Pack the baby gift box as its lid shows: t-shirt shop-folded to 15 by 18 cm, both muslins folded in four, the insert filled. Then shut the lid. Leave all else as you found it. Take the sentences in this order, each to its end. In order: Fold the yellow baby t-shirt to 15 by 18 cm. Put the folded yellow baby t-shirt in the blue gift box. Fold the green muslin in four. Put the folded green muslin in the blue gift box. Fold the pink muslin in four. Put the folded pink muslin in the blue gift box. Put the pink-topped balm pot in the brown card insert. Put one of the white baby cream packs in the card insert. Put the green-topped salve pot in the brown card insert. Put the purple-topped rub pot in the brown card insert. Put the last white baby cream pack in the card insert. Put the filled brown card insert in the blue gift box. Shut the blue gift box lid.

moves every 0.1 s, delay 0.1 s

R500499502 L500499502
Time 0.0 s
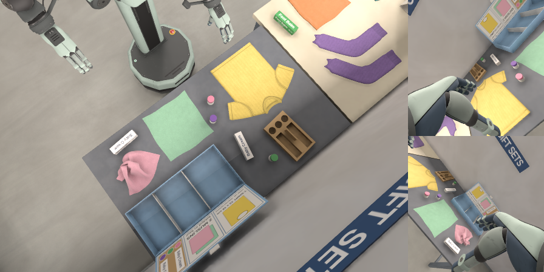C581 R399678342500600500565500424081t513490603i518589604m503590605r489590602e381656416 L511718387500600499435500576081t513510603i518411604m503411605r489410602e486663476

R500497502e500498498 L500497502
R500491502e501492499 L500491502e500493498
R500483502e501484499 L500483502e500485498
R500476502e498480497 L500476502e500480499
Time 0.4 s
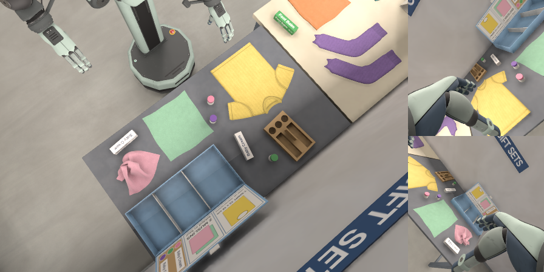C581 R399675342500600500565500424081t513490603i518589604m503590605r489590602e381654416 L511715387500600500435500576081t513510603i518411604m503411605r489410602e486661476

R500471502e493480495 L500471502e498478499
R500473502e496480496 L500474501e499479498
R500476502e500479498 L500477501e500479498
R501478502e501479499 L500479502e501479498
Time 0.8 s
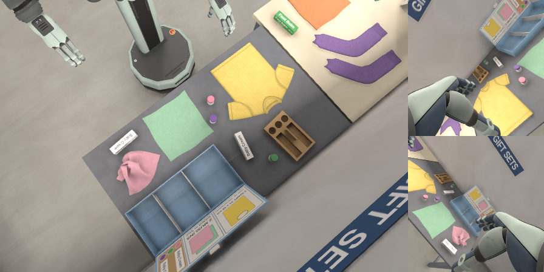C581 R398664342500600500565500424081t513490603i518589604m503590605r489590602e379646415 L511704387500600500435500576081t513510603i518411604m503411605r489410602e485652476

R501477502e500479498 L501478502e500479499
R500477502e500479498 L500477502e500479499
R499479502e503478500 L499479502e501479498
R499485502e509477503 L499485502e503481498
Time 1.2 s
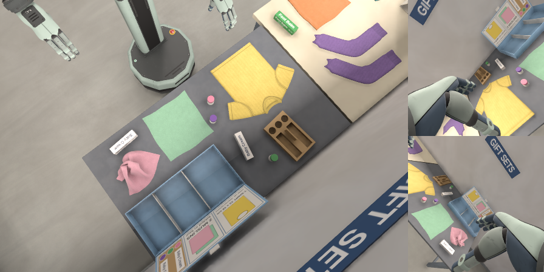C581 R399655342500600500565500424081t513490603i518589604m503590605r489590602e379637415 L511695387500600500435500576081t513510603i518411604m503411605r489410602e485643476

R500493502 Le502489498
hold
hold
L500498501
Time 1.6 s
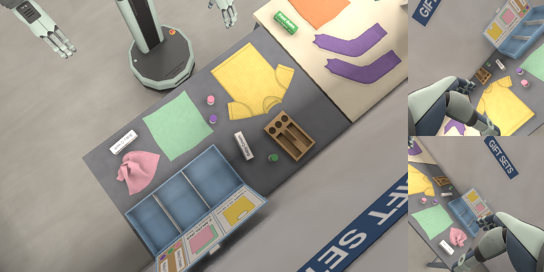C581 R399653342500600500565500424081t513490603i518589604m503590605r489590602e381630416 L511693387500600500435500576081t513510603i518411604m503411605r489410602e486637476

hold
hold
B505503500
B513508500
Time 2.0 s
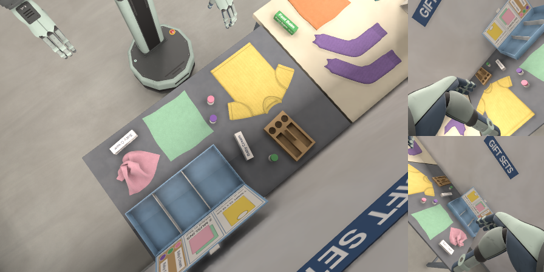C581 R398653342500600500565500424081t513490603i518589604m503590605r489590602e381630416 L511693387500600500435500576081t513510603i518411604m503411605r489410602e486637476

B523514500
B532520500
B540525499
B546529499
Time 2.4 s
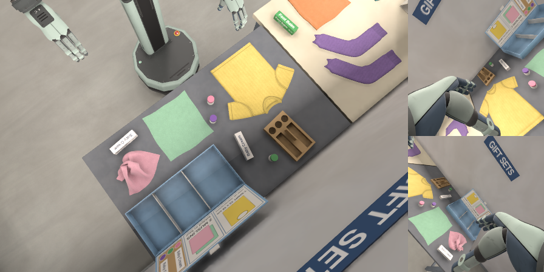C581 R410653338500600500565500424081t513490603i518589604m503590605r489590602e391630413 L522692383500600500435500576081t513510603i518411604m503411605r489410602e496638473

B551531499
B554533500
B555534499
B553533499
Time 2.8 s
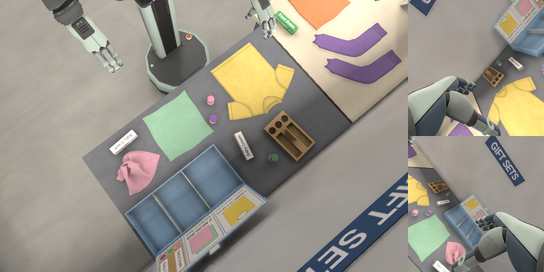C581 R434653330500600500565500424081t513490603i518589604m503590605r489590602e414630405 L547693375500600500435500576081t513510603i518411604m503411605r489410602e519638465

B551532499
B547529500
B541525500
B533521500
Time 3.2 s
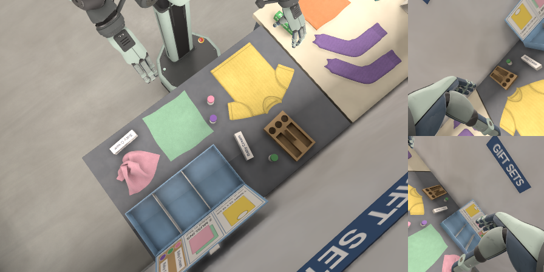C581 R458653323500600500565500424081t513490603i518589604m503590605r489590602e437630398 L570693367500600500436500577081t513510603i518411604m503411605r489410602e543637458

B525516500
B515510500
B506503500
hold
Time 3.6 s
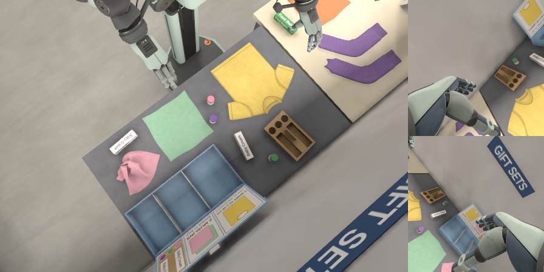C581 R469653319499600500565500424081t513490603i518589604m503590605r489590602e450630394 L581693364500600500436500577081t513510603i518411604m503411605r489410602e555637454

hold
hold
R504500500
hold
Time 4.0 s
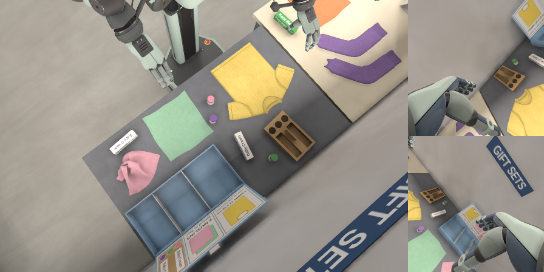C581 R466653320500600500564500424081t513490603i518589604m503590605r489590602e450630394 L579692364500600500436500577081t513510603i518411604m503411605r489410602e555637454

hold
hold
hold
hold
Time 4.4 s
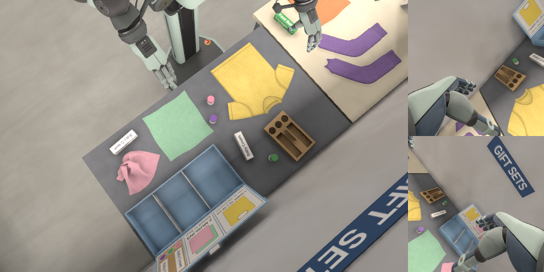C581 R467653319500600500565500424081t513490603i518589604m503590605r489590602e450630394 L580693364500600500436500577081t513510603i518411604m503411605r489410602e555637454

R501500502 L500500502
R509505503m500499500r500499500 L504502502i500501500m500501500r500501500
R517511504t500502501i500498501m500498500r500498500e520496511 L506505502t500499501m500502500r500502500
R525517506t500504501m500499500e528495518 L508509503t500495501i500502501r500502500
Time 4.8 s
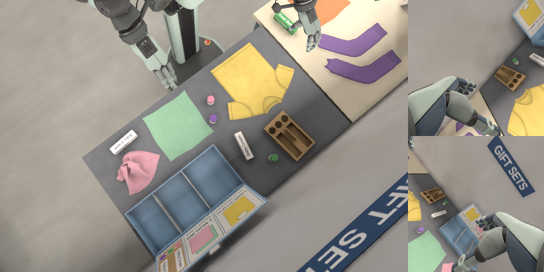C581 R469654320500600500565500424081t513490603i518589604m503589605r489589602e452630394 L580693364500600500436500577081t513510603i518412604m503411605r489410602e556637454

R531523508t500512503i500493502m500496501r500497500e533498518 L510511504t500488503i500506502m500504500r500503500
R534528508500501500500t500502501i500498501m500497500 L510513504t500498501i500502501m500502500
R536530507t500507501i500496501r500497500 L510515503500501500500t500495501i500506501m500502500r500503500
R536532506t500516502i500490502m500494500 L510517502t500503499i500499500m500501500r500501500
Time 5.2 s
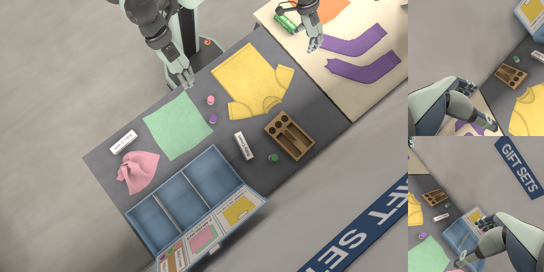C581 R482664322500600500564500423076t513497605i518584606m503586606r490586602e465629402 L584698365500600500436500577076t513503605i518415606m503414605r490414602e559639454

R535533507t500499500i500499500m500499500r500498500 L510518502t500500499i500502499m500504500r500503500
R534533507t500497499i500502499r500497500 L509518502t500494501i500502500r500503500
R531530506t500504500i500499500m500498500r500498500 L508517503t500500499i500499500m500501500r500501500
R519519505t500496499i500501499m500499500e513504505 L505511503t500499500i500499500m500501500r500501500
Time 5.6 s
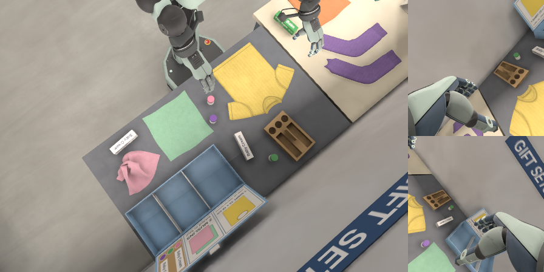C581 R497678324500600500564500423070t513500606i518582606m503584606r490583602e480633406 L588706365500600500436500577071t513501605i518419606m503417605r490417602e563641453

Rt500503500i500497500m500497500e495497505 Lt500503499i500500499
Rt501513500i500492501m500495500e484492505
R498499501t500497499i500501500m500499500r500499500e483493504 L497499501t500500499i500499500m500501500r500501500
R509510502500501500500t500497500i500500499m500499500r500498500e497499502 L501506501t500499500i500501500m500502500r500502500
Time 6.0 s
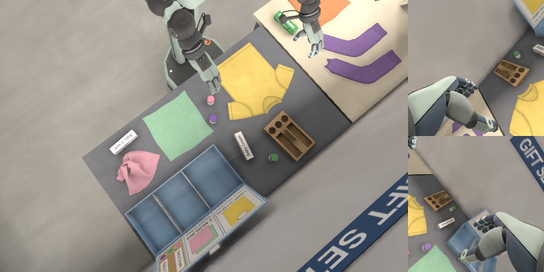C581 R501682324500600500564500423057t513508606i518576607m503579606r490583602e481632409 L589708365500600500436500577072t513503604i518418605m503418605r490417602e564642453

R523525504t500489498i500506498m500500499r500499500e512505501 L507516501t500494501i500504501r500504500
R532534505t500497499i500501499m500499500r500497500e521508501 L510522501t500498500i500499500m500501500r500501500
R533536505t500504500i500498501m500498500r500496500e520508500 L510524500500501500500t500497500i500501500m500503500r500503500
R529536505t500498499i500499500m500499500r500499500e513506497 L508523501i500503499m500504500r500503500
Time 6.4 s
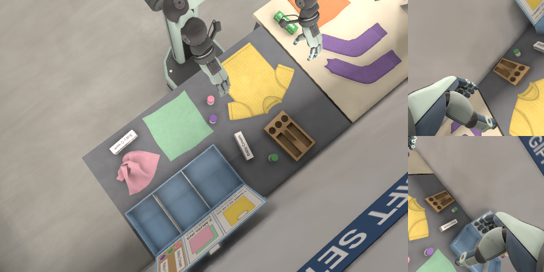C581 R510692325500600500563500423067t513500605i518580605m503579605r490580602e483633410 L592715365500600500436500577068t513499605i518418606m503420605r490420602e566644451

R526536506t500500499i500496500m500497500r500498500e508505495 L505523502t500498500i500503500m500504500r500504500
R524536505t500501499i500498499m500497500r500497500e505504491 L503523501t500498500i500503500m500504500r500503500
R525536504t500504500i500496500m500496500r500495500e502504486 L504524500t500494500i500502500m500502500r500504500
R525537503500501500500t500508500i500497500e500503481 L505525499t500481499i500511500m500505500
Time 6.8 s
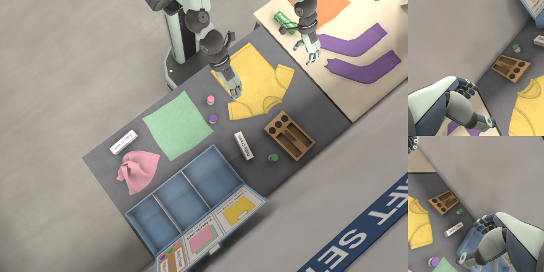C581 R522708327500600500563500423061t513502604i518576605m503576605r490577602e487635408 L595725365500600500437500578061t513497605i518422606m504424605r490424602e570647449

R525538503t501518499i500490500m500494499r500496500e501505478 L505526499500501500500t500499500i500500499m500502500
R524538503t500501500i500498500m500498500r500498500e505509477 L505526499t500501500i500501500m500503500r500502500
R523537503t500504500i500497500m500497500r500496500e510513476 L504527500t500504500i500502500m500503500r500504500
R521537503t499496500e513515476 L503527500
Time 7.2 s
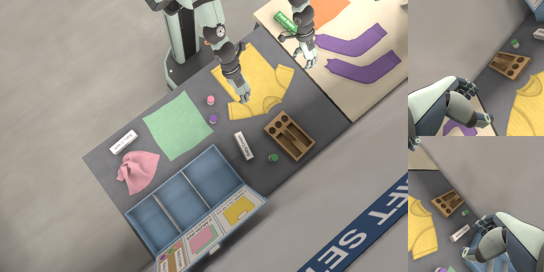C581 R532724327500600501563501422046t513512604i518570605m504571605r490573602e488637400 L597736364500600500437500578052t513492605i518426605m504428605r490427602e573653446

R520538502i500499500m500499500r500499500e514518475 L502527499t499500500i500501500m500501500r500501500
R519539502i500499500m500498500r500499500e518522478 L502527498t500499500i500501500m500502500r500502500
R519539501r500499500e519524479 L502528498500501500500t500498500i500501500m500501500
R518540501e517526477 L502529498t500491500i500505500m500502500
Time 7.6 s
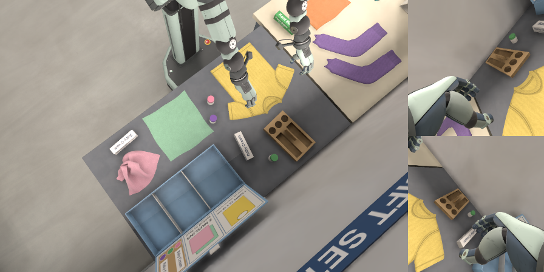C581 R541740327500600500563501422047t512510604i518569605m504570605r490570602e493644391 L598748363500600500438500578049t513491605i518429605m504430605r490430602e576659442

R518541501500501499500e517528478 L501531498t500499500i500502500
R516542501 L500533498
R515542501499501500500 L500535498t500504500
R515543501e518536484 L500536498500501500500
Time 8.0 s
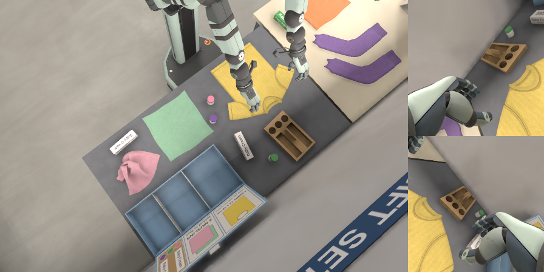C581 R549758327500600501562500421047t512510604i518569605m504569605r490570602e500655383 L599762362500600500438500578044t513488605i518432605m504431605r490431602e578667437

R514543501e512538479 L500536498
R511541500 L500534498
R509536500 L498531497
R507528501500501499500 L498524498
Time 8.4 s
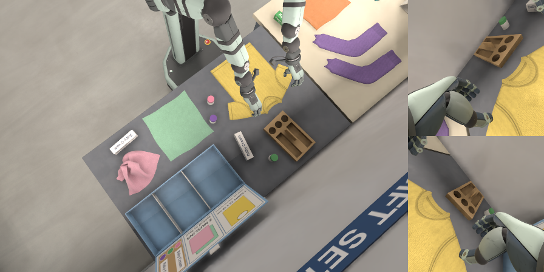C581 R554776327499600500561500421047t512510604i518569605m504569605r490570602e506670376 L599777360500600500439500579046t513490605i518432605m504432605r490431602e579678432

R505519501 L498517500499501500500
R502510501 L499508500
R500503501 L499503501
hold
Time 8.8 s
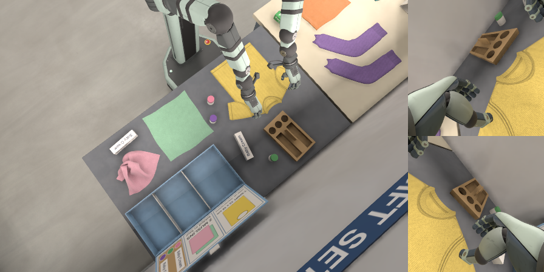C581 R556783327500600500561500421047t512510604i518569605m504569605r490570602e509678374 L599783360500600500439500579046t513490605i518432605m504432605r490431602e579684430

L499499501
hold
hold
hold
R499499502 L499498502
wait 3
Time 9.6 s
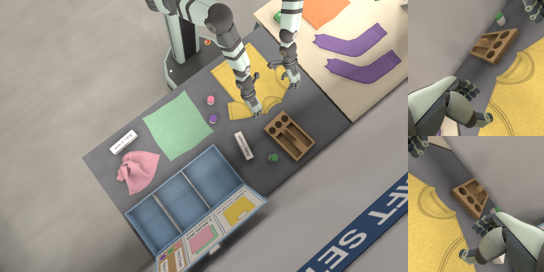C581 R556783327500600500561500421047t512510604i518569605m504569605r490570602e509678374 L599783360500600500439500579046t513490605i518432605m504432605r490431602e579684430

R499502500 L500502501
R499505500 L499506501
R499509501 L499510501
R499512501 L499512501
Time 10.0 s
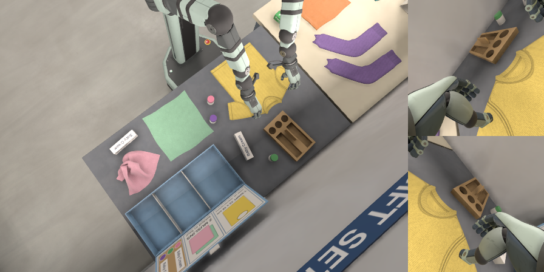C581 R556785327500600500561500421047t512510604i518569605m504569605r490570602e509679374 L599785360500600500439500579046t513490605i518432605m504432605r490431602e579685430

R500515501 L499514501
R500515501 L499515502
R499514501 L499515502
R499512500 L499512502
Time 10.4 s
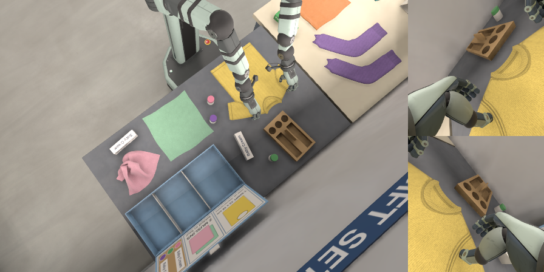C581 R556791327500600500561500421047t512510604i518569605m504569605r490570602e510684373 L599791360500600500439500579046t513490605i518432605m504432605r490431602e579690428

R499509501 L499509501
R499505500 L499506501
R499503501
hold
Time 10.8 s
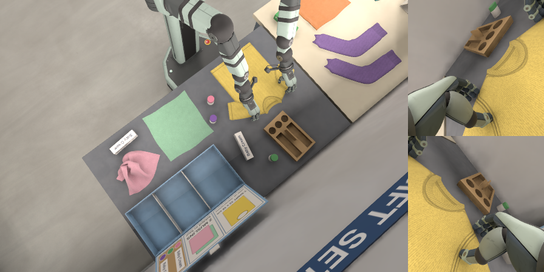C581 R556795327500600500561500421047t512510604i518569605m504569605r490570602e511688372 L599795360500600500439500579046t513490605i518432605m504432605r490431602e579694428

hold
R499501501t500501500 L499501501
R499503501 L499503501
R499503501
hold
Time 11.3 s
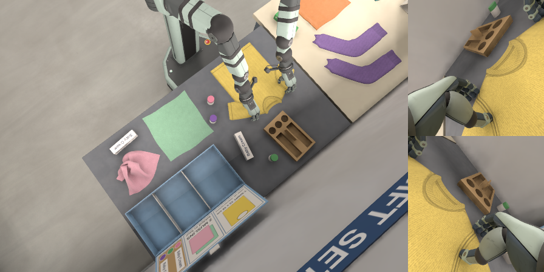C581 R556795327500600500561500421047t512510604i518569605m504569605r490570602e511688372 L599796360500600499439500579046t512490605i518432605m504432605r490431602e579694428

Rt501501501
hold
Rt501502501i500498500m500498500r500498500 Lt500498500i500502500m500502500r500502500
Rt501507500i500497500r500495500 Lt500494500i500503500r500505500
Rt502521496i500489498m500494499r500494500 Lt501482497i500510499m500505499r500506500
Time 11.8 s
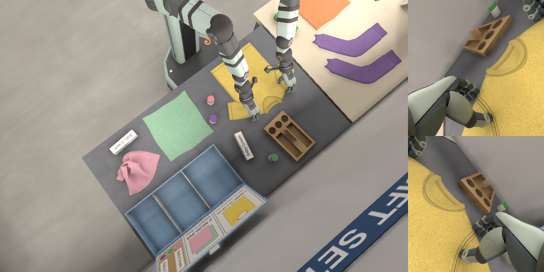C581 R556795327500600500561500421046t512510605i518568605m504568605r490569602e511689372 L599796360500600500439500579045t512490605i517432605m504432605r490432602e579695428

Rt503535489i500481496m500490498r500495500 Lt502471493i500516497m500508498
Rt504540484i499477494m500487497r500495500 Lt503468489i500519495m500511497r500505500
Rt503524490m500489498r500493500 Lt502480493i500513497m500510498r500507500
Rt500505500i500493499r500491500 Lt500497500i500504500m500506500r500508500
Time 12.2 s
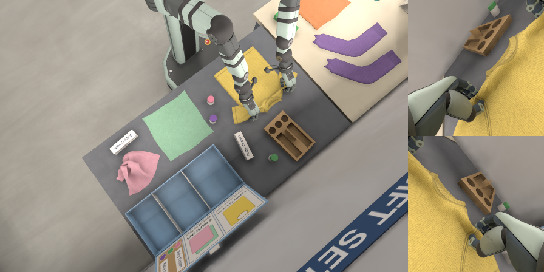C581 R557796327500600500561500421001t514540597i517552602m504557603r490562602e511689372 L599796360500600500439500579004t514462598i518448602m504442603r490439602e579695428

Rt500498503i500496500m500498501r500492500 Lt499505503i500501501m500502501r500507500
Rt499494504i500497501r500493500 L500499501t499507504m500501502r500506500
Rt499494503i500497500m500499501 Lt499506503i500500501
Rt499492503i500500501m500501501r500499500 Lt500507503i500498501m500499501r499500500
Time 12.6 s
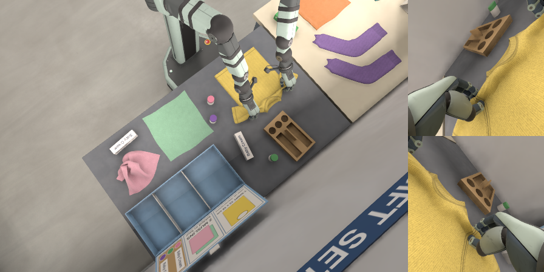C581 R557796327501600500561499421004t514536601i517551604m504553604r490552602e511689372 L599796360500600500439500579007t513467602i518449604m504446604r490448602e579695428

Rt499488503i500505501m500504501r500505500 Lt500510502i500494501m500496500r500495500
Rt499485503i500509501m500506501r500509500 L499500501t499513502i500492501m500494501r500492500
Rt499485502i501510501m500506501 Lt499512502r500493500
Rt499486502i501508501 Lt499511501
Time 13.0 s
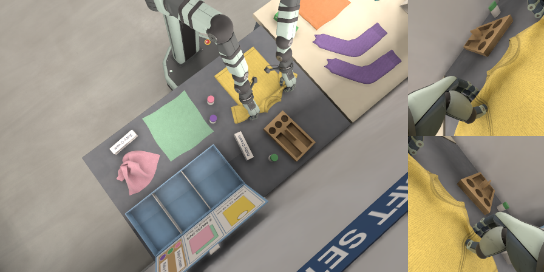C581 R556795327501600500561499421017t513527603i517556605m504558605r490558602e511689372 L599796360500600500439500579021t513475603i518442605m504442605r490442602e579695428

Rt500488501i500503500 Lt500509501
Rt500489501 Lt500508501
Rt500497501i500498500m500498500r500498500 Lt500501501i500502500m500502500r500502500
Rt500502501m500499500r500496500 Lt501493499i500503499m500502499r500506500
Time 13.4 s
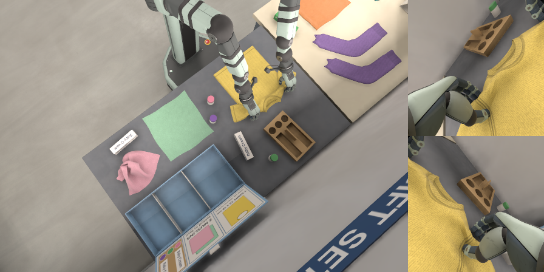C581 R557795327500600500561500421030t512518604i517561605m503560605r490560602e511689372 L599796360500600500439500579030t512483604i518440605m504440606r489439602e579695428

Rt502517496i500491498m500496498r500495500 Lt502480495i500510497m500505498r500506500
Rt500501500i500498500m500498500r500499500 Lt503470489i499515495m500508497r500505500
Rt501505499i500497499m500498500r500499500 Li499513496
Rt501511497i500493498m500496499r500497500 Lt501489496i500507499m500505499r500503500
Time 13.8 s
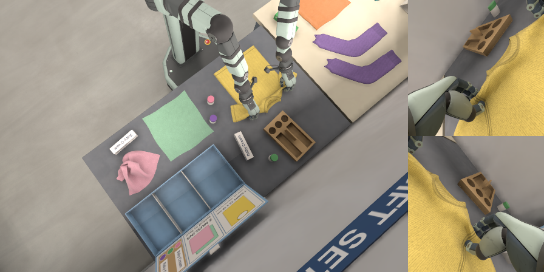C581 R556795327500600500561500421017t513526603i518555604m504557604r490557602e511689372 L599796360500600500439500579002t514463599i517450602m504447603r489446602e579695428

R499502501t502519493i499488496m500494498r500496500 Lt501493498m500503500r500503500
Rt504530485i499482493m500490496r500496500 Lt501492498i500508498m500503500r500504500
Rt503524487i499485494m500491497r500496500 Lt500495499i499506499m500503500r500504500
Rt503518491i500487496m500494499 Lt500498500i499505499r500504500
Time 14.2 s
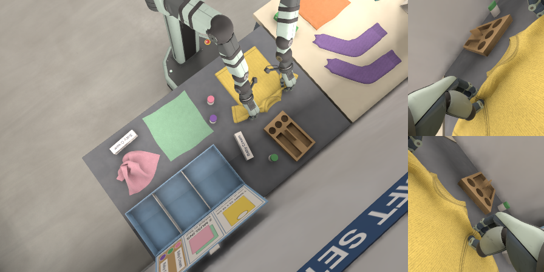C581 R556796327500600500561500421000t514537600i517549603m503551603r490553602e511689372 L599796360500600500439500579001t514463600i518450604m504449604r489449602e579695428

Rt504523487i500483494m501492498r500497500 Lt500495498i500507498m500504499
Rm501491497r500497500 Lt500495498r500502500
Rt505527483i501479491m501489496r500496500 Lt501485493i500512495m500506498
Rm500489496r500496500 Lt503474484i499519491m500509496r500501500
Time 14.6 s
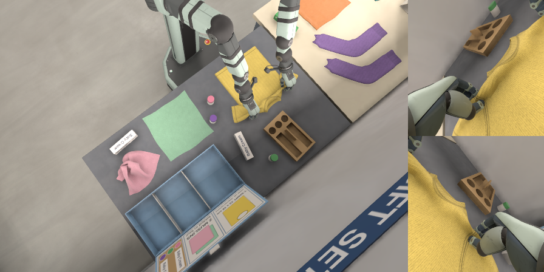C581 R557796327500600500561499421000t512537601i513549604m504550604r490549602e511689372 L599796360500600500439500579000t514463601i518450604m503450604r489453602e579695428

Rt506529480i503478489m500488495 Lt504471481i498522489m501510495
Rt505530480i501477489m500488495r500498500 Lt504471480i499523489m501511495r500501500
Rt505530479i500476488m501488494r500498500 Lt505471480r500502500
Rm501487494 Lt504471480i498524488
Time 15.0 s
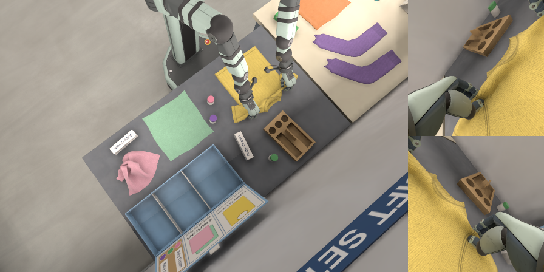C581 R556795327500600499561499421000t514538601i516549605m504549605r490545603e511689372 L599796360500600500439500579000t515462601i518450605m504452604r489454602e579695428

Rt505531479i500475488r500498500 Lt504470479i499525488m500512495r500502500
hold
Ri499475487
Rt505532478m499486494 Lt504469478i498526487m500512494r500501500
Rm499486493r500499500
R499500502 L500498501t504468478m500512494r500501500
R499495503i498474486 L499493501
R499488503 L499486502r500501500
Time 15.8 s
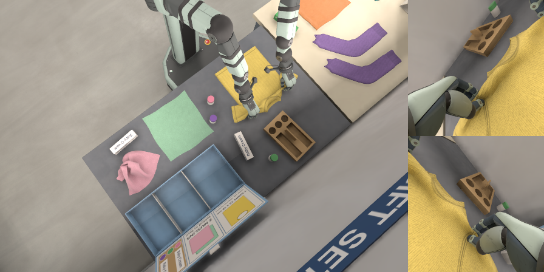C581 R556795327500600500561500421000t515537602i518549605m506548605r490543603e511688372 L599795360500600500439500579000t515462601i518450605m503453605r489457602e579694428

R500479502 L499479502i498527486m501513493
R500474502t504533477 L500474503t504468477r500501500
R500472503 L500472503
R500472503 L500471503
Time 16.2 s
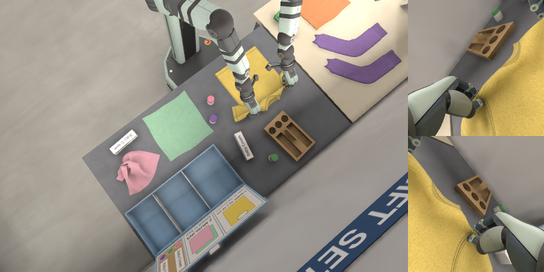C581 R557788327500600500561500421000t515537602i518549605m506548605r490543603e510682374 L599788361500600499439500579000t515462602i518450606m504453605r489457602e579688429

R500471502m498486493r500499500 L500471502
R501471502 L501471502
R501471502 L502472503
R502472502500499501500 L502472503501499500500e502485509
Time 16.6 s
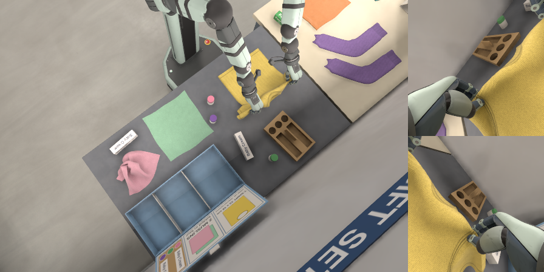C581 R557777328500600500561500421000t515538602i518549605m506548605r490542603e508672376 L599776361500600499439500580000t515462602i518450606m504453605r489458602e579678432

R503472503 L503472503e501486508
R504472503 L503471503
R503472503 L504471503
R503471503 L504472503
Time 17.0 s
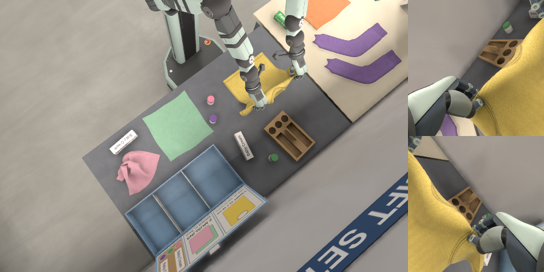C581 R559765329500600500561500421000t515538602i518549605m506548606r490542603e506664380 L601765362500600500439500579000t515462602i518450606m504453605r489458602e580671436

R504471503 L504472503
R505472502 L504472503500499500500
R505472502500499500500 L505472502
R504472502 L504472502
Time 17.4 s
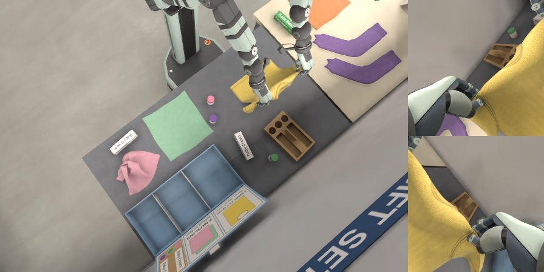C581 R561752330500600500561500421000t515538602i518549605m506548606r490542603e503656384 L603752363500600500438500579000t515462602i518450606m504453605r489458602e578662441

R504472501 L504471502
R504472501 L504471502
R504472502 L505472501
R504471501 L504472501
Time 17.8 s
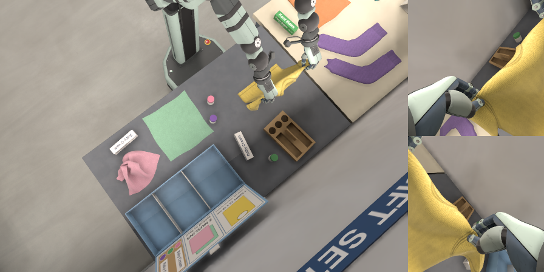C581 R563742330500600500562500421000t515538602i518549605m506548606r490542603e501653387 L605742364500600500438500579000t515462602i518450606m504453605r489458602e577658444

R504472500 L503472501500499500500
R504472500 L503472500
R504472499 L503472499
R504472498 L504472498
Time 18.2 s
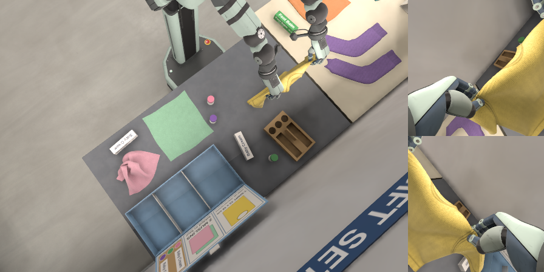C581 R565730330500600500562500422000t515538602i518549605m506548606r490542603e498649389 L607730363500600500438500578000t515462602i518450606m504453605r489458602e575653447

R504472498 L505472498
R505472497 L505472497
R505472497 L505472497
R505474496 L505474497
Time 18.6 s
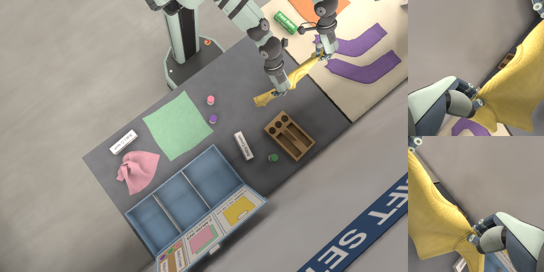C581 R567719329500600500562500422000t515538602i518549605m506548606r490542603e497647391 L609719362500600500438500578000t515462602i518450606m504453605r489458602e573650448

R504477496 L505476497
R503482497 L503480497
R502486499 L502485498
R501491500 L501491499
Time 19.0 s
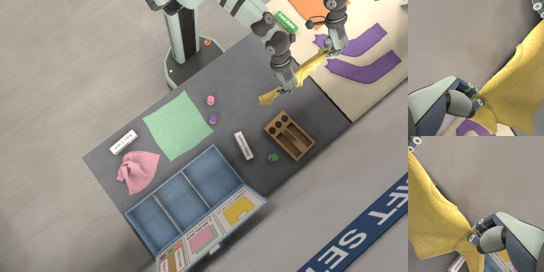C581 R569709327500600500562500421000t515538602i518549605m506548606r490542603e496646391 L612709361500600500438500578000t515462602i518450606m504453605r489458602e570649447

L500496501
hold
R499499501 L499499501499500500500
hold
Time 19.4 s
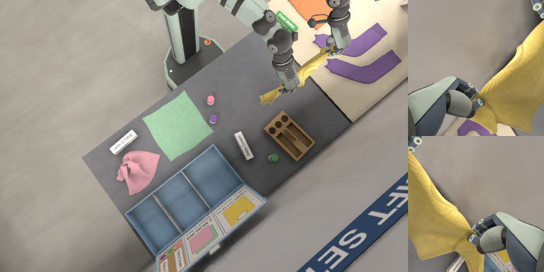C581 R570707327500600500562500421000t515538602i518549605m506548606r490542603e496646391 L612707360500600500438500578000t515462602i518450606m504453605r489458602e570649446

hold
hold
hold
hold
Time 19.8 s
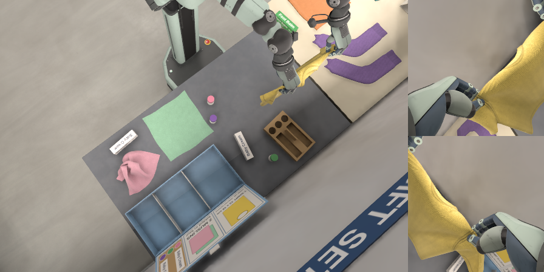C581 R570707327500600500562500421000t515538602i518549605m506548606r490542603e496646391 L612707360500600500438500578000t515462602i518450606m504453605r489458602e570649447

hold
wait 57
R501501498498499498500 L501501499499500499500
R504502495496499497500 L503502496497500497500
R506504492495500496500 L506504493495500495500
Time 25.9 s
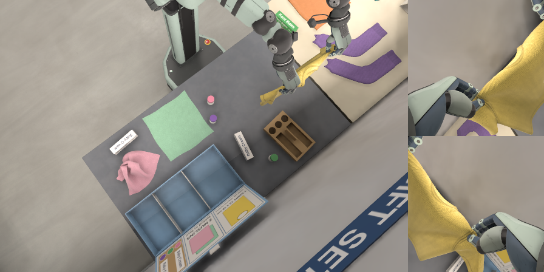C581 R570707326501600498563498422000t515538602i518549606m506548606r490542603e497647391 L613707359501600499438502578000t515462602i518450606m504453605r489458602e570650446

R509505490494500495500 L508505490493500495500
R510506489492500493500 L511506488492500494500
R511506488491500493500 L511506487492500493500
R510506487491500493500 L511506488491500493500
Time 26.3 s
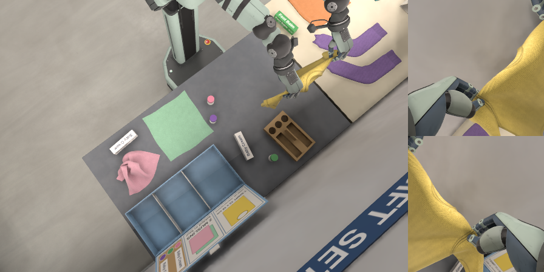C581 R574709322508599490562488423000t515538602i518549606m506548606r490542603e498649390 L616709355507599490438512578000t515462602i518450606m504453605r489458602e572652446

R510506487492500493500m499485492 L510506488491500493500
R509505489493500493500 L510506489492500494500
R509505490493500494500i498473486 L508505490493500494500
R506504492494500496500 L506503493495500495500
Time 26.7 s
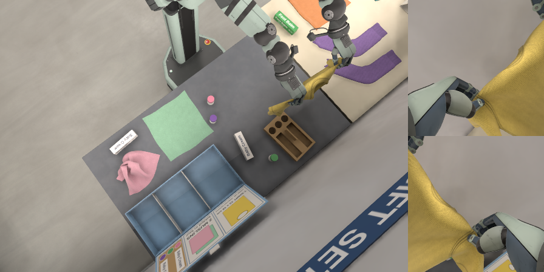C581 R579712316517596479560473425000t515538602i518549606m503548606r490542603e501652388 L621712349517596479440527575000t515462601i518450606m504453605r489458602e574655444

R503503496496500497500 L504503495496500497500
R499505500t505533476i498472485r500499500 L500506500
R495510505 L496510505
R492515509e499501496 L492514509e506503503
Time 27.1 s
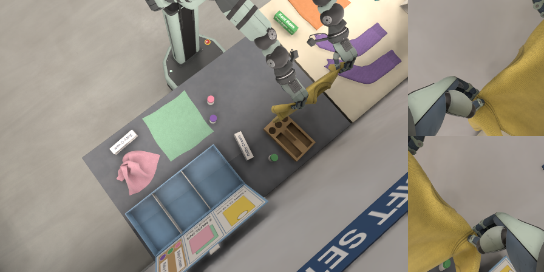C581 R582714313521594473559466427000t514538602i517549606m502548606r490541603e503655387 L624714346521594473441534573000t515462601i518450606m504453605r489458602e576657443

R489518511e497499496 L490517512e507502505
R487518514m502485492e495498496 L487518515
R486517517e494496496 L485517516
R483514519e493494499 L483515518
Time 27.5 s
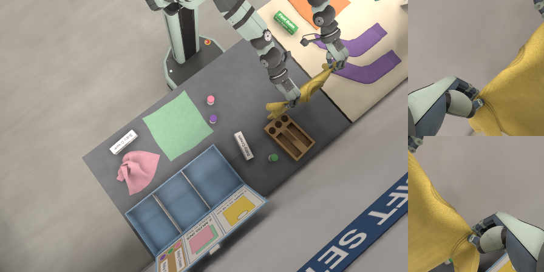C581 R578721317521594473559466427000t515538602i518549606m502548606r490541603e501653387 L620721351521594473441534573000t515462601i518450606m504453605r489458602e578656446

R481512520 L482513521
R480511522 L481511522
R480510523 L480510523
R480510523 L480510523
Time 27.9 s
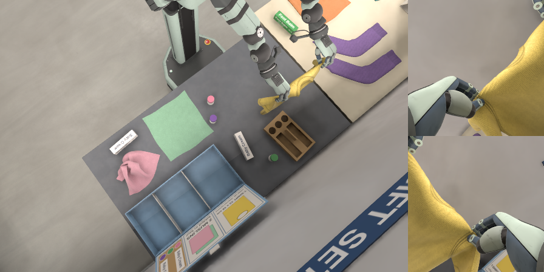C581 R571727325521594473559466427000t515538602i518549606m504548606r490541603e498649389 L613727359521594473441534573000t515462601i518450606m504453605r489458602e578653450

R480510522 L480511523
R481512522e494495498 L481511521
R481512521e493497494 L482512521501501500500
R481513520501499500500 L482513520
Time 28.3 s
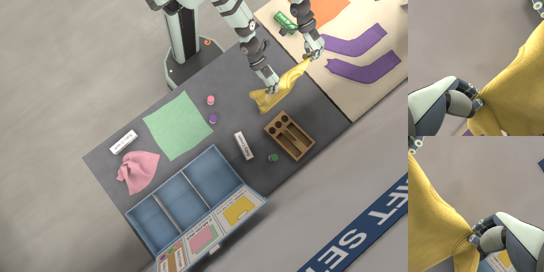C581 R563732335521594473559465427000t515538602i518549606m504548606r490541603e496645392 L605732368521594473441534573000t515462601i518450606m504453605r489458602e578650454

R481513520 L482514521500501500500
R482513520500499500500 L481513521500501500500
R482514521 L482514521500501500500
R482515520500498500500 L482514520500502500500
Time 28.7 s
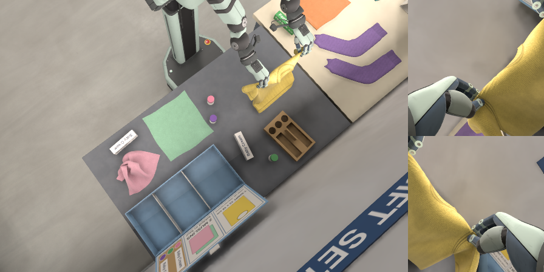C581 R556737343522594474560466427000t515538602i518549606m504548606r490541603e494644392 L598738376521594473443534574000t515462601i518450606m504453605r489458602e578649456

R482515519e503504496 L483515519
R483516519501498501500e501506489 L483516519501502500500
R483517519501497501500e503507490 L483517518501503500500
R483518518501497501500 L484518518501503501500
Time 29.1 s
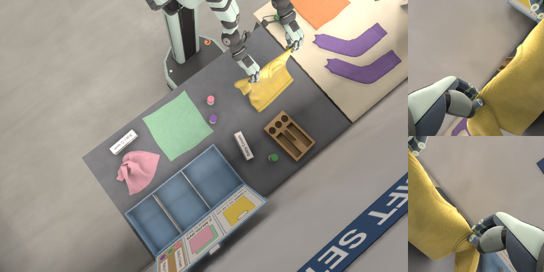C581 R549744351522594475562466429000t515538602i518549606m504548606r490541603e495645392 L591744385520594473445534576000t515462601i518450606m504453605r489458602e578649455

R484518517501497501500 L485518518501503501500
R486516516501497501500e507511492 L486517517501503501500
R488515514501498501500e504512486 L488515514501502501500
R491512511e504511489 L490511510501502500500
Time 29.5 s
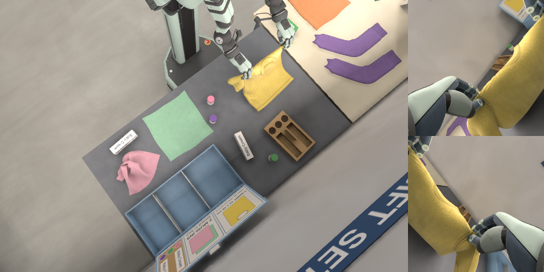C581 R543752358522595477565468431000t515538602i518549606m504548606r490541603e498648390 L585752392518595473448532579000t515462601i518450606m504453605r489458602e579652453

R493508507500499500500t504534476e505507495 L492508507501501500500
R496504504500499500500e503503498
Re501501499
hold
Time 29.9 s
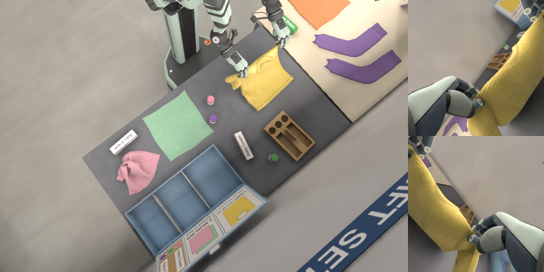C581 R540756361522595478567469432000t515538602i518549606m504548606r490541603e500651388 L583755395517595474449531580000t515462601i518450606m504453605r489458602e580654451

R499499501
hold
hold
hold
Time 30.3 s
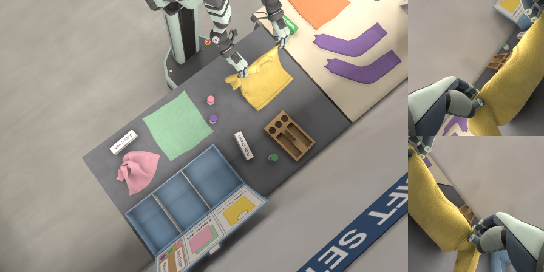C581 R540756361521595478567469432000t515538602i518549606m504548606r490541603e500651388 L583755395517595474449531580000t515462601i518450606m504453605r489458602e580654451

L498500500
hold
hold
hold
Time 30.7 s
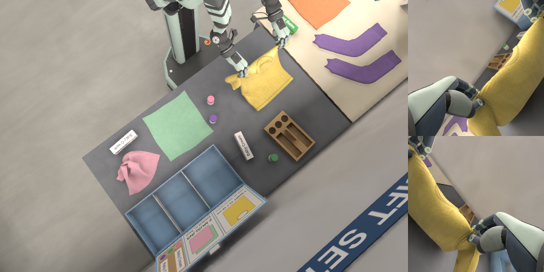C581 R540756361521595478567469432000t515538602i518549606m504548606r490541603e500651388 L582756395517595474448531580000t515462601i518450606m504453605r489458602e579654450

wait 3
R497502503500499500500 L496502503500502500500
R494505505500497500500 L494505506500503500500
R492509508500496500500 L492509510500504500500
R491512511500495500500 L489512512500504500500
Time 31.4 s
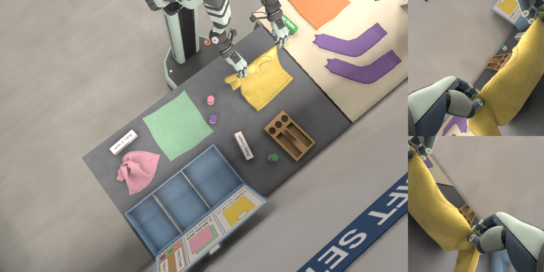C581 R539757362522595478568469433000t515538602i518549606m504548606r490541603e500652387 L581757396516595474450531581000t515462601i518450606m504453605r489458602e581655451

R489514513500495500500 L487515514501505501500
R488515513501494501500 L486516514501506501500
R488516513501494501500e502516482 L486515514500507501500t504468477
R488516514501494500500e501520477 L486515514500507500500
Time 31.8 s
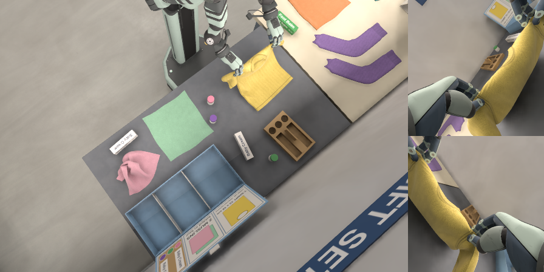C581 R536762367523595481573470438000t515538602i518549606m504548606r490541603e504657385 L577763401514595473456530585000t515462601i518450606m504453605r489458602e587661453

R488516515501494500500e503521482 L486516514501507500500
R488515515500494501500e506519488 L486516514501507501500
R487516515500495501500e509520493 L486515513500506501500
R487516516501495501500e511519497 L487514513500506500500e519554526
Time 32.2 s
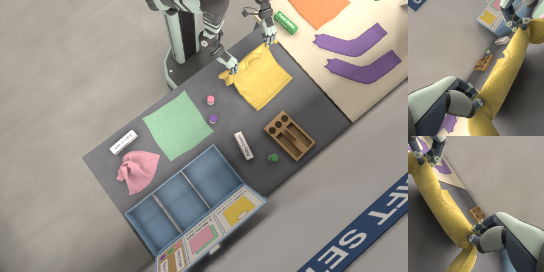C581 R531769372523596483578471445000t515538602i518549606m504548606r490541603e505665378 L572770407510596474464528589000t515462601i517450606m504453605r489458602e602678465

R487516515501495501500e512518500 L487515513501506500500e513550521
R486516514501495501500e517519508 L488515513501506500500e508547518
R486517515501495501500e513523500 L488516512500506500500
R488516516501495500500e504526489 L488516513500505500500
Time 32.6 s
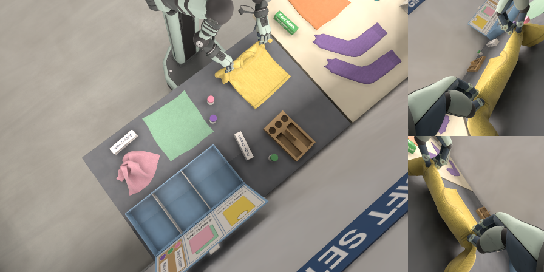C581 R526776377523596486583473450000t515538602i518549606m504547606r490541603e510673379 L567777412508597475470526592000t515462601i517450606m504453605r489458602e608698475

R489515513500496500500 L489515512499504500500
R489514511500496500500 L490514510499504499500
R491511509500497500500 L492510508500503499500
R494507508500498500500 L494507506500502499500
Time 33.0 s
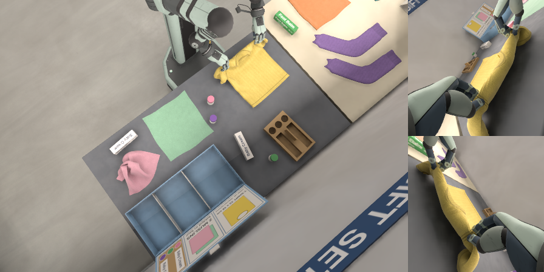C581 R522783382523597488586474456000t515538602i518549606m504547606r490541603e511683374 L563783417506597475476526593000t515462601i517450606m504453605r489458602e607713480

R497503504 L496503503
L497501501500501500500
hold
hold
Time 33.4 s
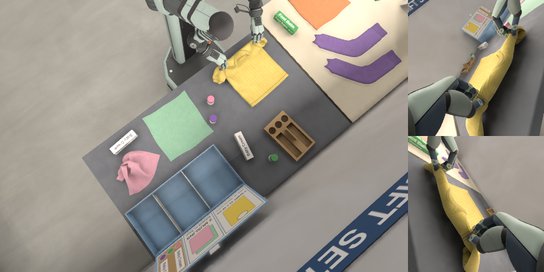C581 R520785384523597489587474457000t515538602i518549606m504547606r490541603e511687373 L562785419506597475478526594000t515462601i517450606m504453605r489458602e607716481

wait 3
Rt503531480i498474487m501487493r499501500 Lt503471481i499525487m500511494r500499500
Rt500513493i499489494m500498497r499508501 Lt500488494i500511495m499500498r500491501
Rt497486502i500508499m499512500r500517501 Lt498514502i500493499m499487500r500484501
Rt497475502i500516499m498517500r500520500 Lt497525503i500485500m499485501r500481500
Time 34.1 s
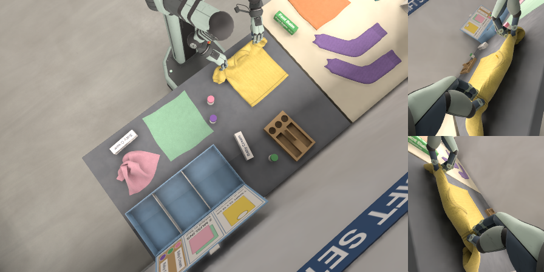C581 R520785384523597489587474457000t516538602i518550606m506548606r489542603e511686373 L562785419506597475478526594000t515462602i518450606m504453605r489456603e607716481

Rt497471503i499518500m498518500r501514499 Lt497529503i500483500m500482501r501488499
Rt499482501i500511500m499510500r500509499 Lt499519501i500489500m500490500r500491499
Rt500494500i500503500r500506499 Lt500506500i500497500m500496500r500494499
hold
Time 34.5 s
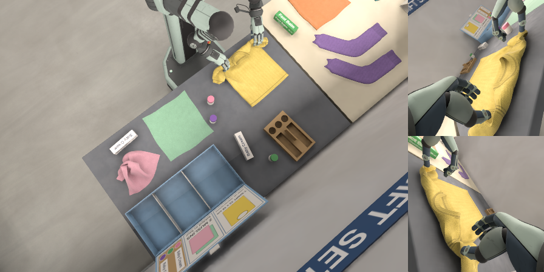C581 R520785384523597489587474457041t513513605i517566605m503566605r490562603e511686373 L562785419506597475478526594041t512487604i518434605m503434605r490438602e607715481

Rt500501500m500499500 Lr500498500
hold
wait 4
L497500501
hold
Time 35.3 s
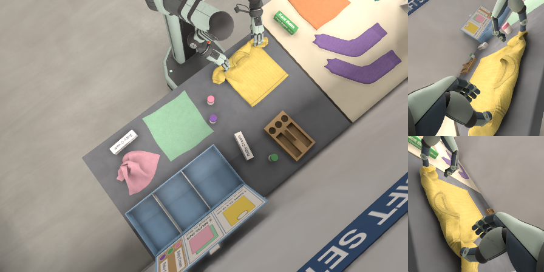C581 R520785384523597489587474457040t513513604i518566605m503566605r489566602e511686373 L562785419506597475478526594041t513487604i518434605m503434605r490434602e607715481

hold
hold
Re498502497
Re490508486
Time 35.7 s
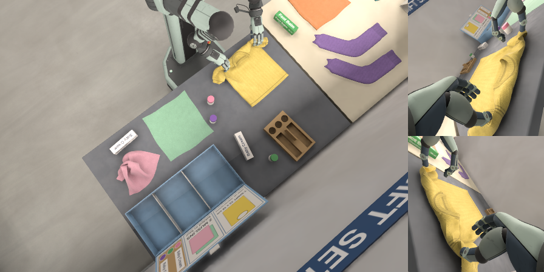C581 R520785384523597489587474457040t513513604i518566605m503566605r489566602e511686373 L562785419506597475478526594041t513487604i518434605m503434605r490434602e607716481

Re483514478
Re480517476
R499499501e479519478
Re478521479
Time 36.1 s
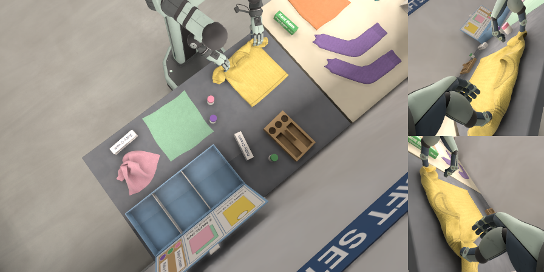C581 R520785384523597489587475457040t513513604i518566605m503566605r489566602e505691365 L562785419506597475478526594041t513487604i518434605m503434605r490434602e607716481

Re478524481
R499500501500500499500e479526483
Re479526486
hold
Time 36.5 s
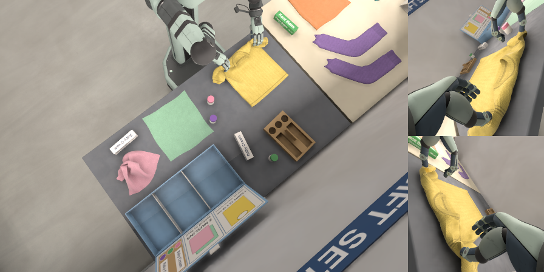C581 R520785384523597489587474457040t513513604i518566605m503566605r489566602e495701356 L562785419506597475478526594041t513487604i518434605m503434605r490434602e607716481

R499499501e496506498
hold
hold
hold
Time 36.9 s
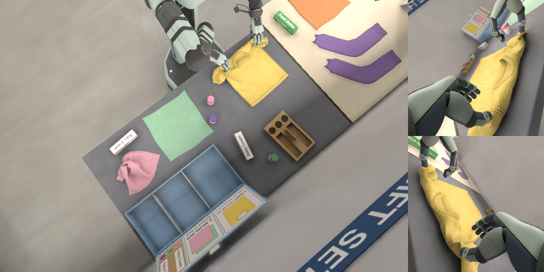C581 R521785384523597489587474457040t513513604i518566605m503566605r489566602e491705354 L562785419506597475478526594041t513487604i518434605m503434605r490434602e607716481

R496499499499500503500 L499496499
R494498496497500506500e504485502 L500493496501500500500
R492497493496500509500e503481501 L502491493502501501500
R491497493496500512500e494483496 L504490490503501501500
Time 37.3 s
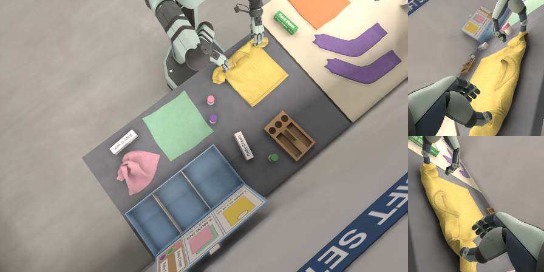C581 R519785383519597487588477457040t513513604i518566605m503566605r489566602e491703354 L562784418506597475478525594041t513487604i518434605m503434605r490434602e607714480

R491497494496500513500 L505490489503500501500
R492496494495500513500 L505490487503500500500
R492496495496500513500e522469517 L507492485504500501500
R493495498498498514500e495468501 L510492481505500501500
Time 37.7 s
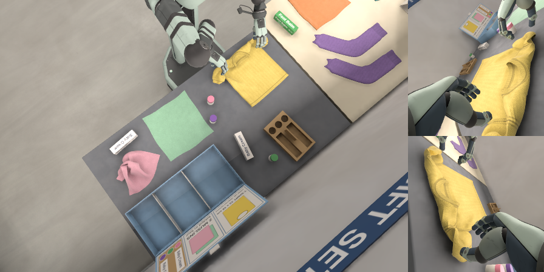C581 R516784379502598482590491458040t513513604i518566605m503566605r489566602e493696356 L564780413505598479479522595040t513487604i518434605m503434605r490434602e607694471

R493495501501495515500 L511493476505499501500
R493496503502493515500 L510494472506499500500
R495497505503492514500 L509496469506499501500
R498497508505491512500 L510498469505499501500
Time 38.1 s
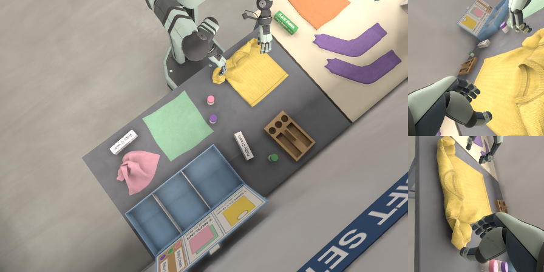C581 R513782379482596480593510464040t513513604i518566605m503566605r489566602e489686355 L568777403503599485479516597040t513487604i518434605m503434605r490434602e596674456

R502498509507490510500 L510500470505500501500
R505498509507489509500 L509499470505500501500
R506499509507487507500 L506500469504500501500
R507499509508486504500 L505502470504500501500
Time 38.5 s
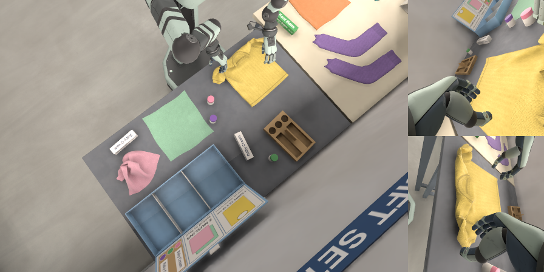C581 R513782382469594485594527479040t513513604i518566605m503566605r489566602e482684351 L572777390502600492479508597040t513487604i518434605m503434605r490434602e589670447

R509499509508486503500 L504504472504500501500
R511499509508486502500 L504505474504500501500
R512499510508486500500 L504506477503500500500
R512500509507486498500 L504507479
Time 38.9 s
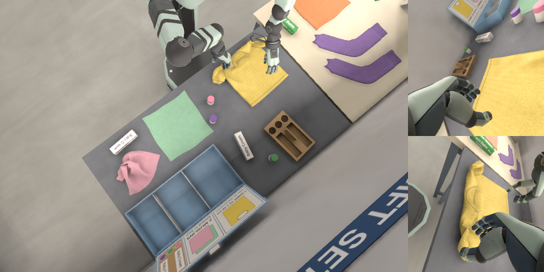C581 R517782385467594489594533501040t513513604i518566605m503566605r489566602e476685349 L574779377500600499479501598040t513487604i518434605m503434605r490434602e584672440

R512500508507486496500 L503507480500500500500
R513500507507486496500 L503508482
R513501506506486495500e490513495 L503508484
R514502505506485495500 L503508487
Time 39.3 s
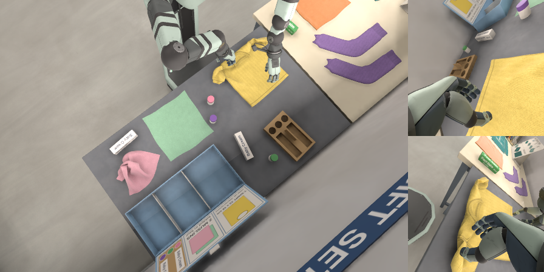C581 R522782389473596493593528524040t513513604i518566605m503566605r489566602e472688347 L576782368500600500479500598040t513487604i518434605m503434605r490434602e582677435

R514502505505486494500 L502508490
R514502505504487492500 L501509493
R513502504504487491500 L501508495
R513502503503487490500 L501508495
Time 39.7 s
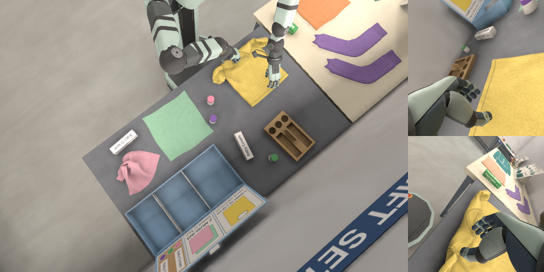C581 R529783390482598496588518544040t513513604i518566605m503566605r489566602e470693346 L577786364500600500479500598040t513487604i518434605m503434605r490434602e581682432

R513503502503488491500 L500508496
R512503502503489492500 L500507498
R509502502502491494500 L501505500
R506502501502494496500 L500504501
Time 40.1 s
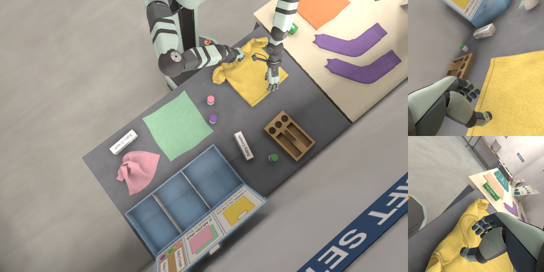C581 R535784391496600498580505560040t513513604i518566605m503566605r489566602e469697345 L577789361500600500478500598040t513487604i518434605m503434605r490434602e580685430

R504501501501496497500 L500502501
hold
hold
hold
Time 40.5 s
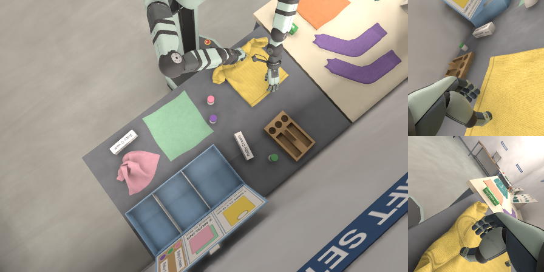C581 R537785391500600500576500565040t513513604i518566605m503566605r489566602e469698345 L577791361500600500478500598040t513487604i518434605m503434605r490434602e580687430

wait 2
L501499502
hold
L501499502
hold
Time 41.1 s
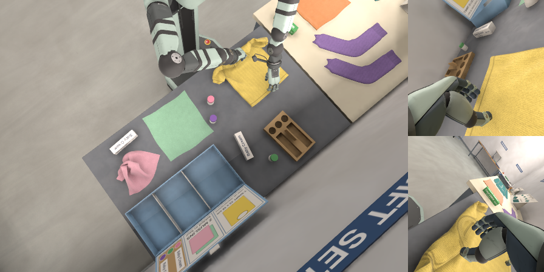C581 R537785391500600500576500565040t513513604i518566605m503566605r489566602e469698345 L578791361500600500478500598040t513487604i518434605m503434605r490434602e580687430

hold
R500501501 L499500501
R500504501 L499502502
R500507500 L498504503
R500509500 L498506503
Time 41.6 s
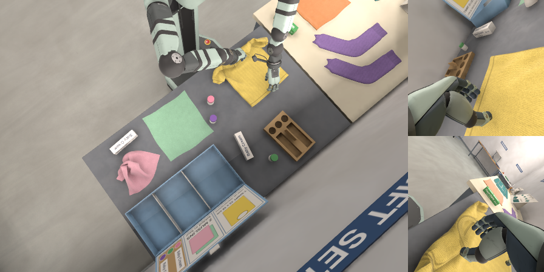C581 R537786391500600500576500565040t513513604i518566605m503566605r489566602e469699345 L578791362500600500478500598040t513487604i518434605m503434605r490434602e580687430

R501510500 L497507503
R500511500 L497507504
R500510500 L498506504
R500509500 L498505503
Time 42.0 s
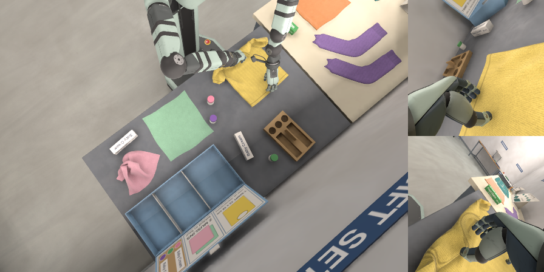C581 R537790391500600500576500565040t513513604i518566605m503566605r489566602e470701346 L577794363500600500478500598040t513487604i518434605m503434605r490434602e580689429

R501506500 L498503502
R500504500 L498503502
R500502501
hold
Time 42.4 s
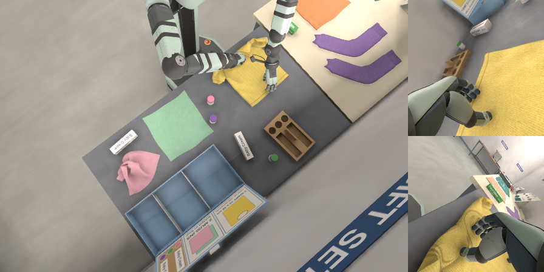C581 R537793390500600500576500565040t513513604i518566605m503566605r489566602e471703346 L576795363500600499478501598040t513487604i518435605m503434605r490434602e580690429

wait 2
Rt500501500r500497500
Rt500509499i500495499m500497499r500494500 Lt500499500
Rt500502500i500499500m500498500r500499500
Rt500505500i500497500m500498500r500498500
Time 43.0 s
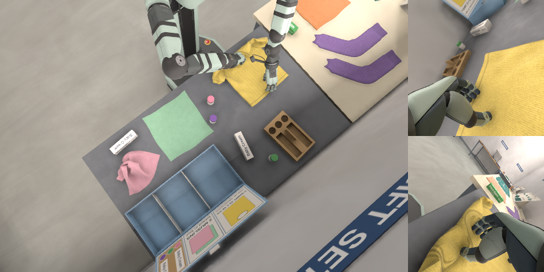C581 R537794390500600500576500565038t513515604i518565605m503565605r489563602e471703346 L576795363500600499478501598040t512487604i518435605m503435605r490434602e580690429

Rt501515497i500492499m500495499r500496500
Rt500501500i500497500m500497500r500498500
Rt500506499i500496500m500497500r500497500
Rt499493502i500502501r500501500
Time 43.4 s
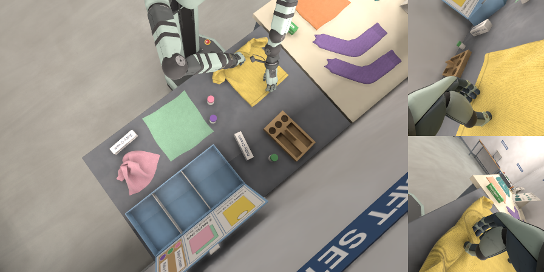C581 R537794390500600500576500565021t513525603i518558605m503560605r489560602e471703346 L576795363500600499478501598040t512487604i517435605m503435605r490434602e580690429

Rt500498501i500498501m500498501r500498500 Lm500499500
Rt500500501i500499500m500499500r500496500
Rt501510497i500494498m500497499r500494500
Rt500501500i500499500m500498500r500499500
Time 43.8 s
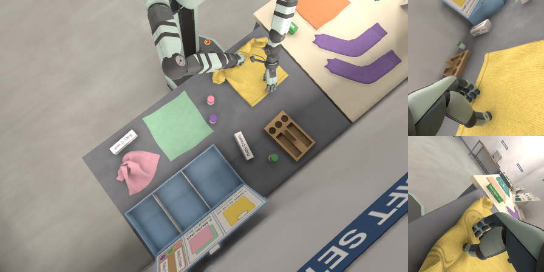C581 R537794390500600500576500565023t513522605i518558605m503559605r489557602e471703346 L576795363500600499478501598040t512487604i517434605m503434605r490434602e580690429

Rt500501500i500498500m500497500r500499500
Rt499500500i500501500m501500500r500498500
Rt501514496i500493498m500497499r500496500 Lt501499501
Rt500499500i500501500m500500501r500499500
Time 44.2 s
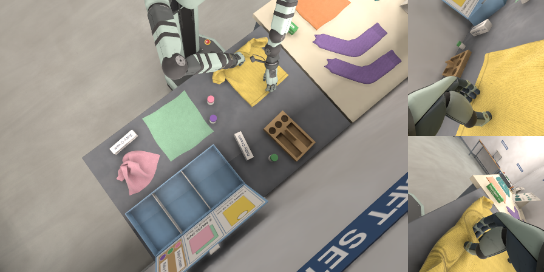C581 R537794390500600500576500565018t513526604i518555605m504556605r489554602e471703346 L576795363500600499478501598040t512487604i517434605m503434605r490434602e580690429

Rt501507498i500496499m500497499r500498500
Rt501511496i499493498m500495498r500498500 Lm500500501
Rt503525488i499485494m500491496r500497500
Rt504530482i499481492m500489496 Lt501500500
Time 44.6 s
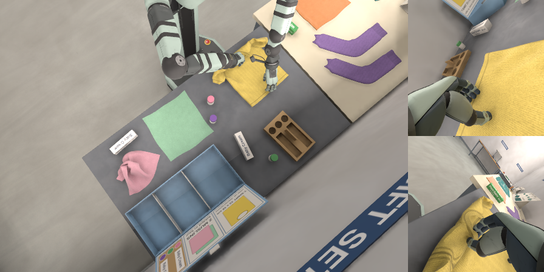C581 R537794390500600500576500565001t514537601i517549603m503552604r489552602e471703346 L576795363500600499478501598040t512487605i517434605m503434605r490434602e580690429

Rt505526483i500482492m500491497r500498500 Lt501500499i501499499
Rt504526482i499481491m501491497r500498500
Rt504527481i497480491m501490496r500497500
Rt505528481i500479490m501489496r500497500
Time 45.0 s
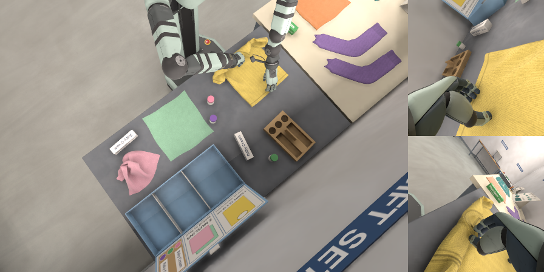C581 R537794390500600500576500565000t513540600i516549604m503550603r489549602e471703346 L576795363500600499478501598040t513487604i518434605m503435605r490434602e580690429

Ri500478490r500497500 Li499500501
Rt505528480i499477489m501488495r500497500
hold
Rt505528480m500489495r500498500 Li500501500
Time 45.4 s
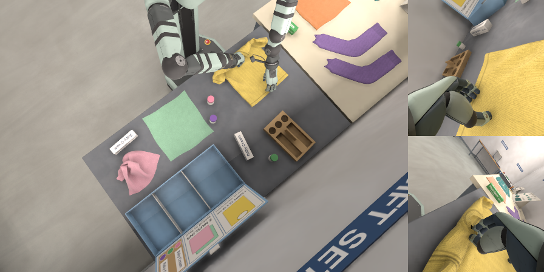C581 R537794390500600500576500565000t514541600i518548605m504547603r489545602e471703346 L576795363500600499478501598040t513487604i518434605m503435605r490434602e580690429

Ri499476487 Lm501499500
Rt505528480m500489495r500499500
Rt505528480r500499500
Rr500499500
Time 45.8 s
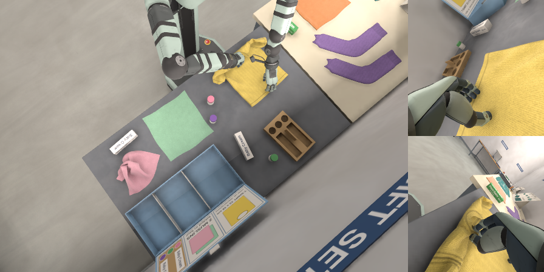C581 R537794390500600500576500565000t513542600i517548605m503544603r489544602e471703346 L576795363500600499478501598040t513487604i518434605m504435605r490434602e580690429

hold
Rt506528479i499476487r500499500
hold
Rm501491495
L499502503t500500501m499499501
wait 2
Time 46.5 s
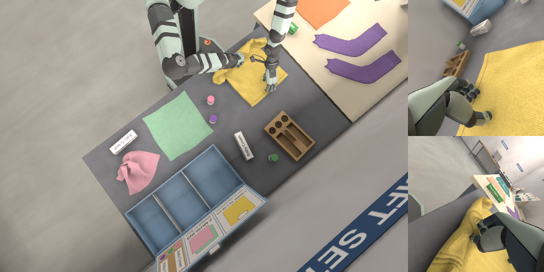C581 R537794390500600500576500565000t514543600i518548604m503543603r489543602e471703346 L576795363500600499478501598040t513487605i518434605m503434605r490434602e580690429

hold
hold
hold
hold
Lt500501499
hold
Lm500499500
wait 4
Lm501500500
Lt501501501
Li500501501
hold
hold
Lt500501500
R500498501 L500503502m499500501
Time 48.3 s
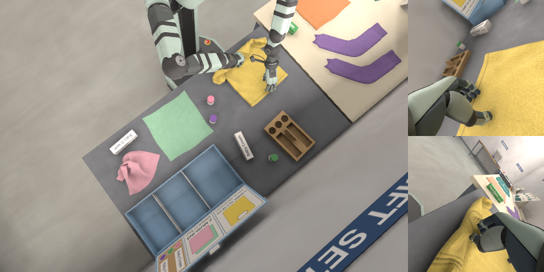C581 R537794390500600500576500565000t514543600i518548604m504543603r489543602e471703346 L576795363500600499478501598040t513487605i518435606m504434605r490434602e580690429

R500495501501500499500 L501503501i499500500
R500491500502500497500e491501498 L502503500i499500499
R499487500504500496500e486501497 L504503498
R498486501505500495500 L505502496i500499499
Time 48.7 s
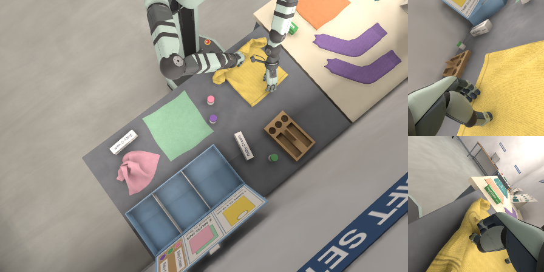C581 R537791390503600502576497565000t514543600i518548604m504543603r489543602e469703345 L577795362500600499478501598040t513488605i517436605m503435605r490434602e580690429

R498485502505500494500 L505502495t500499500
R498486502505500494500 L506502495
R498489502506500494500 L507502494t499498499m500497500
R497492503506500493500 L508502494i501499500
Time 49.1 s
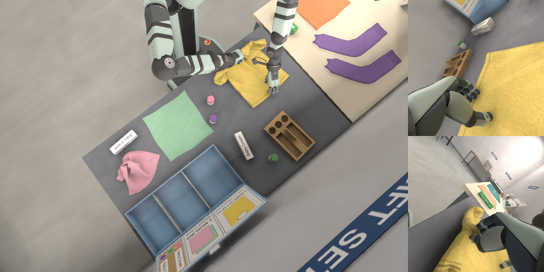C581 R536785391512599511575484564000t514543600i518548604m504543603r489543602e460703344 L579795359500600499478501598040t513488605i517435605m503436605r490434602e580692428

R496493504506500493500 L508502493t499498499
R495494504506500493500 L508501493i501499501m500497501
R494496505507500493500 L508501493
R494498506507500492500 L508501493i500499501
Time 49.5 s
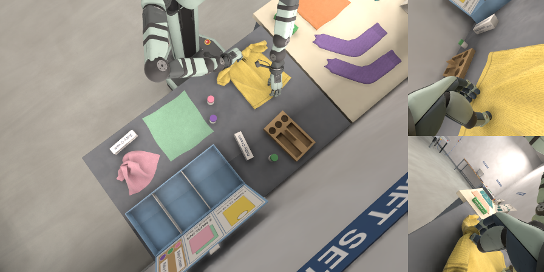C581 R535783392521596518573472562000t514543600i518548605m504543603r489543602e455705344 L582795356500600499478501598040t512487604i518435605m503435605r490434602e579693428

R494500507507500492500 L508502493t500500501
R494502506506500493500 L508502493i499498500
R494506506506500493500 L508502493
R494510506506500494500 L509502493i499496500
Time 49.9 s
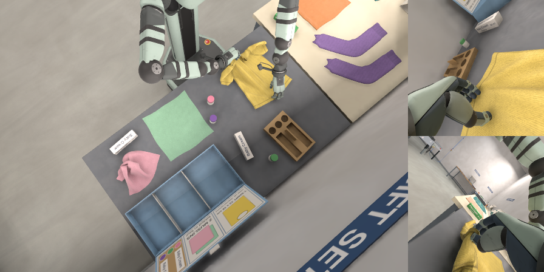C581 R533783395532591527569459559000t514543600i518548605m504543603r489543602e449710344 L585795353500600499479501598039t513487605i518436605m503435605r490434602e578696427

R494513507506500494500 L508502494
R495513506505500495500 L506502495i500496500
R495511505504500496500 L505502497i500495500m500496501
R496507505 L504502498
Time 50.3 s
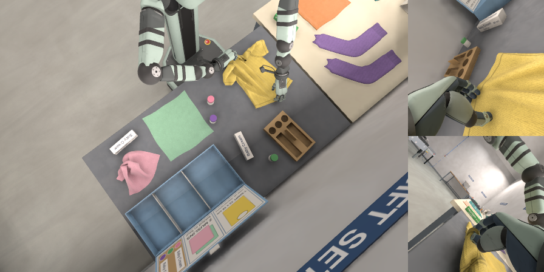C581 R531788397539586533565449556000t514543600i518548605m504543603r489543602e446716346 L587795350500600500479500598041t513488605i517436605m503434605r490434602e577698426

R498504503501500499500 L503501500i500498500
Lt499496499i500501500m499500500r500502500
Lt500490499i500505500m500502500r500505500
Ri498475487 Lt500484497i500509499m500504499
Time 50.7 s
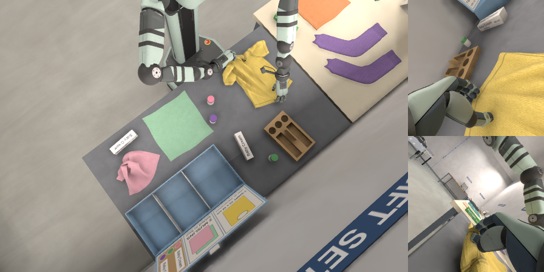C581 R531789397541585534564447555000t514543600i518548605m504543603r489543602e446718346 L588795349500600500479500598043t514489605i517433605m503434605r490435602e577699426

L501501502t500484497i500509499m500505499r500504500
R500499502r500499500 Lt499490498r500504500
R500499502t504528479 Lt499497500m500503500r500505500
Rm501492496 Lt499502502i500500501
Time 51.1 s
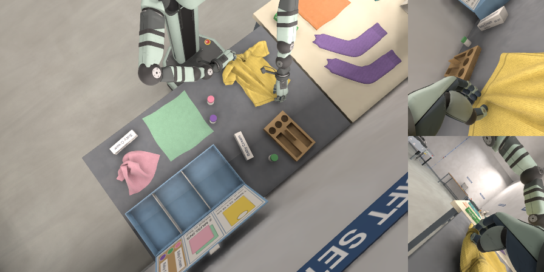C581 R531789397541585535565447555000t515543600i518548605m504543603r489542602e446718346 L588796349500600500478500598021t514475602i517442604m503440604r490440602e577699426

Lt499503502m500501501r500504500
Lm500501501r500503500
Rm499491495 Li500501500m500502500r500503500
Lm500502500r500503500
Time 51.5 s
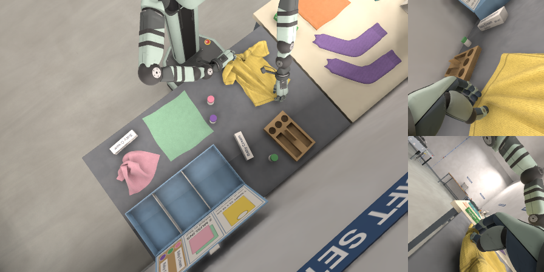C581 R531789398540585534564447555000t516543600i519548605m506543604r489542602e446718346 L588795349500600500478500598022t513477604i517442605m504442605r490446602e577699426

hold
hold
Lr500501500
Rt503529478
Ri497474486
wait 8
Rt502527480i497476487
Rt499512493i498487494m498499498r500507501
Rt497487502i500504499m498511500r500516501
Rt496474504i500513500m498517501r500519500
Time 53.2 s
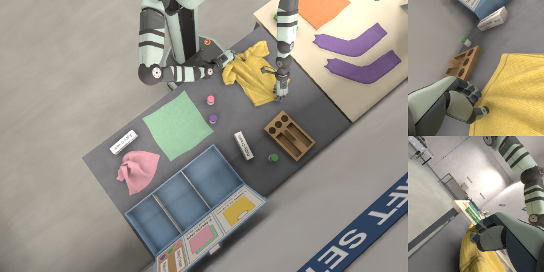C581 R531789398540585534565447555000t516543600i518549605m506544604r489545603e446718346 L588795349500600500478500598021t513477604i517443605m504444605r490448602e577699426

Rt496471504i500514500m498518502
Rm498514501
Rt499492500i499504500m499505500
Rt500499500i499500500m500501500
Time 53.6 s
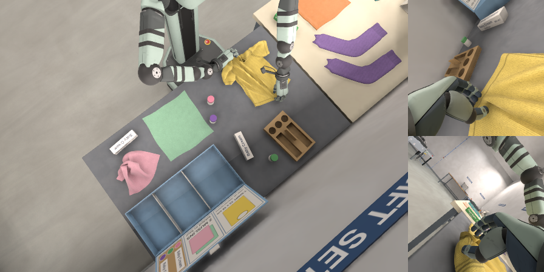C581 R530789398540585535565447555034t512516604i518562605m503563605r489561602e446718346 L588795349500600500478500598021t513477604i517443605m504444605r490448602e577699426

R500496501499500501500t501502500i500499500m500498500 L500500502t500502500i500499500
R500488501498502502500 L500496502t500504500i500497500m500497500r500496500
R501479500496504504500t500501500e493486498 L500491503r500493500
R502473499495506507500e490481497 L500486503t500505500i500496500m500495500r500490500
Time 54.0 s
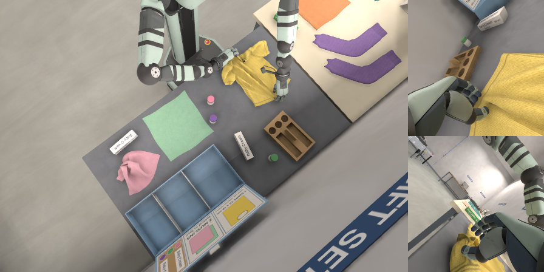C581 R530786397539586532567449555032t513517604i518562605m503562605r489562602e445717346 L588795349500600500478500598024t513479604i517442605m504442605r490446602e577699426

R502474498495508508500 L500485504500499500500
R503483495496511507500 L501487505500497500500
R505491491497513506500 L503490505500495500500
R507496488498514506500 L504492506500494500500
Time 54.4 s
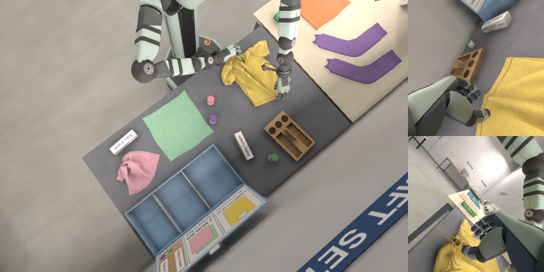C581 R532778394533592521580461546032t512517604i518562605m503562605r489562602e442709345 L589789351500600500475500597032t513482604i517438605m504438605r490438602e578692427

R510496485499515506500 L505493507500494500500
R511497483499515506500 L506494508500494500500
R513497480498515505500 L506494509500494500500
R514497478498515505500 L507494509500494500500
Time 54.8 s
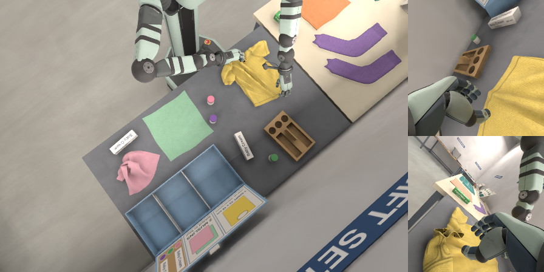C581 R535777387529595513590468530032t512517604i518562605m503562605r489562602e443707345 L591787353500600500467500594032t513483604i517438605m504438605r490438602e579690428

R514498477498515506500 L507494509500494500500e506498505
R515498476499515506500 L508495509500494500500
R515498476499515506500 L508497510500494500500
R515499476498514506500e517493498 L508497509500494500500
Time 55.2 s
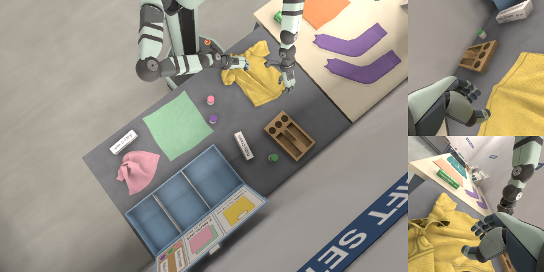C581 R541776377524597506597476510032t512517604i518562605m503562605r489562602e448704344 L594785356500600500459500591032t513483604i517438605m504438605r490438602e581688431

R515499477498514506500e519495499 L507497509500494500500
R514499478498515506500 L507498509500494500500
R513499479499515505500 L506498509500494500500
R512499481500515504500 L506499508500495500500
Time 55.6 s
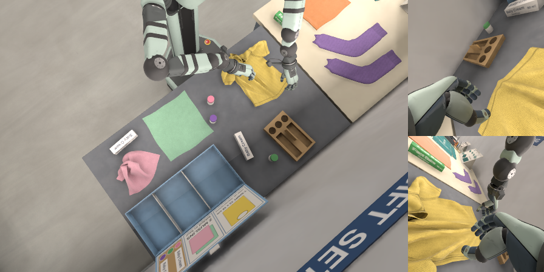C581 R547776366516599499598484490032t512517604i518562605m503562605r489562602e455701344 L597784359500600500451500587032t513483604i517438605m504438605r490438602e583686432

R511500482500515503500 L505499507500495500500
R511501482500516503500 L505499507500495499500
R511503482501516503500 L505499507499494499500
R511504483501516503500 L504500507500494500500
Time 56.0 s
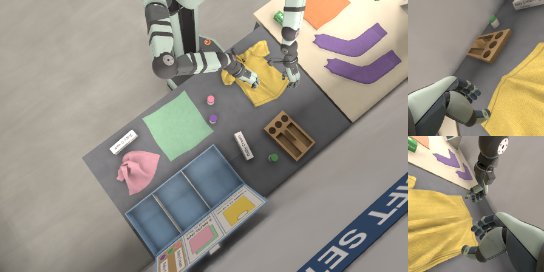C581 R552776358511599497594489467032t512517604i518562605m503562605r489562602e463699344 L599784362500600500445500583032t513483604i517438605m504438605r490438602e583685433

R510506484501515503500 L504500508500495500500
R510506484501515502500 L504500507500495500500
R510507483502516502500 L505500507500495500500
R510508484502516503500e522510506 L503500506500495500500
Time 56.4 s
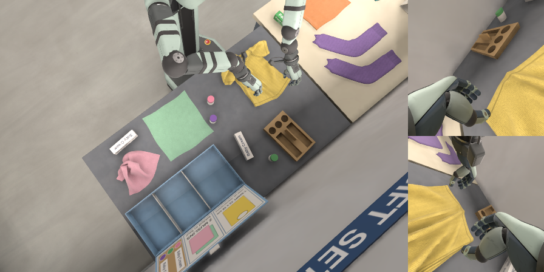C581 R556779350507600497585493447032t512517604i518562605m503562605r489562602e471699346 L601785364500600500438500579032t513483604i517438605m504438605r490438602e584685434

R510509484501516503500 L503501507500495500500
R510509484501515502500 L504501507500495500500
R510509485501515502500 L504501506500495500500
R508509487501514502500 L503502506500495500500
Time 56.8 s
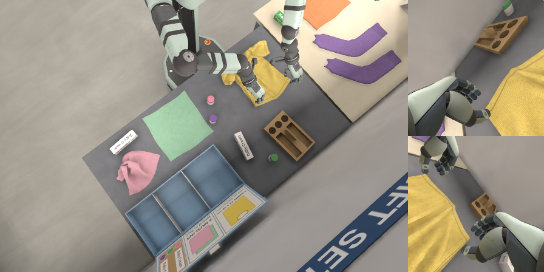C581 R560783343503600499571497429032t512517604i518562605m503562605r489562602e480703349 L603785367500600500433500574032t513483604i517438605m504438605r490438602e584685434

R506507490501511502500 L502501505500496500500
R504505492500508502500 L501501504500497500500
R502503495500505501500 L500500503
R501501498500503500500
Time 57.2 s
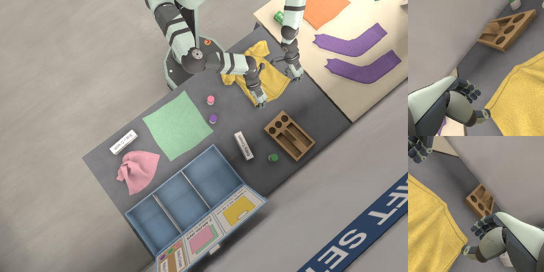C581 R563786338500600500559500419032t512517604i518562605m503562605r489562602e488705352 L604786368500600500429500570032t513483604i517438605m504438605r490438602e585686434

hold
hold
hold
R499502501 L500502501
R500505500 L500505501
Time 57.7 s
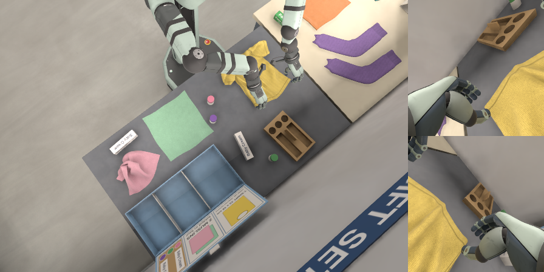C581 R563786338500600500558500418032t512517604i518562605m503562605r489562602e489706353 L604786368500600500429500570032t513483604i517438605m504438605r490438602e585686434

R500508500 L500508501
R500510500 L500510501
R500512500 L501512501
R500512500 L501513501
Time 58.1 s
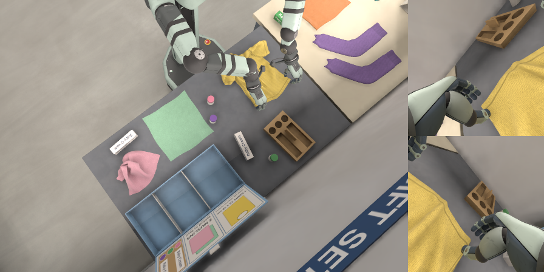C581 R563790338500600500558500418032t512517604i518562605m503562605r489562602e489707353 L605790368500600500429500570032t513483604i517438605m504438605r490438602e585688434

R500511500 L500512501
R501510500 L500510501
R500508500 L500507501
R499505500 L500505502
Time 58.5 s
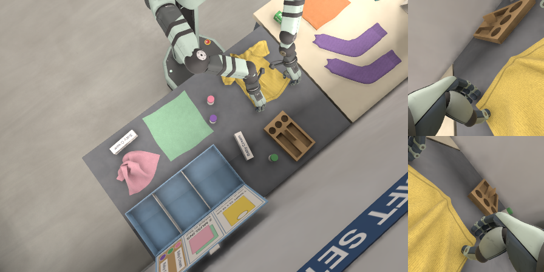C581 R564795337500600500558500419032t512517604i518562605m503562605r489562602e490710354 L605795368500600500429500570032t513483604i517438605m504438605r490438602e584693433

R499502501
Lt500501501
L500502501
Rt500500501 Lt499501501
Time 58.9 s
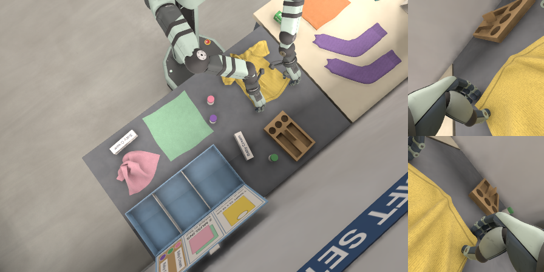C581 R564796337500600500558500418032t513517604i518562605m503562605r489562602e491711354 L605796369500600500429500570032t513483604i517438605m504438605r490438602e584694432

Ri500498500m500499500r500498500 Lt499499500m500501500r500502500
Rt500502500r500496500 Lm500500501r500504500
Rt501514497i499492499m500495499r500494500 Lt500490498i500505500m500502500r500505500
Rt500502500i500499500m500498500r500499500 Lt500499500i500500501m500501500r500501500
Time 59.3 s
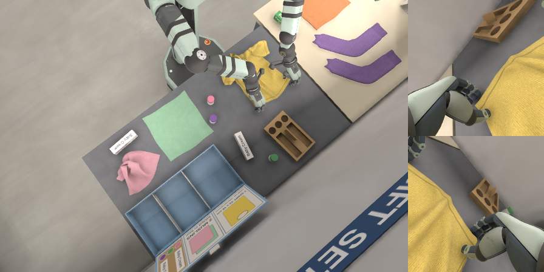C581 R564796337500600500558500418030t513518605i518560605m503561605r489559602e491711355 L605796368500600500429500570031t513482604i517438605m504438605r490440602e584694432

Rt501508499i500496500m500498500r500498500 Lt500498500i500500501r500501500
R500500500t501511497i500493498m500497499r500497500 Lt501490498i500505499m500504499r500503500
Rt501515496i500491498m500495499r500496500 Lt502482495i500511497m500507498r500504500
Rt501517494i500490497m500494498r500496500 Lt503470488i500518494m500510497
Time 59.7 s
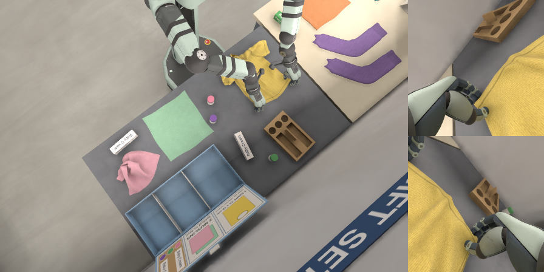C581 R564796337500600500558500419013t513530602i518553604m503557604r489556602e491711355 L605796368500600500429500570021t513475603i517443605m504441605r490443602e584694432

Rt501508497i500495499m500496499r500496500 Lt503473487i500516494m500510497r500503500
Rt500501500i500498500m500498500r500496500 L499499501t501486494i500509497m500507499r500504500
Rt500497501i500499500 Lt501494498i499506498m500502500r500504500
Rt499495502i500500501m500500501r500498500 Lt500500501i499504500m500500501r500504500
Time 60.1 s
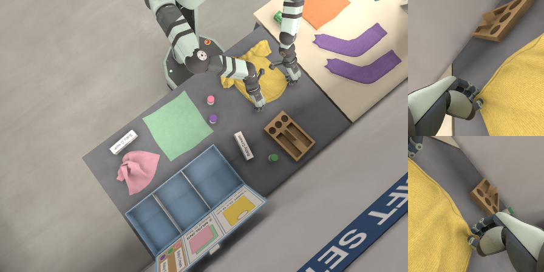C581 R564796337500600500558500419002t514536601i518550604m503553604r489551602e491711355 L605796369500600500429500570000t514461599i518449603m503450603r490447602e584694432

Rt500497502r500498500 Lt500501502m500501501r500504500
Rt500498502 Lt500504502i500503500m500500501
Rt501507498i499495498m500497499 Lt501496499i500506499m500503500r500503500
Rt502516493i499490496m500494498r500498500 Lt501492497i499508498m500504499
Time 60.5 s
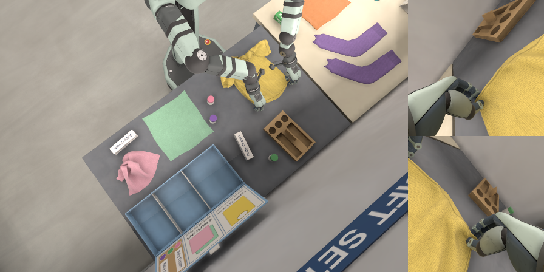C581 R564796337500600500558500419006t513533603i518550605m503553604r489549602e491711355 L605796368500600500429500570001t513463601i518450604m503450604r490452602e584694432

Rt503526486i499483493m501490497 Lt503483491i499513495m500507497
Rt505530480i499480490m501490496 Lt504476486i499518492m500509496r500502500
Rt505531478i499479489m501491496r500499500 Lt505471480i499521489m501510495
Rt505532478i499477489m500490496r500498500 Lt506470480i500522489m501510496
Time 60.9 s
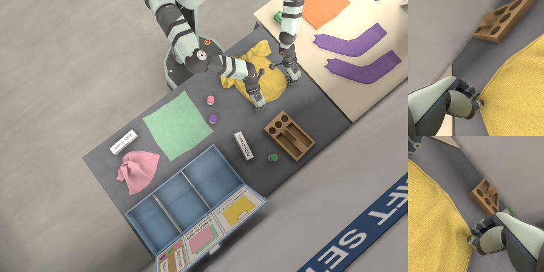C581 R564796337500600500558500418000t514536602i518549604m504548603r489547602e491711355 L605796368500600500429500570000t512462601i516451604m503453603r490454602e584694432

Lt507470479m501510495
Rt505532477r500498500 Li499523488m501511495r500501500
Rt505533477i498476488m501490496r500498500 Lt506470479i499524488r500502500
Ri498475487m501490495 Lm501511495
Rt505533477
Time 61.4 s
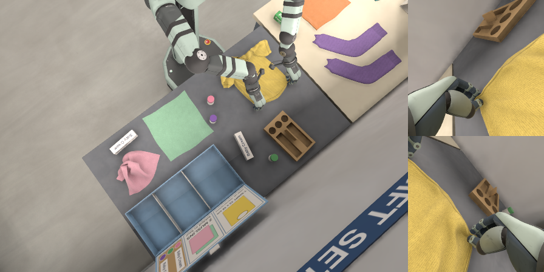C581 R564796337500600500558500419000t514537602i518549605m503546603r489545603e491711355 L605796369500600500429500570000t513460601i518451605m504453604r490455602e584694432

Rm501490495r500499500 Lm499512494
Li498525487
Rt505533476 Lm501512494r500501500
Rm499489495 Lt506470479
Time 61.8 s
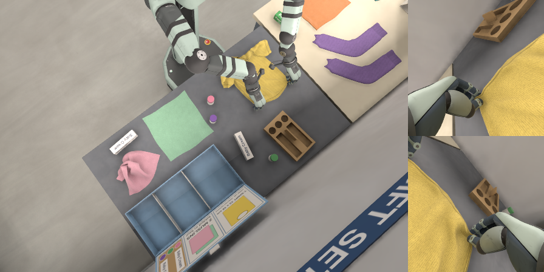C581 R564796337500600500558500419000t515537602i518549605m505546604r489543603e491711355 L605796369500600500429500570000t512459600i518451605m501454604r490456602e584694432

hold
Ri498474486
Rt505534476i498473486r500499500 Lt506470478i498526487m501512494
R499498500 L499499501
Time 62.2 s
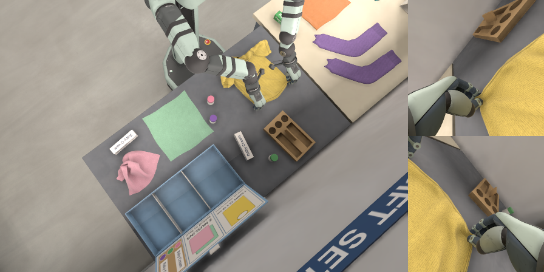C581 R564796337500600500558500419000t514537602i518550605m503545604r489543603e491711355 L605796369500600500429500570000t513459601i518450605m503454604r490457602e584694432

R497492499501499501500 L498493502501501501500r500501500
R495485498502498502500t505534476m501490495r500499500 L498486504502501502500
R493478499503497502500 L498477507503502503500
R491473499504497503500e491487494 L497472509504503503500
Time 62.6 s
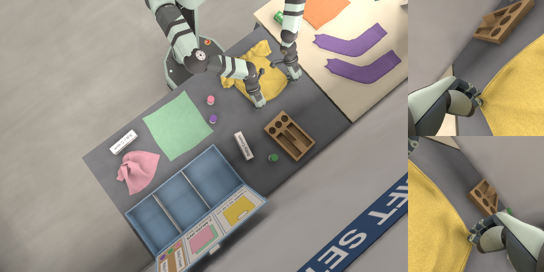C581 R563792336498600502559503420000t515538602i518550606m502544604r489542603e490709354 L605792370498600502430497571000t513459601i518450605m503454605r490458602e585691433

R490469499504497504500t505534476i498471485 L496469510504504504500
R490468500505496504500r500499500 L495469510504504504500
R491469503505496504500 L494469510504503504500
R493469505504497504500t505534475i498470485m503491495 L494469511505503504500
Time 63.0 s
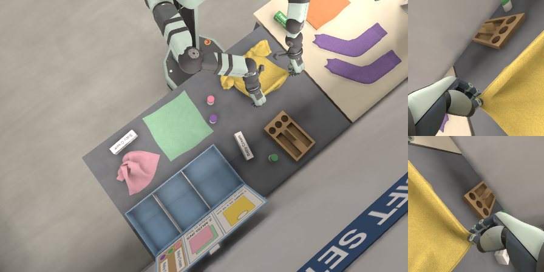C581 R559780336493599508563511423000t515539602i518550606m501543604r489541603e485702351 L603780373493599508434490574000t513459601i518450605m503454605r490458602e586680438

R493470506504498504500 L492469511504502504500
R492470508504499503500m503490495 L491469512504501503500e499480512
R491469510503499503500i498470484 L490469512504500503500
R490469511503499503500m500489494r500499500 L489469512504500503500
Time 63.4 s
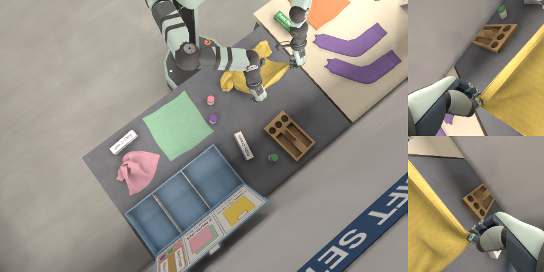C581 R556767339488598514564518426000t517539602i518550607m506544604r489541603e483694350 L600767378488598514437482575000t513459601i518450605m503454605r490458602e586670443

R489469512503500503500 L489469512503501503500
R488470513503500503500t502534475e497475504 L489470513503501503500
R487470514503499504500t502534475i498469484e497468507 L488471515504501503500
R487471516503499504500t502534475r500499500e496466509 L488471515504501503500
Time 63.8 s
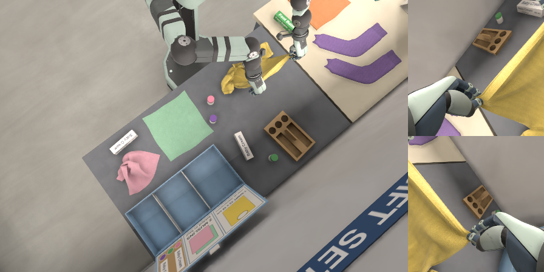C581 R551755344484597518564524427000t518540602i517551607m503538602r489540603e481685351 L595755383484597518438476575000t513459601i518450605m503454605r490458602e584660449

R486472516504499504500i498468483e495467510 L487471515504500503500
R486473516504499503500m501497499e494468511 L487472515504500503500
R485473516503499503500e493470512 L487473516504501503500
R485474517503500503500e493476510 L486474516503501503500
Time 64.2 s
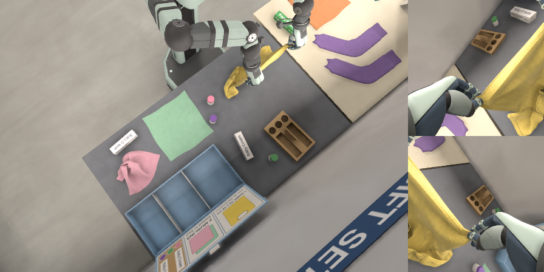C581 R546743351480595523564531429000t518542602i518552607m504535600r489539603e478670355 L590743389481595524440469574000t513459601i518451605m503454605r490458602e581652455

R485475517503500504500m500498498e492479510 L486475517503500503500
R485476517504499504500m500497498e492479511 L486477517504500503500
R484478517504499504500e491478512 L485478517504501503500
R484478517503499503500e491479513 L484478517504501503500
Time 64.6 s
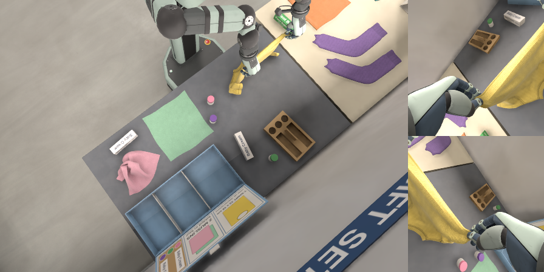C581 R540733358475593527563537432000t519542601i518552607m505536601r489539603e474660359 L584733396477593529442463573000t513459601i518451605m503454605r490458602e579646462

R484479518503499503500e491483511 L484479518504501503500
R484480519504499504500e491486510 L484480519504501503500
R483480519504499504500e491483512 L484480519504501503500
R483481520504499504500e490484512 L483481520504501503500
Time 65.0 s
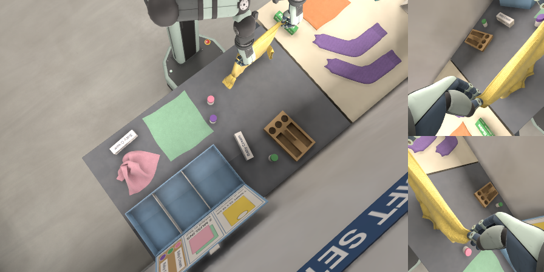C581 R533724365470590532562543434000t519542601i518552607m505536601r489539603e469652364 L578724404474590534444457571000t513459601i518450605m503454605r490458602e576641469

R482481520503499504500e490488509 L482482520504501503500
R481482521503499504500 L481482521505501503500
R481482521504499504500e488489510 L481482522505501504500i498527486
R480484522504499504500e487486514 L481483522504501504500
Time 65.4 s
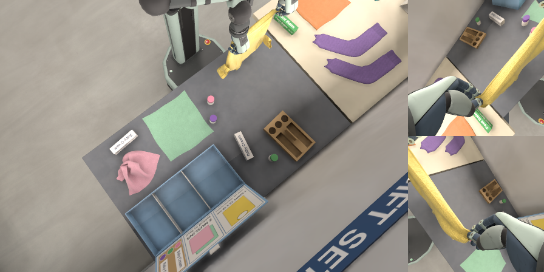C581 R526716374465587535560550438000t519542601i518552607m505536601r489539603e464646368 L570716412470587540447451569000t513459601i518450605m503454605r490458602e572638476

R480484523504500504500 L481484523504501503500e500498515
R480484524503499504500 L480484524504501503500e506502513
R480485524503499503500 L479485524504501503500e510506512
R480487523504499503500 L480487523504501503500e510506510
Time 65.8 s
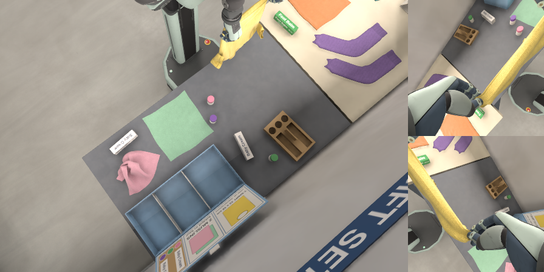C581 R518710384460583539558556441000t519542601i518552607m505536601r489539603e458641373 L562710422467583545451445567000t513459601i518451606m503454605r490458602e572637483

R481488521504499504500 L482489521504501503500e507505508
R483490518 L484491518504501502500e502502507
R487494514502500502500 L487493514503501502500
R491496509 L491495509
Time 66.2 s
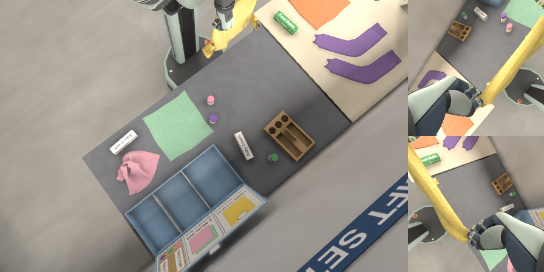C581 R511705392457580542557560444000t519542601i518552607m505536601r489539603e452640375 L555705430465580549454440565000t513459601i518451606m503454605r490458602e575639488

R496498504501500501500 L496498504
hold
hold
hold
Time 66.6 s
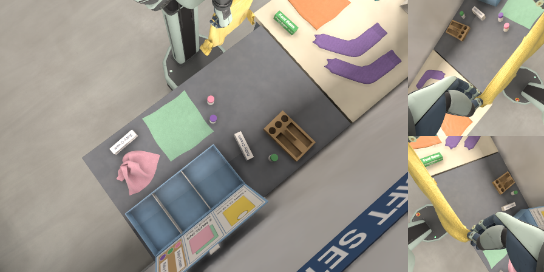C581 R509704394456579543556562445000t519542601i518552607m505536601r489539603e451640375 L554705432464579550454439564000t513459601i518451606m503454605r490458602e575638490

hold
L498499501
hold
L498500501
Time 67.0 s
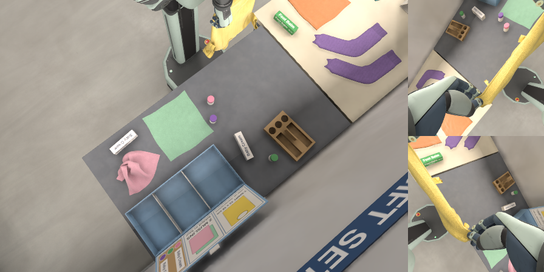C581 R509704394456579543556562445000t519542601i518552607m505536601r489539603e451640375 L554704432464579550454439564000t513459601i518451606m503454605r490458602e575638489

L499500501
hold
hold
hold
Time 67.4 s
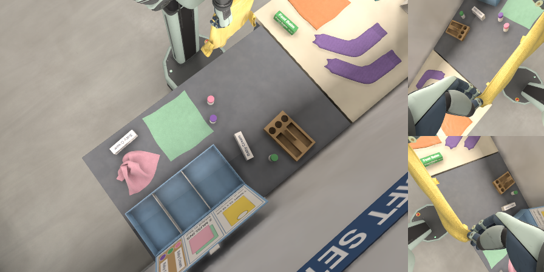C581 R509704394456579543556562445000t519542601i518552607m505536601r489539603e451640375 L554705432464579550454439564000t513459601i518451606m503454605r490458602e575638489

hold
hold
hold
hold
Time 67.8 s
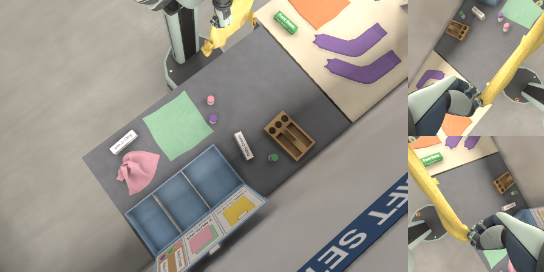C581 R509704394456579543556562445000t519542601i518552607m505536601r489539603e451640375 L554705432464579550454439564000t513459601i518451606m503454605r490458602e575638489

hold
hold
hold
hold
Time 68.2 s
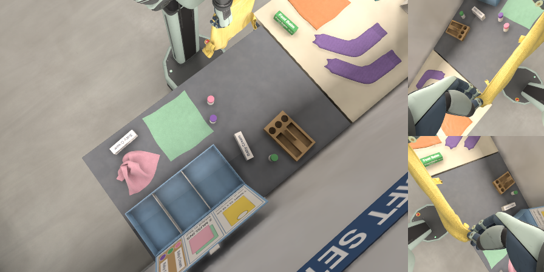C581 R509704394456579543556562445000t519542601i518552607m505536601r489539603e451640375 L554705432464579550454439564000t513459601i518451606m503454605r490458602e575638489

hold
hold
hold
hold
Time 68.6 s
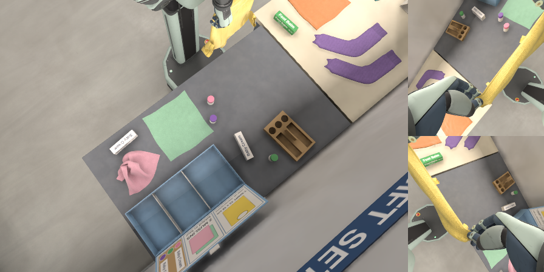C581 R509704394456579543556562445000t519542601i518552607m505536601r489539603e451640375 L554705432464579550454439564000t513459601i518451606m503454605r490458602e575638489

hold
hold
hold
hold
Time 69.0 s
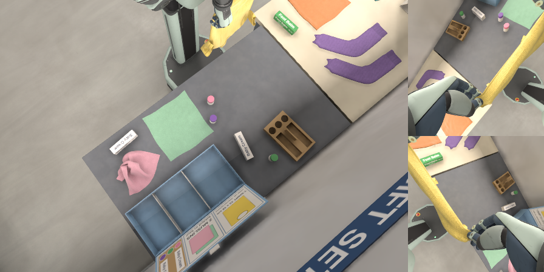C581 R509704394456579543556562445000t519542601i518552607m505536601r489539603e451640375 L554705432464579550454439564000t513459601i518451606m503454605r490458602e575638489

hold
hold
hold
hold
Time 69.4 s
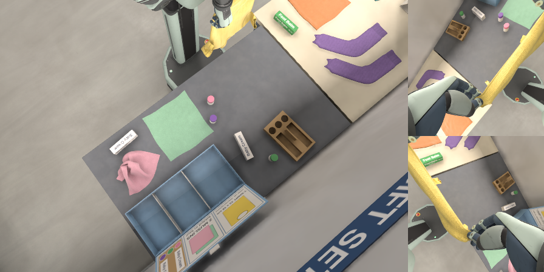C581 R509704394456579543556562445000t519542601i518552607m505536601r489539603e451640375 L554705432464579550454439564000t513459601i518451606m503454605r490458602e575638489

hold
hold
hold
hold
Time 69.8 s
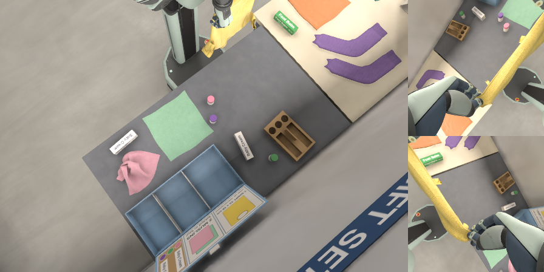C581 R509704394456579543556562445000t519542601i518552607m505536601r489539603e451640375 L554705432464579550454439564000t513459601i518451606m503454605r490458602e575638489

hold
hold
hold
hold
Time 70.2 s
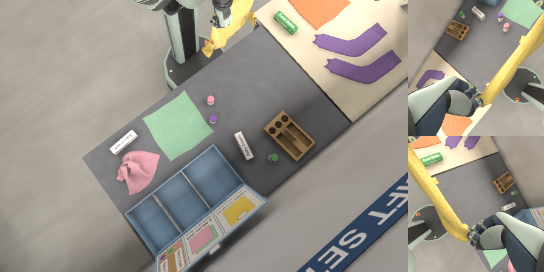C581 R509704394456579543556562445000t519542601i518552607m505536601r489539603e451640375 L554705432464579550454439564000t513459601i518451606m503454605r490458602e575638489

hold
hold
hold
hold
hold
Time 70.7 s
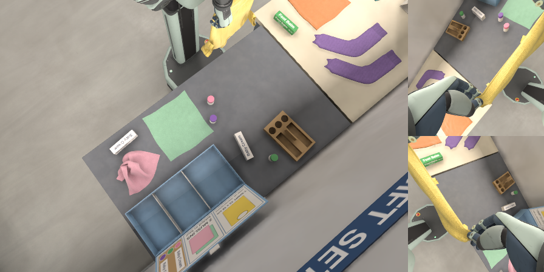C581 R509704394456579543556562445000t519542601i518552607m505536601r489539603e451640375 L554705432464579550454439564000t513459601i518451606m503454605r490458602e575638489

hold
hold
hold
hold
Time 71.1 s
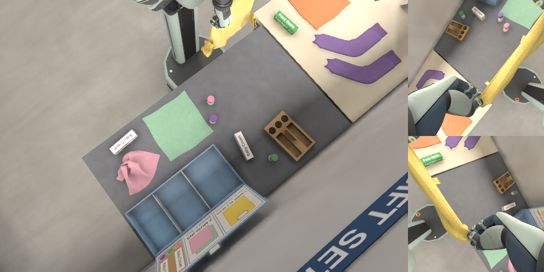C581 R509704394456579543556562445000t519542601i518552607m505536601r489539603e451640375 L554705432464579550454439564000t513459601i518451606m503454605r490458602e575638489

hold
hold
hold
hold
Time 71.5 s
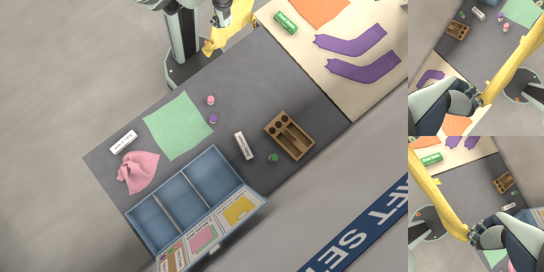C581 R509704394456579543556562445000t519542601i518552607m505536601r489539603e451640375 L554705432464579550454439564000t513459601i518451606m503454605r490458602e575638489

hold
hold
hold
hold
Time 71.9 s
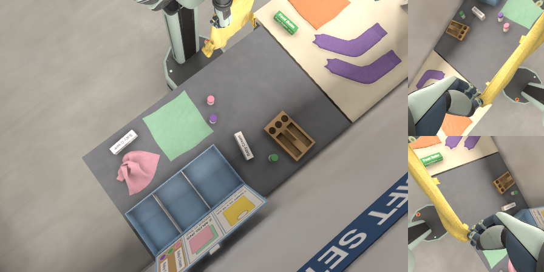C581 R509704394456579543556562445000t519542601i518552607m505536601r489539603e451640375 L554705432464579550454439564000t513459601i518451606m503454605r490458602e575638489

hold
hold
hold
hold
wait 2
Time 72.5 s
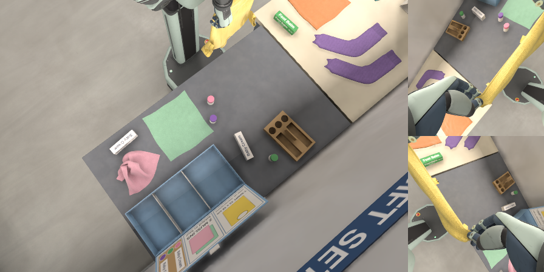C581 R509704394456579543556562445000t519542601i518552607m505536601r489539603e451640375 L554705432464579550454439564000t513459601i518451606m503454605r490458602e575638489

hold
hold
hold
hold
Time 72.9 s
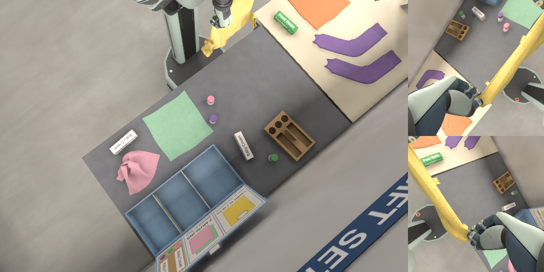C581 R509704394456579543556562445000t519542601i518552607m505536601r489539603e451640375 L554705432464579550454439564000t513459601i518451606m503454605r490458602e575638489

hold
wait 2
R502498502 L502501502
R505497503 L505502503
R510496504 L509503504
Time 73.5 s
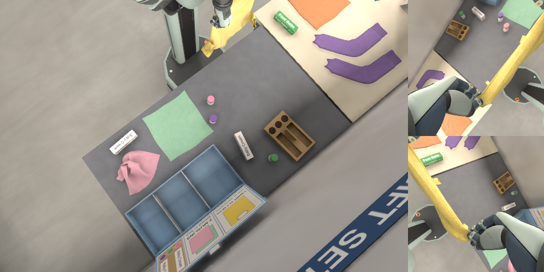C581 R510704394456579543556562445000t519542601i518552607m505536601r489539603e452640376 L554705432464579550454439564000t513459601i518451606m503454605r490458602e575638490

R512496505 L511504504
R514495506 L513504505
R515495507 L514505505
R515494506 L514505505
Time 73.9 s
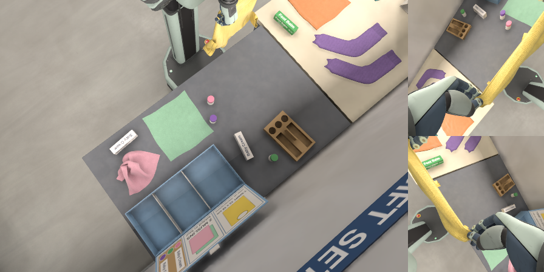C581 R515703395456579543556562445000t519542601i518552607m505536601r489539603e456638378 L559706433464579550454438564000t513459601i518451606m503454605r490458602e576640491

R515494506 L514505505m501513494
R513495505 L512504505
R511496505 L510503504
R508496504 L507502503t506469478m502513493r500501500
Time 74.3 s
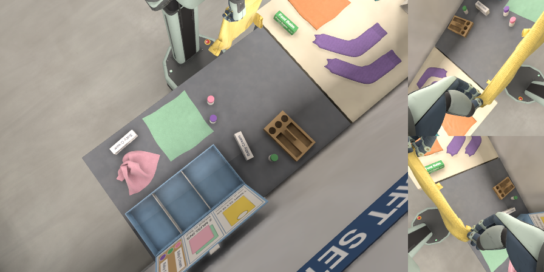C581 R521700397456579543556562445000t519542601i518551607m505536601r489539603e462637381 L565709435464579550454439564000t513459601i518451606m503454605r490458602e578641493

R505497503 L505502502
R502500501 L502504500t507469477
R500504499 L500506499t507469477i498528485
R500506498 L499509498
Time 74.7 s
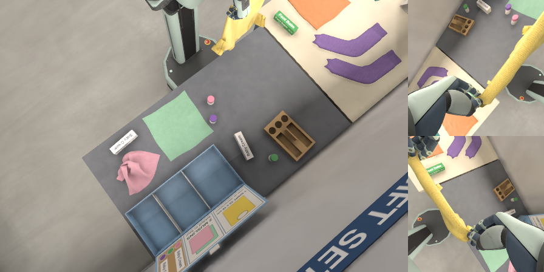C581 R525700398456579543556562445000t519542601i518551607m505536601r489539603e465636383 L568710436464579550454439564000t512458601i518450606m501455605r490459602e579642493

R500508497 L500512497
R500509497 L500514497
R500509496 L499513496r500501500
R500508496 L498512495
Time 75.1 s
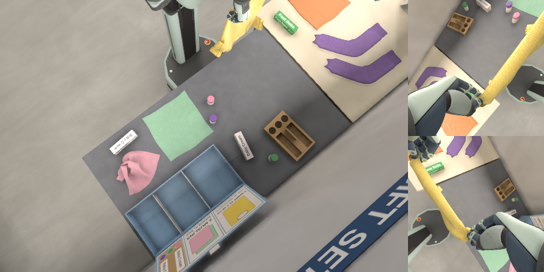C581 R525703397456579543556562445000t519542601i518551607m505536601r489539603e466637381 L568715434464579550454438564000t512458601i518451606m501455605r490459602e581643491

R499508495 L498511495
R497509494 L497511494
R496508493 L496510493
R495508492 L494510491
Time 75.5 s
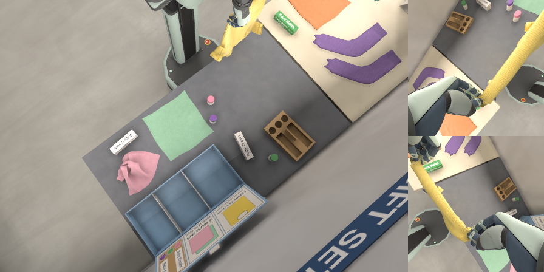C581 R525707395456579543556562445000t519542601i518552607m505536601r489539603e467639379 L568720432464579550454439564000t512458601i518451606m501455605r490460602e583645488

R493508491 L493509490
R492508489 L493509489
R491507488 L492508488
R490506487 L491507488
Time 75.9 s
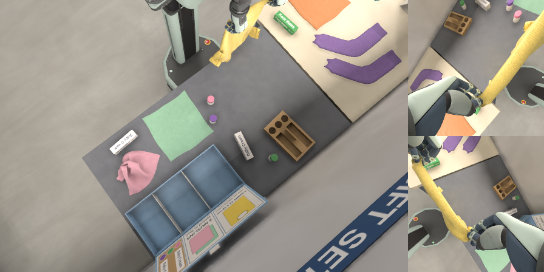C581 R523710391456579543556562445000t519542601i518552607m505536601r489539603e465641376 L566724427464579550454439564000t512458601i518451606m501455605r490460602e583645482

R489506487 L490506487
R490506488 L489506488
R491505489 L490505489
R492503492 L493503492
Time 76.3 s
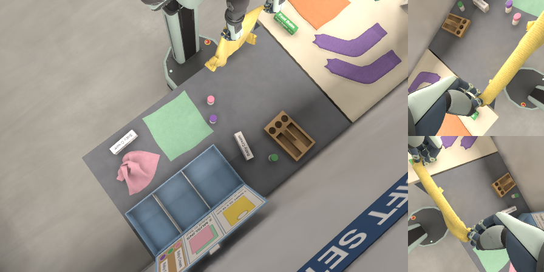C581 R519713385456579543556562445000t519542601i518552607m505536601r489539603e461642373 L562727422464579550454438564000t512458601i518451606m501455605r490460602e583645475

R494502494 L495501495
L497500498
hold
hold
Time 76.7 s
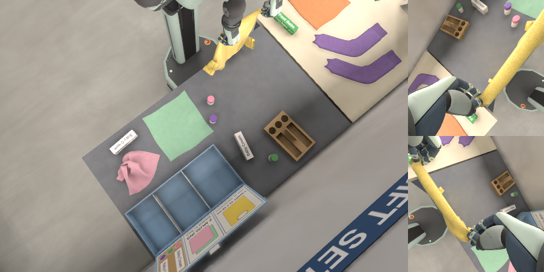C581 R517715382456579543556562445000t519542601i518552607m505536601r489539603e459643372 L560728419464579550454439564000t512458601i518451606m501455605r490460602e582645472

hold
hold
hold
hold
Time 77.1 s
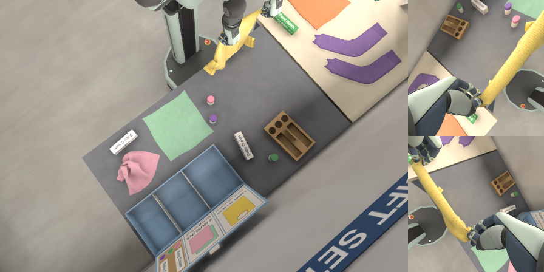C581 R517714382456579543556562445000t519542601i518552607m505536601r489539603e459643372 L560728419464579550454439564000t512458601i518451606m501455605r490460602e582645472

hold
hold
hold
hold
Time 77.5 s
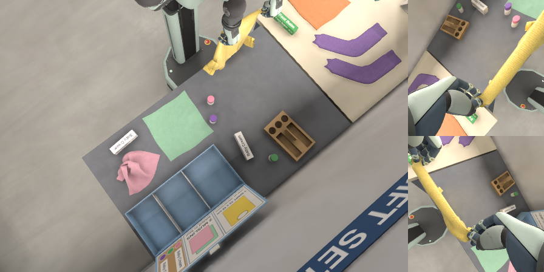C581 R517714382456579543556562445000t519542601i518552607m505536601r489539603e459643372 L560728419464579550454439564000t512458601i518451606m501455605r490460602e582645472

hold
hold
hold
hold
hold
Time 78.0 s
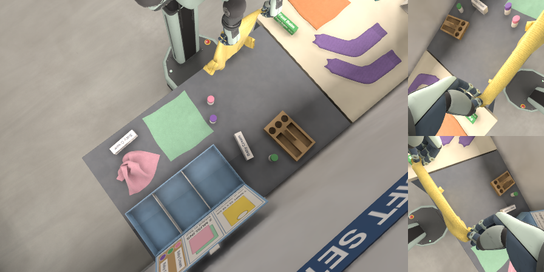C581 R517714382456579543556562445000t519542601i518552607m505536601r489539603e459643372 L560728419464579550454439564000t512458601i518451606m501455605r490460602e582645472

hold
hold
hold
hold
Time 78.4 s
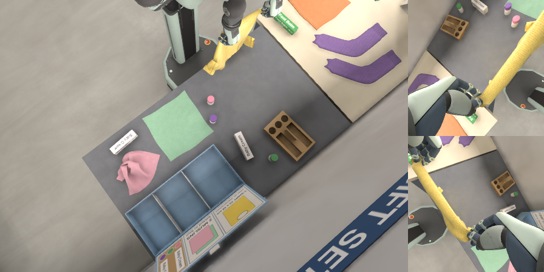C581 R517714382456579543556562445000t519542601i518552607m505536601r489539603e459643372 L560728419464579550454439564000t512458601i518451606m501455605r490460602e582645472

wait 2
R499501500 L500502500
R499504500 L500505500
R500506499e504505493 L500508499
R501508497 L500510497
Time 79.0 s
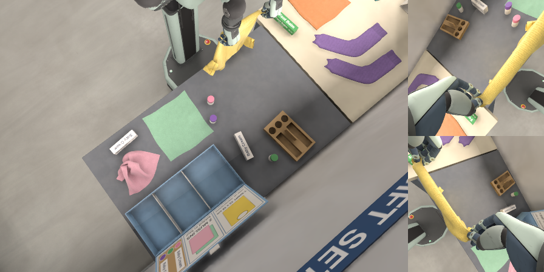C581 R517716382456579543556562445000t519542601i518552607m505536601r489539603e459643372 L560730419464579550454439564000t512458601i518451606m501455605r490460602e582646471

R501509496 L500511496e505508489
R500510496 L499512496
R500510496 L499511495
R500510495499500499500 L500511494499500499500
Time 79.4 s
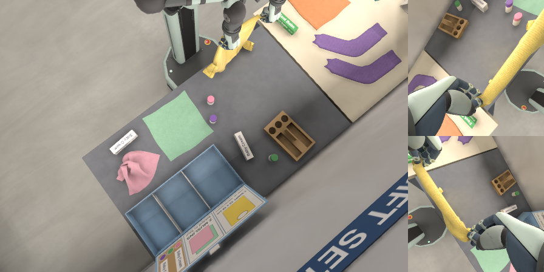C581 R518720380456579543556562445000t519542601i518552607m505536601r489539603e461645369 L560735417464579550454438564000t512458601i518451606m501455605r490460602e584648468

R499509493 L499510493
R498509492499500499500 L499510493499500499500
R498509491 L499510491499500499500
R498509491499500499500 L498510491499500499500
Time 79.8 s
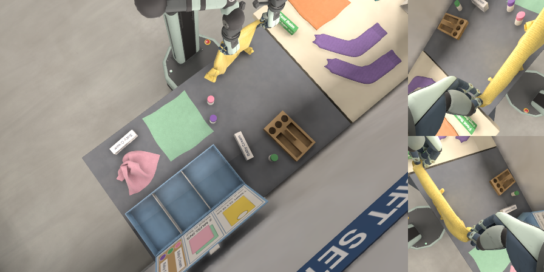C581 R518724377457580542557560444000t519542601i518552607m505536601r489539603e461647367 L560739413465580549454440565000t512458601i518451606m501455605r490460602e584650463

R498508491 L498508491
R498507492 L498506492499500500500
R498505494499500499500 L499504494
R499504496 L499503497499500499500
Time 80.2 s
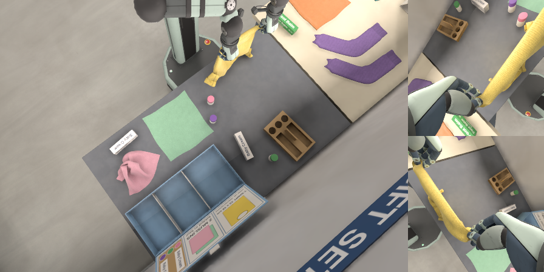C581 R517727373458580542557559443000t519542601i518552607m505536601r489539603e461649365 L559743409465580548453441566000t512458601i518451606m501455605r490460602e583652459

hold
L499500501
hold
R499499501
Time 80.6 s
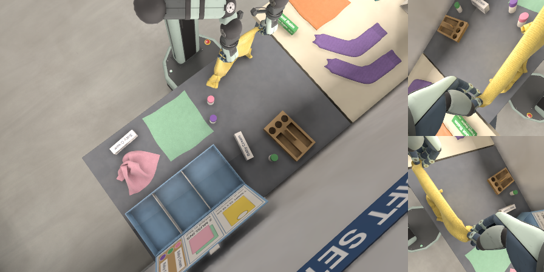C581 R517728372458581541557559443000t519542601i518552607m505536601r489539603e460649364 L559743408466581548453441566000t512458601i518451606m501455605r490460602e583652457

hold
hold
hold
hold
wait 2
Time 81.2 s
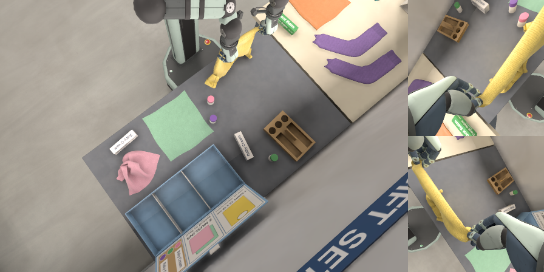C581 R517728372458581541557559443000t519542601i518552607m505536601r489539603e460649364 L559743408466581548453441566000t512458601i518451606m501455605r490460602e583652457

hold
hold
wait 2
R502501499 L502500499
R504502497 L505500497499500500500
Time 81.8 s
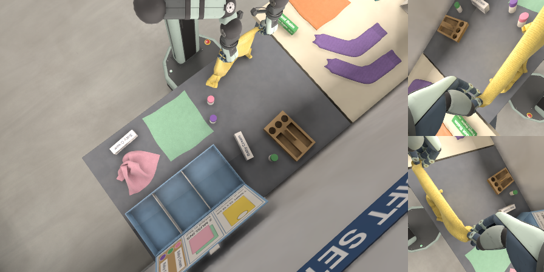C581 R517728372458581541558559443000t519542601i518552607m505536601r489539603e460649364 L559743408466581548453441566000t512458601i518451606m501455605r490460602e583652457

R507504495499500499500 L508500495
R509505493 L510500494498499499500
R510507492499500498500 L511500493
R511507492498501498500 L512500492498500498500
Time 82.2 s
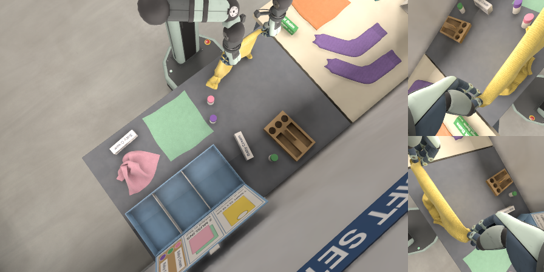C581 R520730369459582540558558442000t519542601i518552607m505536601r489539603e463650364 L563744405466582546452443567000t512458601i518451606m501455605r490460602e583653457

R511507492498501498500 L512500492498500498500
R511507492 L512501492
R512508492498500498500 L513501493498499499500
R512508492 L513501493498499499500
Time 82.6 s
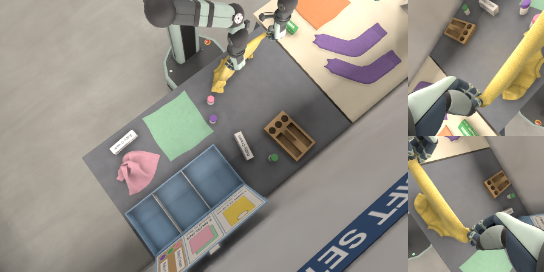C581 R525734365461583539559555441000t519542601i518552607m505536601r489539603e467652363 L568744402468584544451445568000t512458601i518451606m501455605r490460602e583654456

R511508492498501498500 L513501494498499498500
R511507493498501498500 L512502494498500498500
R511508494498501498500 L512502494497500498500
R512508494498501498500 L512502494497499498500
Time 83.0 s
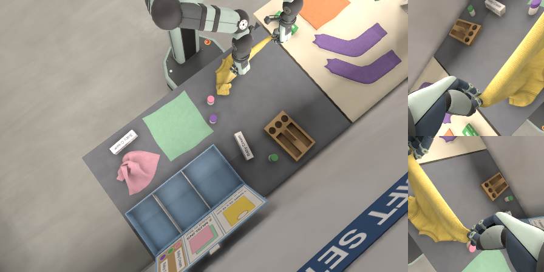C581 R531737361464585537560552439000t519542601i518552607m505536601r489539603e471654363 L574745398469586541449448569000t512458601i518451606m501455605r490460602e584655455

R512508494498501498500 L513502494498499498500
R512508494498501497500 L513503494498499498500
R512509494498500497500 L513503495498499498500
R512509494498500498500 L512503495497500499500
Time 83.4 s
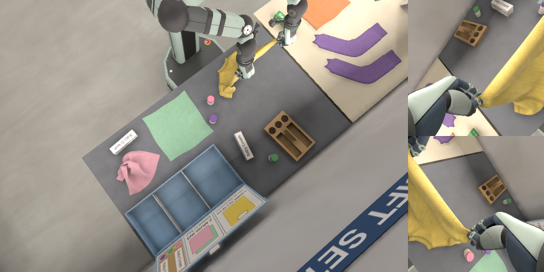C581 R536741358467588535561548437000t519542601i518552607m505536601r489539603e475656362 L580746395471588538446452569000t512458601i518451606m501455605r490460602e584656454

R513508495498501498500 L513504495497500499500
R513508496498501498500t501532476 L514504496498499498500
R513509496497501498500 L513504496498499498500
R512509495497501498500 L512504496497499498500
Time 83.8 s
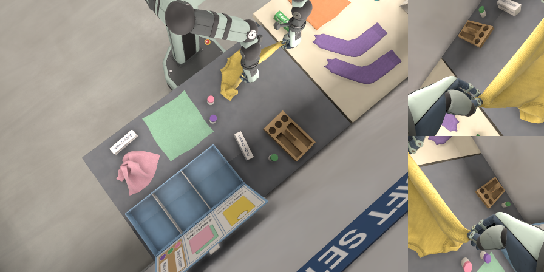C581 R542745355469589533561545435000t519543601i518552607m505536601r489539603e480659362 L586748393473590535445455571000t512458601i518451606m501455605r490460602e586658454

R511509496498501498500 L511505497
R509507497 L510504497498500498500
R507505499499500499500 L507503498
R505503499499500499500 L504501499499500499500
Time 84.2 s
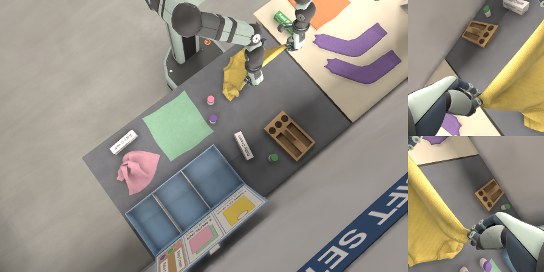C581 R547749353471591531561542433000t519543602i518552607m505536601r489539603e484662362 L591750391474591532444459572000t512458601i518451606m501455605r490460602e587660453

L502500500
hold
hold
hold
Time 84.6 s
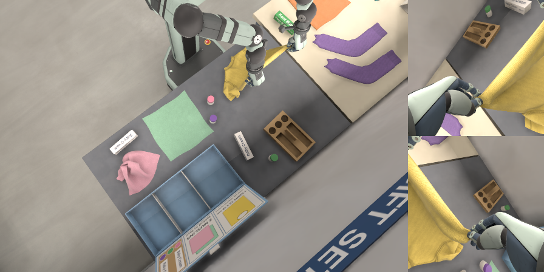C581 R548749353472591530562541433000t519543602i518552607m505536601r489539603e485663363 L592751390475591532443459572000t512458601i518451606m501455605r490460602e587660453

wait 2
R501502498499500499500 L501501498
R504505495498500498500e504509497 L504504495499499499500
R507508492498500498500 L507507491498499498500
R509509489498500498500 L510508488497499498500
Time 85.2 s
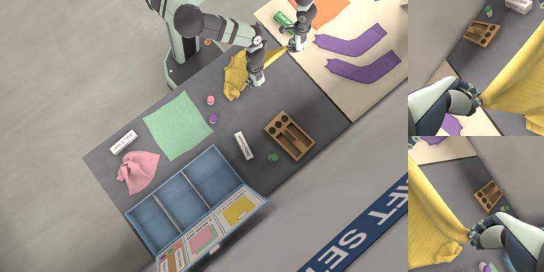C581 R549750352473592529562540432000t519543602i518552607m505536601r489539603e486664362 L593752389475592531443460572000t512458601i518451606m501455605r490460602e587661452

R510511488497500497500 L511510487497500497500
R511512488497500497500 L511511487497500497500
R510513488497500497500 L511511487496499497500
R510514487497500497500 L511512488496499497500
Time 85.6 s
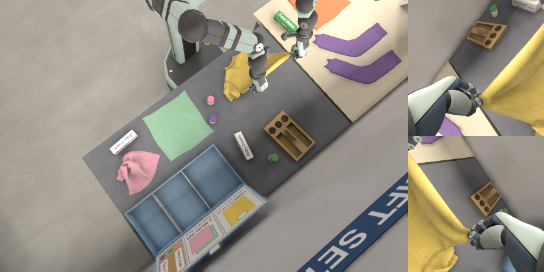C581 R553755346476594526563535431000t519543601i518552607m505536601r489539603e489668361 L597756384478594528441465573000t512458601i518451606m501455605r490460602e587665448

R510514487497500497500 L510513488496499497500e504518490
R511514487497500497500 L510513487497499497500
R510514488497500497500 L510513488497499497500
R509514488496500497500 L509513488497499497500
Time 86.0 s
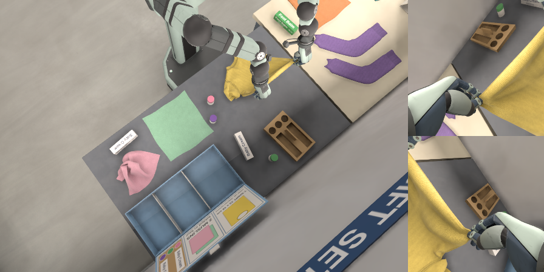C581 R558761340480595522565530430000t519543601i518552607m505536601r489539603e493674361 L602762378481596522438471573000t512458601i519451606m501455605r490460602e588671445

R509514488496500496500 L508514489496499497500
R509515489497500496500 L508514489496500497500
R509515488497500497500 L508514490497499497500
R509515488497500497500 L507515490497499498500
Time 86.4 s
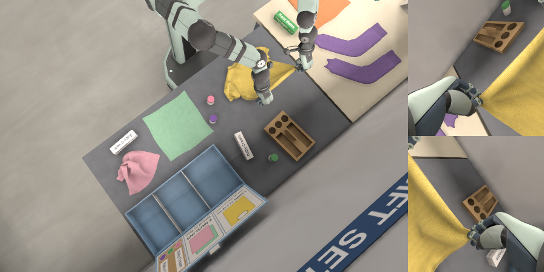C581 R563768335484597518566524429000t519543601i518552607m505536601r489539603e496679361 L606768372485597518437477574000t512458601i519451606m501455605r490460602e588677441

R509516488497500497500 L507516490496499497500
R508517488497499497500 L507516489496499497500
R507517488497499497500 L506517490497499497500
R507516489497500497500 L506517491497499497500
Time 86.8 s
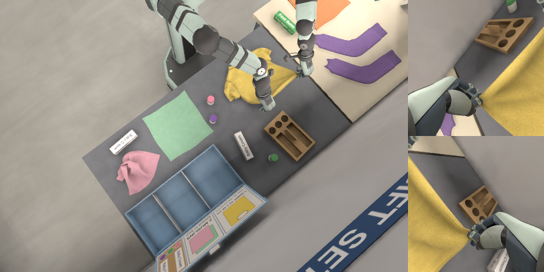C581 R567775329488598513567518428000t519543601i518552607m505536601r489539603e499687361 L610775367488598513435482574000t512458601i519451606m501455605r490460602e587683437

R506517489496500497500 L505517491497499497500
R506518490496499497500 L505517491497499497500
R506518492497499496500 L504518493496499497500
R505518492497500496500 L503518493496499497500
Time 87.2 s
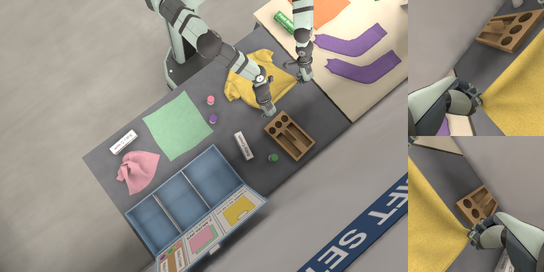C581 R570783324491599509568512428000t519543601i518552607m505536601r489539603e502695362 L613782363492599509433488573000t512458601i519451606m501455605r490460602e586691434

R503517493496501497500 L504517495496499497500
R503515495496500497500 L503516496497499497500
R502512497498500497500 L501512498498499497500
R500508499498500498500 L500508498498500498500
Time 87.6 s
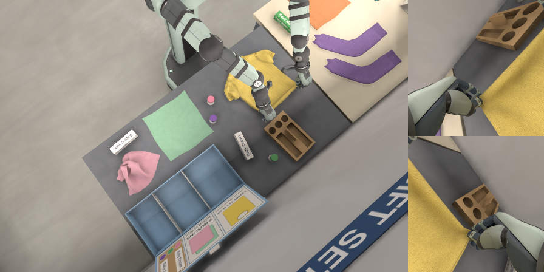C581 R572790320496600504569506428000t519543601i518552607m505536601r489539603e503702363 L615790360496600504432494573000t512458601i519451606m501455605r490460602e584698432

R499504500
hold
hold
hold
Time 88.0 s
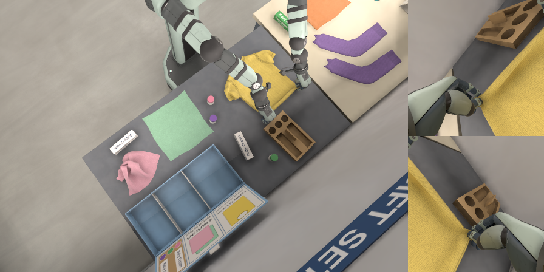C581 R573793320497600502569504428000t519543601i518552607m505535600r489539603e503705363 L615792359497600503432496573000t512458601i519451606m501455605r490460602e584701431

hold
hold
R498498501
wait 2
R498499501
hold
Ri497467483 Lt507470478i497527486
Rt498521486i498474488m500502500r500504500 Lt505479487i498520491m503508496r500496500
Rt495499499i499490496m499512504r499511500 Lt502501499i499506497m502498499r500489501
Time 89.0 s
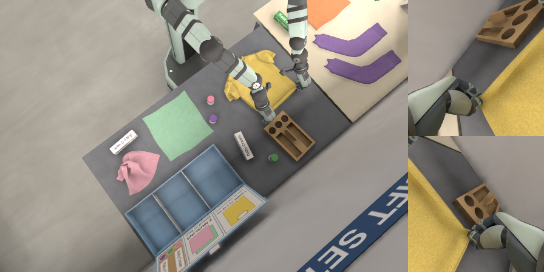C581 R573792319497600502569504428000t519543601i518552607m504535600r489539603e503705363 L615792359497600503431496573000t512458601i519451606m501455605r490460602e584701431

Rt494482503i499502498m500519505r500514501 Lt500517503i499495499m502490500r500486501
Rt493479503i500503498m499520505r500510500 Lt500520503i499494499m502489500r500491500
Rt493478503i500505498m499517503r501508499 Lt501521503i499493500m502490500r500493499
Rt497490501 Lt500510501i500496500m501496500
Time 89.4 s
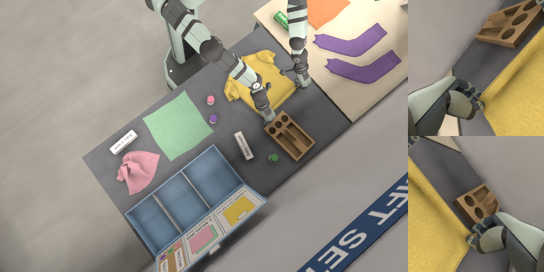C581 R573792319497600502569503428008t515531603i518553605m504551605r489551603e503705363 L615792359497600503431496573009t512469603i518448605m503447605r490448603e584701431

Rt500498500i500501500m500501500 Lt500502500i500499500m500499500
R499498501t501501500i500501501r500503500 L499498501t500499500r500498500
R498491501 L499492502
R498484502t500499500i500502500m500500499r500502500 L499484502t500501500i500498500m500499500r500497500
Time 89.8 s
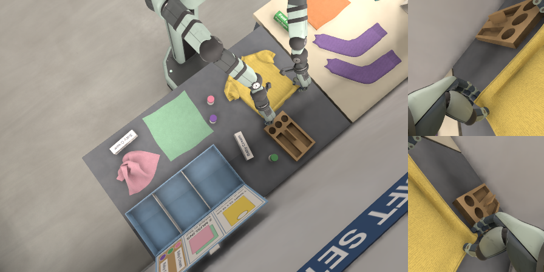C581 R573792319497600502569504428023t512522604i518556605m504558605r490556602e503705363 L615792359497600503431496573022t513478604i517444605m504443605r489444602e584700431

R496480503i500501500m500501500 L498480504500499499500r500498500
R493480505t500498500i500501500r500501500 L496481506i500498500m500498500r500498500
R486484507500501499500i500501500m500501500r500501500 L494484513499498500500
R480488511500502499500t500498500i500502500m500502500r500502500e483483488 L490488521499497500500t500502500i500498500m500498500r500498500
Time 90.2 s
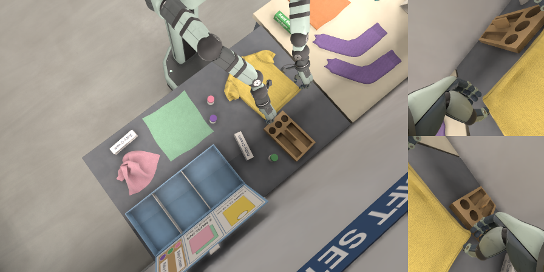C581 R572785320498600502569503428024t512521604i518558605m504558605r489558602e501697361 L615786360498600503431497572025t513479604i517442605m504442605r489442602e585694433

R473491515499502499500e480482487 L485491529499497499500
R469492519499502499500r500502500e477482487 L481493535499497499500r500498500
R466494520499502499500t500499500i500501500m500501500 L479494538499496499500m500499500
R466495520499502500500t500499500r500501500 L479496538500496499500t500501500i500499500e510489517
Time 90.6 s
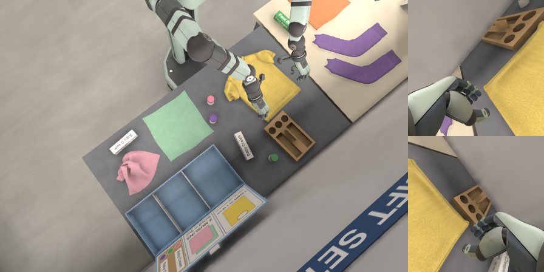C581 R562782326499600501567501426028t512519604i518560605m504560605r489560602e492688356 L609782371499600501428499569028t512481604i517440605m503440605r489440602e590685440

R467498519499502500500m500501500 L480498535500497499500
R470500518500503500500 L481500532500497500500
R472502516500503500500 L481502530500497500500
R473503516500503500500 L480504529500498500500
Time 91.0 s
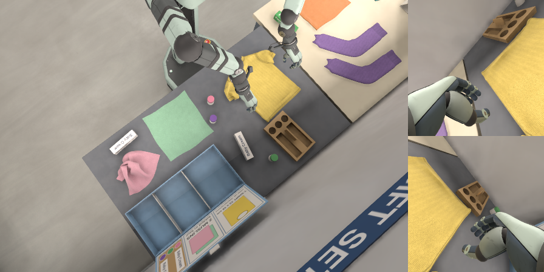C581 R548781334500600500564500423029t512519604i518560605m504561605r489561602e483683352 L601781386500600500425500566029t512481604i517440605m503440605r489439602e593680446

R474505516500503500500 L480505529500498500500
R474507516500503500500 L480507528501497500500
R477508515501503500500 L482508525500497500500
R481508513501503500500 L484508522500498500500
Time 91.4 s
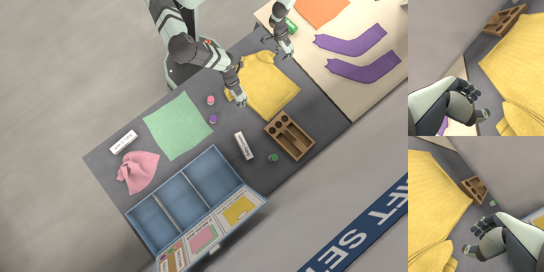C581 R538783340500600500561499421029t512519604i518560605m504561605r489561602e479681351 L593783397500600500422500563029t512482604i517439605m503440605r489439602e594679447

R485507510500502501500 L487506517
R489504508e498506498 L491505512500499500500
R494502505500501500500 L495503506
hold
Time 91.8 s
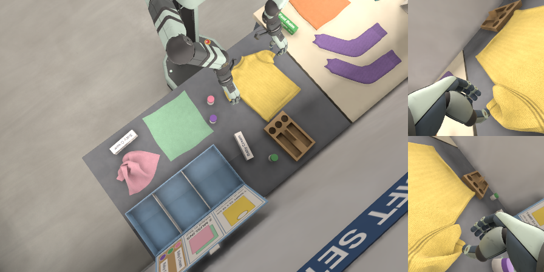C581 R531786345500600500559500419029t512519604i518560605m504561605r489561602e477683350 L588786404500600499421500561029t512482604i517439605m503440605r489439602e593681446

L499499501
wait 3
R500499501
R501500501
hold
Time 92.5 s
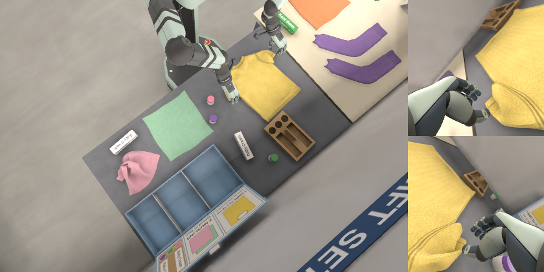C581 R531786345500600500558500419029t512519604i518560605m504561605r489561602e477683350 L587786405500600499421500561029t512482604i517439605m503440605r489439602e593681446

hold
hold
R499501500 L499502500
R499504500 L499505500
R499508500 L500509500
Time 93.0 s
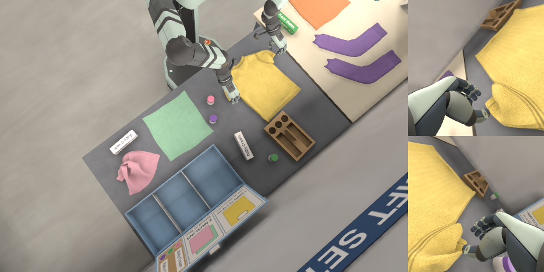C581 R531787345500600500558500419029t512519604i518560605m504561605r489561602e477684350 L587787405500600499421500561029t512482604i517439605m503440605r489439602e593682445

R499511500 L501510499
R499513499 L501512499
R499513499 L501513499
R499512500 L501512499
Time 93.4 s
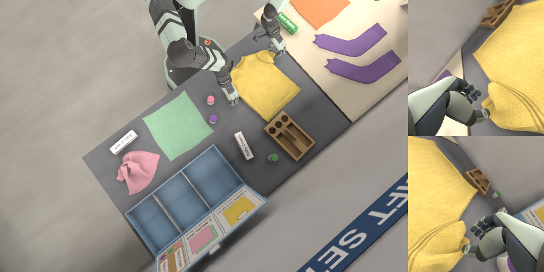C581 R531791344500600500558500419029t512519604i518560605m504561605r489561602e478687349 L588791404500600500421500561029t512482604i517439605m503440605r489439602e593685444

R500510500 L500510500500500500500
R500507500 L500507500
R499505500 L500505500
L500503500
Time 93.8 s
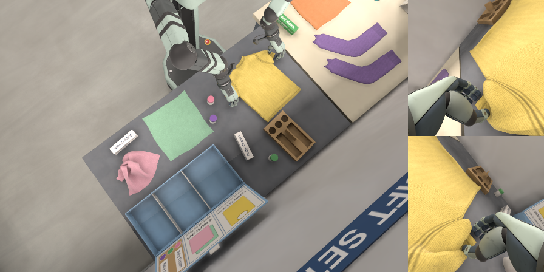C581 R531796344500600500558500419029t512518604i518560605m504561605r489561602e479690349 L588796404500600500421500561030t512482604i517439605m503440605r489439602e593689443

Rt501500500 Lt501500501
hold
Rt500499500
hold
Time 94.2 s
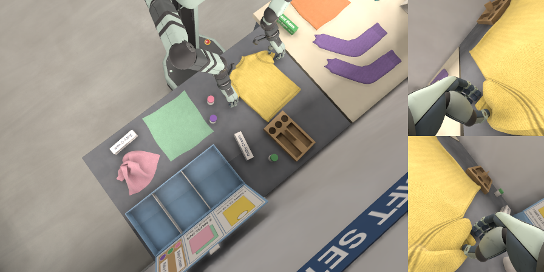C581 R531796344500600500558500419029t513519604i518560605m504561605r489561602e479691349 L588796403500600500421500561030t512482604i517439605m503440605r489439602e593689443

Rt500500501i500498500m500498500r500499500 Lt501498500i500501500m500501500r500502500
Rt500502500m500499500r500496500 Li500499500m500500501r500504500
Rt501515497i500492498m500496499r500494500 Lt502489498i500505499m500503499r500505500
Rt500502500i500499500m500498500r500499500 Lt501499500i500501500m500501500r500501500
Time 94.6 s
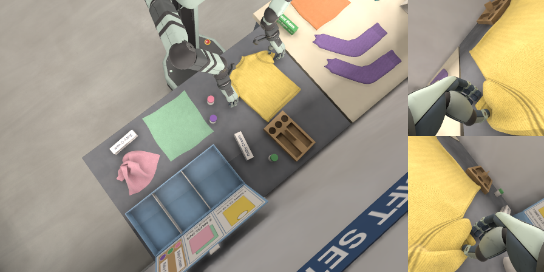C581 R531796344500600500558500419027t512519604i518559605m504560605r489559602e479691349 L588796403500600500421500561030t512482604i517440605m503440606r489442602e593689443

Rt501508498i500495499m500497499r500498500 Lt501497499m500502499r500501500
Rt501511497i499493499m500496499r500496500 Lt502488497i500505499m500504499r500503500
Rt501509498i499494499 Lt503478493i500511497m500507498r500503500
Rt500503500i500498500m500498500r500496500 Lt503478493i500512497m500507498
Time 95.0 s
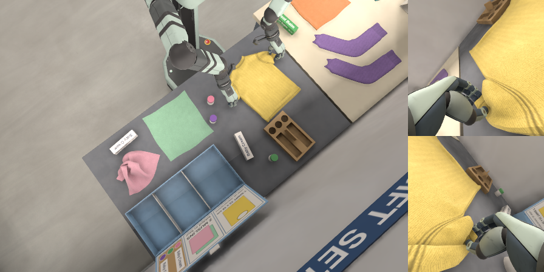C581 R531796344500600500558500419010t513531602i517551604m504555604r489554602e479691349 L588796403500600500421500561017t513474603i517444604m504444604r489444602e593689443

Rt500498501r500496500 Lt501488496i500507498m500505499r500502500
Rt500496502 Lt500500501i500502500m500502500r500504500
Rt500495502i500501501 Lt499503502i500500501m500500501
Rr500498500 Lt499505503i500499501r500504500
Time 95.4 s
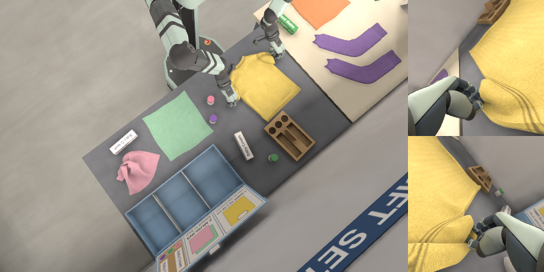C581 R531796344500600500558500419008t513532602i518551604m504554604r489550602e479691349 L588796403500600500421500561000t514462600i518450603m504449603r489448602e593689443

Rt499495502m500499501r500499500 Lt499505502m500500501r500501500
Rt499495501i500502500m500500501r500502500 Lt499507502i500497501m500499501r500499500
Rt499497502i500500501m500499501r500503500 Lt499509503i500498502m500500501r500498500
Rt500501500i500498500m500499500r500501500 Lt499503502i500498501m500499501r500501500
Rt501511497i500492498m500497499r500498500 Lt501493498i500503499m500502499
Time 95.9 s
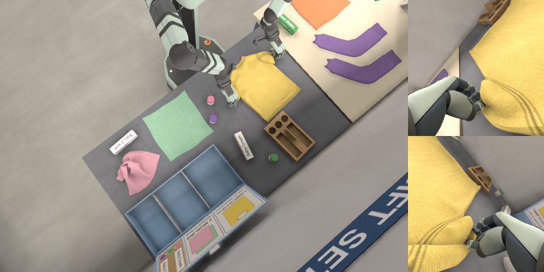C581 R531796344500600500558500419011t513530603i517552605m504554605r489551602e479691349 L588796403500600499421500561006t513467602i518449604m503448604r489449602e593689443

Rt502519492i500486495m500493497r500495500 Lt502483494i500509497m500505498r500503500
Rt503526486i499483492m500491496r500496500 Lt504474486i499515494m500509497
Rt503525486i499484493m500492497 Lt504472482i499518492m500510496
Rt505530481i499480490m500492497 Lt505471480i499519491m501509496r500502500
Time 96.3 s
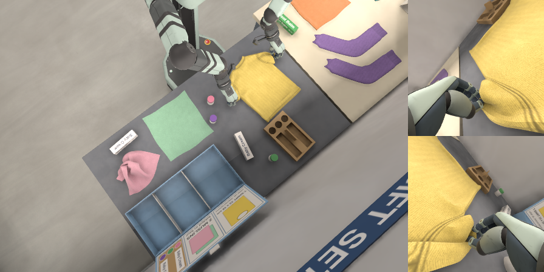C581 R531796344500600500558500419000t513536602i517547604m503549603r489547602e479691349 L588796403500600500421500561000t514461601i518451604m503452603r489451602e593689443

Rt506531479i501478489m501492497r500499500 Lt506472480i499521490m501509496
Rt506531478i500477488m501491496r500498500 Li500523489r500502500
Ri499477488m501490495r500497500 Lm500509496r500502500
Rt507527481 Li498524488
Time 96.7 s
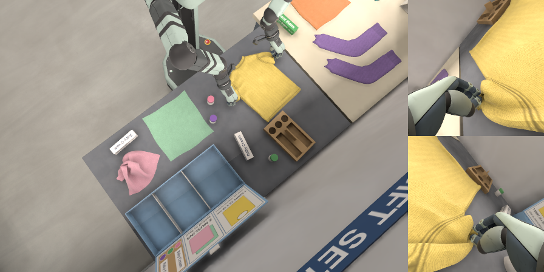C581 R531796344500600500558500419000t512542600i518546604m504548604r489546602e479691349 L588796403500600499421500561000t514455599i518449605m504453603r489453602e593689443

Li499525488
Rt507527481m501489495r500499500 Lr500501500
Ri498477487r500499500 Lm501510495
Rt507527480i498476487m501488494 Lt505476482
Rm500487494r500499500 Lr500501500
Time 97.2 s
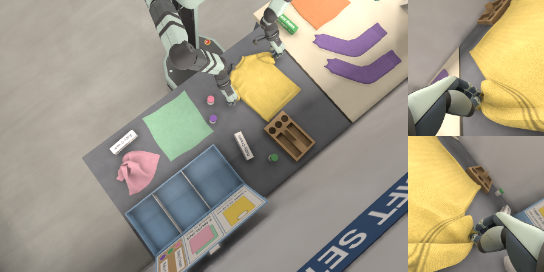C581 R531796344500600500558500419000t512543600i518546605m504549605r489543602e479691349 L588796403500600499421501561000t513455598i518449605m502454603r489455602e593689443

Lt505475482
Li498525487
Rt507527480r500499500
Rt507527480i497476487m501487494 Li498526487m503509495r500501500
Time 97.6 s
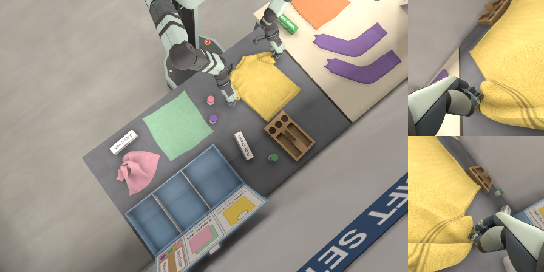C581 R531796344500600500558500419000t512544600i518546605m503548605r489542602e479691349 L588796403500600499421501561000t513454598i518449605m501455603r489456602e593689443

Ri497476486
hold
Rt507527480i497476486r500499500 Lm500510495
hold
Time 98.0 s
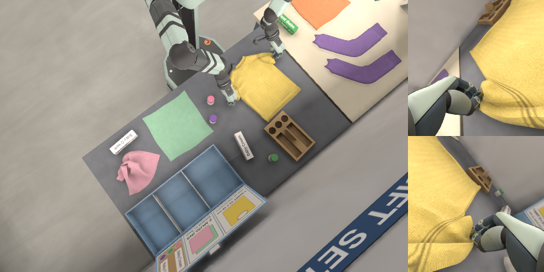C581 R531796344500600500558500419000t511545599i519545605m500547605r489542602e479691349 L588796403500600499421501561000t514454599i519449605m504455604r489457602e593689443

hold
Lt506476481
Lt506476482
Rm504488494
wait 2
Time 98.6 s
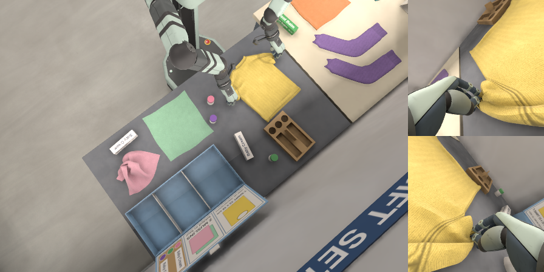C581 R531796344500600500558500419000t511545599i519545605m501547605r489541602e479691349 L588796403500600499421501561000t512453598i519450605m501456603r489457602e593689443

hold
Lt506476481i498526487m503509495
hold
hold
Lr500501500
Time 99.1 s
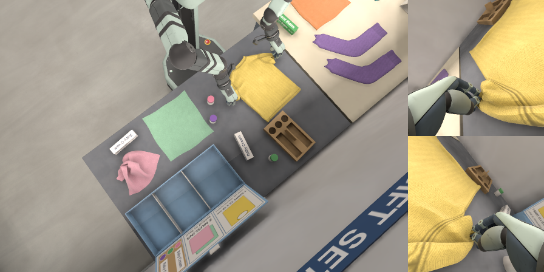C581 R531796344500600500558500418000t512545599i519545605m503548605r489541602e479691349 L588796403500600499421501561000t512452598i518450605m502456604r489457602e593689443

Lm502510495
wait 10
R500498501 L500499503
R499494502500501500500 L500495504501499500500e502498503
R498489502500503500500 L501490505500498500500
R497487503500504500500 L501487506500497500500
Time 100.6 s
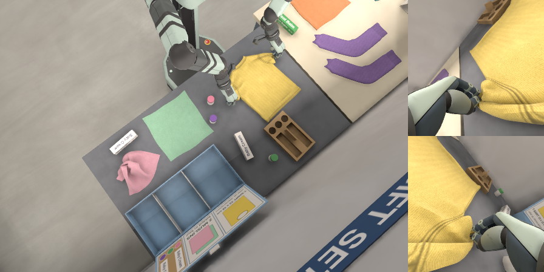C581 R530795344500600500558500418000t512545600i519545605m503548606r489541602e479690349 L589795404500600500420500561000t512452598i518450605m503456604r489458602e594689444

R494490504500505500500m501486492 L501489507500497500500
R492494504500506500500 L502493509500496500500
R490497505500507500500 L503497512500495500500
R488498506500508500500i497475486 L505499514500494500500
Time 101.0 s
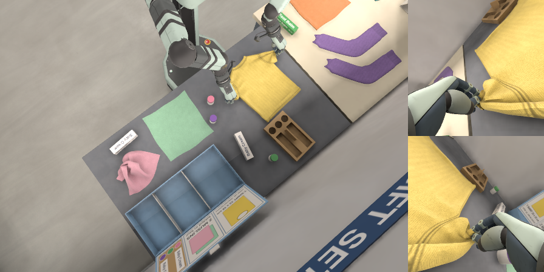C581 R528791345500600500550500414000t511545599i518545605m501549606r489541602e479687350 L590791407500600500417500556000t512452598i518450605m503456604r489458602e594686446

R486498507500508500500 L505499515500494500500
R485498509500508500500 L504499517500494500500
R485499510500508500500 L503499517500494499500
R485500510499508500500e507506502 L502499516500494499500
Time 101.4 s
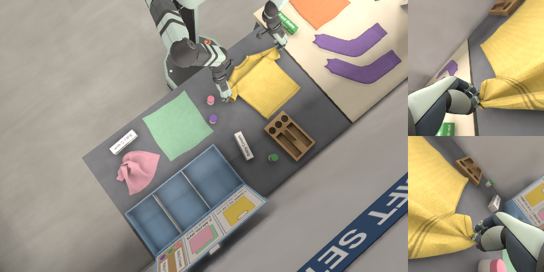C581 R523791348500600501541500409000t510545599i518544605m501549606r489541602e480687350 L591791412499600500413500550000t512452598i518450605m503456604r489458602e595685447

R486500511499508501500 L500500514501494500500i498526486
R488501511500508501500 L499500513501495500500
R490501511500507500500 L497501512500496500500
R489502512500505500500 L495502512500496499500
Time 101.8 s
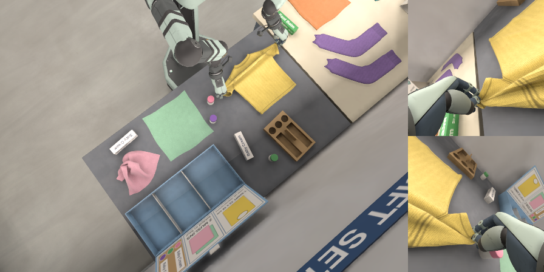C581 R518791352500600500531500405000t510546599i518544605m501549606r489541602e484689351 L592791418500600500409500542000t512452598i519450605m503456604r489458602e595686447

R490503512500504501500 L494502510500497499500
R491503510500504501500e512503506 L494502508500497500500
R493502507500504500500e512498507 L496502507
R495501505e511497507 L497502505500498500500
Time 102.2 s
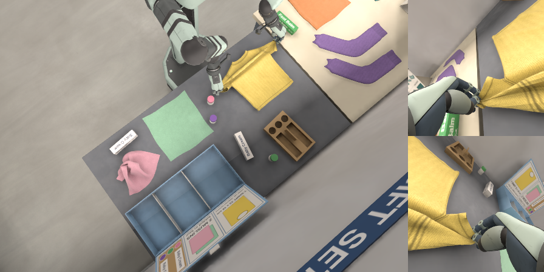C581 R514792356500600500524500403000t510546599i518544605m501549606r489541602e490691354 L590792422500600500408500538000t512452598i519450605m503456604r489458602e594688445

L498501503
hold
hold
hold
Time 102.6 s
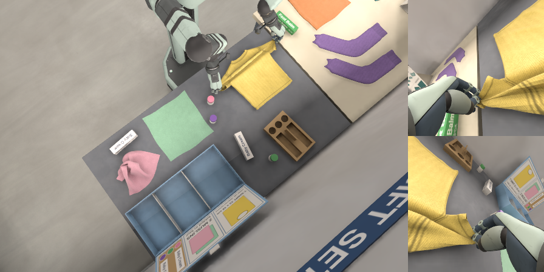C581 R513792358500600500522500402000t510546599i518544605m501549606r489541602e493690356 L589793423500600500407500536000t512452598i519450605m503456604r489458602e594689444

R499500501
hold
hold
hold
hold
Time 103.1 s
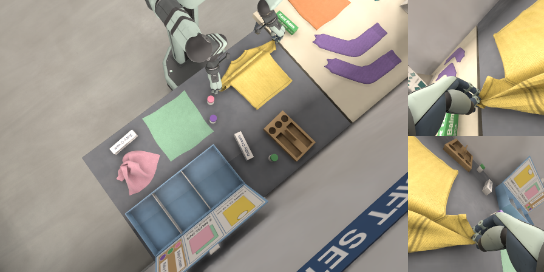C581 R513792358500600500522500402000t510546599i518543604m501549606r489541602e493690356 L589792423500600500407500537000t512452598i519450605m503456604r489458602e594689444

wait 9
R500501502 L497501501
R501502504t509526480 L495502500
R501502505 L494502499
R501502505t509525481i497478487 L495502499t506477483i497525487
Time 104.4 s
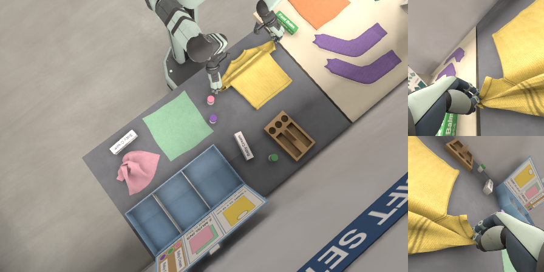C581 R514793358500600500522500402000t510546599i518542604m501549606r489541602e493691356 L588793423500600500407500537000t512452598i519450605m503456604r489458602e593689443

Rt506516490i498486493m503490495r500504501 Lt504487491i498519491m501505496r500496500
R500500502t504494501i499502499m502500498r500511501 Lt501508503i498504498m500495500r500490500
Rt503478505i499513501m502507499r500514500 Lt500524506i499494500m500489501r500486500
Rt503475506i499515501m502507499r500510499 Lt501528506i500493500m500488501
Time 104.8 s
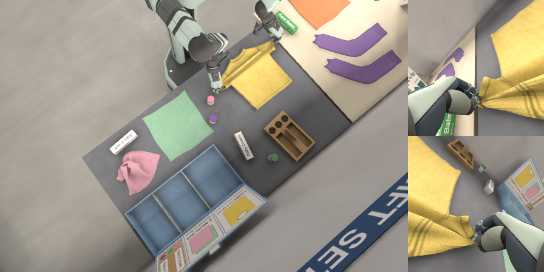C581 R514794359500600500522500402000t510545599i518543604m502551606r489547603e495692357 L587794423500600500407500536000t512452598i518449605m503455604r489452602e592690441

Rt504472506i499518502m502506500r500508499 Lt500531506m501487501r500493500
Rt502486502i500508500m501503500r500504500 Lt500514502m501495501
Rt500497500i500501500 Lt500503500m501499500
Rr500501500 L498499500m500501500r500499500
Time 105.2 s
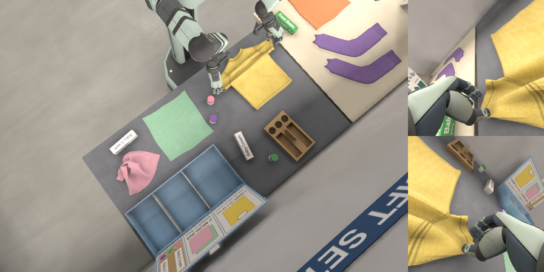C581 R514794359500600500522500402027t513519605i517559605m504557605r489557602e495692357 L587794423500600500407500536027t513482605i518443605m504442605r489443602e592690441

R499493502500499500500r500501500 L498493500500502500500t500497500e503496505
R499486502500497500500i500501500m499501500r500502500 L498486501500504500500t500499500i500499500m500499500r500498500
R500480503500494500500 L497481501500506500500m500499500
R501479504500492500500 L495479500500508500500t500501500r500499500
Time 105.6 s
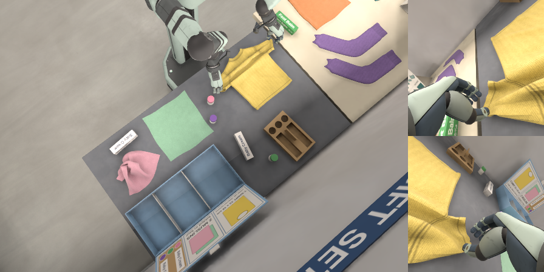C581 R514790359500600500525500403025t513521604i517558605m503558605r489558602e494689357 L587790423500600500408500540024t513479604i518442605m504442605r489442602e593688443

R501483506500489500500 L493483499500511500500
R502489508500486500500 L491489498500514500500
R505492512500484500500 L488493497500516500500
R506494516500484500500 L484494496500516500500
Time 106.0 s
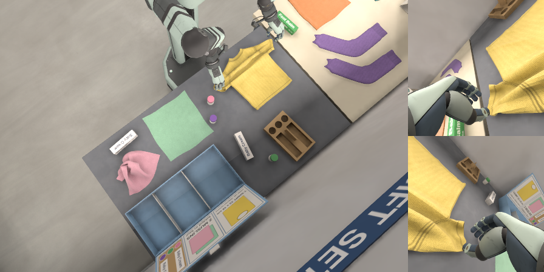C581 R515784362500600500541500409025t513521604i517559605m503558605r489559602e490683356 L584784422500600500417500555026t513480604i518442605m504442605r489441602e594682447

R508495520500484499500 L480495496500516500500
R509496522500484499500 L478496495500516501500
R509497523500485500500 L477497494500515501500
R508498522500487500500e504503502 L478498494499513500500e502504501
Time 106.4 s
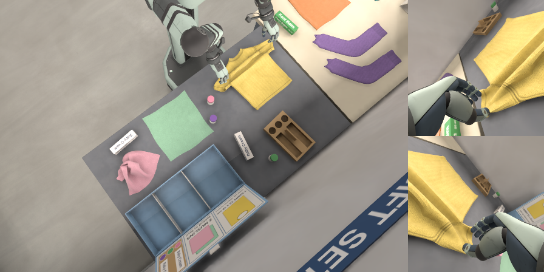C581 R519782370500600500561500421025t513521604i517559605m503558605r489559602e490681356 L577782420500600500432500573026t513480604i518442605m504442605r489441602e595680450

R507499518500490500500e504505501 L482499496500510500500
R504499513500493500500 L487499497500507500500
R502499508 L492499499
L496500500
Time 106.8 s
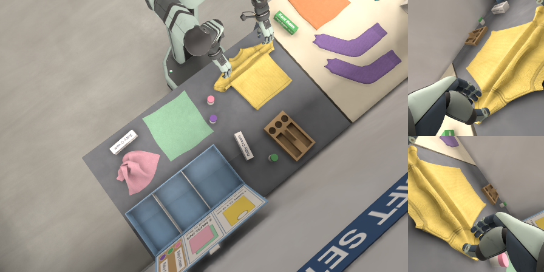C581 R522782376500600500571500430025t513521604i517559605m503558605r489559602e492682357 L570782418500600500442500581026t513480604i518442605m504442605r489441602e595681449

hold
hold
R500501504501499501500 L495501500502501501500
R501503508503497503500 L491502499504503503500
R503505512505496505500 L487505498506504504500
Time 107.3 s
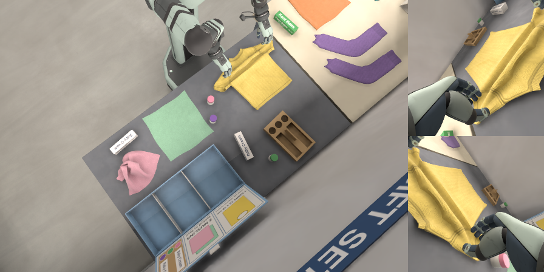C581 R522782377499600501572501430025t513521604i517559605m503558605r489559602e492682357 L570782418499600501442499582026t513480604i518442605m504442605r489441602e595681448

R504507514506495507500 L486507498507505505500
R505510513507494508500 L486510497509506506500
R505512512507494508500 L487511497509506506500
R504513510506496507500 L489513498508504505500
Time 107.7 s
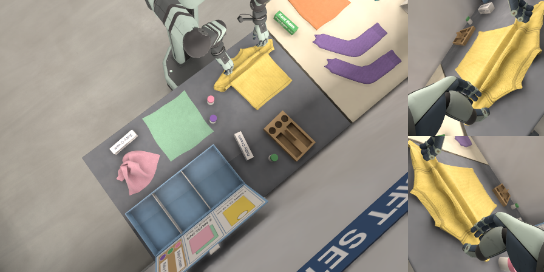C581 R524785382489599509576514436025t513521604i517559605m503558605r489559602e491684356 L564785417493599512449486585026t513480604i518442605m504442605r489441602e595682448

R502514508505497505500 L491514499506503503500
R501514506503498503500 L494515500504501502500
R500514504502500502500 L495514500
R500511503 L497511500501500501500
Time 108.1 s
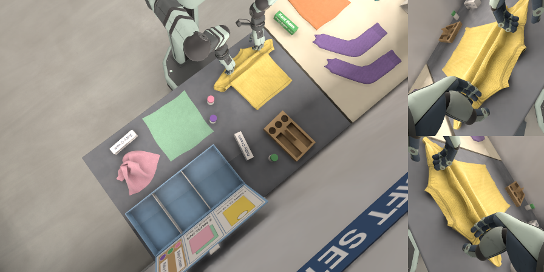C581 R525791386481597515577524441025t513521604i517559605m503558605r489559602e491688355 L561791416489597521454476585026t513480604i518442605m504442605r489441602e595686446

R500508502500500501500 L498508501
hold
L499502502
R499501501m501501501
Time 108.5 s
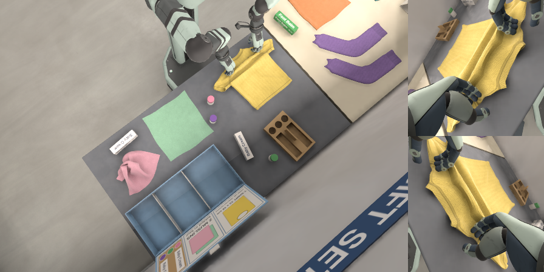C581 R526795386480597515577526441024t513521604i517558605m503558605r489559602e493691356 L560794416488597522454475585025t513480604i517443605m504442605r489441602e595689445

Ri501501501 Li500497501m500499501
L499502502m500498501
R498501502 L498502503
R496501503i500502501m500502501 L497502505
R495501505i500503501 L496502506i501496501
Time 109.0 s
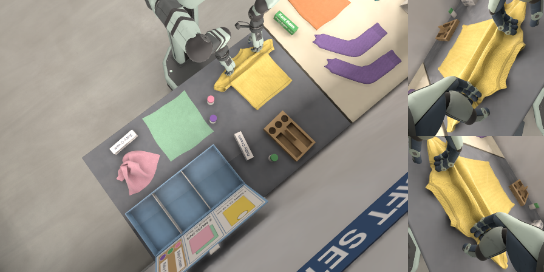C581 R525795386480597515577525441024t513521604i518557605m504558605r489559602e493691356 L560794416488597522454475585025t513480604i517443605m504442605r489441602e595689445

R494501506 L495502508
R493502507 L494503509
R492502507i500502500 L494503509i500496500
R492502507m499501500 L494503509
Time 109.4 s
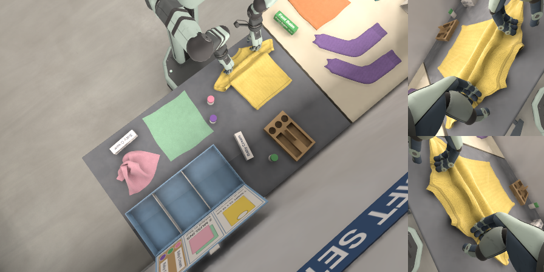C581 R524794388480597515577525441025t513521604i518558606m504558606r489559602e494691356 L558794418488597521454476585026t513480604i518442605m504442605r489441602e594689444

R492502507501500501500 L494503510
R492502507 L494503510e500506499
R492502507 L494503509m499498500e500506499
R493501507 L494502509i500498501e500505499
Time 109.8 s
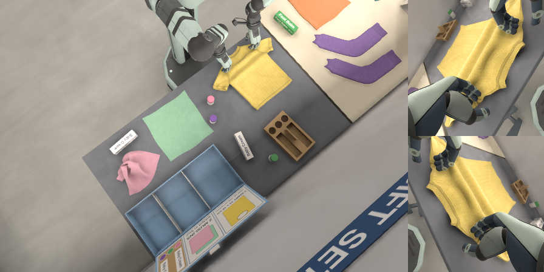C581 R521795390480597516577525441025t513521604i518558605m503558605r489559602e495691357 L556794421488597521454476585026t513480604i518441605m504442605r489441602e594690443

R493502506 L495502508
R494502505 L495503507m500499501
R495502504 Li501499501m500500501
R497502503m501501500
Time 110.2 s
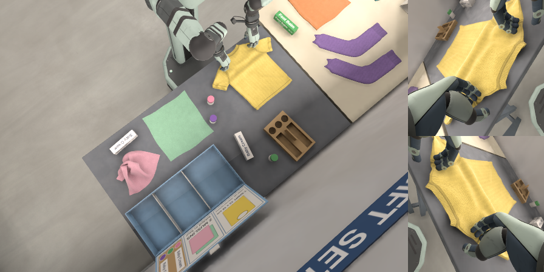C581 R520795392480597516577525441025t513521604i518558605m503559605r489559602e496692358 L555794422488597521454476585027t513480604i517441605m503441605r489441602e593691442

hold
L498503503
Lm501499500
R498501502 L498503504
R496501504 L497503505
R495500505t500499500i500503500m500502500r500501500e501504500 L495501507t500501500i500496501m500498501r500499500
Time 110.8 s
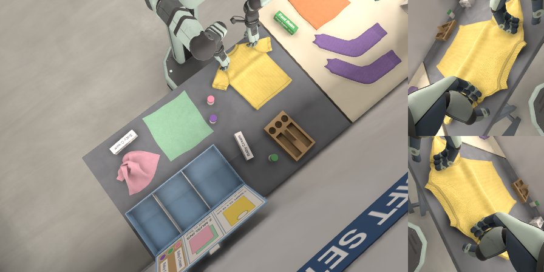C581 R519795392480597516577526441025t513521604i518558605m504559605r489559602e496692358 L555794423488597521454475585026t513480604i518442605m504442605r489441602e593691442

R496493503e498497499 L496494506
R499485500500499500500t500498500i500504500m499503500r500502500e493487497 L498486502501502500500t500502500i500495501m500497501r500498500
R502477496500497500500t500498500i500502500m499501500 L499478498501503500500i500497500m500499500
R504474493500495500500i500499500 L498474496500504500500i500500499
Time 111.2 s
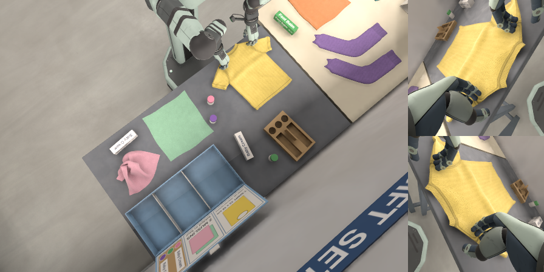C581 R519792393480597516577526442029t513520604i518561605m504561605r489560602e496690358 L554792424488597522455475586029t513481604i518438606m504440606r489440602e592689442

R507478487499492499500m500499500 L497478493499508500500i500502499
R510484483499489499500 L496484488499513500500m500500499
R515488477499487499500 L495488482499516500500
R518490473500487498500 L494490478499516500500
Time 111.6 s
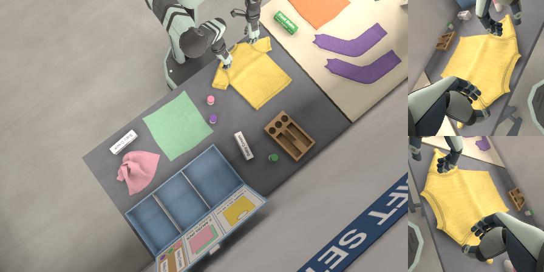C581 R521783388478597513583525450030t513518604i518561605m503561605r489561602e487681355 L553783421491597523465475590030t513482604i518439605m504439606r489439602e592680445

R519491470500487498500 L492491475498516500500
R519492469499486498500e475503490 L490492473498516500500
R520494469499486498500 L488494473498516499500
R521496470499486498500 L486496473498516500500
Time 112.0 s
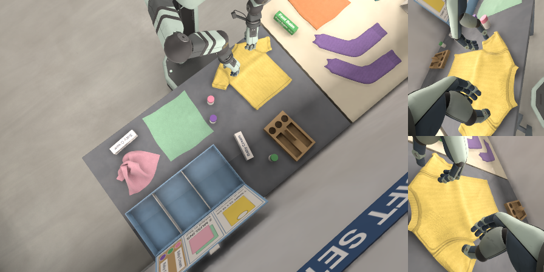C581 R529779375478597508592523467029t513518604i518560605m503561605r489561602e475680350 L550779411496597523487477596030t513482604i518439605m504439605r489439602e592678446

R521497472499487498500 L485498475498516500500e496508491
R520498475499487497500 L484499477498516500500
R519500476500486496500 L483499479497515501500
R518500476500486496500 L481499478496515502500
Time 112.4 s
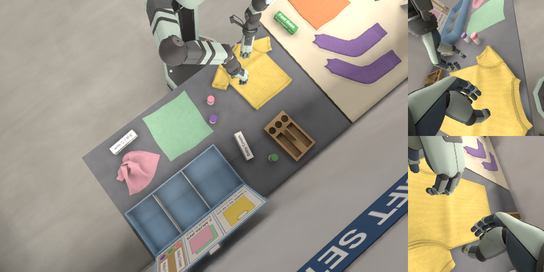C581 R538778363480598503597520485029t513518604i518560605m503561605r489561602e472682348 L544778399502598520510480597030t513482604i518439605m504439605r489439602e590680442

R518501476500486496500 L479500477496515502500
R520501477500486495500 L478501477496516502500
R520501477501486495500 L477501477496516502500
R518501478501486495500 L477500476496515502500
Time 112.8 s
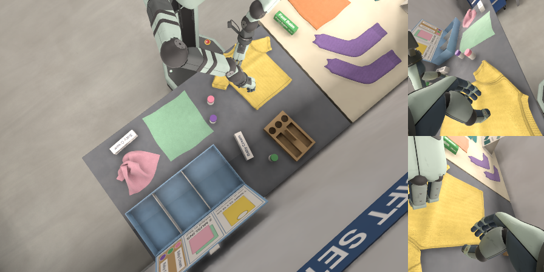C581 R546779352486599500599514506029t513518604i518560605m503561605r489561602e473685348 L536778389504599515532485594030t513482604i518439605m504439605r489439602e587682437

R517502479500486495500 L476500476496515502500
R516503481500486495500 L475501477496515501500
R515503483500486495500 L475501477495515501500e487512486
R513503485500486496500 L475502478496515502500
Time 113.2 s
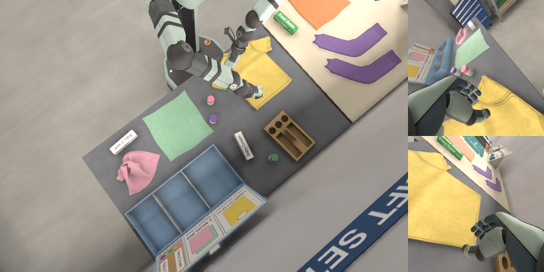C581 R555780342493600499596507529029t513518604i518560605m503561605r489561602e479691349 L525779377504600508554491583030t513482604i518439605m504439605r489439602e579687429

R511507487501488497500 L475506478496514503500
R510510490501490497500 L476511479497512502500
R509512493501492498500 L478514481497510502500
R507512495500493498500 L480515484498509502500
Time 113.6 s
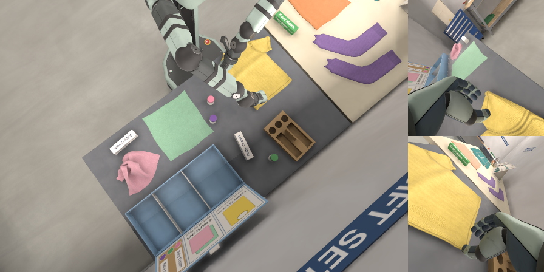C581 R559783336498600500590502543029t513518604i518560605m503561605r489561602e484696351 L515782369502600503568496573030t513482604i518439605m504439605r489439602e573691424

R505511497500495498500 L485513489498507502500
R503508499500497499500 L490509493498505501500
R501503501500498500500 L495504496
L498501500
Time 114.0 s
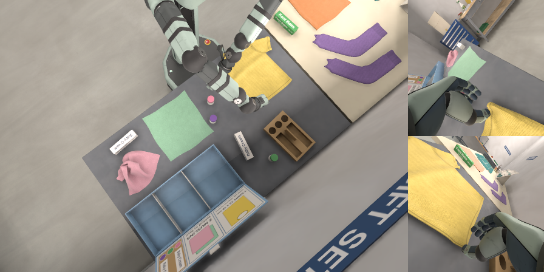C581 R561787334500600500586500550029t513518604i518560605m503561605r489561602e489703353 L509787363500600500576500565030t513482604i518439605m504439605r489439602e567697420

hold
hold
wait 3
L501499502
hold
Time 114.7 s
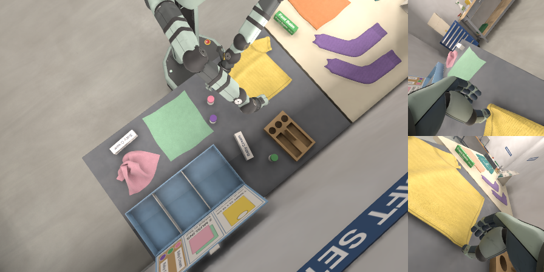C581 R562788334500600500586500551029t513518604i518560605m503561605r489561602e489704353 L508788363500600500576500565030t513482604i518439605m504439605r489439602e567698420

hold
hold
R500502501 L501502501
R499504501 L501504501
R499507501 L501507502
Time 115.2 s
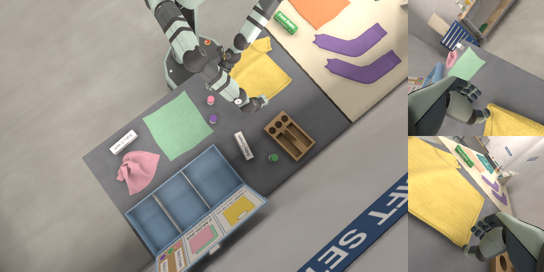C581 R562788334500600500586500551029t513518604i518560605m503561605r489561602e489704353 L508788363500600500576500565030t513482604i518439605m504439605r489439602e567698420

R499508501 L502509502
R498510501 L503510502
R498510501 L503510502
R499510501 L502510502
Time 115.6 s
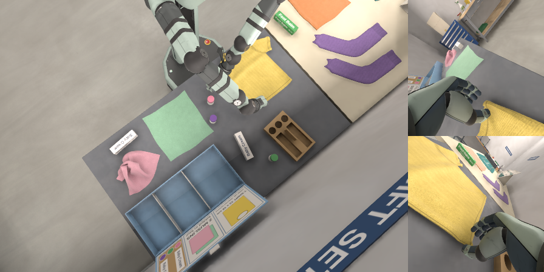C581 R561792334500600500586500551029t513518604i518560605m503561605r489561602e490707354 L509792363500600500576500565030t513482604i518439605m504439605r489439602e567701420

R499509501 L502509502
R499506501 L501507502
R499504501 L501504502
hold
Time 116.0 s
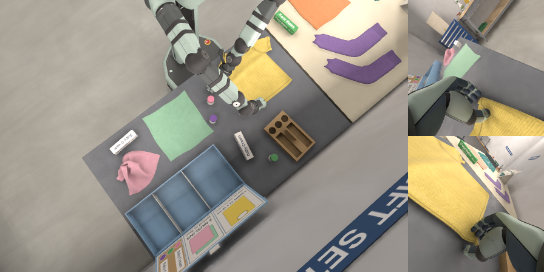C581 R561796333500600500586500551029t513518604i518560605m503560605r489561602e491711355 L510795363500600500576500565030t513482604i518439605m504439605r489439602e566703420

hold
hold
Rt500503500i500497500m500497500r500497500 Lt500498500i500503500m500503500r500503500
Rt501508499i500496500m500499500r500494500 Lt500496500m500501500r500506500
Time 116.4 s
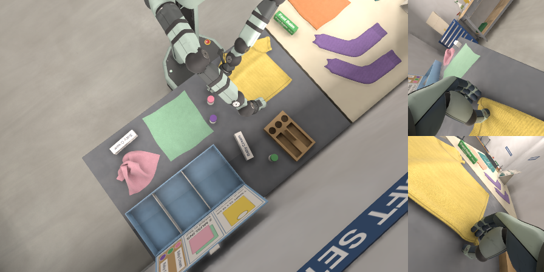C581 R561796334500600500586500551029t513518604i518560605m503560605r489561602e491711355 L510795363500600500576500565030t512481604i518439605m504439605r489439602e566703420

Rt500501500i500499500r500499500 Lt502483496i499510498m500504499
Rt500502500i500498500m500500501r500499500 Lt500499500i500501500m500502500r500501500
Rt500510498i500493499m500497500r500497500 Lt501493499i500505499m500503500r500501500
Rt501513496i500492498m500496499r500495500 Lt500496500i500504500m500503500r500504500
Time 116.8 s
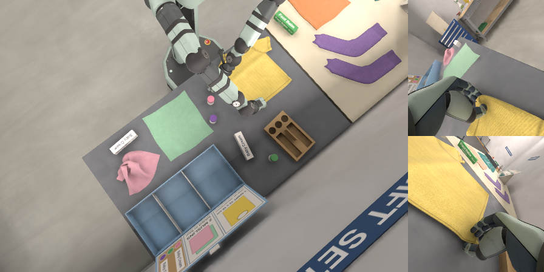C581 R561796334500600500586500551023t513522604i518558605m503558605r489558602e491711355 L510796363500600500576500565017t513473603i518446605m504443605r489444602e566703420

Rt502522492i499487496m500493498r500495500 Lt501486496i500510498m500505499r500505500
Rt503524488i499485494m500491497r500496500 Lt503476489i499515494m500509497r500505500
Rt504526485i499483493m501490497 Lt504470483i499519491m500512496r500504500
Rt504524485i500482493m501492498r500497500 Lt504476486i499516493r500504500
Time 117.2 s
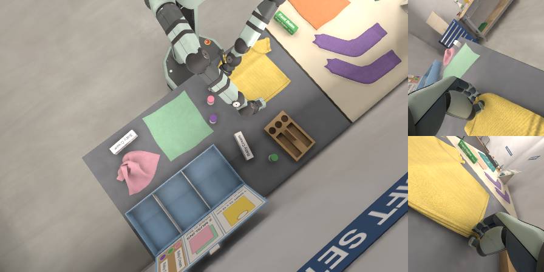C581 R561796333500600500586500551000t514538600i517549603m503550602r489552602e491712355 L510796363500600500576500565000t513464601i517452603m504450603r489449602e566704420

Rt504523486r500497500 Lt503480489i499515494m500505499
Rt506526483i502479491m500493498r500497500 Lt505474484i499520491m500506498r500504500
Rt506527482i503478490m500492497r500496500 Lm500507497
Rt506528481i502477489m500491496 Lt507472482i500523489m501508497r500503500
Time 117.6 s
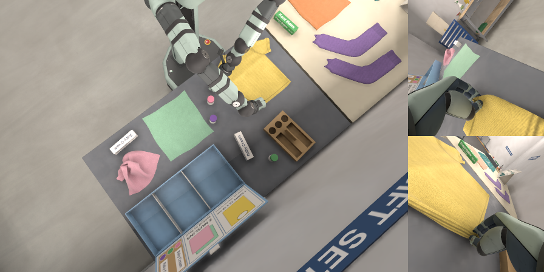C581 R561796333500600500586500551000t513539600i516549604m503548603r489549602e491711355 L510796363500600499576500565000t511462600i516452604m503453603r489453602e566704420

Rt505527481m501491496r500497500 Lt507471480i500524488m501509496r500503500
Rt505527481i499476488m501490496r500498500 Li499525488
Rr500498500 Lt507471480m501510496r500502500
Rt505528480
Ri499476488 Lt507470479i498524487m501511495r500502500
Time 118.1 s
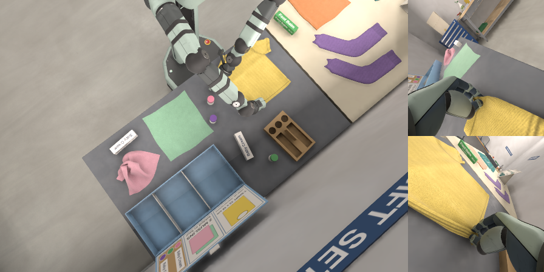C581 R561796333500600500586500551000t513540600i517549605m503546603r489545602e491711355 L510796363500600499576501565000t512461601i518453605m503454603r489456603e566704420

Rr500499500 Li498525487
hold
Ri499475487m501490495
Rt506529479 Lt507469478i498525486m499511494r500501500
hold
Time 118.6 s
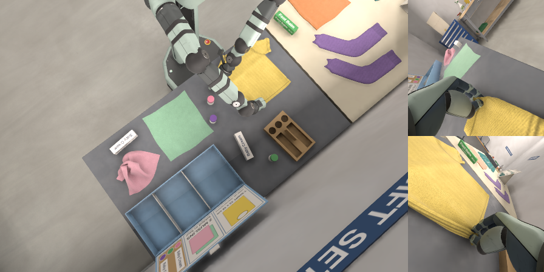C581 R561796333500600500586500551000t513540600i517548605m502546603r489544602e491711355 L510795363500600499576501565000t512461601i518454605m505454604r489458603e566703420

Rr500499500
R499500502 L501500503
R499499503 L502495503500500501500
R500496503499501502500 L503488504499500502500e511496506
R500493503 L504481505498500502500
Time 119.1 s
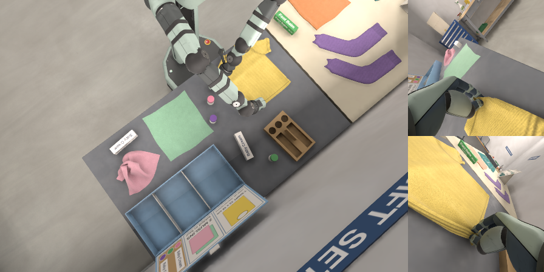C581 R561796333500600500586500551000t513540600i517548605m501545603r489543602e491711355 L510794363499600499576501565000t512461601i518454605m506454604r489459603e567703420

R502491504498500502500 L505479507498500502500
R502491504498500503500 L506478507498500503500
R502492504498500503500 L508480508497500503500
R502493504498500503500 L509482509497500503500
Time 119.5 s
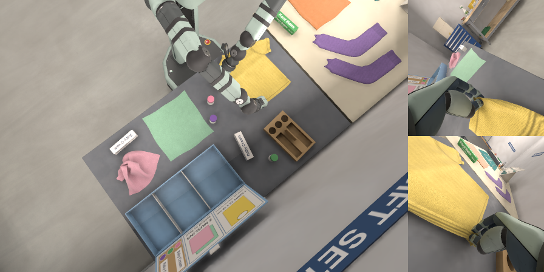C581 R562793334496600498586505551000t513540600i517549605m501545603r489543602e492707355 L513786365495600496576506565000t512461601i518454605m506454604r489459603e573698423

R503494505498500502500 L510484510498500503500
R503495506497500502500 L512486512498500503500
R503495506497500502500 L513487514498500503500
R504494506497500501500 L515488515498500503500
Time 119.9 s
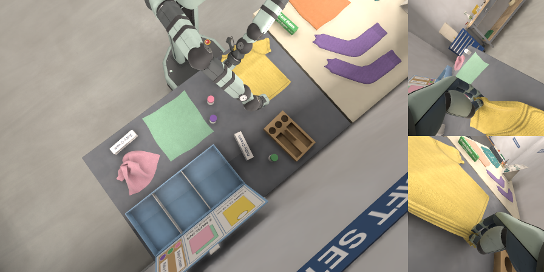C581 R563791335493600494586509550000t513541600i517549605m501545603r489543602e494704356 L517780369491599493575511565000t512461601i518454605m506454604r489459603e580694429

R505496507497500501500 L517489516498500503500
R505496506496500501500 L518490517497500503500e521497522
R505497506496500501500 L518491517497500503500e521500523
R505497506497500501500 L518493517498500503500e519499523
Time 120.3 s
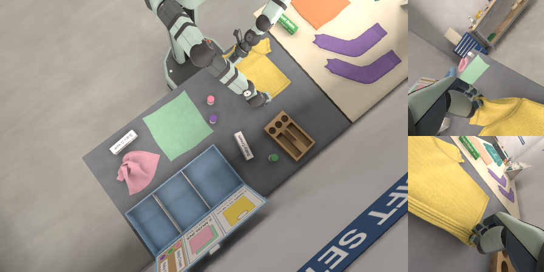C581 R565789337491599490586513550000t513541600i517549605m501545603r489543602e496701357 L525775376487599489575517564000t512461601i518454605m506454604r489459603e588691437

R505498507497500502500 L517495517498500503500e517501522
R504499506497500502500 L517498516498500503500
R504499506496500502500 L517501516497500503500
R503500506496501502500 L517503516497500503500
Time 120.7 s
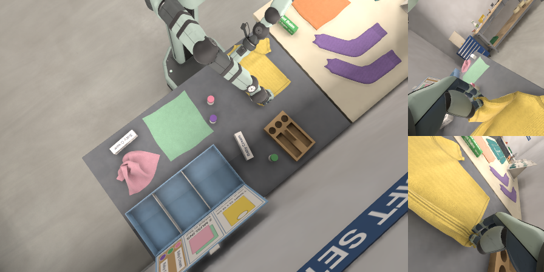C581 R568789339489598485585517549000t513541600i517549605m501545603r489543602e498700359 L532774382483598486574522564000t512461601i518454605m506454604r489459603e596691446

R503500506496501502500 L517505517497500504500
R504500505496500502500 L517506517497500504500
R504500505495500502500 L517508516497500503500
R504501505496501502500 L516509515497501503500
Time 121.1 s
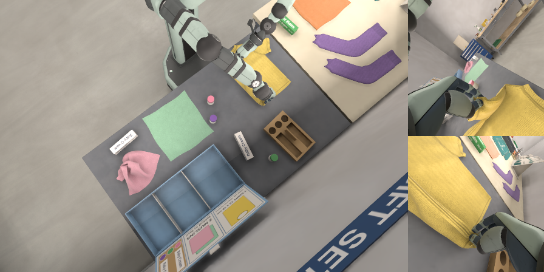C581 R570789341486597480585523547000t513541600i517549605m501545603r489543602e501698361 L540776388478596481573529563000t512461601i518454605m506454604r489459603e602694456

R503501505496501502500 L515510514498500503500
R503501505496500502500 L514510513498500503500
R503502505497500502500 L512512512498500502500
R503503504498500502500 L511515511499500501500
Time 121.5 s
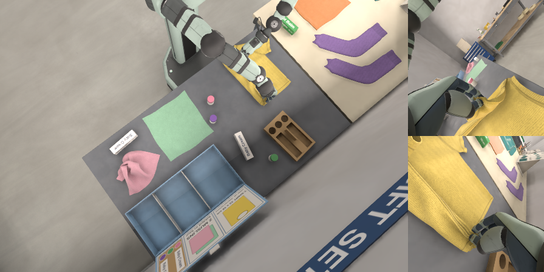C581 R571790343482595474585528545000t513541600i517549605m501545603r489543602e504698364 L546780394474594478572534561000t512461601i518454605m506454604r489459603e605698463

R502503504499500502500 L509516509
R501503503 L507516507
R500503503500501501500 L506514506e501511504
R500503502499501501500 L503510504
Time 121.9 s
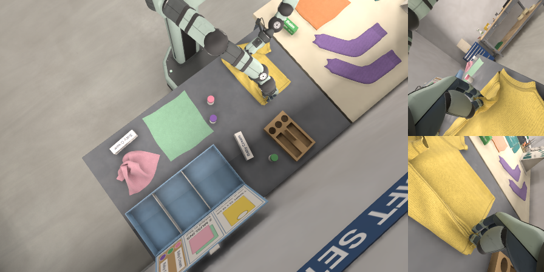C581 R573791344480594473584531545000t513541600i517549605m501545603r489543602e507700367 L550787397474594478572534561000t512461601i518454605m506454604r489459603e606702466

R500501502 L501506503
hold
hold
hold
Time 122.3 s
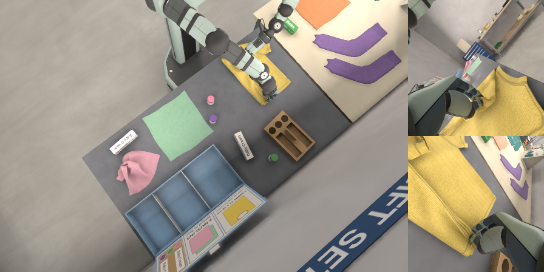C581 R573792344479594472584532544000t513541600i517549605m501545603r489543602e508701368 L551790398474594478571534561000t512461601i518454605m506454604r489459603e606704467

L499499500
hold
R497499500 L498499499
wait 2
R498499501
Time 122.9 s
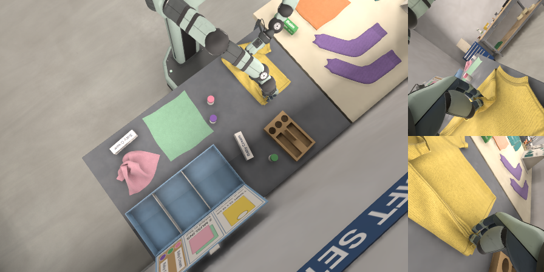C581 R573792344479594472584532544000t513541600i517549605m501545603r489543602e508700367 L551790398474594478571534561000t512461601i518454605m506454604r489459603e606704467

hold
L499500500
R498500501 L499502500
R498501500 L498504500
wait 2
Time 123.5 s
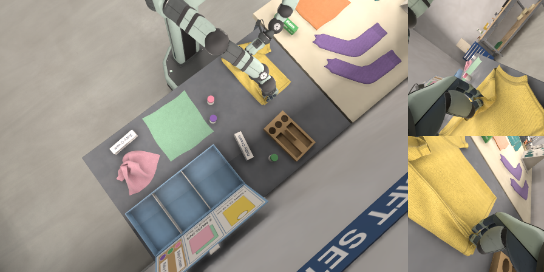C581 R573792344479594472584532544000t513541600i517549605m501545603r489543602e508701367 L551791398474594478571534561000t512461601i518454605m506454604r489459603e606705467

hold
R500499503t505528481 L501499502t506469479
R501499504t504521488i499480491m502493497r500502500 L503499503t505477486i498519490m498509496r500498500
R502499504t501501499i500494497m502501500r500507500 L503500504t502496498i499505497m498500499r500492500
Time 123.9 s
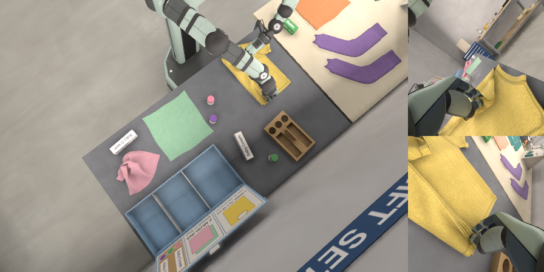C581 R573792345479594472584532544000t513541600i517549605m501545603r489543602e508701368 L551791398474594478572534561000t512461601i518454605m506454604r489459603e606705467

R503499504t500483504i500506500m501510502r500515500 L503500504t501514503i499492500m498491501r500487500
R504499505t499479504i500509500m501513502r500512500 L504498505t501520503i499489500m500488501r500484501
R504498505t499478503i500510500m501512501r500509500 L505497505t501522503i499488500m500488501r500489500
R503496505t499490501i500505500m501505500 L504496505t500511501i500493500m500495500
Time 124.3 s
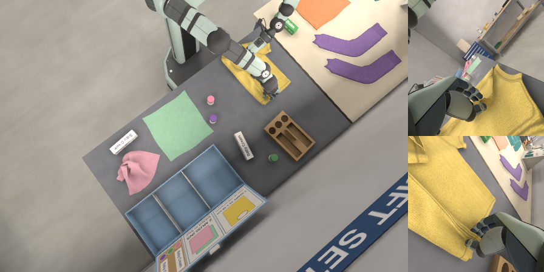C581 R575792346479594473584532544017t513526604i518555605m503556605r489556602e509701369 L554790400474594478571534561016t513474604i517446605m503445605r489445603e606704469

R502496504t500498500 L502497504t500502500i500498500m500499500
R500497503m500499500 L501498502t500498500
Li500501500
L499499500
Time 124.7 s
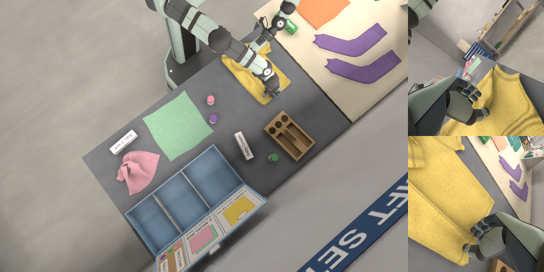C581 R577791348479594472584532544025t513520604i518558605m503558605r489558602e510701370 L555790401474594478572534561025t513480604i517442605m503442605r489442602e607703470

hold
R498497500501500500500t500499500i500501500m500501500r500501500 L499497501t500501500i500499500m500499500r500499500
R499490501502499499500 L501491502501500498500
R499483502504499498500t500498500i500502500m500502500r500503500 L503483504503500496500t500502500i500498500m500498500r500498500
R496479504506499497500t500498500i500502500m500502500e491491488 L506479506505500495500t500502500m500498500
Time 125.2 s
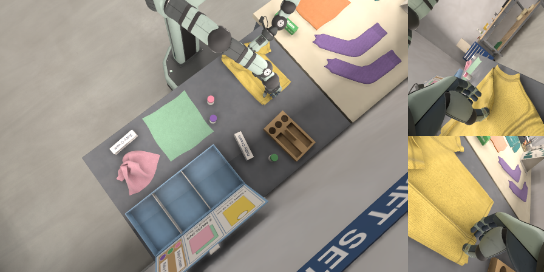C581 R577790348479594474584531545026t513520604i518559605m503559605r489559602e510700370 L555788402475594478572533561026t513480604i517441605m503441605r489441602e607702471

R491479507508499497500 L511480509505500494500
R483481513507498497500 L522485510505499494500e501482515
R476486520506497497500 L534489509505498495500e501485517
R469489528506497498500 L543491506505498495500
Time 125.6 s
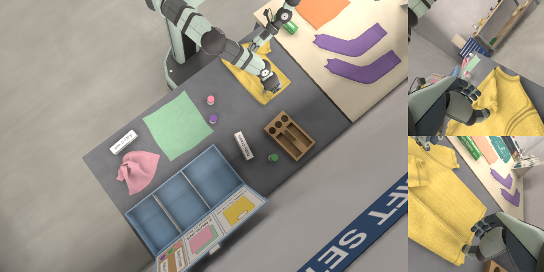C581 R574782351484597482584523549029t512518604i518560605m503560605r489561602e504694364 L561781405483597484574523563029t513481604i517440605m503440605r489439603e607692475

R465491532506497498500 L546493502505499495500
R465493532506497498500 L541496496505499495500
R468496531506497498500 L534497489504499495500
R475498532505497498500 L526499482504498496500
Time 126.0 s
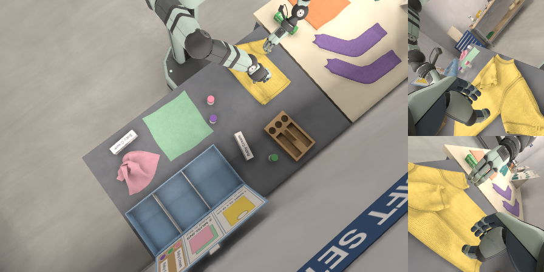C581 R561779363488599489582516554030t512518604i518561605m503561605r489561602e491685356 L580778406489599491573514566029t513482604i517440605m503440605r489439603e607687478

R481499535504497497500 L521500477503496496500
R490499540503497496500e494503496 L519502475503496497500
R495499544503497496500 L520502474503496497500
R501500545503497496500 L519502474502496497500
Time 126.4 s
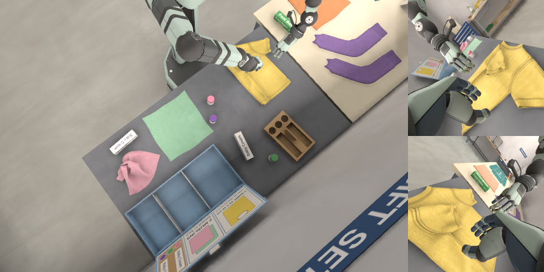C581 R554778378493600495581509558030t512518604i518561605m503561605r489561602e485684353 L590778397495600495571507570029t513482604i517440605m503440605r489439603e605687470

R506500545503498496500 L518502474502496497500
R511499541503498497500 L516502477502497497500
R514499537503498497500 L513502479502497497500
R516501533 L511504482
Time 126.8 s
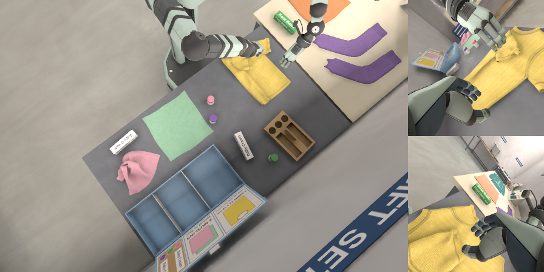C581 R557778396498600498579503561030t512518604i518561605m503561605r489561602e490686355 L598780386498600499567502574029t513482604i517440605m503440605r489439603e603690459

R517504531 L509505483500498499500
R520506531e525513517 L507506483
R522508531 L506506483500499500500
R524511530 L505507484500499500500
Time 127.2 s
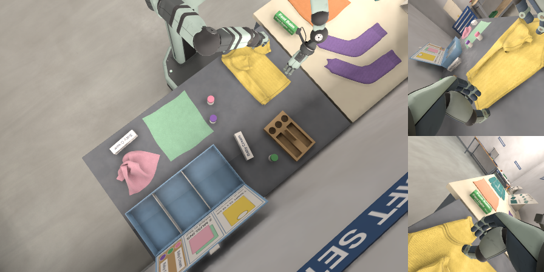C581 R565780410500600500578500562030t512518604i518561605m503561605r489561602e500689362 L603782379500600500566500576029t513482604i517440605m503440605r489439603e600694452

R525512530 L503508485
R524511528 L501508487500499499500
R521510524 L500507489
R517508518 L498505492
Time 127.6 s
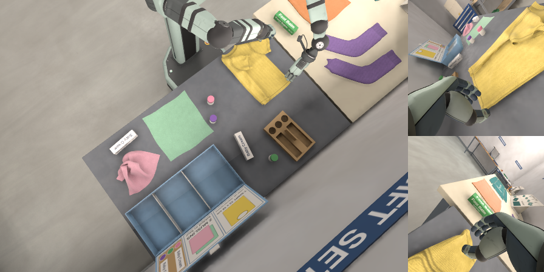C581 R576785422499600500578501562030t512518604i518561605m503561605r489561602e511695372 L605786372500600500565500576029t513482604i517440605m503440605r489439603e596701446

R512506512 L498503495500499500500
R505503506 L498501498
L498500500
R499499500
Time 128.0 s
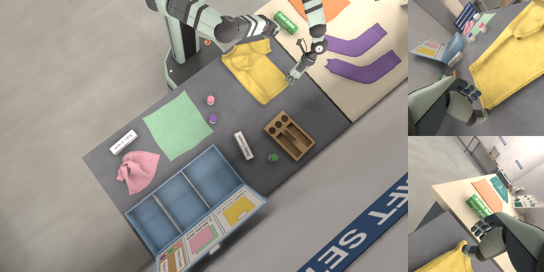C581 R582788427499600500578501562030t512518604i518561605m503561605r489561602e516699378 L605788370500600500564500577029t513482604i517440605m503440605r489439603e594704443

hold
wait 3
L498499502
hold
hold
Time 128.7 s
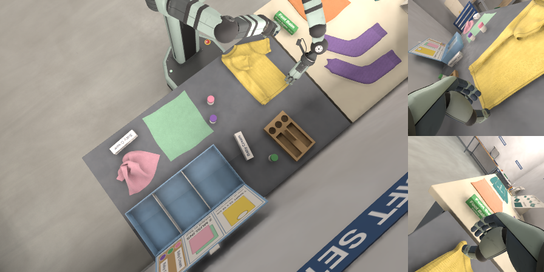C581 R582788427500600500578500562030t512518604i518561605m503561605r489561602e516699378 L605788370500600500564500577029t513482604i517440605m503440605r489439603e594704443

hold
R499501499 L499501500
R499504499 L499503501
R499507499 L498506501
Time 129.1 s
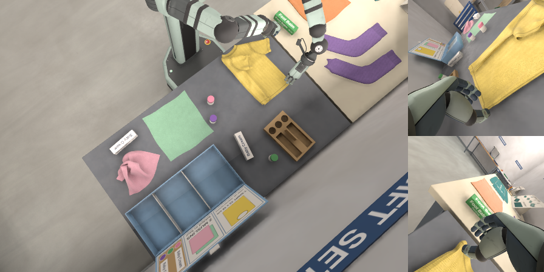C581 R582788427500600500578500562030t512518604i518561605m503561605r489561602e516699378 L605788370500600500564500577029t513482604i517440605m503440605r489439603e594704443

R499509499 L499508501
R499510498 L500510501
R499510497 L500511502
R499510498 L499509501
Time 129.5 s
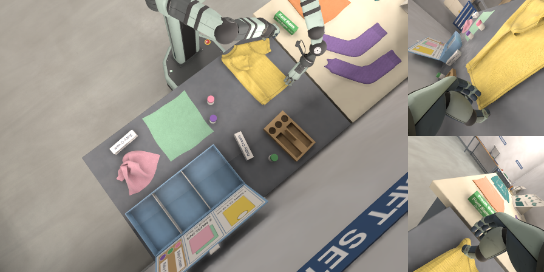C581 R582792426500600500578500562030t512518604i518561605m503561605r489561602e516702379 L606792370500600500564500577029t513482604i517440605m503440605r489439603e594707443

R499509499 L498508501
R499506499 L499505501
R499504499 L499504501
hold
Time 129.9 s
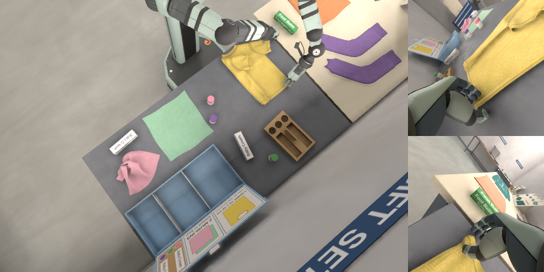C581 R582796426500600500578500562030t513518604i518561605m503561605r489561602e517704379 L606795370500600500564500577029t513482604i517440605m503440605r489439603e593711442

hold
Li501499500
hold
Lm500499501
Li500499501
R499502499 Lm500498501
Re498507498 Li500499501
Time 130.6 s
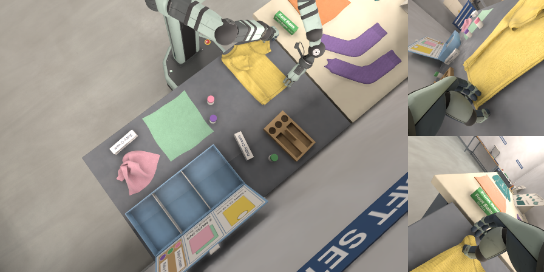C581 R582796426500600500578500562030t512518604i518561605m503561605r489561602e517705380 L606795370500600500564500577029t513482604i518440605m503440605r489439603e592711442

Rt500499501
hold
Li500498500
Rt500502500i500499500m500498500r500498500 Lt500499500i500502499m500501500r500502500
Ri500501500m500499500r500496500 Lt500498500i500503499r500504500
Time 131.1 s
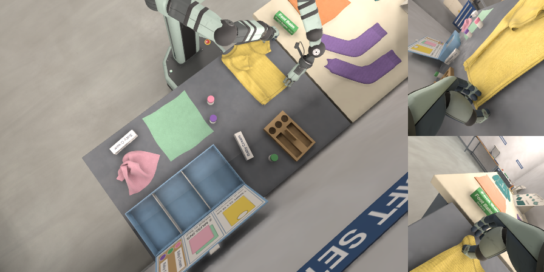C581 R582796426500600500578500562030t513518605i518561605m503561605r489561602e516706379 L606795370500600500564500577029t513482604i518440606m503440605r489439603e592711442

Rt500510498i500496500m500498500r500494500 Lt501488498i500509498m500503499r500506500
Rt500502500i500499500r500499500 Lt500498500i500501500m500502500r500501500
Rt500503500r500499500 L499501502t500492499i500503500m500502500r500502500
Rt501510498i500495499m500496499r500497500 Lt499504501i500497501m500500501r500498500
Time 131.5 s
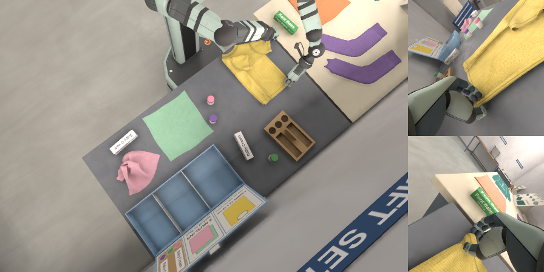C581 R582796426500600500578501562024t513522604i518558605m503559605r489557602e516706379 L606796370500600500564500577019t513476604i518445604m503442604r489444603e592712441

R498502500t500499500i500499500m500499500r500501500
Rt500501500i500497500m500497500r500499500 Lt500502501i500501501m500502501r500501500
Rt501508498i500496499m500497499r500497500 Lt500497500i500501500m500501500r500504500
Rt502521492i499488497m500494498 Lt501487496i500506498m500503499r500505500
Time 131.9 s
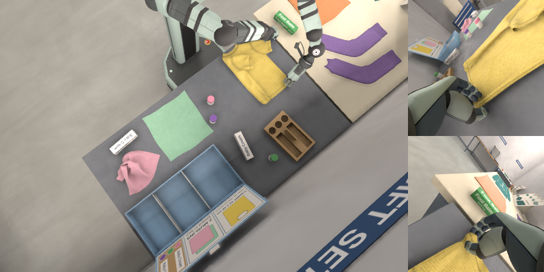C581 R582796426500600500578500562017t513526603i518556605m503556605r489556602e516706379 L606795370500600500564500577021t512477604i518445605m503443605r489444603e592711442

Rt504528487i499484495m500492497 Lt500499500i500501500m500502500r500501500
Rt504529482i499482492m500490496r500497500 Lt501491498i500506499m500503500r500502500
Rt504522487m500492497r500497500 Lt503479491i499513496m500506498r500503500
Rt504518490i500485494m501495499r500497500 Lt505464478i499522490m500511495r500504500
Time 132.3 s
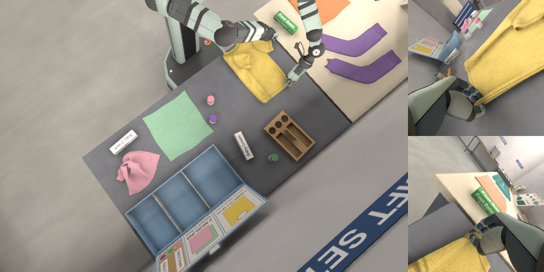C581 R582797426500600500578500562000t513542598i516550603m503548602r489552603e516706379 L606796370500600500564500577008t513469603i518449604m504447604r489447603e592711442

Rt504514493i502486495r500497500 Lt504473483i499517492m500509496r500504500
Rt504517491i501484494m501494499r500497500 Lt505474484i499518492m500507498r500503500
Rt504518489i500482492m500493497 Lt506473482i500520490m501506498r500503500
Rt504522486i499479491m500492497r500498500 Lt505472481i498521490m501507498r500503500
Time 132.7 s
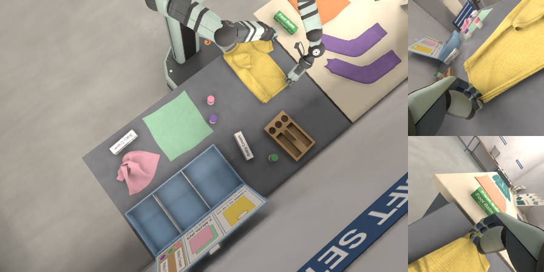C581 R582796426500600500578500562000t513543599i517551604m504547603r489548603e516706379 L606796370500600500564500577000t513461600i519452604m503453602r489452603e592711442

Rt504524483i498477489m500491496r500498500 Lt505471480i497522489m501508497r500503500
Rt504524483 Li498523489
Ri498477489m501491496r500498500 Lt506471479i498524488m500508497r500502499
Lt506470479m500509497
Rt505524482i497476488 Lm500509496r500502500
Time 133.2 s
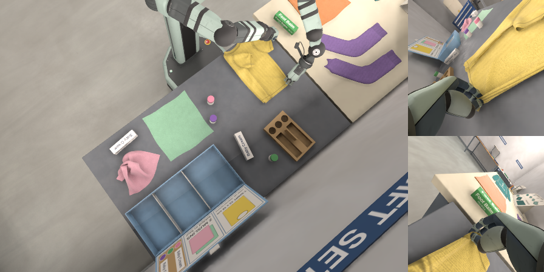C581 R582796426500600500578500562000t513544599i519550605m503545603r489545603e516706379 L606796370500600500564500577000t513461601i518452605m504454603r489455602e592711442

Rt505525482 Lt506469478i498525487
Rr500499500 Lm501509496
Lr500501500
Rm501490495 Lt506468477
Ri497475488 Li498526486m501510495r500501500
Rt505525481
R498496500501500499500 L498499501500500499500m500510495
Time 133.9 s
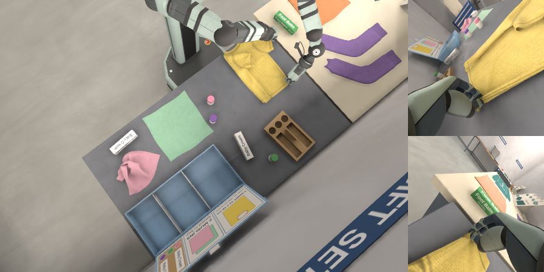C581 R582796426500600500578500562000t514545599i519550605m504546603r489544603e516706379 L606796370500600500564500577000t513461601i518452605m504455604r489457602e592711442

R498490499r500499500 L498497500501500499500
R497484498502500498500 L497494500502500498500t506467476r500501500
R494480498502500497500t505526481 L497491500502500498500
R492478496503500497500 L496490499502500498500
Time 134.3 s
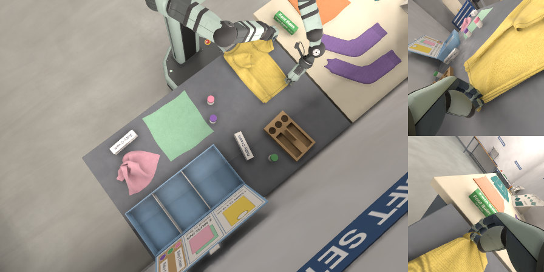C581 R582793425501600501578498562000t514544599i519550605m504545604r489543603e515704377 L606795370501600501564498577000t513461602i518452605m505455604r489458602e592710441

R491478495503500497500m500490495 L496491499502500498500
R490481493503500497500i497474487 L495492498502500497500
R490484492502500496500t505526480m500489495 L495493498502500497500
R488486490502500496500 L494494497502500497500
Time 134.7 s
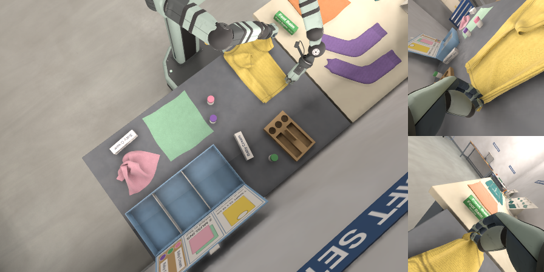C581 R579785423506600505578492562000t514545599i519550605m504545604r489543603e511698371 L605791370504600504563494577000t513461602i518452605m505455604r489459602e592705440

R485486489503500497500 L494494497501500496500
R482487487503500497500m500489494r500499500 L493494496501500496500
R481489486503500497500 L492495496501500496500
R480491485502500497500 L491496495501500496500
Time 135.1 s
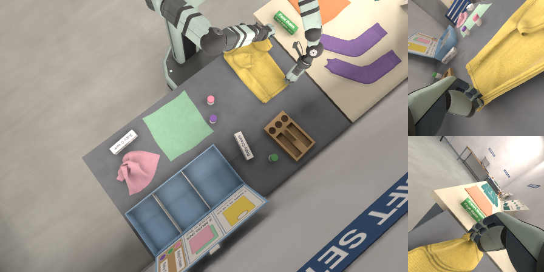C581 R573779419511599509578486562000t514544600i519550605m504545604r489543603e504695364 L603789368509599506563489577000t513461602i518452605m505455604r489459602e591702439

R479492485502500497500e474500480 L491497495501500496500
R480495485503500497500e475503482 L492498496501500496500
R481498486503500497500e476505484 L493498496501500496500
R481501486503500496500e477506486 L493499496502499495500
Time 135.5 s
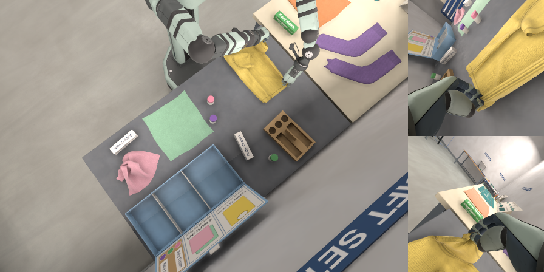C581 R565776413515598512577480561000t514544600i519550605m505545604r489542603e493694356 L600788366514599508562485577000t513461602i518452605m505455604r489459602e589699437

R481504486504500496500e474509485 L493500496502499495500
R481506485504500496500 L492500496502500495500
R481507485503500495500 L493500496502500494500
R482509487503500495500 L493501496502499494500
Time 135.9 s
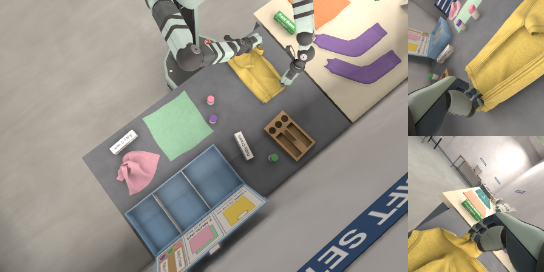C581 R558777406521596517576473560000t514544599i519550605m505545604r489542603e483697350 L598789364521597511560479577000t513461602i518452605m505455604r489459602e586697434

R483510488503500496500 L494502496502499495500
R485512488503500498500 L494503497502500496500
R487513489502500499500 L494503497502500497500
R489514492 L495503497501499498500
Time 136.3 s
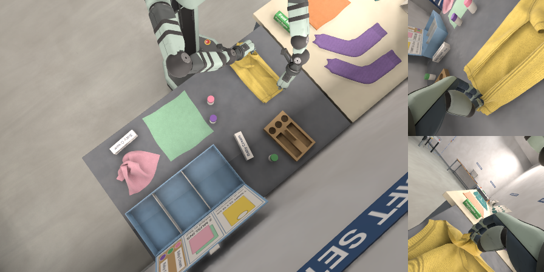C581 R551781401526594521574466558000t514545599i519550605m505545604r489542603e474701347 L595790362528595514558472576000t513461602i518452605m505455604r489459602e582697430

R491514494 L496504498501500499500
R493512496 L497504500501500499500
R495508497 L498503500
hold
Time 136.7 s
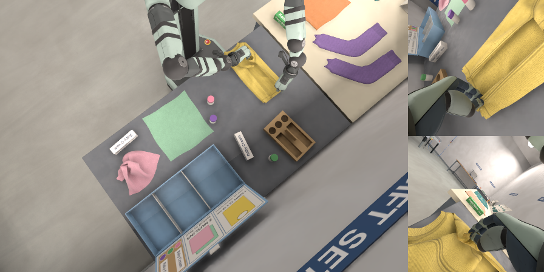C581 R547787398526594522574466558000t514545599i519550605m505545604r489542603e471705346 L594791360530594516557469576000t513461602i518452605m505455604r489459602e579699428

hold
hold
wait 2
R501500502 L500499503
R502500502
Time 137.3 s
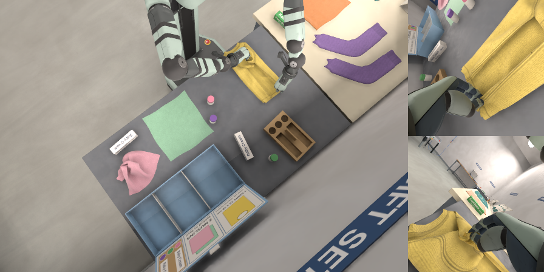C581 R546788397526594522574466558000t514545599i519550605m505545604r489542603e471705346 L594792360530594516557469576000t513461602i518452605m505455604r489459602e579699427

L500499502
hold
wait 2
R498500500 L499500501
R496501499 L498500500
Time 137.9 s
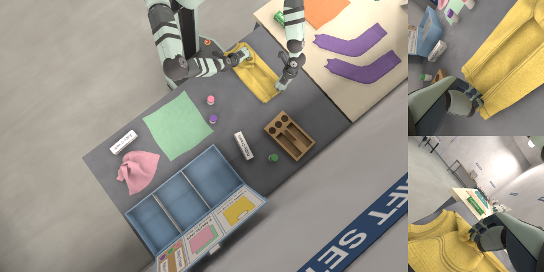C581 R547788398526594522574466558000t514545599i519550605m505545604r489542603e471706346 L594792360530594516557469576000t513461602i518452605m505455604r489459602e579699428

R496502499 L497500499
R496502499 L497500499
hold
hold
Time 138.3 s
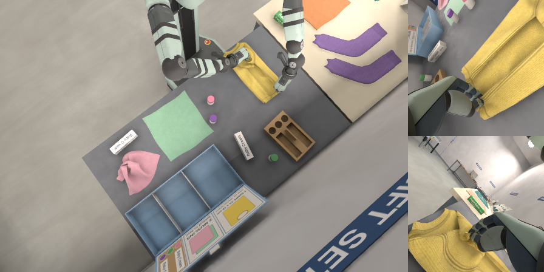C581 R546789397526594522574466558000t514545599i519550605m505545604r489542603e470706346 L593792359530594516557469576000t513461602i518452605m505455604r489459602e579700427

hold
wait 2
R497499499t504523483i497476488m500491495r500501500 L498499500t505471480i498524487m499509495r500499500
R494500497t502510495i498484494m499496498r500503500 L496499499t502484492i498515494m499504498r500497500
R493500495t499489503i498498499m499505500r500508500 L495499498t500505501i499501499m499496501r500490500
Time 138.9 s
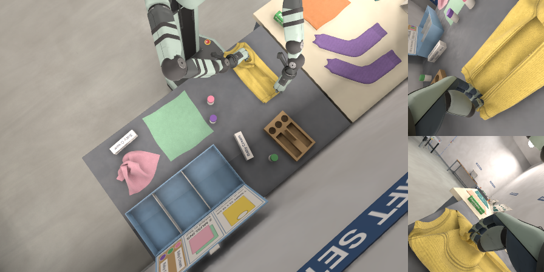C581 R545789396526594522574466558000t514544599i519550605m505545604r489542603e470706346 L593792359530594516557469576000t513461602i518452605m505455604r489459602e578700427

R492499494t499479505i498505500m499511501r500512500 L494499498t500516503i500493500m500490502r500486500
R491499493t499474505i498508500m500514501r501509499 L494499497t500521502i502489499m500486501r501490500
R490499493t499478503i499509500m500511501r500509500 L494498497t500518502i501489500m500489501r501491500
R491498493t500492501i500504500m500504500 L495497497t500508501i501495500m500495500
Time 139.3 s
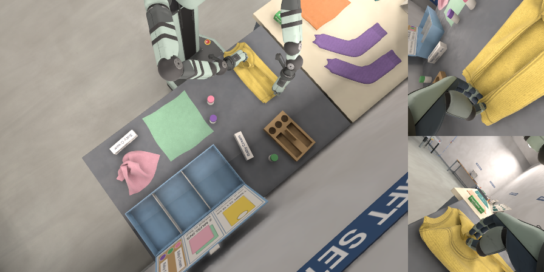C581 R542789394526594522574466558014t513528604i518554605m504554605r489553602e466705345 L591792358530594516557469576013t513473604i517447605m504446605r489446602e577701426

R493496494t500501500i500499500m500498500r500502500 L495496498t500500501m499500500r500498500
R495490497t500502500i500501500m499500500r500502500 L497491499t500499500i500499500m500499500r500498500
R495484498i500501500m500501500r500502500e490491498 L498485500m500499500e501495500
R495481497499501500500t500498500i500503500m500503500r500504500e487489498 L499481500500498500500t500502500i500498500m500498500r500497500e502492500
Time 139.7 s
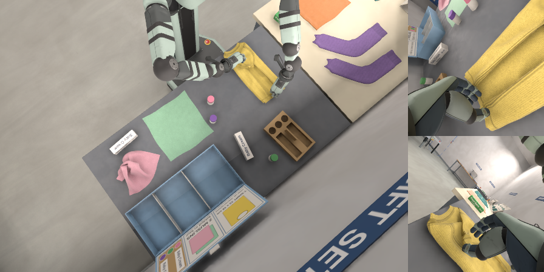C581 R539787391527594522574466558024t513520605i518557605m503557605r489557602e463703344 L589791356530594516557469576026t513480605i518442605m503442605r490442602e576700425

R495481496499503501500 L500482500499496501500t500502500e503493502
R495485494499507503500 L501485500497492503500i500499500m500499500
R497491492498512505500 L502491501495488504500
R499495490498514506500 L503494502494486505500
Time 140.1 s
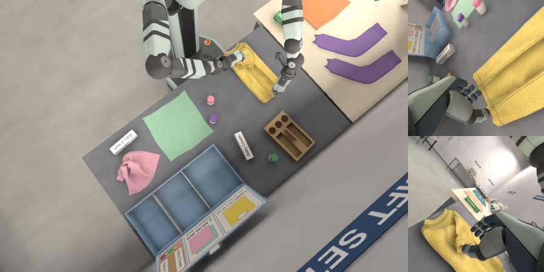C581 R537780388526595520577467555029t512519605i518560605m503560605r489561602e457698344 L589784355527595516553471580029t512482605i518440605m503440605r490439602e578696427

R502495487498514505500 L504495503494486505500
R504495484498514505500 L504495503494486505500
R506496482498514505500 L504496503494486505500
R508497479498514506500 L505496504494485505500
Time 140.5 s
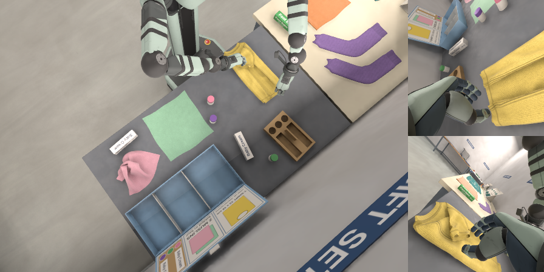C581 R537778382522597512589475538029t512518605i518560605m503560605r489561602e455694344 L590782355518598513537481591030t512482605i518440605m503440605r490439602e584694432

R511497477498514506500 L506497506494485506500
R513497474497515506500 L506498506494486506500
R515498473497514505500 L507499507494486505500
R515499474498513505500 L507499507495487504500
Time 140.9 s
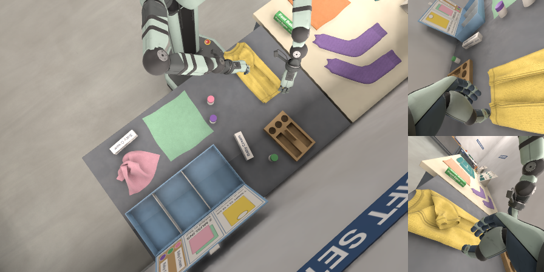C581 R541777372515599505597484519029t512518605i518560605m503560605r489561602e458690344 L592781357507599507518492598030t512482605i518440605m503440605r490439602e590694438

R514499476498511504500e515499502 L506499507495489504500
R511499481498508503500 L504499506496492503500
R507499487499506502500 L503499505498494502500
R504499493 L502499503499497501500
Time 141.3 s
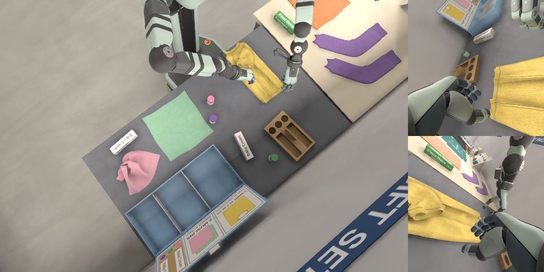C581 R546777362510600501599490504029t512518605i518560605m503560605r489561602e463688345 L595781359501600501502499600030t512482605i518440605m503440605r490439602e594695444

R501499498
hold
hold
hold
hold
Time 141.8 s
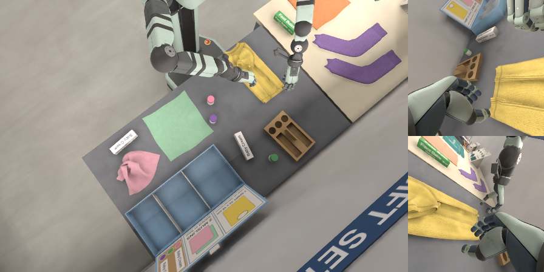C581 R547777359509600500600491501029t512518605i518560605m503560605r489561602e464688345 L595781359500600500499500600030t512482605i518440605m503440605r490439602e595695444

L499499501
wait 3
B496501500
L499500501 B485505500
B472509500
B465512500
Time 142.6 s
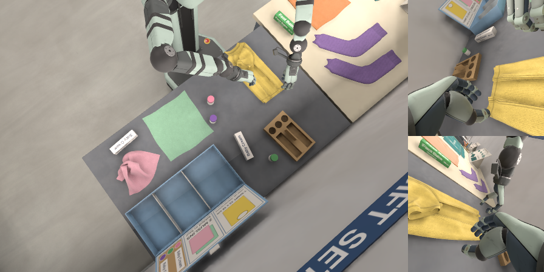C581 R546778364509600501600491501029t512518605i518560605m503560605r489561602e461688351 L593782363500600501499499600030t512482605i518440605m503440605r490439602e593694450

B470510500
L500498502 B484505500
hold
hold
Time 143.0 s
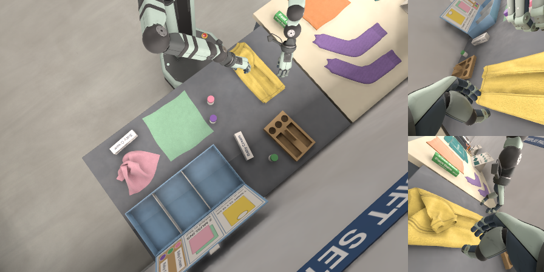C581 R541776375510600499600490501029t512518605i518560605m503560605r489561602e458688359 L589779375501600499499501600030t512482605i518440605m503440605r490439602e589695458

hold
hold
R496495508499500500500
hold
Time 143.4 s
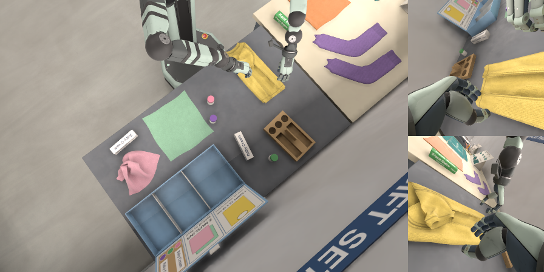C581 R542777372509600501600491501029t512518605i518560605m503560605r489561602e458688358 L590781371500600500499500600030t512482605i518440605m503440605r490439602e590695457

hold
hold
hold
hold
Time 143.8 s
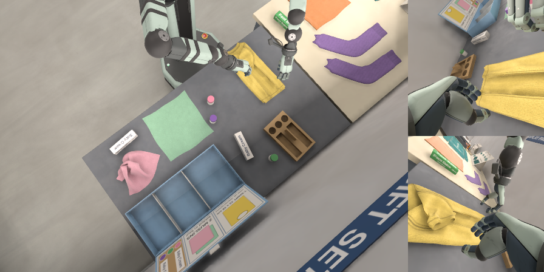C581 R542777373509600500600491501029t512518605i518560605m503560605r489561602e459688359 L590781372500600500499500600030t512482605i518440605m503440605r490439602e589695457

R504498498500502500500 L500498501500499500500
R510499492500504501500 L501498499500498500500
R517500486500505502500 L503500496500497500500
R521501482500507503500 L504501494500496500500
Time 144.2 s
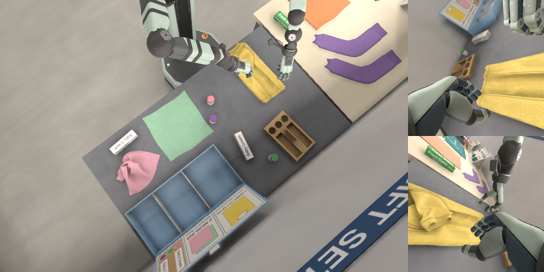C581 R545777370508600500600492498029t512518605i518560605m503560605r489561602e460688359 L590780371500600500498500600030t512482605i518440605m503440605r490439602e589695457

R524501480500508503500 L504501493500496500500
R526502479500509503500 L505500493499495500500
R526502479500509503500 L504500493499495500500
R525503479500509502500 L504501492500495500500
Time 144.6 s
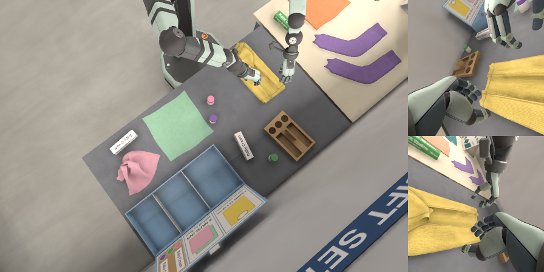C581 R555778361503600500599497486029t512518605i518560605m503560605r489561602e470688361 L593781368500600500491500600030t512482605i518440605m503440605r490439602e587696454

R525504479500509502500 L505501491500495500500
R524505479500510502500 L504502491500495500500
R524508479500511501500 L505505491500496499500
R523511480500511500500 L504507491500496499500
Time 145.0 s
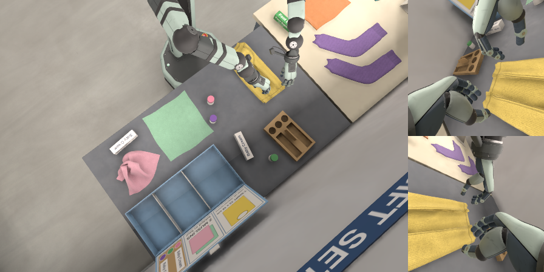C581 R566780352500600500596500472029t512518605i518560605m503560605r489561602e482692365 L595782364500600500484500599030t512482605i518440605m503440605r490439602e585699451

R521513482500509500500 L504509491500496500500
R517512485499508500500 L503508492500497500500
R512511489499507500500 L502506494
R508507493499505500500 L501503497499499499500
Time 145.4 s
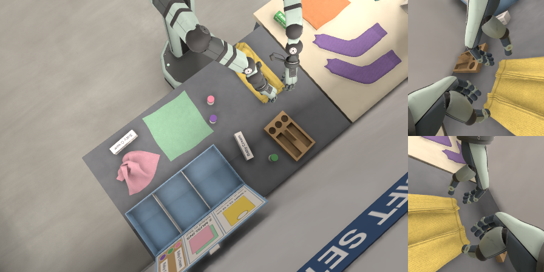C581 R574786344500600500592500460029t512518605i518560605m503560605r489561602e492700371 L597786360500600501479499598030t512482605i518440605m503440605r490439602e580704446

R504503497 L500502499
L499500501500499500500
R499499501500500499500
hold
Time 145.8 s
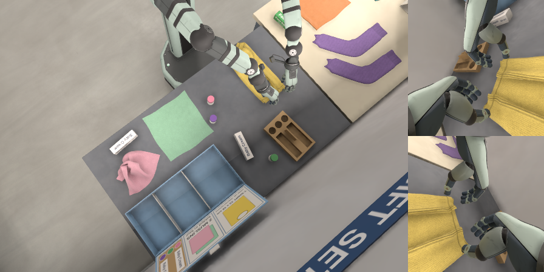C581 R576787342500600500590500457029t512518605i518560605m503560605r489561602e495704374 L597787359500600500478500598030t512482605i518440605m503440605r490439602e578706445

hold
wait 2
R498498501
R497498501
hold
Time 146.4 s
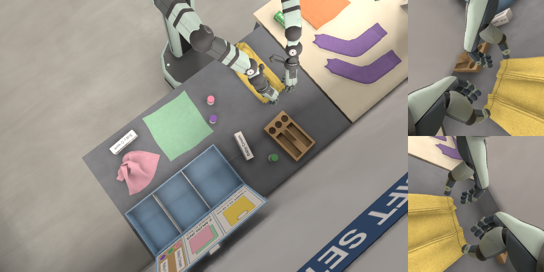C581 R576787342500600500590500457029t512518605i518560605m503560605r489561602e495704373 L597787359500600500478500598030t512482605i518440605m503440605r490439602e578706445

hold
hold
R499501501 L499502502
R499504502500500501500 L499504501
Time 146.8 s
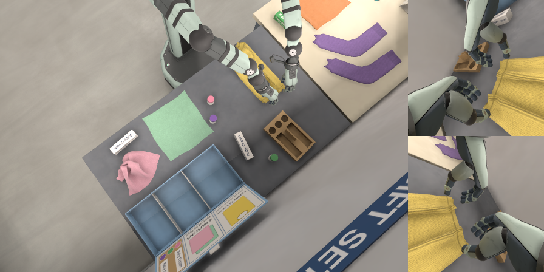C581 R575787342500600500590500457029t512518605i518560605m503560605r489561602e494704373 L597787359500600500478500598030t512482605i518440605m503440605r490439602e578706445

R500508502 L498507501
R500509502500500501500 L498509501501500500500
R500511502 L498511501502500500500
R500511502501500501500 L498511501
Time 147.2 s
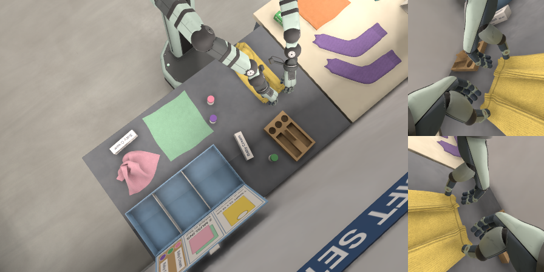C581 R576791342499600500590501457029t512518605i518560605m503560605r489561602e496706375 L597791359500600501478499598030t512482605i518440605m503440605r490439602e577708444

R499511502 L498510501501500500500
R499508502500500501500 L499508501
R500506502500500501500 L498506501501500500500
R500504502 L498504502
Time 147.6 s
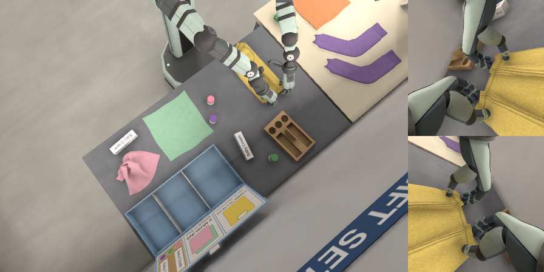C581 R576795343497600501590503457029t512518605i518560605m503560605r489561602e498711377 L596795358500600503478497598030t512482605i518440605m503440605r490439602e573713442

hold
R498503501
hold
Rt501500499
Rt501503500i500498500m500498500r500498500 Lt501498500i500501500m500502500r500502500
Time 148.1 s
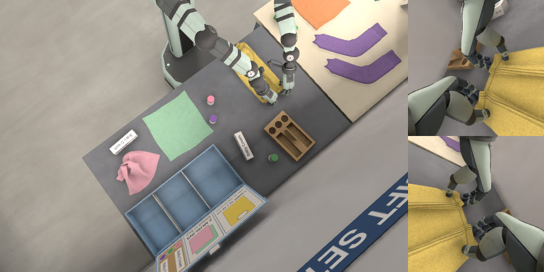C581 R577795343497600501590503457030t512518605i518560605m503560605r489561602e499712379 L596795358500600503478497598030t512482605i518440605m503440605r490439602e572714441

Rt501507499i500497499r500495500 Lt501497500m500501500r500504500
Rt502517497i500492498m500496499r500493500 Lt501487497i500506499m500504499r500506500
Rt503527491i500487496m500494497r500495500 Lt500498500i500502500m500502500r500501500
Rt503525491i500487496m500493497r500497500 Lt501492498i500503499m500503499r500502500
Rt501511496i500494499m500496499r500497500 Lt502487496i499507498m500505498r500503500
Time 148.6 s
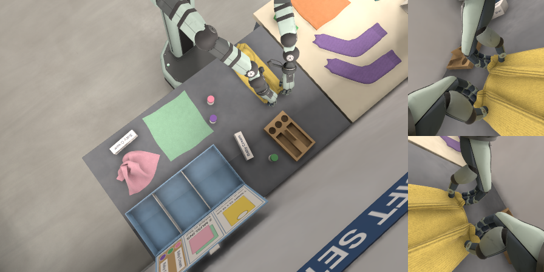C581 R576796343497600502590503457011t514531602i518553604m503556604r489555602e499712379 L596796358500600504478496598020t512475603i518443605m503443605r490444602e572714441

Rt499499501i500498500m500499501r500497500 Lt502484495i499508498
Rt499496502i499499501r500497500 Lt501491498i500505500m500503500
Rt499495503i500500501m500500501r500497500 Lt500500501i500501501r500503500
Rt499494503i500501501 Lt499504502i500499501
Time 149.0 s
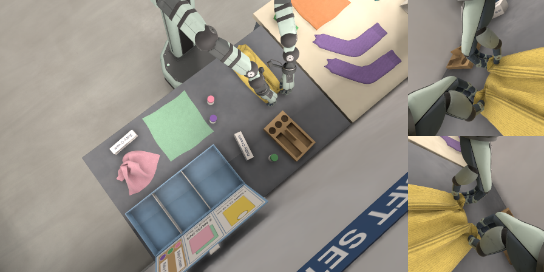C581 R577796343497600501590503457002t514537600i518551604m503553604r489552602e499712379 L596796358500600504478496598004t514464600i517449603m503447603r490447602e572714441

Rr500498500 Lt499504502m500501500r500503500
Rt499494502i500501500r500501500 Lt499505502r500503500
Rt499492503i500501501m500500501r500502500 Lt500502501i500501500m500501500
Rt499496502m500501501r500501500 Lt501493497i500506498m500504499
Rt500503499i500496499m500499499r500498500 Lt502483493i500511496m500507498
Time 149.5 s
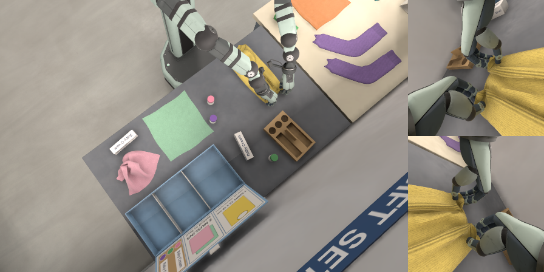C581 R577795343497600501590503457008t513532603i518552605m503553605r489551602e499712378 L596796358500600503478497598006t513467602i517449604m503448604r490451603e572714441

Rt501511496i500492497m500496498r500496500 Lt502483492i500511496r500501500
Rt501513495i499491497m500495498 Lt502481490i500512495m501506498
Rt503521490i499487495m500493498 Lt504472482i499519491m501510496r500502500
Rt505530480i499480490m501490496 Lt504471481i499520490
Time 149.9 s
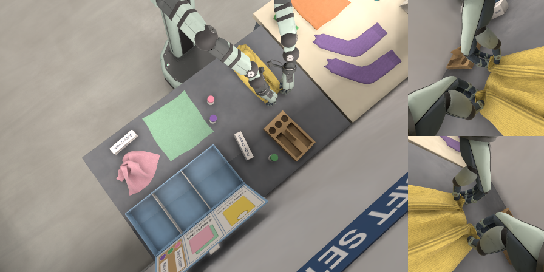C581 R577796343497600501590503457001t514536602i518549604m503551604r489548602e499712378 L596796358500600503478497598000t514463601i518450604m503451604r490452602e572714441

Rt505531479i499479489m501490496 Lt504471480i498521490m500511495r500502500
Rt505531478i499478489m501490496r500499500 Lt504470480i498522490
Ri499477489 Lt505470479i499523489m501511495r500502500
Rt505531478m500489495r500498500 Li498524489m501512495
Ri498477488 Lt504470479i497525488r500502500
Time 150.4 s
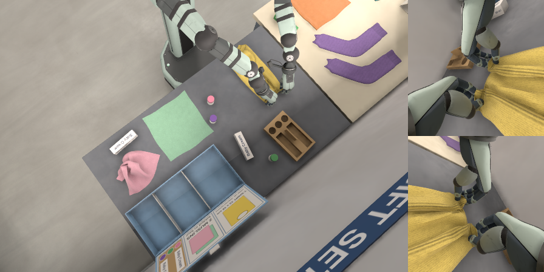C581 R577796343497600501590503457000t514539601i518549605m504550604r489547602e499712378 L596796358500600503478497598000t514461601i519449605m503452604r490454603e572714441

Ri498476488m500488495r500498500 Lm501513494
L499501502t505470479i498526487r500502500
Lt505470479
Rt506532477r500499500 Lm502512494
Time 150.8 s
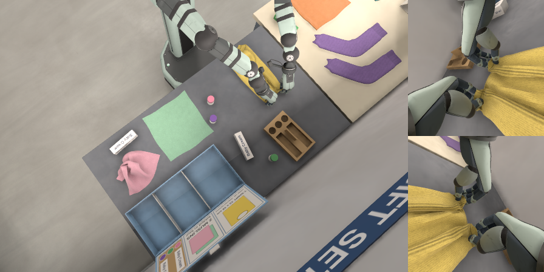C581 R577796343497600501590503457000t513539601i518549605m503549604r489545602e499712378 L596796358500600503478497598000t514460600i519449605m502453605r490456603e572714441

Ri498475487
Rm501488494 Li498527486m500513493r500501500
Rr500499500
hold
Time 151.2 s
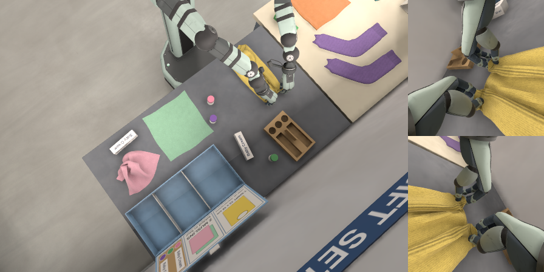C581 R577796343497600501590503457000t513540601i518549605m503549604r489544602e499712378 L596796358500600503478497598000t514459601i518449606m502454605r490457603e572714441

Lt505470478
hold
Li498528486
hold
hold
Lm503511494r500501500
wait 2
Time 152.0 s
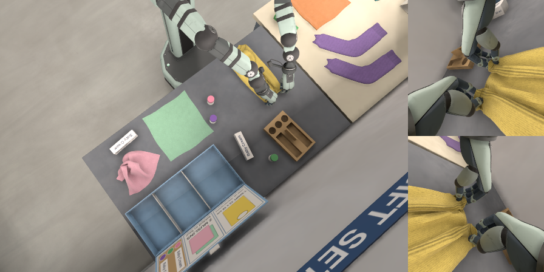C581 R577796343497600501590503457000t513540601i518549605m504549604r489543602e499712378 L596796358500600503478497598000t515458600i519449606m502456604r490458602e572714441

hold
hold
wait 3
R497497501 L499497503
R496491501500500500500 L499492504
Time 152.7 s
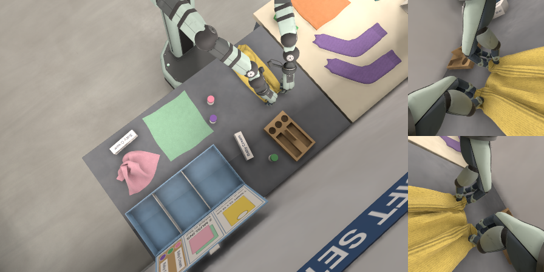C581 R576796343497600501590503457000t513540601i518549605m504549604r489543602e499712378 L596796358500600503478497598000t516458600i519449606m506455605r490459602e572714441

R495485501500500499500 L500485505499500500500
R494479501499500498500e489486488 L500480506498500500500
R493477503 L499477508498500500500
R492477504499500499500 L497477509498500500500
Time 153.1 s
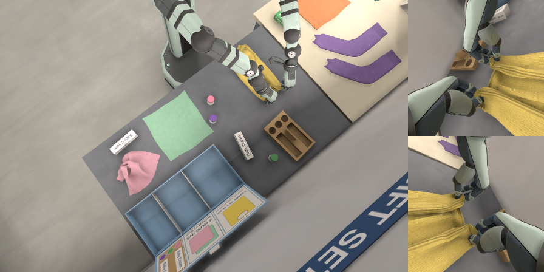C581 R575790343499600501590501457000t513540601i518549605m504549604r489543602e496707374 L597790360499600502478498598000t517458600i519449606m506455605r490459602e577708444

R493478506499500498500 L496478509498500499500
R493479507 L495480509498500499500e512486511
R491480508499500498500 L493480510498500500500
R490480510499500498500 L492481512498500500500
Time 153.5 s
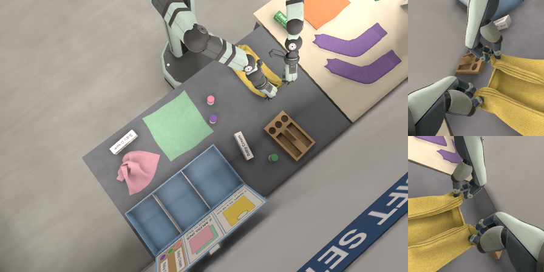C581 R572781345501600500590499457000t513540601i518549605m504549604r489543602e490698370 L595781363500600499478501598000t517458600i519449606m506455605r490459602e583699449

R488481513499500498500 L489481514498500500500
R487482515499500498500 L488482515498500499500
R486484516499500498500 L487484516498500499500
R486485516500500498500 L487486516498500500500
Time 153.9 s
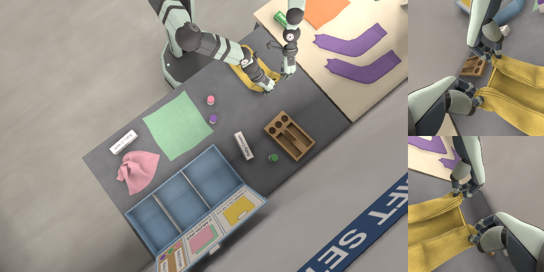C581 R568773350504600498590495457000t513540601i518549605m504549604r489543602e484691367 L591773368501600495478505598000t517458600i519449606m506455605r490459602e588692456

R486487516500500498500e486494494 L487487516498500500500
R486489515499500498500 L487489517498500500500
R485490516499500498500 L486490517498500500500
R485490517499500498500 L485490517498500500500
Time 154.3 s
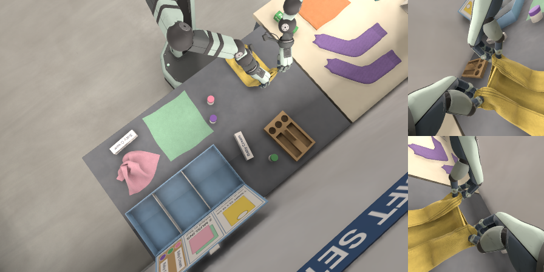C581 R563768356507600497590492457000t513540601i518549605m504549604r489543602e477686364 L586768374502600492478508597000t517458600i519449606m506455605r490459602e591687462

R485491518499500498500 L485491518498500499500e506496513
R484492518499500498500 L485492519498500499500
R484493518499500498500 L484494519498500500500
R484495518 L484495519498500500500
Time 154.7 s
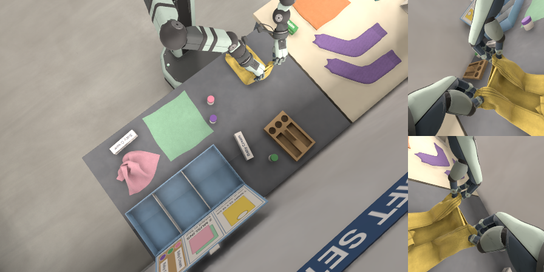C581 R557765364511599495590488457000t513540601i518549605m504549604r489543602e472683363 L580765382503599489478511597000t517458600i519449606m506455605r490459602e594684468

R484496518499500498500 L485496519498500499500
R484498518499500498500 L485498519498500499500
R484501519499500498500 L485501519498500500500
R484502518499500498500 L485502519498500500500
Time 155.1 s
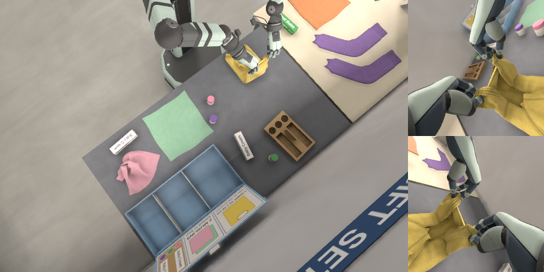C581 R550764371513599494589485457000t513540601i518549605m504549604r489543602e468680362 L573764389503599486478515597000t517458600i519449606m506455605r490459602e596682472

R484503518499500498500 L485504519498500500500
R484505519499500498500e496507497 L484505518498500499500
R484507519499500498500 L484507518498500499500
R484507518499500498500 L484507518497500500500e505511507
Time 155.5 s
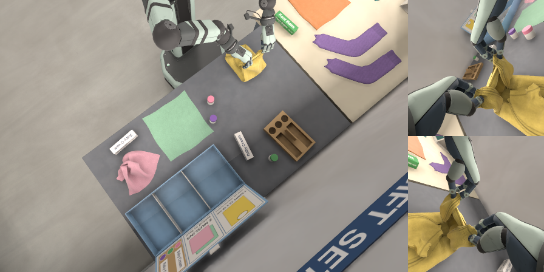C581 R544766379516598492589482458000t513540601i518549605m504549604r489543602e466681362 L567766397504598483478518596000t517458600i519449606m506455605r490459602e597683475

R485508517499500498500 L485507517497501500500e505513506
R486509516499500498500 L486508517e504512505
R487510516 L488510516498500499500
R488511515500500498500 L488512515
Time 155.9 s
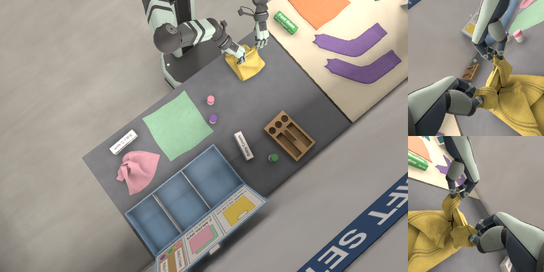C581 R538769385519598491588479458000t513540601i518549605m504549604r489543602e467685361 L562769403504598480479521596000t517457600i519449606m506455605r490459602e599687478

R488514514499500498500 L487514514498500500500
R488516513499500498500 L488515513497500500500
R490515513499500498500 L490516512i497529485
R491514511499500498500 L491514510498500499500
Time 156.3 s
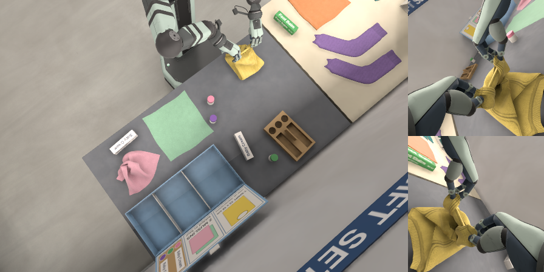C581 R534776391522597490588476458000t513540601i518549605m504549604r489543602e467691360 L557775409505597476479524595000t517457600i519449606m506455605r490459602e600695479

R493511508 L493511508
R495507504 L495508506
R498503503 L498503503499500500500
hold
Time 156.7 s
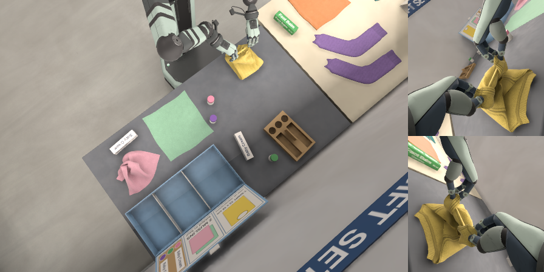C581 R532780394523597489587475459000t513540601i518549605m504549604r489543602e467696359 L555780412506597475479525594000t517457600i519448606m506455605r490459602e601702481

hold
L499500501
hold
hold
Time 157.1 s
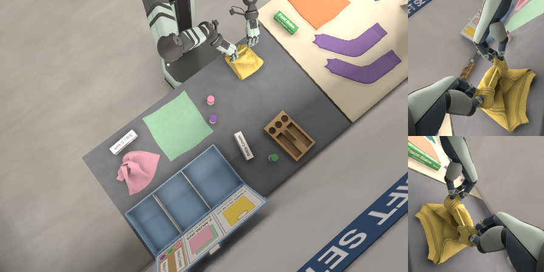C581 R532780394523597489587475459000t513540601i518549605m504549604r489543602e468696360 L555780412506597475479526594000t517457600i519448606m506455605r490459602e601703481

hold
hold
R499500500
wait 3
R499501502 L498501502
R498503503 L497503503
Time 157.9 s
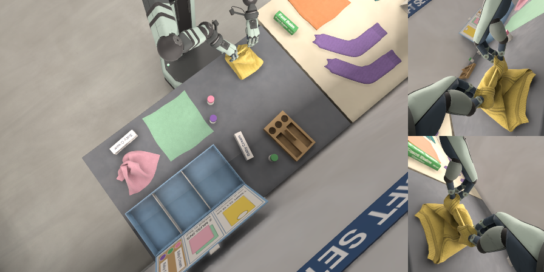C581 R532780394523597489587474459000t513540601i518549605m504549604r489543602e468696360 L555780412506597475479526594000t517457600i519448606m506455605r490459602e601703481

R496506505 L495506504
R495508506e512502504 L494508505
R496510507e518503506 L494509505
R496511506e522503508 L495510505
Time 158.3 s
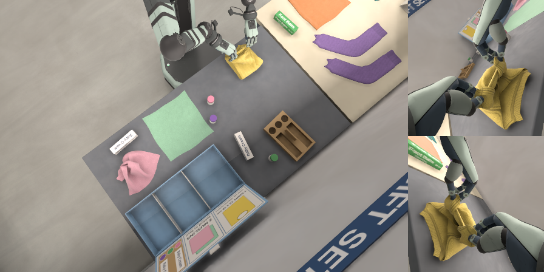C581 R531783396523597489587475459000t513540601i518549605m504549604r489543602e473697361 L553783413506597475479525594000t517457600i519448606m506455605r490459602e600707481

R496511505e525501510 L495511504
R496511504e524502511 L496512504
R497510503500501499500e523505511 L497511504
R497509503e519507509 L497509503
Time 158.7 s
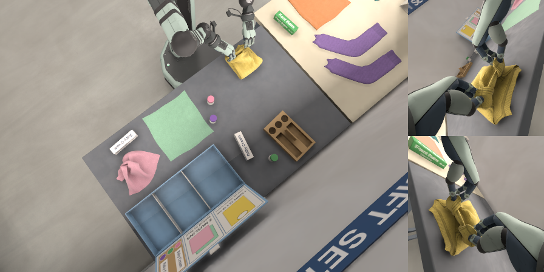C581 R530787397523597489588474459000t513540601i518549605m504549604r489543602e481697365 L552787414506597475479525594000t517457600i519448606m506455605r490459602e600711479

R497507503e512506506 L497507502
R498505502e507504504 L498505501
R498503501e503502501 L499502501
Re500501499 L499500501
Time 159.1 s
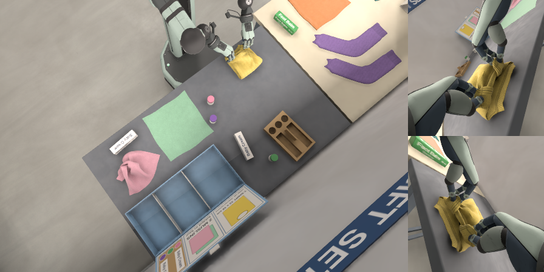C581 R529790398524597489587474458000t513540601i518549605m504549604r489543602e487699368 L551790415506597475479525594000t517457600i519448606m506455605r490459602e599715478

hold
hold
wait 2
L498500501
R497500501e502500500
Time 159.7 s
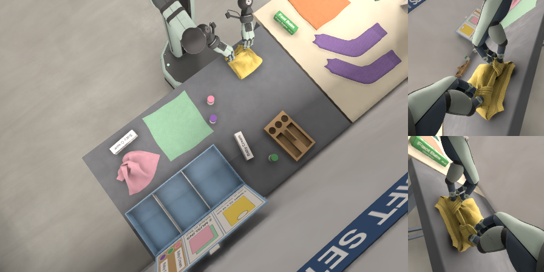C581 R529790398524597489587474458000t513540601i518549605m504549604r489543602e488699368 L551790415506597475479526594000t517457600i519448606m506455605r490459602e599715478

Re502500501
Re500500499
Re498500498
Re498501498
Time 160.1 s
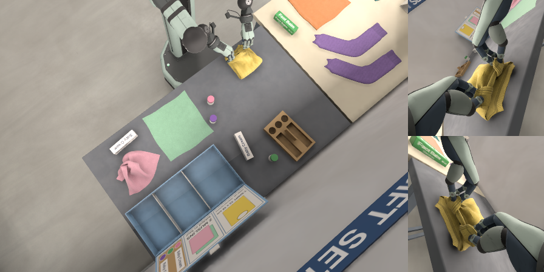C581 R529791398524597489587474458000t513540601i518549605m504549604r489543602e489699369 L551791415506597475479525594000t517457600i519448606m506455605r490459602e599715478

Re498501498
Re499501498
hold
hold
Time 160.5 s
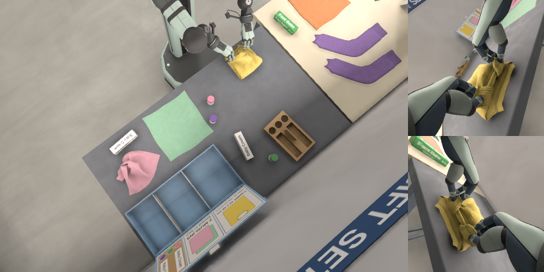C581 R529790398524597489587474458000t513540601i518549605m504549604r489543602e489699369 L551790415506597475479526594000t517457600i519448606m506455605r490459602e599715478

hold
R496499502t505529481i498477489m500489495r500501500 L498499504t501475482i497527487m498511494r500499500
R494500503t502514493i499487495m500495498r500505500 L497499506t499490494i498516493m498504497r499494500
R495500503t500493501i499500499m500502500r500508500e518491514 L498500505t496509503i499503498m498495500r500492500
Rt499486503i499504500m501504501r500508500e518483515 Lt496517504i499499499m500491501r500489500
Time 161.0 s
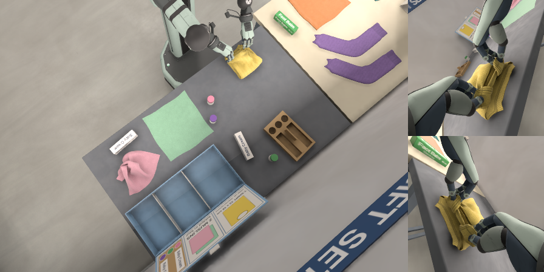C581 R528790398524597489587474458000t513540602i518549606m503549605r489545602e492698371 L550790416506597475479525594000t517458600i519448606m503456604r490458602e599716479

Rt499484503i499505500m500505501r500506500e518481517 Lt496519504i499498499m500490501
Rt500487502e517482517 Lt497516503m500494501r500495500
R497501501t500495501i500502500m500501500e514484515 Lt499505501m500498500
R497501501500500501500t501500500e509486515 Lr500499500
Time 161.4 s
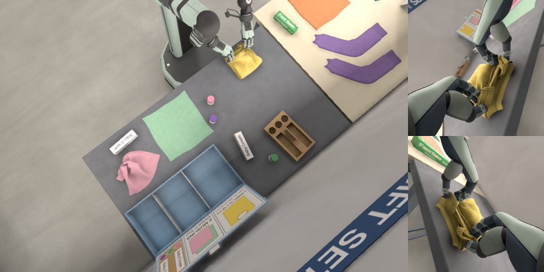C581 R528790399524596489587473458016t512525605i517553605m503553606r489553602e501691380 L551790416505597475479526594016t513475604i517447605m503446605r490447602e599716479

R497500500t500502500e507489513 Lt500497500m500501500
Ri500499500e507491512
Lt500499500
R498499500e507495512
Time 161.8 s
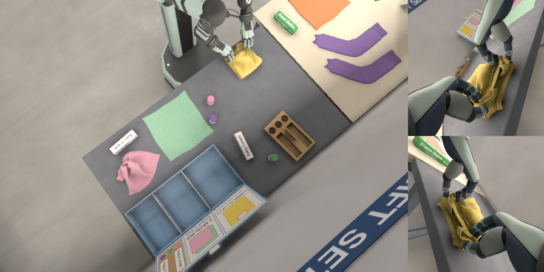C581 R528791399523597489587474459016t513525605i517554605m504553605r489553602e506686387 L551791416506597475479525594016t512475605i517446605m503446605r490446602e599716479

hold
Re510497517
hold
R498500501t500497500i500503500m500503500r500503500e509500515 L498499502t500503500i500497500m500497500r500497500
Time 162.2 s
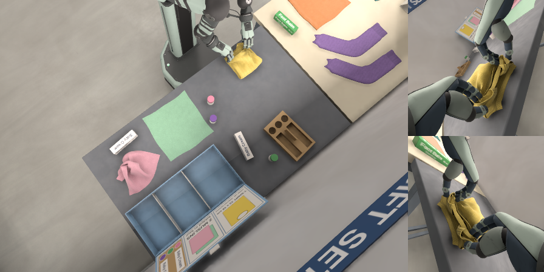C581 R528791399523597489587474458015t513525605i517553605m504553605r489553602e509685392 L551791416505597475479525594016t512475605i517446605m503447605r490446602e599716479

R495500501t500494500i500507500m500506500r500507500 L497499505t500506500i500494500m500494500r500494500
R493499504m500506500 L495500508r500494500
R490499504 L495500510
R490499505 L495499509
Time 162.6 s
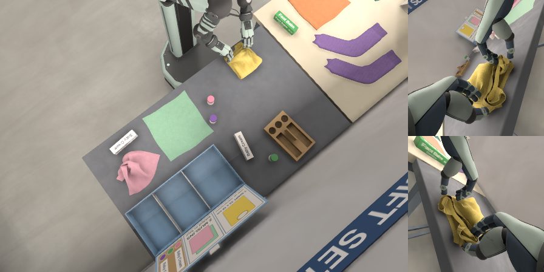C581 R527790399523597489587474458025t512521605i517558605m503558605r489559602e509686392 L550790418505597475479525594025t512479605i517441605m503442605r490442602e598717479

R492498505 L496499509
R494498504 L497498507
hold
hold
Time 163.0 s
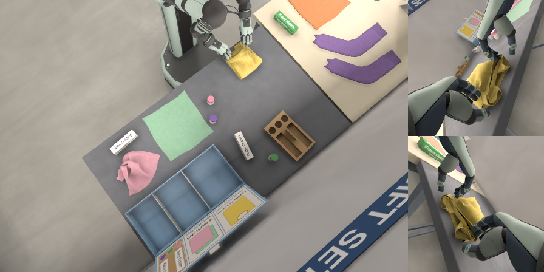C581 R523790401523597489587474458028t512520605i517560605m503560605r489560602e505688386 L549790421505597475479525594028t512481605i517440605m503441605r490440602e598721480

hold
hold
hold
R500499501 L498499500
hold
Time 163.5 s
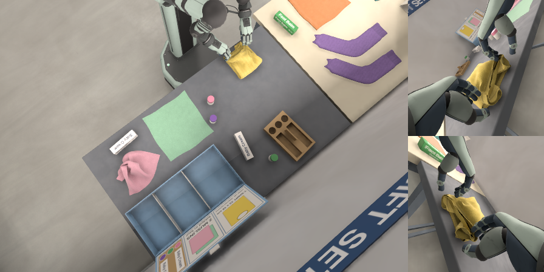C581 R523790401523597489587474458028t512519605i517560605m503560605r489560602e506688386 L549790421505597475479525594028t512481605i517440605m503441605r490440602e598721480

hold
L498500501
hold
hold
R501500500 L500499499 B498500500
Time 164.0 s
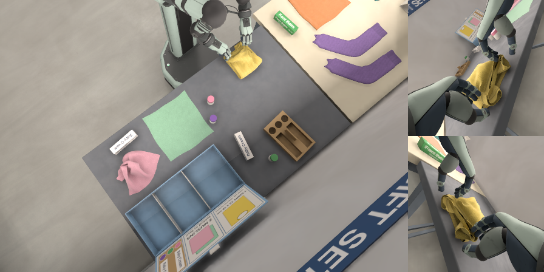C581 R523790401523597489587474458028t512519605i517560605m503560605r489560602e505688386 L549790421505597475479525594028t512481605i517440605m503441605r490440602e598721480

R503500497 L502499497 B495500500
R504499495 L503499496 B492500500
R503499496 L503499496 B491500500
R502499497 B493500500
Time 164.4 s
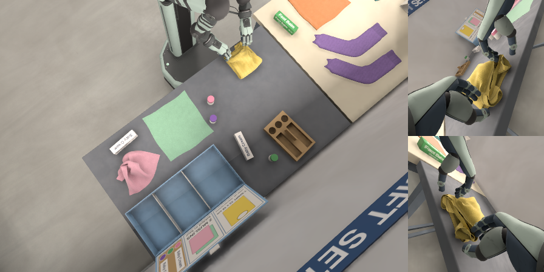C581 R524790401523597489587474458028t512519605i517560605m503560605r489560602e508686393 L549790421505597475479525594028t512481605i517440605m503441605r490440602e597718481

L500500499
R501500499
hold
hold
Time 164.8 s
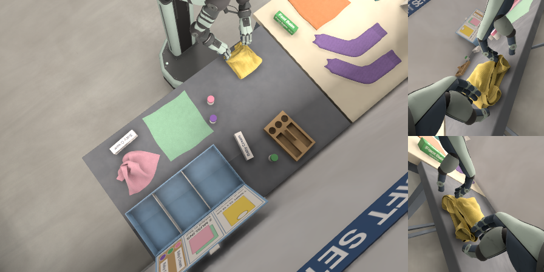C581 R524790401523597489587474458028t512519605i517560605m503560605r489560602e509685399 L549790421506597475479526594028t512481605i517440605m503441605r490440602e596716482

hold
hold
hold
hold
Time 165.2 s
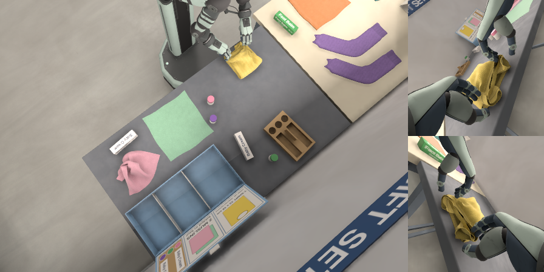C581 R524790401523597489587474458028t512519605i517560605m503560605r489560602e509685399 L549790421506597475479526594028t512481605i517440605m503441605r490440602e597716482

hold
hold
Re499498499
Re496497494
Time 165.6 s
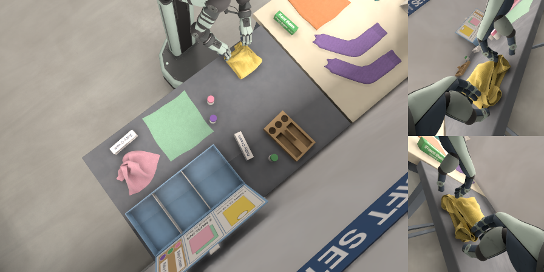C581 R524790401523597489587474458028t512519605i517560605m503560605r489560602e509685399 L549790421505597475479525594028t512481605i517440605m503441605r490440602e597716482

hold
Re497500495
Re496502492
hold
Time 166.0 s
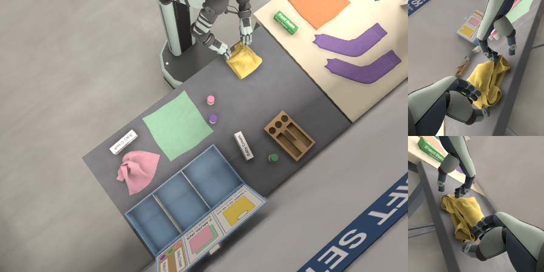C581 R524790401523597489587474458028t512519605i517560605m503560605r489560602e507684396 L549790421505597475479525594028t512481605i517440605m503441605r490440602e597716482

Re497505493
R500499501e496508491
Re495510489
Re494511488
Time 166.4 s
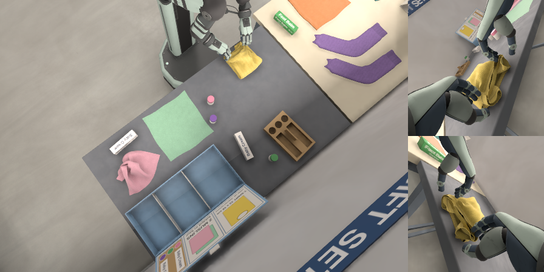C581 R524790401523597489587474458028t512519605i517560605m503560605r489560602e505686392 L549790421505597475479525594028t512481605i517440605m503441605r490440602e597716482

Re492513486
R500499501e489515484
Re486516481
Re482519478
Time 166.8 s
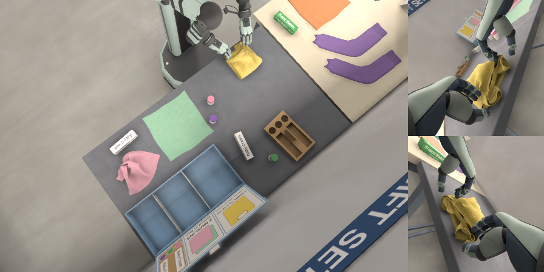C581 R524790401523597489587475458028t512519605i517560605m503560605r489560602e502692386 L549790421505597475479525594028t512481605i517440605m503441605r490440602e597716482

Re477522476
Re471524472
R499499500500500499500e464526472
R499499500e458527472 Le500500501
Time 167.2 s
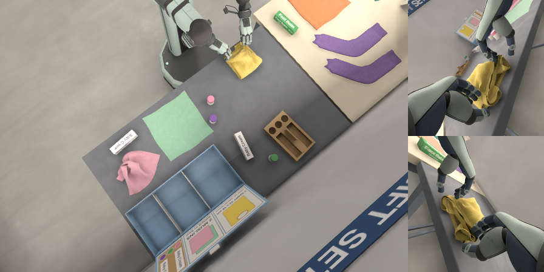C581 R524790401523597489587475458028t512519605i517560605m503560605r489560602e493700376 L549790421505597475479525594028t512481605i517440605m503441605r490440602e597716482

Re454528475
Re451530479
R498500501e463524487
Re481510494
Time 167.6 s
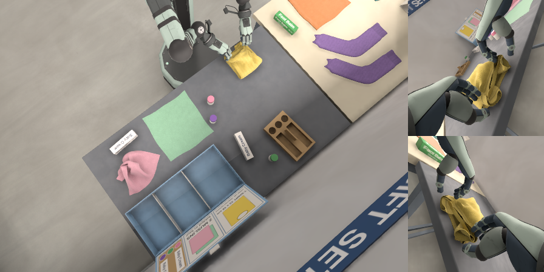C581 R524790401523597489587475458028t512519605i517560605m503560605r489560602e475712366 L549790421506597475479525594028t512481605i517440605m503441605r490440602e597716482

hold
R500499502
hold
hold
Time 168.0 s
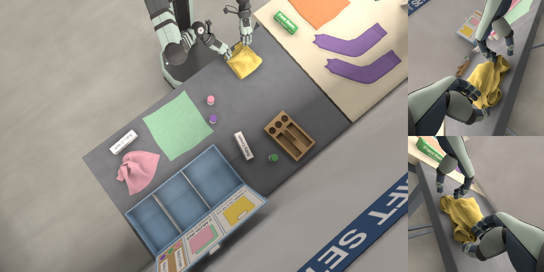C581 R524790401523597489587474458028t512519605i517560605m503560605r489560602e470715365 L549790421506597475479525594028t512481605i517440605m503441605r490440602e597716482

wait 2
R498499502i500499500m500499500r500499500 Lt501500500i500501500r500501500
R497497504500500498500t500498500i500501500m500502500r500501500e499515503 L497498503498500500500t501502500i500498500m500498500r500498500
R496497508500500497500t500499500m500501500e494533506 L496496505497500499500t500501500i500499500m500499500r500499500
R497498520502499496500t500496500i500504500m500504500r500504500e468558508 L494495506496500499500t500504500i500496500m500496500r500496500
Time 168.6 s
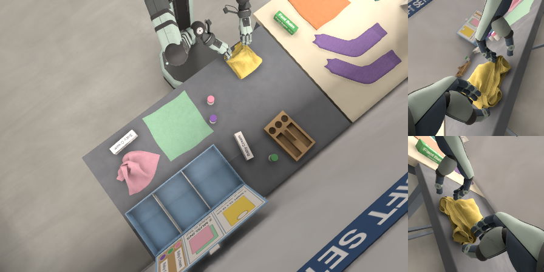C581 R524789402525596489587473458029t512519605i517560605m503560605r489560602e470716365 L548790421505596474479527594029t513481605i517440605m503440605r490439602e596717483

R498496517501499495500t500496500i500504500m500504500r500504500e436569514 L494495505496500499500t500504500i500496500m500496500r500496500
R491495496496502495500t500499500i500501500m500501500r500501500e420562521 L495496506495499499500t500501500i500499500m500499500r500499500
R488495488493503495500t500497500i500502500m500502500r500502500e438542522 L495496506494499499500t500503500i500498500m500498500r500497500
R490497494494502494500t500499500i500501500m500501500r500501500e465526519 L497498506493499498500t500501500i500499500m500499500r500499500e491531517
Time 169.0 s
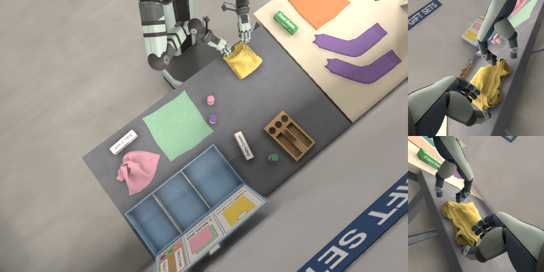C581 R522788404530595487585468458035t512516605i517563605m503563605r489564602e449741371 L547788423507595468478533592035t513484605i517437605m503437605r490436602e594726484

R495499501495500493500t500495500i500504500m500504500r500504500e481515513 L499499505492500497500t500505500i500496500m500495500r500496500e492527520
R497501503496499493500t500499500i500501500m500501500r500501500e485508508 L500502505493500498500t500501500i500499500m500499500r500499500e494519518
R498502503496499493500t500496500i500503500m500503500r500504500 L499502503492501498500t500504500i500497500m500497500r500497500e495513514
R497504502497498493500t500499500i500501500m500501500r500501500e488503505 L498504502492502498500t500501500i500499500m500499500r500499500
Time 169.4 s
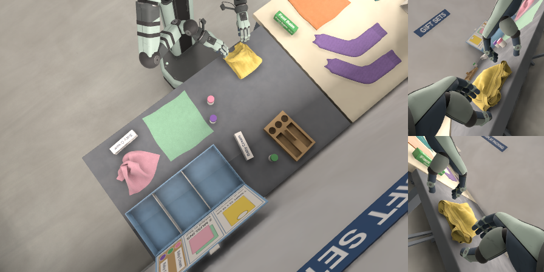C581 R520788404538591482582458461040t512513605i518566605m503566605r489566602e438749377 L546788425509591459479542588041t512487605i517434605m503434605r490434602e591737491

R497505502497498493500t500496500i500504500m500504500r500504500e486502504 L498505502492502498500t500505500i500496500m500496500r500496500e496509512
R497506501497498493500t500499500i500501500m500501500r500501500e487502505 L498506502493502499500t500501500i500499500m500499500r500499500e496508514
R498506502497498493500t500496500i500504500m500504500r500504500e490503505 L498507503493502499500t500504500i500496500m500497500r500496500e496508512
R499507501497499494500t501499500i500501500m500501500r500501500e491503505 L499507502494502499500t500501500i500499500m500499500r500499500e496507509
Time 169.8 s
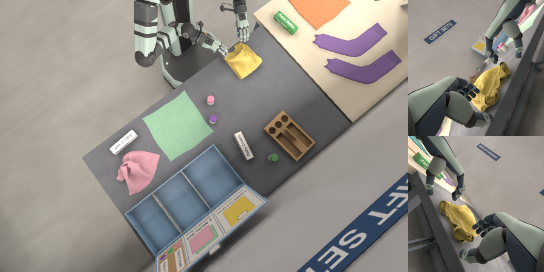C581 R519790404548585479578448465045t512510605i518568605m503569605r489569602e432751380 L546790425510585449483552584046t512490605i517431605m503431605r489431602e589741497

R499509500498499496500t501496500i500504500m500504500r500504500e493503505 L500509501496501499500t500505500i500495500m500495500r500495500e496506508
R500510499t500499500i500501500m500501500r500501500e495502503 L501510499t500502500i500498500m500498500r500499500e497505506
R500510499t500495500i500504500m500504500r500504500 L501511499t500505500i500495500m500496500r500496500e497504504
R501510499t500498500i500501500m500501500r500501500 L501510498t500502500i500498500m500498500r500498500e497503504
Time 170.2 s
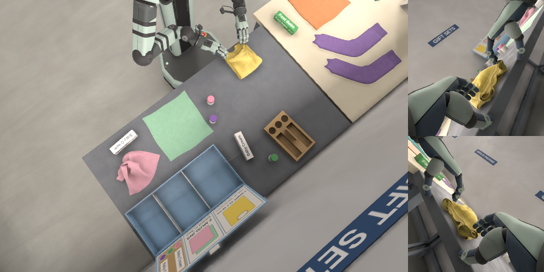C581 R519794404552583477576443468051t513508605i518571605m503571605r489572602e429752382 L546794425510583445485556581053t512493605i517428605m503428605r489428602e588744500

R501509499t500495500i500505500m500505500r500504500 L500508499t500505500i500495500m500495500r500495500e497503504
R500506499t500493500i500507500m500507500r500507500 L500505500t500507500i500493500m500493500r500493500e498503504
Rt500490500i500510500m500510500r500510500 L500503500t500510500i500491500m500490500r500490500e499502503
Rt500489499i500508500m500511500r500510500 Lt500511499i500491500m500489500r500490500
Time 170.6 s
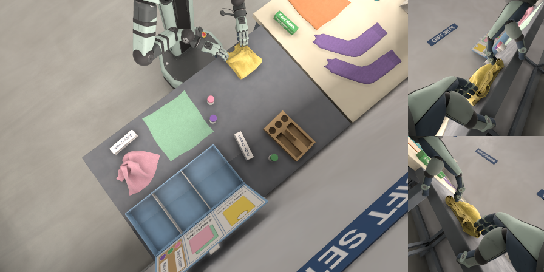C581 R520797403552583478576444468064t513501605i518578606m503578606r489578603e430752382 L546797424510583445485556581066t512500605i517421605m503422606r489421603e586745502

R500500501t500490499i500510499m500510500r500510499 Lt501509498i500492499m500490500r500492500
Li500495499r500494499
L499499501
hold
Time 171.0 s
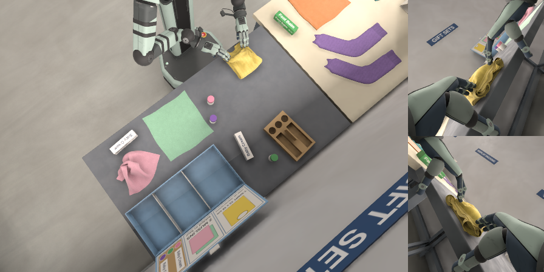C581 R520797403552583478576444468081t512490603i518588604m503589606r489589602e430752382 L547797424510583445485556581081t513510603i518412604m503410606r489411602e586745502

Lr500499500
L499500501
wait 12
R499502500 L500502501
R499504500 L500504501e498503504
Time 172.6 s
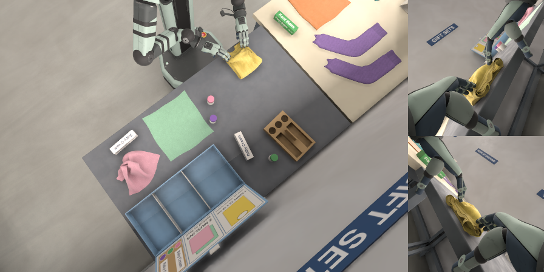C581 R520797403552583478576444468081t512490603i518589604m503589606r489590602e430752382 L546797424510583445485556581081t513511603i518411604m503410606r489410602e586745502

R500506501 L499506501e497504507
R500506502 L499506501e497504506
R499506501 L500506501e498503503
R499506500 L500506501
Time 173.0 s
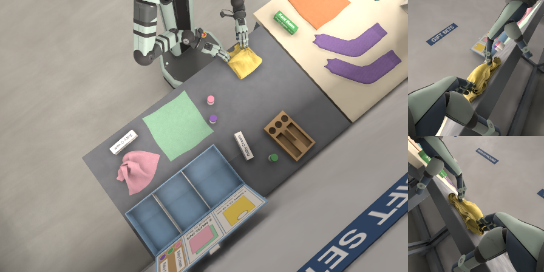C581 R520800403552583478576444468081t512490603i518589604m503589606r489590602e430753383 L546800424510583445485556581081t513511603i518411604m503410606r489410602e585747504

R500505500 L500506500
R500505501 L499505500
L499503501
Lm501501500
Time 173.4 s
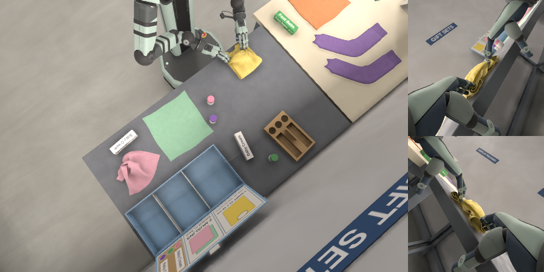C581 R520802403552583478576444468081t512490603i518589604m503590605r489590602e431754383 L547802424510583445485556581081t513511603i518411604m503409605r489410602e585748504

Lm501502500
R500501500m500499500
Lm500503500
hold
Ri500499500
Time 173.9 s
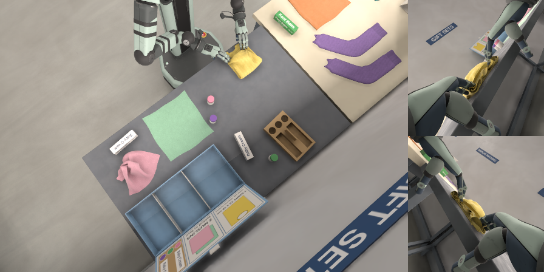C581 R520802403552582477576443468081t512489603i518589604m503591605r489590602e431754383 L547802424510583445485556581081t513511603i518410604m503409605r489410602e584748504

Lm500503501
hold
Li500501500m500504501
Rm500498500 Li500502501
Ri500499500
hold
Ri500497501 Lm501504501
Ri500496501
Ri500494502m501498501
Ri500493502 Lm500504501
Ri499493502
Ri499492502
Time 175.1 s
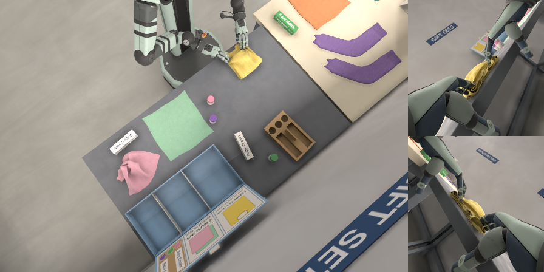C581 R520802403552582477576443468081t512490603i518586605m504590605r489590602e431754383 L547802424510582444485557581081t513511603i518411604m504410605r489410602e584748504

Ri499492502 Lm500505501
Ri500491502m500498500
hold
Ri500491502m499499500
Ri499490502 Li501501500
hold
Rm500500501
hold
Rm500501501
Rm500501500 Li499501500
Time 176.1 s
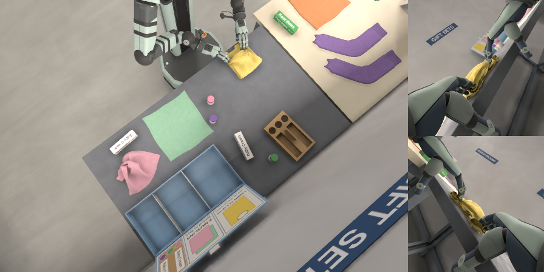C581 R520802403552582477575443468081t512490603i517584606m503589606r489590602e431754383 L547802424510582444485557581081t513511603i518411604m503410605r489410602e584748504

Ri500491502
hold
Rm500500499
hold
R498502501 L499501501i500503501
R497502503m500501500 L498501502i500505501
R496502504i500492501 L496501504i500506501m500504500
R495502506 L495501506i500506502
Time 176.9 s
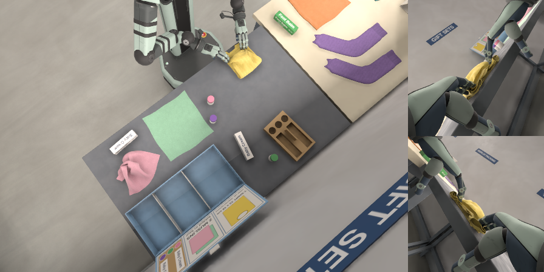C581 R520802403552582477575443468081t512490603i517584606m503590605r489590602e431754383 L546802425510582444485557581081t513511603i518413604m503411605r489410602e584748504

R494502507501500501500 L494501507i500507502
R493502508 L494501508i500508502e496503508
R493502508m500499500 L494502508i500509502e495504510
R493502508e493504507 L494502508i499509502m500502501e495504510
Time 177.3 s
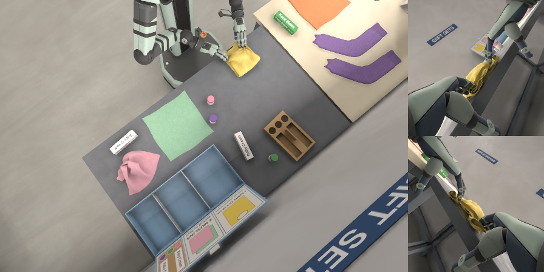C581 R518802406552582478575443467081t512490603i517584605m503590605r489590602e430755384 L544802427510582444485557581081t513511603i518415605m503412605r489410602e583749506

R493502508i500491502e491505508 L494502508i499510502e495504509
R493503508e491504508 L494502508e495504510
R493503508e492504508 L494502508i500510502m500501501e495504510
R493502507500500501500e492504508 L494502508e495504509
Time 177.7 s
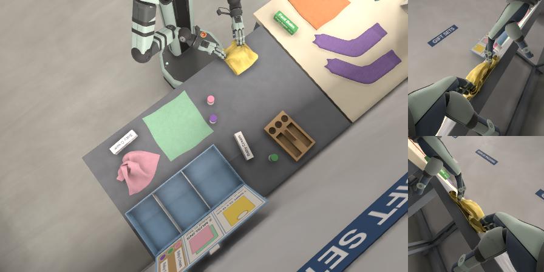C581 R516802408553582478575443467081t512490603i517584606m503590605r489590602e427756387 L542802430510582444485557581081t513511603i517416605m503412605r489410602e581751510

R494502507e492503508 L494502507e496503507
R494503506e492503507 L494503507m500501500
R495503505e494502506 L496503506
R496503504 L497502505
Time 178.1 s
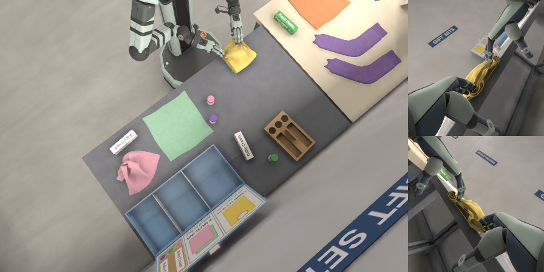C581 R514802411553582477575443467081t512490603i517584606m503590605r489590602e424757390 L540802432510582444485557581081t513511603i517416605m503411606r489410602e579752513

R497502503 L498502503m500501500
hold
Rm501500501
Lm501500500
Ri500492501
hold
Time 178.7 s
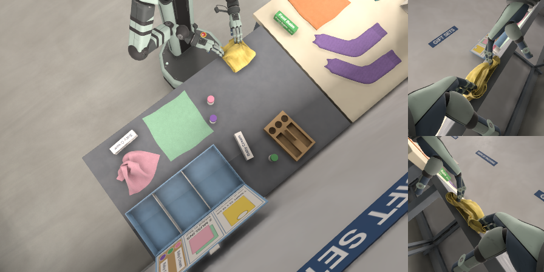C581 R513802412553582478575443467081t512490603i517583606m504590606r489590602e423758391 L539802433510582444485557581081t513511603i517417606m504411605r489410602e579753514

hold
Rm499500500
Ri500491502 Lm500499500
Rm499500499
hold
hold
Lm499500500
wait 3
Ri500492501
Lm500501500
Ri500492502m500498500r500498500 Lt499497501i500511502m500504500r500504500
Rt500502500i500497501r500497500 L500502500t499498501r500503500
R500501500t500501500i500501500r500498500 L500501499t500496501i500509502m500502500r500501500
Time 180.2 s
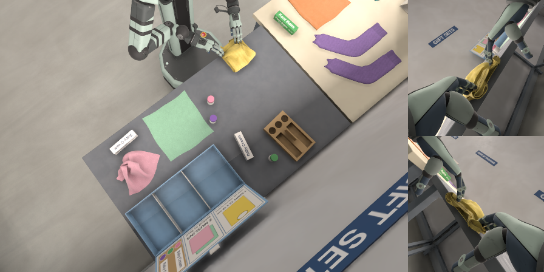C581 R513802412553582478575443467081t512490603i518584606m503589605r489588602e423758391 L539802433510582444485557581081t513510603i517418606m503411605r489412602e579753514

R501501500t500503501m500496501r500497500 L500501499t500497501i500501500m500504500r500502500
R502500499t500507502i500499501m500498501r500496500 L500501498t500493502m500502501r500506500
R502499499t500504501i500499500m500499500r500497500 L501500498t500501500i500497499m500501500r500504500
R502498499t500505500i500496500m500496500r500497500 L501499497t500499500i500501500m500504501
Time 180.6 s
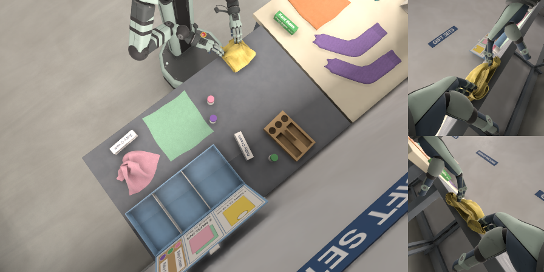C581 R513802412552582478576443467080t513494605i518585605m503588605r489584602e423758391 L539802432510582444485557581077t513505605i517417606m503413605r489416602e579753513

R502498500t500503500i500498500m500495500r500496500 L501499497t500497500i500504500m500505500r500503500
R502498500t500504500i500499499m500495500r500496500 L500498497t500496500m500505500r500504500
R502499500t500504500i500497499m500495500r500495500 L500498498t500496500i500504500m500505500r500505500
R502499499i500495499m500495500r500496500 L500498498t500497499i500504500m500505500r500505500
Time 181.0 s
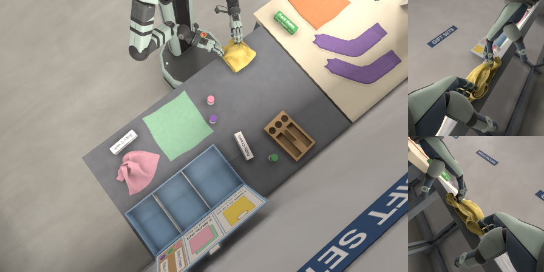C581 R514801411552582478576443467070t513499605i517580607m503583605r489580602e424758391 L540801431510583445485556581071t513502605i517420606m503417605r489420602e580752513

R502498499t500504499m500495500r500495500 L500498498t500497500i500504500m500505500r500505500
R501498500t500504500i500499499m500495500 L500498498t500496500i500504500m500505500r500504500
R501498500t500504500i500497500m500495500r500495500 L500498499t500495500i500504500m500505500r500505500
R502498500t500505500i500496500m500495500 L500498499i500505500m500505500r500504500
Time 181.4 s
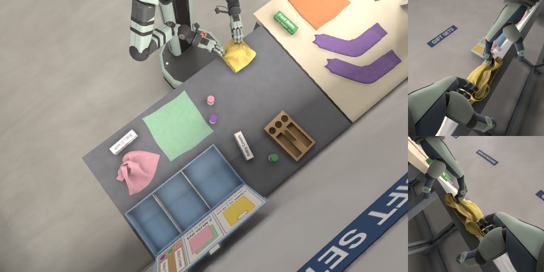C581 R515800411552583478576444467061t513504604i517578605m503578605r489575602e424757390 L540800430510583445485556581063t513498605i517424605m503421605r489425602e580752512

R502498500t500505500m500495500r500495500 L500498498t500496500m500505500r500505500
R502498500t500504500i500496500m500495500 L500498498t500496500i500505500m500506500r500504500
R502498500t500504500i500496500m500495500r500495500 L499498498t500496500i500505500r500505500
R501498500t500504500i500495500m500495500 L499498498t500496500i500505500m500505500r500504500
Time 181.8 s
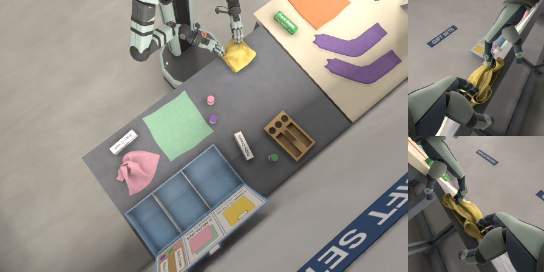C581 R516799410552583478576444467052t513509604i517573606m503573605r489570602e425757390 L540799429510583445485556581053t513493605i517429605m503426605r489430602e580752512

R501498500t500504500i500496500m500495500r500495500 L500498499t500496500i500505500m500505500r500505500
R501498500t500504500i500495500m500495500 L500498499t500496500i500505500m500505500r500504500
R502497500t500504500i500495500m500495500r500495500 L500498499t500496500i500505500m500505500r500505500
R502497500t500504500i500495500m500495500r500496500 L499498498t500496500i500505500m500505500r500504500
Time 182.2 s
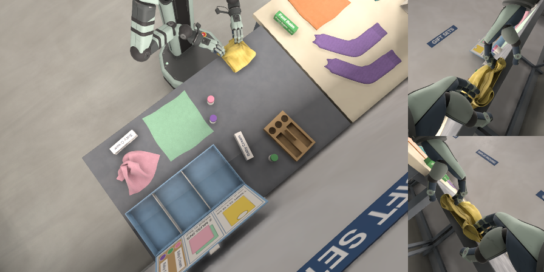C581 R517799410552583478576444467042t513513604i517568606m503568605r489565602e425757390 L540798428510583445485556581043t513489605i517434605m503431605r489436602e580752511

R502498500t500504500i500495500m500495500r500496500 L499498498t500496500i500505500m500505500r500505500
R502498500t500504500i500495500m500495500r500496500 L499498498t500495500i500506500m500505500
R502498500t500504500i500494500m500495500r500496500 L500498498i500506500m500505500r500504500
R501497500t500504500i500494500m500495500r500496500 L500498499t500495500i500506500m500505500r500504500
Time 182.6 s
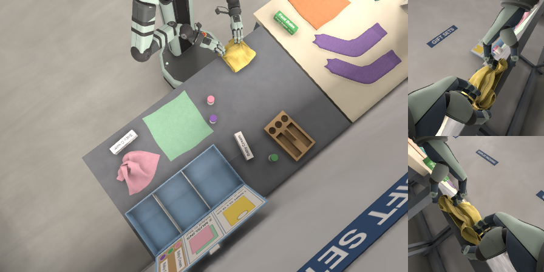C581 R518798410552583478576444467032t513518605i517562606m503563605r489560602e426757389 L540798427510583445485556581033t513484605i517440606m503436605r489441602e581752510

R501497500t500504500i500494500m500495500r500496500 L500498499t500495500i500506500m500505500r500505500
R501498499t500504500i500494500m500495500r500496500 L500498498t500495500m500506500r500504500
R502498499t500504500i500494500m500495500r500496500 L500498498t500495500i500505500r500505500
R502498500t500504500i500493500m500495500r500496500 L500498498t500495500i500505500m500506500
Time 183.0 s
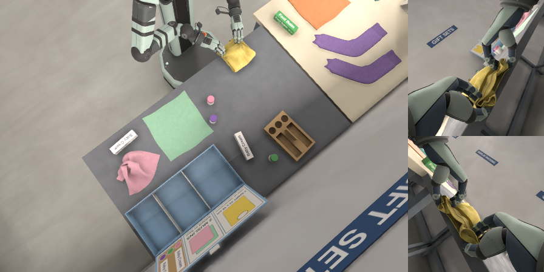C581 R519797409552583478576444467020t513523605i517555606m503556606r489554602e426757389 L540797426510583445485556581021t513478605i517446606m503443606r489447602e581751510

R502498500t500504500i500493500m500494500r500496500 L500498498t500495500i500506500m500506500r500505500
R501498500t500505500m500494500r500496500 L499497499t499494500m500506500
R501498500t500505500i500493499m500494500r500496500 L499498499t499494499i500507499m500506499r500505500
R501498500t499505500i500492499m500494499r500496500 L500498498t500494499i500508499m500506499r500505500
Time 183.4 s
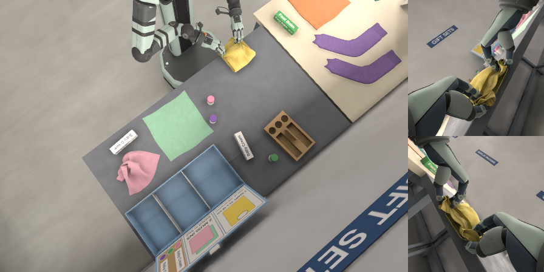C581 R520796409552583478576444467012t513526605i517550606m503551606r489550602e427757389 L540796426510583445485556581011t513473605i517451606m503448606r489451602e581751509

R501498500t499506499i500492499m500493499r500496500 Lt500494499m500506499r500505500
Rt500507499i500492498m500493499r500496500 Lt500495500i500507499m500505500r500505500
Ri500492497m500494499r500496500 Lt500499500i500505499m500505500r500505500
Rt500503499i500496499m500493499r500495500 Li500503499m500506499r500505500
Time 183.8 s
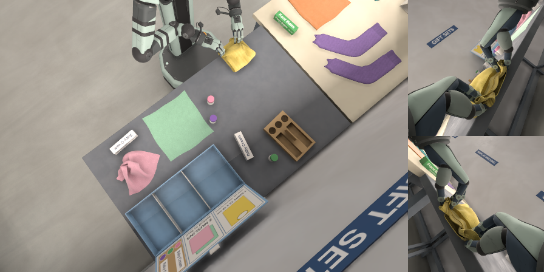C581 R520795409552583478576444467006t513527605i518545606m503547606r489545602e427757388 L541796425510583445485556581006t513472605i518454606m503452606r489457602e581751509

Ri500498500m500492499r500495500 Lm500507499r500504500
Rt501516495i499493497m501494497r500495500 Lm500507499
Rt503533486i498482492m501490494 Lt500491498i499505498m501503498
Rt506546472i497475485m502486490 Lt502473490i498515493m501508495
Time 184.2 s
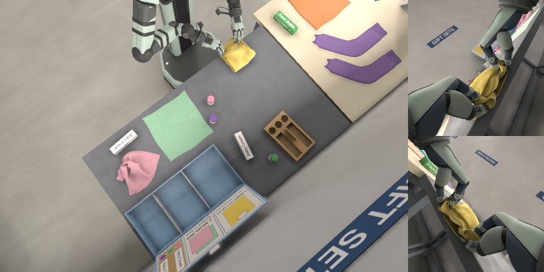C581 R520795409552582478576443467004t513527605i518542606m503544607r489540602e427757388 L541795425510583445485556581006t513475606i518457606m503455607r489461603e581751509

Rt507547469i497474484m502484490 Lt505459478i497523487m501512492
Lt507454470i496528483m501515491
Rt507544470 Lm500514492
Rt507544470 L499501501t506457471
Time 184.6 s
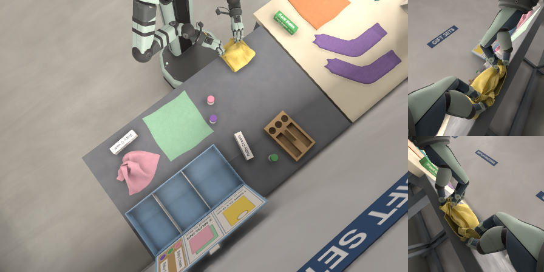C581 R520795409552582478576443467002t513530605i518543606m502545606r489539602e427757388 L541795425510583445485556581002t514470605i519456606m506456605r489462603e581751509

hold
Lm501514492
hold
hold
hold
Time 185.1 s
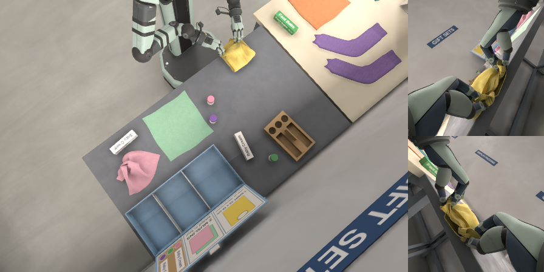C581 R520795409552582478576443467001t513530605i518543606m502545606r489539602e427757388 L540795425510583445485556581001t514470605i519456606m503457605r489462602e581751509

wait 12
R499500501 L499500502
R498499502 L499499502
R498497502 L499497502
R498496502 L498495502
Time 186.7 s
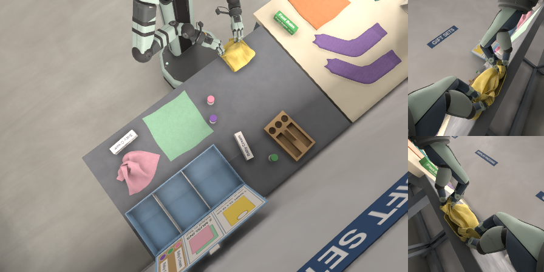C581 R520795409552582478576443467001t513530605i518543606m502545606r489539602e427757388 L540795425510583445485556581000t514470605i519456606m502458605r489462602e581751509

R498495502 L498494502
R498494501500500501500 L499494501
R499493501 L500493501501500500500
R500492500500500501500 L500492500
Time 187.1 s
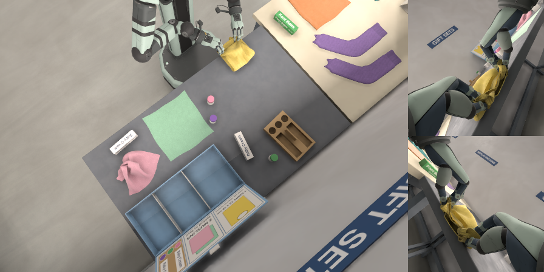C581 R520793409551583478576444467001t513530605i518543606m502545606r489539602e427757388 L540793426510583445485556582000t514470605i519456606m502459605r489462602e581751509

R500492500 L500492500501500500500
R500493500501500501500 L499493500
R500493500 L500493500501500500500
R500492500 L500492500
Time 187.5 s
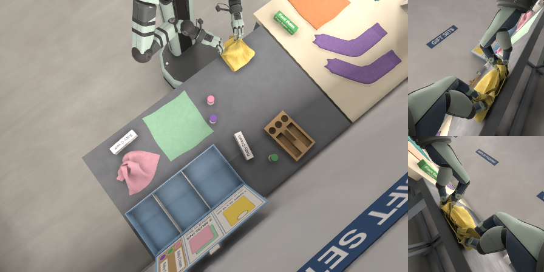C581 R520790409550584479577446467001t513531605i518543606m502545606r489539602e427756388 L540790425510584447485554582000t514470605i519456606m502459604r489462602e582750509

R500493500500500501500 L500493500501500500500
R500494500 L500494500
R500495500 L500496500
L500497501
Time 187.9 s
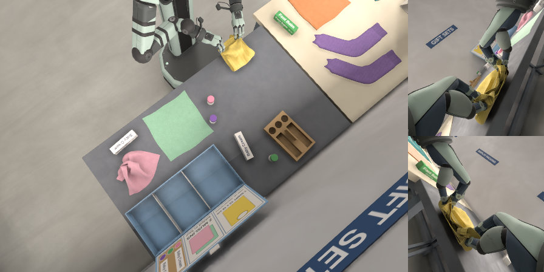C581 R520787409549584479578446467001t513531605i518543606m502545606r489539602e427756387 L540787425510585447485553583000t514470605i519456606m502459604r489462602e583749509

hold
R499499501
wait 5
L500500501
hold
hold
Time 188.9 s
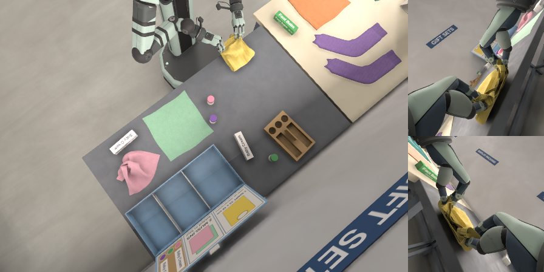C581 R520787409549584479578446467001t513531605i518543606m502545606r489539602e427756387 L540787425510585447485553583000t514470605i519456606m502459604r489462602e583749509

hold
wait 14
R502496498501500501500e506497494 L502496498502500500500
R504493496501500503500e510495491 L504493495503500501500
R507489493501500504500 L507489492504500501500
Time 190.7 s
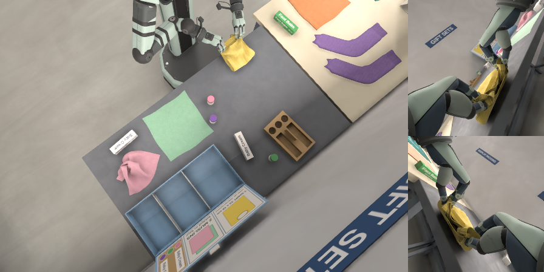C581 R521786408548585479578447466001t513531605i518543606m502545606r489539602e428756386 L541786425510585449484552584000t514470605i519456606m502459604r489462602e584748509

R509487490502500505500 L509487490505500501500
R511484489503500505500 L509485488506500501500e513482492
R511483488503500506500 L510483486506500501500t506457471e516477492
R511483488502499506500 L510483486507501501500
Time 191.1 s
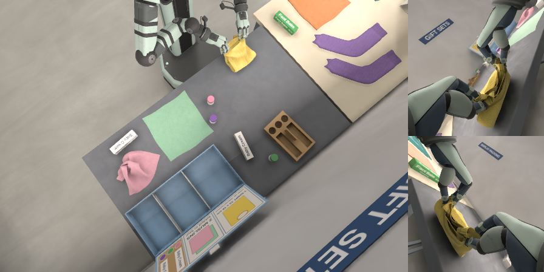C581 R525781404542589482582454464001t513531605i518543606m502545606r489539602e433752381 L545781420508589455483545588000t514470605i519456606m502459604r489462602e588743506

R512483488502499506500 L510483488507501501500
R510484490502500505500 L509485490506500501500i495530482
R508486493502499503500 L506488492504500501500
R506488495502499503500 L505490494503500501500
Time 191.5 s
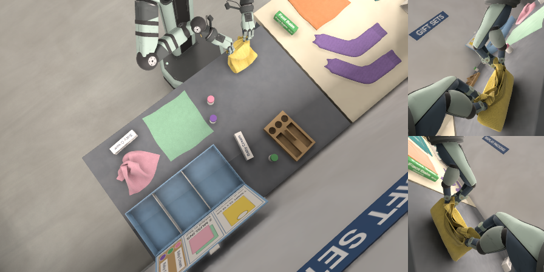C581 R530773398535593485585462464001t513530605i518543606m502545606r489539602e437738369 L550774414507593463483537591000t514470605i519456606m503459604r489462602e597724501

R506490497 L504491495503500501500e509465488
R504492496501500503500e508467486 L506492495503500501500e507466485
R504493496e514469488 L506493495503500501500
R503492492501500503500e518471490 L506492494503500501500
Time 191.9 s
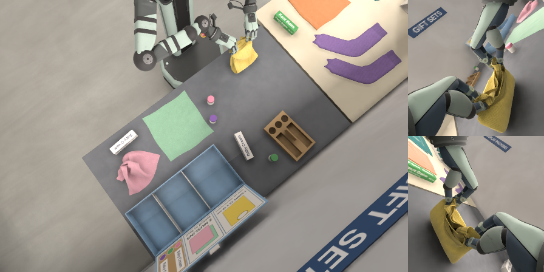C581 R532770396532594486586465463001t513531605i518543606m502545606r489539602e438727364 L552770411506594466483535592000t514470605i519456606m503459604r489462602e600714497

R505491491502500504500e526473492 L507489492504500501500
R508487488502500504500e527471494 L510485490504500500500
R509485486502500505500e524473497 L512484488505499500500
R510484487502500505500 L511483488505499501500
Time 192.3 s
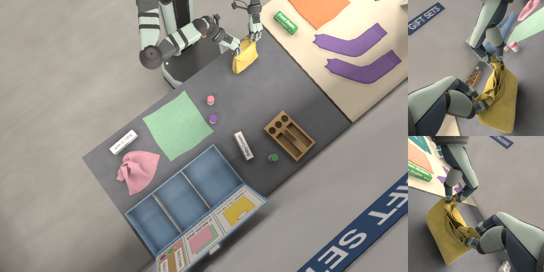C581 R536765392528595488588469463001t513531605i518543606m502545606r489539602e447715361 L556765407505595470483530594000t514470605i519456606m503460604r489462602e600703491

R510483488501500505500 L511482488505500501500
R510482489501501505500 L510482489505500501500
R510481489501501504500 L510482489505500500500
R510482489502500504500 L510482489504500500500
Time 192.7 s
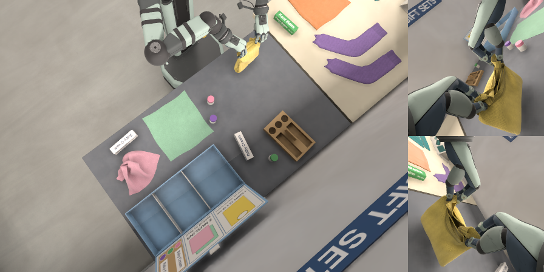C581 R540758386522597490589476461001t513530605i518543606m502545606r489539602e454705360 L560758402504597477482524596000t514470605i519456606m503460604r489462602e599693486

R509481489501499504500 L509481489504500500500e497489495
R509480489501500504500 L509481489504500500500e497490495
R509481490501500503500 L509481489503500501500
R509481490501500503500 L508480489503500501500
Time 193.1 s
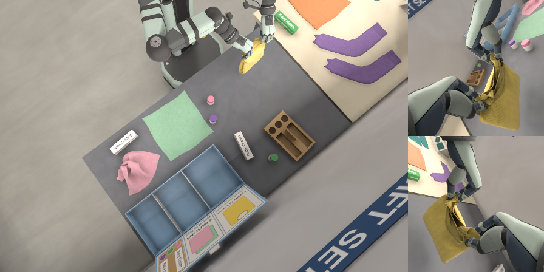C581 R544750381517598493590482461001t513530605i518543606m502545606r489539602e457698360 L565750397503598482482518597000t514470605i519456606m503460604r489462602e597687484

R509480490501500503500 L508479490503499500500
R508479491501500503500e506492502 L508479490503500500500
R508479491501500503500e506493502 L508480490503500500500
R508480491501500503500e507489503 L509480491503500500500
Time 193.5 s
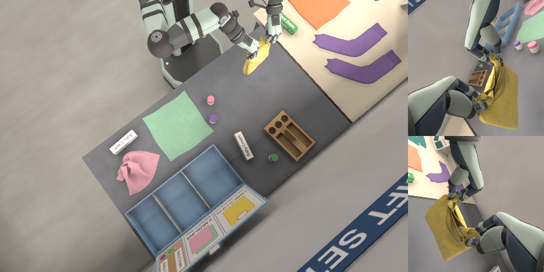C581 R548742377513599495591486460001t513531605i518543606m502545606r489539602e460693361 L568742393502599486482514597000t514470605i519456606m503460604r489462602e595681482

R508481492 L507481492503500500500
R506484493500500502500e506485504 L506483493503500501500
R504487495500500502500e505485504 L504487495
R502491497e503488503 L502491497501500500500
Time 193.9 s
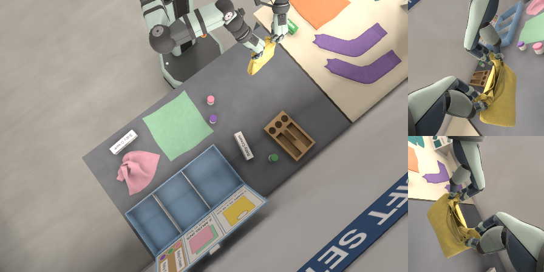C581 R551735373509599496591490460001t513531605i518543606m502545606r489539602e462688362 L572735389501600491482509598000t514470605i519456606m503460604r489462602e593677480

R501495499501500501500 L501495499
hold
R499499501500500500500
hold
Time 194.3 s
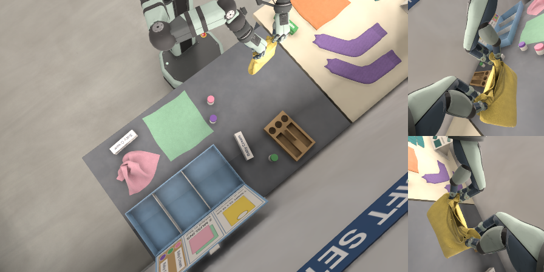C581 R552733372508600497591491460001t513531605i518543606m502545606r489539602e463684363 L572733388502600491482509598000t514470605i519456606m503460604r489462602e592675479

hold
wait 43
B501497500
B504491500
B508483500
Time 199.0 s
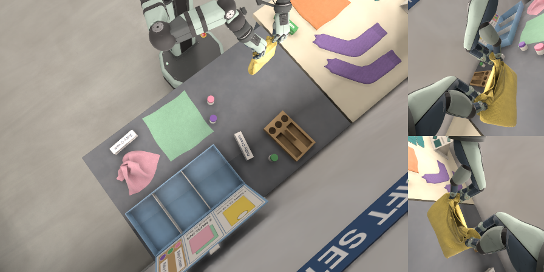C581 R551733372508600496591491460001t513531605i518543606m502545606r489539602e462684362 L572733388501600491482509598000t514470605i519456606m503460604r489462602e592675478

B511475499
L497500497 B513468499
B516461499
B519455500
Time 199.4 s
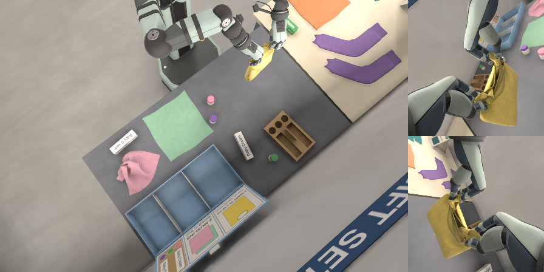C581 R547733363508600496591491460001t513531605i518543606m502545606r489539602e458685354 L568733379501600491482509598000t514470605i519456606m503460604r489462602e587675469

B522450500
B524446499
B525441498
B526438499
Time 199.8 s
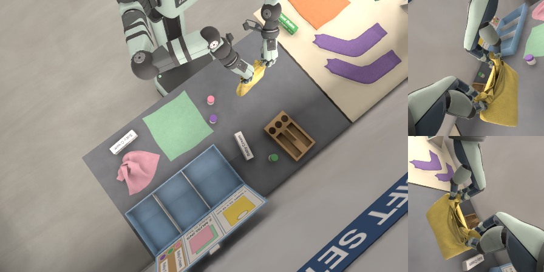C581 R537733343508600496591491460001t513531605i518543606m502545606r489539602e448684334 L557733359501600491482509598000t514470605i519456606m503460604r489462602e578675449

B528435499
B529433499
B529432499
B529432499
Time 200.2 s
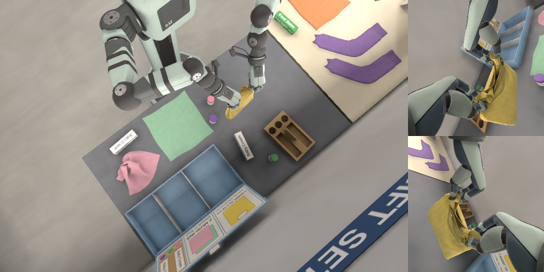C581 R523733317508600496591491460001t513531605i518543606m502545606r489539602e434684308 L544733332502600491482509598000t514470605i519456606m503460604r489462602e564675423

R499499501 B529433499
B528434499
B527437499
B525440499
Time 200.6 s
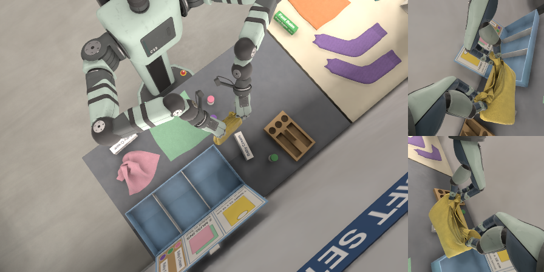C581 R509733289508600497591491459001t513531605i518543606m502545606r489539602e420684280 L529733304502600491483509598000t514470605i519456606m503460604r489462602e551675395

B524445499
B522449499
B519454499
B516460499
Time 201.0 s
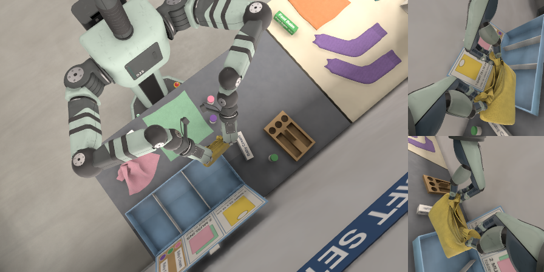C581 R496733265508600497591491459001t513531605i518543606m502545606r489539602e408684257 L517733281502600491483509598000t514470605i519456606m503460604r489462602e539675372

B514468499
B512474499
B508481500
B505489500
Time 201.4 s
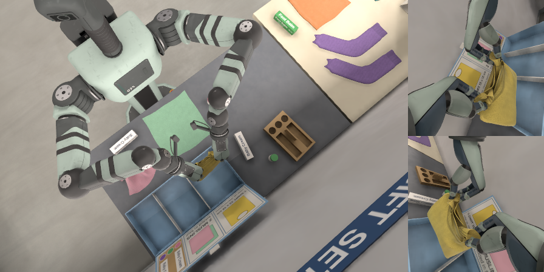C581 R489733251509600497591491459001t513531605i518543606m502545606r489539602e400684244 L510733267502600491483509598000t514470605i519456606m503460604r489462602e532675358

hold
hold
hold
hold
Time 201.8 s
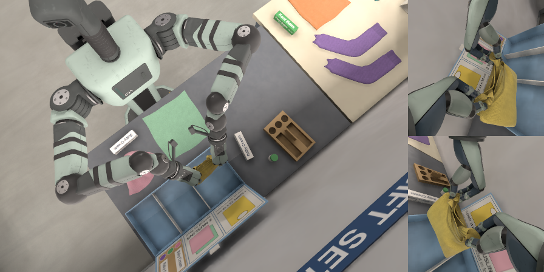C581 R488733249508600496591491459001t513531605i518543606m502545606r489539602e399684241 L509733264502600491483509598000t514470605i519456606m503460604r489462602e530675355

hold
hold
hold
hold
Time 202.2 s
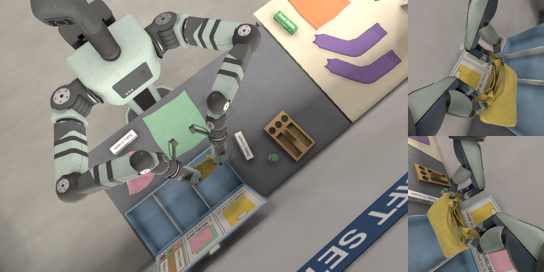C581 R488733249508600496591491459001t513531605i518543606m502545606r489539602e399684241 L509733264501600491483509598000t514470605i519456606m503460604r489462602e530675355

hold
hold
hold
hold
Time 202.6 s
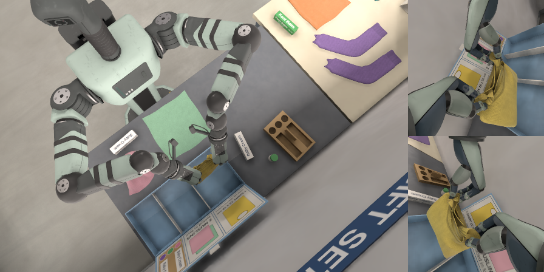C581 R488733249508600496591491459001t513531605i518543606m502545606r489539602e399684241 L509733264501600491483509598000t514470605i519456606m503460604r489462602e530675355

hold
hold
hold
hold
hold
hold
hold
hold
hold
hold
hold
hold
hold
hold
hold
hold
hold
hold
hold
hold
hold
hold
hold
hold
hold
hold
hold
hold
hold
hold
hold
hold
Li495530482
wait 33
R497502503 L497502503
R495504506 L495504506
R493507508 L492507509
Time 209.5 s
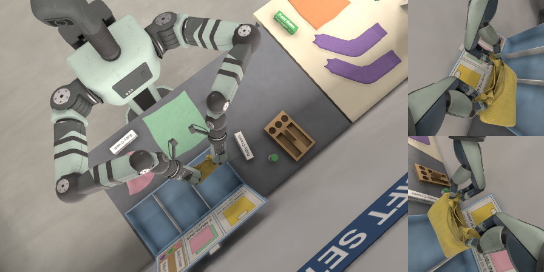C581 R487734249508600496591491459001t513531605i518543606m502545606r489539602e399684241 L508734265501600491483509598000t514470605i519456606m503460604r489462602e530676355

R492510510 L491509511
R493512509 L492512510
R495514507 L494514508
R496516505 L496516505
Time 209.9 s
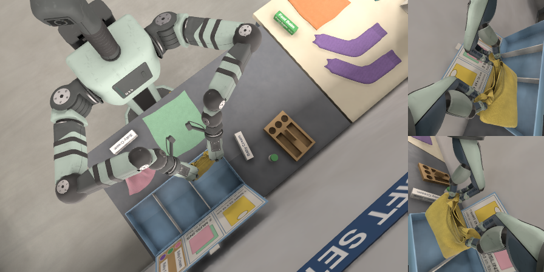C581 R485738253508600496591491459001t513531605i518543606m502545606r489539602e398686240 L505738268502600491483509598000t514470605i519456606m503460604r489462602e531677356

R497518503 L498517503
R498518502 L498518502
R499519502 L498519502
R499518502e499516498 L498519502
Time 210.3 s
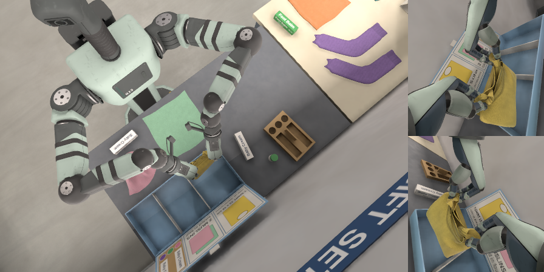C581 R484746253508600496591491459001t513531605i518543606m502545606r489539602e398690240 L504746269502600491483509598000t514470605i519456606m503460604r489462602e532680355

R499518501 L499518501
R500517499 L500517500e503515498
R501516497 L502516498
R504514494 L505514494
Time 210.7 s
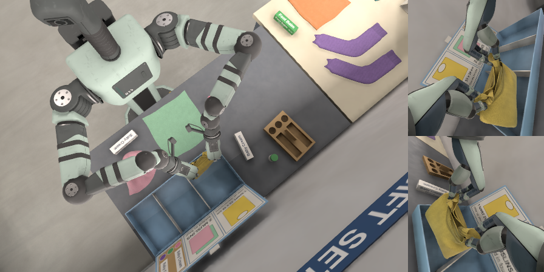C581 R484754253508600496591491459001t513531605i518543606m502545606r489539602e398695239 L504754269502600491483509598000t514470605i519456606m503460604r489462602e533685354

R508512491 L508512490
R509511489 L509511488499499500500
R509510488500500499500 L509510488
R509509488499501498500 L509508489498499500500
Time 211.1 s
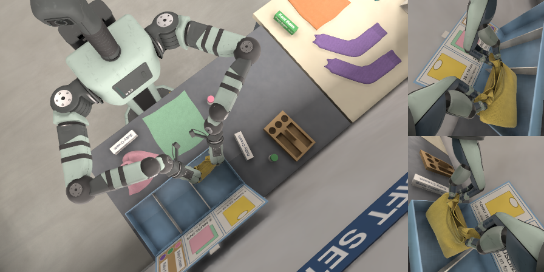C581 R488759249508600496591491459001t513531605i518543606m502545606r489539602e398699239 L508759265501600491482509598000t514470605i519456606m503460604r489462602e533689352

R509508488 L509507488498499499500
R510507488499501498500 L510507488498499499500
R510507488499501498500 L510507487498499499500
R509507488499502498500 L510507488498499500500
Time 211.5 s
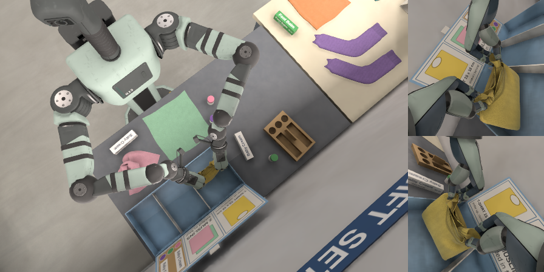C581 R492763243511599495590488458001t513531605i518543606m502545606r489539602e400702239 L513763259502599488481512597000t514470605i519456606m503460604r489462602e533692350

R509507488499502498500e505511502 L509508489498499500500
R509509489499501498500e505511502 L508509489497498499500
R508510490499501498500e504510501 L508510489497498499500
R508510490498502497500 L508511490497498499500
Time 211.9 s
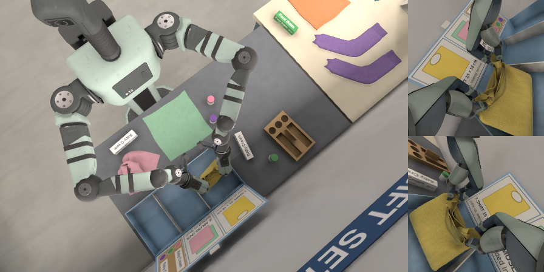C581 R496767238513599494589486456001t513531605i518543606m502545606r489539602e401705240 L516767254503599485479515597000t514470605i519456606m503460604r489462602e532695347

R507512490498502497500 L508512491497498499500
R507513491499502497500 L507513491497498499500
R506513491499502497500 L507512491497499499500
R506512492499502497500 L506512493497499500500
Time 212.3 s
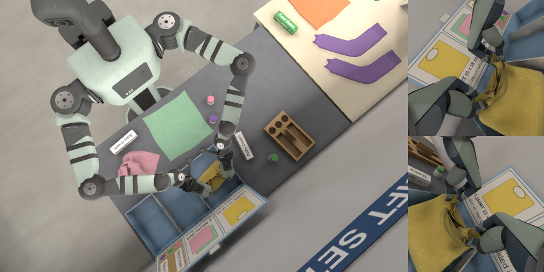C581 R500772234516598491587482454000t513531605i518543606m502545606r489539602e403709240 L520772249505598482477519595000t514469604i519456606m503460604r489462602e531699345

R505510494498501497500 L505510494497498500500
R503508497499501498500 L503509496
R502505498 L501505497498499499500
R501503499 L500503499
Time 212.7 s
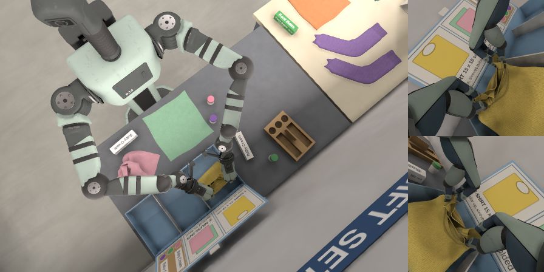C581 R502776231519598489585478453000t512531605i518543606m502545606r489539602e404712241 L522776247505598479475522594000t514469604i519456606m503460604r489462602e530703343

Le500505500
L500499501
hold
hold
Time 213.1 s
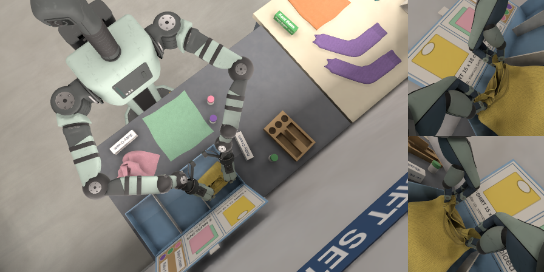C581 R502777230519598489585478453000t512531605i518543606m502545606r489539602e404712241 L522777246506597478475523594000t514469604i519456606m503460604r489462602e530705343

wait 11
R498494502 L498495502501501500500
R497489503 L497489504
R496483505500499501500 L496483506502501501500
R494480507501498502500 L495480507502501501500
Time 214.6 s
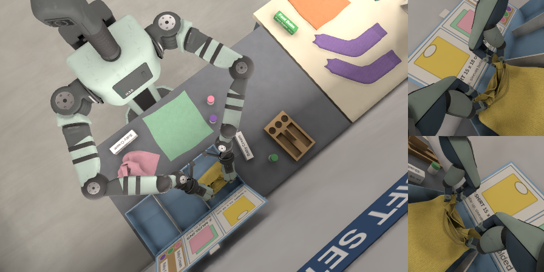C581 R501774231519598490586479453000t512531605i518543606m502545606r489539602e403710241 L522773247505598479476521595000t514469604i519456606m503460604r489462602e530702344

R494477509501498503500e498491498 L494477508503501500500
R493476509501498503500e498490498 L493477510503501500500
R492477510501498503500 L492477510503502501500
R492477510501499503500 L492477510503502501500
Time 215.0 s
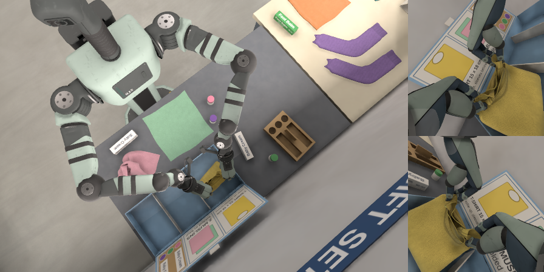C581 R499765234516598492588482455000t512531605i518543606m502544606r489539602e402707240 L519765250504598482477518596000t514469605i519456606m503460604r489462602e531697345

R492478511501499503500 L492478510503502501500
R491478511502498503500 L491478511503501500500e500489503
R490477512 L491478512503501500500
R490477513501499502500 L490477513503501500500
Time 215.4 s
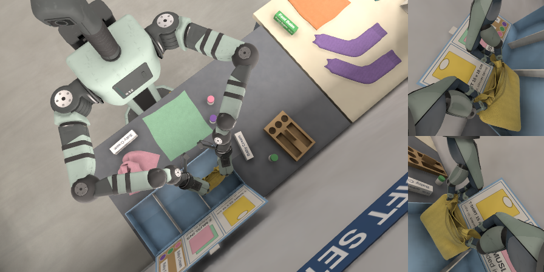C581 R496756239512599494589486456000t512531605i518543606m502544606r489539602e401700240 L516756254503599486479514597000t514469605i519456606m503460604r489462602e532691348

R489477513501499503500 L489477514502501501500
R489476514 L489477514502501501500
R489477515501499502500 L489477515502501501500
R488479515501499503500e498489501 L488477515503501500500
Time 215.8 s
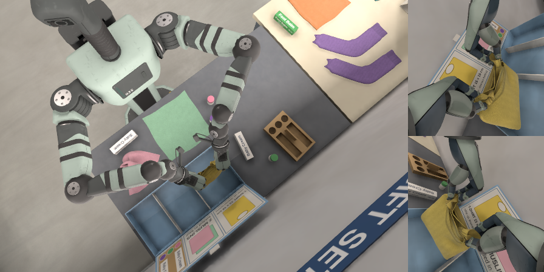C581 R491747244510599495590489457000t512531605i518543606m502544606r489539602e400694240 L512747260502599489481511597000t514470605i519456606m503460604r489462602e532685351

R487480515501499503500 L487480516503501500500
R487482516 L487483516503501500500
R486486517501499502500 L487486517
R486490518501499503500 L487489517502501501500
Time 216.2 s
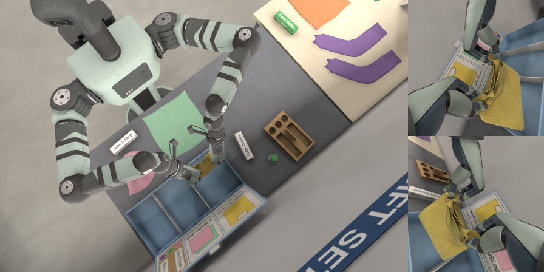C581 R487739251507600497590492458000t512531605i518543606m502544606r489539602e399688240 L507739266502600493482508598000t514470605i519456606m503460604r489462602e531678354

R486494519501499503500e498484503 L486494519503501501500e500497504
R485498520501499502500e497479505 L484498520503500500500
R482500522501500502500e495478505 L482500522503500500500
R480501524501500503500e497478506 L481501523
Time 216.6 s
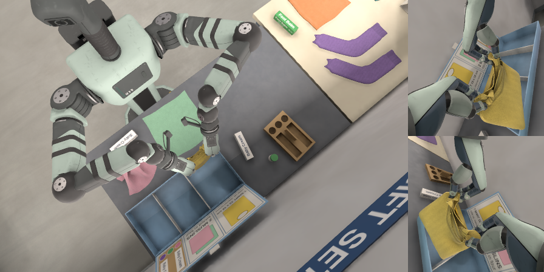C581 R481737258504600498591496459000t512531605i518542606m502544606r489539602e398681241 L501737274501600496483504598000t514470605i519456606m503460604r489462602e531675356

R482502522501500503500e500483506 L483502522503500501500
R485503519501500503500 L486503519
R489508514 L490507514502500500500
R493513509 L493513509
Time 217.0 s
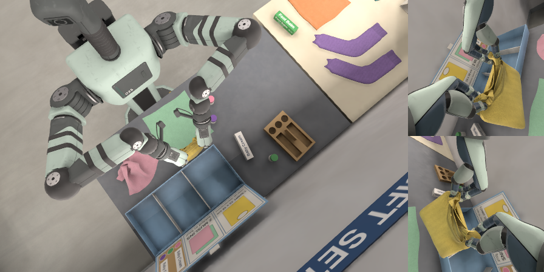C581 R474738267501600500591499459000t512531605i518542606m502544606r489539602e397674244 L494738283500600499483501599000t514470605i519456606m503460604r489462602e531673358

R495522506 L494522506
R496527504 L496527504
R498526502 L498526502
R502520499 L501521499
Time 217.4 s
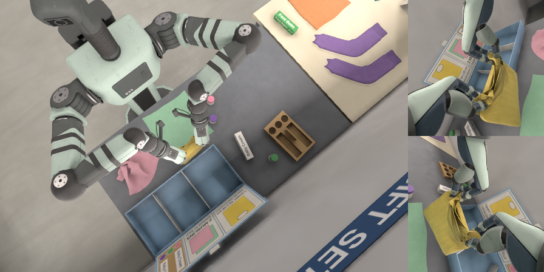C581 R472748269500600500591500459000t512531605i518542606m502544606r489539602e399678243 L492748285500600500483500598000t514470605i519456606m503460604r489462602e531677356

R508515491e501518495 L507515491
R513511483 L513511483
R515509480500500499500 L515509480499500500500
R515507480499500498500 L515507480498500500500e502514496
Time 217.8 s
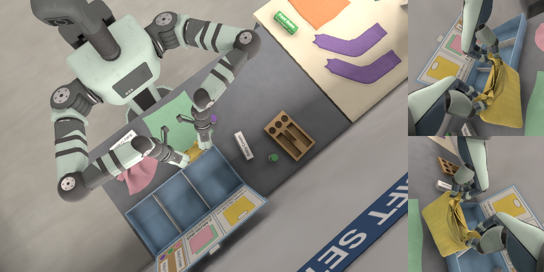C581 R476754264500600500591500459000t512531605i518542606m502544606r489539602e400684241 L496754280500600500483500598000t514470605i519456606m503460604r489462602e532682354

R514506481499501497500 L515507482497499500500e503515498
R514506482499501497500 L515506483497499499500e502512498
R514506483499501497500 L514506482497499499500
R514506482499501497500 L514506482497499499500
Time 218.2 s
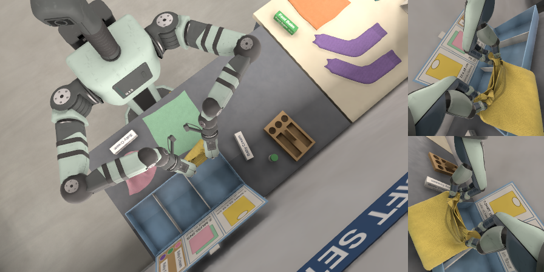C581 R483757256503600499591496458000t512531605i518542606m502544606r489539602e400688240 L503757272501600496482504598000t514470605i519456606m503460604r489462602e533687353

R514507482498501497500 L514507482496499499500
R513509483498501497500 L514509483496499499500
R513510484498501496500 L513510483496499499500
R513511484498501496500e502516499 L512511484496499499500
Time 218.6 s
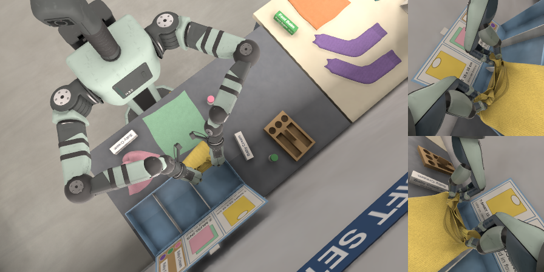C581 R489761248507600496590492457000t512531605i518543606m502544606r489539602e401692240 L509761263502600491480509598000t514469605i519456606m503460604r489462602e533691351

R513512484498501496500 L512512484496499499500
R513513484499502496500 L512513484496499500500
R512513484499502496500 L512513484496498500500
R512513485498502496500 L512514485496498499500e497516493
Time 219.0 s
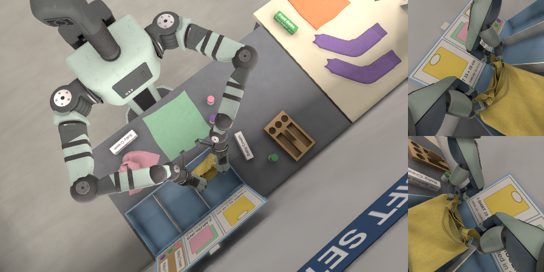C581 R495767240512599494588486455000t512531605i518542606m502544606r489539602e402697240 L515767256503599486479514597000t514469604i519456606m503460604r489462602e532695348

R511514486498502496500 L511514486496498499500e498517492
R510515486498502497500 L511514487496498499500e497516493
R509515488498501497500 L510514488496498499500
R509512490498501497500 L508513489497499499500
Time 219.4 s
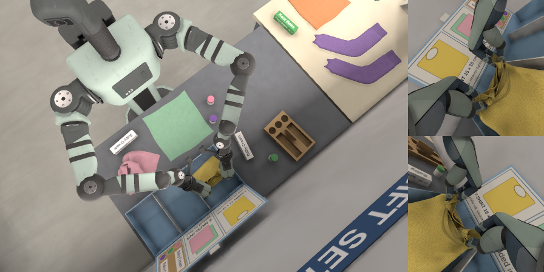C581 R499773234516598491586481453000t512531605i518543606m502544606r489539602e405702240 L520773250504598481476519595000t514469604i519456606m503460604r489462602e531701346

R506510493499501497500 L506510492498499499500
R503506495 L504506495498499499500
R501503498
R500500500 L499500501499500500500
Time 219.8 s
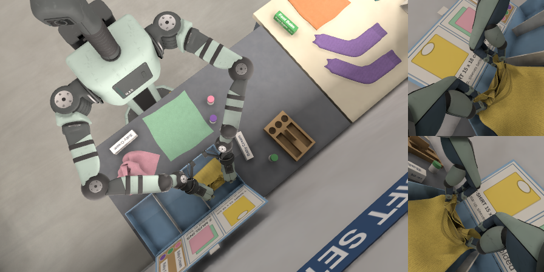C581 R502777230519598490585478453000t512531605i518543606m502544606r489539602e406706241 L522777246506597479475522594000t514469604i519456606m503460604r489462602e530705343

L499499501
hold
hold
hold
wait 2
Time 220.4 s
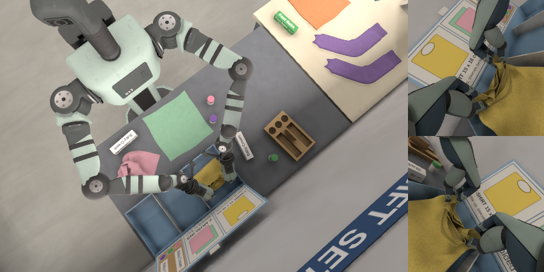C581 R502777230519598489585478453000t512531605i518543606m502544606r489539602e407706241 L522777246506597478475523594000t514469604i519456606m503460604r489462602e530705343

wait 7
R500500500499501499500 L500501500
R501502499 L501503499
R501505499 L501505499499499500500
R502507498499501499500 L502506498498499499500
R502508498499501498500 L502507498498499499500
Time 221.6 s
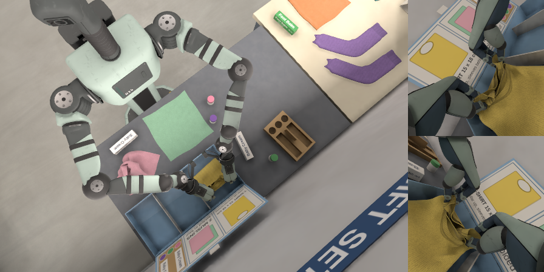C581 R503778230520597488585477452000t512531605i518543606m502544606r489539602e407707241 L523778246506597478475523594000t514469604i519456606m503460604r489462602e530706343

R502508498 L502508497498499499500
R502508497499500498500 L502508497498499499500
R502508497e502511502 L502508497
R501508497499501499500 L502507498498500500500
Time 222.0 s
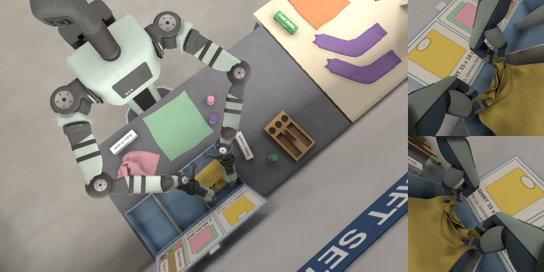C581 R504782228522597487584474452000t512531605i518543606m502544606r489539602e408709242 L524782244507597475474526593000t514469604i519456606m503460604r489462602e529709342

R501506498 L502507499
R501504500499500499500 L501505499
R500504500 L500503500
hold
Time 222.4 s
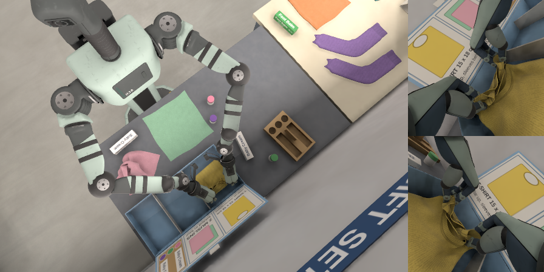C581 R505785227523596486583473452000t512531605i518543606m502544606r489539602e409712243 L525785243507596474474527592000t514469604i519456606m503460604r489462602e528711341

hold
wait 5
Rt507543472 Lt506458473
Rt506536479i498480489m502489493r500503501 Lt504465480i496524487m501506496r500497500
Rt502515493i499497497m501500497r500508500 Lt501485493i499505497m501495499r499490500
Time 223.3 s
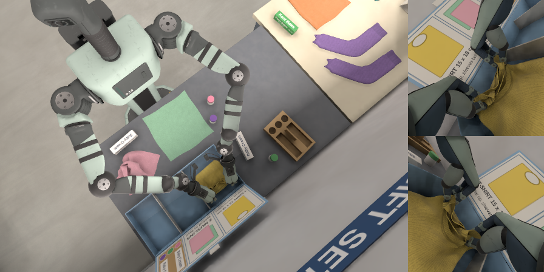C581 R505786227524596486583472452000t512531605i518543606m502545606r489539602e409713243 L525785243507596474473527592000t514469604i519455606m503460604r489462602e528712341

Rt501495499i500511499m501510499r500515500 Lt499505499i499491499m500486501r499481502
Rt500490500i500514500m501511499r500515500 Lt499510500i499486500m501486501r500487500
Rt500488501i500512500m501510500 Lt499513501i498488499m502486502r501492499
Rt500491501i500507500r500506500 Lt499509501i499493499m501493501r501496499
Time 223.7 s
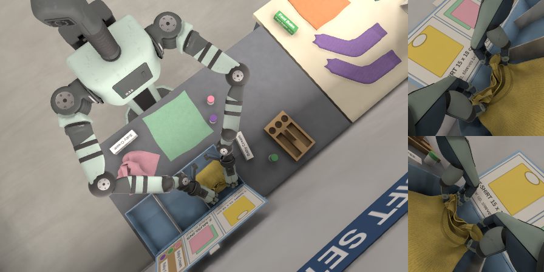C581 R505786227524596486583472452015t513526604i518554605m503554605r489553602e409713243 L525785243507596474473527592015t513474604i518445606m503447605r489446603e528712341

Rt500497500i500501499m500501500 Lt500503500i500500499m501498500
Ri500499500 Lt500499500m500501500r500498500
R500496501501500500500t500501500 L499496501
R499492501 L499492501
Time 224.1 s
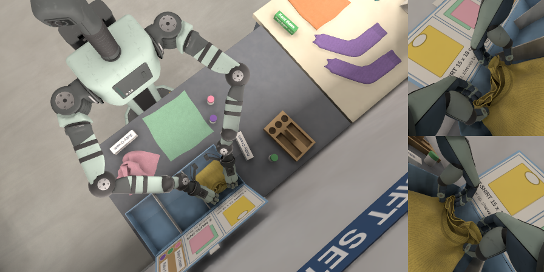C581 R505786227524596486583473452024t512521604i518558605m504557605r489557602e409713243 L525785243507596474473527592023t513479604i518443605m504443605r489443602e528712341

R499486501501500501500i500499500 L499487501501500500500
R498483502501500502500 L499484502502500500500
R498481503501499503500 L498482503504501501500
R497482504502498505500 L497481504505502501500
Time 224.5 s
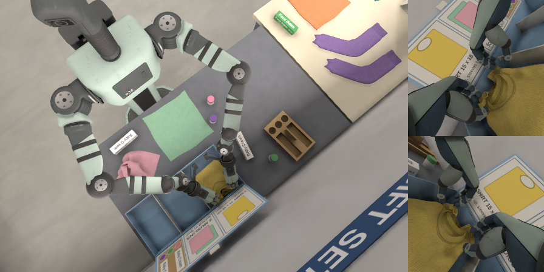C581 R505780227522597488584475452023t513522604i518557605m504557605r489557602e408710242 L525780243507597475474526593022t513478604i518443605m504443605r489443602e528709341

R495482506503498506500 L495481506506502502500
R493483508503497507500 L493483508507503502500e501487499
R492484510503497507500 L492484510508503502500e500490499
R492486510503497506500e501492500 L492487511507503501500e500490499
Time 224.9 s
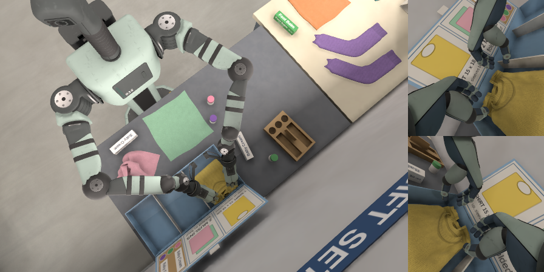C581 R502773230514599492587484454022t513522604i518557605m504557605r489557602e409703242 L523773246504599484477516596022t513478604i518443605m504443605r489443602e529702341

R493490509502498504500 L493490509505502501500
R494494507502498503500 L494494507504501501500
R497496505501499502500
L498498502501501500500
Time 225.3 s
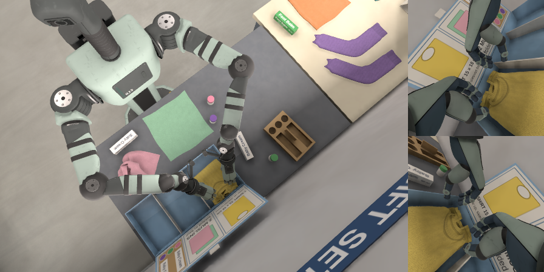C581 R500770233508600496589491456022t513522604i518557605m504557605r489557602e408700242 L520770249502600491479509597022t513478604i518443605m504443605r489443602e529698342

hold
hold
R498502503500499501500 L497502503
R497505506501499502500 L495505505501501500500
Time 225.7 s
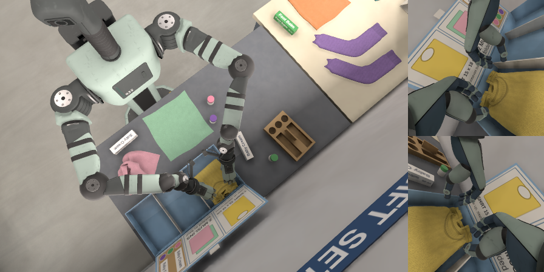C581 R500770233508600496589491456022t513522604i518557605m504557605r489557602e408700242 L520770249502600491480509597022t513478604i518443605m504443605r489443602e529698342

R495509508501499502500 L493509507503501501500
R494511510502499503500 L493512508504501501500
R493514510502498504500 L492514508504501501500
R494515509502498504500 L492515507504502501500
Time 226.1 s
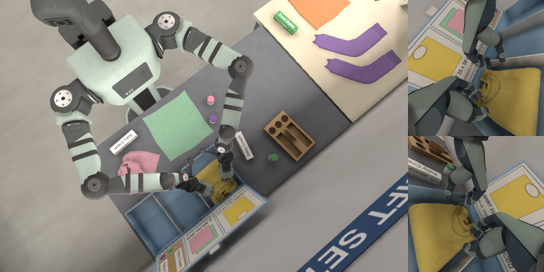C581 R498774237504600498590496458022t513522604i518557605m504557605r489557602e409701242 L518774252501600496481505598022t513478604i518443605m504443605r489443602e529699341

R495516507501499503500 L494516506503502500500
R496516506 L496517505502501500500
R496518505 L496518505
R496518505 L496518505
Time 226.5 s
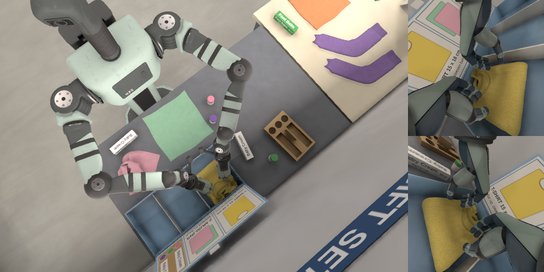C581 R496781239500600500591500459022t513522604i518557605m504557605r489557602e410703242 L515781254500600500483500599022t513478604i518443605m504443605r489443602e528701340

R497518504 L497518504
R498518504 L497518504e499515500
R498517503 L498517503
R498515502 L499515502
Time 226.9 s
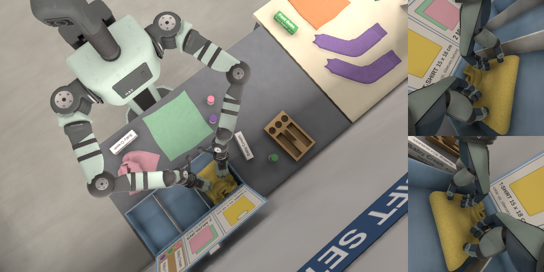C581 R495789241500600500591500459022t513522604i518557605m504557605r489557602e410707243 L514789256500600500483500599022t512478604i518443605m504443605r489443602e528706340

R499511501 L499511501
R499508501 L498508502
R499505501 L499506502
L499505502i500499501
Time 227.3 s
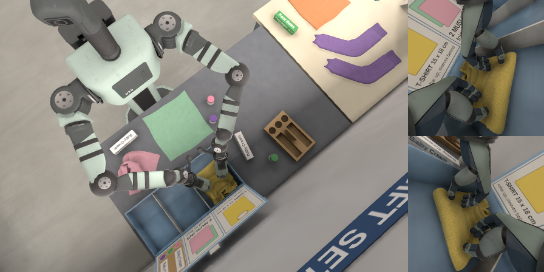C581 R495793241501600499591499459022t512522604i518556605m504557605r489557602e411710243 L514792255500600499483501598021t512478604i518444605m504444605r489443602e527709340

hold
Lt501501501m499499501
hold
R498504500m499500501 L499506502
Ri500501500e500506501 L499507502
R498504500 Li500498501m500498501
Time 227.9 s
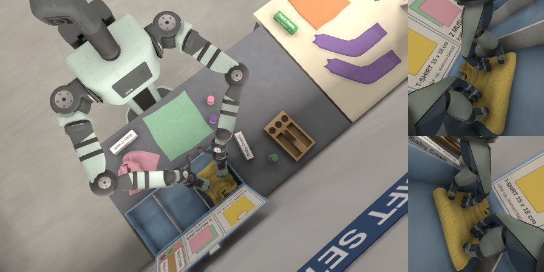C581 R495793241501600499591499459021t512522604i518556605m503556605r489557602e411711243 L514792255500600499483501598021t512478605i517445605m503444605r489443602e527709339

Ri500502501 Lt502501500i500497501
hold
R498504500501500501500m500501501 Lm500497501
Rt501499500
Li501496500
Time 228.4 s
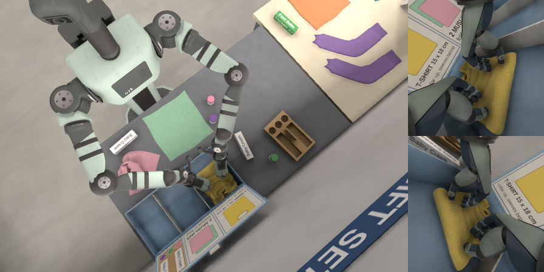C581 R495793241501600500591499459021t512522604i518556605m503556606r489557602e411712243 L514793255500600498483502598021t512478605i517445606m503444605r489443602e527709339

hold
Rt501499501m501501500 Lt502501500
Rm501502500 Lm501497501
Ri500502500 Lt503501500
L499505502i500496501
R498502501 L499503502m500497501
R498501501i500502500 L499501502
R499501500m499501500
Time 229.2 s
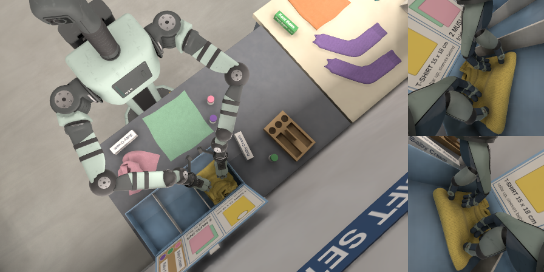C581 R495793241501600500591499459022t513523605i518557605m504557605r489557602e411711243 L514792255500600499483501598022t513478604i518443605m504443605r489443602e527709339

Lt501501500
Ri500502501 Lm499497502
Rt500499500 Li500498501
Lt499500500i500499500m500498501r500501500
Lt499495499i500503499m500501499r500504500
Lt500491498i500506498m500503499r500505500
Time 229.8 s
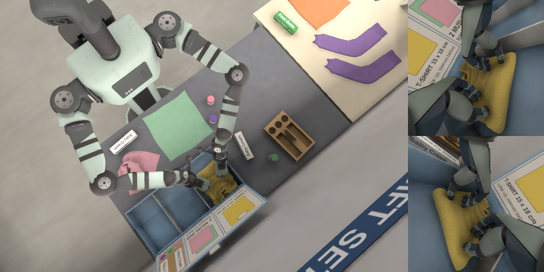C581 R495793241500600500591500459022t513522605i518557606m503557605r489557602e411711243 L514792256500600499483501599023t514478604i518442606m503443606r489443602e527709339

R498501501t500498499 L499502502
R497501503m500500501 L498502504
R496501504 L497502506t500498500i500502500r500502500
R495501505m500499500 L496501507t500501501i500500501
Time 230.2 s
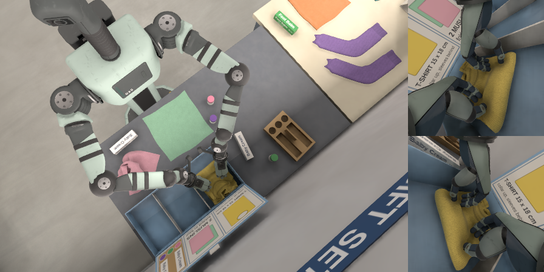C581 R495793241501600500591500459023t513522604i518557606m503558605r489557602e411711243 L514792256500600499483501598012t513471603i518447604m503445605r489448602e527709340

R494501506t500500501i500498499r500498500 L495501507t499503501
R494502507t501506499i500494498m500497498r500495500 L495502508r500502500
R494501507t501512497i500490497m500495498r500494500 L494502508
R494501508t501513497i500491498 L494502508t500502501
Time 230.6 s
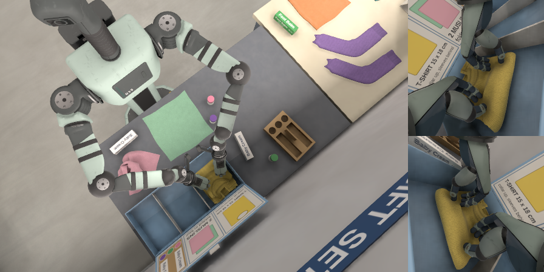C581 R493793243501600500591499459021t513523604i517557605m503557605r489556602e409711243 L512792258500600499483501598013t513471603i518447605m503445605r489449602e528709341

R494501507t501508498i500494499 L494502508t500502501
R494501507t500502500i500498500r500498500 L495502509t500503501i500499500
R494500507t500498501m500499501r500497500 L495502509r500501500
R494500506t499496502i500500501 L495502509
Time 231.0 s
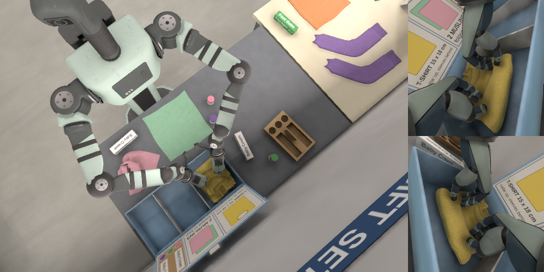C581 R491793246500600500591500459006t514533602i517550604m503553604r489551602e408711242 L510792260500600499483501598014t513473604i518447605m503445605r489450602e529708342

R494500506t499495502r500497500 L495502508
R495500506 L495502507e501503502
R496501505m500499500r500497500 L496502506e501506503
R497501503 L497502506e500504501
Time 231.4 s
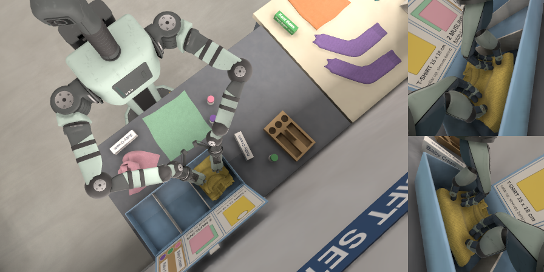C581 R490793248500600500591500459010t513529604i517551605m503553605r489548602e407711242 L509792262500600499483501598015t513473604i517446605m503445605r489451602e530708343

hold
R498501502t500498500
hold
hold
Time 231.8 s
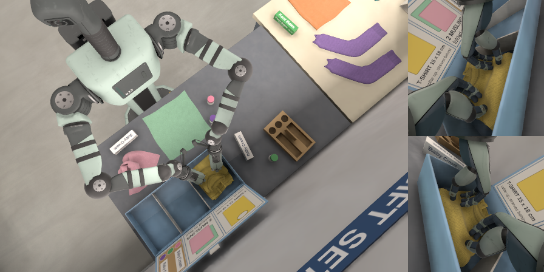C581 R489793248501600500591500459011t513528604i517550605m503552605r489546603e407711242 L508792263500600499483501598015t513473604i517446605m503445605r489451602e530709344

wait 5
R497501502 L498502504
R496501504 L497502505
R496501504 L496502506
R496501504 L496502506
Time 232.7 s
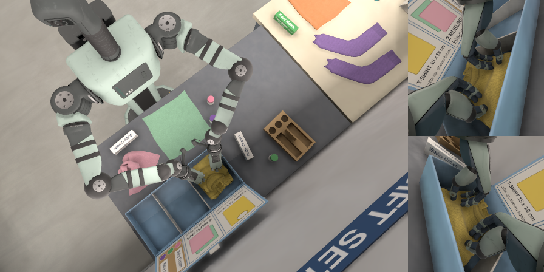C581 R489793249501600500591500459011t513527604i517550605m503552605r489546603e407711242 L508792264500600499483501598015t513473604i517446605m503445605r489451602e530709344

R496501504 L497502505
R496501504 L497502505
R496501504 L497502506
R496501504 L497502506
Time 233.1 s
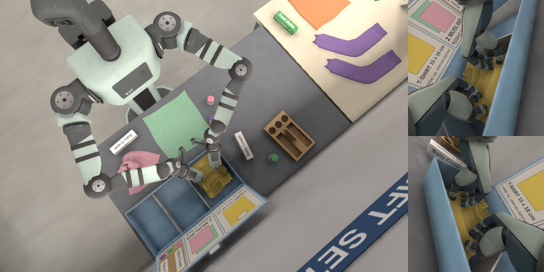C581 R488793251501600500591500459011t513527604i517550605m503552605r489546603e406711241 L507792265500600499483501598015t513473604i517446605m503445605r489451602e530709345

hold
hold
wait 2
R499495501t500498501i500501501r500501500 L499497502r500499500
R499490500i500502501m500501501r500504500 L500491502t500503501i500499501m500500501r500496500
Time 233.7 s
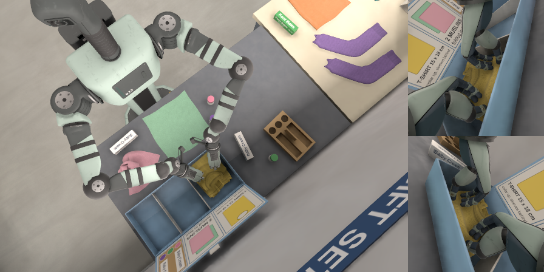C581 R487793251501600500591500459011t513527604i517550605m503552605r489546603e406711241 L506792266500600499483501598015t513473604i517446605m503445605r489451602e531709345

R500484499t500494501i500506501m500505501r500510500e498495499 L501485501t500505501i500496501m500497501r500492500
R502480498t500498500i500503499m500502500r500507500 L502482499i500498500m500498500
R503482497t500496500i500505500m500505500r500508500 L503483496t500504500i500497500m500497500r500494500
R505486494499500499500t500497500i500504500r500505500 L504487495499499500500
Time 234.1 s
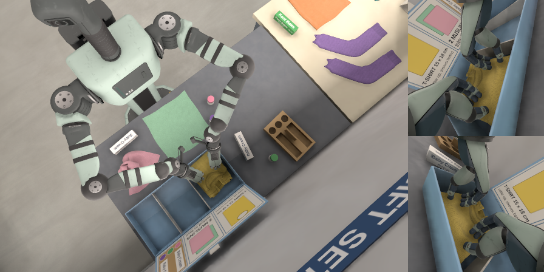C581 R487788251500600500591500459019t513523605i517555606m503555605r489554603e405708241 L507787265500600499483501599021t513477605i517443606m503443605r489444602e531705346

R508490491499500498500 L506490491498498500500r500498500
R511492488499500497500 L509492489498498499500
R513494484499500498500 L510493485497499499500e497502495
R514495482499500498500 L511494483497499499500e497504494
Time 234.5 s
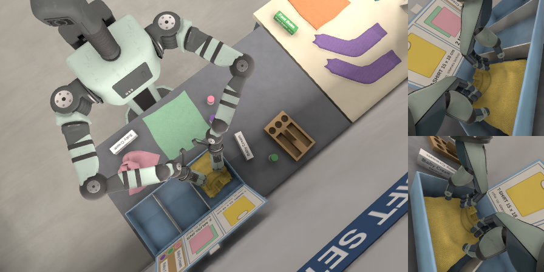C581 R491783247503600499591497459025t513521604i518558606m503558605r489559603e405705241 L510783262500600498481503598025t512479605i518442606m503442605r489441602e531703345

R515495481498500498500 L512496483498499500500
R514497482499501498500 L511497484498499500500
R511498486499501498500 L509498487498499499500
R508499490 L506499491
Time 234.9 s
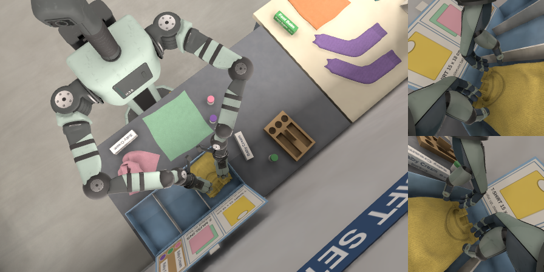C581 R497781238505600498591494459025t513520604i518559606m503558605r489559603e409705242 L515781254501600494480506598025t512479605i518442606m503442605r489441602e529704342

L503499496499499500500
hold
R499499501
hold
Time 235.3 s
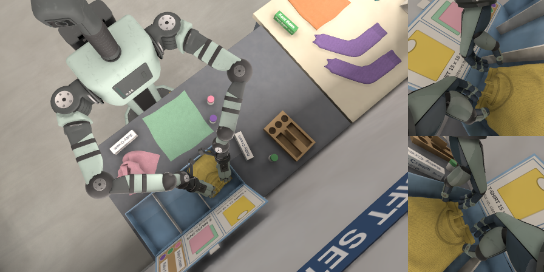C581 R499781236506600497591493458025t513520604i518559606m503558605r489559603e410705242 L517781252501600493478507597025t512479605i518442606m503442605r489441602e529704341

R500500500m500501500 Lt500501500
R501501499500499500500 L501501499501501500500
R502503499501499501500t500499500r501501500 L503503498i500499500m500499500r500499500
R503505498501499502500 L505506498502501500500
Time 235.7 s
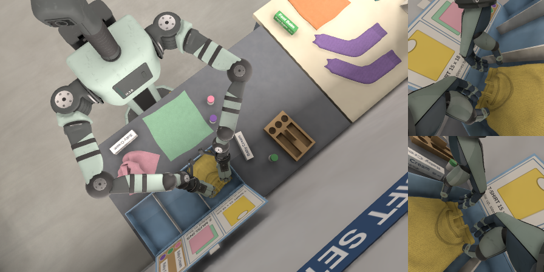C581 R500781235506600497591493459026t513520604i518559606m503559605r489559603e410706242 L517781252501600493479507597026t512480605i518442606m503442605r489441602e528704340

R504507496501498503500t500499500i500501500 L507507498503501501500t500501500m500499500
R504509496501498504500 L506508498504502501500
R504510497501498503500 L505509498504502501500
R502510498501499502500 L503510498
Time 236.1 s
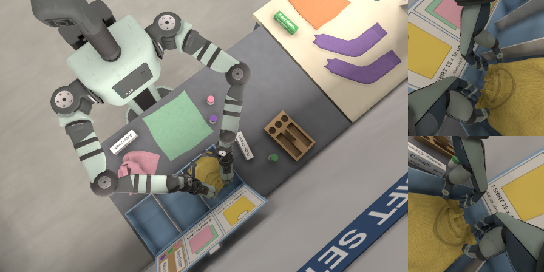C581 R501785234502600499592498461027t512520604i518559606m503559605r490560603e414707244 L519785250500600498481502598027t512481605i518441606m503441605r489440602e527705338

R501511499 L501510499
R500511500 L500510500
R500510500 L500509500
R500506500 L500507500
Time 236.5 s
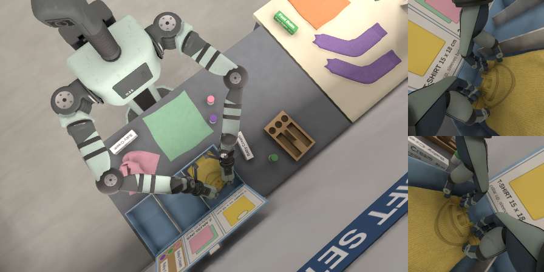C581 R502790233500600500592500462027t512519604i518560606m503559605r490560603e417709246 L521789250500600500481500598028t512481605i518441606m503441605r489440602e525707336

R499504501 L500504501
R499502501 L499502501
hold
hold
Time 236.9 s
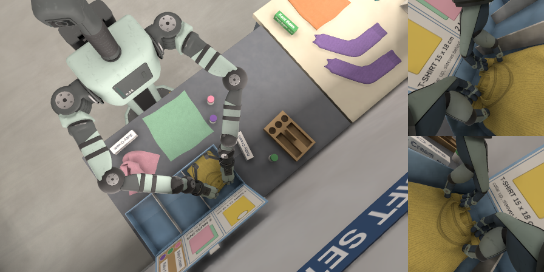C581 R502792233500600500592500461027t512519604i518560606m503559605r490560603e417711246 L521792249500600500482500598028t512481605i518441606m503441605r489440602e525709336

hold
hold
R500500500t500503500i500497500m500499500r500497500 Lt500497500i500502500m500501500r500503500
Rt501511498i500492498m501496499r500493500 L500499500t501488497i500507498m500504499r500507500
R501499500t502524492i500485495m501492497 L500499499t503475492i500515496m500508498
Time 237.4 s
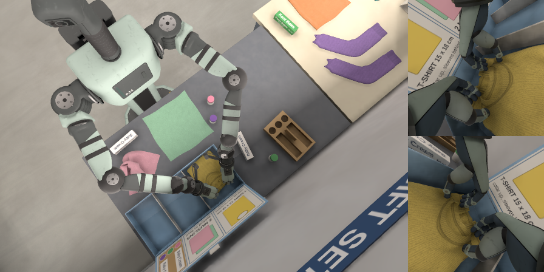C581 R503792233500600500592500461027t512520604i518559606m503559605r490559603e417711246 L521792249500600500482500598027t512481605i518441606m503441605r489441602e525709335

Rt504535483i499479492m501488496r500494500 L500499499t505464483i499521492m501512496r500505500
R501499500t505533480i499480491m500488495 L500499499t505467480i499520491m501512495r500503500
R501499500t504522486m500491497r500497500 L500499499t503478486i499516493m501509496r500504500
R501499501t504519488i499483492m500494498r500496499 L499499499t504482488i499518492m500506498r500504500
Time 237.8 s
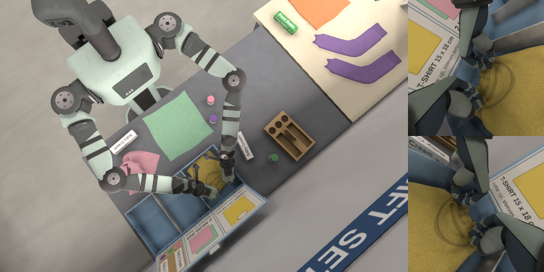C581 R503792232500600500592500461000t513543597i517547602m504548602r490552603e418711247 L521792249500600500482500598000t514456597i517452603m504452602r489448602e524709335

R501499501t504516490i498484493m500495499r500496499 L499499499t503484490i497516493m500504499r500504500
R501499500t500484508i498506503m500504504r500498500 L499499499t500517508i498494503m499496504r500501500
R501500500t500486508i499503503m500501503r500498500 L500499499t500514508i499497503m500499504r500502500
R501500500t501491507m500500503r500496500 L500499499t500510507i499499502m500500503r500505500
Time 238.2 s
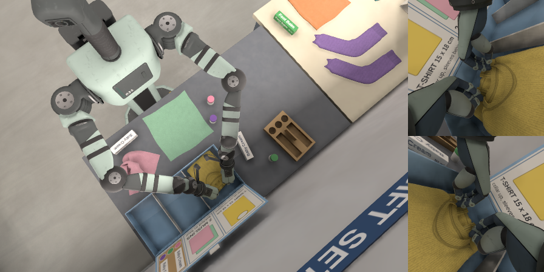C581 R504792232500600500592500461000t512545598i517546603m503546603r490548602e419711247 L521792248500600500481500598000t512454597i519455603m504454602r489452602e524709334

Ri501497501m500497501r500495500 L500499499i500503501m500503501r500506500
Rt500503501i500496500m500495500r500495500 Lt500498501i500505500m500505500r500506500
Rt500505500i500495500m500495500r500495500 Lt500497501i500505500m500505500r500506499
Rt500506500i500494500m500495500r500495500 Lt500496500i500506499m500505500
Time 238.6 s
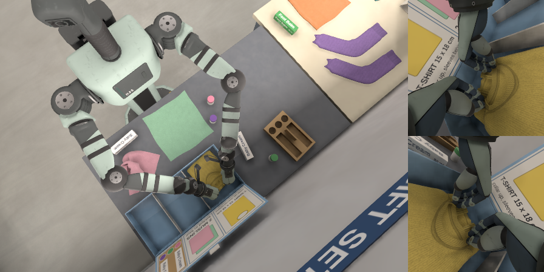C581 R505792232500600500592500461000t513535605i518547606m503545605r490543602e420711248 L521792247500600500481500598000t512465604i518454606m503455605r489457603e523709334

Ri500494499m500495500 L499499501t500495499i500506498m500506499
Ri500493498m500495499 Lt502488496i499508497m500503498
Rt501510497i499495498m500497498 Lt504471486i497517492m501508495
Rt503524490i498488495m501494496 Lt507458472i496524486m501511492
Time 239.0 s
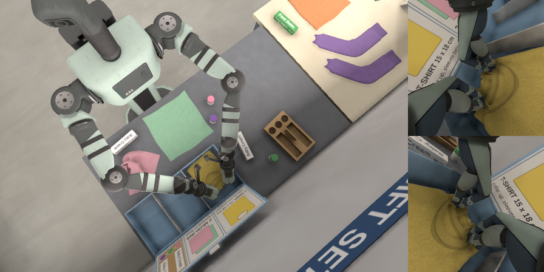C581 R505792232500600500592500461000t512536606i518543606m503541606r490539602e420711248 L521792247500600500481500598000t512464605i519458605m503459606r489461602e523709334

Rt506538478i497480489m501490493 Lt508458470i496526484m501513492
Rt509545468i497473484m502487491 Lt508462472i496524485
Rt509542469
Lt508464473
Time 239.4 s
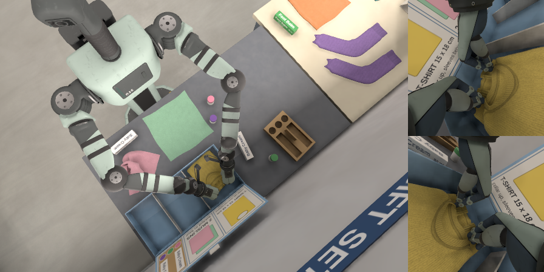C581 R505792232500600500592500461000t512543604i518542605m504541605r490538602e420711248 L521792247500600500481500598000t512456603i518460605m504458605r489461602e523709334

Rt509536472i496475485m502488493
Rt509527478m501494497
Rt509524480i497479487
hold
Lt508465473
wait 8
R499497501 L499498501
R499496501t507518487i497483491m500497498 L499497501t506471480i497519489m501510494
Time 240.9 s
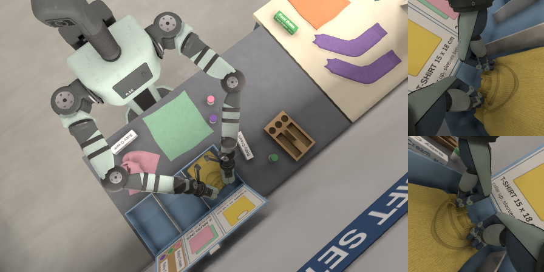C581 R505792232500600500592500461000t511556598i518538604m504533601r490538602e420711248 L521792247500600500481500598000t512456603i518460605m503459605r489461602e523709334

Rt504499500i499495498m500504502r499504500 Lt503490494i499507496m500502498r500495501
Rt502478506i500507501m499514504r500509500 L499498501t501512501i500493500m500493500r500490501
Rt501474506i499511501m499519505r500513500 Lt501519502i500488501m500488501r500489500
Rt501471507i500514501m499522505r500514500 Lt501521502i499485501m500487501r500489500
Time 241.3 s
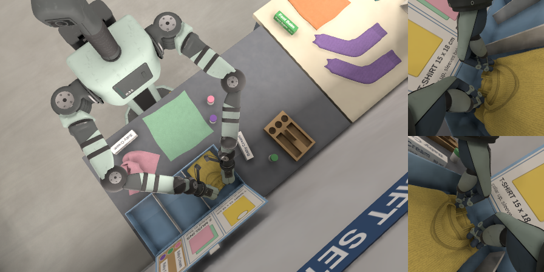C581 R505791232500600500592500461000t512554598i518541605m504533601r489542602e419711247 L521791247500600500481500598000t512457602i519458605m503457604r489457602e523709334

Rt500467509i501518501m499520505r500513500 Lt501519502i500486501m500487501r501488500
Rt499466510i502520502m498525507r500510500 Li499491500r500490500
Rt499468509i503521504 Lr500493500
Rm498523507
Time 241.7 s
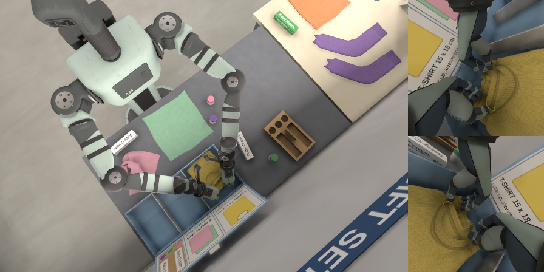C581 R505791232500600500592500461000t512550597i518540599m504537597r490558602e419711247 L521791247500600500481500598024t513479605i519442606m503442605r490443602e523709334

Rt498468508i503520506m498521507
Rm498519507
Rt497468508i504521507m498516507
Ri504521507
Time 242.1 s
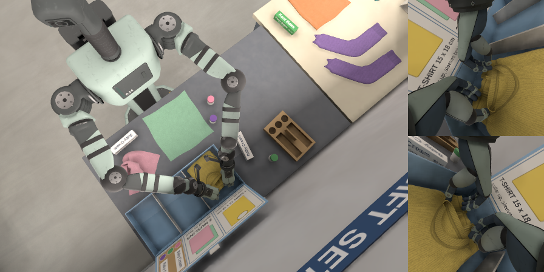C581 R505791232500600500592500461000t512549596i518540599m503541596r490560602e419711247 L521791247500600500481500598028t513481605i518440605m503441606r489440602e523709334

Rt496468508i504521508
Ri503516505m498515507
Rt499491501i500504501m500507503
Rt501497500i499501500
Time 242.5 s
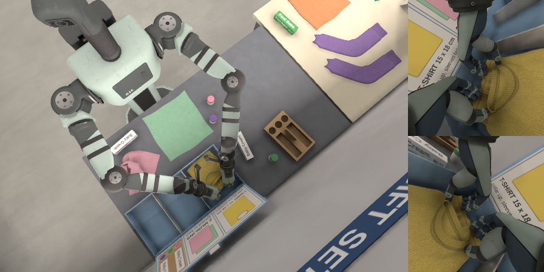C581 R505791232500600500592500461029t509518604i522561606m502558604r490560602e419711247 L521791247500600500482500598028t513481605i518440605m503441606r489440602e523709334

Rt502500500i498500499
Rm501500500
Ri498499499m501500500
Rt501500500i498498500m501501500r500499500
Rt502506499i498495499m501499500r500495500
Rt502512498i499492499m500497500r500494500
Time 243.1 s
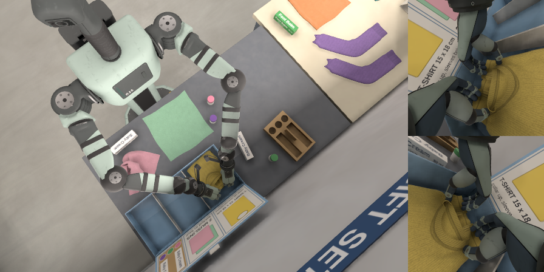C581 R505791232500600500592500461029t511518604i519560605m503560605r490560602e419711247 L521791247500600500481500598028t513481605i518440605m503441606r489440602e523709334

Rt502516497i499491498m500496499
Rt502511498i499493498m500496499r500497500
Rt500491502i499507501m500502501r500505500
hold
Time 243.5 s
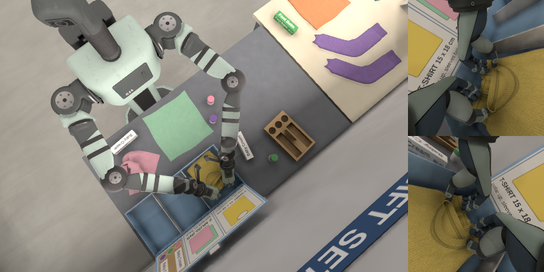C581 R505791232500600500592500461009t513532601i518551604m503557604r490554602e419711247 L521791247500600500481500598028t513481605i518440605m503441606r489440602e523709334

R497499502 L499499504
R494499503 L498500507
R493499503e495504498 L498500507
R494500502 L498501506e501504502
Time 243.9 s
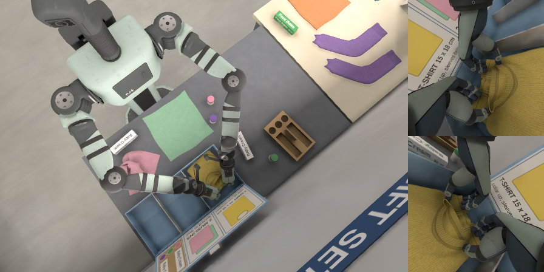C581 R504791232500600500592500461027t512520604i517560605m503560605r490560602e418710247 L521791248500600500481500598028t513481605i518440605m503441606r489440602e524709335

R496502502 L499502504e500506501
R498502501 L500503502e499506500
R499503501 L500503501
R499505501 L499504501
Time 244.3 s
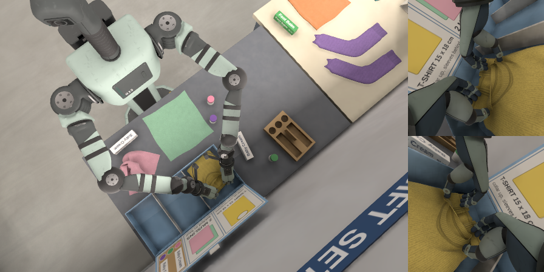C581 R502792233500600500592500461028t512519604i517560605m503560606r490560602e417712246 L521792249500600500481500598028t512481605i518440605m503441606r489440602e525710336

L498503501t500501500
hold
R499501501 L499501501
Lt501501500
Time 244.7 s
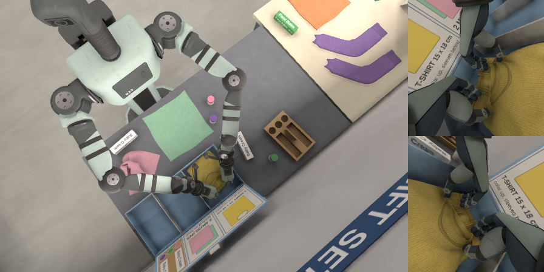C581 R502793233500600500592500461028t512519604i517560605m503560606r490560602e417712246 L521793249500600500481500598028t512481604i518440605m503441606r489440602e524710336

Rt501499501
L499499501
L499497501
L500495501
L500494501t501501500
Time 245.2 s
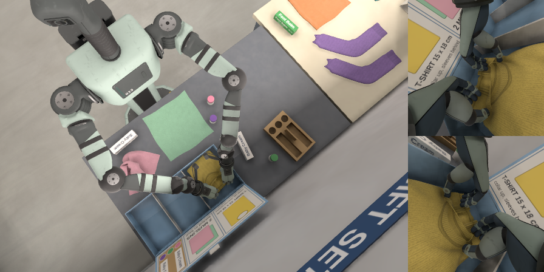C581 R502793233500600500592500462028t512519605i517560605m503560605r490560602e417712247 L521793249500600500482500598028t512481604i518440605m503441606r489440602e524710336

L500493500
L500492500
L499492500
Rt501499500 L499492500t500499500
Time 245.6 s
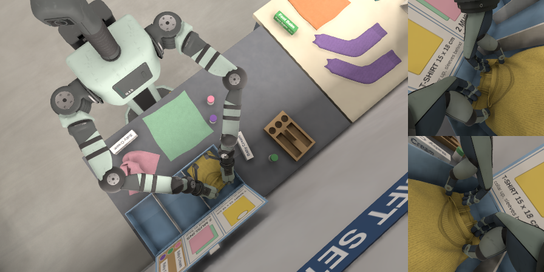C581 R502793233500600500592500462028t512519605i517560605m503560605r490560602e417712247 L521790249500600500481500598029t513482604i518440605m503441606r489440602e525709336

L499494500
L500496501
hold
Rt501499500
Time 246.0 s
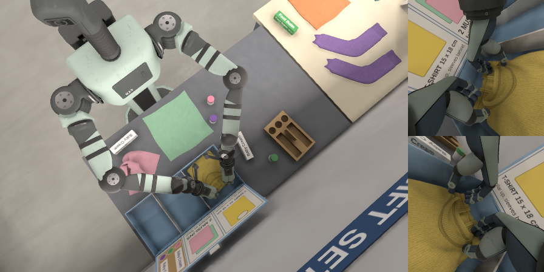C581 R502793233500600500592500462028t512519605i517560605m503560605r490560602e417712247 L521788249500600500482500598028t513481604i518440605m503441606r489440602e525707336

L499499500
hold
hold
L499500501
R499500501500500499500 L499502502499500499500
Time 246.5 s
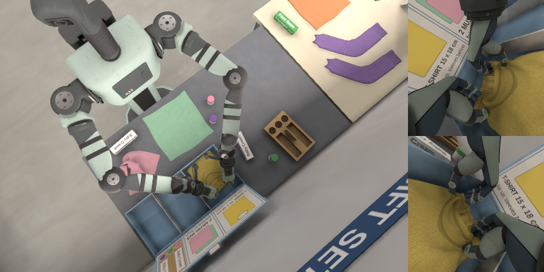C581 R502793232500600500592500462028t513519604i517560605m503560606r490560602e417712247 L521788249500600500481500598028t513481604i518440605m503441606r489440602e525707336

R499500501499500498500 L498504502498501499500
R498500501499500498500 L498505502
R498500501499500498500 L498505502498500500500
R499500501 L499506502
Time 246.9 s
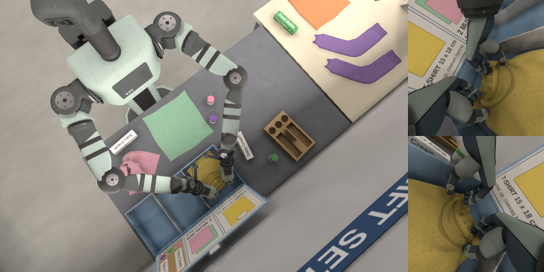C581 R502793233502600499592498462028t513519604i517560605m503560606r490560602e416712246 L521789249500600498482502598028t513481604i518440605m503441606r489440602e525708337

L500506501
L500505501
R499500501 L499504501
L499503501
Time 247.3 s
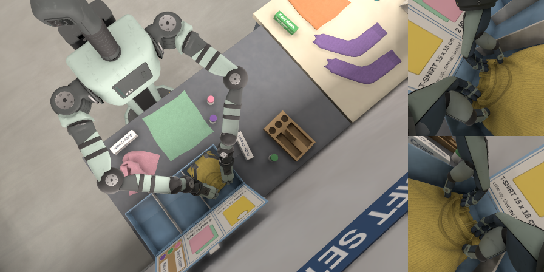C581 R502793232503600499592497462028t513519604i517560605m503560606r490560602e416713246 L521792249500600497482503598028t513481604i518440605m503441606r489440602e525710337

hold
hold
R500500501t500501500i500499500m500498500r500498500 L499500500i500502500m500502500r500502500
Rt500506499i500497499m500498499r500496500 Lt500495499i500504499m500502499r500504500
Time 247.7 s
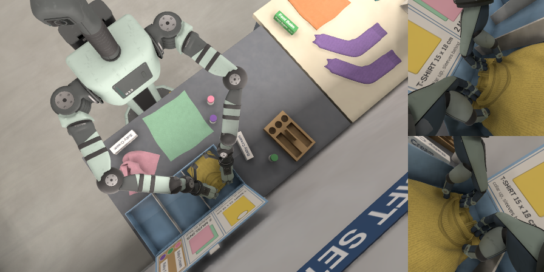C581 R502793232503600499592497462028t513519604i517560605m503560606r490560602e416713246 L520793249500600497482503598028t513481604i518440605m503441606r489440602e525710337

R500500501t502522494i500488497m501493498r500494500 L500500499t501479494i500512497m501507498r500506500
R501500500t504536484i500480493m501489496 Lt504465485i499520493m501511496r500505500
Rt505538479i500477491m501487495r500496500 L500499499t505462479i499522491m501513495r500504500
R501499500t504525484i499483493m500489496r500496500 L499499499t504474484i499517492m500511496r500505500
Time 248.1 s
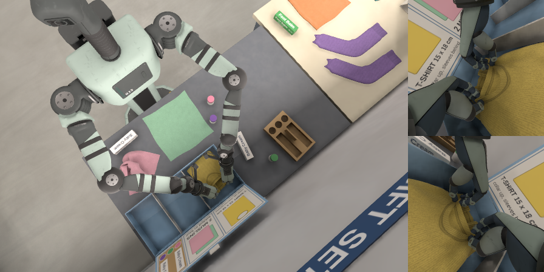C581 R503793232503600499592497462000t514540599i518549603m504551603r490554602e416713246 L521793249500600497482503598000t514462599i517451603m504449603r489446602e525711336

Rt504520488m500493498r500495500 L499498499i500519492r500505500
R500498500t502508497i495491497m500494499r500494500 Li500520491m500508497
R500498500t501503501i497495499m500495500r500494500 L500499500t503477484i497521490m500509497r500504500
R501499500t501501502i497496500r500495500 L500499499t504476484i497522490m501509497r500504500
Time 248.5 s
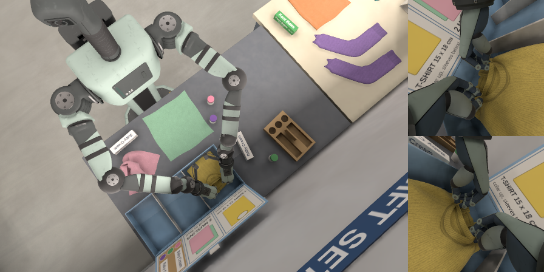C581 R503793232503600499592497462000t515557590i520537599m504542600r490548602e416713246 L521793248500600497482503598000t514459599i519451604m503453602r489451602e525710336

Rt498475514i498511506m499507505r500499500 Lt504475484i498523489m501509497
R500499501t499479513i499507505m500504504r500497500 L500499500t505475483i499524488m501509496r500503500
Rt500481512i500503503m500500503r500495500 Lt504474482i498525488m500510496r500503500
Rt501483511i500499502m500498502 Lt504474481i498525487m500511495
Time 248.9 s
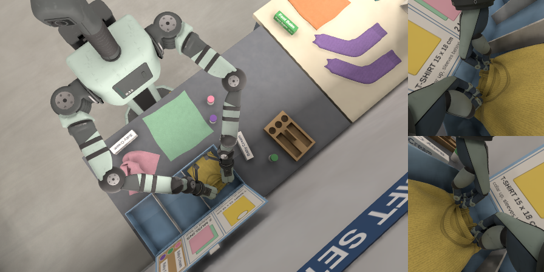C581 R504793232503600499592497462000t512555594i518542604m503543604r490545603e417713246 L521793248500600497482503598000t514458599i518451605m504454603r489455602e524711335

Rt501484510i500497500m500496501r500494500 Lt505473481i498526487r500502500
Rt501485509i500496499m501495500 Lr500502500
Rt501489507i499495499m501497499
Rt503503498i497486494m501492495 Lt504473481i497528486m501505498r500502500
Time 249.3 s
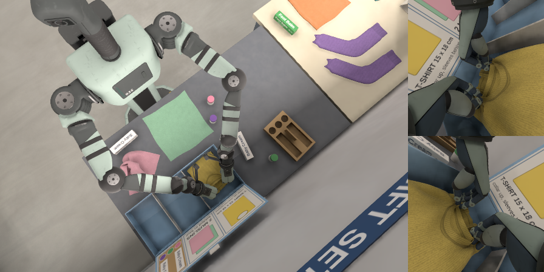C581 R504793232503600499592497462000t512552599i519544606m503541607r489538603e417713247 L521793248500600497482503598000t514457599i519450606m503462600r489458602e524711335

Rt505520486i496476487m502486492
Rt508527478i495471482m503484490 Lt504473480i497529485
Rt509526480i497474484m503486492 Lt505472479m501503499r500502500
Ri497478486m502491494 Li497530484
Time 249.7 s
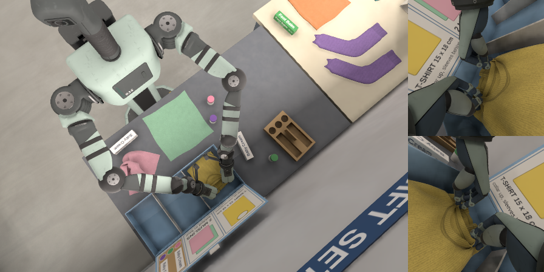C581 R504793232503600499592497462000t510556597i517536603m504534603r489538603e417713247 L521793248500600497482503598000t514457600i519450606m504465600r489459602e524711335

Rt508522482i497481487
Ri497480487
Lt505472479m500501500
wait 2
Li497531484
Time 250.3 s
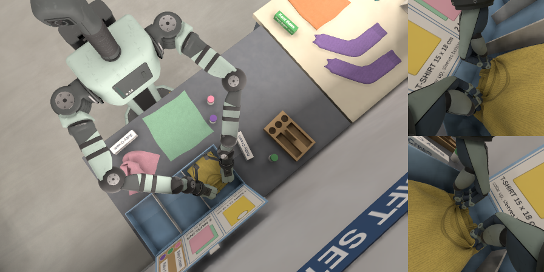C581 R504793232503600499592497462000t510557596i517536603m504534602r489538603e417713246 L521793248500600497482503598000t514456600i519449606m504466600r489461602e524711335

Lt505472478m500502499
hold
Lt505471478r500501500
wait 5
R500497500
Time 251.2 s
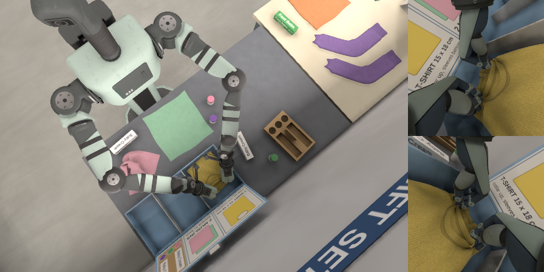C581 R504793232503600499592497462000t510557596i517536603m504534602r489538603e417713247 L521793248500600497482503598000t514456601i518450607m504467600r489462602e524711335

R500494500
R500492501
R499493501
R499493501
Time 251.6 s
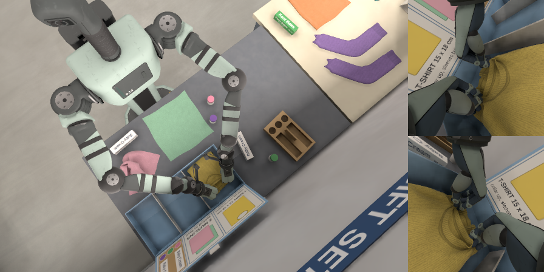C581 R504791232503600499592497462000t510557596i517535603m504534602r489538603e417712246 L521793248500600497482503598000t514456601i518450607m504467600r489462602e524711335

R499493501t509521483
R499492501
R499493501
hold
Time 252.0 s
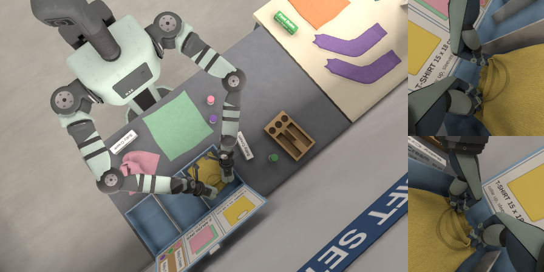C581 R504788232503600499592497462000t510557596i517535603m504534602r489538603e417710246 L521793248500600497482503598000t514456601i518450607m504467600r489462602e524711335

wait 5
Rr500501500
Rt506509493i498490494m500499498r499506500
Rt504485505i500508501m499513502r499513501
Rt503469508i501521503m499521504r500519500
Rt502464508m499523504r500513500
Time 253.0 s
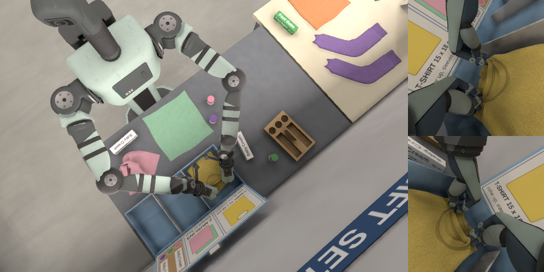C581 R504788232503600499592497462000t511557596i518537603m503535601r489543603e416709246 L521793248500600497482503598000t514456601i518450607m504467600r489462602e524711335

Ri501519503m500516503r501508499
Rt501470508i501517503m500512501r501506499
Rt501486502i499508500m501505500
Ri499503500r500503500
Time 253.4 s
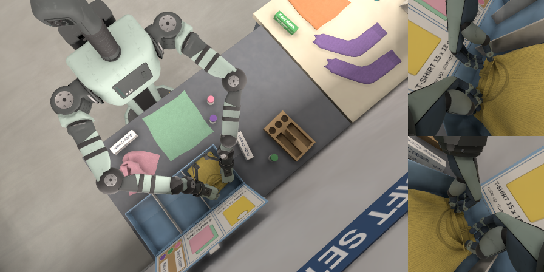C581 R504788232503600499592497462019t512524604i519556605m503556605r489557602e416709246 L521793248500600497482503598000t514456601i518450607m504467600r489462602e524711335

Ri499501500
Rm500501500
hold
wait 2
R500496500
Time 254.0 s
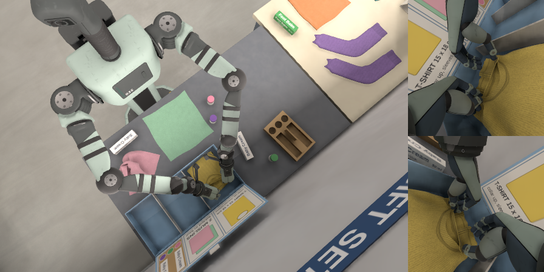C581 R504788232503600499592497462028t513519604i518560605m503560605r489560602e416709246 L521793248500600497482503598000t514456601i518450607m504467600r489462602e524711335

R501494499
R501492499
R500492500
R498494501
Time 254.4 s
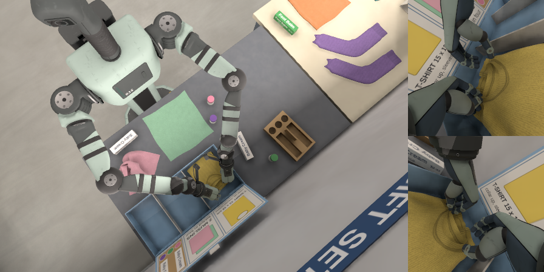C581 R505786231503600499592497462028t513519604i518560605m503560605r489560602e417708246 L521793248500600497482503598000t514456601i518450607m504467600r489462602e524711335

R496497502
R494499504
R493499505
R493499505
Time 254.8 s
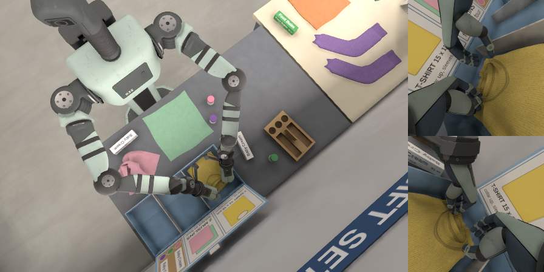C581 R503785232503600499592497462028t513519604i518560605m503560605r489560602e416707245 L521793248500600497482503598000t514456601i518450607m504467600r489462602e524711335

R494499503
R497499503
hold
hold
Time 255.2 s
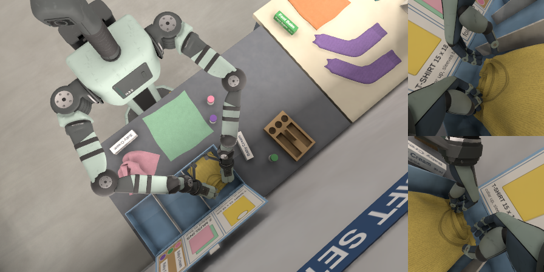C581 R501785233503600499592497462028t513519604i518560605m503560605r489560602e414707244 L521793248500600497482503598000t514456601i518450607m504467600r489462602e524711335

hold
R501500500500500499500
R503502499
R504504499
R505505499499500499500
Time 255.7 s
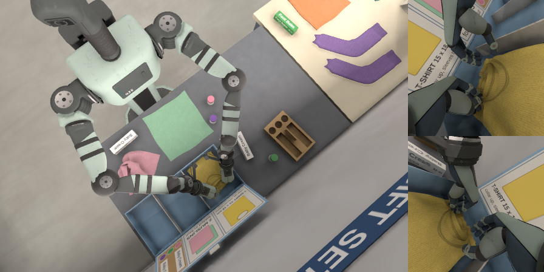C581 R502785233504600499592496461028t513519604i518560605m503560605r489560602e414707244 L521793248500600497482503598000t514456601i518450607m504467600r489462602e524711335

R504507499
R502508499
R500508500
R499508500
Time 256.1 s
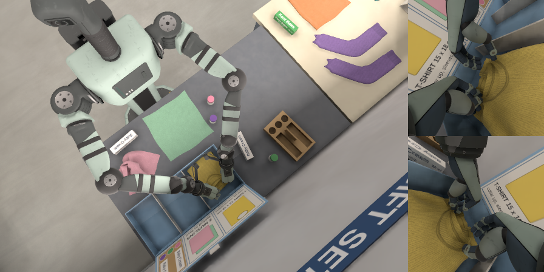C581 R504788232504600498592495462028t513519604i518560605m503560605r489560602e416709246 L521793248500600497482503598000t514456601i518450607m504467600r489462602e524711335

R499509500
R499508501
R499506501
R499504500
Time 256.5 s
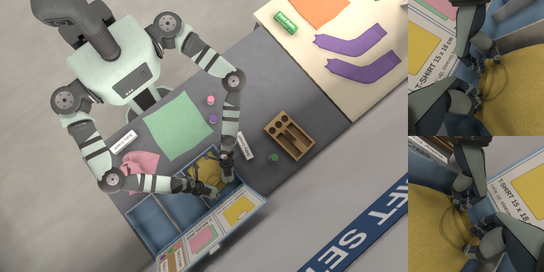C581 R504792232504600498592495462028t513519604i518560605m503560605r489560602e417712246 L521793248500600497482503598000t514456601i518450607m504467600r489462602e524711335

Re501507502
hold
L499500500
Rt500500501
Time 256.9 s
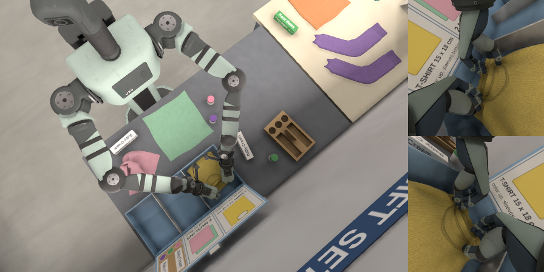C581 R504793232504600498592495462028t513519604i518560605m503560605r489560602e417713247 L521793248500600497482503598000t514456601i518450607m504467600r489462602e524710335

R499500501
Rt500501500i500498500m500499500r500498500
Rt500506499i500497500r500496500
Rt501518496i500490498m500495499r500494500
Rt503527491i500485496m500492498r500495500
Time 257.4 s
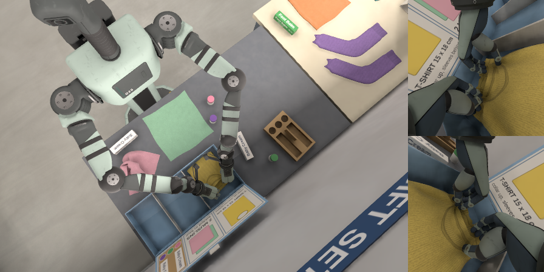C581 R504793232504600498592495462026t513520604i518558605m503559605r489559602e417713247 L521793248500600497482503598000t514456601i518450607m504467600r489462602e524711335

R499500501500500499500t503527488i499484494m500491497r500496500
Rt502517492i499489496m500492498r500495500
R499499501t500503500i500496499m500496500r500495500
Rt500496503i500498500m500500501
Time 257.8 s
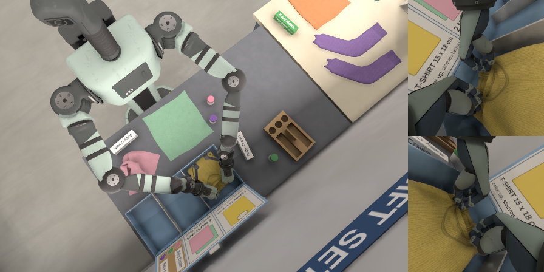C581 R504793232505600498592495462000t513543597i517547603m503549602r489552602e416714246 L521793247500600497482503598000t514456601i518450607m504467600r489462602e524710335

Rt501498502i500496499m500500501r500497500
Rt501496503i500497500r500497500
Rt501502500i500495499m500498500
Ri500494498r500498500
Rt502512494i499489496m501495499r500498500
Rt502515492i499488494m501495498
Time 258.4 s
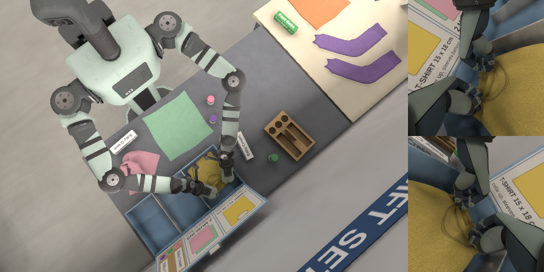C581 R504793232505600498592495462000t513540600i518547604m503548603r489547602e416713246 L521793247500600497482503598000t514456601i518450607m504467600r489462602e524710335

Rt505523485i499482491m501492497
Rt506525483i499479489m500492496r500499500
Rt506525482i499479489m500491496r500498500
Rt500489506i500502502m499501502r500497500
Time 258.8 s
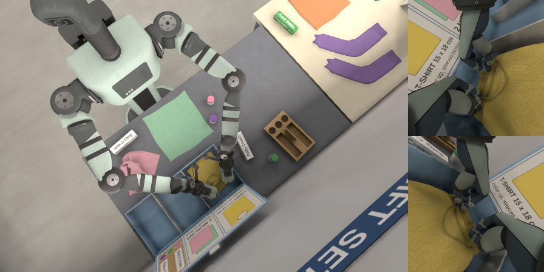C581 R504793232505600498592495462000t512544599i518545604m504546603r489545602e416713246 L521793247500600497482503598000t514456601i518450607m504467600r489462602e524710335

Rt501492506i499500502m500499502r500495500
Rt501494505i499499501m500498501r500495500
Rt501499502i500494499m500496500r500496500
Rt501502501i500493499m500495500
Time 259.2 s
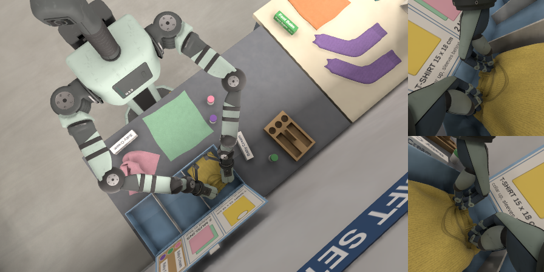C581 R504793232505600498592495462000t512538604i518546606m503545605r489541602e416713246 L521793247500600497482503598000t514456601i518450607m504467600r489462602e524710335

Rt501503500m500495500
Ri499493498m500494499
Rt502516494i498489496m501493497
Rt505533483i497479490m502489494
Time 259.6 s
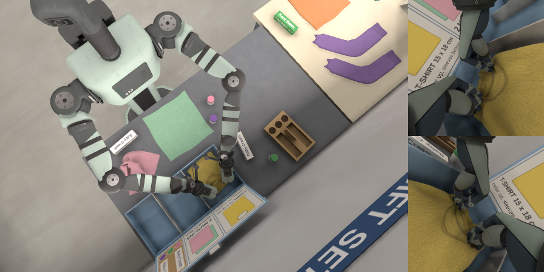C581 R504793232505600498592495462000t512538605i518544606m503542606r489538602e416713246 L521793247500600497482503598000t514456601i518450607m504467600r489462602e524710335

Rt509545468i496472483m502485491
hold
Rt509538471
Rt509534473i496476485
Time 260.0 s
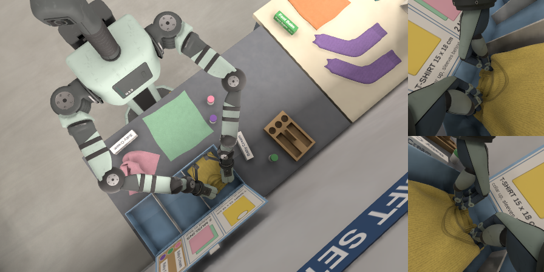C581 R504793232505600498592495462000t511548602i518539605m503538605r489538602e416713246 L521793247500600497482503598000t514456601i518450607m504467600r489462602e524710335

Rt509533474
hold
Rm501490493
Rt509529476m501493495
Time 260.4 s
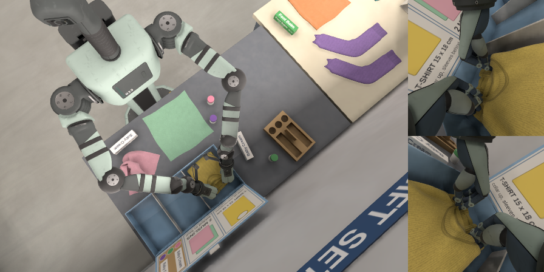C581 R504793232505600498592495462000t511553599i518539604m504533601r489538602e416713246 L521793247500600497482503598000t514456601i518450607m504467600r489462602e524710335

hold
Rm501494496
Rt509527478
hold
Rt509526479
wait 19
R501498500
R503497499t507519487i497483490m500498498
R504495498t504499500i499496498m499505502r500504500
R505494498t502486505i500502501m499508504r500503500
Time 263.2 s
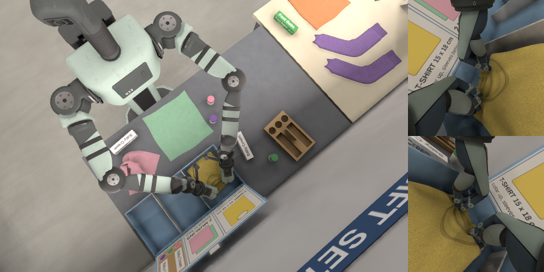C581 R505793232505600498592495462000t511554598i518538604m504532601r489538602e417713247 L521793247500600497482503598000t514456601i518450607m504467600r489462602e524710335

R504493499501500502500t501481506i500505501m499512505r500506500
R503491499501500504500t501483506i500502501m499510505r500502500
R503490499502500507500t501481505i499505500m499512503r500505500
R502490500503500508500t501485505i499503500m499510504r500501500
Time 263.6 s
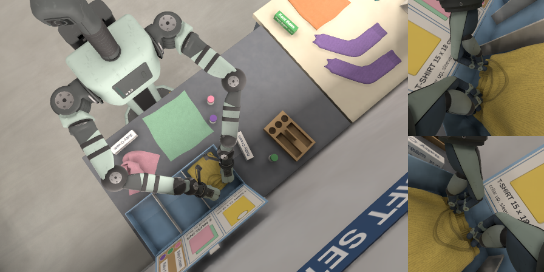C581 R507790230501600499592499462000t511550599i518541605m504534601r489543602e422711249 L521793247500600497482503598000t514456601i518450607m504467600r489462602e524710335

R501490500503500508500t501481506i500507500m499513504r500504500
R500491500503500508500t500485508i501504499m498512506r500499500
R500493501503500506500t500481508i502510499m498514505r500503500
R499494501502500504500t500477507i502512500m498514504r500506500
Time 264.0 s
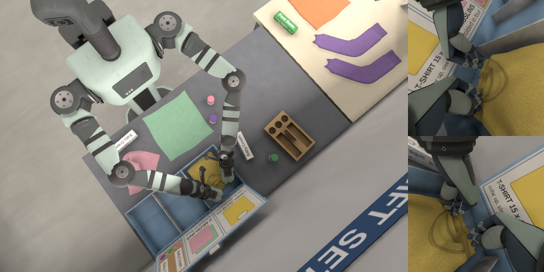C581 R507787230491599504592510462000t511549599i518540604m504534599r489546602e427708252 L521793247500600497482503598000t514456601i518450607m504467600r489462602e524710335

Rt499475505i502514501m498519504r500508500
R499498501t499473505i503516502r500511500 L499499501
Rt498469506i503518503m498517505r500509500
Rt497469507i503517505m498517506
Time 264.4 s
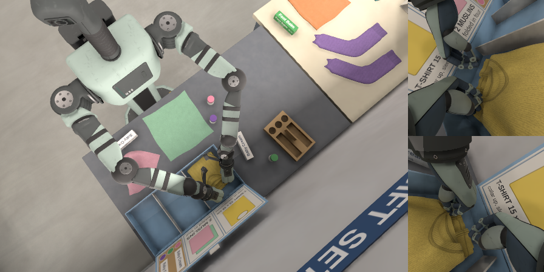C581 R508785230487599506591514462000t513548598i519544600m503541598r489554602e430707254 L521793248500600497482503598000t514456601i518450607m504467600r489462602e524710335

R498499501i501510502m499512502
Rt500493500i499502501m500506501
Rt501498500i498500500m500503501
Ri498500500m501501501r500501500
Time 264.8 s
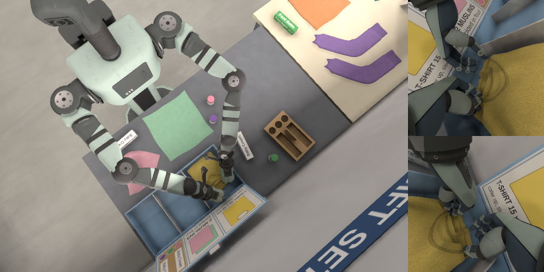C581 R508785230487599506591514462029t510518605i521561605m501559604r489560602e430707254 L521793248500600497482503598000t514456601i518450607m504467600r489462602e524710335

Rt501498500i498501500m501502501r500502500
Rr500502500
Rm501501500
Rt501500500i499501500
Rt502501500
Ri499500500
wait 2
R496500503499500498500
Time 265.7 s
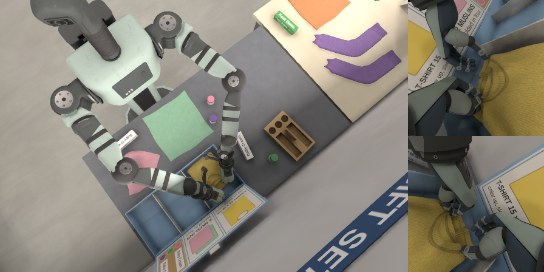C581 R508785230487599506591514462032t513517605i518562605m503562605r489562602e430707254 L521793248500600497482503598000t514456601i518450607m504467600r489462602e524710335

R493500505497500494500t500501499m500499500r500499500
R490500506496500491500t500504499
R488501507496500488500t500508499i500497500m500498500r500498500
R489502506496500487500t500501500i500498500
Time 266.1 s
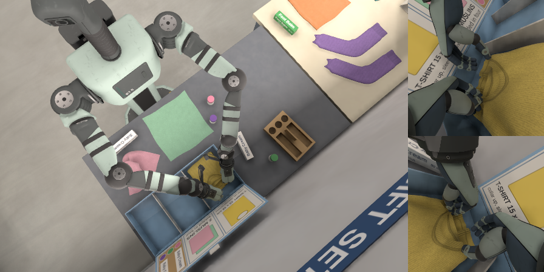C581 R506786232494600502592506462030t513518604i518562605m503561605r489561602e423707249 L521793248500600497482503598000t514456601i518450607m504467600r489462602e524710335

R491504505496500488500t500504500i500498500
R495507504497500493500t500497500
R497510503
R499511502
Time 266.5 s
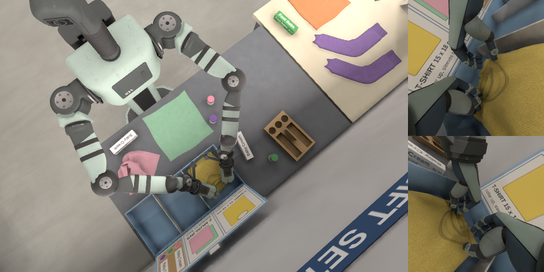C581 R503788233509599496592490462025t513522604i518559605m503560605r489560602e412710244 L521793247500600497482503598000t514456601i518450607m504467600r489462602e524710335

R500511501e502512503
R499509501
R498507501
hold
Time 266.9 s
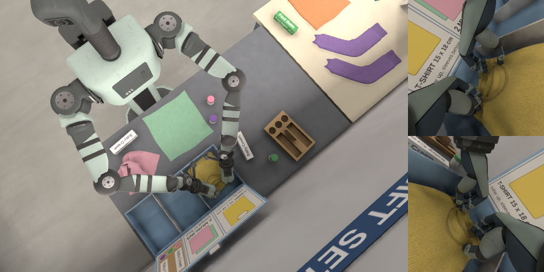C581 R503792234509599496592490462027t513520604i518559605m503560605r489560602e412714245 L521793248500600497482503598000t514456601i518450607m504467600r489462602e524711335

R499502501t499499501
Rt499498501
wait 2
R498502501t500500501m500499500r500498500
R497502502t500505499i500498500r500497500
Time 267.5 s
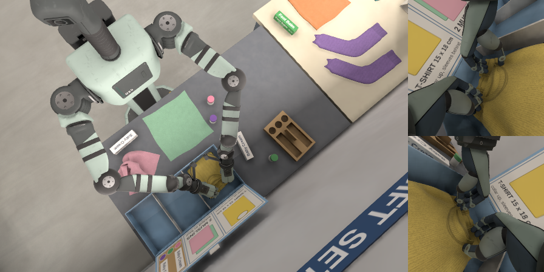C581 R503793234509599496592490462027t513520604i518559605m503560605r489560602e413714245 L521793248500600497482503598000t514456601i518450607m504467600r489462602e524711335

R496502502t502521493i500489497m500494498r500495500
Rt504535484i499480494m501489497
R497502501t505537479i499478491m501487495r500497500
Rt504525484i499483493m500490496r500496500
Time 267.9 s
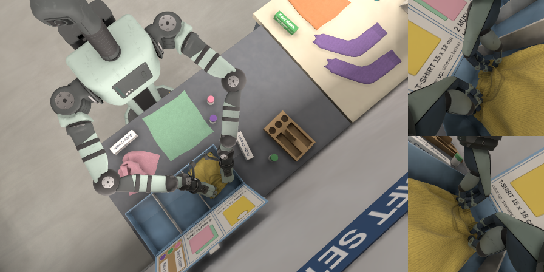C581 R502793234509600496592490462000t514539599i517550603m504553603r489555602e412714244 L521793247500600497482503598000t514456601i518450607m504467600r489462602e524711335

R497500502t504523485i500481492m500490497r500496500
R497499502t505523485r500496500
R497499502t506524485i503479491m501490497r500497500
R497500502t504525484i499477490m501489496r500496500
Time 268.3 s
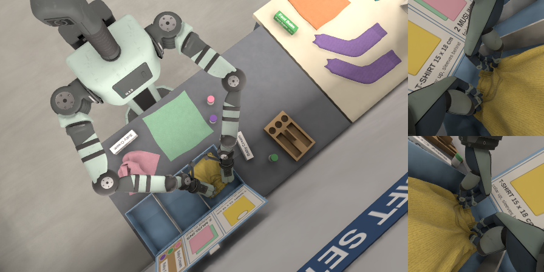C581 R501793234509599496592490462000t514541599i518551604m503551604r489551602e411714244 L521793248500600497482503598000t514456601i518450607m504467600r489462602e524711335

Rt504525483m501488496
R497500502t504526482i499476489m500488495r500497500
Rt504527481i499475488m500487495r500497500
R497500501
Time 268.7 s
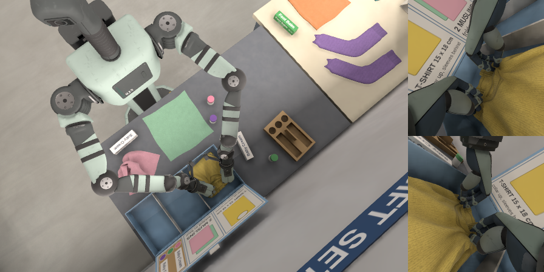C581 R500794235509599496592490462000t515541600i518551605m503550604r489547602e411714244 L521793248500600497482503598000t514456601i518450607m504467600r489462602e524711335

R498500501i498474487
Rt505528480i499474487m501487494r500499500
hold
Rr500499500
Ri498473487
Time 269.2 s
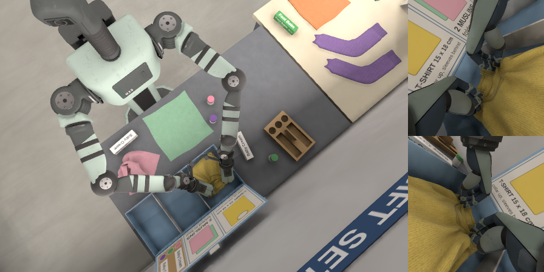C581 R500794235509599496592490462000t515541600i518552605m502548605r489545602e410714244 L521793248500600497482503598000t514456601i518450607m504467600r489462602e524711335

hold
Rt504529479r500499500
Rm502487494
hold
R499498501500500499500i499472486 L499498501499500499500
R499496501499501499500t505530478r500499500 L499496501498499499500
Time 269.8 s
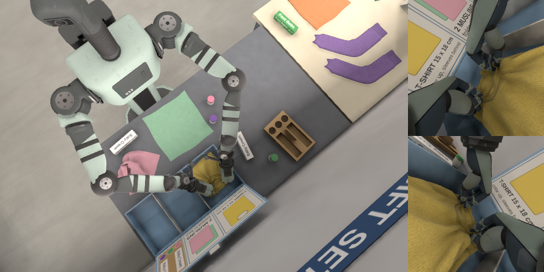C581 R500794235509599496592490462000t514541601i518552606m500547605r489543602e410714244 L521793248500600497482503598000t514456601i518450607m504467600r489462602e524711335

R499493500499501498500i499472486 L500494501497499499500
R500491500499501498500 L500492501496499500500
R500490500499501497500i499471485m504488494 L500492501496499499500
R500490500499501497500 L501492501496498499500
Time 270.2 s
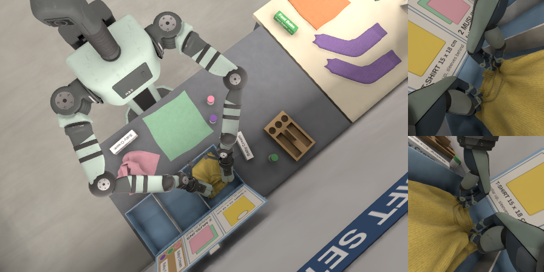C581 R500791235512599495591487461000t514541601i517552606m500547604r489542602e409713243 L521790247501600492481508598000t514456601i518449607m504467600r489462602e525710337

R500491499499501497500t505531478 L501493501496498499500
R501492499499501497500 L501493500495499499500
R501493498498501496500m500487493 L501494499494499499500e503505506
R501493497498502496500 L502494498494498499500e503507507
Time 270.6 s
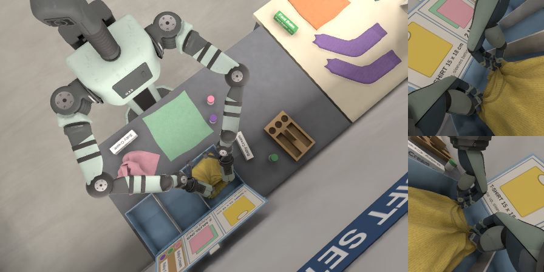C581 R501788234516598493590482460000t515541601i518552606m505547605r489542602e407712242 L522788247503599486479515597000t514456600i518449607m504467600r489462602e527709339

R502494496498503496500 L503494497494498499500e502506505
R503495495498503495500t503531477 L504494496493498498500e501505503
R503496493497503495500 L505496495493498498500e500504501
R503496493497502495500 L505497494493498498500
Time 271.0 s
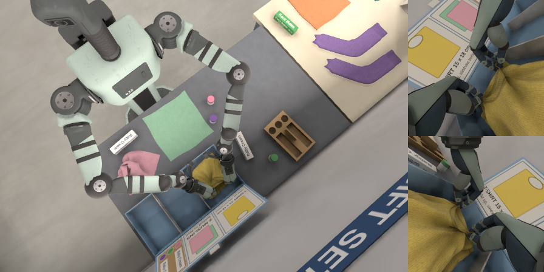C581 R502786232522597489587475457000t516541601i519551606m508548605r489542602e406713242 L523785245506597477476524594000t514456600i518449607m504467600r489462602e528711342

R504497493497502495500 L505498494493498498500
R504498493497503494500 L504499495494498498500
R504500495497503494500 L504500496494498498500
R503502495497503494500 L504501495493498498500
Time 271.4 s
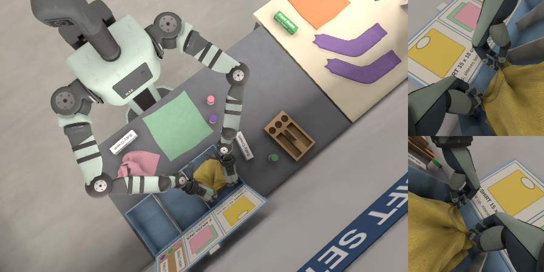C581 R504785228529594484583467456000t516541601i519551606m508548605r489542602e406714242 L526785242509594468474533591000t514456601i518449607m504467600r489462602e528713342

R503503495497503495500 L504502496494498499500
R502502495498502495500 L504502497495499499500
R502501497498502496500 L503502498496499498500
R501501498 L502502498497499499500
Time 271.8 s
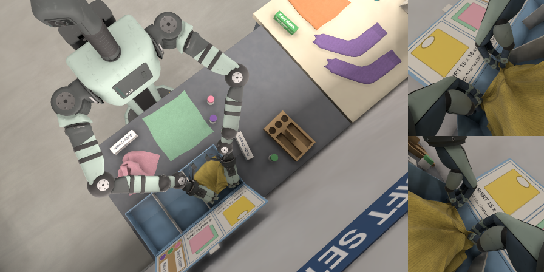C581 R506786226535591480579460454000t516541601i518550606m508547605r489542602e406717243 L528786240512591461473540587000t514456600i518449607m504467600r489462602e528716342

hold
L499499501499500500500
L499499501
hold
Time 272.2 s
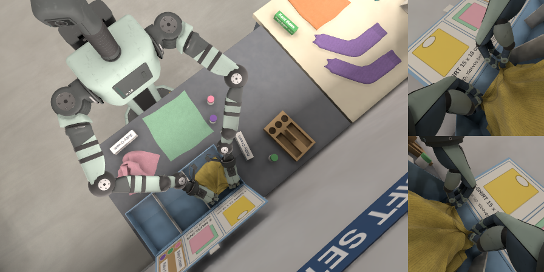C581 R506786225536591479578458454000t516541601i518550606m508547605r489542602e406718243 L528786239512591459473542586000t514456600i518449607m504467600r489462602e527717342

R499500501
hold
hold
hold
hold
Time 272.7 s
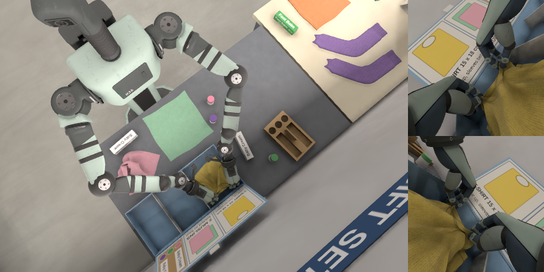C581 R506786225536591479578458454000t516541601i518550606m508547605r489542602e406718243 L528786239513591459473542586000t514456600i518449607m504467600r489462602e527717342

R500500501 L499500501
R500502500 L500502501
R500503500 L500503501
R500503500 L500503500
R500502500 L500502500
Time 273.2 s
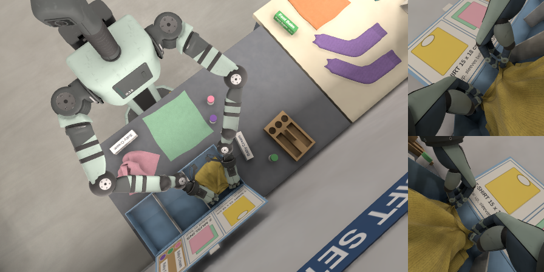C581 R507787225536591479578458454000t516541601i518550606m508547605r489542602e407719243 L528788239513591459473542586000t514456600i518449607m504467600r489462602e527718341

R500503500 L500502500
R500503500 L500502500
R500503500 L500503501
hold
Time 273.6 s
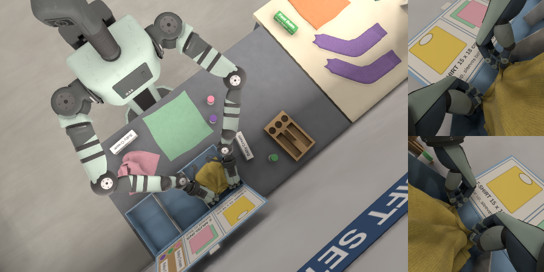C581 R507789225536591479578458454000t516541601i518550606m508547605r489542602e408720244 L529789238513591459473542586000t514456600i518449607m504467600r489462602e526719341

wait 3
Rt503527481i498476488m497488494r500501500 Lt504474482i497529486m500500499r500499500
Rt500512493i499487494m497494496r500505500 Lt501490494i498517493m500493503r500492500
Rt497491502i499500499m497503499r500510500 Lt499512502i499502497m500486504r500487500
Rt497483503i499505500m498507500r501508499 Lt499520503i499496498m500481505r500487500
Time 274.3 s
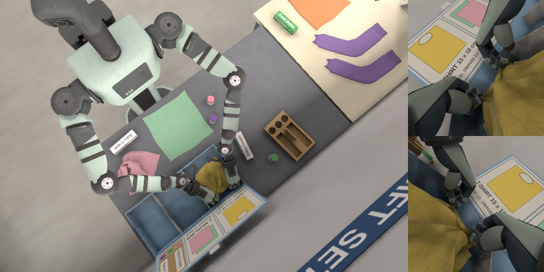C581 R507789225536591479578458454000t516541601i518550606m507547605r489544602e408720244 L529789239513591459473542586000t514456601i518449607m504466600r489460602e526719341

Rt497481503m498508500r500508500 Lt499522504m499479506r501492499
Ri500505500m498506500r500505500 Lt498522504i500497499m499481505r500494500
Rt499495501i500502500m499502500 Lt499509502i500498500m498487503r500495500
Lt500500501i500499500m499495501r500495501
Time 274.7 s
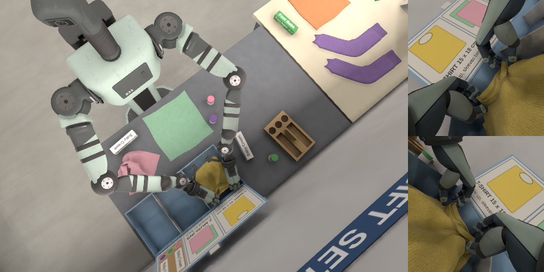C581 R507789225536591479578458454018t513524604i517555606m504555605r490554602e408720244 L529789239513591459473543586019t513477604i518445605m504446605r490448602e526719341

R499496501t500501500 L499496500t500496500i500500501r500498500
R498490502i500499500 L499490502m500500499
R497483502 L498482504m500501500
R495477504e491490495 L496477506501500500500m500502500e507488507
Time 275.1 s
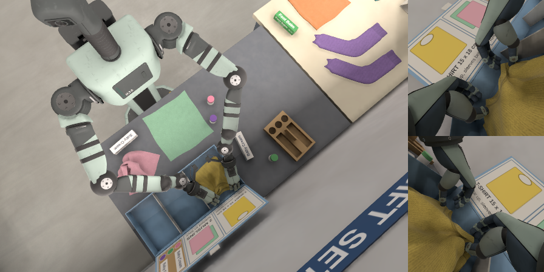C581 R507788225536591479578458454019t512523604i517555605m504555605r489555602e407719244 L529788239513591459473542586021t512477605i518444606m503442606r490444602e527718341

R492473506501500502500t500499500i500502500m500501500r500502500e489487494 L495474510503500501500t500501500i500499500r500499500
R488473508503499505500i500502500 L494472514506501502500
R485472510504499507500t500498500i500503500m500503500r500503500 L493473519508501502500t500503500i500498500m501499500r500498500
R482473512504499507500t500498500m500502500 L492474523508501502500
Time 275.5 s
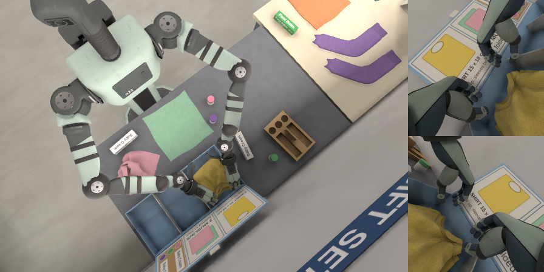C581 R504778227533592481580462453020t512523604i517556605m504556605r489556602e403713241 L527778243511592463473539588021t512477605i518444606m503444606r490444602e531711346

R479475514504499507500t500497500i500503500m500503500r500502500 L492475526508501502500i500498500m500498500r500498500
R477477516504500508500i500502500 L492477528508501503500t500502500i500498500m500498500r500498500
R477481517504500508500t500497500i500503500m500503500r500503500 L491481529508501503500r500498500e506484515
R478485518504499507500r500502500 L491485530508501502500t500502500i500498500m500498500r500498500e505487514
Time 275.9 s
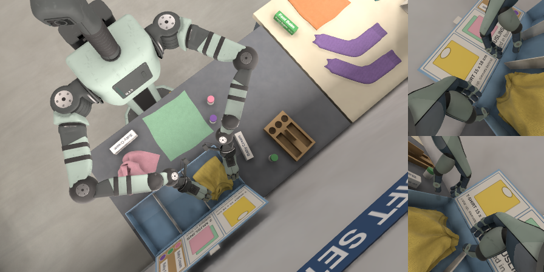C581 R494766233522597487584474452026t512520604i518559605m504559605r489559602e396702238 L523767255507597475473526593026t512480605i518442606m503441606r489441602e535699354

R479490519504500507500 L491490529508500502500e503488512
R479493519504502506500e499493500 L490493528507498502500t501502500r500499500e503490510
R480496520503504505500e501496500 L488496528506497502500r500499500
R479498522503504505500 L488498529505496502500
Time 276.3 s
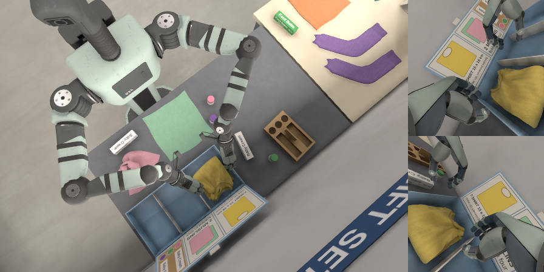C581 R486763240515599492585483450030t512518604i518561605m503561605r489561602e395698238 L520763265505599484472517595029t512481605i518440606m503440606r489440602e536696358

R479497523502504505500 L487497529505495502500
R478498524502505505500 L488498530505495502500
R477499525503505504500 L486498530505495501500
R477499526503505504500 L486499531505495501500e500495504
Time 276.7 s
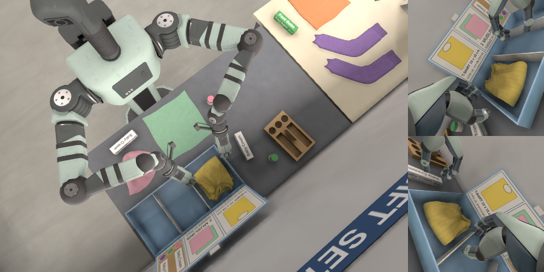C581 R478762249508600495582491444030t512518604i518561605m503561605r489561602e396695239 L515762277503600491466510593030t513482605i518440606m503440606r489439602e537692362

R478499525503504504500e513484505 L486499530505495501500
R480499523503504504500e515478507 L488499527504496502500
R483499519502504504500e514479507 L489499522503497501500
R487500514501503503500e511484506 L491500517503497501500
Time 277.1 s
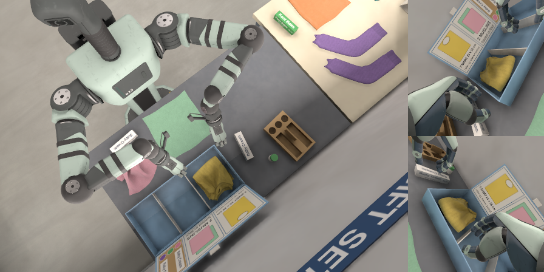C581 R469762260503600499579497439030t512518604i518561605m503561605r489561602e400688240 L510762290501600497459503591030t513482605i518440606m503440606r489439602e537690364

R491500509e506490504 L494499511
hold
hold
hold
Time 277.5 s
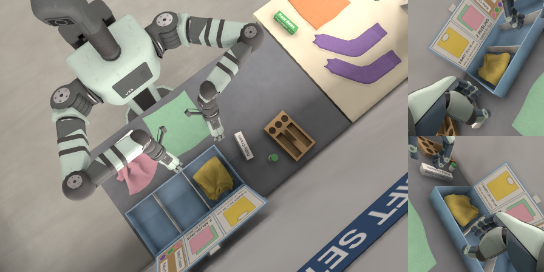C581 R465762264500600499577499436030t512518604i518561605m503561605r489561602e404684242 L507762295500600499457501590030t513482605i518440606m503440606r489439602e536688364

hold
hold
hold
L498499500
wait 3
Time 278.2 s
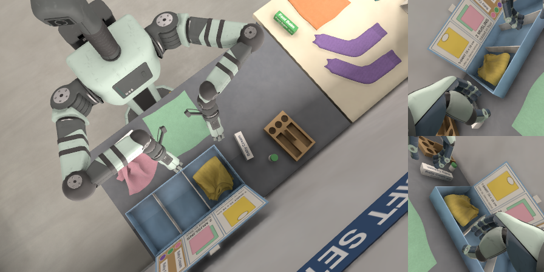C581 R465762264500600500577500436030t512518604i518561605m503561605r489561602e404684242 L507762294500600500457500590030t513482605i518440606m503440606r489439602e536688363

R504500498501499500500e498497500
R510501494501498500500t500501500i500499500m500499500r500499500e499495501
R517502491500496500500 L499500501
R521505489500494500500i500498500
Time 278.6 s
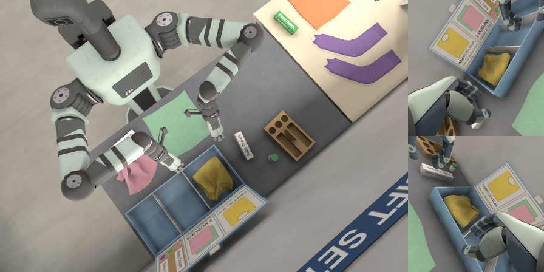C581 R467762262500600500578500437030t512518604i518561605m503561605r489561602e404682243 L507762294500600499457501590030t513482605i518440606m503440606r489439602e536688363

R524507487500493500500t501504500i500498500
R525509487500493499500t501508499i500496499m500498500r500499500
R525511488500493499500t500501500i500499500m500499500
R524513489500493499500m500499500r500499500
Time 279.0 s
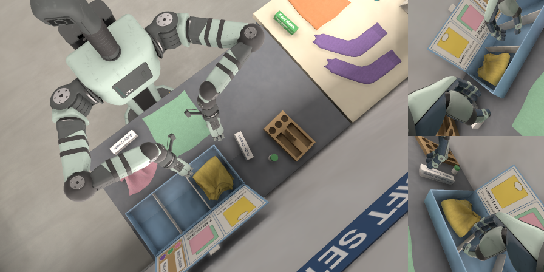C581 R478766256500600500584501446022t513524604i517557605m504559605r489559602e405687242 L507762294500600500457500590030t513482605i518440606m503440606r489439602e536688363

R525515490499493499500m500499500
R524518491499493500500r500499500
R520521494500494500500
R514523495500495499500
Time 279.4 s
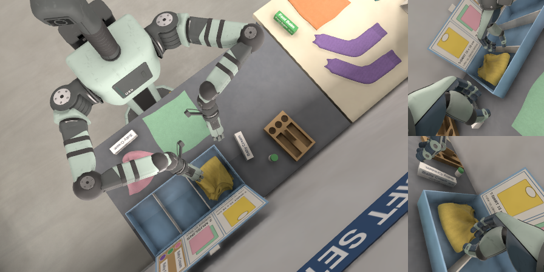C581 R488772252499600500589500454024t513521604i517558605m504558605r489559602e409692242 L507762294500600500457500590030t513482605i518440606m503440606r489439602e536688363

R508524497500497499500e505521501
R504522499
R501518500
R500512500
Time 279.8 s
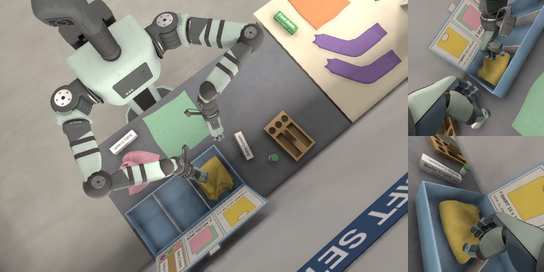C581 R492782251500600500591500458024t512521604i517558605m504558605r489558602e412699243 L507762295500600500457500590030t513482605i518440606m503440606r489439602e536688363

R499507501
hold
hold
hold
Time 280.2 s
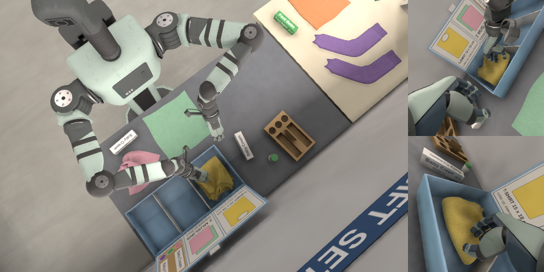C581 R492786251500600500591500458024t512521604i517558605m504558605r489558602e412701243 L507762294500600500457500590030t513482605i518440606m503440606r489439602e536688363

R499502500
R499505500
R499507501
R499508501
R499508501
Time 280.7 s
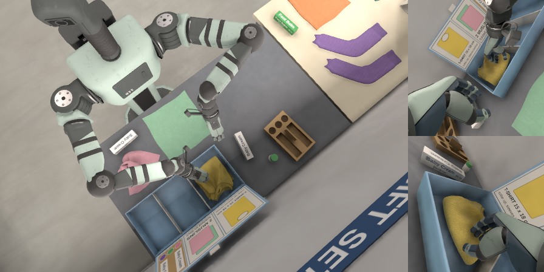C581 R492788251500600500591500458024t512521604i517558605m504558605r489558602e413703243 L507762294500600500457500590030t513482605i518440606m503440606r489439602e536688363

R499507500
R499507500
R499507500
R499504501
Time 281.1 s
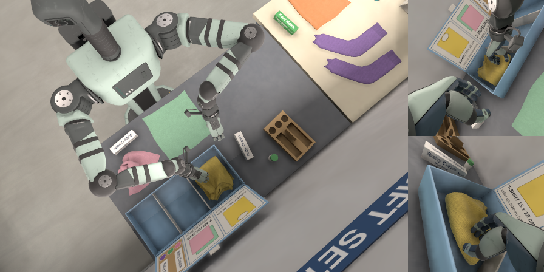C581 R492791250500600500591500458024t512521604i517558605m504558605r489558602e413704244 L507762295500600500457500590030t513482605i518440606m503440606r489439602e536688363

hold
R499500501
hold
R499499500
R499493500
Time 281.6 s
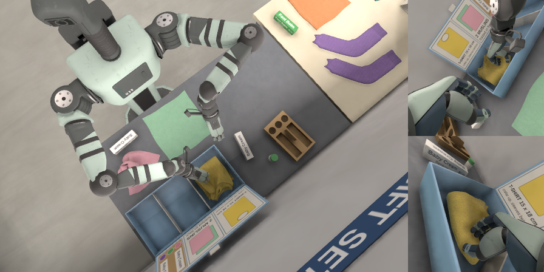C581 R492792251500600500591500458024t512521604i517558605m504558605r489558602e413705244 L507762295500600500457500590030t513482605i518440606m503440606r489439602e536688363

R499485500m500501501r500501500
R498476501t500499500
R497470501i500501500m500501500e495484497
R495468501500501500500r500501500e494484497
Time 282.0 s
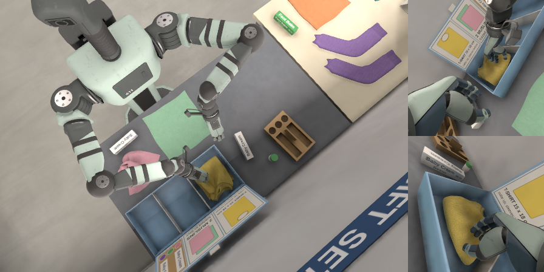C581 R492785251500600500591500458025t512521604i517558605m504558606r489559602e413701243 L507762294500600500457500590030t513482605i518440606m503440606r489439602e536688363

R493468502500502500500t500499500i500502500m500501500r500501500e493483498
R485470506500505500500t500499500r500501500
R477472510500507500500t500498500m500502500r500501500
R471477512500508500500i500501500r500501500
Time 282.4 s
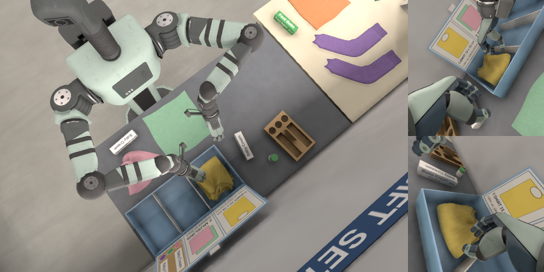C581 R488773252500600500589500454027t512520604i518560605m504559606r489560602e409694242 L507762294500600500457500590030t513482605i518440606m503440606r489439602e536688363

R469481513500508501500r500501500
R469486514500508501500
R470489516500508501500
R472492516500507500500
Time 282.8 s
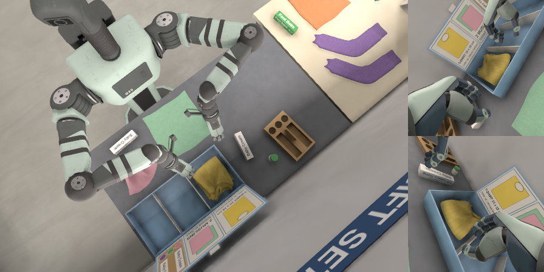C581 R476765258500600500583500444030t512518604i518561605m503561605r489561602e404686242 L507762294500600500457500590030t513482605i518440606m503440606r489439602e536688363

R475494514500506500500e499494501
R479497511500505501500
R485499509500503501500
R492499505500502500500
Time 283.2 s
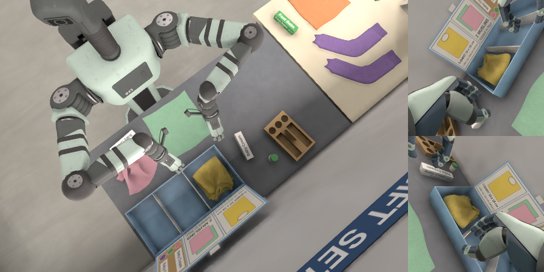C581 R466763263500600500578500437030t512518604i518561605m503561605r489561602e404683243 L507762294500600500457500590030t513482605i518440606m503440606r489439602e536688363

hold
hold
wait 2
R500500500 L499499500 B499500500
R500500499 L500499499 B498500500
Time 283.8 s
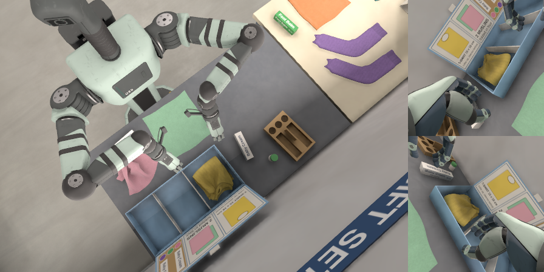C581 R465763264500600500577500436030t512518604i518561605m503561605r489561602e405682243 L507762294500600500457500590030t513482605i518440606m503440606r489439602e536688363

R501499498 L501499498 B497500500
R501499498 L501499497 B496501500
R502499497 L502499496 B494501500
R503499496 L503499495 B493501500
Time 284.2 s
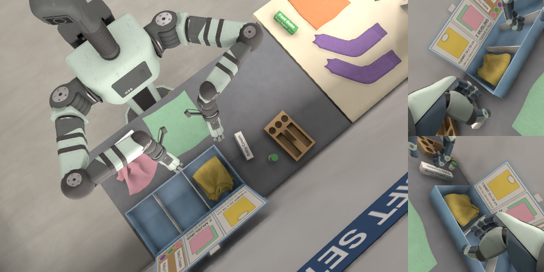C581 R465763263500600500577500436030t512518604i518561605m503561605r489561602e403682244 L507762294500600500457500590030t513482605i518440606m503440606r489439602e536688364

R503499495 L503499495 B493500500
R504499494 L503500494 B492501500
R504500492 L504500492 B491501500
R505500492 L505500492 B490501500
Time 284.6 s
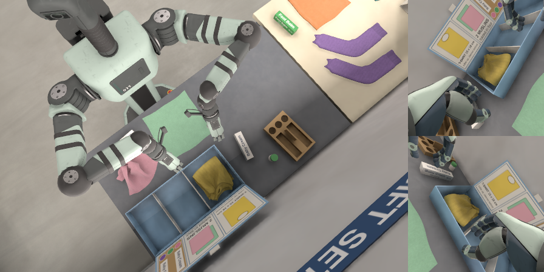C581 R465763263500600500577500436030t512518604i518561605m503561605r489561602e401683246 L507762294500600500457500590030t513482605i518440606m503440606r489439602e534688366

R506499492 L505499492 B489501500
R506499491 L505499491 B488501500
R506499490 L506499490 B487501500
R506499489 L507499489 B486502500
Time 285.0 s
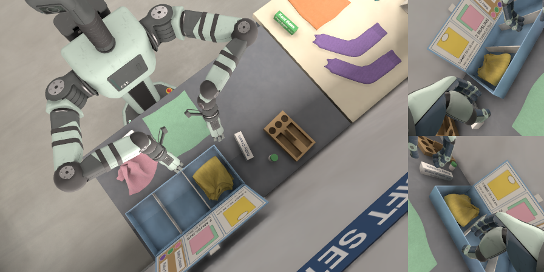C581 R465763263500600500577500436030t512518604i518561605m503561605r489561602e397683249 L507762294500600500457500590030t513482605i518440606m503440606r489439602e531689369

R507499489 L507499488 B486502500
R508499489e498507498 L508499489 B485502500
R509499488 L508499488 B485501500
R508500487 L507499487 B484501500
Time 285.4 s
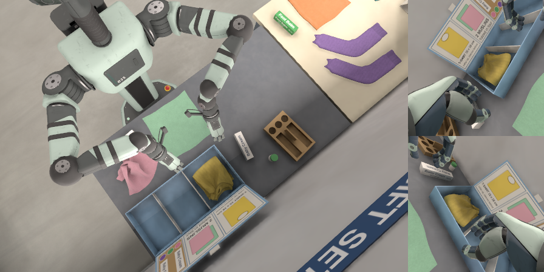C581 R465763263500600500577500436030t512518604i518561605m503561605r489561602e393685254 L508762294500600500457500590030t513482605i518440606m503440606r489439602e528689372

R508499487 L508499487e499505493 B484502500
R508499487 L508499487e499506493 B483502501
R509499487 L509499487 B483502500
R510499487 L509499486 B483502500
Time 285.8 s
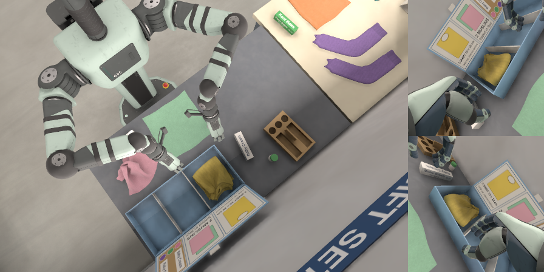C581 R466763263500600500577500436030t512518604i518561605m503561605r489561602e389686259 L507762294500600500457500590030t513482605i518440606m503440606r489439602e523690375

R509499486 L509499485 B482502500
R509500486 L509500486 B482501501
R509500486 L509499486 B482502500
R509499486 L509499486 B482502500
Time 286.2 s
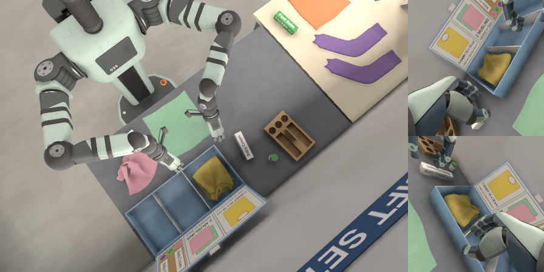C581 R466763263500600500577500436030t512518604i518561605m503561605r489561602e386687265 L507762294500600500457500590030t513482605i518440606m503440606r489439602e518690378

R510499486 L510499486 B482502500
R510499487 L509499487 B483502500
R509499486 L509499486 B483502500
R509499486 L509500486 B483502500
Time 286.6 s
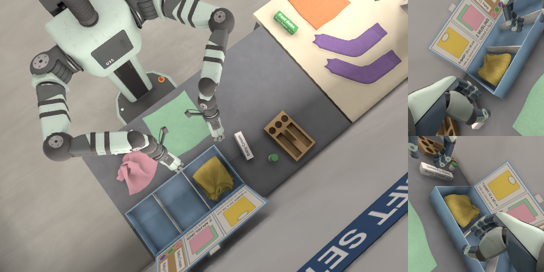C581 R466763263500600500577500436030t512518604i518561605m503561605r489561602e384687272 L508762294500600500457500590030t513482605i518440606m503440606r489439602e512691380

R509499487e507507501 L509499486 B483501500
R508499488 L508498488 B484501500
R507500488 L508499488 B484502500
R508499487 L508499488 B484502500
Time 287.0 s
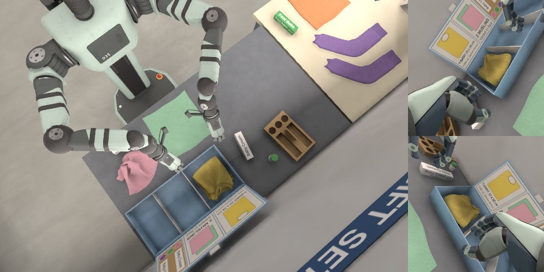C581 R466763263500600500577500436030t512518604i518561605m503561605r489561602e383689278 L508762294500600500457500590030t513482605i518440606m503440606r489439602e506691381

R508499489 L508499488 B485502500
R507499490 L507499489 B486501501
R507500490 L506499489e494508489 B487501500
R507500490 L506499490e494507489 B487501500
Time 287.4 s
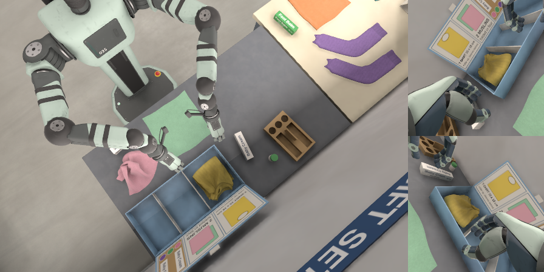C581 R466763263500600500577500436030t512518604i518561605m503561605r489561602e383690285 L508762294500600500457500590030t513482605i518440606m503440606r489439602e500692382

R506499490 L506499491 B488502500
R505498492 L506499492 B489502500
R505499493 L505499493 B490501500
R505500493 L505499493 B490501500
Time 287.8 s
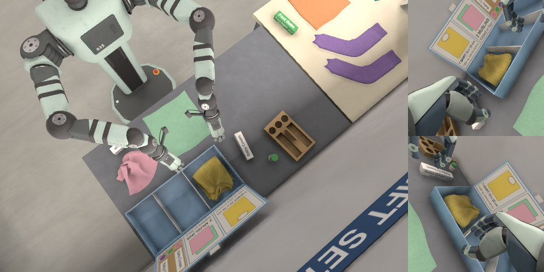C581 R466763263500600500577500436030t512518604i518561605m503561605r489561602e383691290 L508762294500600500457500590030t513482605i518440606m503440606r489439602e495693383

R504500494 L503499494 B491501500
R503499495 L502499495 B493501500
R502498496 L503499496 B494500500
R502499496 L503500497 B495500500
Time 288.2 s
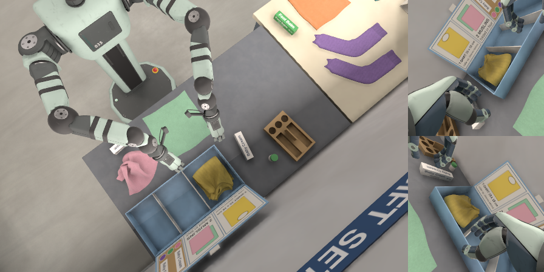C581 R466763263500600500577500436030t512518604i518561605m503561605r489561602e383691294 L508762294500600500457500590030t513482605i518440606m503440606r489439602e491694383

R501500497 L502500498 B495500500
R501499499 L500499499
R500499500 L500499500 B498500500
L500499500
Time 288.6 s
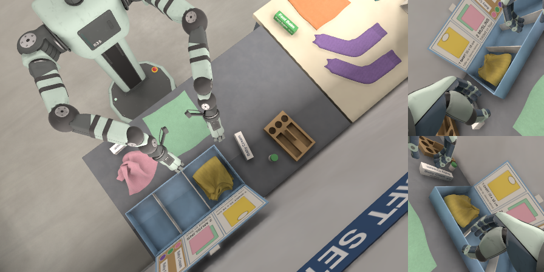C581 R466763263500600500577500436030t512518604i518561605m503561605r489561602e383692296 L508762294500600500457500590030t513482605i518440606m503440606r489439602e489694383

hold
hold
R499499501
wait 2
R497504504500502500500 L497505504500499500500
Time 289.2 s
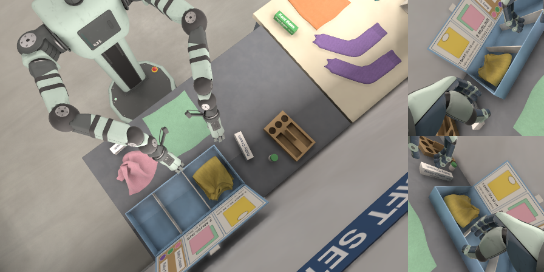C581 R466763263500600500577500436030t512518604i518561605m503561605r489561602e383692297 L508762294500600500457500590030t513482605i518440606m503440606r489439602e488694383

R495511507500504500500 L494512507500498500500
R493518510500506500500 L492520509500497500500
R492523512500507500500 L492524510500496500500
R492527513500508500500 L492529511500496500500
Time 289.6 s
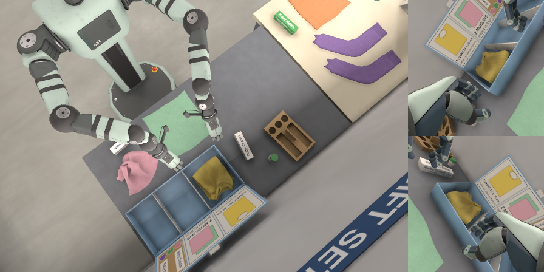C581 R464769266500600500573500431030t512518604i518561605m503561605r489561602e383693296 L506768296500600500454500589030t513482605i518440606m503440606r489439602e490696384

R493530512500509500500 L492532510500496500500
R494531510500508500500 L493533508500496500500
R494532508500506500500 L494533507500497500500
R495529506 L495530505
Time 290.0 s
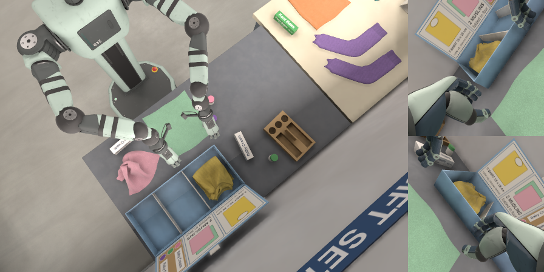C581 R462782270500600500564500424030t512518604i518561605m503561605r489561602e384700296 L503782300500600500449500586030t513482605i518440606m503440606r489439602e490703385

R496526505 L496526504
R497520504 L498519503e496517497
R497514503 L499513502
R498506501 L499507501
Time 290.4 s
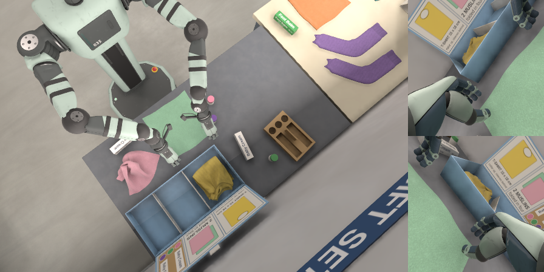C581 R460792271500600500563500423030t512518604i518561605m503561605r489561602e386706297 L502792301500600500448500586030t513482605i518440606m503440606r489439602e489709384

hold
L499499501
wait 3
L500499502
hold
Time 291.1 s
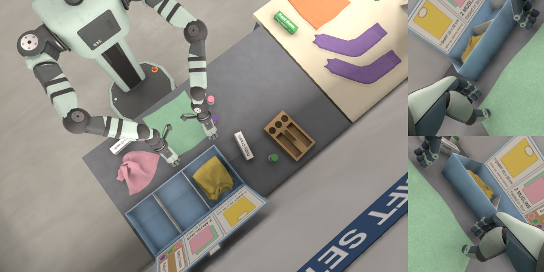C581 R460793271500600500563500423030t512518604i518561605m503561605r489561602e386707297 L502793301500600500448500586030t513482605i518440606m503440606r489439602e489711384

hold
hold
R500505501e502508502 L499504501
R500510501e502512503 L499509501
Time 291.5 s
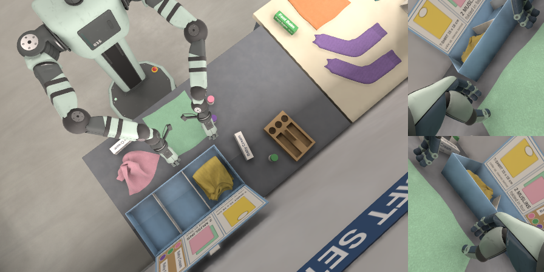C581 R460793271500600500563500423030t512518604i518561605m503561605r489561602e386707297 L502793301500600500448500586030t513482605i518440606m503440606r489439602e489711384

R499508502 L499508501
hold
L499501502i500499500m500499500
hold
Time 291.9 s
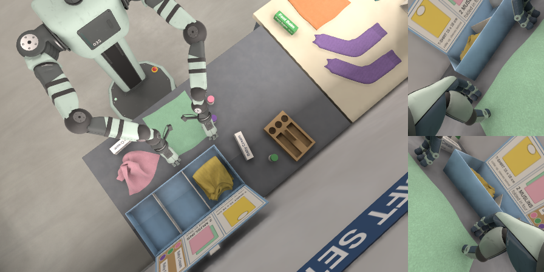C581 R460796272500600500563500423030t512518604i518561605m503561605r489561602e386710298 L502796301500600500448500586030t513482605i518440606m503440606r489439602e488712384

R499500500 Li500499500
R499501500 Lt499500500
R499502500 Li500499500
hold
R499502501 Li500499500
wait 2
Rt500503500i500497500m500497500r500497500 Lt500499500i500501500m500501500r500503500
Rt501508499i500495499r500494500 Lt500492498i500504499m500503499r500506500
Rt502520495i500489497m500494498 Lt501482496i500510498m500505499r500506500
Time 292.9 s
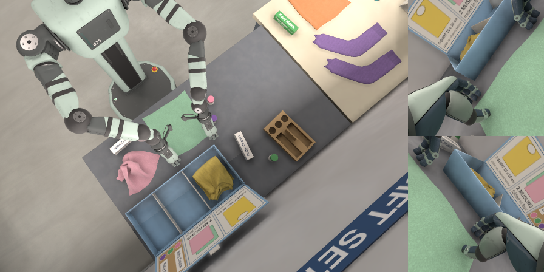C581 R460796272500600500563500423029t512518604i518560605m503560605r489560602e386710298 L502796301500600500448500586030t513482605i518439605m503439605r489439602e488712384

Rt503530489i499483495m500491497r500495500 Lt502474491i499515496m500508497
Rt499495501i500503501m500500501r500502500 Lm500507498r500503500
Rm500504502 Lt499513503i500494502m500498501r500497500
Rt499486505i501507502m500504502r501500500 Lt499516506i501494503m500499502r500499500
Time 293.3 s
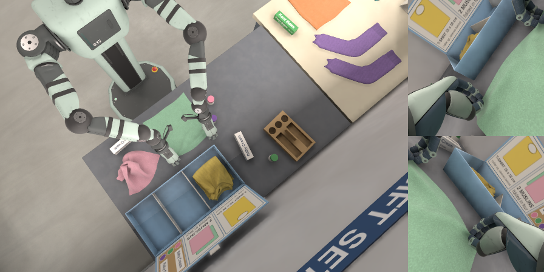C581 R460796271500600500563500423001t514537600i517549603m504553603r489555602e386710298 L502796301500600500448500586000t514460598i517452603m503447603r489445602e488712384

Rt500502500i500499500m500500501r500495500
Rt501513496i500492498m500496499r500493500 Li501497501m500501501r500501500
Rt502518494i500489497m500494498 Li500497501
Rt503525489i500486495m500492497 Lt500498500i500501500m500503500r500503500
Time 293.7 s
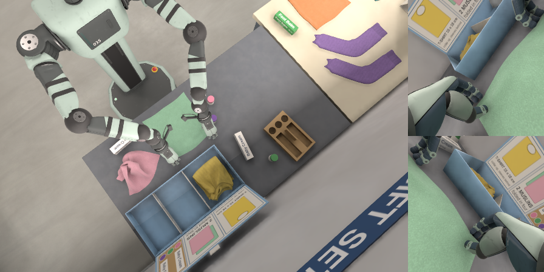C581 R460796272500600500563500423012t513529603i517552604m504555605r490553602e386710298 L502796301500600500448500586016t513475604i518447605m503445605r489444602e488712384

Rt504525486i499485494m500491497 Lt500496499m500501499r500506500
Rt503521488i499486494r500498500 Lt501486496i499508498m500503499r500506500
Rt503516491i499487495m500496499r500497500 Lt502477491i499513495m500506497r500505500
Rt503512495i500489497m500497500r500497500 Lt503478491i499513495
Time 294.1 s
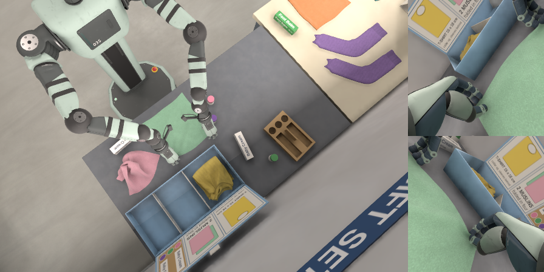C581 R460796272500600500563500423000t512540600i517549603m503548602r490550602e386710298 L502796301500600500448500586010t513471603i518448605m503448605r489449602e488712384

Rt502506498i499492498m500499500r500497500 Lt502487494i500508497m500505498r500502500
Rt503513494i499488496m501496499 Lt503486493i500511496m500504499r500502500
Rr500498500 Lt500513505i501496502m500496503r500499500
Rt502510495i499489496 Lt500512505i500497502m500496503r500499500
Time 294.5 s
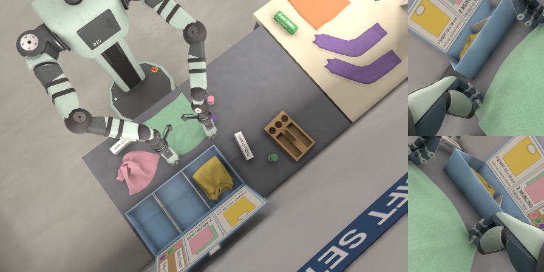C581 R460796272500600500563500423000t513540601i518549604m503548603r490546602e386710298 L502796301500600500448500586000t513458599i518453604m503453602r489452602e488712384

Rt502509497i499490497m500497500 Lt501498500i499504499m500500501r500502500
Rt503519490i499484494m500494498r500499500 Lt502481491i499511495m500506497
Rt506529480i499478488m500490495 Lt505468480i499519490m501510495r500503500
Rt506530478i499476487m501489494r500498500 Lt506469478i499520489m501510495r500502500
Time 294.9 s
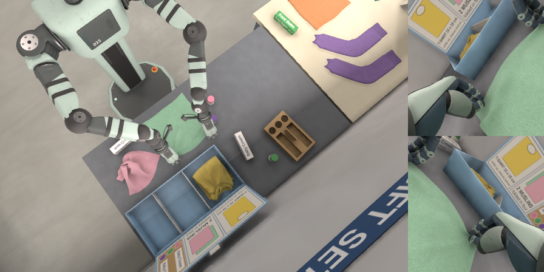C581 R460796272500600500563500423000t512540601i517548605m504547604r490545602e386710298 L502796301500600500448500586000t513461601i517454604m503453604r489453602e488712384

Rm501489495 Lt500511505i500497502m500497503
Rt506530478 Lt500509506i500500502m499500503r500505500
Rr500499500 Lt500506505i500502501m499501502r500505500
Ri498476487m500489494 Lt501500502i500505500m500504500r500506500
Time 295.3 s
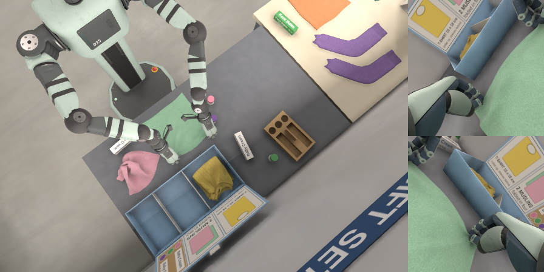C581 R460796272500600500563500423000t513541601i518548605m504546604r490543602e386710298 L502796301500600500448500586000t512462603i518453605m504454605r489456602e488712384

Rt506530478r500499500 Lt501495500i500506499m500505500
Li500506499m500505500
Li500506498m500505500
Lt503481493i499510496m501504497
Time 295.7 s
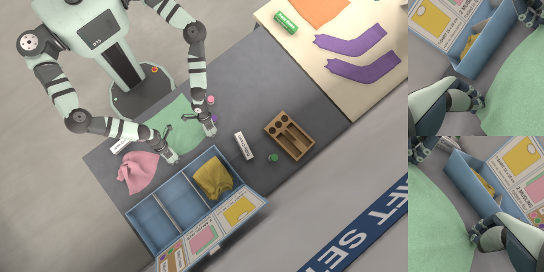C581 R460796271500600500563500423000t513541601i518548605m505546604r490542602e386710298 L502796301500600500448500586000t512463605i518456606m503458606r489462602e488712384

Lt505465482i497519491m501508495
Lt509454468i496526485m501512492
hold
Lt509464472m502511493
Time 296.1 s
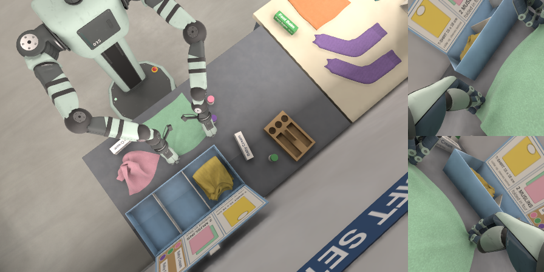C581 R460796271500600500563500423000t513541601i518548605m505546604r490542602e386710298 L502796301500600500448500586000t512454603i519459605m503460604r489462602e488712384

hold
hold
Lt509470476
hold
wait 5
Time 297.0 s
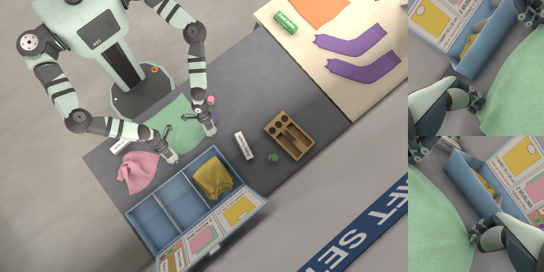C581 R460796271500600500563500423000t513541601i518548605m505546604r490542602e386710298 L502796301500600500448500586000t511447599i518461604m504466601r489462602e488712384

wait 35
Lt509472477
hold
hold
hold
hold
hold
hold
hold
hold
hold
hold
hold
hold
hold
hold
hold
hold
hold
hold
hold
hold
hold
hold
hold
hold
hold
Lm500504498
hold
hold
Lt508474478
hold
hold
Lt508474479
hold
hold
L499499501
L500497500
L500495500
L500494500t508475480i497521487
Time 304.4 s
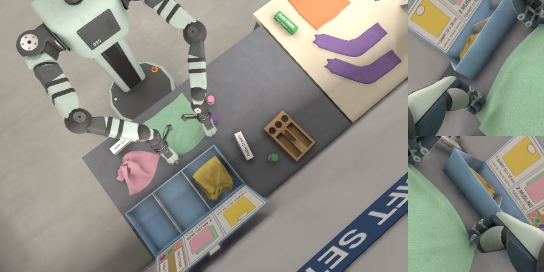C581 R460796271500600500563500423000t513541601i518548605m505546604r490542602e386710298 L502796301500600500448500586000t511446599i518461604m504467600r489462602e488712384

L499494501499499499500t505487491i498513493m500498501r500497500
L499493501498499499500t502505502i499504499m499494504
L499492501497499498500t501520506i500494500m499488504r500492500
L499492502497498498500t500517507i501498500m499490504r500497500
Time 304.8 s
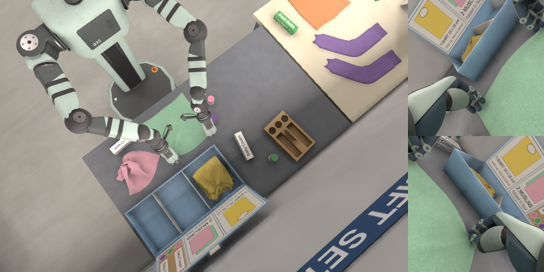C581 R460796271500600500563500423000t513541601i518548605m505546604r490542602e386710298 L502793301501600499448501585000t511447599i518459605m504467601r489460602e489711384

L497495503497498498500t500519507i501495499m498487504r500495500
L496497503497498498500t500517506i501496499m498489504r500499500
L496499503t499519506i501493500m498486504r500496500
L496500503t499521505i502490501m498486503r500493500
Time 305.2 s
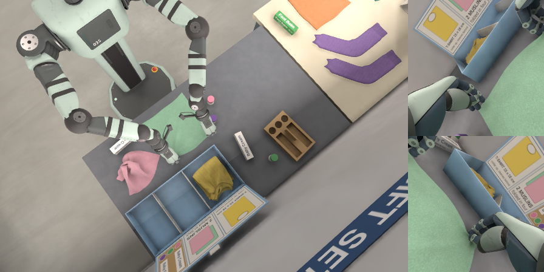C581 R460796271500600500563500423000t513541601i518548605m505546604r490542602e386710298 L501791301504600494445507584000t512451601i519459603m504463600r489455602e491710387

L497501503t499525505i502486502m498483504r500492500
Li503484503m498481505r500491500
L499501502t497530505i503482503m498481505r500490500
Lt498525504m499486502r500494500
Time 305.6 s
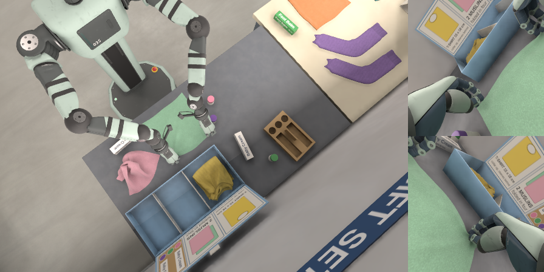C581 R460796271500600500563500423000t513541601i518548605m505546604r490542602e386710298 L500791302504600494445507583000t511457601i520452602m502452602r489447602e491710387

Lt499512500i500494500m501494500r500495500
Lt501505500i499498501m501498501
Li498500501
L500500499i498500501m501500501
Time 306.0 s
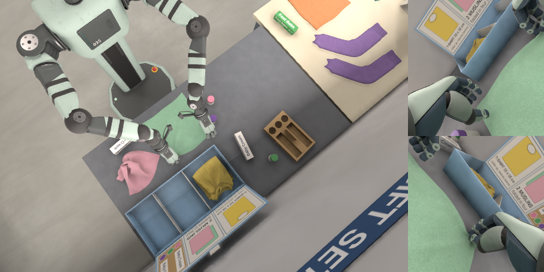C581 R460796271500600500563500423000t513541601i518548605m505546604r490542602e386710298 L500792302504600494445507583030t510482605i522439604m502439604r489439602e491710387

L503503496501500501500t501501500i498500500
L504505494i498500500
L502504496t501500500
hold
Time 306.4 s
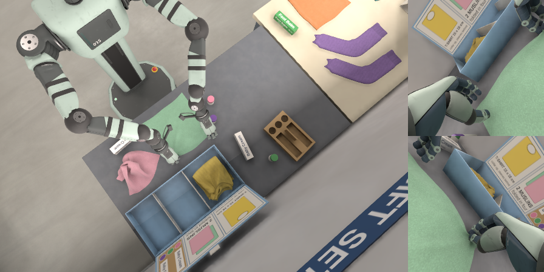C581 R460796271500600500563500423000t513541601i518548605m505546604r490542602e386710298 L502793301503600495445506583031t511483605i519439605m503439605r489439602e490711385

L500499500500500500500t501500499i499500500
hold
hold
L499505501t501500500
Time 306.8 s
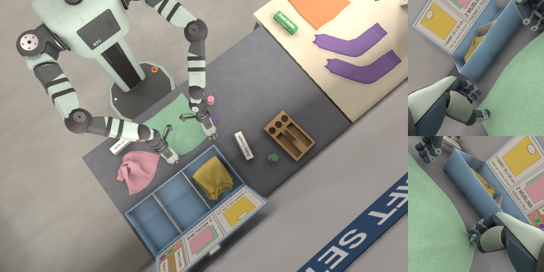C581 R460796271500600500563500423000t513541601i518548605m505546604r490542602e386710298 L502793300503600495445506583031t512482604i518439605m503439605r489439602e490711385

L499510501
L499508501
hold
hold
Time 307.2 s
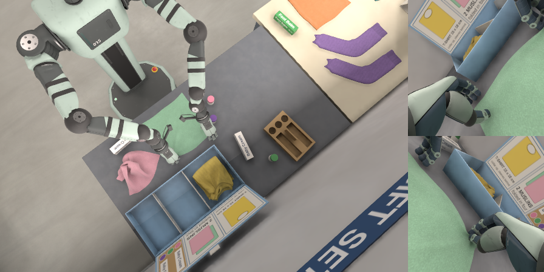C581 R460796272500600500563500423000t513541601i518548605m505546605r490542602e386710298 L502795300503600495445506583031t512483604i518439605m503439605r489439602e489712384

Lt500499500i500501500m500502500r500502500
Lt501497500i500502500m500501500r500504500
Lt501486497i500508499m500504499r500505500
Lt503474492i500514496m501507498r500504500
Lt503471489i499516495m501509497r500503500
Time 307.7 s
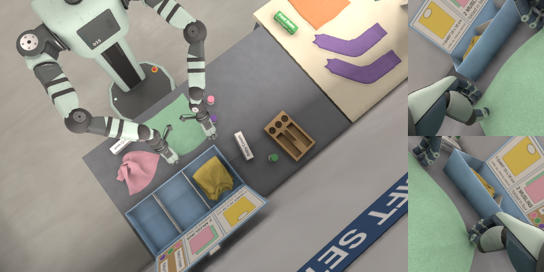C581 R460796271500600500563500423000t513541601i518548605m505546605r490542602e386710298 L502796300503600495445505583021t513476603i518443605m503441605r489443602e489713384

Lt499509503i500495501m500499501r500497500
Lm500495502
Lt499517506i501493503m500497502r500499500
Lt500508502
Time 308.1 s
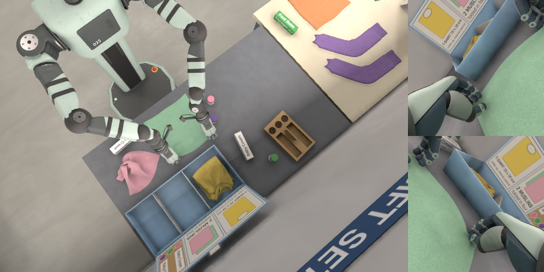C581 R460796271500600500563500423000t513541601i518548605m505546605r490542602e386710298 L502796300503600495445506583017t513472603i517444605m504443605r489441602e489713384

Lt500502501i500500501m500501500
Lt500501501i500503500m500503500r500504500
L499502502t500496500i500504499m500501500r500506500
Lt501487496i500509497m500504499r500506500
Lt502479492i499513496m500506498r500505500
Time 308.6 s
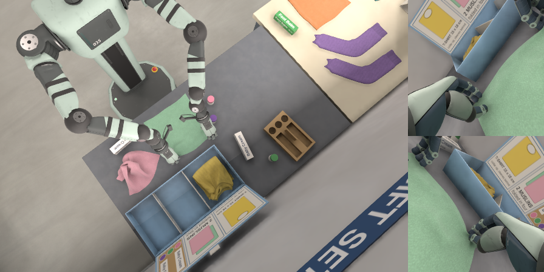C581 R460796271500600500563500423000t513541601i518548605m505546605r490542602e386710298 L502796300503600495445506583016t513473604i518445605m504445605r489446602e489713384

Lt504472485i499517493m500509496
Lt504477486i499514494m500509497
Lt505477485i499517492m500508497r500502500
Lt500515507i500495502m500496503r500501500
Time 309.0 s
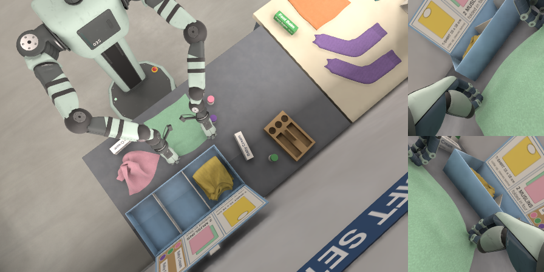C581 R460796271500600500563500423000t513541601i518548605m505546605r490542602e386710298 L502796300503600495445506583000t513456598i517453603m504452602r489450602e489713384

L500500501t500514507i500499502m500498503
Lt501502502i499502500m500500501r500503500
Lt503482491i499511496m500506498
Lt500501502i500500501m500501501r500503500
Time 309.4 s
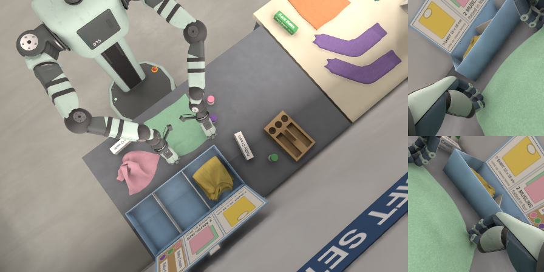C581 R460796271500600500563500423000t513541601i518548605m505546605r490542602e386710298 L502796300503600495445506583000t513464603i517452605m504452605r489452602e489713384

Lt500503503i500501501m500502501r500505500
Lt500503503i500502501m500502501r500506500
Lt500498501i500504501m500504501r500506500
Lt500497500i500505500m500505500r500505499
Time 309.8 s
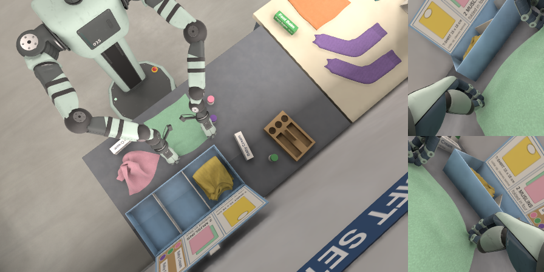C581 R460796271500600500563500423000t513541601i518548605m505546605r490542602e386710298 L502796300503600495445506583000t512462604i517454605m504455605r489457603e489713384

Li500506499m500505500
Lt501496499i500507498m500505499
Lt503478491i499515494m500505497
Lt506463479i497523489m501510494
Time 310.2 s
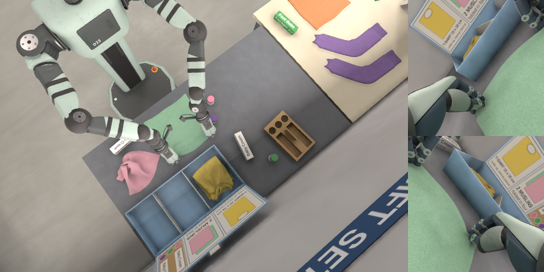C581 R460796271500600500563500423000t513541601i518548605m505546605r490542602e386710298 L502796300503600495445506583000t512462605i518456606m503459606r489462602e489713384

Lt508456469i495527484m502513492
Li494522486
Lt508468475i495523486m501509495
Lt509473478
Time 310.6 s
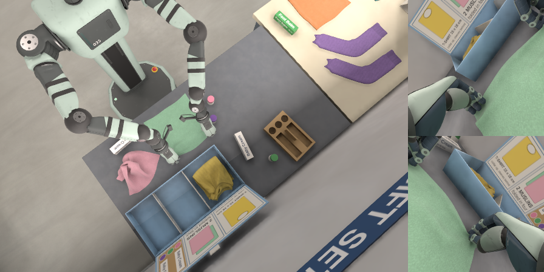C581 R460796271500600500563500423000t513541601i518548605m505546605r490542602e386710298 L502796300503600495445506583000t511446599i518462604m504466601r489462602e489713384

Lt509475479i497521487m501505497
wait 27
L500500501
L500499501
L500498501
L500497501
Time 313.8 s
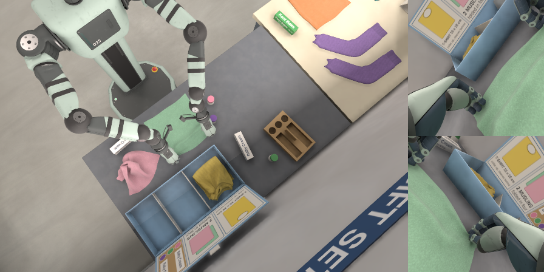C581 R460796271500600500563500423000t513541601i518548605m505546605r490542602e386710298 L502796300503600495445506583000t510445598i518463603m504467601r489462602e489713384

L500495501
L499495501
L499495500
L499496500t509476480m501504497
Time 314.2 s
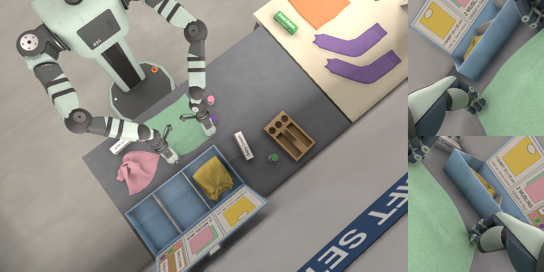C581 R460796271500600500563500423000t513541601i518548605m505546605r490542602e386710298 L502795300503600495445506583000t510445598i518463603m504467601r489462602e489712385

L499495500501500501500t506487489i498512493m500500499r500497501
L500495500t503503500i500503499m499497502
L500495500502500501500t502521505i502491503m498490504r500494500
L500496500502500501500t501521505r500496500
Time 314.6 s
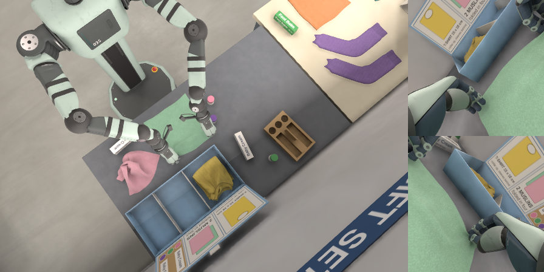C581 R460796271500600500563500423000t513541601i518548605m505546605r490542602e386710298 L502793300502600496445504583000t510445597i518463604m504466601r489460602e489711384

Lt500522505i501491502m498488503r500494500
L500499500t499524506i501489502m498484504r500492500
L500501500t499527508i502484502m498481505r500490500
Lt498530508i502481502m497478506r500489500
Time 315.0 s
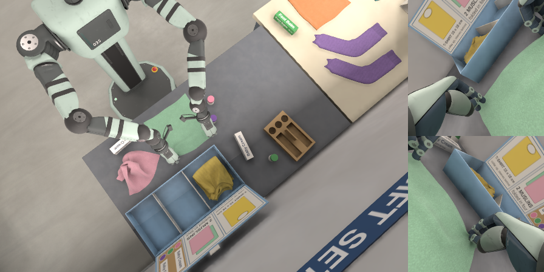C581 R460796271500600500563500423000t513541601i518548605m505546605r490542602e386710298 L502792300501600498445502583000t512451596i519460605m504466598r489454602e489710384

Lt497534509i503478501m497475507r501490500
Lt497535508i504476502r500490500
Li501485500m499484503r500493500
Lt500509501i499493500m499492501r500495500
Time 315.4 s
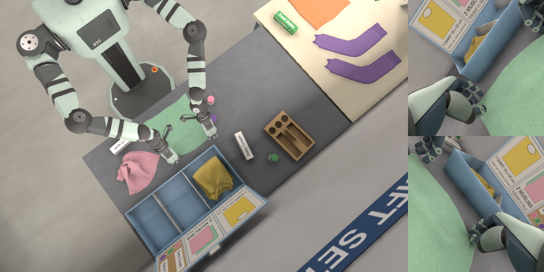C581 R460796271500600500563500423000t513541601i518548605m505546605r490542602e386710298 L502793300501600498445502583024t510479604i521441606m501444604r489441602e489710383

Lt501502500i498498500m500495501
L499500501i498500500
L499503501t502499500i498501500
L499507500m502500500
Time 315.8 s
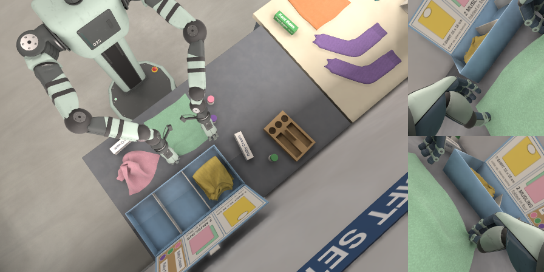C581 R460796271500600500563500423000t513541601i518548605m505546605r490542602e386710298 L502793300501600498445502583039t510487604i520434606m501436605r489436602e489710383

L499509499501500500500t501499500
L499508499
Lt501499500i499501499
Lt501498500
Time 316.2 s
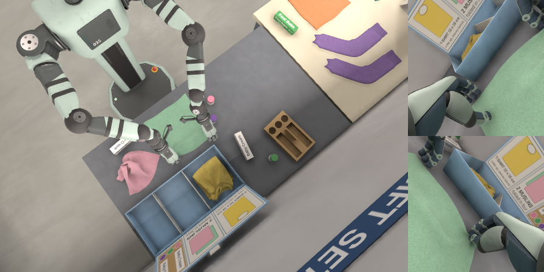C581 R460796271500600500563500423000t513541601i518548605m505546605r490542602e386710298 L502796299501600499445502583039t511487604i519435606m503436605r489436602e487712382

hold
Lt502498500
Li500501500m500501500r500502500
Lt501499500i500499500m500500501r500503500
Lt501489499i500505500m500503500r500505500
Lt501499500i500501500m500501500r500501500
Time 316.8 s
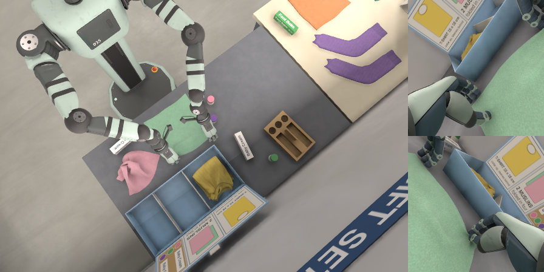C581 R460796271500600500563500423000t513541601i518548605m505546605r490542602e386710298 L502796299501600499445501583037t512486604i518436605m503436605r489438602e487712382

Lt501498500m500502499r500501500
Lt501489498i500506499m500505499r500503500
Lt502478494i499512497m500508498r500504500
Lt504466486i499520494m501511497r500504500
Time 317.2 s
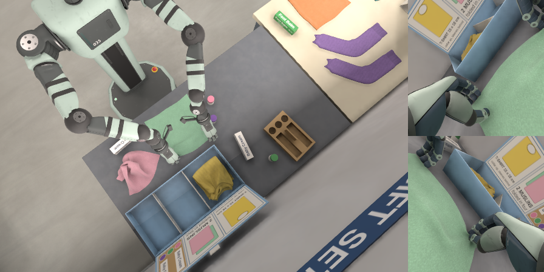C581 R460796271500600500563500423000t513541601i518548605m505546605r490542602e386710298 L502796299501600499445501583024t513478603i518441604m503440604r489441602e487712382

Lt504471486i499518494m501511497r500504500
Lt501488495i500509498m500507499r500505500
Lt500497500i500507499m500503500r500505500
L500500501t500501502i500505500m500502501r500505500
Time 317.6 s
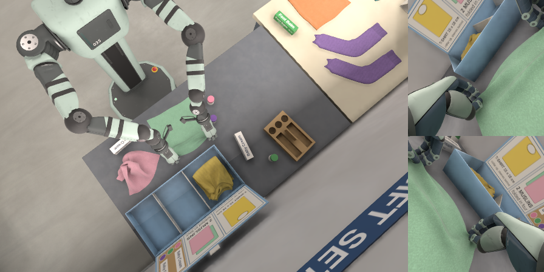C581 R460796271500600500563500423000t513541601i518548605m505546605r490542602e386710298 L502796299501600499445502583000t514459598i517450603m504449603r489446602e487713382

Lt500502502r500505500
Lt499504503i500503500r500504500
Lt499504503i500502500m500501501r500504500
Lt499505502i501500500m500500501
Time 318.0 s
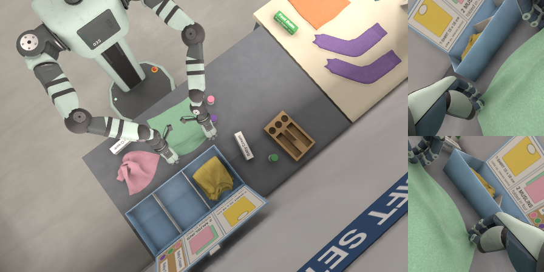C581 R460796271500600500563500423000t513541601i518548605m505546605r490542602e386710298 L502796299501600499445502583000t514463601i517451604m504451604r489452602e487712382

Lr500502500
Lt500503501i500499501m500500501r500502500
Lt500503501i500499501
hold
Lt500502501
hold
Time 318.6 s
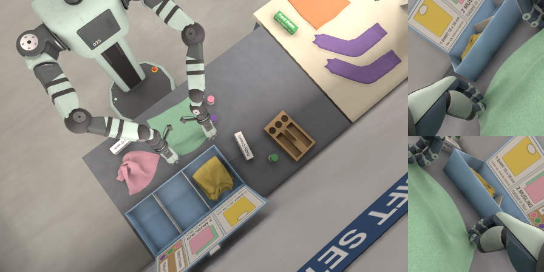C581 R460796271500600500563500423000t513541601i518548605m505546605r490542602e386710298 L502796299501600499445502583005t513469604i517451605m504452605r489455602e487712382

hold
Lt500503501i500498501m500498501r500497500
Lt500502500m500499500
Lt500495499i500502500m500501500r500501500
Lt501488496i500506498m500504499
Lt502484494i500508497m500505498
Lt503478489i499513494m500507497r500502500
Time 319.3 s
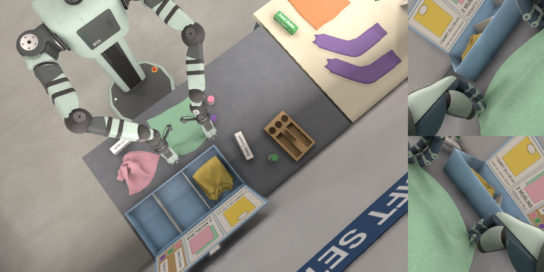C581 R460796271500600500563500423000t513541601i518548605m505546605r490542602e386710298 L502796299501600499445502583000t513465603i517453605m504453605r489455602e487712382

Lt505467478i499520489m500510495
Lt506467477i499521489m500510495
Lt507467477i499523488m501510495
Lr500501500
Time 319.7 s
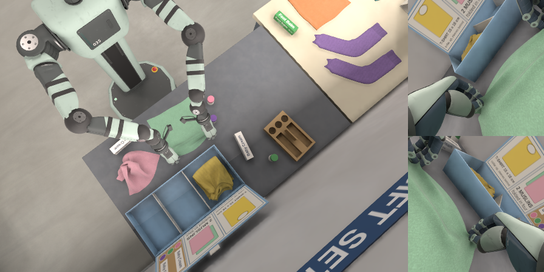C581 R460796271500600500563500423000t513541601i518548605m505546605r490542602e386710298 L502796299501600499445502583000t512461602i517452604m503455604r489456602e487712382

Lm502511494
Lt506469477i498524487r500502500
hold
hold
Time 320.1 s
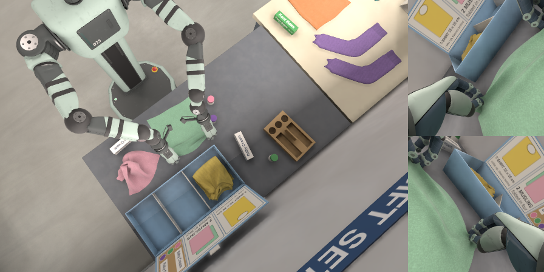C581 R460796271500600500563500423000t513541601i518548605m505546605r490542602e386710298 L502796299501600499445502583000t514460601i519452605m507455604r489457603e487712382

Li497525487
R499500501 L499500502e500505501
R499495502 L499496503
R498489504 L498490504
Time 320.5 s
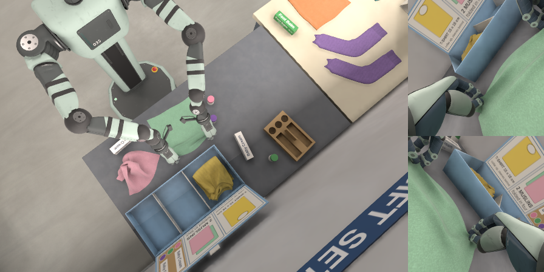C581 R460796272500600500563500423000t513541601i518548605m505546605r490542602e386710298 L502796299501600499445502583000t514460601i519452605m507455604r489459602e487713382

R497483505 L498484504500500501500m497512494
R495480507 L496481506500501501500
R494479508 L495480508
R494480510500501500500 L495482510501501500500t505468477
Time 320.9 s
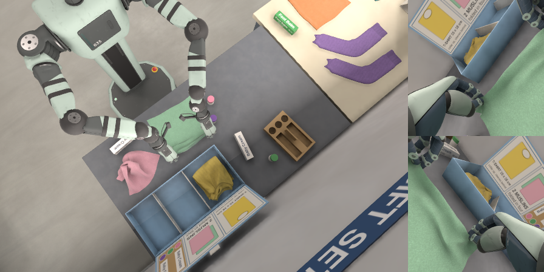C581 R459789274500600500563500423000t513541601i518547605m506547605r490542602e384706296 L501790301500600499446501584000t514460601i519452605m507455604r489459602e490709385

R494482511 L494483511
R492484514500501500500 L493484513
R491484515 L492485515500501500500i497525486
R490485517500501500500 L492486516500502500500
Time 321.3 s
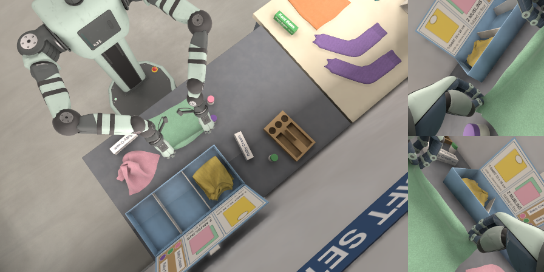C581 R456782278500600500562500422000t513541601i518547605m506547605r490542602e381701295 L498783306500600500446500584000t514460602i519452605m507455604r489459602e493704389

R489487517 L491488516
R489489518500501500500 L491489516500501500500
R489490518500501500500 L490491517
R489491519500501500500e500498499 L491491518500502500500e508498514
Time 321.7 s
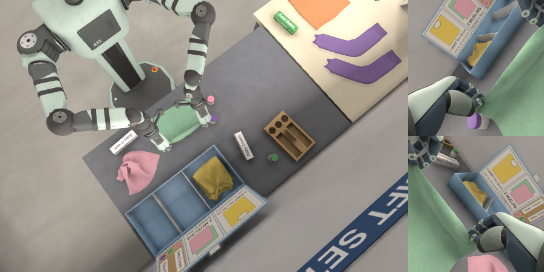C581 R452777286501600500561500421000t513541601i518547605m506547605r490542602e379697294 L495778312500600500448500586000t514460602i519452605m507455604r489459602e496700394

R489493519500501501500e500500500 L490493519
R488495520500501501500 L490496519500502500500
R488497520500501500500 L490497518
R488499520500501500500 L490499518501501500500
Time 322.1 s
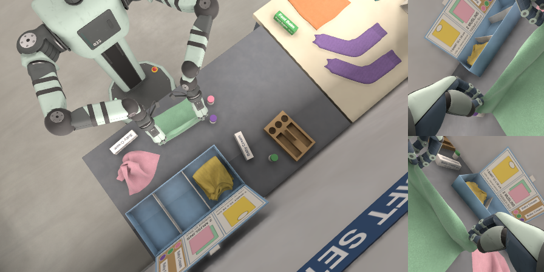C581 R448775293500600500560500420000t513542601i518547605m506547605r490542602e378695294 L491776320501600499450501587000t514460602i519452605m507455604r489459602e499699400

R488500520500502500500 L489500519501502501500
R488501520 L489500519
R488501520e509493505 L490500519500502500500
R488502520500501501500e513488508 L490502518
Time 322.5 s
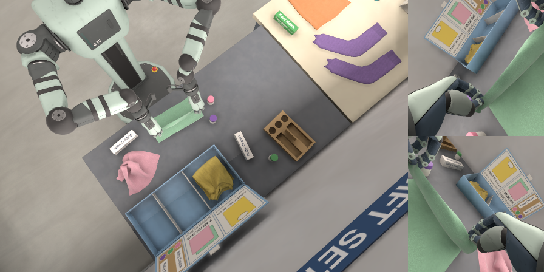C581 R443775302500600500559500419000t513542601i518547605m506547605r490542602e380694295 L487776327500600500452500588000t514460602i519452605m507455604r489459602e501698405

R488505520e514488509 L490505518500501500500
R488508519e514491509 L490507517500502500500
R489511517500501500500e516495510 L491510516
R490514515e515500509 L492513514
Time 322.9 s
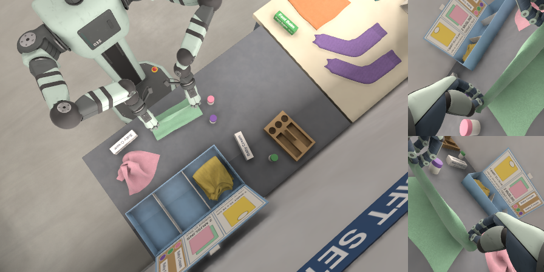C581 R439777309500600500558500418000t513542601i518547605m506547605r490542602e386690298 L483778334500600500454500589000t514460602i519452605m507455604r489459602e503699410

R492516512500501500500e515504509 L494515512500501500500
R493517510e514503509 L495515509
R494517508e512504508 L496515506
R496514505500501500500 L497514505
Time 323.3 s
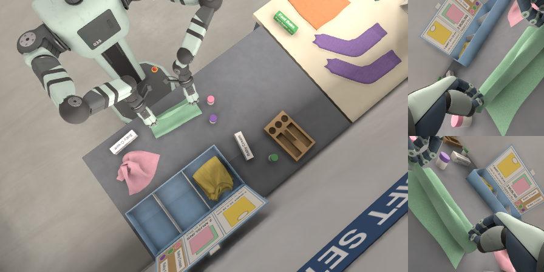C581 R437784314500600500557500418000t513542601i518547605m506547605r490542602e392690302 L481784339500600500455500589000t514460602i519452605m507455604r489459602e503702412

R497511503 L498511503
R497507502 L498506501
hold
L499500501
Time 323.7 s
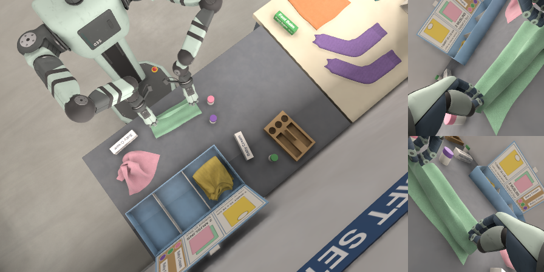C581 R436789315500600500556500417000t513542601i518547605m506547605r490542602e395693304 L481789339500600500455500589000t514460602i519452605m507455604r489459602e503705412

hold
R499500500
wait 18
R499495500 L499496500499501499500
R499491499499499499500 L500493499498501499500
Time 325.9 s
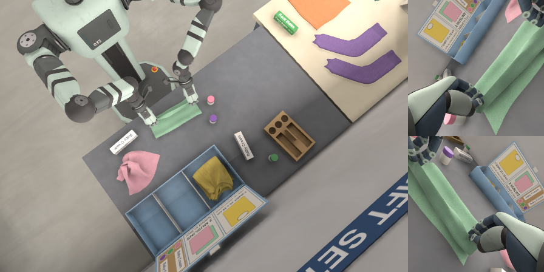C581 R436789315500600500556500417000t513542601i518547605m506547605r490542602e395693304 L481789339500600500455500589000t514460602i519452605m507455604r489459602e503705413

R500487498497498498500 L501491498497500499500
R500486497496498498500 L501489497496500498500
R501487495496497497500 L502489496496500498500
R503489493496497497500 L502491495496500498500
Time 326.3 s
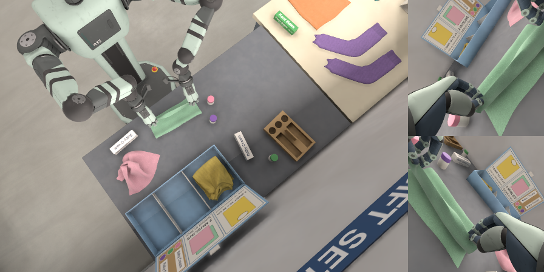C581 R436784314502600497558496419000t513542601i518547605m506547605r490542602e394690304 L481786338502600496456504590000t514460602i519452605m507455604r489459602e504704414

R503493492495497496500 L503495494494500497500
R504496490494497495500 L504498492493500496500
R506499488493497495500 L505500491492500496500
R508500486493496494500 L505499490492500496500t505468476
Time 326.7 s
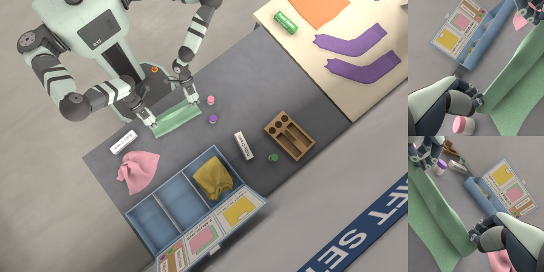C581 R439781310508599490561487422000t513542601i519547605m506547605r490542602e393688304 L483783335506599488456513589000t514460602i519452605m507455604r489459602e504705416

R506500489493496494500 L504500492491500496500e500511507
R503500493493496493500 L501501495491501496500e500512508
R499505500493497493500 L499504499491501496500
R496510504493497494500e506523501 L497507503491500496500
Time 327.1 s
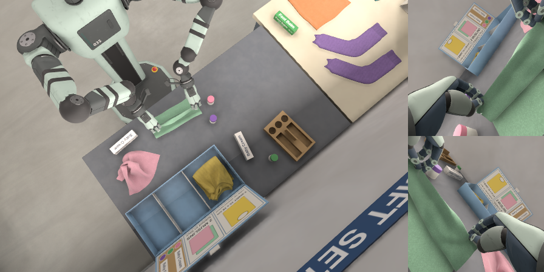C581 R442781305517597481564474427000t513542601i518547605m506547605r490542602e393689303 L485784332511597477457526587000t514460602i519452606m507455605r489459602e504708419

R494514507493497494500e507531502 L495510505491500496500
R493515509494497493500e501539500 L495512506492500496500
R493514512495498494500e490552494 L496511506493500496500
R493511512496499495500e469561486 L496509507494500497500
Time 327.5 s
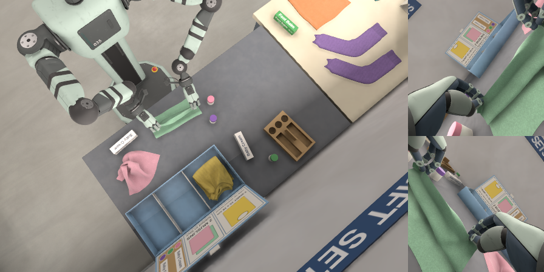C581 R440786307526592472564462434000t513542601i518547605m506547605r490542602e395702303 L484788333516593466459538583000t514460602i519452606m507455605r489459602e504714419

R493509510497500496500e464551490 L495506506495500497500
R492506507497501497500 L495505506495499498500
R494503507497500497500 L496503506496499498500
R495502506498500498500 L497502505
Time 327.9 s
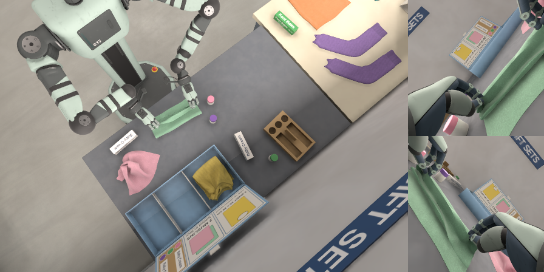C581 R438791311531590468562456436000t513542601i518547605m506547605r490542602e381724299 L483791335520589460460545580000t514460602i519452606m507455605r489459602e502720417

L499500503499500499500
hold
hold
hold
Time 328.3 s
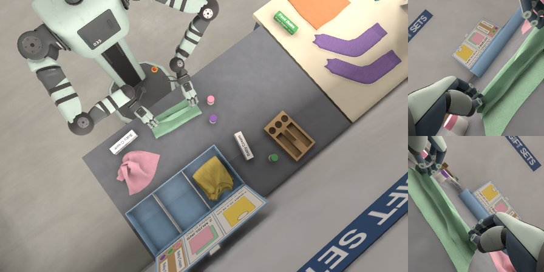C581 R437792312532589467562454437000t513542601i518547605m506547605r490542602e379727299 L482792337521588458461547579000t514460602i519452606m507455605r489459602e501722417

hold
hold
R500496500e502493498 L500497499
R501493498501501501500e501488495 L501494497501500501500
R502489495e500485494 L502491495502500501500
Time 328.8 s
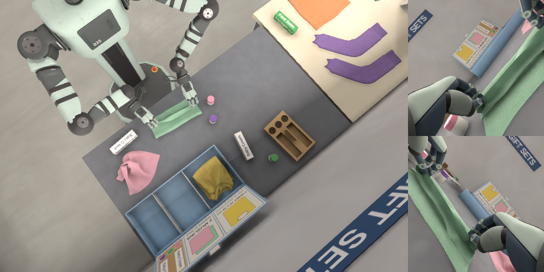C581 R438791312532589467562454436000t513542601i518547605m506547605r490542602e379727299 L483791336521589458461547579000t514460602i519452606m507455605r489459602e501722417

R503487494502501502500e498484494 L503488493503500501500
R504485493503501502500e495483494 L504487492503499502500
R505485491503502503500e493485493 L505486491503499502500
R505485490503502503500e494488494 L505487491503500501500
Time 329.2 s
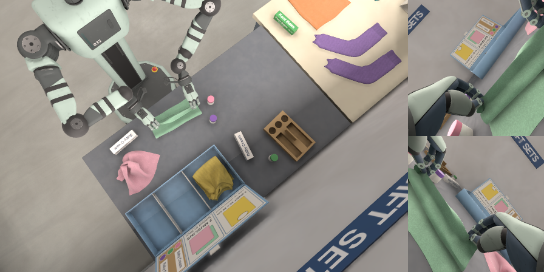C581 R440785308528591469562459433000t513542601i518547605m506547605r490542602e376720295 L485786333519591463459542581000t514460602i519452606m507455605r489459602e503715418

R506486490503502502500e496487496 L505488490504500501500
R506487491502502502500e501486496 L505490491504499502500
R506487490502502502500e503483497 L506489490503499502500
R507488489502501502500e501479497 L506490490503500502500
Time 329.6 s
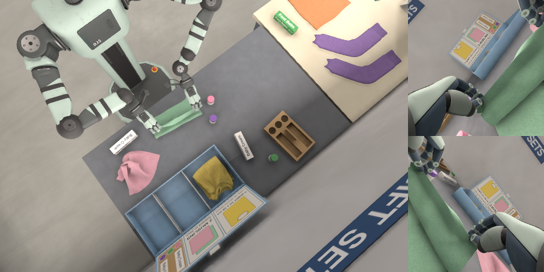C581 R442781304524593472561463430000t513542601i518547605m506547605r490542602e375716294 L487782329517593467457537582000t514460602i519452606m507455605r489459602e504711418

R507489489503501503500e500480496 L506491490504500501500
R507489488503502503500 L506491489504499501500
R507490488503502502500 L506492489504499501500
R507491487503501502500 L506492488503499502500
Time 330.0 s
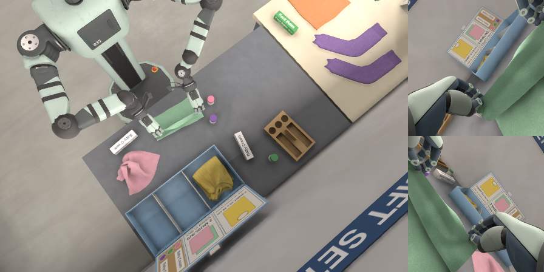C581 R446777299520595475561468427000t513542601i518547605m506547605r490542602e376709293 L490778324515595471456533584000t514460602i519452606m507455605r489459602e504708416

R507491486502501502500 L506493488503500502500
R507493487502502502500 L506494489503500501500
R507494489502501502500 L505494491503500501500
R505495492502501501500 L504496493
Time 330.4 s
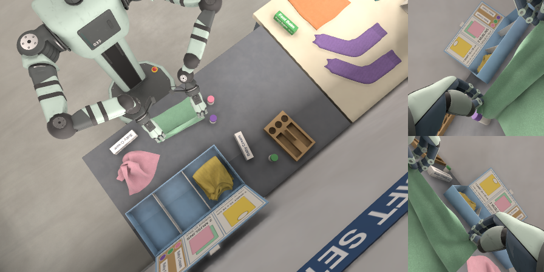C581 R449774292517596479560473425000t513542601i518547605m506547605r490542602e375703292 L493776319513596476455527585000t514460602i519452606m507455605r489459602e503705411

R503496494501501501500 L502497495501500501500
L501498498501500500500
hold
hold
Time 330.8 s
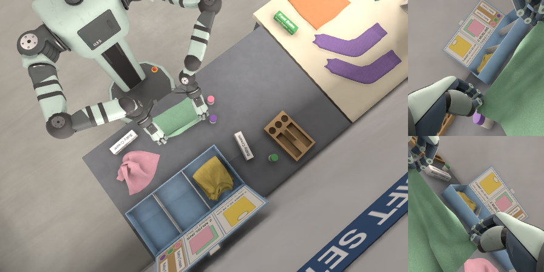C581 R450773291516597480560474424000t513542601i518547605m506547605r490542602e375702292 L494775317512597477454526585000t514460602i519452606m507455605r489459602e503705410

hold
hold
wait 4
R502497496 L500499498
R504496492 L502498496
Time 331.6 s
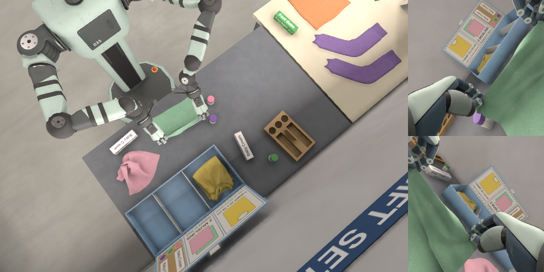C581 R451773290516597480560474424000t513542601i518547605m506547605r490542602e375702292 L494775317512597477454526585000t514460602i519452606m507455605r489459602e503704409

R505495491 L502498495
R504495492 L501498496
R500497499498499498500 L499500501498500499500
R495500507497498497500 L496501507496500498500
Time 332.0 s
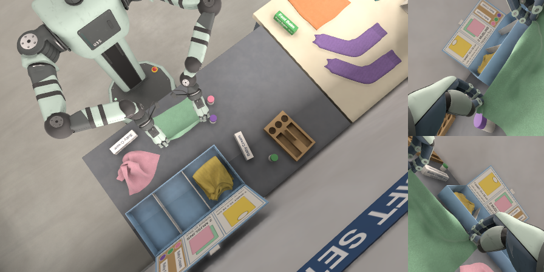C581 R453771287516597479560474424000t513542601i518547605m506547605r490542602e375701292 L495775315512597477454526585000t514460602i519452606m507455605r489459602e502704408

R489502516496498496500 L492504513496500498500
R487503519496498496500 L490504515495500498500e502508512
R488505518496498497500 L491506514495500497500e502509511
R490506516497498498500 L492507512496500498500e502509510
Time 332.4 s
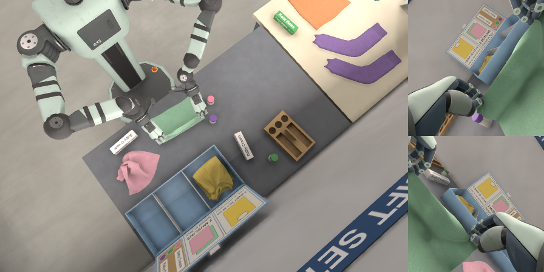C581 R449773293522594475561467428000t513542601i518547605m506547605r490542602e373702292 L492776320515594471455533583000t514460602i519452606m507455605r489459602e503706412

R490508515497499498500 L493508511497501498500
R491510513497499497500 L493509511497501498500
R491511513497498497500 L493509511496500498500
R491511513498498498500 L493509511496500498500
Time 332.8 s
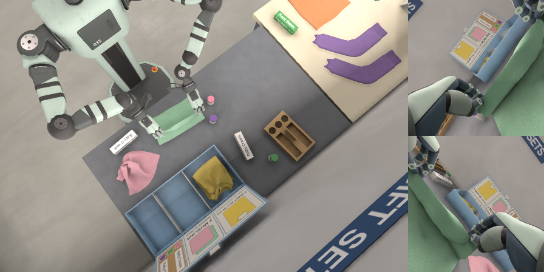C581 R446777298526592471561461431000t513542601i518547605m506547605r490542602e374706292 L490780324518592466457538582000t514460602i519452606m507455605r489459602e504709416

R492512513498498498500 L494510511496501498500
R492513513497499498500 L494510510497501498500
R492512513497499498500 L494509510497501499500
R491512513498498498500 L493509510
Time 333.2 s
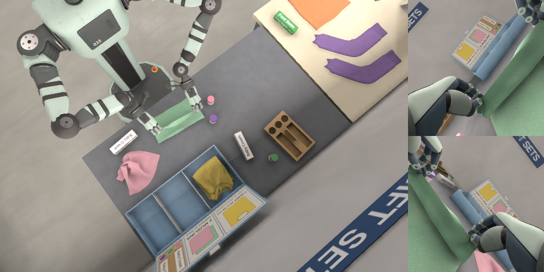C581 R443782303529590468561457434000t513542601i518547605m506547605r490542602e376708293 L487784328520590462459543580000t514460602i519452606m507455604r489459602e503712416

R491511513 L493508510498501499500
R492510513499499499500 L494508510
R492511513499499499500 L494509510498500499500
R492510512 L493508510498500499500
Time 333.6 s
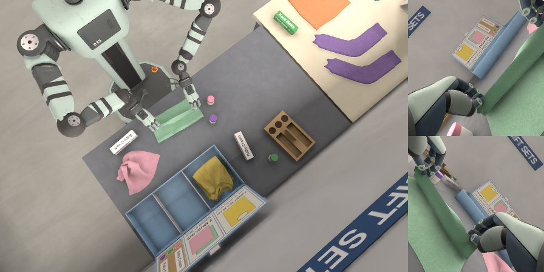C581 R440787308531589467562455436000t513542601i518547605m506547605r490542602e379711295 L485788332520589460460545580000t514460602i518452606m507455604r489459602e503716416

R492510511500499499500 L494507510
R492509510500499499500 L495506509499501499500
R494506508499499499500 L496504507
R496504506 L497503505
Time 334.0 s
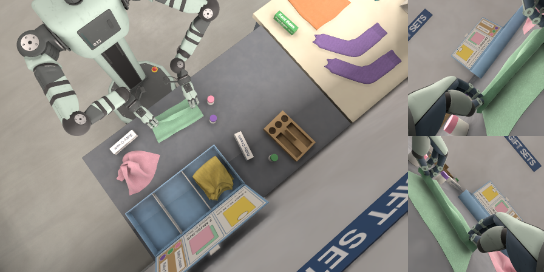C581 R437791312533589467562454437000t513542601i518547605m506547605r490542602e382714296 L483791336521589458461547579000t514460602i519452606m507455604r489459602e502719415

hold
R498500501
hold
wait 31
R499500500502500503500t505528480i498477488 Lt504470479i498524487
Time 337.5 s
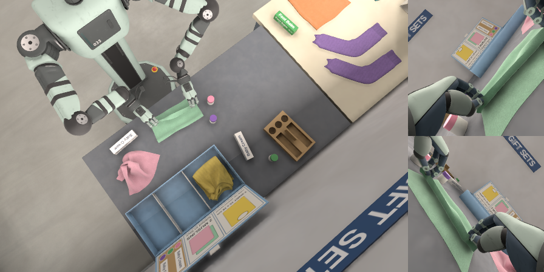C581 R437792313533588467563453438000t513542601i518547605m506547605r490542602e382715297 L483792337521588458461547579000t514460602i519452606m507455604r489459602e501721415

R500499500505499506500t503517490i498485493m498492496r500502500 L498500501t502481489i498517492m497508496r500498500
R499498501508497508500t501497501i499497499m498500499r500507500 L497500503501500501500t499501500i499504498m497500499r500492500
R498497503509496509500t500489503i500501500m498502500 L496500506503500502500t499509503i499500500m497497501r500493500
R496498504510495511500t501483504i501505500m500506500r500508500e494478494 L495500507506500503500t499514503i499497500m498493501r500492500
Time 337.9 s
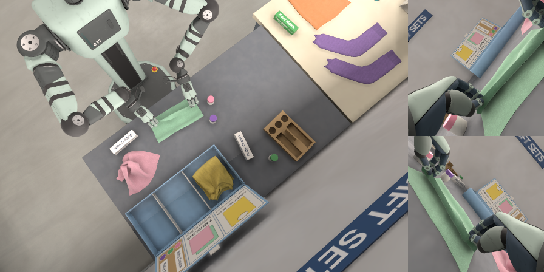C581 R437792313527592474567462436000t512541601i517548605m504547605r490544602e381712296 L482792337520589459461546580000t514461602i518451606m505455604r489456602e501720415

R495499505511493513500i500502500m500503500r500503500e495473495 L494501508508500504500t498511503i500499500m499496501r500498500
R495499505510492512500i500505501m500504501r500504500e497472497 L493501509509500504500t499508501i500496500m500495500r500496500
R495500506509493512500t500494500i500506500m500505500r500506500 L493501510510500505500t500506500i500494500m500494500r500494500
R495499507508493510500i500505500m500505500r500506500 L493501511511500505500i500494500m500494500r500493500
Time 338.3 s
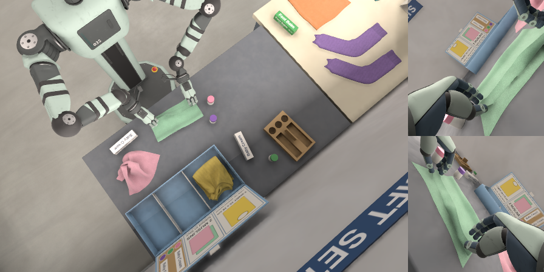C581 R435792315513599489577483438013t513526605i518551605m503552605r490551602e378703294 L480793340516593468458536584011t512473605i517450605m503449605r489450602e503716418

R494499508506493508500 L493500512511500506500
R493500509504492505500 L492499513511500505500t500502500e502493508
R493500509502492503500 L491499515510500504500e501495504
R493499510501493501500 L491499516509500504500
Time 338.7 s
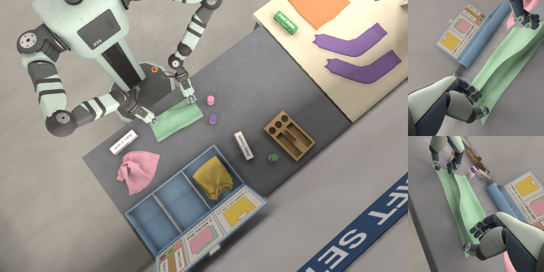C581 R432792319501600499584498446022t512522604i518556605m503556605r489557602e377698293 L477793345508598482456520588021t513477605i517444605m503443605r489443602e504711421

R492498510500493500500 L491498514507500503500
R493496508500493500500 L492496513506500503500
R495493506500493500500i500501500m500501500r500501500 L494493511505501502500i500499500
R498490504500493500500 L498489507504501501500
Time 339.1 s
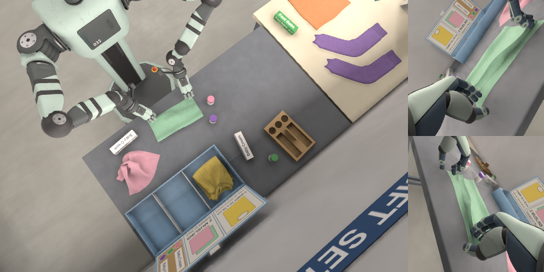C581 R430792323500600500589500455022t512522604i518556605m503557605r489557602e374697292 L474792351503600492455508589022t513478605i517444605m503443605r489443602e505709422

R501488502500493500500t500498500i500502500m500501500r500501500 L502486503503501501500t500501500m500499500r500499500
R504484500500491500500m500501500r500501500 L507481502503502501500i500499500
R506481500500490500500t500498500i500502500m500502500r500502500 L510477503503502501500e501485510
R507479500500490500500 L513475505503502501500t500502500i500498500m500498500r500498500e501484515
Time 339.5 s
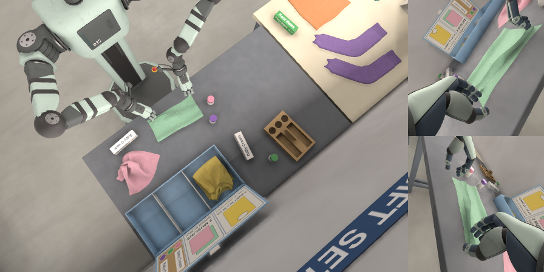C581 R430787323500600500594500465024t512521604i518558605m503558605r489558602e371693291 L475787353501600497457503590023t512478605i517443605m503443605r489442602e505703422

R508480499500492500500t500498500i500502500m500502500r500502500 L515476506502502501500t500501500i500499500m500499500r500499500
R510481498500494500500 L518478507501503501500t500502500i500499500m500498500r500498500
R510482498500496500500t500498500m500502500r500502500 L520479508500503500500t500501500m500499500r500499500
R511483499500497500500t500498500i500501500 L523480510500503500500t500502500i500499500
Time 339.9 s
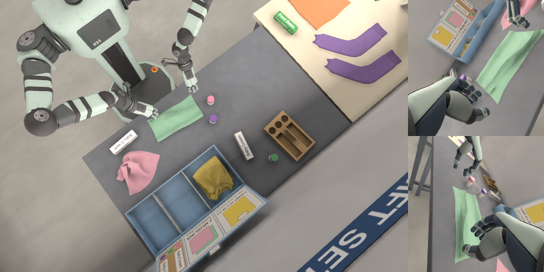C581 R434779323500600500597500477028t512519604i518560605m503560605r489560602e368686292 L481777355500600500460500592026t512480605i518441606m503441605r489441602e505697431

R511485498500497500500i500502500 L523482511t500501500
R510488498500497500500t500498500m500501500r500501500 L523485511500502500500t500501500i500499500m500499500r500499500
R509491498500497500500m500501500r500501500 L521488510500502500500
R506494499m500501500r500501500 L516492508500502500500
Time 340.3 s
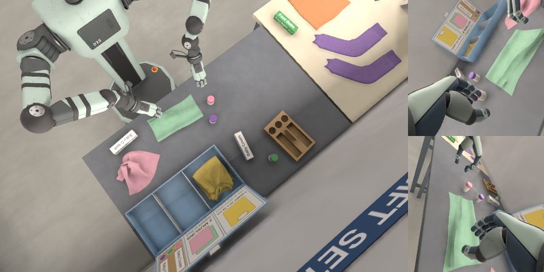C581 R439772322500600500598500481032t512517604i518562605m503561605r489562602e369681293 L491769359500600500463500593028t512481605i518440606m503440605r489440602e504695443

R504496499 L511495506
R502497499 L505497504
hold
L499499500
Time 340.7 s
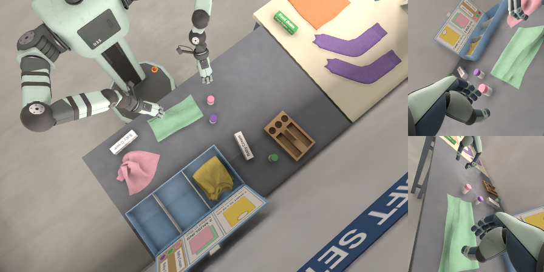C581 R441771321500600500598501483033t512516604i518562605m503562605r489563602e370680294 L497767362500600500465500594029t512481605i518440606m503439606r489439603e503695449

hold
hold
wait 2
L498500499
hold
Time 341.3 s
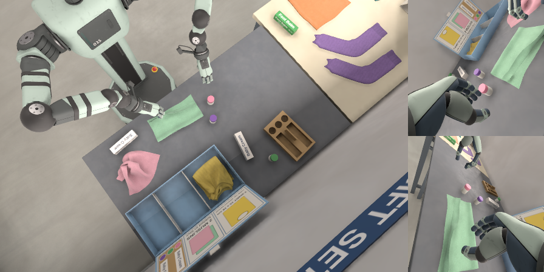C581 R441771321500600500598500483033t512516604i518562605m503562605r489563602e370680294 L497767362500600500465500594029t512481605i518440606m503439606r489439603e503695449

hold
hold
R499500500500501499500 L497500496
R500501498500502499500t501501500i500499500m500499500r500499500 L495501490t500499500i500501500m500501500r500501500
R500503496500504500500t501504500i500497500 L493502483
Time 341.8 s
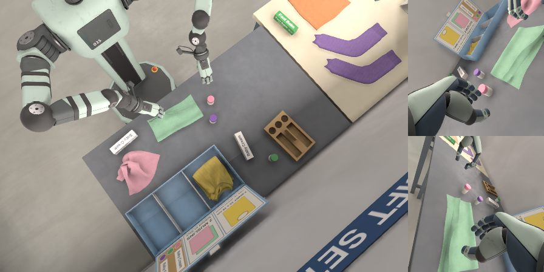C581 R441771321500600500598500482033t512516604i518562605m503562605r489563602e370680294 L497767361500600500465500594029t512481605i518440606m503439606r489439603e503695448

R501504495500506500500t500501500i500499500r500498500 L491504478t500498500i500502500m500502500r500503500
R501506495500507500500t500503500i500498500m500499500r500498500 L490506476t501496499i500503499
R501507496500508500500t501512498i500493499m500496499r500497500 L490507476500499499500t500498500i500502500m500502500e503502468
R501508496500508500500t500502500i500497500m500497500 L489509476t500497500i500502500r500501500
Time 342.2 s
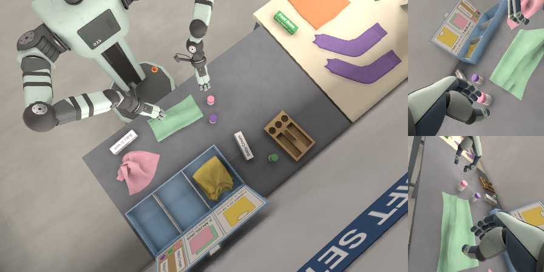C581 R442773319500600500597500475030t513519604i518560605m503561605r489561602e372681294 L494769353500600500465500594025t512479605i518442605m503441605r489441603e505693437

R502509496500508500500t500506499i500496499r500497500 L489510477t501492498i500504499m500503499r500502500
R502509495499508500500t501514496i499491498m500495499e509510501 L489510477t500499500i500502500m500503500
R502510495500508500500t500500501i500499500m500498500r500497500 L489511479500499500500t500494498i500504499m500503499r500503500
R503511495500508500500t500498501 L489512479t499503501i500499501m500501500
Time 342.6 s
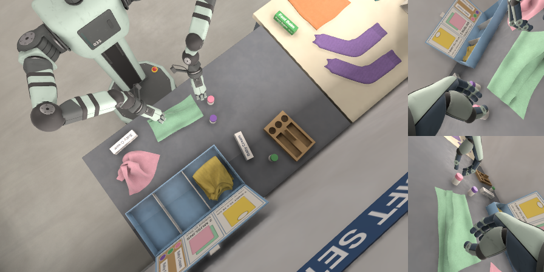C581 R443776317500600500593500463016t513528603i518554604m503558605r489558602e376684295 L490774342500600500464500593017t513474604i518446605m503444605r489443602e505695424

R503511496500509500500t500502500i500498500m500498500r500497500 L489513479t500499500i500501500m500501500r500502500
R504513496500510500500t499497501i500500501m500498501 L489515480t501490497i500505498m500503499
R505514495500510500500t500502500i500499500m500499500r500497500 L489516480500499500500t500500501i500502500m500502500r500502500
R504516495500510500500t501512496i500494498m500496499 L489519482t500498500i500502500m500501500
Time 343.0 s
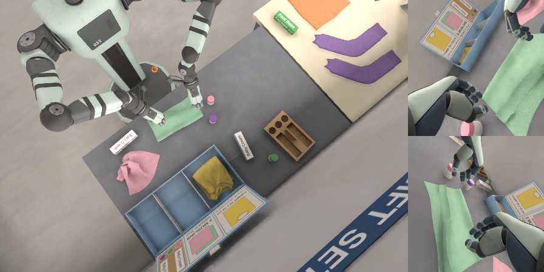C581 R445782315500600500588500452011t513530603i517552605m503555605r489555602e381688296 L485780333500600500464500593013t513472603i518447605m503446605r489446602e503697412

R503517496500510500500t500499501i500499500m500497500r500498500 L489520485t501492497i500505499m500503499
R501517498500508500500t500501500i500499500m500499500 L492520490t500502501i500500501m500501501
R500515500499505500500t500504499i500497500m500498500 L495517495t500497499i500501500m500501500r500501500e496514491
R500512501t499495501i500502501m500500501 L497514498t499507502i500497501m500499501e497513495
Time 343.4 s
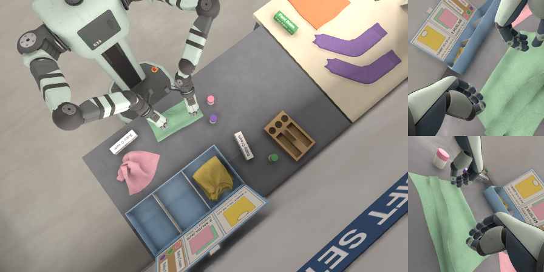C581 R447789313500600501580501440007t513532603i517550605m503552605r489552602e386693298 L481788327500600500463499593004t514466602i518451604m503449604r489447602e501702403

R499509501i500502501 L497510499e498510497
R499504500 L498505500500499500500
Rt500497501 Lt500502501
Rm500500499 L499500501
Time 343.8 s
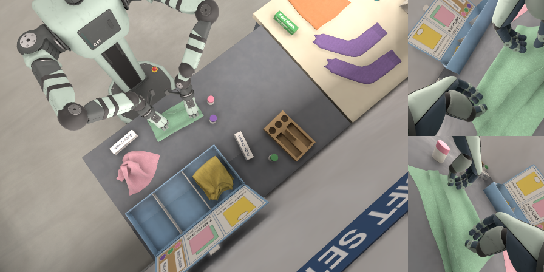C581 R447793313500600500579500439011t512528604i517551605m503552606r489552602e388696298 L481793326499600500462499593011t513472604i518449605m503448605r489448602e500706402

Lm500501500
R500500501 L500500501
R499505501 L500505500
R499509501 L499509500
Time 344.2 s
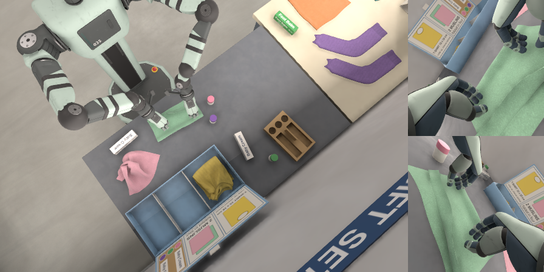C581 R447793313500600500579500439012t512527605i517551605m503552605r489552602e388697298 L481793326499600500462499592012t513473605i518449605m503449605r489448602e500706402

R499507500 L499507501
L499502501
Lm500499500
hold
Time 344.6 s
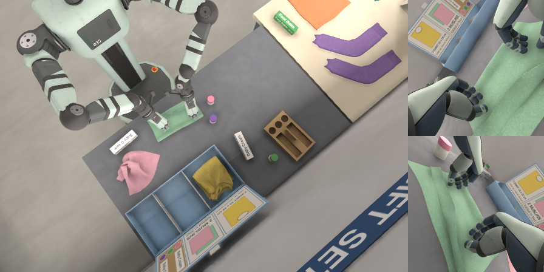C581 R447796313500600500579500439012t512527605i517551605m503552605r489552602e388698299 L481795326500600500462500592011t513473605i518449605m503449605r489448602e500708401

hold
R500501501
R500502501 Li500499501
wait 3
L499502501
R498502501501500500500t501497500i500503500m500502501r500502500 Lt500503500i501496500m500498500r500497500
R498502501501500501500i501504500 L498502502i501495500
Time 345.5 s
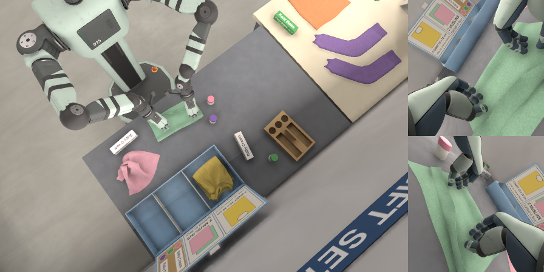C581 R447796313500600500579500439012t512527605i517551605m503552605r489552602e388699299 L481795326500600500462500592012t513473605i517449605m503448605r489448602e500708401

R497501502501500502500t501495500i501505500m500503500r500503500 L498502503t500504500i501494500m500497500
R497501502t501494500i501506500m500504500r500503500 L498501504501500500500t500506500i500493500m500496500r500497500
R497501502t500494500i500506500m500505500r500503500 L498501505t500507501i500492501m500496501
R497501502i500506501m500505501r500503500 L497501504t500509501i500491501m500494501r500496500
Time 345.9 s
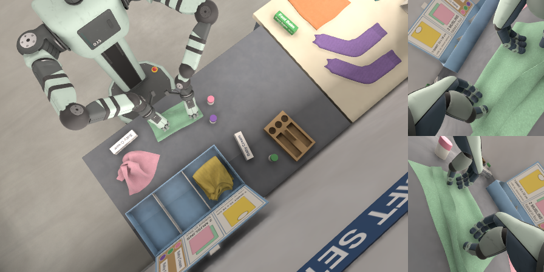C581 R446796313498600501579502439020t513523604i518555605m503555605r489556602e388698299 L480796327500600501462499592019t513476604i518445605m503445605r489444602e500708401

R497501502t500496500i500507501m500506501r500503500 L498501504t500507500i500492501
R497501502t500497500i500507501m500506501r500503500 L498502504t500508499i500491500m500494500r500496500
R497501502t500497500i500508500m500507500r500504500 L498502504t500504499
R497502502i500507500m500507500 L498502504t500502500i500492500m500493500r500495500
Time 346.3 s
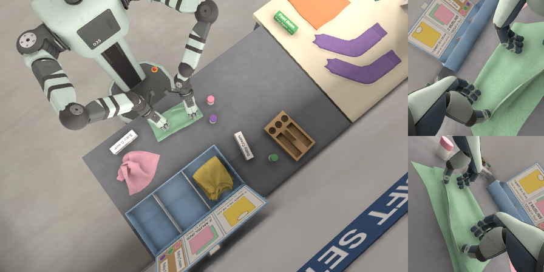C581 R445796314499600501579502439029t513518604i518561605m503560605r489559602e388698299 L480795328500600500462500592034t513484604i518438605m503439605r489440602e500707402

R497502502t500497500i500507500m500507500r500504500 L499501504t500501500i500493500m501493500r500495500
R496501502m500506500 L499501504t500502500i500493500m501493500r500495500
Rt500496500i500506500m500506500r500504500 L499501503t500504500i499492500m501493500r500495500
R497501501m500505501 L498501503t500505501
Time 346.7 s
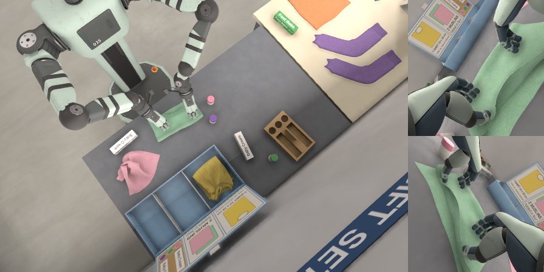C581 R445796315499600501579502439039t513516604i518567605m503567605r489563602e388698299 L479795329500600500462500592041t513485604i518431605m504432605r489435603e500707403

R497501502t500496501i499505500m500505501r500504500 L498501503t500507501i500494500m500494501r500496500
R497501502t500497500 L498501504t500507501i500495500m499495501r500497500
R497501502t500496500i500504500m500505501r500504500 L498501504t500507500i500495500m499494501r500496500
R497501502i500499500e497504499 L498501504i500499500m499495500r500496500
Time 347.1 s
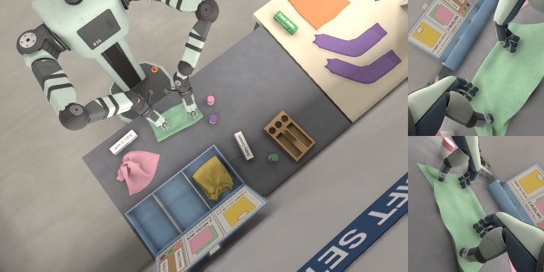C581 R444796315499600501579501439047t513512605i517572605m503571605r489567602e388698298 L479795330500600500462500592054t512492605i517424605m504427605r489430603e500707403

R496502502t500495500i501500500m500505500r500504500 L499502504t500504499m500494500r500495500
R496502502i500499500 L499502504t500502500i500502500m500495500
Rt500496500i500501500m500505500r500504500 L499501504t500503500i500499500m500494500r500496500
R497501502t500497500i500501500 L498501504
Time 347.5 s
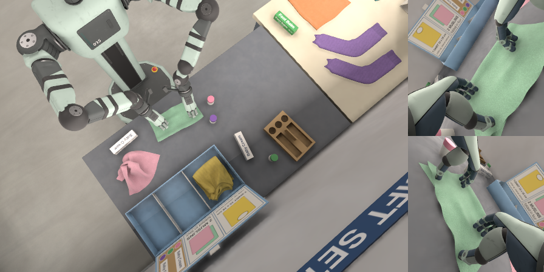C581 R443796316499600501579501439054t513507605i518572605m503575605r489571602e387699298 L478796331500600500462500592061t512496605i517424605m504422605r489425603e501707404

R497501502t500496500i500503500m500504501r500504500 Lt500504500i500497500m499495500r500496500
R497501502i500503500 L498501503m499495501
R497501502t500497500i500504500m500503501r500503500 L498501504t500505500i501497501m500495501r500496500
R497501502t500497500m500504500r500503500 L499501504t500505499i501497500m500495500r500496499
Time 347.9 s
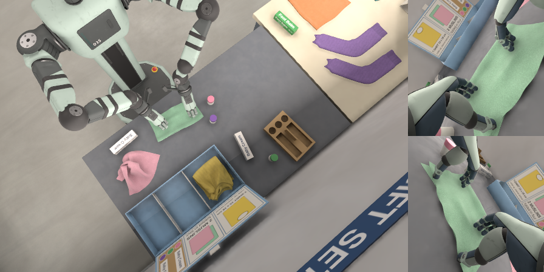C581 R442796316499600500579501439061t512504605i518576605m503578605r489575602e387699298 L478795332500600500462500592068t512500605i517421605m503417605r489421603e501707404

R497501502t500496500i500503500m500504500r500504500 L499501504t500504500i500497500m500496500r500496499
R497501502 L499501503t500503500i500497500m500496500r500496500
R497501502501500500500t500496500i500503500m500503501r500503500 L498501503t500503500i500496500m500495500r500496500
R497501502t500497500i500503500m500504501r500503500 L498501504t500503500i500496500r500496500
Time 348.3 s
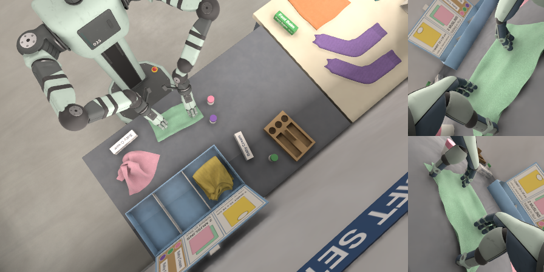C581 R442796317499600501579501439068t512500605i518579605m503582605r489579602e387699298 L478795333500600500462500592078t512505604i518417605m503413605r489416602e501707405

R496501502t500497500i500503500r500503500 L498501504i500496499m500496500
Rt500497500i500503500m501504500r500503500 L499501503t501503499i500496499m500497500r501497500
R498502501 L499501503
R498501501 Lm500500501
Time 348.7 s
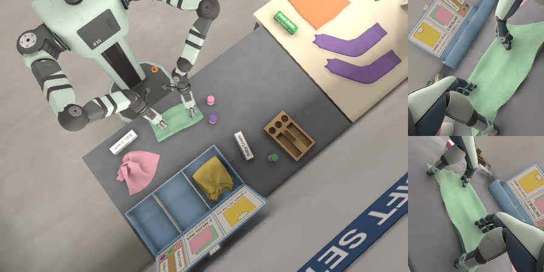C581 R441796317499600501579501439076t512496605i518583605m504586605r489583603e387699298 L477796334500600500462500592081t512508604i518413605m503408605r489412602e501707406

Rm500501500 Lt500501500i500499500m500501501
Rm500499500 Lm500503501
Li500501500
R499497500t500501500i500499500m500496500 L499497501m500504501
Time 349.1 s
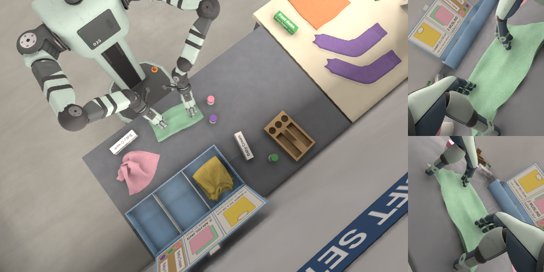C581 R440796318499600501579501439078t512495605i518584605m504587605r489583603e387699298 L477796335500600500462500592081t513510603i518411604m503408605r490411602e501707406

R499491500t500504501i500497501m500498501r500497500 L499491501m500504501
R500483500500499500500t501515502i500491502m500495501r500495500 L499483501t500499500i500504501m500502500r500502500
R499477501500496500500t500502500i500498500r500498500 L500476502500501500500i500501501m500502500r500501500e502487505
R499475501500492500500t500500499i500498499m499495500r500497500 L501472503t500498501i500503501m500503500r500503500e504487508
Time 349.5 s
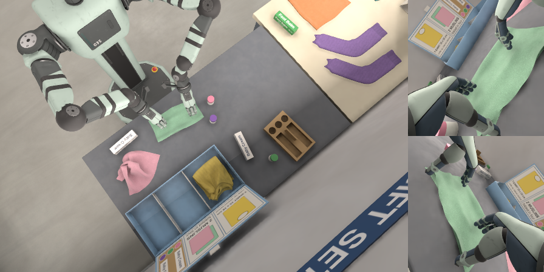C581 R441791317499600501580502440066t513503606i518578607m504583606r489580602e386696298 L477791335500600501462499592081t513509604i518414605m503411606r490412602e502705406

R500475500499487499500t500497499m499496500 L504471506500501500500t500495502i500503501m500500499r500504500
R502477500499485499500t500501499i500497499m500496499r500496500 L507471509500502500500t500484503i500509502m500503500r500505500
R503480499499484499500t500503500i500496500m500496500r500496500 L510474511500502500500t500495501i500502500m500502500r500502500
R504483500500484499500i500494500m500495500r500496500 L511477513500502500500t500498499i500503499m500506500r499504500
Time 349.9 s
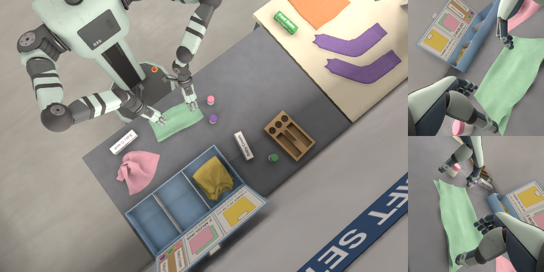C581 R441782317499600500589501455063t513501605i518577605m503578605r489577602e380688295 L480779337500600500464500593071t513500606i518419606m503413605r490417602e503698412

R504486500500484499500t500504500m500495500r500496500 L512479514500502499500t500502498
R504489500500484499500i500495500m500495500r500496500 L513481516500502499500t500500499i500503499m500505500r500505500
R505490501500484500500m500495500r500496500 L515483518500502500500t500498500m500505500
R506491501500484500500t500503500i500496500m500495500r500495500e491500497 L517485520500503500500t500487501i500508501m500505500r500504500
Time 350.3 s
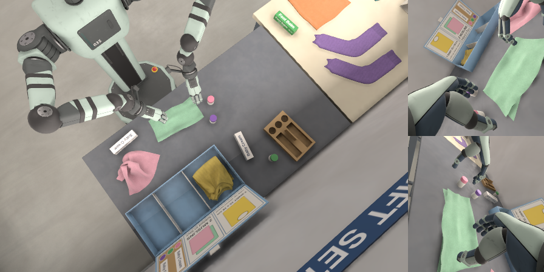C581 R443776317500600500597500477054t513505605i518571605m503572605r489572602e373684293 L485771343500600500467500594067t513500604i518422605m503419605r489421602e505693422

R507492503500484500500t500504500i500497500m500496500 L519485523500503500500t500499500i500502500m500501500r500501500
R507493503500484500500i500496500m500495500r500495500 L521486525500502500500t500498499i500504500m500503500r500504500
R508494504500484500500t500504500i500497500 L522488527500502500500t500501500i500501500m500501500
R508495504500485500500t500504500i500496500m500496500r500496500 L521490527500503500500t500486499i500508500m500506500r500505500
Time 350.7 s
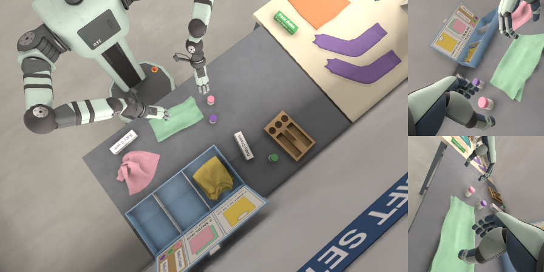C581 R447773318500600500600500501045t513509605i518567605m503566605r489567602e370683293 L494765353500600500470500595058t513496605i518426605m503423605r490424602e505692437

R508496503500487499500t500504500 L520492525t500499500i500501500m500501500r500501500
R506498502500490499500t500504500i500497500m500498500r500498500 L518494521500502500500t500499500i500501500m500504500r500503500
R504499502500492500500t500504500 L513497516m500503500
R502500502500495500500t500509499i500495500m500497500 L507498510t500501500
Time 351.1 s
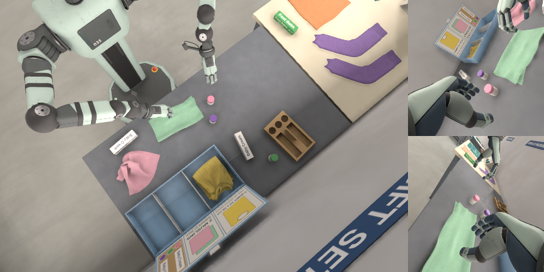C581 R450772319500600500598500518037t513513605i518563605m503563605r489564603e372683293 L503762363500600500473500596051t513492605i518429605m503427605r490428602e502694452

Rt500501500i500499500m500499500 L502499504
Rt499500500i500501500
Rt500498500m500501500 L499499500500500500500
hold
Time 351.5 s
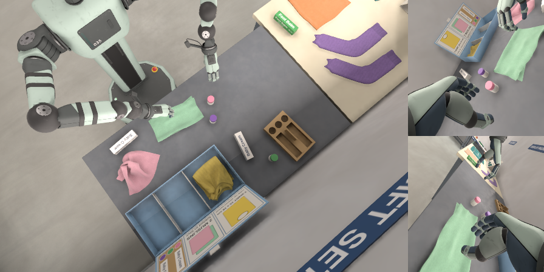C581 R451772319500600500598500521033t513516605i518562605m503562605r489564603e373683294 L504762365500600500474500596050t513492605i518429605m503429605r490429602e501695455

hold
R502502500500498500500
R505507500500495500500t500499500m500501500
R509512500500493500500
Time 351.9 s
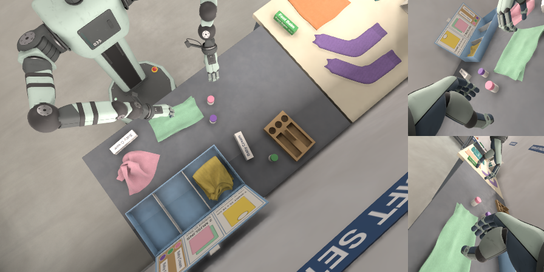C581 R452773319500600500597500523034t513516604i518563605m503562605r489564603e373683294 L504762365500600500474500596050t513492605i518429605m503429605r490429602e501695455

R511515500500491499500i500501500
R512517501501489499500
R511520500500488499500
R509521500500490499500 L498499500
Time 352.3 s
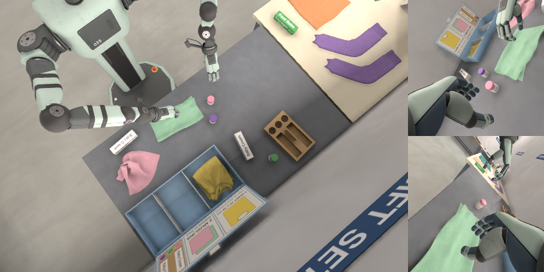C581 R457780319501600501593499537035t513515604i518563605m503563605r489564603e379688295 L504762365500600500474500596050t513492605i518429605m503429605r490429602e501695455

R507521500500491499500
R505520500500493500500
R504518500500495500500
R502513500500497499500
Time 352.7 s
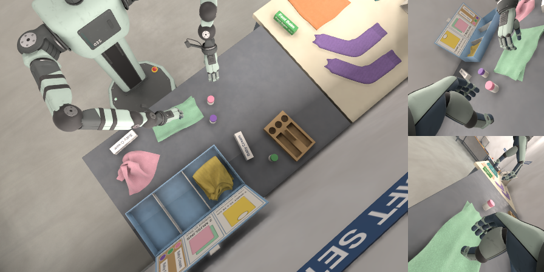C581 R460789319501600501588499548035t513515604i518564605m503563605r489564603e384695297 L504762365500600500474500596050t513492605i518429605m503429605r490429602e501695455

R501509500500498499500
hold
R499501500
hold
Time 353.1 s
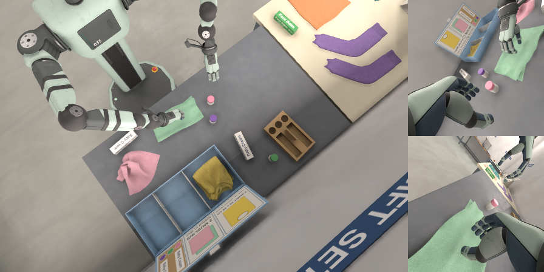C581 R461792319501600501587499550035t513515604i518564605m503563605r489564603e386699298 L504762365500600500474500596050t513492605i518429605m503429605r490429602e501695455

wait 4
R498499500
hold
hold
hold
R499502500e500505499
R499504500e500507500 Le501504499
R498505500e501507499
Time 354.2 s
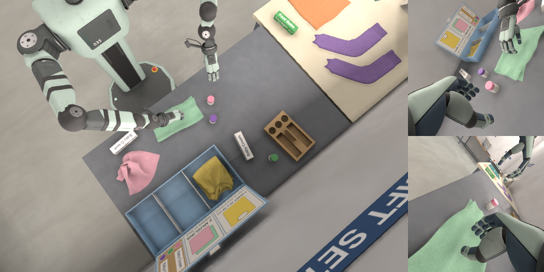C581 R461793319501600501587499550035t513515604i518564605m503563605r489564603e386699297 L504762365500600500474500596050t513492605i518429605m503429605r490429602e501694455

R498505499
R498505499
R498505500
R499504500
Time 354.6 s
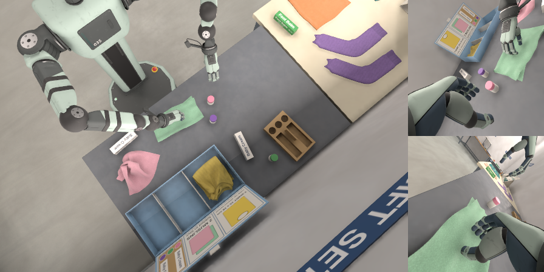C581 R461795318501600501587499550035t513515604i518564605m503563605r489564603e386701297 L504762365500600500474500596050t513492605i518429605m503429605r490429602e501696455

R499504500
hold
hold
hold
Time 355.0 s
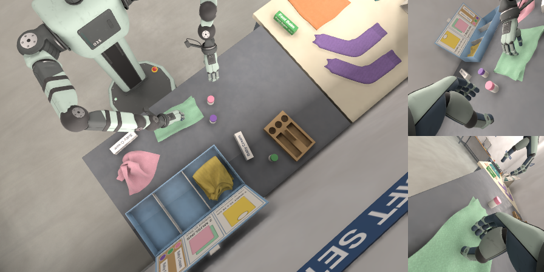C581 R461796319501600500587499550036t513515604i518564605m503563605r489564603e387702298 L504762365500600500474500596050t513492605i518429605m503429605r490429602e501696455

Rt500502500i500498500m500498500r500498500
Rt500505500i500497500r500496500
Rt501515497i500492499m500496499r500494500
Rt502524494i500488497m500493498
Rt502526492i500486497m500492498r500496500
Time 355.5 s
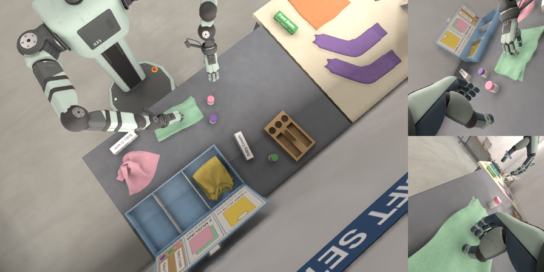C581 R461796319501600500587499550024t513523603i518558605m503560605r489559603e387702298 L504762365500600500474500596050t513492605i518429605m503429605r490429602e501696455

Rt502516494m500493498r500496500
Rt500503499i500496499m500496500r500495500
Rt500498502i500497500r500495500
Rt499494503i500499500m500500501r500498500
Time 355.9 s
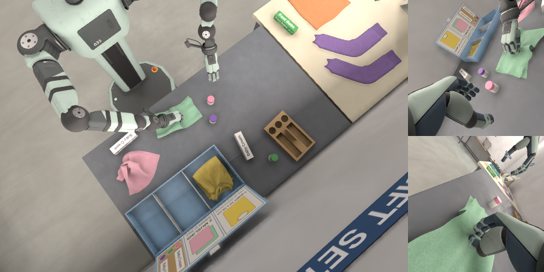C581 R461796319501600501587499550001t514538599i518551603m503553603r489554603e387703298 L504762365500600500474500596050t513492605i518429605m503429605r490429602e501696455

Rt499486505i500504502m500502502r500502500
Rt499487505
Rt499492503r500500499
Rt500501500i499500500r500497500
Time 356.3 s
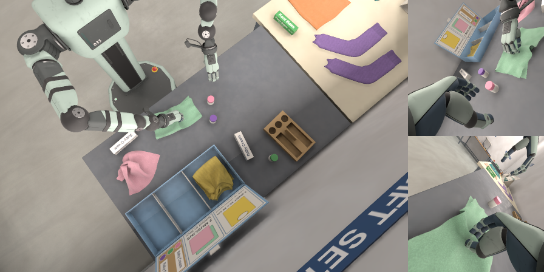C581 R461796319502600501587498550013t513528604i518553605m503554605r489555603e386703298 L504762365500600500474500596050t513492605i518429605m503429605r490429602e501696455

Rt501511497i499493498m500496499r500494500
Rt502519493i500489496m500494498
Rt502520492i500489496m500494498
Rt503523487i500486494m500493497
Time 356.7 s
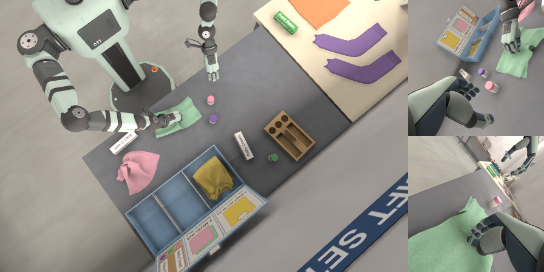C581 R461796318501600501587499550001t514536602i517549604m503550604r489549602e387703298 L504762365500600500474500596050t513492605i518429605m503429605r490429602e501696455

Rt503525485i499483493m500493497r500499500
Rt504529480i499480491m501491496r500499500
Rt504530479i498479490m501491496r500498500
Rt505531478i499478489m501490496
Ri499477489r500498500
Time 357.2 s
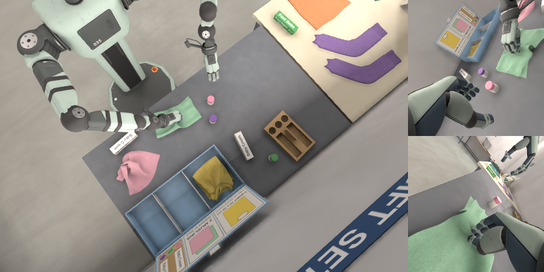C581 R461796319501600501587499550000t514538601i517550604m504548603r489547602e387703298 L504762365500600500474500596050t513492605i518429605m503429605r490429602e501696455

hold
hold
Rt504532477m500490495r500499500
Ri498477488
Rm500489495
hold
Ri499476488
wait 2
R498498500r500499500
R498496500
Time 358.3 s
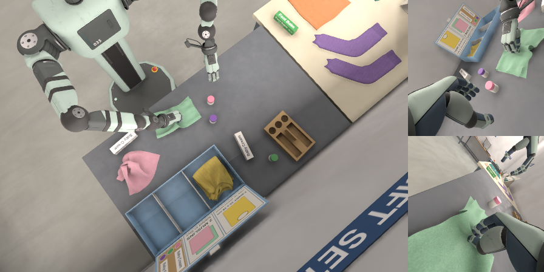C581 R461796319501600501587498550000t514537602i517549605m504547604r489545602e387703298 L504762365500600500474500596050t513492605i518429605m503429605r490429602e501696455

R499492500
R499488500t505533477
R499485500
R499485501
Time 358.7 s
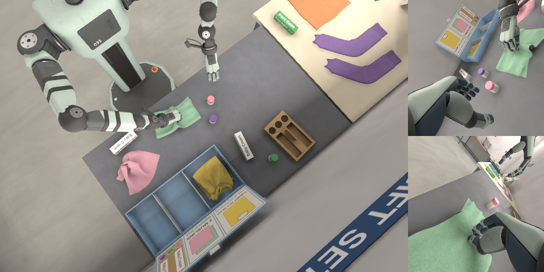C581 R461793318501600501587499550000t514538602i517550605m504547604r489544602e386700297 L504762365500600500474500596050t513492605i518429605m503429605r490429602e501696455

R499485500i499475488m500489495
R498486500
R498485500i499475487
R498486501t505534476i498475487r500499500
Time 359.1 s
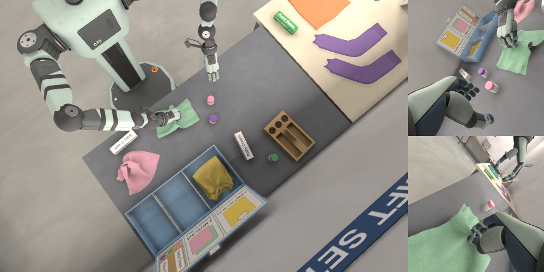C581 R461787318501600501587499550000t514537602i518549605m503547604r489544602e385696297 L504762365500600500474500596050t513492605i518429605m503429605r490429602e501696455

R499486500
R499489500
R499491500i498474487m501488495
R499494500
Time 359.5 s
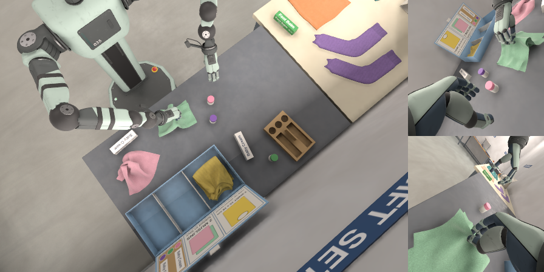C581 R461782318501600501587498550000t514537602i518549605m503547604r489543602e384692297 L504762365500600500474500596050t513492605i518429605m503429605r490429602e501696455

R499496500m501488494r500499500
Rt505535475i498474486
hold
hold
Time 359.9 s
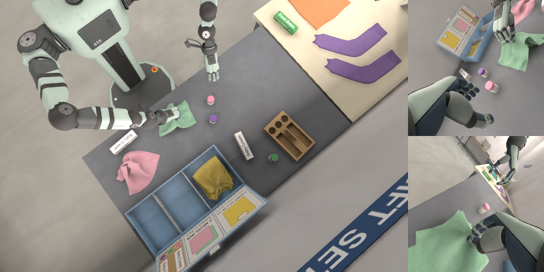C581 R461781318501600501587499550000t515537602i518549606m506547604r489542602e383691297 L504762365500600500474500596050t513492605i518429605m503429605r490429602e501696455

hold
R498496500
R498492501
R499488501
R499486501
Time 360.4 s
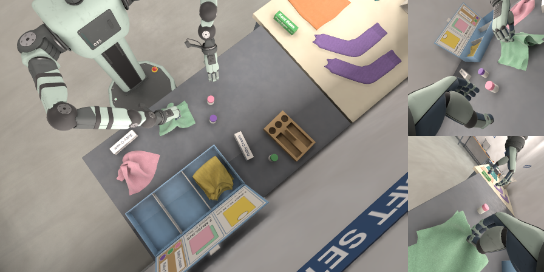C581 R461779318501600501587498550000t515537603i518549606m506546604r489542602e383690297 L504762365500600500474500596050t513492605i518429605m503429605r490429602e501696455

R498484500
R498482499e497492500
R498482499e496491500
R498482500e496492500
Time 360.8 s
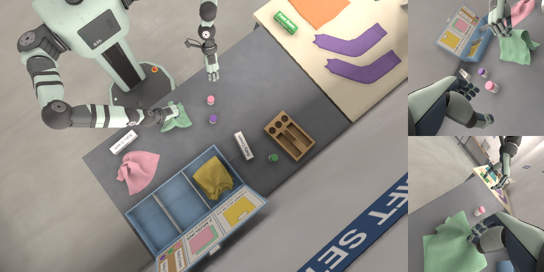C581 R461772318501600501587498550000t515537603i518549606m506546604r489542602e381686297 L504762365500600500474500596050t513492605i518429605m503429605r490429602e501696455

R498482501
R499482500
R499482500
R499482500
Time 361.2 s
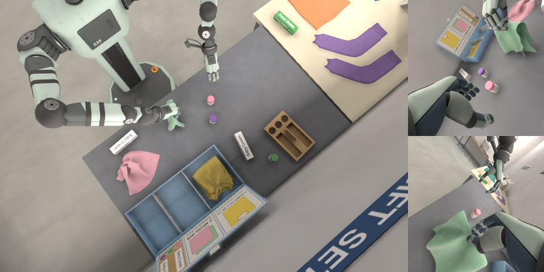C581 R461765318502600501587498550000t515537603i518549606m506546604r489542602e379682297 L504762365500600500474500596050t513492605i518429605m503429605r490429602e501696455

R498483501
R498485500
R498489500
R499492500
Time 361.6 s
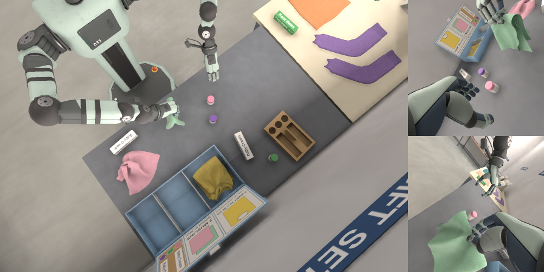C581 R461758318502600501587498550000t515537603i518549606m506546604r489542602e378677298 L504762365500600500474500596050t513492605i518429605m503429605r490429602e501696455

hold
hold
hold
hold
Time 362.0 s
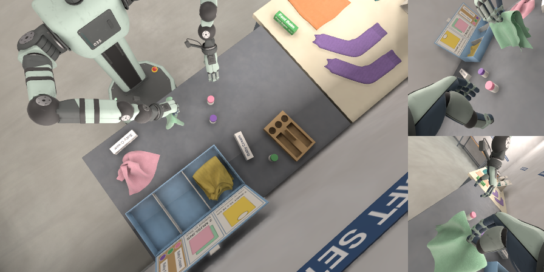C581 R461757318502600501587498550000t515537603i518549606m506546604r489542602e377676298 L504762365500600500474500596050t513492605i518429605m503429605r490429602e501696455

hold
hold
hold
hold
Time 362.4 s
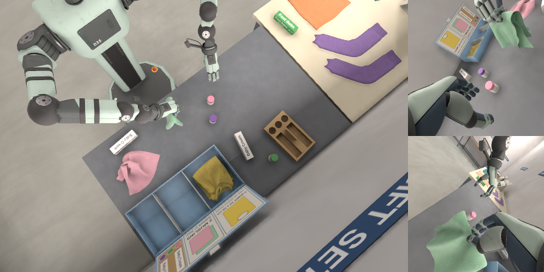C581 R461757318502600501587498550000t515537603i518549606m506546604r489542602e378676298 L504762365500600500474500596050t513492605i518429605m503429605r490429602e501696455

hold
hold
hold
hold
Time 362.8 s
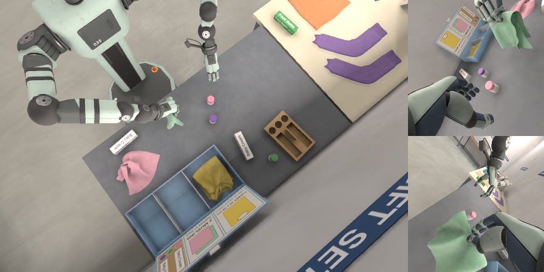C581 R461757318502600501587498550000t515537602i518549606m506546604r489542602e378676298 L504762365500600500474500596050t513492605i518429605m503429605r490429602e501696455

hold
hold
hold
hold
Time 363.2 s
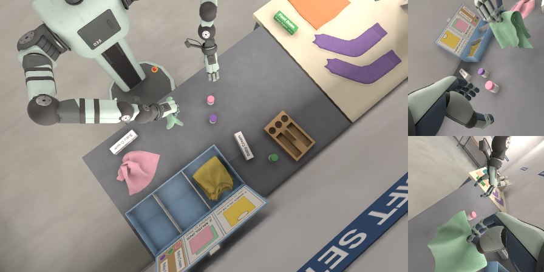C581 R461757318502600501587498550000t515537602i518549606m506546604r489542602e378676298 L504762365500600500474500596050t513492605i518429605m503429605r490429602e501696455

hold
R495498498500503500500
R491497495500506501500
R486496492500509501500
R483495489500512500500
R481495488500514500500
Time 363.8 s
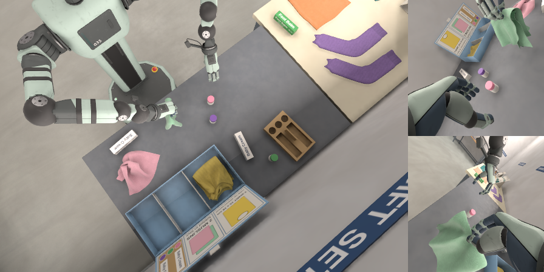C581 R458756317501600501590499543000t515537603i518549606m506547604r489542602e374675297 L504762365500600500474500596050t513492605i518429605m503429605r490429602e501696455

R480495487500516500500
R480495487499516500500e478498495
R480495487500516500500
R480495487500516501500
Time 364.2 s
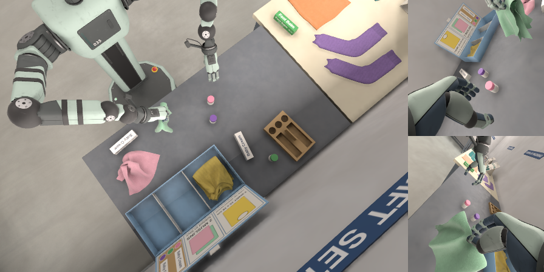C581 R450755311501600500598499522000t515537603i518549605m507547605r489542602e365673295 L504762365500600500474500596050t513492605i518429605m503429605r490429602e501696455

R479496488500516501500
R480497489500515500500
R480497489500515500500
R480497488499516501500
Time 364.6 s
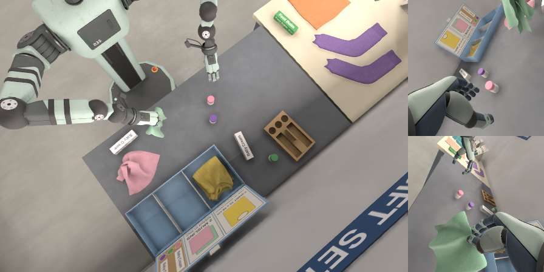C581 R442753306501600500600499499000t515537603i518549605m507547605r489542602e356672294 L504762365500600500474500596050t513492605i518429605m503429605r490429602e501696455

R481498489499516501500
R481498489500516500500
R481498490500516500500
R481498489500516500500
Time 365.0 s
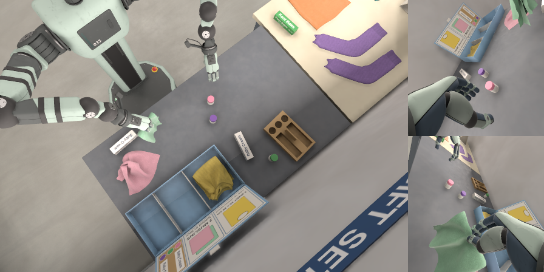C581 R434752301500600500597500476000t514537603i518549605m507547605r489542602e350670295 L504762365500600500474500596050t513492605i518429605m503429605r490429602e501696455

R481499490500515500500
R481498491500515500500e490500500
R481498491500516500500
R481499491500516500500
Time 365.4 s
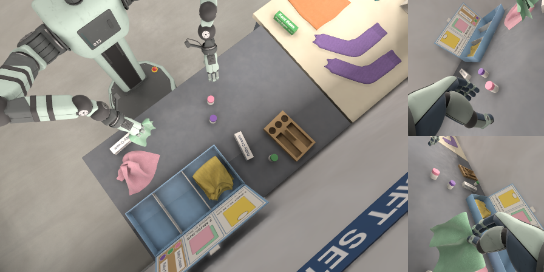C581 R427752297500600500589500455000t514537602i518549605m507547605r489542602e346669295 L504762365500600500474500596050t513492605i518429605m503429605r490429602e501696455

R481499491500516500500
R481499491500516501500
R482499492500516501500
R484499493499514500500
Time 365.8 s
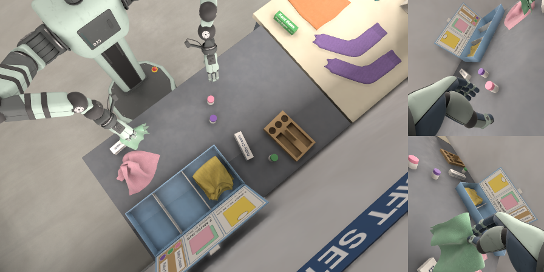C581 R419751293500600500576500435000t514537602i518549605m507548605r489542602e343667296 L504762365500600500474500596050t513492605i518429605m503429605r490429602e501696455

R485499494499512500500
R488499495500509500500
R492499497500507500500
R495500499
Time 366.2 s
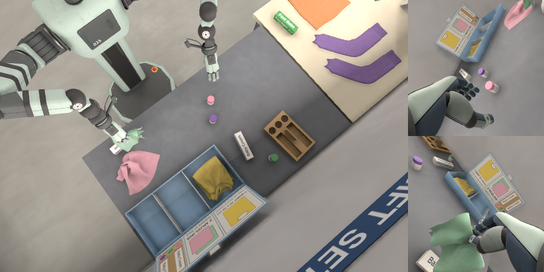C581 R413751290500600500564500423000t514537602i518549605m507548605r489542602e343665297 L504762365500600500474500596050t513492605i518429605m503429605r490429602e501696455

hold
hold
hold
hold
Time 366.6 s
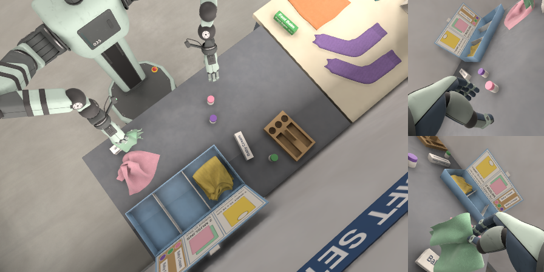C581 R413751290500600500561500421000t514537602i518549605m507548605r489542602e343664298 L504762365500600500474500596050t513492605i518429605m503429605r490429602e501696455

R499500501
hold
hold
hold
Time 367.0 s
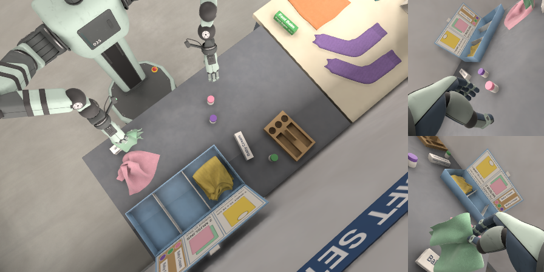C581 R413751290500600500561500421000t514537602i518549605m507548605r489542602e343664298 L504762365500600500474500596050t513492605i518429605m503429605r490429602e501696455

hold
hold
hold
B503500500
B511500500
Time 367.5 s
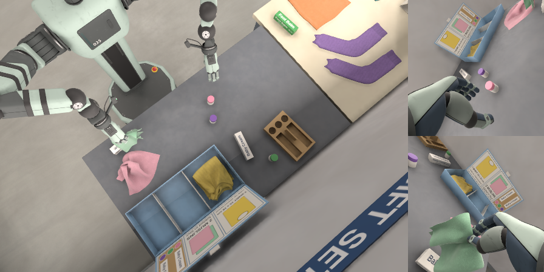C581 R413751290500600500561500421000t514537602i518549605m507548605r489542602e343664298 L504762365500600500474500596050t513492605i518429605m503429605r490429602e501696455

B522500500
B532500500
B541500500
B548500500
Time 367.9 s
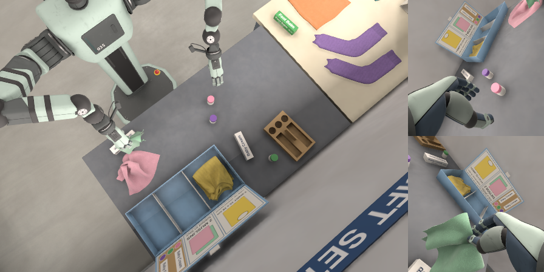C581 R419751283500600500561500421000t514537602i518549605m507548605r489542602e349665291 L510762357500600500474500596050t513492605i518429605m503429605r490429602e506696449

R500500500 B552500501
B553500501
B551500500
B547500500
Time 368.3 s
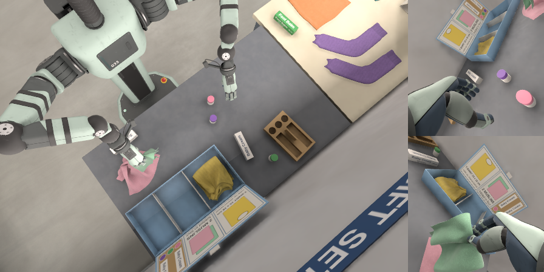C581 R433752265500600500562500421000t514537602i518549605m507548605r489542602e362664275 L525762340500600500473500596050t513492605i518429605m503429605r490429602e519696433

B541500500
B533500500
B522500500
B511500500
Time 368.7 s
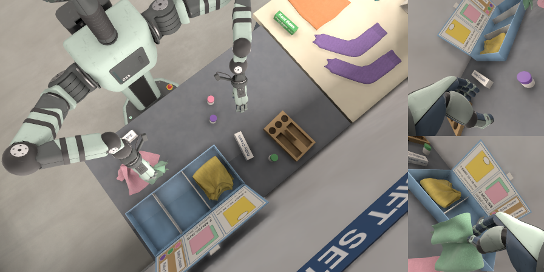C581 R444752253500600500562500421000t514537602i518549605m507548605r489542602e373664262 L535763328500600500473500596050t513492605i518429605m503429605r490429602e530696420

hold
hold
hold
hold
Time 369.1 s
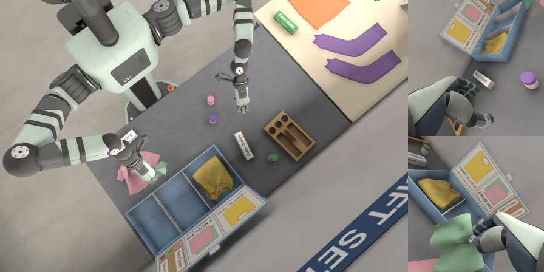C581 R444751253500600499562499421000t514537602i518549605m507548605r489542602e375664260 L535762327500600500473501596050t513492605i518429605m503429605r490429602e532696418

hold
hold
hold
hold
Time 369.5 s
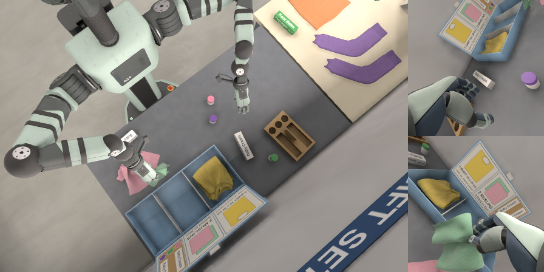C581 R444752252500600500561500421000t514537602i518549605m507548605r489542602e375664260 L536762326500600500473500596050t513492605i518429605m503429605r490429602e532696417

hold
hold
hold
hold
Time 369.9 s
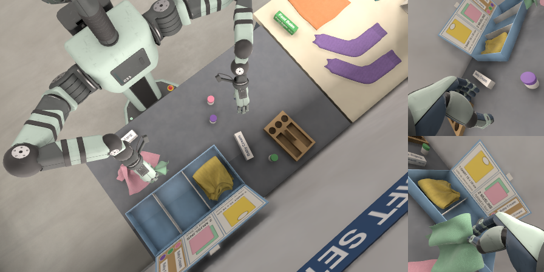C581 R444751252500600500561500421000t514537602i518549605m507548605r489542602e375664260 L536762327500600500473500596050t513492605i518429605m503429605r490429602e532696417

hold
hold
hold
hold
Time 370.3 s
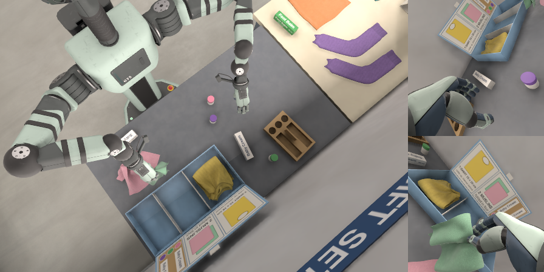C581 R444751252500600500561500421000t514537602i518549605m507548605r489542602e375664260 L536762327500600500473500596050t513492605i518429605m503429605r490429602e532696417

hold
hold
hold
hold
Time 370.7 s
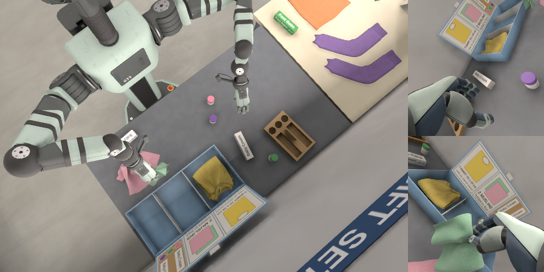C581 R444751252500600500561500421000t514537602i518549605m507548605r489542602e375664260 L536762327500600500473500596050t513492605i518429605m503429605r490429602e532696417

hold
hold
hold
hold
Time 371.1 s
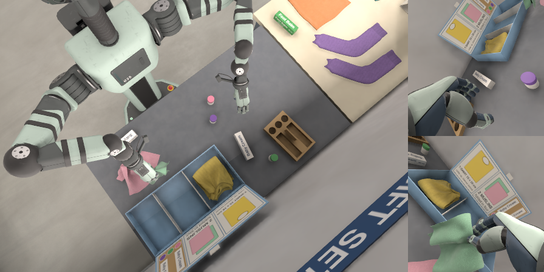C581 R444751252500600500561500421000t514537602i518549605m507548605r489542602e375664260 L536762327500600500473500596050t513492605i518429605m503429605r490429602e532696417

hold
hold
hold
hold
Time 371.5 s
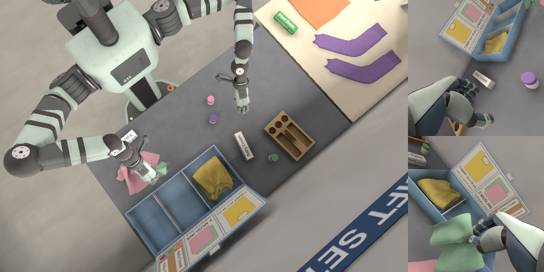C581 R444751252500600500561500421000t514537602i518549605m507548605r489542602e375664260 L536762327500600500473500596050t513492605i518429605m503429605r490429602e532696417

hold
hold
hold
hold
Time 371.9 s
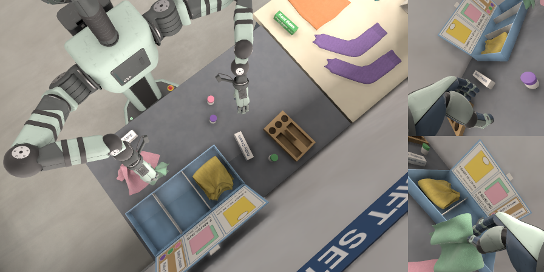C581 R444751252500600500561500421000t514537602i518549605m507548605r489542602e375664260 L536762327500600500473500596050t513492605i518429605m503429605r490429602e532696417

hold
hold
hold
hold
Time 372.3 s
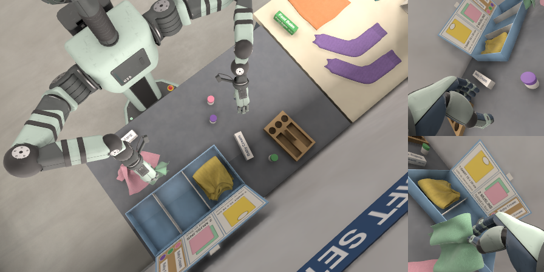C581 R444751252500600500561500421000t514537602i518549605m507548605r489542602e375664260 L536762327500600500473500596050t513492605i518429605m503429605r490429602e532696417

R501502499
R503505497499500499500
R505507494
R506509493498500498500
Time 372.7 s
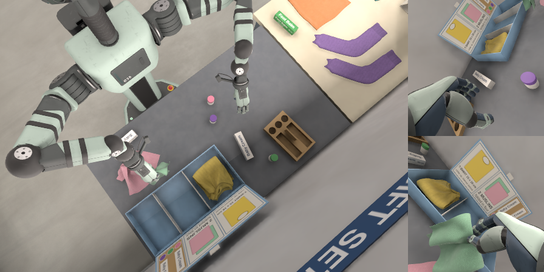C581 R445753251501600499561499421000t514537602i518549605m507548605r489542602e376665259 L536762327500600500473500596050t513492605i518429605m503429605r490429602e532696417

R507510492498500498500
R508511491498500498500
R508511490498500498500
R508512491497501498500
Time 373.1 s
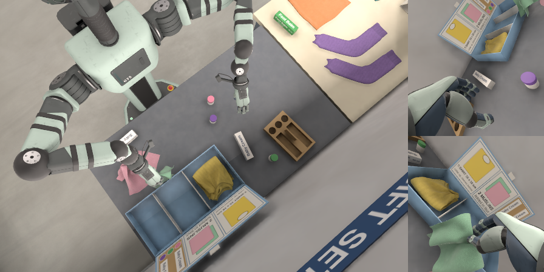C581 R449757247503600496561495421000t514537602i518549605m507548605r489542602e379668257 L536762327500600500473500596050t513492605i518429605m503429605r490429602e532696417

R508512491497500497500
R508512491496500496500
R507511490496500496500
R507511490496500497500
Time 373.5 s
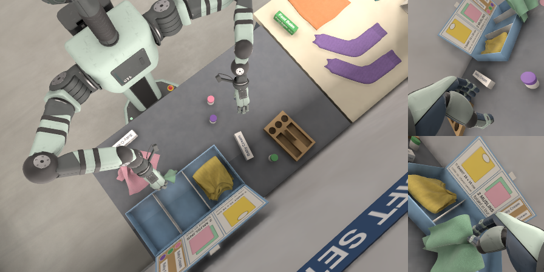C581 R453763243507599491561489421000t514537602i518549605m507548605r489542602e382673255 L536762327500600500473500596050t513492605i518429605m503429605r490429602e532696417

R507511490496500497500
R507512490496500496500
R507511490496500496500
R507511489496500496500
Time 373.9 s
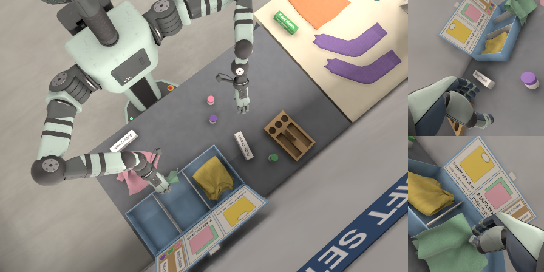C581 R457768237512598485560481422000t514537602i518549605m507548605r489542602e385679253 L536762327500600500473500596050t513492605i518429605m503429605r490429602e532696417

R508510490495500496500
R508510489495500496500
R508510489496500496500
R508510489496500497500
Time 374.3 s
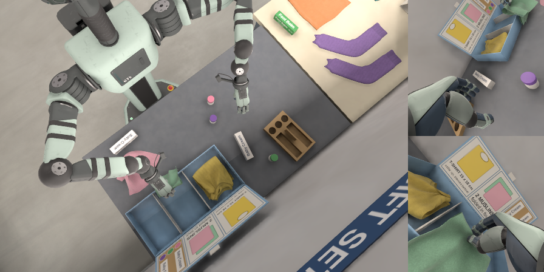C581 R460772233516597480559474424000t514537602i518549605m507548605r489542602e386683252 L536762327500600500473500596050t513492605i518429605m503429605r490429602e532696417

R509509489496500497500
R509508489496500496500
R509508489496500496500
R508508489497500497500
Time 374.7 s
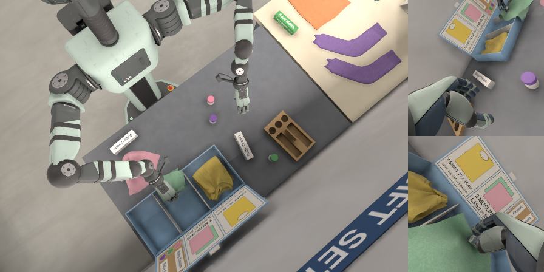C581 R464776228520594474558467425000t514537602i518549605m507548605r489542602e390687252 L536762327500600500473500596050t513492605i518429605m503429605r490429602e532696417

R508507489498500498500e507512499
R507506491498500499500e507509500
R505504493498500499500e507508500
R503503496499500499500e505506500
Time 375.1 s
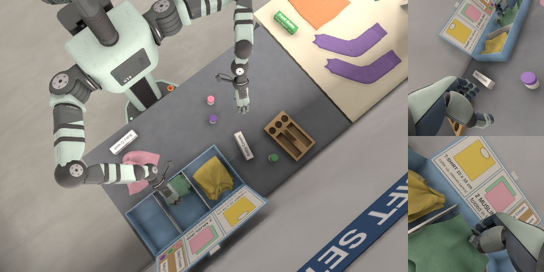C581 R468780223522593471557463427000t514537602i518549605m507548605r489542602e394691251 L536762327500600500473500596050t513492605i518429605m503429605r490429602e532696417

Re503503500
hold
R499499500
hold
hold
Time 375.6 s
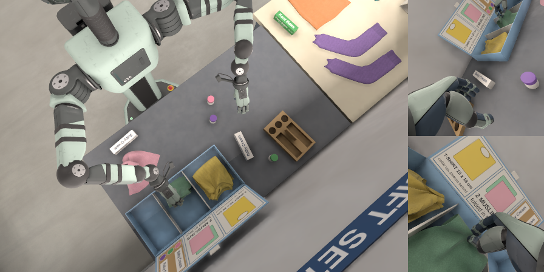C581 R468780222523593470557463427000t514537602i518549605m507548605r489542602e394692251 L536762327500600500473500596050t513492605i518429605m503429605r490429602e532696417

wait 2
R500500498
R501502496
R502503493499500499500
R503504491
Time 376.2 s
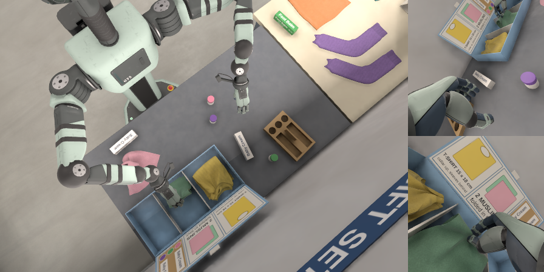C581 R469780221523593470557463427000t514537602i518549605m507548605r489542602e395692251 L536762327500600500473500596050t513492605i518429605m503429605r490429602e532696417

R505505489499500499500
R505505489499500499500
R505506490499500499500
R505506490499500499500
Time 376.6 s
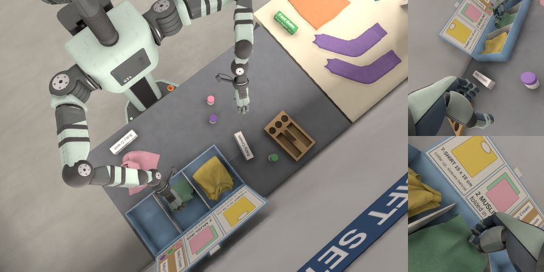C581 R471782217524592469556461427000t514537602i518549605m507548605r489542602e397695252 L536762327500600500473500596050t513492605i518429605m503429605r490429602e532696417

R506506490499500499500
R505507490499500499500
R505507490499500499500
R505508491499500499500
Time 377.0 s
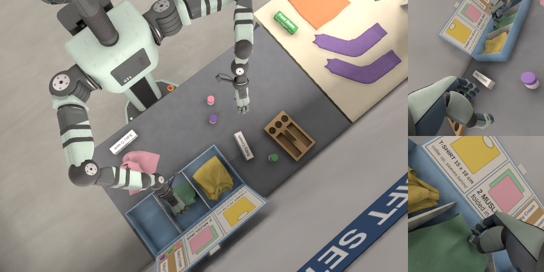C581 R474785212525591468556459428000t514537602i518549605m507548605r489542602e400698252 L536762327500600500473500596050t513492605i518429605m503429605r490429602e532696417

R506508491498500499500
R505509491
R504508492499500499500
R504507494499500499500
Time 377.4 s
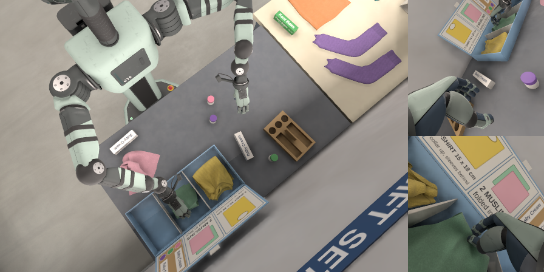C581 R477789208526590466555457429000t514537602i518549605m507548605r489542602e404703253 L536762327500600500473500596050t513492605i518429605m503429605r490429602e532696417

R503504496
R502503498
R500501499
hold
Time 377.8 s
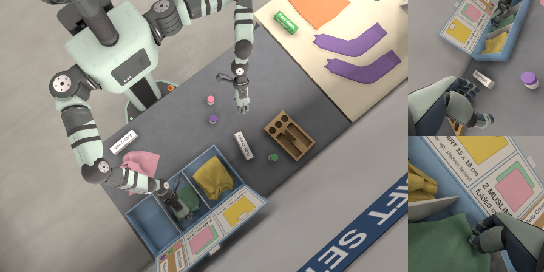C581 R478792206527590465555456429000t514537602i518549605m507548605r489542602e406706254 L536762327500600500473500596050t513492605i518429605m503429605r490429602e532696417

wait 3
Rt505535476
R500499500t503527484i498480491m497490495r500502500
Rt500508497i499492497m497496498r500505500
Rt499493502i499500500m498501500r500508500
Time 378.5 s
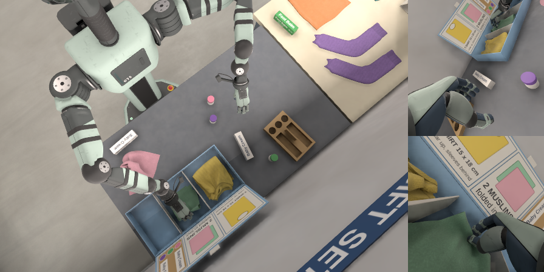C581 R478792206527590465555456429000t514537603i518549605m506548605r489543602e406706254 L536762327500600500473500596050t513492605i518429605m503429605r490429602e532696417

R499500500t499491502i499502500m499502500
Rt499490502
Rt500494501
Rt500499500
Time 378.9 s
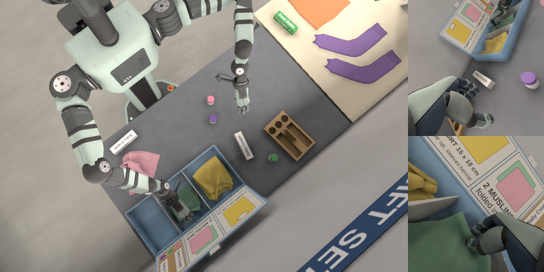C581 R479792205527590465555456429008t513529605i518550605m504550605r489550602e406707254 L536762327500600500473500596050t513492605i518429605m503429605r490429602e532696417

Rt500500499i500501500m500501500r500501500
R499498500501500500500t500498500i500503500m500503500r500504500
R500498499t500499500i500501500m500501500r500501500
R501497498502500501500t500496500i500504500m500504500r500504500
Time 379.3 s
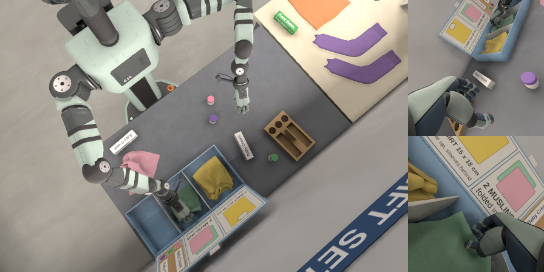C581 R479792205526590466555457429012t512527604i518552605m503552605r489553602e406706254 L536762327500600500473500596050t513492605i518429605m503429605r490429602e532696417

R501497498502500502500t500499500i500501500m500501500r500501500
R501495497502500502500t500495500i500504500m500505500r500504500
R501493498i500504500m500504500r500504500
R500489499502500501500
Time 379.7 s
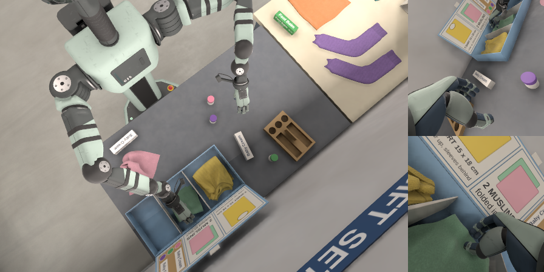C581 R479791204524592469556460428019t512524604i518555605m503555605r489555602e407705254 L536762327500600500473500596050t513492605i518429605m503429605r490429602e532696417

R499486501502500501500
R497481502502500502500
R496478503502500502500
R495477504504500503500e491484497
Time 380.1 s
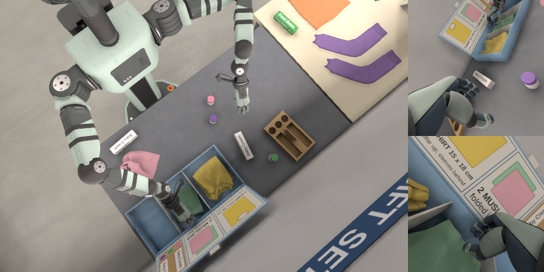C581 R479784205522593471557463426024t512521604i518558606m503558605r489558602e405701254 L536762327500600500473500596050t513492605i518429605m503429605r490429602e532696417

R494479506505500504500t500499500e492484498
R491480509505500504500
R487481511506500505500m500501500
R484483514506500505500
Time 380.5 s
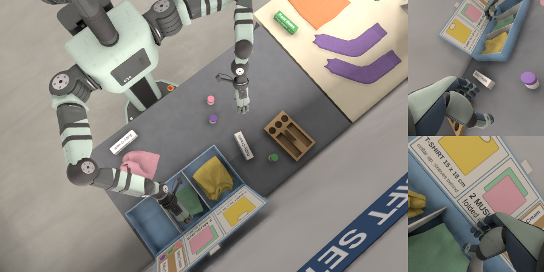C581 R476776208518596478559471424024t512521604i518558606m503558605r489558602e401692253 L536762327500600500473500596050t513492605i518429605m503429605r490429602e532696417

R482484516506500505500
R482488518505500504500
R482491516505500504500i500501500r500501500
R485494513504500503500
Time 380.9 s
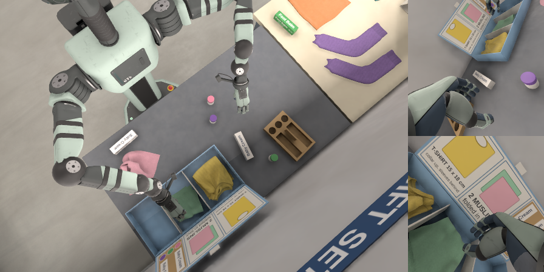C581 R469771215511598485560481422025t512521604i518558606m503558605r489558602e395684253 L536762327500600500473500596050t513492605i518429605m503429605r490429602e532696417

R489496510503500502500
R494498506
hold
hold
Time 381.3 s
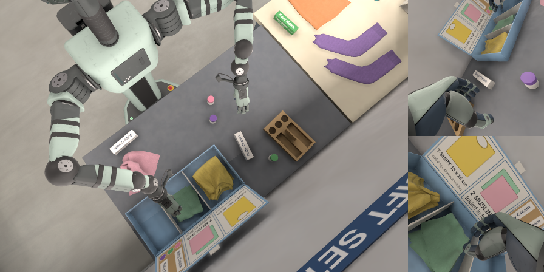C581 R466769218509599489560486422025t512521604i518559606m503558605r489559603e392681253 L536762327500600500473500596050t513492605i518429605m503429605r490429602e532696417

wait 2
R502501503i500499500m500499500r500499500
R507504505501500501500t500502500i500498500m500498500r500498500
R511507507502500502500t501505499i500497499
R514509508502500502500t500501500i500498500r500498500
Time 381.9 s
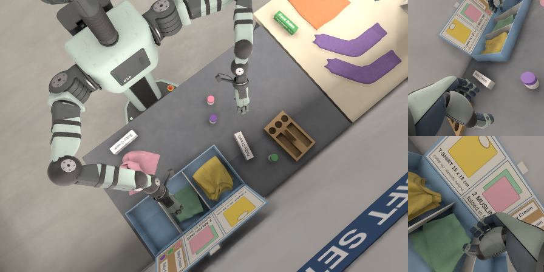C581 R468770219508599490560487421023t512521604i518557606m503557605r489558603e394682253 L536762327500600500473500596050t513492605i518429605m503429605r490429602e532696417

R515511508502500502500t500503500i500498500m500499500r500498500
R515512508503500502500t501511497i500493499m500496499r500496500
R514514508503500502500t500501500i500498500m500497500
R512515506503500501500t500503499i500497499
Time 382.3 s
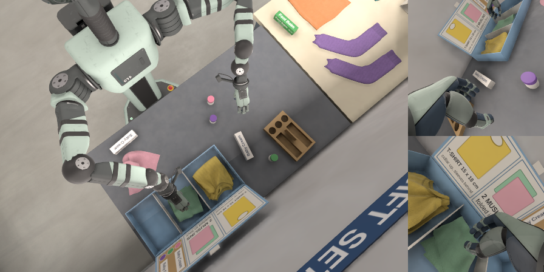C581 R474775222505600494561492421013t513528603i518553605m503555605r489555603e402684255 L536762327500600500473500596050t513492605i518429605m503429605r490429602e532696417

R511516505502500501500t501511497i500493498m500496499
R510517503502500502500t500499501i500499500m500498500r500499500
R509518502502500502500t500501500i500499500e515520503
R507520502502500501500t500504499i500497499m500497499
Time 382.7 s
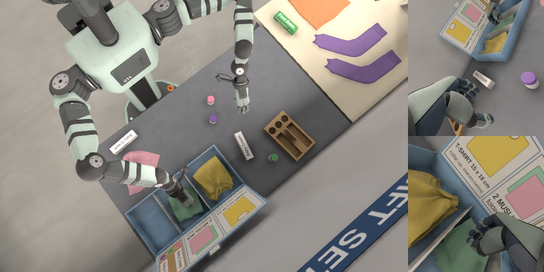C581 R479783224502600497561497421006t513532603i518549604m503551605r489553602e409690256 L536762327500600500473500596050t513492605i518429605m503429605r490429602e532696417

R504519501501500501500t500497501i500502501m500501500
R501516501501500501500t500501500i500500501m500499500
R500512501t499493502i500504502m500501501
R499508501
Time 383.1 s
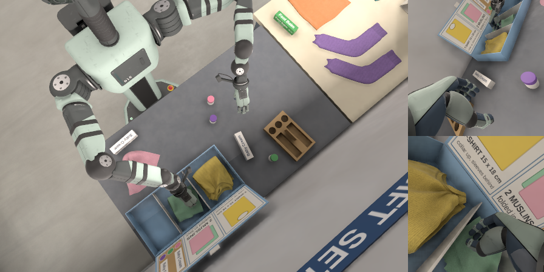C581 R481790225500600499561499421006t513531603i518550605m503551605r489553602e413696257 L536762327500600500473500596050t513492605i518429605m503429605r490429602e532696417

R499504500t500496501
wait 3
R498499500
hold
R498499499
hold
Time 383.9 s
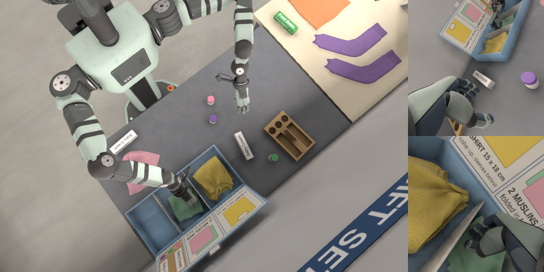C581 R481792224500600499561499421012t513527604i518552606m503551605r489553602e414698257 L536762327500600500473500596050t513492605i518429605m503429605r490429602e532696417

R498499500
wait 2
R499501500
R499503500
hold
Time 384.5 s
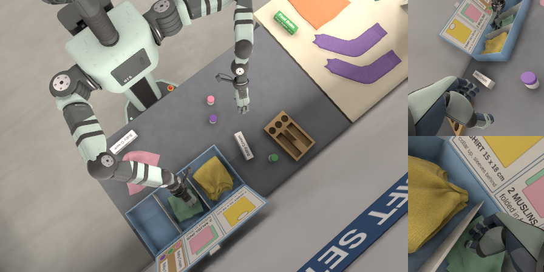C581 R481792224500600499561499421012t513527604i518552606m503551605r489553602e414698257 L536762327500600500473500596050t513492605i518429605m503429605r490429602e532696417

hold
hold
R498500501
R497500502
R495500502
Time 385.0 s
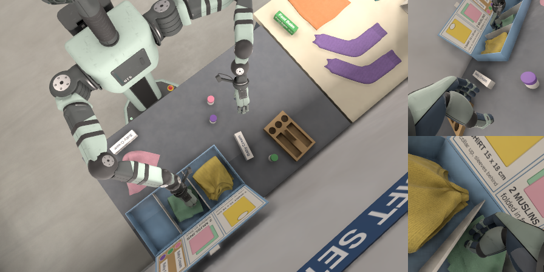C581 R481793224500600499561499421012t513527604i518552606m503551605r489553602e414699258 L536762327500600500473500596050t513492605i518429605m503429605r490429602e532696417

R495499502
R495499502
R495499502
R495499502
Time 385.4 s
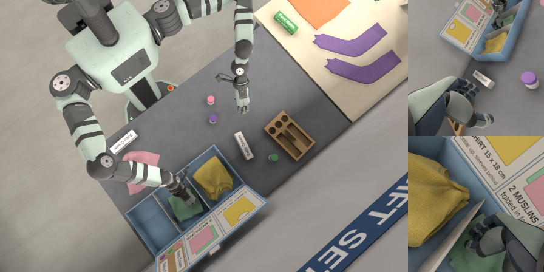C581 R480793225500600499561499421012t513527604i518552606m503551605r489553602e413698257 L536762327500600500473500596050t513492605i518429605m503429605r490429602e532696417

R495499503
R496499502
R497500501
hold
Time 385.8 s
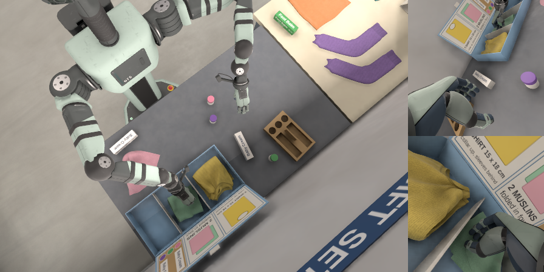C581 R478793226500600499561499421012t513527604i518552606m503551605r489553602e412698257 L536762327500600500473500596050t513492605i518429605m503429605r490429602e532696417

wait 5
R499499501
hold
hold
hold
R499500500503499502500
R499501500505500503500
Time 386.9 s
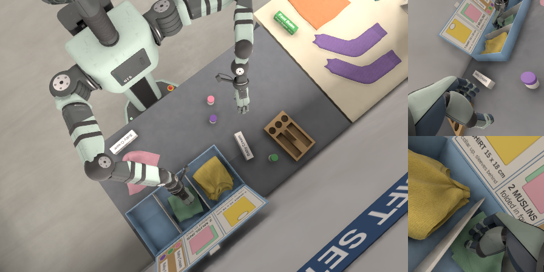C581 R478793226500600499561499421012t513527604i518552606m503551605r489553602e412698257 L536762327500600500473500596050t513492605i518429605m503429605r490429602e532696417

R498501500504500503500
hold
R497499501
R496499502
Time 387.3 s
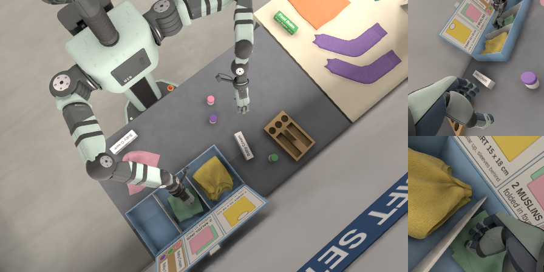C581 R478794226497600504561505421012t513527604i518552606m503551605r489553602e413698257 L536762327500600500473500596050t513492605i518429605m503429605r490429602e532696417

R495499502i500500499
R494500503
hold
hold
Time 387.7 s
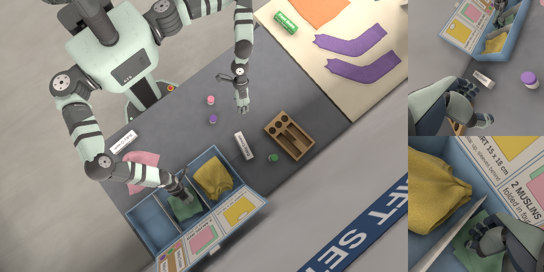C581 R477794227497600504561505421012t513527604i518551605m503551605r489553602e412697256 L536762327500600500473500596050t513492605i518429605m503429605r490429602e532696417

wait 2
R498499501
R497499502
R495499502
R494500503
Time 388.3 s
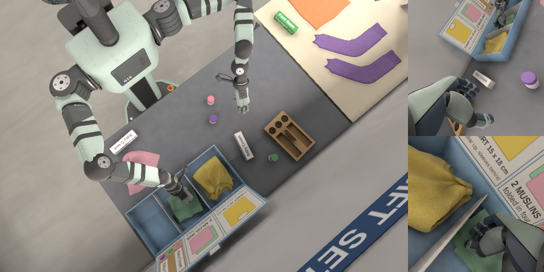C581 R476794227497600504561505421012t513527604i518552605m503551605r489553602e411697256 L536762327500600500473500596050t513492605i518429605m503429605r490429602e532696417

R494499503
R494499503
R494499503
R494499503
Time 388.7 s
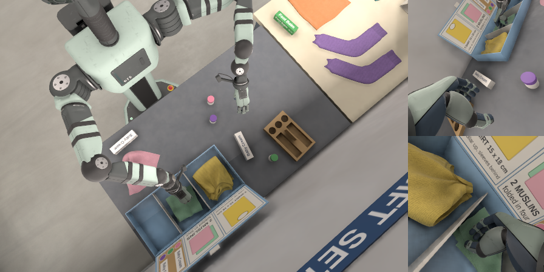C581 R474794229497600504561506421012t513527604i518552605m503551605r489553602e410696256 L536762327500600500473500596050t513492605i518429605m503429605r490429602e532696417

R495499504
R495500503
R496500502
R497499502
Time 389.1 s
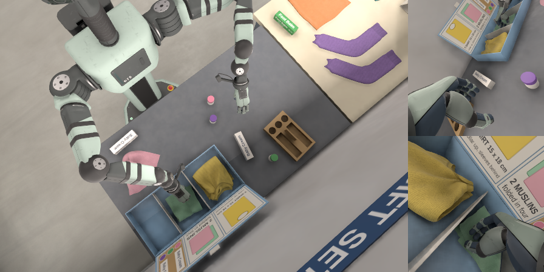C581 R473794230497600504561505421012t513527604i518552605m503551605r489553602e409696255 L536762327500600500473500596050t513492605i518429605m503429605r490429602e532696417

R498499501
hold
hold
hold
R497500501
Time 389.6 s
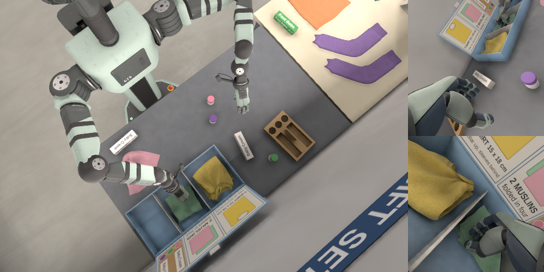C581 R472794230497600504561505421012t513527604i518552605m503551605r489553602e408695255 L536762327500600500473500596050t513492605i518429605m503429605r490429602e532696417

R496500502
R495499503
R495499503
R496497502
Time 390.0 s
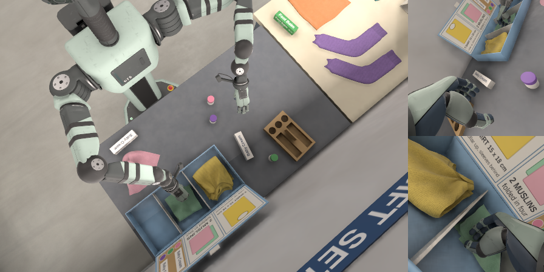C581 R471794231497600504561505421012t513527604i518552605m503551605r489553602e407695255 L536762327500600500473500596050t513492605i518429605m503429605r490429602e532696417

R498493501t500499500m500501500
R499487500499500499500
R499482500t500498500i500502500m500502500r500501500
R498475500498500499500
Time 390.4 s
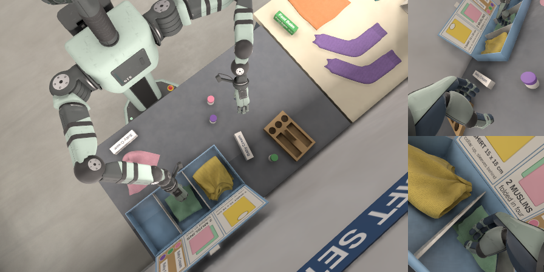C581 R471790231497600504561504421013t513526604i518552605m503552605r489553602e406693255 L536762327500600500473500596050t513492605i518429605m503429605r490429602e532696417

R498470500498500498500t500498500i500503501m500502500r500502500
R497469499498500498500m500502500r500502500e488484499
R495472498498500499500t500498500i500502500m500502500r500502500
R490476496i500501500
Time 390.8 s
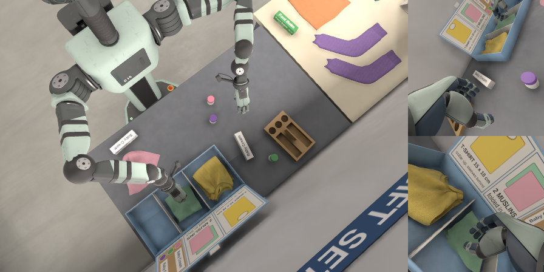C581 R470779231500600501561501421018t513524604i518555606m503554605r489555602e402686254 L536762327500600500473500596050t513492605i518429605m503429605r490429602e532696417

R485479495t500498500m500502500r500502500
R477482493i500501500
R470484491t500498500i500501500m500502500r500502500
R464486489i500502500
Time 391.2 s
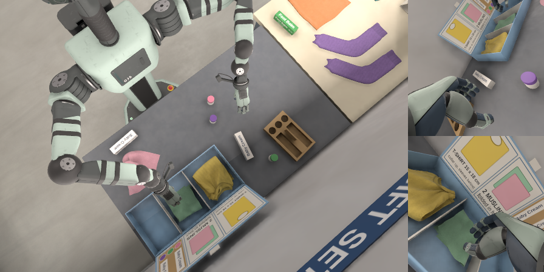C581 R463770228500600500561500421021t512523604i518556605m503556605r489557603e395680254 L536762327500600500473500596050t513492605i518429605m503429605r490429602e532696417

R460487489500499499500t500498500r500501500
R460489489i500502500m500501500r500501500
R461491489t500498500m500502500r500502500
R464493489e463504503
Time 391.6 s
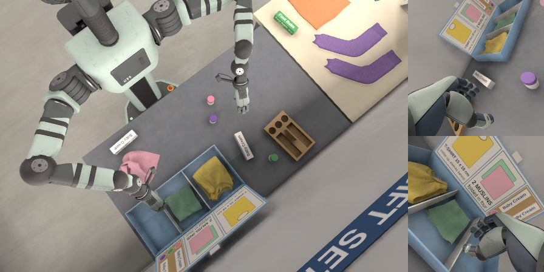C581 R447765224501600500562500422024t512521604i518558605m503558605r489558603e377676254 L536762327500600500473500596050t513492605i518429605m503429605r490429602e532696417

R466494489i500501500
R467495489499499501500
R467495489t500499500i500501500m500501500r500501500
R467496490500499500500
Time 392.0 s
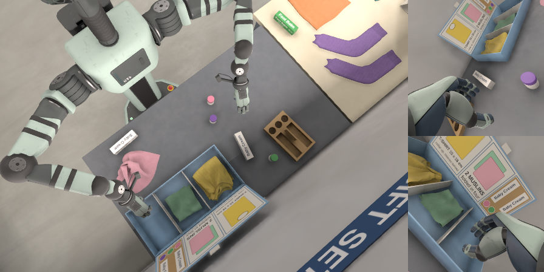C581 R433763219500600500563500422027t512520604i518559605m503559605r489560603e362678256 L536762327500600500473500596050t513492605i518429605m503429605r490429602e532696417

R467496489500499500500i500501500
R467497488500499500500
R467497488t500499500m500501500
R469498489500499500500
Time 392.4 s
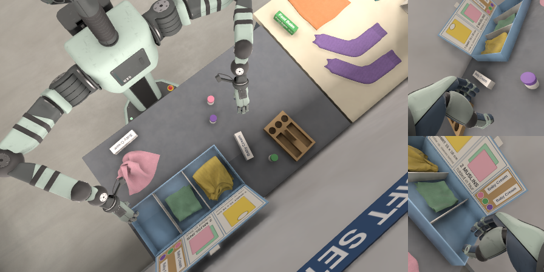C581 R419762214501600500564500423028t512519604i518560605m503560605r489560603e348682260 L536762327500600500473500596050t513492605i518429605m503429605r490429602e532696417

R473498491
R480498493
R486499495
R493499498
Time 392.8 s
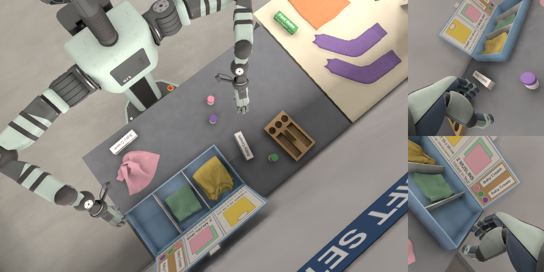C581 R409762210501600500565500424029t512519604i518560605m503561605r489560603e339687264 L535762327500600500473500596050t513492605i518429605m503429605r490429602e532696417

hold
hold
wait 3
R500499502
hold
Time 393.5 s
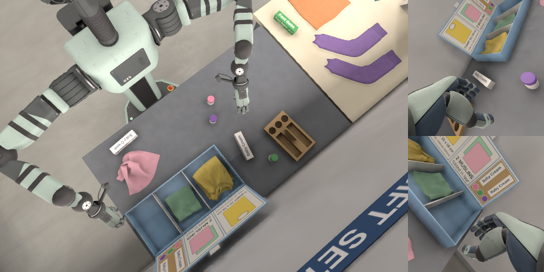C581 R408762210500600500564500424029t512519604i518560605m503561605r489560603e338688265 L535762327500600500473500596050t513492605i518429605m503429605r490429602e532696417

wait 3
R500499501
R501499501 B499498500
R503499502 B498497500
R503499502 B498497500
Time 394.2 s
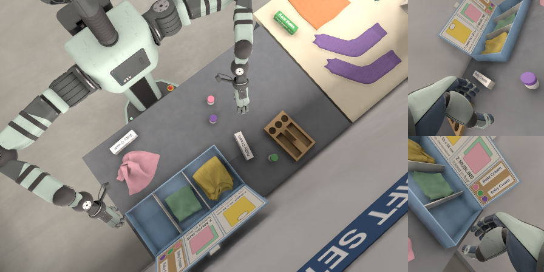C581 R409762210500600500564500424029t512519604i518560605m503561605r489560603e338687265 L535762327500600500473500596050t513492605i518429605m503429605r490429602e532696417

R503500502 B497496500
R505499501 B497495500
R507499501 B496494500
R507499502 B496494500
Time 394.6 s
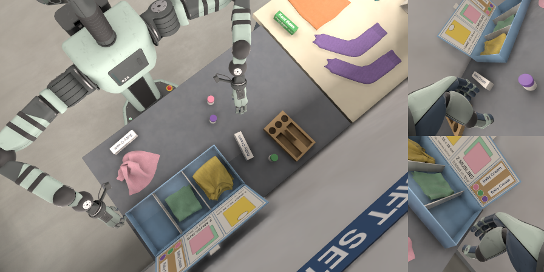C581 R409762210500600500565500424029t512519604i518560605m503561605r489560603e338686263 L533762326500600500473500596050t513492605i518429605m503429605r490429602e530696417

R507500502e507498496 B495493500
R508499503 B495492500
R509499502 B494492500
R510499502 B494491500
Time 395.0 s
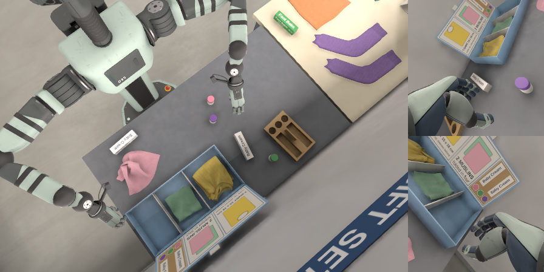C581 R409762210500600500564500424029t512519604i518560605m503561605r489560603e337685262 L530762326500600500473500596050t513492605i518429605m503429605r490429602e527696417

R512500502 B493490500
R512500503 B493489500
R512500503 B493489500
R513499503 B493489500
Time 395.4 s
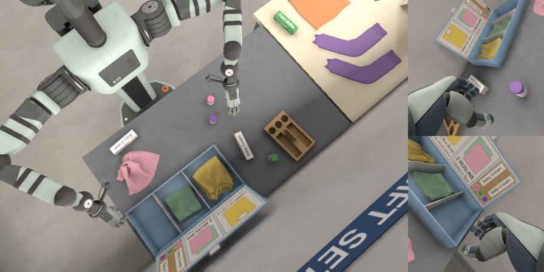C581 R409762210500600500564500423029t512519604i518560605m503561605r489560603e337682259 L525762326500600500473500596050t513492605i518429605m503429605r490429602e522696416

R514499502 B492488500
R514499503 B491488500
R514499503 B491487500
R515499503 B491487500
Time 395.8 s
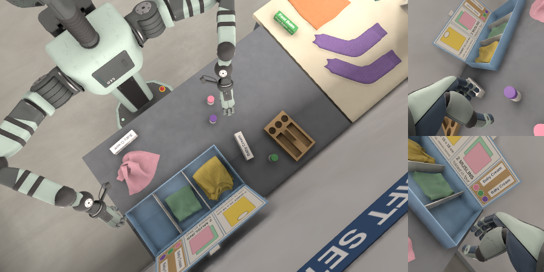C581 R409762210500600500564500424029t512519604i518560605m503561605r489560603e337680256 L518762325500600500473500596050t513492605i518429605m503429605r490429602e514696415

R516499502 B491486500
R516500502 B491486500
R516500503 B490486501
R516499503 B490486501
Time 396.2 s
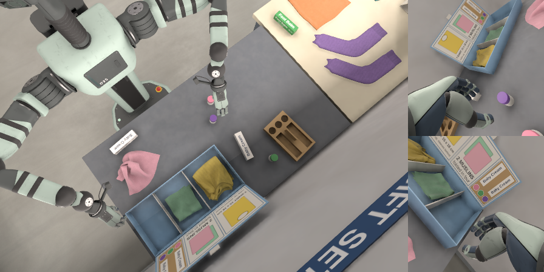C581 R409762210500600500564500423029t512519604i518560605m503561605r489560603e337678254 L512762324500600500473500596050t513492605i518429605m503429605r490429602e509696415

R517498504 B490485500
R517499504500499500500 B490485500
R517501503 B490485500
R517500502 B490485500
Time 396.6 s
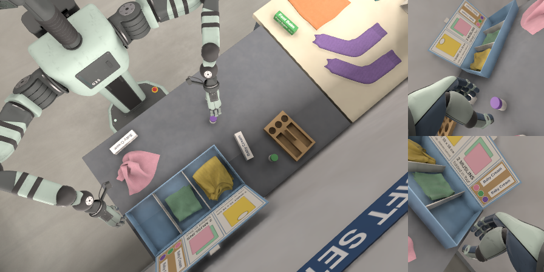C581 R409762211500600500565500424029t512519604i518560605m503561605r489560603e337677252 L505762324500600500473500596050t513492605i518429605m503429605r490429602e501696414

R517499503 B490485500
R517499503 B490485500
R517499503 B490485500
R516499503 B490485500
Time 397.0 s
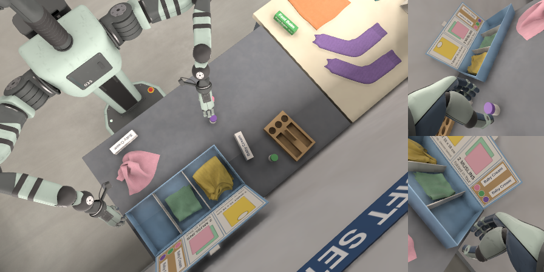C581 R409762210500600500565500424029t512519604i518560605m503561605r489560603e337676250 L497762323500600500473500596050t513492605i518429605m503429605r490429602e494696414

R516499503 B490485500
R516499503 B491486500
R516500503 B491486500
R516500503e516505499 B491486500
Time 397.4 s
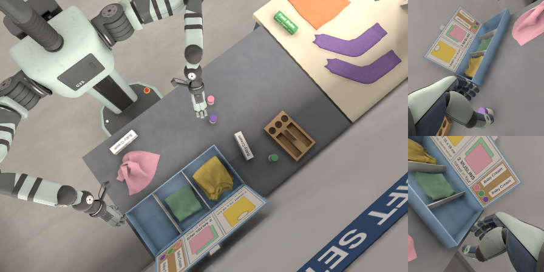C581 R409762211500600500565500424029t512519604i518560605m503561605r489560603e337676249 L490762322500600500473500596050t513492605i518429605m503429605r490429602e487696413

R515499503 B491486500
R513499502 B491487500
R514499502 B491488500
R514500503 B492488500
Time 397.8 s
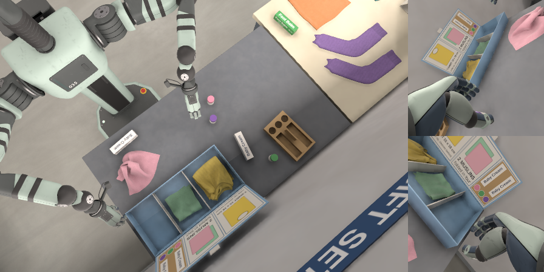C581 R409762210500600500565500424029t512519604i518560605m503561605r489560603e336677249 L483762321500600500473500596050t513492605i518429605m503429605r490429602e480696412

R513499503 B493489500
R512499502 B493489500
R511500501 B493490500
R510500502 B493490500
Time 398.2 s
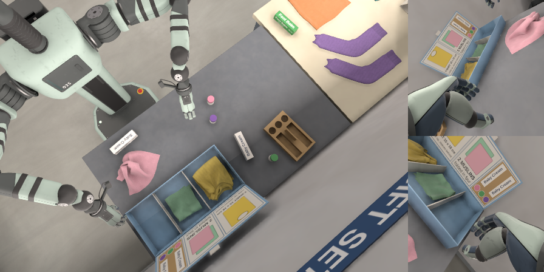C581 R409762211500600500565500424029t512519604i518560605m503561605r489560603e336677249 L478762321500600500473500596050t513492605i518429605m503429605r490429602e474696411

R509499503 B494491500
R509499502 B494491500
R509499502 B495492500
R508500501 B495493501
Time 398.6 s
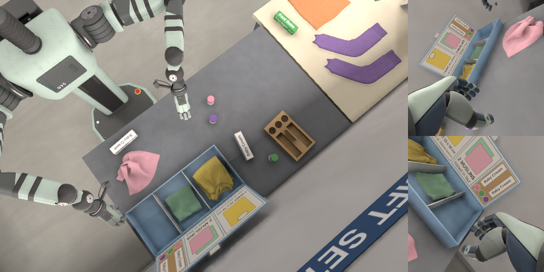C581 R409762211500600500565500424029t512519604i518560605m503561605r489560603e335678249 L473762321500600500473500596050t513492605i518429605m503429605r490429602e469696411

R506499501 B496494500
R506499502 B496494500
R505499502 B497495500
R503500501 B497496500
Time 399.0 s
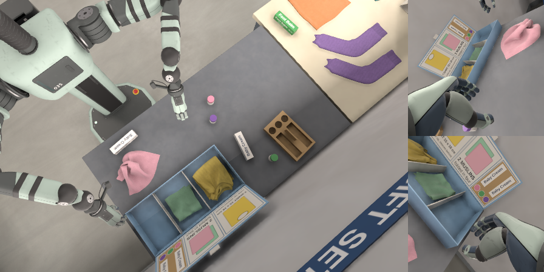C581 R409762211500600500565500424029t512519604i518560605m503561605r489560603e335678249 L470762320500600500473500596050t513492605i518429605m503429605r490429602e466696411

R502500501 B498497500
R502499501 B498497500
R501499501
hold
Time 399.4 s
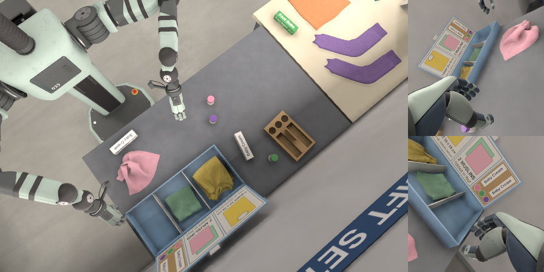C581 R409762211500600500565500424029t512519604i518560605m503561605r489560603e335679250 L468762320500600500473500596050t513492605i518429605m503429605r490429602e464696411

hold
L499499500t500501500
L496499495500498500500t500499500i500501500
L491499488500495500500t500493500i500504500m500502500r500501500
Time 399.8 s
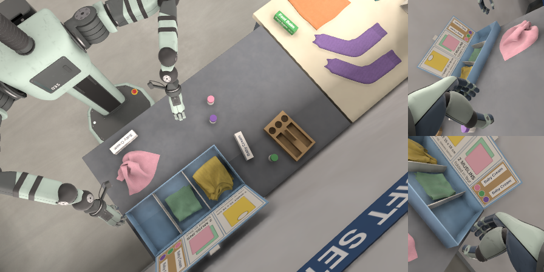C581 R409762211500600500565500424029t512519604i518560605m503561605r489560603e335679250 L468762320500600500473500596050t513492605i518429605m503429605r490429602e464696411

L487501481500493500500t500501500i500500499m500501500
L485501475500491500500t500492500i500505500m500503500r500502500
L483502472500489500500t500501500i500501500m500502500
L482504471500488499500t500499500
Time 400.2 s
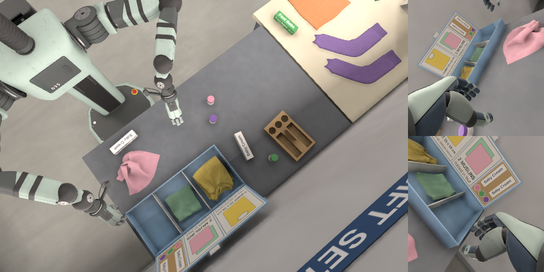C581 R409762211500600500565500424029t512519604i518560605m503561605r489560603e335679250 L463763313500600500464500593046t513489605i518431605m504430605r490430602e467693401

L482505471500488499500m500501500r500502500
L483505472500488500500t500499500i500501500m500502500
L484506473500488500500t500497500i500502500m500501500r500502500e495497446
L484508473500488499500t500491499i500505500m500502500r500502500e492501448
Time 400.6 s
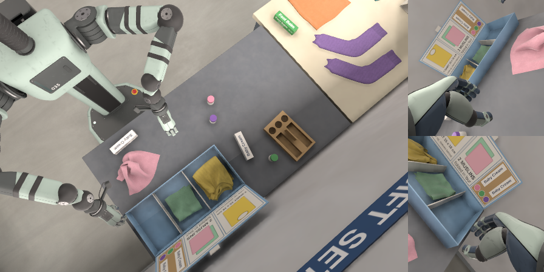C581 R409762211500600500565500424029t512519604i518560605m503561605r489560603e335679250 L456765300500600500449500586043t513488605i518433605m504432605r490432602e468689380

L485508473500488499500t500500499i500501500m500501500r500502500
L485509474500488500500t500494499i500504500m500503500r500503500
L486509475500488500500t500502500i500501500r500502500
L486510476500488500500
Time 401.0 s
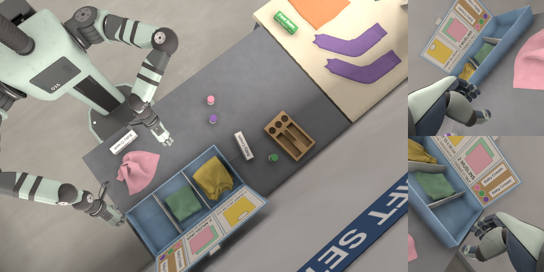C581 R409762211500600500565500424029t512519604i518560605m503561605r489560603e335678250 L449769287500600500433500574034t513483604i518437605m504435605r490435602e461689354

L487511476500488499500t500502500m500502500r500501500
L487514475500488499500t500500501i500501500r500502500
L487517475499487499500t500498500i500502500m500501500e469505459
L488520476499487499500t501491499i500505499m500502499r500503500e467508461
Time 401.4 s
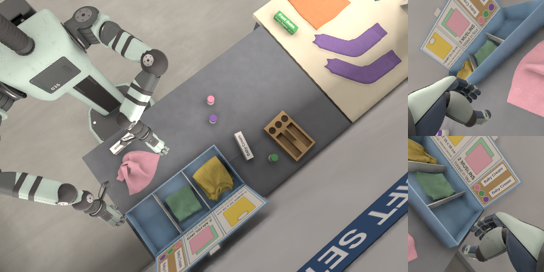C581 R409762211500600500565500424029t512519604i518560605m503561605r489560603e335678250 L445774278500600500423500563035t513484604i518437605m504437605r490436602e454692341

L490522479499487499500t500499500i500501500m499500500e469515467
L491526485500488500500t500492499i500504500m500503500e471518473
L494525492499491500500t499503501i500499501m500501501e477515480
L496522497499494499500i500499500m500501500
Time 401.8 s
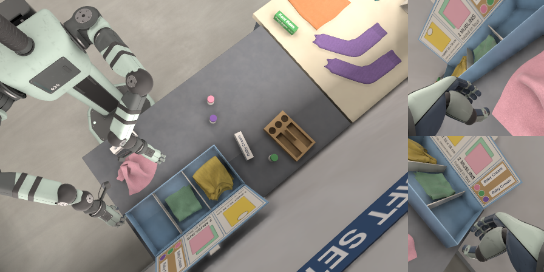C581 R409762210500600500565500424029t512519604i518560605m503561605r489560603e335678250 L440784269500600500412500548028t513480604i518440605m503438605r490439602e441697327

L498518500
L499513501500499500500t500502500
L500506501500499500500
hold
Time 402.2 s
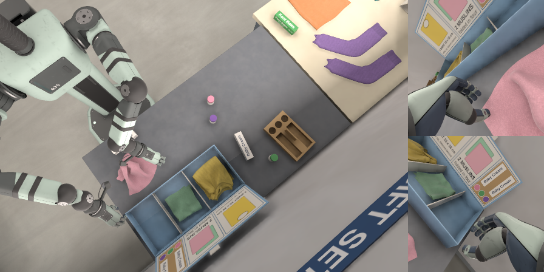C581 R409762210500600500565500424029t512519604i518560605m503561605r489560603e335678250 L439792267501600500410501543030t512482605i518440605m503439605r490439602e436702323

hold
hold
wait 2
L501499502
hold
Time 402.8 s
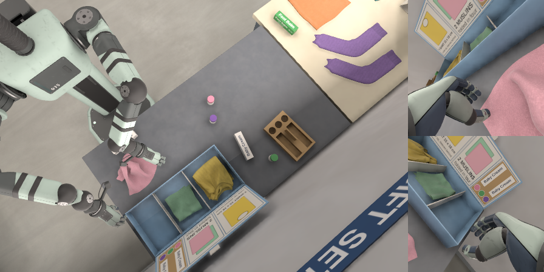C581 R409762210500600500565500424029t512519604i518560605m503561605r489560603e335678250 L439792267501600500409501542030t512482605i518439605m503439605r490439602e435702323

hold
hold
L500503502
L499507502
L499510502
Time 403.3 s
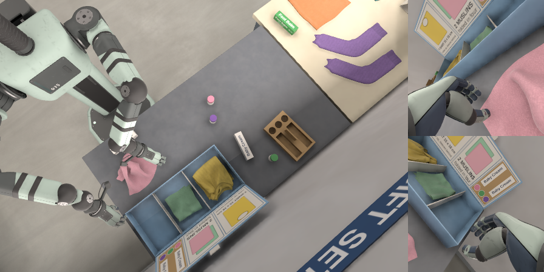C581 R409762210500600500565500424029t512519604i518560605m503561605r489560603e335678250 L439793268501600500409501542030t512482605i518439605m503439605r490439602e436702323

L499509502
hold
hold
hold
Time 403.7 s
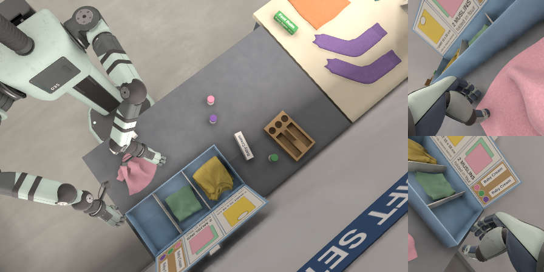C581 R408762211500600500565500424029t512519604i518560605m503561605r489560603e335678250 L439796268501600500409501542030t512482604i518439605m503439605r490439602e435704323

Lt501498500i500501500m500501500r500502500
Lt501496500r500504500
Lt501489498i500505499m500503499r500505500
Lt501499500i500499500m501500500r500501500
Lt501493499i500504500m500502500r500502500
Lt500503501i500499501m500500501r500499500
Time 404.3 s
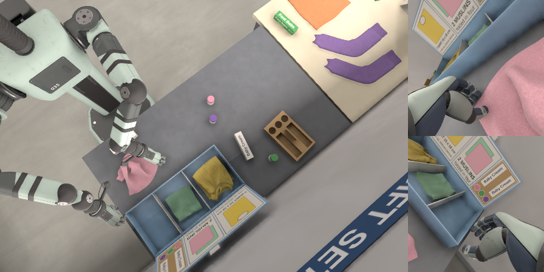C581 R408762210500600500565500424029t512519604i518560605m503561605r489560603e335679250 L439796268501600500409501542021t513475604i518442605m503441605r490443602e435704323

Lt500501500r500501500
L500502502t501491498i500505499m500503499r500503500
Lt500501501i500502500m500502500r500502500
Lt500503501i500501500m500501500r500502500
Lt500494499i500506499m500503500r500504500
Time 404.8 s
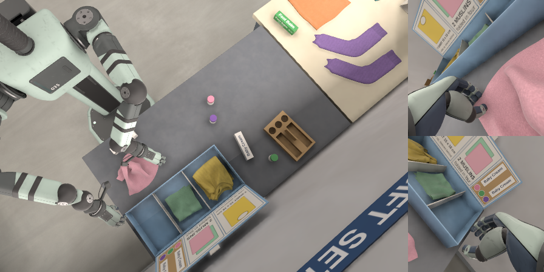C581 R409762210500600500565500424029t512519604i518560605m503561605r489560603e335678250 L439796268501600499409501542015t513471603i518444605m503443605r490445602e435705323

Lt502484494i499512497m500506498
Lt502482493i499513496m500507498
Lt501490496i500507498r500503500
Lt500499500i500502500m500501500
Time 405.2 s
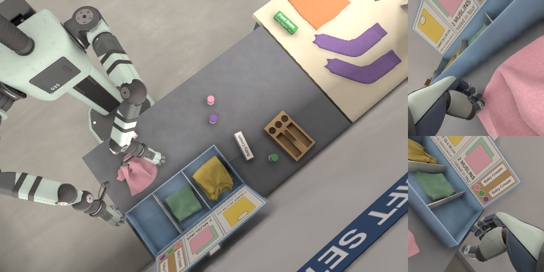C581 R409762210500600500565500424029t512519604i518560605m503561605r489560603e335678250 L439796268501600500409501542000t514463601i517452603m503448604r490449602e435705323

Lt500502501i500501500m500499501r500503500
Lt499504502i500500501
Lt499504502i500499501m500499501
Lt499504502r500501500
Lr500501500
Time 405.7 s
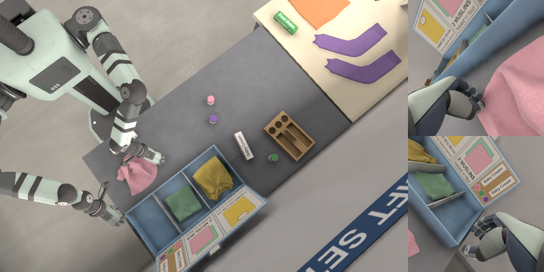C581 R409762210500600500565500424029t512519604i518560605m503561605r489560603e335678250 L439796268501600500409501542003t513466603i517452604m503449604r490452602e435705323

Lt500503501r500501500
Lt500504501i500498501r500499500
Lt500505502m500500501r500496500
Lt500502501r500499500
Lt500497500i500501500m500501500r500502500
Lt501492498i500504499m500503499r500504500
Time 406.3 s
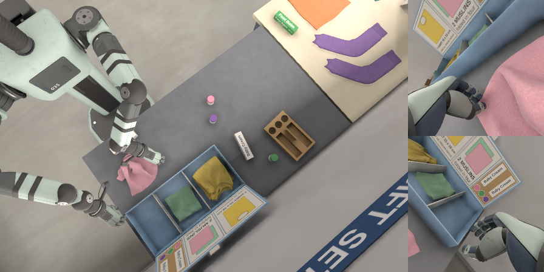C581 R409762211500600500565500424029t512519604i518560605m503561605r489560603e335678250 L439796268501600500409501542005t513468603i517452605m503449605r490451602e435705323

Lt501491497i500505498
Lt502485494i500509497m500505498r500502500
Lt502480490i500512495m500506498
Lt505470480i499520490m501509496r500501500
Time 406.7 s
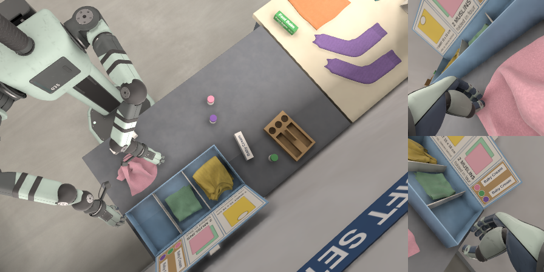C581 R409762211500600500565500424029t512519604i518560605m503561605r489560603e335678250 L439796268501600500409501542000t513463603i518453604m503453604r490455602e435705323

L499501501t506467476i498523488m501509496r500501500
Lr500501500
Lt506467476r500501500
Li498524487m500509495r500502500
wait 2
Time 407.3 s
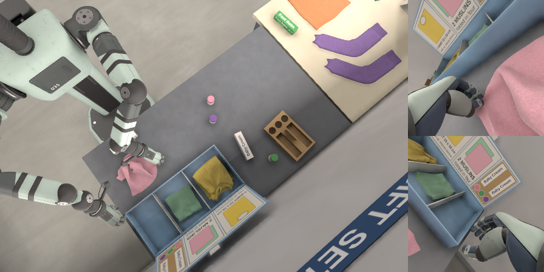C581 R409762211500600500565500424029t512519604i518560605m503561605r489560603e335678250 L439796268501600500409501542000t513461602i518453605m504454603r490457602e435705323

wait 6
R501502504 L501500501500502501500
R501505508 L502498501500503501500
R502509512 L504495501500505500500
R503511514 L505492500500506500500
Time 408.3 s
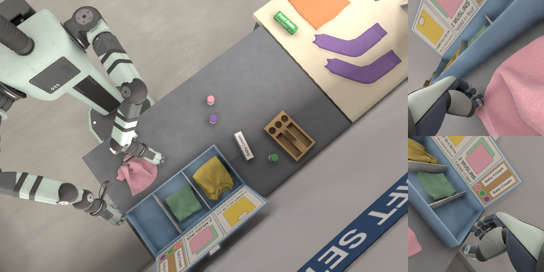C581 R409763212500600500565500424029t512519604i518560605m503561605r489560603e335679250 L439796267501600500410501544000t513461602i518453605m504454603r490457602e436704323

R503513516500501500500 L507491499500507501500
R503513516 L508493499500508501500
R502514515 L509495500500510500500
R502514514500501500500 L510497499500513500500
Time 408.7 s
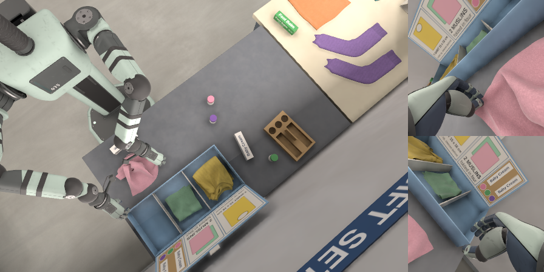C581 R410768217500600500564500423029t512519604i518560605m503561605r489560603e337681250 L442793267500600500415500553000t513461602i518453605m504454603r490457602e440700326

R501515514 L510497499500515501500
R501515514500501500500 L511497499500515500500
R501514513 L512498499500515500500
R501514512499501500500 L513498498500515500500i498525487
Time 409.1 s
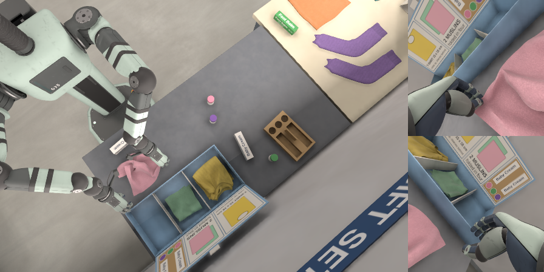C581 R411775223500600500563500423029t512519604i518560605m503561605r489560603e340684250 L446792266500600500427500569000t513459601i518453605m504454603r490457602e445697330

R501513510500502500500 L512499498500513501500
R501511509 L511499498500512501500m500510495
R500508507 L509499499499509500500i498525486
R499505505499500499500 L506499500499506500500r500501500
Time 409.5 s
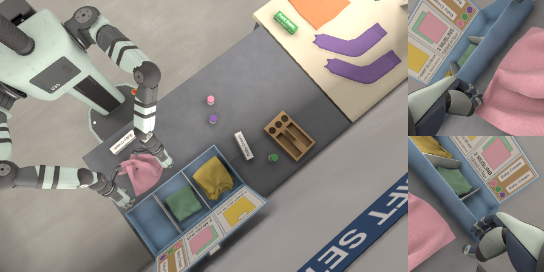C581 R412781227500600500562500421029t512519604i518560605m503561605r489560603e343687250 L452792264500600501442499582000t513458601i518453605m504454603r490457602e449695335

Lt506469477i498526486
L500499500500501500500m501510495
hold
hold
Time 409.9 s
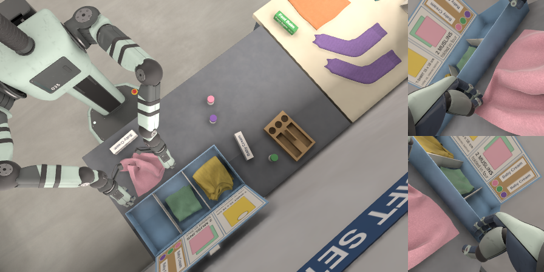C581 R412782228501600499562499421029t512519604i518560605m503561605r489560603e343688250 L453792264500600500447500585000t513458601i518453606m503454604r490458602e450695336

Lm501511495
Li498526485
Lt506468476r500501500
Li498527485
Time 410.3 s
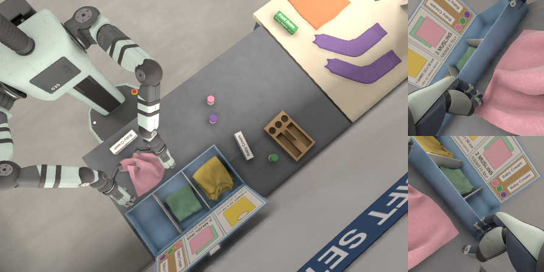C581 R412782228501600499562499421029t512519604i518560605m503561605r489560603e343688250 L453792264500600500447500585000t513458601i518453606m502456604r490459602e450695336

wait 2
R502500502498501499500
R505502503496501497500i500499500 L500499502500501500500
R509504505493501494500t501501500m500499500 L500499502500502500500
R510506505491501493500m500498500r500499500 L500499501500503500500
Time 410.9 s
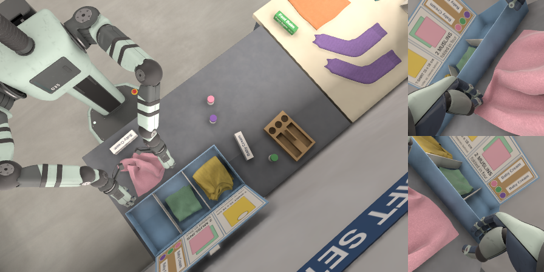C581 R413782228503600496561495421029t512519604i518560605m503561605r489560603e344688251 L453792264500600500447500585000t513458601i518453606m501456604r490459602e450695336

R511508505489501492500t501504500i500497500 L499500501500503500500
R511510506489501491500t500501500i500499500r500498500 L499500501500503500500
R510511506490500492500t500502500i500498500m500499500e508521503 L499499501500503500500
R508512504492500493500t500500501i499500500m500499500e509520503 L499499502500503500500
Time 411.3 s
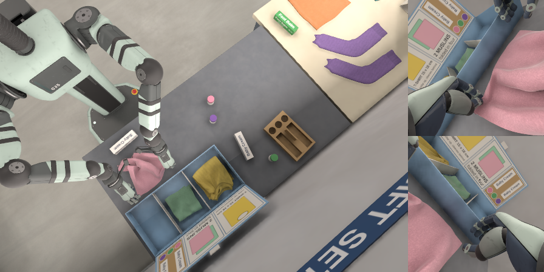C581 R418786229514597482559477422025t513521604i518558605m503559605r489559603e349693252 L453792264500600500451500587000t513458601i518453606m501456604r490459602e450694337

R506512503494500495500 L499499502500503500500
R505511503495500496500 L499499503500503500500
R504508503496500497500
R502506502497500498500i501500500 L500499502500502500500
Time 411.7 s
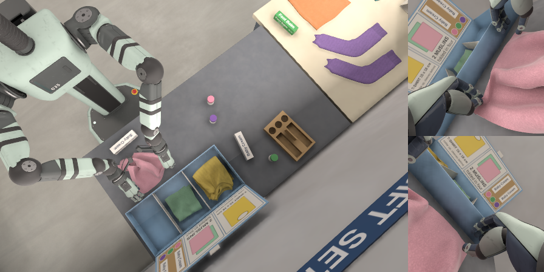C581 R421791230521594473557466425024t513521605i517558605m503558605r489558603e352700254 L453792265500600500455500589000t513458601i518453606m501456604r490459602e451694337

R501505502t500500499
R499505501
R499505500 L499500501m503510495
R499505500t500499500i500501500
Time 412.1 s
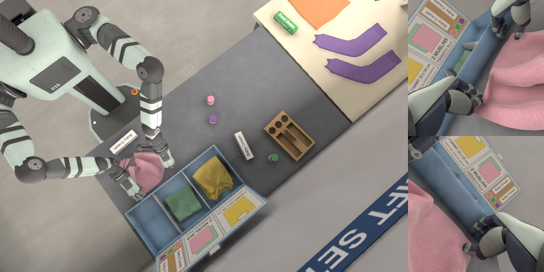C581 R422794230522593470556463426024t513521604i518557605m503558605r489558603e354703255 L453792265500600500456500590000t513458601i518453606m501456604r490459602e451694338

R498504502503501502500
R496503504507502505500t500497501i500502500m500501500r500501500 Lt505468476
R494503505509503507500t500495501
R494503505509503507500t499492501m500502500r500502500
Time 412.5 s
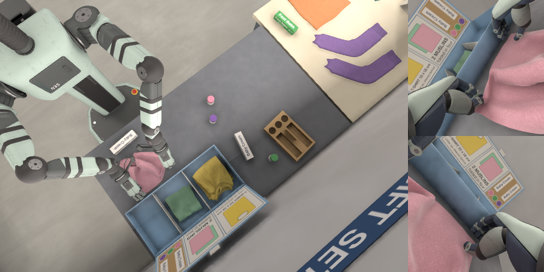C581 R422795231520595474556467424021t513524604i518558605m503558605r489558603e353703255 L453792265500600500456500590000t515458602i519453606m506456604r490459602e451694338

R494503506510502508500t499491501
R494503506512502508500t499490502
R495504504511502508500t499489502i500501500
R495504503509501507500t499489501m500501500r500501500
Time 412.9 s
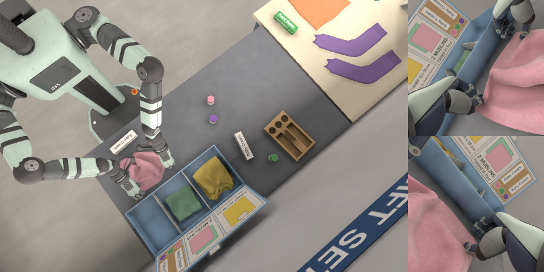C581 R420795233509599488555485418025t513522604i518560605m503560605r489560603e353702254 L453792265500600500456500590000t515458602i519452606m506456604r490459602e451694338

R496505503507501506500
R496505503505501504500t500491501
R497504503503500502500
hold
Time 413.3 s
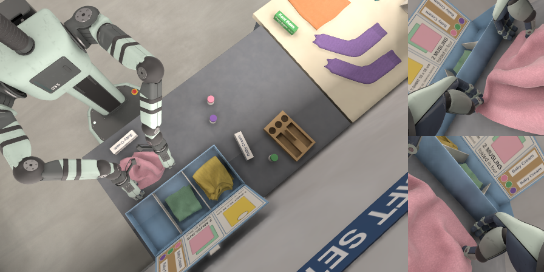C581 R419796234502600498554497416032t512516604i518560605m503561605r489561603e353701255 L453792265500600500456500590000t515458602i519452606m506456604r490459602e451694338

Rt500496500
Rt500498500
Rt500499500
hold
Rt501500500
Rt501501500 L499499500
Rt501501500
Rt501502500
Rt501502500
Rt501503500
Rt500504500i500498500m500497500r500497499
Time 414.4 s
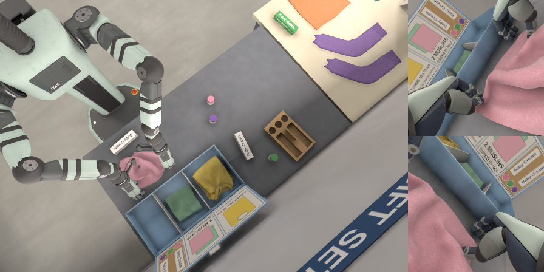C581 R419796234501600499555499416033t512515605i518560605m503561605r489561603e353701254 L453792265500600500456500590000t515458602i519452606m506456604r490459602e451694338

Rt501505499i500497499m500498499r500495499
Rt501517497i499491498m500495499r500494500
Rt500503500i500499500m500499500r501500500
Rt501506499i500497500m500498500r500499500
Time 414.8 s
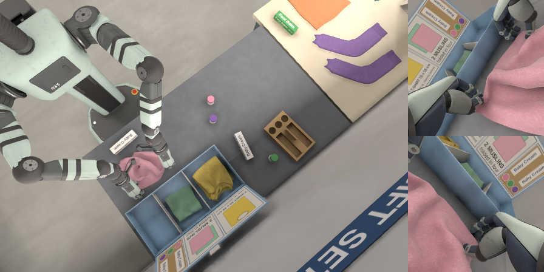C581 R418796234501600499555499416020t513523603i518555604m503557605r489556602e353701255 L453792265500600500456500590000t515458602i519452606m506456604r490459602e451694338

Rt501510498i500494499m500496499r500496500
Rt502519493i499488496m500493498r500494500
Rt502522491i499486495m500491497r500495500
Rt501512495i500492497m500494499r500496500
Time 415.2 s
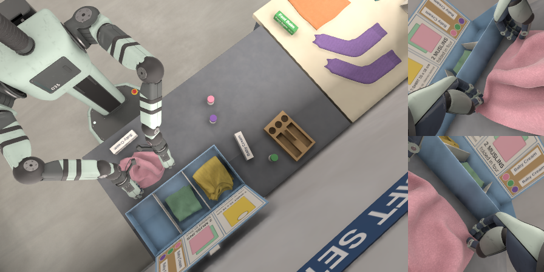C581 R418796234501600499555499416001t514536600i517548603m503552603r489552602e353701255 L453792265500600500456500590000t515458602i519452606m506456604r490459602e451694338

Ri500493498r500497500
Rt501509497i500492498m500498500r500497500
Rt501512495i499490497m501497499r500497500
Rt502517492i499487495m501495499r500497500
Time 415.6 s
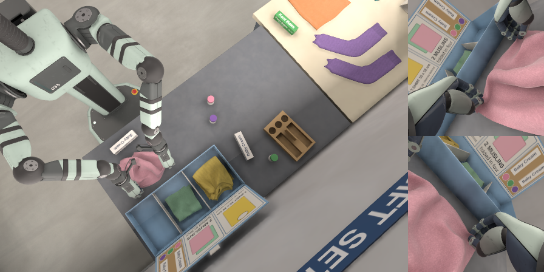C581 R418796234501600499555498416000t514537600i517548603m503548603r489549602e353701254 L453792265500600500456500590000t515458602i519452606m506456604r490459602e451694338

Rt503520489i499484493m500494498r500497500
Rt504525484i500480491m500492497
Rt505527482i500479490m500492496r500498500
Rt505528481i500477489m501491496r500498500
Rt505529481r500498500
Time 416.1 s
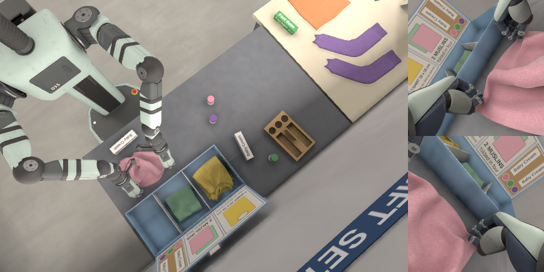C581 R418796234501600499555498416000t513538600i517547604m503545603r489545602e353701254 L453792265500600500456500590000t515458602i519452606m506456604r490459602e451694338

Rt505529480i499477488m501491496r500498500
Ri499476488m500490496r500498500
Rt505530479
Ri498476487
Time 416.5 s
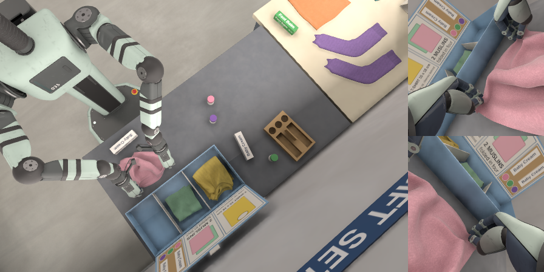C581 R418796234501600499555498416000t513539600i518547605m504545603r489543602e353701254 L453792265500600500456500590000t515458602i519452606m506456604r490459602e451694338

Ri498476487m501489495r500498500
hold
Rt506530479
Rm499488494
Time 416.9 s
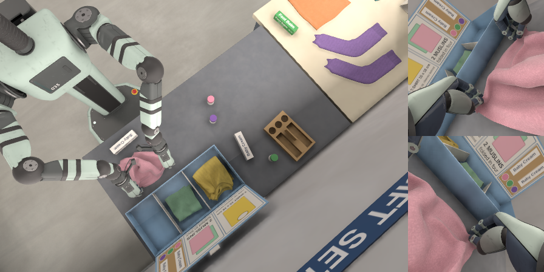C581 R418796234501600498555498416000t513540600i518546605m506545605r489541602e353701254 L453792265500600500456500590000t515458602i519452606m506456604r490459602e451694338

hold
Ri497475486
Rm499487493
R498501501t506530479r500499500
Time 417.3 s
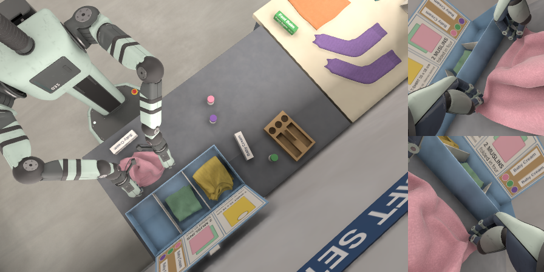C581 R419796234501600499555498416000t512540600i518545605m505545605r489541602e353701254 L453792265500600500456500590000t515458602i519452606m506456604r490459602e451694338

R498497502 L500496501499499500500
R497491502501499501500 L500491502
R497482502500498501500i497476486m502486493r500499500 L499486503500498500500e502493504
R496476502500497500500t508530478 L499482504e502491504
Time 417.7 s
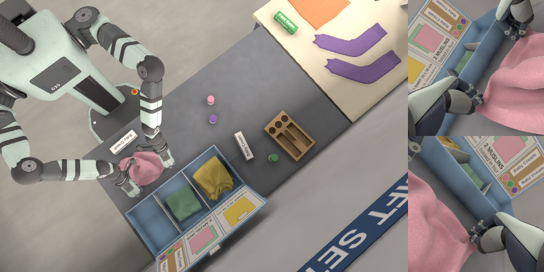C581 R418794234500600500556500417000t511541600i518544605m502545605r489540602e353700254 L453790265500600500455500589000t515458602i519452606m506456604r490459602e452693338

R495473504500497500500 L499479504500498500500e502489505
R494473504501497500500 L499478505500498500500
R495471504501497500500e489483496 L498477505500498500500
R495472504e490485497 L498476506
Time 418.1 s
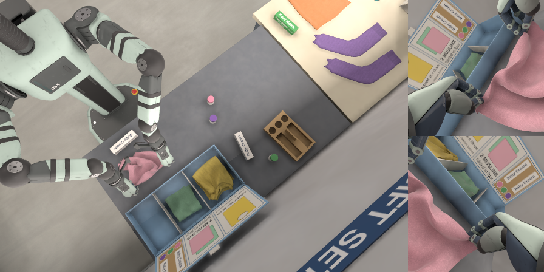C581 R416783236500600500559500419000t512541601i519544605m506546606r489539602e349692252 L453781267500600500453500588000t515458602i519452606m506456604r490459602e453687341

R495472505500498501500 L497475507500498500500
R495472506 L497474507
R494472506500498500500 L496474507
R494473506500498500500 L496474508500499500500
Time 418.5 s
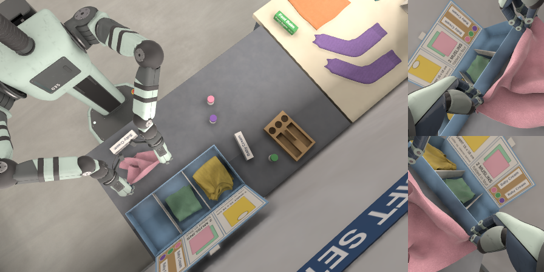C581 R415771237500600500561500421000t512541601i519544605m506546606r489539602e345684252 L452771269500600500451500587000t515458602i519452606m506456604r490459602e453680344

R494472506500498500500 L496474508501498500500
R494472506500498500500 L496473507501498500500
R494472506500498500500 L496473507500498500500
R494473506 L495473507
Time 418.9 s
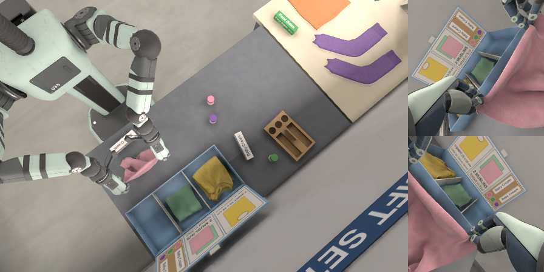C581 R412760240500600500564500423000t512541601i519544605m506546606r489539602e340676252 L451760272500600500449500586000t515458602i519452606m506456604r490459602e452672348

R495472506500499500500 L496473507500499500500e498487509
R495472506500499500500 L496473506e498488509
R495472505499499500500 L496473505500499500500
R494473505e491489503 L496473506
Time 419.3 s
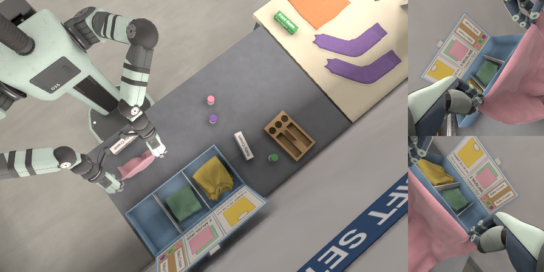C581 R411749242500600500565500424000t512541601i519544605m506546606r489539602e336669254 L449749274500600500448500585000t515458602i519452606m506456604r490459602e451665353

R494473506500499500500 L496473506500499500500
R494473506 L496473506500499500500
R494472506500498501500 L497472505
R494473505 L497472505501499499500
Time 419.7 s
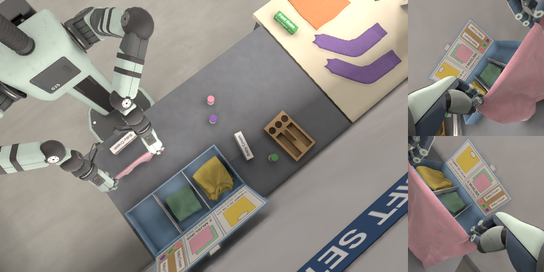C581 R409737244500600500566500425000t512541601i519544605m506546606r489539602e332663256 L448738276499600500447500585000t515458602i519452606m506456604r490459602e449659357

R495475505500499500500 L497475505
R496479504 L497479504500499500500
R496484503 L498484503
R497489502 L498489503500499500500
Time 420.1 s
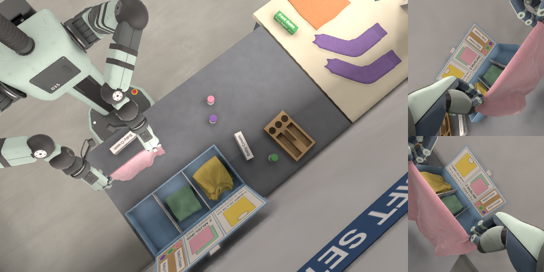C581 R407728246500600500567500425000t512541601i519544605m506546606r489539602e328658258 L447728278500600500446500584000t515458602i519452606m506456604r490459602e446654361

R499494502 L499494502
hold
hold
L500500501
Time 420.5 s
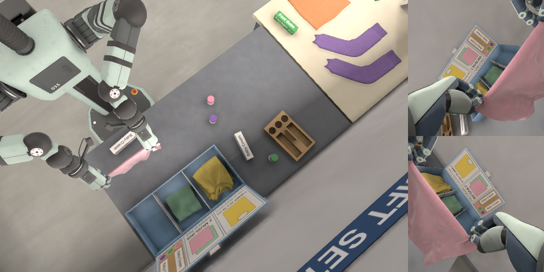C581 R407726246500600500567500425000t512541601i519544605m506546606r489539602e327657259 L446726278500600500445500584000t515458602i519452606m506456604r490459602e445652361

hold
hold
hold
hold
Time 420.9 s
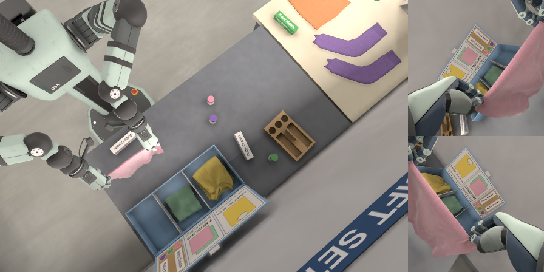C581 R407726246500600500567500425000t512541601i519544605m506546606r489539602e327657259 L446726278500600500445500584000t515458602i519452606m506456604r490459602e445652361

hold
hold
hold
hold
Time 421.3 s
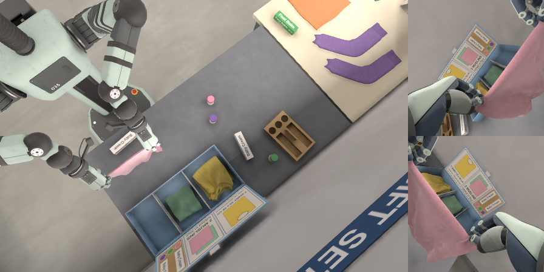C581 R407726246500600500567500425000t512541601i519544605m506546606r489539602e327657259 L446726278500600500445500584000t515458602i519452606m506456604r490459602e445652361

hold
hold
hold
hold
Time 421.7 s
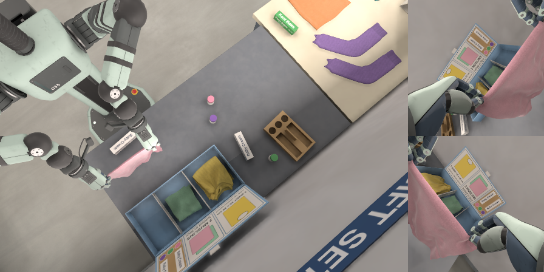C581 R407726246500600500567500425000t512541601i519544605m506546606r489539602e327657259 L446726278500600500445500584000t515458602i519452606m506456604r490459602e445652361

hold
hold
hold
hold
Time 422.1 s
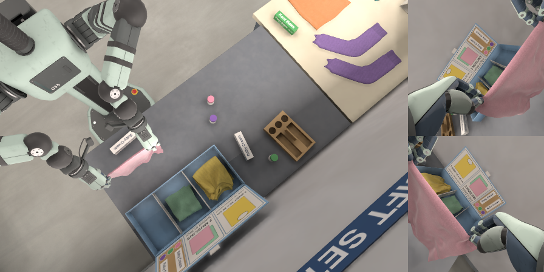C581 R407726246500600500567500425000t512541601i519544605m506546606r489539602e327657259 L446726278500600500445500584000t515458602i519452606m506456604r490459602e445652361

hold
hold
hold
hold
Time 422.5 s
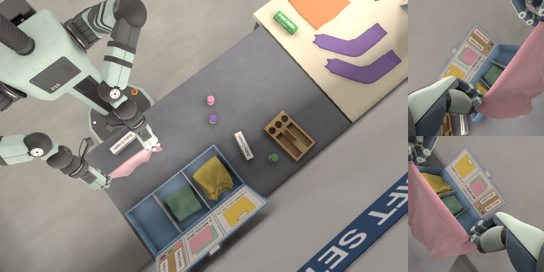C581 R407726246500600500567500425000t512541601i519544605m506546606r489539602e327657259 L446726278500600500445500584000t515458602i519452606m506456604r490459602e445652361

hold
B498504500
B494513500
B488525500
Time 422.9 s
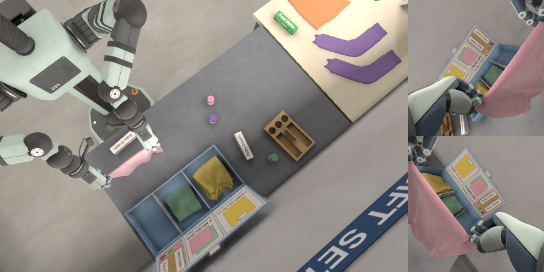C581 R407726247500600501567500425000t512541601i519544605m506546606r489539602e327657260 L447726278500600501445500584000t515458602i519452606m506456604r490459602e446652362

B483537500
B479546500
B476553501
B473558501
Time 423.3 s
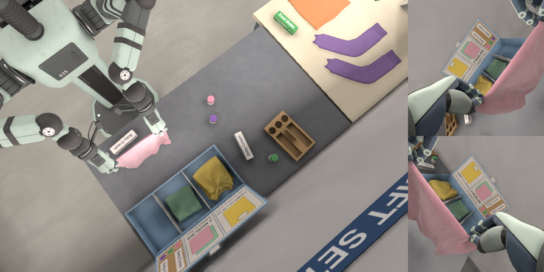C581 R415726263500600500567500426000t512541601i519544605m506546606r489539602e334656274 L454726295500600500445500584000t515458602i519452606m506456604r490459602e452652376

B473560500
B473558500
B475554500
B478547500
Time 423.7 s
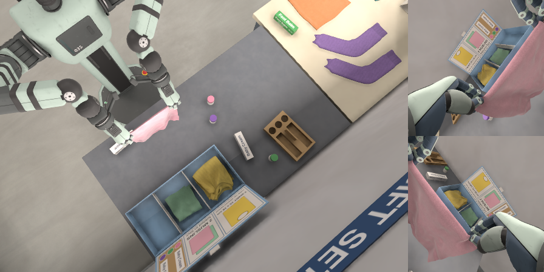C581 R427726288500600500567500426000t512541601i519544605m506546606r489539602e346657298 L466726320500600500445500584000t515458602i519452606m506456604r490459602e464652400

B483539500
B487528501
B493516500
hold
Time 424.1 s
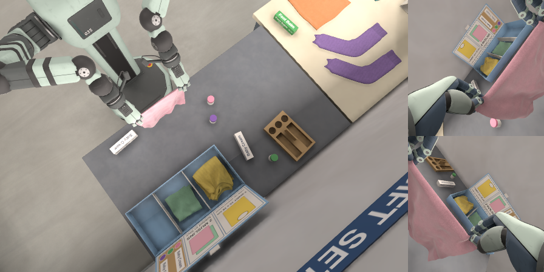C581 R435726304500600500567500426000t512541601i519544605m506546606r489539602e354657314 L474726335500600500445500584000t515458602i519452606m506456604r490459602e472652417

hold
hold
hold
hold
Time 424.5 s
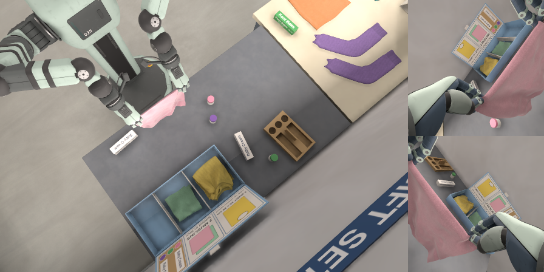C581 R433726302500600501567500425000t512541601i519544605m506546606r489539602e354657315 L473726334500600501445500584000t515458602i519452606m506456604r490459602e472652418

R500498504
hold
hold
hold
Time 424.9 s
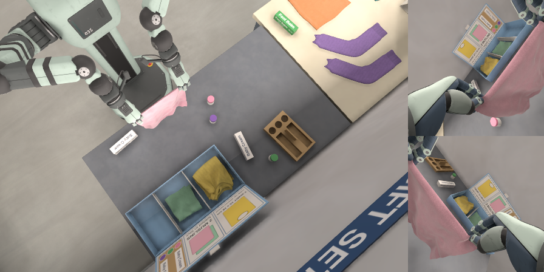C581 R434726303500600500567500426000t512541601i519544605m506546606r489539602e354657316 L474726335500600500445500584000t515458602i519452606m506456604r490459602e472652418

hold
hold
hold
hold
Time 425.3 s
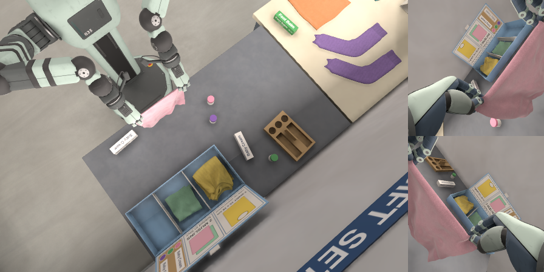C581 R434726303500600500567500426000t512541601i519544605m506546606r489539602e354657316 L474726335500600500445500584000t515458602i519452606m506456604r490459602e472652418

R499499501
hold
hold
hold
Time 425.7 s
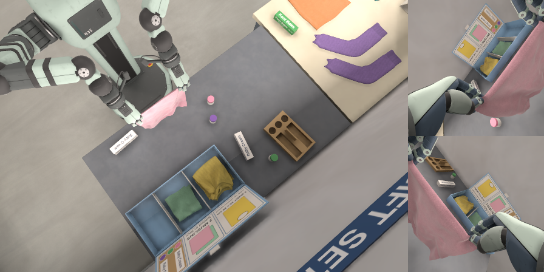C581 R434726303500600500567500426000t512541601i519544605m506546606r489539602e354657316 L474726335500600500445500584000t515458602i519452606m506456604r490459602e472652418

hold
hold
hold
hold
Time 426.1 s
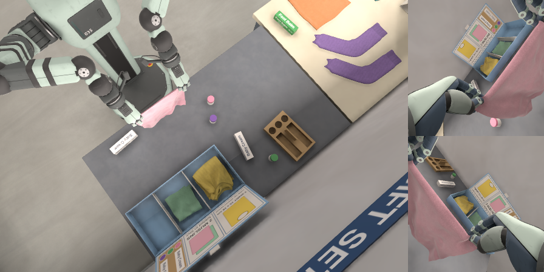C581 R434726303500600500567500426000t512541601i519544605m506546606r489539602e354657316 L474726335500600500445500584000t515458602i519452606m506456604r490459602e472652418

hold
hold
hold
hold
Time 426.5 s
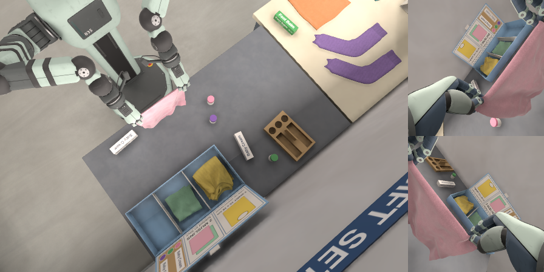C581 R434726303500600500567500426000t512541601i519544605m506546606r489539602e354657316 L474726335500600500445500584000t515458602i519452606m506456604r490459602e472652418

hold
hold
hold
R495499505 L495499506
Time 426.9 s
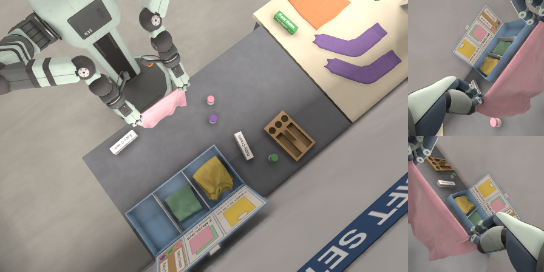C581 R434726303500600500567500426000t512541601i519544605m506546606r489539602e354657316 L474726335500600500445500584000t515458602i519452606m506456604r490459602e472652418

R491500511 L491500511
R486500516 L487500517
R483501520500499500500 L484500521500501500500
R481502522 L482502523
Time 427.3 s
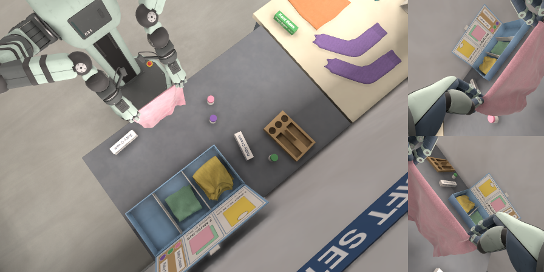C581 R430726307500600500567500426000t512541601i519544605m506546606r489539602e352656316 L470726339500600500445500584000t515458602i519452606m506456604r490459602e472651420

R480503523 L481504524
R481504523500499500500 L482505523500501500500
R481505522 L482505523
R480507522501500501500e497499501 L481507523501500500500
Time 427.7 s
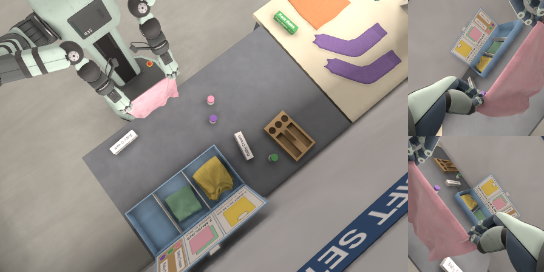C581 R423728317501600500568500427000t512541601i519544605m506546606r489539602e349653317 L462728349500600500447500585000t515458602i519452606m506456604r490459602e472649425

R480509523501500502500 L481509523502500501500
R480513523502500503500 L481513523503500502500
R481517522503500503500 L482516523504500502500e501502496
R484520517503500503500 L486519518504500502500
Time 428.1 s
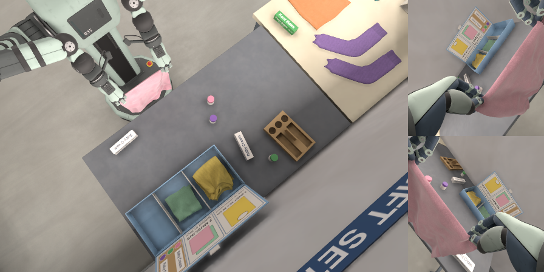C581 R415732326498600502568503427000t512541601i519544605m506546606r489539602e348652318 L454732358498600502447497585000t515458602i519452606m506456604r490459602e471647427

R489522511503499503500 L490522512
R494525506 L495526506502500501500
R497528502 L498529503
R499531501 L500531501
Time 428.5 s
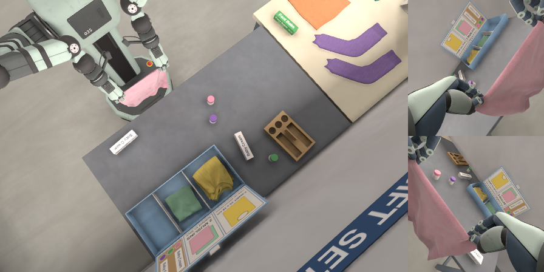C581 R411742331495600505568507427000t512541601i519544605m506546606r489539602e352654317 L451742362496600506447493584000t515458602i519452606m506456604r490459602e471650422

R500532501e522522490 L500532502
R499531501e521524490 L500531502
R500529500500501499500 L500529501
R503527496499501498500 L504528496499500499500
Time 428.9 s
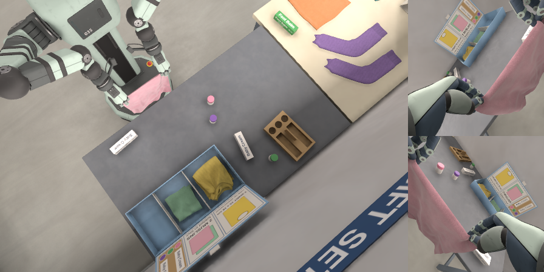C581 R411755330495600505568507427000t512541601i519544605m506546606r489539602e361662314 L451755362496600506447493584000t515458602i519452606m506456604r490459602e473656413

R507526491498500498500 L508526492497500498500
R512524486497500498500 L512524486497500498500
R515522482497500498500 L515522482497500498500
R517518480497500497500 L517518480497501498500e512524498
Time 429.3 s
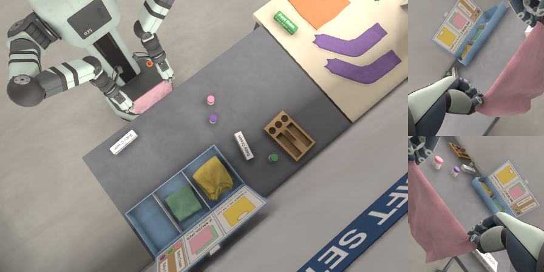C581 R415765326498600502568503427000t512541601i519544605m506546606r489539602e366670311 L455765357498600503447496585000t515458602i519452606m506456604r490459602e476665406

R517514479497500497500 L517514480497501498500e511522500
R517511480497500497500 L517511480497500498500e509518500
R517509480497500497500 L518510480496500497500
R518508478497500497500 L519509479496500497500
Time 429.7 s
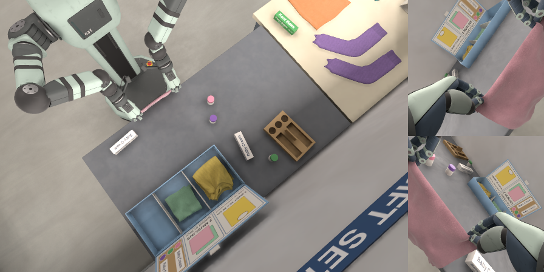C581 R423771317501600499568498427000t512541601i519544605m506546606r489539602e366678308 L462771349501600499447501585000t515458602i519452606m506456604r490459602e480673406

R519507477497500497500 L519507478496500498500
R519505477497500497500e498514495 L519505478496500498500
R519504477497500496500e499513496 L519504478496500498500
R519502477497500496500e501509498 L519502478496500498500
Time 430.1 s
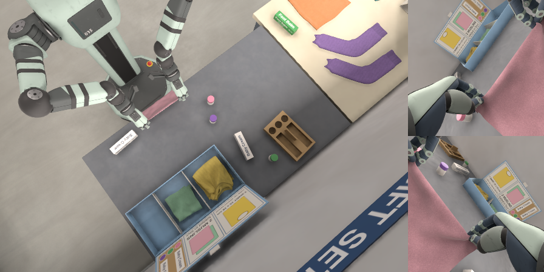C581 R431774307505600495568493427000t512541601i519544605m506546606r489539602e365683306 L470774339504600494447508585000t515458602i519452606m507456604r490459602e482678405

R519500478496500497500e503506500 L518500478496500497500
R519499479497500497500 L518499478497500497500
R519499479497500497500 L519499478497500498500
R518499478497500497500 L518499478496500498500
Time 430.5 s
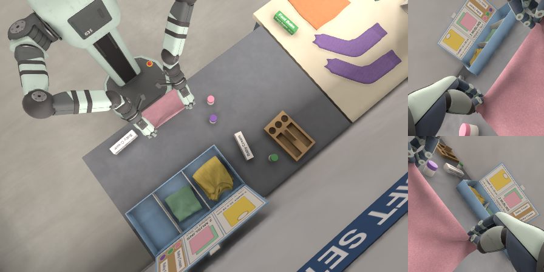C581 R439775298509599490568487428000t512541601i519544605m506546606r489539602e366685306 L478775329507599489447513584000t515458602i519452606m507456604r490459602e482681403

R518499479497500497500 L518500479496500498500
R517499481497500497500 L516499481497500498500
R515499483497500497500 L515499483497500498500
R511499487 L511499488
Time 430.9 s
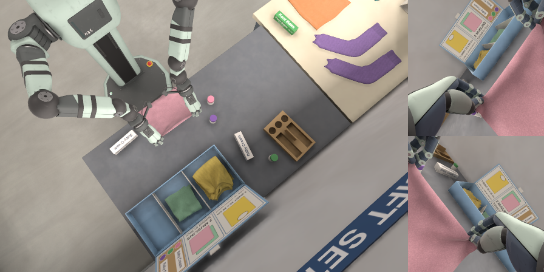C581 R447775289512598486567482428000t512541601i519544605m506546606r489539602e369687307 L486775320510598485448518583000t515458602i519452606m507456604r490459602e481684400

R507499492499500498500 L507499492498500499500
R503499497 L503498496
hold
L499499501
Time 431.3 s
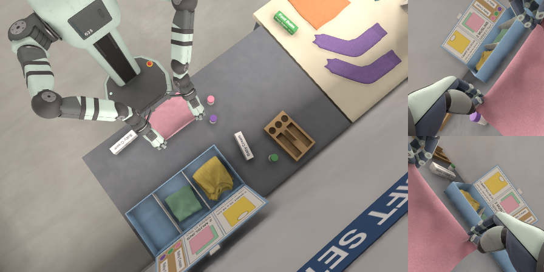C581 R449775285514598485567479429000t512541601i519544605m506546606r489539602e371689307 L489774317511598483448520583000t515458602i519452606m507456604r490459602e480685399

hold
R499499500
hold
R499499501 L499499502499500500500
R497499504499500499500 L497499504
R494498507 L494499507499500499500
R491498510498500499500 L491499510498500498500
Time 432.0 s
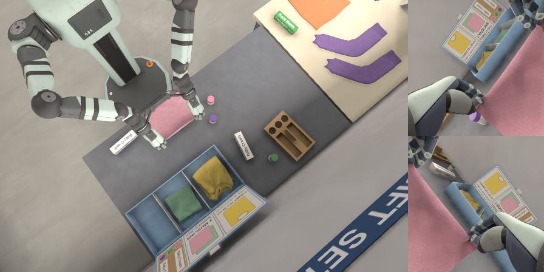C581 R449775285515598485567479429000t512541601i519544605m506546606r489539602e370689307 L489775317511598482448521583000t515458602i519452606m507456604r490459602e481685399

R489499513498499498500 L489499513497500498500e505501507
R487500515498499498500e492502496 L488499515497500499500
R486499515498499498500 L487499516497500499500
R486500516497499498500 L487499515497500498500
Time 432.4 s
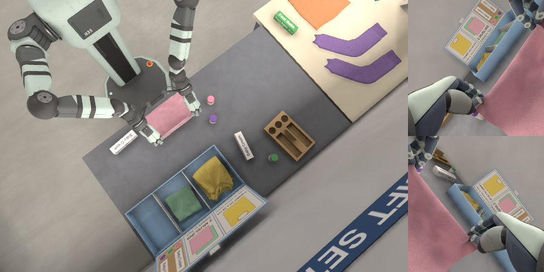C581 R445774290517597482567475430000t512540601i519544605m506546606r489539602e368688306 L485774322513597479448525582000t515458602i519452606m507456604r490459602e482685402

R487501515497500497500 L487501515497500497500
R487504515497500496500 L487504516496500497500
R487506515497500496500 L487507516496500498500
R487508515496500497500 L488508515496500498500
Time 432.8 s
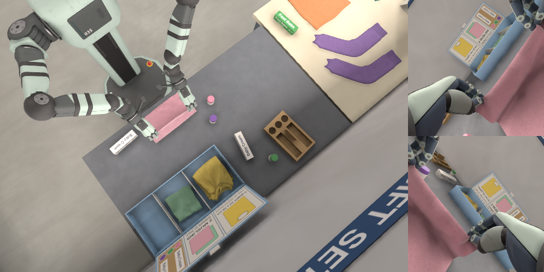C581 R440775296521595478566470431000t512540601i519544605m506546606r489539602e365688305 L480775328516595474449530581000t515458602i519452606m507456604r490459602e483685404

R488509514496500497500i497476486 L489509514496500497500
R489511513496500496500 L489511513496500497500
R489512513497500496500 L489512513496500497500
R489513513497500497500 L490513512496500497500
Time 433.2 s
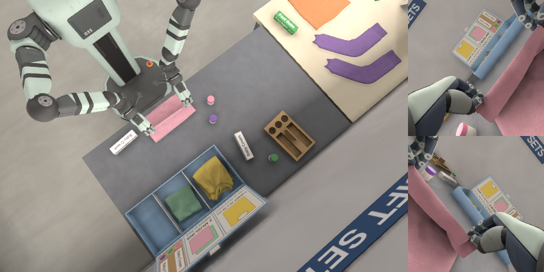C581 R435779302526593473565463433000t512541601i519544605m506546606r489539602e366691304 L475779334520593469450537579000t515458602i519452606m507456604r490459602e484688403

R490513512497500497500 L490513512496500498500
R490513512497500497500 L490513512496501498500
R489512512497500497500 L490512512497500498500
R489512512 L490512512497500498500r500501500
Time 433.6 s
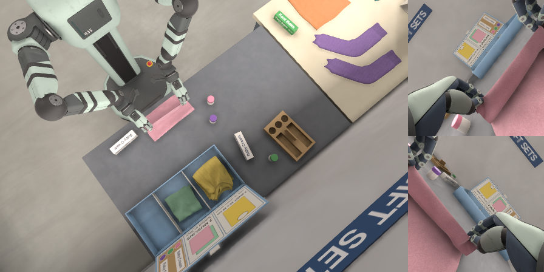C581 R432785306530590469563457435000t512541601i518544605m506546606r489539602e371694306 L471785338522590464452543577000t515458602i519452606m507456604r490459602e480690397

R490512512499500499500 L491512512
R491511511499501499500 L492511511499500499500
R492509509499500499500 L492509510499500499500
R493507507499500499500 L494507508499500499500
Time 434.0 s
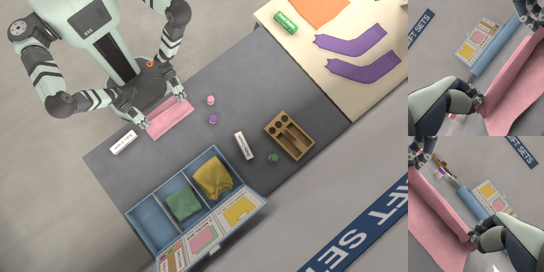C581 R428790311532589467562454436000t512541601i518544605m506546606r489539602e376698309 L467790343524589461453546576000t515458602i519452606m507456604r490460602e475693390

R495505505 L496505506499500499500
hold
R499500501
hold
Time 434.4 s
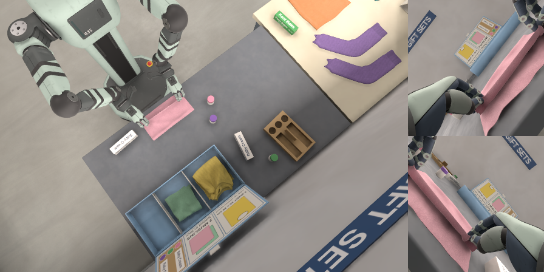C581 R426792313533588466561453436000t512541601i518544605m506546606r489539602e379700310 L465792345525588460453547575000t515458602i519452606m507456604r490460602e472695387

hold
R499500502501500501500t506528481i497478488m498486492 L498500502502500501500t504471479i497526486m498509494r500499500
R499500503503500503500t504515493i498487494m498491495r500504500 L496500502504500502500t501484491i498517492m497505497r500497500
R500499502506500506500t501495502i499501499m498501498r500508500 L497500501507500505500t498506501i499503498m498498500r499490500
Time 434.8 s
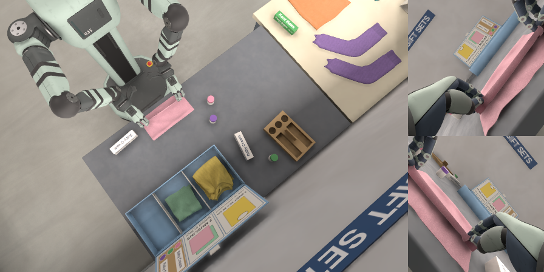C581 R426792313531589467562455436000t512540601i519544605m507546606r489539602e378700310 L465792345524589462453545576000t515458602i519452606m506456604r490460602e472695388

R501499501509500508500t501491503i499503500m498501499 L498500499510500507500t498510503i500502499m498497501r500494500e536513545
R502498500511499510500t503486504i500506500m499504499r500508500 L499499499512500508500t499515503i501499499m499493502r500492500
R502498499511499511500i500503500m499501499r500504500 L501498499513501509500i500502499m499495502r500498500
R501498498511500511500t501492501i500505500m499504500r500505500e474519493 L502498499514501509500t499509501i500496500m499495501r500495500
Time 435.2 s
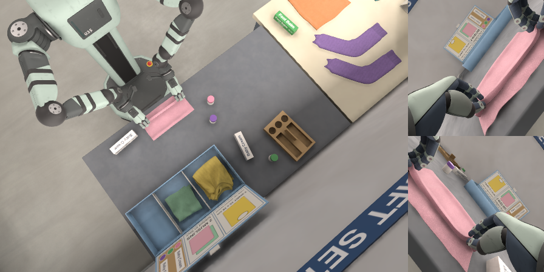C581 R426793314520596480567472431006t513531604i518549605m504549605r489548602e364704303 L465793345515596476449528581005t513469604i518452605m503452605r490451602e486700404

R500500498512500512500t500494500i500506500m500506500r500507500 L502500499515500509500t500507500i500494500m500494500r500494500e504509510
R500502498512500511500t500495499i500506500m500507500r500508500 L501502499514499508500t500505500i500492500m500494499r500493500
R500502500510500510500 L500503501512499507500r500495500
R498502503507500508500t500498500 L498502503509500505500
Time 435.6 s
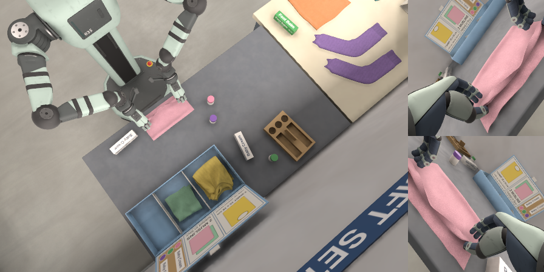C581 R426793313504600497569495428019t513523604i518555605m503555605r489556602e358708302 L465793345503600495447505585019t512477605i518445605m503445605r490445602e489704410

R496502506504500505500e504501501 L496502506506500503500
R494501508502500502500e500503500 L493501508
R493501510e499505500 L492501509501500501500
R492500511 L492500510
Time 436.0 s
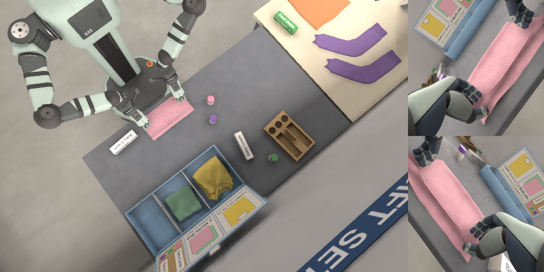C581 R424794316498600502569503428022t513522605i518556605m503557605r489557602e360708302 L463794347498600503447497585021t512478605i518443605m503444605r490443602e488704408

R491500511 L492500511
R491500511 L491500511
R491500510 L491500511
R492500511 L491500511
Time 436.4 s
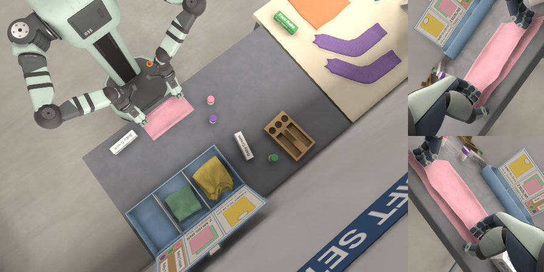C581 R421795320498600502569503428022t513522605i518556605m503557605r489557602e359709302 L460795352498600503447496585022t512478605i518443605m503444605r490443602e488704409

R492499511 L491499511
R492498511 L492498510
R493497509 L493497508
R495494507 L495494506e500500501
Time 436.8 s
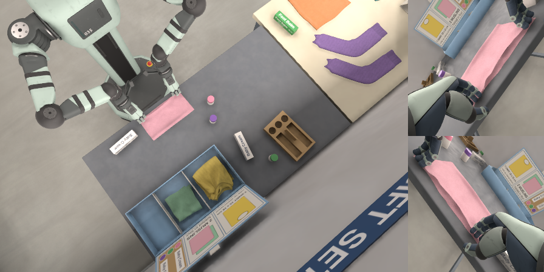C581 R417794324498600502569503428022t513522605i518556605m503557605r489557602e360710303 L457794356498600503447496585022t512478605i518443605m503444605r490443602e488704409

R496490505t500499500i500501500m500501500 L497490505t500501500m500499500r500499500e501497502
R498487502500497500500 L500487504499502499500e502493506
R500485500499494499500i500501500r500501500 L503484502499503499500t500502500i500499500m500499500r500499500e506490508
R501482498499490498500t500498500i500502500m500502500r500502500 L507480502499505499500m500499500r500499500
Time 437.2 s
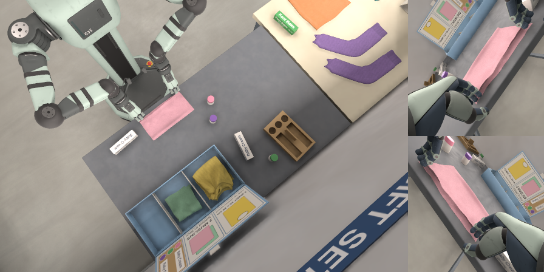C581 R416790325498600502571503430023t513521605i518557605m503557605r489558602e361708302 L456790357499600502448497586023t512478605i518443605m503443605r489442602e488702409

R502478497499487498500 L511476502498506499500i500498500m500499500r500499500
R503478497499486499500t500498500i500502500m500502500r500502500 L515475504498507499500t500501500m500498500r500499500
R503480497499486499500 L517476507499508500500t500501500r500499500
R504481497499486499500t500498500i500502500m500502500r500502500 L520479509499508500500r500499500
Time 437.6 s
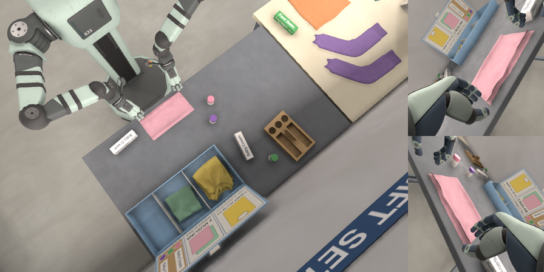C581 R418782324500600500583501444027t513520605i518559605m503559605r489560602e352702300 L462781358500600500456500590026t512480605i518441605m503441605r489441602e492696419

R504482497499486499500e478495497 L522480511499507500500t500501500i500499500r500499500
R504484497500486500500t500498500i500502500m500502500r500502500e482495498 L524481513500507500500r500499500
R504486497500487500500e486495499 L525483514500507501500t500502500i500499500m500499500r500499500
R505487497500487500500t500498500i500502500m500502500r500502500e489495500 L528485516500507500500
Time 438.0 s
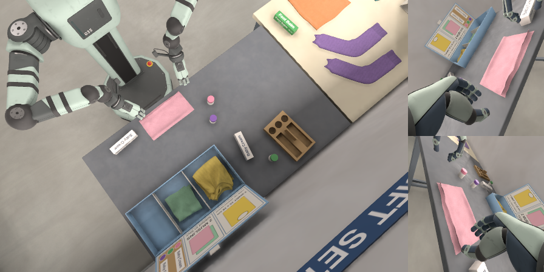C581 R420775322500600500592500462031t512518605i518561605m503561605r489562602e343699299 L472773363500600500466500594027t512480605i518441605m503441605r489440602e495692437

R505489498500487500500i500501500r500501500e491497500 L530487518500507500500i500499500r500499500
R505492498500488500500t500498500i500501500r500501500e494498500 L529489518500507500500
R504494499500489500500i500501500r500501500e496500500 L526493518500506500500
R503496499500492500500m500501500 L520496514500504500500
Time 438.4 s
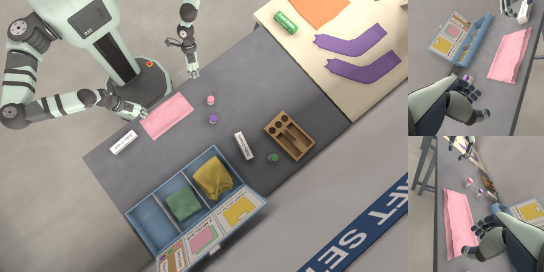C581 R422771321500600500598500479034t512516605i518563605m503563605r489563602e339697299 L484768370500600500476500597029t512482605i518440605m503440605r489439602e494693455

R501498499500495500500 L514497510500503500500
R500499499500497500500 L507498505
hold
hold
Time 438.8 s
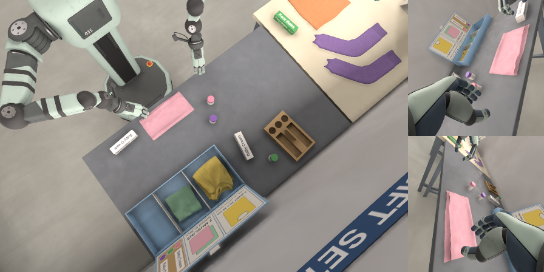C581 R423771321500600500599500486035t512515605i518563605m503564605r489564602e339697299 L489767374500600500479500598030t512482605i518439605m503440605r489439602e492694463

hold
hold
R502500502500497499500
R506501502500494499500
R511503503500490500500
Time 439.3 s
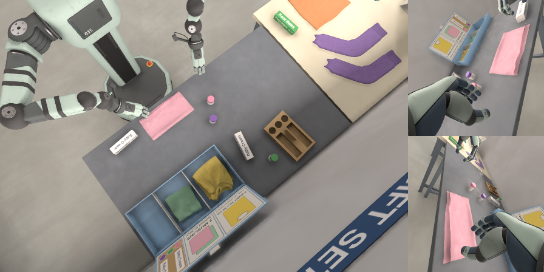C581 R424771321501600500599499489035t512515605i518563605m503564605r489564602e339697299 L489767373500600500479500598030t512482605i518439605m503440605r489439602e492694463

R514505503500488500500
R516506504500486500500
R517507503500484500500
R517508503500483500500
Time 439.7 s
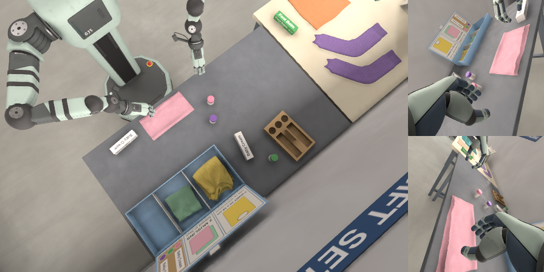C581 R430773322500600500600500507035t512515605i518563605m503564605r489564602e343698299 L489767373500600500479500598030t512482605i518439605m503440605r489439602e492694463

R517510503500484499500
R517511503500484499500
R518511502500484500500
R519512502500484500500
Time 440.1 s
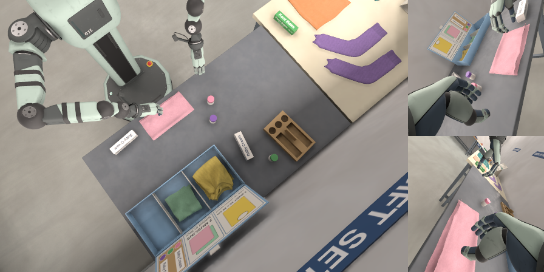C581 R438778323500600500595500531035t512515605i518563605m503564605r489564602e352700300 L489767373500600500479500598030t512482605i518439605m503440605r489439602e492694463

R520513502500484499500
R518516501500484499500
R516518501500485499500
R511519501500489499500e520516509
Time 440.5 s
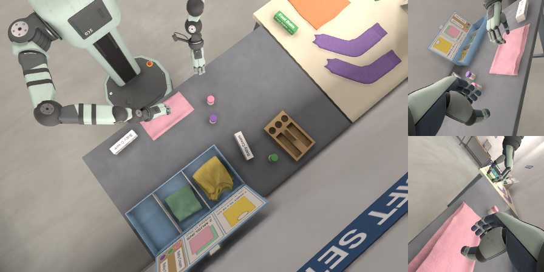C581 R446784323500600501585499552035t512515605i518563605m503564605r489564602e363703303 L490767373500600500479500598030t512482605i518439605m503440605r489439602e492694463

R506519501500493499500
R502516500500495500500
R500512500500497500500
R499507500
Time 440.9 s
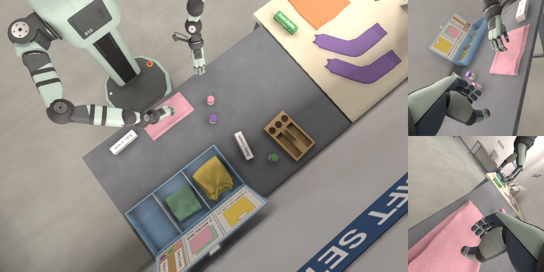C581 R449791323501600501579499561035t512515605i518563605m503564605r489564602e370708306 L490767373500600500479500598030t512482605i518439605m503440605r489439602e492694463

R499502501
hold
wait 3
R498499499
hold
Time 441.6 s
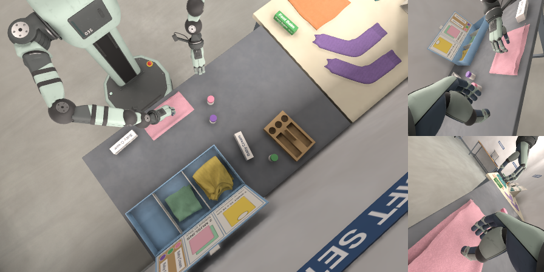C581 R449793323501600501579499561035t512515605i518563605m503564605r489564602e371709306 L490767374500600500479500598030t512482605i518439605m503440605r489439602e492694463

hold
hold
R499503500
R499507499
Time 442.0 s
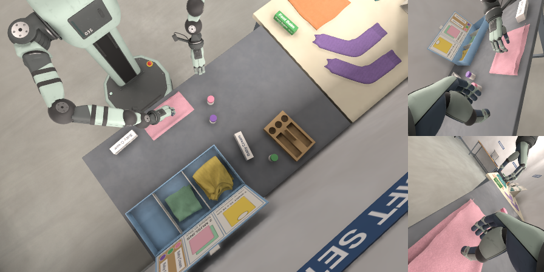C581 R449793323501600501579499561035t512515605i518563605m503564605r489564602e371709306 L490767373500600500479500598030t512482605i518439605m503440605r489439602e492694463

R500510500
R500509500
R499505500
hold
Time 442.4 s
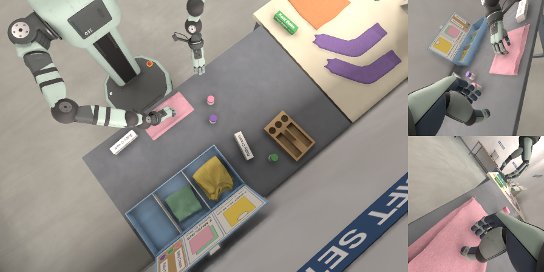C581 R450796323501600501579499561036t513515605i518563605m503564605r489564602e372711307 L490767374500600500479500598030t512482605i518439605m503440605r489439602e492694463

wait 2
Rr500498500
Rt500507499i500496499m500498500r500494500
Rt500501500i500498500m500499500r500498500
Rt500504500i500498500r500498500
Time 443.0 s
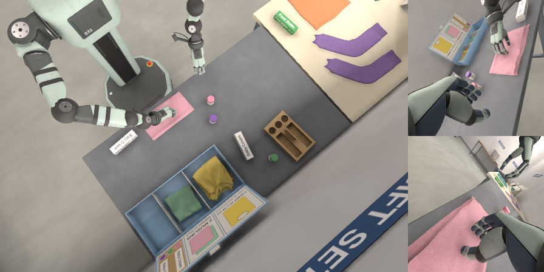C581 R450796323501600501579499561035t513516604i518563605m503564605r489562602e372711307 L489767374500600500479500598030t512482605i518439605m503440605r489439602e492694463

Rt501515497i500492499m500496499r500497500
Rt503530490i499483496m501491498
Rt504535484i499479493m501488496r500496500
Rt499490502i500505501m500500501r500502500
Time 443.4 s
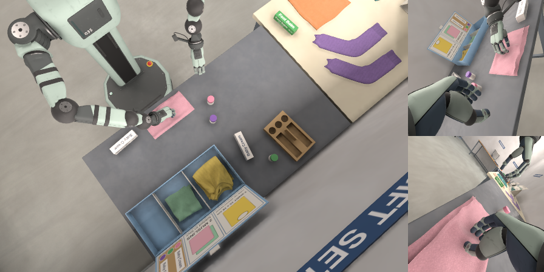C581 R450796323501600501579499561014t514530602i518554604m503559604r489558602e372711307 L489767373500600500479500598030t512482605i518439605m503440605r489439602e492694463

Rt499492504i500501501m500502502r500499500
Rt499500501i500496499m500501501r500496500
Rt500506499i500495499m500499500r500494500
Rt500504499i500497500
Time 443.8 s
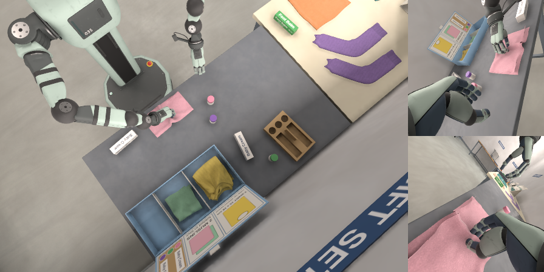C581 R450796323501600501579499561009t514532602i517551604m504556604r489556602e372711307 L489767374500600500479500598030t512482605i518439605m503440605r489439602e492694463

Rt500495502i500503501m500501501r500501500
Rt499490503i500505502m500500502
Rt499489504
Rt499495502i501502501r500499500
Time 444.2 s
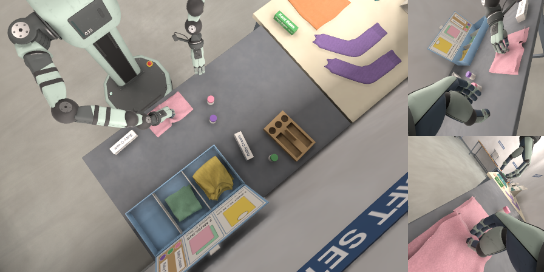C581 R450796323501600501579499561008t513532602i517550604m504554604r489554602e372711307 L490767374500600500479500598030t512482605i518439605m503440605r489439602e492694463

Rt500501500r500496500
Rt501512496i500493498m500497499r500494500
Rt502518493i499489497m500495498
Rt503525488i499485494m500492497
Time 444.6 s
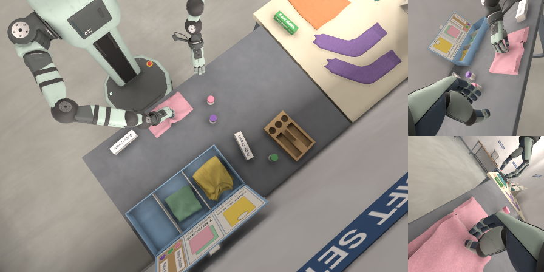C581 R450796323501600501579499561009t513530603i518551605m504554605r489551602e372711307 L490767374500600500479500598030t512482605i518439605m503440605r489439602e492694463

Rt503522488i499486494m500493497r500498500
Rt505528482i499481491m500491496
Rt505530480i499480490m500490496
Rt506530479i500478489r500498500
Rt505530479m501489495
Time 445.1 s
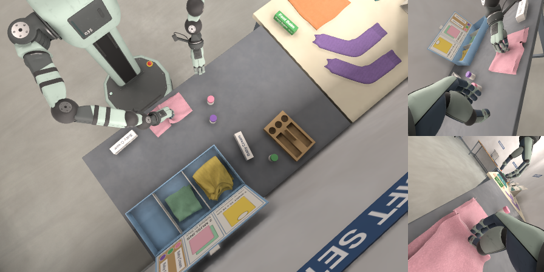C581 R450796323501600501579499561000t513538601i518549604m503550604r489548603e372711307 L489767374500600500479500598030t512482605i518439605m503440605r489439602e492694463

Rt505531479m501488495r500498500
Ri499477488
Ri500476488r500498500
hold
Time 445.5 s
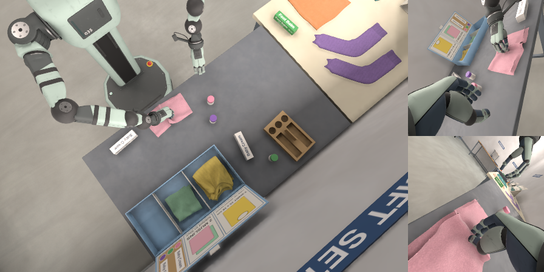C581 R450796323501600501579499561000t513539601i517549605m502550604r489546603e372711307 L489767374500600500479500598030t512482605i518439605m503440605r489439602e492694463

Rt506531478
Rm502488494
hold
R499500500
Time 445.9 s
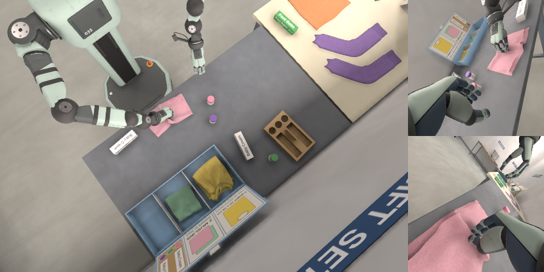C581 R450796323501600501579499561000t513539601i517549605m503549604r489544603e372711307 L489767374500600500479500598030t512482605i518439605m503440605r489439602e492694463

R499497500
R499494500i499475487
R498490500
R498486500
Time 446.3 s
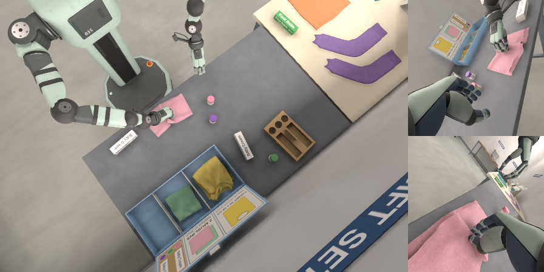C581 R450795323501600501579499561000t514539601i518550605m504549604r489544603e372711307 L490767373500600500479500598030t512482605i518439605m503440605r489439602e492694463

R498485501
R499484501
R499485500
R499485500
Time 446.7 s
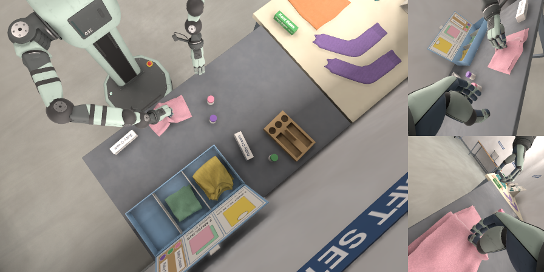C581 R450789323501600501579499561000t514539601i518550605m504549604r489544603e371707306 L489767374500600500479500598030t512482605i518439605m503440605r489439602e492694463

R498487500
R499489500
R499492500
R499495501
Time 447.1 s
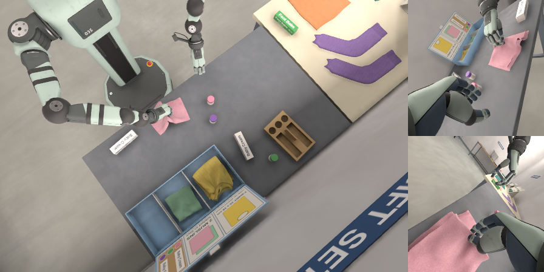C581 R450784322501600501579499561000t514539601i518550605m504549604r489544603e370704305 L490767373500600500479500598030t512482605i518439605m503440605r489439602e492694463

hold
hold
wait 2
R498494500
R498489500
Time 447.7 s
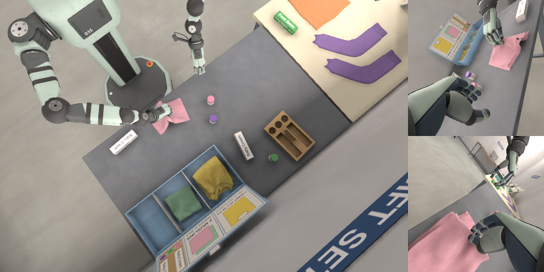C581 R450783323501600501579499561000t514539601i518550605m504549604r489544603e370703305 L490767373500600500479500598030t512482605i518439605m503440605r489439602e492694463

R498483500
R498480501e497492498
R499476500e497491499
R498476500
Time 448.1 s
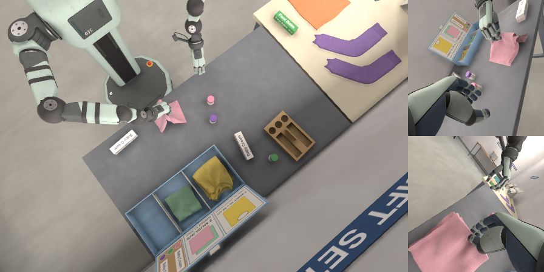C581 R450776323501600501579499561000t514539601i518550605m504549604r489544603e368699305 L490767374500600500479500598030t512482605i518439605m503440605r489439602e492694463

R498475500
R498475500
R498474500499502500500
R496474499499505501500
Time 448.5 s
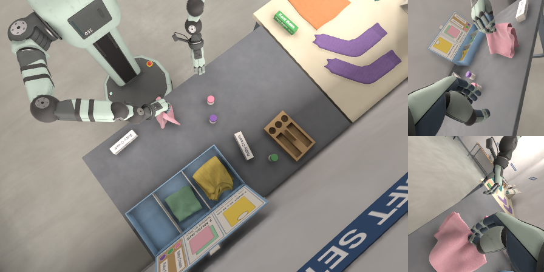C581 R449766323501600501579499561000t514539601i518550605m504549604r489544603e366694304 L490767373500600500479500598030t512482605i518439605m503440605r489439602e492694463

R492474497500507501500
R489476494500509500500
R488482493500511500500
R487488493500512500500
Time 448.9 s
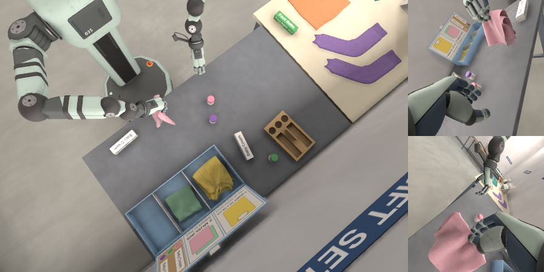C581 R447756321501600500586499552000t514539601i518550605m504549604r489544603e361688304 L490767374500600500479500598030t512482605i518439605m503440605r489439602e492694463

R486492494500513500500e484501496
R486494493500514500500
R485495493500514500500
R485495492500514500500
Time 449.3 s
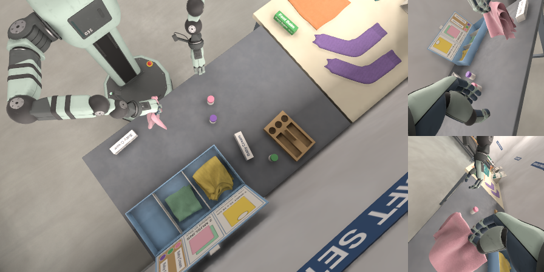C581 R441753318500600500594500534000t514540601i518550605m504549604r489544603e354687302 L490767373500600500479500598030t512482605i518439605m503440605r489439602e492694463

R484496492500514500500
R484496492500514500500
R484496492500514500500
R484497492500514500500
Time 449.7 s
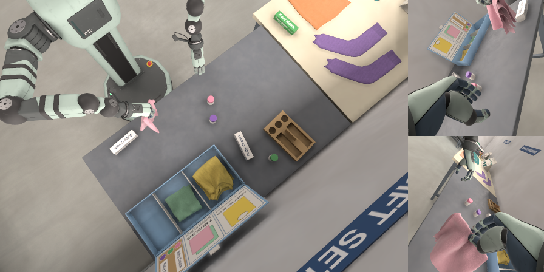C581 R435751314500600500599500514000t514540601i519550605m504549604r489544603e346686301 L489767373500600500479500598030t512482605i518439605m503440605r489439602e492694463

R483498492500514500500
R483498493500514500500r500499500
R483498493500515500500
R484499493500515500500e489502500
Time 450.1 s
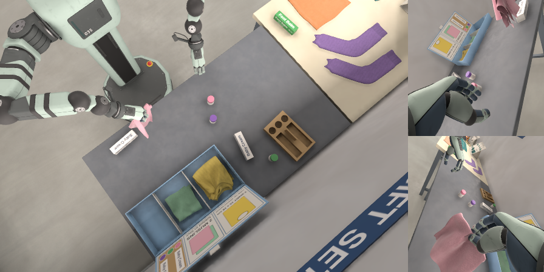C581 R429750311500600500600500493000t514540601i519550605m504547604r489544603e339685301 L489767373500600500479500598030t512482605i518439605m503440605r489439602e492694463

R484499493500514500500e490503500
R484500493500514501500
R484500493500514500500
R484500494500514500500
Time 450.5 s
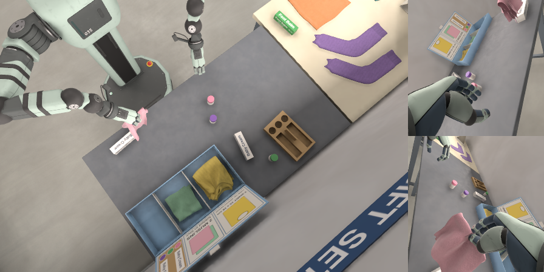C581 R422750308500600500596500472000t514541601i519550605m504547604r489544603e334685301 L489767373500600500479500598030t512482605i518439605m503440605r489439602e492694463

R484499494500514500500
R485499494500515500500
R485499495500515500500
R484499495500514500500
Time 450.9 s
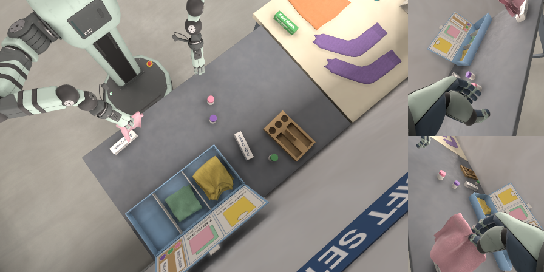C581 R416750305500600500588500453000t514541601i519550605m504547604r489544603e331684302 L489767373500600500479500598030t512482605i518439605m503440605r489439602e492694463

R484500494500514501500
R484500494499514501500
R484499495499514500500i497474487
R484499495500514500500
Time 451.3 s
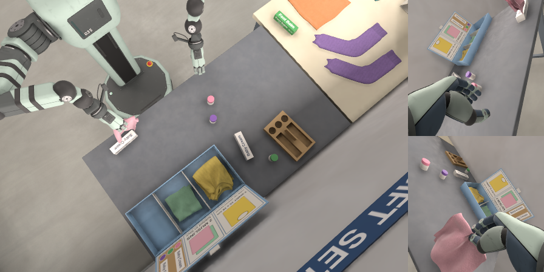C581 R410750303500600500577500436000t514541601i519550605m504547604r489544603e330682302 L489767373500600500479500598030t512482605i518439605m503440605r489439602e492694463

R485500496500513500500
R488500497500511500500m500489495
R490500497500509500500t505530479
R493499498500506500500e502493502
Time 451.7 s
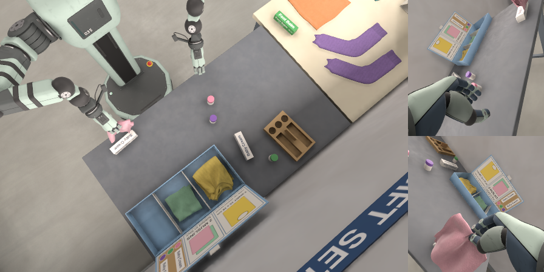C581 R404750301500600500564500423000t514541601i519550605m504547604r489544603e329681303 L489767373500600500479500598030t512482605i518439605m503440605r489439602e492694463

R496499500500503500500i497473486r500499500
R498499501t505530478m501489495
hold
hold
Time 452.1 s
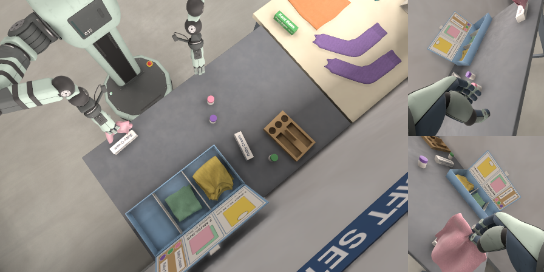C581 R403750301500600500561500421000t514542601i519550606m504546604r489543603e330679303 L489767373500600500479500598030t512482605i518439605m503440605r489439602e492694463

Rm500489494
hold
hold
Rr500499500 B504500500
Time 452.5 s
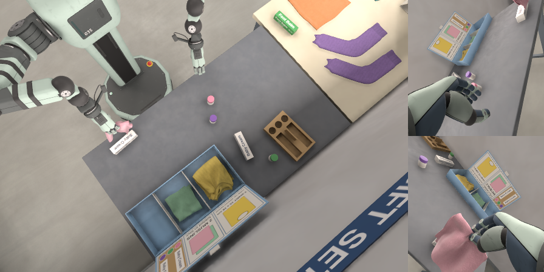C581 R403750300500600500561500421000t513542601i518550606m502545604r489543603e330679303 L489767373500600500479500598030t512482605i518439605m503440605r489439602e492694463

Ri497471485 B512500500
L500500500 B522500500
B531500500
B539500500
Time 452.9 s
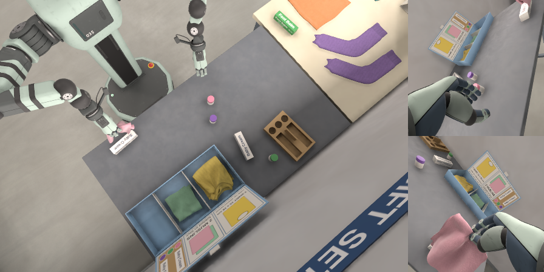C581 R406750296500600500561500421000t514542601i519550606m501544604r489542603e333679300 L493767369500600500479500598030t512482605i518439605m503440605r489439602e495694459

B546500500
B551500500
B553500500
B555500500
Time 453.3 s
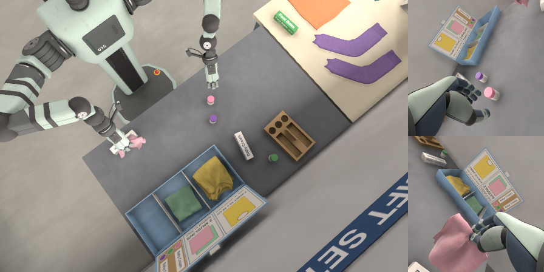C581 R419750281500600500561500421000t514542601i519550606m501544604r489542603e345679286 L506767354500600500479500598030t512482605i518439605m503440605r489439602e507694445

B555500500
B553500500
B549500500
B544500500
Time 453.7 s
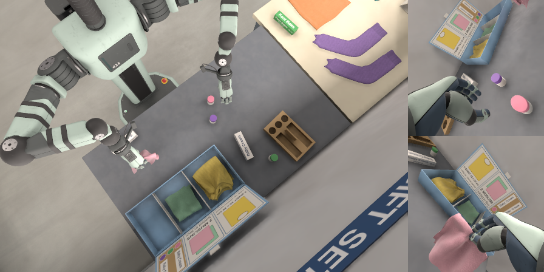C581 R434750263500600500561500421000t514542601i519550606m501544604r489542603e359679268 L521767336500600500479500598030t512482605i518439605m503440605r489439602e522694428

B537500500
B529500500
B520500500
B510500500
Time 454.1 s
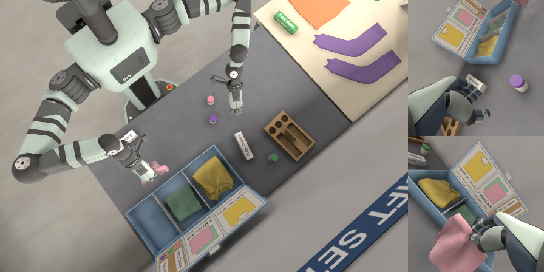C581 R443750252500600500561500421000t514542601i519550606m501544604r489542603e369679256 L530767325500600500479500598030t512482605i518439605m503440605r489439602e532694416

hold
hold
hold
hold
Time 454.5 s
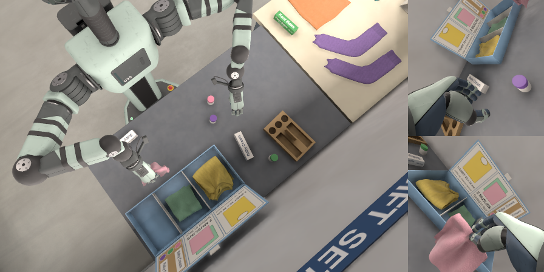C581 R444750252500600500561500421000t514542601i519550606m501544604r489542603e371679254 L530767325500600500479500598030t512482605i518439605m503440605r489439602e533694414

hold
hold
hold
Rt505530478
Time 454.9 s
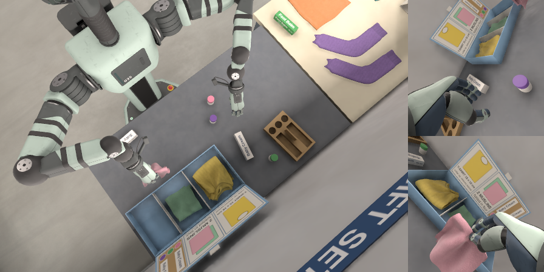C581 R444750251500600500561500421000t514542601i519550606m501544604r489542603e371679254 L531767324500600500479500598030t512482605i518439605m503440605r489439602e534694413

hold
hold
hold
hold
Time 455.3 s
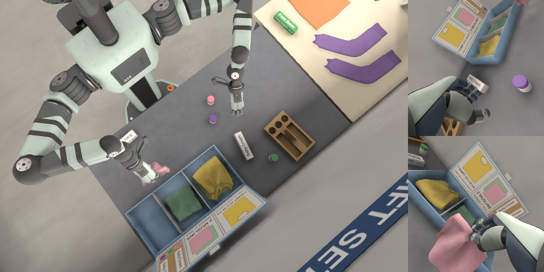C581 R444750251500600500561500421000t514543601i519551606m501544604r489542603e371679254 L531767324500600500479500598030t512482605i518439605m503440605r489439602e534694413

Rm503490495
hold
hold
hold
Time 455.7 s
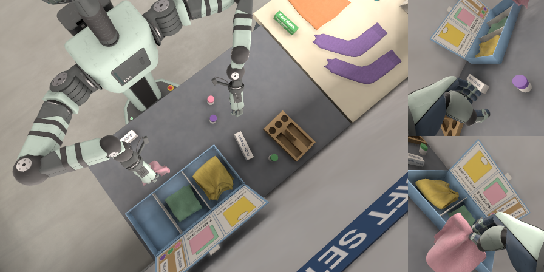C581 R444750251500600500561500421000t515543601i520550606m505545605r489542603e371679254 L531767324500600500479500598030t512482605i518439605m503440605r489439602e534694413

Rt504530477m499489494
hold
hold
hold
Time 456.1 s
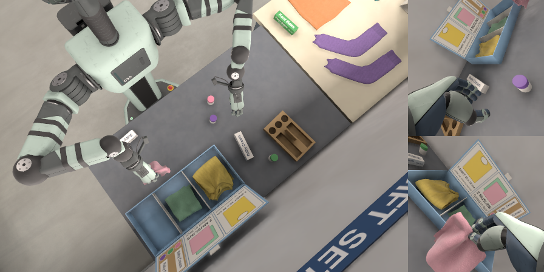C581 R444750251500600500561500421000t516543601i520550606m506545605r489542603e371679254 L531767324500600500479500598030t512482605i518439605m503440605r489439602e534694413

hold
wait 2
R500502499
R502505498499500499500
R504508496
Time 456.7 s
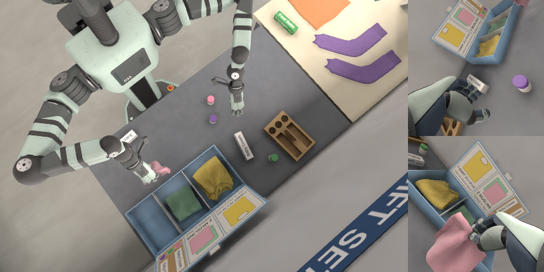C581 R444751251500600500561500421000t516543601i520550606m506545605r489542603e371679254 L531767324500600500479500598030t512482605i518439605m503440605r489439602e534694413

R505510495498500498500
R505512494498500498500
R506512493498500498500
R506512492498500498500
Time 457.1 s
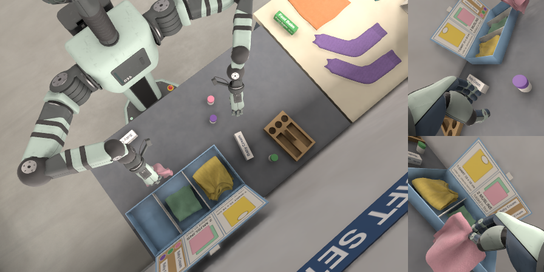C581 R447755249502600498561497421000t516543601i520550606m506545605r489542603e372682253 L531767324500600500479500598030t512482605i518439605m503440605r489439602e534694413

R507512492497500498500
R507512492497500498500
R507511492497501497500
R506511491496501496500
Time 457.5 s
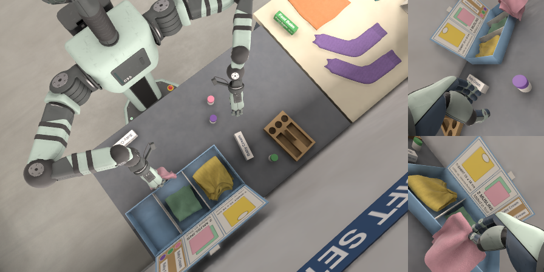C581 R450760245504600494561493421000t516543601i520550606m506545605r489542603e374685252 L531767324500600500479500598030t512482605i518439605m503440605r489439602e534694413

R506511491496500496500
R506511491496500497500
R506510491496500497500
R507510491496500497500
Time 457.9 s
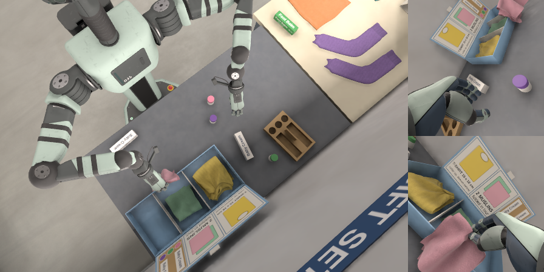C581 R453765240509599489560486421000t516543601i520550606m506545605r489542603e375690251 L531767324500600500479500598030t512482605i518439605m503440605r489439602e534694413

R507510490496500496500
R507510490496500496500
R507510490496500497500
R508510490496500497500e502514499
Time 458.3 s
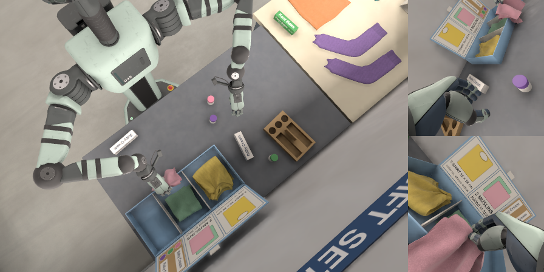C581 R456770236513598483559479422000t516543601i520550606m506545605r489542603e375694250 L531767324500600500479500598030t512482605i518439605m503440605r489439602e534694413

R508510490496500496500e501513499
R508509489496500496500
R508507489496500497500
R508505489497500497500
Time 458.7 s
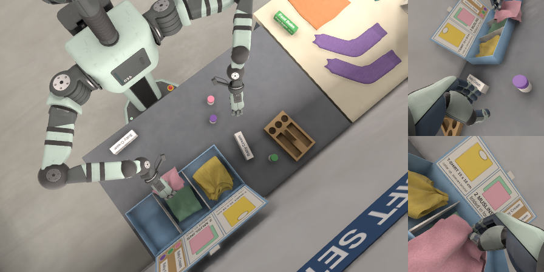C581 R460774231517596477558472424000t516543601i520550606m506545605r489542603e376698250 L531767324500600500479500598030t512482605i518439605m503440605r489439602e534694413

R509502488497500497500
R509500488497499497500
R509499488497499498500
R508499489498500498500
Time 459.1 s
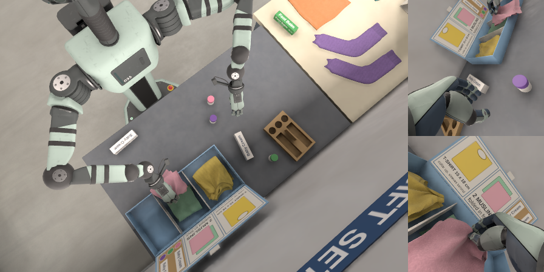C581 R464775226521594473557466425000t516543601i520550606m506545605r489542603e379699250 L531767324500600500479500598030t512482605i518439605m503440605r489439602e534694413

R508499490498500498500
R506500493
R503499495499500499500
R501499498
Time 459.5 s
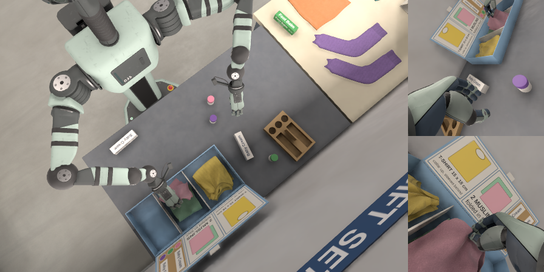C581 R468775221523593471557463426000t516543601i520550606m506545605r489542603e382700250 L531767324500600500479500598030t512482605i518439605m503440605r489439602e534694413

hold
R499499500
hold
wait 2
R500501499
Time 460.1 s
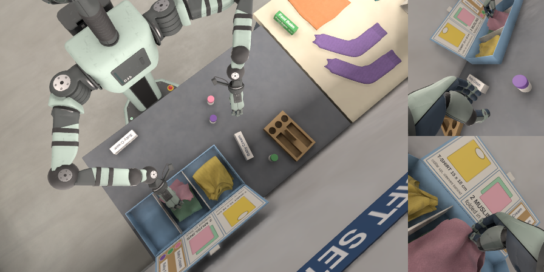C581 R468775220523593470556463426000t516543601i520550606m506545605r489542603e382700250 L531767324500600500479500598030t512482605i518439605m503440605r489439602e534694413

R502503497
R504505496499500500500
R505506494
R505508492499500499500
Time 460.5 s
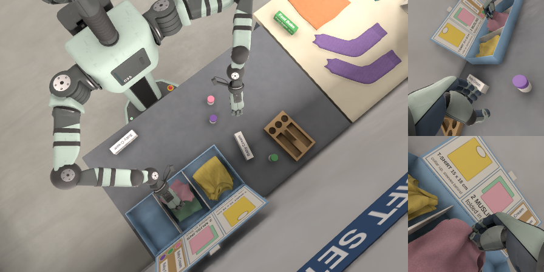C581 R469777219523593470556462427000t516543601i520550606m506545605r489542603e384701250 L531767324500600500479500598030t512482605i518439605m503440605r489439602e534694413

R506509492
R506509492499500499500
R506508492499500499500e508510501
R506509492499500499500
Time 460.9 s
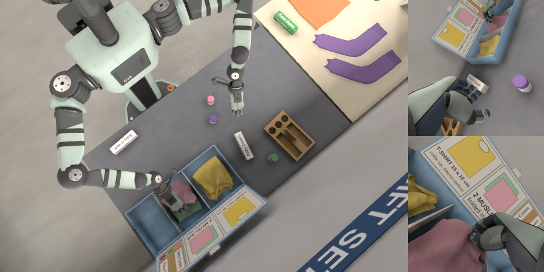C581 R472781215524592469556461427000t516543601i520550606m506545605r489542603e388703250 L531767324500600500479500598030t512482605i518439605m503440605r489439602e534694413

R506509492499500499500
R506509492499500499500
R506509492498500499500
R505509492
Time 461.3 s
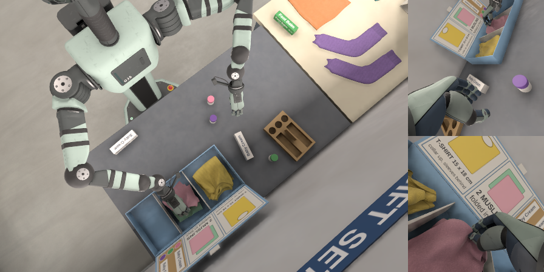C581 R475785211525591468555459427000t516543601i520550606m506545605r489542603e392707251 L531767324500600500479500598030t512482605i518439605m503440605r489439602e534694413

R505509492499500499500
R505508493499500498500
R504508495
R503505496499500499500
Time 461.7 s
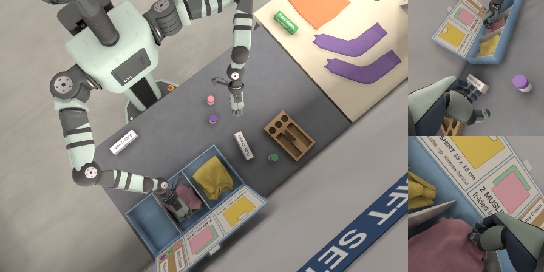C581 R478789208526590466555457428000t516543601i520550606m506545605r489542603e396711252 L531767324500600500479500598030t512482605i518439605m503440605r489439602e534694413

R502503497
hold
R499500500
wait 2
Rt503527481i496473487m498490495
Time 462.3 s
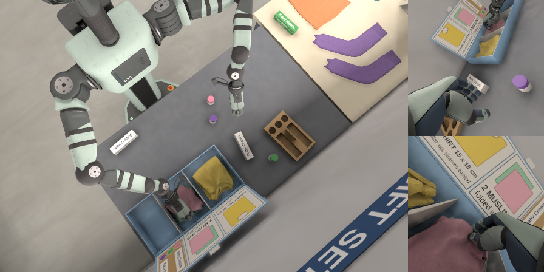C581 R479791206527590466555456428000t516543601i520550606m506545605r489542603e398712253 L531767324500600500479500598030t512482605i518439605m503440605r489439602e534694413

Rt500512493i496483493m498495497r500504500
Rt498493502i497495498m499502500r500508500
Rt498486504i499499499m499505501
Rt498485504m500506501r500506500
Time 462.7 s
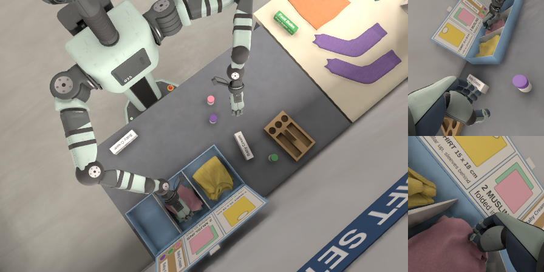C581 R479791206527590466555456428000t515540601i517551606m504546604r489547602e398712253 L531767324500600500479500598030t512482605i518439605m503440605r489439602e533694413

Rt498486503m499505501
Rt499495501m500502500
Rt500499500m500499500
R499499500t500499500i500503500m500502500r500503500
R499498500501500501500i500504500m500503500
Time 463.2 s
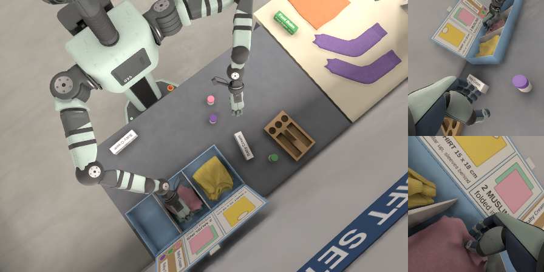C581 R479790206527590465555456428011t512527605i517550605m503551605r489551602e398712253 L531767324500600500479500598030t512482605i518439605m503440605r489439602e534694413

R500498499502500502500i500503500m500503500
R501497498t500496500i500505500m500504500r500504500
R502496498502500501500t500498500i500502500m500502500r500502500
R501494499502500501500t500496500i500504500m500504500r500504500
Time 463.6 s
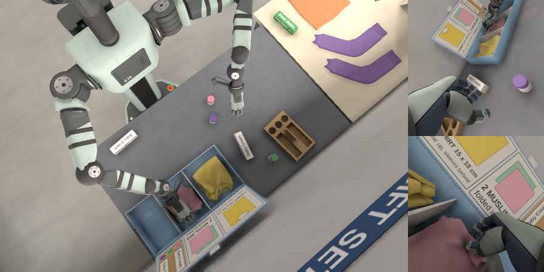C581 R479790206525591467555459428016t512525605i518554605m503554605r489554602e398712253 L531767324500600500479500598030t512482605i518439605m503440605r489439602e534694413

R500491500502500501500
R498489501502500502500
R498484502502500502500
R497480503502500502500
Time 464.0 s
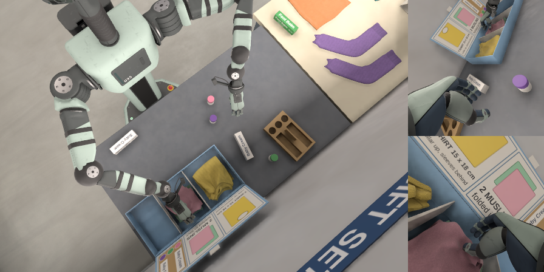C581 R480787205523592470556462426023t512522605i518558605m503558605r489558602e398709252 L531767324500600500479500598030t512482605i518439605m503440605r489439602e534694413

R495478504503500503500i500499500m500499500
R493479506505500504500e491487497
R490481507506500504500t500501500r500499500
R486482508507500505500
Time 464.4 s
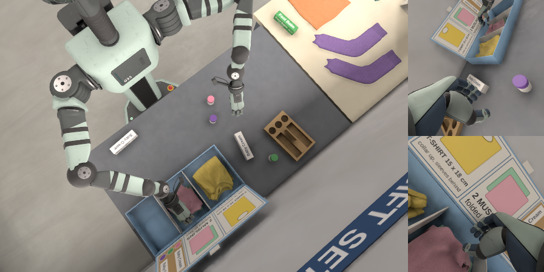C581 R478779207519595474557468425023t512521605i518557605m503557605r489558602e394703251 L531767324500600500479500598030t512482605i518439605m503440605r489439602e534694413

R483484510507500506500i500499500m500499500
R480485512507500506500
R478488512506500505500r500499500
R477491512506500504500
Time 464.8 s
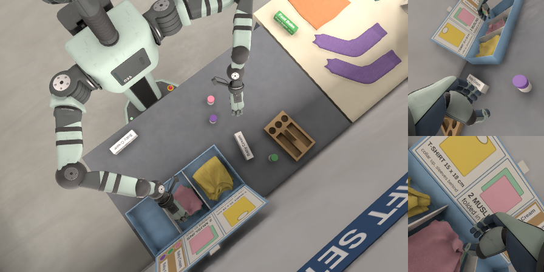C581 R471772212512598484559480422021t512522605i518556605m503556605r489557602e389697250 L531767324500600500479500598030t512482605i518439605m503440605r489439602e534694413

R480494511505500504500
R484496508504500503500
R490498505502500502500
R495499503
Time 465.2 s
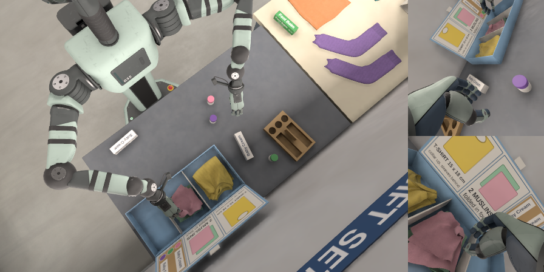C581 R463770216507599491560488421021t512522605i518556605m503556605r489556602e383693250 L531767324500600500479500598030t512482605i518439605m503440605r489439602e534694413

hold
hold
R501503501501500501500t500501500i500499500m500499500r500499500
R502507502502500501500t500502500i500498500m500498500r500498500
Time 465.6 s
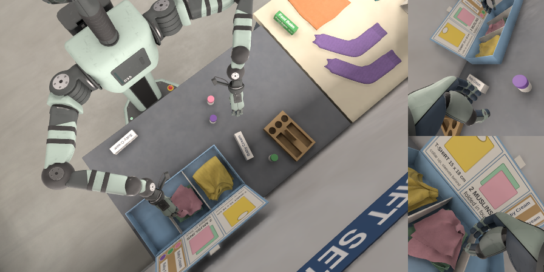C581 R462770217506599492560490421021t512522605i518556605m503556605r489556602e382693250 L531767324500600500479500598030t512482605i518439605m503440605r489439602e534694413

R504512502502500502500t500506499
R505516502503500502500t500503500i500498500m500498500r500498500
R506518502504500502500t500504499i500498500
R506519502504500503500t500501500i500498500m500498500r500498500
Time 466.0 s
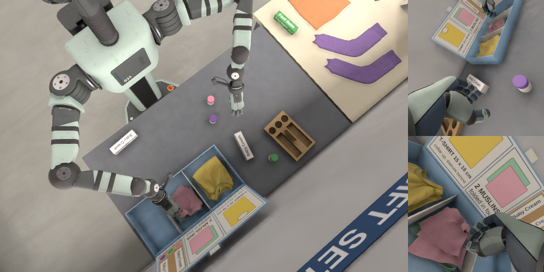C581 R464775217503600496560495420015t513526605i517554605m503554605r489554602e386694250 L531767324500600500479500598030t512482605i518439605m503440605r489439602e534694413

R505520501503500503500e515514502
R505520501503500503500
R505520500504500503500
R505519499504500502500
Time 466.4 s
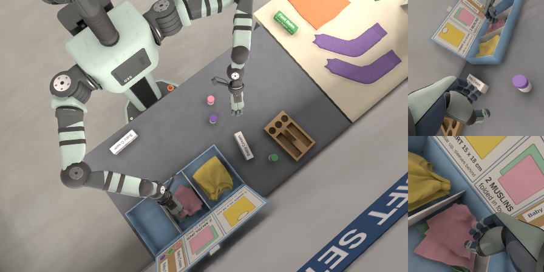C581 R467784218499600501560502420013t513527604i517552605m503552605r489552602e392699251 L531767324500600500479500598030t512482605i518439605m503440605r489439602e533694413

R503518499503500502500
R501515500502500502500
R500512501
R499508500
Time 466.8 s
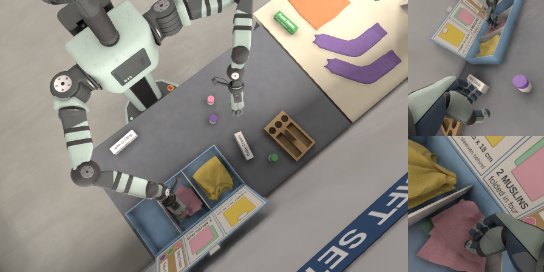C581 R468791217495600506560507421012t513527605i517552605m503552605r489552602e398704252 L531767324500600500479500598030t512482605i518439605m503440605r489439602e534694414

R498504502
R497501503
R496499504
R496499504
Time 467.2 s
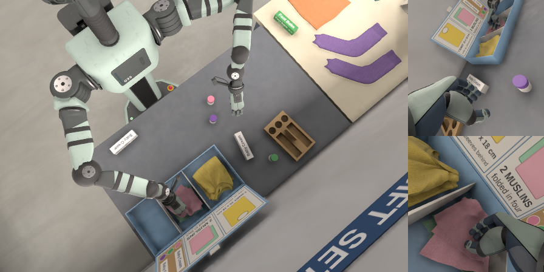C581 R468793218496600505560507421012t513527605i517552605m503552605r489552602e399705252 L531767324500600500479500598030t512482605i518439605m503440605r489439602e533694414

R496499503
R496499503
R496499504
R496499504
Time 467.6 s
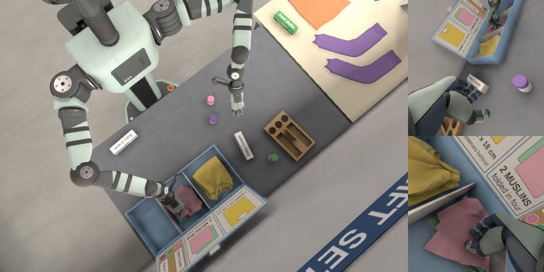C581 R467793219496600505560507420012t513527605i517552605m503552605r489552602e397704252 L531767324500600500479500598030t512482605i518439605m503440605r489439602e534694414

hold
hold
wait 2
R498500501
R497501501
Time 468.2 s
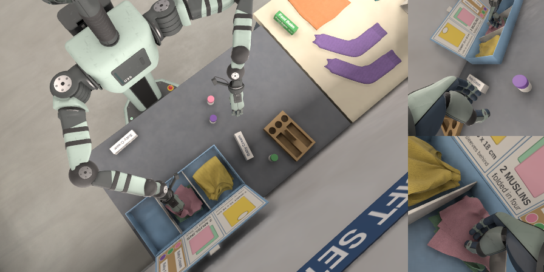C581 R466793220496600505560507420012t513527605i517552605m503552605r489552602e396704251 L531767324500600500479500598030t512482605i518439605m503440605r489439602e533694413

R496501501
R496500502
R495500502
R494500502
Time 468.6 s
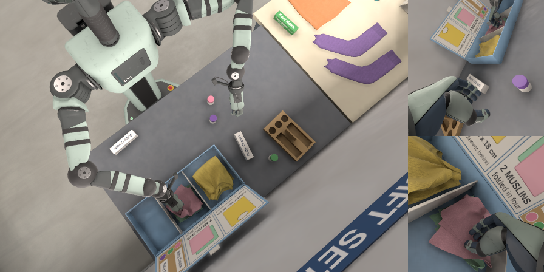C581 R465793220496600505560507421012t513527604i517552605m503552605r489552602e396704251 L531767324500600500479500598030t512482605i518439605m503440605r489439602e533694413

R494500502
R494499502
R494499502
Ri500499500m500499500
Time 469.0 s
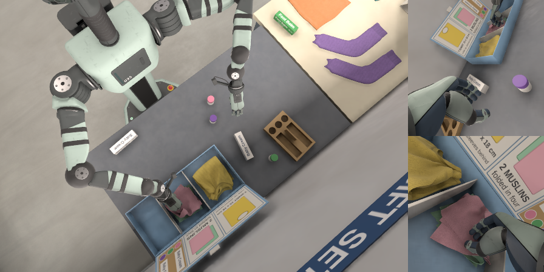C581 R463793221496600505560507421012t513527604i517552605m503552605r489552602e394704251 L531767324500600500479500598030t512482605i518439605m503440605r489439602e534694413

hold
R499500500
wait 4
R498500501
hold
Ri501501500
R499500501m500501500
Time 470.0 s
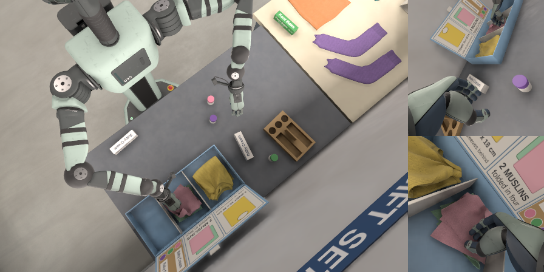C581 R462794221496600505560507420012t513527605i518552605m503551605r489552602e393704251 L531767324500600500479500598030t512482605i518439605m503440605r489439602e534694413

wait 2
R498500501
R497500502i499500500
R496500502
R496500503
R496499503
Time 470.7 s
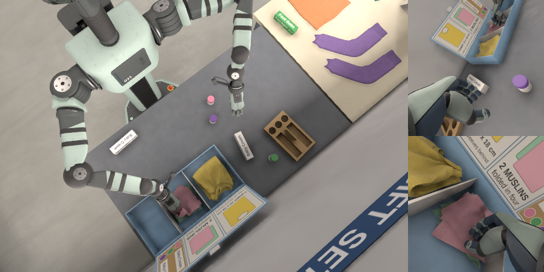C581 R462794222496600505560507420013t513527605i518552605m503552605r489552602e392704251 L531767324500600500479500598030t512482605i518439605m503440605r489439602e534694413

R496499502i500499500
R496500502m500499500
R496500502
Ri500499499
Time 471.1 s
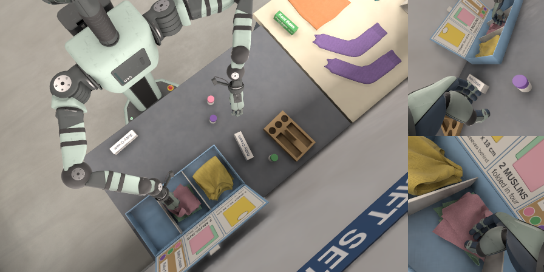C581 R460793223496600505560507421012t513527605i517552605m503552605r489552602e391703250 L531767324500600500479500598030t512482605i518439605m503440605r489439602e534694413

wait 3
Ri500501501
hold
R499498501499500499500
R499497501498500498500
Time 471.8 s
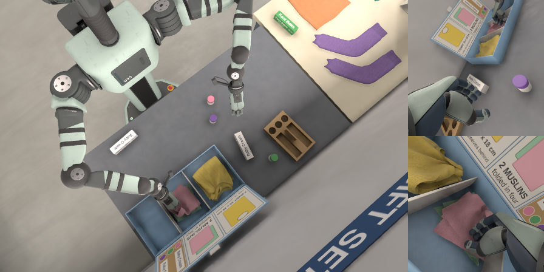C581 R460793223496600505560507421012t513527605i517552605m503552605r489552602e391703250 L531767324500600500479500598030t512482605i518439605m503440605r489439602e534694413

R500496500496501496500
R502497499494502495500
R502498498493502495500e495508500
R502499498494503495500
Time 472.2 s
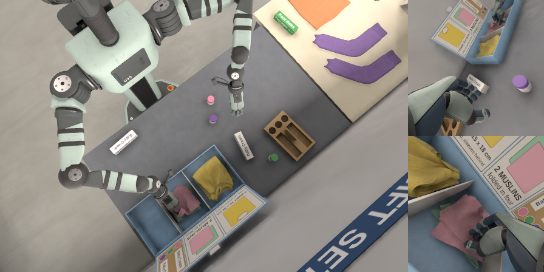C581 R461792222501600499559498419012t513527605i517552605m503551605r489552602e389703250 L531767324500600500479500598030t512482605i518439605m503440605r489439602e534694413

R502501497495502496500
R501503499
R500504500
R499504501
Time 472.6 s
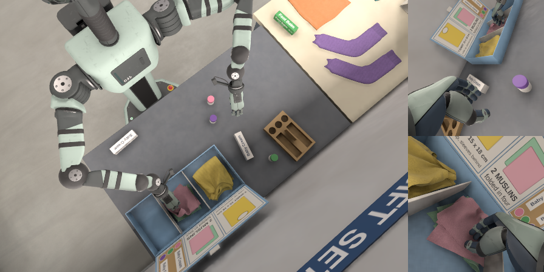C581 R462793221505600493557491419012t513527605i517552605m503551605r489552602e388706250 L531767324500600500479500598030t512482605i518439605m503440605r489439602e534694413

R499503501498500499500t500497500i500502500m500503500r500502500
R499502500495501496500
R499502499495501496500t501496500i500503500m500503500r500503500
R499502499497500498500t501495500i500503500m500503500r500503500
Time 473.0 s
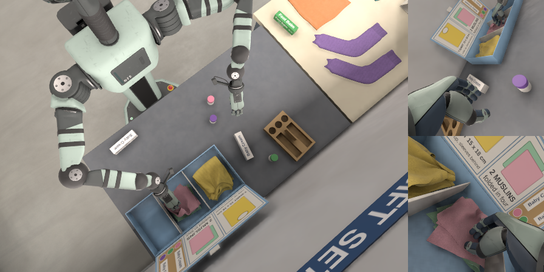C581 R462793221508599488556486419016t512525604i518554605m503554605r489554602e387706250 L531767324500600500479500598030t512482605i518439605m503440605r489439602e534694413

R500503498t501495500i500503500r500503500
R501502497t501493500i500504500m500504500r500504500
R501502498501500501500
R500503498t502493500i500504500m500505500r500504500
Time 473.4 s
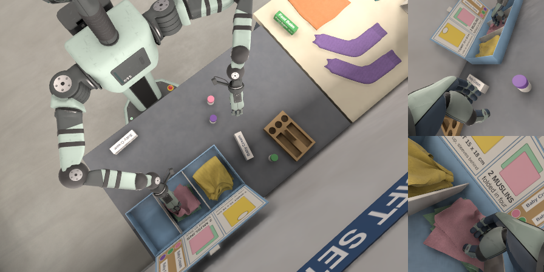C581 R463793220509599487556484419025t512520604i518558605m503557605r489558602e387707250 L531767324500600500479500598030t512482605i518439605m503440605r489439602e534694413

R500503498m500503500
R500502499501500501500t502493501i500505500m500504500r500505500
R500503499m500503500
R501503498502500501500t502493501i500505500m500505500r500505500
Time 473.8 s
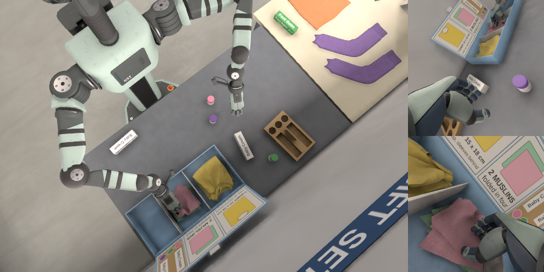C581 R463793219508599489556486419035t513515604i518562606m503562605r489563602e388707250 L531767324500600500479500598030t512482605i518439605m503440605r489439602e534694413

R501503499i500503500
R500503499501499501500t502492500i500504500m500505500r500504500
R500503499501499501500t502494500m500502500
R500503499501500501500t502492500i500505500m500504500r500505500
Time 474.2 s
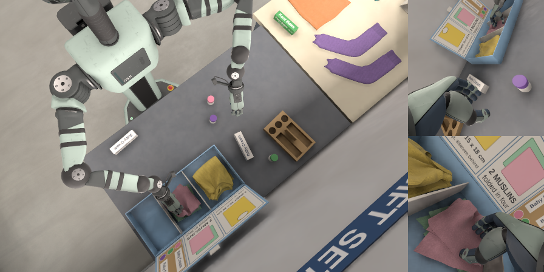C581 R464793218507599491557488419044t513510604i518567606m503567605r489567602e389706250 L531767324500600500479500598030t512482605i518439605m503440605r489439602e534694413

R501503499501500501500t502494500i500503500r500503500
R501503499t502492500i500505500m500505500r500505500
R500503500501500501500i500502500m500503500r500503500
R500503499t502492499i500505500m500505500r500505500
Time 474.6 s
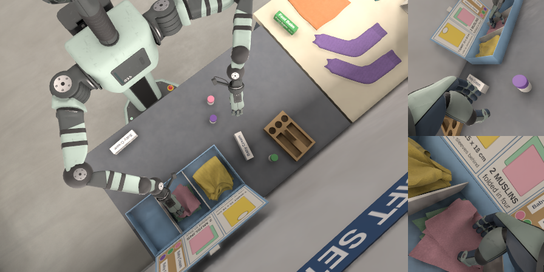C581 R465793217506600492557490418054t513505604i518571606m503571605r489571602e391706251 L531767324500600500479500598030t512482605i518439605m503440605r489439602e534694413

R500503499i500503500
R500503500t502492499i500505500m500505500r500505500
R500502500501500500500m500504500
R500502500t501492500i500505500m500505500r500505500
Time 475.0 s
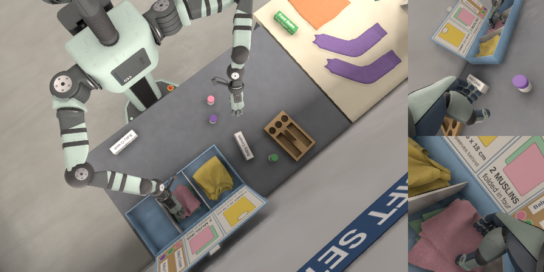C581 R466793216505600493557491418064t513499604i518576606m503576605r489576602e392706251 L531767324500600500479500598030t512482605i518439605m503440605r489439602e534694413

R500502499
R501502499500499501500t501493500i500505500m500505500r500505500
R500502499
R500502499t501494499i500504500m500505500r501505500
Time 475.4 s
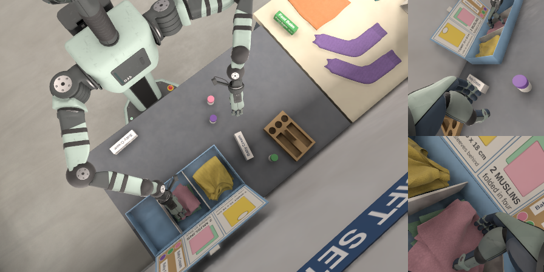C581 R467793215504600494557492418075t513493604i518581606m503581605r489581603e393706251 L531767324500600500479500598030t512482605i518439605m503440605r489439602e534694413

R500502499501500500500t500494498i500504500m500504500r501504500
R500502499t500493498i500506499m500505500r500505499
R500502499i500505498
R500502499t500495498i500506498m500504500r500504500
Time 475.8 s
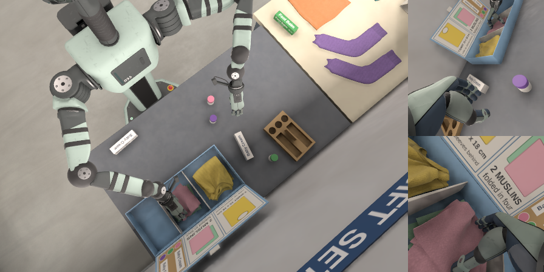C581 R467793214504600495557493418081t513488603i518586605m503586605r490587602e394707251 L531767324500600500479500598030t512482605i518439605m503440605r489439602e534694413

R500501499i500506498m500504500r500503500
Rt500498499m500504500
Rt500499499m501503499
Rt499501500m501503499
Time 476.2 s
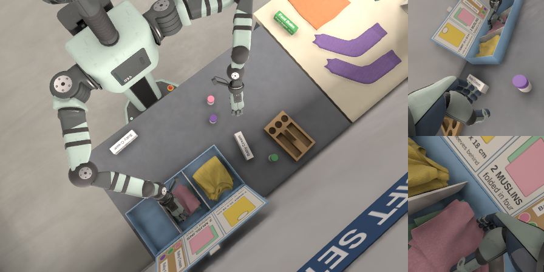C581 R467794213504600495557493418081t513485601i518592603m503589606r490589602e395707251 L531767324500600500479500598030t512482605i518439605m503440605r489439602e534694413

Rt499502500i500499500
R499497500t500503501
R499491500t500503501i500498501
R499484500500500500500t501504501i500497501m500499500r500499500
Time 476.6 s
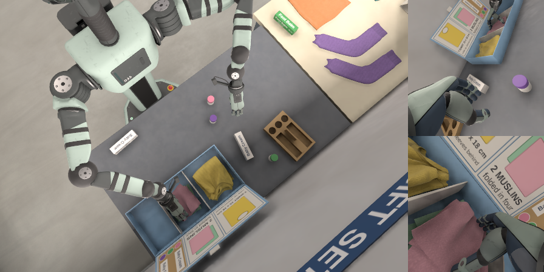C581 R467793213504600495557493418081t513487602i518591603m504591605r490590602e395707251 L531767324500600500479500598030t512482605i518439605m503440605r489439602e534694413

R498477501500499501500t500502501m500498500
R497471502501497501500t500503501i500496501m499496500r500498500
R495468503501495501500i500498501
R492469504501495501500t500504501i500497501m500496500r500497500e486483499
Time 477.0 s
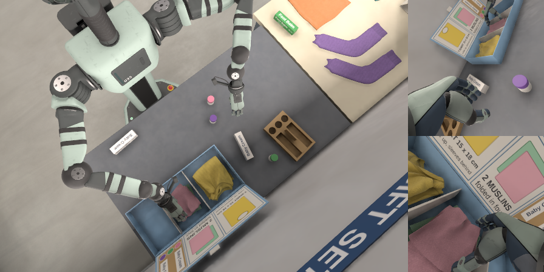C581 R467783214503600496560495420081t513491603i518587604m503589605r490588602e392701251 L531767324500600500479500598030t512482605i518439605m503440605r489439602e534694413

R490473505501495501500t500502501e484488499
R486477507502497501500t500503501i500497500m500496500r500497500
R482481508
R477482510501500501500t500503500i500498500m500497500r500497500
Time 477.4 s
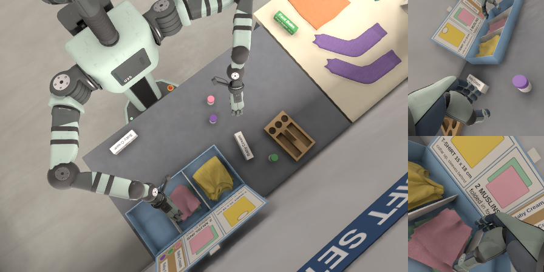C581 R462773216502600498564497423078t513494604i518584605m503585605r490585602e385695250 L531767324500600500479500598030t512482605i518439605m503440605r489439602e534694414

R473484512501500501500t500507501i500497501m500498501
R470486514501500501500t500501500i500498500m500498500
R468489515501500501500t500503500i500498500m500498500r500498500
R469491515501500501500t500512501i500493501m500496500r500497500
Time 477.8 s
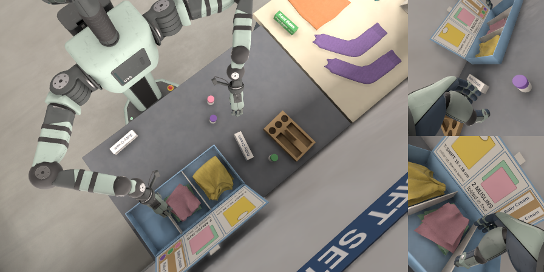C581 R451767221501600499564499423071t513498605i518581606m503582605r490583602e374690251 L531767324500600500479500598030t512482605i518439605m503440605r489439602e533694413

R471494516t500502500i500499500m500498500
R474496516t500501500r500497500
R474496517t500506500i500496500m500497500
R474497518t500499499i500499499m500498500r500498500
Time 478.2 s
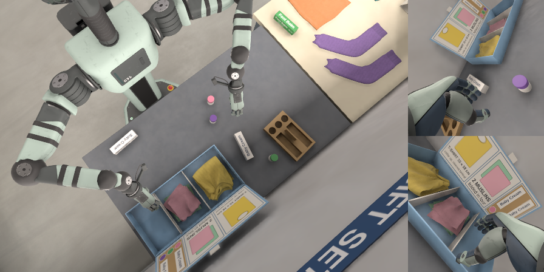C581 R440764228501600500564499423064t513502605i518579606m503579605r490579602e362690253 L531767324500600500479500598030t512482605i518439605m503440605r489439602e534694413

R474497519t500502500i500499500
R476498519t500509499i500495500m500495500r500498500
R479499517t500498500i500499500m500499500
R483499514m500499500
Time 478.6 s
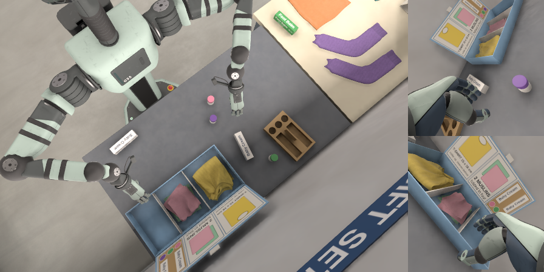C581 R430764236501600500564499423053t513509605i518574606m503575605r490577602e350691257 L531767324500600500479500598030t512482605i518439605m503440605r489439602e534694413

R487499511
R492500507
R496500504
hold
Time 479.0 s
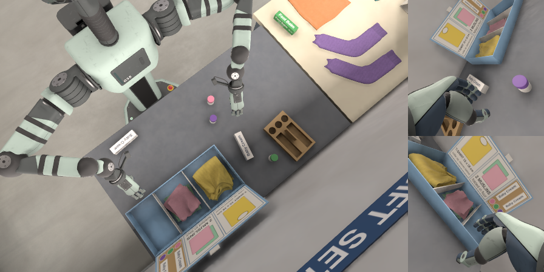C581 R425764239501600500564500423060t513503605i518575605m503575605r490577602e345693260 L531767324500600500479500598030t512482605i518439605m503440605r489439602e534694413

hold
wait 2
B499500500
B492500500
B480500500
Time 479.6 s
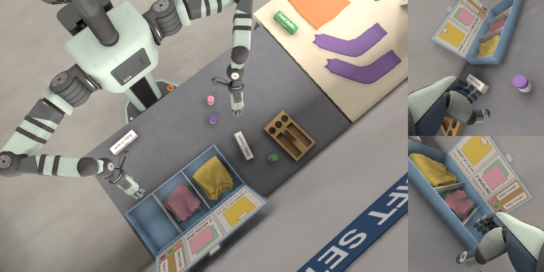C581 R425764240500600500564500423060t513503605i518575605m503575605r490577602e344693260 L530767324500600500479500598030t512482605i518439605m503440605r489439602e534694413

B466500500
B453500500
B443500501
R498498502 B438500501
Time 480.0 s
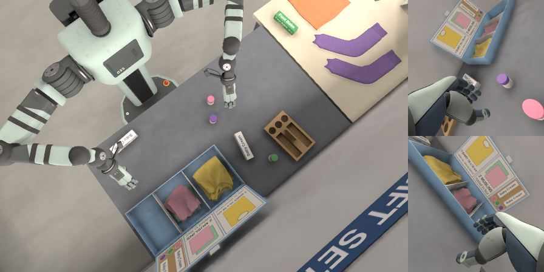C581 R415764252500600500564500423060t513503605i518575605m503575605r490577602e336693270 L521767336500600500479500598030t512482605i518439605m503440605r489439602e525694424

B437500500
B441500500
B448500500
B458500501
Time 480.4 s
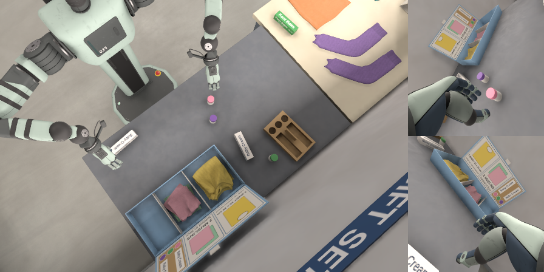C581 R398763272501600500564500423060t513503605i518575605m503575605r490577602e320693290 L504767356500600500479500598030t512482605i518439605m503440605r489439602e509694443

B470500500
B485500500
hold
hold
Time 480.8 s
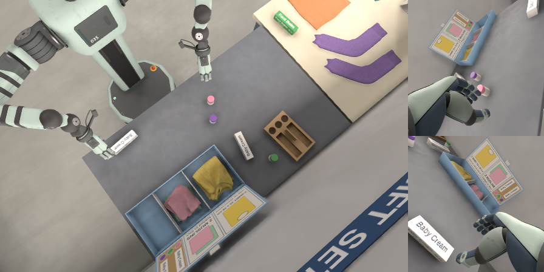C581 R391763280501600500564499423060t513503605i518575605m503575605r490577602e312693300 L497766365500600500479500598030t512482605i518439605m503440605r489439602e500694453

hold
hold
hold
hold
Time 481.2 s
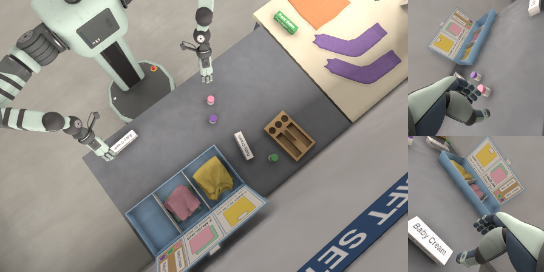C581 R392764279500600500564500423060t513503605i518575605m503575605r490577602e312693299 L498767364500600500479500598030t512482605i518439605m503440605r489439602e500694453

hold
hold
hold
hold
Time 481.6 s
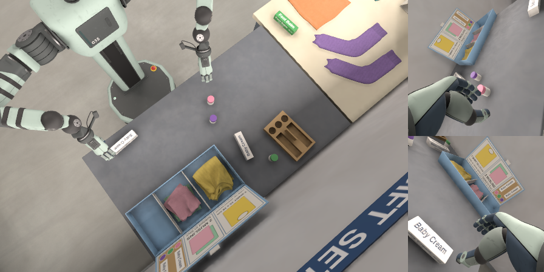C581 R392764279500600500564500423060t513503605i518575605m503575605r490577602e312693300 L498767364500600500479500598030t512482605i518439605m503440605r489439602e500694453

R500500504499500501500t500501500r500499500 L501499496500499500500t501502500i500499500m500498500r500499500
R500502506498499502500t500503500i500498500m500499500 L503500491
R502506508498499503500t500500499i500499500 L505502484500498500500t500504500i500497500m500496500r500496500
R502509509497499503500t500502500i500498500r500499500 L506504480500497500500t500501500i500499500m500499500r500498500
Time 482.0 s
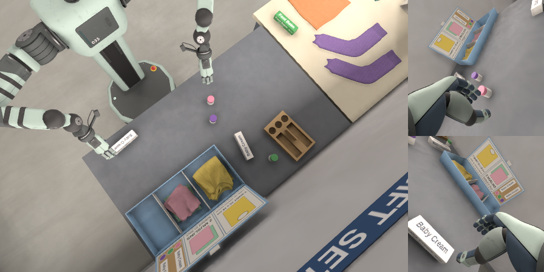C581 R393765281498600498565500424058t513504605i518574605m503575605r490576602e314692298 L499767360500600500477500597033t513484605i518438605m503438605r489438602e501693449

R503511509496499504500t499500500i500500499 L507506479500496500500t500504500i500496500m501496500r500496500
R502514510496499504500t500501500i500499500r500498500 L507507479500496499500t500501500i500498500m501499500r500499500
R501515509496499504500m500499500 L506508480500497499500t500504500i500495500m500496500r500496500
R501517507497499504500 L506509481499497500500t500501500i500499500m500499500r500499500
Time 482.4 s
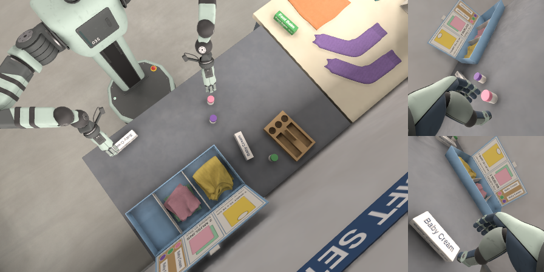C581 R394770284493600493566500425057t513505605i518574605m503575605r490575602e320691296 L501770352500600501473500596038t513486605i518435605m504435605r489435602e503693441

R500518505497499504500m500499500 L505511483499496500500t500504500i500496500m500496500r500496500
R499519503t500501500m500499500r500499500 L505513485500497500500t500501500i500499500m500499500r500499500
R498519502 L504514487500497500500t500505500i500496500m500496500r500496500
R498519502 L503513490t500501500i500499500m500499500r500499500
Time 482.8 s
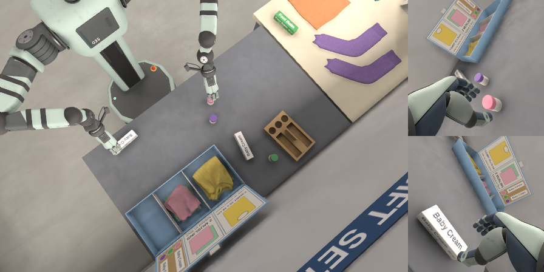C581 R394777285488599490567500425055t513505604i518573605m503574605r490574602e326693293 L504775345500600500468500595044t512489605i518432605m503432605r489432602e503694431

R499515502 L501511494500498499500t500504500i500496500m500496500r500496500
R499511501 L501508496t500504500r500496500
Li500497500m500497500
R500501501
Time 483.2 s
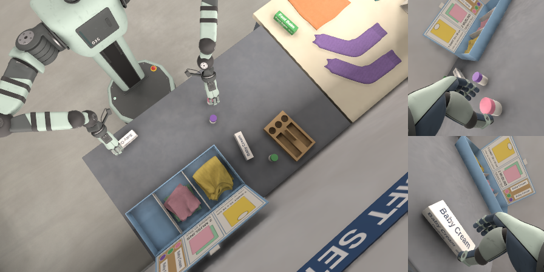C581 R393784285488599490567500426055t513506604i518573605m503573605r490573602e327696293 L505780342500600501466500594052t512493605i518429605m503429605r489428602e503696426

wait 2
R499499501
hold
R499501501t500502500i500499500r500499500 L500501501t500499500r500501500
R500504501t500507500i500496500m500498500 L500504501
R500507501t500501500i500499500m500499500r500498500 L500507502t500498500i500501500m500501500r500502500
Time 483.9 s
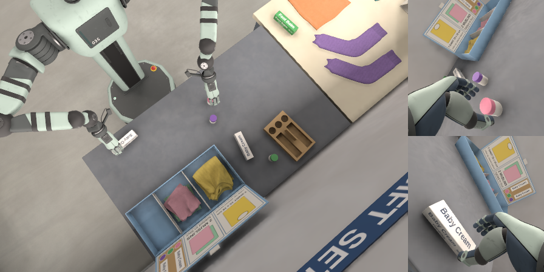C581 R393784285489599490567500426054t513506604i518573605m503573605r490573602e327696293 L505780342500600500466500594054t512494605i518428605m503428605r489427602e503696426

R500508501t500506500i500496500m500497500 L500508502t501493500i500504500m500502500r500501500
R500508501t500499500i500499500m500498500 L500508502t500499500i500501500m500501500r500501500
R499508501t500499500 L500508502t501493500i500505500m500503500r500501500
R499508501t500499500i500499500r500499500 L501508502t500501500i500501500m500501500r500502500
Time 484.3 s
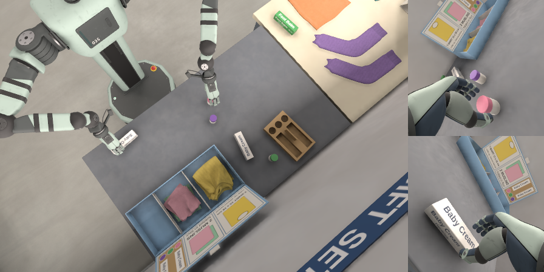C581 R393787285488599490567500426047t513511605i517570605m504571605r490571602e328698292 L505783342500600500466500594048t513490605i518430605m503429605r489428602e503698425

R499507501t500499500i501500500m500499500 L501508502m500501500e500510501
R500505501i501500500 L500506501i500499500e500509500
R500503502i500501500e500505500 Le500504498
Ri499500500
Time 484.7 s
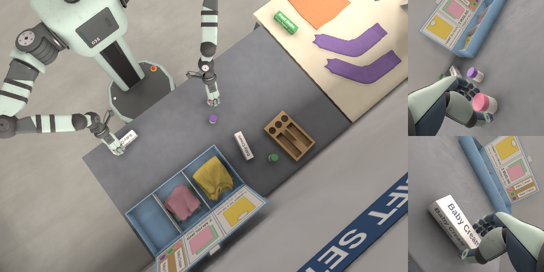C581 R393790285489599490567500426048t513509605i518569605m504570605r490571602e328700292 L506787342500600501466500594047t513490605i518431605m503430605r489430602e503701426

hold
hold
hold
hold
R501499501
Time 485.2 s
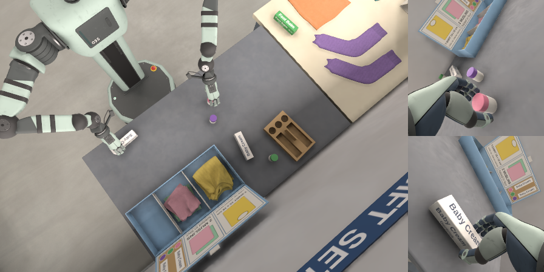C581 R393791286489599490567500426048t513509605i517569605m504570605r490571602e328701292 L506787342500600500466500594047t513491605i518431605m503430605r489430602e503701425

hold
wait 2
Rt500503500i500497500m500497500r499497500 Lt500497500i500502500m500503500r500503500
Rt500509500i500495500 Lt500492500i500504500m500502500
Rt500501500i500499500m500499500r500499500 Lt500499500i500501500m500501500r500501500
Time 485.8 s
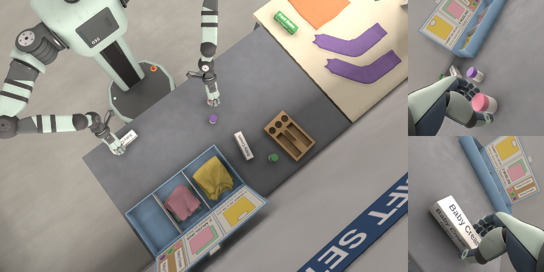C581 R394791286489599490567500426047t513510605i517569605m504569605r490570602e328701292 L506787342500600500466500594047t513490605i518431605m503431605r489431602e503701426

Rt500505500i500497500m500498500r500498500 Lt500496500i500503500m500502500r500501500
Rt501512498i500492499m500495499r500496500 Lt501489498i499507499m500505499r500503500
Rt500501500i500498500m500497500r500497500 Lt500499500i500502500m500503500
Rt500506499i500496500m500497500r500498500 Lt500495499i500504500m500502500
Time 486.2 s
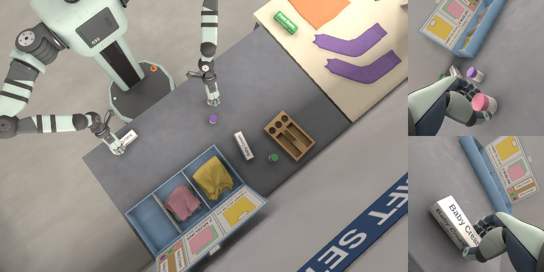C581 R394791286489599490567500426036t513517604i517564605m504566605r489567602e328701292 L506787342500600500466500594037t513484604i518436605m503434605r489433602e503701426

Rt499495500i501501500m500500501r500499500 Lt499505500i500498500
R499499501t500498500m500498500r500497500 Lt500502500i500501500m500503500r500503500
Rt500506499i500496499r500493500 Lt500495500i500503500m500502500
Rt501515498i499491499m500496499r500498500 Lt501485497i500508499m500504499
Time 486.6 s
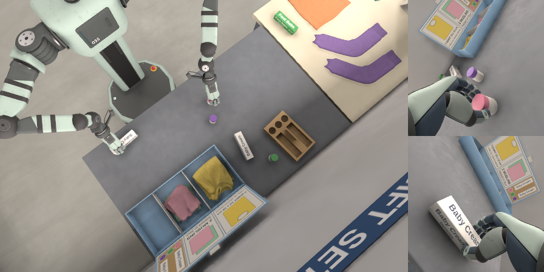C581 R394791286489599490567500426035t513516604i518564605m504564605r489564602e328700292 L506787342500600500466500594034t513483604i518437605m504436605r489436602e503701426

Rt502522494i499487497m500495498r500496500 Lt500501500i500501500m500501500
Rt503530489i500482496m500492498r501495499 Lt499500500i500501500r500503500
Ri500483495 Lt501489498i500508499m500504500r500506500
Rt502527491i500482496m500491498 Lt502477493i499513497m500506498
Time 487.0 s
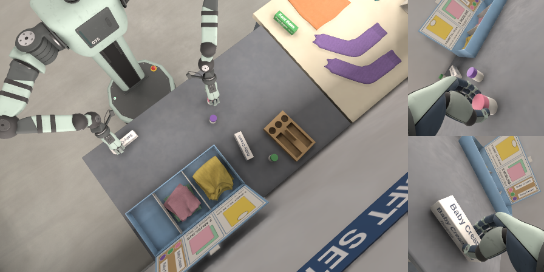C581 R394791286489599490567500426029t513520604i517562605m503562605r489562602e328700292 L506787342500600500466500594031t513482604i518439605m503438605r489438602e503701426

Rt501524492i499484496m500492498r500495499 Lt503474492i499514497m500507498
Rt500520494i499487497m500494498r500496499 Lt502479494i499513497m500507498
Rt500515496i499490498m500496499r500497499 Lt501485496i500511498r500501500
Rt499511498i500493499m500497500r500498500 Lt501489497i500508498m500505499r500501500
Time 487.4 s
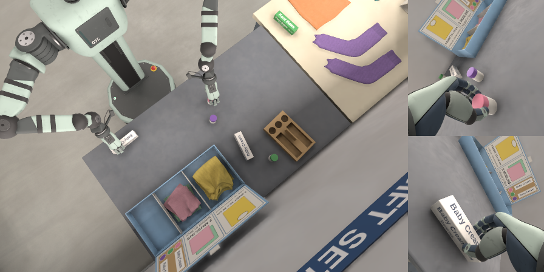C581 R394790286489599490567500426029t514520604i517561605m503561605r490561602e328700292 L506787342500600500466500594026t513478604i518440605m503438605r489444602e503701426

Rt499508498i500494499m500498499r500499500 Lt500493498i500506498m501503499
Rt499507498i500495499m500499499 Lt500495499i499505499
Rt499507498 Lt500496499i499504499m501502499
Rt499510498i500494499m500498500r500498499
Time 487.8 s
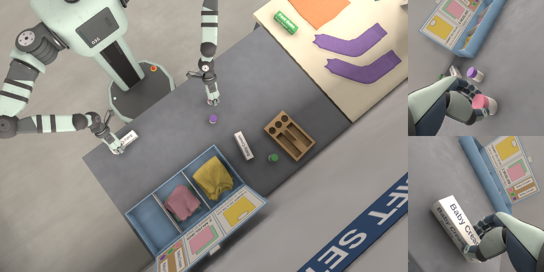C581 R394790286489599490567500426031t513518604i517562605m503562605r489561602e328700292 L506787342500600500466500594028t513480604i518440605m503438605r489445602e503701426

R499497501t500517496i500490498m500496499r500497499 L499497501
R499492501t501525493i500486497m500494499r500496499 L499492501t501492499m500503500
R500487500t501524493 L500486501t501489498i500506499m500504500
R500482500t501522494 L499482501t501488498i500507499
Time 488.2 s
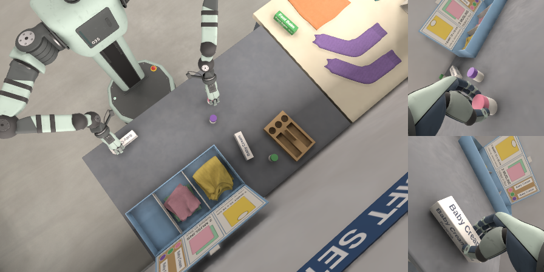C581 R394789286489599490567500426030t513519604i517561605m503562605r489561602e328700292 L506786342500600500466500594029t513480604i517440605m504438605r489445602e503700426

R500479501500499500500t500519494i500488497r501497500 L500481501t501490498i500506499m500504499
R500477502500497500500t500516496i500490498m501496499 L501481502t500493498i500505499m500503499
R502476502500496500500t499514496i500491498r500498500 L502481503t500495499i500504499m500502499
R504476502500495500500t499512497i500492498m500497499 L504482504t500496499i500503499
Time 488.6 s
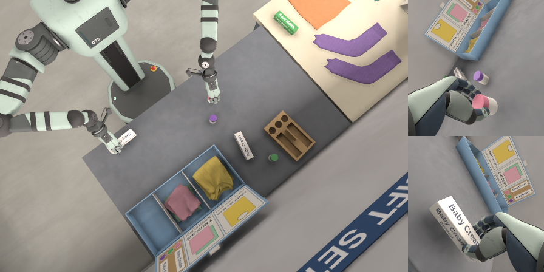C581 R394781286489599490568500427030t513519604i518561605m503561605r490561602e326696293 L506778342500600500466500594028t513479604i518440605m503438605r489445602e503696428

R506476503499495500500t499511498i500493499 L506483504t500497500i500502500
R507476504500495501500i500494499m500498500 L508485506
R508477504500496501500t500513498i500493499 L508487506t501494499i499504500
R509480504500497500500t500513497 L509490506t501494499i499503500
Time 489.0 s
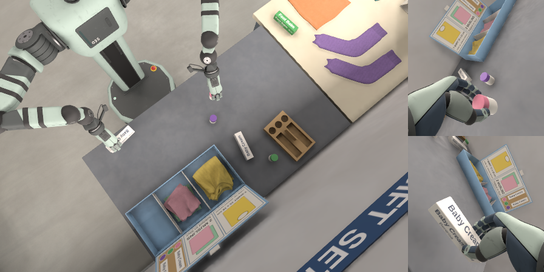C581 R396772287489599489573500432031t512518604i518561605m503561605r489561602e326690294 L508771344500600500466500594029t513481605i518440605m503438605r489445602e503693431

R507484504500497500500 L507492506t500496499
R505488502500498500500t500510498i500494499e503497500 L506494505t500497499i500502499m500501500
R503493502500498500500t500509498i500495499m500498499 L503496503t500498499
R501497501t500508498 Li500501500
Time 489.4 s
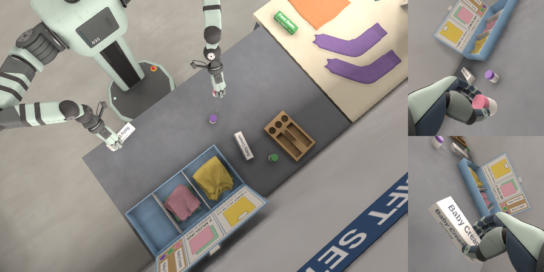C581 R400765288490599488576500435030t512519605i518561605m504562606r489561602e327686294 L512768346500600500466500594029t513481605i517440606m503438605r489445602e503691434

Lt500496500i500502500
Rt500510498i499494499 Lt500491498i500505499m500503499
Rt500514497i499492499m500497500 Lt500490498i500506499
Rt501518496i499491498m500496499r500497499 Lt500493498i500504499 B502501501
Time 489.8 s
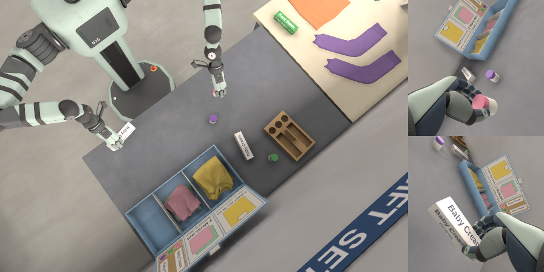C581 R400764288490599488577500436031t512518604i518561605m504562605r489561602e328686294 L512768346500600500466500594029t513480604i518440606m503438605r489445602e503691434

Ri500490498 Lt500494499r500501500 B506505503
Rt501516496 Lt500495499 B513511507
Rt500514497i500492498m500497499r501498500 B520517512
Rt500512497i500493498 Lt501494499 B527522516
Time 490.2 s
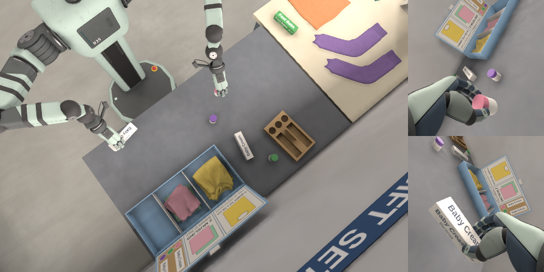C581 R403764287490599488577500436030t512519604i518561606m503561605r489561602e332687293 L515767347501600500465500594028t513480604i518440605m503439605r489445602e506691434

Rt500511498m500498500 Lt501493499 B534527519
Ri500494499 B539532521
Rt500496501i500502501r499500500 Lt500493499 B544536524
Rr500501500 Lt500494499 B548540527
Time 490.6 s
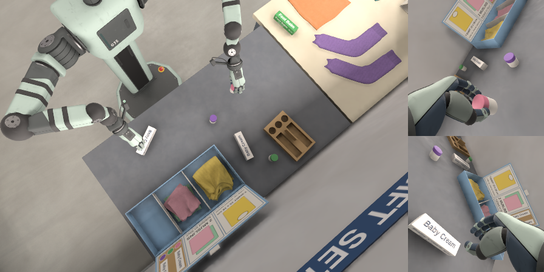C581 R428764286491599488580500441017t512528603i518555604m503560605r490559602e356686287 L536768351500600501460500592028t513480604i518440605m503439605r489445602e522691438

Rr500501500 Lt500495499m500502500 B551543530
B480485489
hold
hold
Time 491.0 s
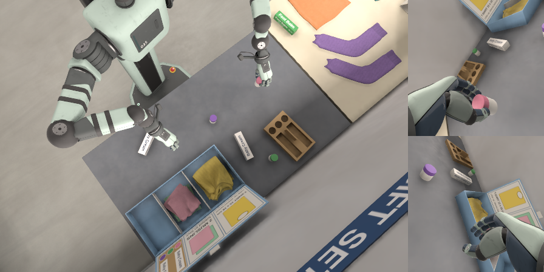C581 R462765285489599487584502446027t512520604i518560605m504559605r490560602e385686283 L565770357499600500455499589028t513480604i518440605m503439605r489445602e541691443

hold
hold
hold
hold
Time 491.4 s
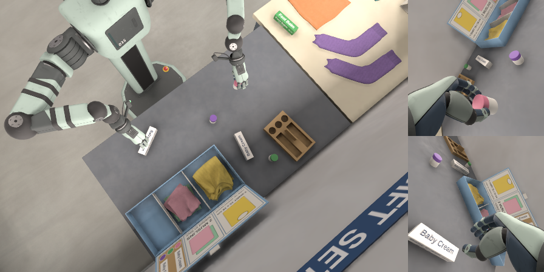C581 R425762288495599487581496442027t512520604i518560605m504559605r490560602e357688288 L533761354505600499460503591028t513480604i518440605m503439605r489446602e527690441

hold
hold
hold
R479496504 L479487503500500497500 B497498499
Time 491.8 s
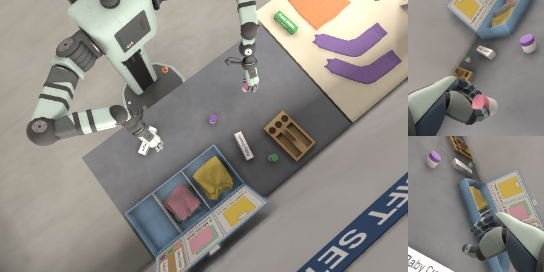C581 R443765285488599488582503443027t512520604i518560605m504559605r490560602e366686285 L549772353498600501458498591028t513480604i518440605m503439605r489446602e527692440

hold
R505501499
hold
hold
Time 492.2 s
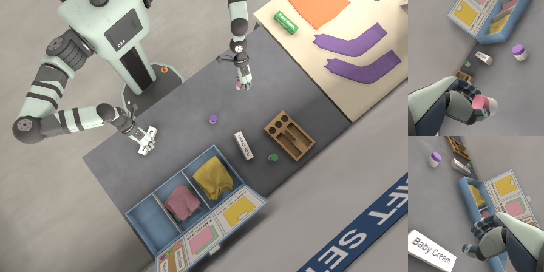C581 R434764286492599487582499442027t512520604i518560605m504559605r490560602e364686285 L541767353501600501458500591028t513480604i518440605m503439605r489446602e526692439

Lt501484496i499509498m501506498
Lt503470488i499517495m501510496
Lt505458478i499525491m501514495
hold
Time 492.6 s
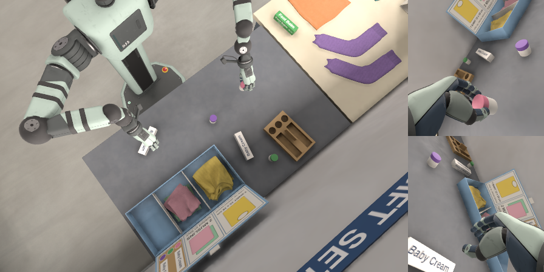C581 R438764286491599487582500443027t512520604i518560605m504559605r490560602e365686285 L544769354500600501458499591026t513479604i517441605m504439605r489446602e527692440

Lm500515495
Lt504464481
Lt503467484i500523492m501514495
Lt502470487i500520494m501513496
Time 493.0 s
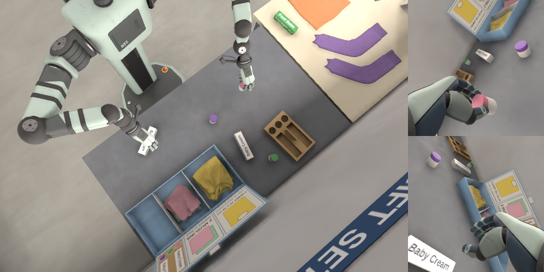C581 R437765285491599488582500442027t512520604i518560605m504559605r490560602e365686285 L544769353500600501458499591025t513477604i517440605m503438605r489445602e526692439

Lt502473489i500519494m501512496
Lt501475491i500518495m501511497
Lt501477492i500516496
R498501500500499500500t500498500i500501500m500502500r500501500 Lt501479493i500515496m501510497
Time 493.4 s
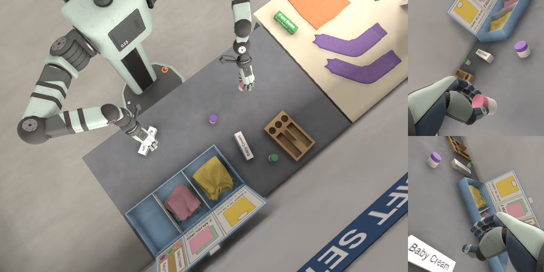C581 R437764286491599487582500443027t512520604i518560605m504559605r490560602e365686285 L543769354500600501458499591026t513477604i518440605m503438605r489445602e526692440

R495504500500498500500 Li499513496
R491507501500496500500t500497500i500502500m500503500r500502500 Lm500509497
R489509501500494500500t501496500i500503500m500503500r500503500 Lt502477492
R488512500500493499500t501497500
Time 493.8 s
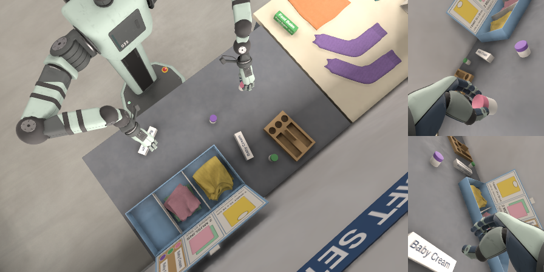C581 R436766285491599487584500445031t512518604i518561606m503561605r490561602e361688286 L543769354500600501458499591026t512478604i518441605m504439605r489445602e526692439

R487514499501493499500t500495500i500505500m500504500r500505500 Lt503475491i499515496m500510497
R487515499501492499500t500498500i500502500m500502500r500502500 Lt503474490i499516496
R489516500500492500500t500495500i500505500m500505500r500505500 Lt503473490
R490516501500493500500t500498500i500502500m500502500r500502500 Li499516495
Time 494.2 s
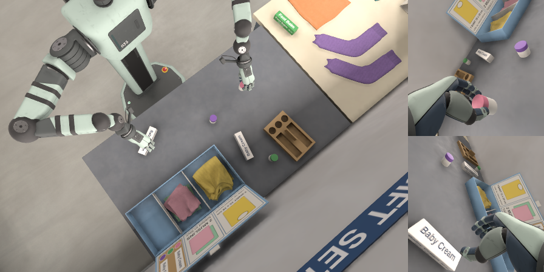C581 R431772285493599487589500454039t512514605i518565606m503565605r490566602e350695288 L543769354500600501458499591026t513478604i518441605m503439605r489445602e526692439

R491517501500495500500t500495500i500505500m500504500r500505500 Lt503474490
R491517501t500498500i500502500m500501500r500502500 Lt502476491i499515495
R492518501500499499500t500496500i500504500m500504500r500504500
R494518502t500498500i500502500m500502500r500502500
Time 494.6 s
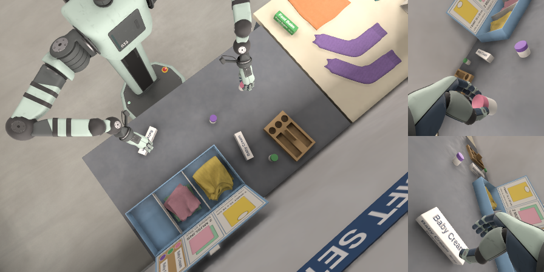C581 R427779285494599487592501461047t512510605i518569606m503569605r490570602e344699290 L543769354500600501458499591026t513478604i517441605m503439605r489445602e526692439

R496519502
R498518501500500500500t500501500i500499500r500499500
R499516501t500501500m500499500
R500513501t500502500i500500499 Lt502475491
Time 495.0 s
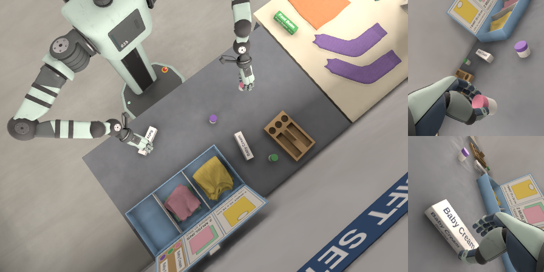C581 R425787285494599487592500461050t512508605i518571606m503571605r490571602e344702290 L543769354500600501458499591026t513478604i517441605m503439605r489445602e526692439

R500510501t500501500i500499500
R500506501
hold
hold
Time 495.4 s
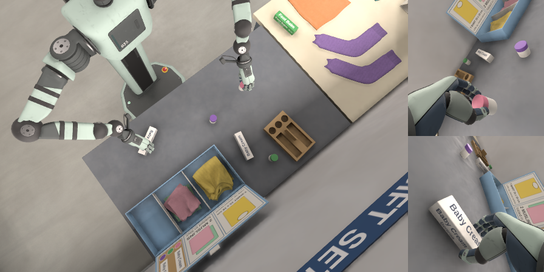C581 R425792285494599487592500461048t512509605i518570605m503570605r490571602e346704289 L543769354500600501458499591026t513478604i517441605m503439605r489445602e526692439

hold
Rt500503500i500497500m500497500r500497500
Rt501509500i500495500
Rt500501500i500499500m500499500r500499500
Rt500504500i500497500m500498500r500499500
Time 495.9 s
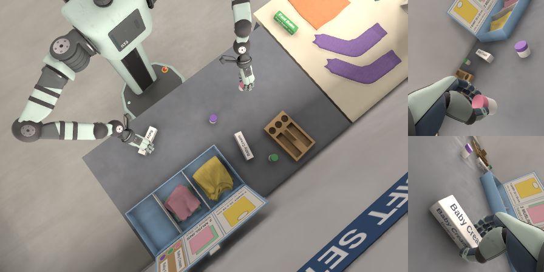C581 R425792285494599487592500461040t513514605i518566606m503568605r490568602e346704289 L543769354500600501458499591026t513478604i517441605m503439605r489445602e526692439

Rt500511498i500492499m500495499r500496500
Rt500501500i500498500m500497500r500497500
Rt500504500i500497500m500498500r500494500
Rt500496500i500501500r500499500
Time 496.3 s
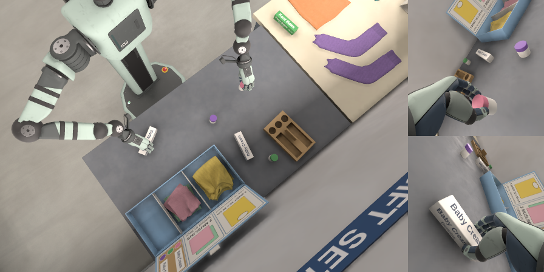C581 R425792285494599487592500461034t513517604i518563605m503564605r490565602e346704289 L543769354500600501458499591026t513478604i517441605m503439605r489445602e526692439

Rt500499500i500499500m500497500r500497500
Rt500506499i500496499m500498500r500495500
Rt501515497i500491498m500497499r500499500
Rt502520495i499489498m500496499r500496499
Rt503528490i499484496m500493498r500495499
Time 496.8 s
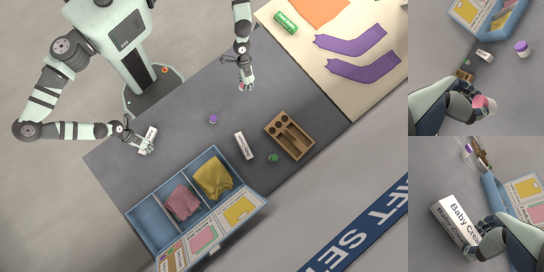C581 R425792285494599487592500461031t513518604i518561605m503562605r490562603e346704289 L543769354500600501458499591026t513478604i517441605m503439605r489445602e526692439

Rt503532487i499481494m500491497r500494498
Rt504538483i500476492m500489497r500493498
Rt503538481i500475491m501489496r501493498
Rt504540479i499473490m501487496
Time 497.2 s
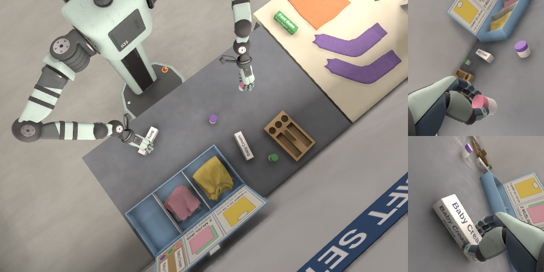C581 R425792285494599487592500461028t514520604i518561605m503561605r489560602e346704289 L543769354500600501458499591026t513478604i517441605m503439605r489445602e526692439

hold
hold
Rt502539480r500495499
Rt500538481i505473491m501489496r500497500
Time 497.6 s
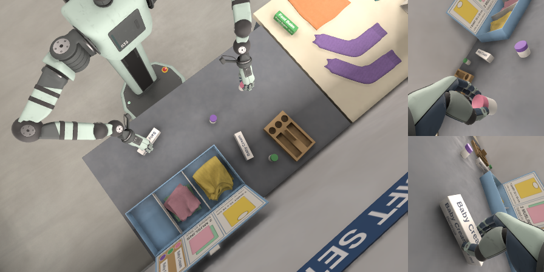C581 R425792285494599487592500461027t516521604i512561604m503560604r490558601e346704289 L543769354500600501458499591026t513478604i517441605m503439605r489445602e526692439

Rt499537482i505474491m501490497
hold
R499497501t499536484i502475492r500495499
R499494501t499535484i501476492
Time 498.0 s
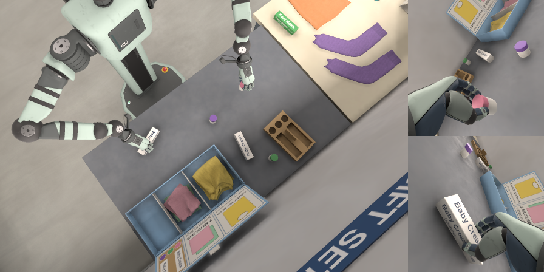C581 R425792285494599487592500461028t514521604i516561605m503561605r490559602e346704289 L543769354500600501458499591026t513478604i517441605m503439605r489445602e526692439

R499490500t499534485i500477493m501490497
R499486500t500534485i499479493m500491497r500495499
R500483501t501533486i500479494
R500482502t501532487i501480494
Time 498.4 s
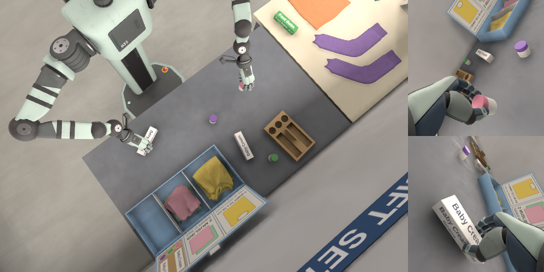C581 R425788285495599487592500461028t512520604i516561605m503561605r489560602e345702290 L543769354500600501458499591026t513478604i517441605m503439605r489445602e526692439

R500481501
R500480501
R501480501t501531488i500481495m500492498
R501481501
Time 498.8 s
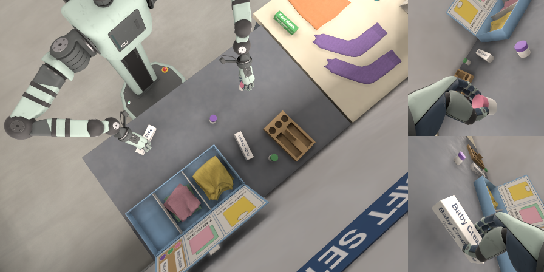C581 R426780286495599487592500461028t512520604i518560605m503561605r489560602e343700291 L543769354500600501458499591026t513478604i517441605m503439605r489445602e526692439

R502481501
R503481502t501530488
R503482502t500529489i500482495
R503484502t500528490i500483495m501493498r500495499
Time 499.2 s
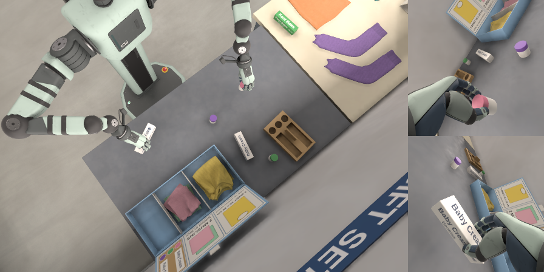C581 R427772286495599487592500461029t512519604i518560605m503561605r489560602e343698292 L543769354500600501458499591026t513478604i517441605m503439605r489445602e526692439

R502487502
R501490501t501527490i500484495
R501493501m500493498
hold
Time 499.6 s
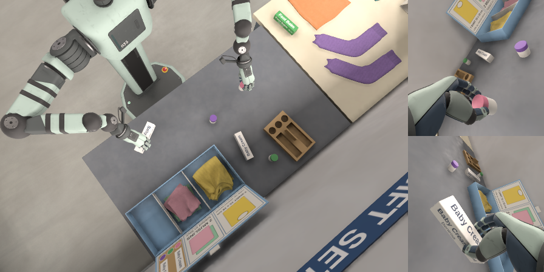C581 R428767286495599487592500461029t511519604i518560605m504561605r489560602e343695291 L543769354500600501458499591026t513478604i517441605m503439605r489445602e526692439

Rt502530489i500483495
Rt502532488i500482495m500492498
Rt503533487m500492497
Rt503532487
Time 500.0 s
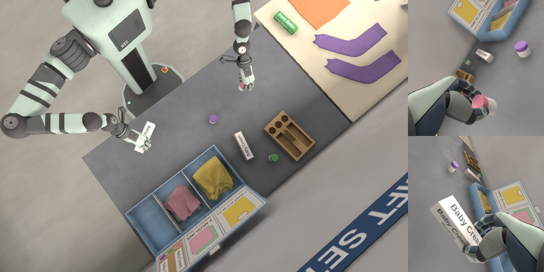C581 R428767286495599487592500461029t511519604i518560605m504561605r489561602e344695291 L543769354500600501458499591026t513478604i517441605m503439605r489445602e526692439

Rt503532488
hold
Lt501475491i500515496m501511496
hold
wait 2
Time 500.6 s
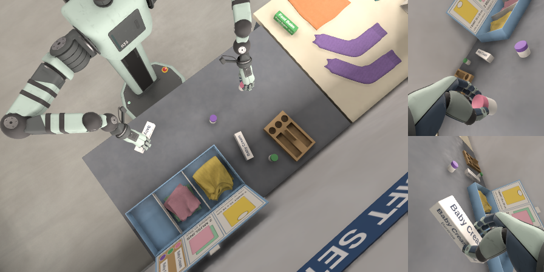C581 R428767286495599487592500461029t512519604i519560605m504560605r489560602e344695291 L543769354500600501458499591026t512478604i517441605m503439605r489445602e526692439

hold
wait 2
Rt504531488
hold
hold
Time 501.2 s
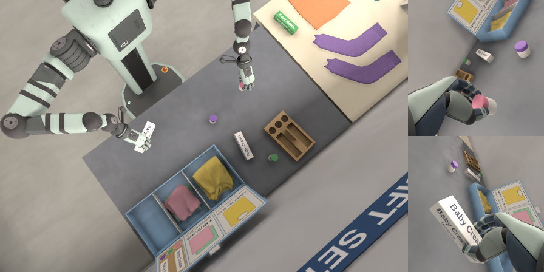C581 R428767286495599487592500461029t512519604i519560605m504560605r489560602e344695291 L543769354500600501458499591026t512478604i518441605m503439605r489445602e526692439

hold
hold
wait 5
B500501501
B504504503
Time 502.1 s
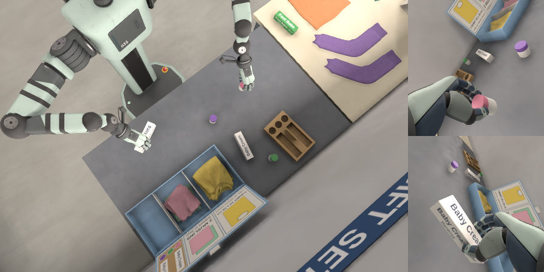C581 R428767286495599487592500461029t513519604i519560605m504560605r489560602e344695291 L543769354500600501458499591026t512478604i518441605m503439605r489445602e526692439

B512509506
B521516510
B529523514
B536529517
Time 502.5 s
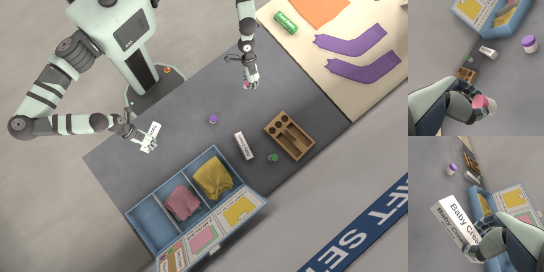C581 R437767286495599487593500463029t513519604i519560605m504560605r489560602e352695289 L551768356501600501456499590026t512478604i518441605m503439605r489445602e531692441

L503501502 B543534520
Lt503475491 B547538523
B551541526
Li499512497r501505498 B553542527
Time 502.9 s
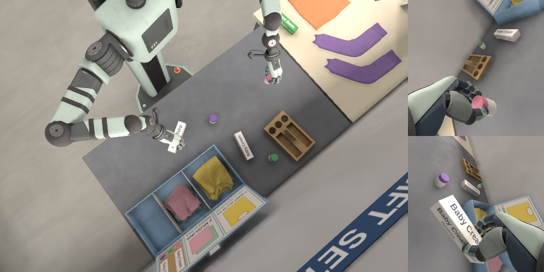C581 R469767286496599487595500469029t513519604i519560605m504560605r489560602e380695284 L578769363500600501451499587024t512478604i518443605m503439605r489445602e551692446

B555544527
Rt503532487i498482494m499493498r501494498 Lt503477492i499511497 B555544527
Lt502477492r500502499 B554543527
Lm501510497 B550541525
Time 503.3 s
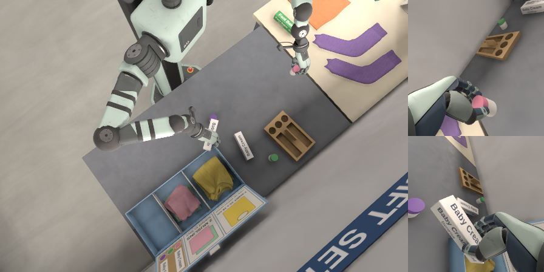C581 R508767288497599487597500477029t513519604i518560605m504560605r490560602e419695280 L610769374500600501444499583025t514478604i518443605m503439605r490447602e577692455

Lt500478493i499510497r500501500 B547538523
Rt502533487i500480494r500496499 B542533521
B536528518
B528523514
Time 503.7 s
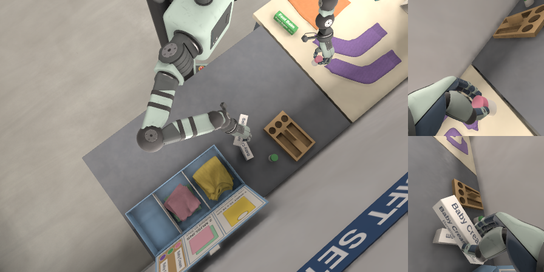C581 R540767294497599486599500483028t514519604i516561605m503560605r490559602e452695279 L637769386500600501438499579025t513478604i518443605m503439605r489446602e598692464

B521517510
B513510506
hold
hold
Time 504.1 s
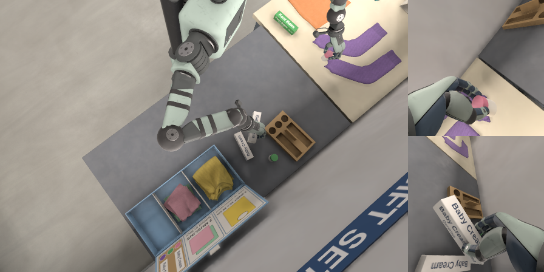C581 R553767296498599486599500486028t514519604i516561605m503560605r489559602e468695279 L647769391500600501436499577025t513478604i518443605m503439605r489446602e608692469

Rt501532487i501480494
hold
hold
hold
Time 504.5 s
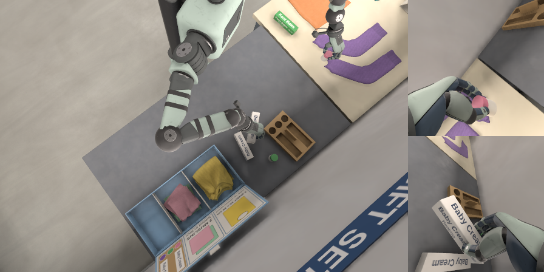C581 R551767296498599486599500486028t513519604i518560605m503560605r490560602e469695279 L646769390500600501437499577025t513478604i518443605m503439605r489446602e608692469

hold
hold
Rt501531488i500481494
hold
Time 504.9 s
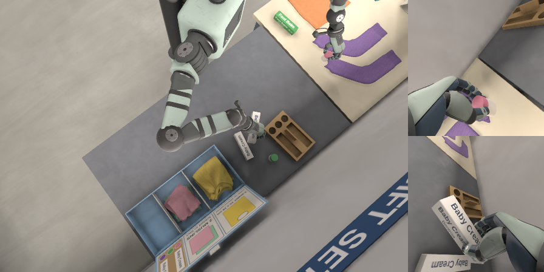C581 R552767296498599486599500486028t513519604i518560605m503560605r490560602e469695279 L646769390500600501437499577025t513478604i518443605m503439605r489446602e608692469

hold
R503499501500499500500 L499500499
R508498501500497500500 L497500497500501500500
R515498500500494500500 L494499494
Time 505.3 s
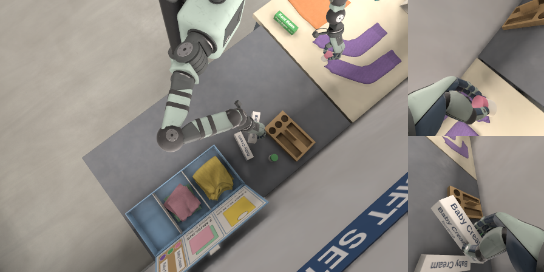C581 R553767296498599486599500487028t513519604i518560605m503560605r490560602e469695279 L646769390500600501437499577025t513478604i518443605m503439605r489446602e608692469

R520498500500492500500 L492499492500502500500
R524498499500491500500 L492499490
R525497499501490500500 L492499489499502500500
R526497500501489500500 L491500488499502500500
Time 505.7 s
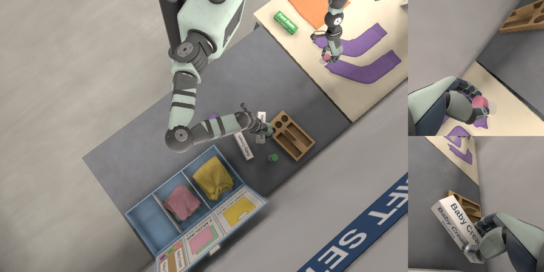C581 R562766295499599486600501498028t513519604i518560605m503560605r490560602e476692278 L643769386500600501438499579025t513478604i518443605m503439605r489446602e609691466

R527498500500489499500 L490500488500502500500
R527498500500490499500 L490499488500502500500
R526498500500490500500 L490499488500502500500
R526498500500490500500 L490500488499502500500
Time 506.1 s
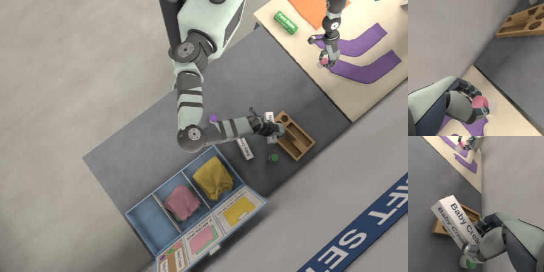C581 R573766295501599487599500514028t513519604i518560605m503560605r490560602e486690278 L640769380500600501441499581025t513478604i518443605m503439605r489446602e610691463

R527499500500490499500t500531488i499481494 L490500489499502500500
R526499500501490499500 L490500488500502500500
R526499499501489500500 L490499488500502500500
R526499499500489500500 L490499488500502499500
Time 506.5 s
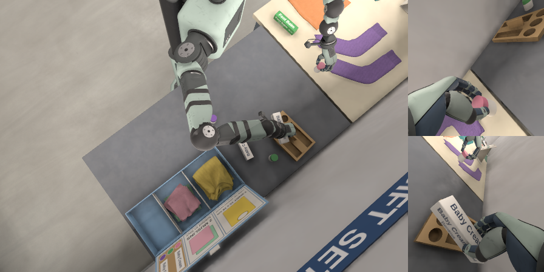C581 R585766294504599488596500528028t512519604i518560605m503561605r490560602e497688279 L636770375500600500443500582025t513478604i518443605m503439605r489446602e611690459

R527499499500489500500e528505506 L490500488500502499500
R528500500501488500500e530506508 L489500488500502500500
R530502500501487500500 L489500487500502500500
R531504500501487499500 L489500487500502500500t499478492
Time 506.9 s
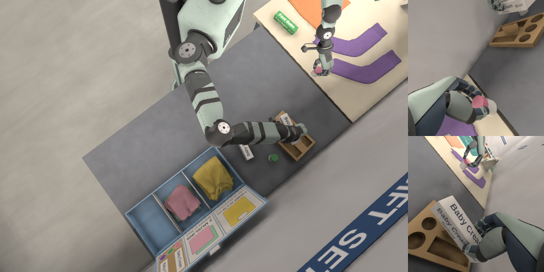C581 R597766293505599490590500545029t512519604i518560605m503561605r490560602e508689282 L632770370500600500446500584025t513478604i518443605m503439605r489446602e612690454

R531506500501487499500 L489500487499502500500
R529508499500487500500 L489501488e502505488
R526508499500487500500 L489501487500502500500e502506487
R520509499501487500500 L489500487e501501486
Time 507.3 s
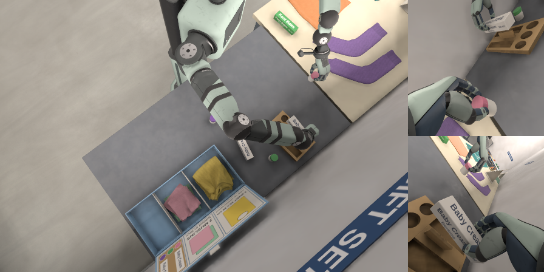C581 R610769293507599492579500561029t512519604i518560605m503561605r490560602e523692288 L628770364500600500448500585025t512478604i518443605m503439605r489446602e613690449

R514511499501489500500 L489500487500502500500e501501483
R508514499500493499500 L489500487
R504517499500497499500 L489500488500501500500
R501517499 L491499491500501500500
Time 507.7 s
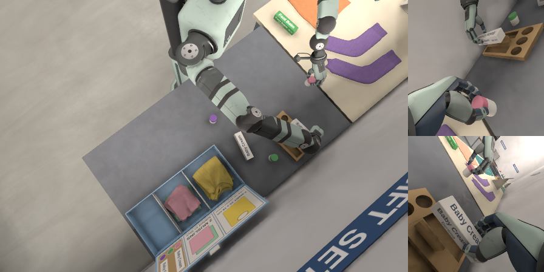C581 R616775292508599494570499571029t512519604i518560605m503561605r490560602e534698295 L623771358500600500450500587025t512478604i518443605m503439605r489446602e613691443

R499514500 L494499494
R499508501 L496499497500501500500t502478492
L498499499
hold
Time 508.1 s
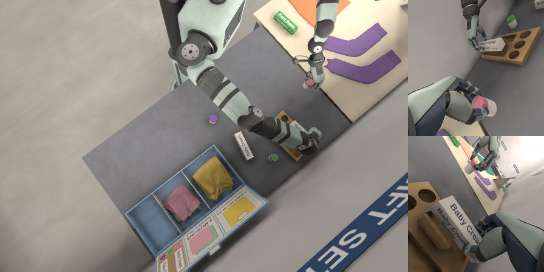C581 R617780292508599494570498571029t512519604i518560605m503561605r490560602e536703297 L621771355500600500451500587025t512478604i518443605m503439605r489446602e613691440

hold
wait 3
R497498501
hold
hold
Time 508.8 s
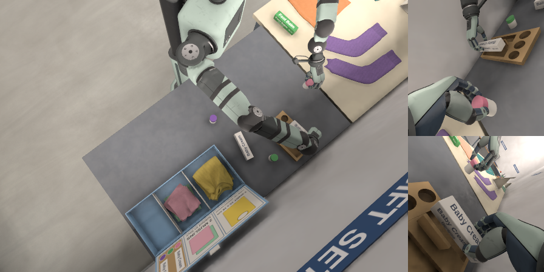C581 R617780292508599494570498571029t512519604i518560605m503561605r490560602e536703297 L621771355500600500451500587025t513478604i518443605m503439605r489446602e613691440

hold
R499502502500500501500
R500505502t502531488i499481494r501496499
R500506502
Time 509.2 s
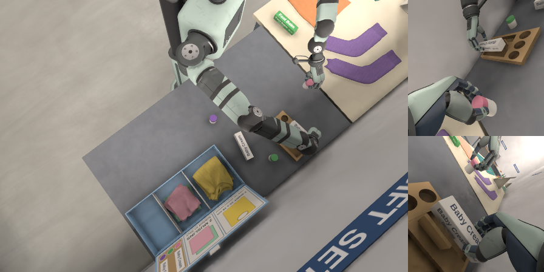C581 R616781292507600494570499571029t512519604i518560605m503561605r490560602e536703297 L621771355500600500451500587025t513478604i518443605m503439605r489446602e613691440

R500505501500501500500
R500505501
R499505501500501500500
R499506502500501500500
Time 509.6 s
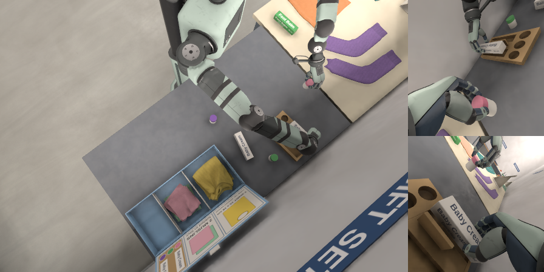C581 R617783292507600494571499571029t512519604i518560605m503561605r490561602e537706298 L621771355500600500451500587025t513478604i518443605m503439605r489446602e613691440

R500505501
hold
R498500501500501500500
hold
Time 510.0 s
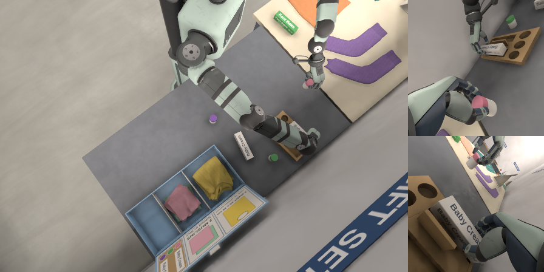C581 R618785292507600494571499570029t512519604i518560605m503561605r490561602e538708299 L621771355500600500451500587025t513478604i518443605m503439605r489446602e613691440

hold
R499501501
R499503501t503532488r500496499
R498505501
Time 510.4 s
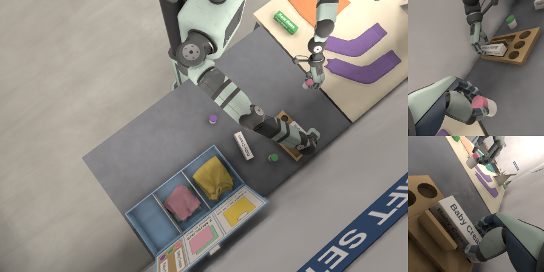C581 R618786292507600494572499569029t512519604i518560605m503561605r490561602e538708299 L621771355500600500451500587025t513478604i518443605m503439605r489446602e613691440

R498504501
R498504501
R498504501
R498504502
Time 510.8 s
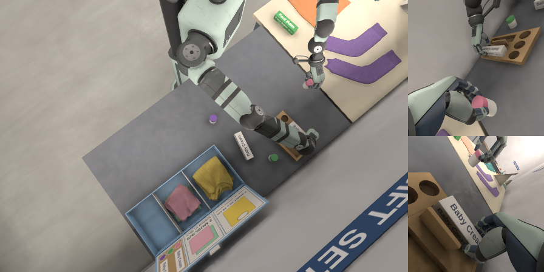C581 R618788292507600494572499569029t512519604i518560605m503561605r490561602e538710300 L621771355500600500451500587025t513478604i518443605m503439605r489446602e613691440

R498504502
hold
hold
hold
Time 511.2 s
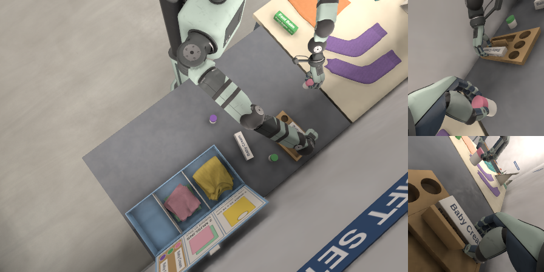C581 R618790292507600494572499569029t512519604i518560605m503561605r490561602e539711301 L621771355500600500451500587025t513478604i518443605m503439605r489446602e613691440

R498499501t501517496i500490498m500496499r500498500
Rt501500500i500499500m500499500r500499500
Rt500499500i500501500m500501500r500501500
Ri500501500m500501500
Rt500501500i500501500m500501500r500502500
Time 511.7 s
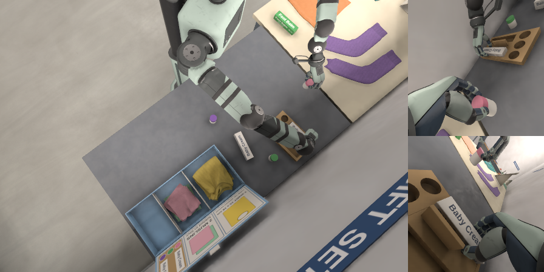C581 R618790292507600494572499569033t513517605i518562606m503562605r490561602e539711301 L621771355500600500451500587025t513478604i518443605m503439605r489446602e613691440

Rt500500499i500501500m500501500r500502500
Rt500496500i500505500m500505500r500505500
Rt500492500i500507500m500508500r500506500
Rt500494500i500505500m500506500r500504500
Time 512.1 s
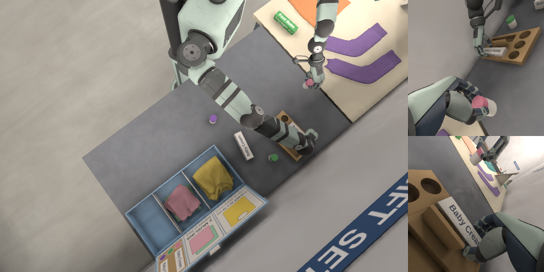C581 R618790292507600494572499569038t513515604i518565606m503565605r490565602e539711301 L621771355500600500451500587025t513478604i518443605m503439605r489446602e613691440

Rt500498500i500501500m500502500
Ri500498500m500499500
Rm500497500
Rt500501500
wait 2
R498493501m500501500
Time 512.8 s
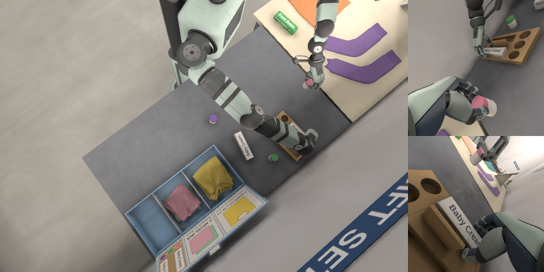C581 R617790292507600494572499569042t513512604i518567606m503567605r490568602e539711301 L621771355500600500451500587025t513478604i518443605m503439605r489446602e613691440

R498487501t500499500i500501500r500501500
R499480501
R497478500t500498500i500502500m500502500
R492475496t500498500i500502500r500502500
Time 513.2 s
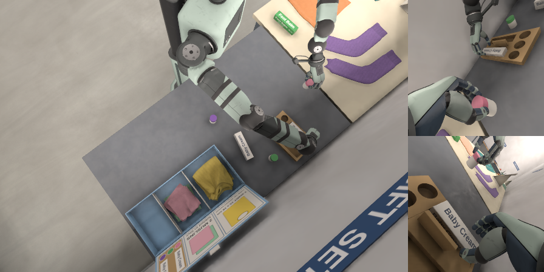C581 R618785292507600494572499569044t513511604i518567606m503567605r490568602e538708299 L621771355500600500451500587025t513478604i518443605m503439605r489446602e613691440

R485476492
R480480490t500497500i500503500m500503500r500503500
R477487488501500500500t500499500i500501500m500502500r500501500
R476492487501501501500t500497500i500502500m500503500r500502500
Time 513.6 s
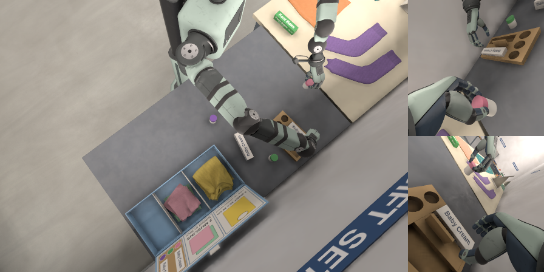C581 R612776288507600494572499569049t512509604i518570606m503570605r490571602e532699294 L621771355500600500451500587025t513478604i518443605m503439605r489446602e613691440

R476495487502502502500t500498500m500501500e484499488
R475496487502503503500t500498500i500502500m500502500r500502500
R474497487502503503500
R473497487502502502500t500498500i500502500m500502500r500502500
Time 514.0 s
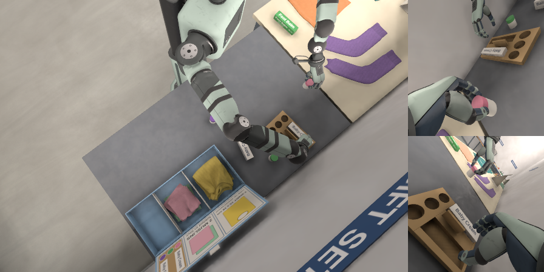C581 R601774283504600497574499567052t512507604i518572606m503572605r490572602e523697288 L621771355500600500451500587025t513478604i518443605m503439605r489446602e613691440

R473498486502502502500
R473498485501502502500t500498500i500502500m500502500r500502500
R475498485501502502500t500498500i500502500
R476501486501502502500r500502500
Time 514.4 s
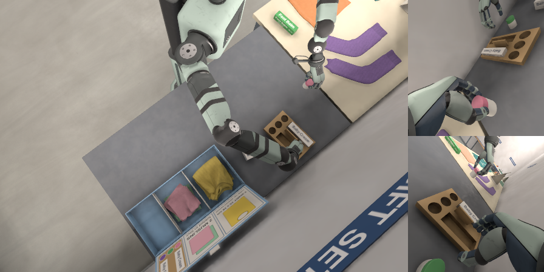C581 R590774276502600499576500565056t512505604i518573606m503574605r490574602e515694284 L621771355500600500451500587025t513478604i518443605m503439605r489446602e613691440

R477504486t500498500i500502500m501501500
R480507487
R482508489
R487507492
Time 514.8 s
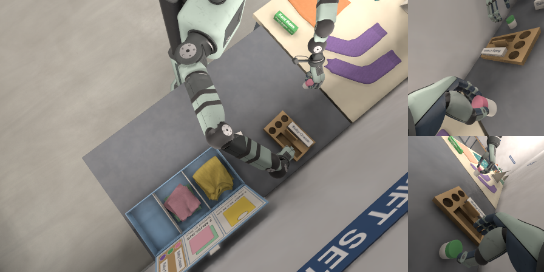C581 R582776270500600500577500563059t512503604i518576606m504575605r490576602e509694281 L621771355500600500451500587025t513478604i518443605m503439605r489446602e613691440

R491505495
R495503498
hold
hold
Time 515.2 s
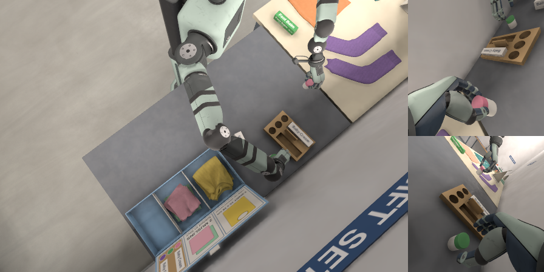C581 R578778268500600500577500563060t512503604i518576606m504575605r490576602e507696281 L621771355500600500451500587025t513478604i518443605m503439605r489446602e613691440

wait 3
R501498502
hold
Lt502477492i499511497m501511496r500501500
hold
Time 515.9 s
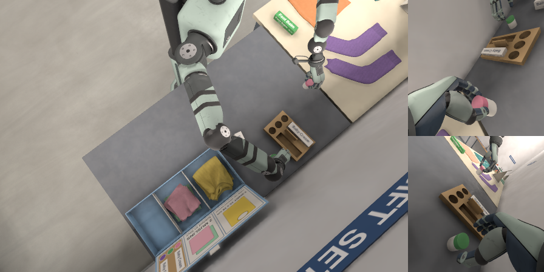C581 R579778268500600500577500563060t512503604i518576606m504575605r490576602e507696281 L621771355500600500451500587025t513478604i518443605m503439605r489446602e613691440

hold
R499503502t500502500i500498500m500499500r500499500
R499508502t500507500m500498500r500497500
R499510502t500501500i500501500m500499500r500498500
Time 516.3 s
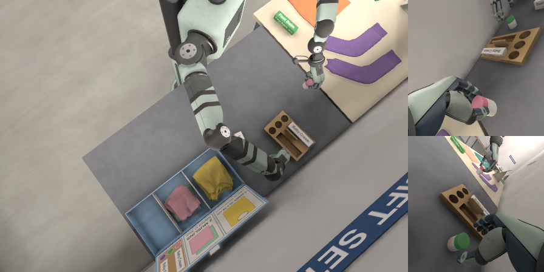C581 R579779268500600500577500563058t512504604i518575606m504575605r490575602e507696281 L621771355500600500451500587025t513478604i518443605m503439605r489446602e613691440

R499509502t500503500i500498500m500496500r500496500
R500509502i500497500
R499509502t500504500m500495500r500496500
R499509502t500503500i500497500
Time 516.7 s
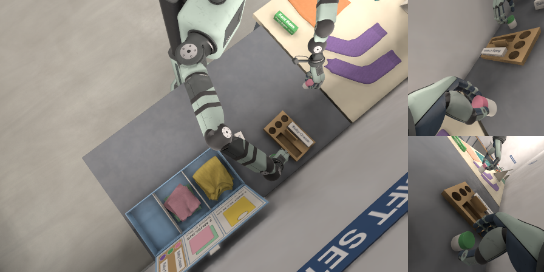C581 R579784269500600500577500563052t512507605i518572606m504571605r490571602e508698281 L621771355500600500451500587025t513478604i518443605m503439605r489446602e613691440

R499508502i500497500
R499505502t501508500i500496500m500498500
Rt500501500i500500499m499500500
Rt500501500i500499500
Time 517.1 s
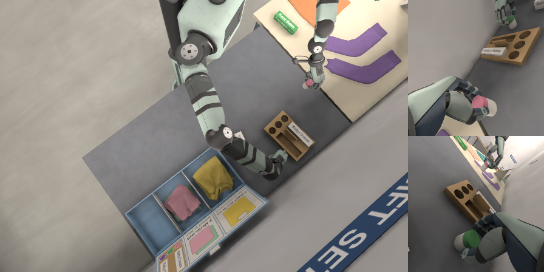C581 R579787269500600500577500563043t513513605i518569606m504568605r490569602e509701281 L621771355500600500451500587025t513478604i518443605m503439605r489446602e613691440

Rt500497500m500501500
Rt500501500i500498500m500498500r500498500
Rt500505500i500495500m500494500r500495500
Rt500509500i500492500m500491500r500492500
Rt500510500i500490500m500490500r500490500
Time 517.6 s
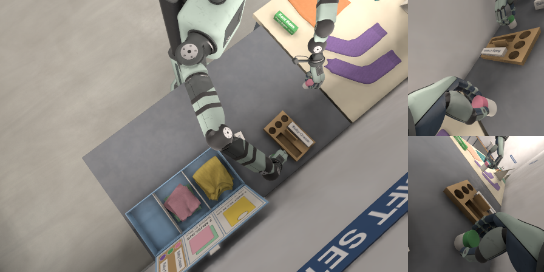C581 R579787269500600500577500563039t513514605i518566605m503565605r490566602e509701281 L621771355500600500451500587025t513478604i518443605m503439605r489446602e613691440

Rt500504500i500495500m500495500r500495500
Rt500498500i500494500m500500499r500495500
Rt501516496i500491498m500496499r500495500
Rt503533487i499483494m501491497
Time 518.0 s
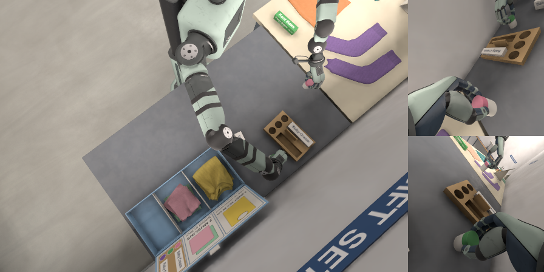C581 R579787269500600500577500563029t513518605i518558606m503560605r490557602e509701281 L621771355500600500451500587025t513478604i518443605m503439605r489446602e613691440

Rt504539482i499480492m501489496
Rt503530488i499483494m501490496
Rt503528489m500488496r500498500
Rt503526490
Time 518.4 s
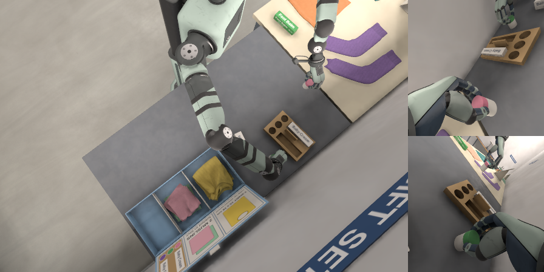C581 R578787269500600500577500563026t513522604i518559605m503561605r490554602e509701281 L621771355500600500451500587025t513478604i518443605m503439605r489446602e613691440

Rt502524492i499484496m500489497
Rt502521493i499486496m501490497
R499494502t501519494
R499488502t501518495i500487497m501491498
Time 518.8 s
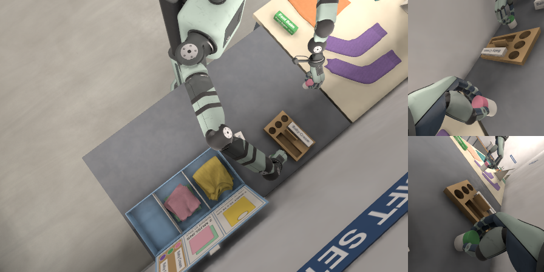C581 R578787269500600500577500563026t513521604i517559605m503560605r490553602e509701281 L621771355500600500451500587025t513478604i518443605m503439605r489446602e613691440

R498482502t501518495i500488497
R497481504t501518495m501492498
R497482510t501517495i499490498e493494499
R497484517e491494498 Lt500477492
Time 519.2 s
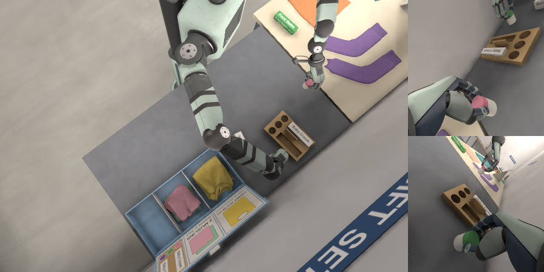C581 R578780270500600500577500563027t513520604i518559605m503560606r490553602e507696281 L621771355500600500451500587025t513478604i518443605m503439605r489446602e613691440

R497487523
R498488528t501518495i500489497
R499491531
R501493531
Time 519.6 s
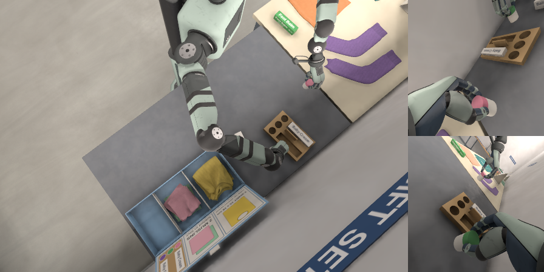C581 R577775279500600500577500563026t513520604i518559606m504560606r490553602e502693279 L621771355500600500451500587025t512478604i518443605m503439605r489446602e613691440

R503497529
R505498527
R506500527
R508500527
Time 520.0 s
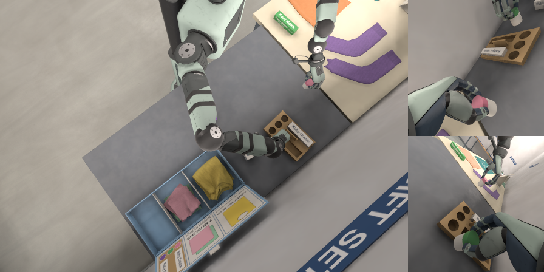C581 R579774291500600500577500563026t513520604i519558605m504560606r490553602e501692279 L621771355500600500451500587025t512478604i518443605m503439605r489446602e613691440

R509501527
R510501527
R510502525
R511503523
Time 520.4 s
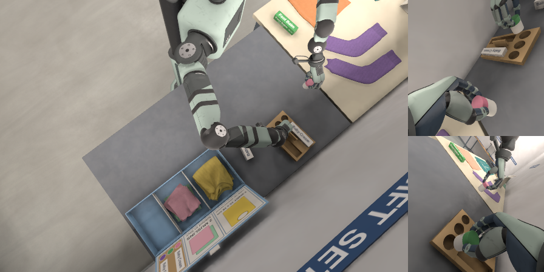C581 R583775302500600500577500563026t513520604i519558605m504560606r490553602e505692280 L621771355500600500451500587025t512478604i518443605m503439605r489446602e613691440

R510506519
R508509515t502518495m500492497
R506509510
R504507507e509510503
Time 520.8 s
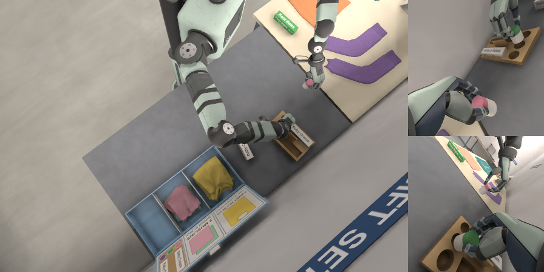C581 R588778309500600500577500563026t513520604i519558605m504560605r490553602e510693282 L621771355500600500451500587025t512478604i518443605m503439605r489446602e613691440

R502503504
R499501502t502519494
hold
hold
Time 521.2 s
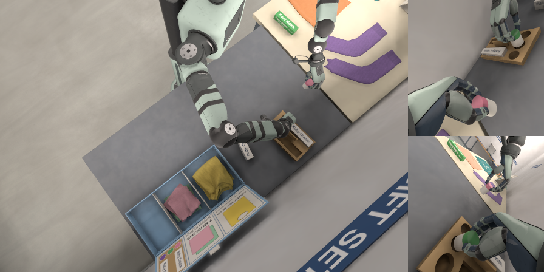C581 R589780310500600500577500563026t513520604i519558605m503560605r490553602e512695282 L621771355500600500451500587025t512478604i518443605m503439605r489446602e613691440

Rt502520494m500492497
hold
Ri498488497m500491497
R499500500
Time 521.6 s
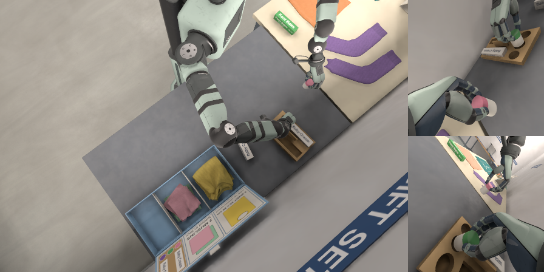C581 R589780310500600500577500563026t514520604i519559605m503560605r490553602e512695282 L621771355500600500451500587025t512478604i518443605m503439605r489446602e613691440

hold
hold
hold
R499500502
R499502502 Lt502477492
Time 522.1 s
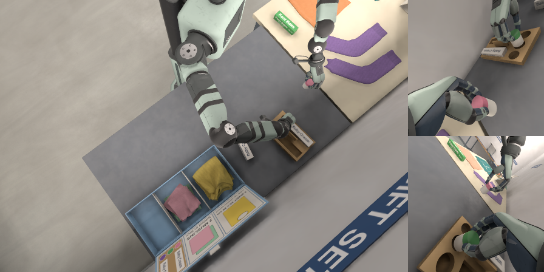C581 R589780309500600500577500563026t514520604i517559605m503559605r490553602e512695282 L621771355500600500451500587025t512478604i518443605m503439605r489446602e613691440

R499504502
R499505501
R499506501t500520494i500488497
R499507501
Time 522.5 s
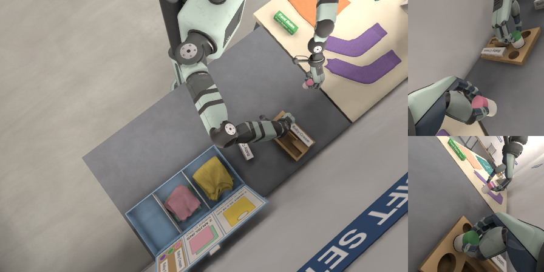C581 R588782310500600500577500564026t514520604i517559605m503559605r490553602e512696283 L621771355500600500451500587025t513478604i518443605m503439605r489446602e613691440

R499507501
R499506501
R499504501
R499503501
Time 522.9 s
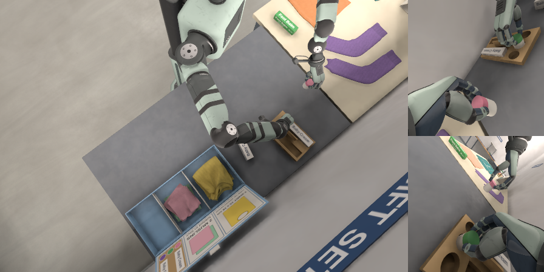C581 R588785310500600499577500563026t513520604i517559606m503560605r490553602e513698283 L621771355500600500451500587025t513478604i518443605m503439605r489446602e613691440

hold
hold
hold
Rt500510498i500494499m501496499
Rt499500500i500499500m500499500
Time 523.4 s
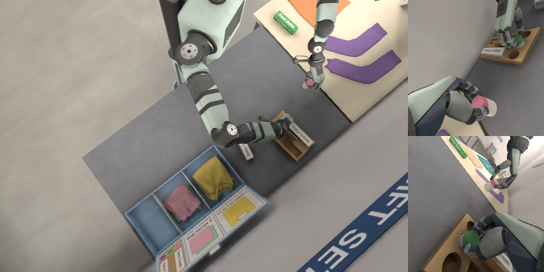C581 R588786310500600499577500563026t513520604i517559606m503560605r490553602e513698283 L621771355500600500451500587025t513478604i518443605m503439605r489446602e613691440

Rt500499500i500501500m500501500r500501500
hold
Rt501500500i500501500m500501500r500502500
Ri500501500m500501500r500502500
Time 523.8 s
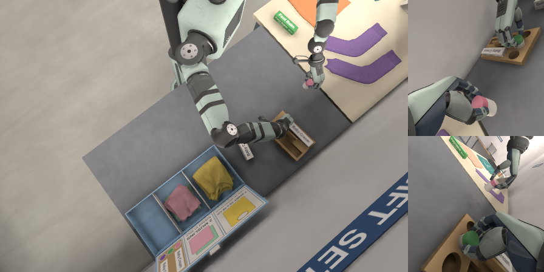C581 R588786310500600500577500563030t513518605i518560606m503561605r490553602e513698283 L621771355500600500451500587025t513478604i518443605m503439605r489446602e613691440

Rt500497500i500504500m500504500r500504500
Rt500496500r500504500
Rt500497500m500502500
Rr500504500
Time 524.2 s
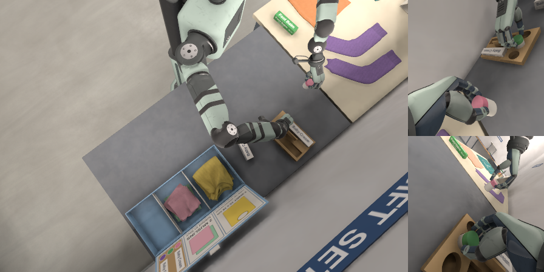C581 R588786310500600500577500563035t513516605i518563606m503564605r490557602e513698283 L621771355500600500451500587025t513478604i518443605m503439605r489446602e613691440

Rt499498500i500502500m500501500r500508500
Rt499496500i500503500m501503500r500509500
hold
hold
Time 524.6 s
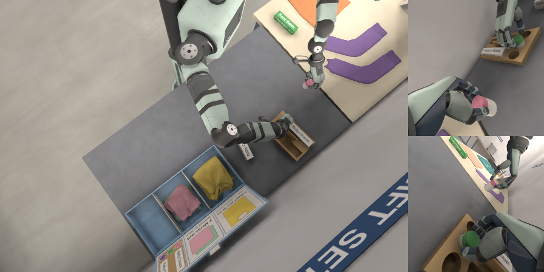C581 R588786310500600500577500563040t513513605i518566606m503566605r490565602e513698283 L621771355500600500451500587025t513478604i518443605m503439605r489446602e613691440

hold
hold
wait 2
R499492501i500501500m500501500r500501500
R499485501
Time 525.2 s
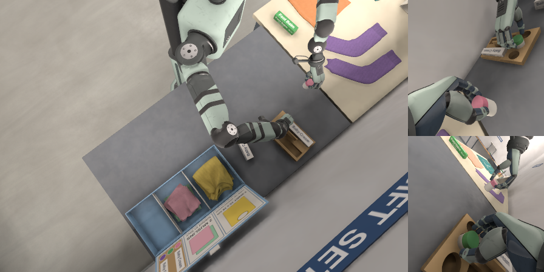C581 R588786310500600500577500563044t513511605i518567606m503567605r490568602e513698283 L621771355500600500451500587025t513478604i518443605m503439605r489446602e613691440

R497481501t500499500i500502500m500501500r500502500
R493480501500499500500m500501500
R485482502500497500500t500498500i500502500m500502500r500502500 L498499500
R477485503500495500500 L498499498
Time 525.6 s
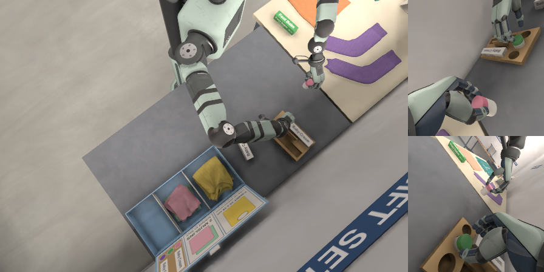C581 R587778310500600500577500564046t512510605i518569606m503569605r490569602e511694282 L621771355500600500451500587025t513478604i518443605m503439605r489446602e613691440

R469488503500494500500t500498500i500502500m500502500r500502500 L497499496
R464490503500494500500 L496499495
R463494503500495500500t500498500i500502500m500502500r500502500e471500494 L495499495
R465497502500495500500t500498500e474503496 L495500494500501500500
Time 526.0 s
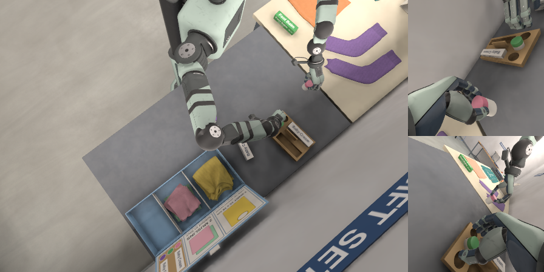C581 R574774311500600500571500570050t512508605i518571606m503571605r490571602e500690280 L620771353500600500451500587025t513478604i518443605m503439605r489446602e613691438

R468499501500495500500e475501497 L494500491
R468500501500494501500t500498500i500501500m500502500r500501500e477501498 L493500488500502500500
R468500500500494501500m500501500r500501500e475502498 L491500486500502499500
R468499499500495500500i500502500m500502500r500502500e472504499 L490501484499503499500
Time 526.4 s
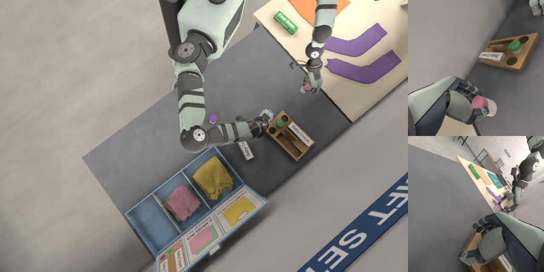C581 R560774312500600500565500576053t512506605i518572606m503573605r490573602e488691278 L618771349500600500453500588025t513478604i518443605m503439605r489446602e612691434

R467500499500495500500t500499500m500501500 L489501483
R467500500500495500500t500499500m500501500 L488501482500502500500
R467499500500495500500 L487501481500502500500
R468500500500494501500t500499500i500501500m500501500r500501500 L487502481500502500500
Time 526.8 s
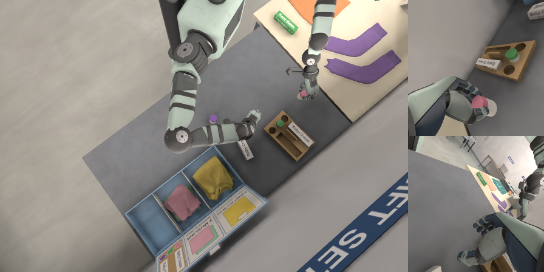C581 R547774311501600500560499580056t512505605i518574606m503574605r490574602e476693278 L613772341500600500456500590025t513478604i518443605m503439605r489446602e611691427

R468500501499494501500t500499500 L488502481500502500500
R468500503499495500500m500501500r500501500 L488502482500503500500
R468500504500495500500t500499500 L487502482499503500500e495509482
R467501505500494501500t500499500i500501500m500501500r500501500 L486503481499503500500
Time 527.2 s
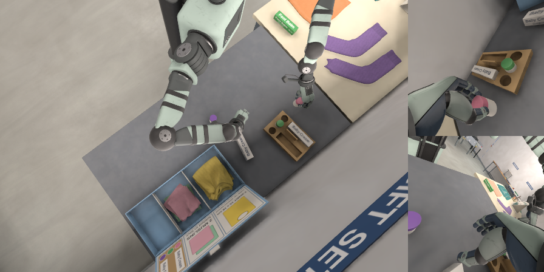C581 R533774312501600500553500584057t512505605i518574606m503575605r490575602e463698281 L608773333500600500459500591025t513478604i518443605m503439605r489446602e609692418

R467501506500493501500 L486504480500503500500
R468502507499494500500t500499500 L486505480500504500500
R469503507499494500500 L486506481500504500500
R470505507500494501500 L487507483499503500500
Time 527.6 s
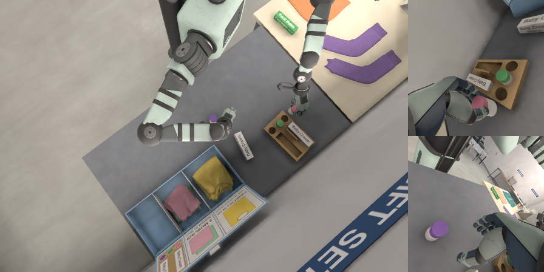C581 R520775314501600500546500589059t512504605i518575606m503575605r490576602e451705286 L602775324500600500464500593025t513478604i518443605m503439605r489446602e605695410

R474506506500495501500 L489508486499502499500
R478507506500496500500 L492508490
R484507504500497500500 L495507494500501500500
R490507503 L497505497
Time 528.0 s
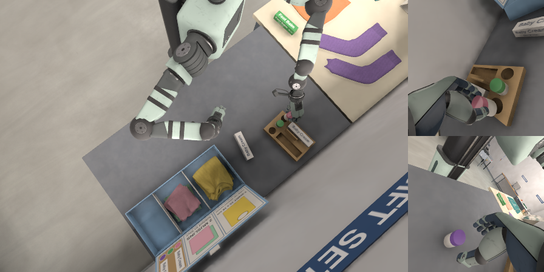C581 R509778316501600500539499592059t512504605i518575606m503575605r490576602e442712292 L598779318500600500466500594025t513478604i518443605m503439605r489446602e602698403

R495504502
L499501501
hold
hold
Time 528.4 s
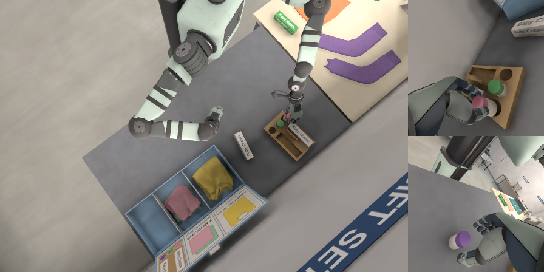C581 R508780316500600500539500592059t512504605i518575606m503575605r490576602e441713293 L597780317500600500467500594025t513478604i518443605m503439605r489446602e601699402

hold
hold
hold
L500498502
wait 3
R499501502i500501500 L498500502
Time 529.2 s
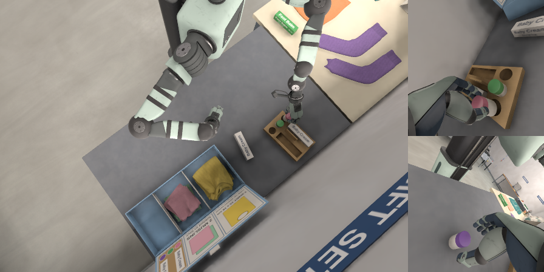C581 R508779316500600500539500592059t512504605i518575606m503575605r490576602e441713293 L597780317500600500467500594025t513478604i518443605m503439605r489446602e601699402

R499502502t500505500i500498500m500498500r500499500 L497500502
R499504503t501500500i500501500m500499500 L497500501
R499505503r500498500 L496500501
R499505503t500507500i500497500m500497500 L497502501
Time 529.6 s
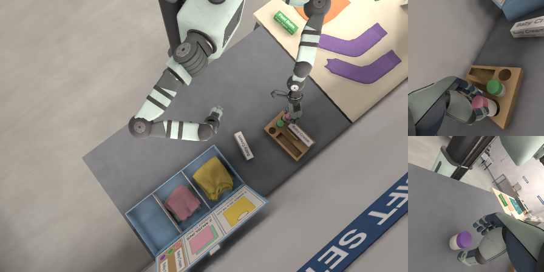C581 R507781317500600500539500592057t513505605i518575606m503574605r490575602e441713293 L597780317500600500467500594025t513478604i518443605m503439605r489446602e601699402

R500506502t499500500i500501500m500499500 L498503502
R499506502t500501500i500497500m500498500r500498500 L500505502
R499506502t500503500i500499500m500498500r500497500 L500506501
R500506502t501517498i499491499m500495499 L500506501
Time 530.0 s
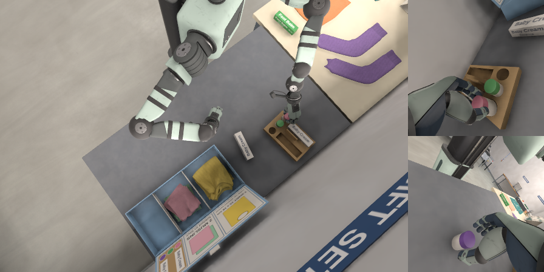C581 R507784317500600500539500592054t513507605i518574606m503572605r490573602e441712293 L596782317500600500467500594025t513478604i518443605m503439605r489446602e601700402

R499506501t500501500i500500499m500497500r500498500 L499506501
R499505501t500498500i500499500r500498500 L500506502
R499504502t500495500i501500500 L500505502
R500502502t500498500i500498500 L500503502
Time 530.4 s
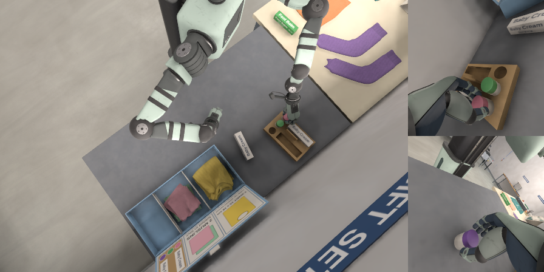C581 R507786317500600500539500592046t513511605i518571605m503569605r490570602e442712292 L596785317500600500467500594025t513478604i518443605m503439605r489446602e601702401

R500501501
R500500501t500499500 L500501501
hold
hold
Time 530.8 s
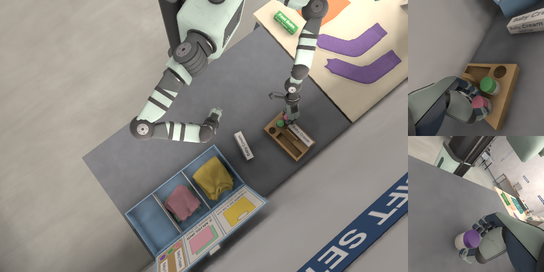C581 R507787317500600500539500592046t513510605i518569605m503569605r490570602e442712292 L596786317500600500467500594025t513478604i518443605m503439605r489446602e601702401

Rt500502500i500498500m500498500r500498500 Lt500482494i499508498m501508497
Rt500505500i500495500m500495500r500495500 Lt500494498i500503499m500503499
Rt500508500i500492500m500492500r500492500 Lt500501500i500499500m500499500r500499500
Rt500511500i500490500m500490500r500490500
Rt500504500i500498500m500499500r500494500 Li500499500m500499500r500498500
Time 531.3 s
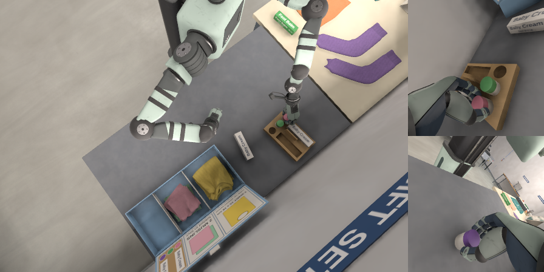C581 R507787317500600500539500592035t513516605i518563605m503563605r490564602e443712292 L596786317500600500467500594028t513480604i518442605m503438605r489446602e600703401

Rt501517495i500491498m500495498r500495500 Lt500500499i500499500m500499500r500498500
Rt503532487i499482494m500491496r500497500 Lt500502500i500497500m500497500r500496500
Rt505540479i499475491m500486495 Lt500508500i500492500m500493500r500492500
Rt505537481m501485495 Lt500509500r500490500
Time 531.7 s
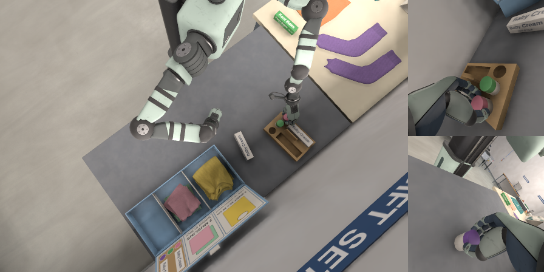C581 R507787317500600500539500592026t513523604i518560605m503562605r490557602e442712292 L596786317500600500467500594031t513482604i518440605m503436605r489442602e600703401

Rt504535483m501484495r500498500 Lt500506500m500496500
Rt502527489i500479494m501486496 Lt500502500m500500501
Rt502524491i500481495m501487497 Lm500502500
Rt502523491i499483495m501488496
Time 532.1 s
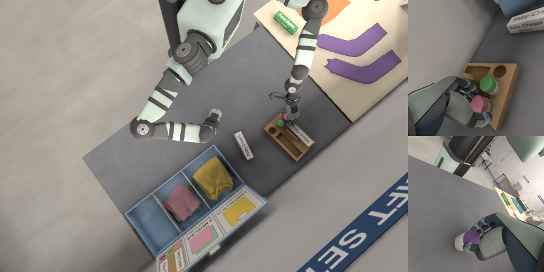C581 R507787317500600500539500592025t513523604i518560605m503561605r490555602e442712292 L596786317500600500467500594044t513489604i518433605m503431605r489434602e600703401

Rt501521493i498485496m501489497 Lm500502500
Rt501519494i499487497m500491497
Rt501518494i499488497
Rt501518495
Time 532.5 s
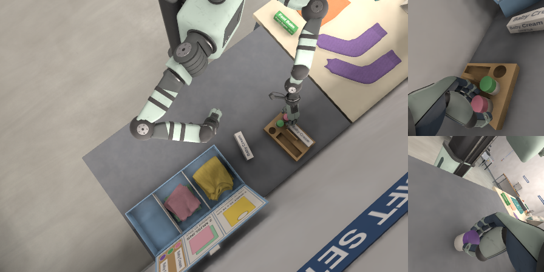C581 R507787317500600500539500592026t513521604i518559605m503561605r490555602e442712292 L596786317500600500467500594043t513488604i518433605m503433605r489433602e600703401

R500499501t501517495i499489497m501492497 L499498502
R501494501m501492498 L499493502
R502487500500502500500t501519494 L500486501e502495501
R505483500500504500500t501521494i500488497e498503502 L500482501e501493502
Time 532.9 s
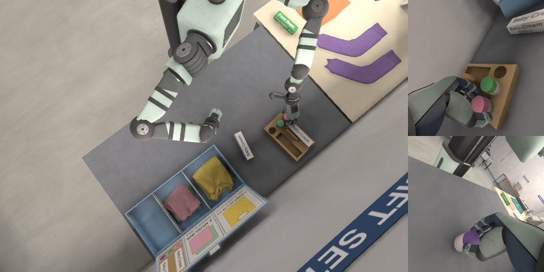C581 R508786317500600500539500592026t513521604i517559605m503560605r490555602e442712292 L596784317500600500467500594043t513488604i518433605m503433605r489433602e601702401

R508482499500507500500t502522493i500487496m500491497e497500502 L500481503
R513483498500511500500e500500500 L501483505
R519485497500514500500 L504486507
R525486496500516500500 L506488510
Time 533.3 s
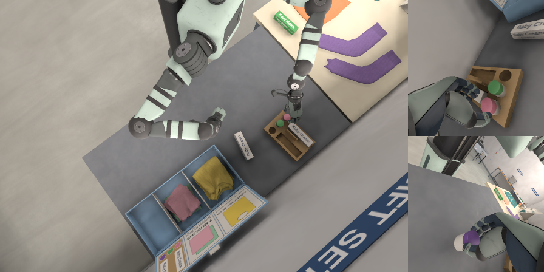C581 R512779316500600500550500587026t513521604i518559605m503560605r490555602e441713293 L596777318500600500467500594043t513488604i518433605m503433605r489433602e602698403

R529488495500516500500 L508490512
R531490495500516500500 L509492515
R531491495500516500500 L510493516
R530493496500517499500t502524492i499486496 L509494515
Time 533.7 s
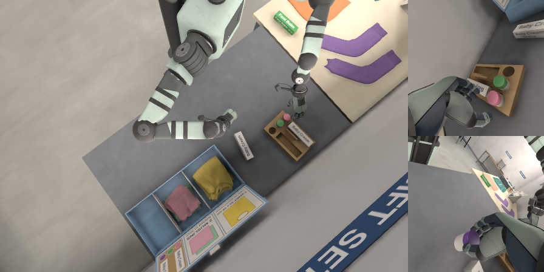C581 R524774313500600500569500573026t513521604i518559605m503560605r490555602e445710290 L600774323500600500467500594043t513488604i518433605m503433605r489433602e604695408

R528495496500517499500t502522493i499487497m501491497 L508495514
R526497496500516499500t502523492i499486496 L508496514500499500500
R525498496500516500500t502522493i499487497 L507497513500498500500
R523498496500516500500t502524492i499486496m501490497 L507497513500498500500
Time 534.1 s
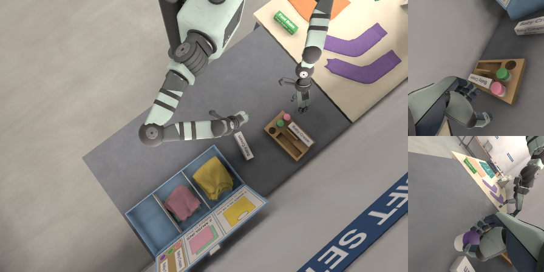C581 R536773311500600500584500554026t513521604i518559605m503560605r490555602e452704285 L604772328500600500466500594043t513488604i518433605m503433605r489433602e607693413

R523498496500516499500 L507497513500498500500
R522498497500516499500t503525491i499485496 L507497513500498500500e504500511
R522498497500516500500 L506497512500498500500e504502510
R522499497500516500500 L507498513500498500500
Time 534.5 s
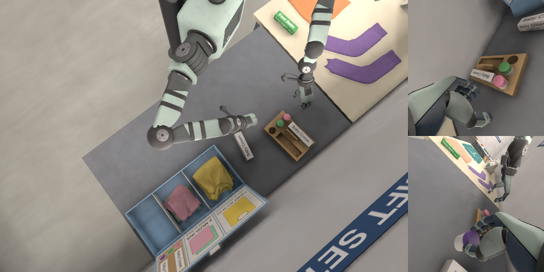C581 R546772308500600500594500533026t513521604i518559605m504560605r490555602e461698282 L607771333500600500463500593043t513488604i518433605m503433605r489433602e609692418

R523499496499516500500t502524492 L508498514500498500500
R523499497500516500500 L508498514500498500500
R523498497500516500500t502523493i499486496 L508498515500498500500
R524499497500516500500t502519494i499488496m500492497 L508499516500498500500
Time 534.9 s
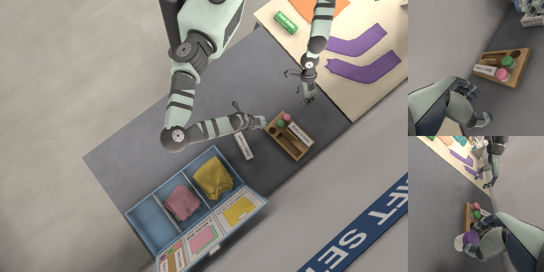C581 R556772306500600500599500510026t513521604i518559605m504560605r490555602e473692279 L610770338500600500460500592043t513488604i518433605m503433605r489433602e610691423

R526499497500516499500t502517495i499490497 L509499517500497500500
R528501497500515499500 L511499519500496500500
R530503497500514500500i499489497 L513500521500496500500
R530506498499514500500t501520494i499488497 L513501522500496500500
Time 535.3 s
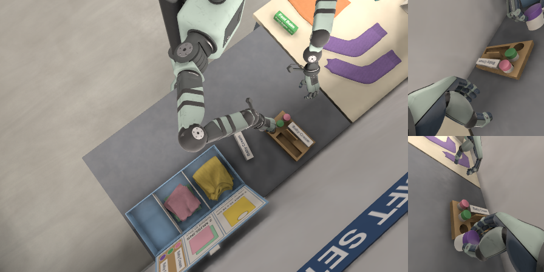C581 R567773304500600501599500488026t513521604i518559605m503560605r490555602e487687279 L615770345500600500456500590043t513488604i518433605m503433605r489433602e612690429

R529508498499514500500t501521493i499487496 L512501522500496500500e503504520
R523510499500512500500t501522493m500491498 L510500519500496500500
R517511499500509500500 L507500515
R510511499500506499500m501491497e518509504 L504499510500499500500
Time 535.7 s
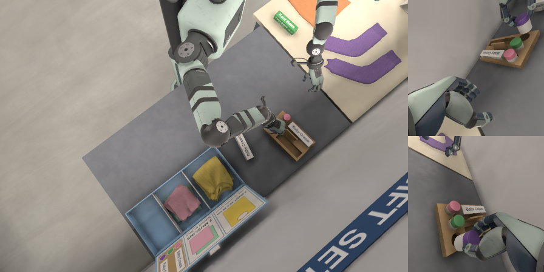C581 R579777303500600500595500469026t513521604i517559605m503560605r490555602e505686281 L620771353500600500451500587043t513488604i518433605m503433605r489433602e613691437

R506509500500504499500e511509502 L502499507
R502505500e506506501
Re504502501
hold
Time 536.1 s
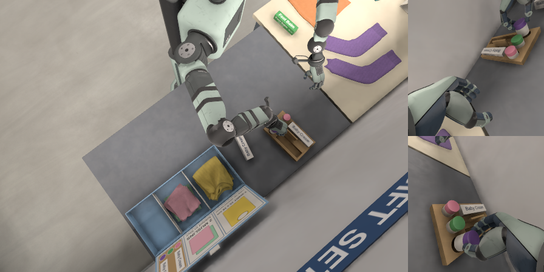C581 R581780302500600500594500465026t513521604i517559605m504560605r490555602e510689283 L621771356500600500451500587043t513488604i518433605m503433605r489433602e613691440

hold
R498501502
R498502502
R498504501
R499505501
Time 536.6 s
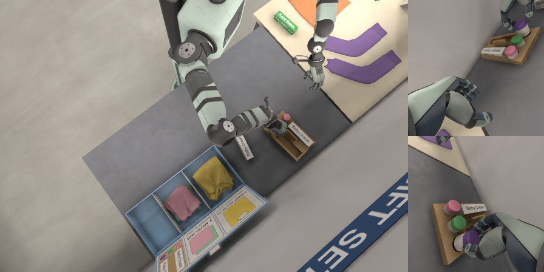C581 R581781303500600500594500465026t513521604i517559605m504560605r490555602e510689282 L621771356500600500451500587043t513488604i518433605m503433605r489433602e613691440

R499507501
R499507501
R499507501
R500506501
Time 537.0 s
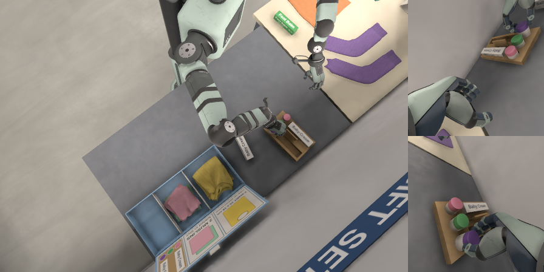C581 R581784303500600500594500465026t513521604i517559605m504560605r490555602e511691283 L621771356500600500451500587043t513488604i518433605m503433605r489433602e613691440

R500504501
R499502501
R499501501
hold
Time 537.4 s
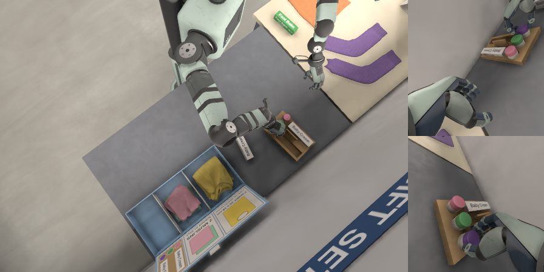C581 R581786303500600500594500465026t513521604i517559605m504560605r490555602e512692283 L621771356500600500451500587043t513488604i518433605m503433605r489433602e613691440

hold
hold
Rt500511498i500493499m500496499
Rt501500500i500499500m500499500
Rt500499500i500501500m500501500r500501500
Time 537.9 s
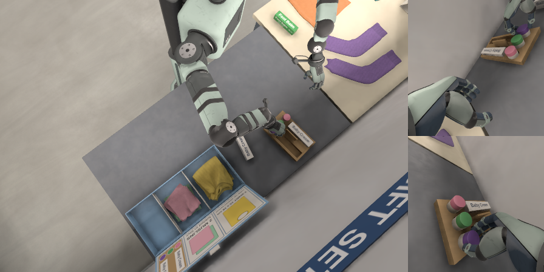C581 R581786303500600500594500465027t513520604i518559605m503560605r490555602e512692283 L621771356500600500451500587043t513488604i518433605m503433605r489433602e613691440

hold
Rt500500499i500501500m500501500r500502500
Ri500501500m500501500r500502500
Rt500498500i500503500m500503500r500503500
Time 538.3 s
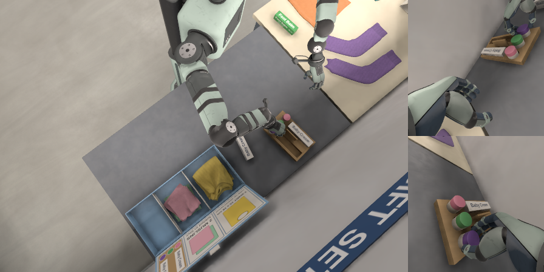C581 R581786303500600500594500465031t513518604i518561605m503562605r490556602e512692283 L621771356500600500451500587043t513488604i518433605m503433605r489433602e613691440

hold
Rt500496500i500504500m500504500r500505500
Rt500495500i500504500m500504500r500508500
Rm500502500
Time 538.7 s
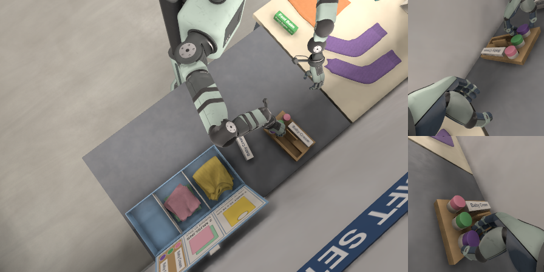C581 R581786303500600500594500465037t513515604i518564605m503565605r490561602e512692283 L621771356500600500451500587043t513488604i518433605m503433605r489433602e613691440

Ri500501500r500505500
hold
hold
R499493500
R499486500
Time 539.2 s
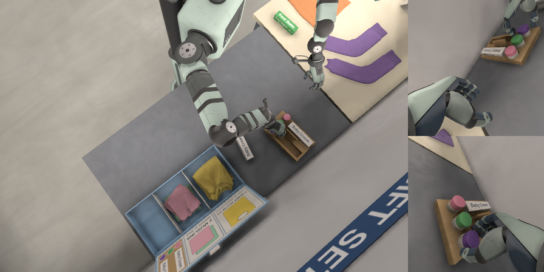C581 R581786303500600500594500465042t513512604i518566605m503567605r490567602e512692283 L621771356500600500451500587043t513488604i518433605m503433605r489433602e613691440

R499481501500502500500
R499481501500504500500t500499500i500501500m500501500r500501500
R497484500500509500500e504492503
R494488498500515501500i500502500e509493505 L500499501
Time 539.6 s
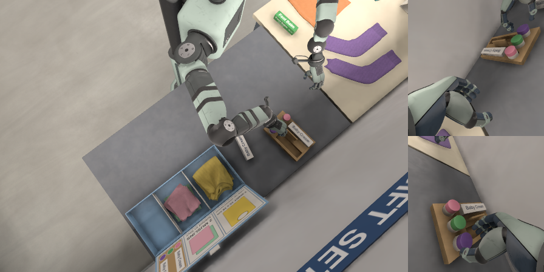C581 R581780303500600500593500462042t513512604i518566605m503567605r490567602e510688283 L621771356500600500451500587043t513488604i518433605m503433605r489433602e613691440

R490490496500518501500t500498500m500501500r500501500e511493506
R488491495500519500500r500501500e510493506
R486494494500519500500i500502500m500501500r500502500
R486495494499519500500t500499500m500501500
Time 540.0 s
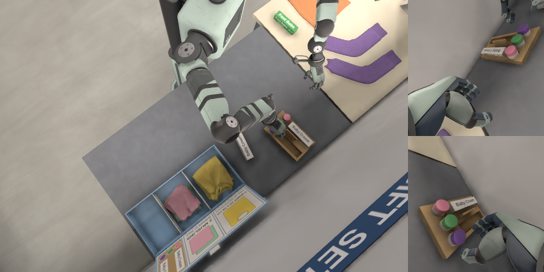C581 R577775301500600501581500442045t513510604i518568605m503568605r490568602e513685285 L621771356500600500451500587043t513488604i518433605m503433605r489433602e613691440

R487497494499518500500t500499500m500502500r500502500
R488499495500518500500
R488500496500519501500t500498500i500501500
R488500496500519500500r500501500
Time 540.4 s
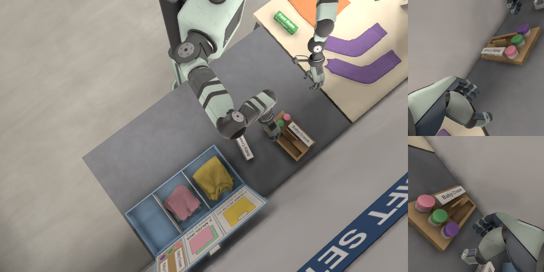C581 R572774298500600500563500422048t513510604i518569605m503570605r490570602e518682288 L621771356500600500451500587043t513488604i518433605m503433605r489433602e613691440

R488500496500519500500i500501500m500501500e519491515
R487500496500519500500i500501500r500501500e519488517
R487499496500519500500t500499500i500501500m500501500r500501500e518489517
R487500496500519501500i500501500m500501500e516491516
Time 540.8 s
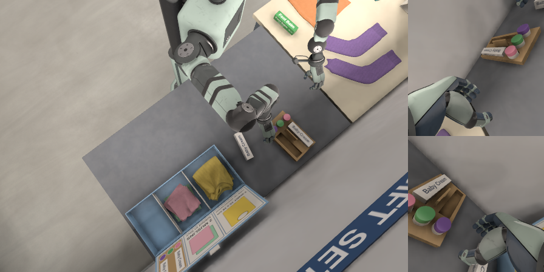C581 R567774296501600500539500408050t513508604i518570605m503571605r490571602e526679293 L621771356500600500451500587043t513488604i518433605m503433605r489433602e613691440

R488501496500519501500t500499500i500501500m500501500r500501500e515492516
R488501496500518500500e513493515
R487500496500518500500t500499500i500501500m500501500r500501500e511493514
R487500497500519500500r500501500e511494513
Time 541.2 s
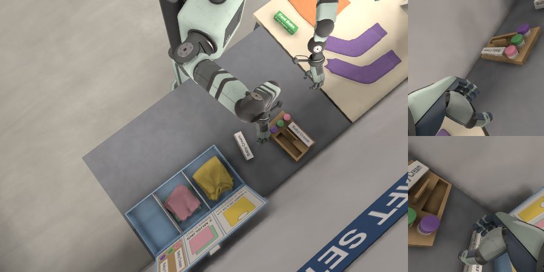C581 R562775294500600500513500401052t513507604i518571605m503572605r490572602e531675299 L621771356500600500451500587043t513488604i518433605m503433605r489433602e613691440

R487501497500519500500t500498500i500502500m500502500r500502500e510495513
R488501497500518500500t500499500i500501500m500501500r500501500e509495512
R488501497500518501500t500498500i500501500m500501500r500501500e508496512
R488500497500518501500i500501500m500501500r500501500e507497510
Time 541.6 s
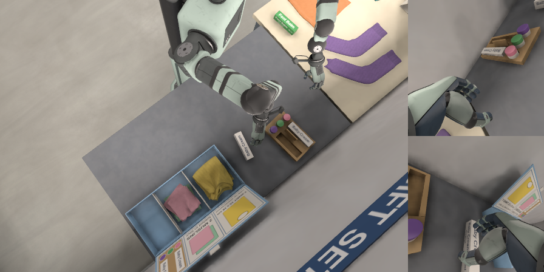C581 R557775293501600500486500401054t513506604i518573605m503573605r490573602e535672305 L621771356500600500451500587043t513488604i518433605m503433605r489433602e613691440

R489501498500519500500e505501505
R489501498500519500500e503503501
R488501499500518500500t500499500i500501500m500501500r500501500e503503502
R488501499500518500500e504501504
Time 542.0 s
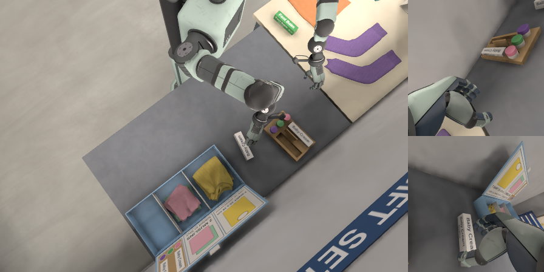C581 R553776292500600500460500408056t513505604i518574605m503574605r489574602e537672307 L621771356500600500451500587043t513488604i518433605m503433605r489433602e613691440

R489501499500518500500t500498500i500502500m500502500r500501500e503502502
R490502499500519500500t500499500i500501500m500501500r500501500
R489503499500519501500t500499500i500501500m500501500r500501500
R489503499500518500500t500499500i500501500m500501500r500501500
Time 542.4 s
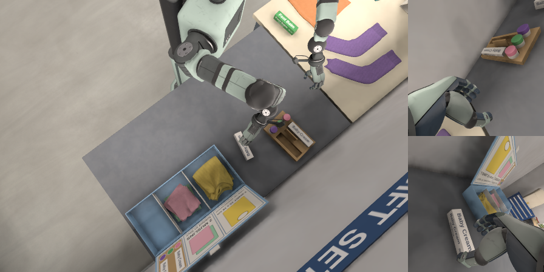C581 R549776291500600500437500422059t513504604i518575605m503575605r489575602e537672307 L621771356500600500451500587043t513488604i518433605m503433605r489433602e613691440

R489504498500518500500r500502500
R489505498500518500500t500499500r500501500
R489507498500517500500
R491509497500514500500
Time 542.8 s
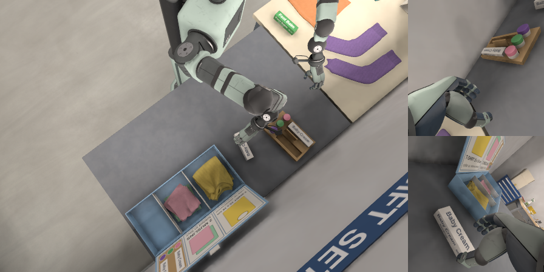C581 R545778291500600500419500442060t513503604i518576605m503576605r489577602e536675304 L621771356500600500451500587043t513488604i518433605m503433605r489433602e613691440

R493510497500511500500
R494509498500508500500
R496505500
hold
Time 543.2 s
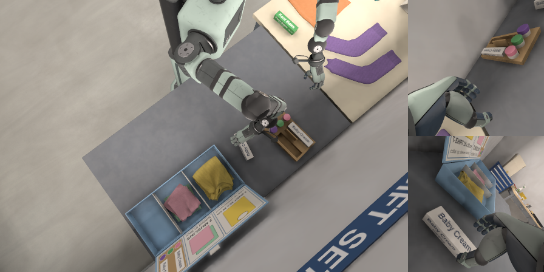C581 R542782289500600500410500457061t513503604i518576605m503576605r489577602e535679301 L621771356500600500451500587043t513488604i518433605m503433605r489433602e613691440

hold
hold
R501502501r500499500
R502504501t500503500i500498500m500498500r500498500
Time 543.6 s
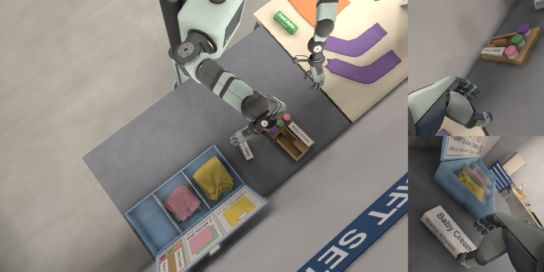C581 R541783289500600500410500457061t513503604i518576605m503576605r489577602e535679301 L621771356500600500451500587043t513488604i518433605m503433605r489433602e613691440

R502507502500499500500t500504500m500499500r500497500
R501509502t500513500i500493500m500496500r500496500
R500511502500499500500t500503500i500497500m500497500r500498500
R500511501t500505500i500497500r500496500
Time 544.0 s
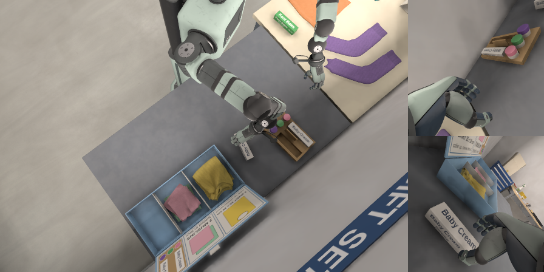C581 R542786290500600500410500456050t513510604i518572605m503574605r489573602e537682302 L621771356500600500451500587043t513488604i518433605m503433605r489433602e613691440

R499511501t501514498i500491499m500494499
R499509500t500499500i500498500m500497500
R499507500t500497500m500498500r500498500
R499504500t499492501
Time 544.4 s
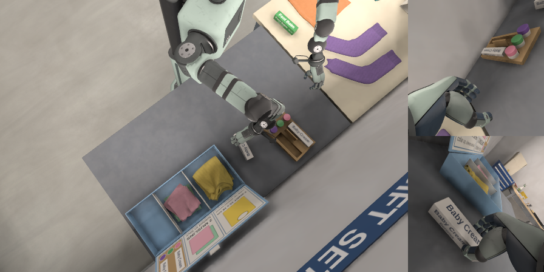C581 R542791290500600500410500456039t513516604i518566605m503569605r489570602e539686302 L621771356500600500451500587043t513488604i518433605m503433605r489433602e613691440

R499502501
hold
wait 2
Rt500504500i500496500m500497500r500497500
Rt500507500i500493500m500493500r500493500
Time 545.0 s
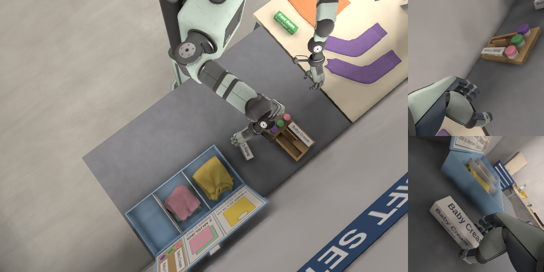C581 R543792290500600500410500456047t512510605i518569605m503569605r489569602e539687302 L621771356500600500451500587043t513488604i518433605m503433605r489433602e613691440

Rt500510500i500490500m500490500r500490500
Rt500512500i500489500m500489500r500489500
Rt501505499i500497500m500499500r500495500
Rt502522493i499490497m500497498r500497499
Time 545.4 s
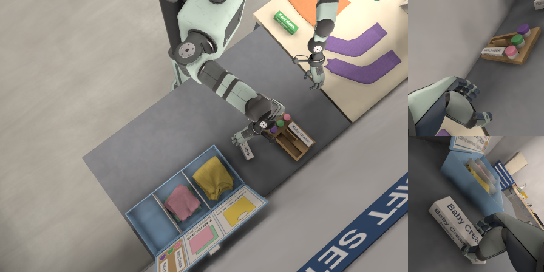C581 R543792290500600500410500456031t512516605i518560606m503560606r489559603e539687302 L621771356500600500451500587043t513488604i518433605m503433605r489433602e613691440

Rt504538483i499481493m501493496r500494498
Rt505542479i499476491m501489496
Rt504539480i500475491m501488496r501493498
Rt503540479i500472489m500486495
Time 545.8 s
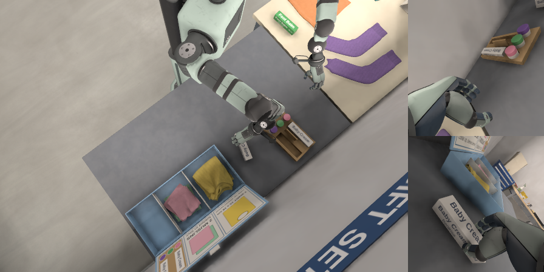C581 R543792290500600500410500456028t514521604i517561605m504561605r489559602e539687302 L621771356500600500451500587043t513488604i518433605m503433605r489433602e613691440

hold
Ri496473490m500486496
Rt504541480i491478492m500488497r500493498
R499497500t505540482i492480493m500490497r500494498
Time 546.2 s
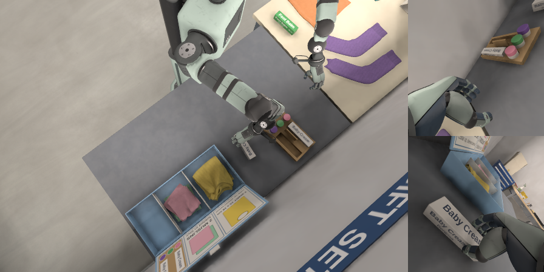C581 R543792290500600500410500456028t512518604i522558605m503559605r490560602e539687302 L621771356500600500451500587043t513488604i518433605m503433605r489433602e613691440

R499492500t505538483i496479493
R499487501t505536484i497480493r501495499
R499482501t504535485m501490497
R499481500500497500500t504534486m501491497
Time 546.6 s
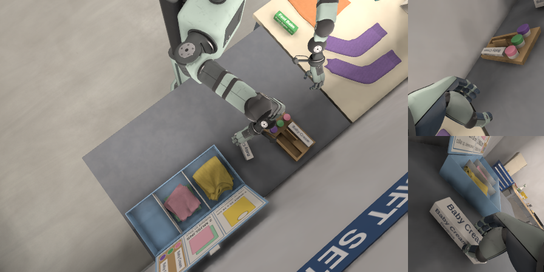C581 R543788290500600500410500456028t513519604i518560605m503559605r490559602e538685302 L621771356500600500451500587043t513488604i518433605m503433605r489433602e613691440

R500481500500492500500t503535486
R501482500500488500500
R502483499500486500500
R503485498500485500500
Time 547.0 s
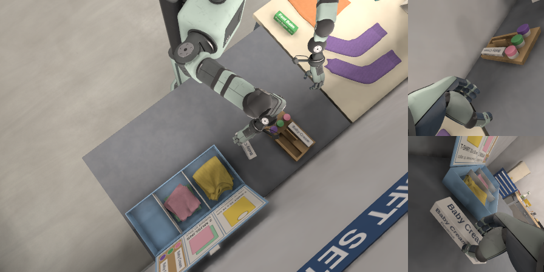C581 R543781290500600500416500445028t513519604i518560605m503559605r490559602e536678303 L621771356500600500451500587043t513488604i518433605m503433605r489433602e613691440

R504486497500485500500
R504486497500485500500
R505488497500485500500
R506490497499485500500
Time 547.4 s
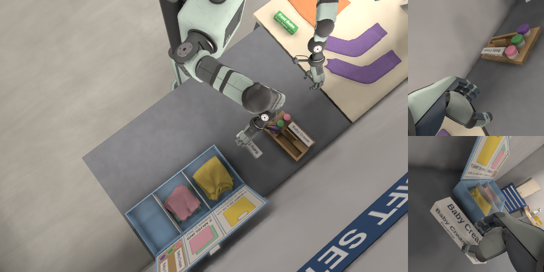C581 R545775288500600500430500428028t513519604i518560605m503559605r490559602e535671305 L621771356500600500451500587043t513488604i518433605m503433605r489433602e613691440

R506492497499486499500e497494501
R505493498500486499500
R505495497500485500500
R504496497500485500500
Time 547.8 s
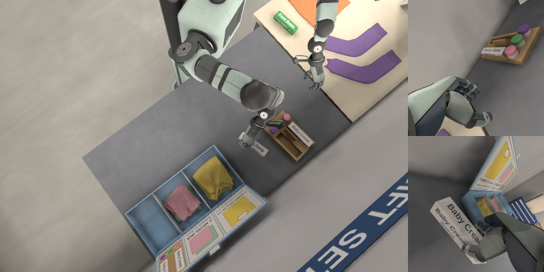C581 R548772287500600500447500415028t513519604i518560605m503559605r490559602e533668306 L621771356500600500451500587043t513488604i518433605m503433605r489433602e613691440

R505497498500485500500
R505497498500486500500
R506497498500486500500
R506497497500485499500
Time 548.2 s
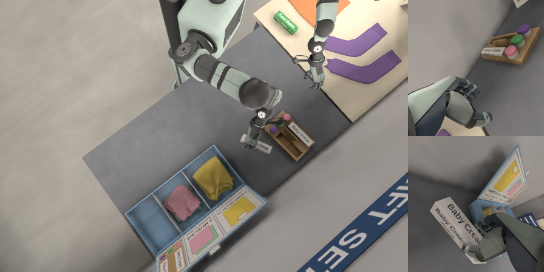C581 R550771285500600500467500406028t513519604i518560605m503559605r490559602e532666306 L621771356500600500451500587043t513488604i518433605m503433605r489433602e613691440

R506497498500485499500
R506497498500485500500
R506497498500485500500
R506497497500486500500
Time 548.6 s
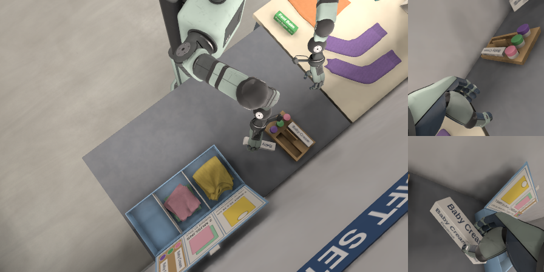C581 R553770284500600500488500401028t513519604i518560605m503559605r490559602e530664306 L621771356500600500451500587043t513488604i518433605m503433605r489433602e613691440

R507497497500486499500
R508498497500485499500
R507498498499485499500
R507498498499485500500
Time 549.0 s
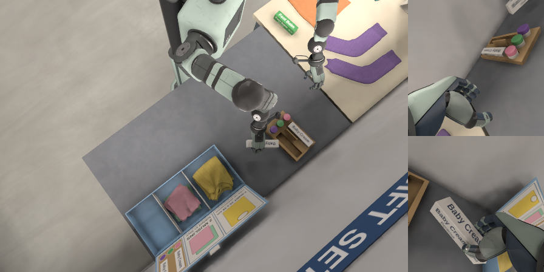C581 R557770283500600500509500400028t513519604i518560605m503559605r490559602e527662304 L621771356500600500451500587043t513488604i518433605m503433605r489433602e613691440

R508497498500485500500
R508497498500485500500
R507498498500486499500
R507499498500486499500
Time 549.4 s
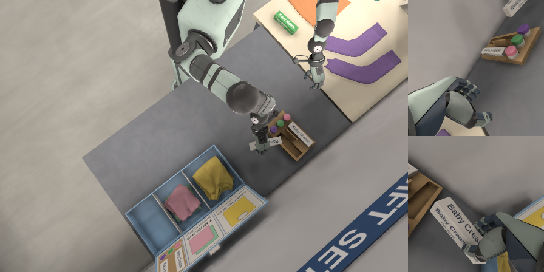C581 R560769282500600499531500405028t513519604i518560605m503559605r490559602e523661302 L621771356500600500451500587043t513488604i518433605m503433605r489433602e613691440

R508498498500485500500e485503488
R508498498500485500500e485503488
R508498498500485499500
R508499498500485499500t502535486m501490497
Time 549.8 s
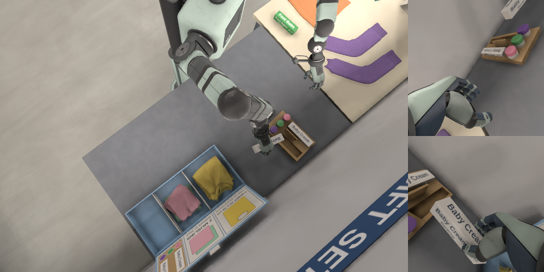C581 R564769280500600500550500413028t513519604i518560605m503559605r490559602e517662297 L621771356500600500451500587043t513488604i518433605m503433605r489433602e613691440

R508499499500485500500
R508499499500486500500
R509498498500486500500
R509499498500485500500
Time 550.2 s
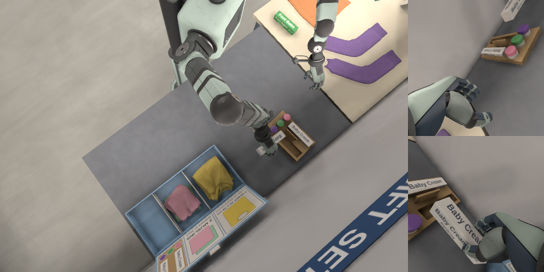C581 R567769279500600500567500426028t512519604i518560605m503559605r490559602e512662294 L621771356500600500451500587043t513488604i518433605m503433605r489433602e613691440

R509499499500485499500
R509499499500485499500
R509499499500485500500
R509499499500485500500
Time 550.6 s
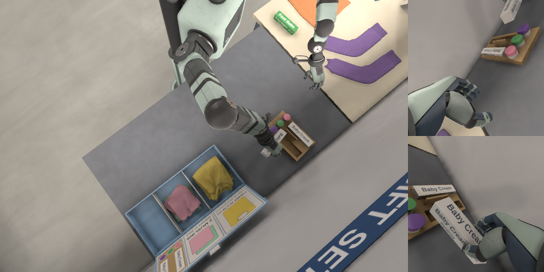C581 R572769278500600500582499442028t512519604i518560605m503559605r490559602e508664291 L621771356500600500451500587043t513488604i518433605m503433605r489433602e613691440

R510499500500485500500
R510500500500485500500
R510500499500485500500
R510499499500486499500
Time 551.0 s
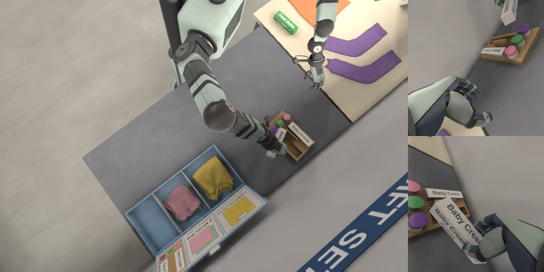C581 R576769278500600500592500462028t512519604i518560605m503559605r490559602e507666290 L621771356500600500451500587043t513488604i518433605m503433605r489433602e613691440

R511499500500486499500
R511500500500485500500
R511500500500485500500
R511500500500485500500
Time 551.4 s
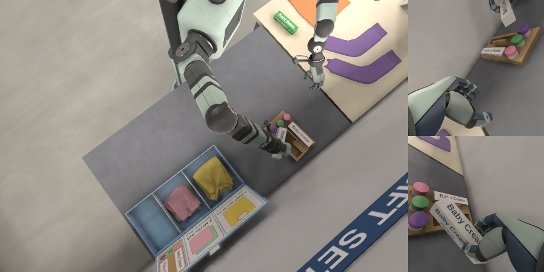C581 R581770277500600500598500482028t512519604i518560605m503559605r490559602e509668289 L621771356500600500451500587043t513488604i518433605m503433605r489433602e613691440

R511500501500486500500
R511500501500486500500
R511500501500485500500
R511500501500485499500
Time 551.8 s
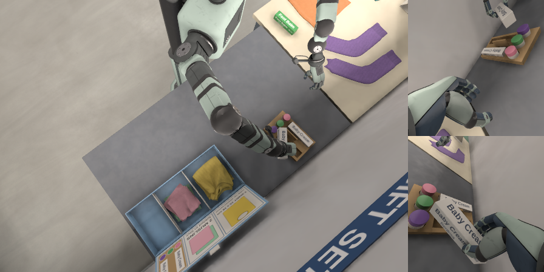C581 R586770277500600500600500503028t512519604i518560605m503559605r490559602e512671289 L621771356500600500451500587043t513488604i518433605m503433605r489433602e613691440

R511500501500485499500
R511500501500485500500
R512500501500486500500
R512501502500486500500
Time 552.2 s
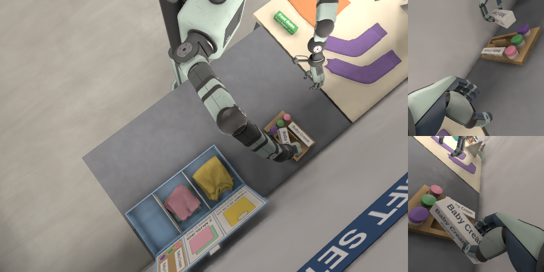C581 R591770277500600500597500525028t512519604i518560605m503559605r490559602e517676289 L621771356500600500451500587043t513488604i518433605m503433605r489433602e613691440

R511502502500485500500
R511503503500485500500
R512505503500486500500
R513508503500486500500
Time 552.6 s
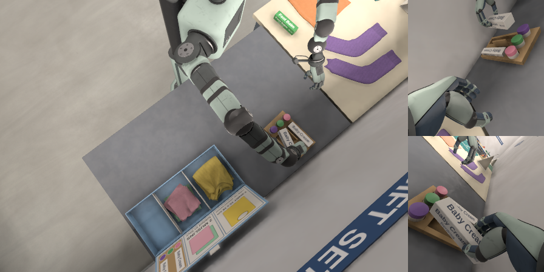C581 R596772277500600500589500545028t512519604i518560605m503559605r490559602e523682290 L621771356500600500451500587043t513488604i518433605m503433605r489433602e613691440

R513510504500485499500
R512511504500486499500
R511510504500488500500
R509508504500490500500
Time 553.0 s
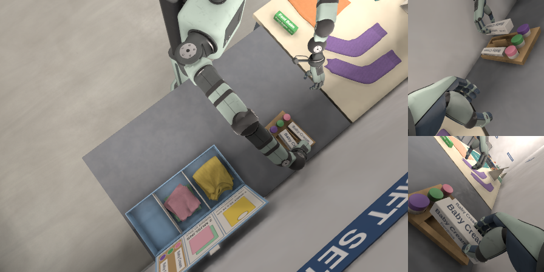C581 R602776278500600500578500563028t512519604i518560605m503559605r490559602e529693292 L621771356500600500451500587043t513488604i518433605m503433605r489433602e613691440

R506505503500493500500
R503503502500496500500
hold
hold
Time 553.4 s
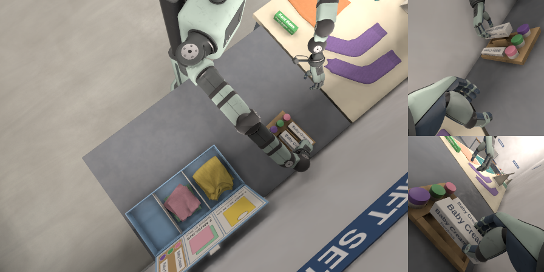C581 R605779278500600500572500570028t512519604i518560605m503559605r490559602e533702294 L621771356500600500451500587043t513488604i518433605m503433605r489433602e613691440

hold
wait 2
R498498502
R497498503
hold
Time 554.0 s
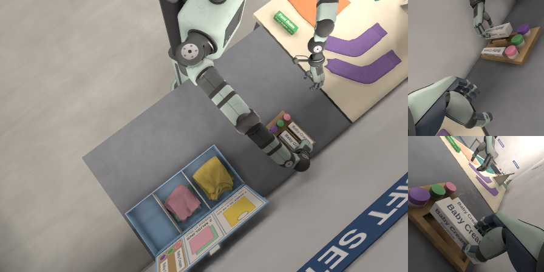C581 R605779279500600500572500569028t512519604i518560605m503559605r490559602e533702294 L621771356500600500451500587043t513488604i518433605m503433605r489433602e613691440

hold
hold
R499501501500499500500
R499503501501499500500
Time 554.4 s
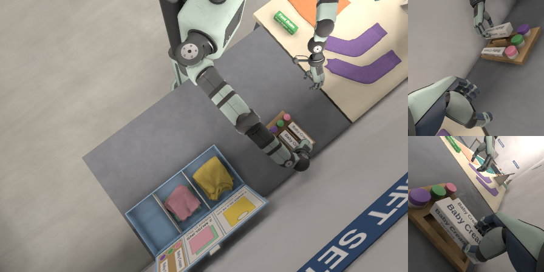C581 R604779279500600500572500569028t512519604i518560605m503559605r490559602e533702294 L621771356500600500451500587043t513488604i518433605m503433605r489433602e613691440

R500505502501499500500
R500506502502499501500
R500507502502498501500
R499508501502498501500r500497500
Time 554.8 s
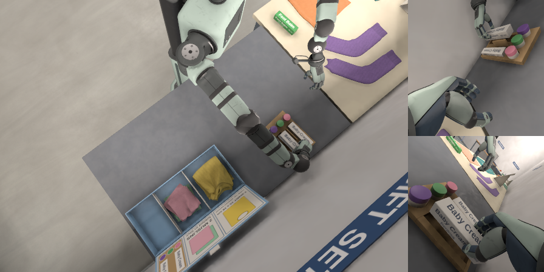C581 R605781279499600502571499571028t512519604i518560605m503559605r490559602e534707295 L621771356500600500451500587043t513488604i518433605m503433605r489433602e613691440

R499507501
R498507502501499501500
R498505502501499501500t503534486r500495499
R498503502
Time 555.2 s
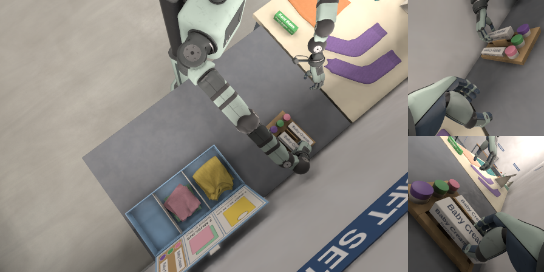C581 R605785278498600504569498572028t512519604i518560605m503560605r490559602e535717299 L621771356500600500451500587043t513488604i518433605m503433605r489433602e613691440

R498500503501500500500
hold
hold
hold
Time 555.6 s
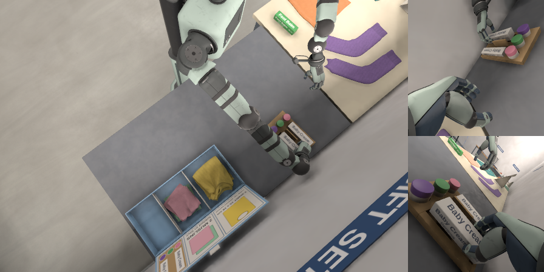C581 R605786279497600506569498572028t512519604i518560605m503559605r489559602e537722303 L621771356500600500451500587043t513488604i518433605m503433605r489433602e613691440

hold
R496498504499500500500
R495498505e494486489
R495499504e497488492
R496500503
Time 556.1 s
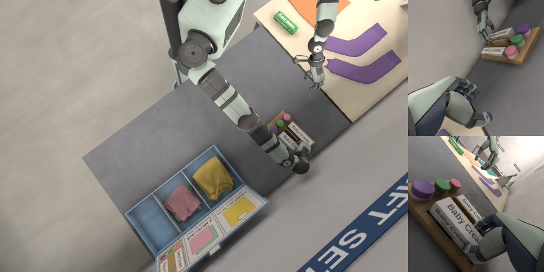C581 R605786279497600505569498572028t512519604i518560605m503559605r489559602e536719300 L621771356500600500451500587043t513488604i518433605m503433605r489433602e613691440

R497502503
R498504502
R498505503
R497504503
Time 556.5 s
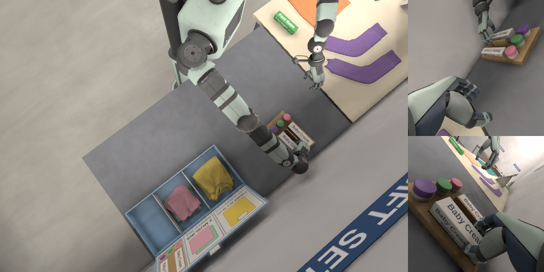C581 R605788279497600505569498572028t512519604i518560605m503559605r489559602e536719300 L621771356500600500451500587043t513488604i518433605m503433605r489433602e613691440

R497502502
R497502502
R497502503
hold
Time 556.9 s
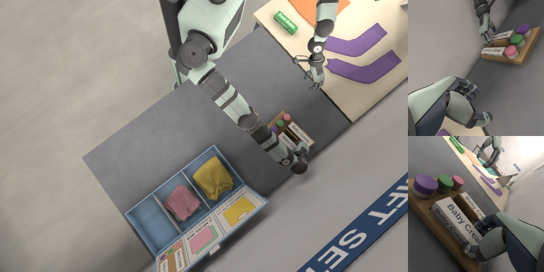C581 R605790279497600505569498572028t512519604i518560605m503559605r489559602e537723303 L621771356500600500451500587043t513488604i518433605m503433605r489433602e613691440

hold
Rt502527491i499484495m501493498r500496499
Rt501509498i499494499m500497499r500499500
Rt500499500i500501500m500501500r500501500
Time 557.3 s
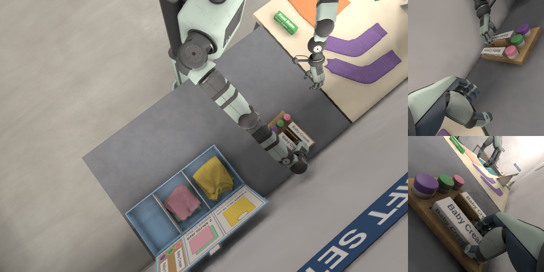C581 R605790279497600505569498572029t512518604i518560605m503560605r489559602e537724303 L621771356500600500451500587043t513488604i518433605m503433605r489433602e613691440

hold
Ri500501500m500501500r500501500
Rt500499500m500501500r500501500
R497500502500500499500t500497500i500503500m500504500r500504500
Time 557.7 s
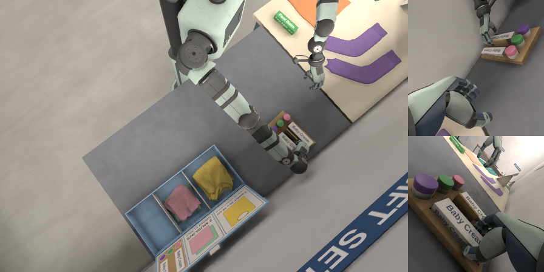C581 R605790279497600505569499572033t512517604i518562605m503561605r489561602e537724304 L621771356500600500451500587043t513488604i518433605m503433605r489433602e613691440

Rt500494500i500505500m500506500r500505500
Ri500505500
Rt500495500i500502500m500501500
Ri500499500m500498500
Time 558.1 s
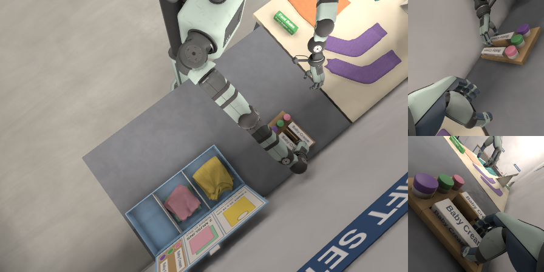C581 R605790279498600505569498572040t513514604i518567606m503567605r489565602e537724304 L621771356500600500451500587043t513488604i518433605m503433605r489433602e613691440

Ri500498500r501500500
Rt500503500m500499500
Rt500509499i499496499m501498499
Rt501513498i499494499m501497499
R497499503t500510499
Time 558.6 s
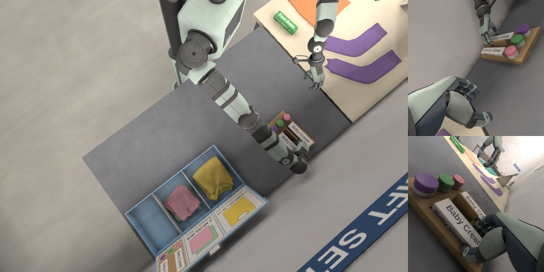C581 R605790279498600505569498572035t513517604i518564605m503564605r490565602e537724303 L621771356500600500451500587043t513488604i518433605m503433605r489433602e613691440

R498494503t500496501i500502501m500501501e498492494
R498489503t500494501e496485489
R498483502t500494501
R497481503t500498500i500499500m500499500r500499500
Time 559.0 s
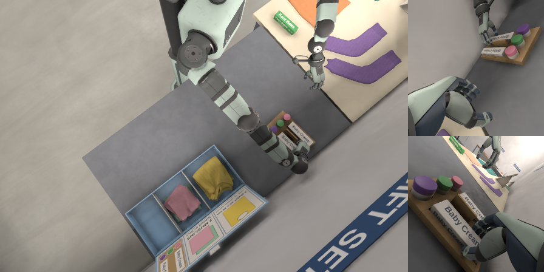C581 R605788279498600505569498572037t513515605i517565606m504565605r490565602e536720301 L621771356500600500451500587043t513488604i518433605m503433605r489433602e613691440

R497478507499501499500t500501500
R496478511497502499500t500503500i500498500m500498500r500498500
R494481517497503499500t500505499i500496499
R493486522497503499500t500501500i500498500
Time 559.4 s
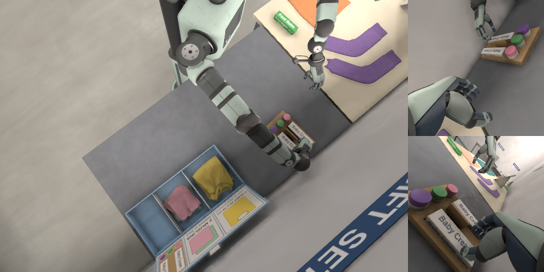C581 R604780281499600502570499571036t513515605i517563606m504563605r490564602e533705295 L621771356500600500451500587043t513488604i518433605m503433605r489433602e613691440

R492491524498502499500t500503500i500497500m500499500r500498500
R492495524t500501500i500499500m500498500
R491498524500501500500t500503500i500498500
R491499523t500501500i501500500r500499500
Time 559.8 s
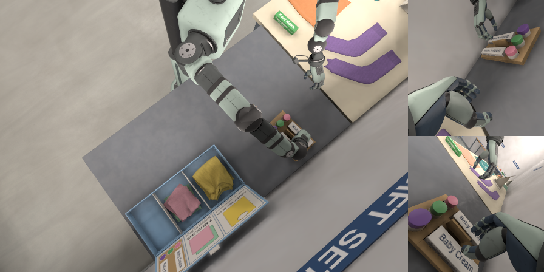C581 R602777291500600500572500569031t513518604i517560605m504562605r490562602e531690294 L621771356500600500451500587043t513488604i518433605m503433605r489433602e613691440

R492501519500501500500
R494504514t500499500i500501500
R497506508
R498507505
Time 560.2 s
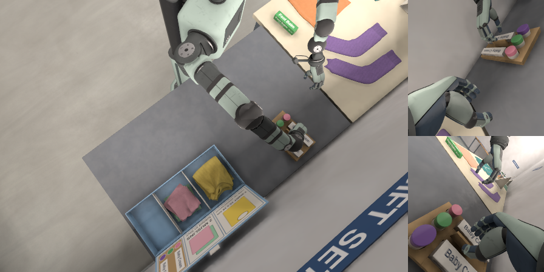C581 R599778297500600500573500568030t513518604i518561606m504561605r490562602e531684295 L621771356500600500451500587043t513488604i518433605m503433605r489433602e613691440

R499505503
hold
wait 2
R499500500t500501500i500499500m500499500r500498500
R499502500t500508499i500495499m500497499r500495500
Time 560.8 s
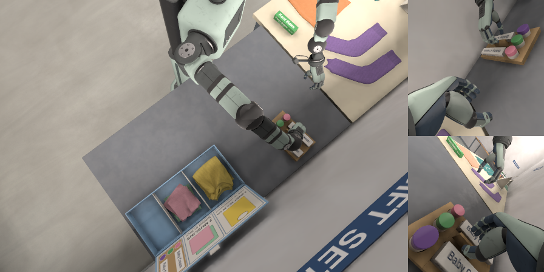C581 R599780298500600500573500568030t513518604i517561606m504561605r490562602e532686295 L621771356500600500451500587043t513488604i518433605m503433605r489433602e613691440

R499505500t500501500i500498500m500498500r500498500
R499507500t500503500i500496500m500496500r500496500
R499508501t500503500i500498500m500499500
R499507501t501516496i500491498m500496499r500496500
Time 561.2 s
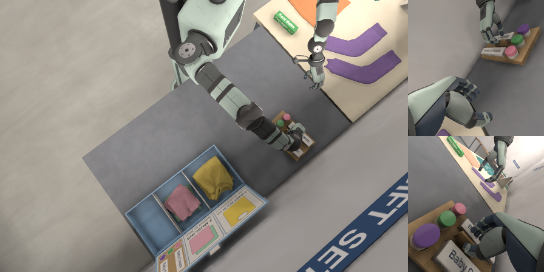C581 R599782298500600500573500568024t513521604i517558605m504558605r490558602e532687295 L621771356500600500451500587043t513488604i518433605m503433605r489433602e613691440

R499507501t500501500i500498500m500498500
R499506501t500501500i500499500m500499500
R499505501t500505498i500496499m500497499
R499503501t500497501i500500501m500499500
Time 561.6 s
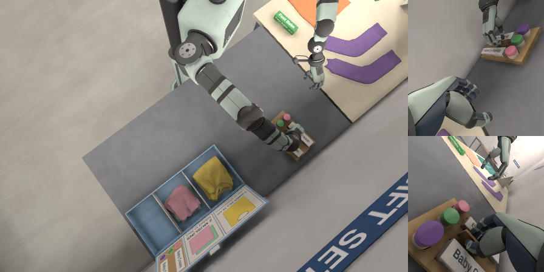C581 R599785298500600500573500568014t513527603i517553605m504555605r490554602e533690295 L621771356500600500451500587043t513488604i518433605m503433605r489433602e613691440

Rt500501500i500499500
Rt501507499i500496499m500498500
Rt500498501i500501500m500501501
Rt499495501m500500501
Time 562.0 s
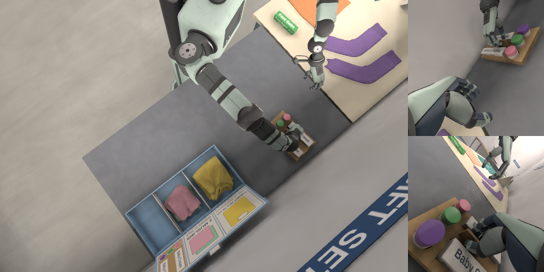C581 R599786298500600500573500568010t513530603i517551605m504554605r490554602e533691295 L621771356500600500451500587043t513488604i518433605m503433605r489433602e613691440

Ri500504501
hold
R500499500
hold
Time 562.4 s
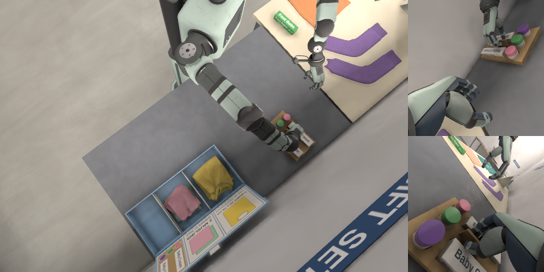C581 R599786298500600500573500568016t512525604i517553605m504554606r490554602e533691295 L621771356500600500451500587043t513488604i518433605m503433605r489433602e613691440

hold
hold
Rt500503500i500497500m500496499r499496500
Rt500504500i500495500m500494499r499495500
Rt500504500i500495500r500494500
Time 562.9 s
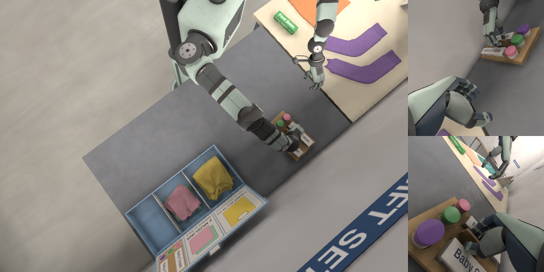C581 R599786298500600500573500568014t512526604i517552605m504552605r489552602e533691295 L621771356500600500451500587043t513488604i518433605m503433605r489433602e613691440

Rt500504500i500495500m500495500r500494500
Rt500504500i500495500m500501500r500494500
Rt500504500i500494500r500499499
Rt500504500i500495500
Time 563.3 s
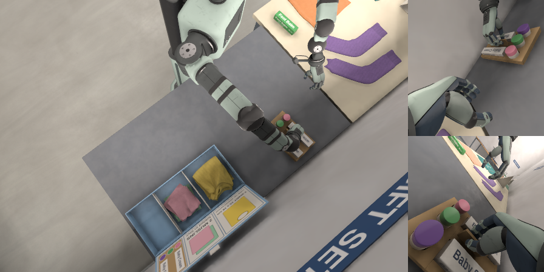C581 R600786298500600500573500568005t512530604i518547606m504549605r489547603e533691295 L621771356500600500451500587043t513488604i518433605m503433605r489433602e613691440

R498500500t501508497i500494497m500497499r501497499
Rt503523489i499485492m500491497r501496499
Rt506536477i498477486m500487494r501494498
Rt506538474i497475485m500489494r501493497
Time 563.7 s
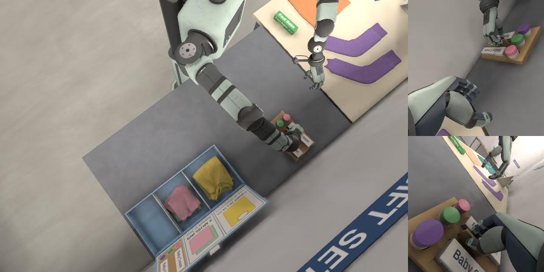C581 R599786298500600500573500568001t513533604i520546605m504546604r490546602e533691295 L621771356500600500451500587043t513488604i518433605m503433605r489433602e613691440

Rm501489495
Ri497475485
hold
Rm500489494
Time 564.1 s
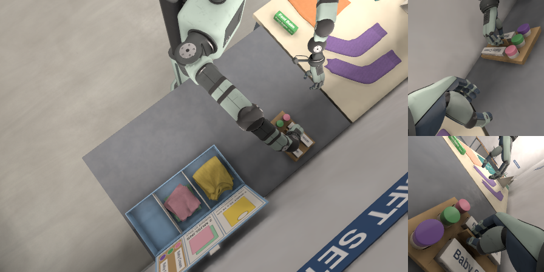C581 R599786298500600500573500568000t513534603i518545605m505546604r490546602e533691295 L621771356500600500451500587043t513488604i518433605m503433605r489433602e613691440

R499498501
R499497501
R499495501
R500493501
R499492501
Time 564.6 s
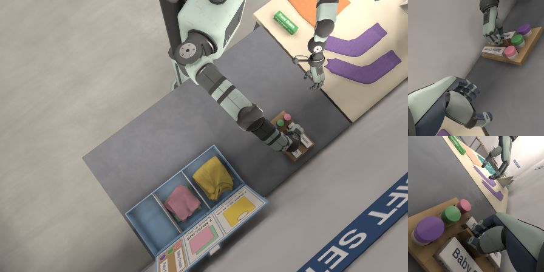C581 R599786298500600500573500568000t514533604i518546605m506546604r490545602e533691295 L621771356500600500451500587043t513488604i518433605m503433605r489433602e613691440

R499491501
R499490501
R499491501
R499493501
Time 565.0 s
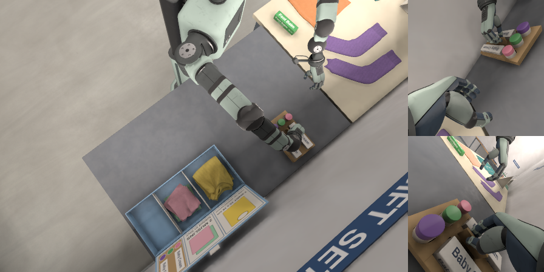C581 R599783298500600500573500568000t514534603i518546605m506545604r490544602e532688295 L621771356500600500451500587043t513488604i518433605m503433605r489433602e613691440

R499494501
hold
hold
R499498501
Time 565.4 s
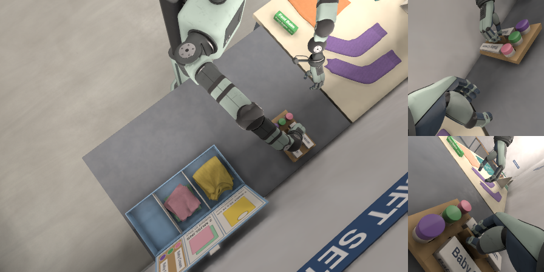C581 R599781298500600500573500568000t514534603i518546605m506545604r490544602e532687295 L621771356500600500451500587043t513488604i518433605m503433605r489433602e613691440

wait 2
R498494501 L499498501
R497490501500499500500 L499496501
R495485501500498500500 L499494501
R494483501500498500500 L499492501
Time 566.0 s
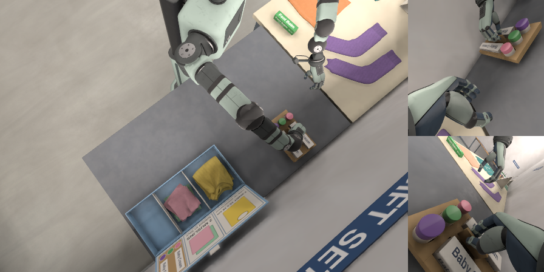C581 R599780298500600500573500568000t514534603i518546605m506545604r490544602e531685295 L621770356500600500451500587043t513488604i518433605m503433605r489433602e613691440

R493482501500498500500 L499492501
R492483501500497500500 L499492501
R491485501500496500500 L499493501
R490486500500496500500 L499493501
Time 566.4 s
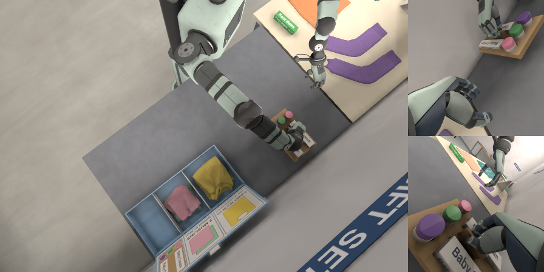C581 R597774298500600500570500571000t514534603i518546605m506545604r490544602e529680295 L621767356500600500451500587043t513488604i518433605m503433605r489433602e613689441

R488488499500496500500 L499494501
R487488499500495500500 L499494501
R486489500500495500500 L498494502
R486489500500495500500 L498494502
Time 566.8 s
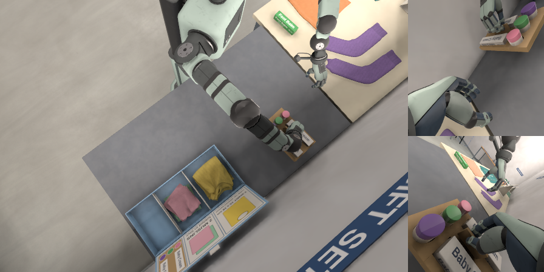C581 R592769297500600500566500575000t514534603i518546605m506545604r490544602e526676295 L621765356500600500451500587043t513488604i518433605m503433605r489433602e612687441

R485489499500496500500 L498494502
R484490498500496500500 L499495502
R482491498500495501500 L499495502
R482491498500495501500i497474485m498489494 L498495502
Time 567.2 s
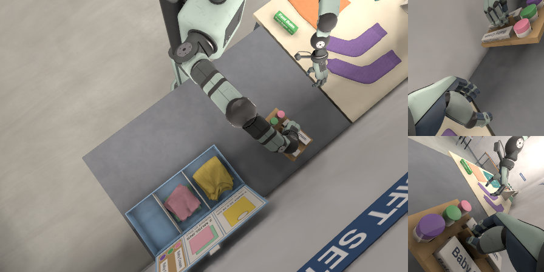C581 R586765296500600500561500579000t514534603i518546605m506545604r490544602e523672294 L621763356500600500451500587043t513488604i518433605m503433605r489433602e612686442

R481492498500495500500 L498495502
R480492498500495500500 L498496502
R479493498500495500500t504536475i497473484m502491495 L498496502
R478493497500496500500 L498496502
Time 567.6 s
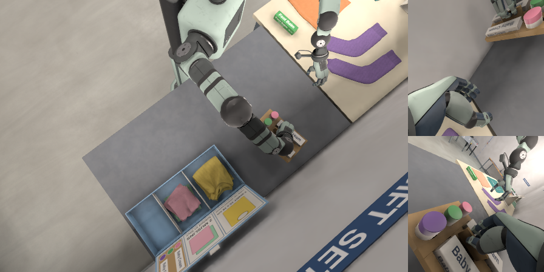C581 R579762295500600500555500584000t514534603i518547606m501544604r490543601e519668294 L621761356500600500451500587043t513488604i518433605m503433605r489433602e612685442

R477494497500496500500 L498496503
R476495497500495500500 L497496503
R478496497500495500500
R480497497500496500500 L498498502
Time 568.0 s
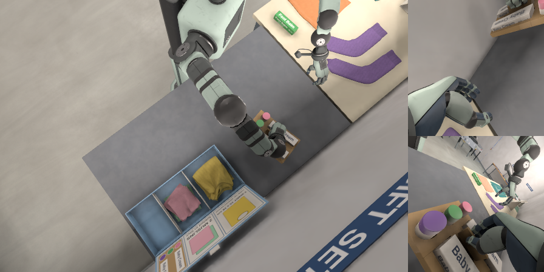C581 R569761294500600500549500587000t514534603i518547606m504545604r490543601e514664294 L620760357500600500451500587043t513488604i518433605m503433605r489433602e612684443

R484498498t503535476i497472483m500490494
R489498499500498500500 L499499502
R494498500
hold
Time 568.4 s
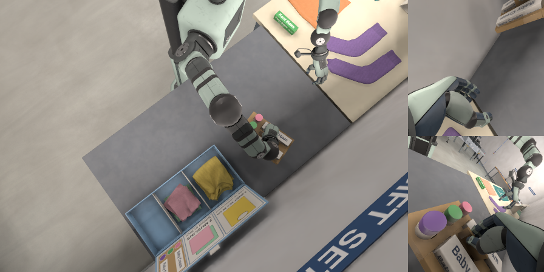C581 R563760292500600500546499589000t514534603i518547606m505545604r490543601e511662294 L620759357500600500451500587043t513488604i518433605m503433605r489433602e612684443

hold
hold
R499498502 B499498499
B497492496
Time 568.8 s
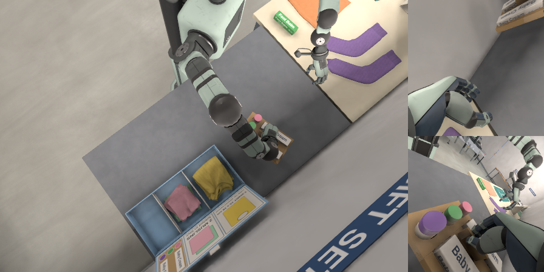C581 R562760292500600500545499589000t514534603i518547606m505545604r490543601e511662294 L620760357500600500451500587043t513488604i518433605m503433605r489433602e612684443

B494483491
B490473485
B486464480
B483456476
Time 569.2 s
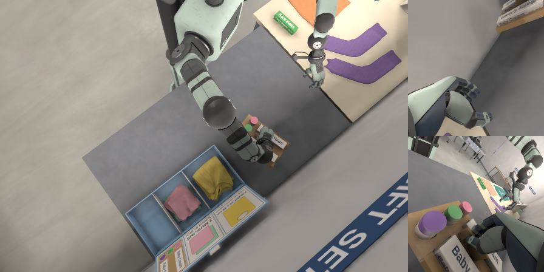C581 R555760288500600500547500588000t514534603i518547606m505545604r490543601e503662289 L614760351500600500453500588043t513488604i518433605m503433605r489433602e607684436

B481450473
B478444470
B476440468
B475438466
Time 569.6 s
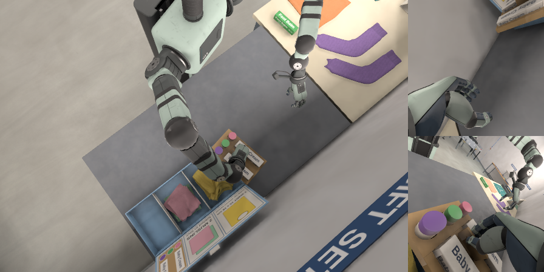C581 R528760269500600500554500584000t514534603i518547606m505545604r490543601e476662276 L591760328500600500460500592043t513488604i518433605m503433605r489433602e592684414

B474436464
Rt502535476m499489494r500497499 B474435464
B475436465
B476439466
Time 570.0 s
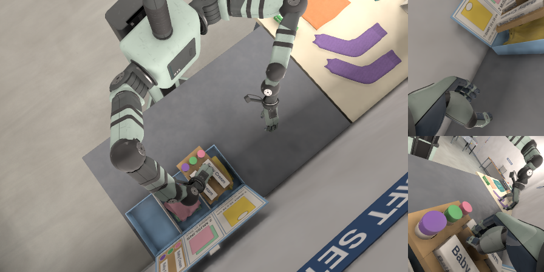C581 R491760250500600500562499578000t514534603i518547606m504545604r490543601e440662262 L560759302500600500470500595043t513488604i518433605m503433605r489433602e569684388

Rt502535477m503491495r501496498 B477444469
B480449472
R502497503499500501500 B483455476
R502498503 B485462479
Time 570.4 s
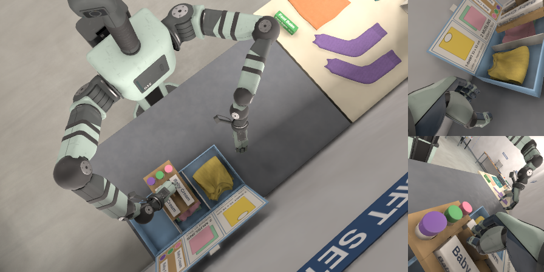C581 R455760235501600501569499572000t513534603i518547606m503545604r490543601e407662252 L529759281500600500479500598043t513488604i518433605m503433605r489433602e546684366

B488470484
B492480489
B496489494
hold
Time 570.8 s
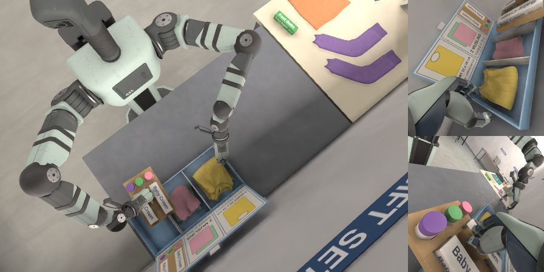C581 R435760229500600500573500569000t514534603i518547606m503545604r490543601e389662248 L511759271500600500483500599043t513488604i518433605m503433605r489433602e533684355

hold
hold
hold
hold
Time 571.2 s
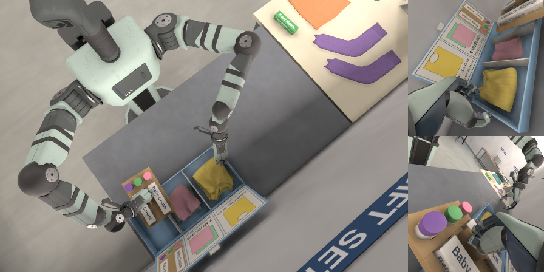C581 R435760229499600500573501569000t514534603i518547606m503545604r490543601e387662248 L511760271500600500484500599043t513488604i518433605m503433605r489433602e532684354

hold
hold
hold
hold
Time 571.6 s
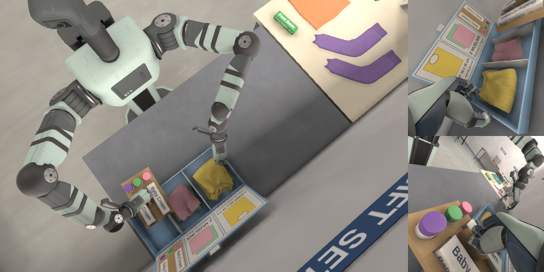C581 R434760229500600500573500568000t514534603i518547606m503545604r490543601e387662248 L510759270500600500484500599043t513488604i518433605m503433605r489433602e532684354

R500498498t501535477i497471482m501489494r500497499
R500498495
R501498491501499499500
R502499487
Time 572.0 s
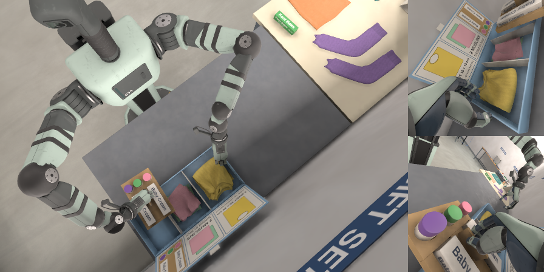C581 R435760228500600500573500569000t513534603i518547606m503545604r490544602e387663247 L511760270500600500484500599043t513488604i518433605m503433605r489433602e532684354

R502499485501499499500
R502499485r500495498
R502499485501499499500
R502499485501498499500
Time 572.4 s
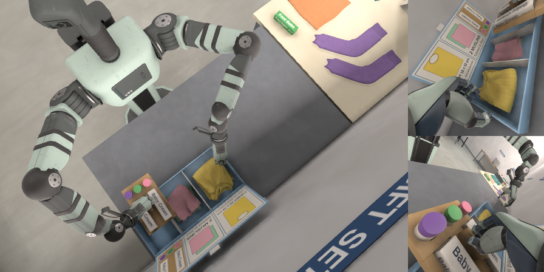C581 R436761221501600502572498570000t513534603i518546606m503545604r490544602e387668245 L511760270500600500484500599043t513488604i518433605m503433605r489433602e532684354

R501500485
R502500485500499499500
R502500486501499499500
R501501486
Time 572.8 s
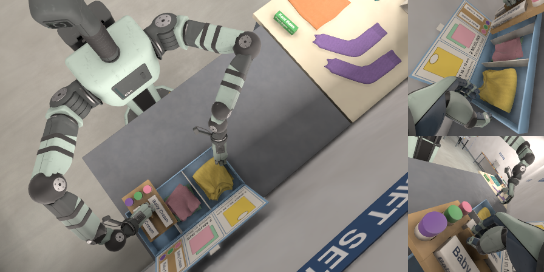C581 R436761214502600503570497571000t513534603i518546606m503545604r489543602e387674242 L511760270500600500484500599043t513488604i518433605m503433605r489433602e532684354

R501501486500499499500
R502501487500499499500
R502501487501499499500
R502502487501499499500
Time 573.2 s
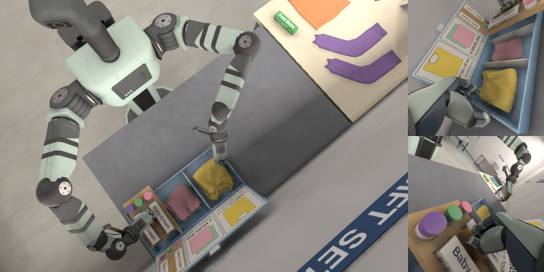C581 R437762208503600504569495572000t513534603i518546606m503545604r489543602e387682239 L511760270500600500484500599043t513488604i518433605m503433605r489433602e532684354

R502504487501499499500
R502505488t501534478r501495498
R502506489500499500500
R502506492500499500500
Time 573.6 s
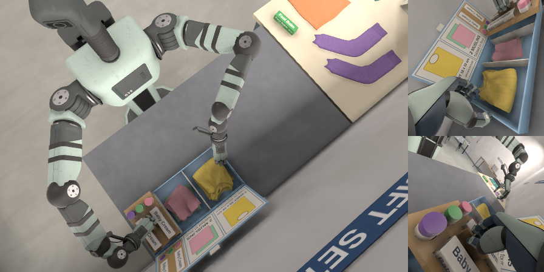C581 R438765201504600506568493573000t513534603i518546606m503545604r489543602e389692237 L511760270500600500484500599043t513488604i518433605m503433605r489433602e532684354

R501505495500499499500
R500502497
R499500500500500500500
hold
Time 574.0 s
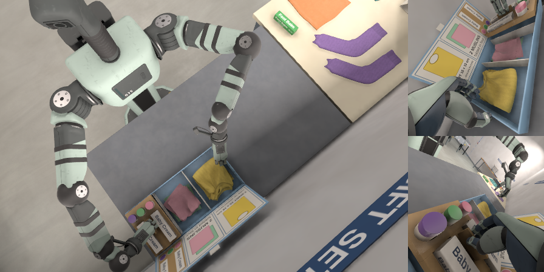C581 R438767198505600507567492574000t513534603i518546606m503545604r489543602e391700237 L511760270500600500484500599043t513488604i518433605m503433605r489433602e532684354

hold
Rr502494497
hold
hold
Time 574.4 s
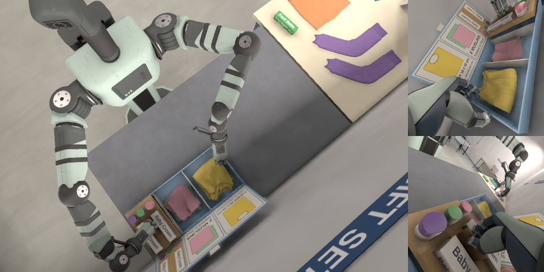C581 R438768198504600507567492574000t513534603i518546606m503545604r490543602e391701237 L511759270500600500484500599043t513488604i518433605m503433605r489433602e532684354

R500497503
R501497503t500534478r500495498
hold
R500497503
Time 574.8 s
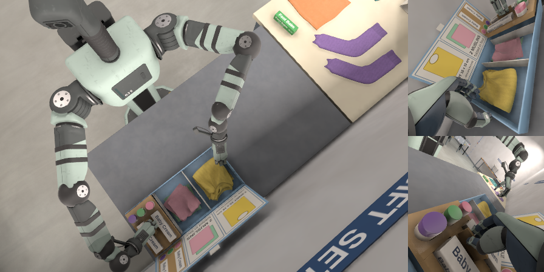C581 R438768198504600507567492574000t513534603i518546606m503545604r490543602e392701237 L511760270500600500484500599043t513488604i518433605m503433605r489433602e532684354

hold
hold
R499498503
R498499503500501500500
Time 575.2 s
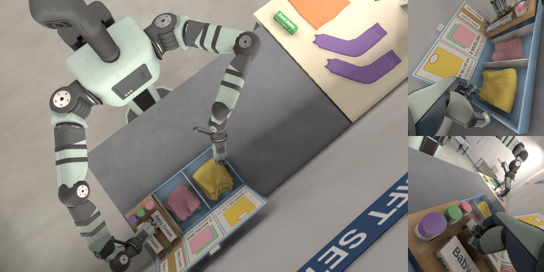C581 R438767198504600507567492574000t513534603i518546606m503545604r489543602e392701237 L511760270500600500484500599043t513488604i518433605m503433605r489433602e532684354

R498499502r501494497
R498499502500501499500
R498500503501501499500
R498500503501502499500
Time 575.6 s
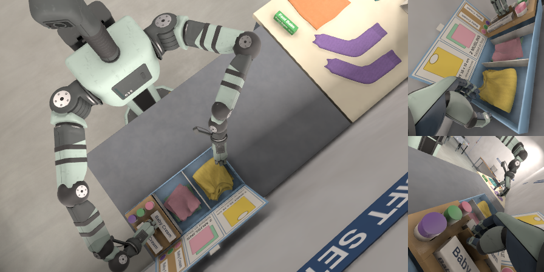C581 R438768198505600507568491573000t513534603i518546606m503545604r489543602e391701237 L511760270500600500484500599043t513488604i518433605m503433605r489433602e532684354

R499499502500501500500
hold
R500497503
hold
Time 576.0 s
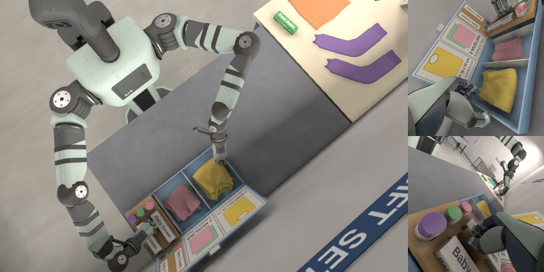C581 R437769198506600508569491572000t513533603i518546606m503545604r489543602e390701237 L511760270500600500484500599043t513488604i518433605m503433605r489433602e532684354

hold
R499499503
hold
R500501502
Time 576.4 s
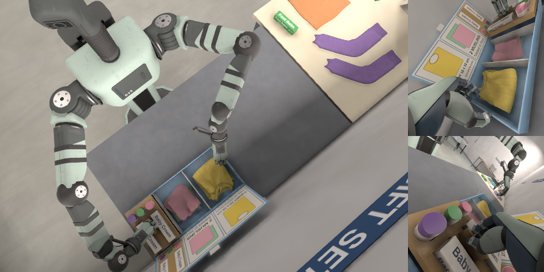C581 R437769198505600508569491572000t513533603i518546606m503545604r489543602e390701237 L511760270500600500484500599043t513488604i518433605m503433605r489433602e532684354

R500502502
R500502503
R500502503
R500502503
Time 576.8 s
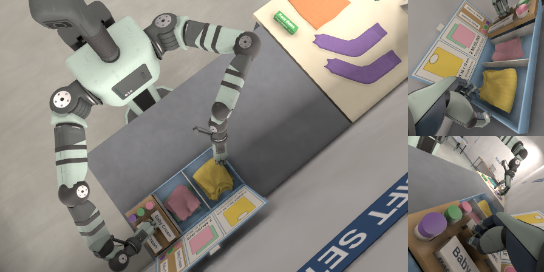C581 R437770198505600508569491572000t513533603i518546606m503545604r489543602e391702237 L511760270500600500484500599043t513488604i518433605m503433605r489433602e532684354

R499501502
R499500502
hold
R500499503
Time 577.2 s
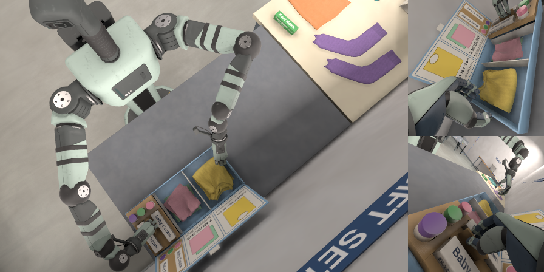C581 R437772198506600508569491572000t513533603i518546606m503545604r489543602e391704237 L511760270500600500484500599043t513488604i518433605m503433605r489433602e532684354

hold
hold
Rt500534479i497471481r502493497
hold
R499498503
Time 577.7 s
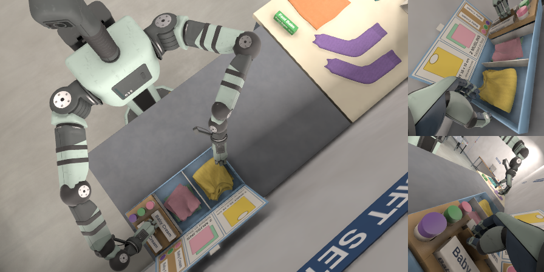C581 R438772198505600508569491572000t513533603i518546606m503545604r489543602e391704237 L511760270500600500484500599043t513488604i518433605m503433605r489433602e532684354

R499500503
R500502503
R500503503
R500503502
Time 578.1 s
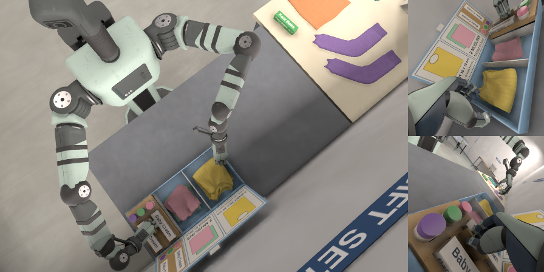C581 R437773198505600508569491572000t512533604i518545605m503544604r490542602e391705237 L511759270500600500484500599043t513488604i518433605m503433605r489433602e532684354

R499503502
R500504503
R500504503
R500504503t500536477i498472482r501495497
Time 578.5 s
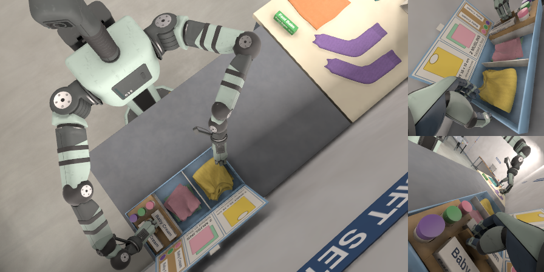C581 R437775198506600508569491572000t512532604i518545605m503544604r490542602e392707237 L511760270500600500484500599043t513488604i518433605m503433605r489433602e532684354

R499504503
R500505503
R500505503t501537477i498473483m501492495r500497498
R500505503
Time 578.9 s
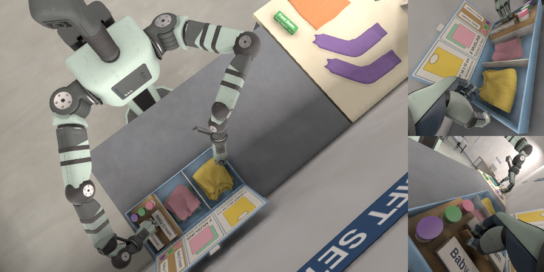C581 R437778198506600508569491572000t512531604i517544605m503543603r490541601e392710238 L511759270500600500484500599043t513488604i518433605m503433605r489433602e532684354

R501505503
R501506503t501538476m500493497r500499499
R501506504
R501508504
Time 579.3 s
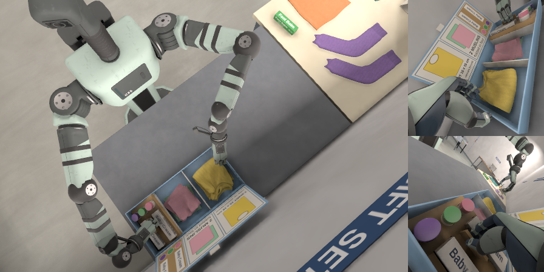C581 R437780197506600508569490572000t512530604i517543605m505543603r490540600e393712238 L510759270500600500484500599043t513488604i518433605m503433605r489433602e532684354

R501511503
R501513503
R501514503t507541472i498477486m500492495r500498500
R501515503
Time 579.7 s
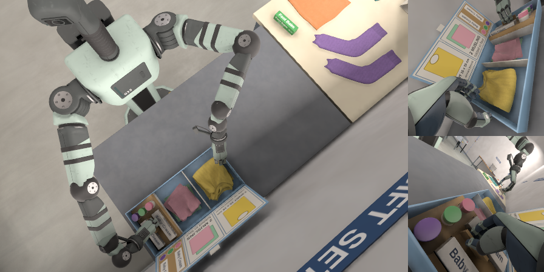C581 R437780198506600507569490571000t512530604i517543604m504543603r490541600e394714239 L510759271500600500484500599043t513488604i518433605m503433605r489433602e532684354

R500516503
hold
R500515504i498477487m499491496r501497499
hold
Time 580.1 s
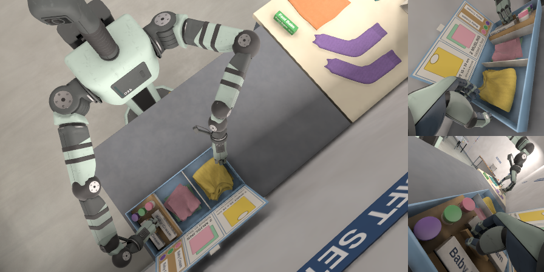C581 R437780197507600507569491572000t514531604i518543605m505544603r490540600e395716239 L511759271500600500484500599043t513488604i518433605m503433605r489433602e532684354

hold
R500513504
R500511504
R500508504
R500505504
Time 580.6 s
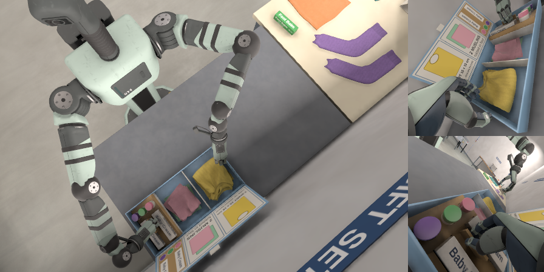C581 R437780197506600507569491572000t514531604i518544605m506544603r490540601e395715239 L511759271500600500484500599043t513488604i518433605m503433605r489433602e532684354

R500501504
R500497504
R500494504
R499490504
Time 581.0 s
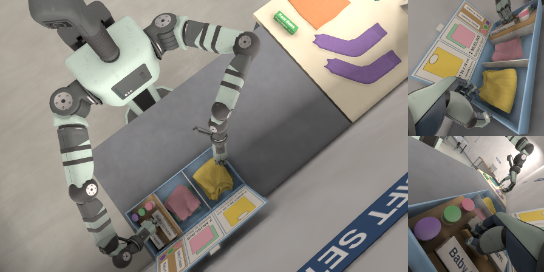C581 R437780197506600508569490572000t514531604i518544605m506544604r490541601e394712238 L511760270500600500484500599043t513488604i518433605m503433605r489433602e532684354

R499488503
R499487503
R499489503t505539474i498475485r501495498
R499490502
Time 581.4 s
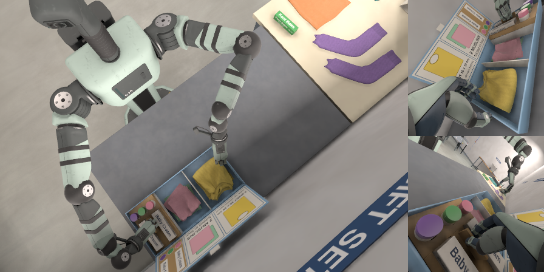C581 R437776198506600508569491572000t514532604i518545605m506544604r490541601e392708237 L511759270500600500484500599043t513488604i518433605m503433605r489433602e532684354

R499492502
R500493502
hold
hold
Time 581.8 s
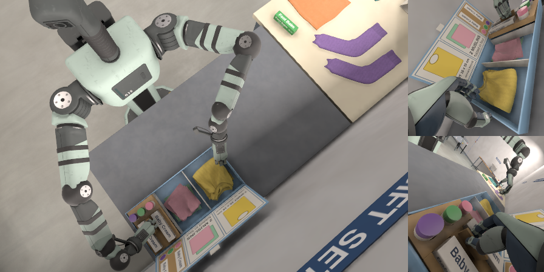C581 R437774197505600508569491572000t514532604i518545605m506544604r490541602e391706237 L511759270500600500484500599043t513488604i518433605m503433605r489433602e532684354

hold
R499497503499500501500
R500497503
R501497503498500503500
R501497503497500504500t505538475m498490494r501494497
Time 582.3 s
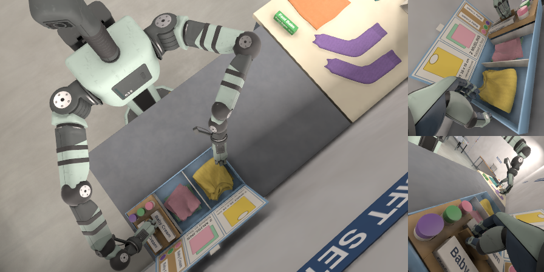C581 R437773198505600507569492572000t514532604i518545605m506544604r490541602e391705237 L511759270500600500484500599043t513488604i518433605m503433605r489433602e532684354

R501496504497500504500
R501497504497500504500
R501497504497500504500
R501497503497500504500
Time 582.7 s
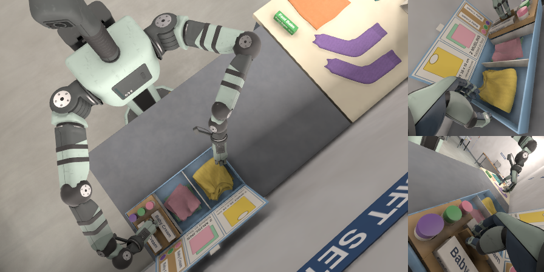C581 R438773198499600503569498572000t514532604i518545605m501543603r491541602e393701237 L511759270500600500484500599043t513488604i518433605m503433605r489433602e532684354

R500497503498499503500
R500497502498500502500
hold
hold
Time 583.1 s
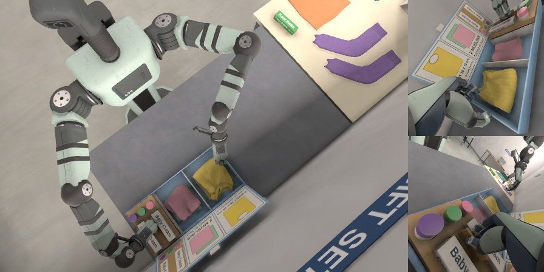C581 R438773198495600500568504573000t514532604i518545605m502543603r491541602e395698238 L511760270500600500484500599043t513488604i518433605m503433605r489433602e532684354

hold
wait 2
R499499503t504537475i498474484m503490494
hold
R499498502
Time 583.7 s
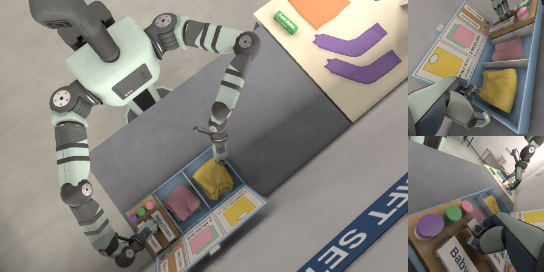C581 R438773198494600500569504573000t514532604i518545605m501543603r491541602e395698238 L511760270500600500484500599043t513488604i518433605m503433605r489433602e532684354

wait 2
R499498502500500501500
Rm503489493r500494496
R499499502500499500500
hold
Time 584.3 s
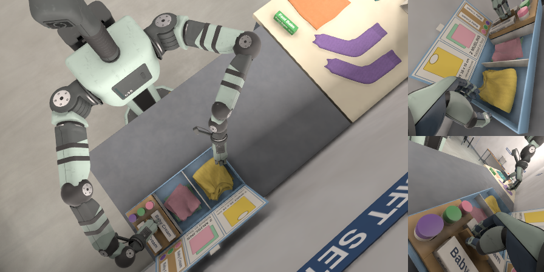C581 R438773198494600500568504573000t514532604i518545605m502543603r490541601e395698238 L511759270500600500484500599043t513488604i518433605m503433605r489433602e532684354

R499500502t503537476m501490494r501495497
R499500502
R499502502m500492496
R499502502m497494497r501496498
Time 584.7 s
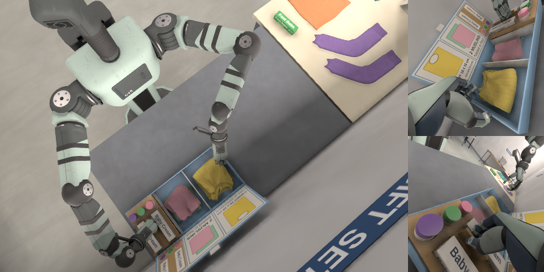C581 R438774198494600500568504574000t514532604i518545605m507544603r490541601e395699238 L511759270500600500484500599043t513488604i518433605m503433605r489433602e532684354

R499503501
R499502502m499492496
R499502502m500490494r501495497
R499500502
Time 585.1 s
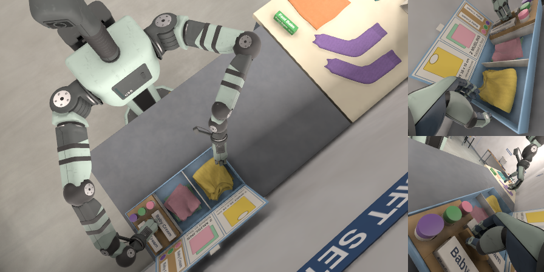C581 R438776198494600500568504573000t514532604i517545605m503544604r490541601e395701238 L511760270500600500484500599043t513488604i518433605m503433605r489433602e532684354

Rm502489493
Rm503488493
R499498502
Rm501490494r500496498
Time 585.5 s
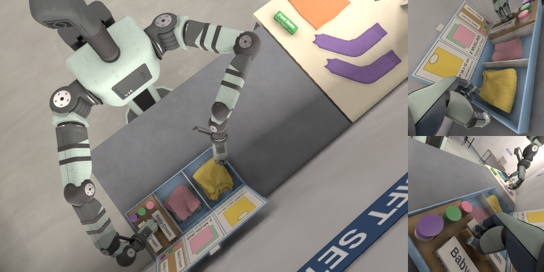C581 R438776198494600500568504573000t514532604i517545605m503543603r490541601e395701238 L511760270500600500484500599043t513488604i518433605m503433605r489433602e532684354

hold
R499500502m500492495
R499502502m498494497
R499503502
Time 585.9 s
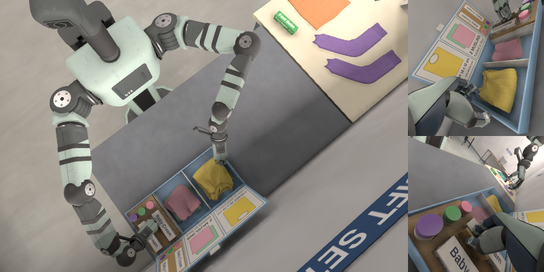C581 R438777198494600500568504573000t514532604i518545605m506544603r489541601e396702238 L511760270500600500484500599043t513488604i518433605m503433605r489433602e532684354

R499503502i498473483m499492496
R499503502
R499503502
R499503502
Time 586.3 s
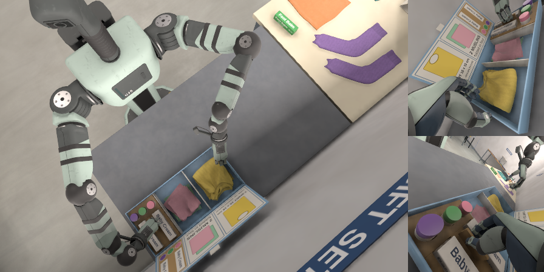C581 R438778198494600500568504573000t514532604i517545605m505544603r489541601e396703238 L511760270500600500484500599043t513488604i518433605m503433605r489433602e532684354

R499503502
Rm500491495r501495498
hold
hold
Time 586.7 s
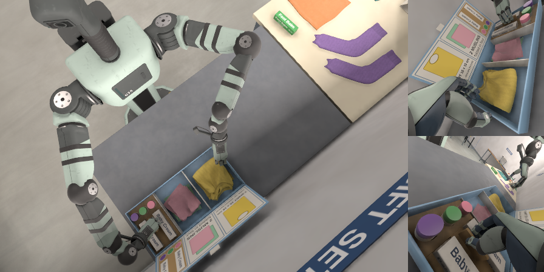C581 R438780198494600500568504573000t514532604i517545605m505544603r489541601e396705238 L511760270500600500484500599043t513488604i518433605m503433605r489433602e532684354

R499500502m499493496
R499502502
R499503502
R499502502t503536477m499492496r502494497
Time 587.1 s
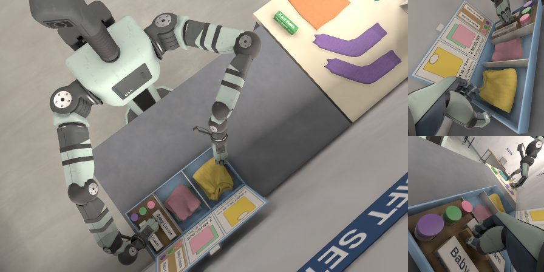C581 R438781198494600500568504573000t514532604i517545605m505544603r489541601e396706238 L511760270500600500484500599043t513488604i518433605m503433605r489433602e532684354

R499502503
R499502503m500491495
R499502502m501490494
R499502502
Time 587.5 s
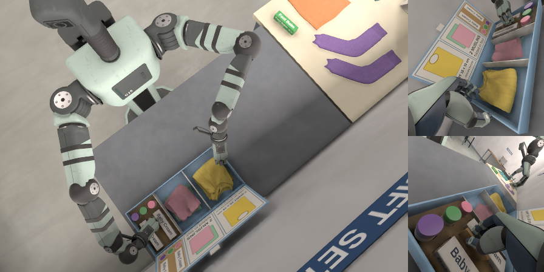C581 R438783198494600500568504573000t514532604i517545605m503543603r490541601e397707238 L511760270500600500484500599043t513488604i518433605m503433605r489433602e532684354

Rm500491495
hold
Rm501490495
hold
R499498502
R499499502m501490494
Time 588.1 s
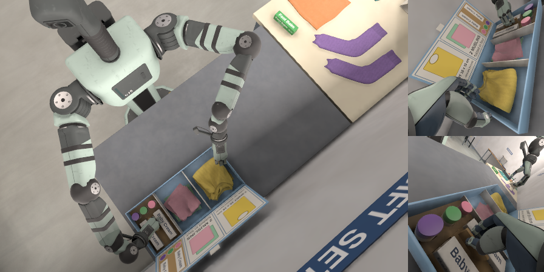C581 R438784198494600500568504574000t514532604i517545605m503543604r490541601e397708238 L511760270500600500484500599043t513488604i518433605m503433605r489433602e532684354

R499501502
R499501502
R499501502m500492496r500495497
hold
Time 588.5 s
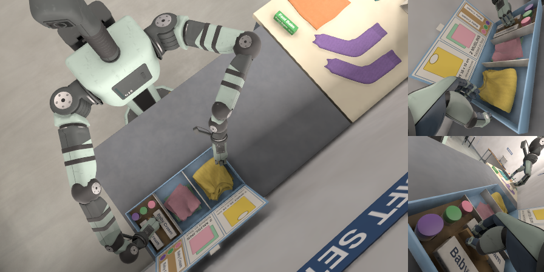C581 R438785198494600500568504573000t514532604i517545605m505543604r490541601e397709238 L511760270500600500484500599043t513488604i518433605m503433605r489433602e532684354

R499499503m499493496
Rm498494497
hold
Rm499492495r502495498
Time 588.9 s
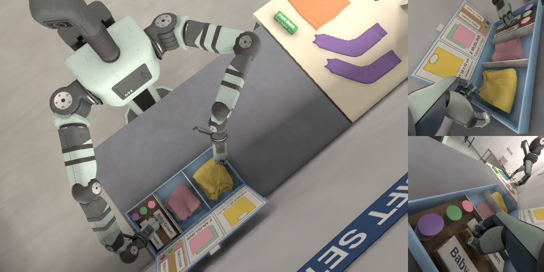C581 R438785198494600500568504573000t514532604i517545605m504544604r489541601e397710238 L511760270500600500484500599043t513488604i518433605m503433605r489433602e532684354

Rm500490494
R499499502m501489493
Rm502488492r501494497
R499500502
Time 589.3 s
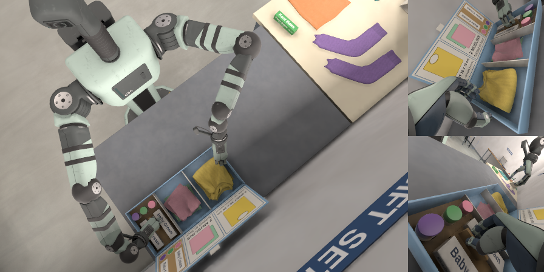C581 R438785198494600500568504573000t514532604i517545605m503543603r490541601e397710238 L511759270500600500484500599043t513488604i518433605m503433605r489433602e532684354

Rm501490494
hold
Rt502536477m500491495
Rm500492496
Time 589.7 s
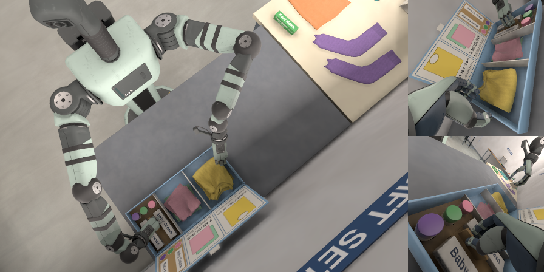C581 R438785198494600500568504573000t514532604i517545605m505543603r489541601e397710239 L511759271500600500484500599043t513488604i518433605m503433605r489433602e532684354

Rt501529485i499479488m500494497r501496498
R499500502t500511497i499492497m501498499r500498499
Rt500499500i500501500m500500499r500501500
Rm500501500
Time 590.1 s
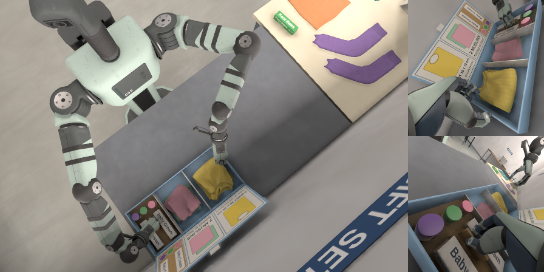C581 R438785198494600500568504573001t514531604i517545605m504543604r489541601e397710239 L511759271500600500484500599043t513488604i518433605m503433605r489433602e532684354

Rt500500499i501501500r500501500
Rt500500499m500501500r500501500
Rt500498500i500502500m501502500r500503500
Rt500496500i500506499m501507500r500508500
Rt499496500i500506499m500508501r500509500
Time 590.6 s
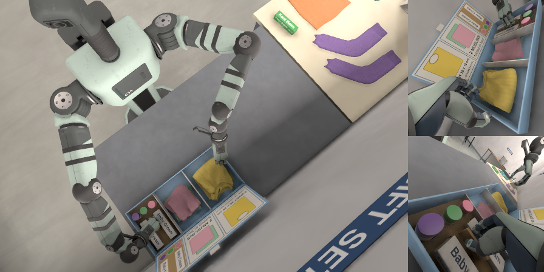C581 R438785198494600500568504573005t514529604i518548606m504546604r489543601e397711239 L511760270500600500484500599043t513488604i518433605m503433605r489433602e532684354

Rt499498501i500504500m499505502
Rt499498500i500503500m499503501r500506501
Rt499497501i500503501m499503501r500505501
hold
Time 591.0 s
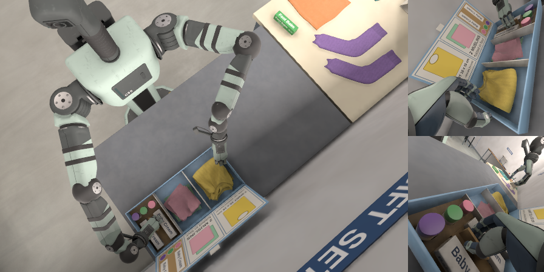C581 R437786198494600500568504573015t513526604i518553605m504552605r489552602e397711239 L511759270500600500484500599043t513488604i518433605m503433605r489433602e532684354

Rt500498500i500502500m499503500
hold
R500499503m500503501
Rm500503501r501501500
Rm500504501
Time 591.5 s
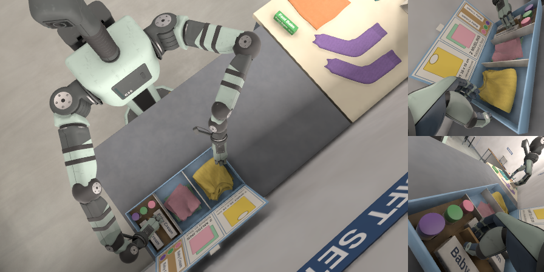C581 R437785198494600500568504573019t513524604i518556605m503554605r490555602e397711239 L511759270500600500484500599043t513488604i518433605m503433605r489433602e532684354

Rm500504501r500502500
R500498503m500505501r500502500 L500499502
R500493503t500499500 L501499504499501500500
R500486503t500498500i500501500m500506501r500503500 L502499507498503500500
R499477503m500505501r500501500 L504499512497504500500
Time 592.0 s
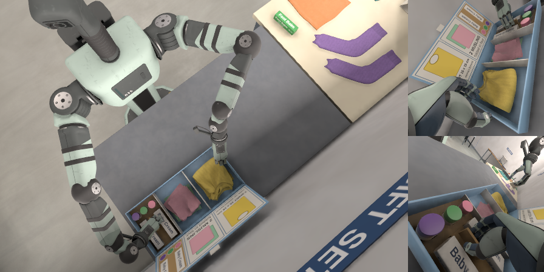C581 R438783198494600500568504573022t513523604i518556605m503558605r490558602e397708238 L511759271500600499486501599043t513488604i518433605m503433605r489433602e533684356

R500471503500502499500t500498500i500502500m500502500r500501500 L506499515496505501500
R503467504499506498500m500499500 L507498518495507501500
R507465504500510497500t500498500i500502500r500501500 L508498520495508501500
R510466504500512496500 L508498519495507501500
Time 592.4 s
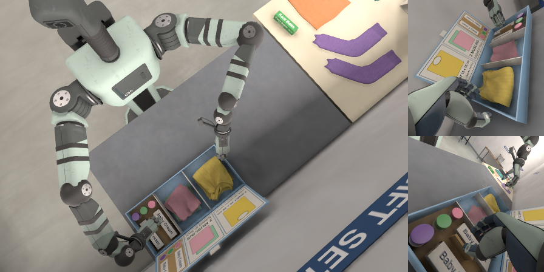C581 R439772198496600500572503569025t513521604i518558605m503559605r490558602e394698237 L514759277499600494493506600043t513488604i518433605m503433605r489433602e536686364

R511469504500513496500 L507499517496507501500
R511472504500514496500 L505499515497506500500
R512475504501515496500t500499500i500501500m500501500r500501500 L505499512497504500500
R513477503501515497500 L504499511497504501500
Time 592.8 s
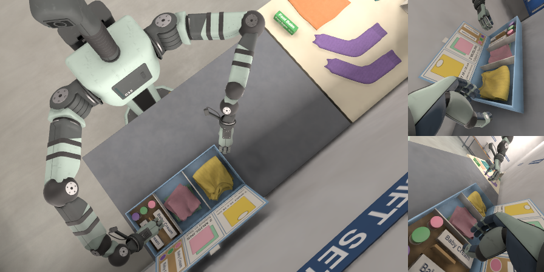C581 R444760199502600500584498554026t512520604i518559605m503559605r490559602e390685239 L517759283498599488502512599043t513488604i518433605m503433605r489433602e538689376

R514477503501515497500t500499500 L504499510498504501500
R515478503501515497500m500501500 L504499510498503500500
R515479503501515496500t500499500i500501500r500501500 L504499509497503500500
R515480503501515496500 L503499509497504500500
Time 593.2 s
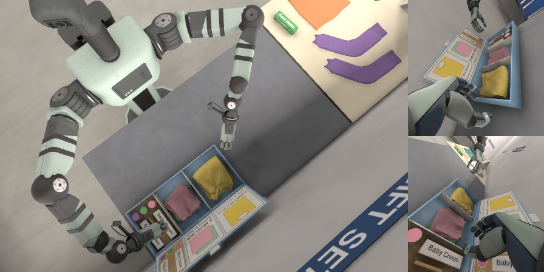C581 R450751200506600501594494534028t512519604i518560605m503560605r490560602e387676241 L519758287497599485507515599043t513488604i518433605m503433605r489433602e538690382

R515480503501516497500t500499500m500501500 L503499509498504500500
R516481502501516497500 L502498509498504501500
R517482502500515496500t500499500i500501500r500501500e497490504 L503499508498503501500
R518483502500515496500e498492504 L503499508497503500500
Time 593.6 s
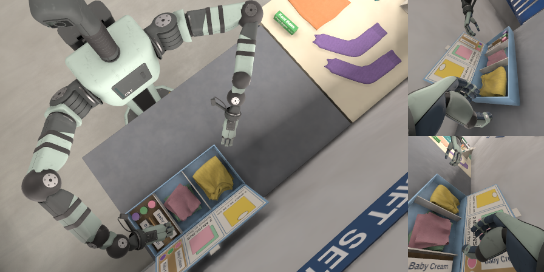C581 R457743200512599500599488512030t512518604i518561605m503561605r490561602e385669244 L520758290495598482513519597043t513488604i518433605m503433605r489433602e537692388

R517483501501515497500t500499500m500501500 L503499508497504500500
R517484501501515497500 L503499509498504501500
R518484500500515496500 L503499509498504500500
R518485500499515496500 L503499509498503500500
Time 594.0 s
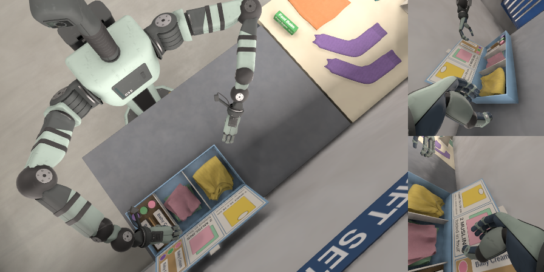C581 R465737200516599498598483490031t512518604i518561605m503562606r490562602e385665246 L522758293494597479518522596043t513488604i518433605m503433605r489433602e537694393

R518485499497515495500t501499500r500501500 L503499509497503500500
R519485499497515495500 L504499509497504501500
R520486499497514494500 L503499509498504501500
R521486497496514494500 L503499509498504500500
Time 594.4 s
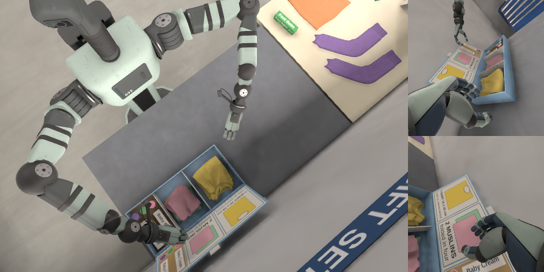C581 R475730199523597490591475468032t513517604i518561605m503562606r490563602e388661249 L523758297492597475523526594043t513488604i518433605m503433605r489433602e536696399

R521487496496515495500i500501500 L503499509498503500500
R522487496497515495500 L503499509497503500500
R523487496497514495500 L503499509497504500500
R523488494497514495500 L503499509498504500500
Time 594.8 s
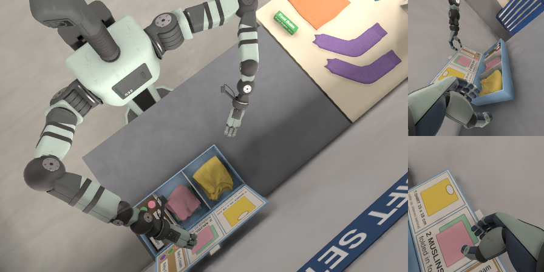C581 R483725197526595481582468452032t513517604i518562605m503562606r490563602e393659251 L525758300491596472527529592043t513488604i518433605m503433605r489433602e535697402

R524489493497515495500t500499500m500501500 L503499509498504500500
R524490493497515494500 L503499509498503501500
R524490493496514494500 L503498508498503501500
R522490493496513495500 L503498508498503500500
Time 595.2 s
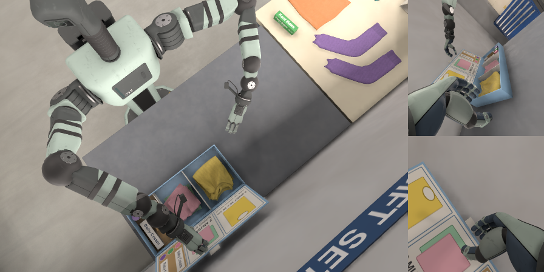C581 R494720193529591471567459438034t513516604i518562605m503563606r490563602e404659254 L527758304488595470532532589043t513488604i518433605m503433605r489433602e533698405

R520492494497512496500 L502499507498503500500
R514494495498509497500 L501499505498502500500
R509496497499506498500 L500499503499502500500
R503498498
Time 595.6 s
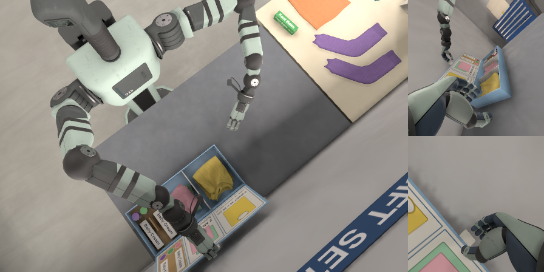C581 R502717191528589464555454431034t513516604i518562605m503563606r490563602e415661257 L528757306487594468535535587043t513488604i518433605m503433605r489433602e533699408

hold
hold
hold
L499499501
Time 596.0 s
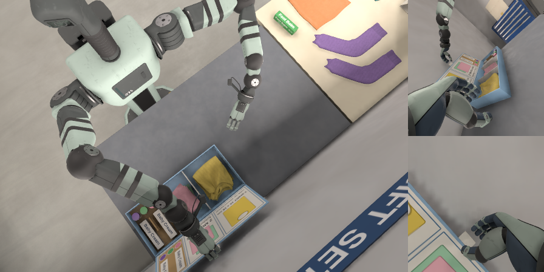C581 R503717190528589463554454430034t513516604i518562605m503563606r490563602e417662258 L528757306487594468536534587043t513488604i518433605m503433605r489433602e533699408

hold
R498499499
hold
R497500499
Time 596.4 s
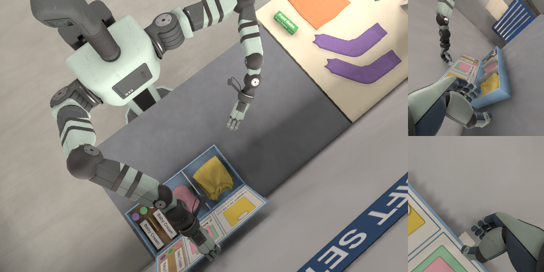C581 R503717190528589463554453430034t513516604i518562605m503563606r490563602e417662258 L528757306487594468536534587043t513488604i518433605m503433605r489433602e532699408

hold
hold
hold
R501500498
R503500495
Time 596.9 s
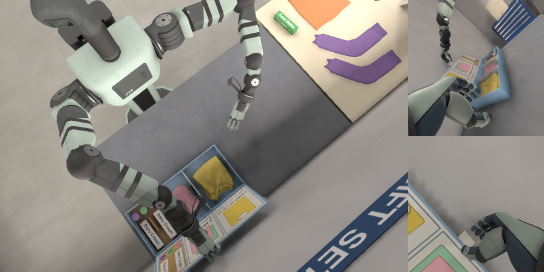C581 R503717190528589463554454430034t513516604i518562605m503563606r490563602e417662258 L528757306487594468536534587043t513488604i518433605m503433605r489433602e532699408

R505502492
R505504491
R504506493
R502507495t500501500i500499500m500499500r500499500
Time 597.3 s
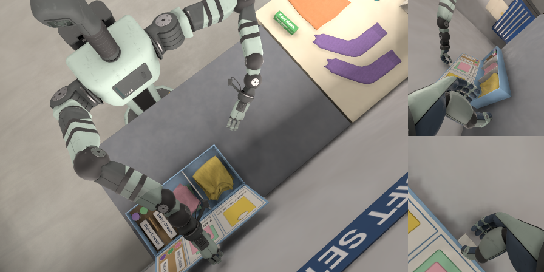C581 R505719186528589463554454430034t513516604i518562605m503563606r490563602e420666257 L528757306487594468536534587043t513488604i518433605m503433605r489433602e532699408

R499509498t500504500i500498500m500498500
R498512501t500501500i500499500
R497512502t500503500i500498500
R497510502500500499500t500499500i499500500r500499500
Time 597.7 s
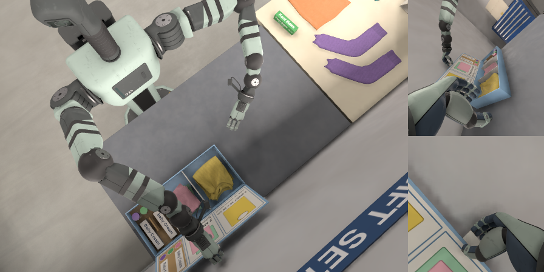C581 R506723186528589463554454430030t513518604i518561605m503561606r490562602e421669257 L528757306487594468536534587043t513488604i518433605m503433605r489433602e532699408

R496507502i500499500
R496505502
hold
hold
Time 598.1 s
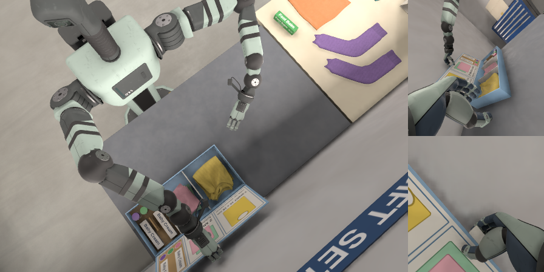C581 R505726186529588463554453430030t513518604i518560605m503561606r490561602e421670256 L528757306487594468536534587043t513488604i518433605m503433605r489433602e532699408

Ri500501500
hold
R498499501t500501500i500501500
R496498503i500499500
R494496506m500499500r500499500
R491495510t500502500
R489493513t500509499i500495499m500497499r500494500
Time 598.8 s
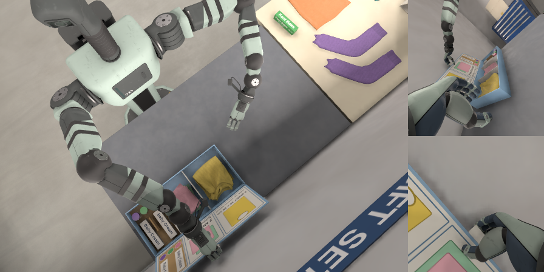C581 R504726187529588463554453430030t513518604i518560605m503561606r490561602e420668256 L528757306487594468536534587043t513488604i518433605m503433605r489433602e532699408

R487493515t501517496i500490498m500494498
R486493516t502521494i500488497m500493498
R486494516t502521491i499487496m500492498r500497500e489489500
R486494515t501509496i499494498m500496499e489490500
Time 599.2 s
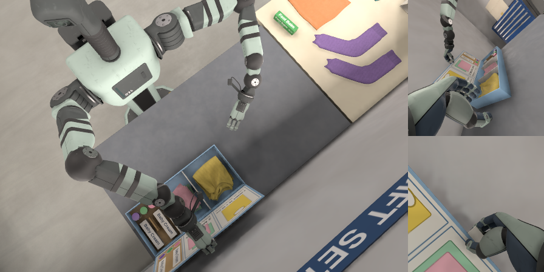C581 R500723193529588463554453430008t514533601i518552604m503555604r490555602e415662257 L528757306487594468536534587043t513488604i518433605m503433605r489433602e532699408

R486495515t500505499i500493499m500496500r500495500e490490502
R486494516i500492498m500497500e490490503
R485494516i500493498
R485497516t500504499i500495499
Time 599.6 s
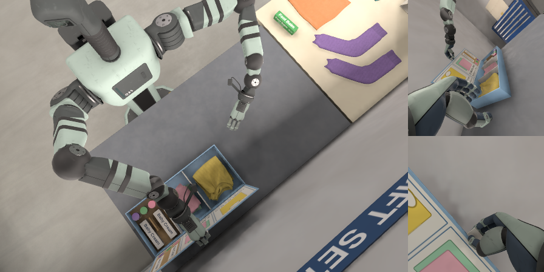C581 R495722200529588463554453430001t514537600i518549604m503551604r490551602e410657258 L528757306487594468536534587043t513488604i518433605m503433605r489433602e532699408

R485499516500499500500t500502499i500499500m500500499r500501500
R485500516i500501500m500501500r500501500
R485501516500499500500i500500499
R486502516500498500500m500499501
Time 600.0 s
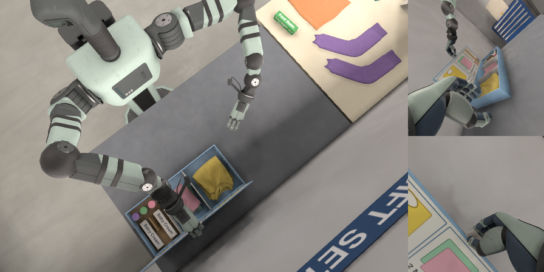C581 R490722206529588463554453430002t514536601i518550604m503550603r490551602e405653259 L528757306487594468536534587043t513488604i518433605m503433605r489433602e532699408

R486504516500498500500i500498500m500499500
R486504515500498500500r500499500
R486505515500498500500t500503499
R486506515500497500500
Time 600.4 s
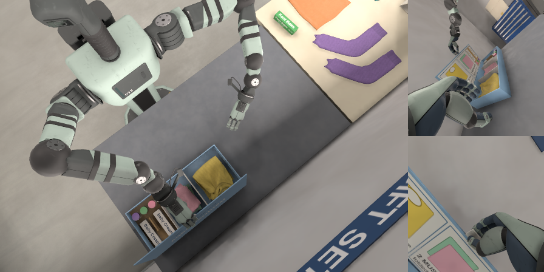C581 R485723213530588464556453432001t514536601i518550604m503550604r490551602e401650260 L528757306487594468536534587043t513488604i518433605m503433605r489433602e532699408

R486507515i500498499
R486508515499498499500i500497499r500501500
R486509515499497499500t500503498
R487509514500497500500i499498499m500501500
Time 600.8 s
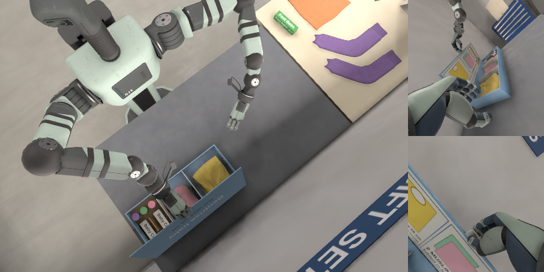C581 R480726219532588464558452434001t514537601i518550604m503550604r490550602e398649260 L528757306487594468536534587043t513488604i518433605m503433605r489433602e533698408

R487510513500497500500r500501500
R488510513500497499500t500502498r500501500
R488511513499497499500i500498499m500501500r500501500
R488512513499497499500i500499499m500501500r500502500
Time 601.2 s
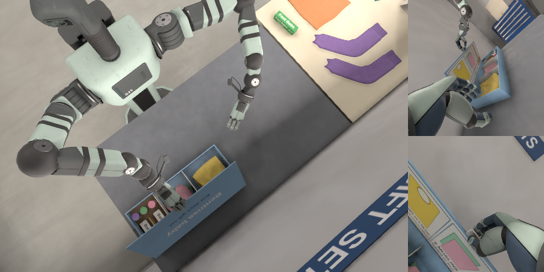C581 R475730225534587465561451437002t514537600i517551604m503551604r490552602e395649259 L528757307487594468536534587043t513488604i518433605m503433605r489433602e533698408

R488513513499497499500t500502499m500501500
R489513512500497499500t499501500i500500499m500501500
R490512511500497499500i500500499m500502500r500501500e495510490
R491511509m500501500e495510490
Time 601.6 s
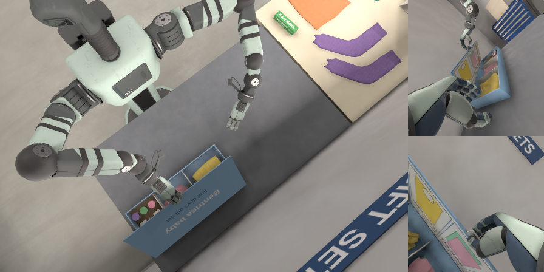C581 R471735231537586465563449441003t514536600i517551603m503552604r490554602e393652257 L528757307487594468536534587043t513488604i518433605m503433605r489433602e533698408

R493509506499498500500t499501500i501501500m500501500r500501500e497509492
R496506505t500500499
hold
hold
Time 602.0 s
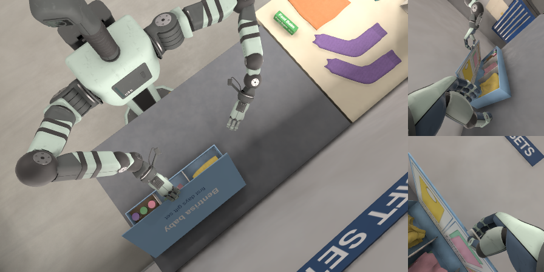C581 R469739234538586465564449443005t514535600i518552603m503553604r490554602e391655254 L528757306487594468536534587043t513488604i518433605m503433605r489433602e533698408

Ri500500501
Rt500501500
R498500501500500499500t500500501
R497502502500499499500
R496504503i500501500m500501500r500501500
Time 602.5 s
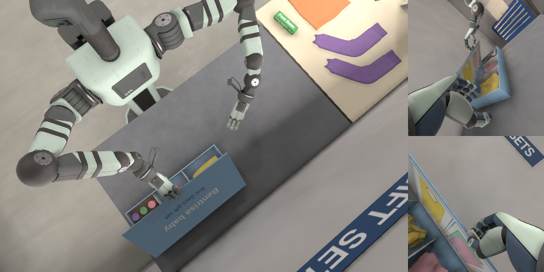C581 R469740234538586465564449443006t514534600i518553604m503553604r490555602e391655253 L528757306487594468536534587043t513488604i518433605m503433605r489433602e533698408

R494507505500498499500i499500500
R493510507500497499500
R493512508499497499500t501499500i500501500m500501500r500501500
R493513508499497499500t501500500i501500500
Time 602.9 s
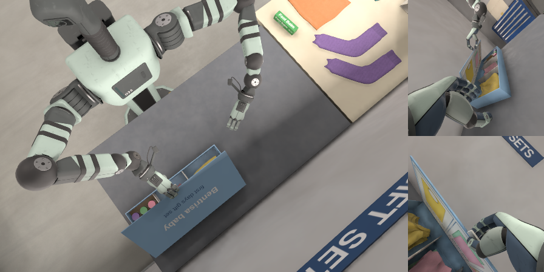C581 R467743236540585467565448445007t514534601i517553604m503554604r490555602e389658250 L528757306487594468536534587043t513488604i518433605m503433605r489433602e533698408

R493514508499497499500t501498500i500502500m500502500r500501500
R494513507500497499500t500500499i500501500m500501500
R495513506499497498500t499494501i500503500m500503500r500504500
R495514506499497498500t499492502i500502501m500501501r500503500
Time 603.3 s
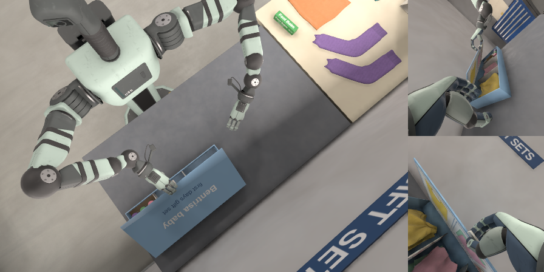C581 R465749239542585467567447448010t514532601i518554604m503556604r490556602e387667245 L528757306487594468536534587043t513488604i518433605m503433605r489433602e533698408

R494515505499498498500t499487503i500505501m500504501r500505500
R495514505499498498500t499489503i500503501m500502501r500501500
R495514505499498498500t499487501i500505500m500504500r500503500
R496515505499498498500t499491501i500503500m500502500r500501500
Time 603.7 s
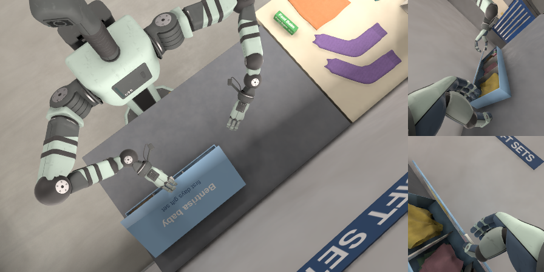C581 R463755242544584468568445451026t513520604i518558605m503559605r490561603e387682239 L528757306487594468536534587043t513488604i518433605m503433605r489433602e533698408

R496516505499498498500t499491500i500504500m500504500r500503500
R497516505499498498500e500530495
R497515504499498499500t499496499i500504500m500504500r500503500e492528497
R497515503499498499500i500504500m500503500r500503500e488528498 Le500502500
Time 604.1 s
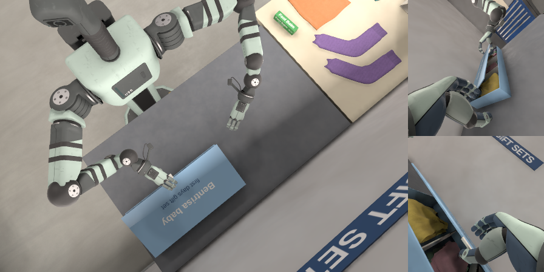C581 R462762243547582468568443454041t512509604i518562605m503563605r489563603e387695237 L528757306487594468536534587043t513488604i518433605m503433605r489433602e533698408

R497514503t500499500e491524499
R498513503499499499500m500502500r500502500e496521500
R499509502t500502501e498515501
R499507501500499499500t500504500e497510501
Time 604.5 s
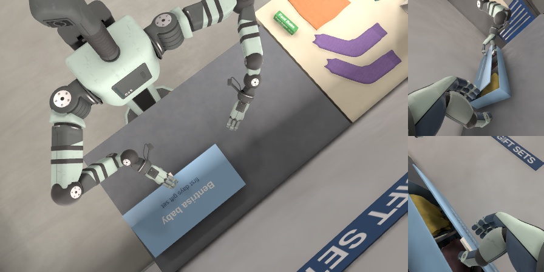C581 R461768244548581468568442456047t512506604i518566605m503566605r489566603e383706237 L528757306487594468536534587043t513488604i518433605m503433605r489433602e532699408

Rt500505500e497502500
Rt500506500
Rt500506500
hold
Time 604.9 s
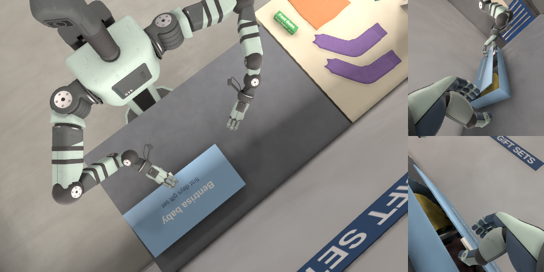C581 R461770245549581468568441456046t513508604i518566605m503567605r489567603e382708237 L528757306487594468536534587043t513488604i518433605m503433605r489433602e532700408

Rt500504500i500499500r500499500
R500501500i500501500r500501500e499504501
R500503500m500501500e496506501
R499504500e497506501
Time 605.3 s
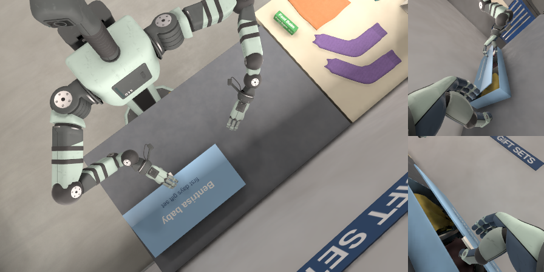C581 R461770245549581468568441456043t513510604i518566605m503567605r489566603e382709237 L528757306487594468536534587043t513488604i518433605m503433605r489433602e532699408

R499506501i500502500r500501500e496508501
R500506501
R500507500t499501501m500501500r500502500
R500506500
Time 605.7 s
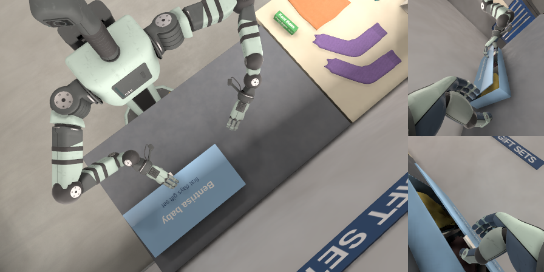C581 R461773245549581468568442456044t513511604i518568605m503568605r489568603e380712237 L528757306487594468536534587043t513488604i518433605m503433605r489433602e532699408

R500507501t499500500i500501500m500502500e497507501
R500507500t499500500r500501500
R499507500t499499500i500502500m500502500r500502500
R500507500
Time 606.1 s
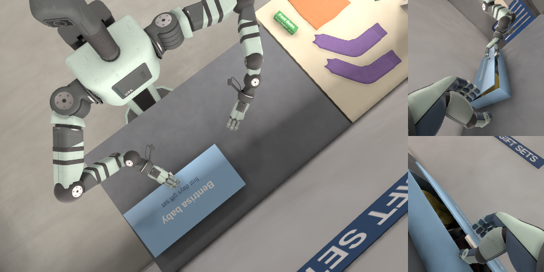C581 R462776244549581468568442456047t512509605i518569605m503569605r489569603e380715238 L528757306487594468536534587043t513488604i518433605m503433605r489433602e532699408

R500507499t499499500i500502500m500502500r500502500
R500506499
R500505500
R500504500t500501500i500501500
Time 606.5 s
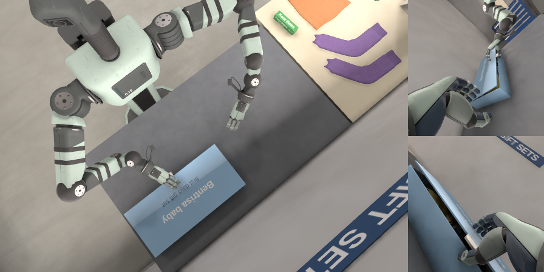C581 R462779244549581468568442456052t512506605i518571605m503571605r489571603e381717238 L528757306487594468536534587043t513488604i518433605m503433605r489433602e533699408

R500503500
hold
hold
Rt500503500
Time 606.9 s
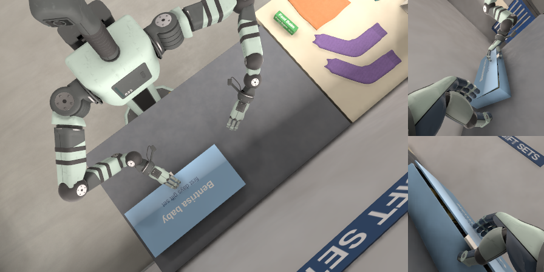C581 R462780244549581468568441456053t513506604i518571605m503571605r489572603e382718238 L528757306487594468536534587043t513488604i518433605m503433605r489433602e533699408

hold
Rt500504500
R499499501
R497499502e494503501
R496500504e491507502
R495500506t499503500e492509503
R494500507e493509503
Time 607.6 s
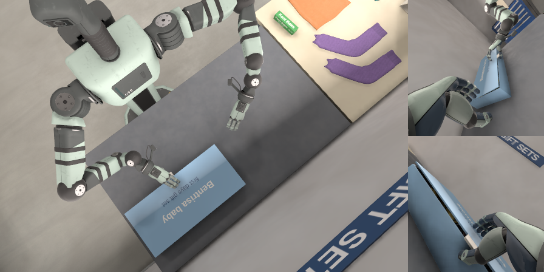C581 R461780245549581468568441456051t513508605i518571605m503571605r489572603e380719239 L528757306487594468536534587043t513488604i518433605m503433605r489433602e533699408

R494500507e493508503
R494500507t500499500e493509504
R495500506e493507503
R496500504t501498500e495506503
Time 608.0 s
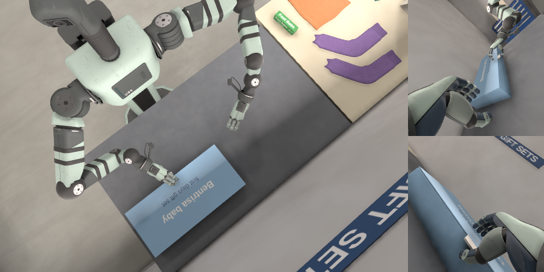C581 R459780248549581468568441456050t512509604i518571605m503571605r489572603e376723240 L528757306487594468536534587043t513488604i518433605m503433605r489433602e532699408

R497500503e494504502
hold
Rt500499500
hold
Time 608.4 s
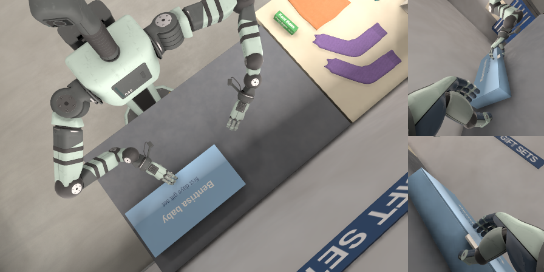C581 R459781249549581469568442456052t513507604i518571605m503571605r489572603e374725241 L528757306487594468536534587043t513488604i518433605m503433605r489433602e533699408

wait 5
R498495502t500498500i500502500m500502500r500502500 L498498501t500501500i500498500m500498500r500498500
R495490504e491501502 L498498503t500502500
R493485505t500495500i500505500m500505500r500505500e483501503 L498497505t500505500i500495500m500495500r500494500
R491482504t500499500i500501500m500501500r500501500e480498503 L497496506t500502500i500499500m500499500r500498500
R492479502t500496500i500504500m500504500r500504500e482491500 L496495506t500504500i500497500m500496500r500496500
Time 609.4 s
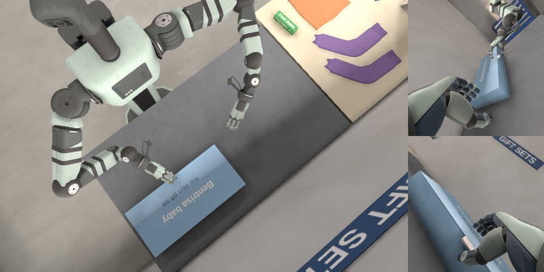C581 R457776250549581468568442456058t513504605i518575605m503575605r489575603e368725242 L528757308487594468536534587049t513491604i518430605m503430605r489430602e532699410

R494477499501499502500t500499500i500501500m500501500r500501500e483481498 L497495506t500501500i500499500m500499500r500499500
R495476497501497503500t500495500i500505500m500505500r500505500 L497495506t500504500i500496500m500496500r500496500
R495477495502497503500t500498500i500501500m501501500r500501500 L497496506t500501500i500499500m500499500r500499500
R494477495502497503500t500496500i500504500m501504500r500504500 L497495506t500504500i500497500m500496500r500497500
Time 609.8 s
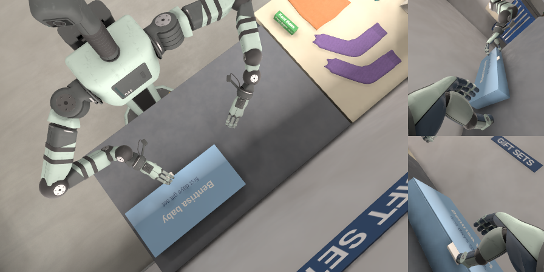C581 R455768249548583470571444457062t513502605i518577605m503577605r489577603e362718241 L527755310487594468536534587052t513493604i518428605m503428605r489428602e531700412

R493476495502497503500t500499500i500501500m500502500r500502499 L497495506t500501500i500499500m500499500r500499500
R492477495502497503500t500495500i500505500m500505500r500505499 L497495506t500504500i500496500m500496500r500496500
R492478494502497504500t500498500i500501500m500502500r500502500 L497495506t500501500i500499500m500499500r500499500
R492478492501497504500t500496500i500504500m500504500r500504500 L497495506t500504500i500496500m500496500r501496500
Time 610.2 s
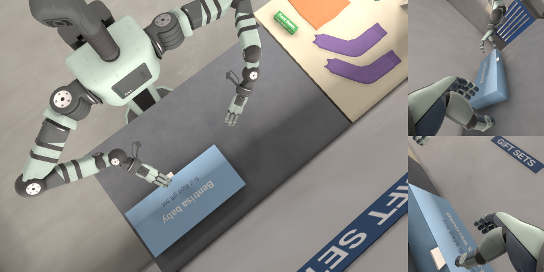C581 R453759247545585474574448458070t512498605i518581605m503581605r489581602e352705243 L526753312487594468536534587058t513496604i518425605m503425605r489425602e529700414

R491477491501497504500t500499500i500501500m500502500r500502500 L497495506t500501500i500499500m500499500r501499500
R491478491502497504500t500496499i500505499m500505500r500505500 L497495506t500504500i500496500m500496500r500496500
R491478490502498504500t500499500i500501500m500502500r500502500 L497495506t500501500i500499500m500499500r500499500
R491481489502498504500t500496499i500504499m500504500r500504500 L498495506t500504500i500496500m500496500r500496500
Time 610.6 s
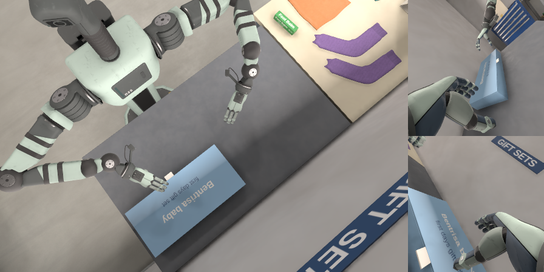C581 R449749243542588478578452460077t512495604i518584605m503584605r489585602e342697249 L525751314487594468536534587064t513499604i518423605m503423605r490422602e528701417

R492483489502498504500t500499500i499500500m500500501r501500500 L498496505t500501500i500499500m500499500r500499500
R494487492t500497499i500503499m500503500r500503500 L498497504t500504500i500496500m500496500r500496500
R495491494501499502500 L498497503t500506500i500494500m500494500r500494500
R497495497 Lt500509499i500493499m500491500r500491500
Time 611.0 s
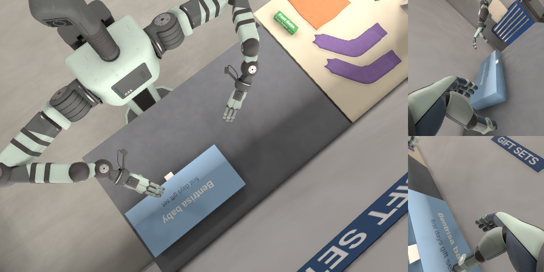C581 R446742239539590481581457461081t512492604i518587605m503587606r490588602e338694252 L524750316487594468536534587070t512502604i518419605m503420605r490419602e527702419

Ri500501500r500501500 Li500494499
Rm500501500
hold
hold
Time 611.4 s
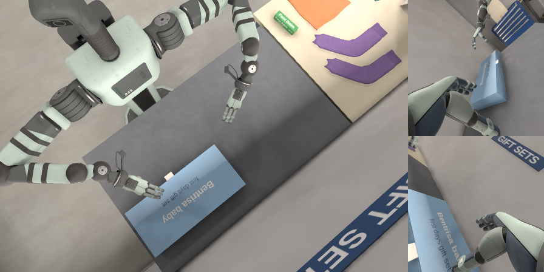C581 R446741238538591482582458461081t512490603i518589604m503590605r489590602e337694252 L524750316487594468536534587081t512510603i518412605m503411605r490410602e526702419

hold
L499500500
hold
L499500500
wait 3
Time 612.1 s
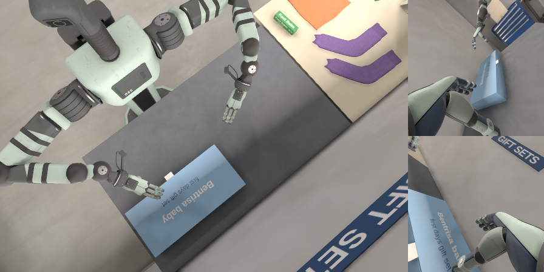C581 R446741238538591482582458461081t512490603i518589604m503590605r489590602e337694252 L524750316487594468536534587081t512510603i518412605m503411605r490410602e527702419

hold
hold
hold
hold
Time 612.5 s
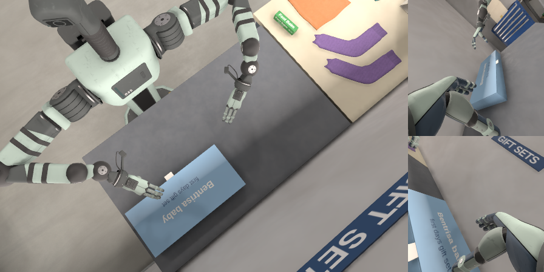C581 R446741238538591482582458461081t512490603i518589604m503590605r489590602e337694252 L524750316487594468536534587081t512510603i518412605m503411605r490410602e527702419

hold
hold
hold
hold
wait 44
done
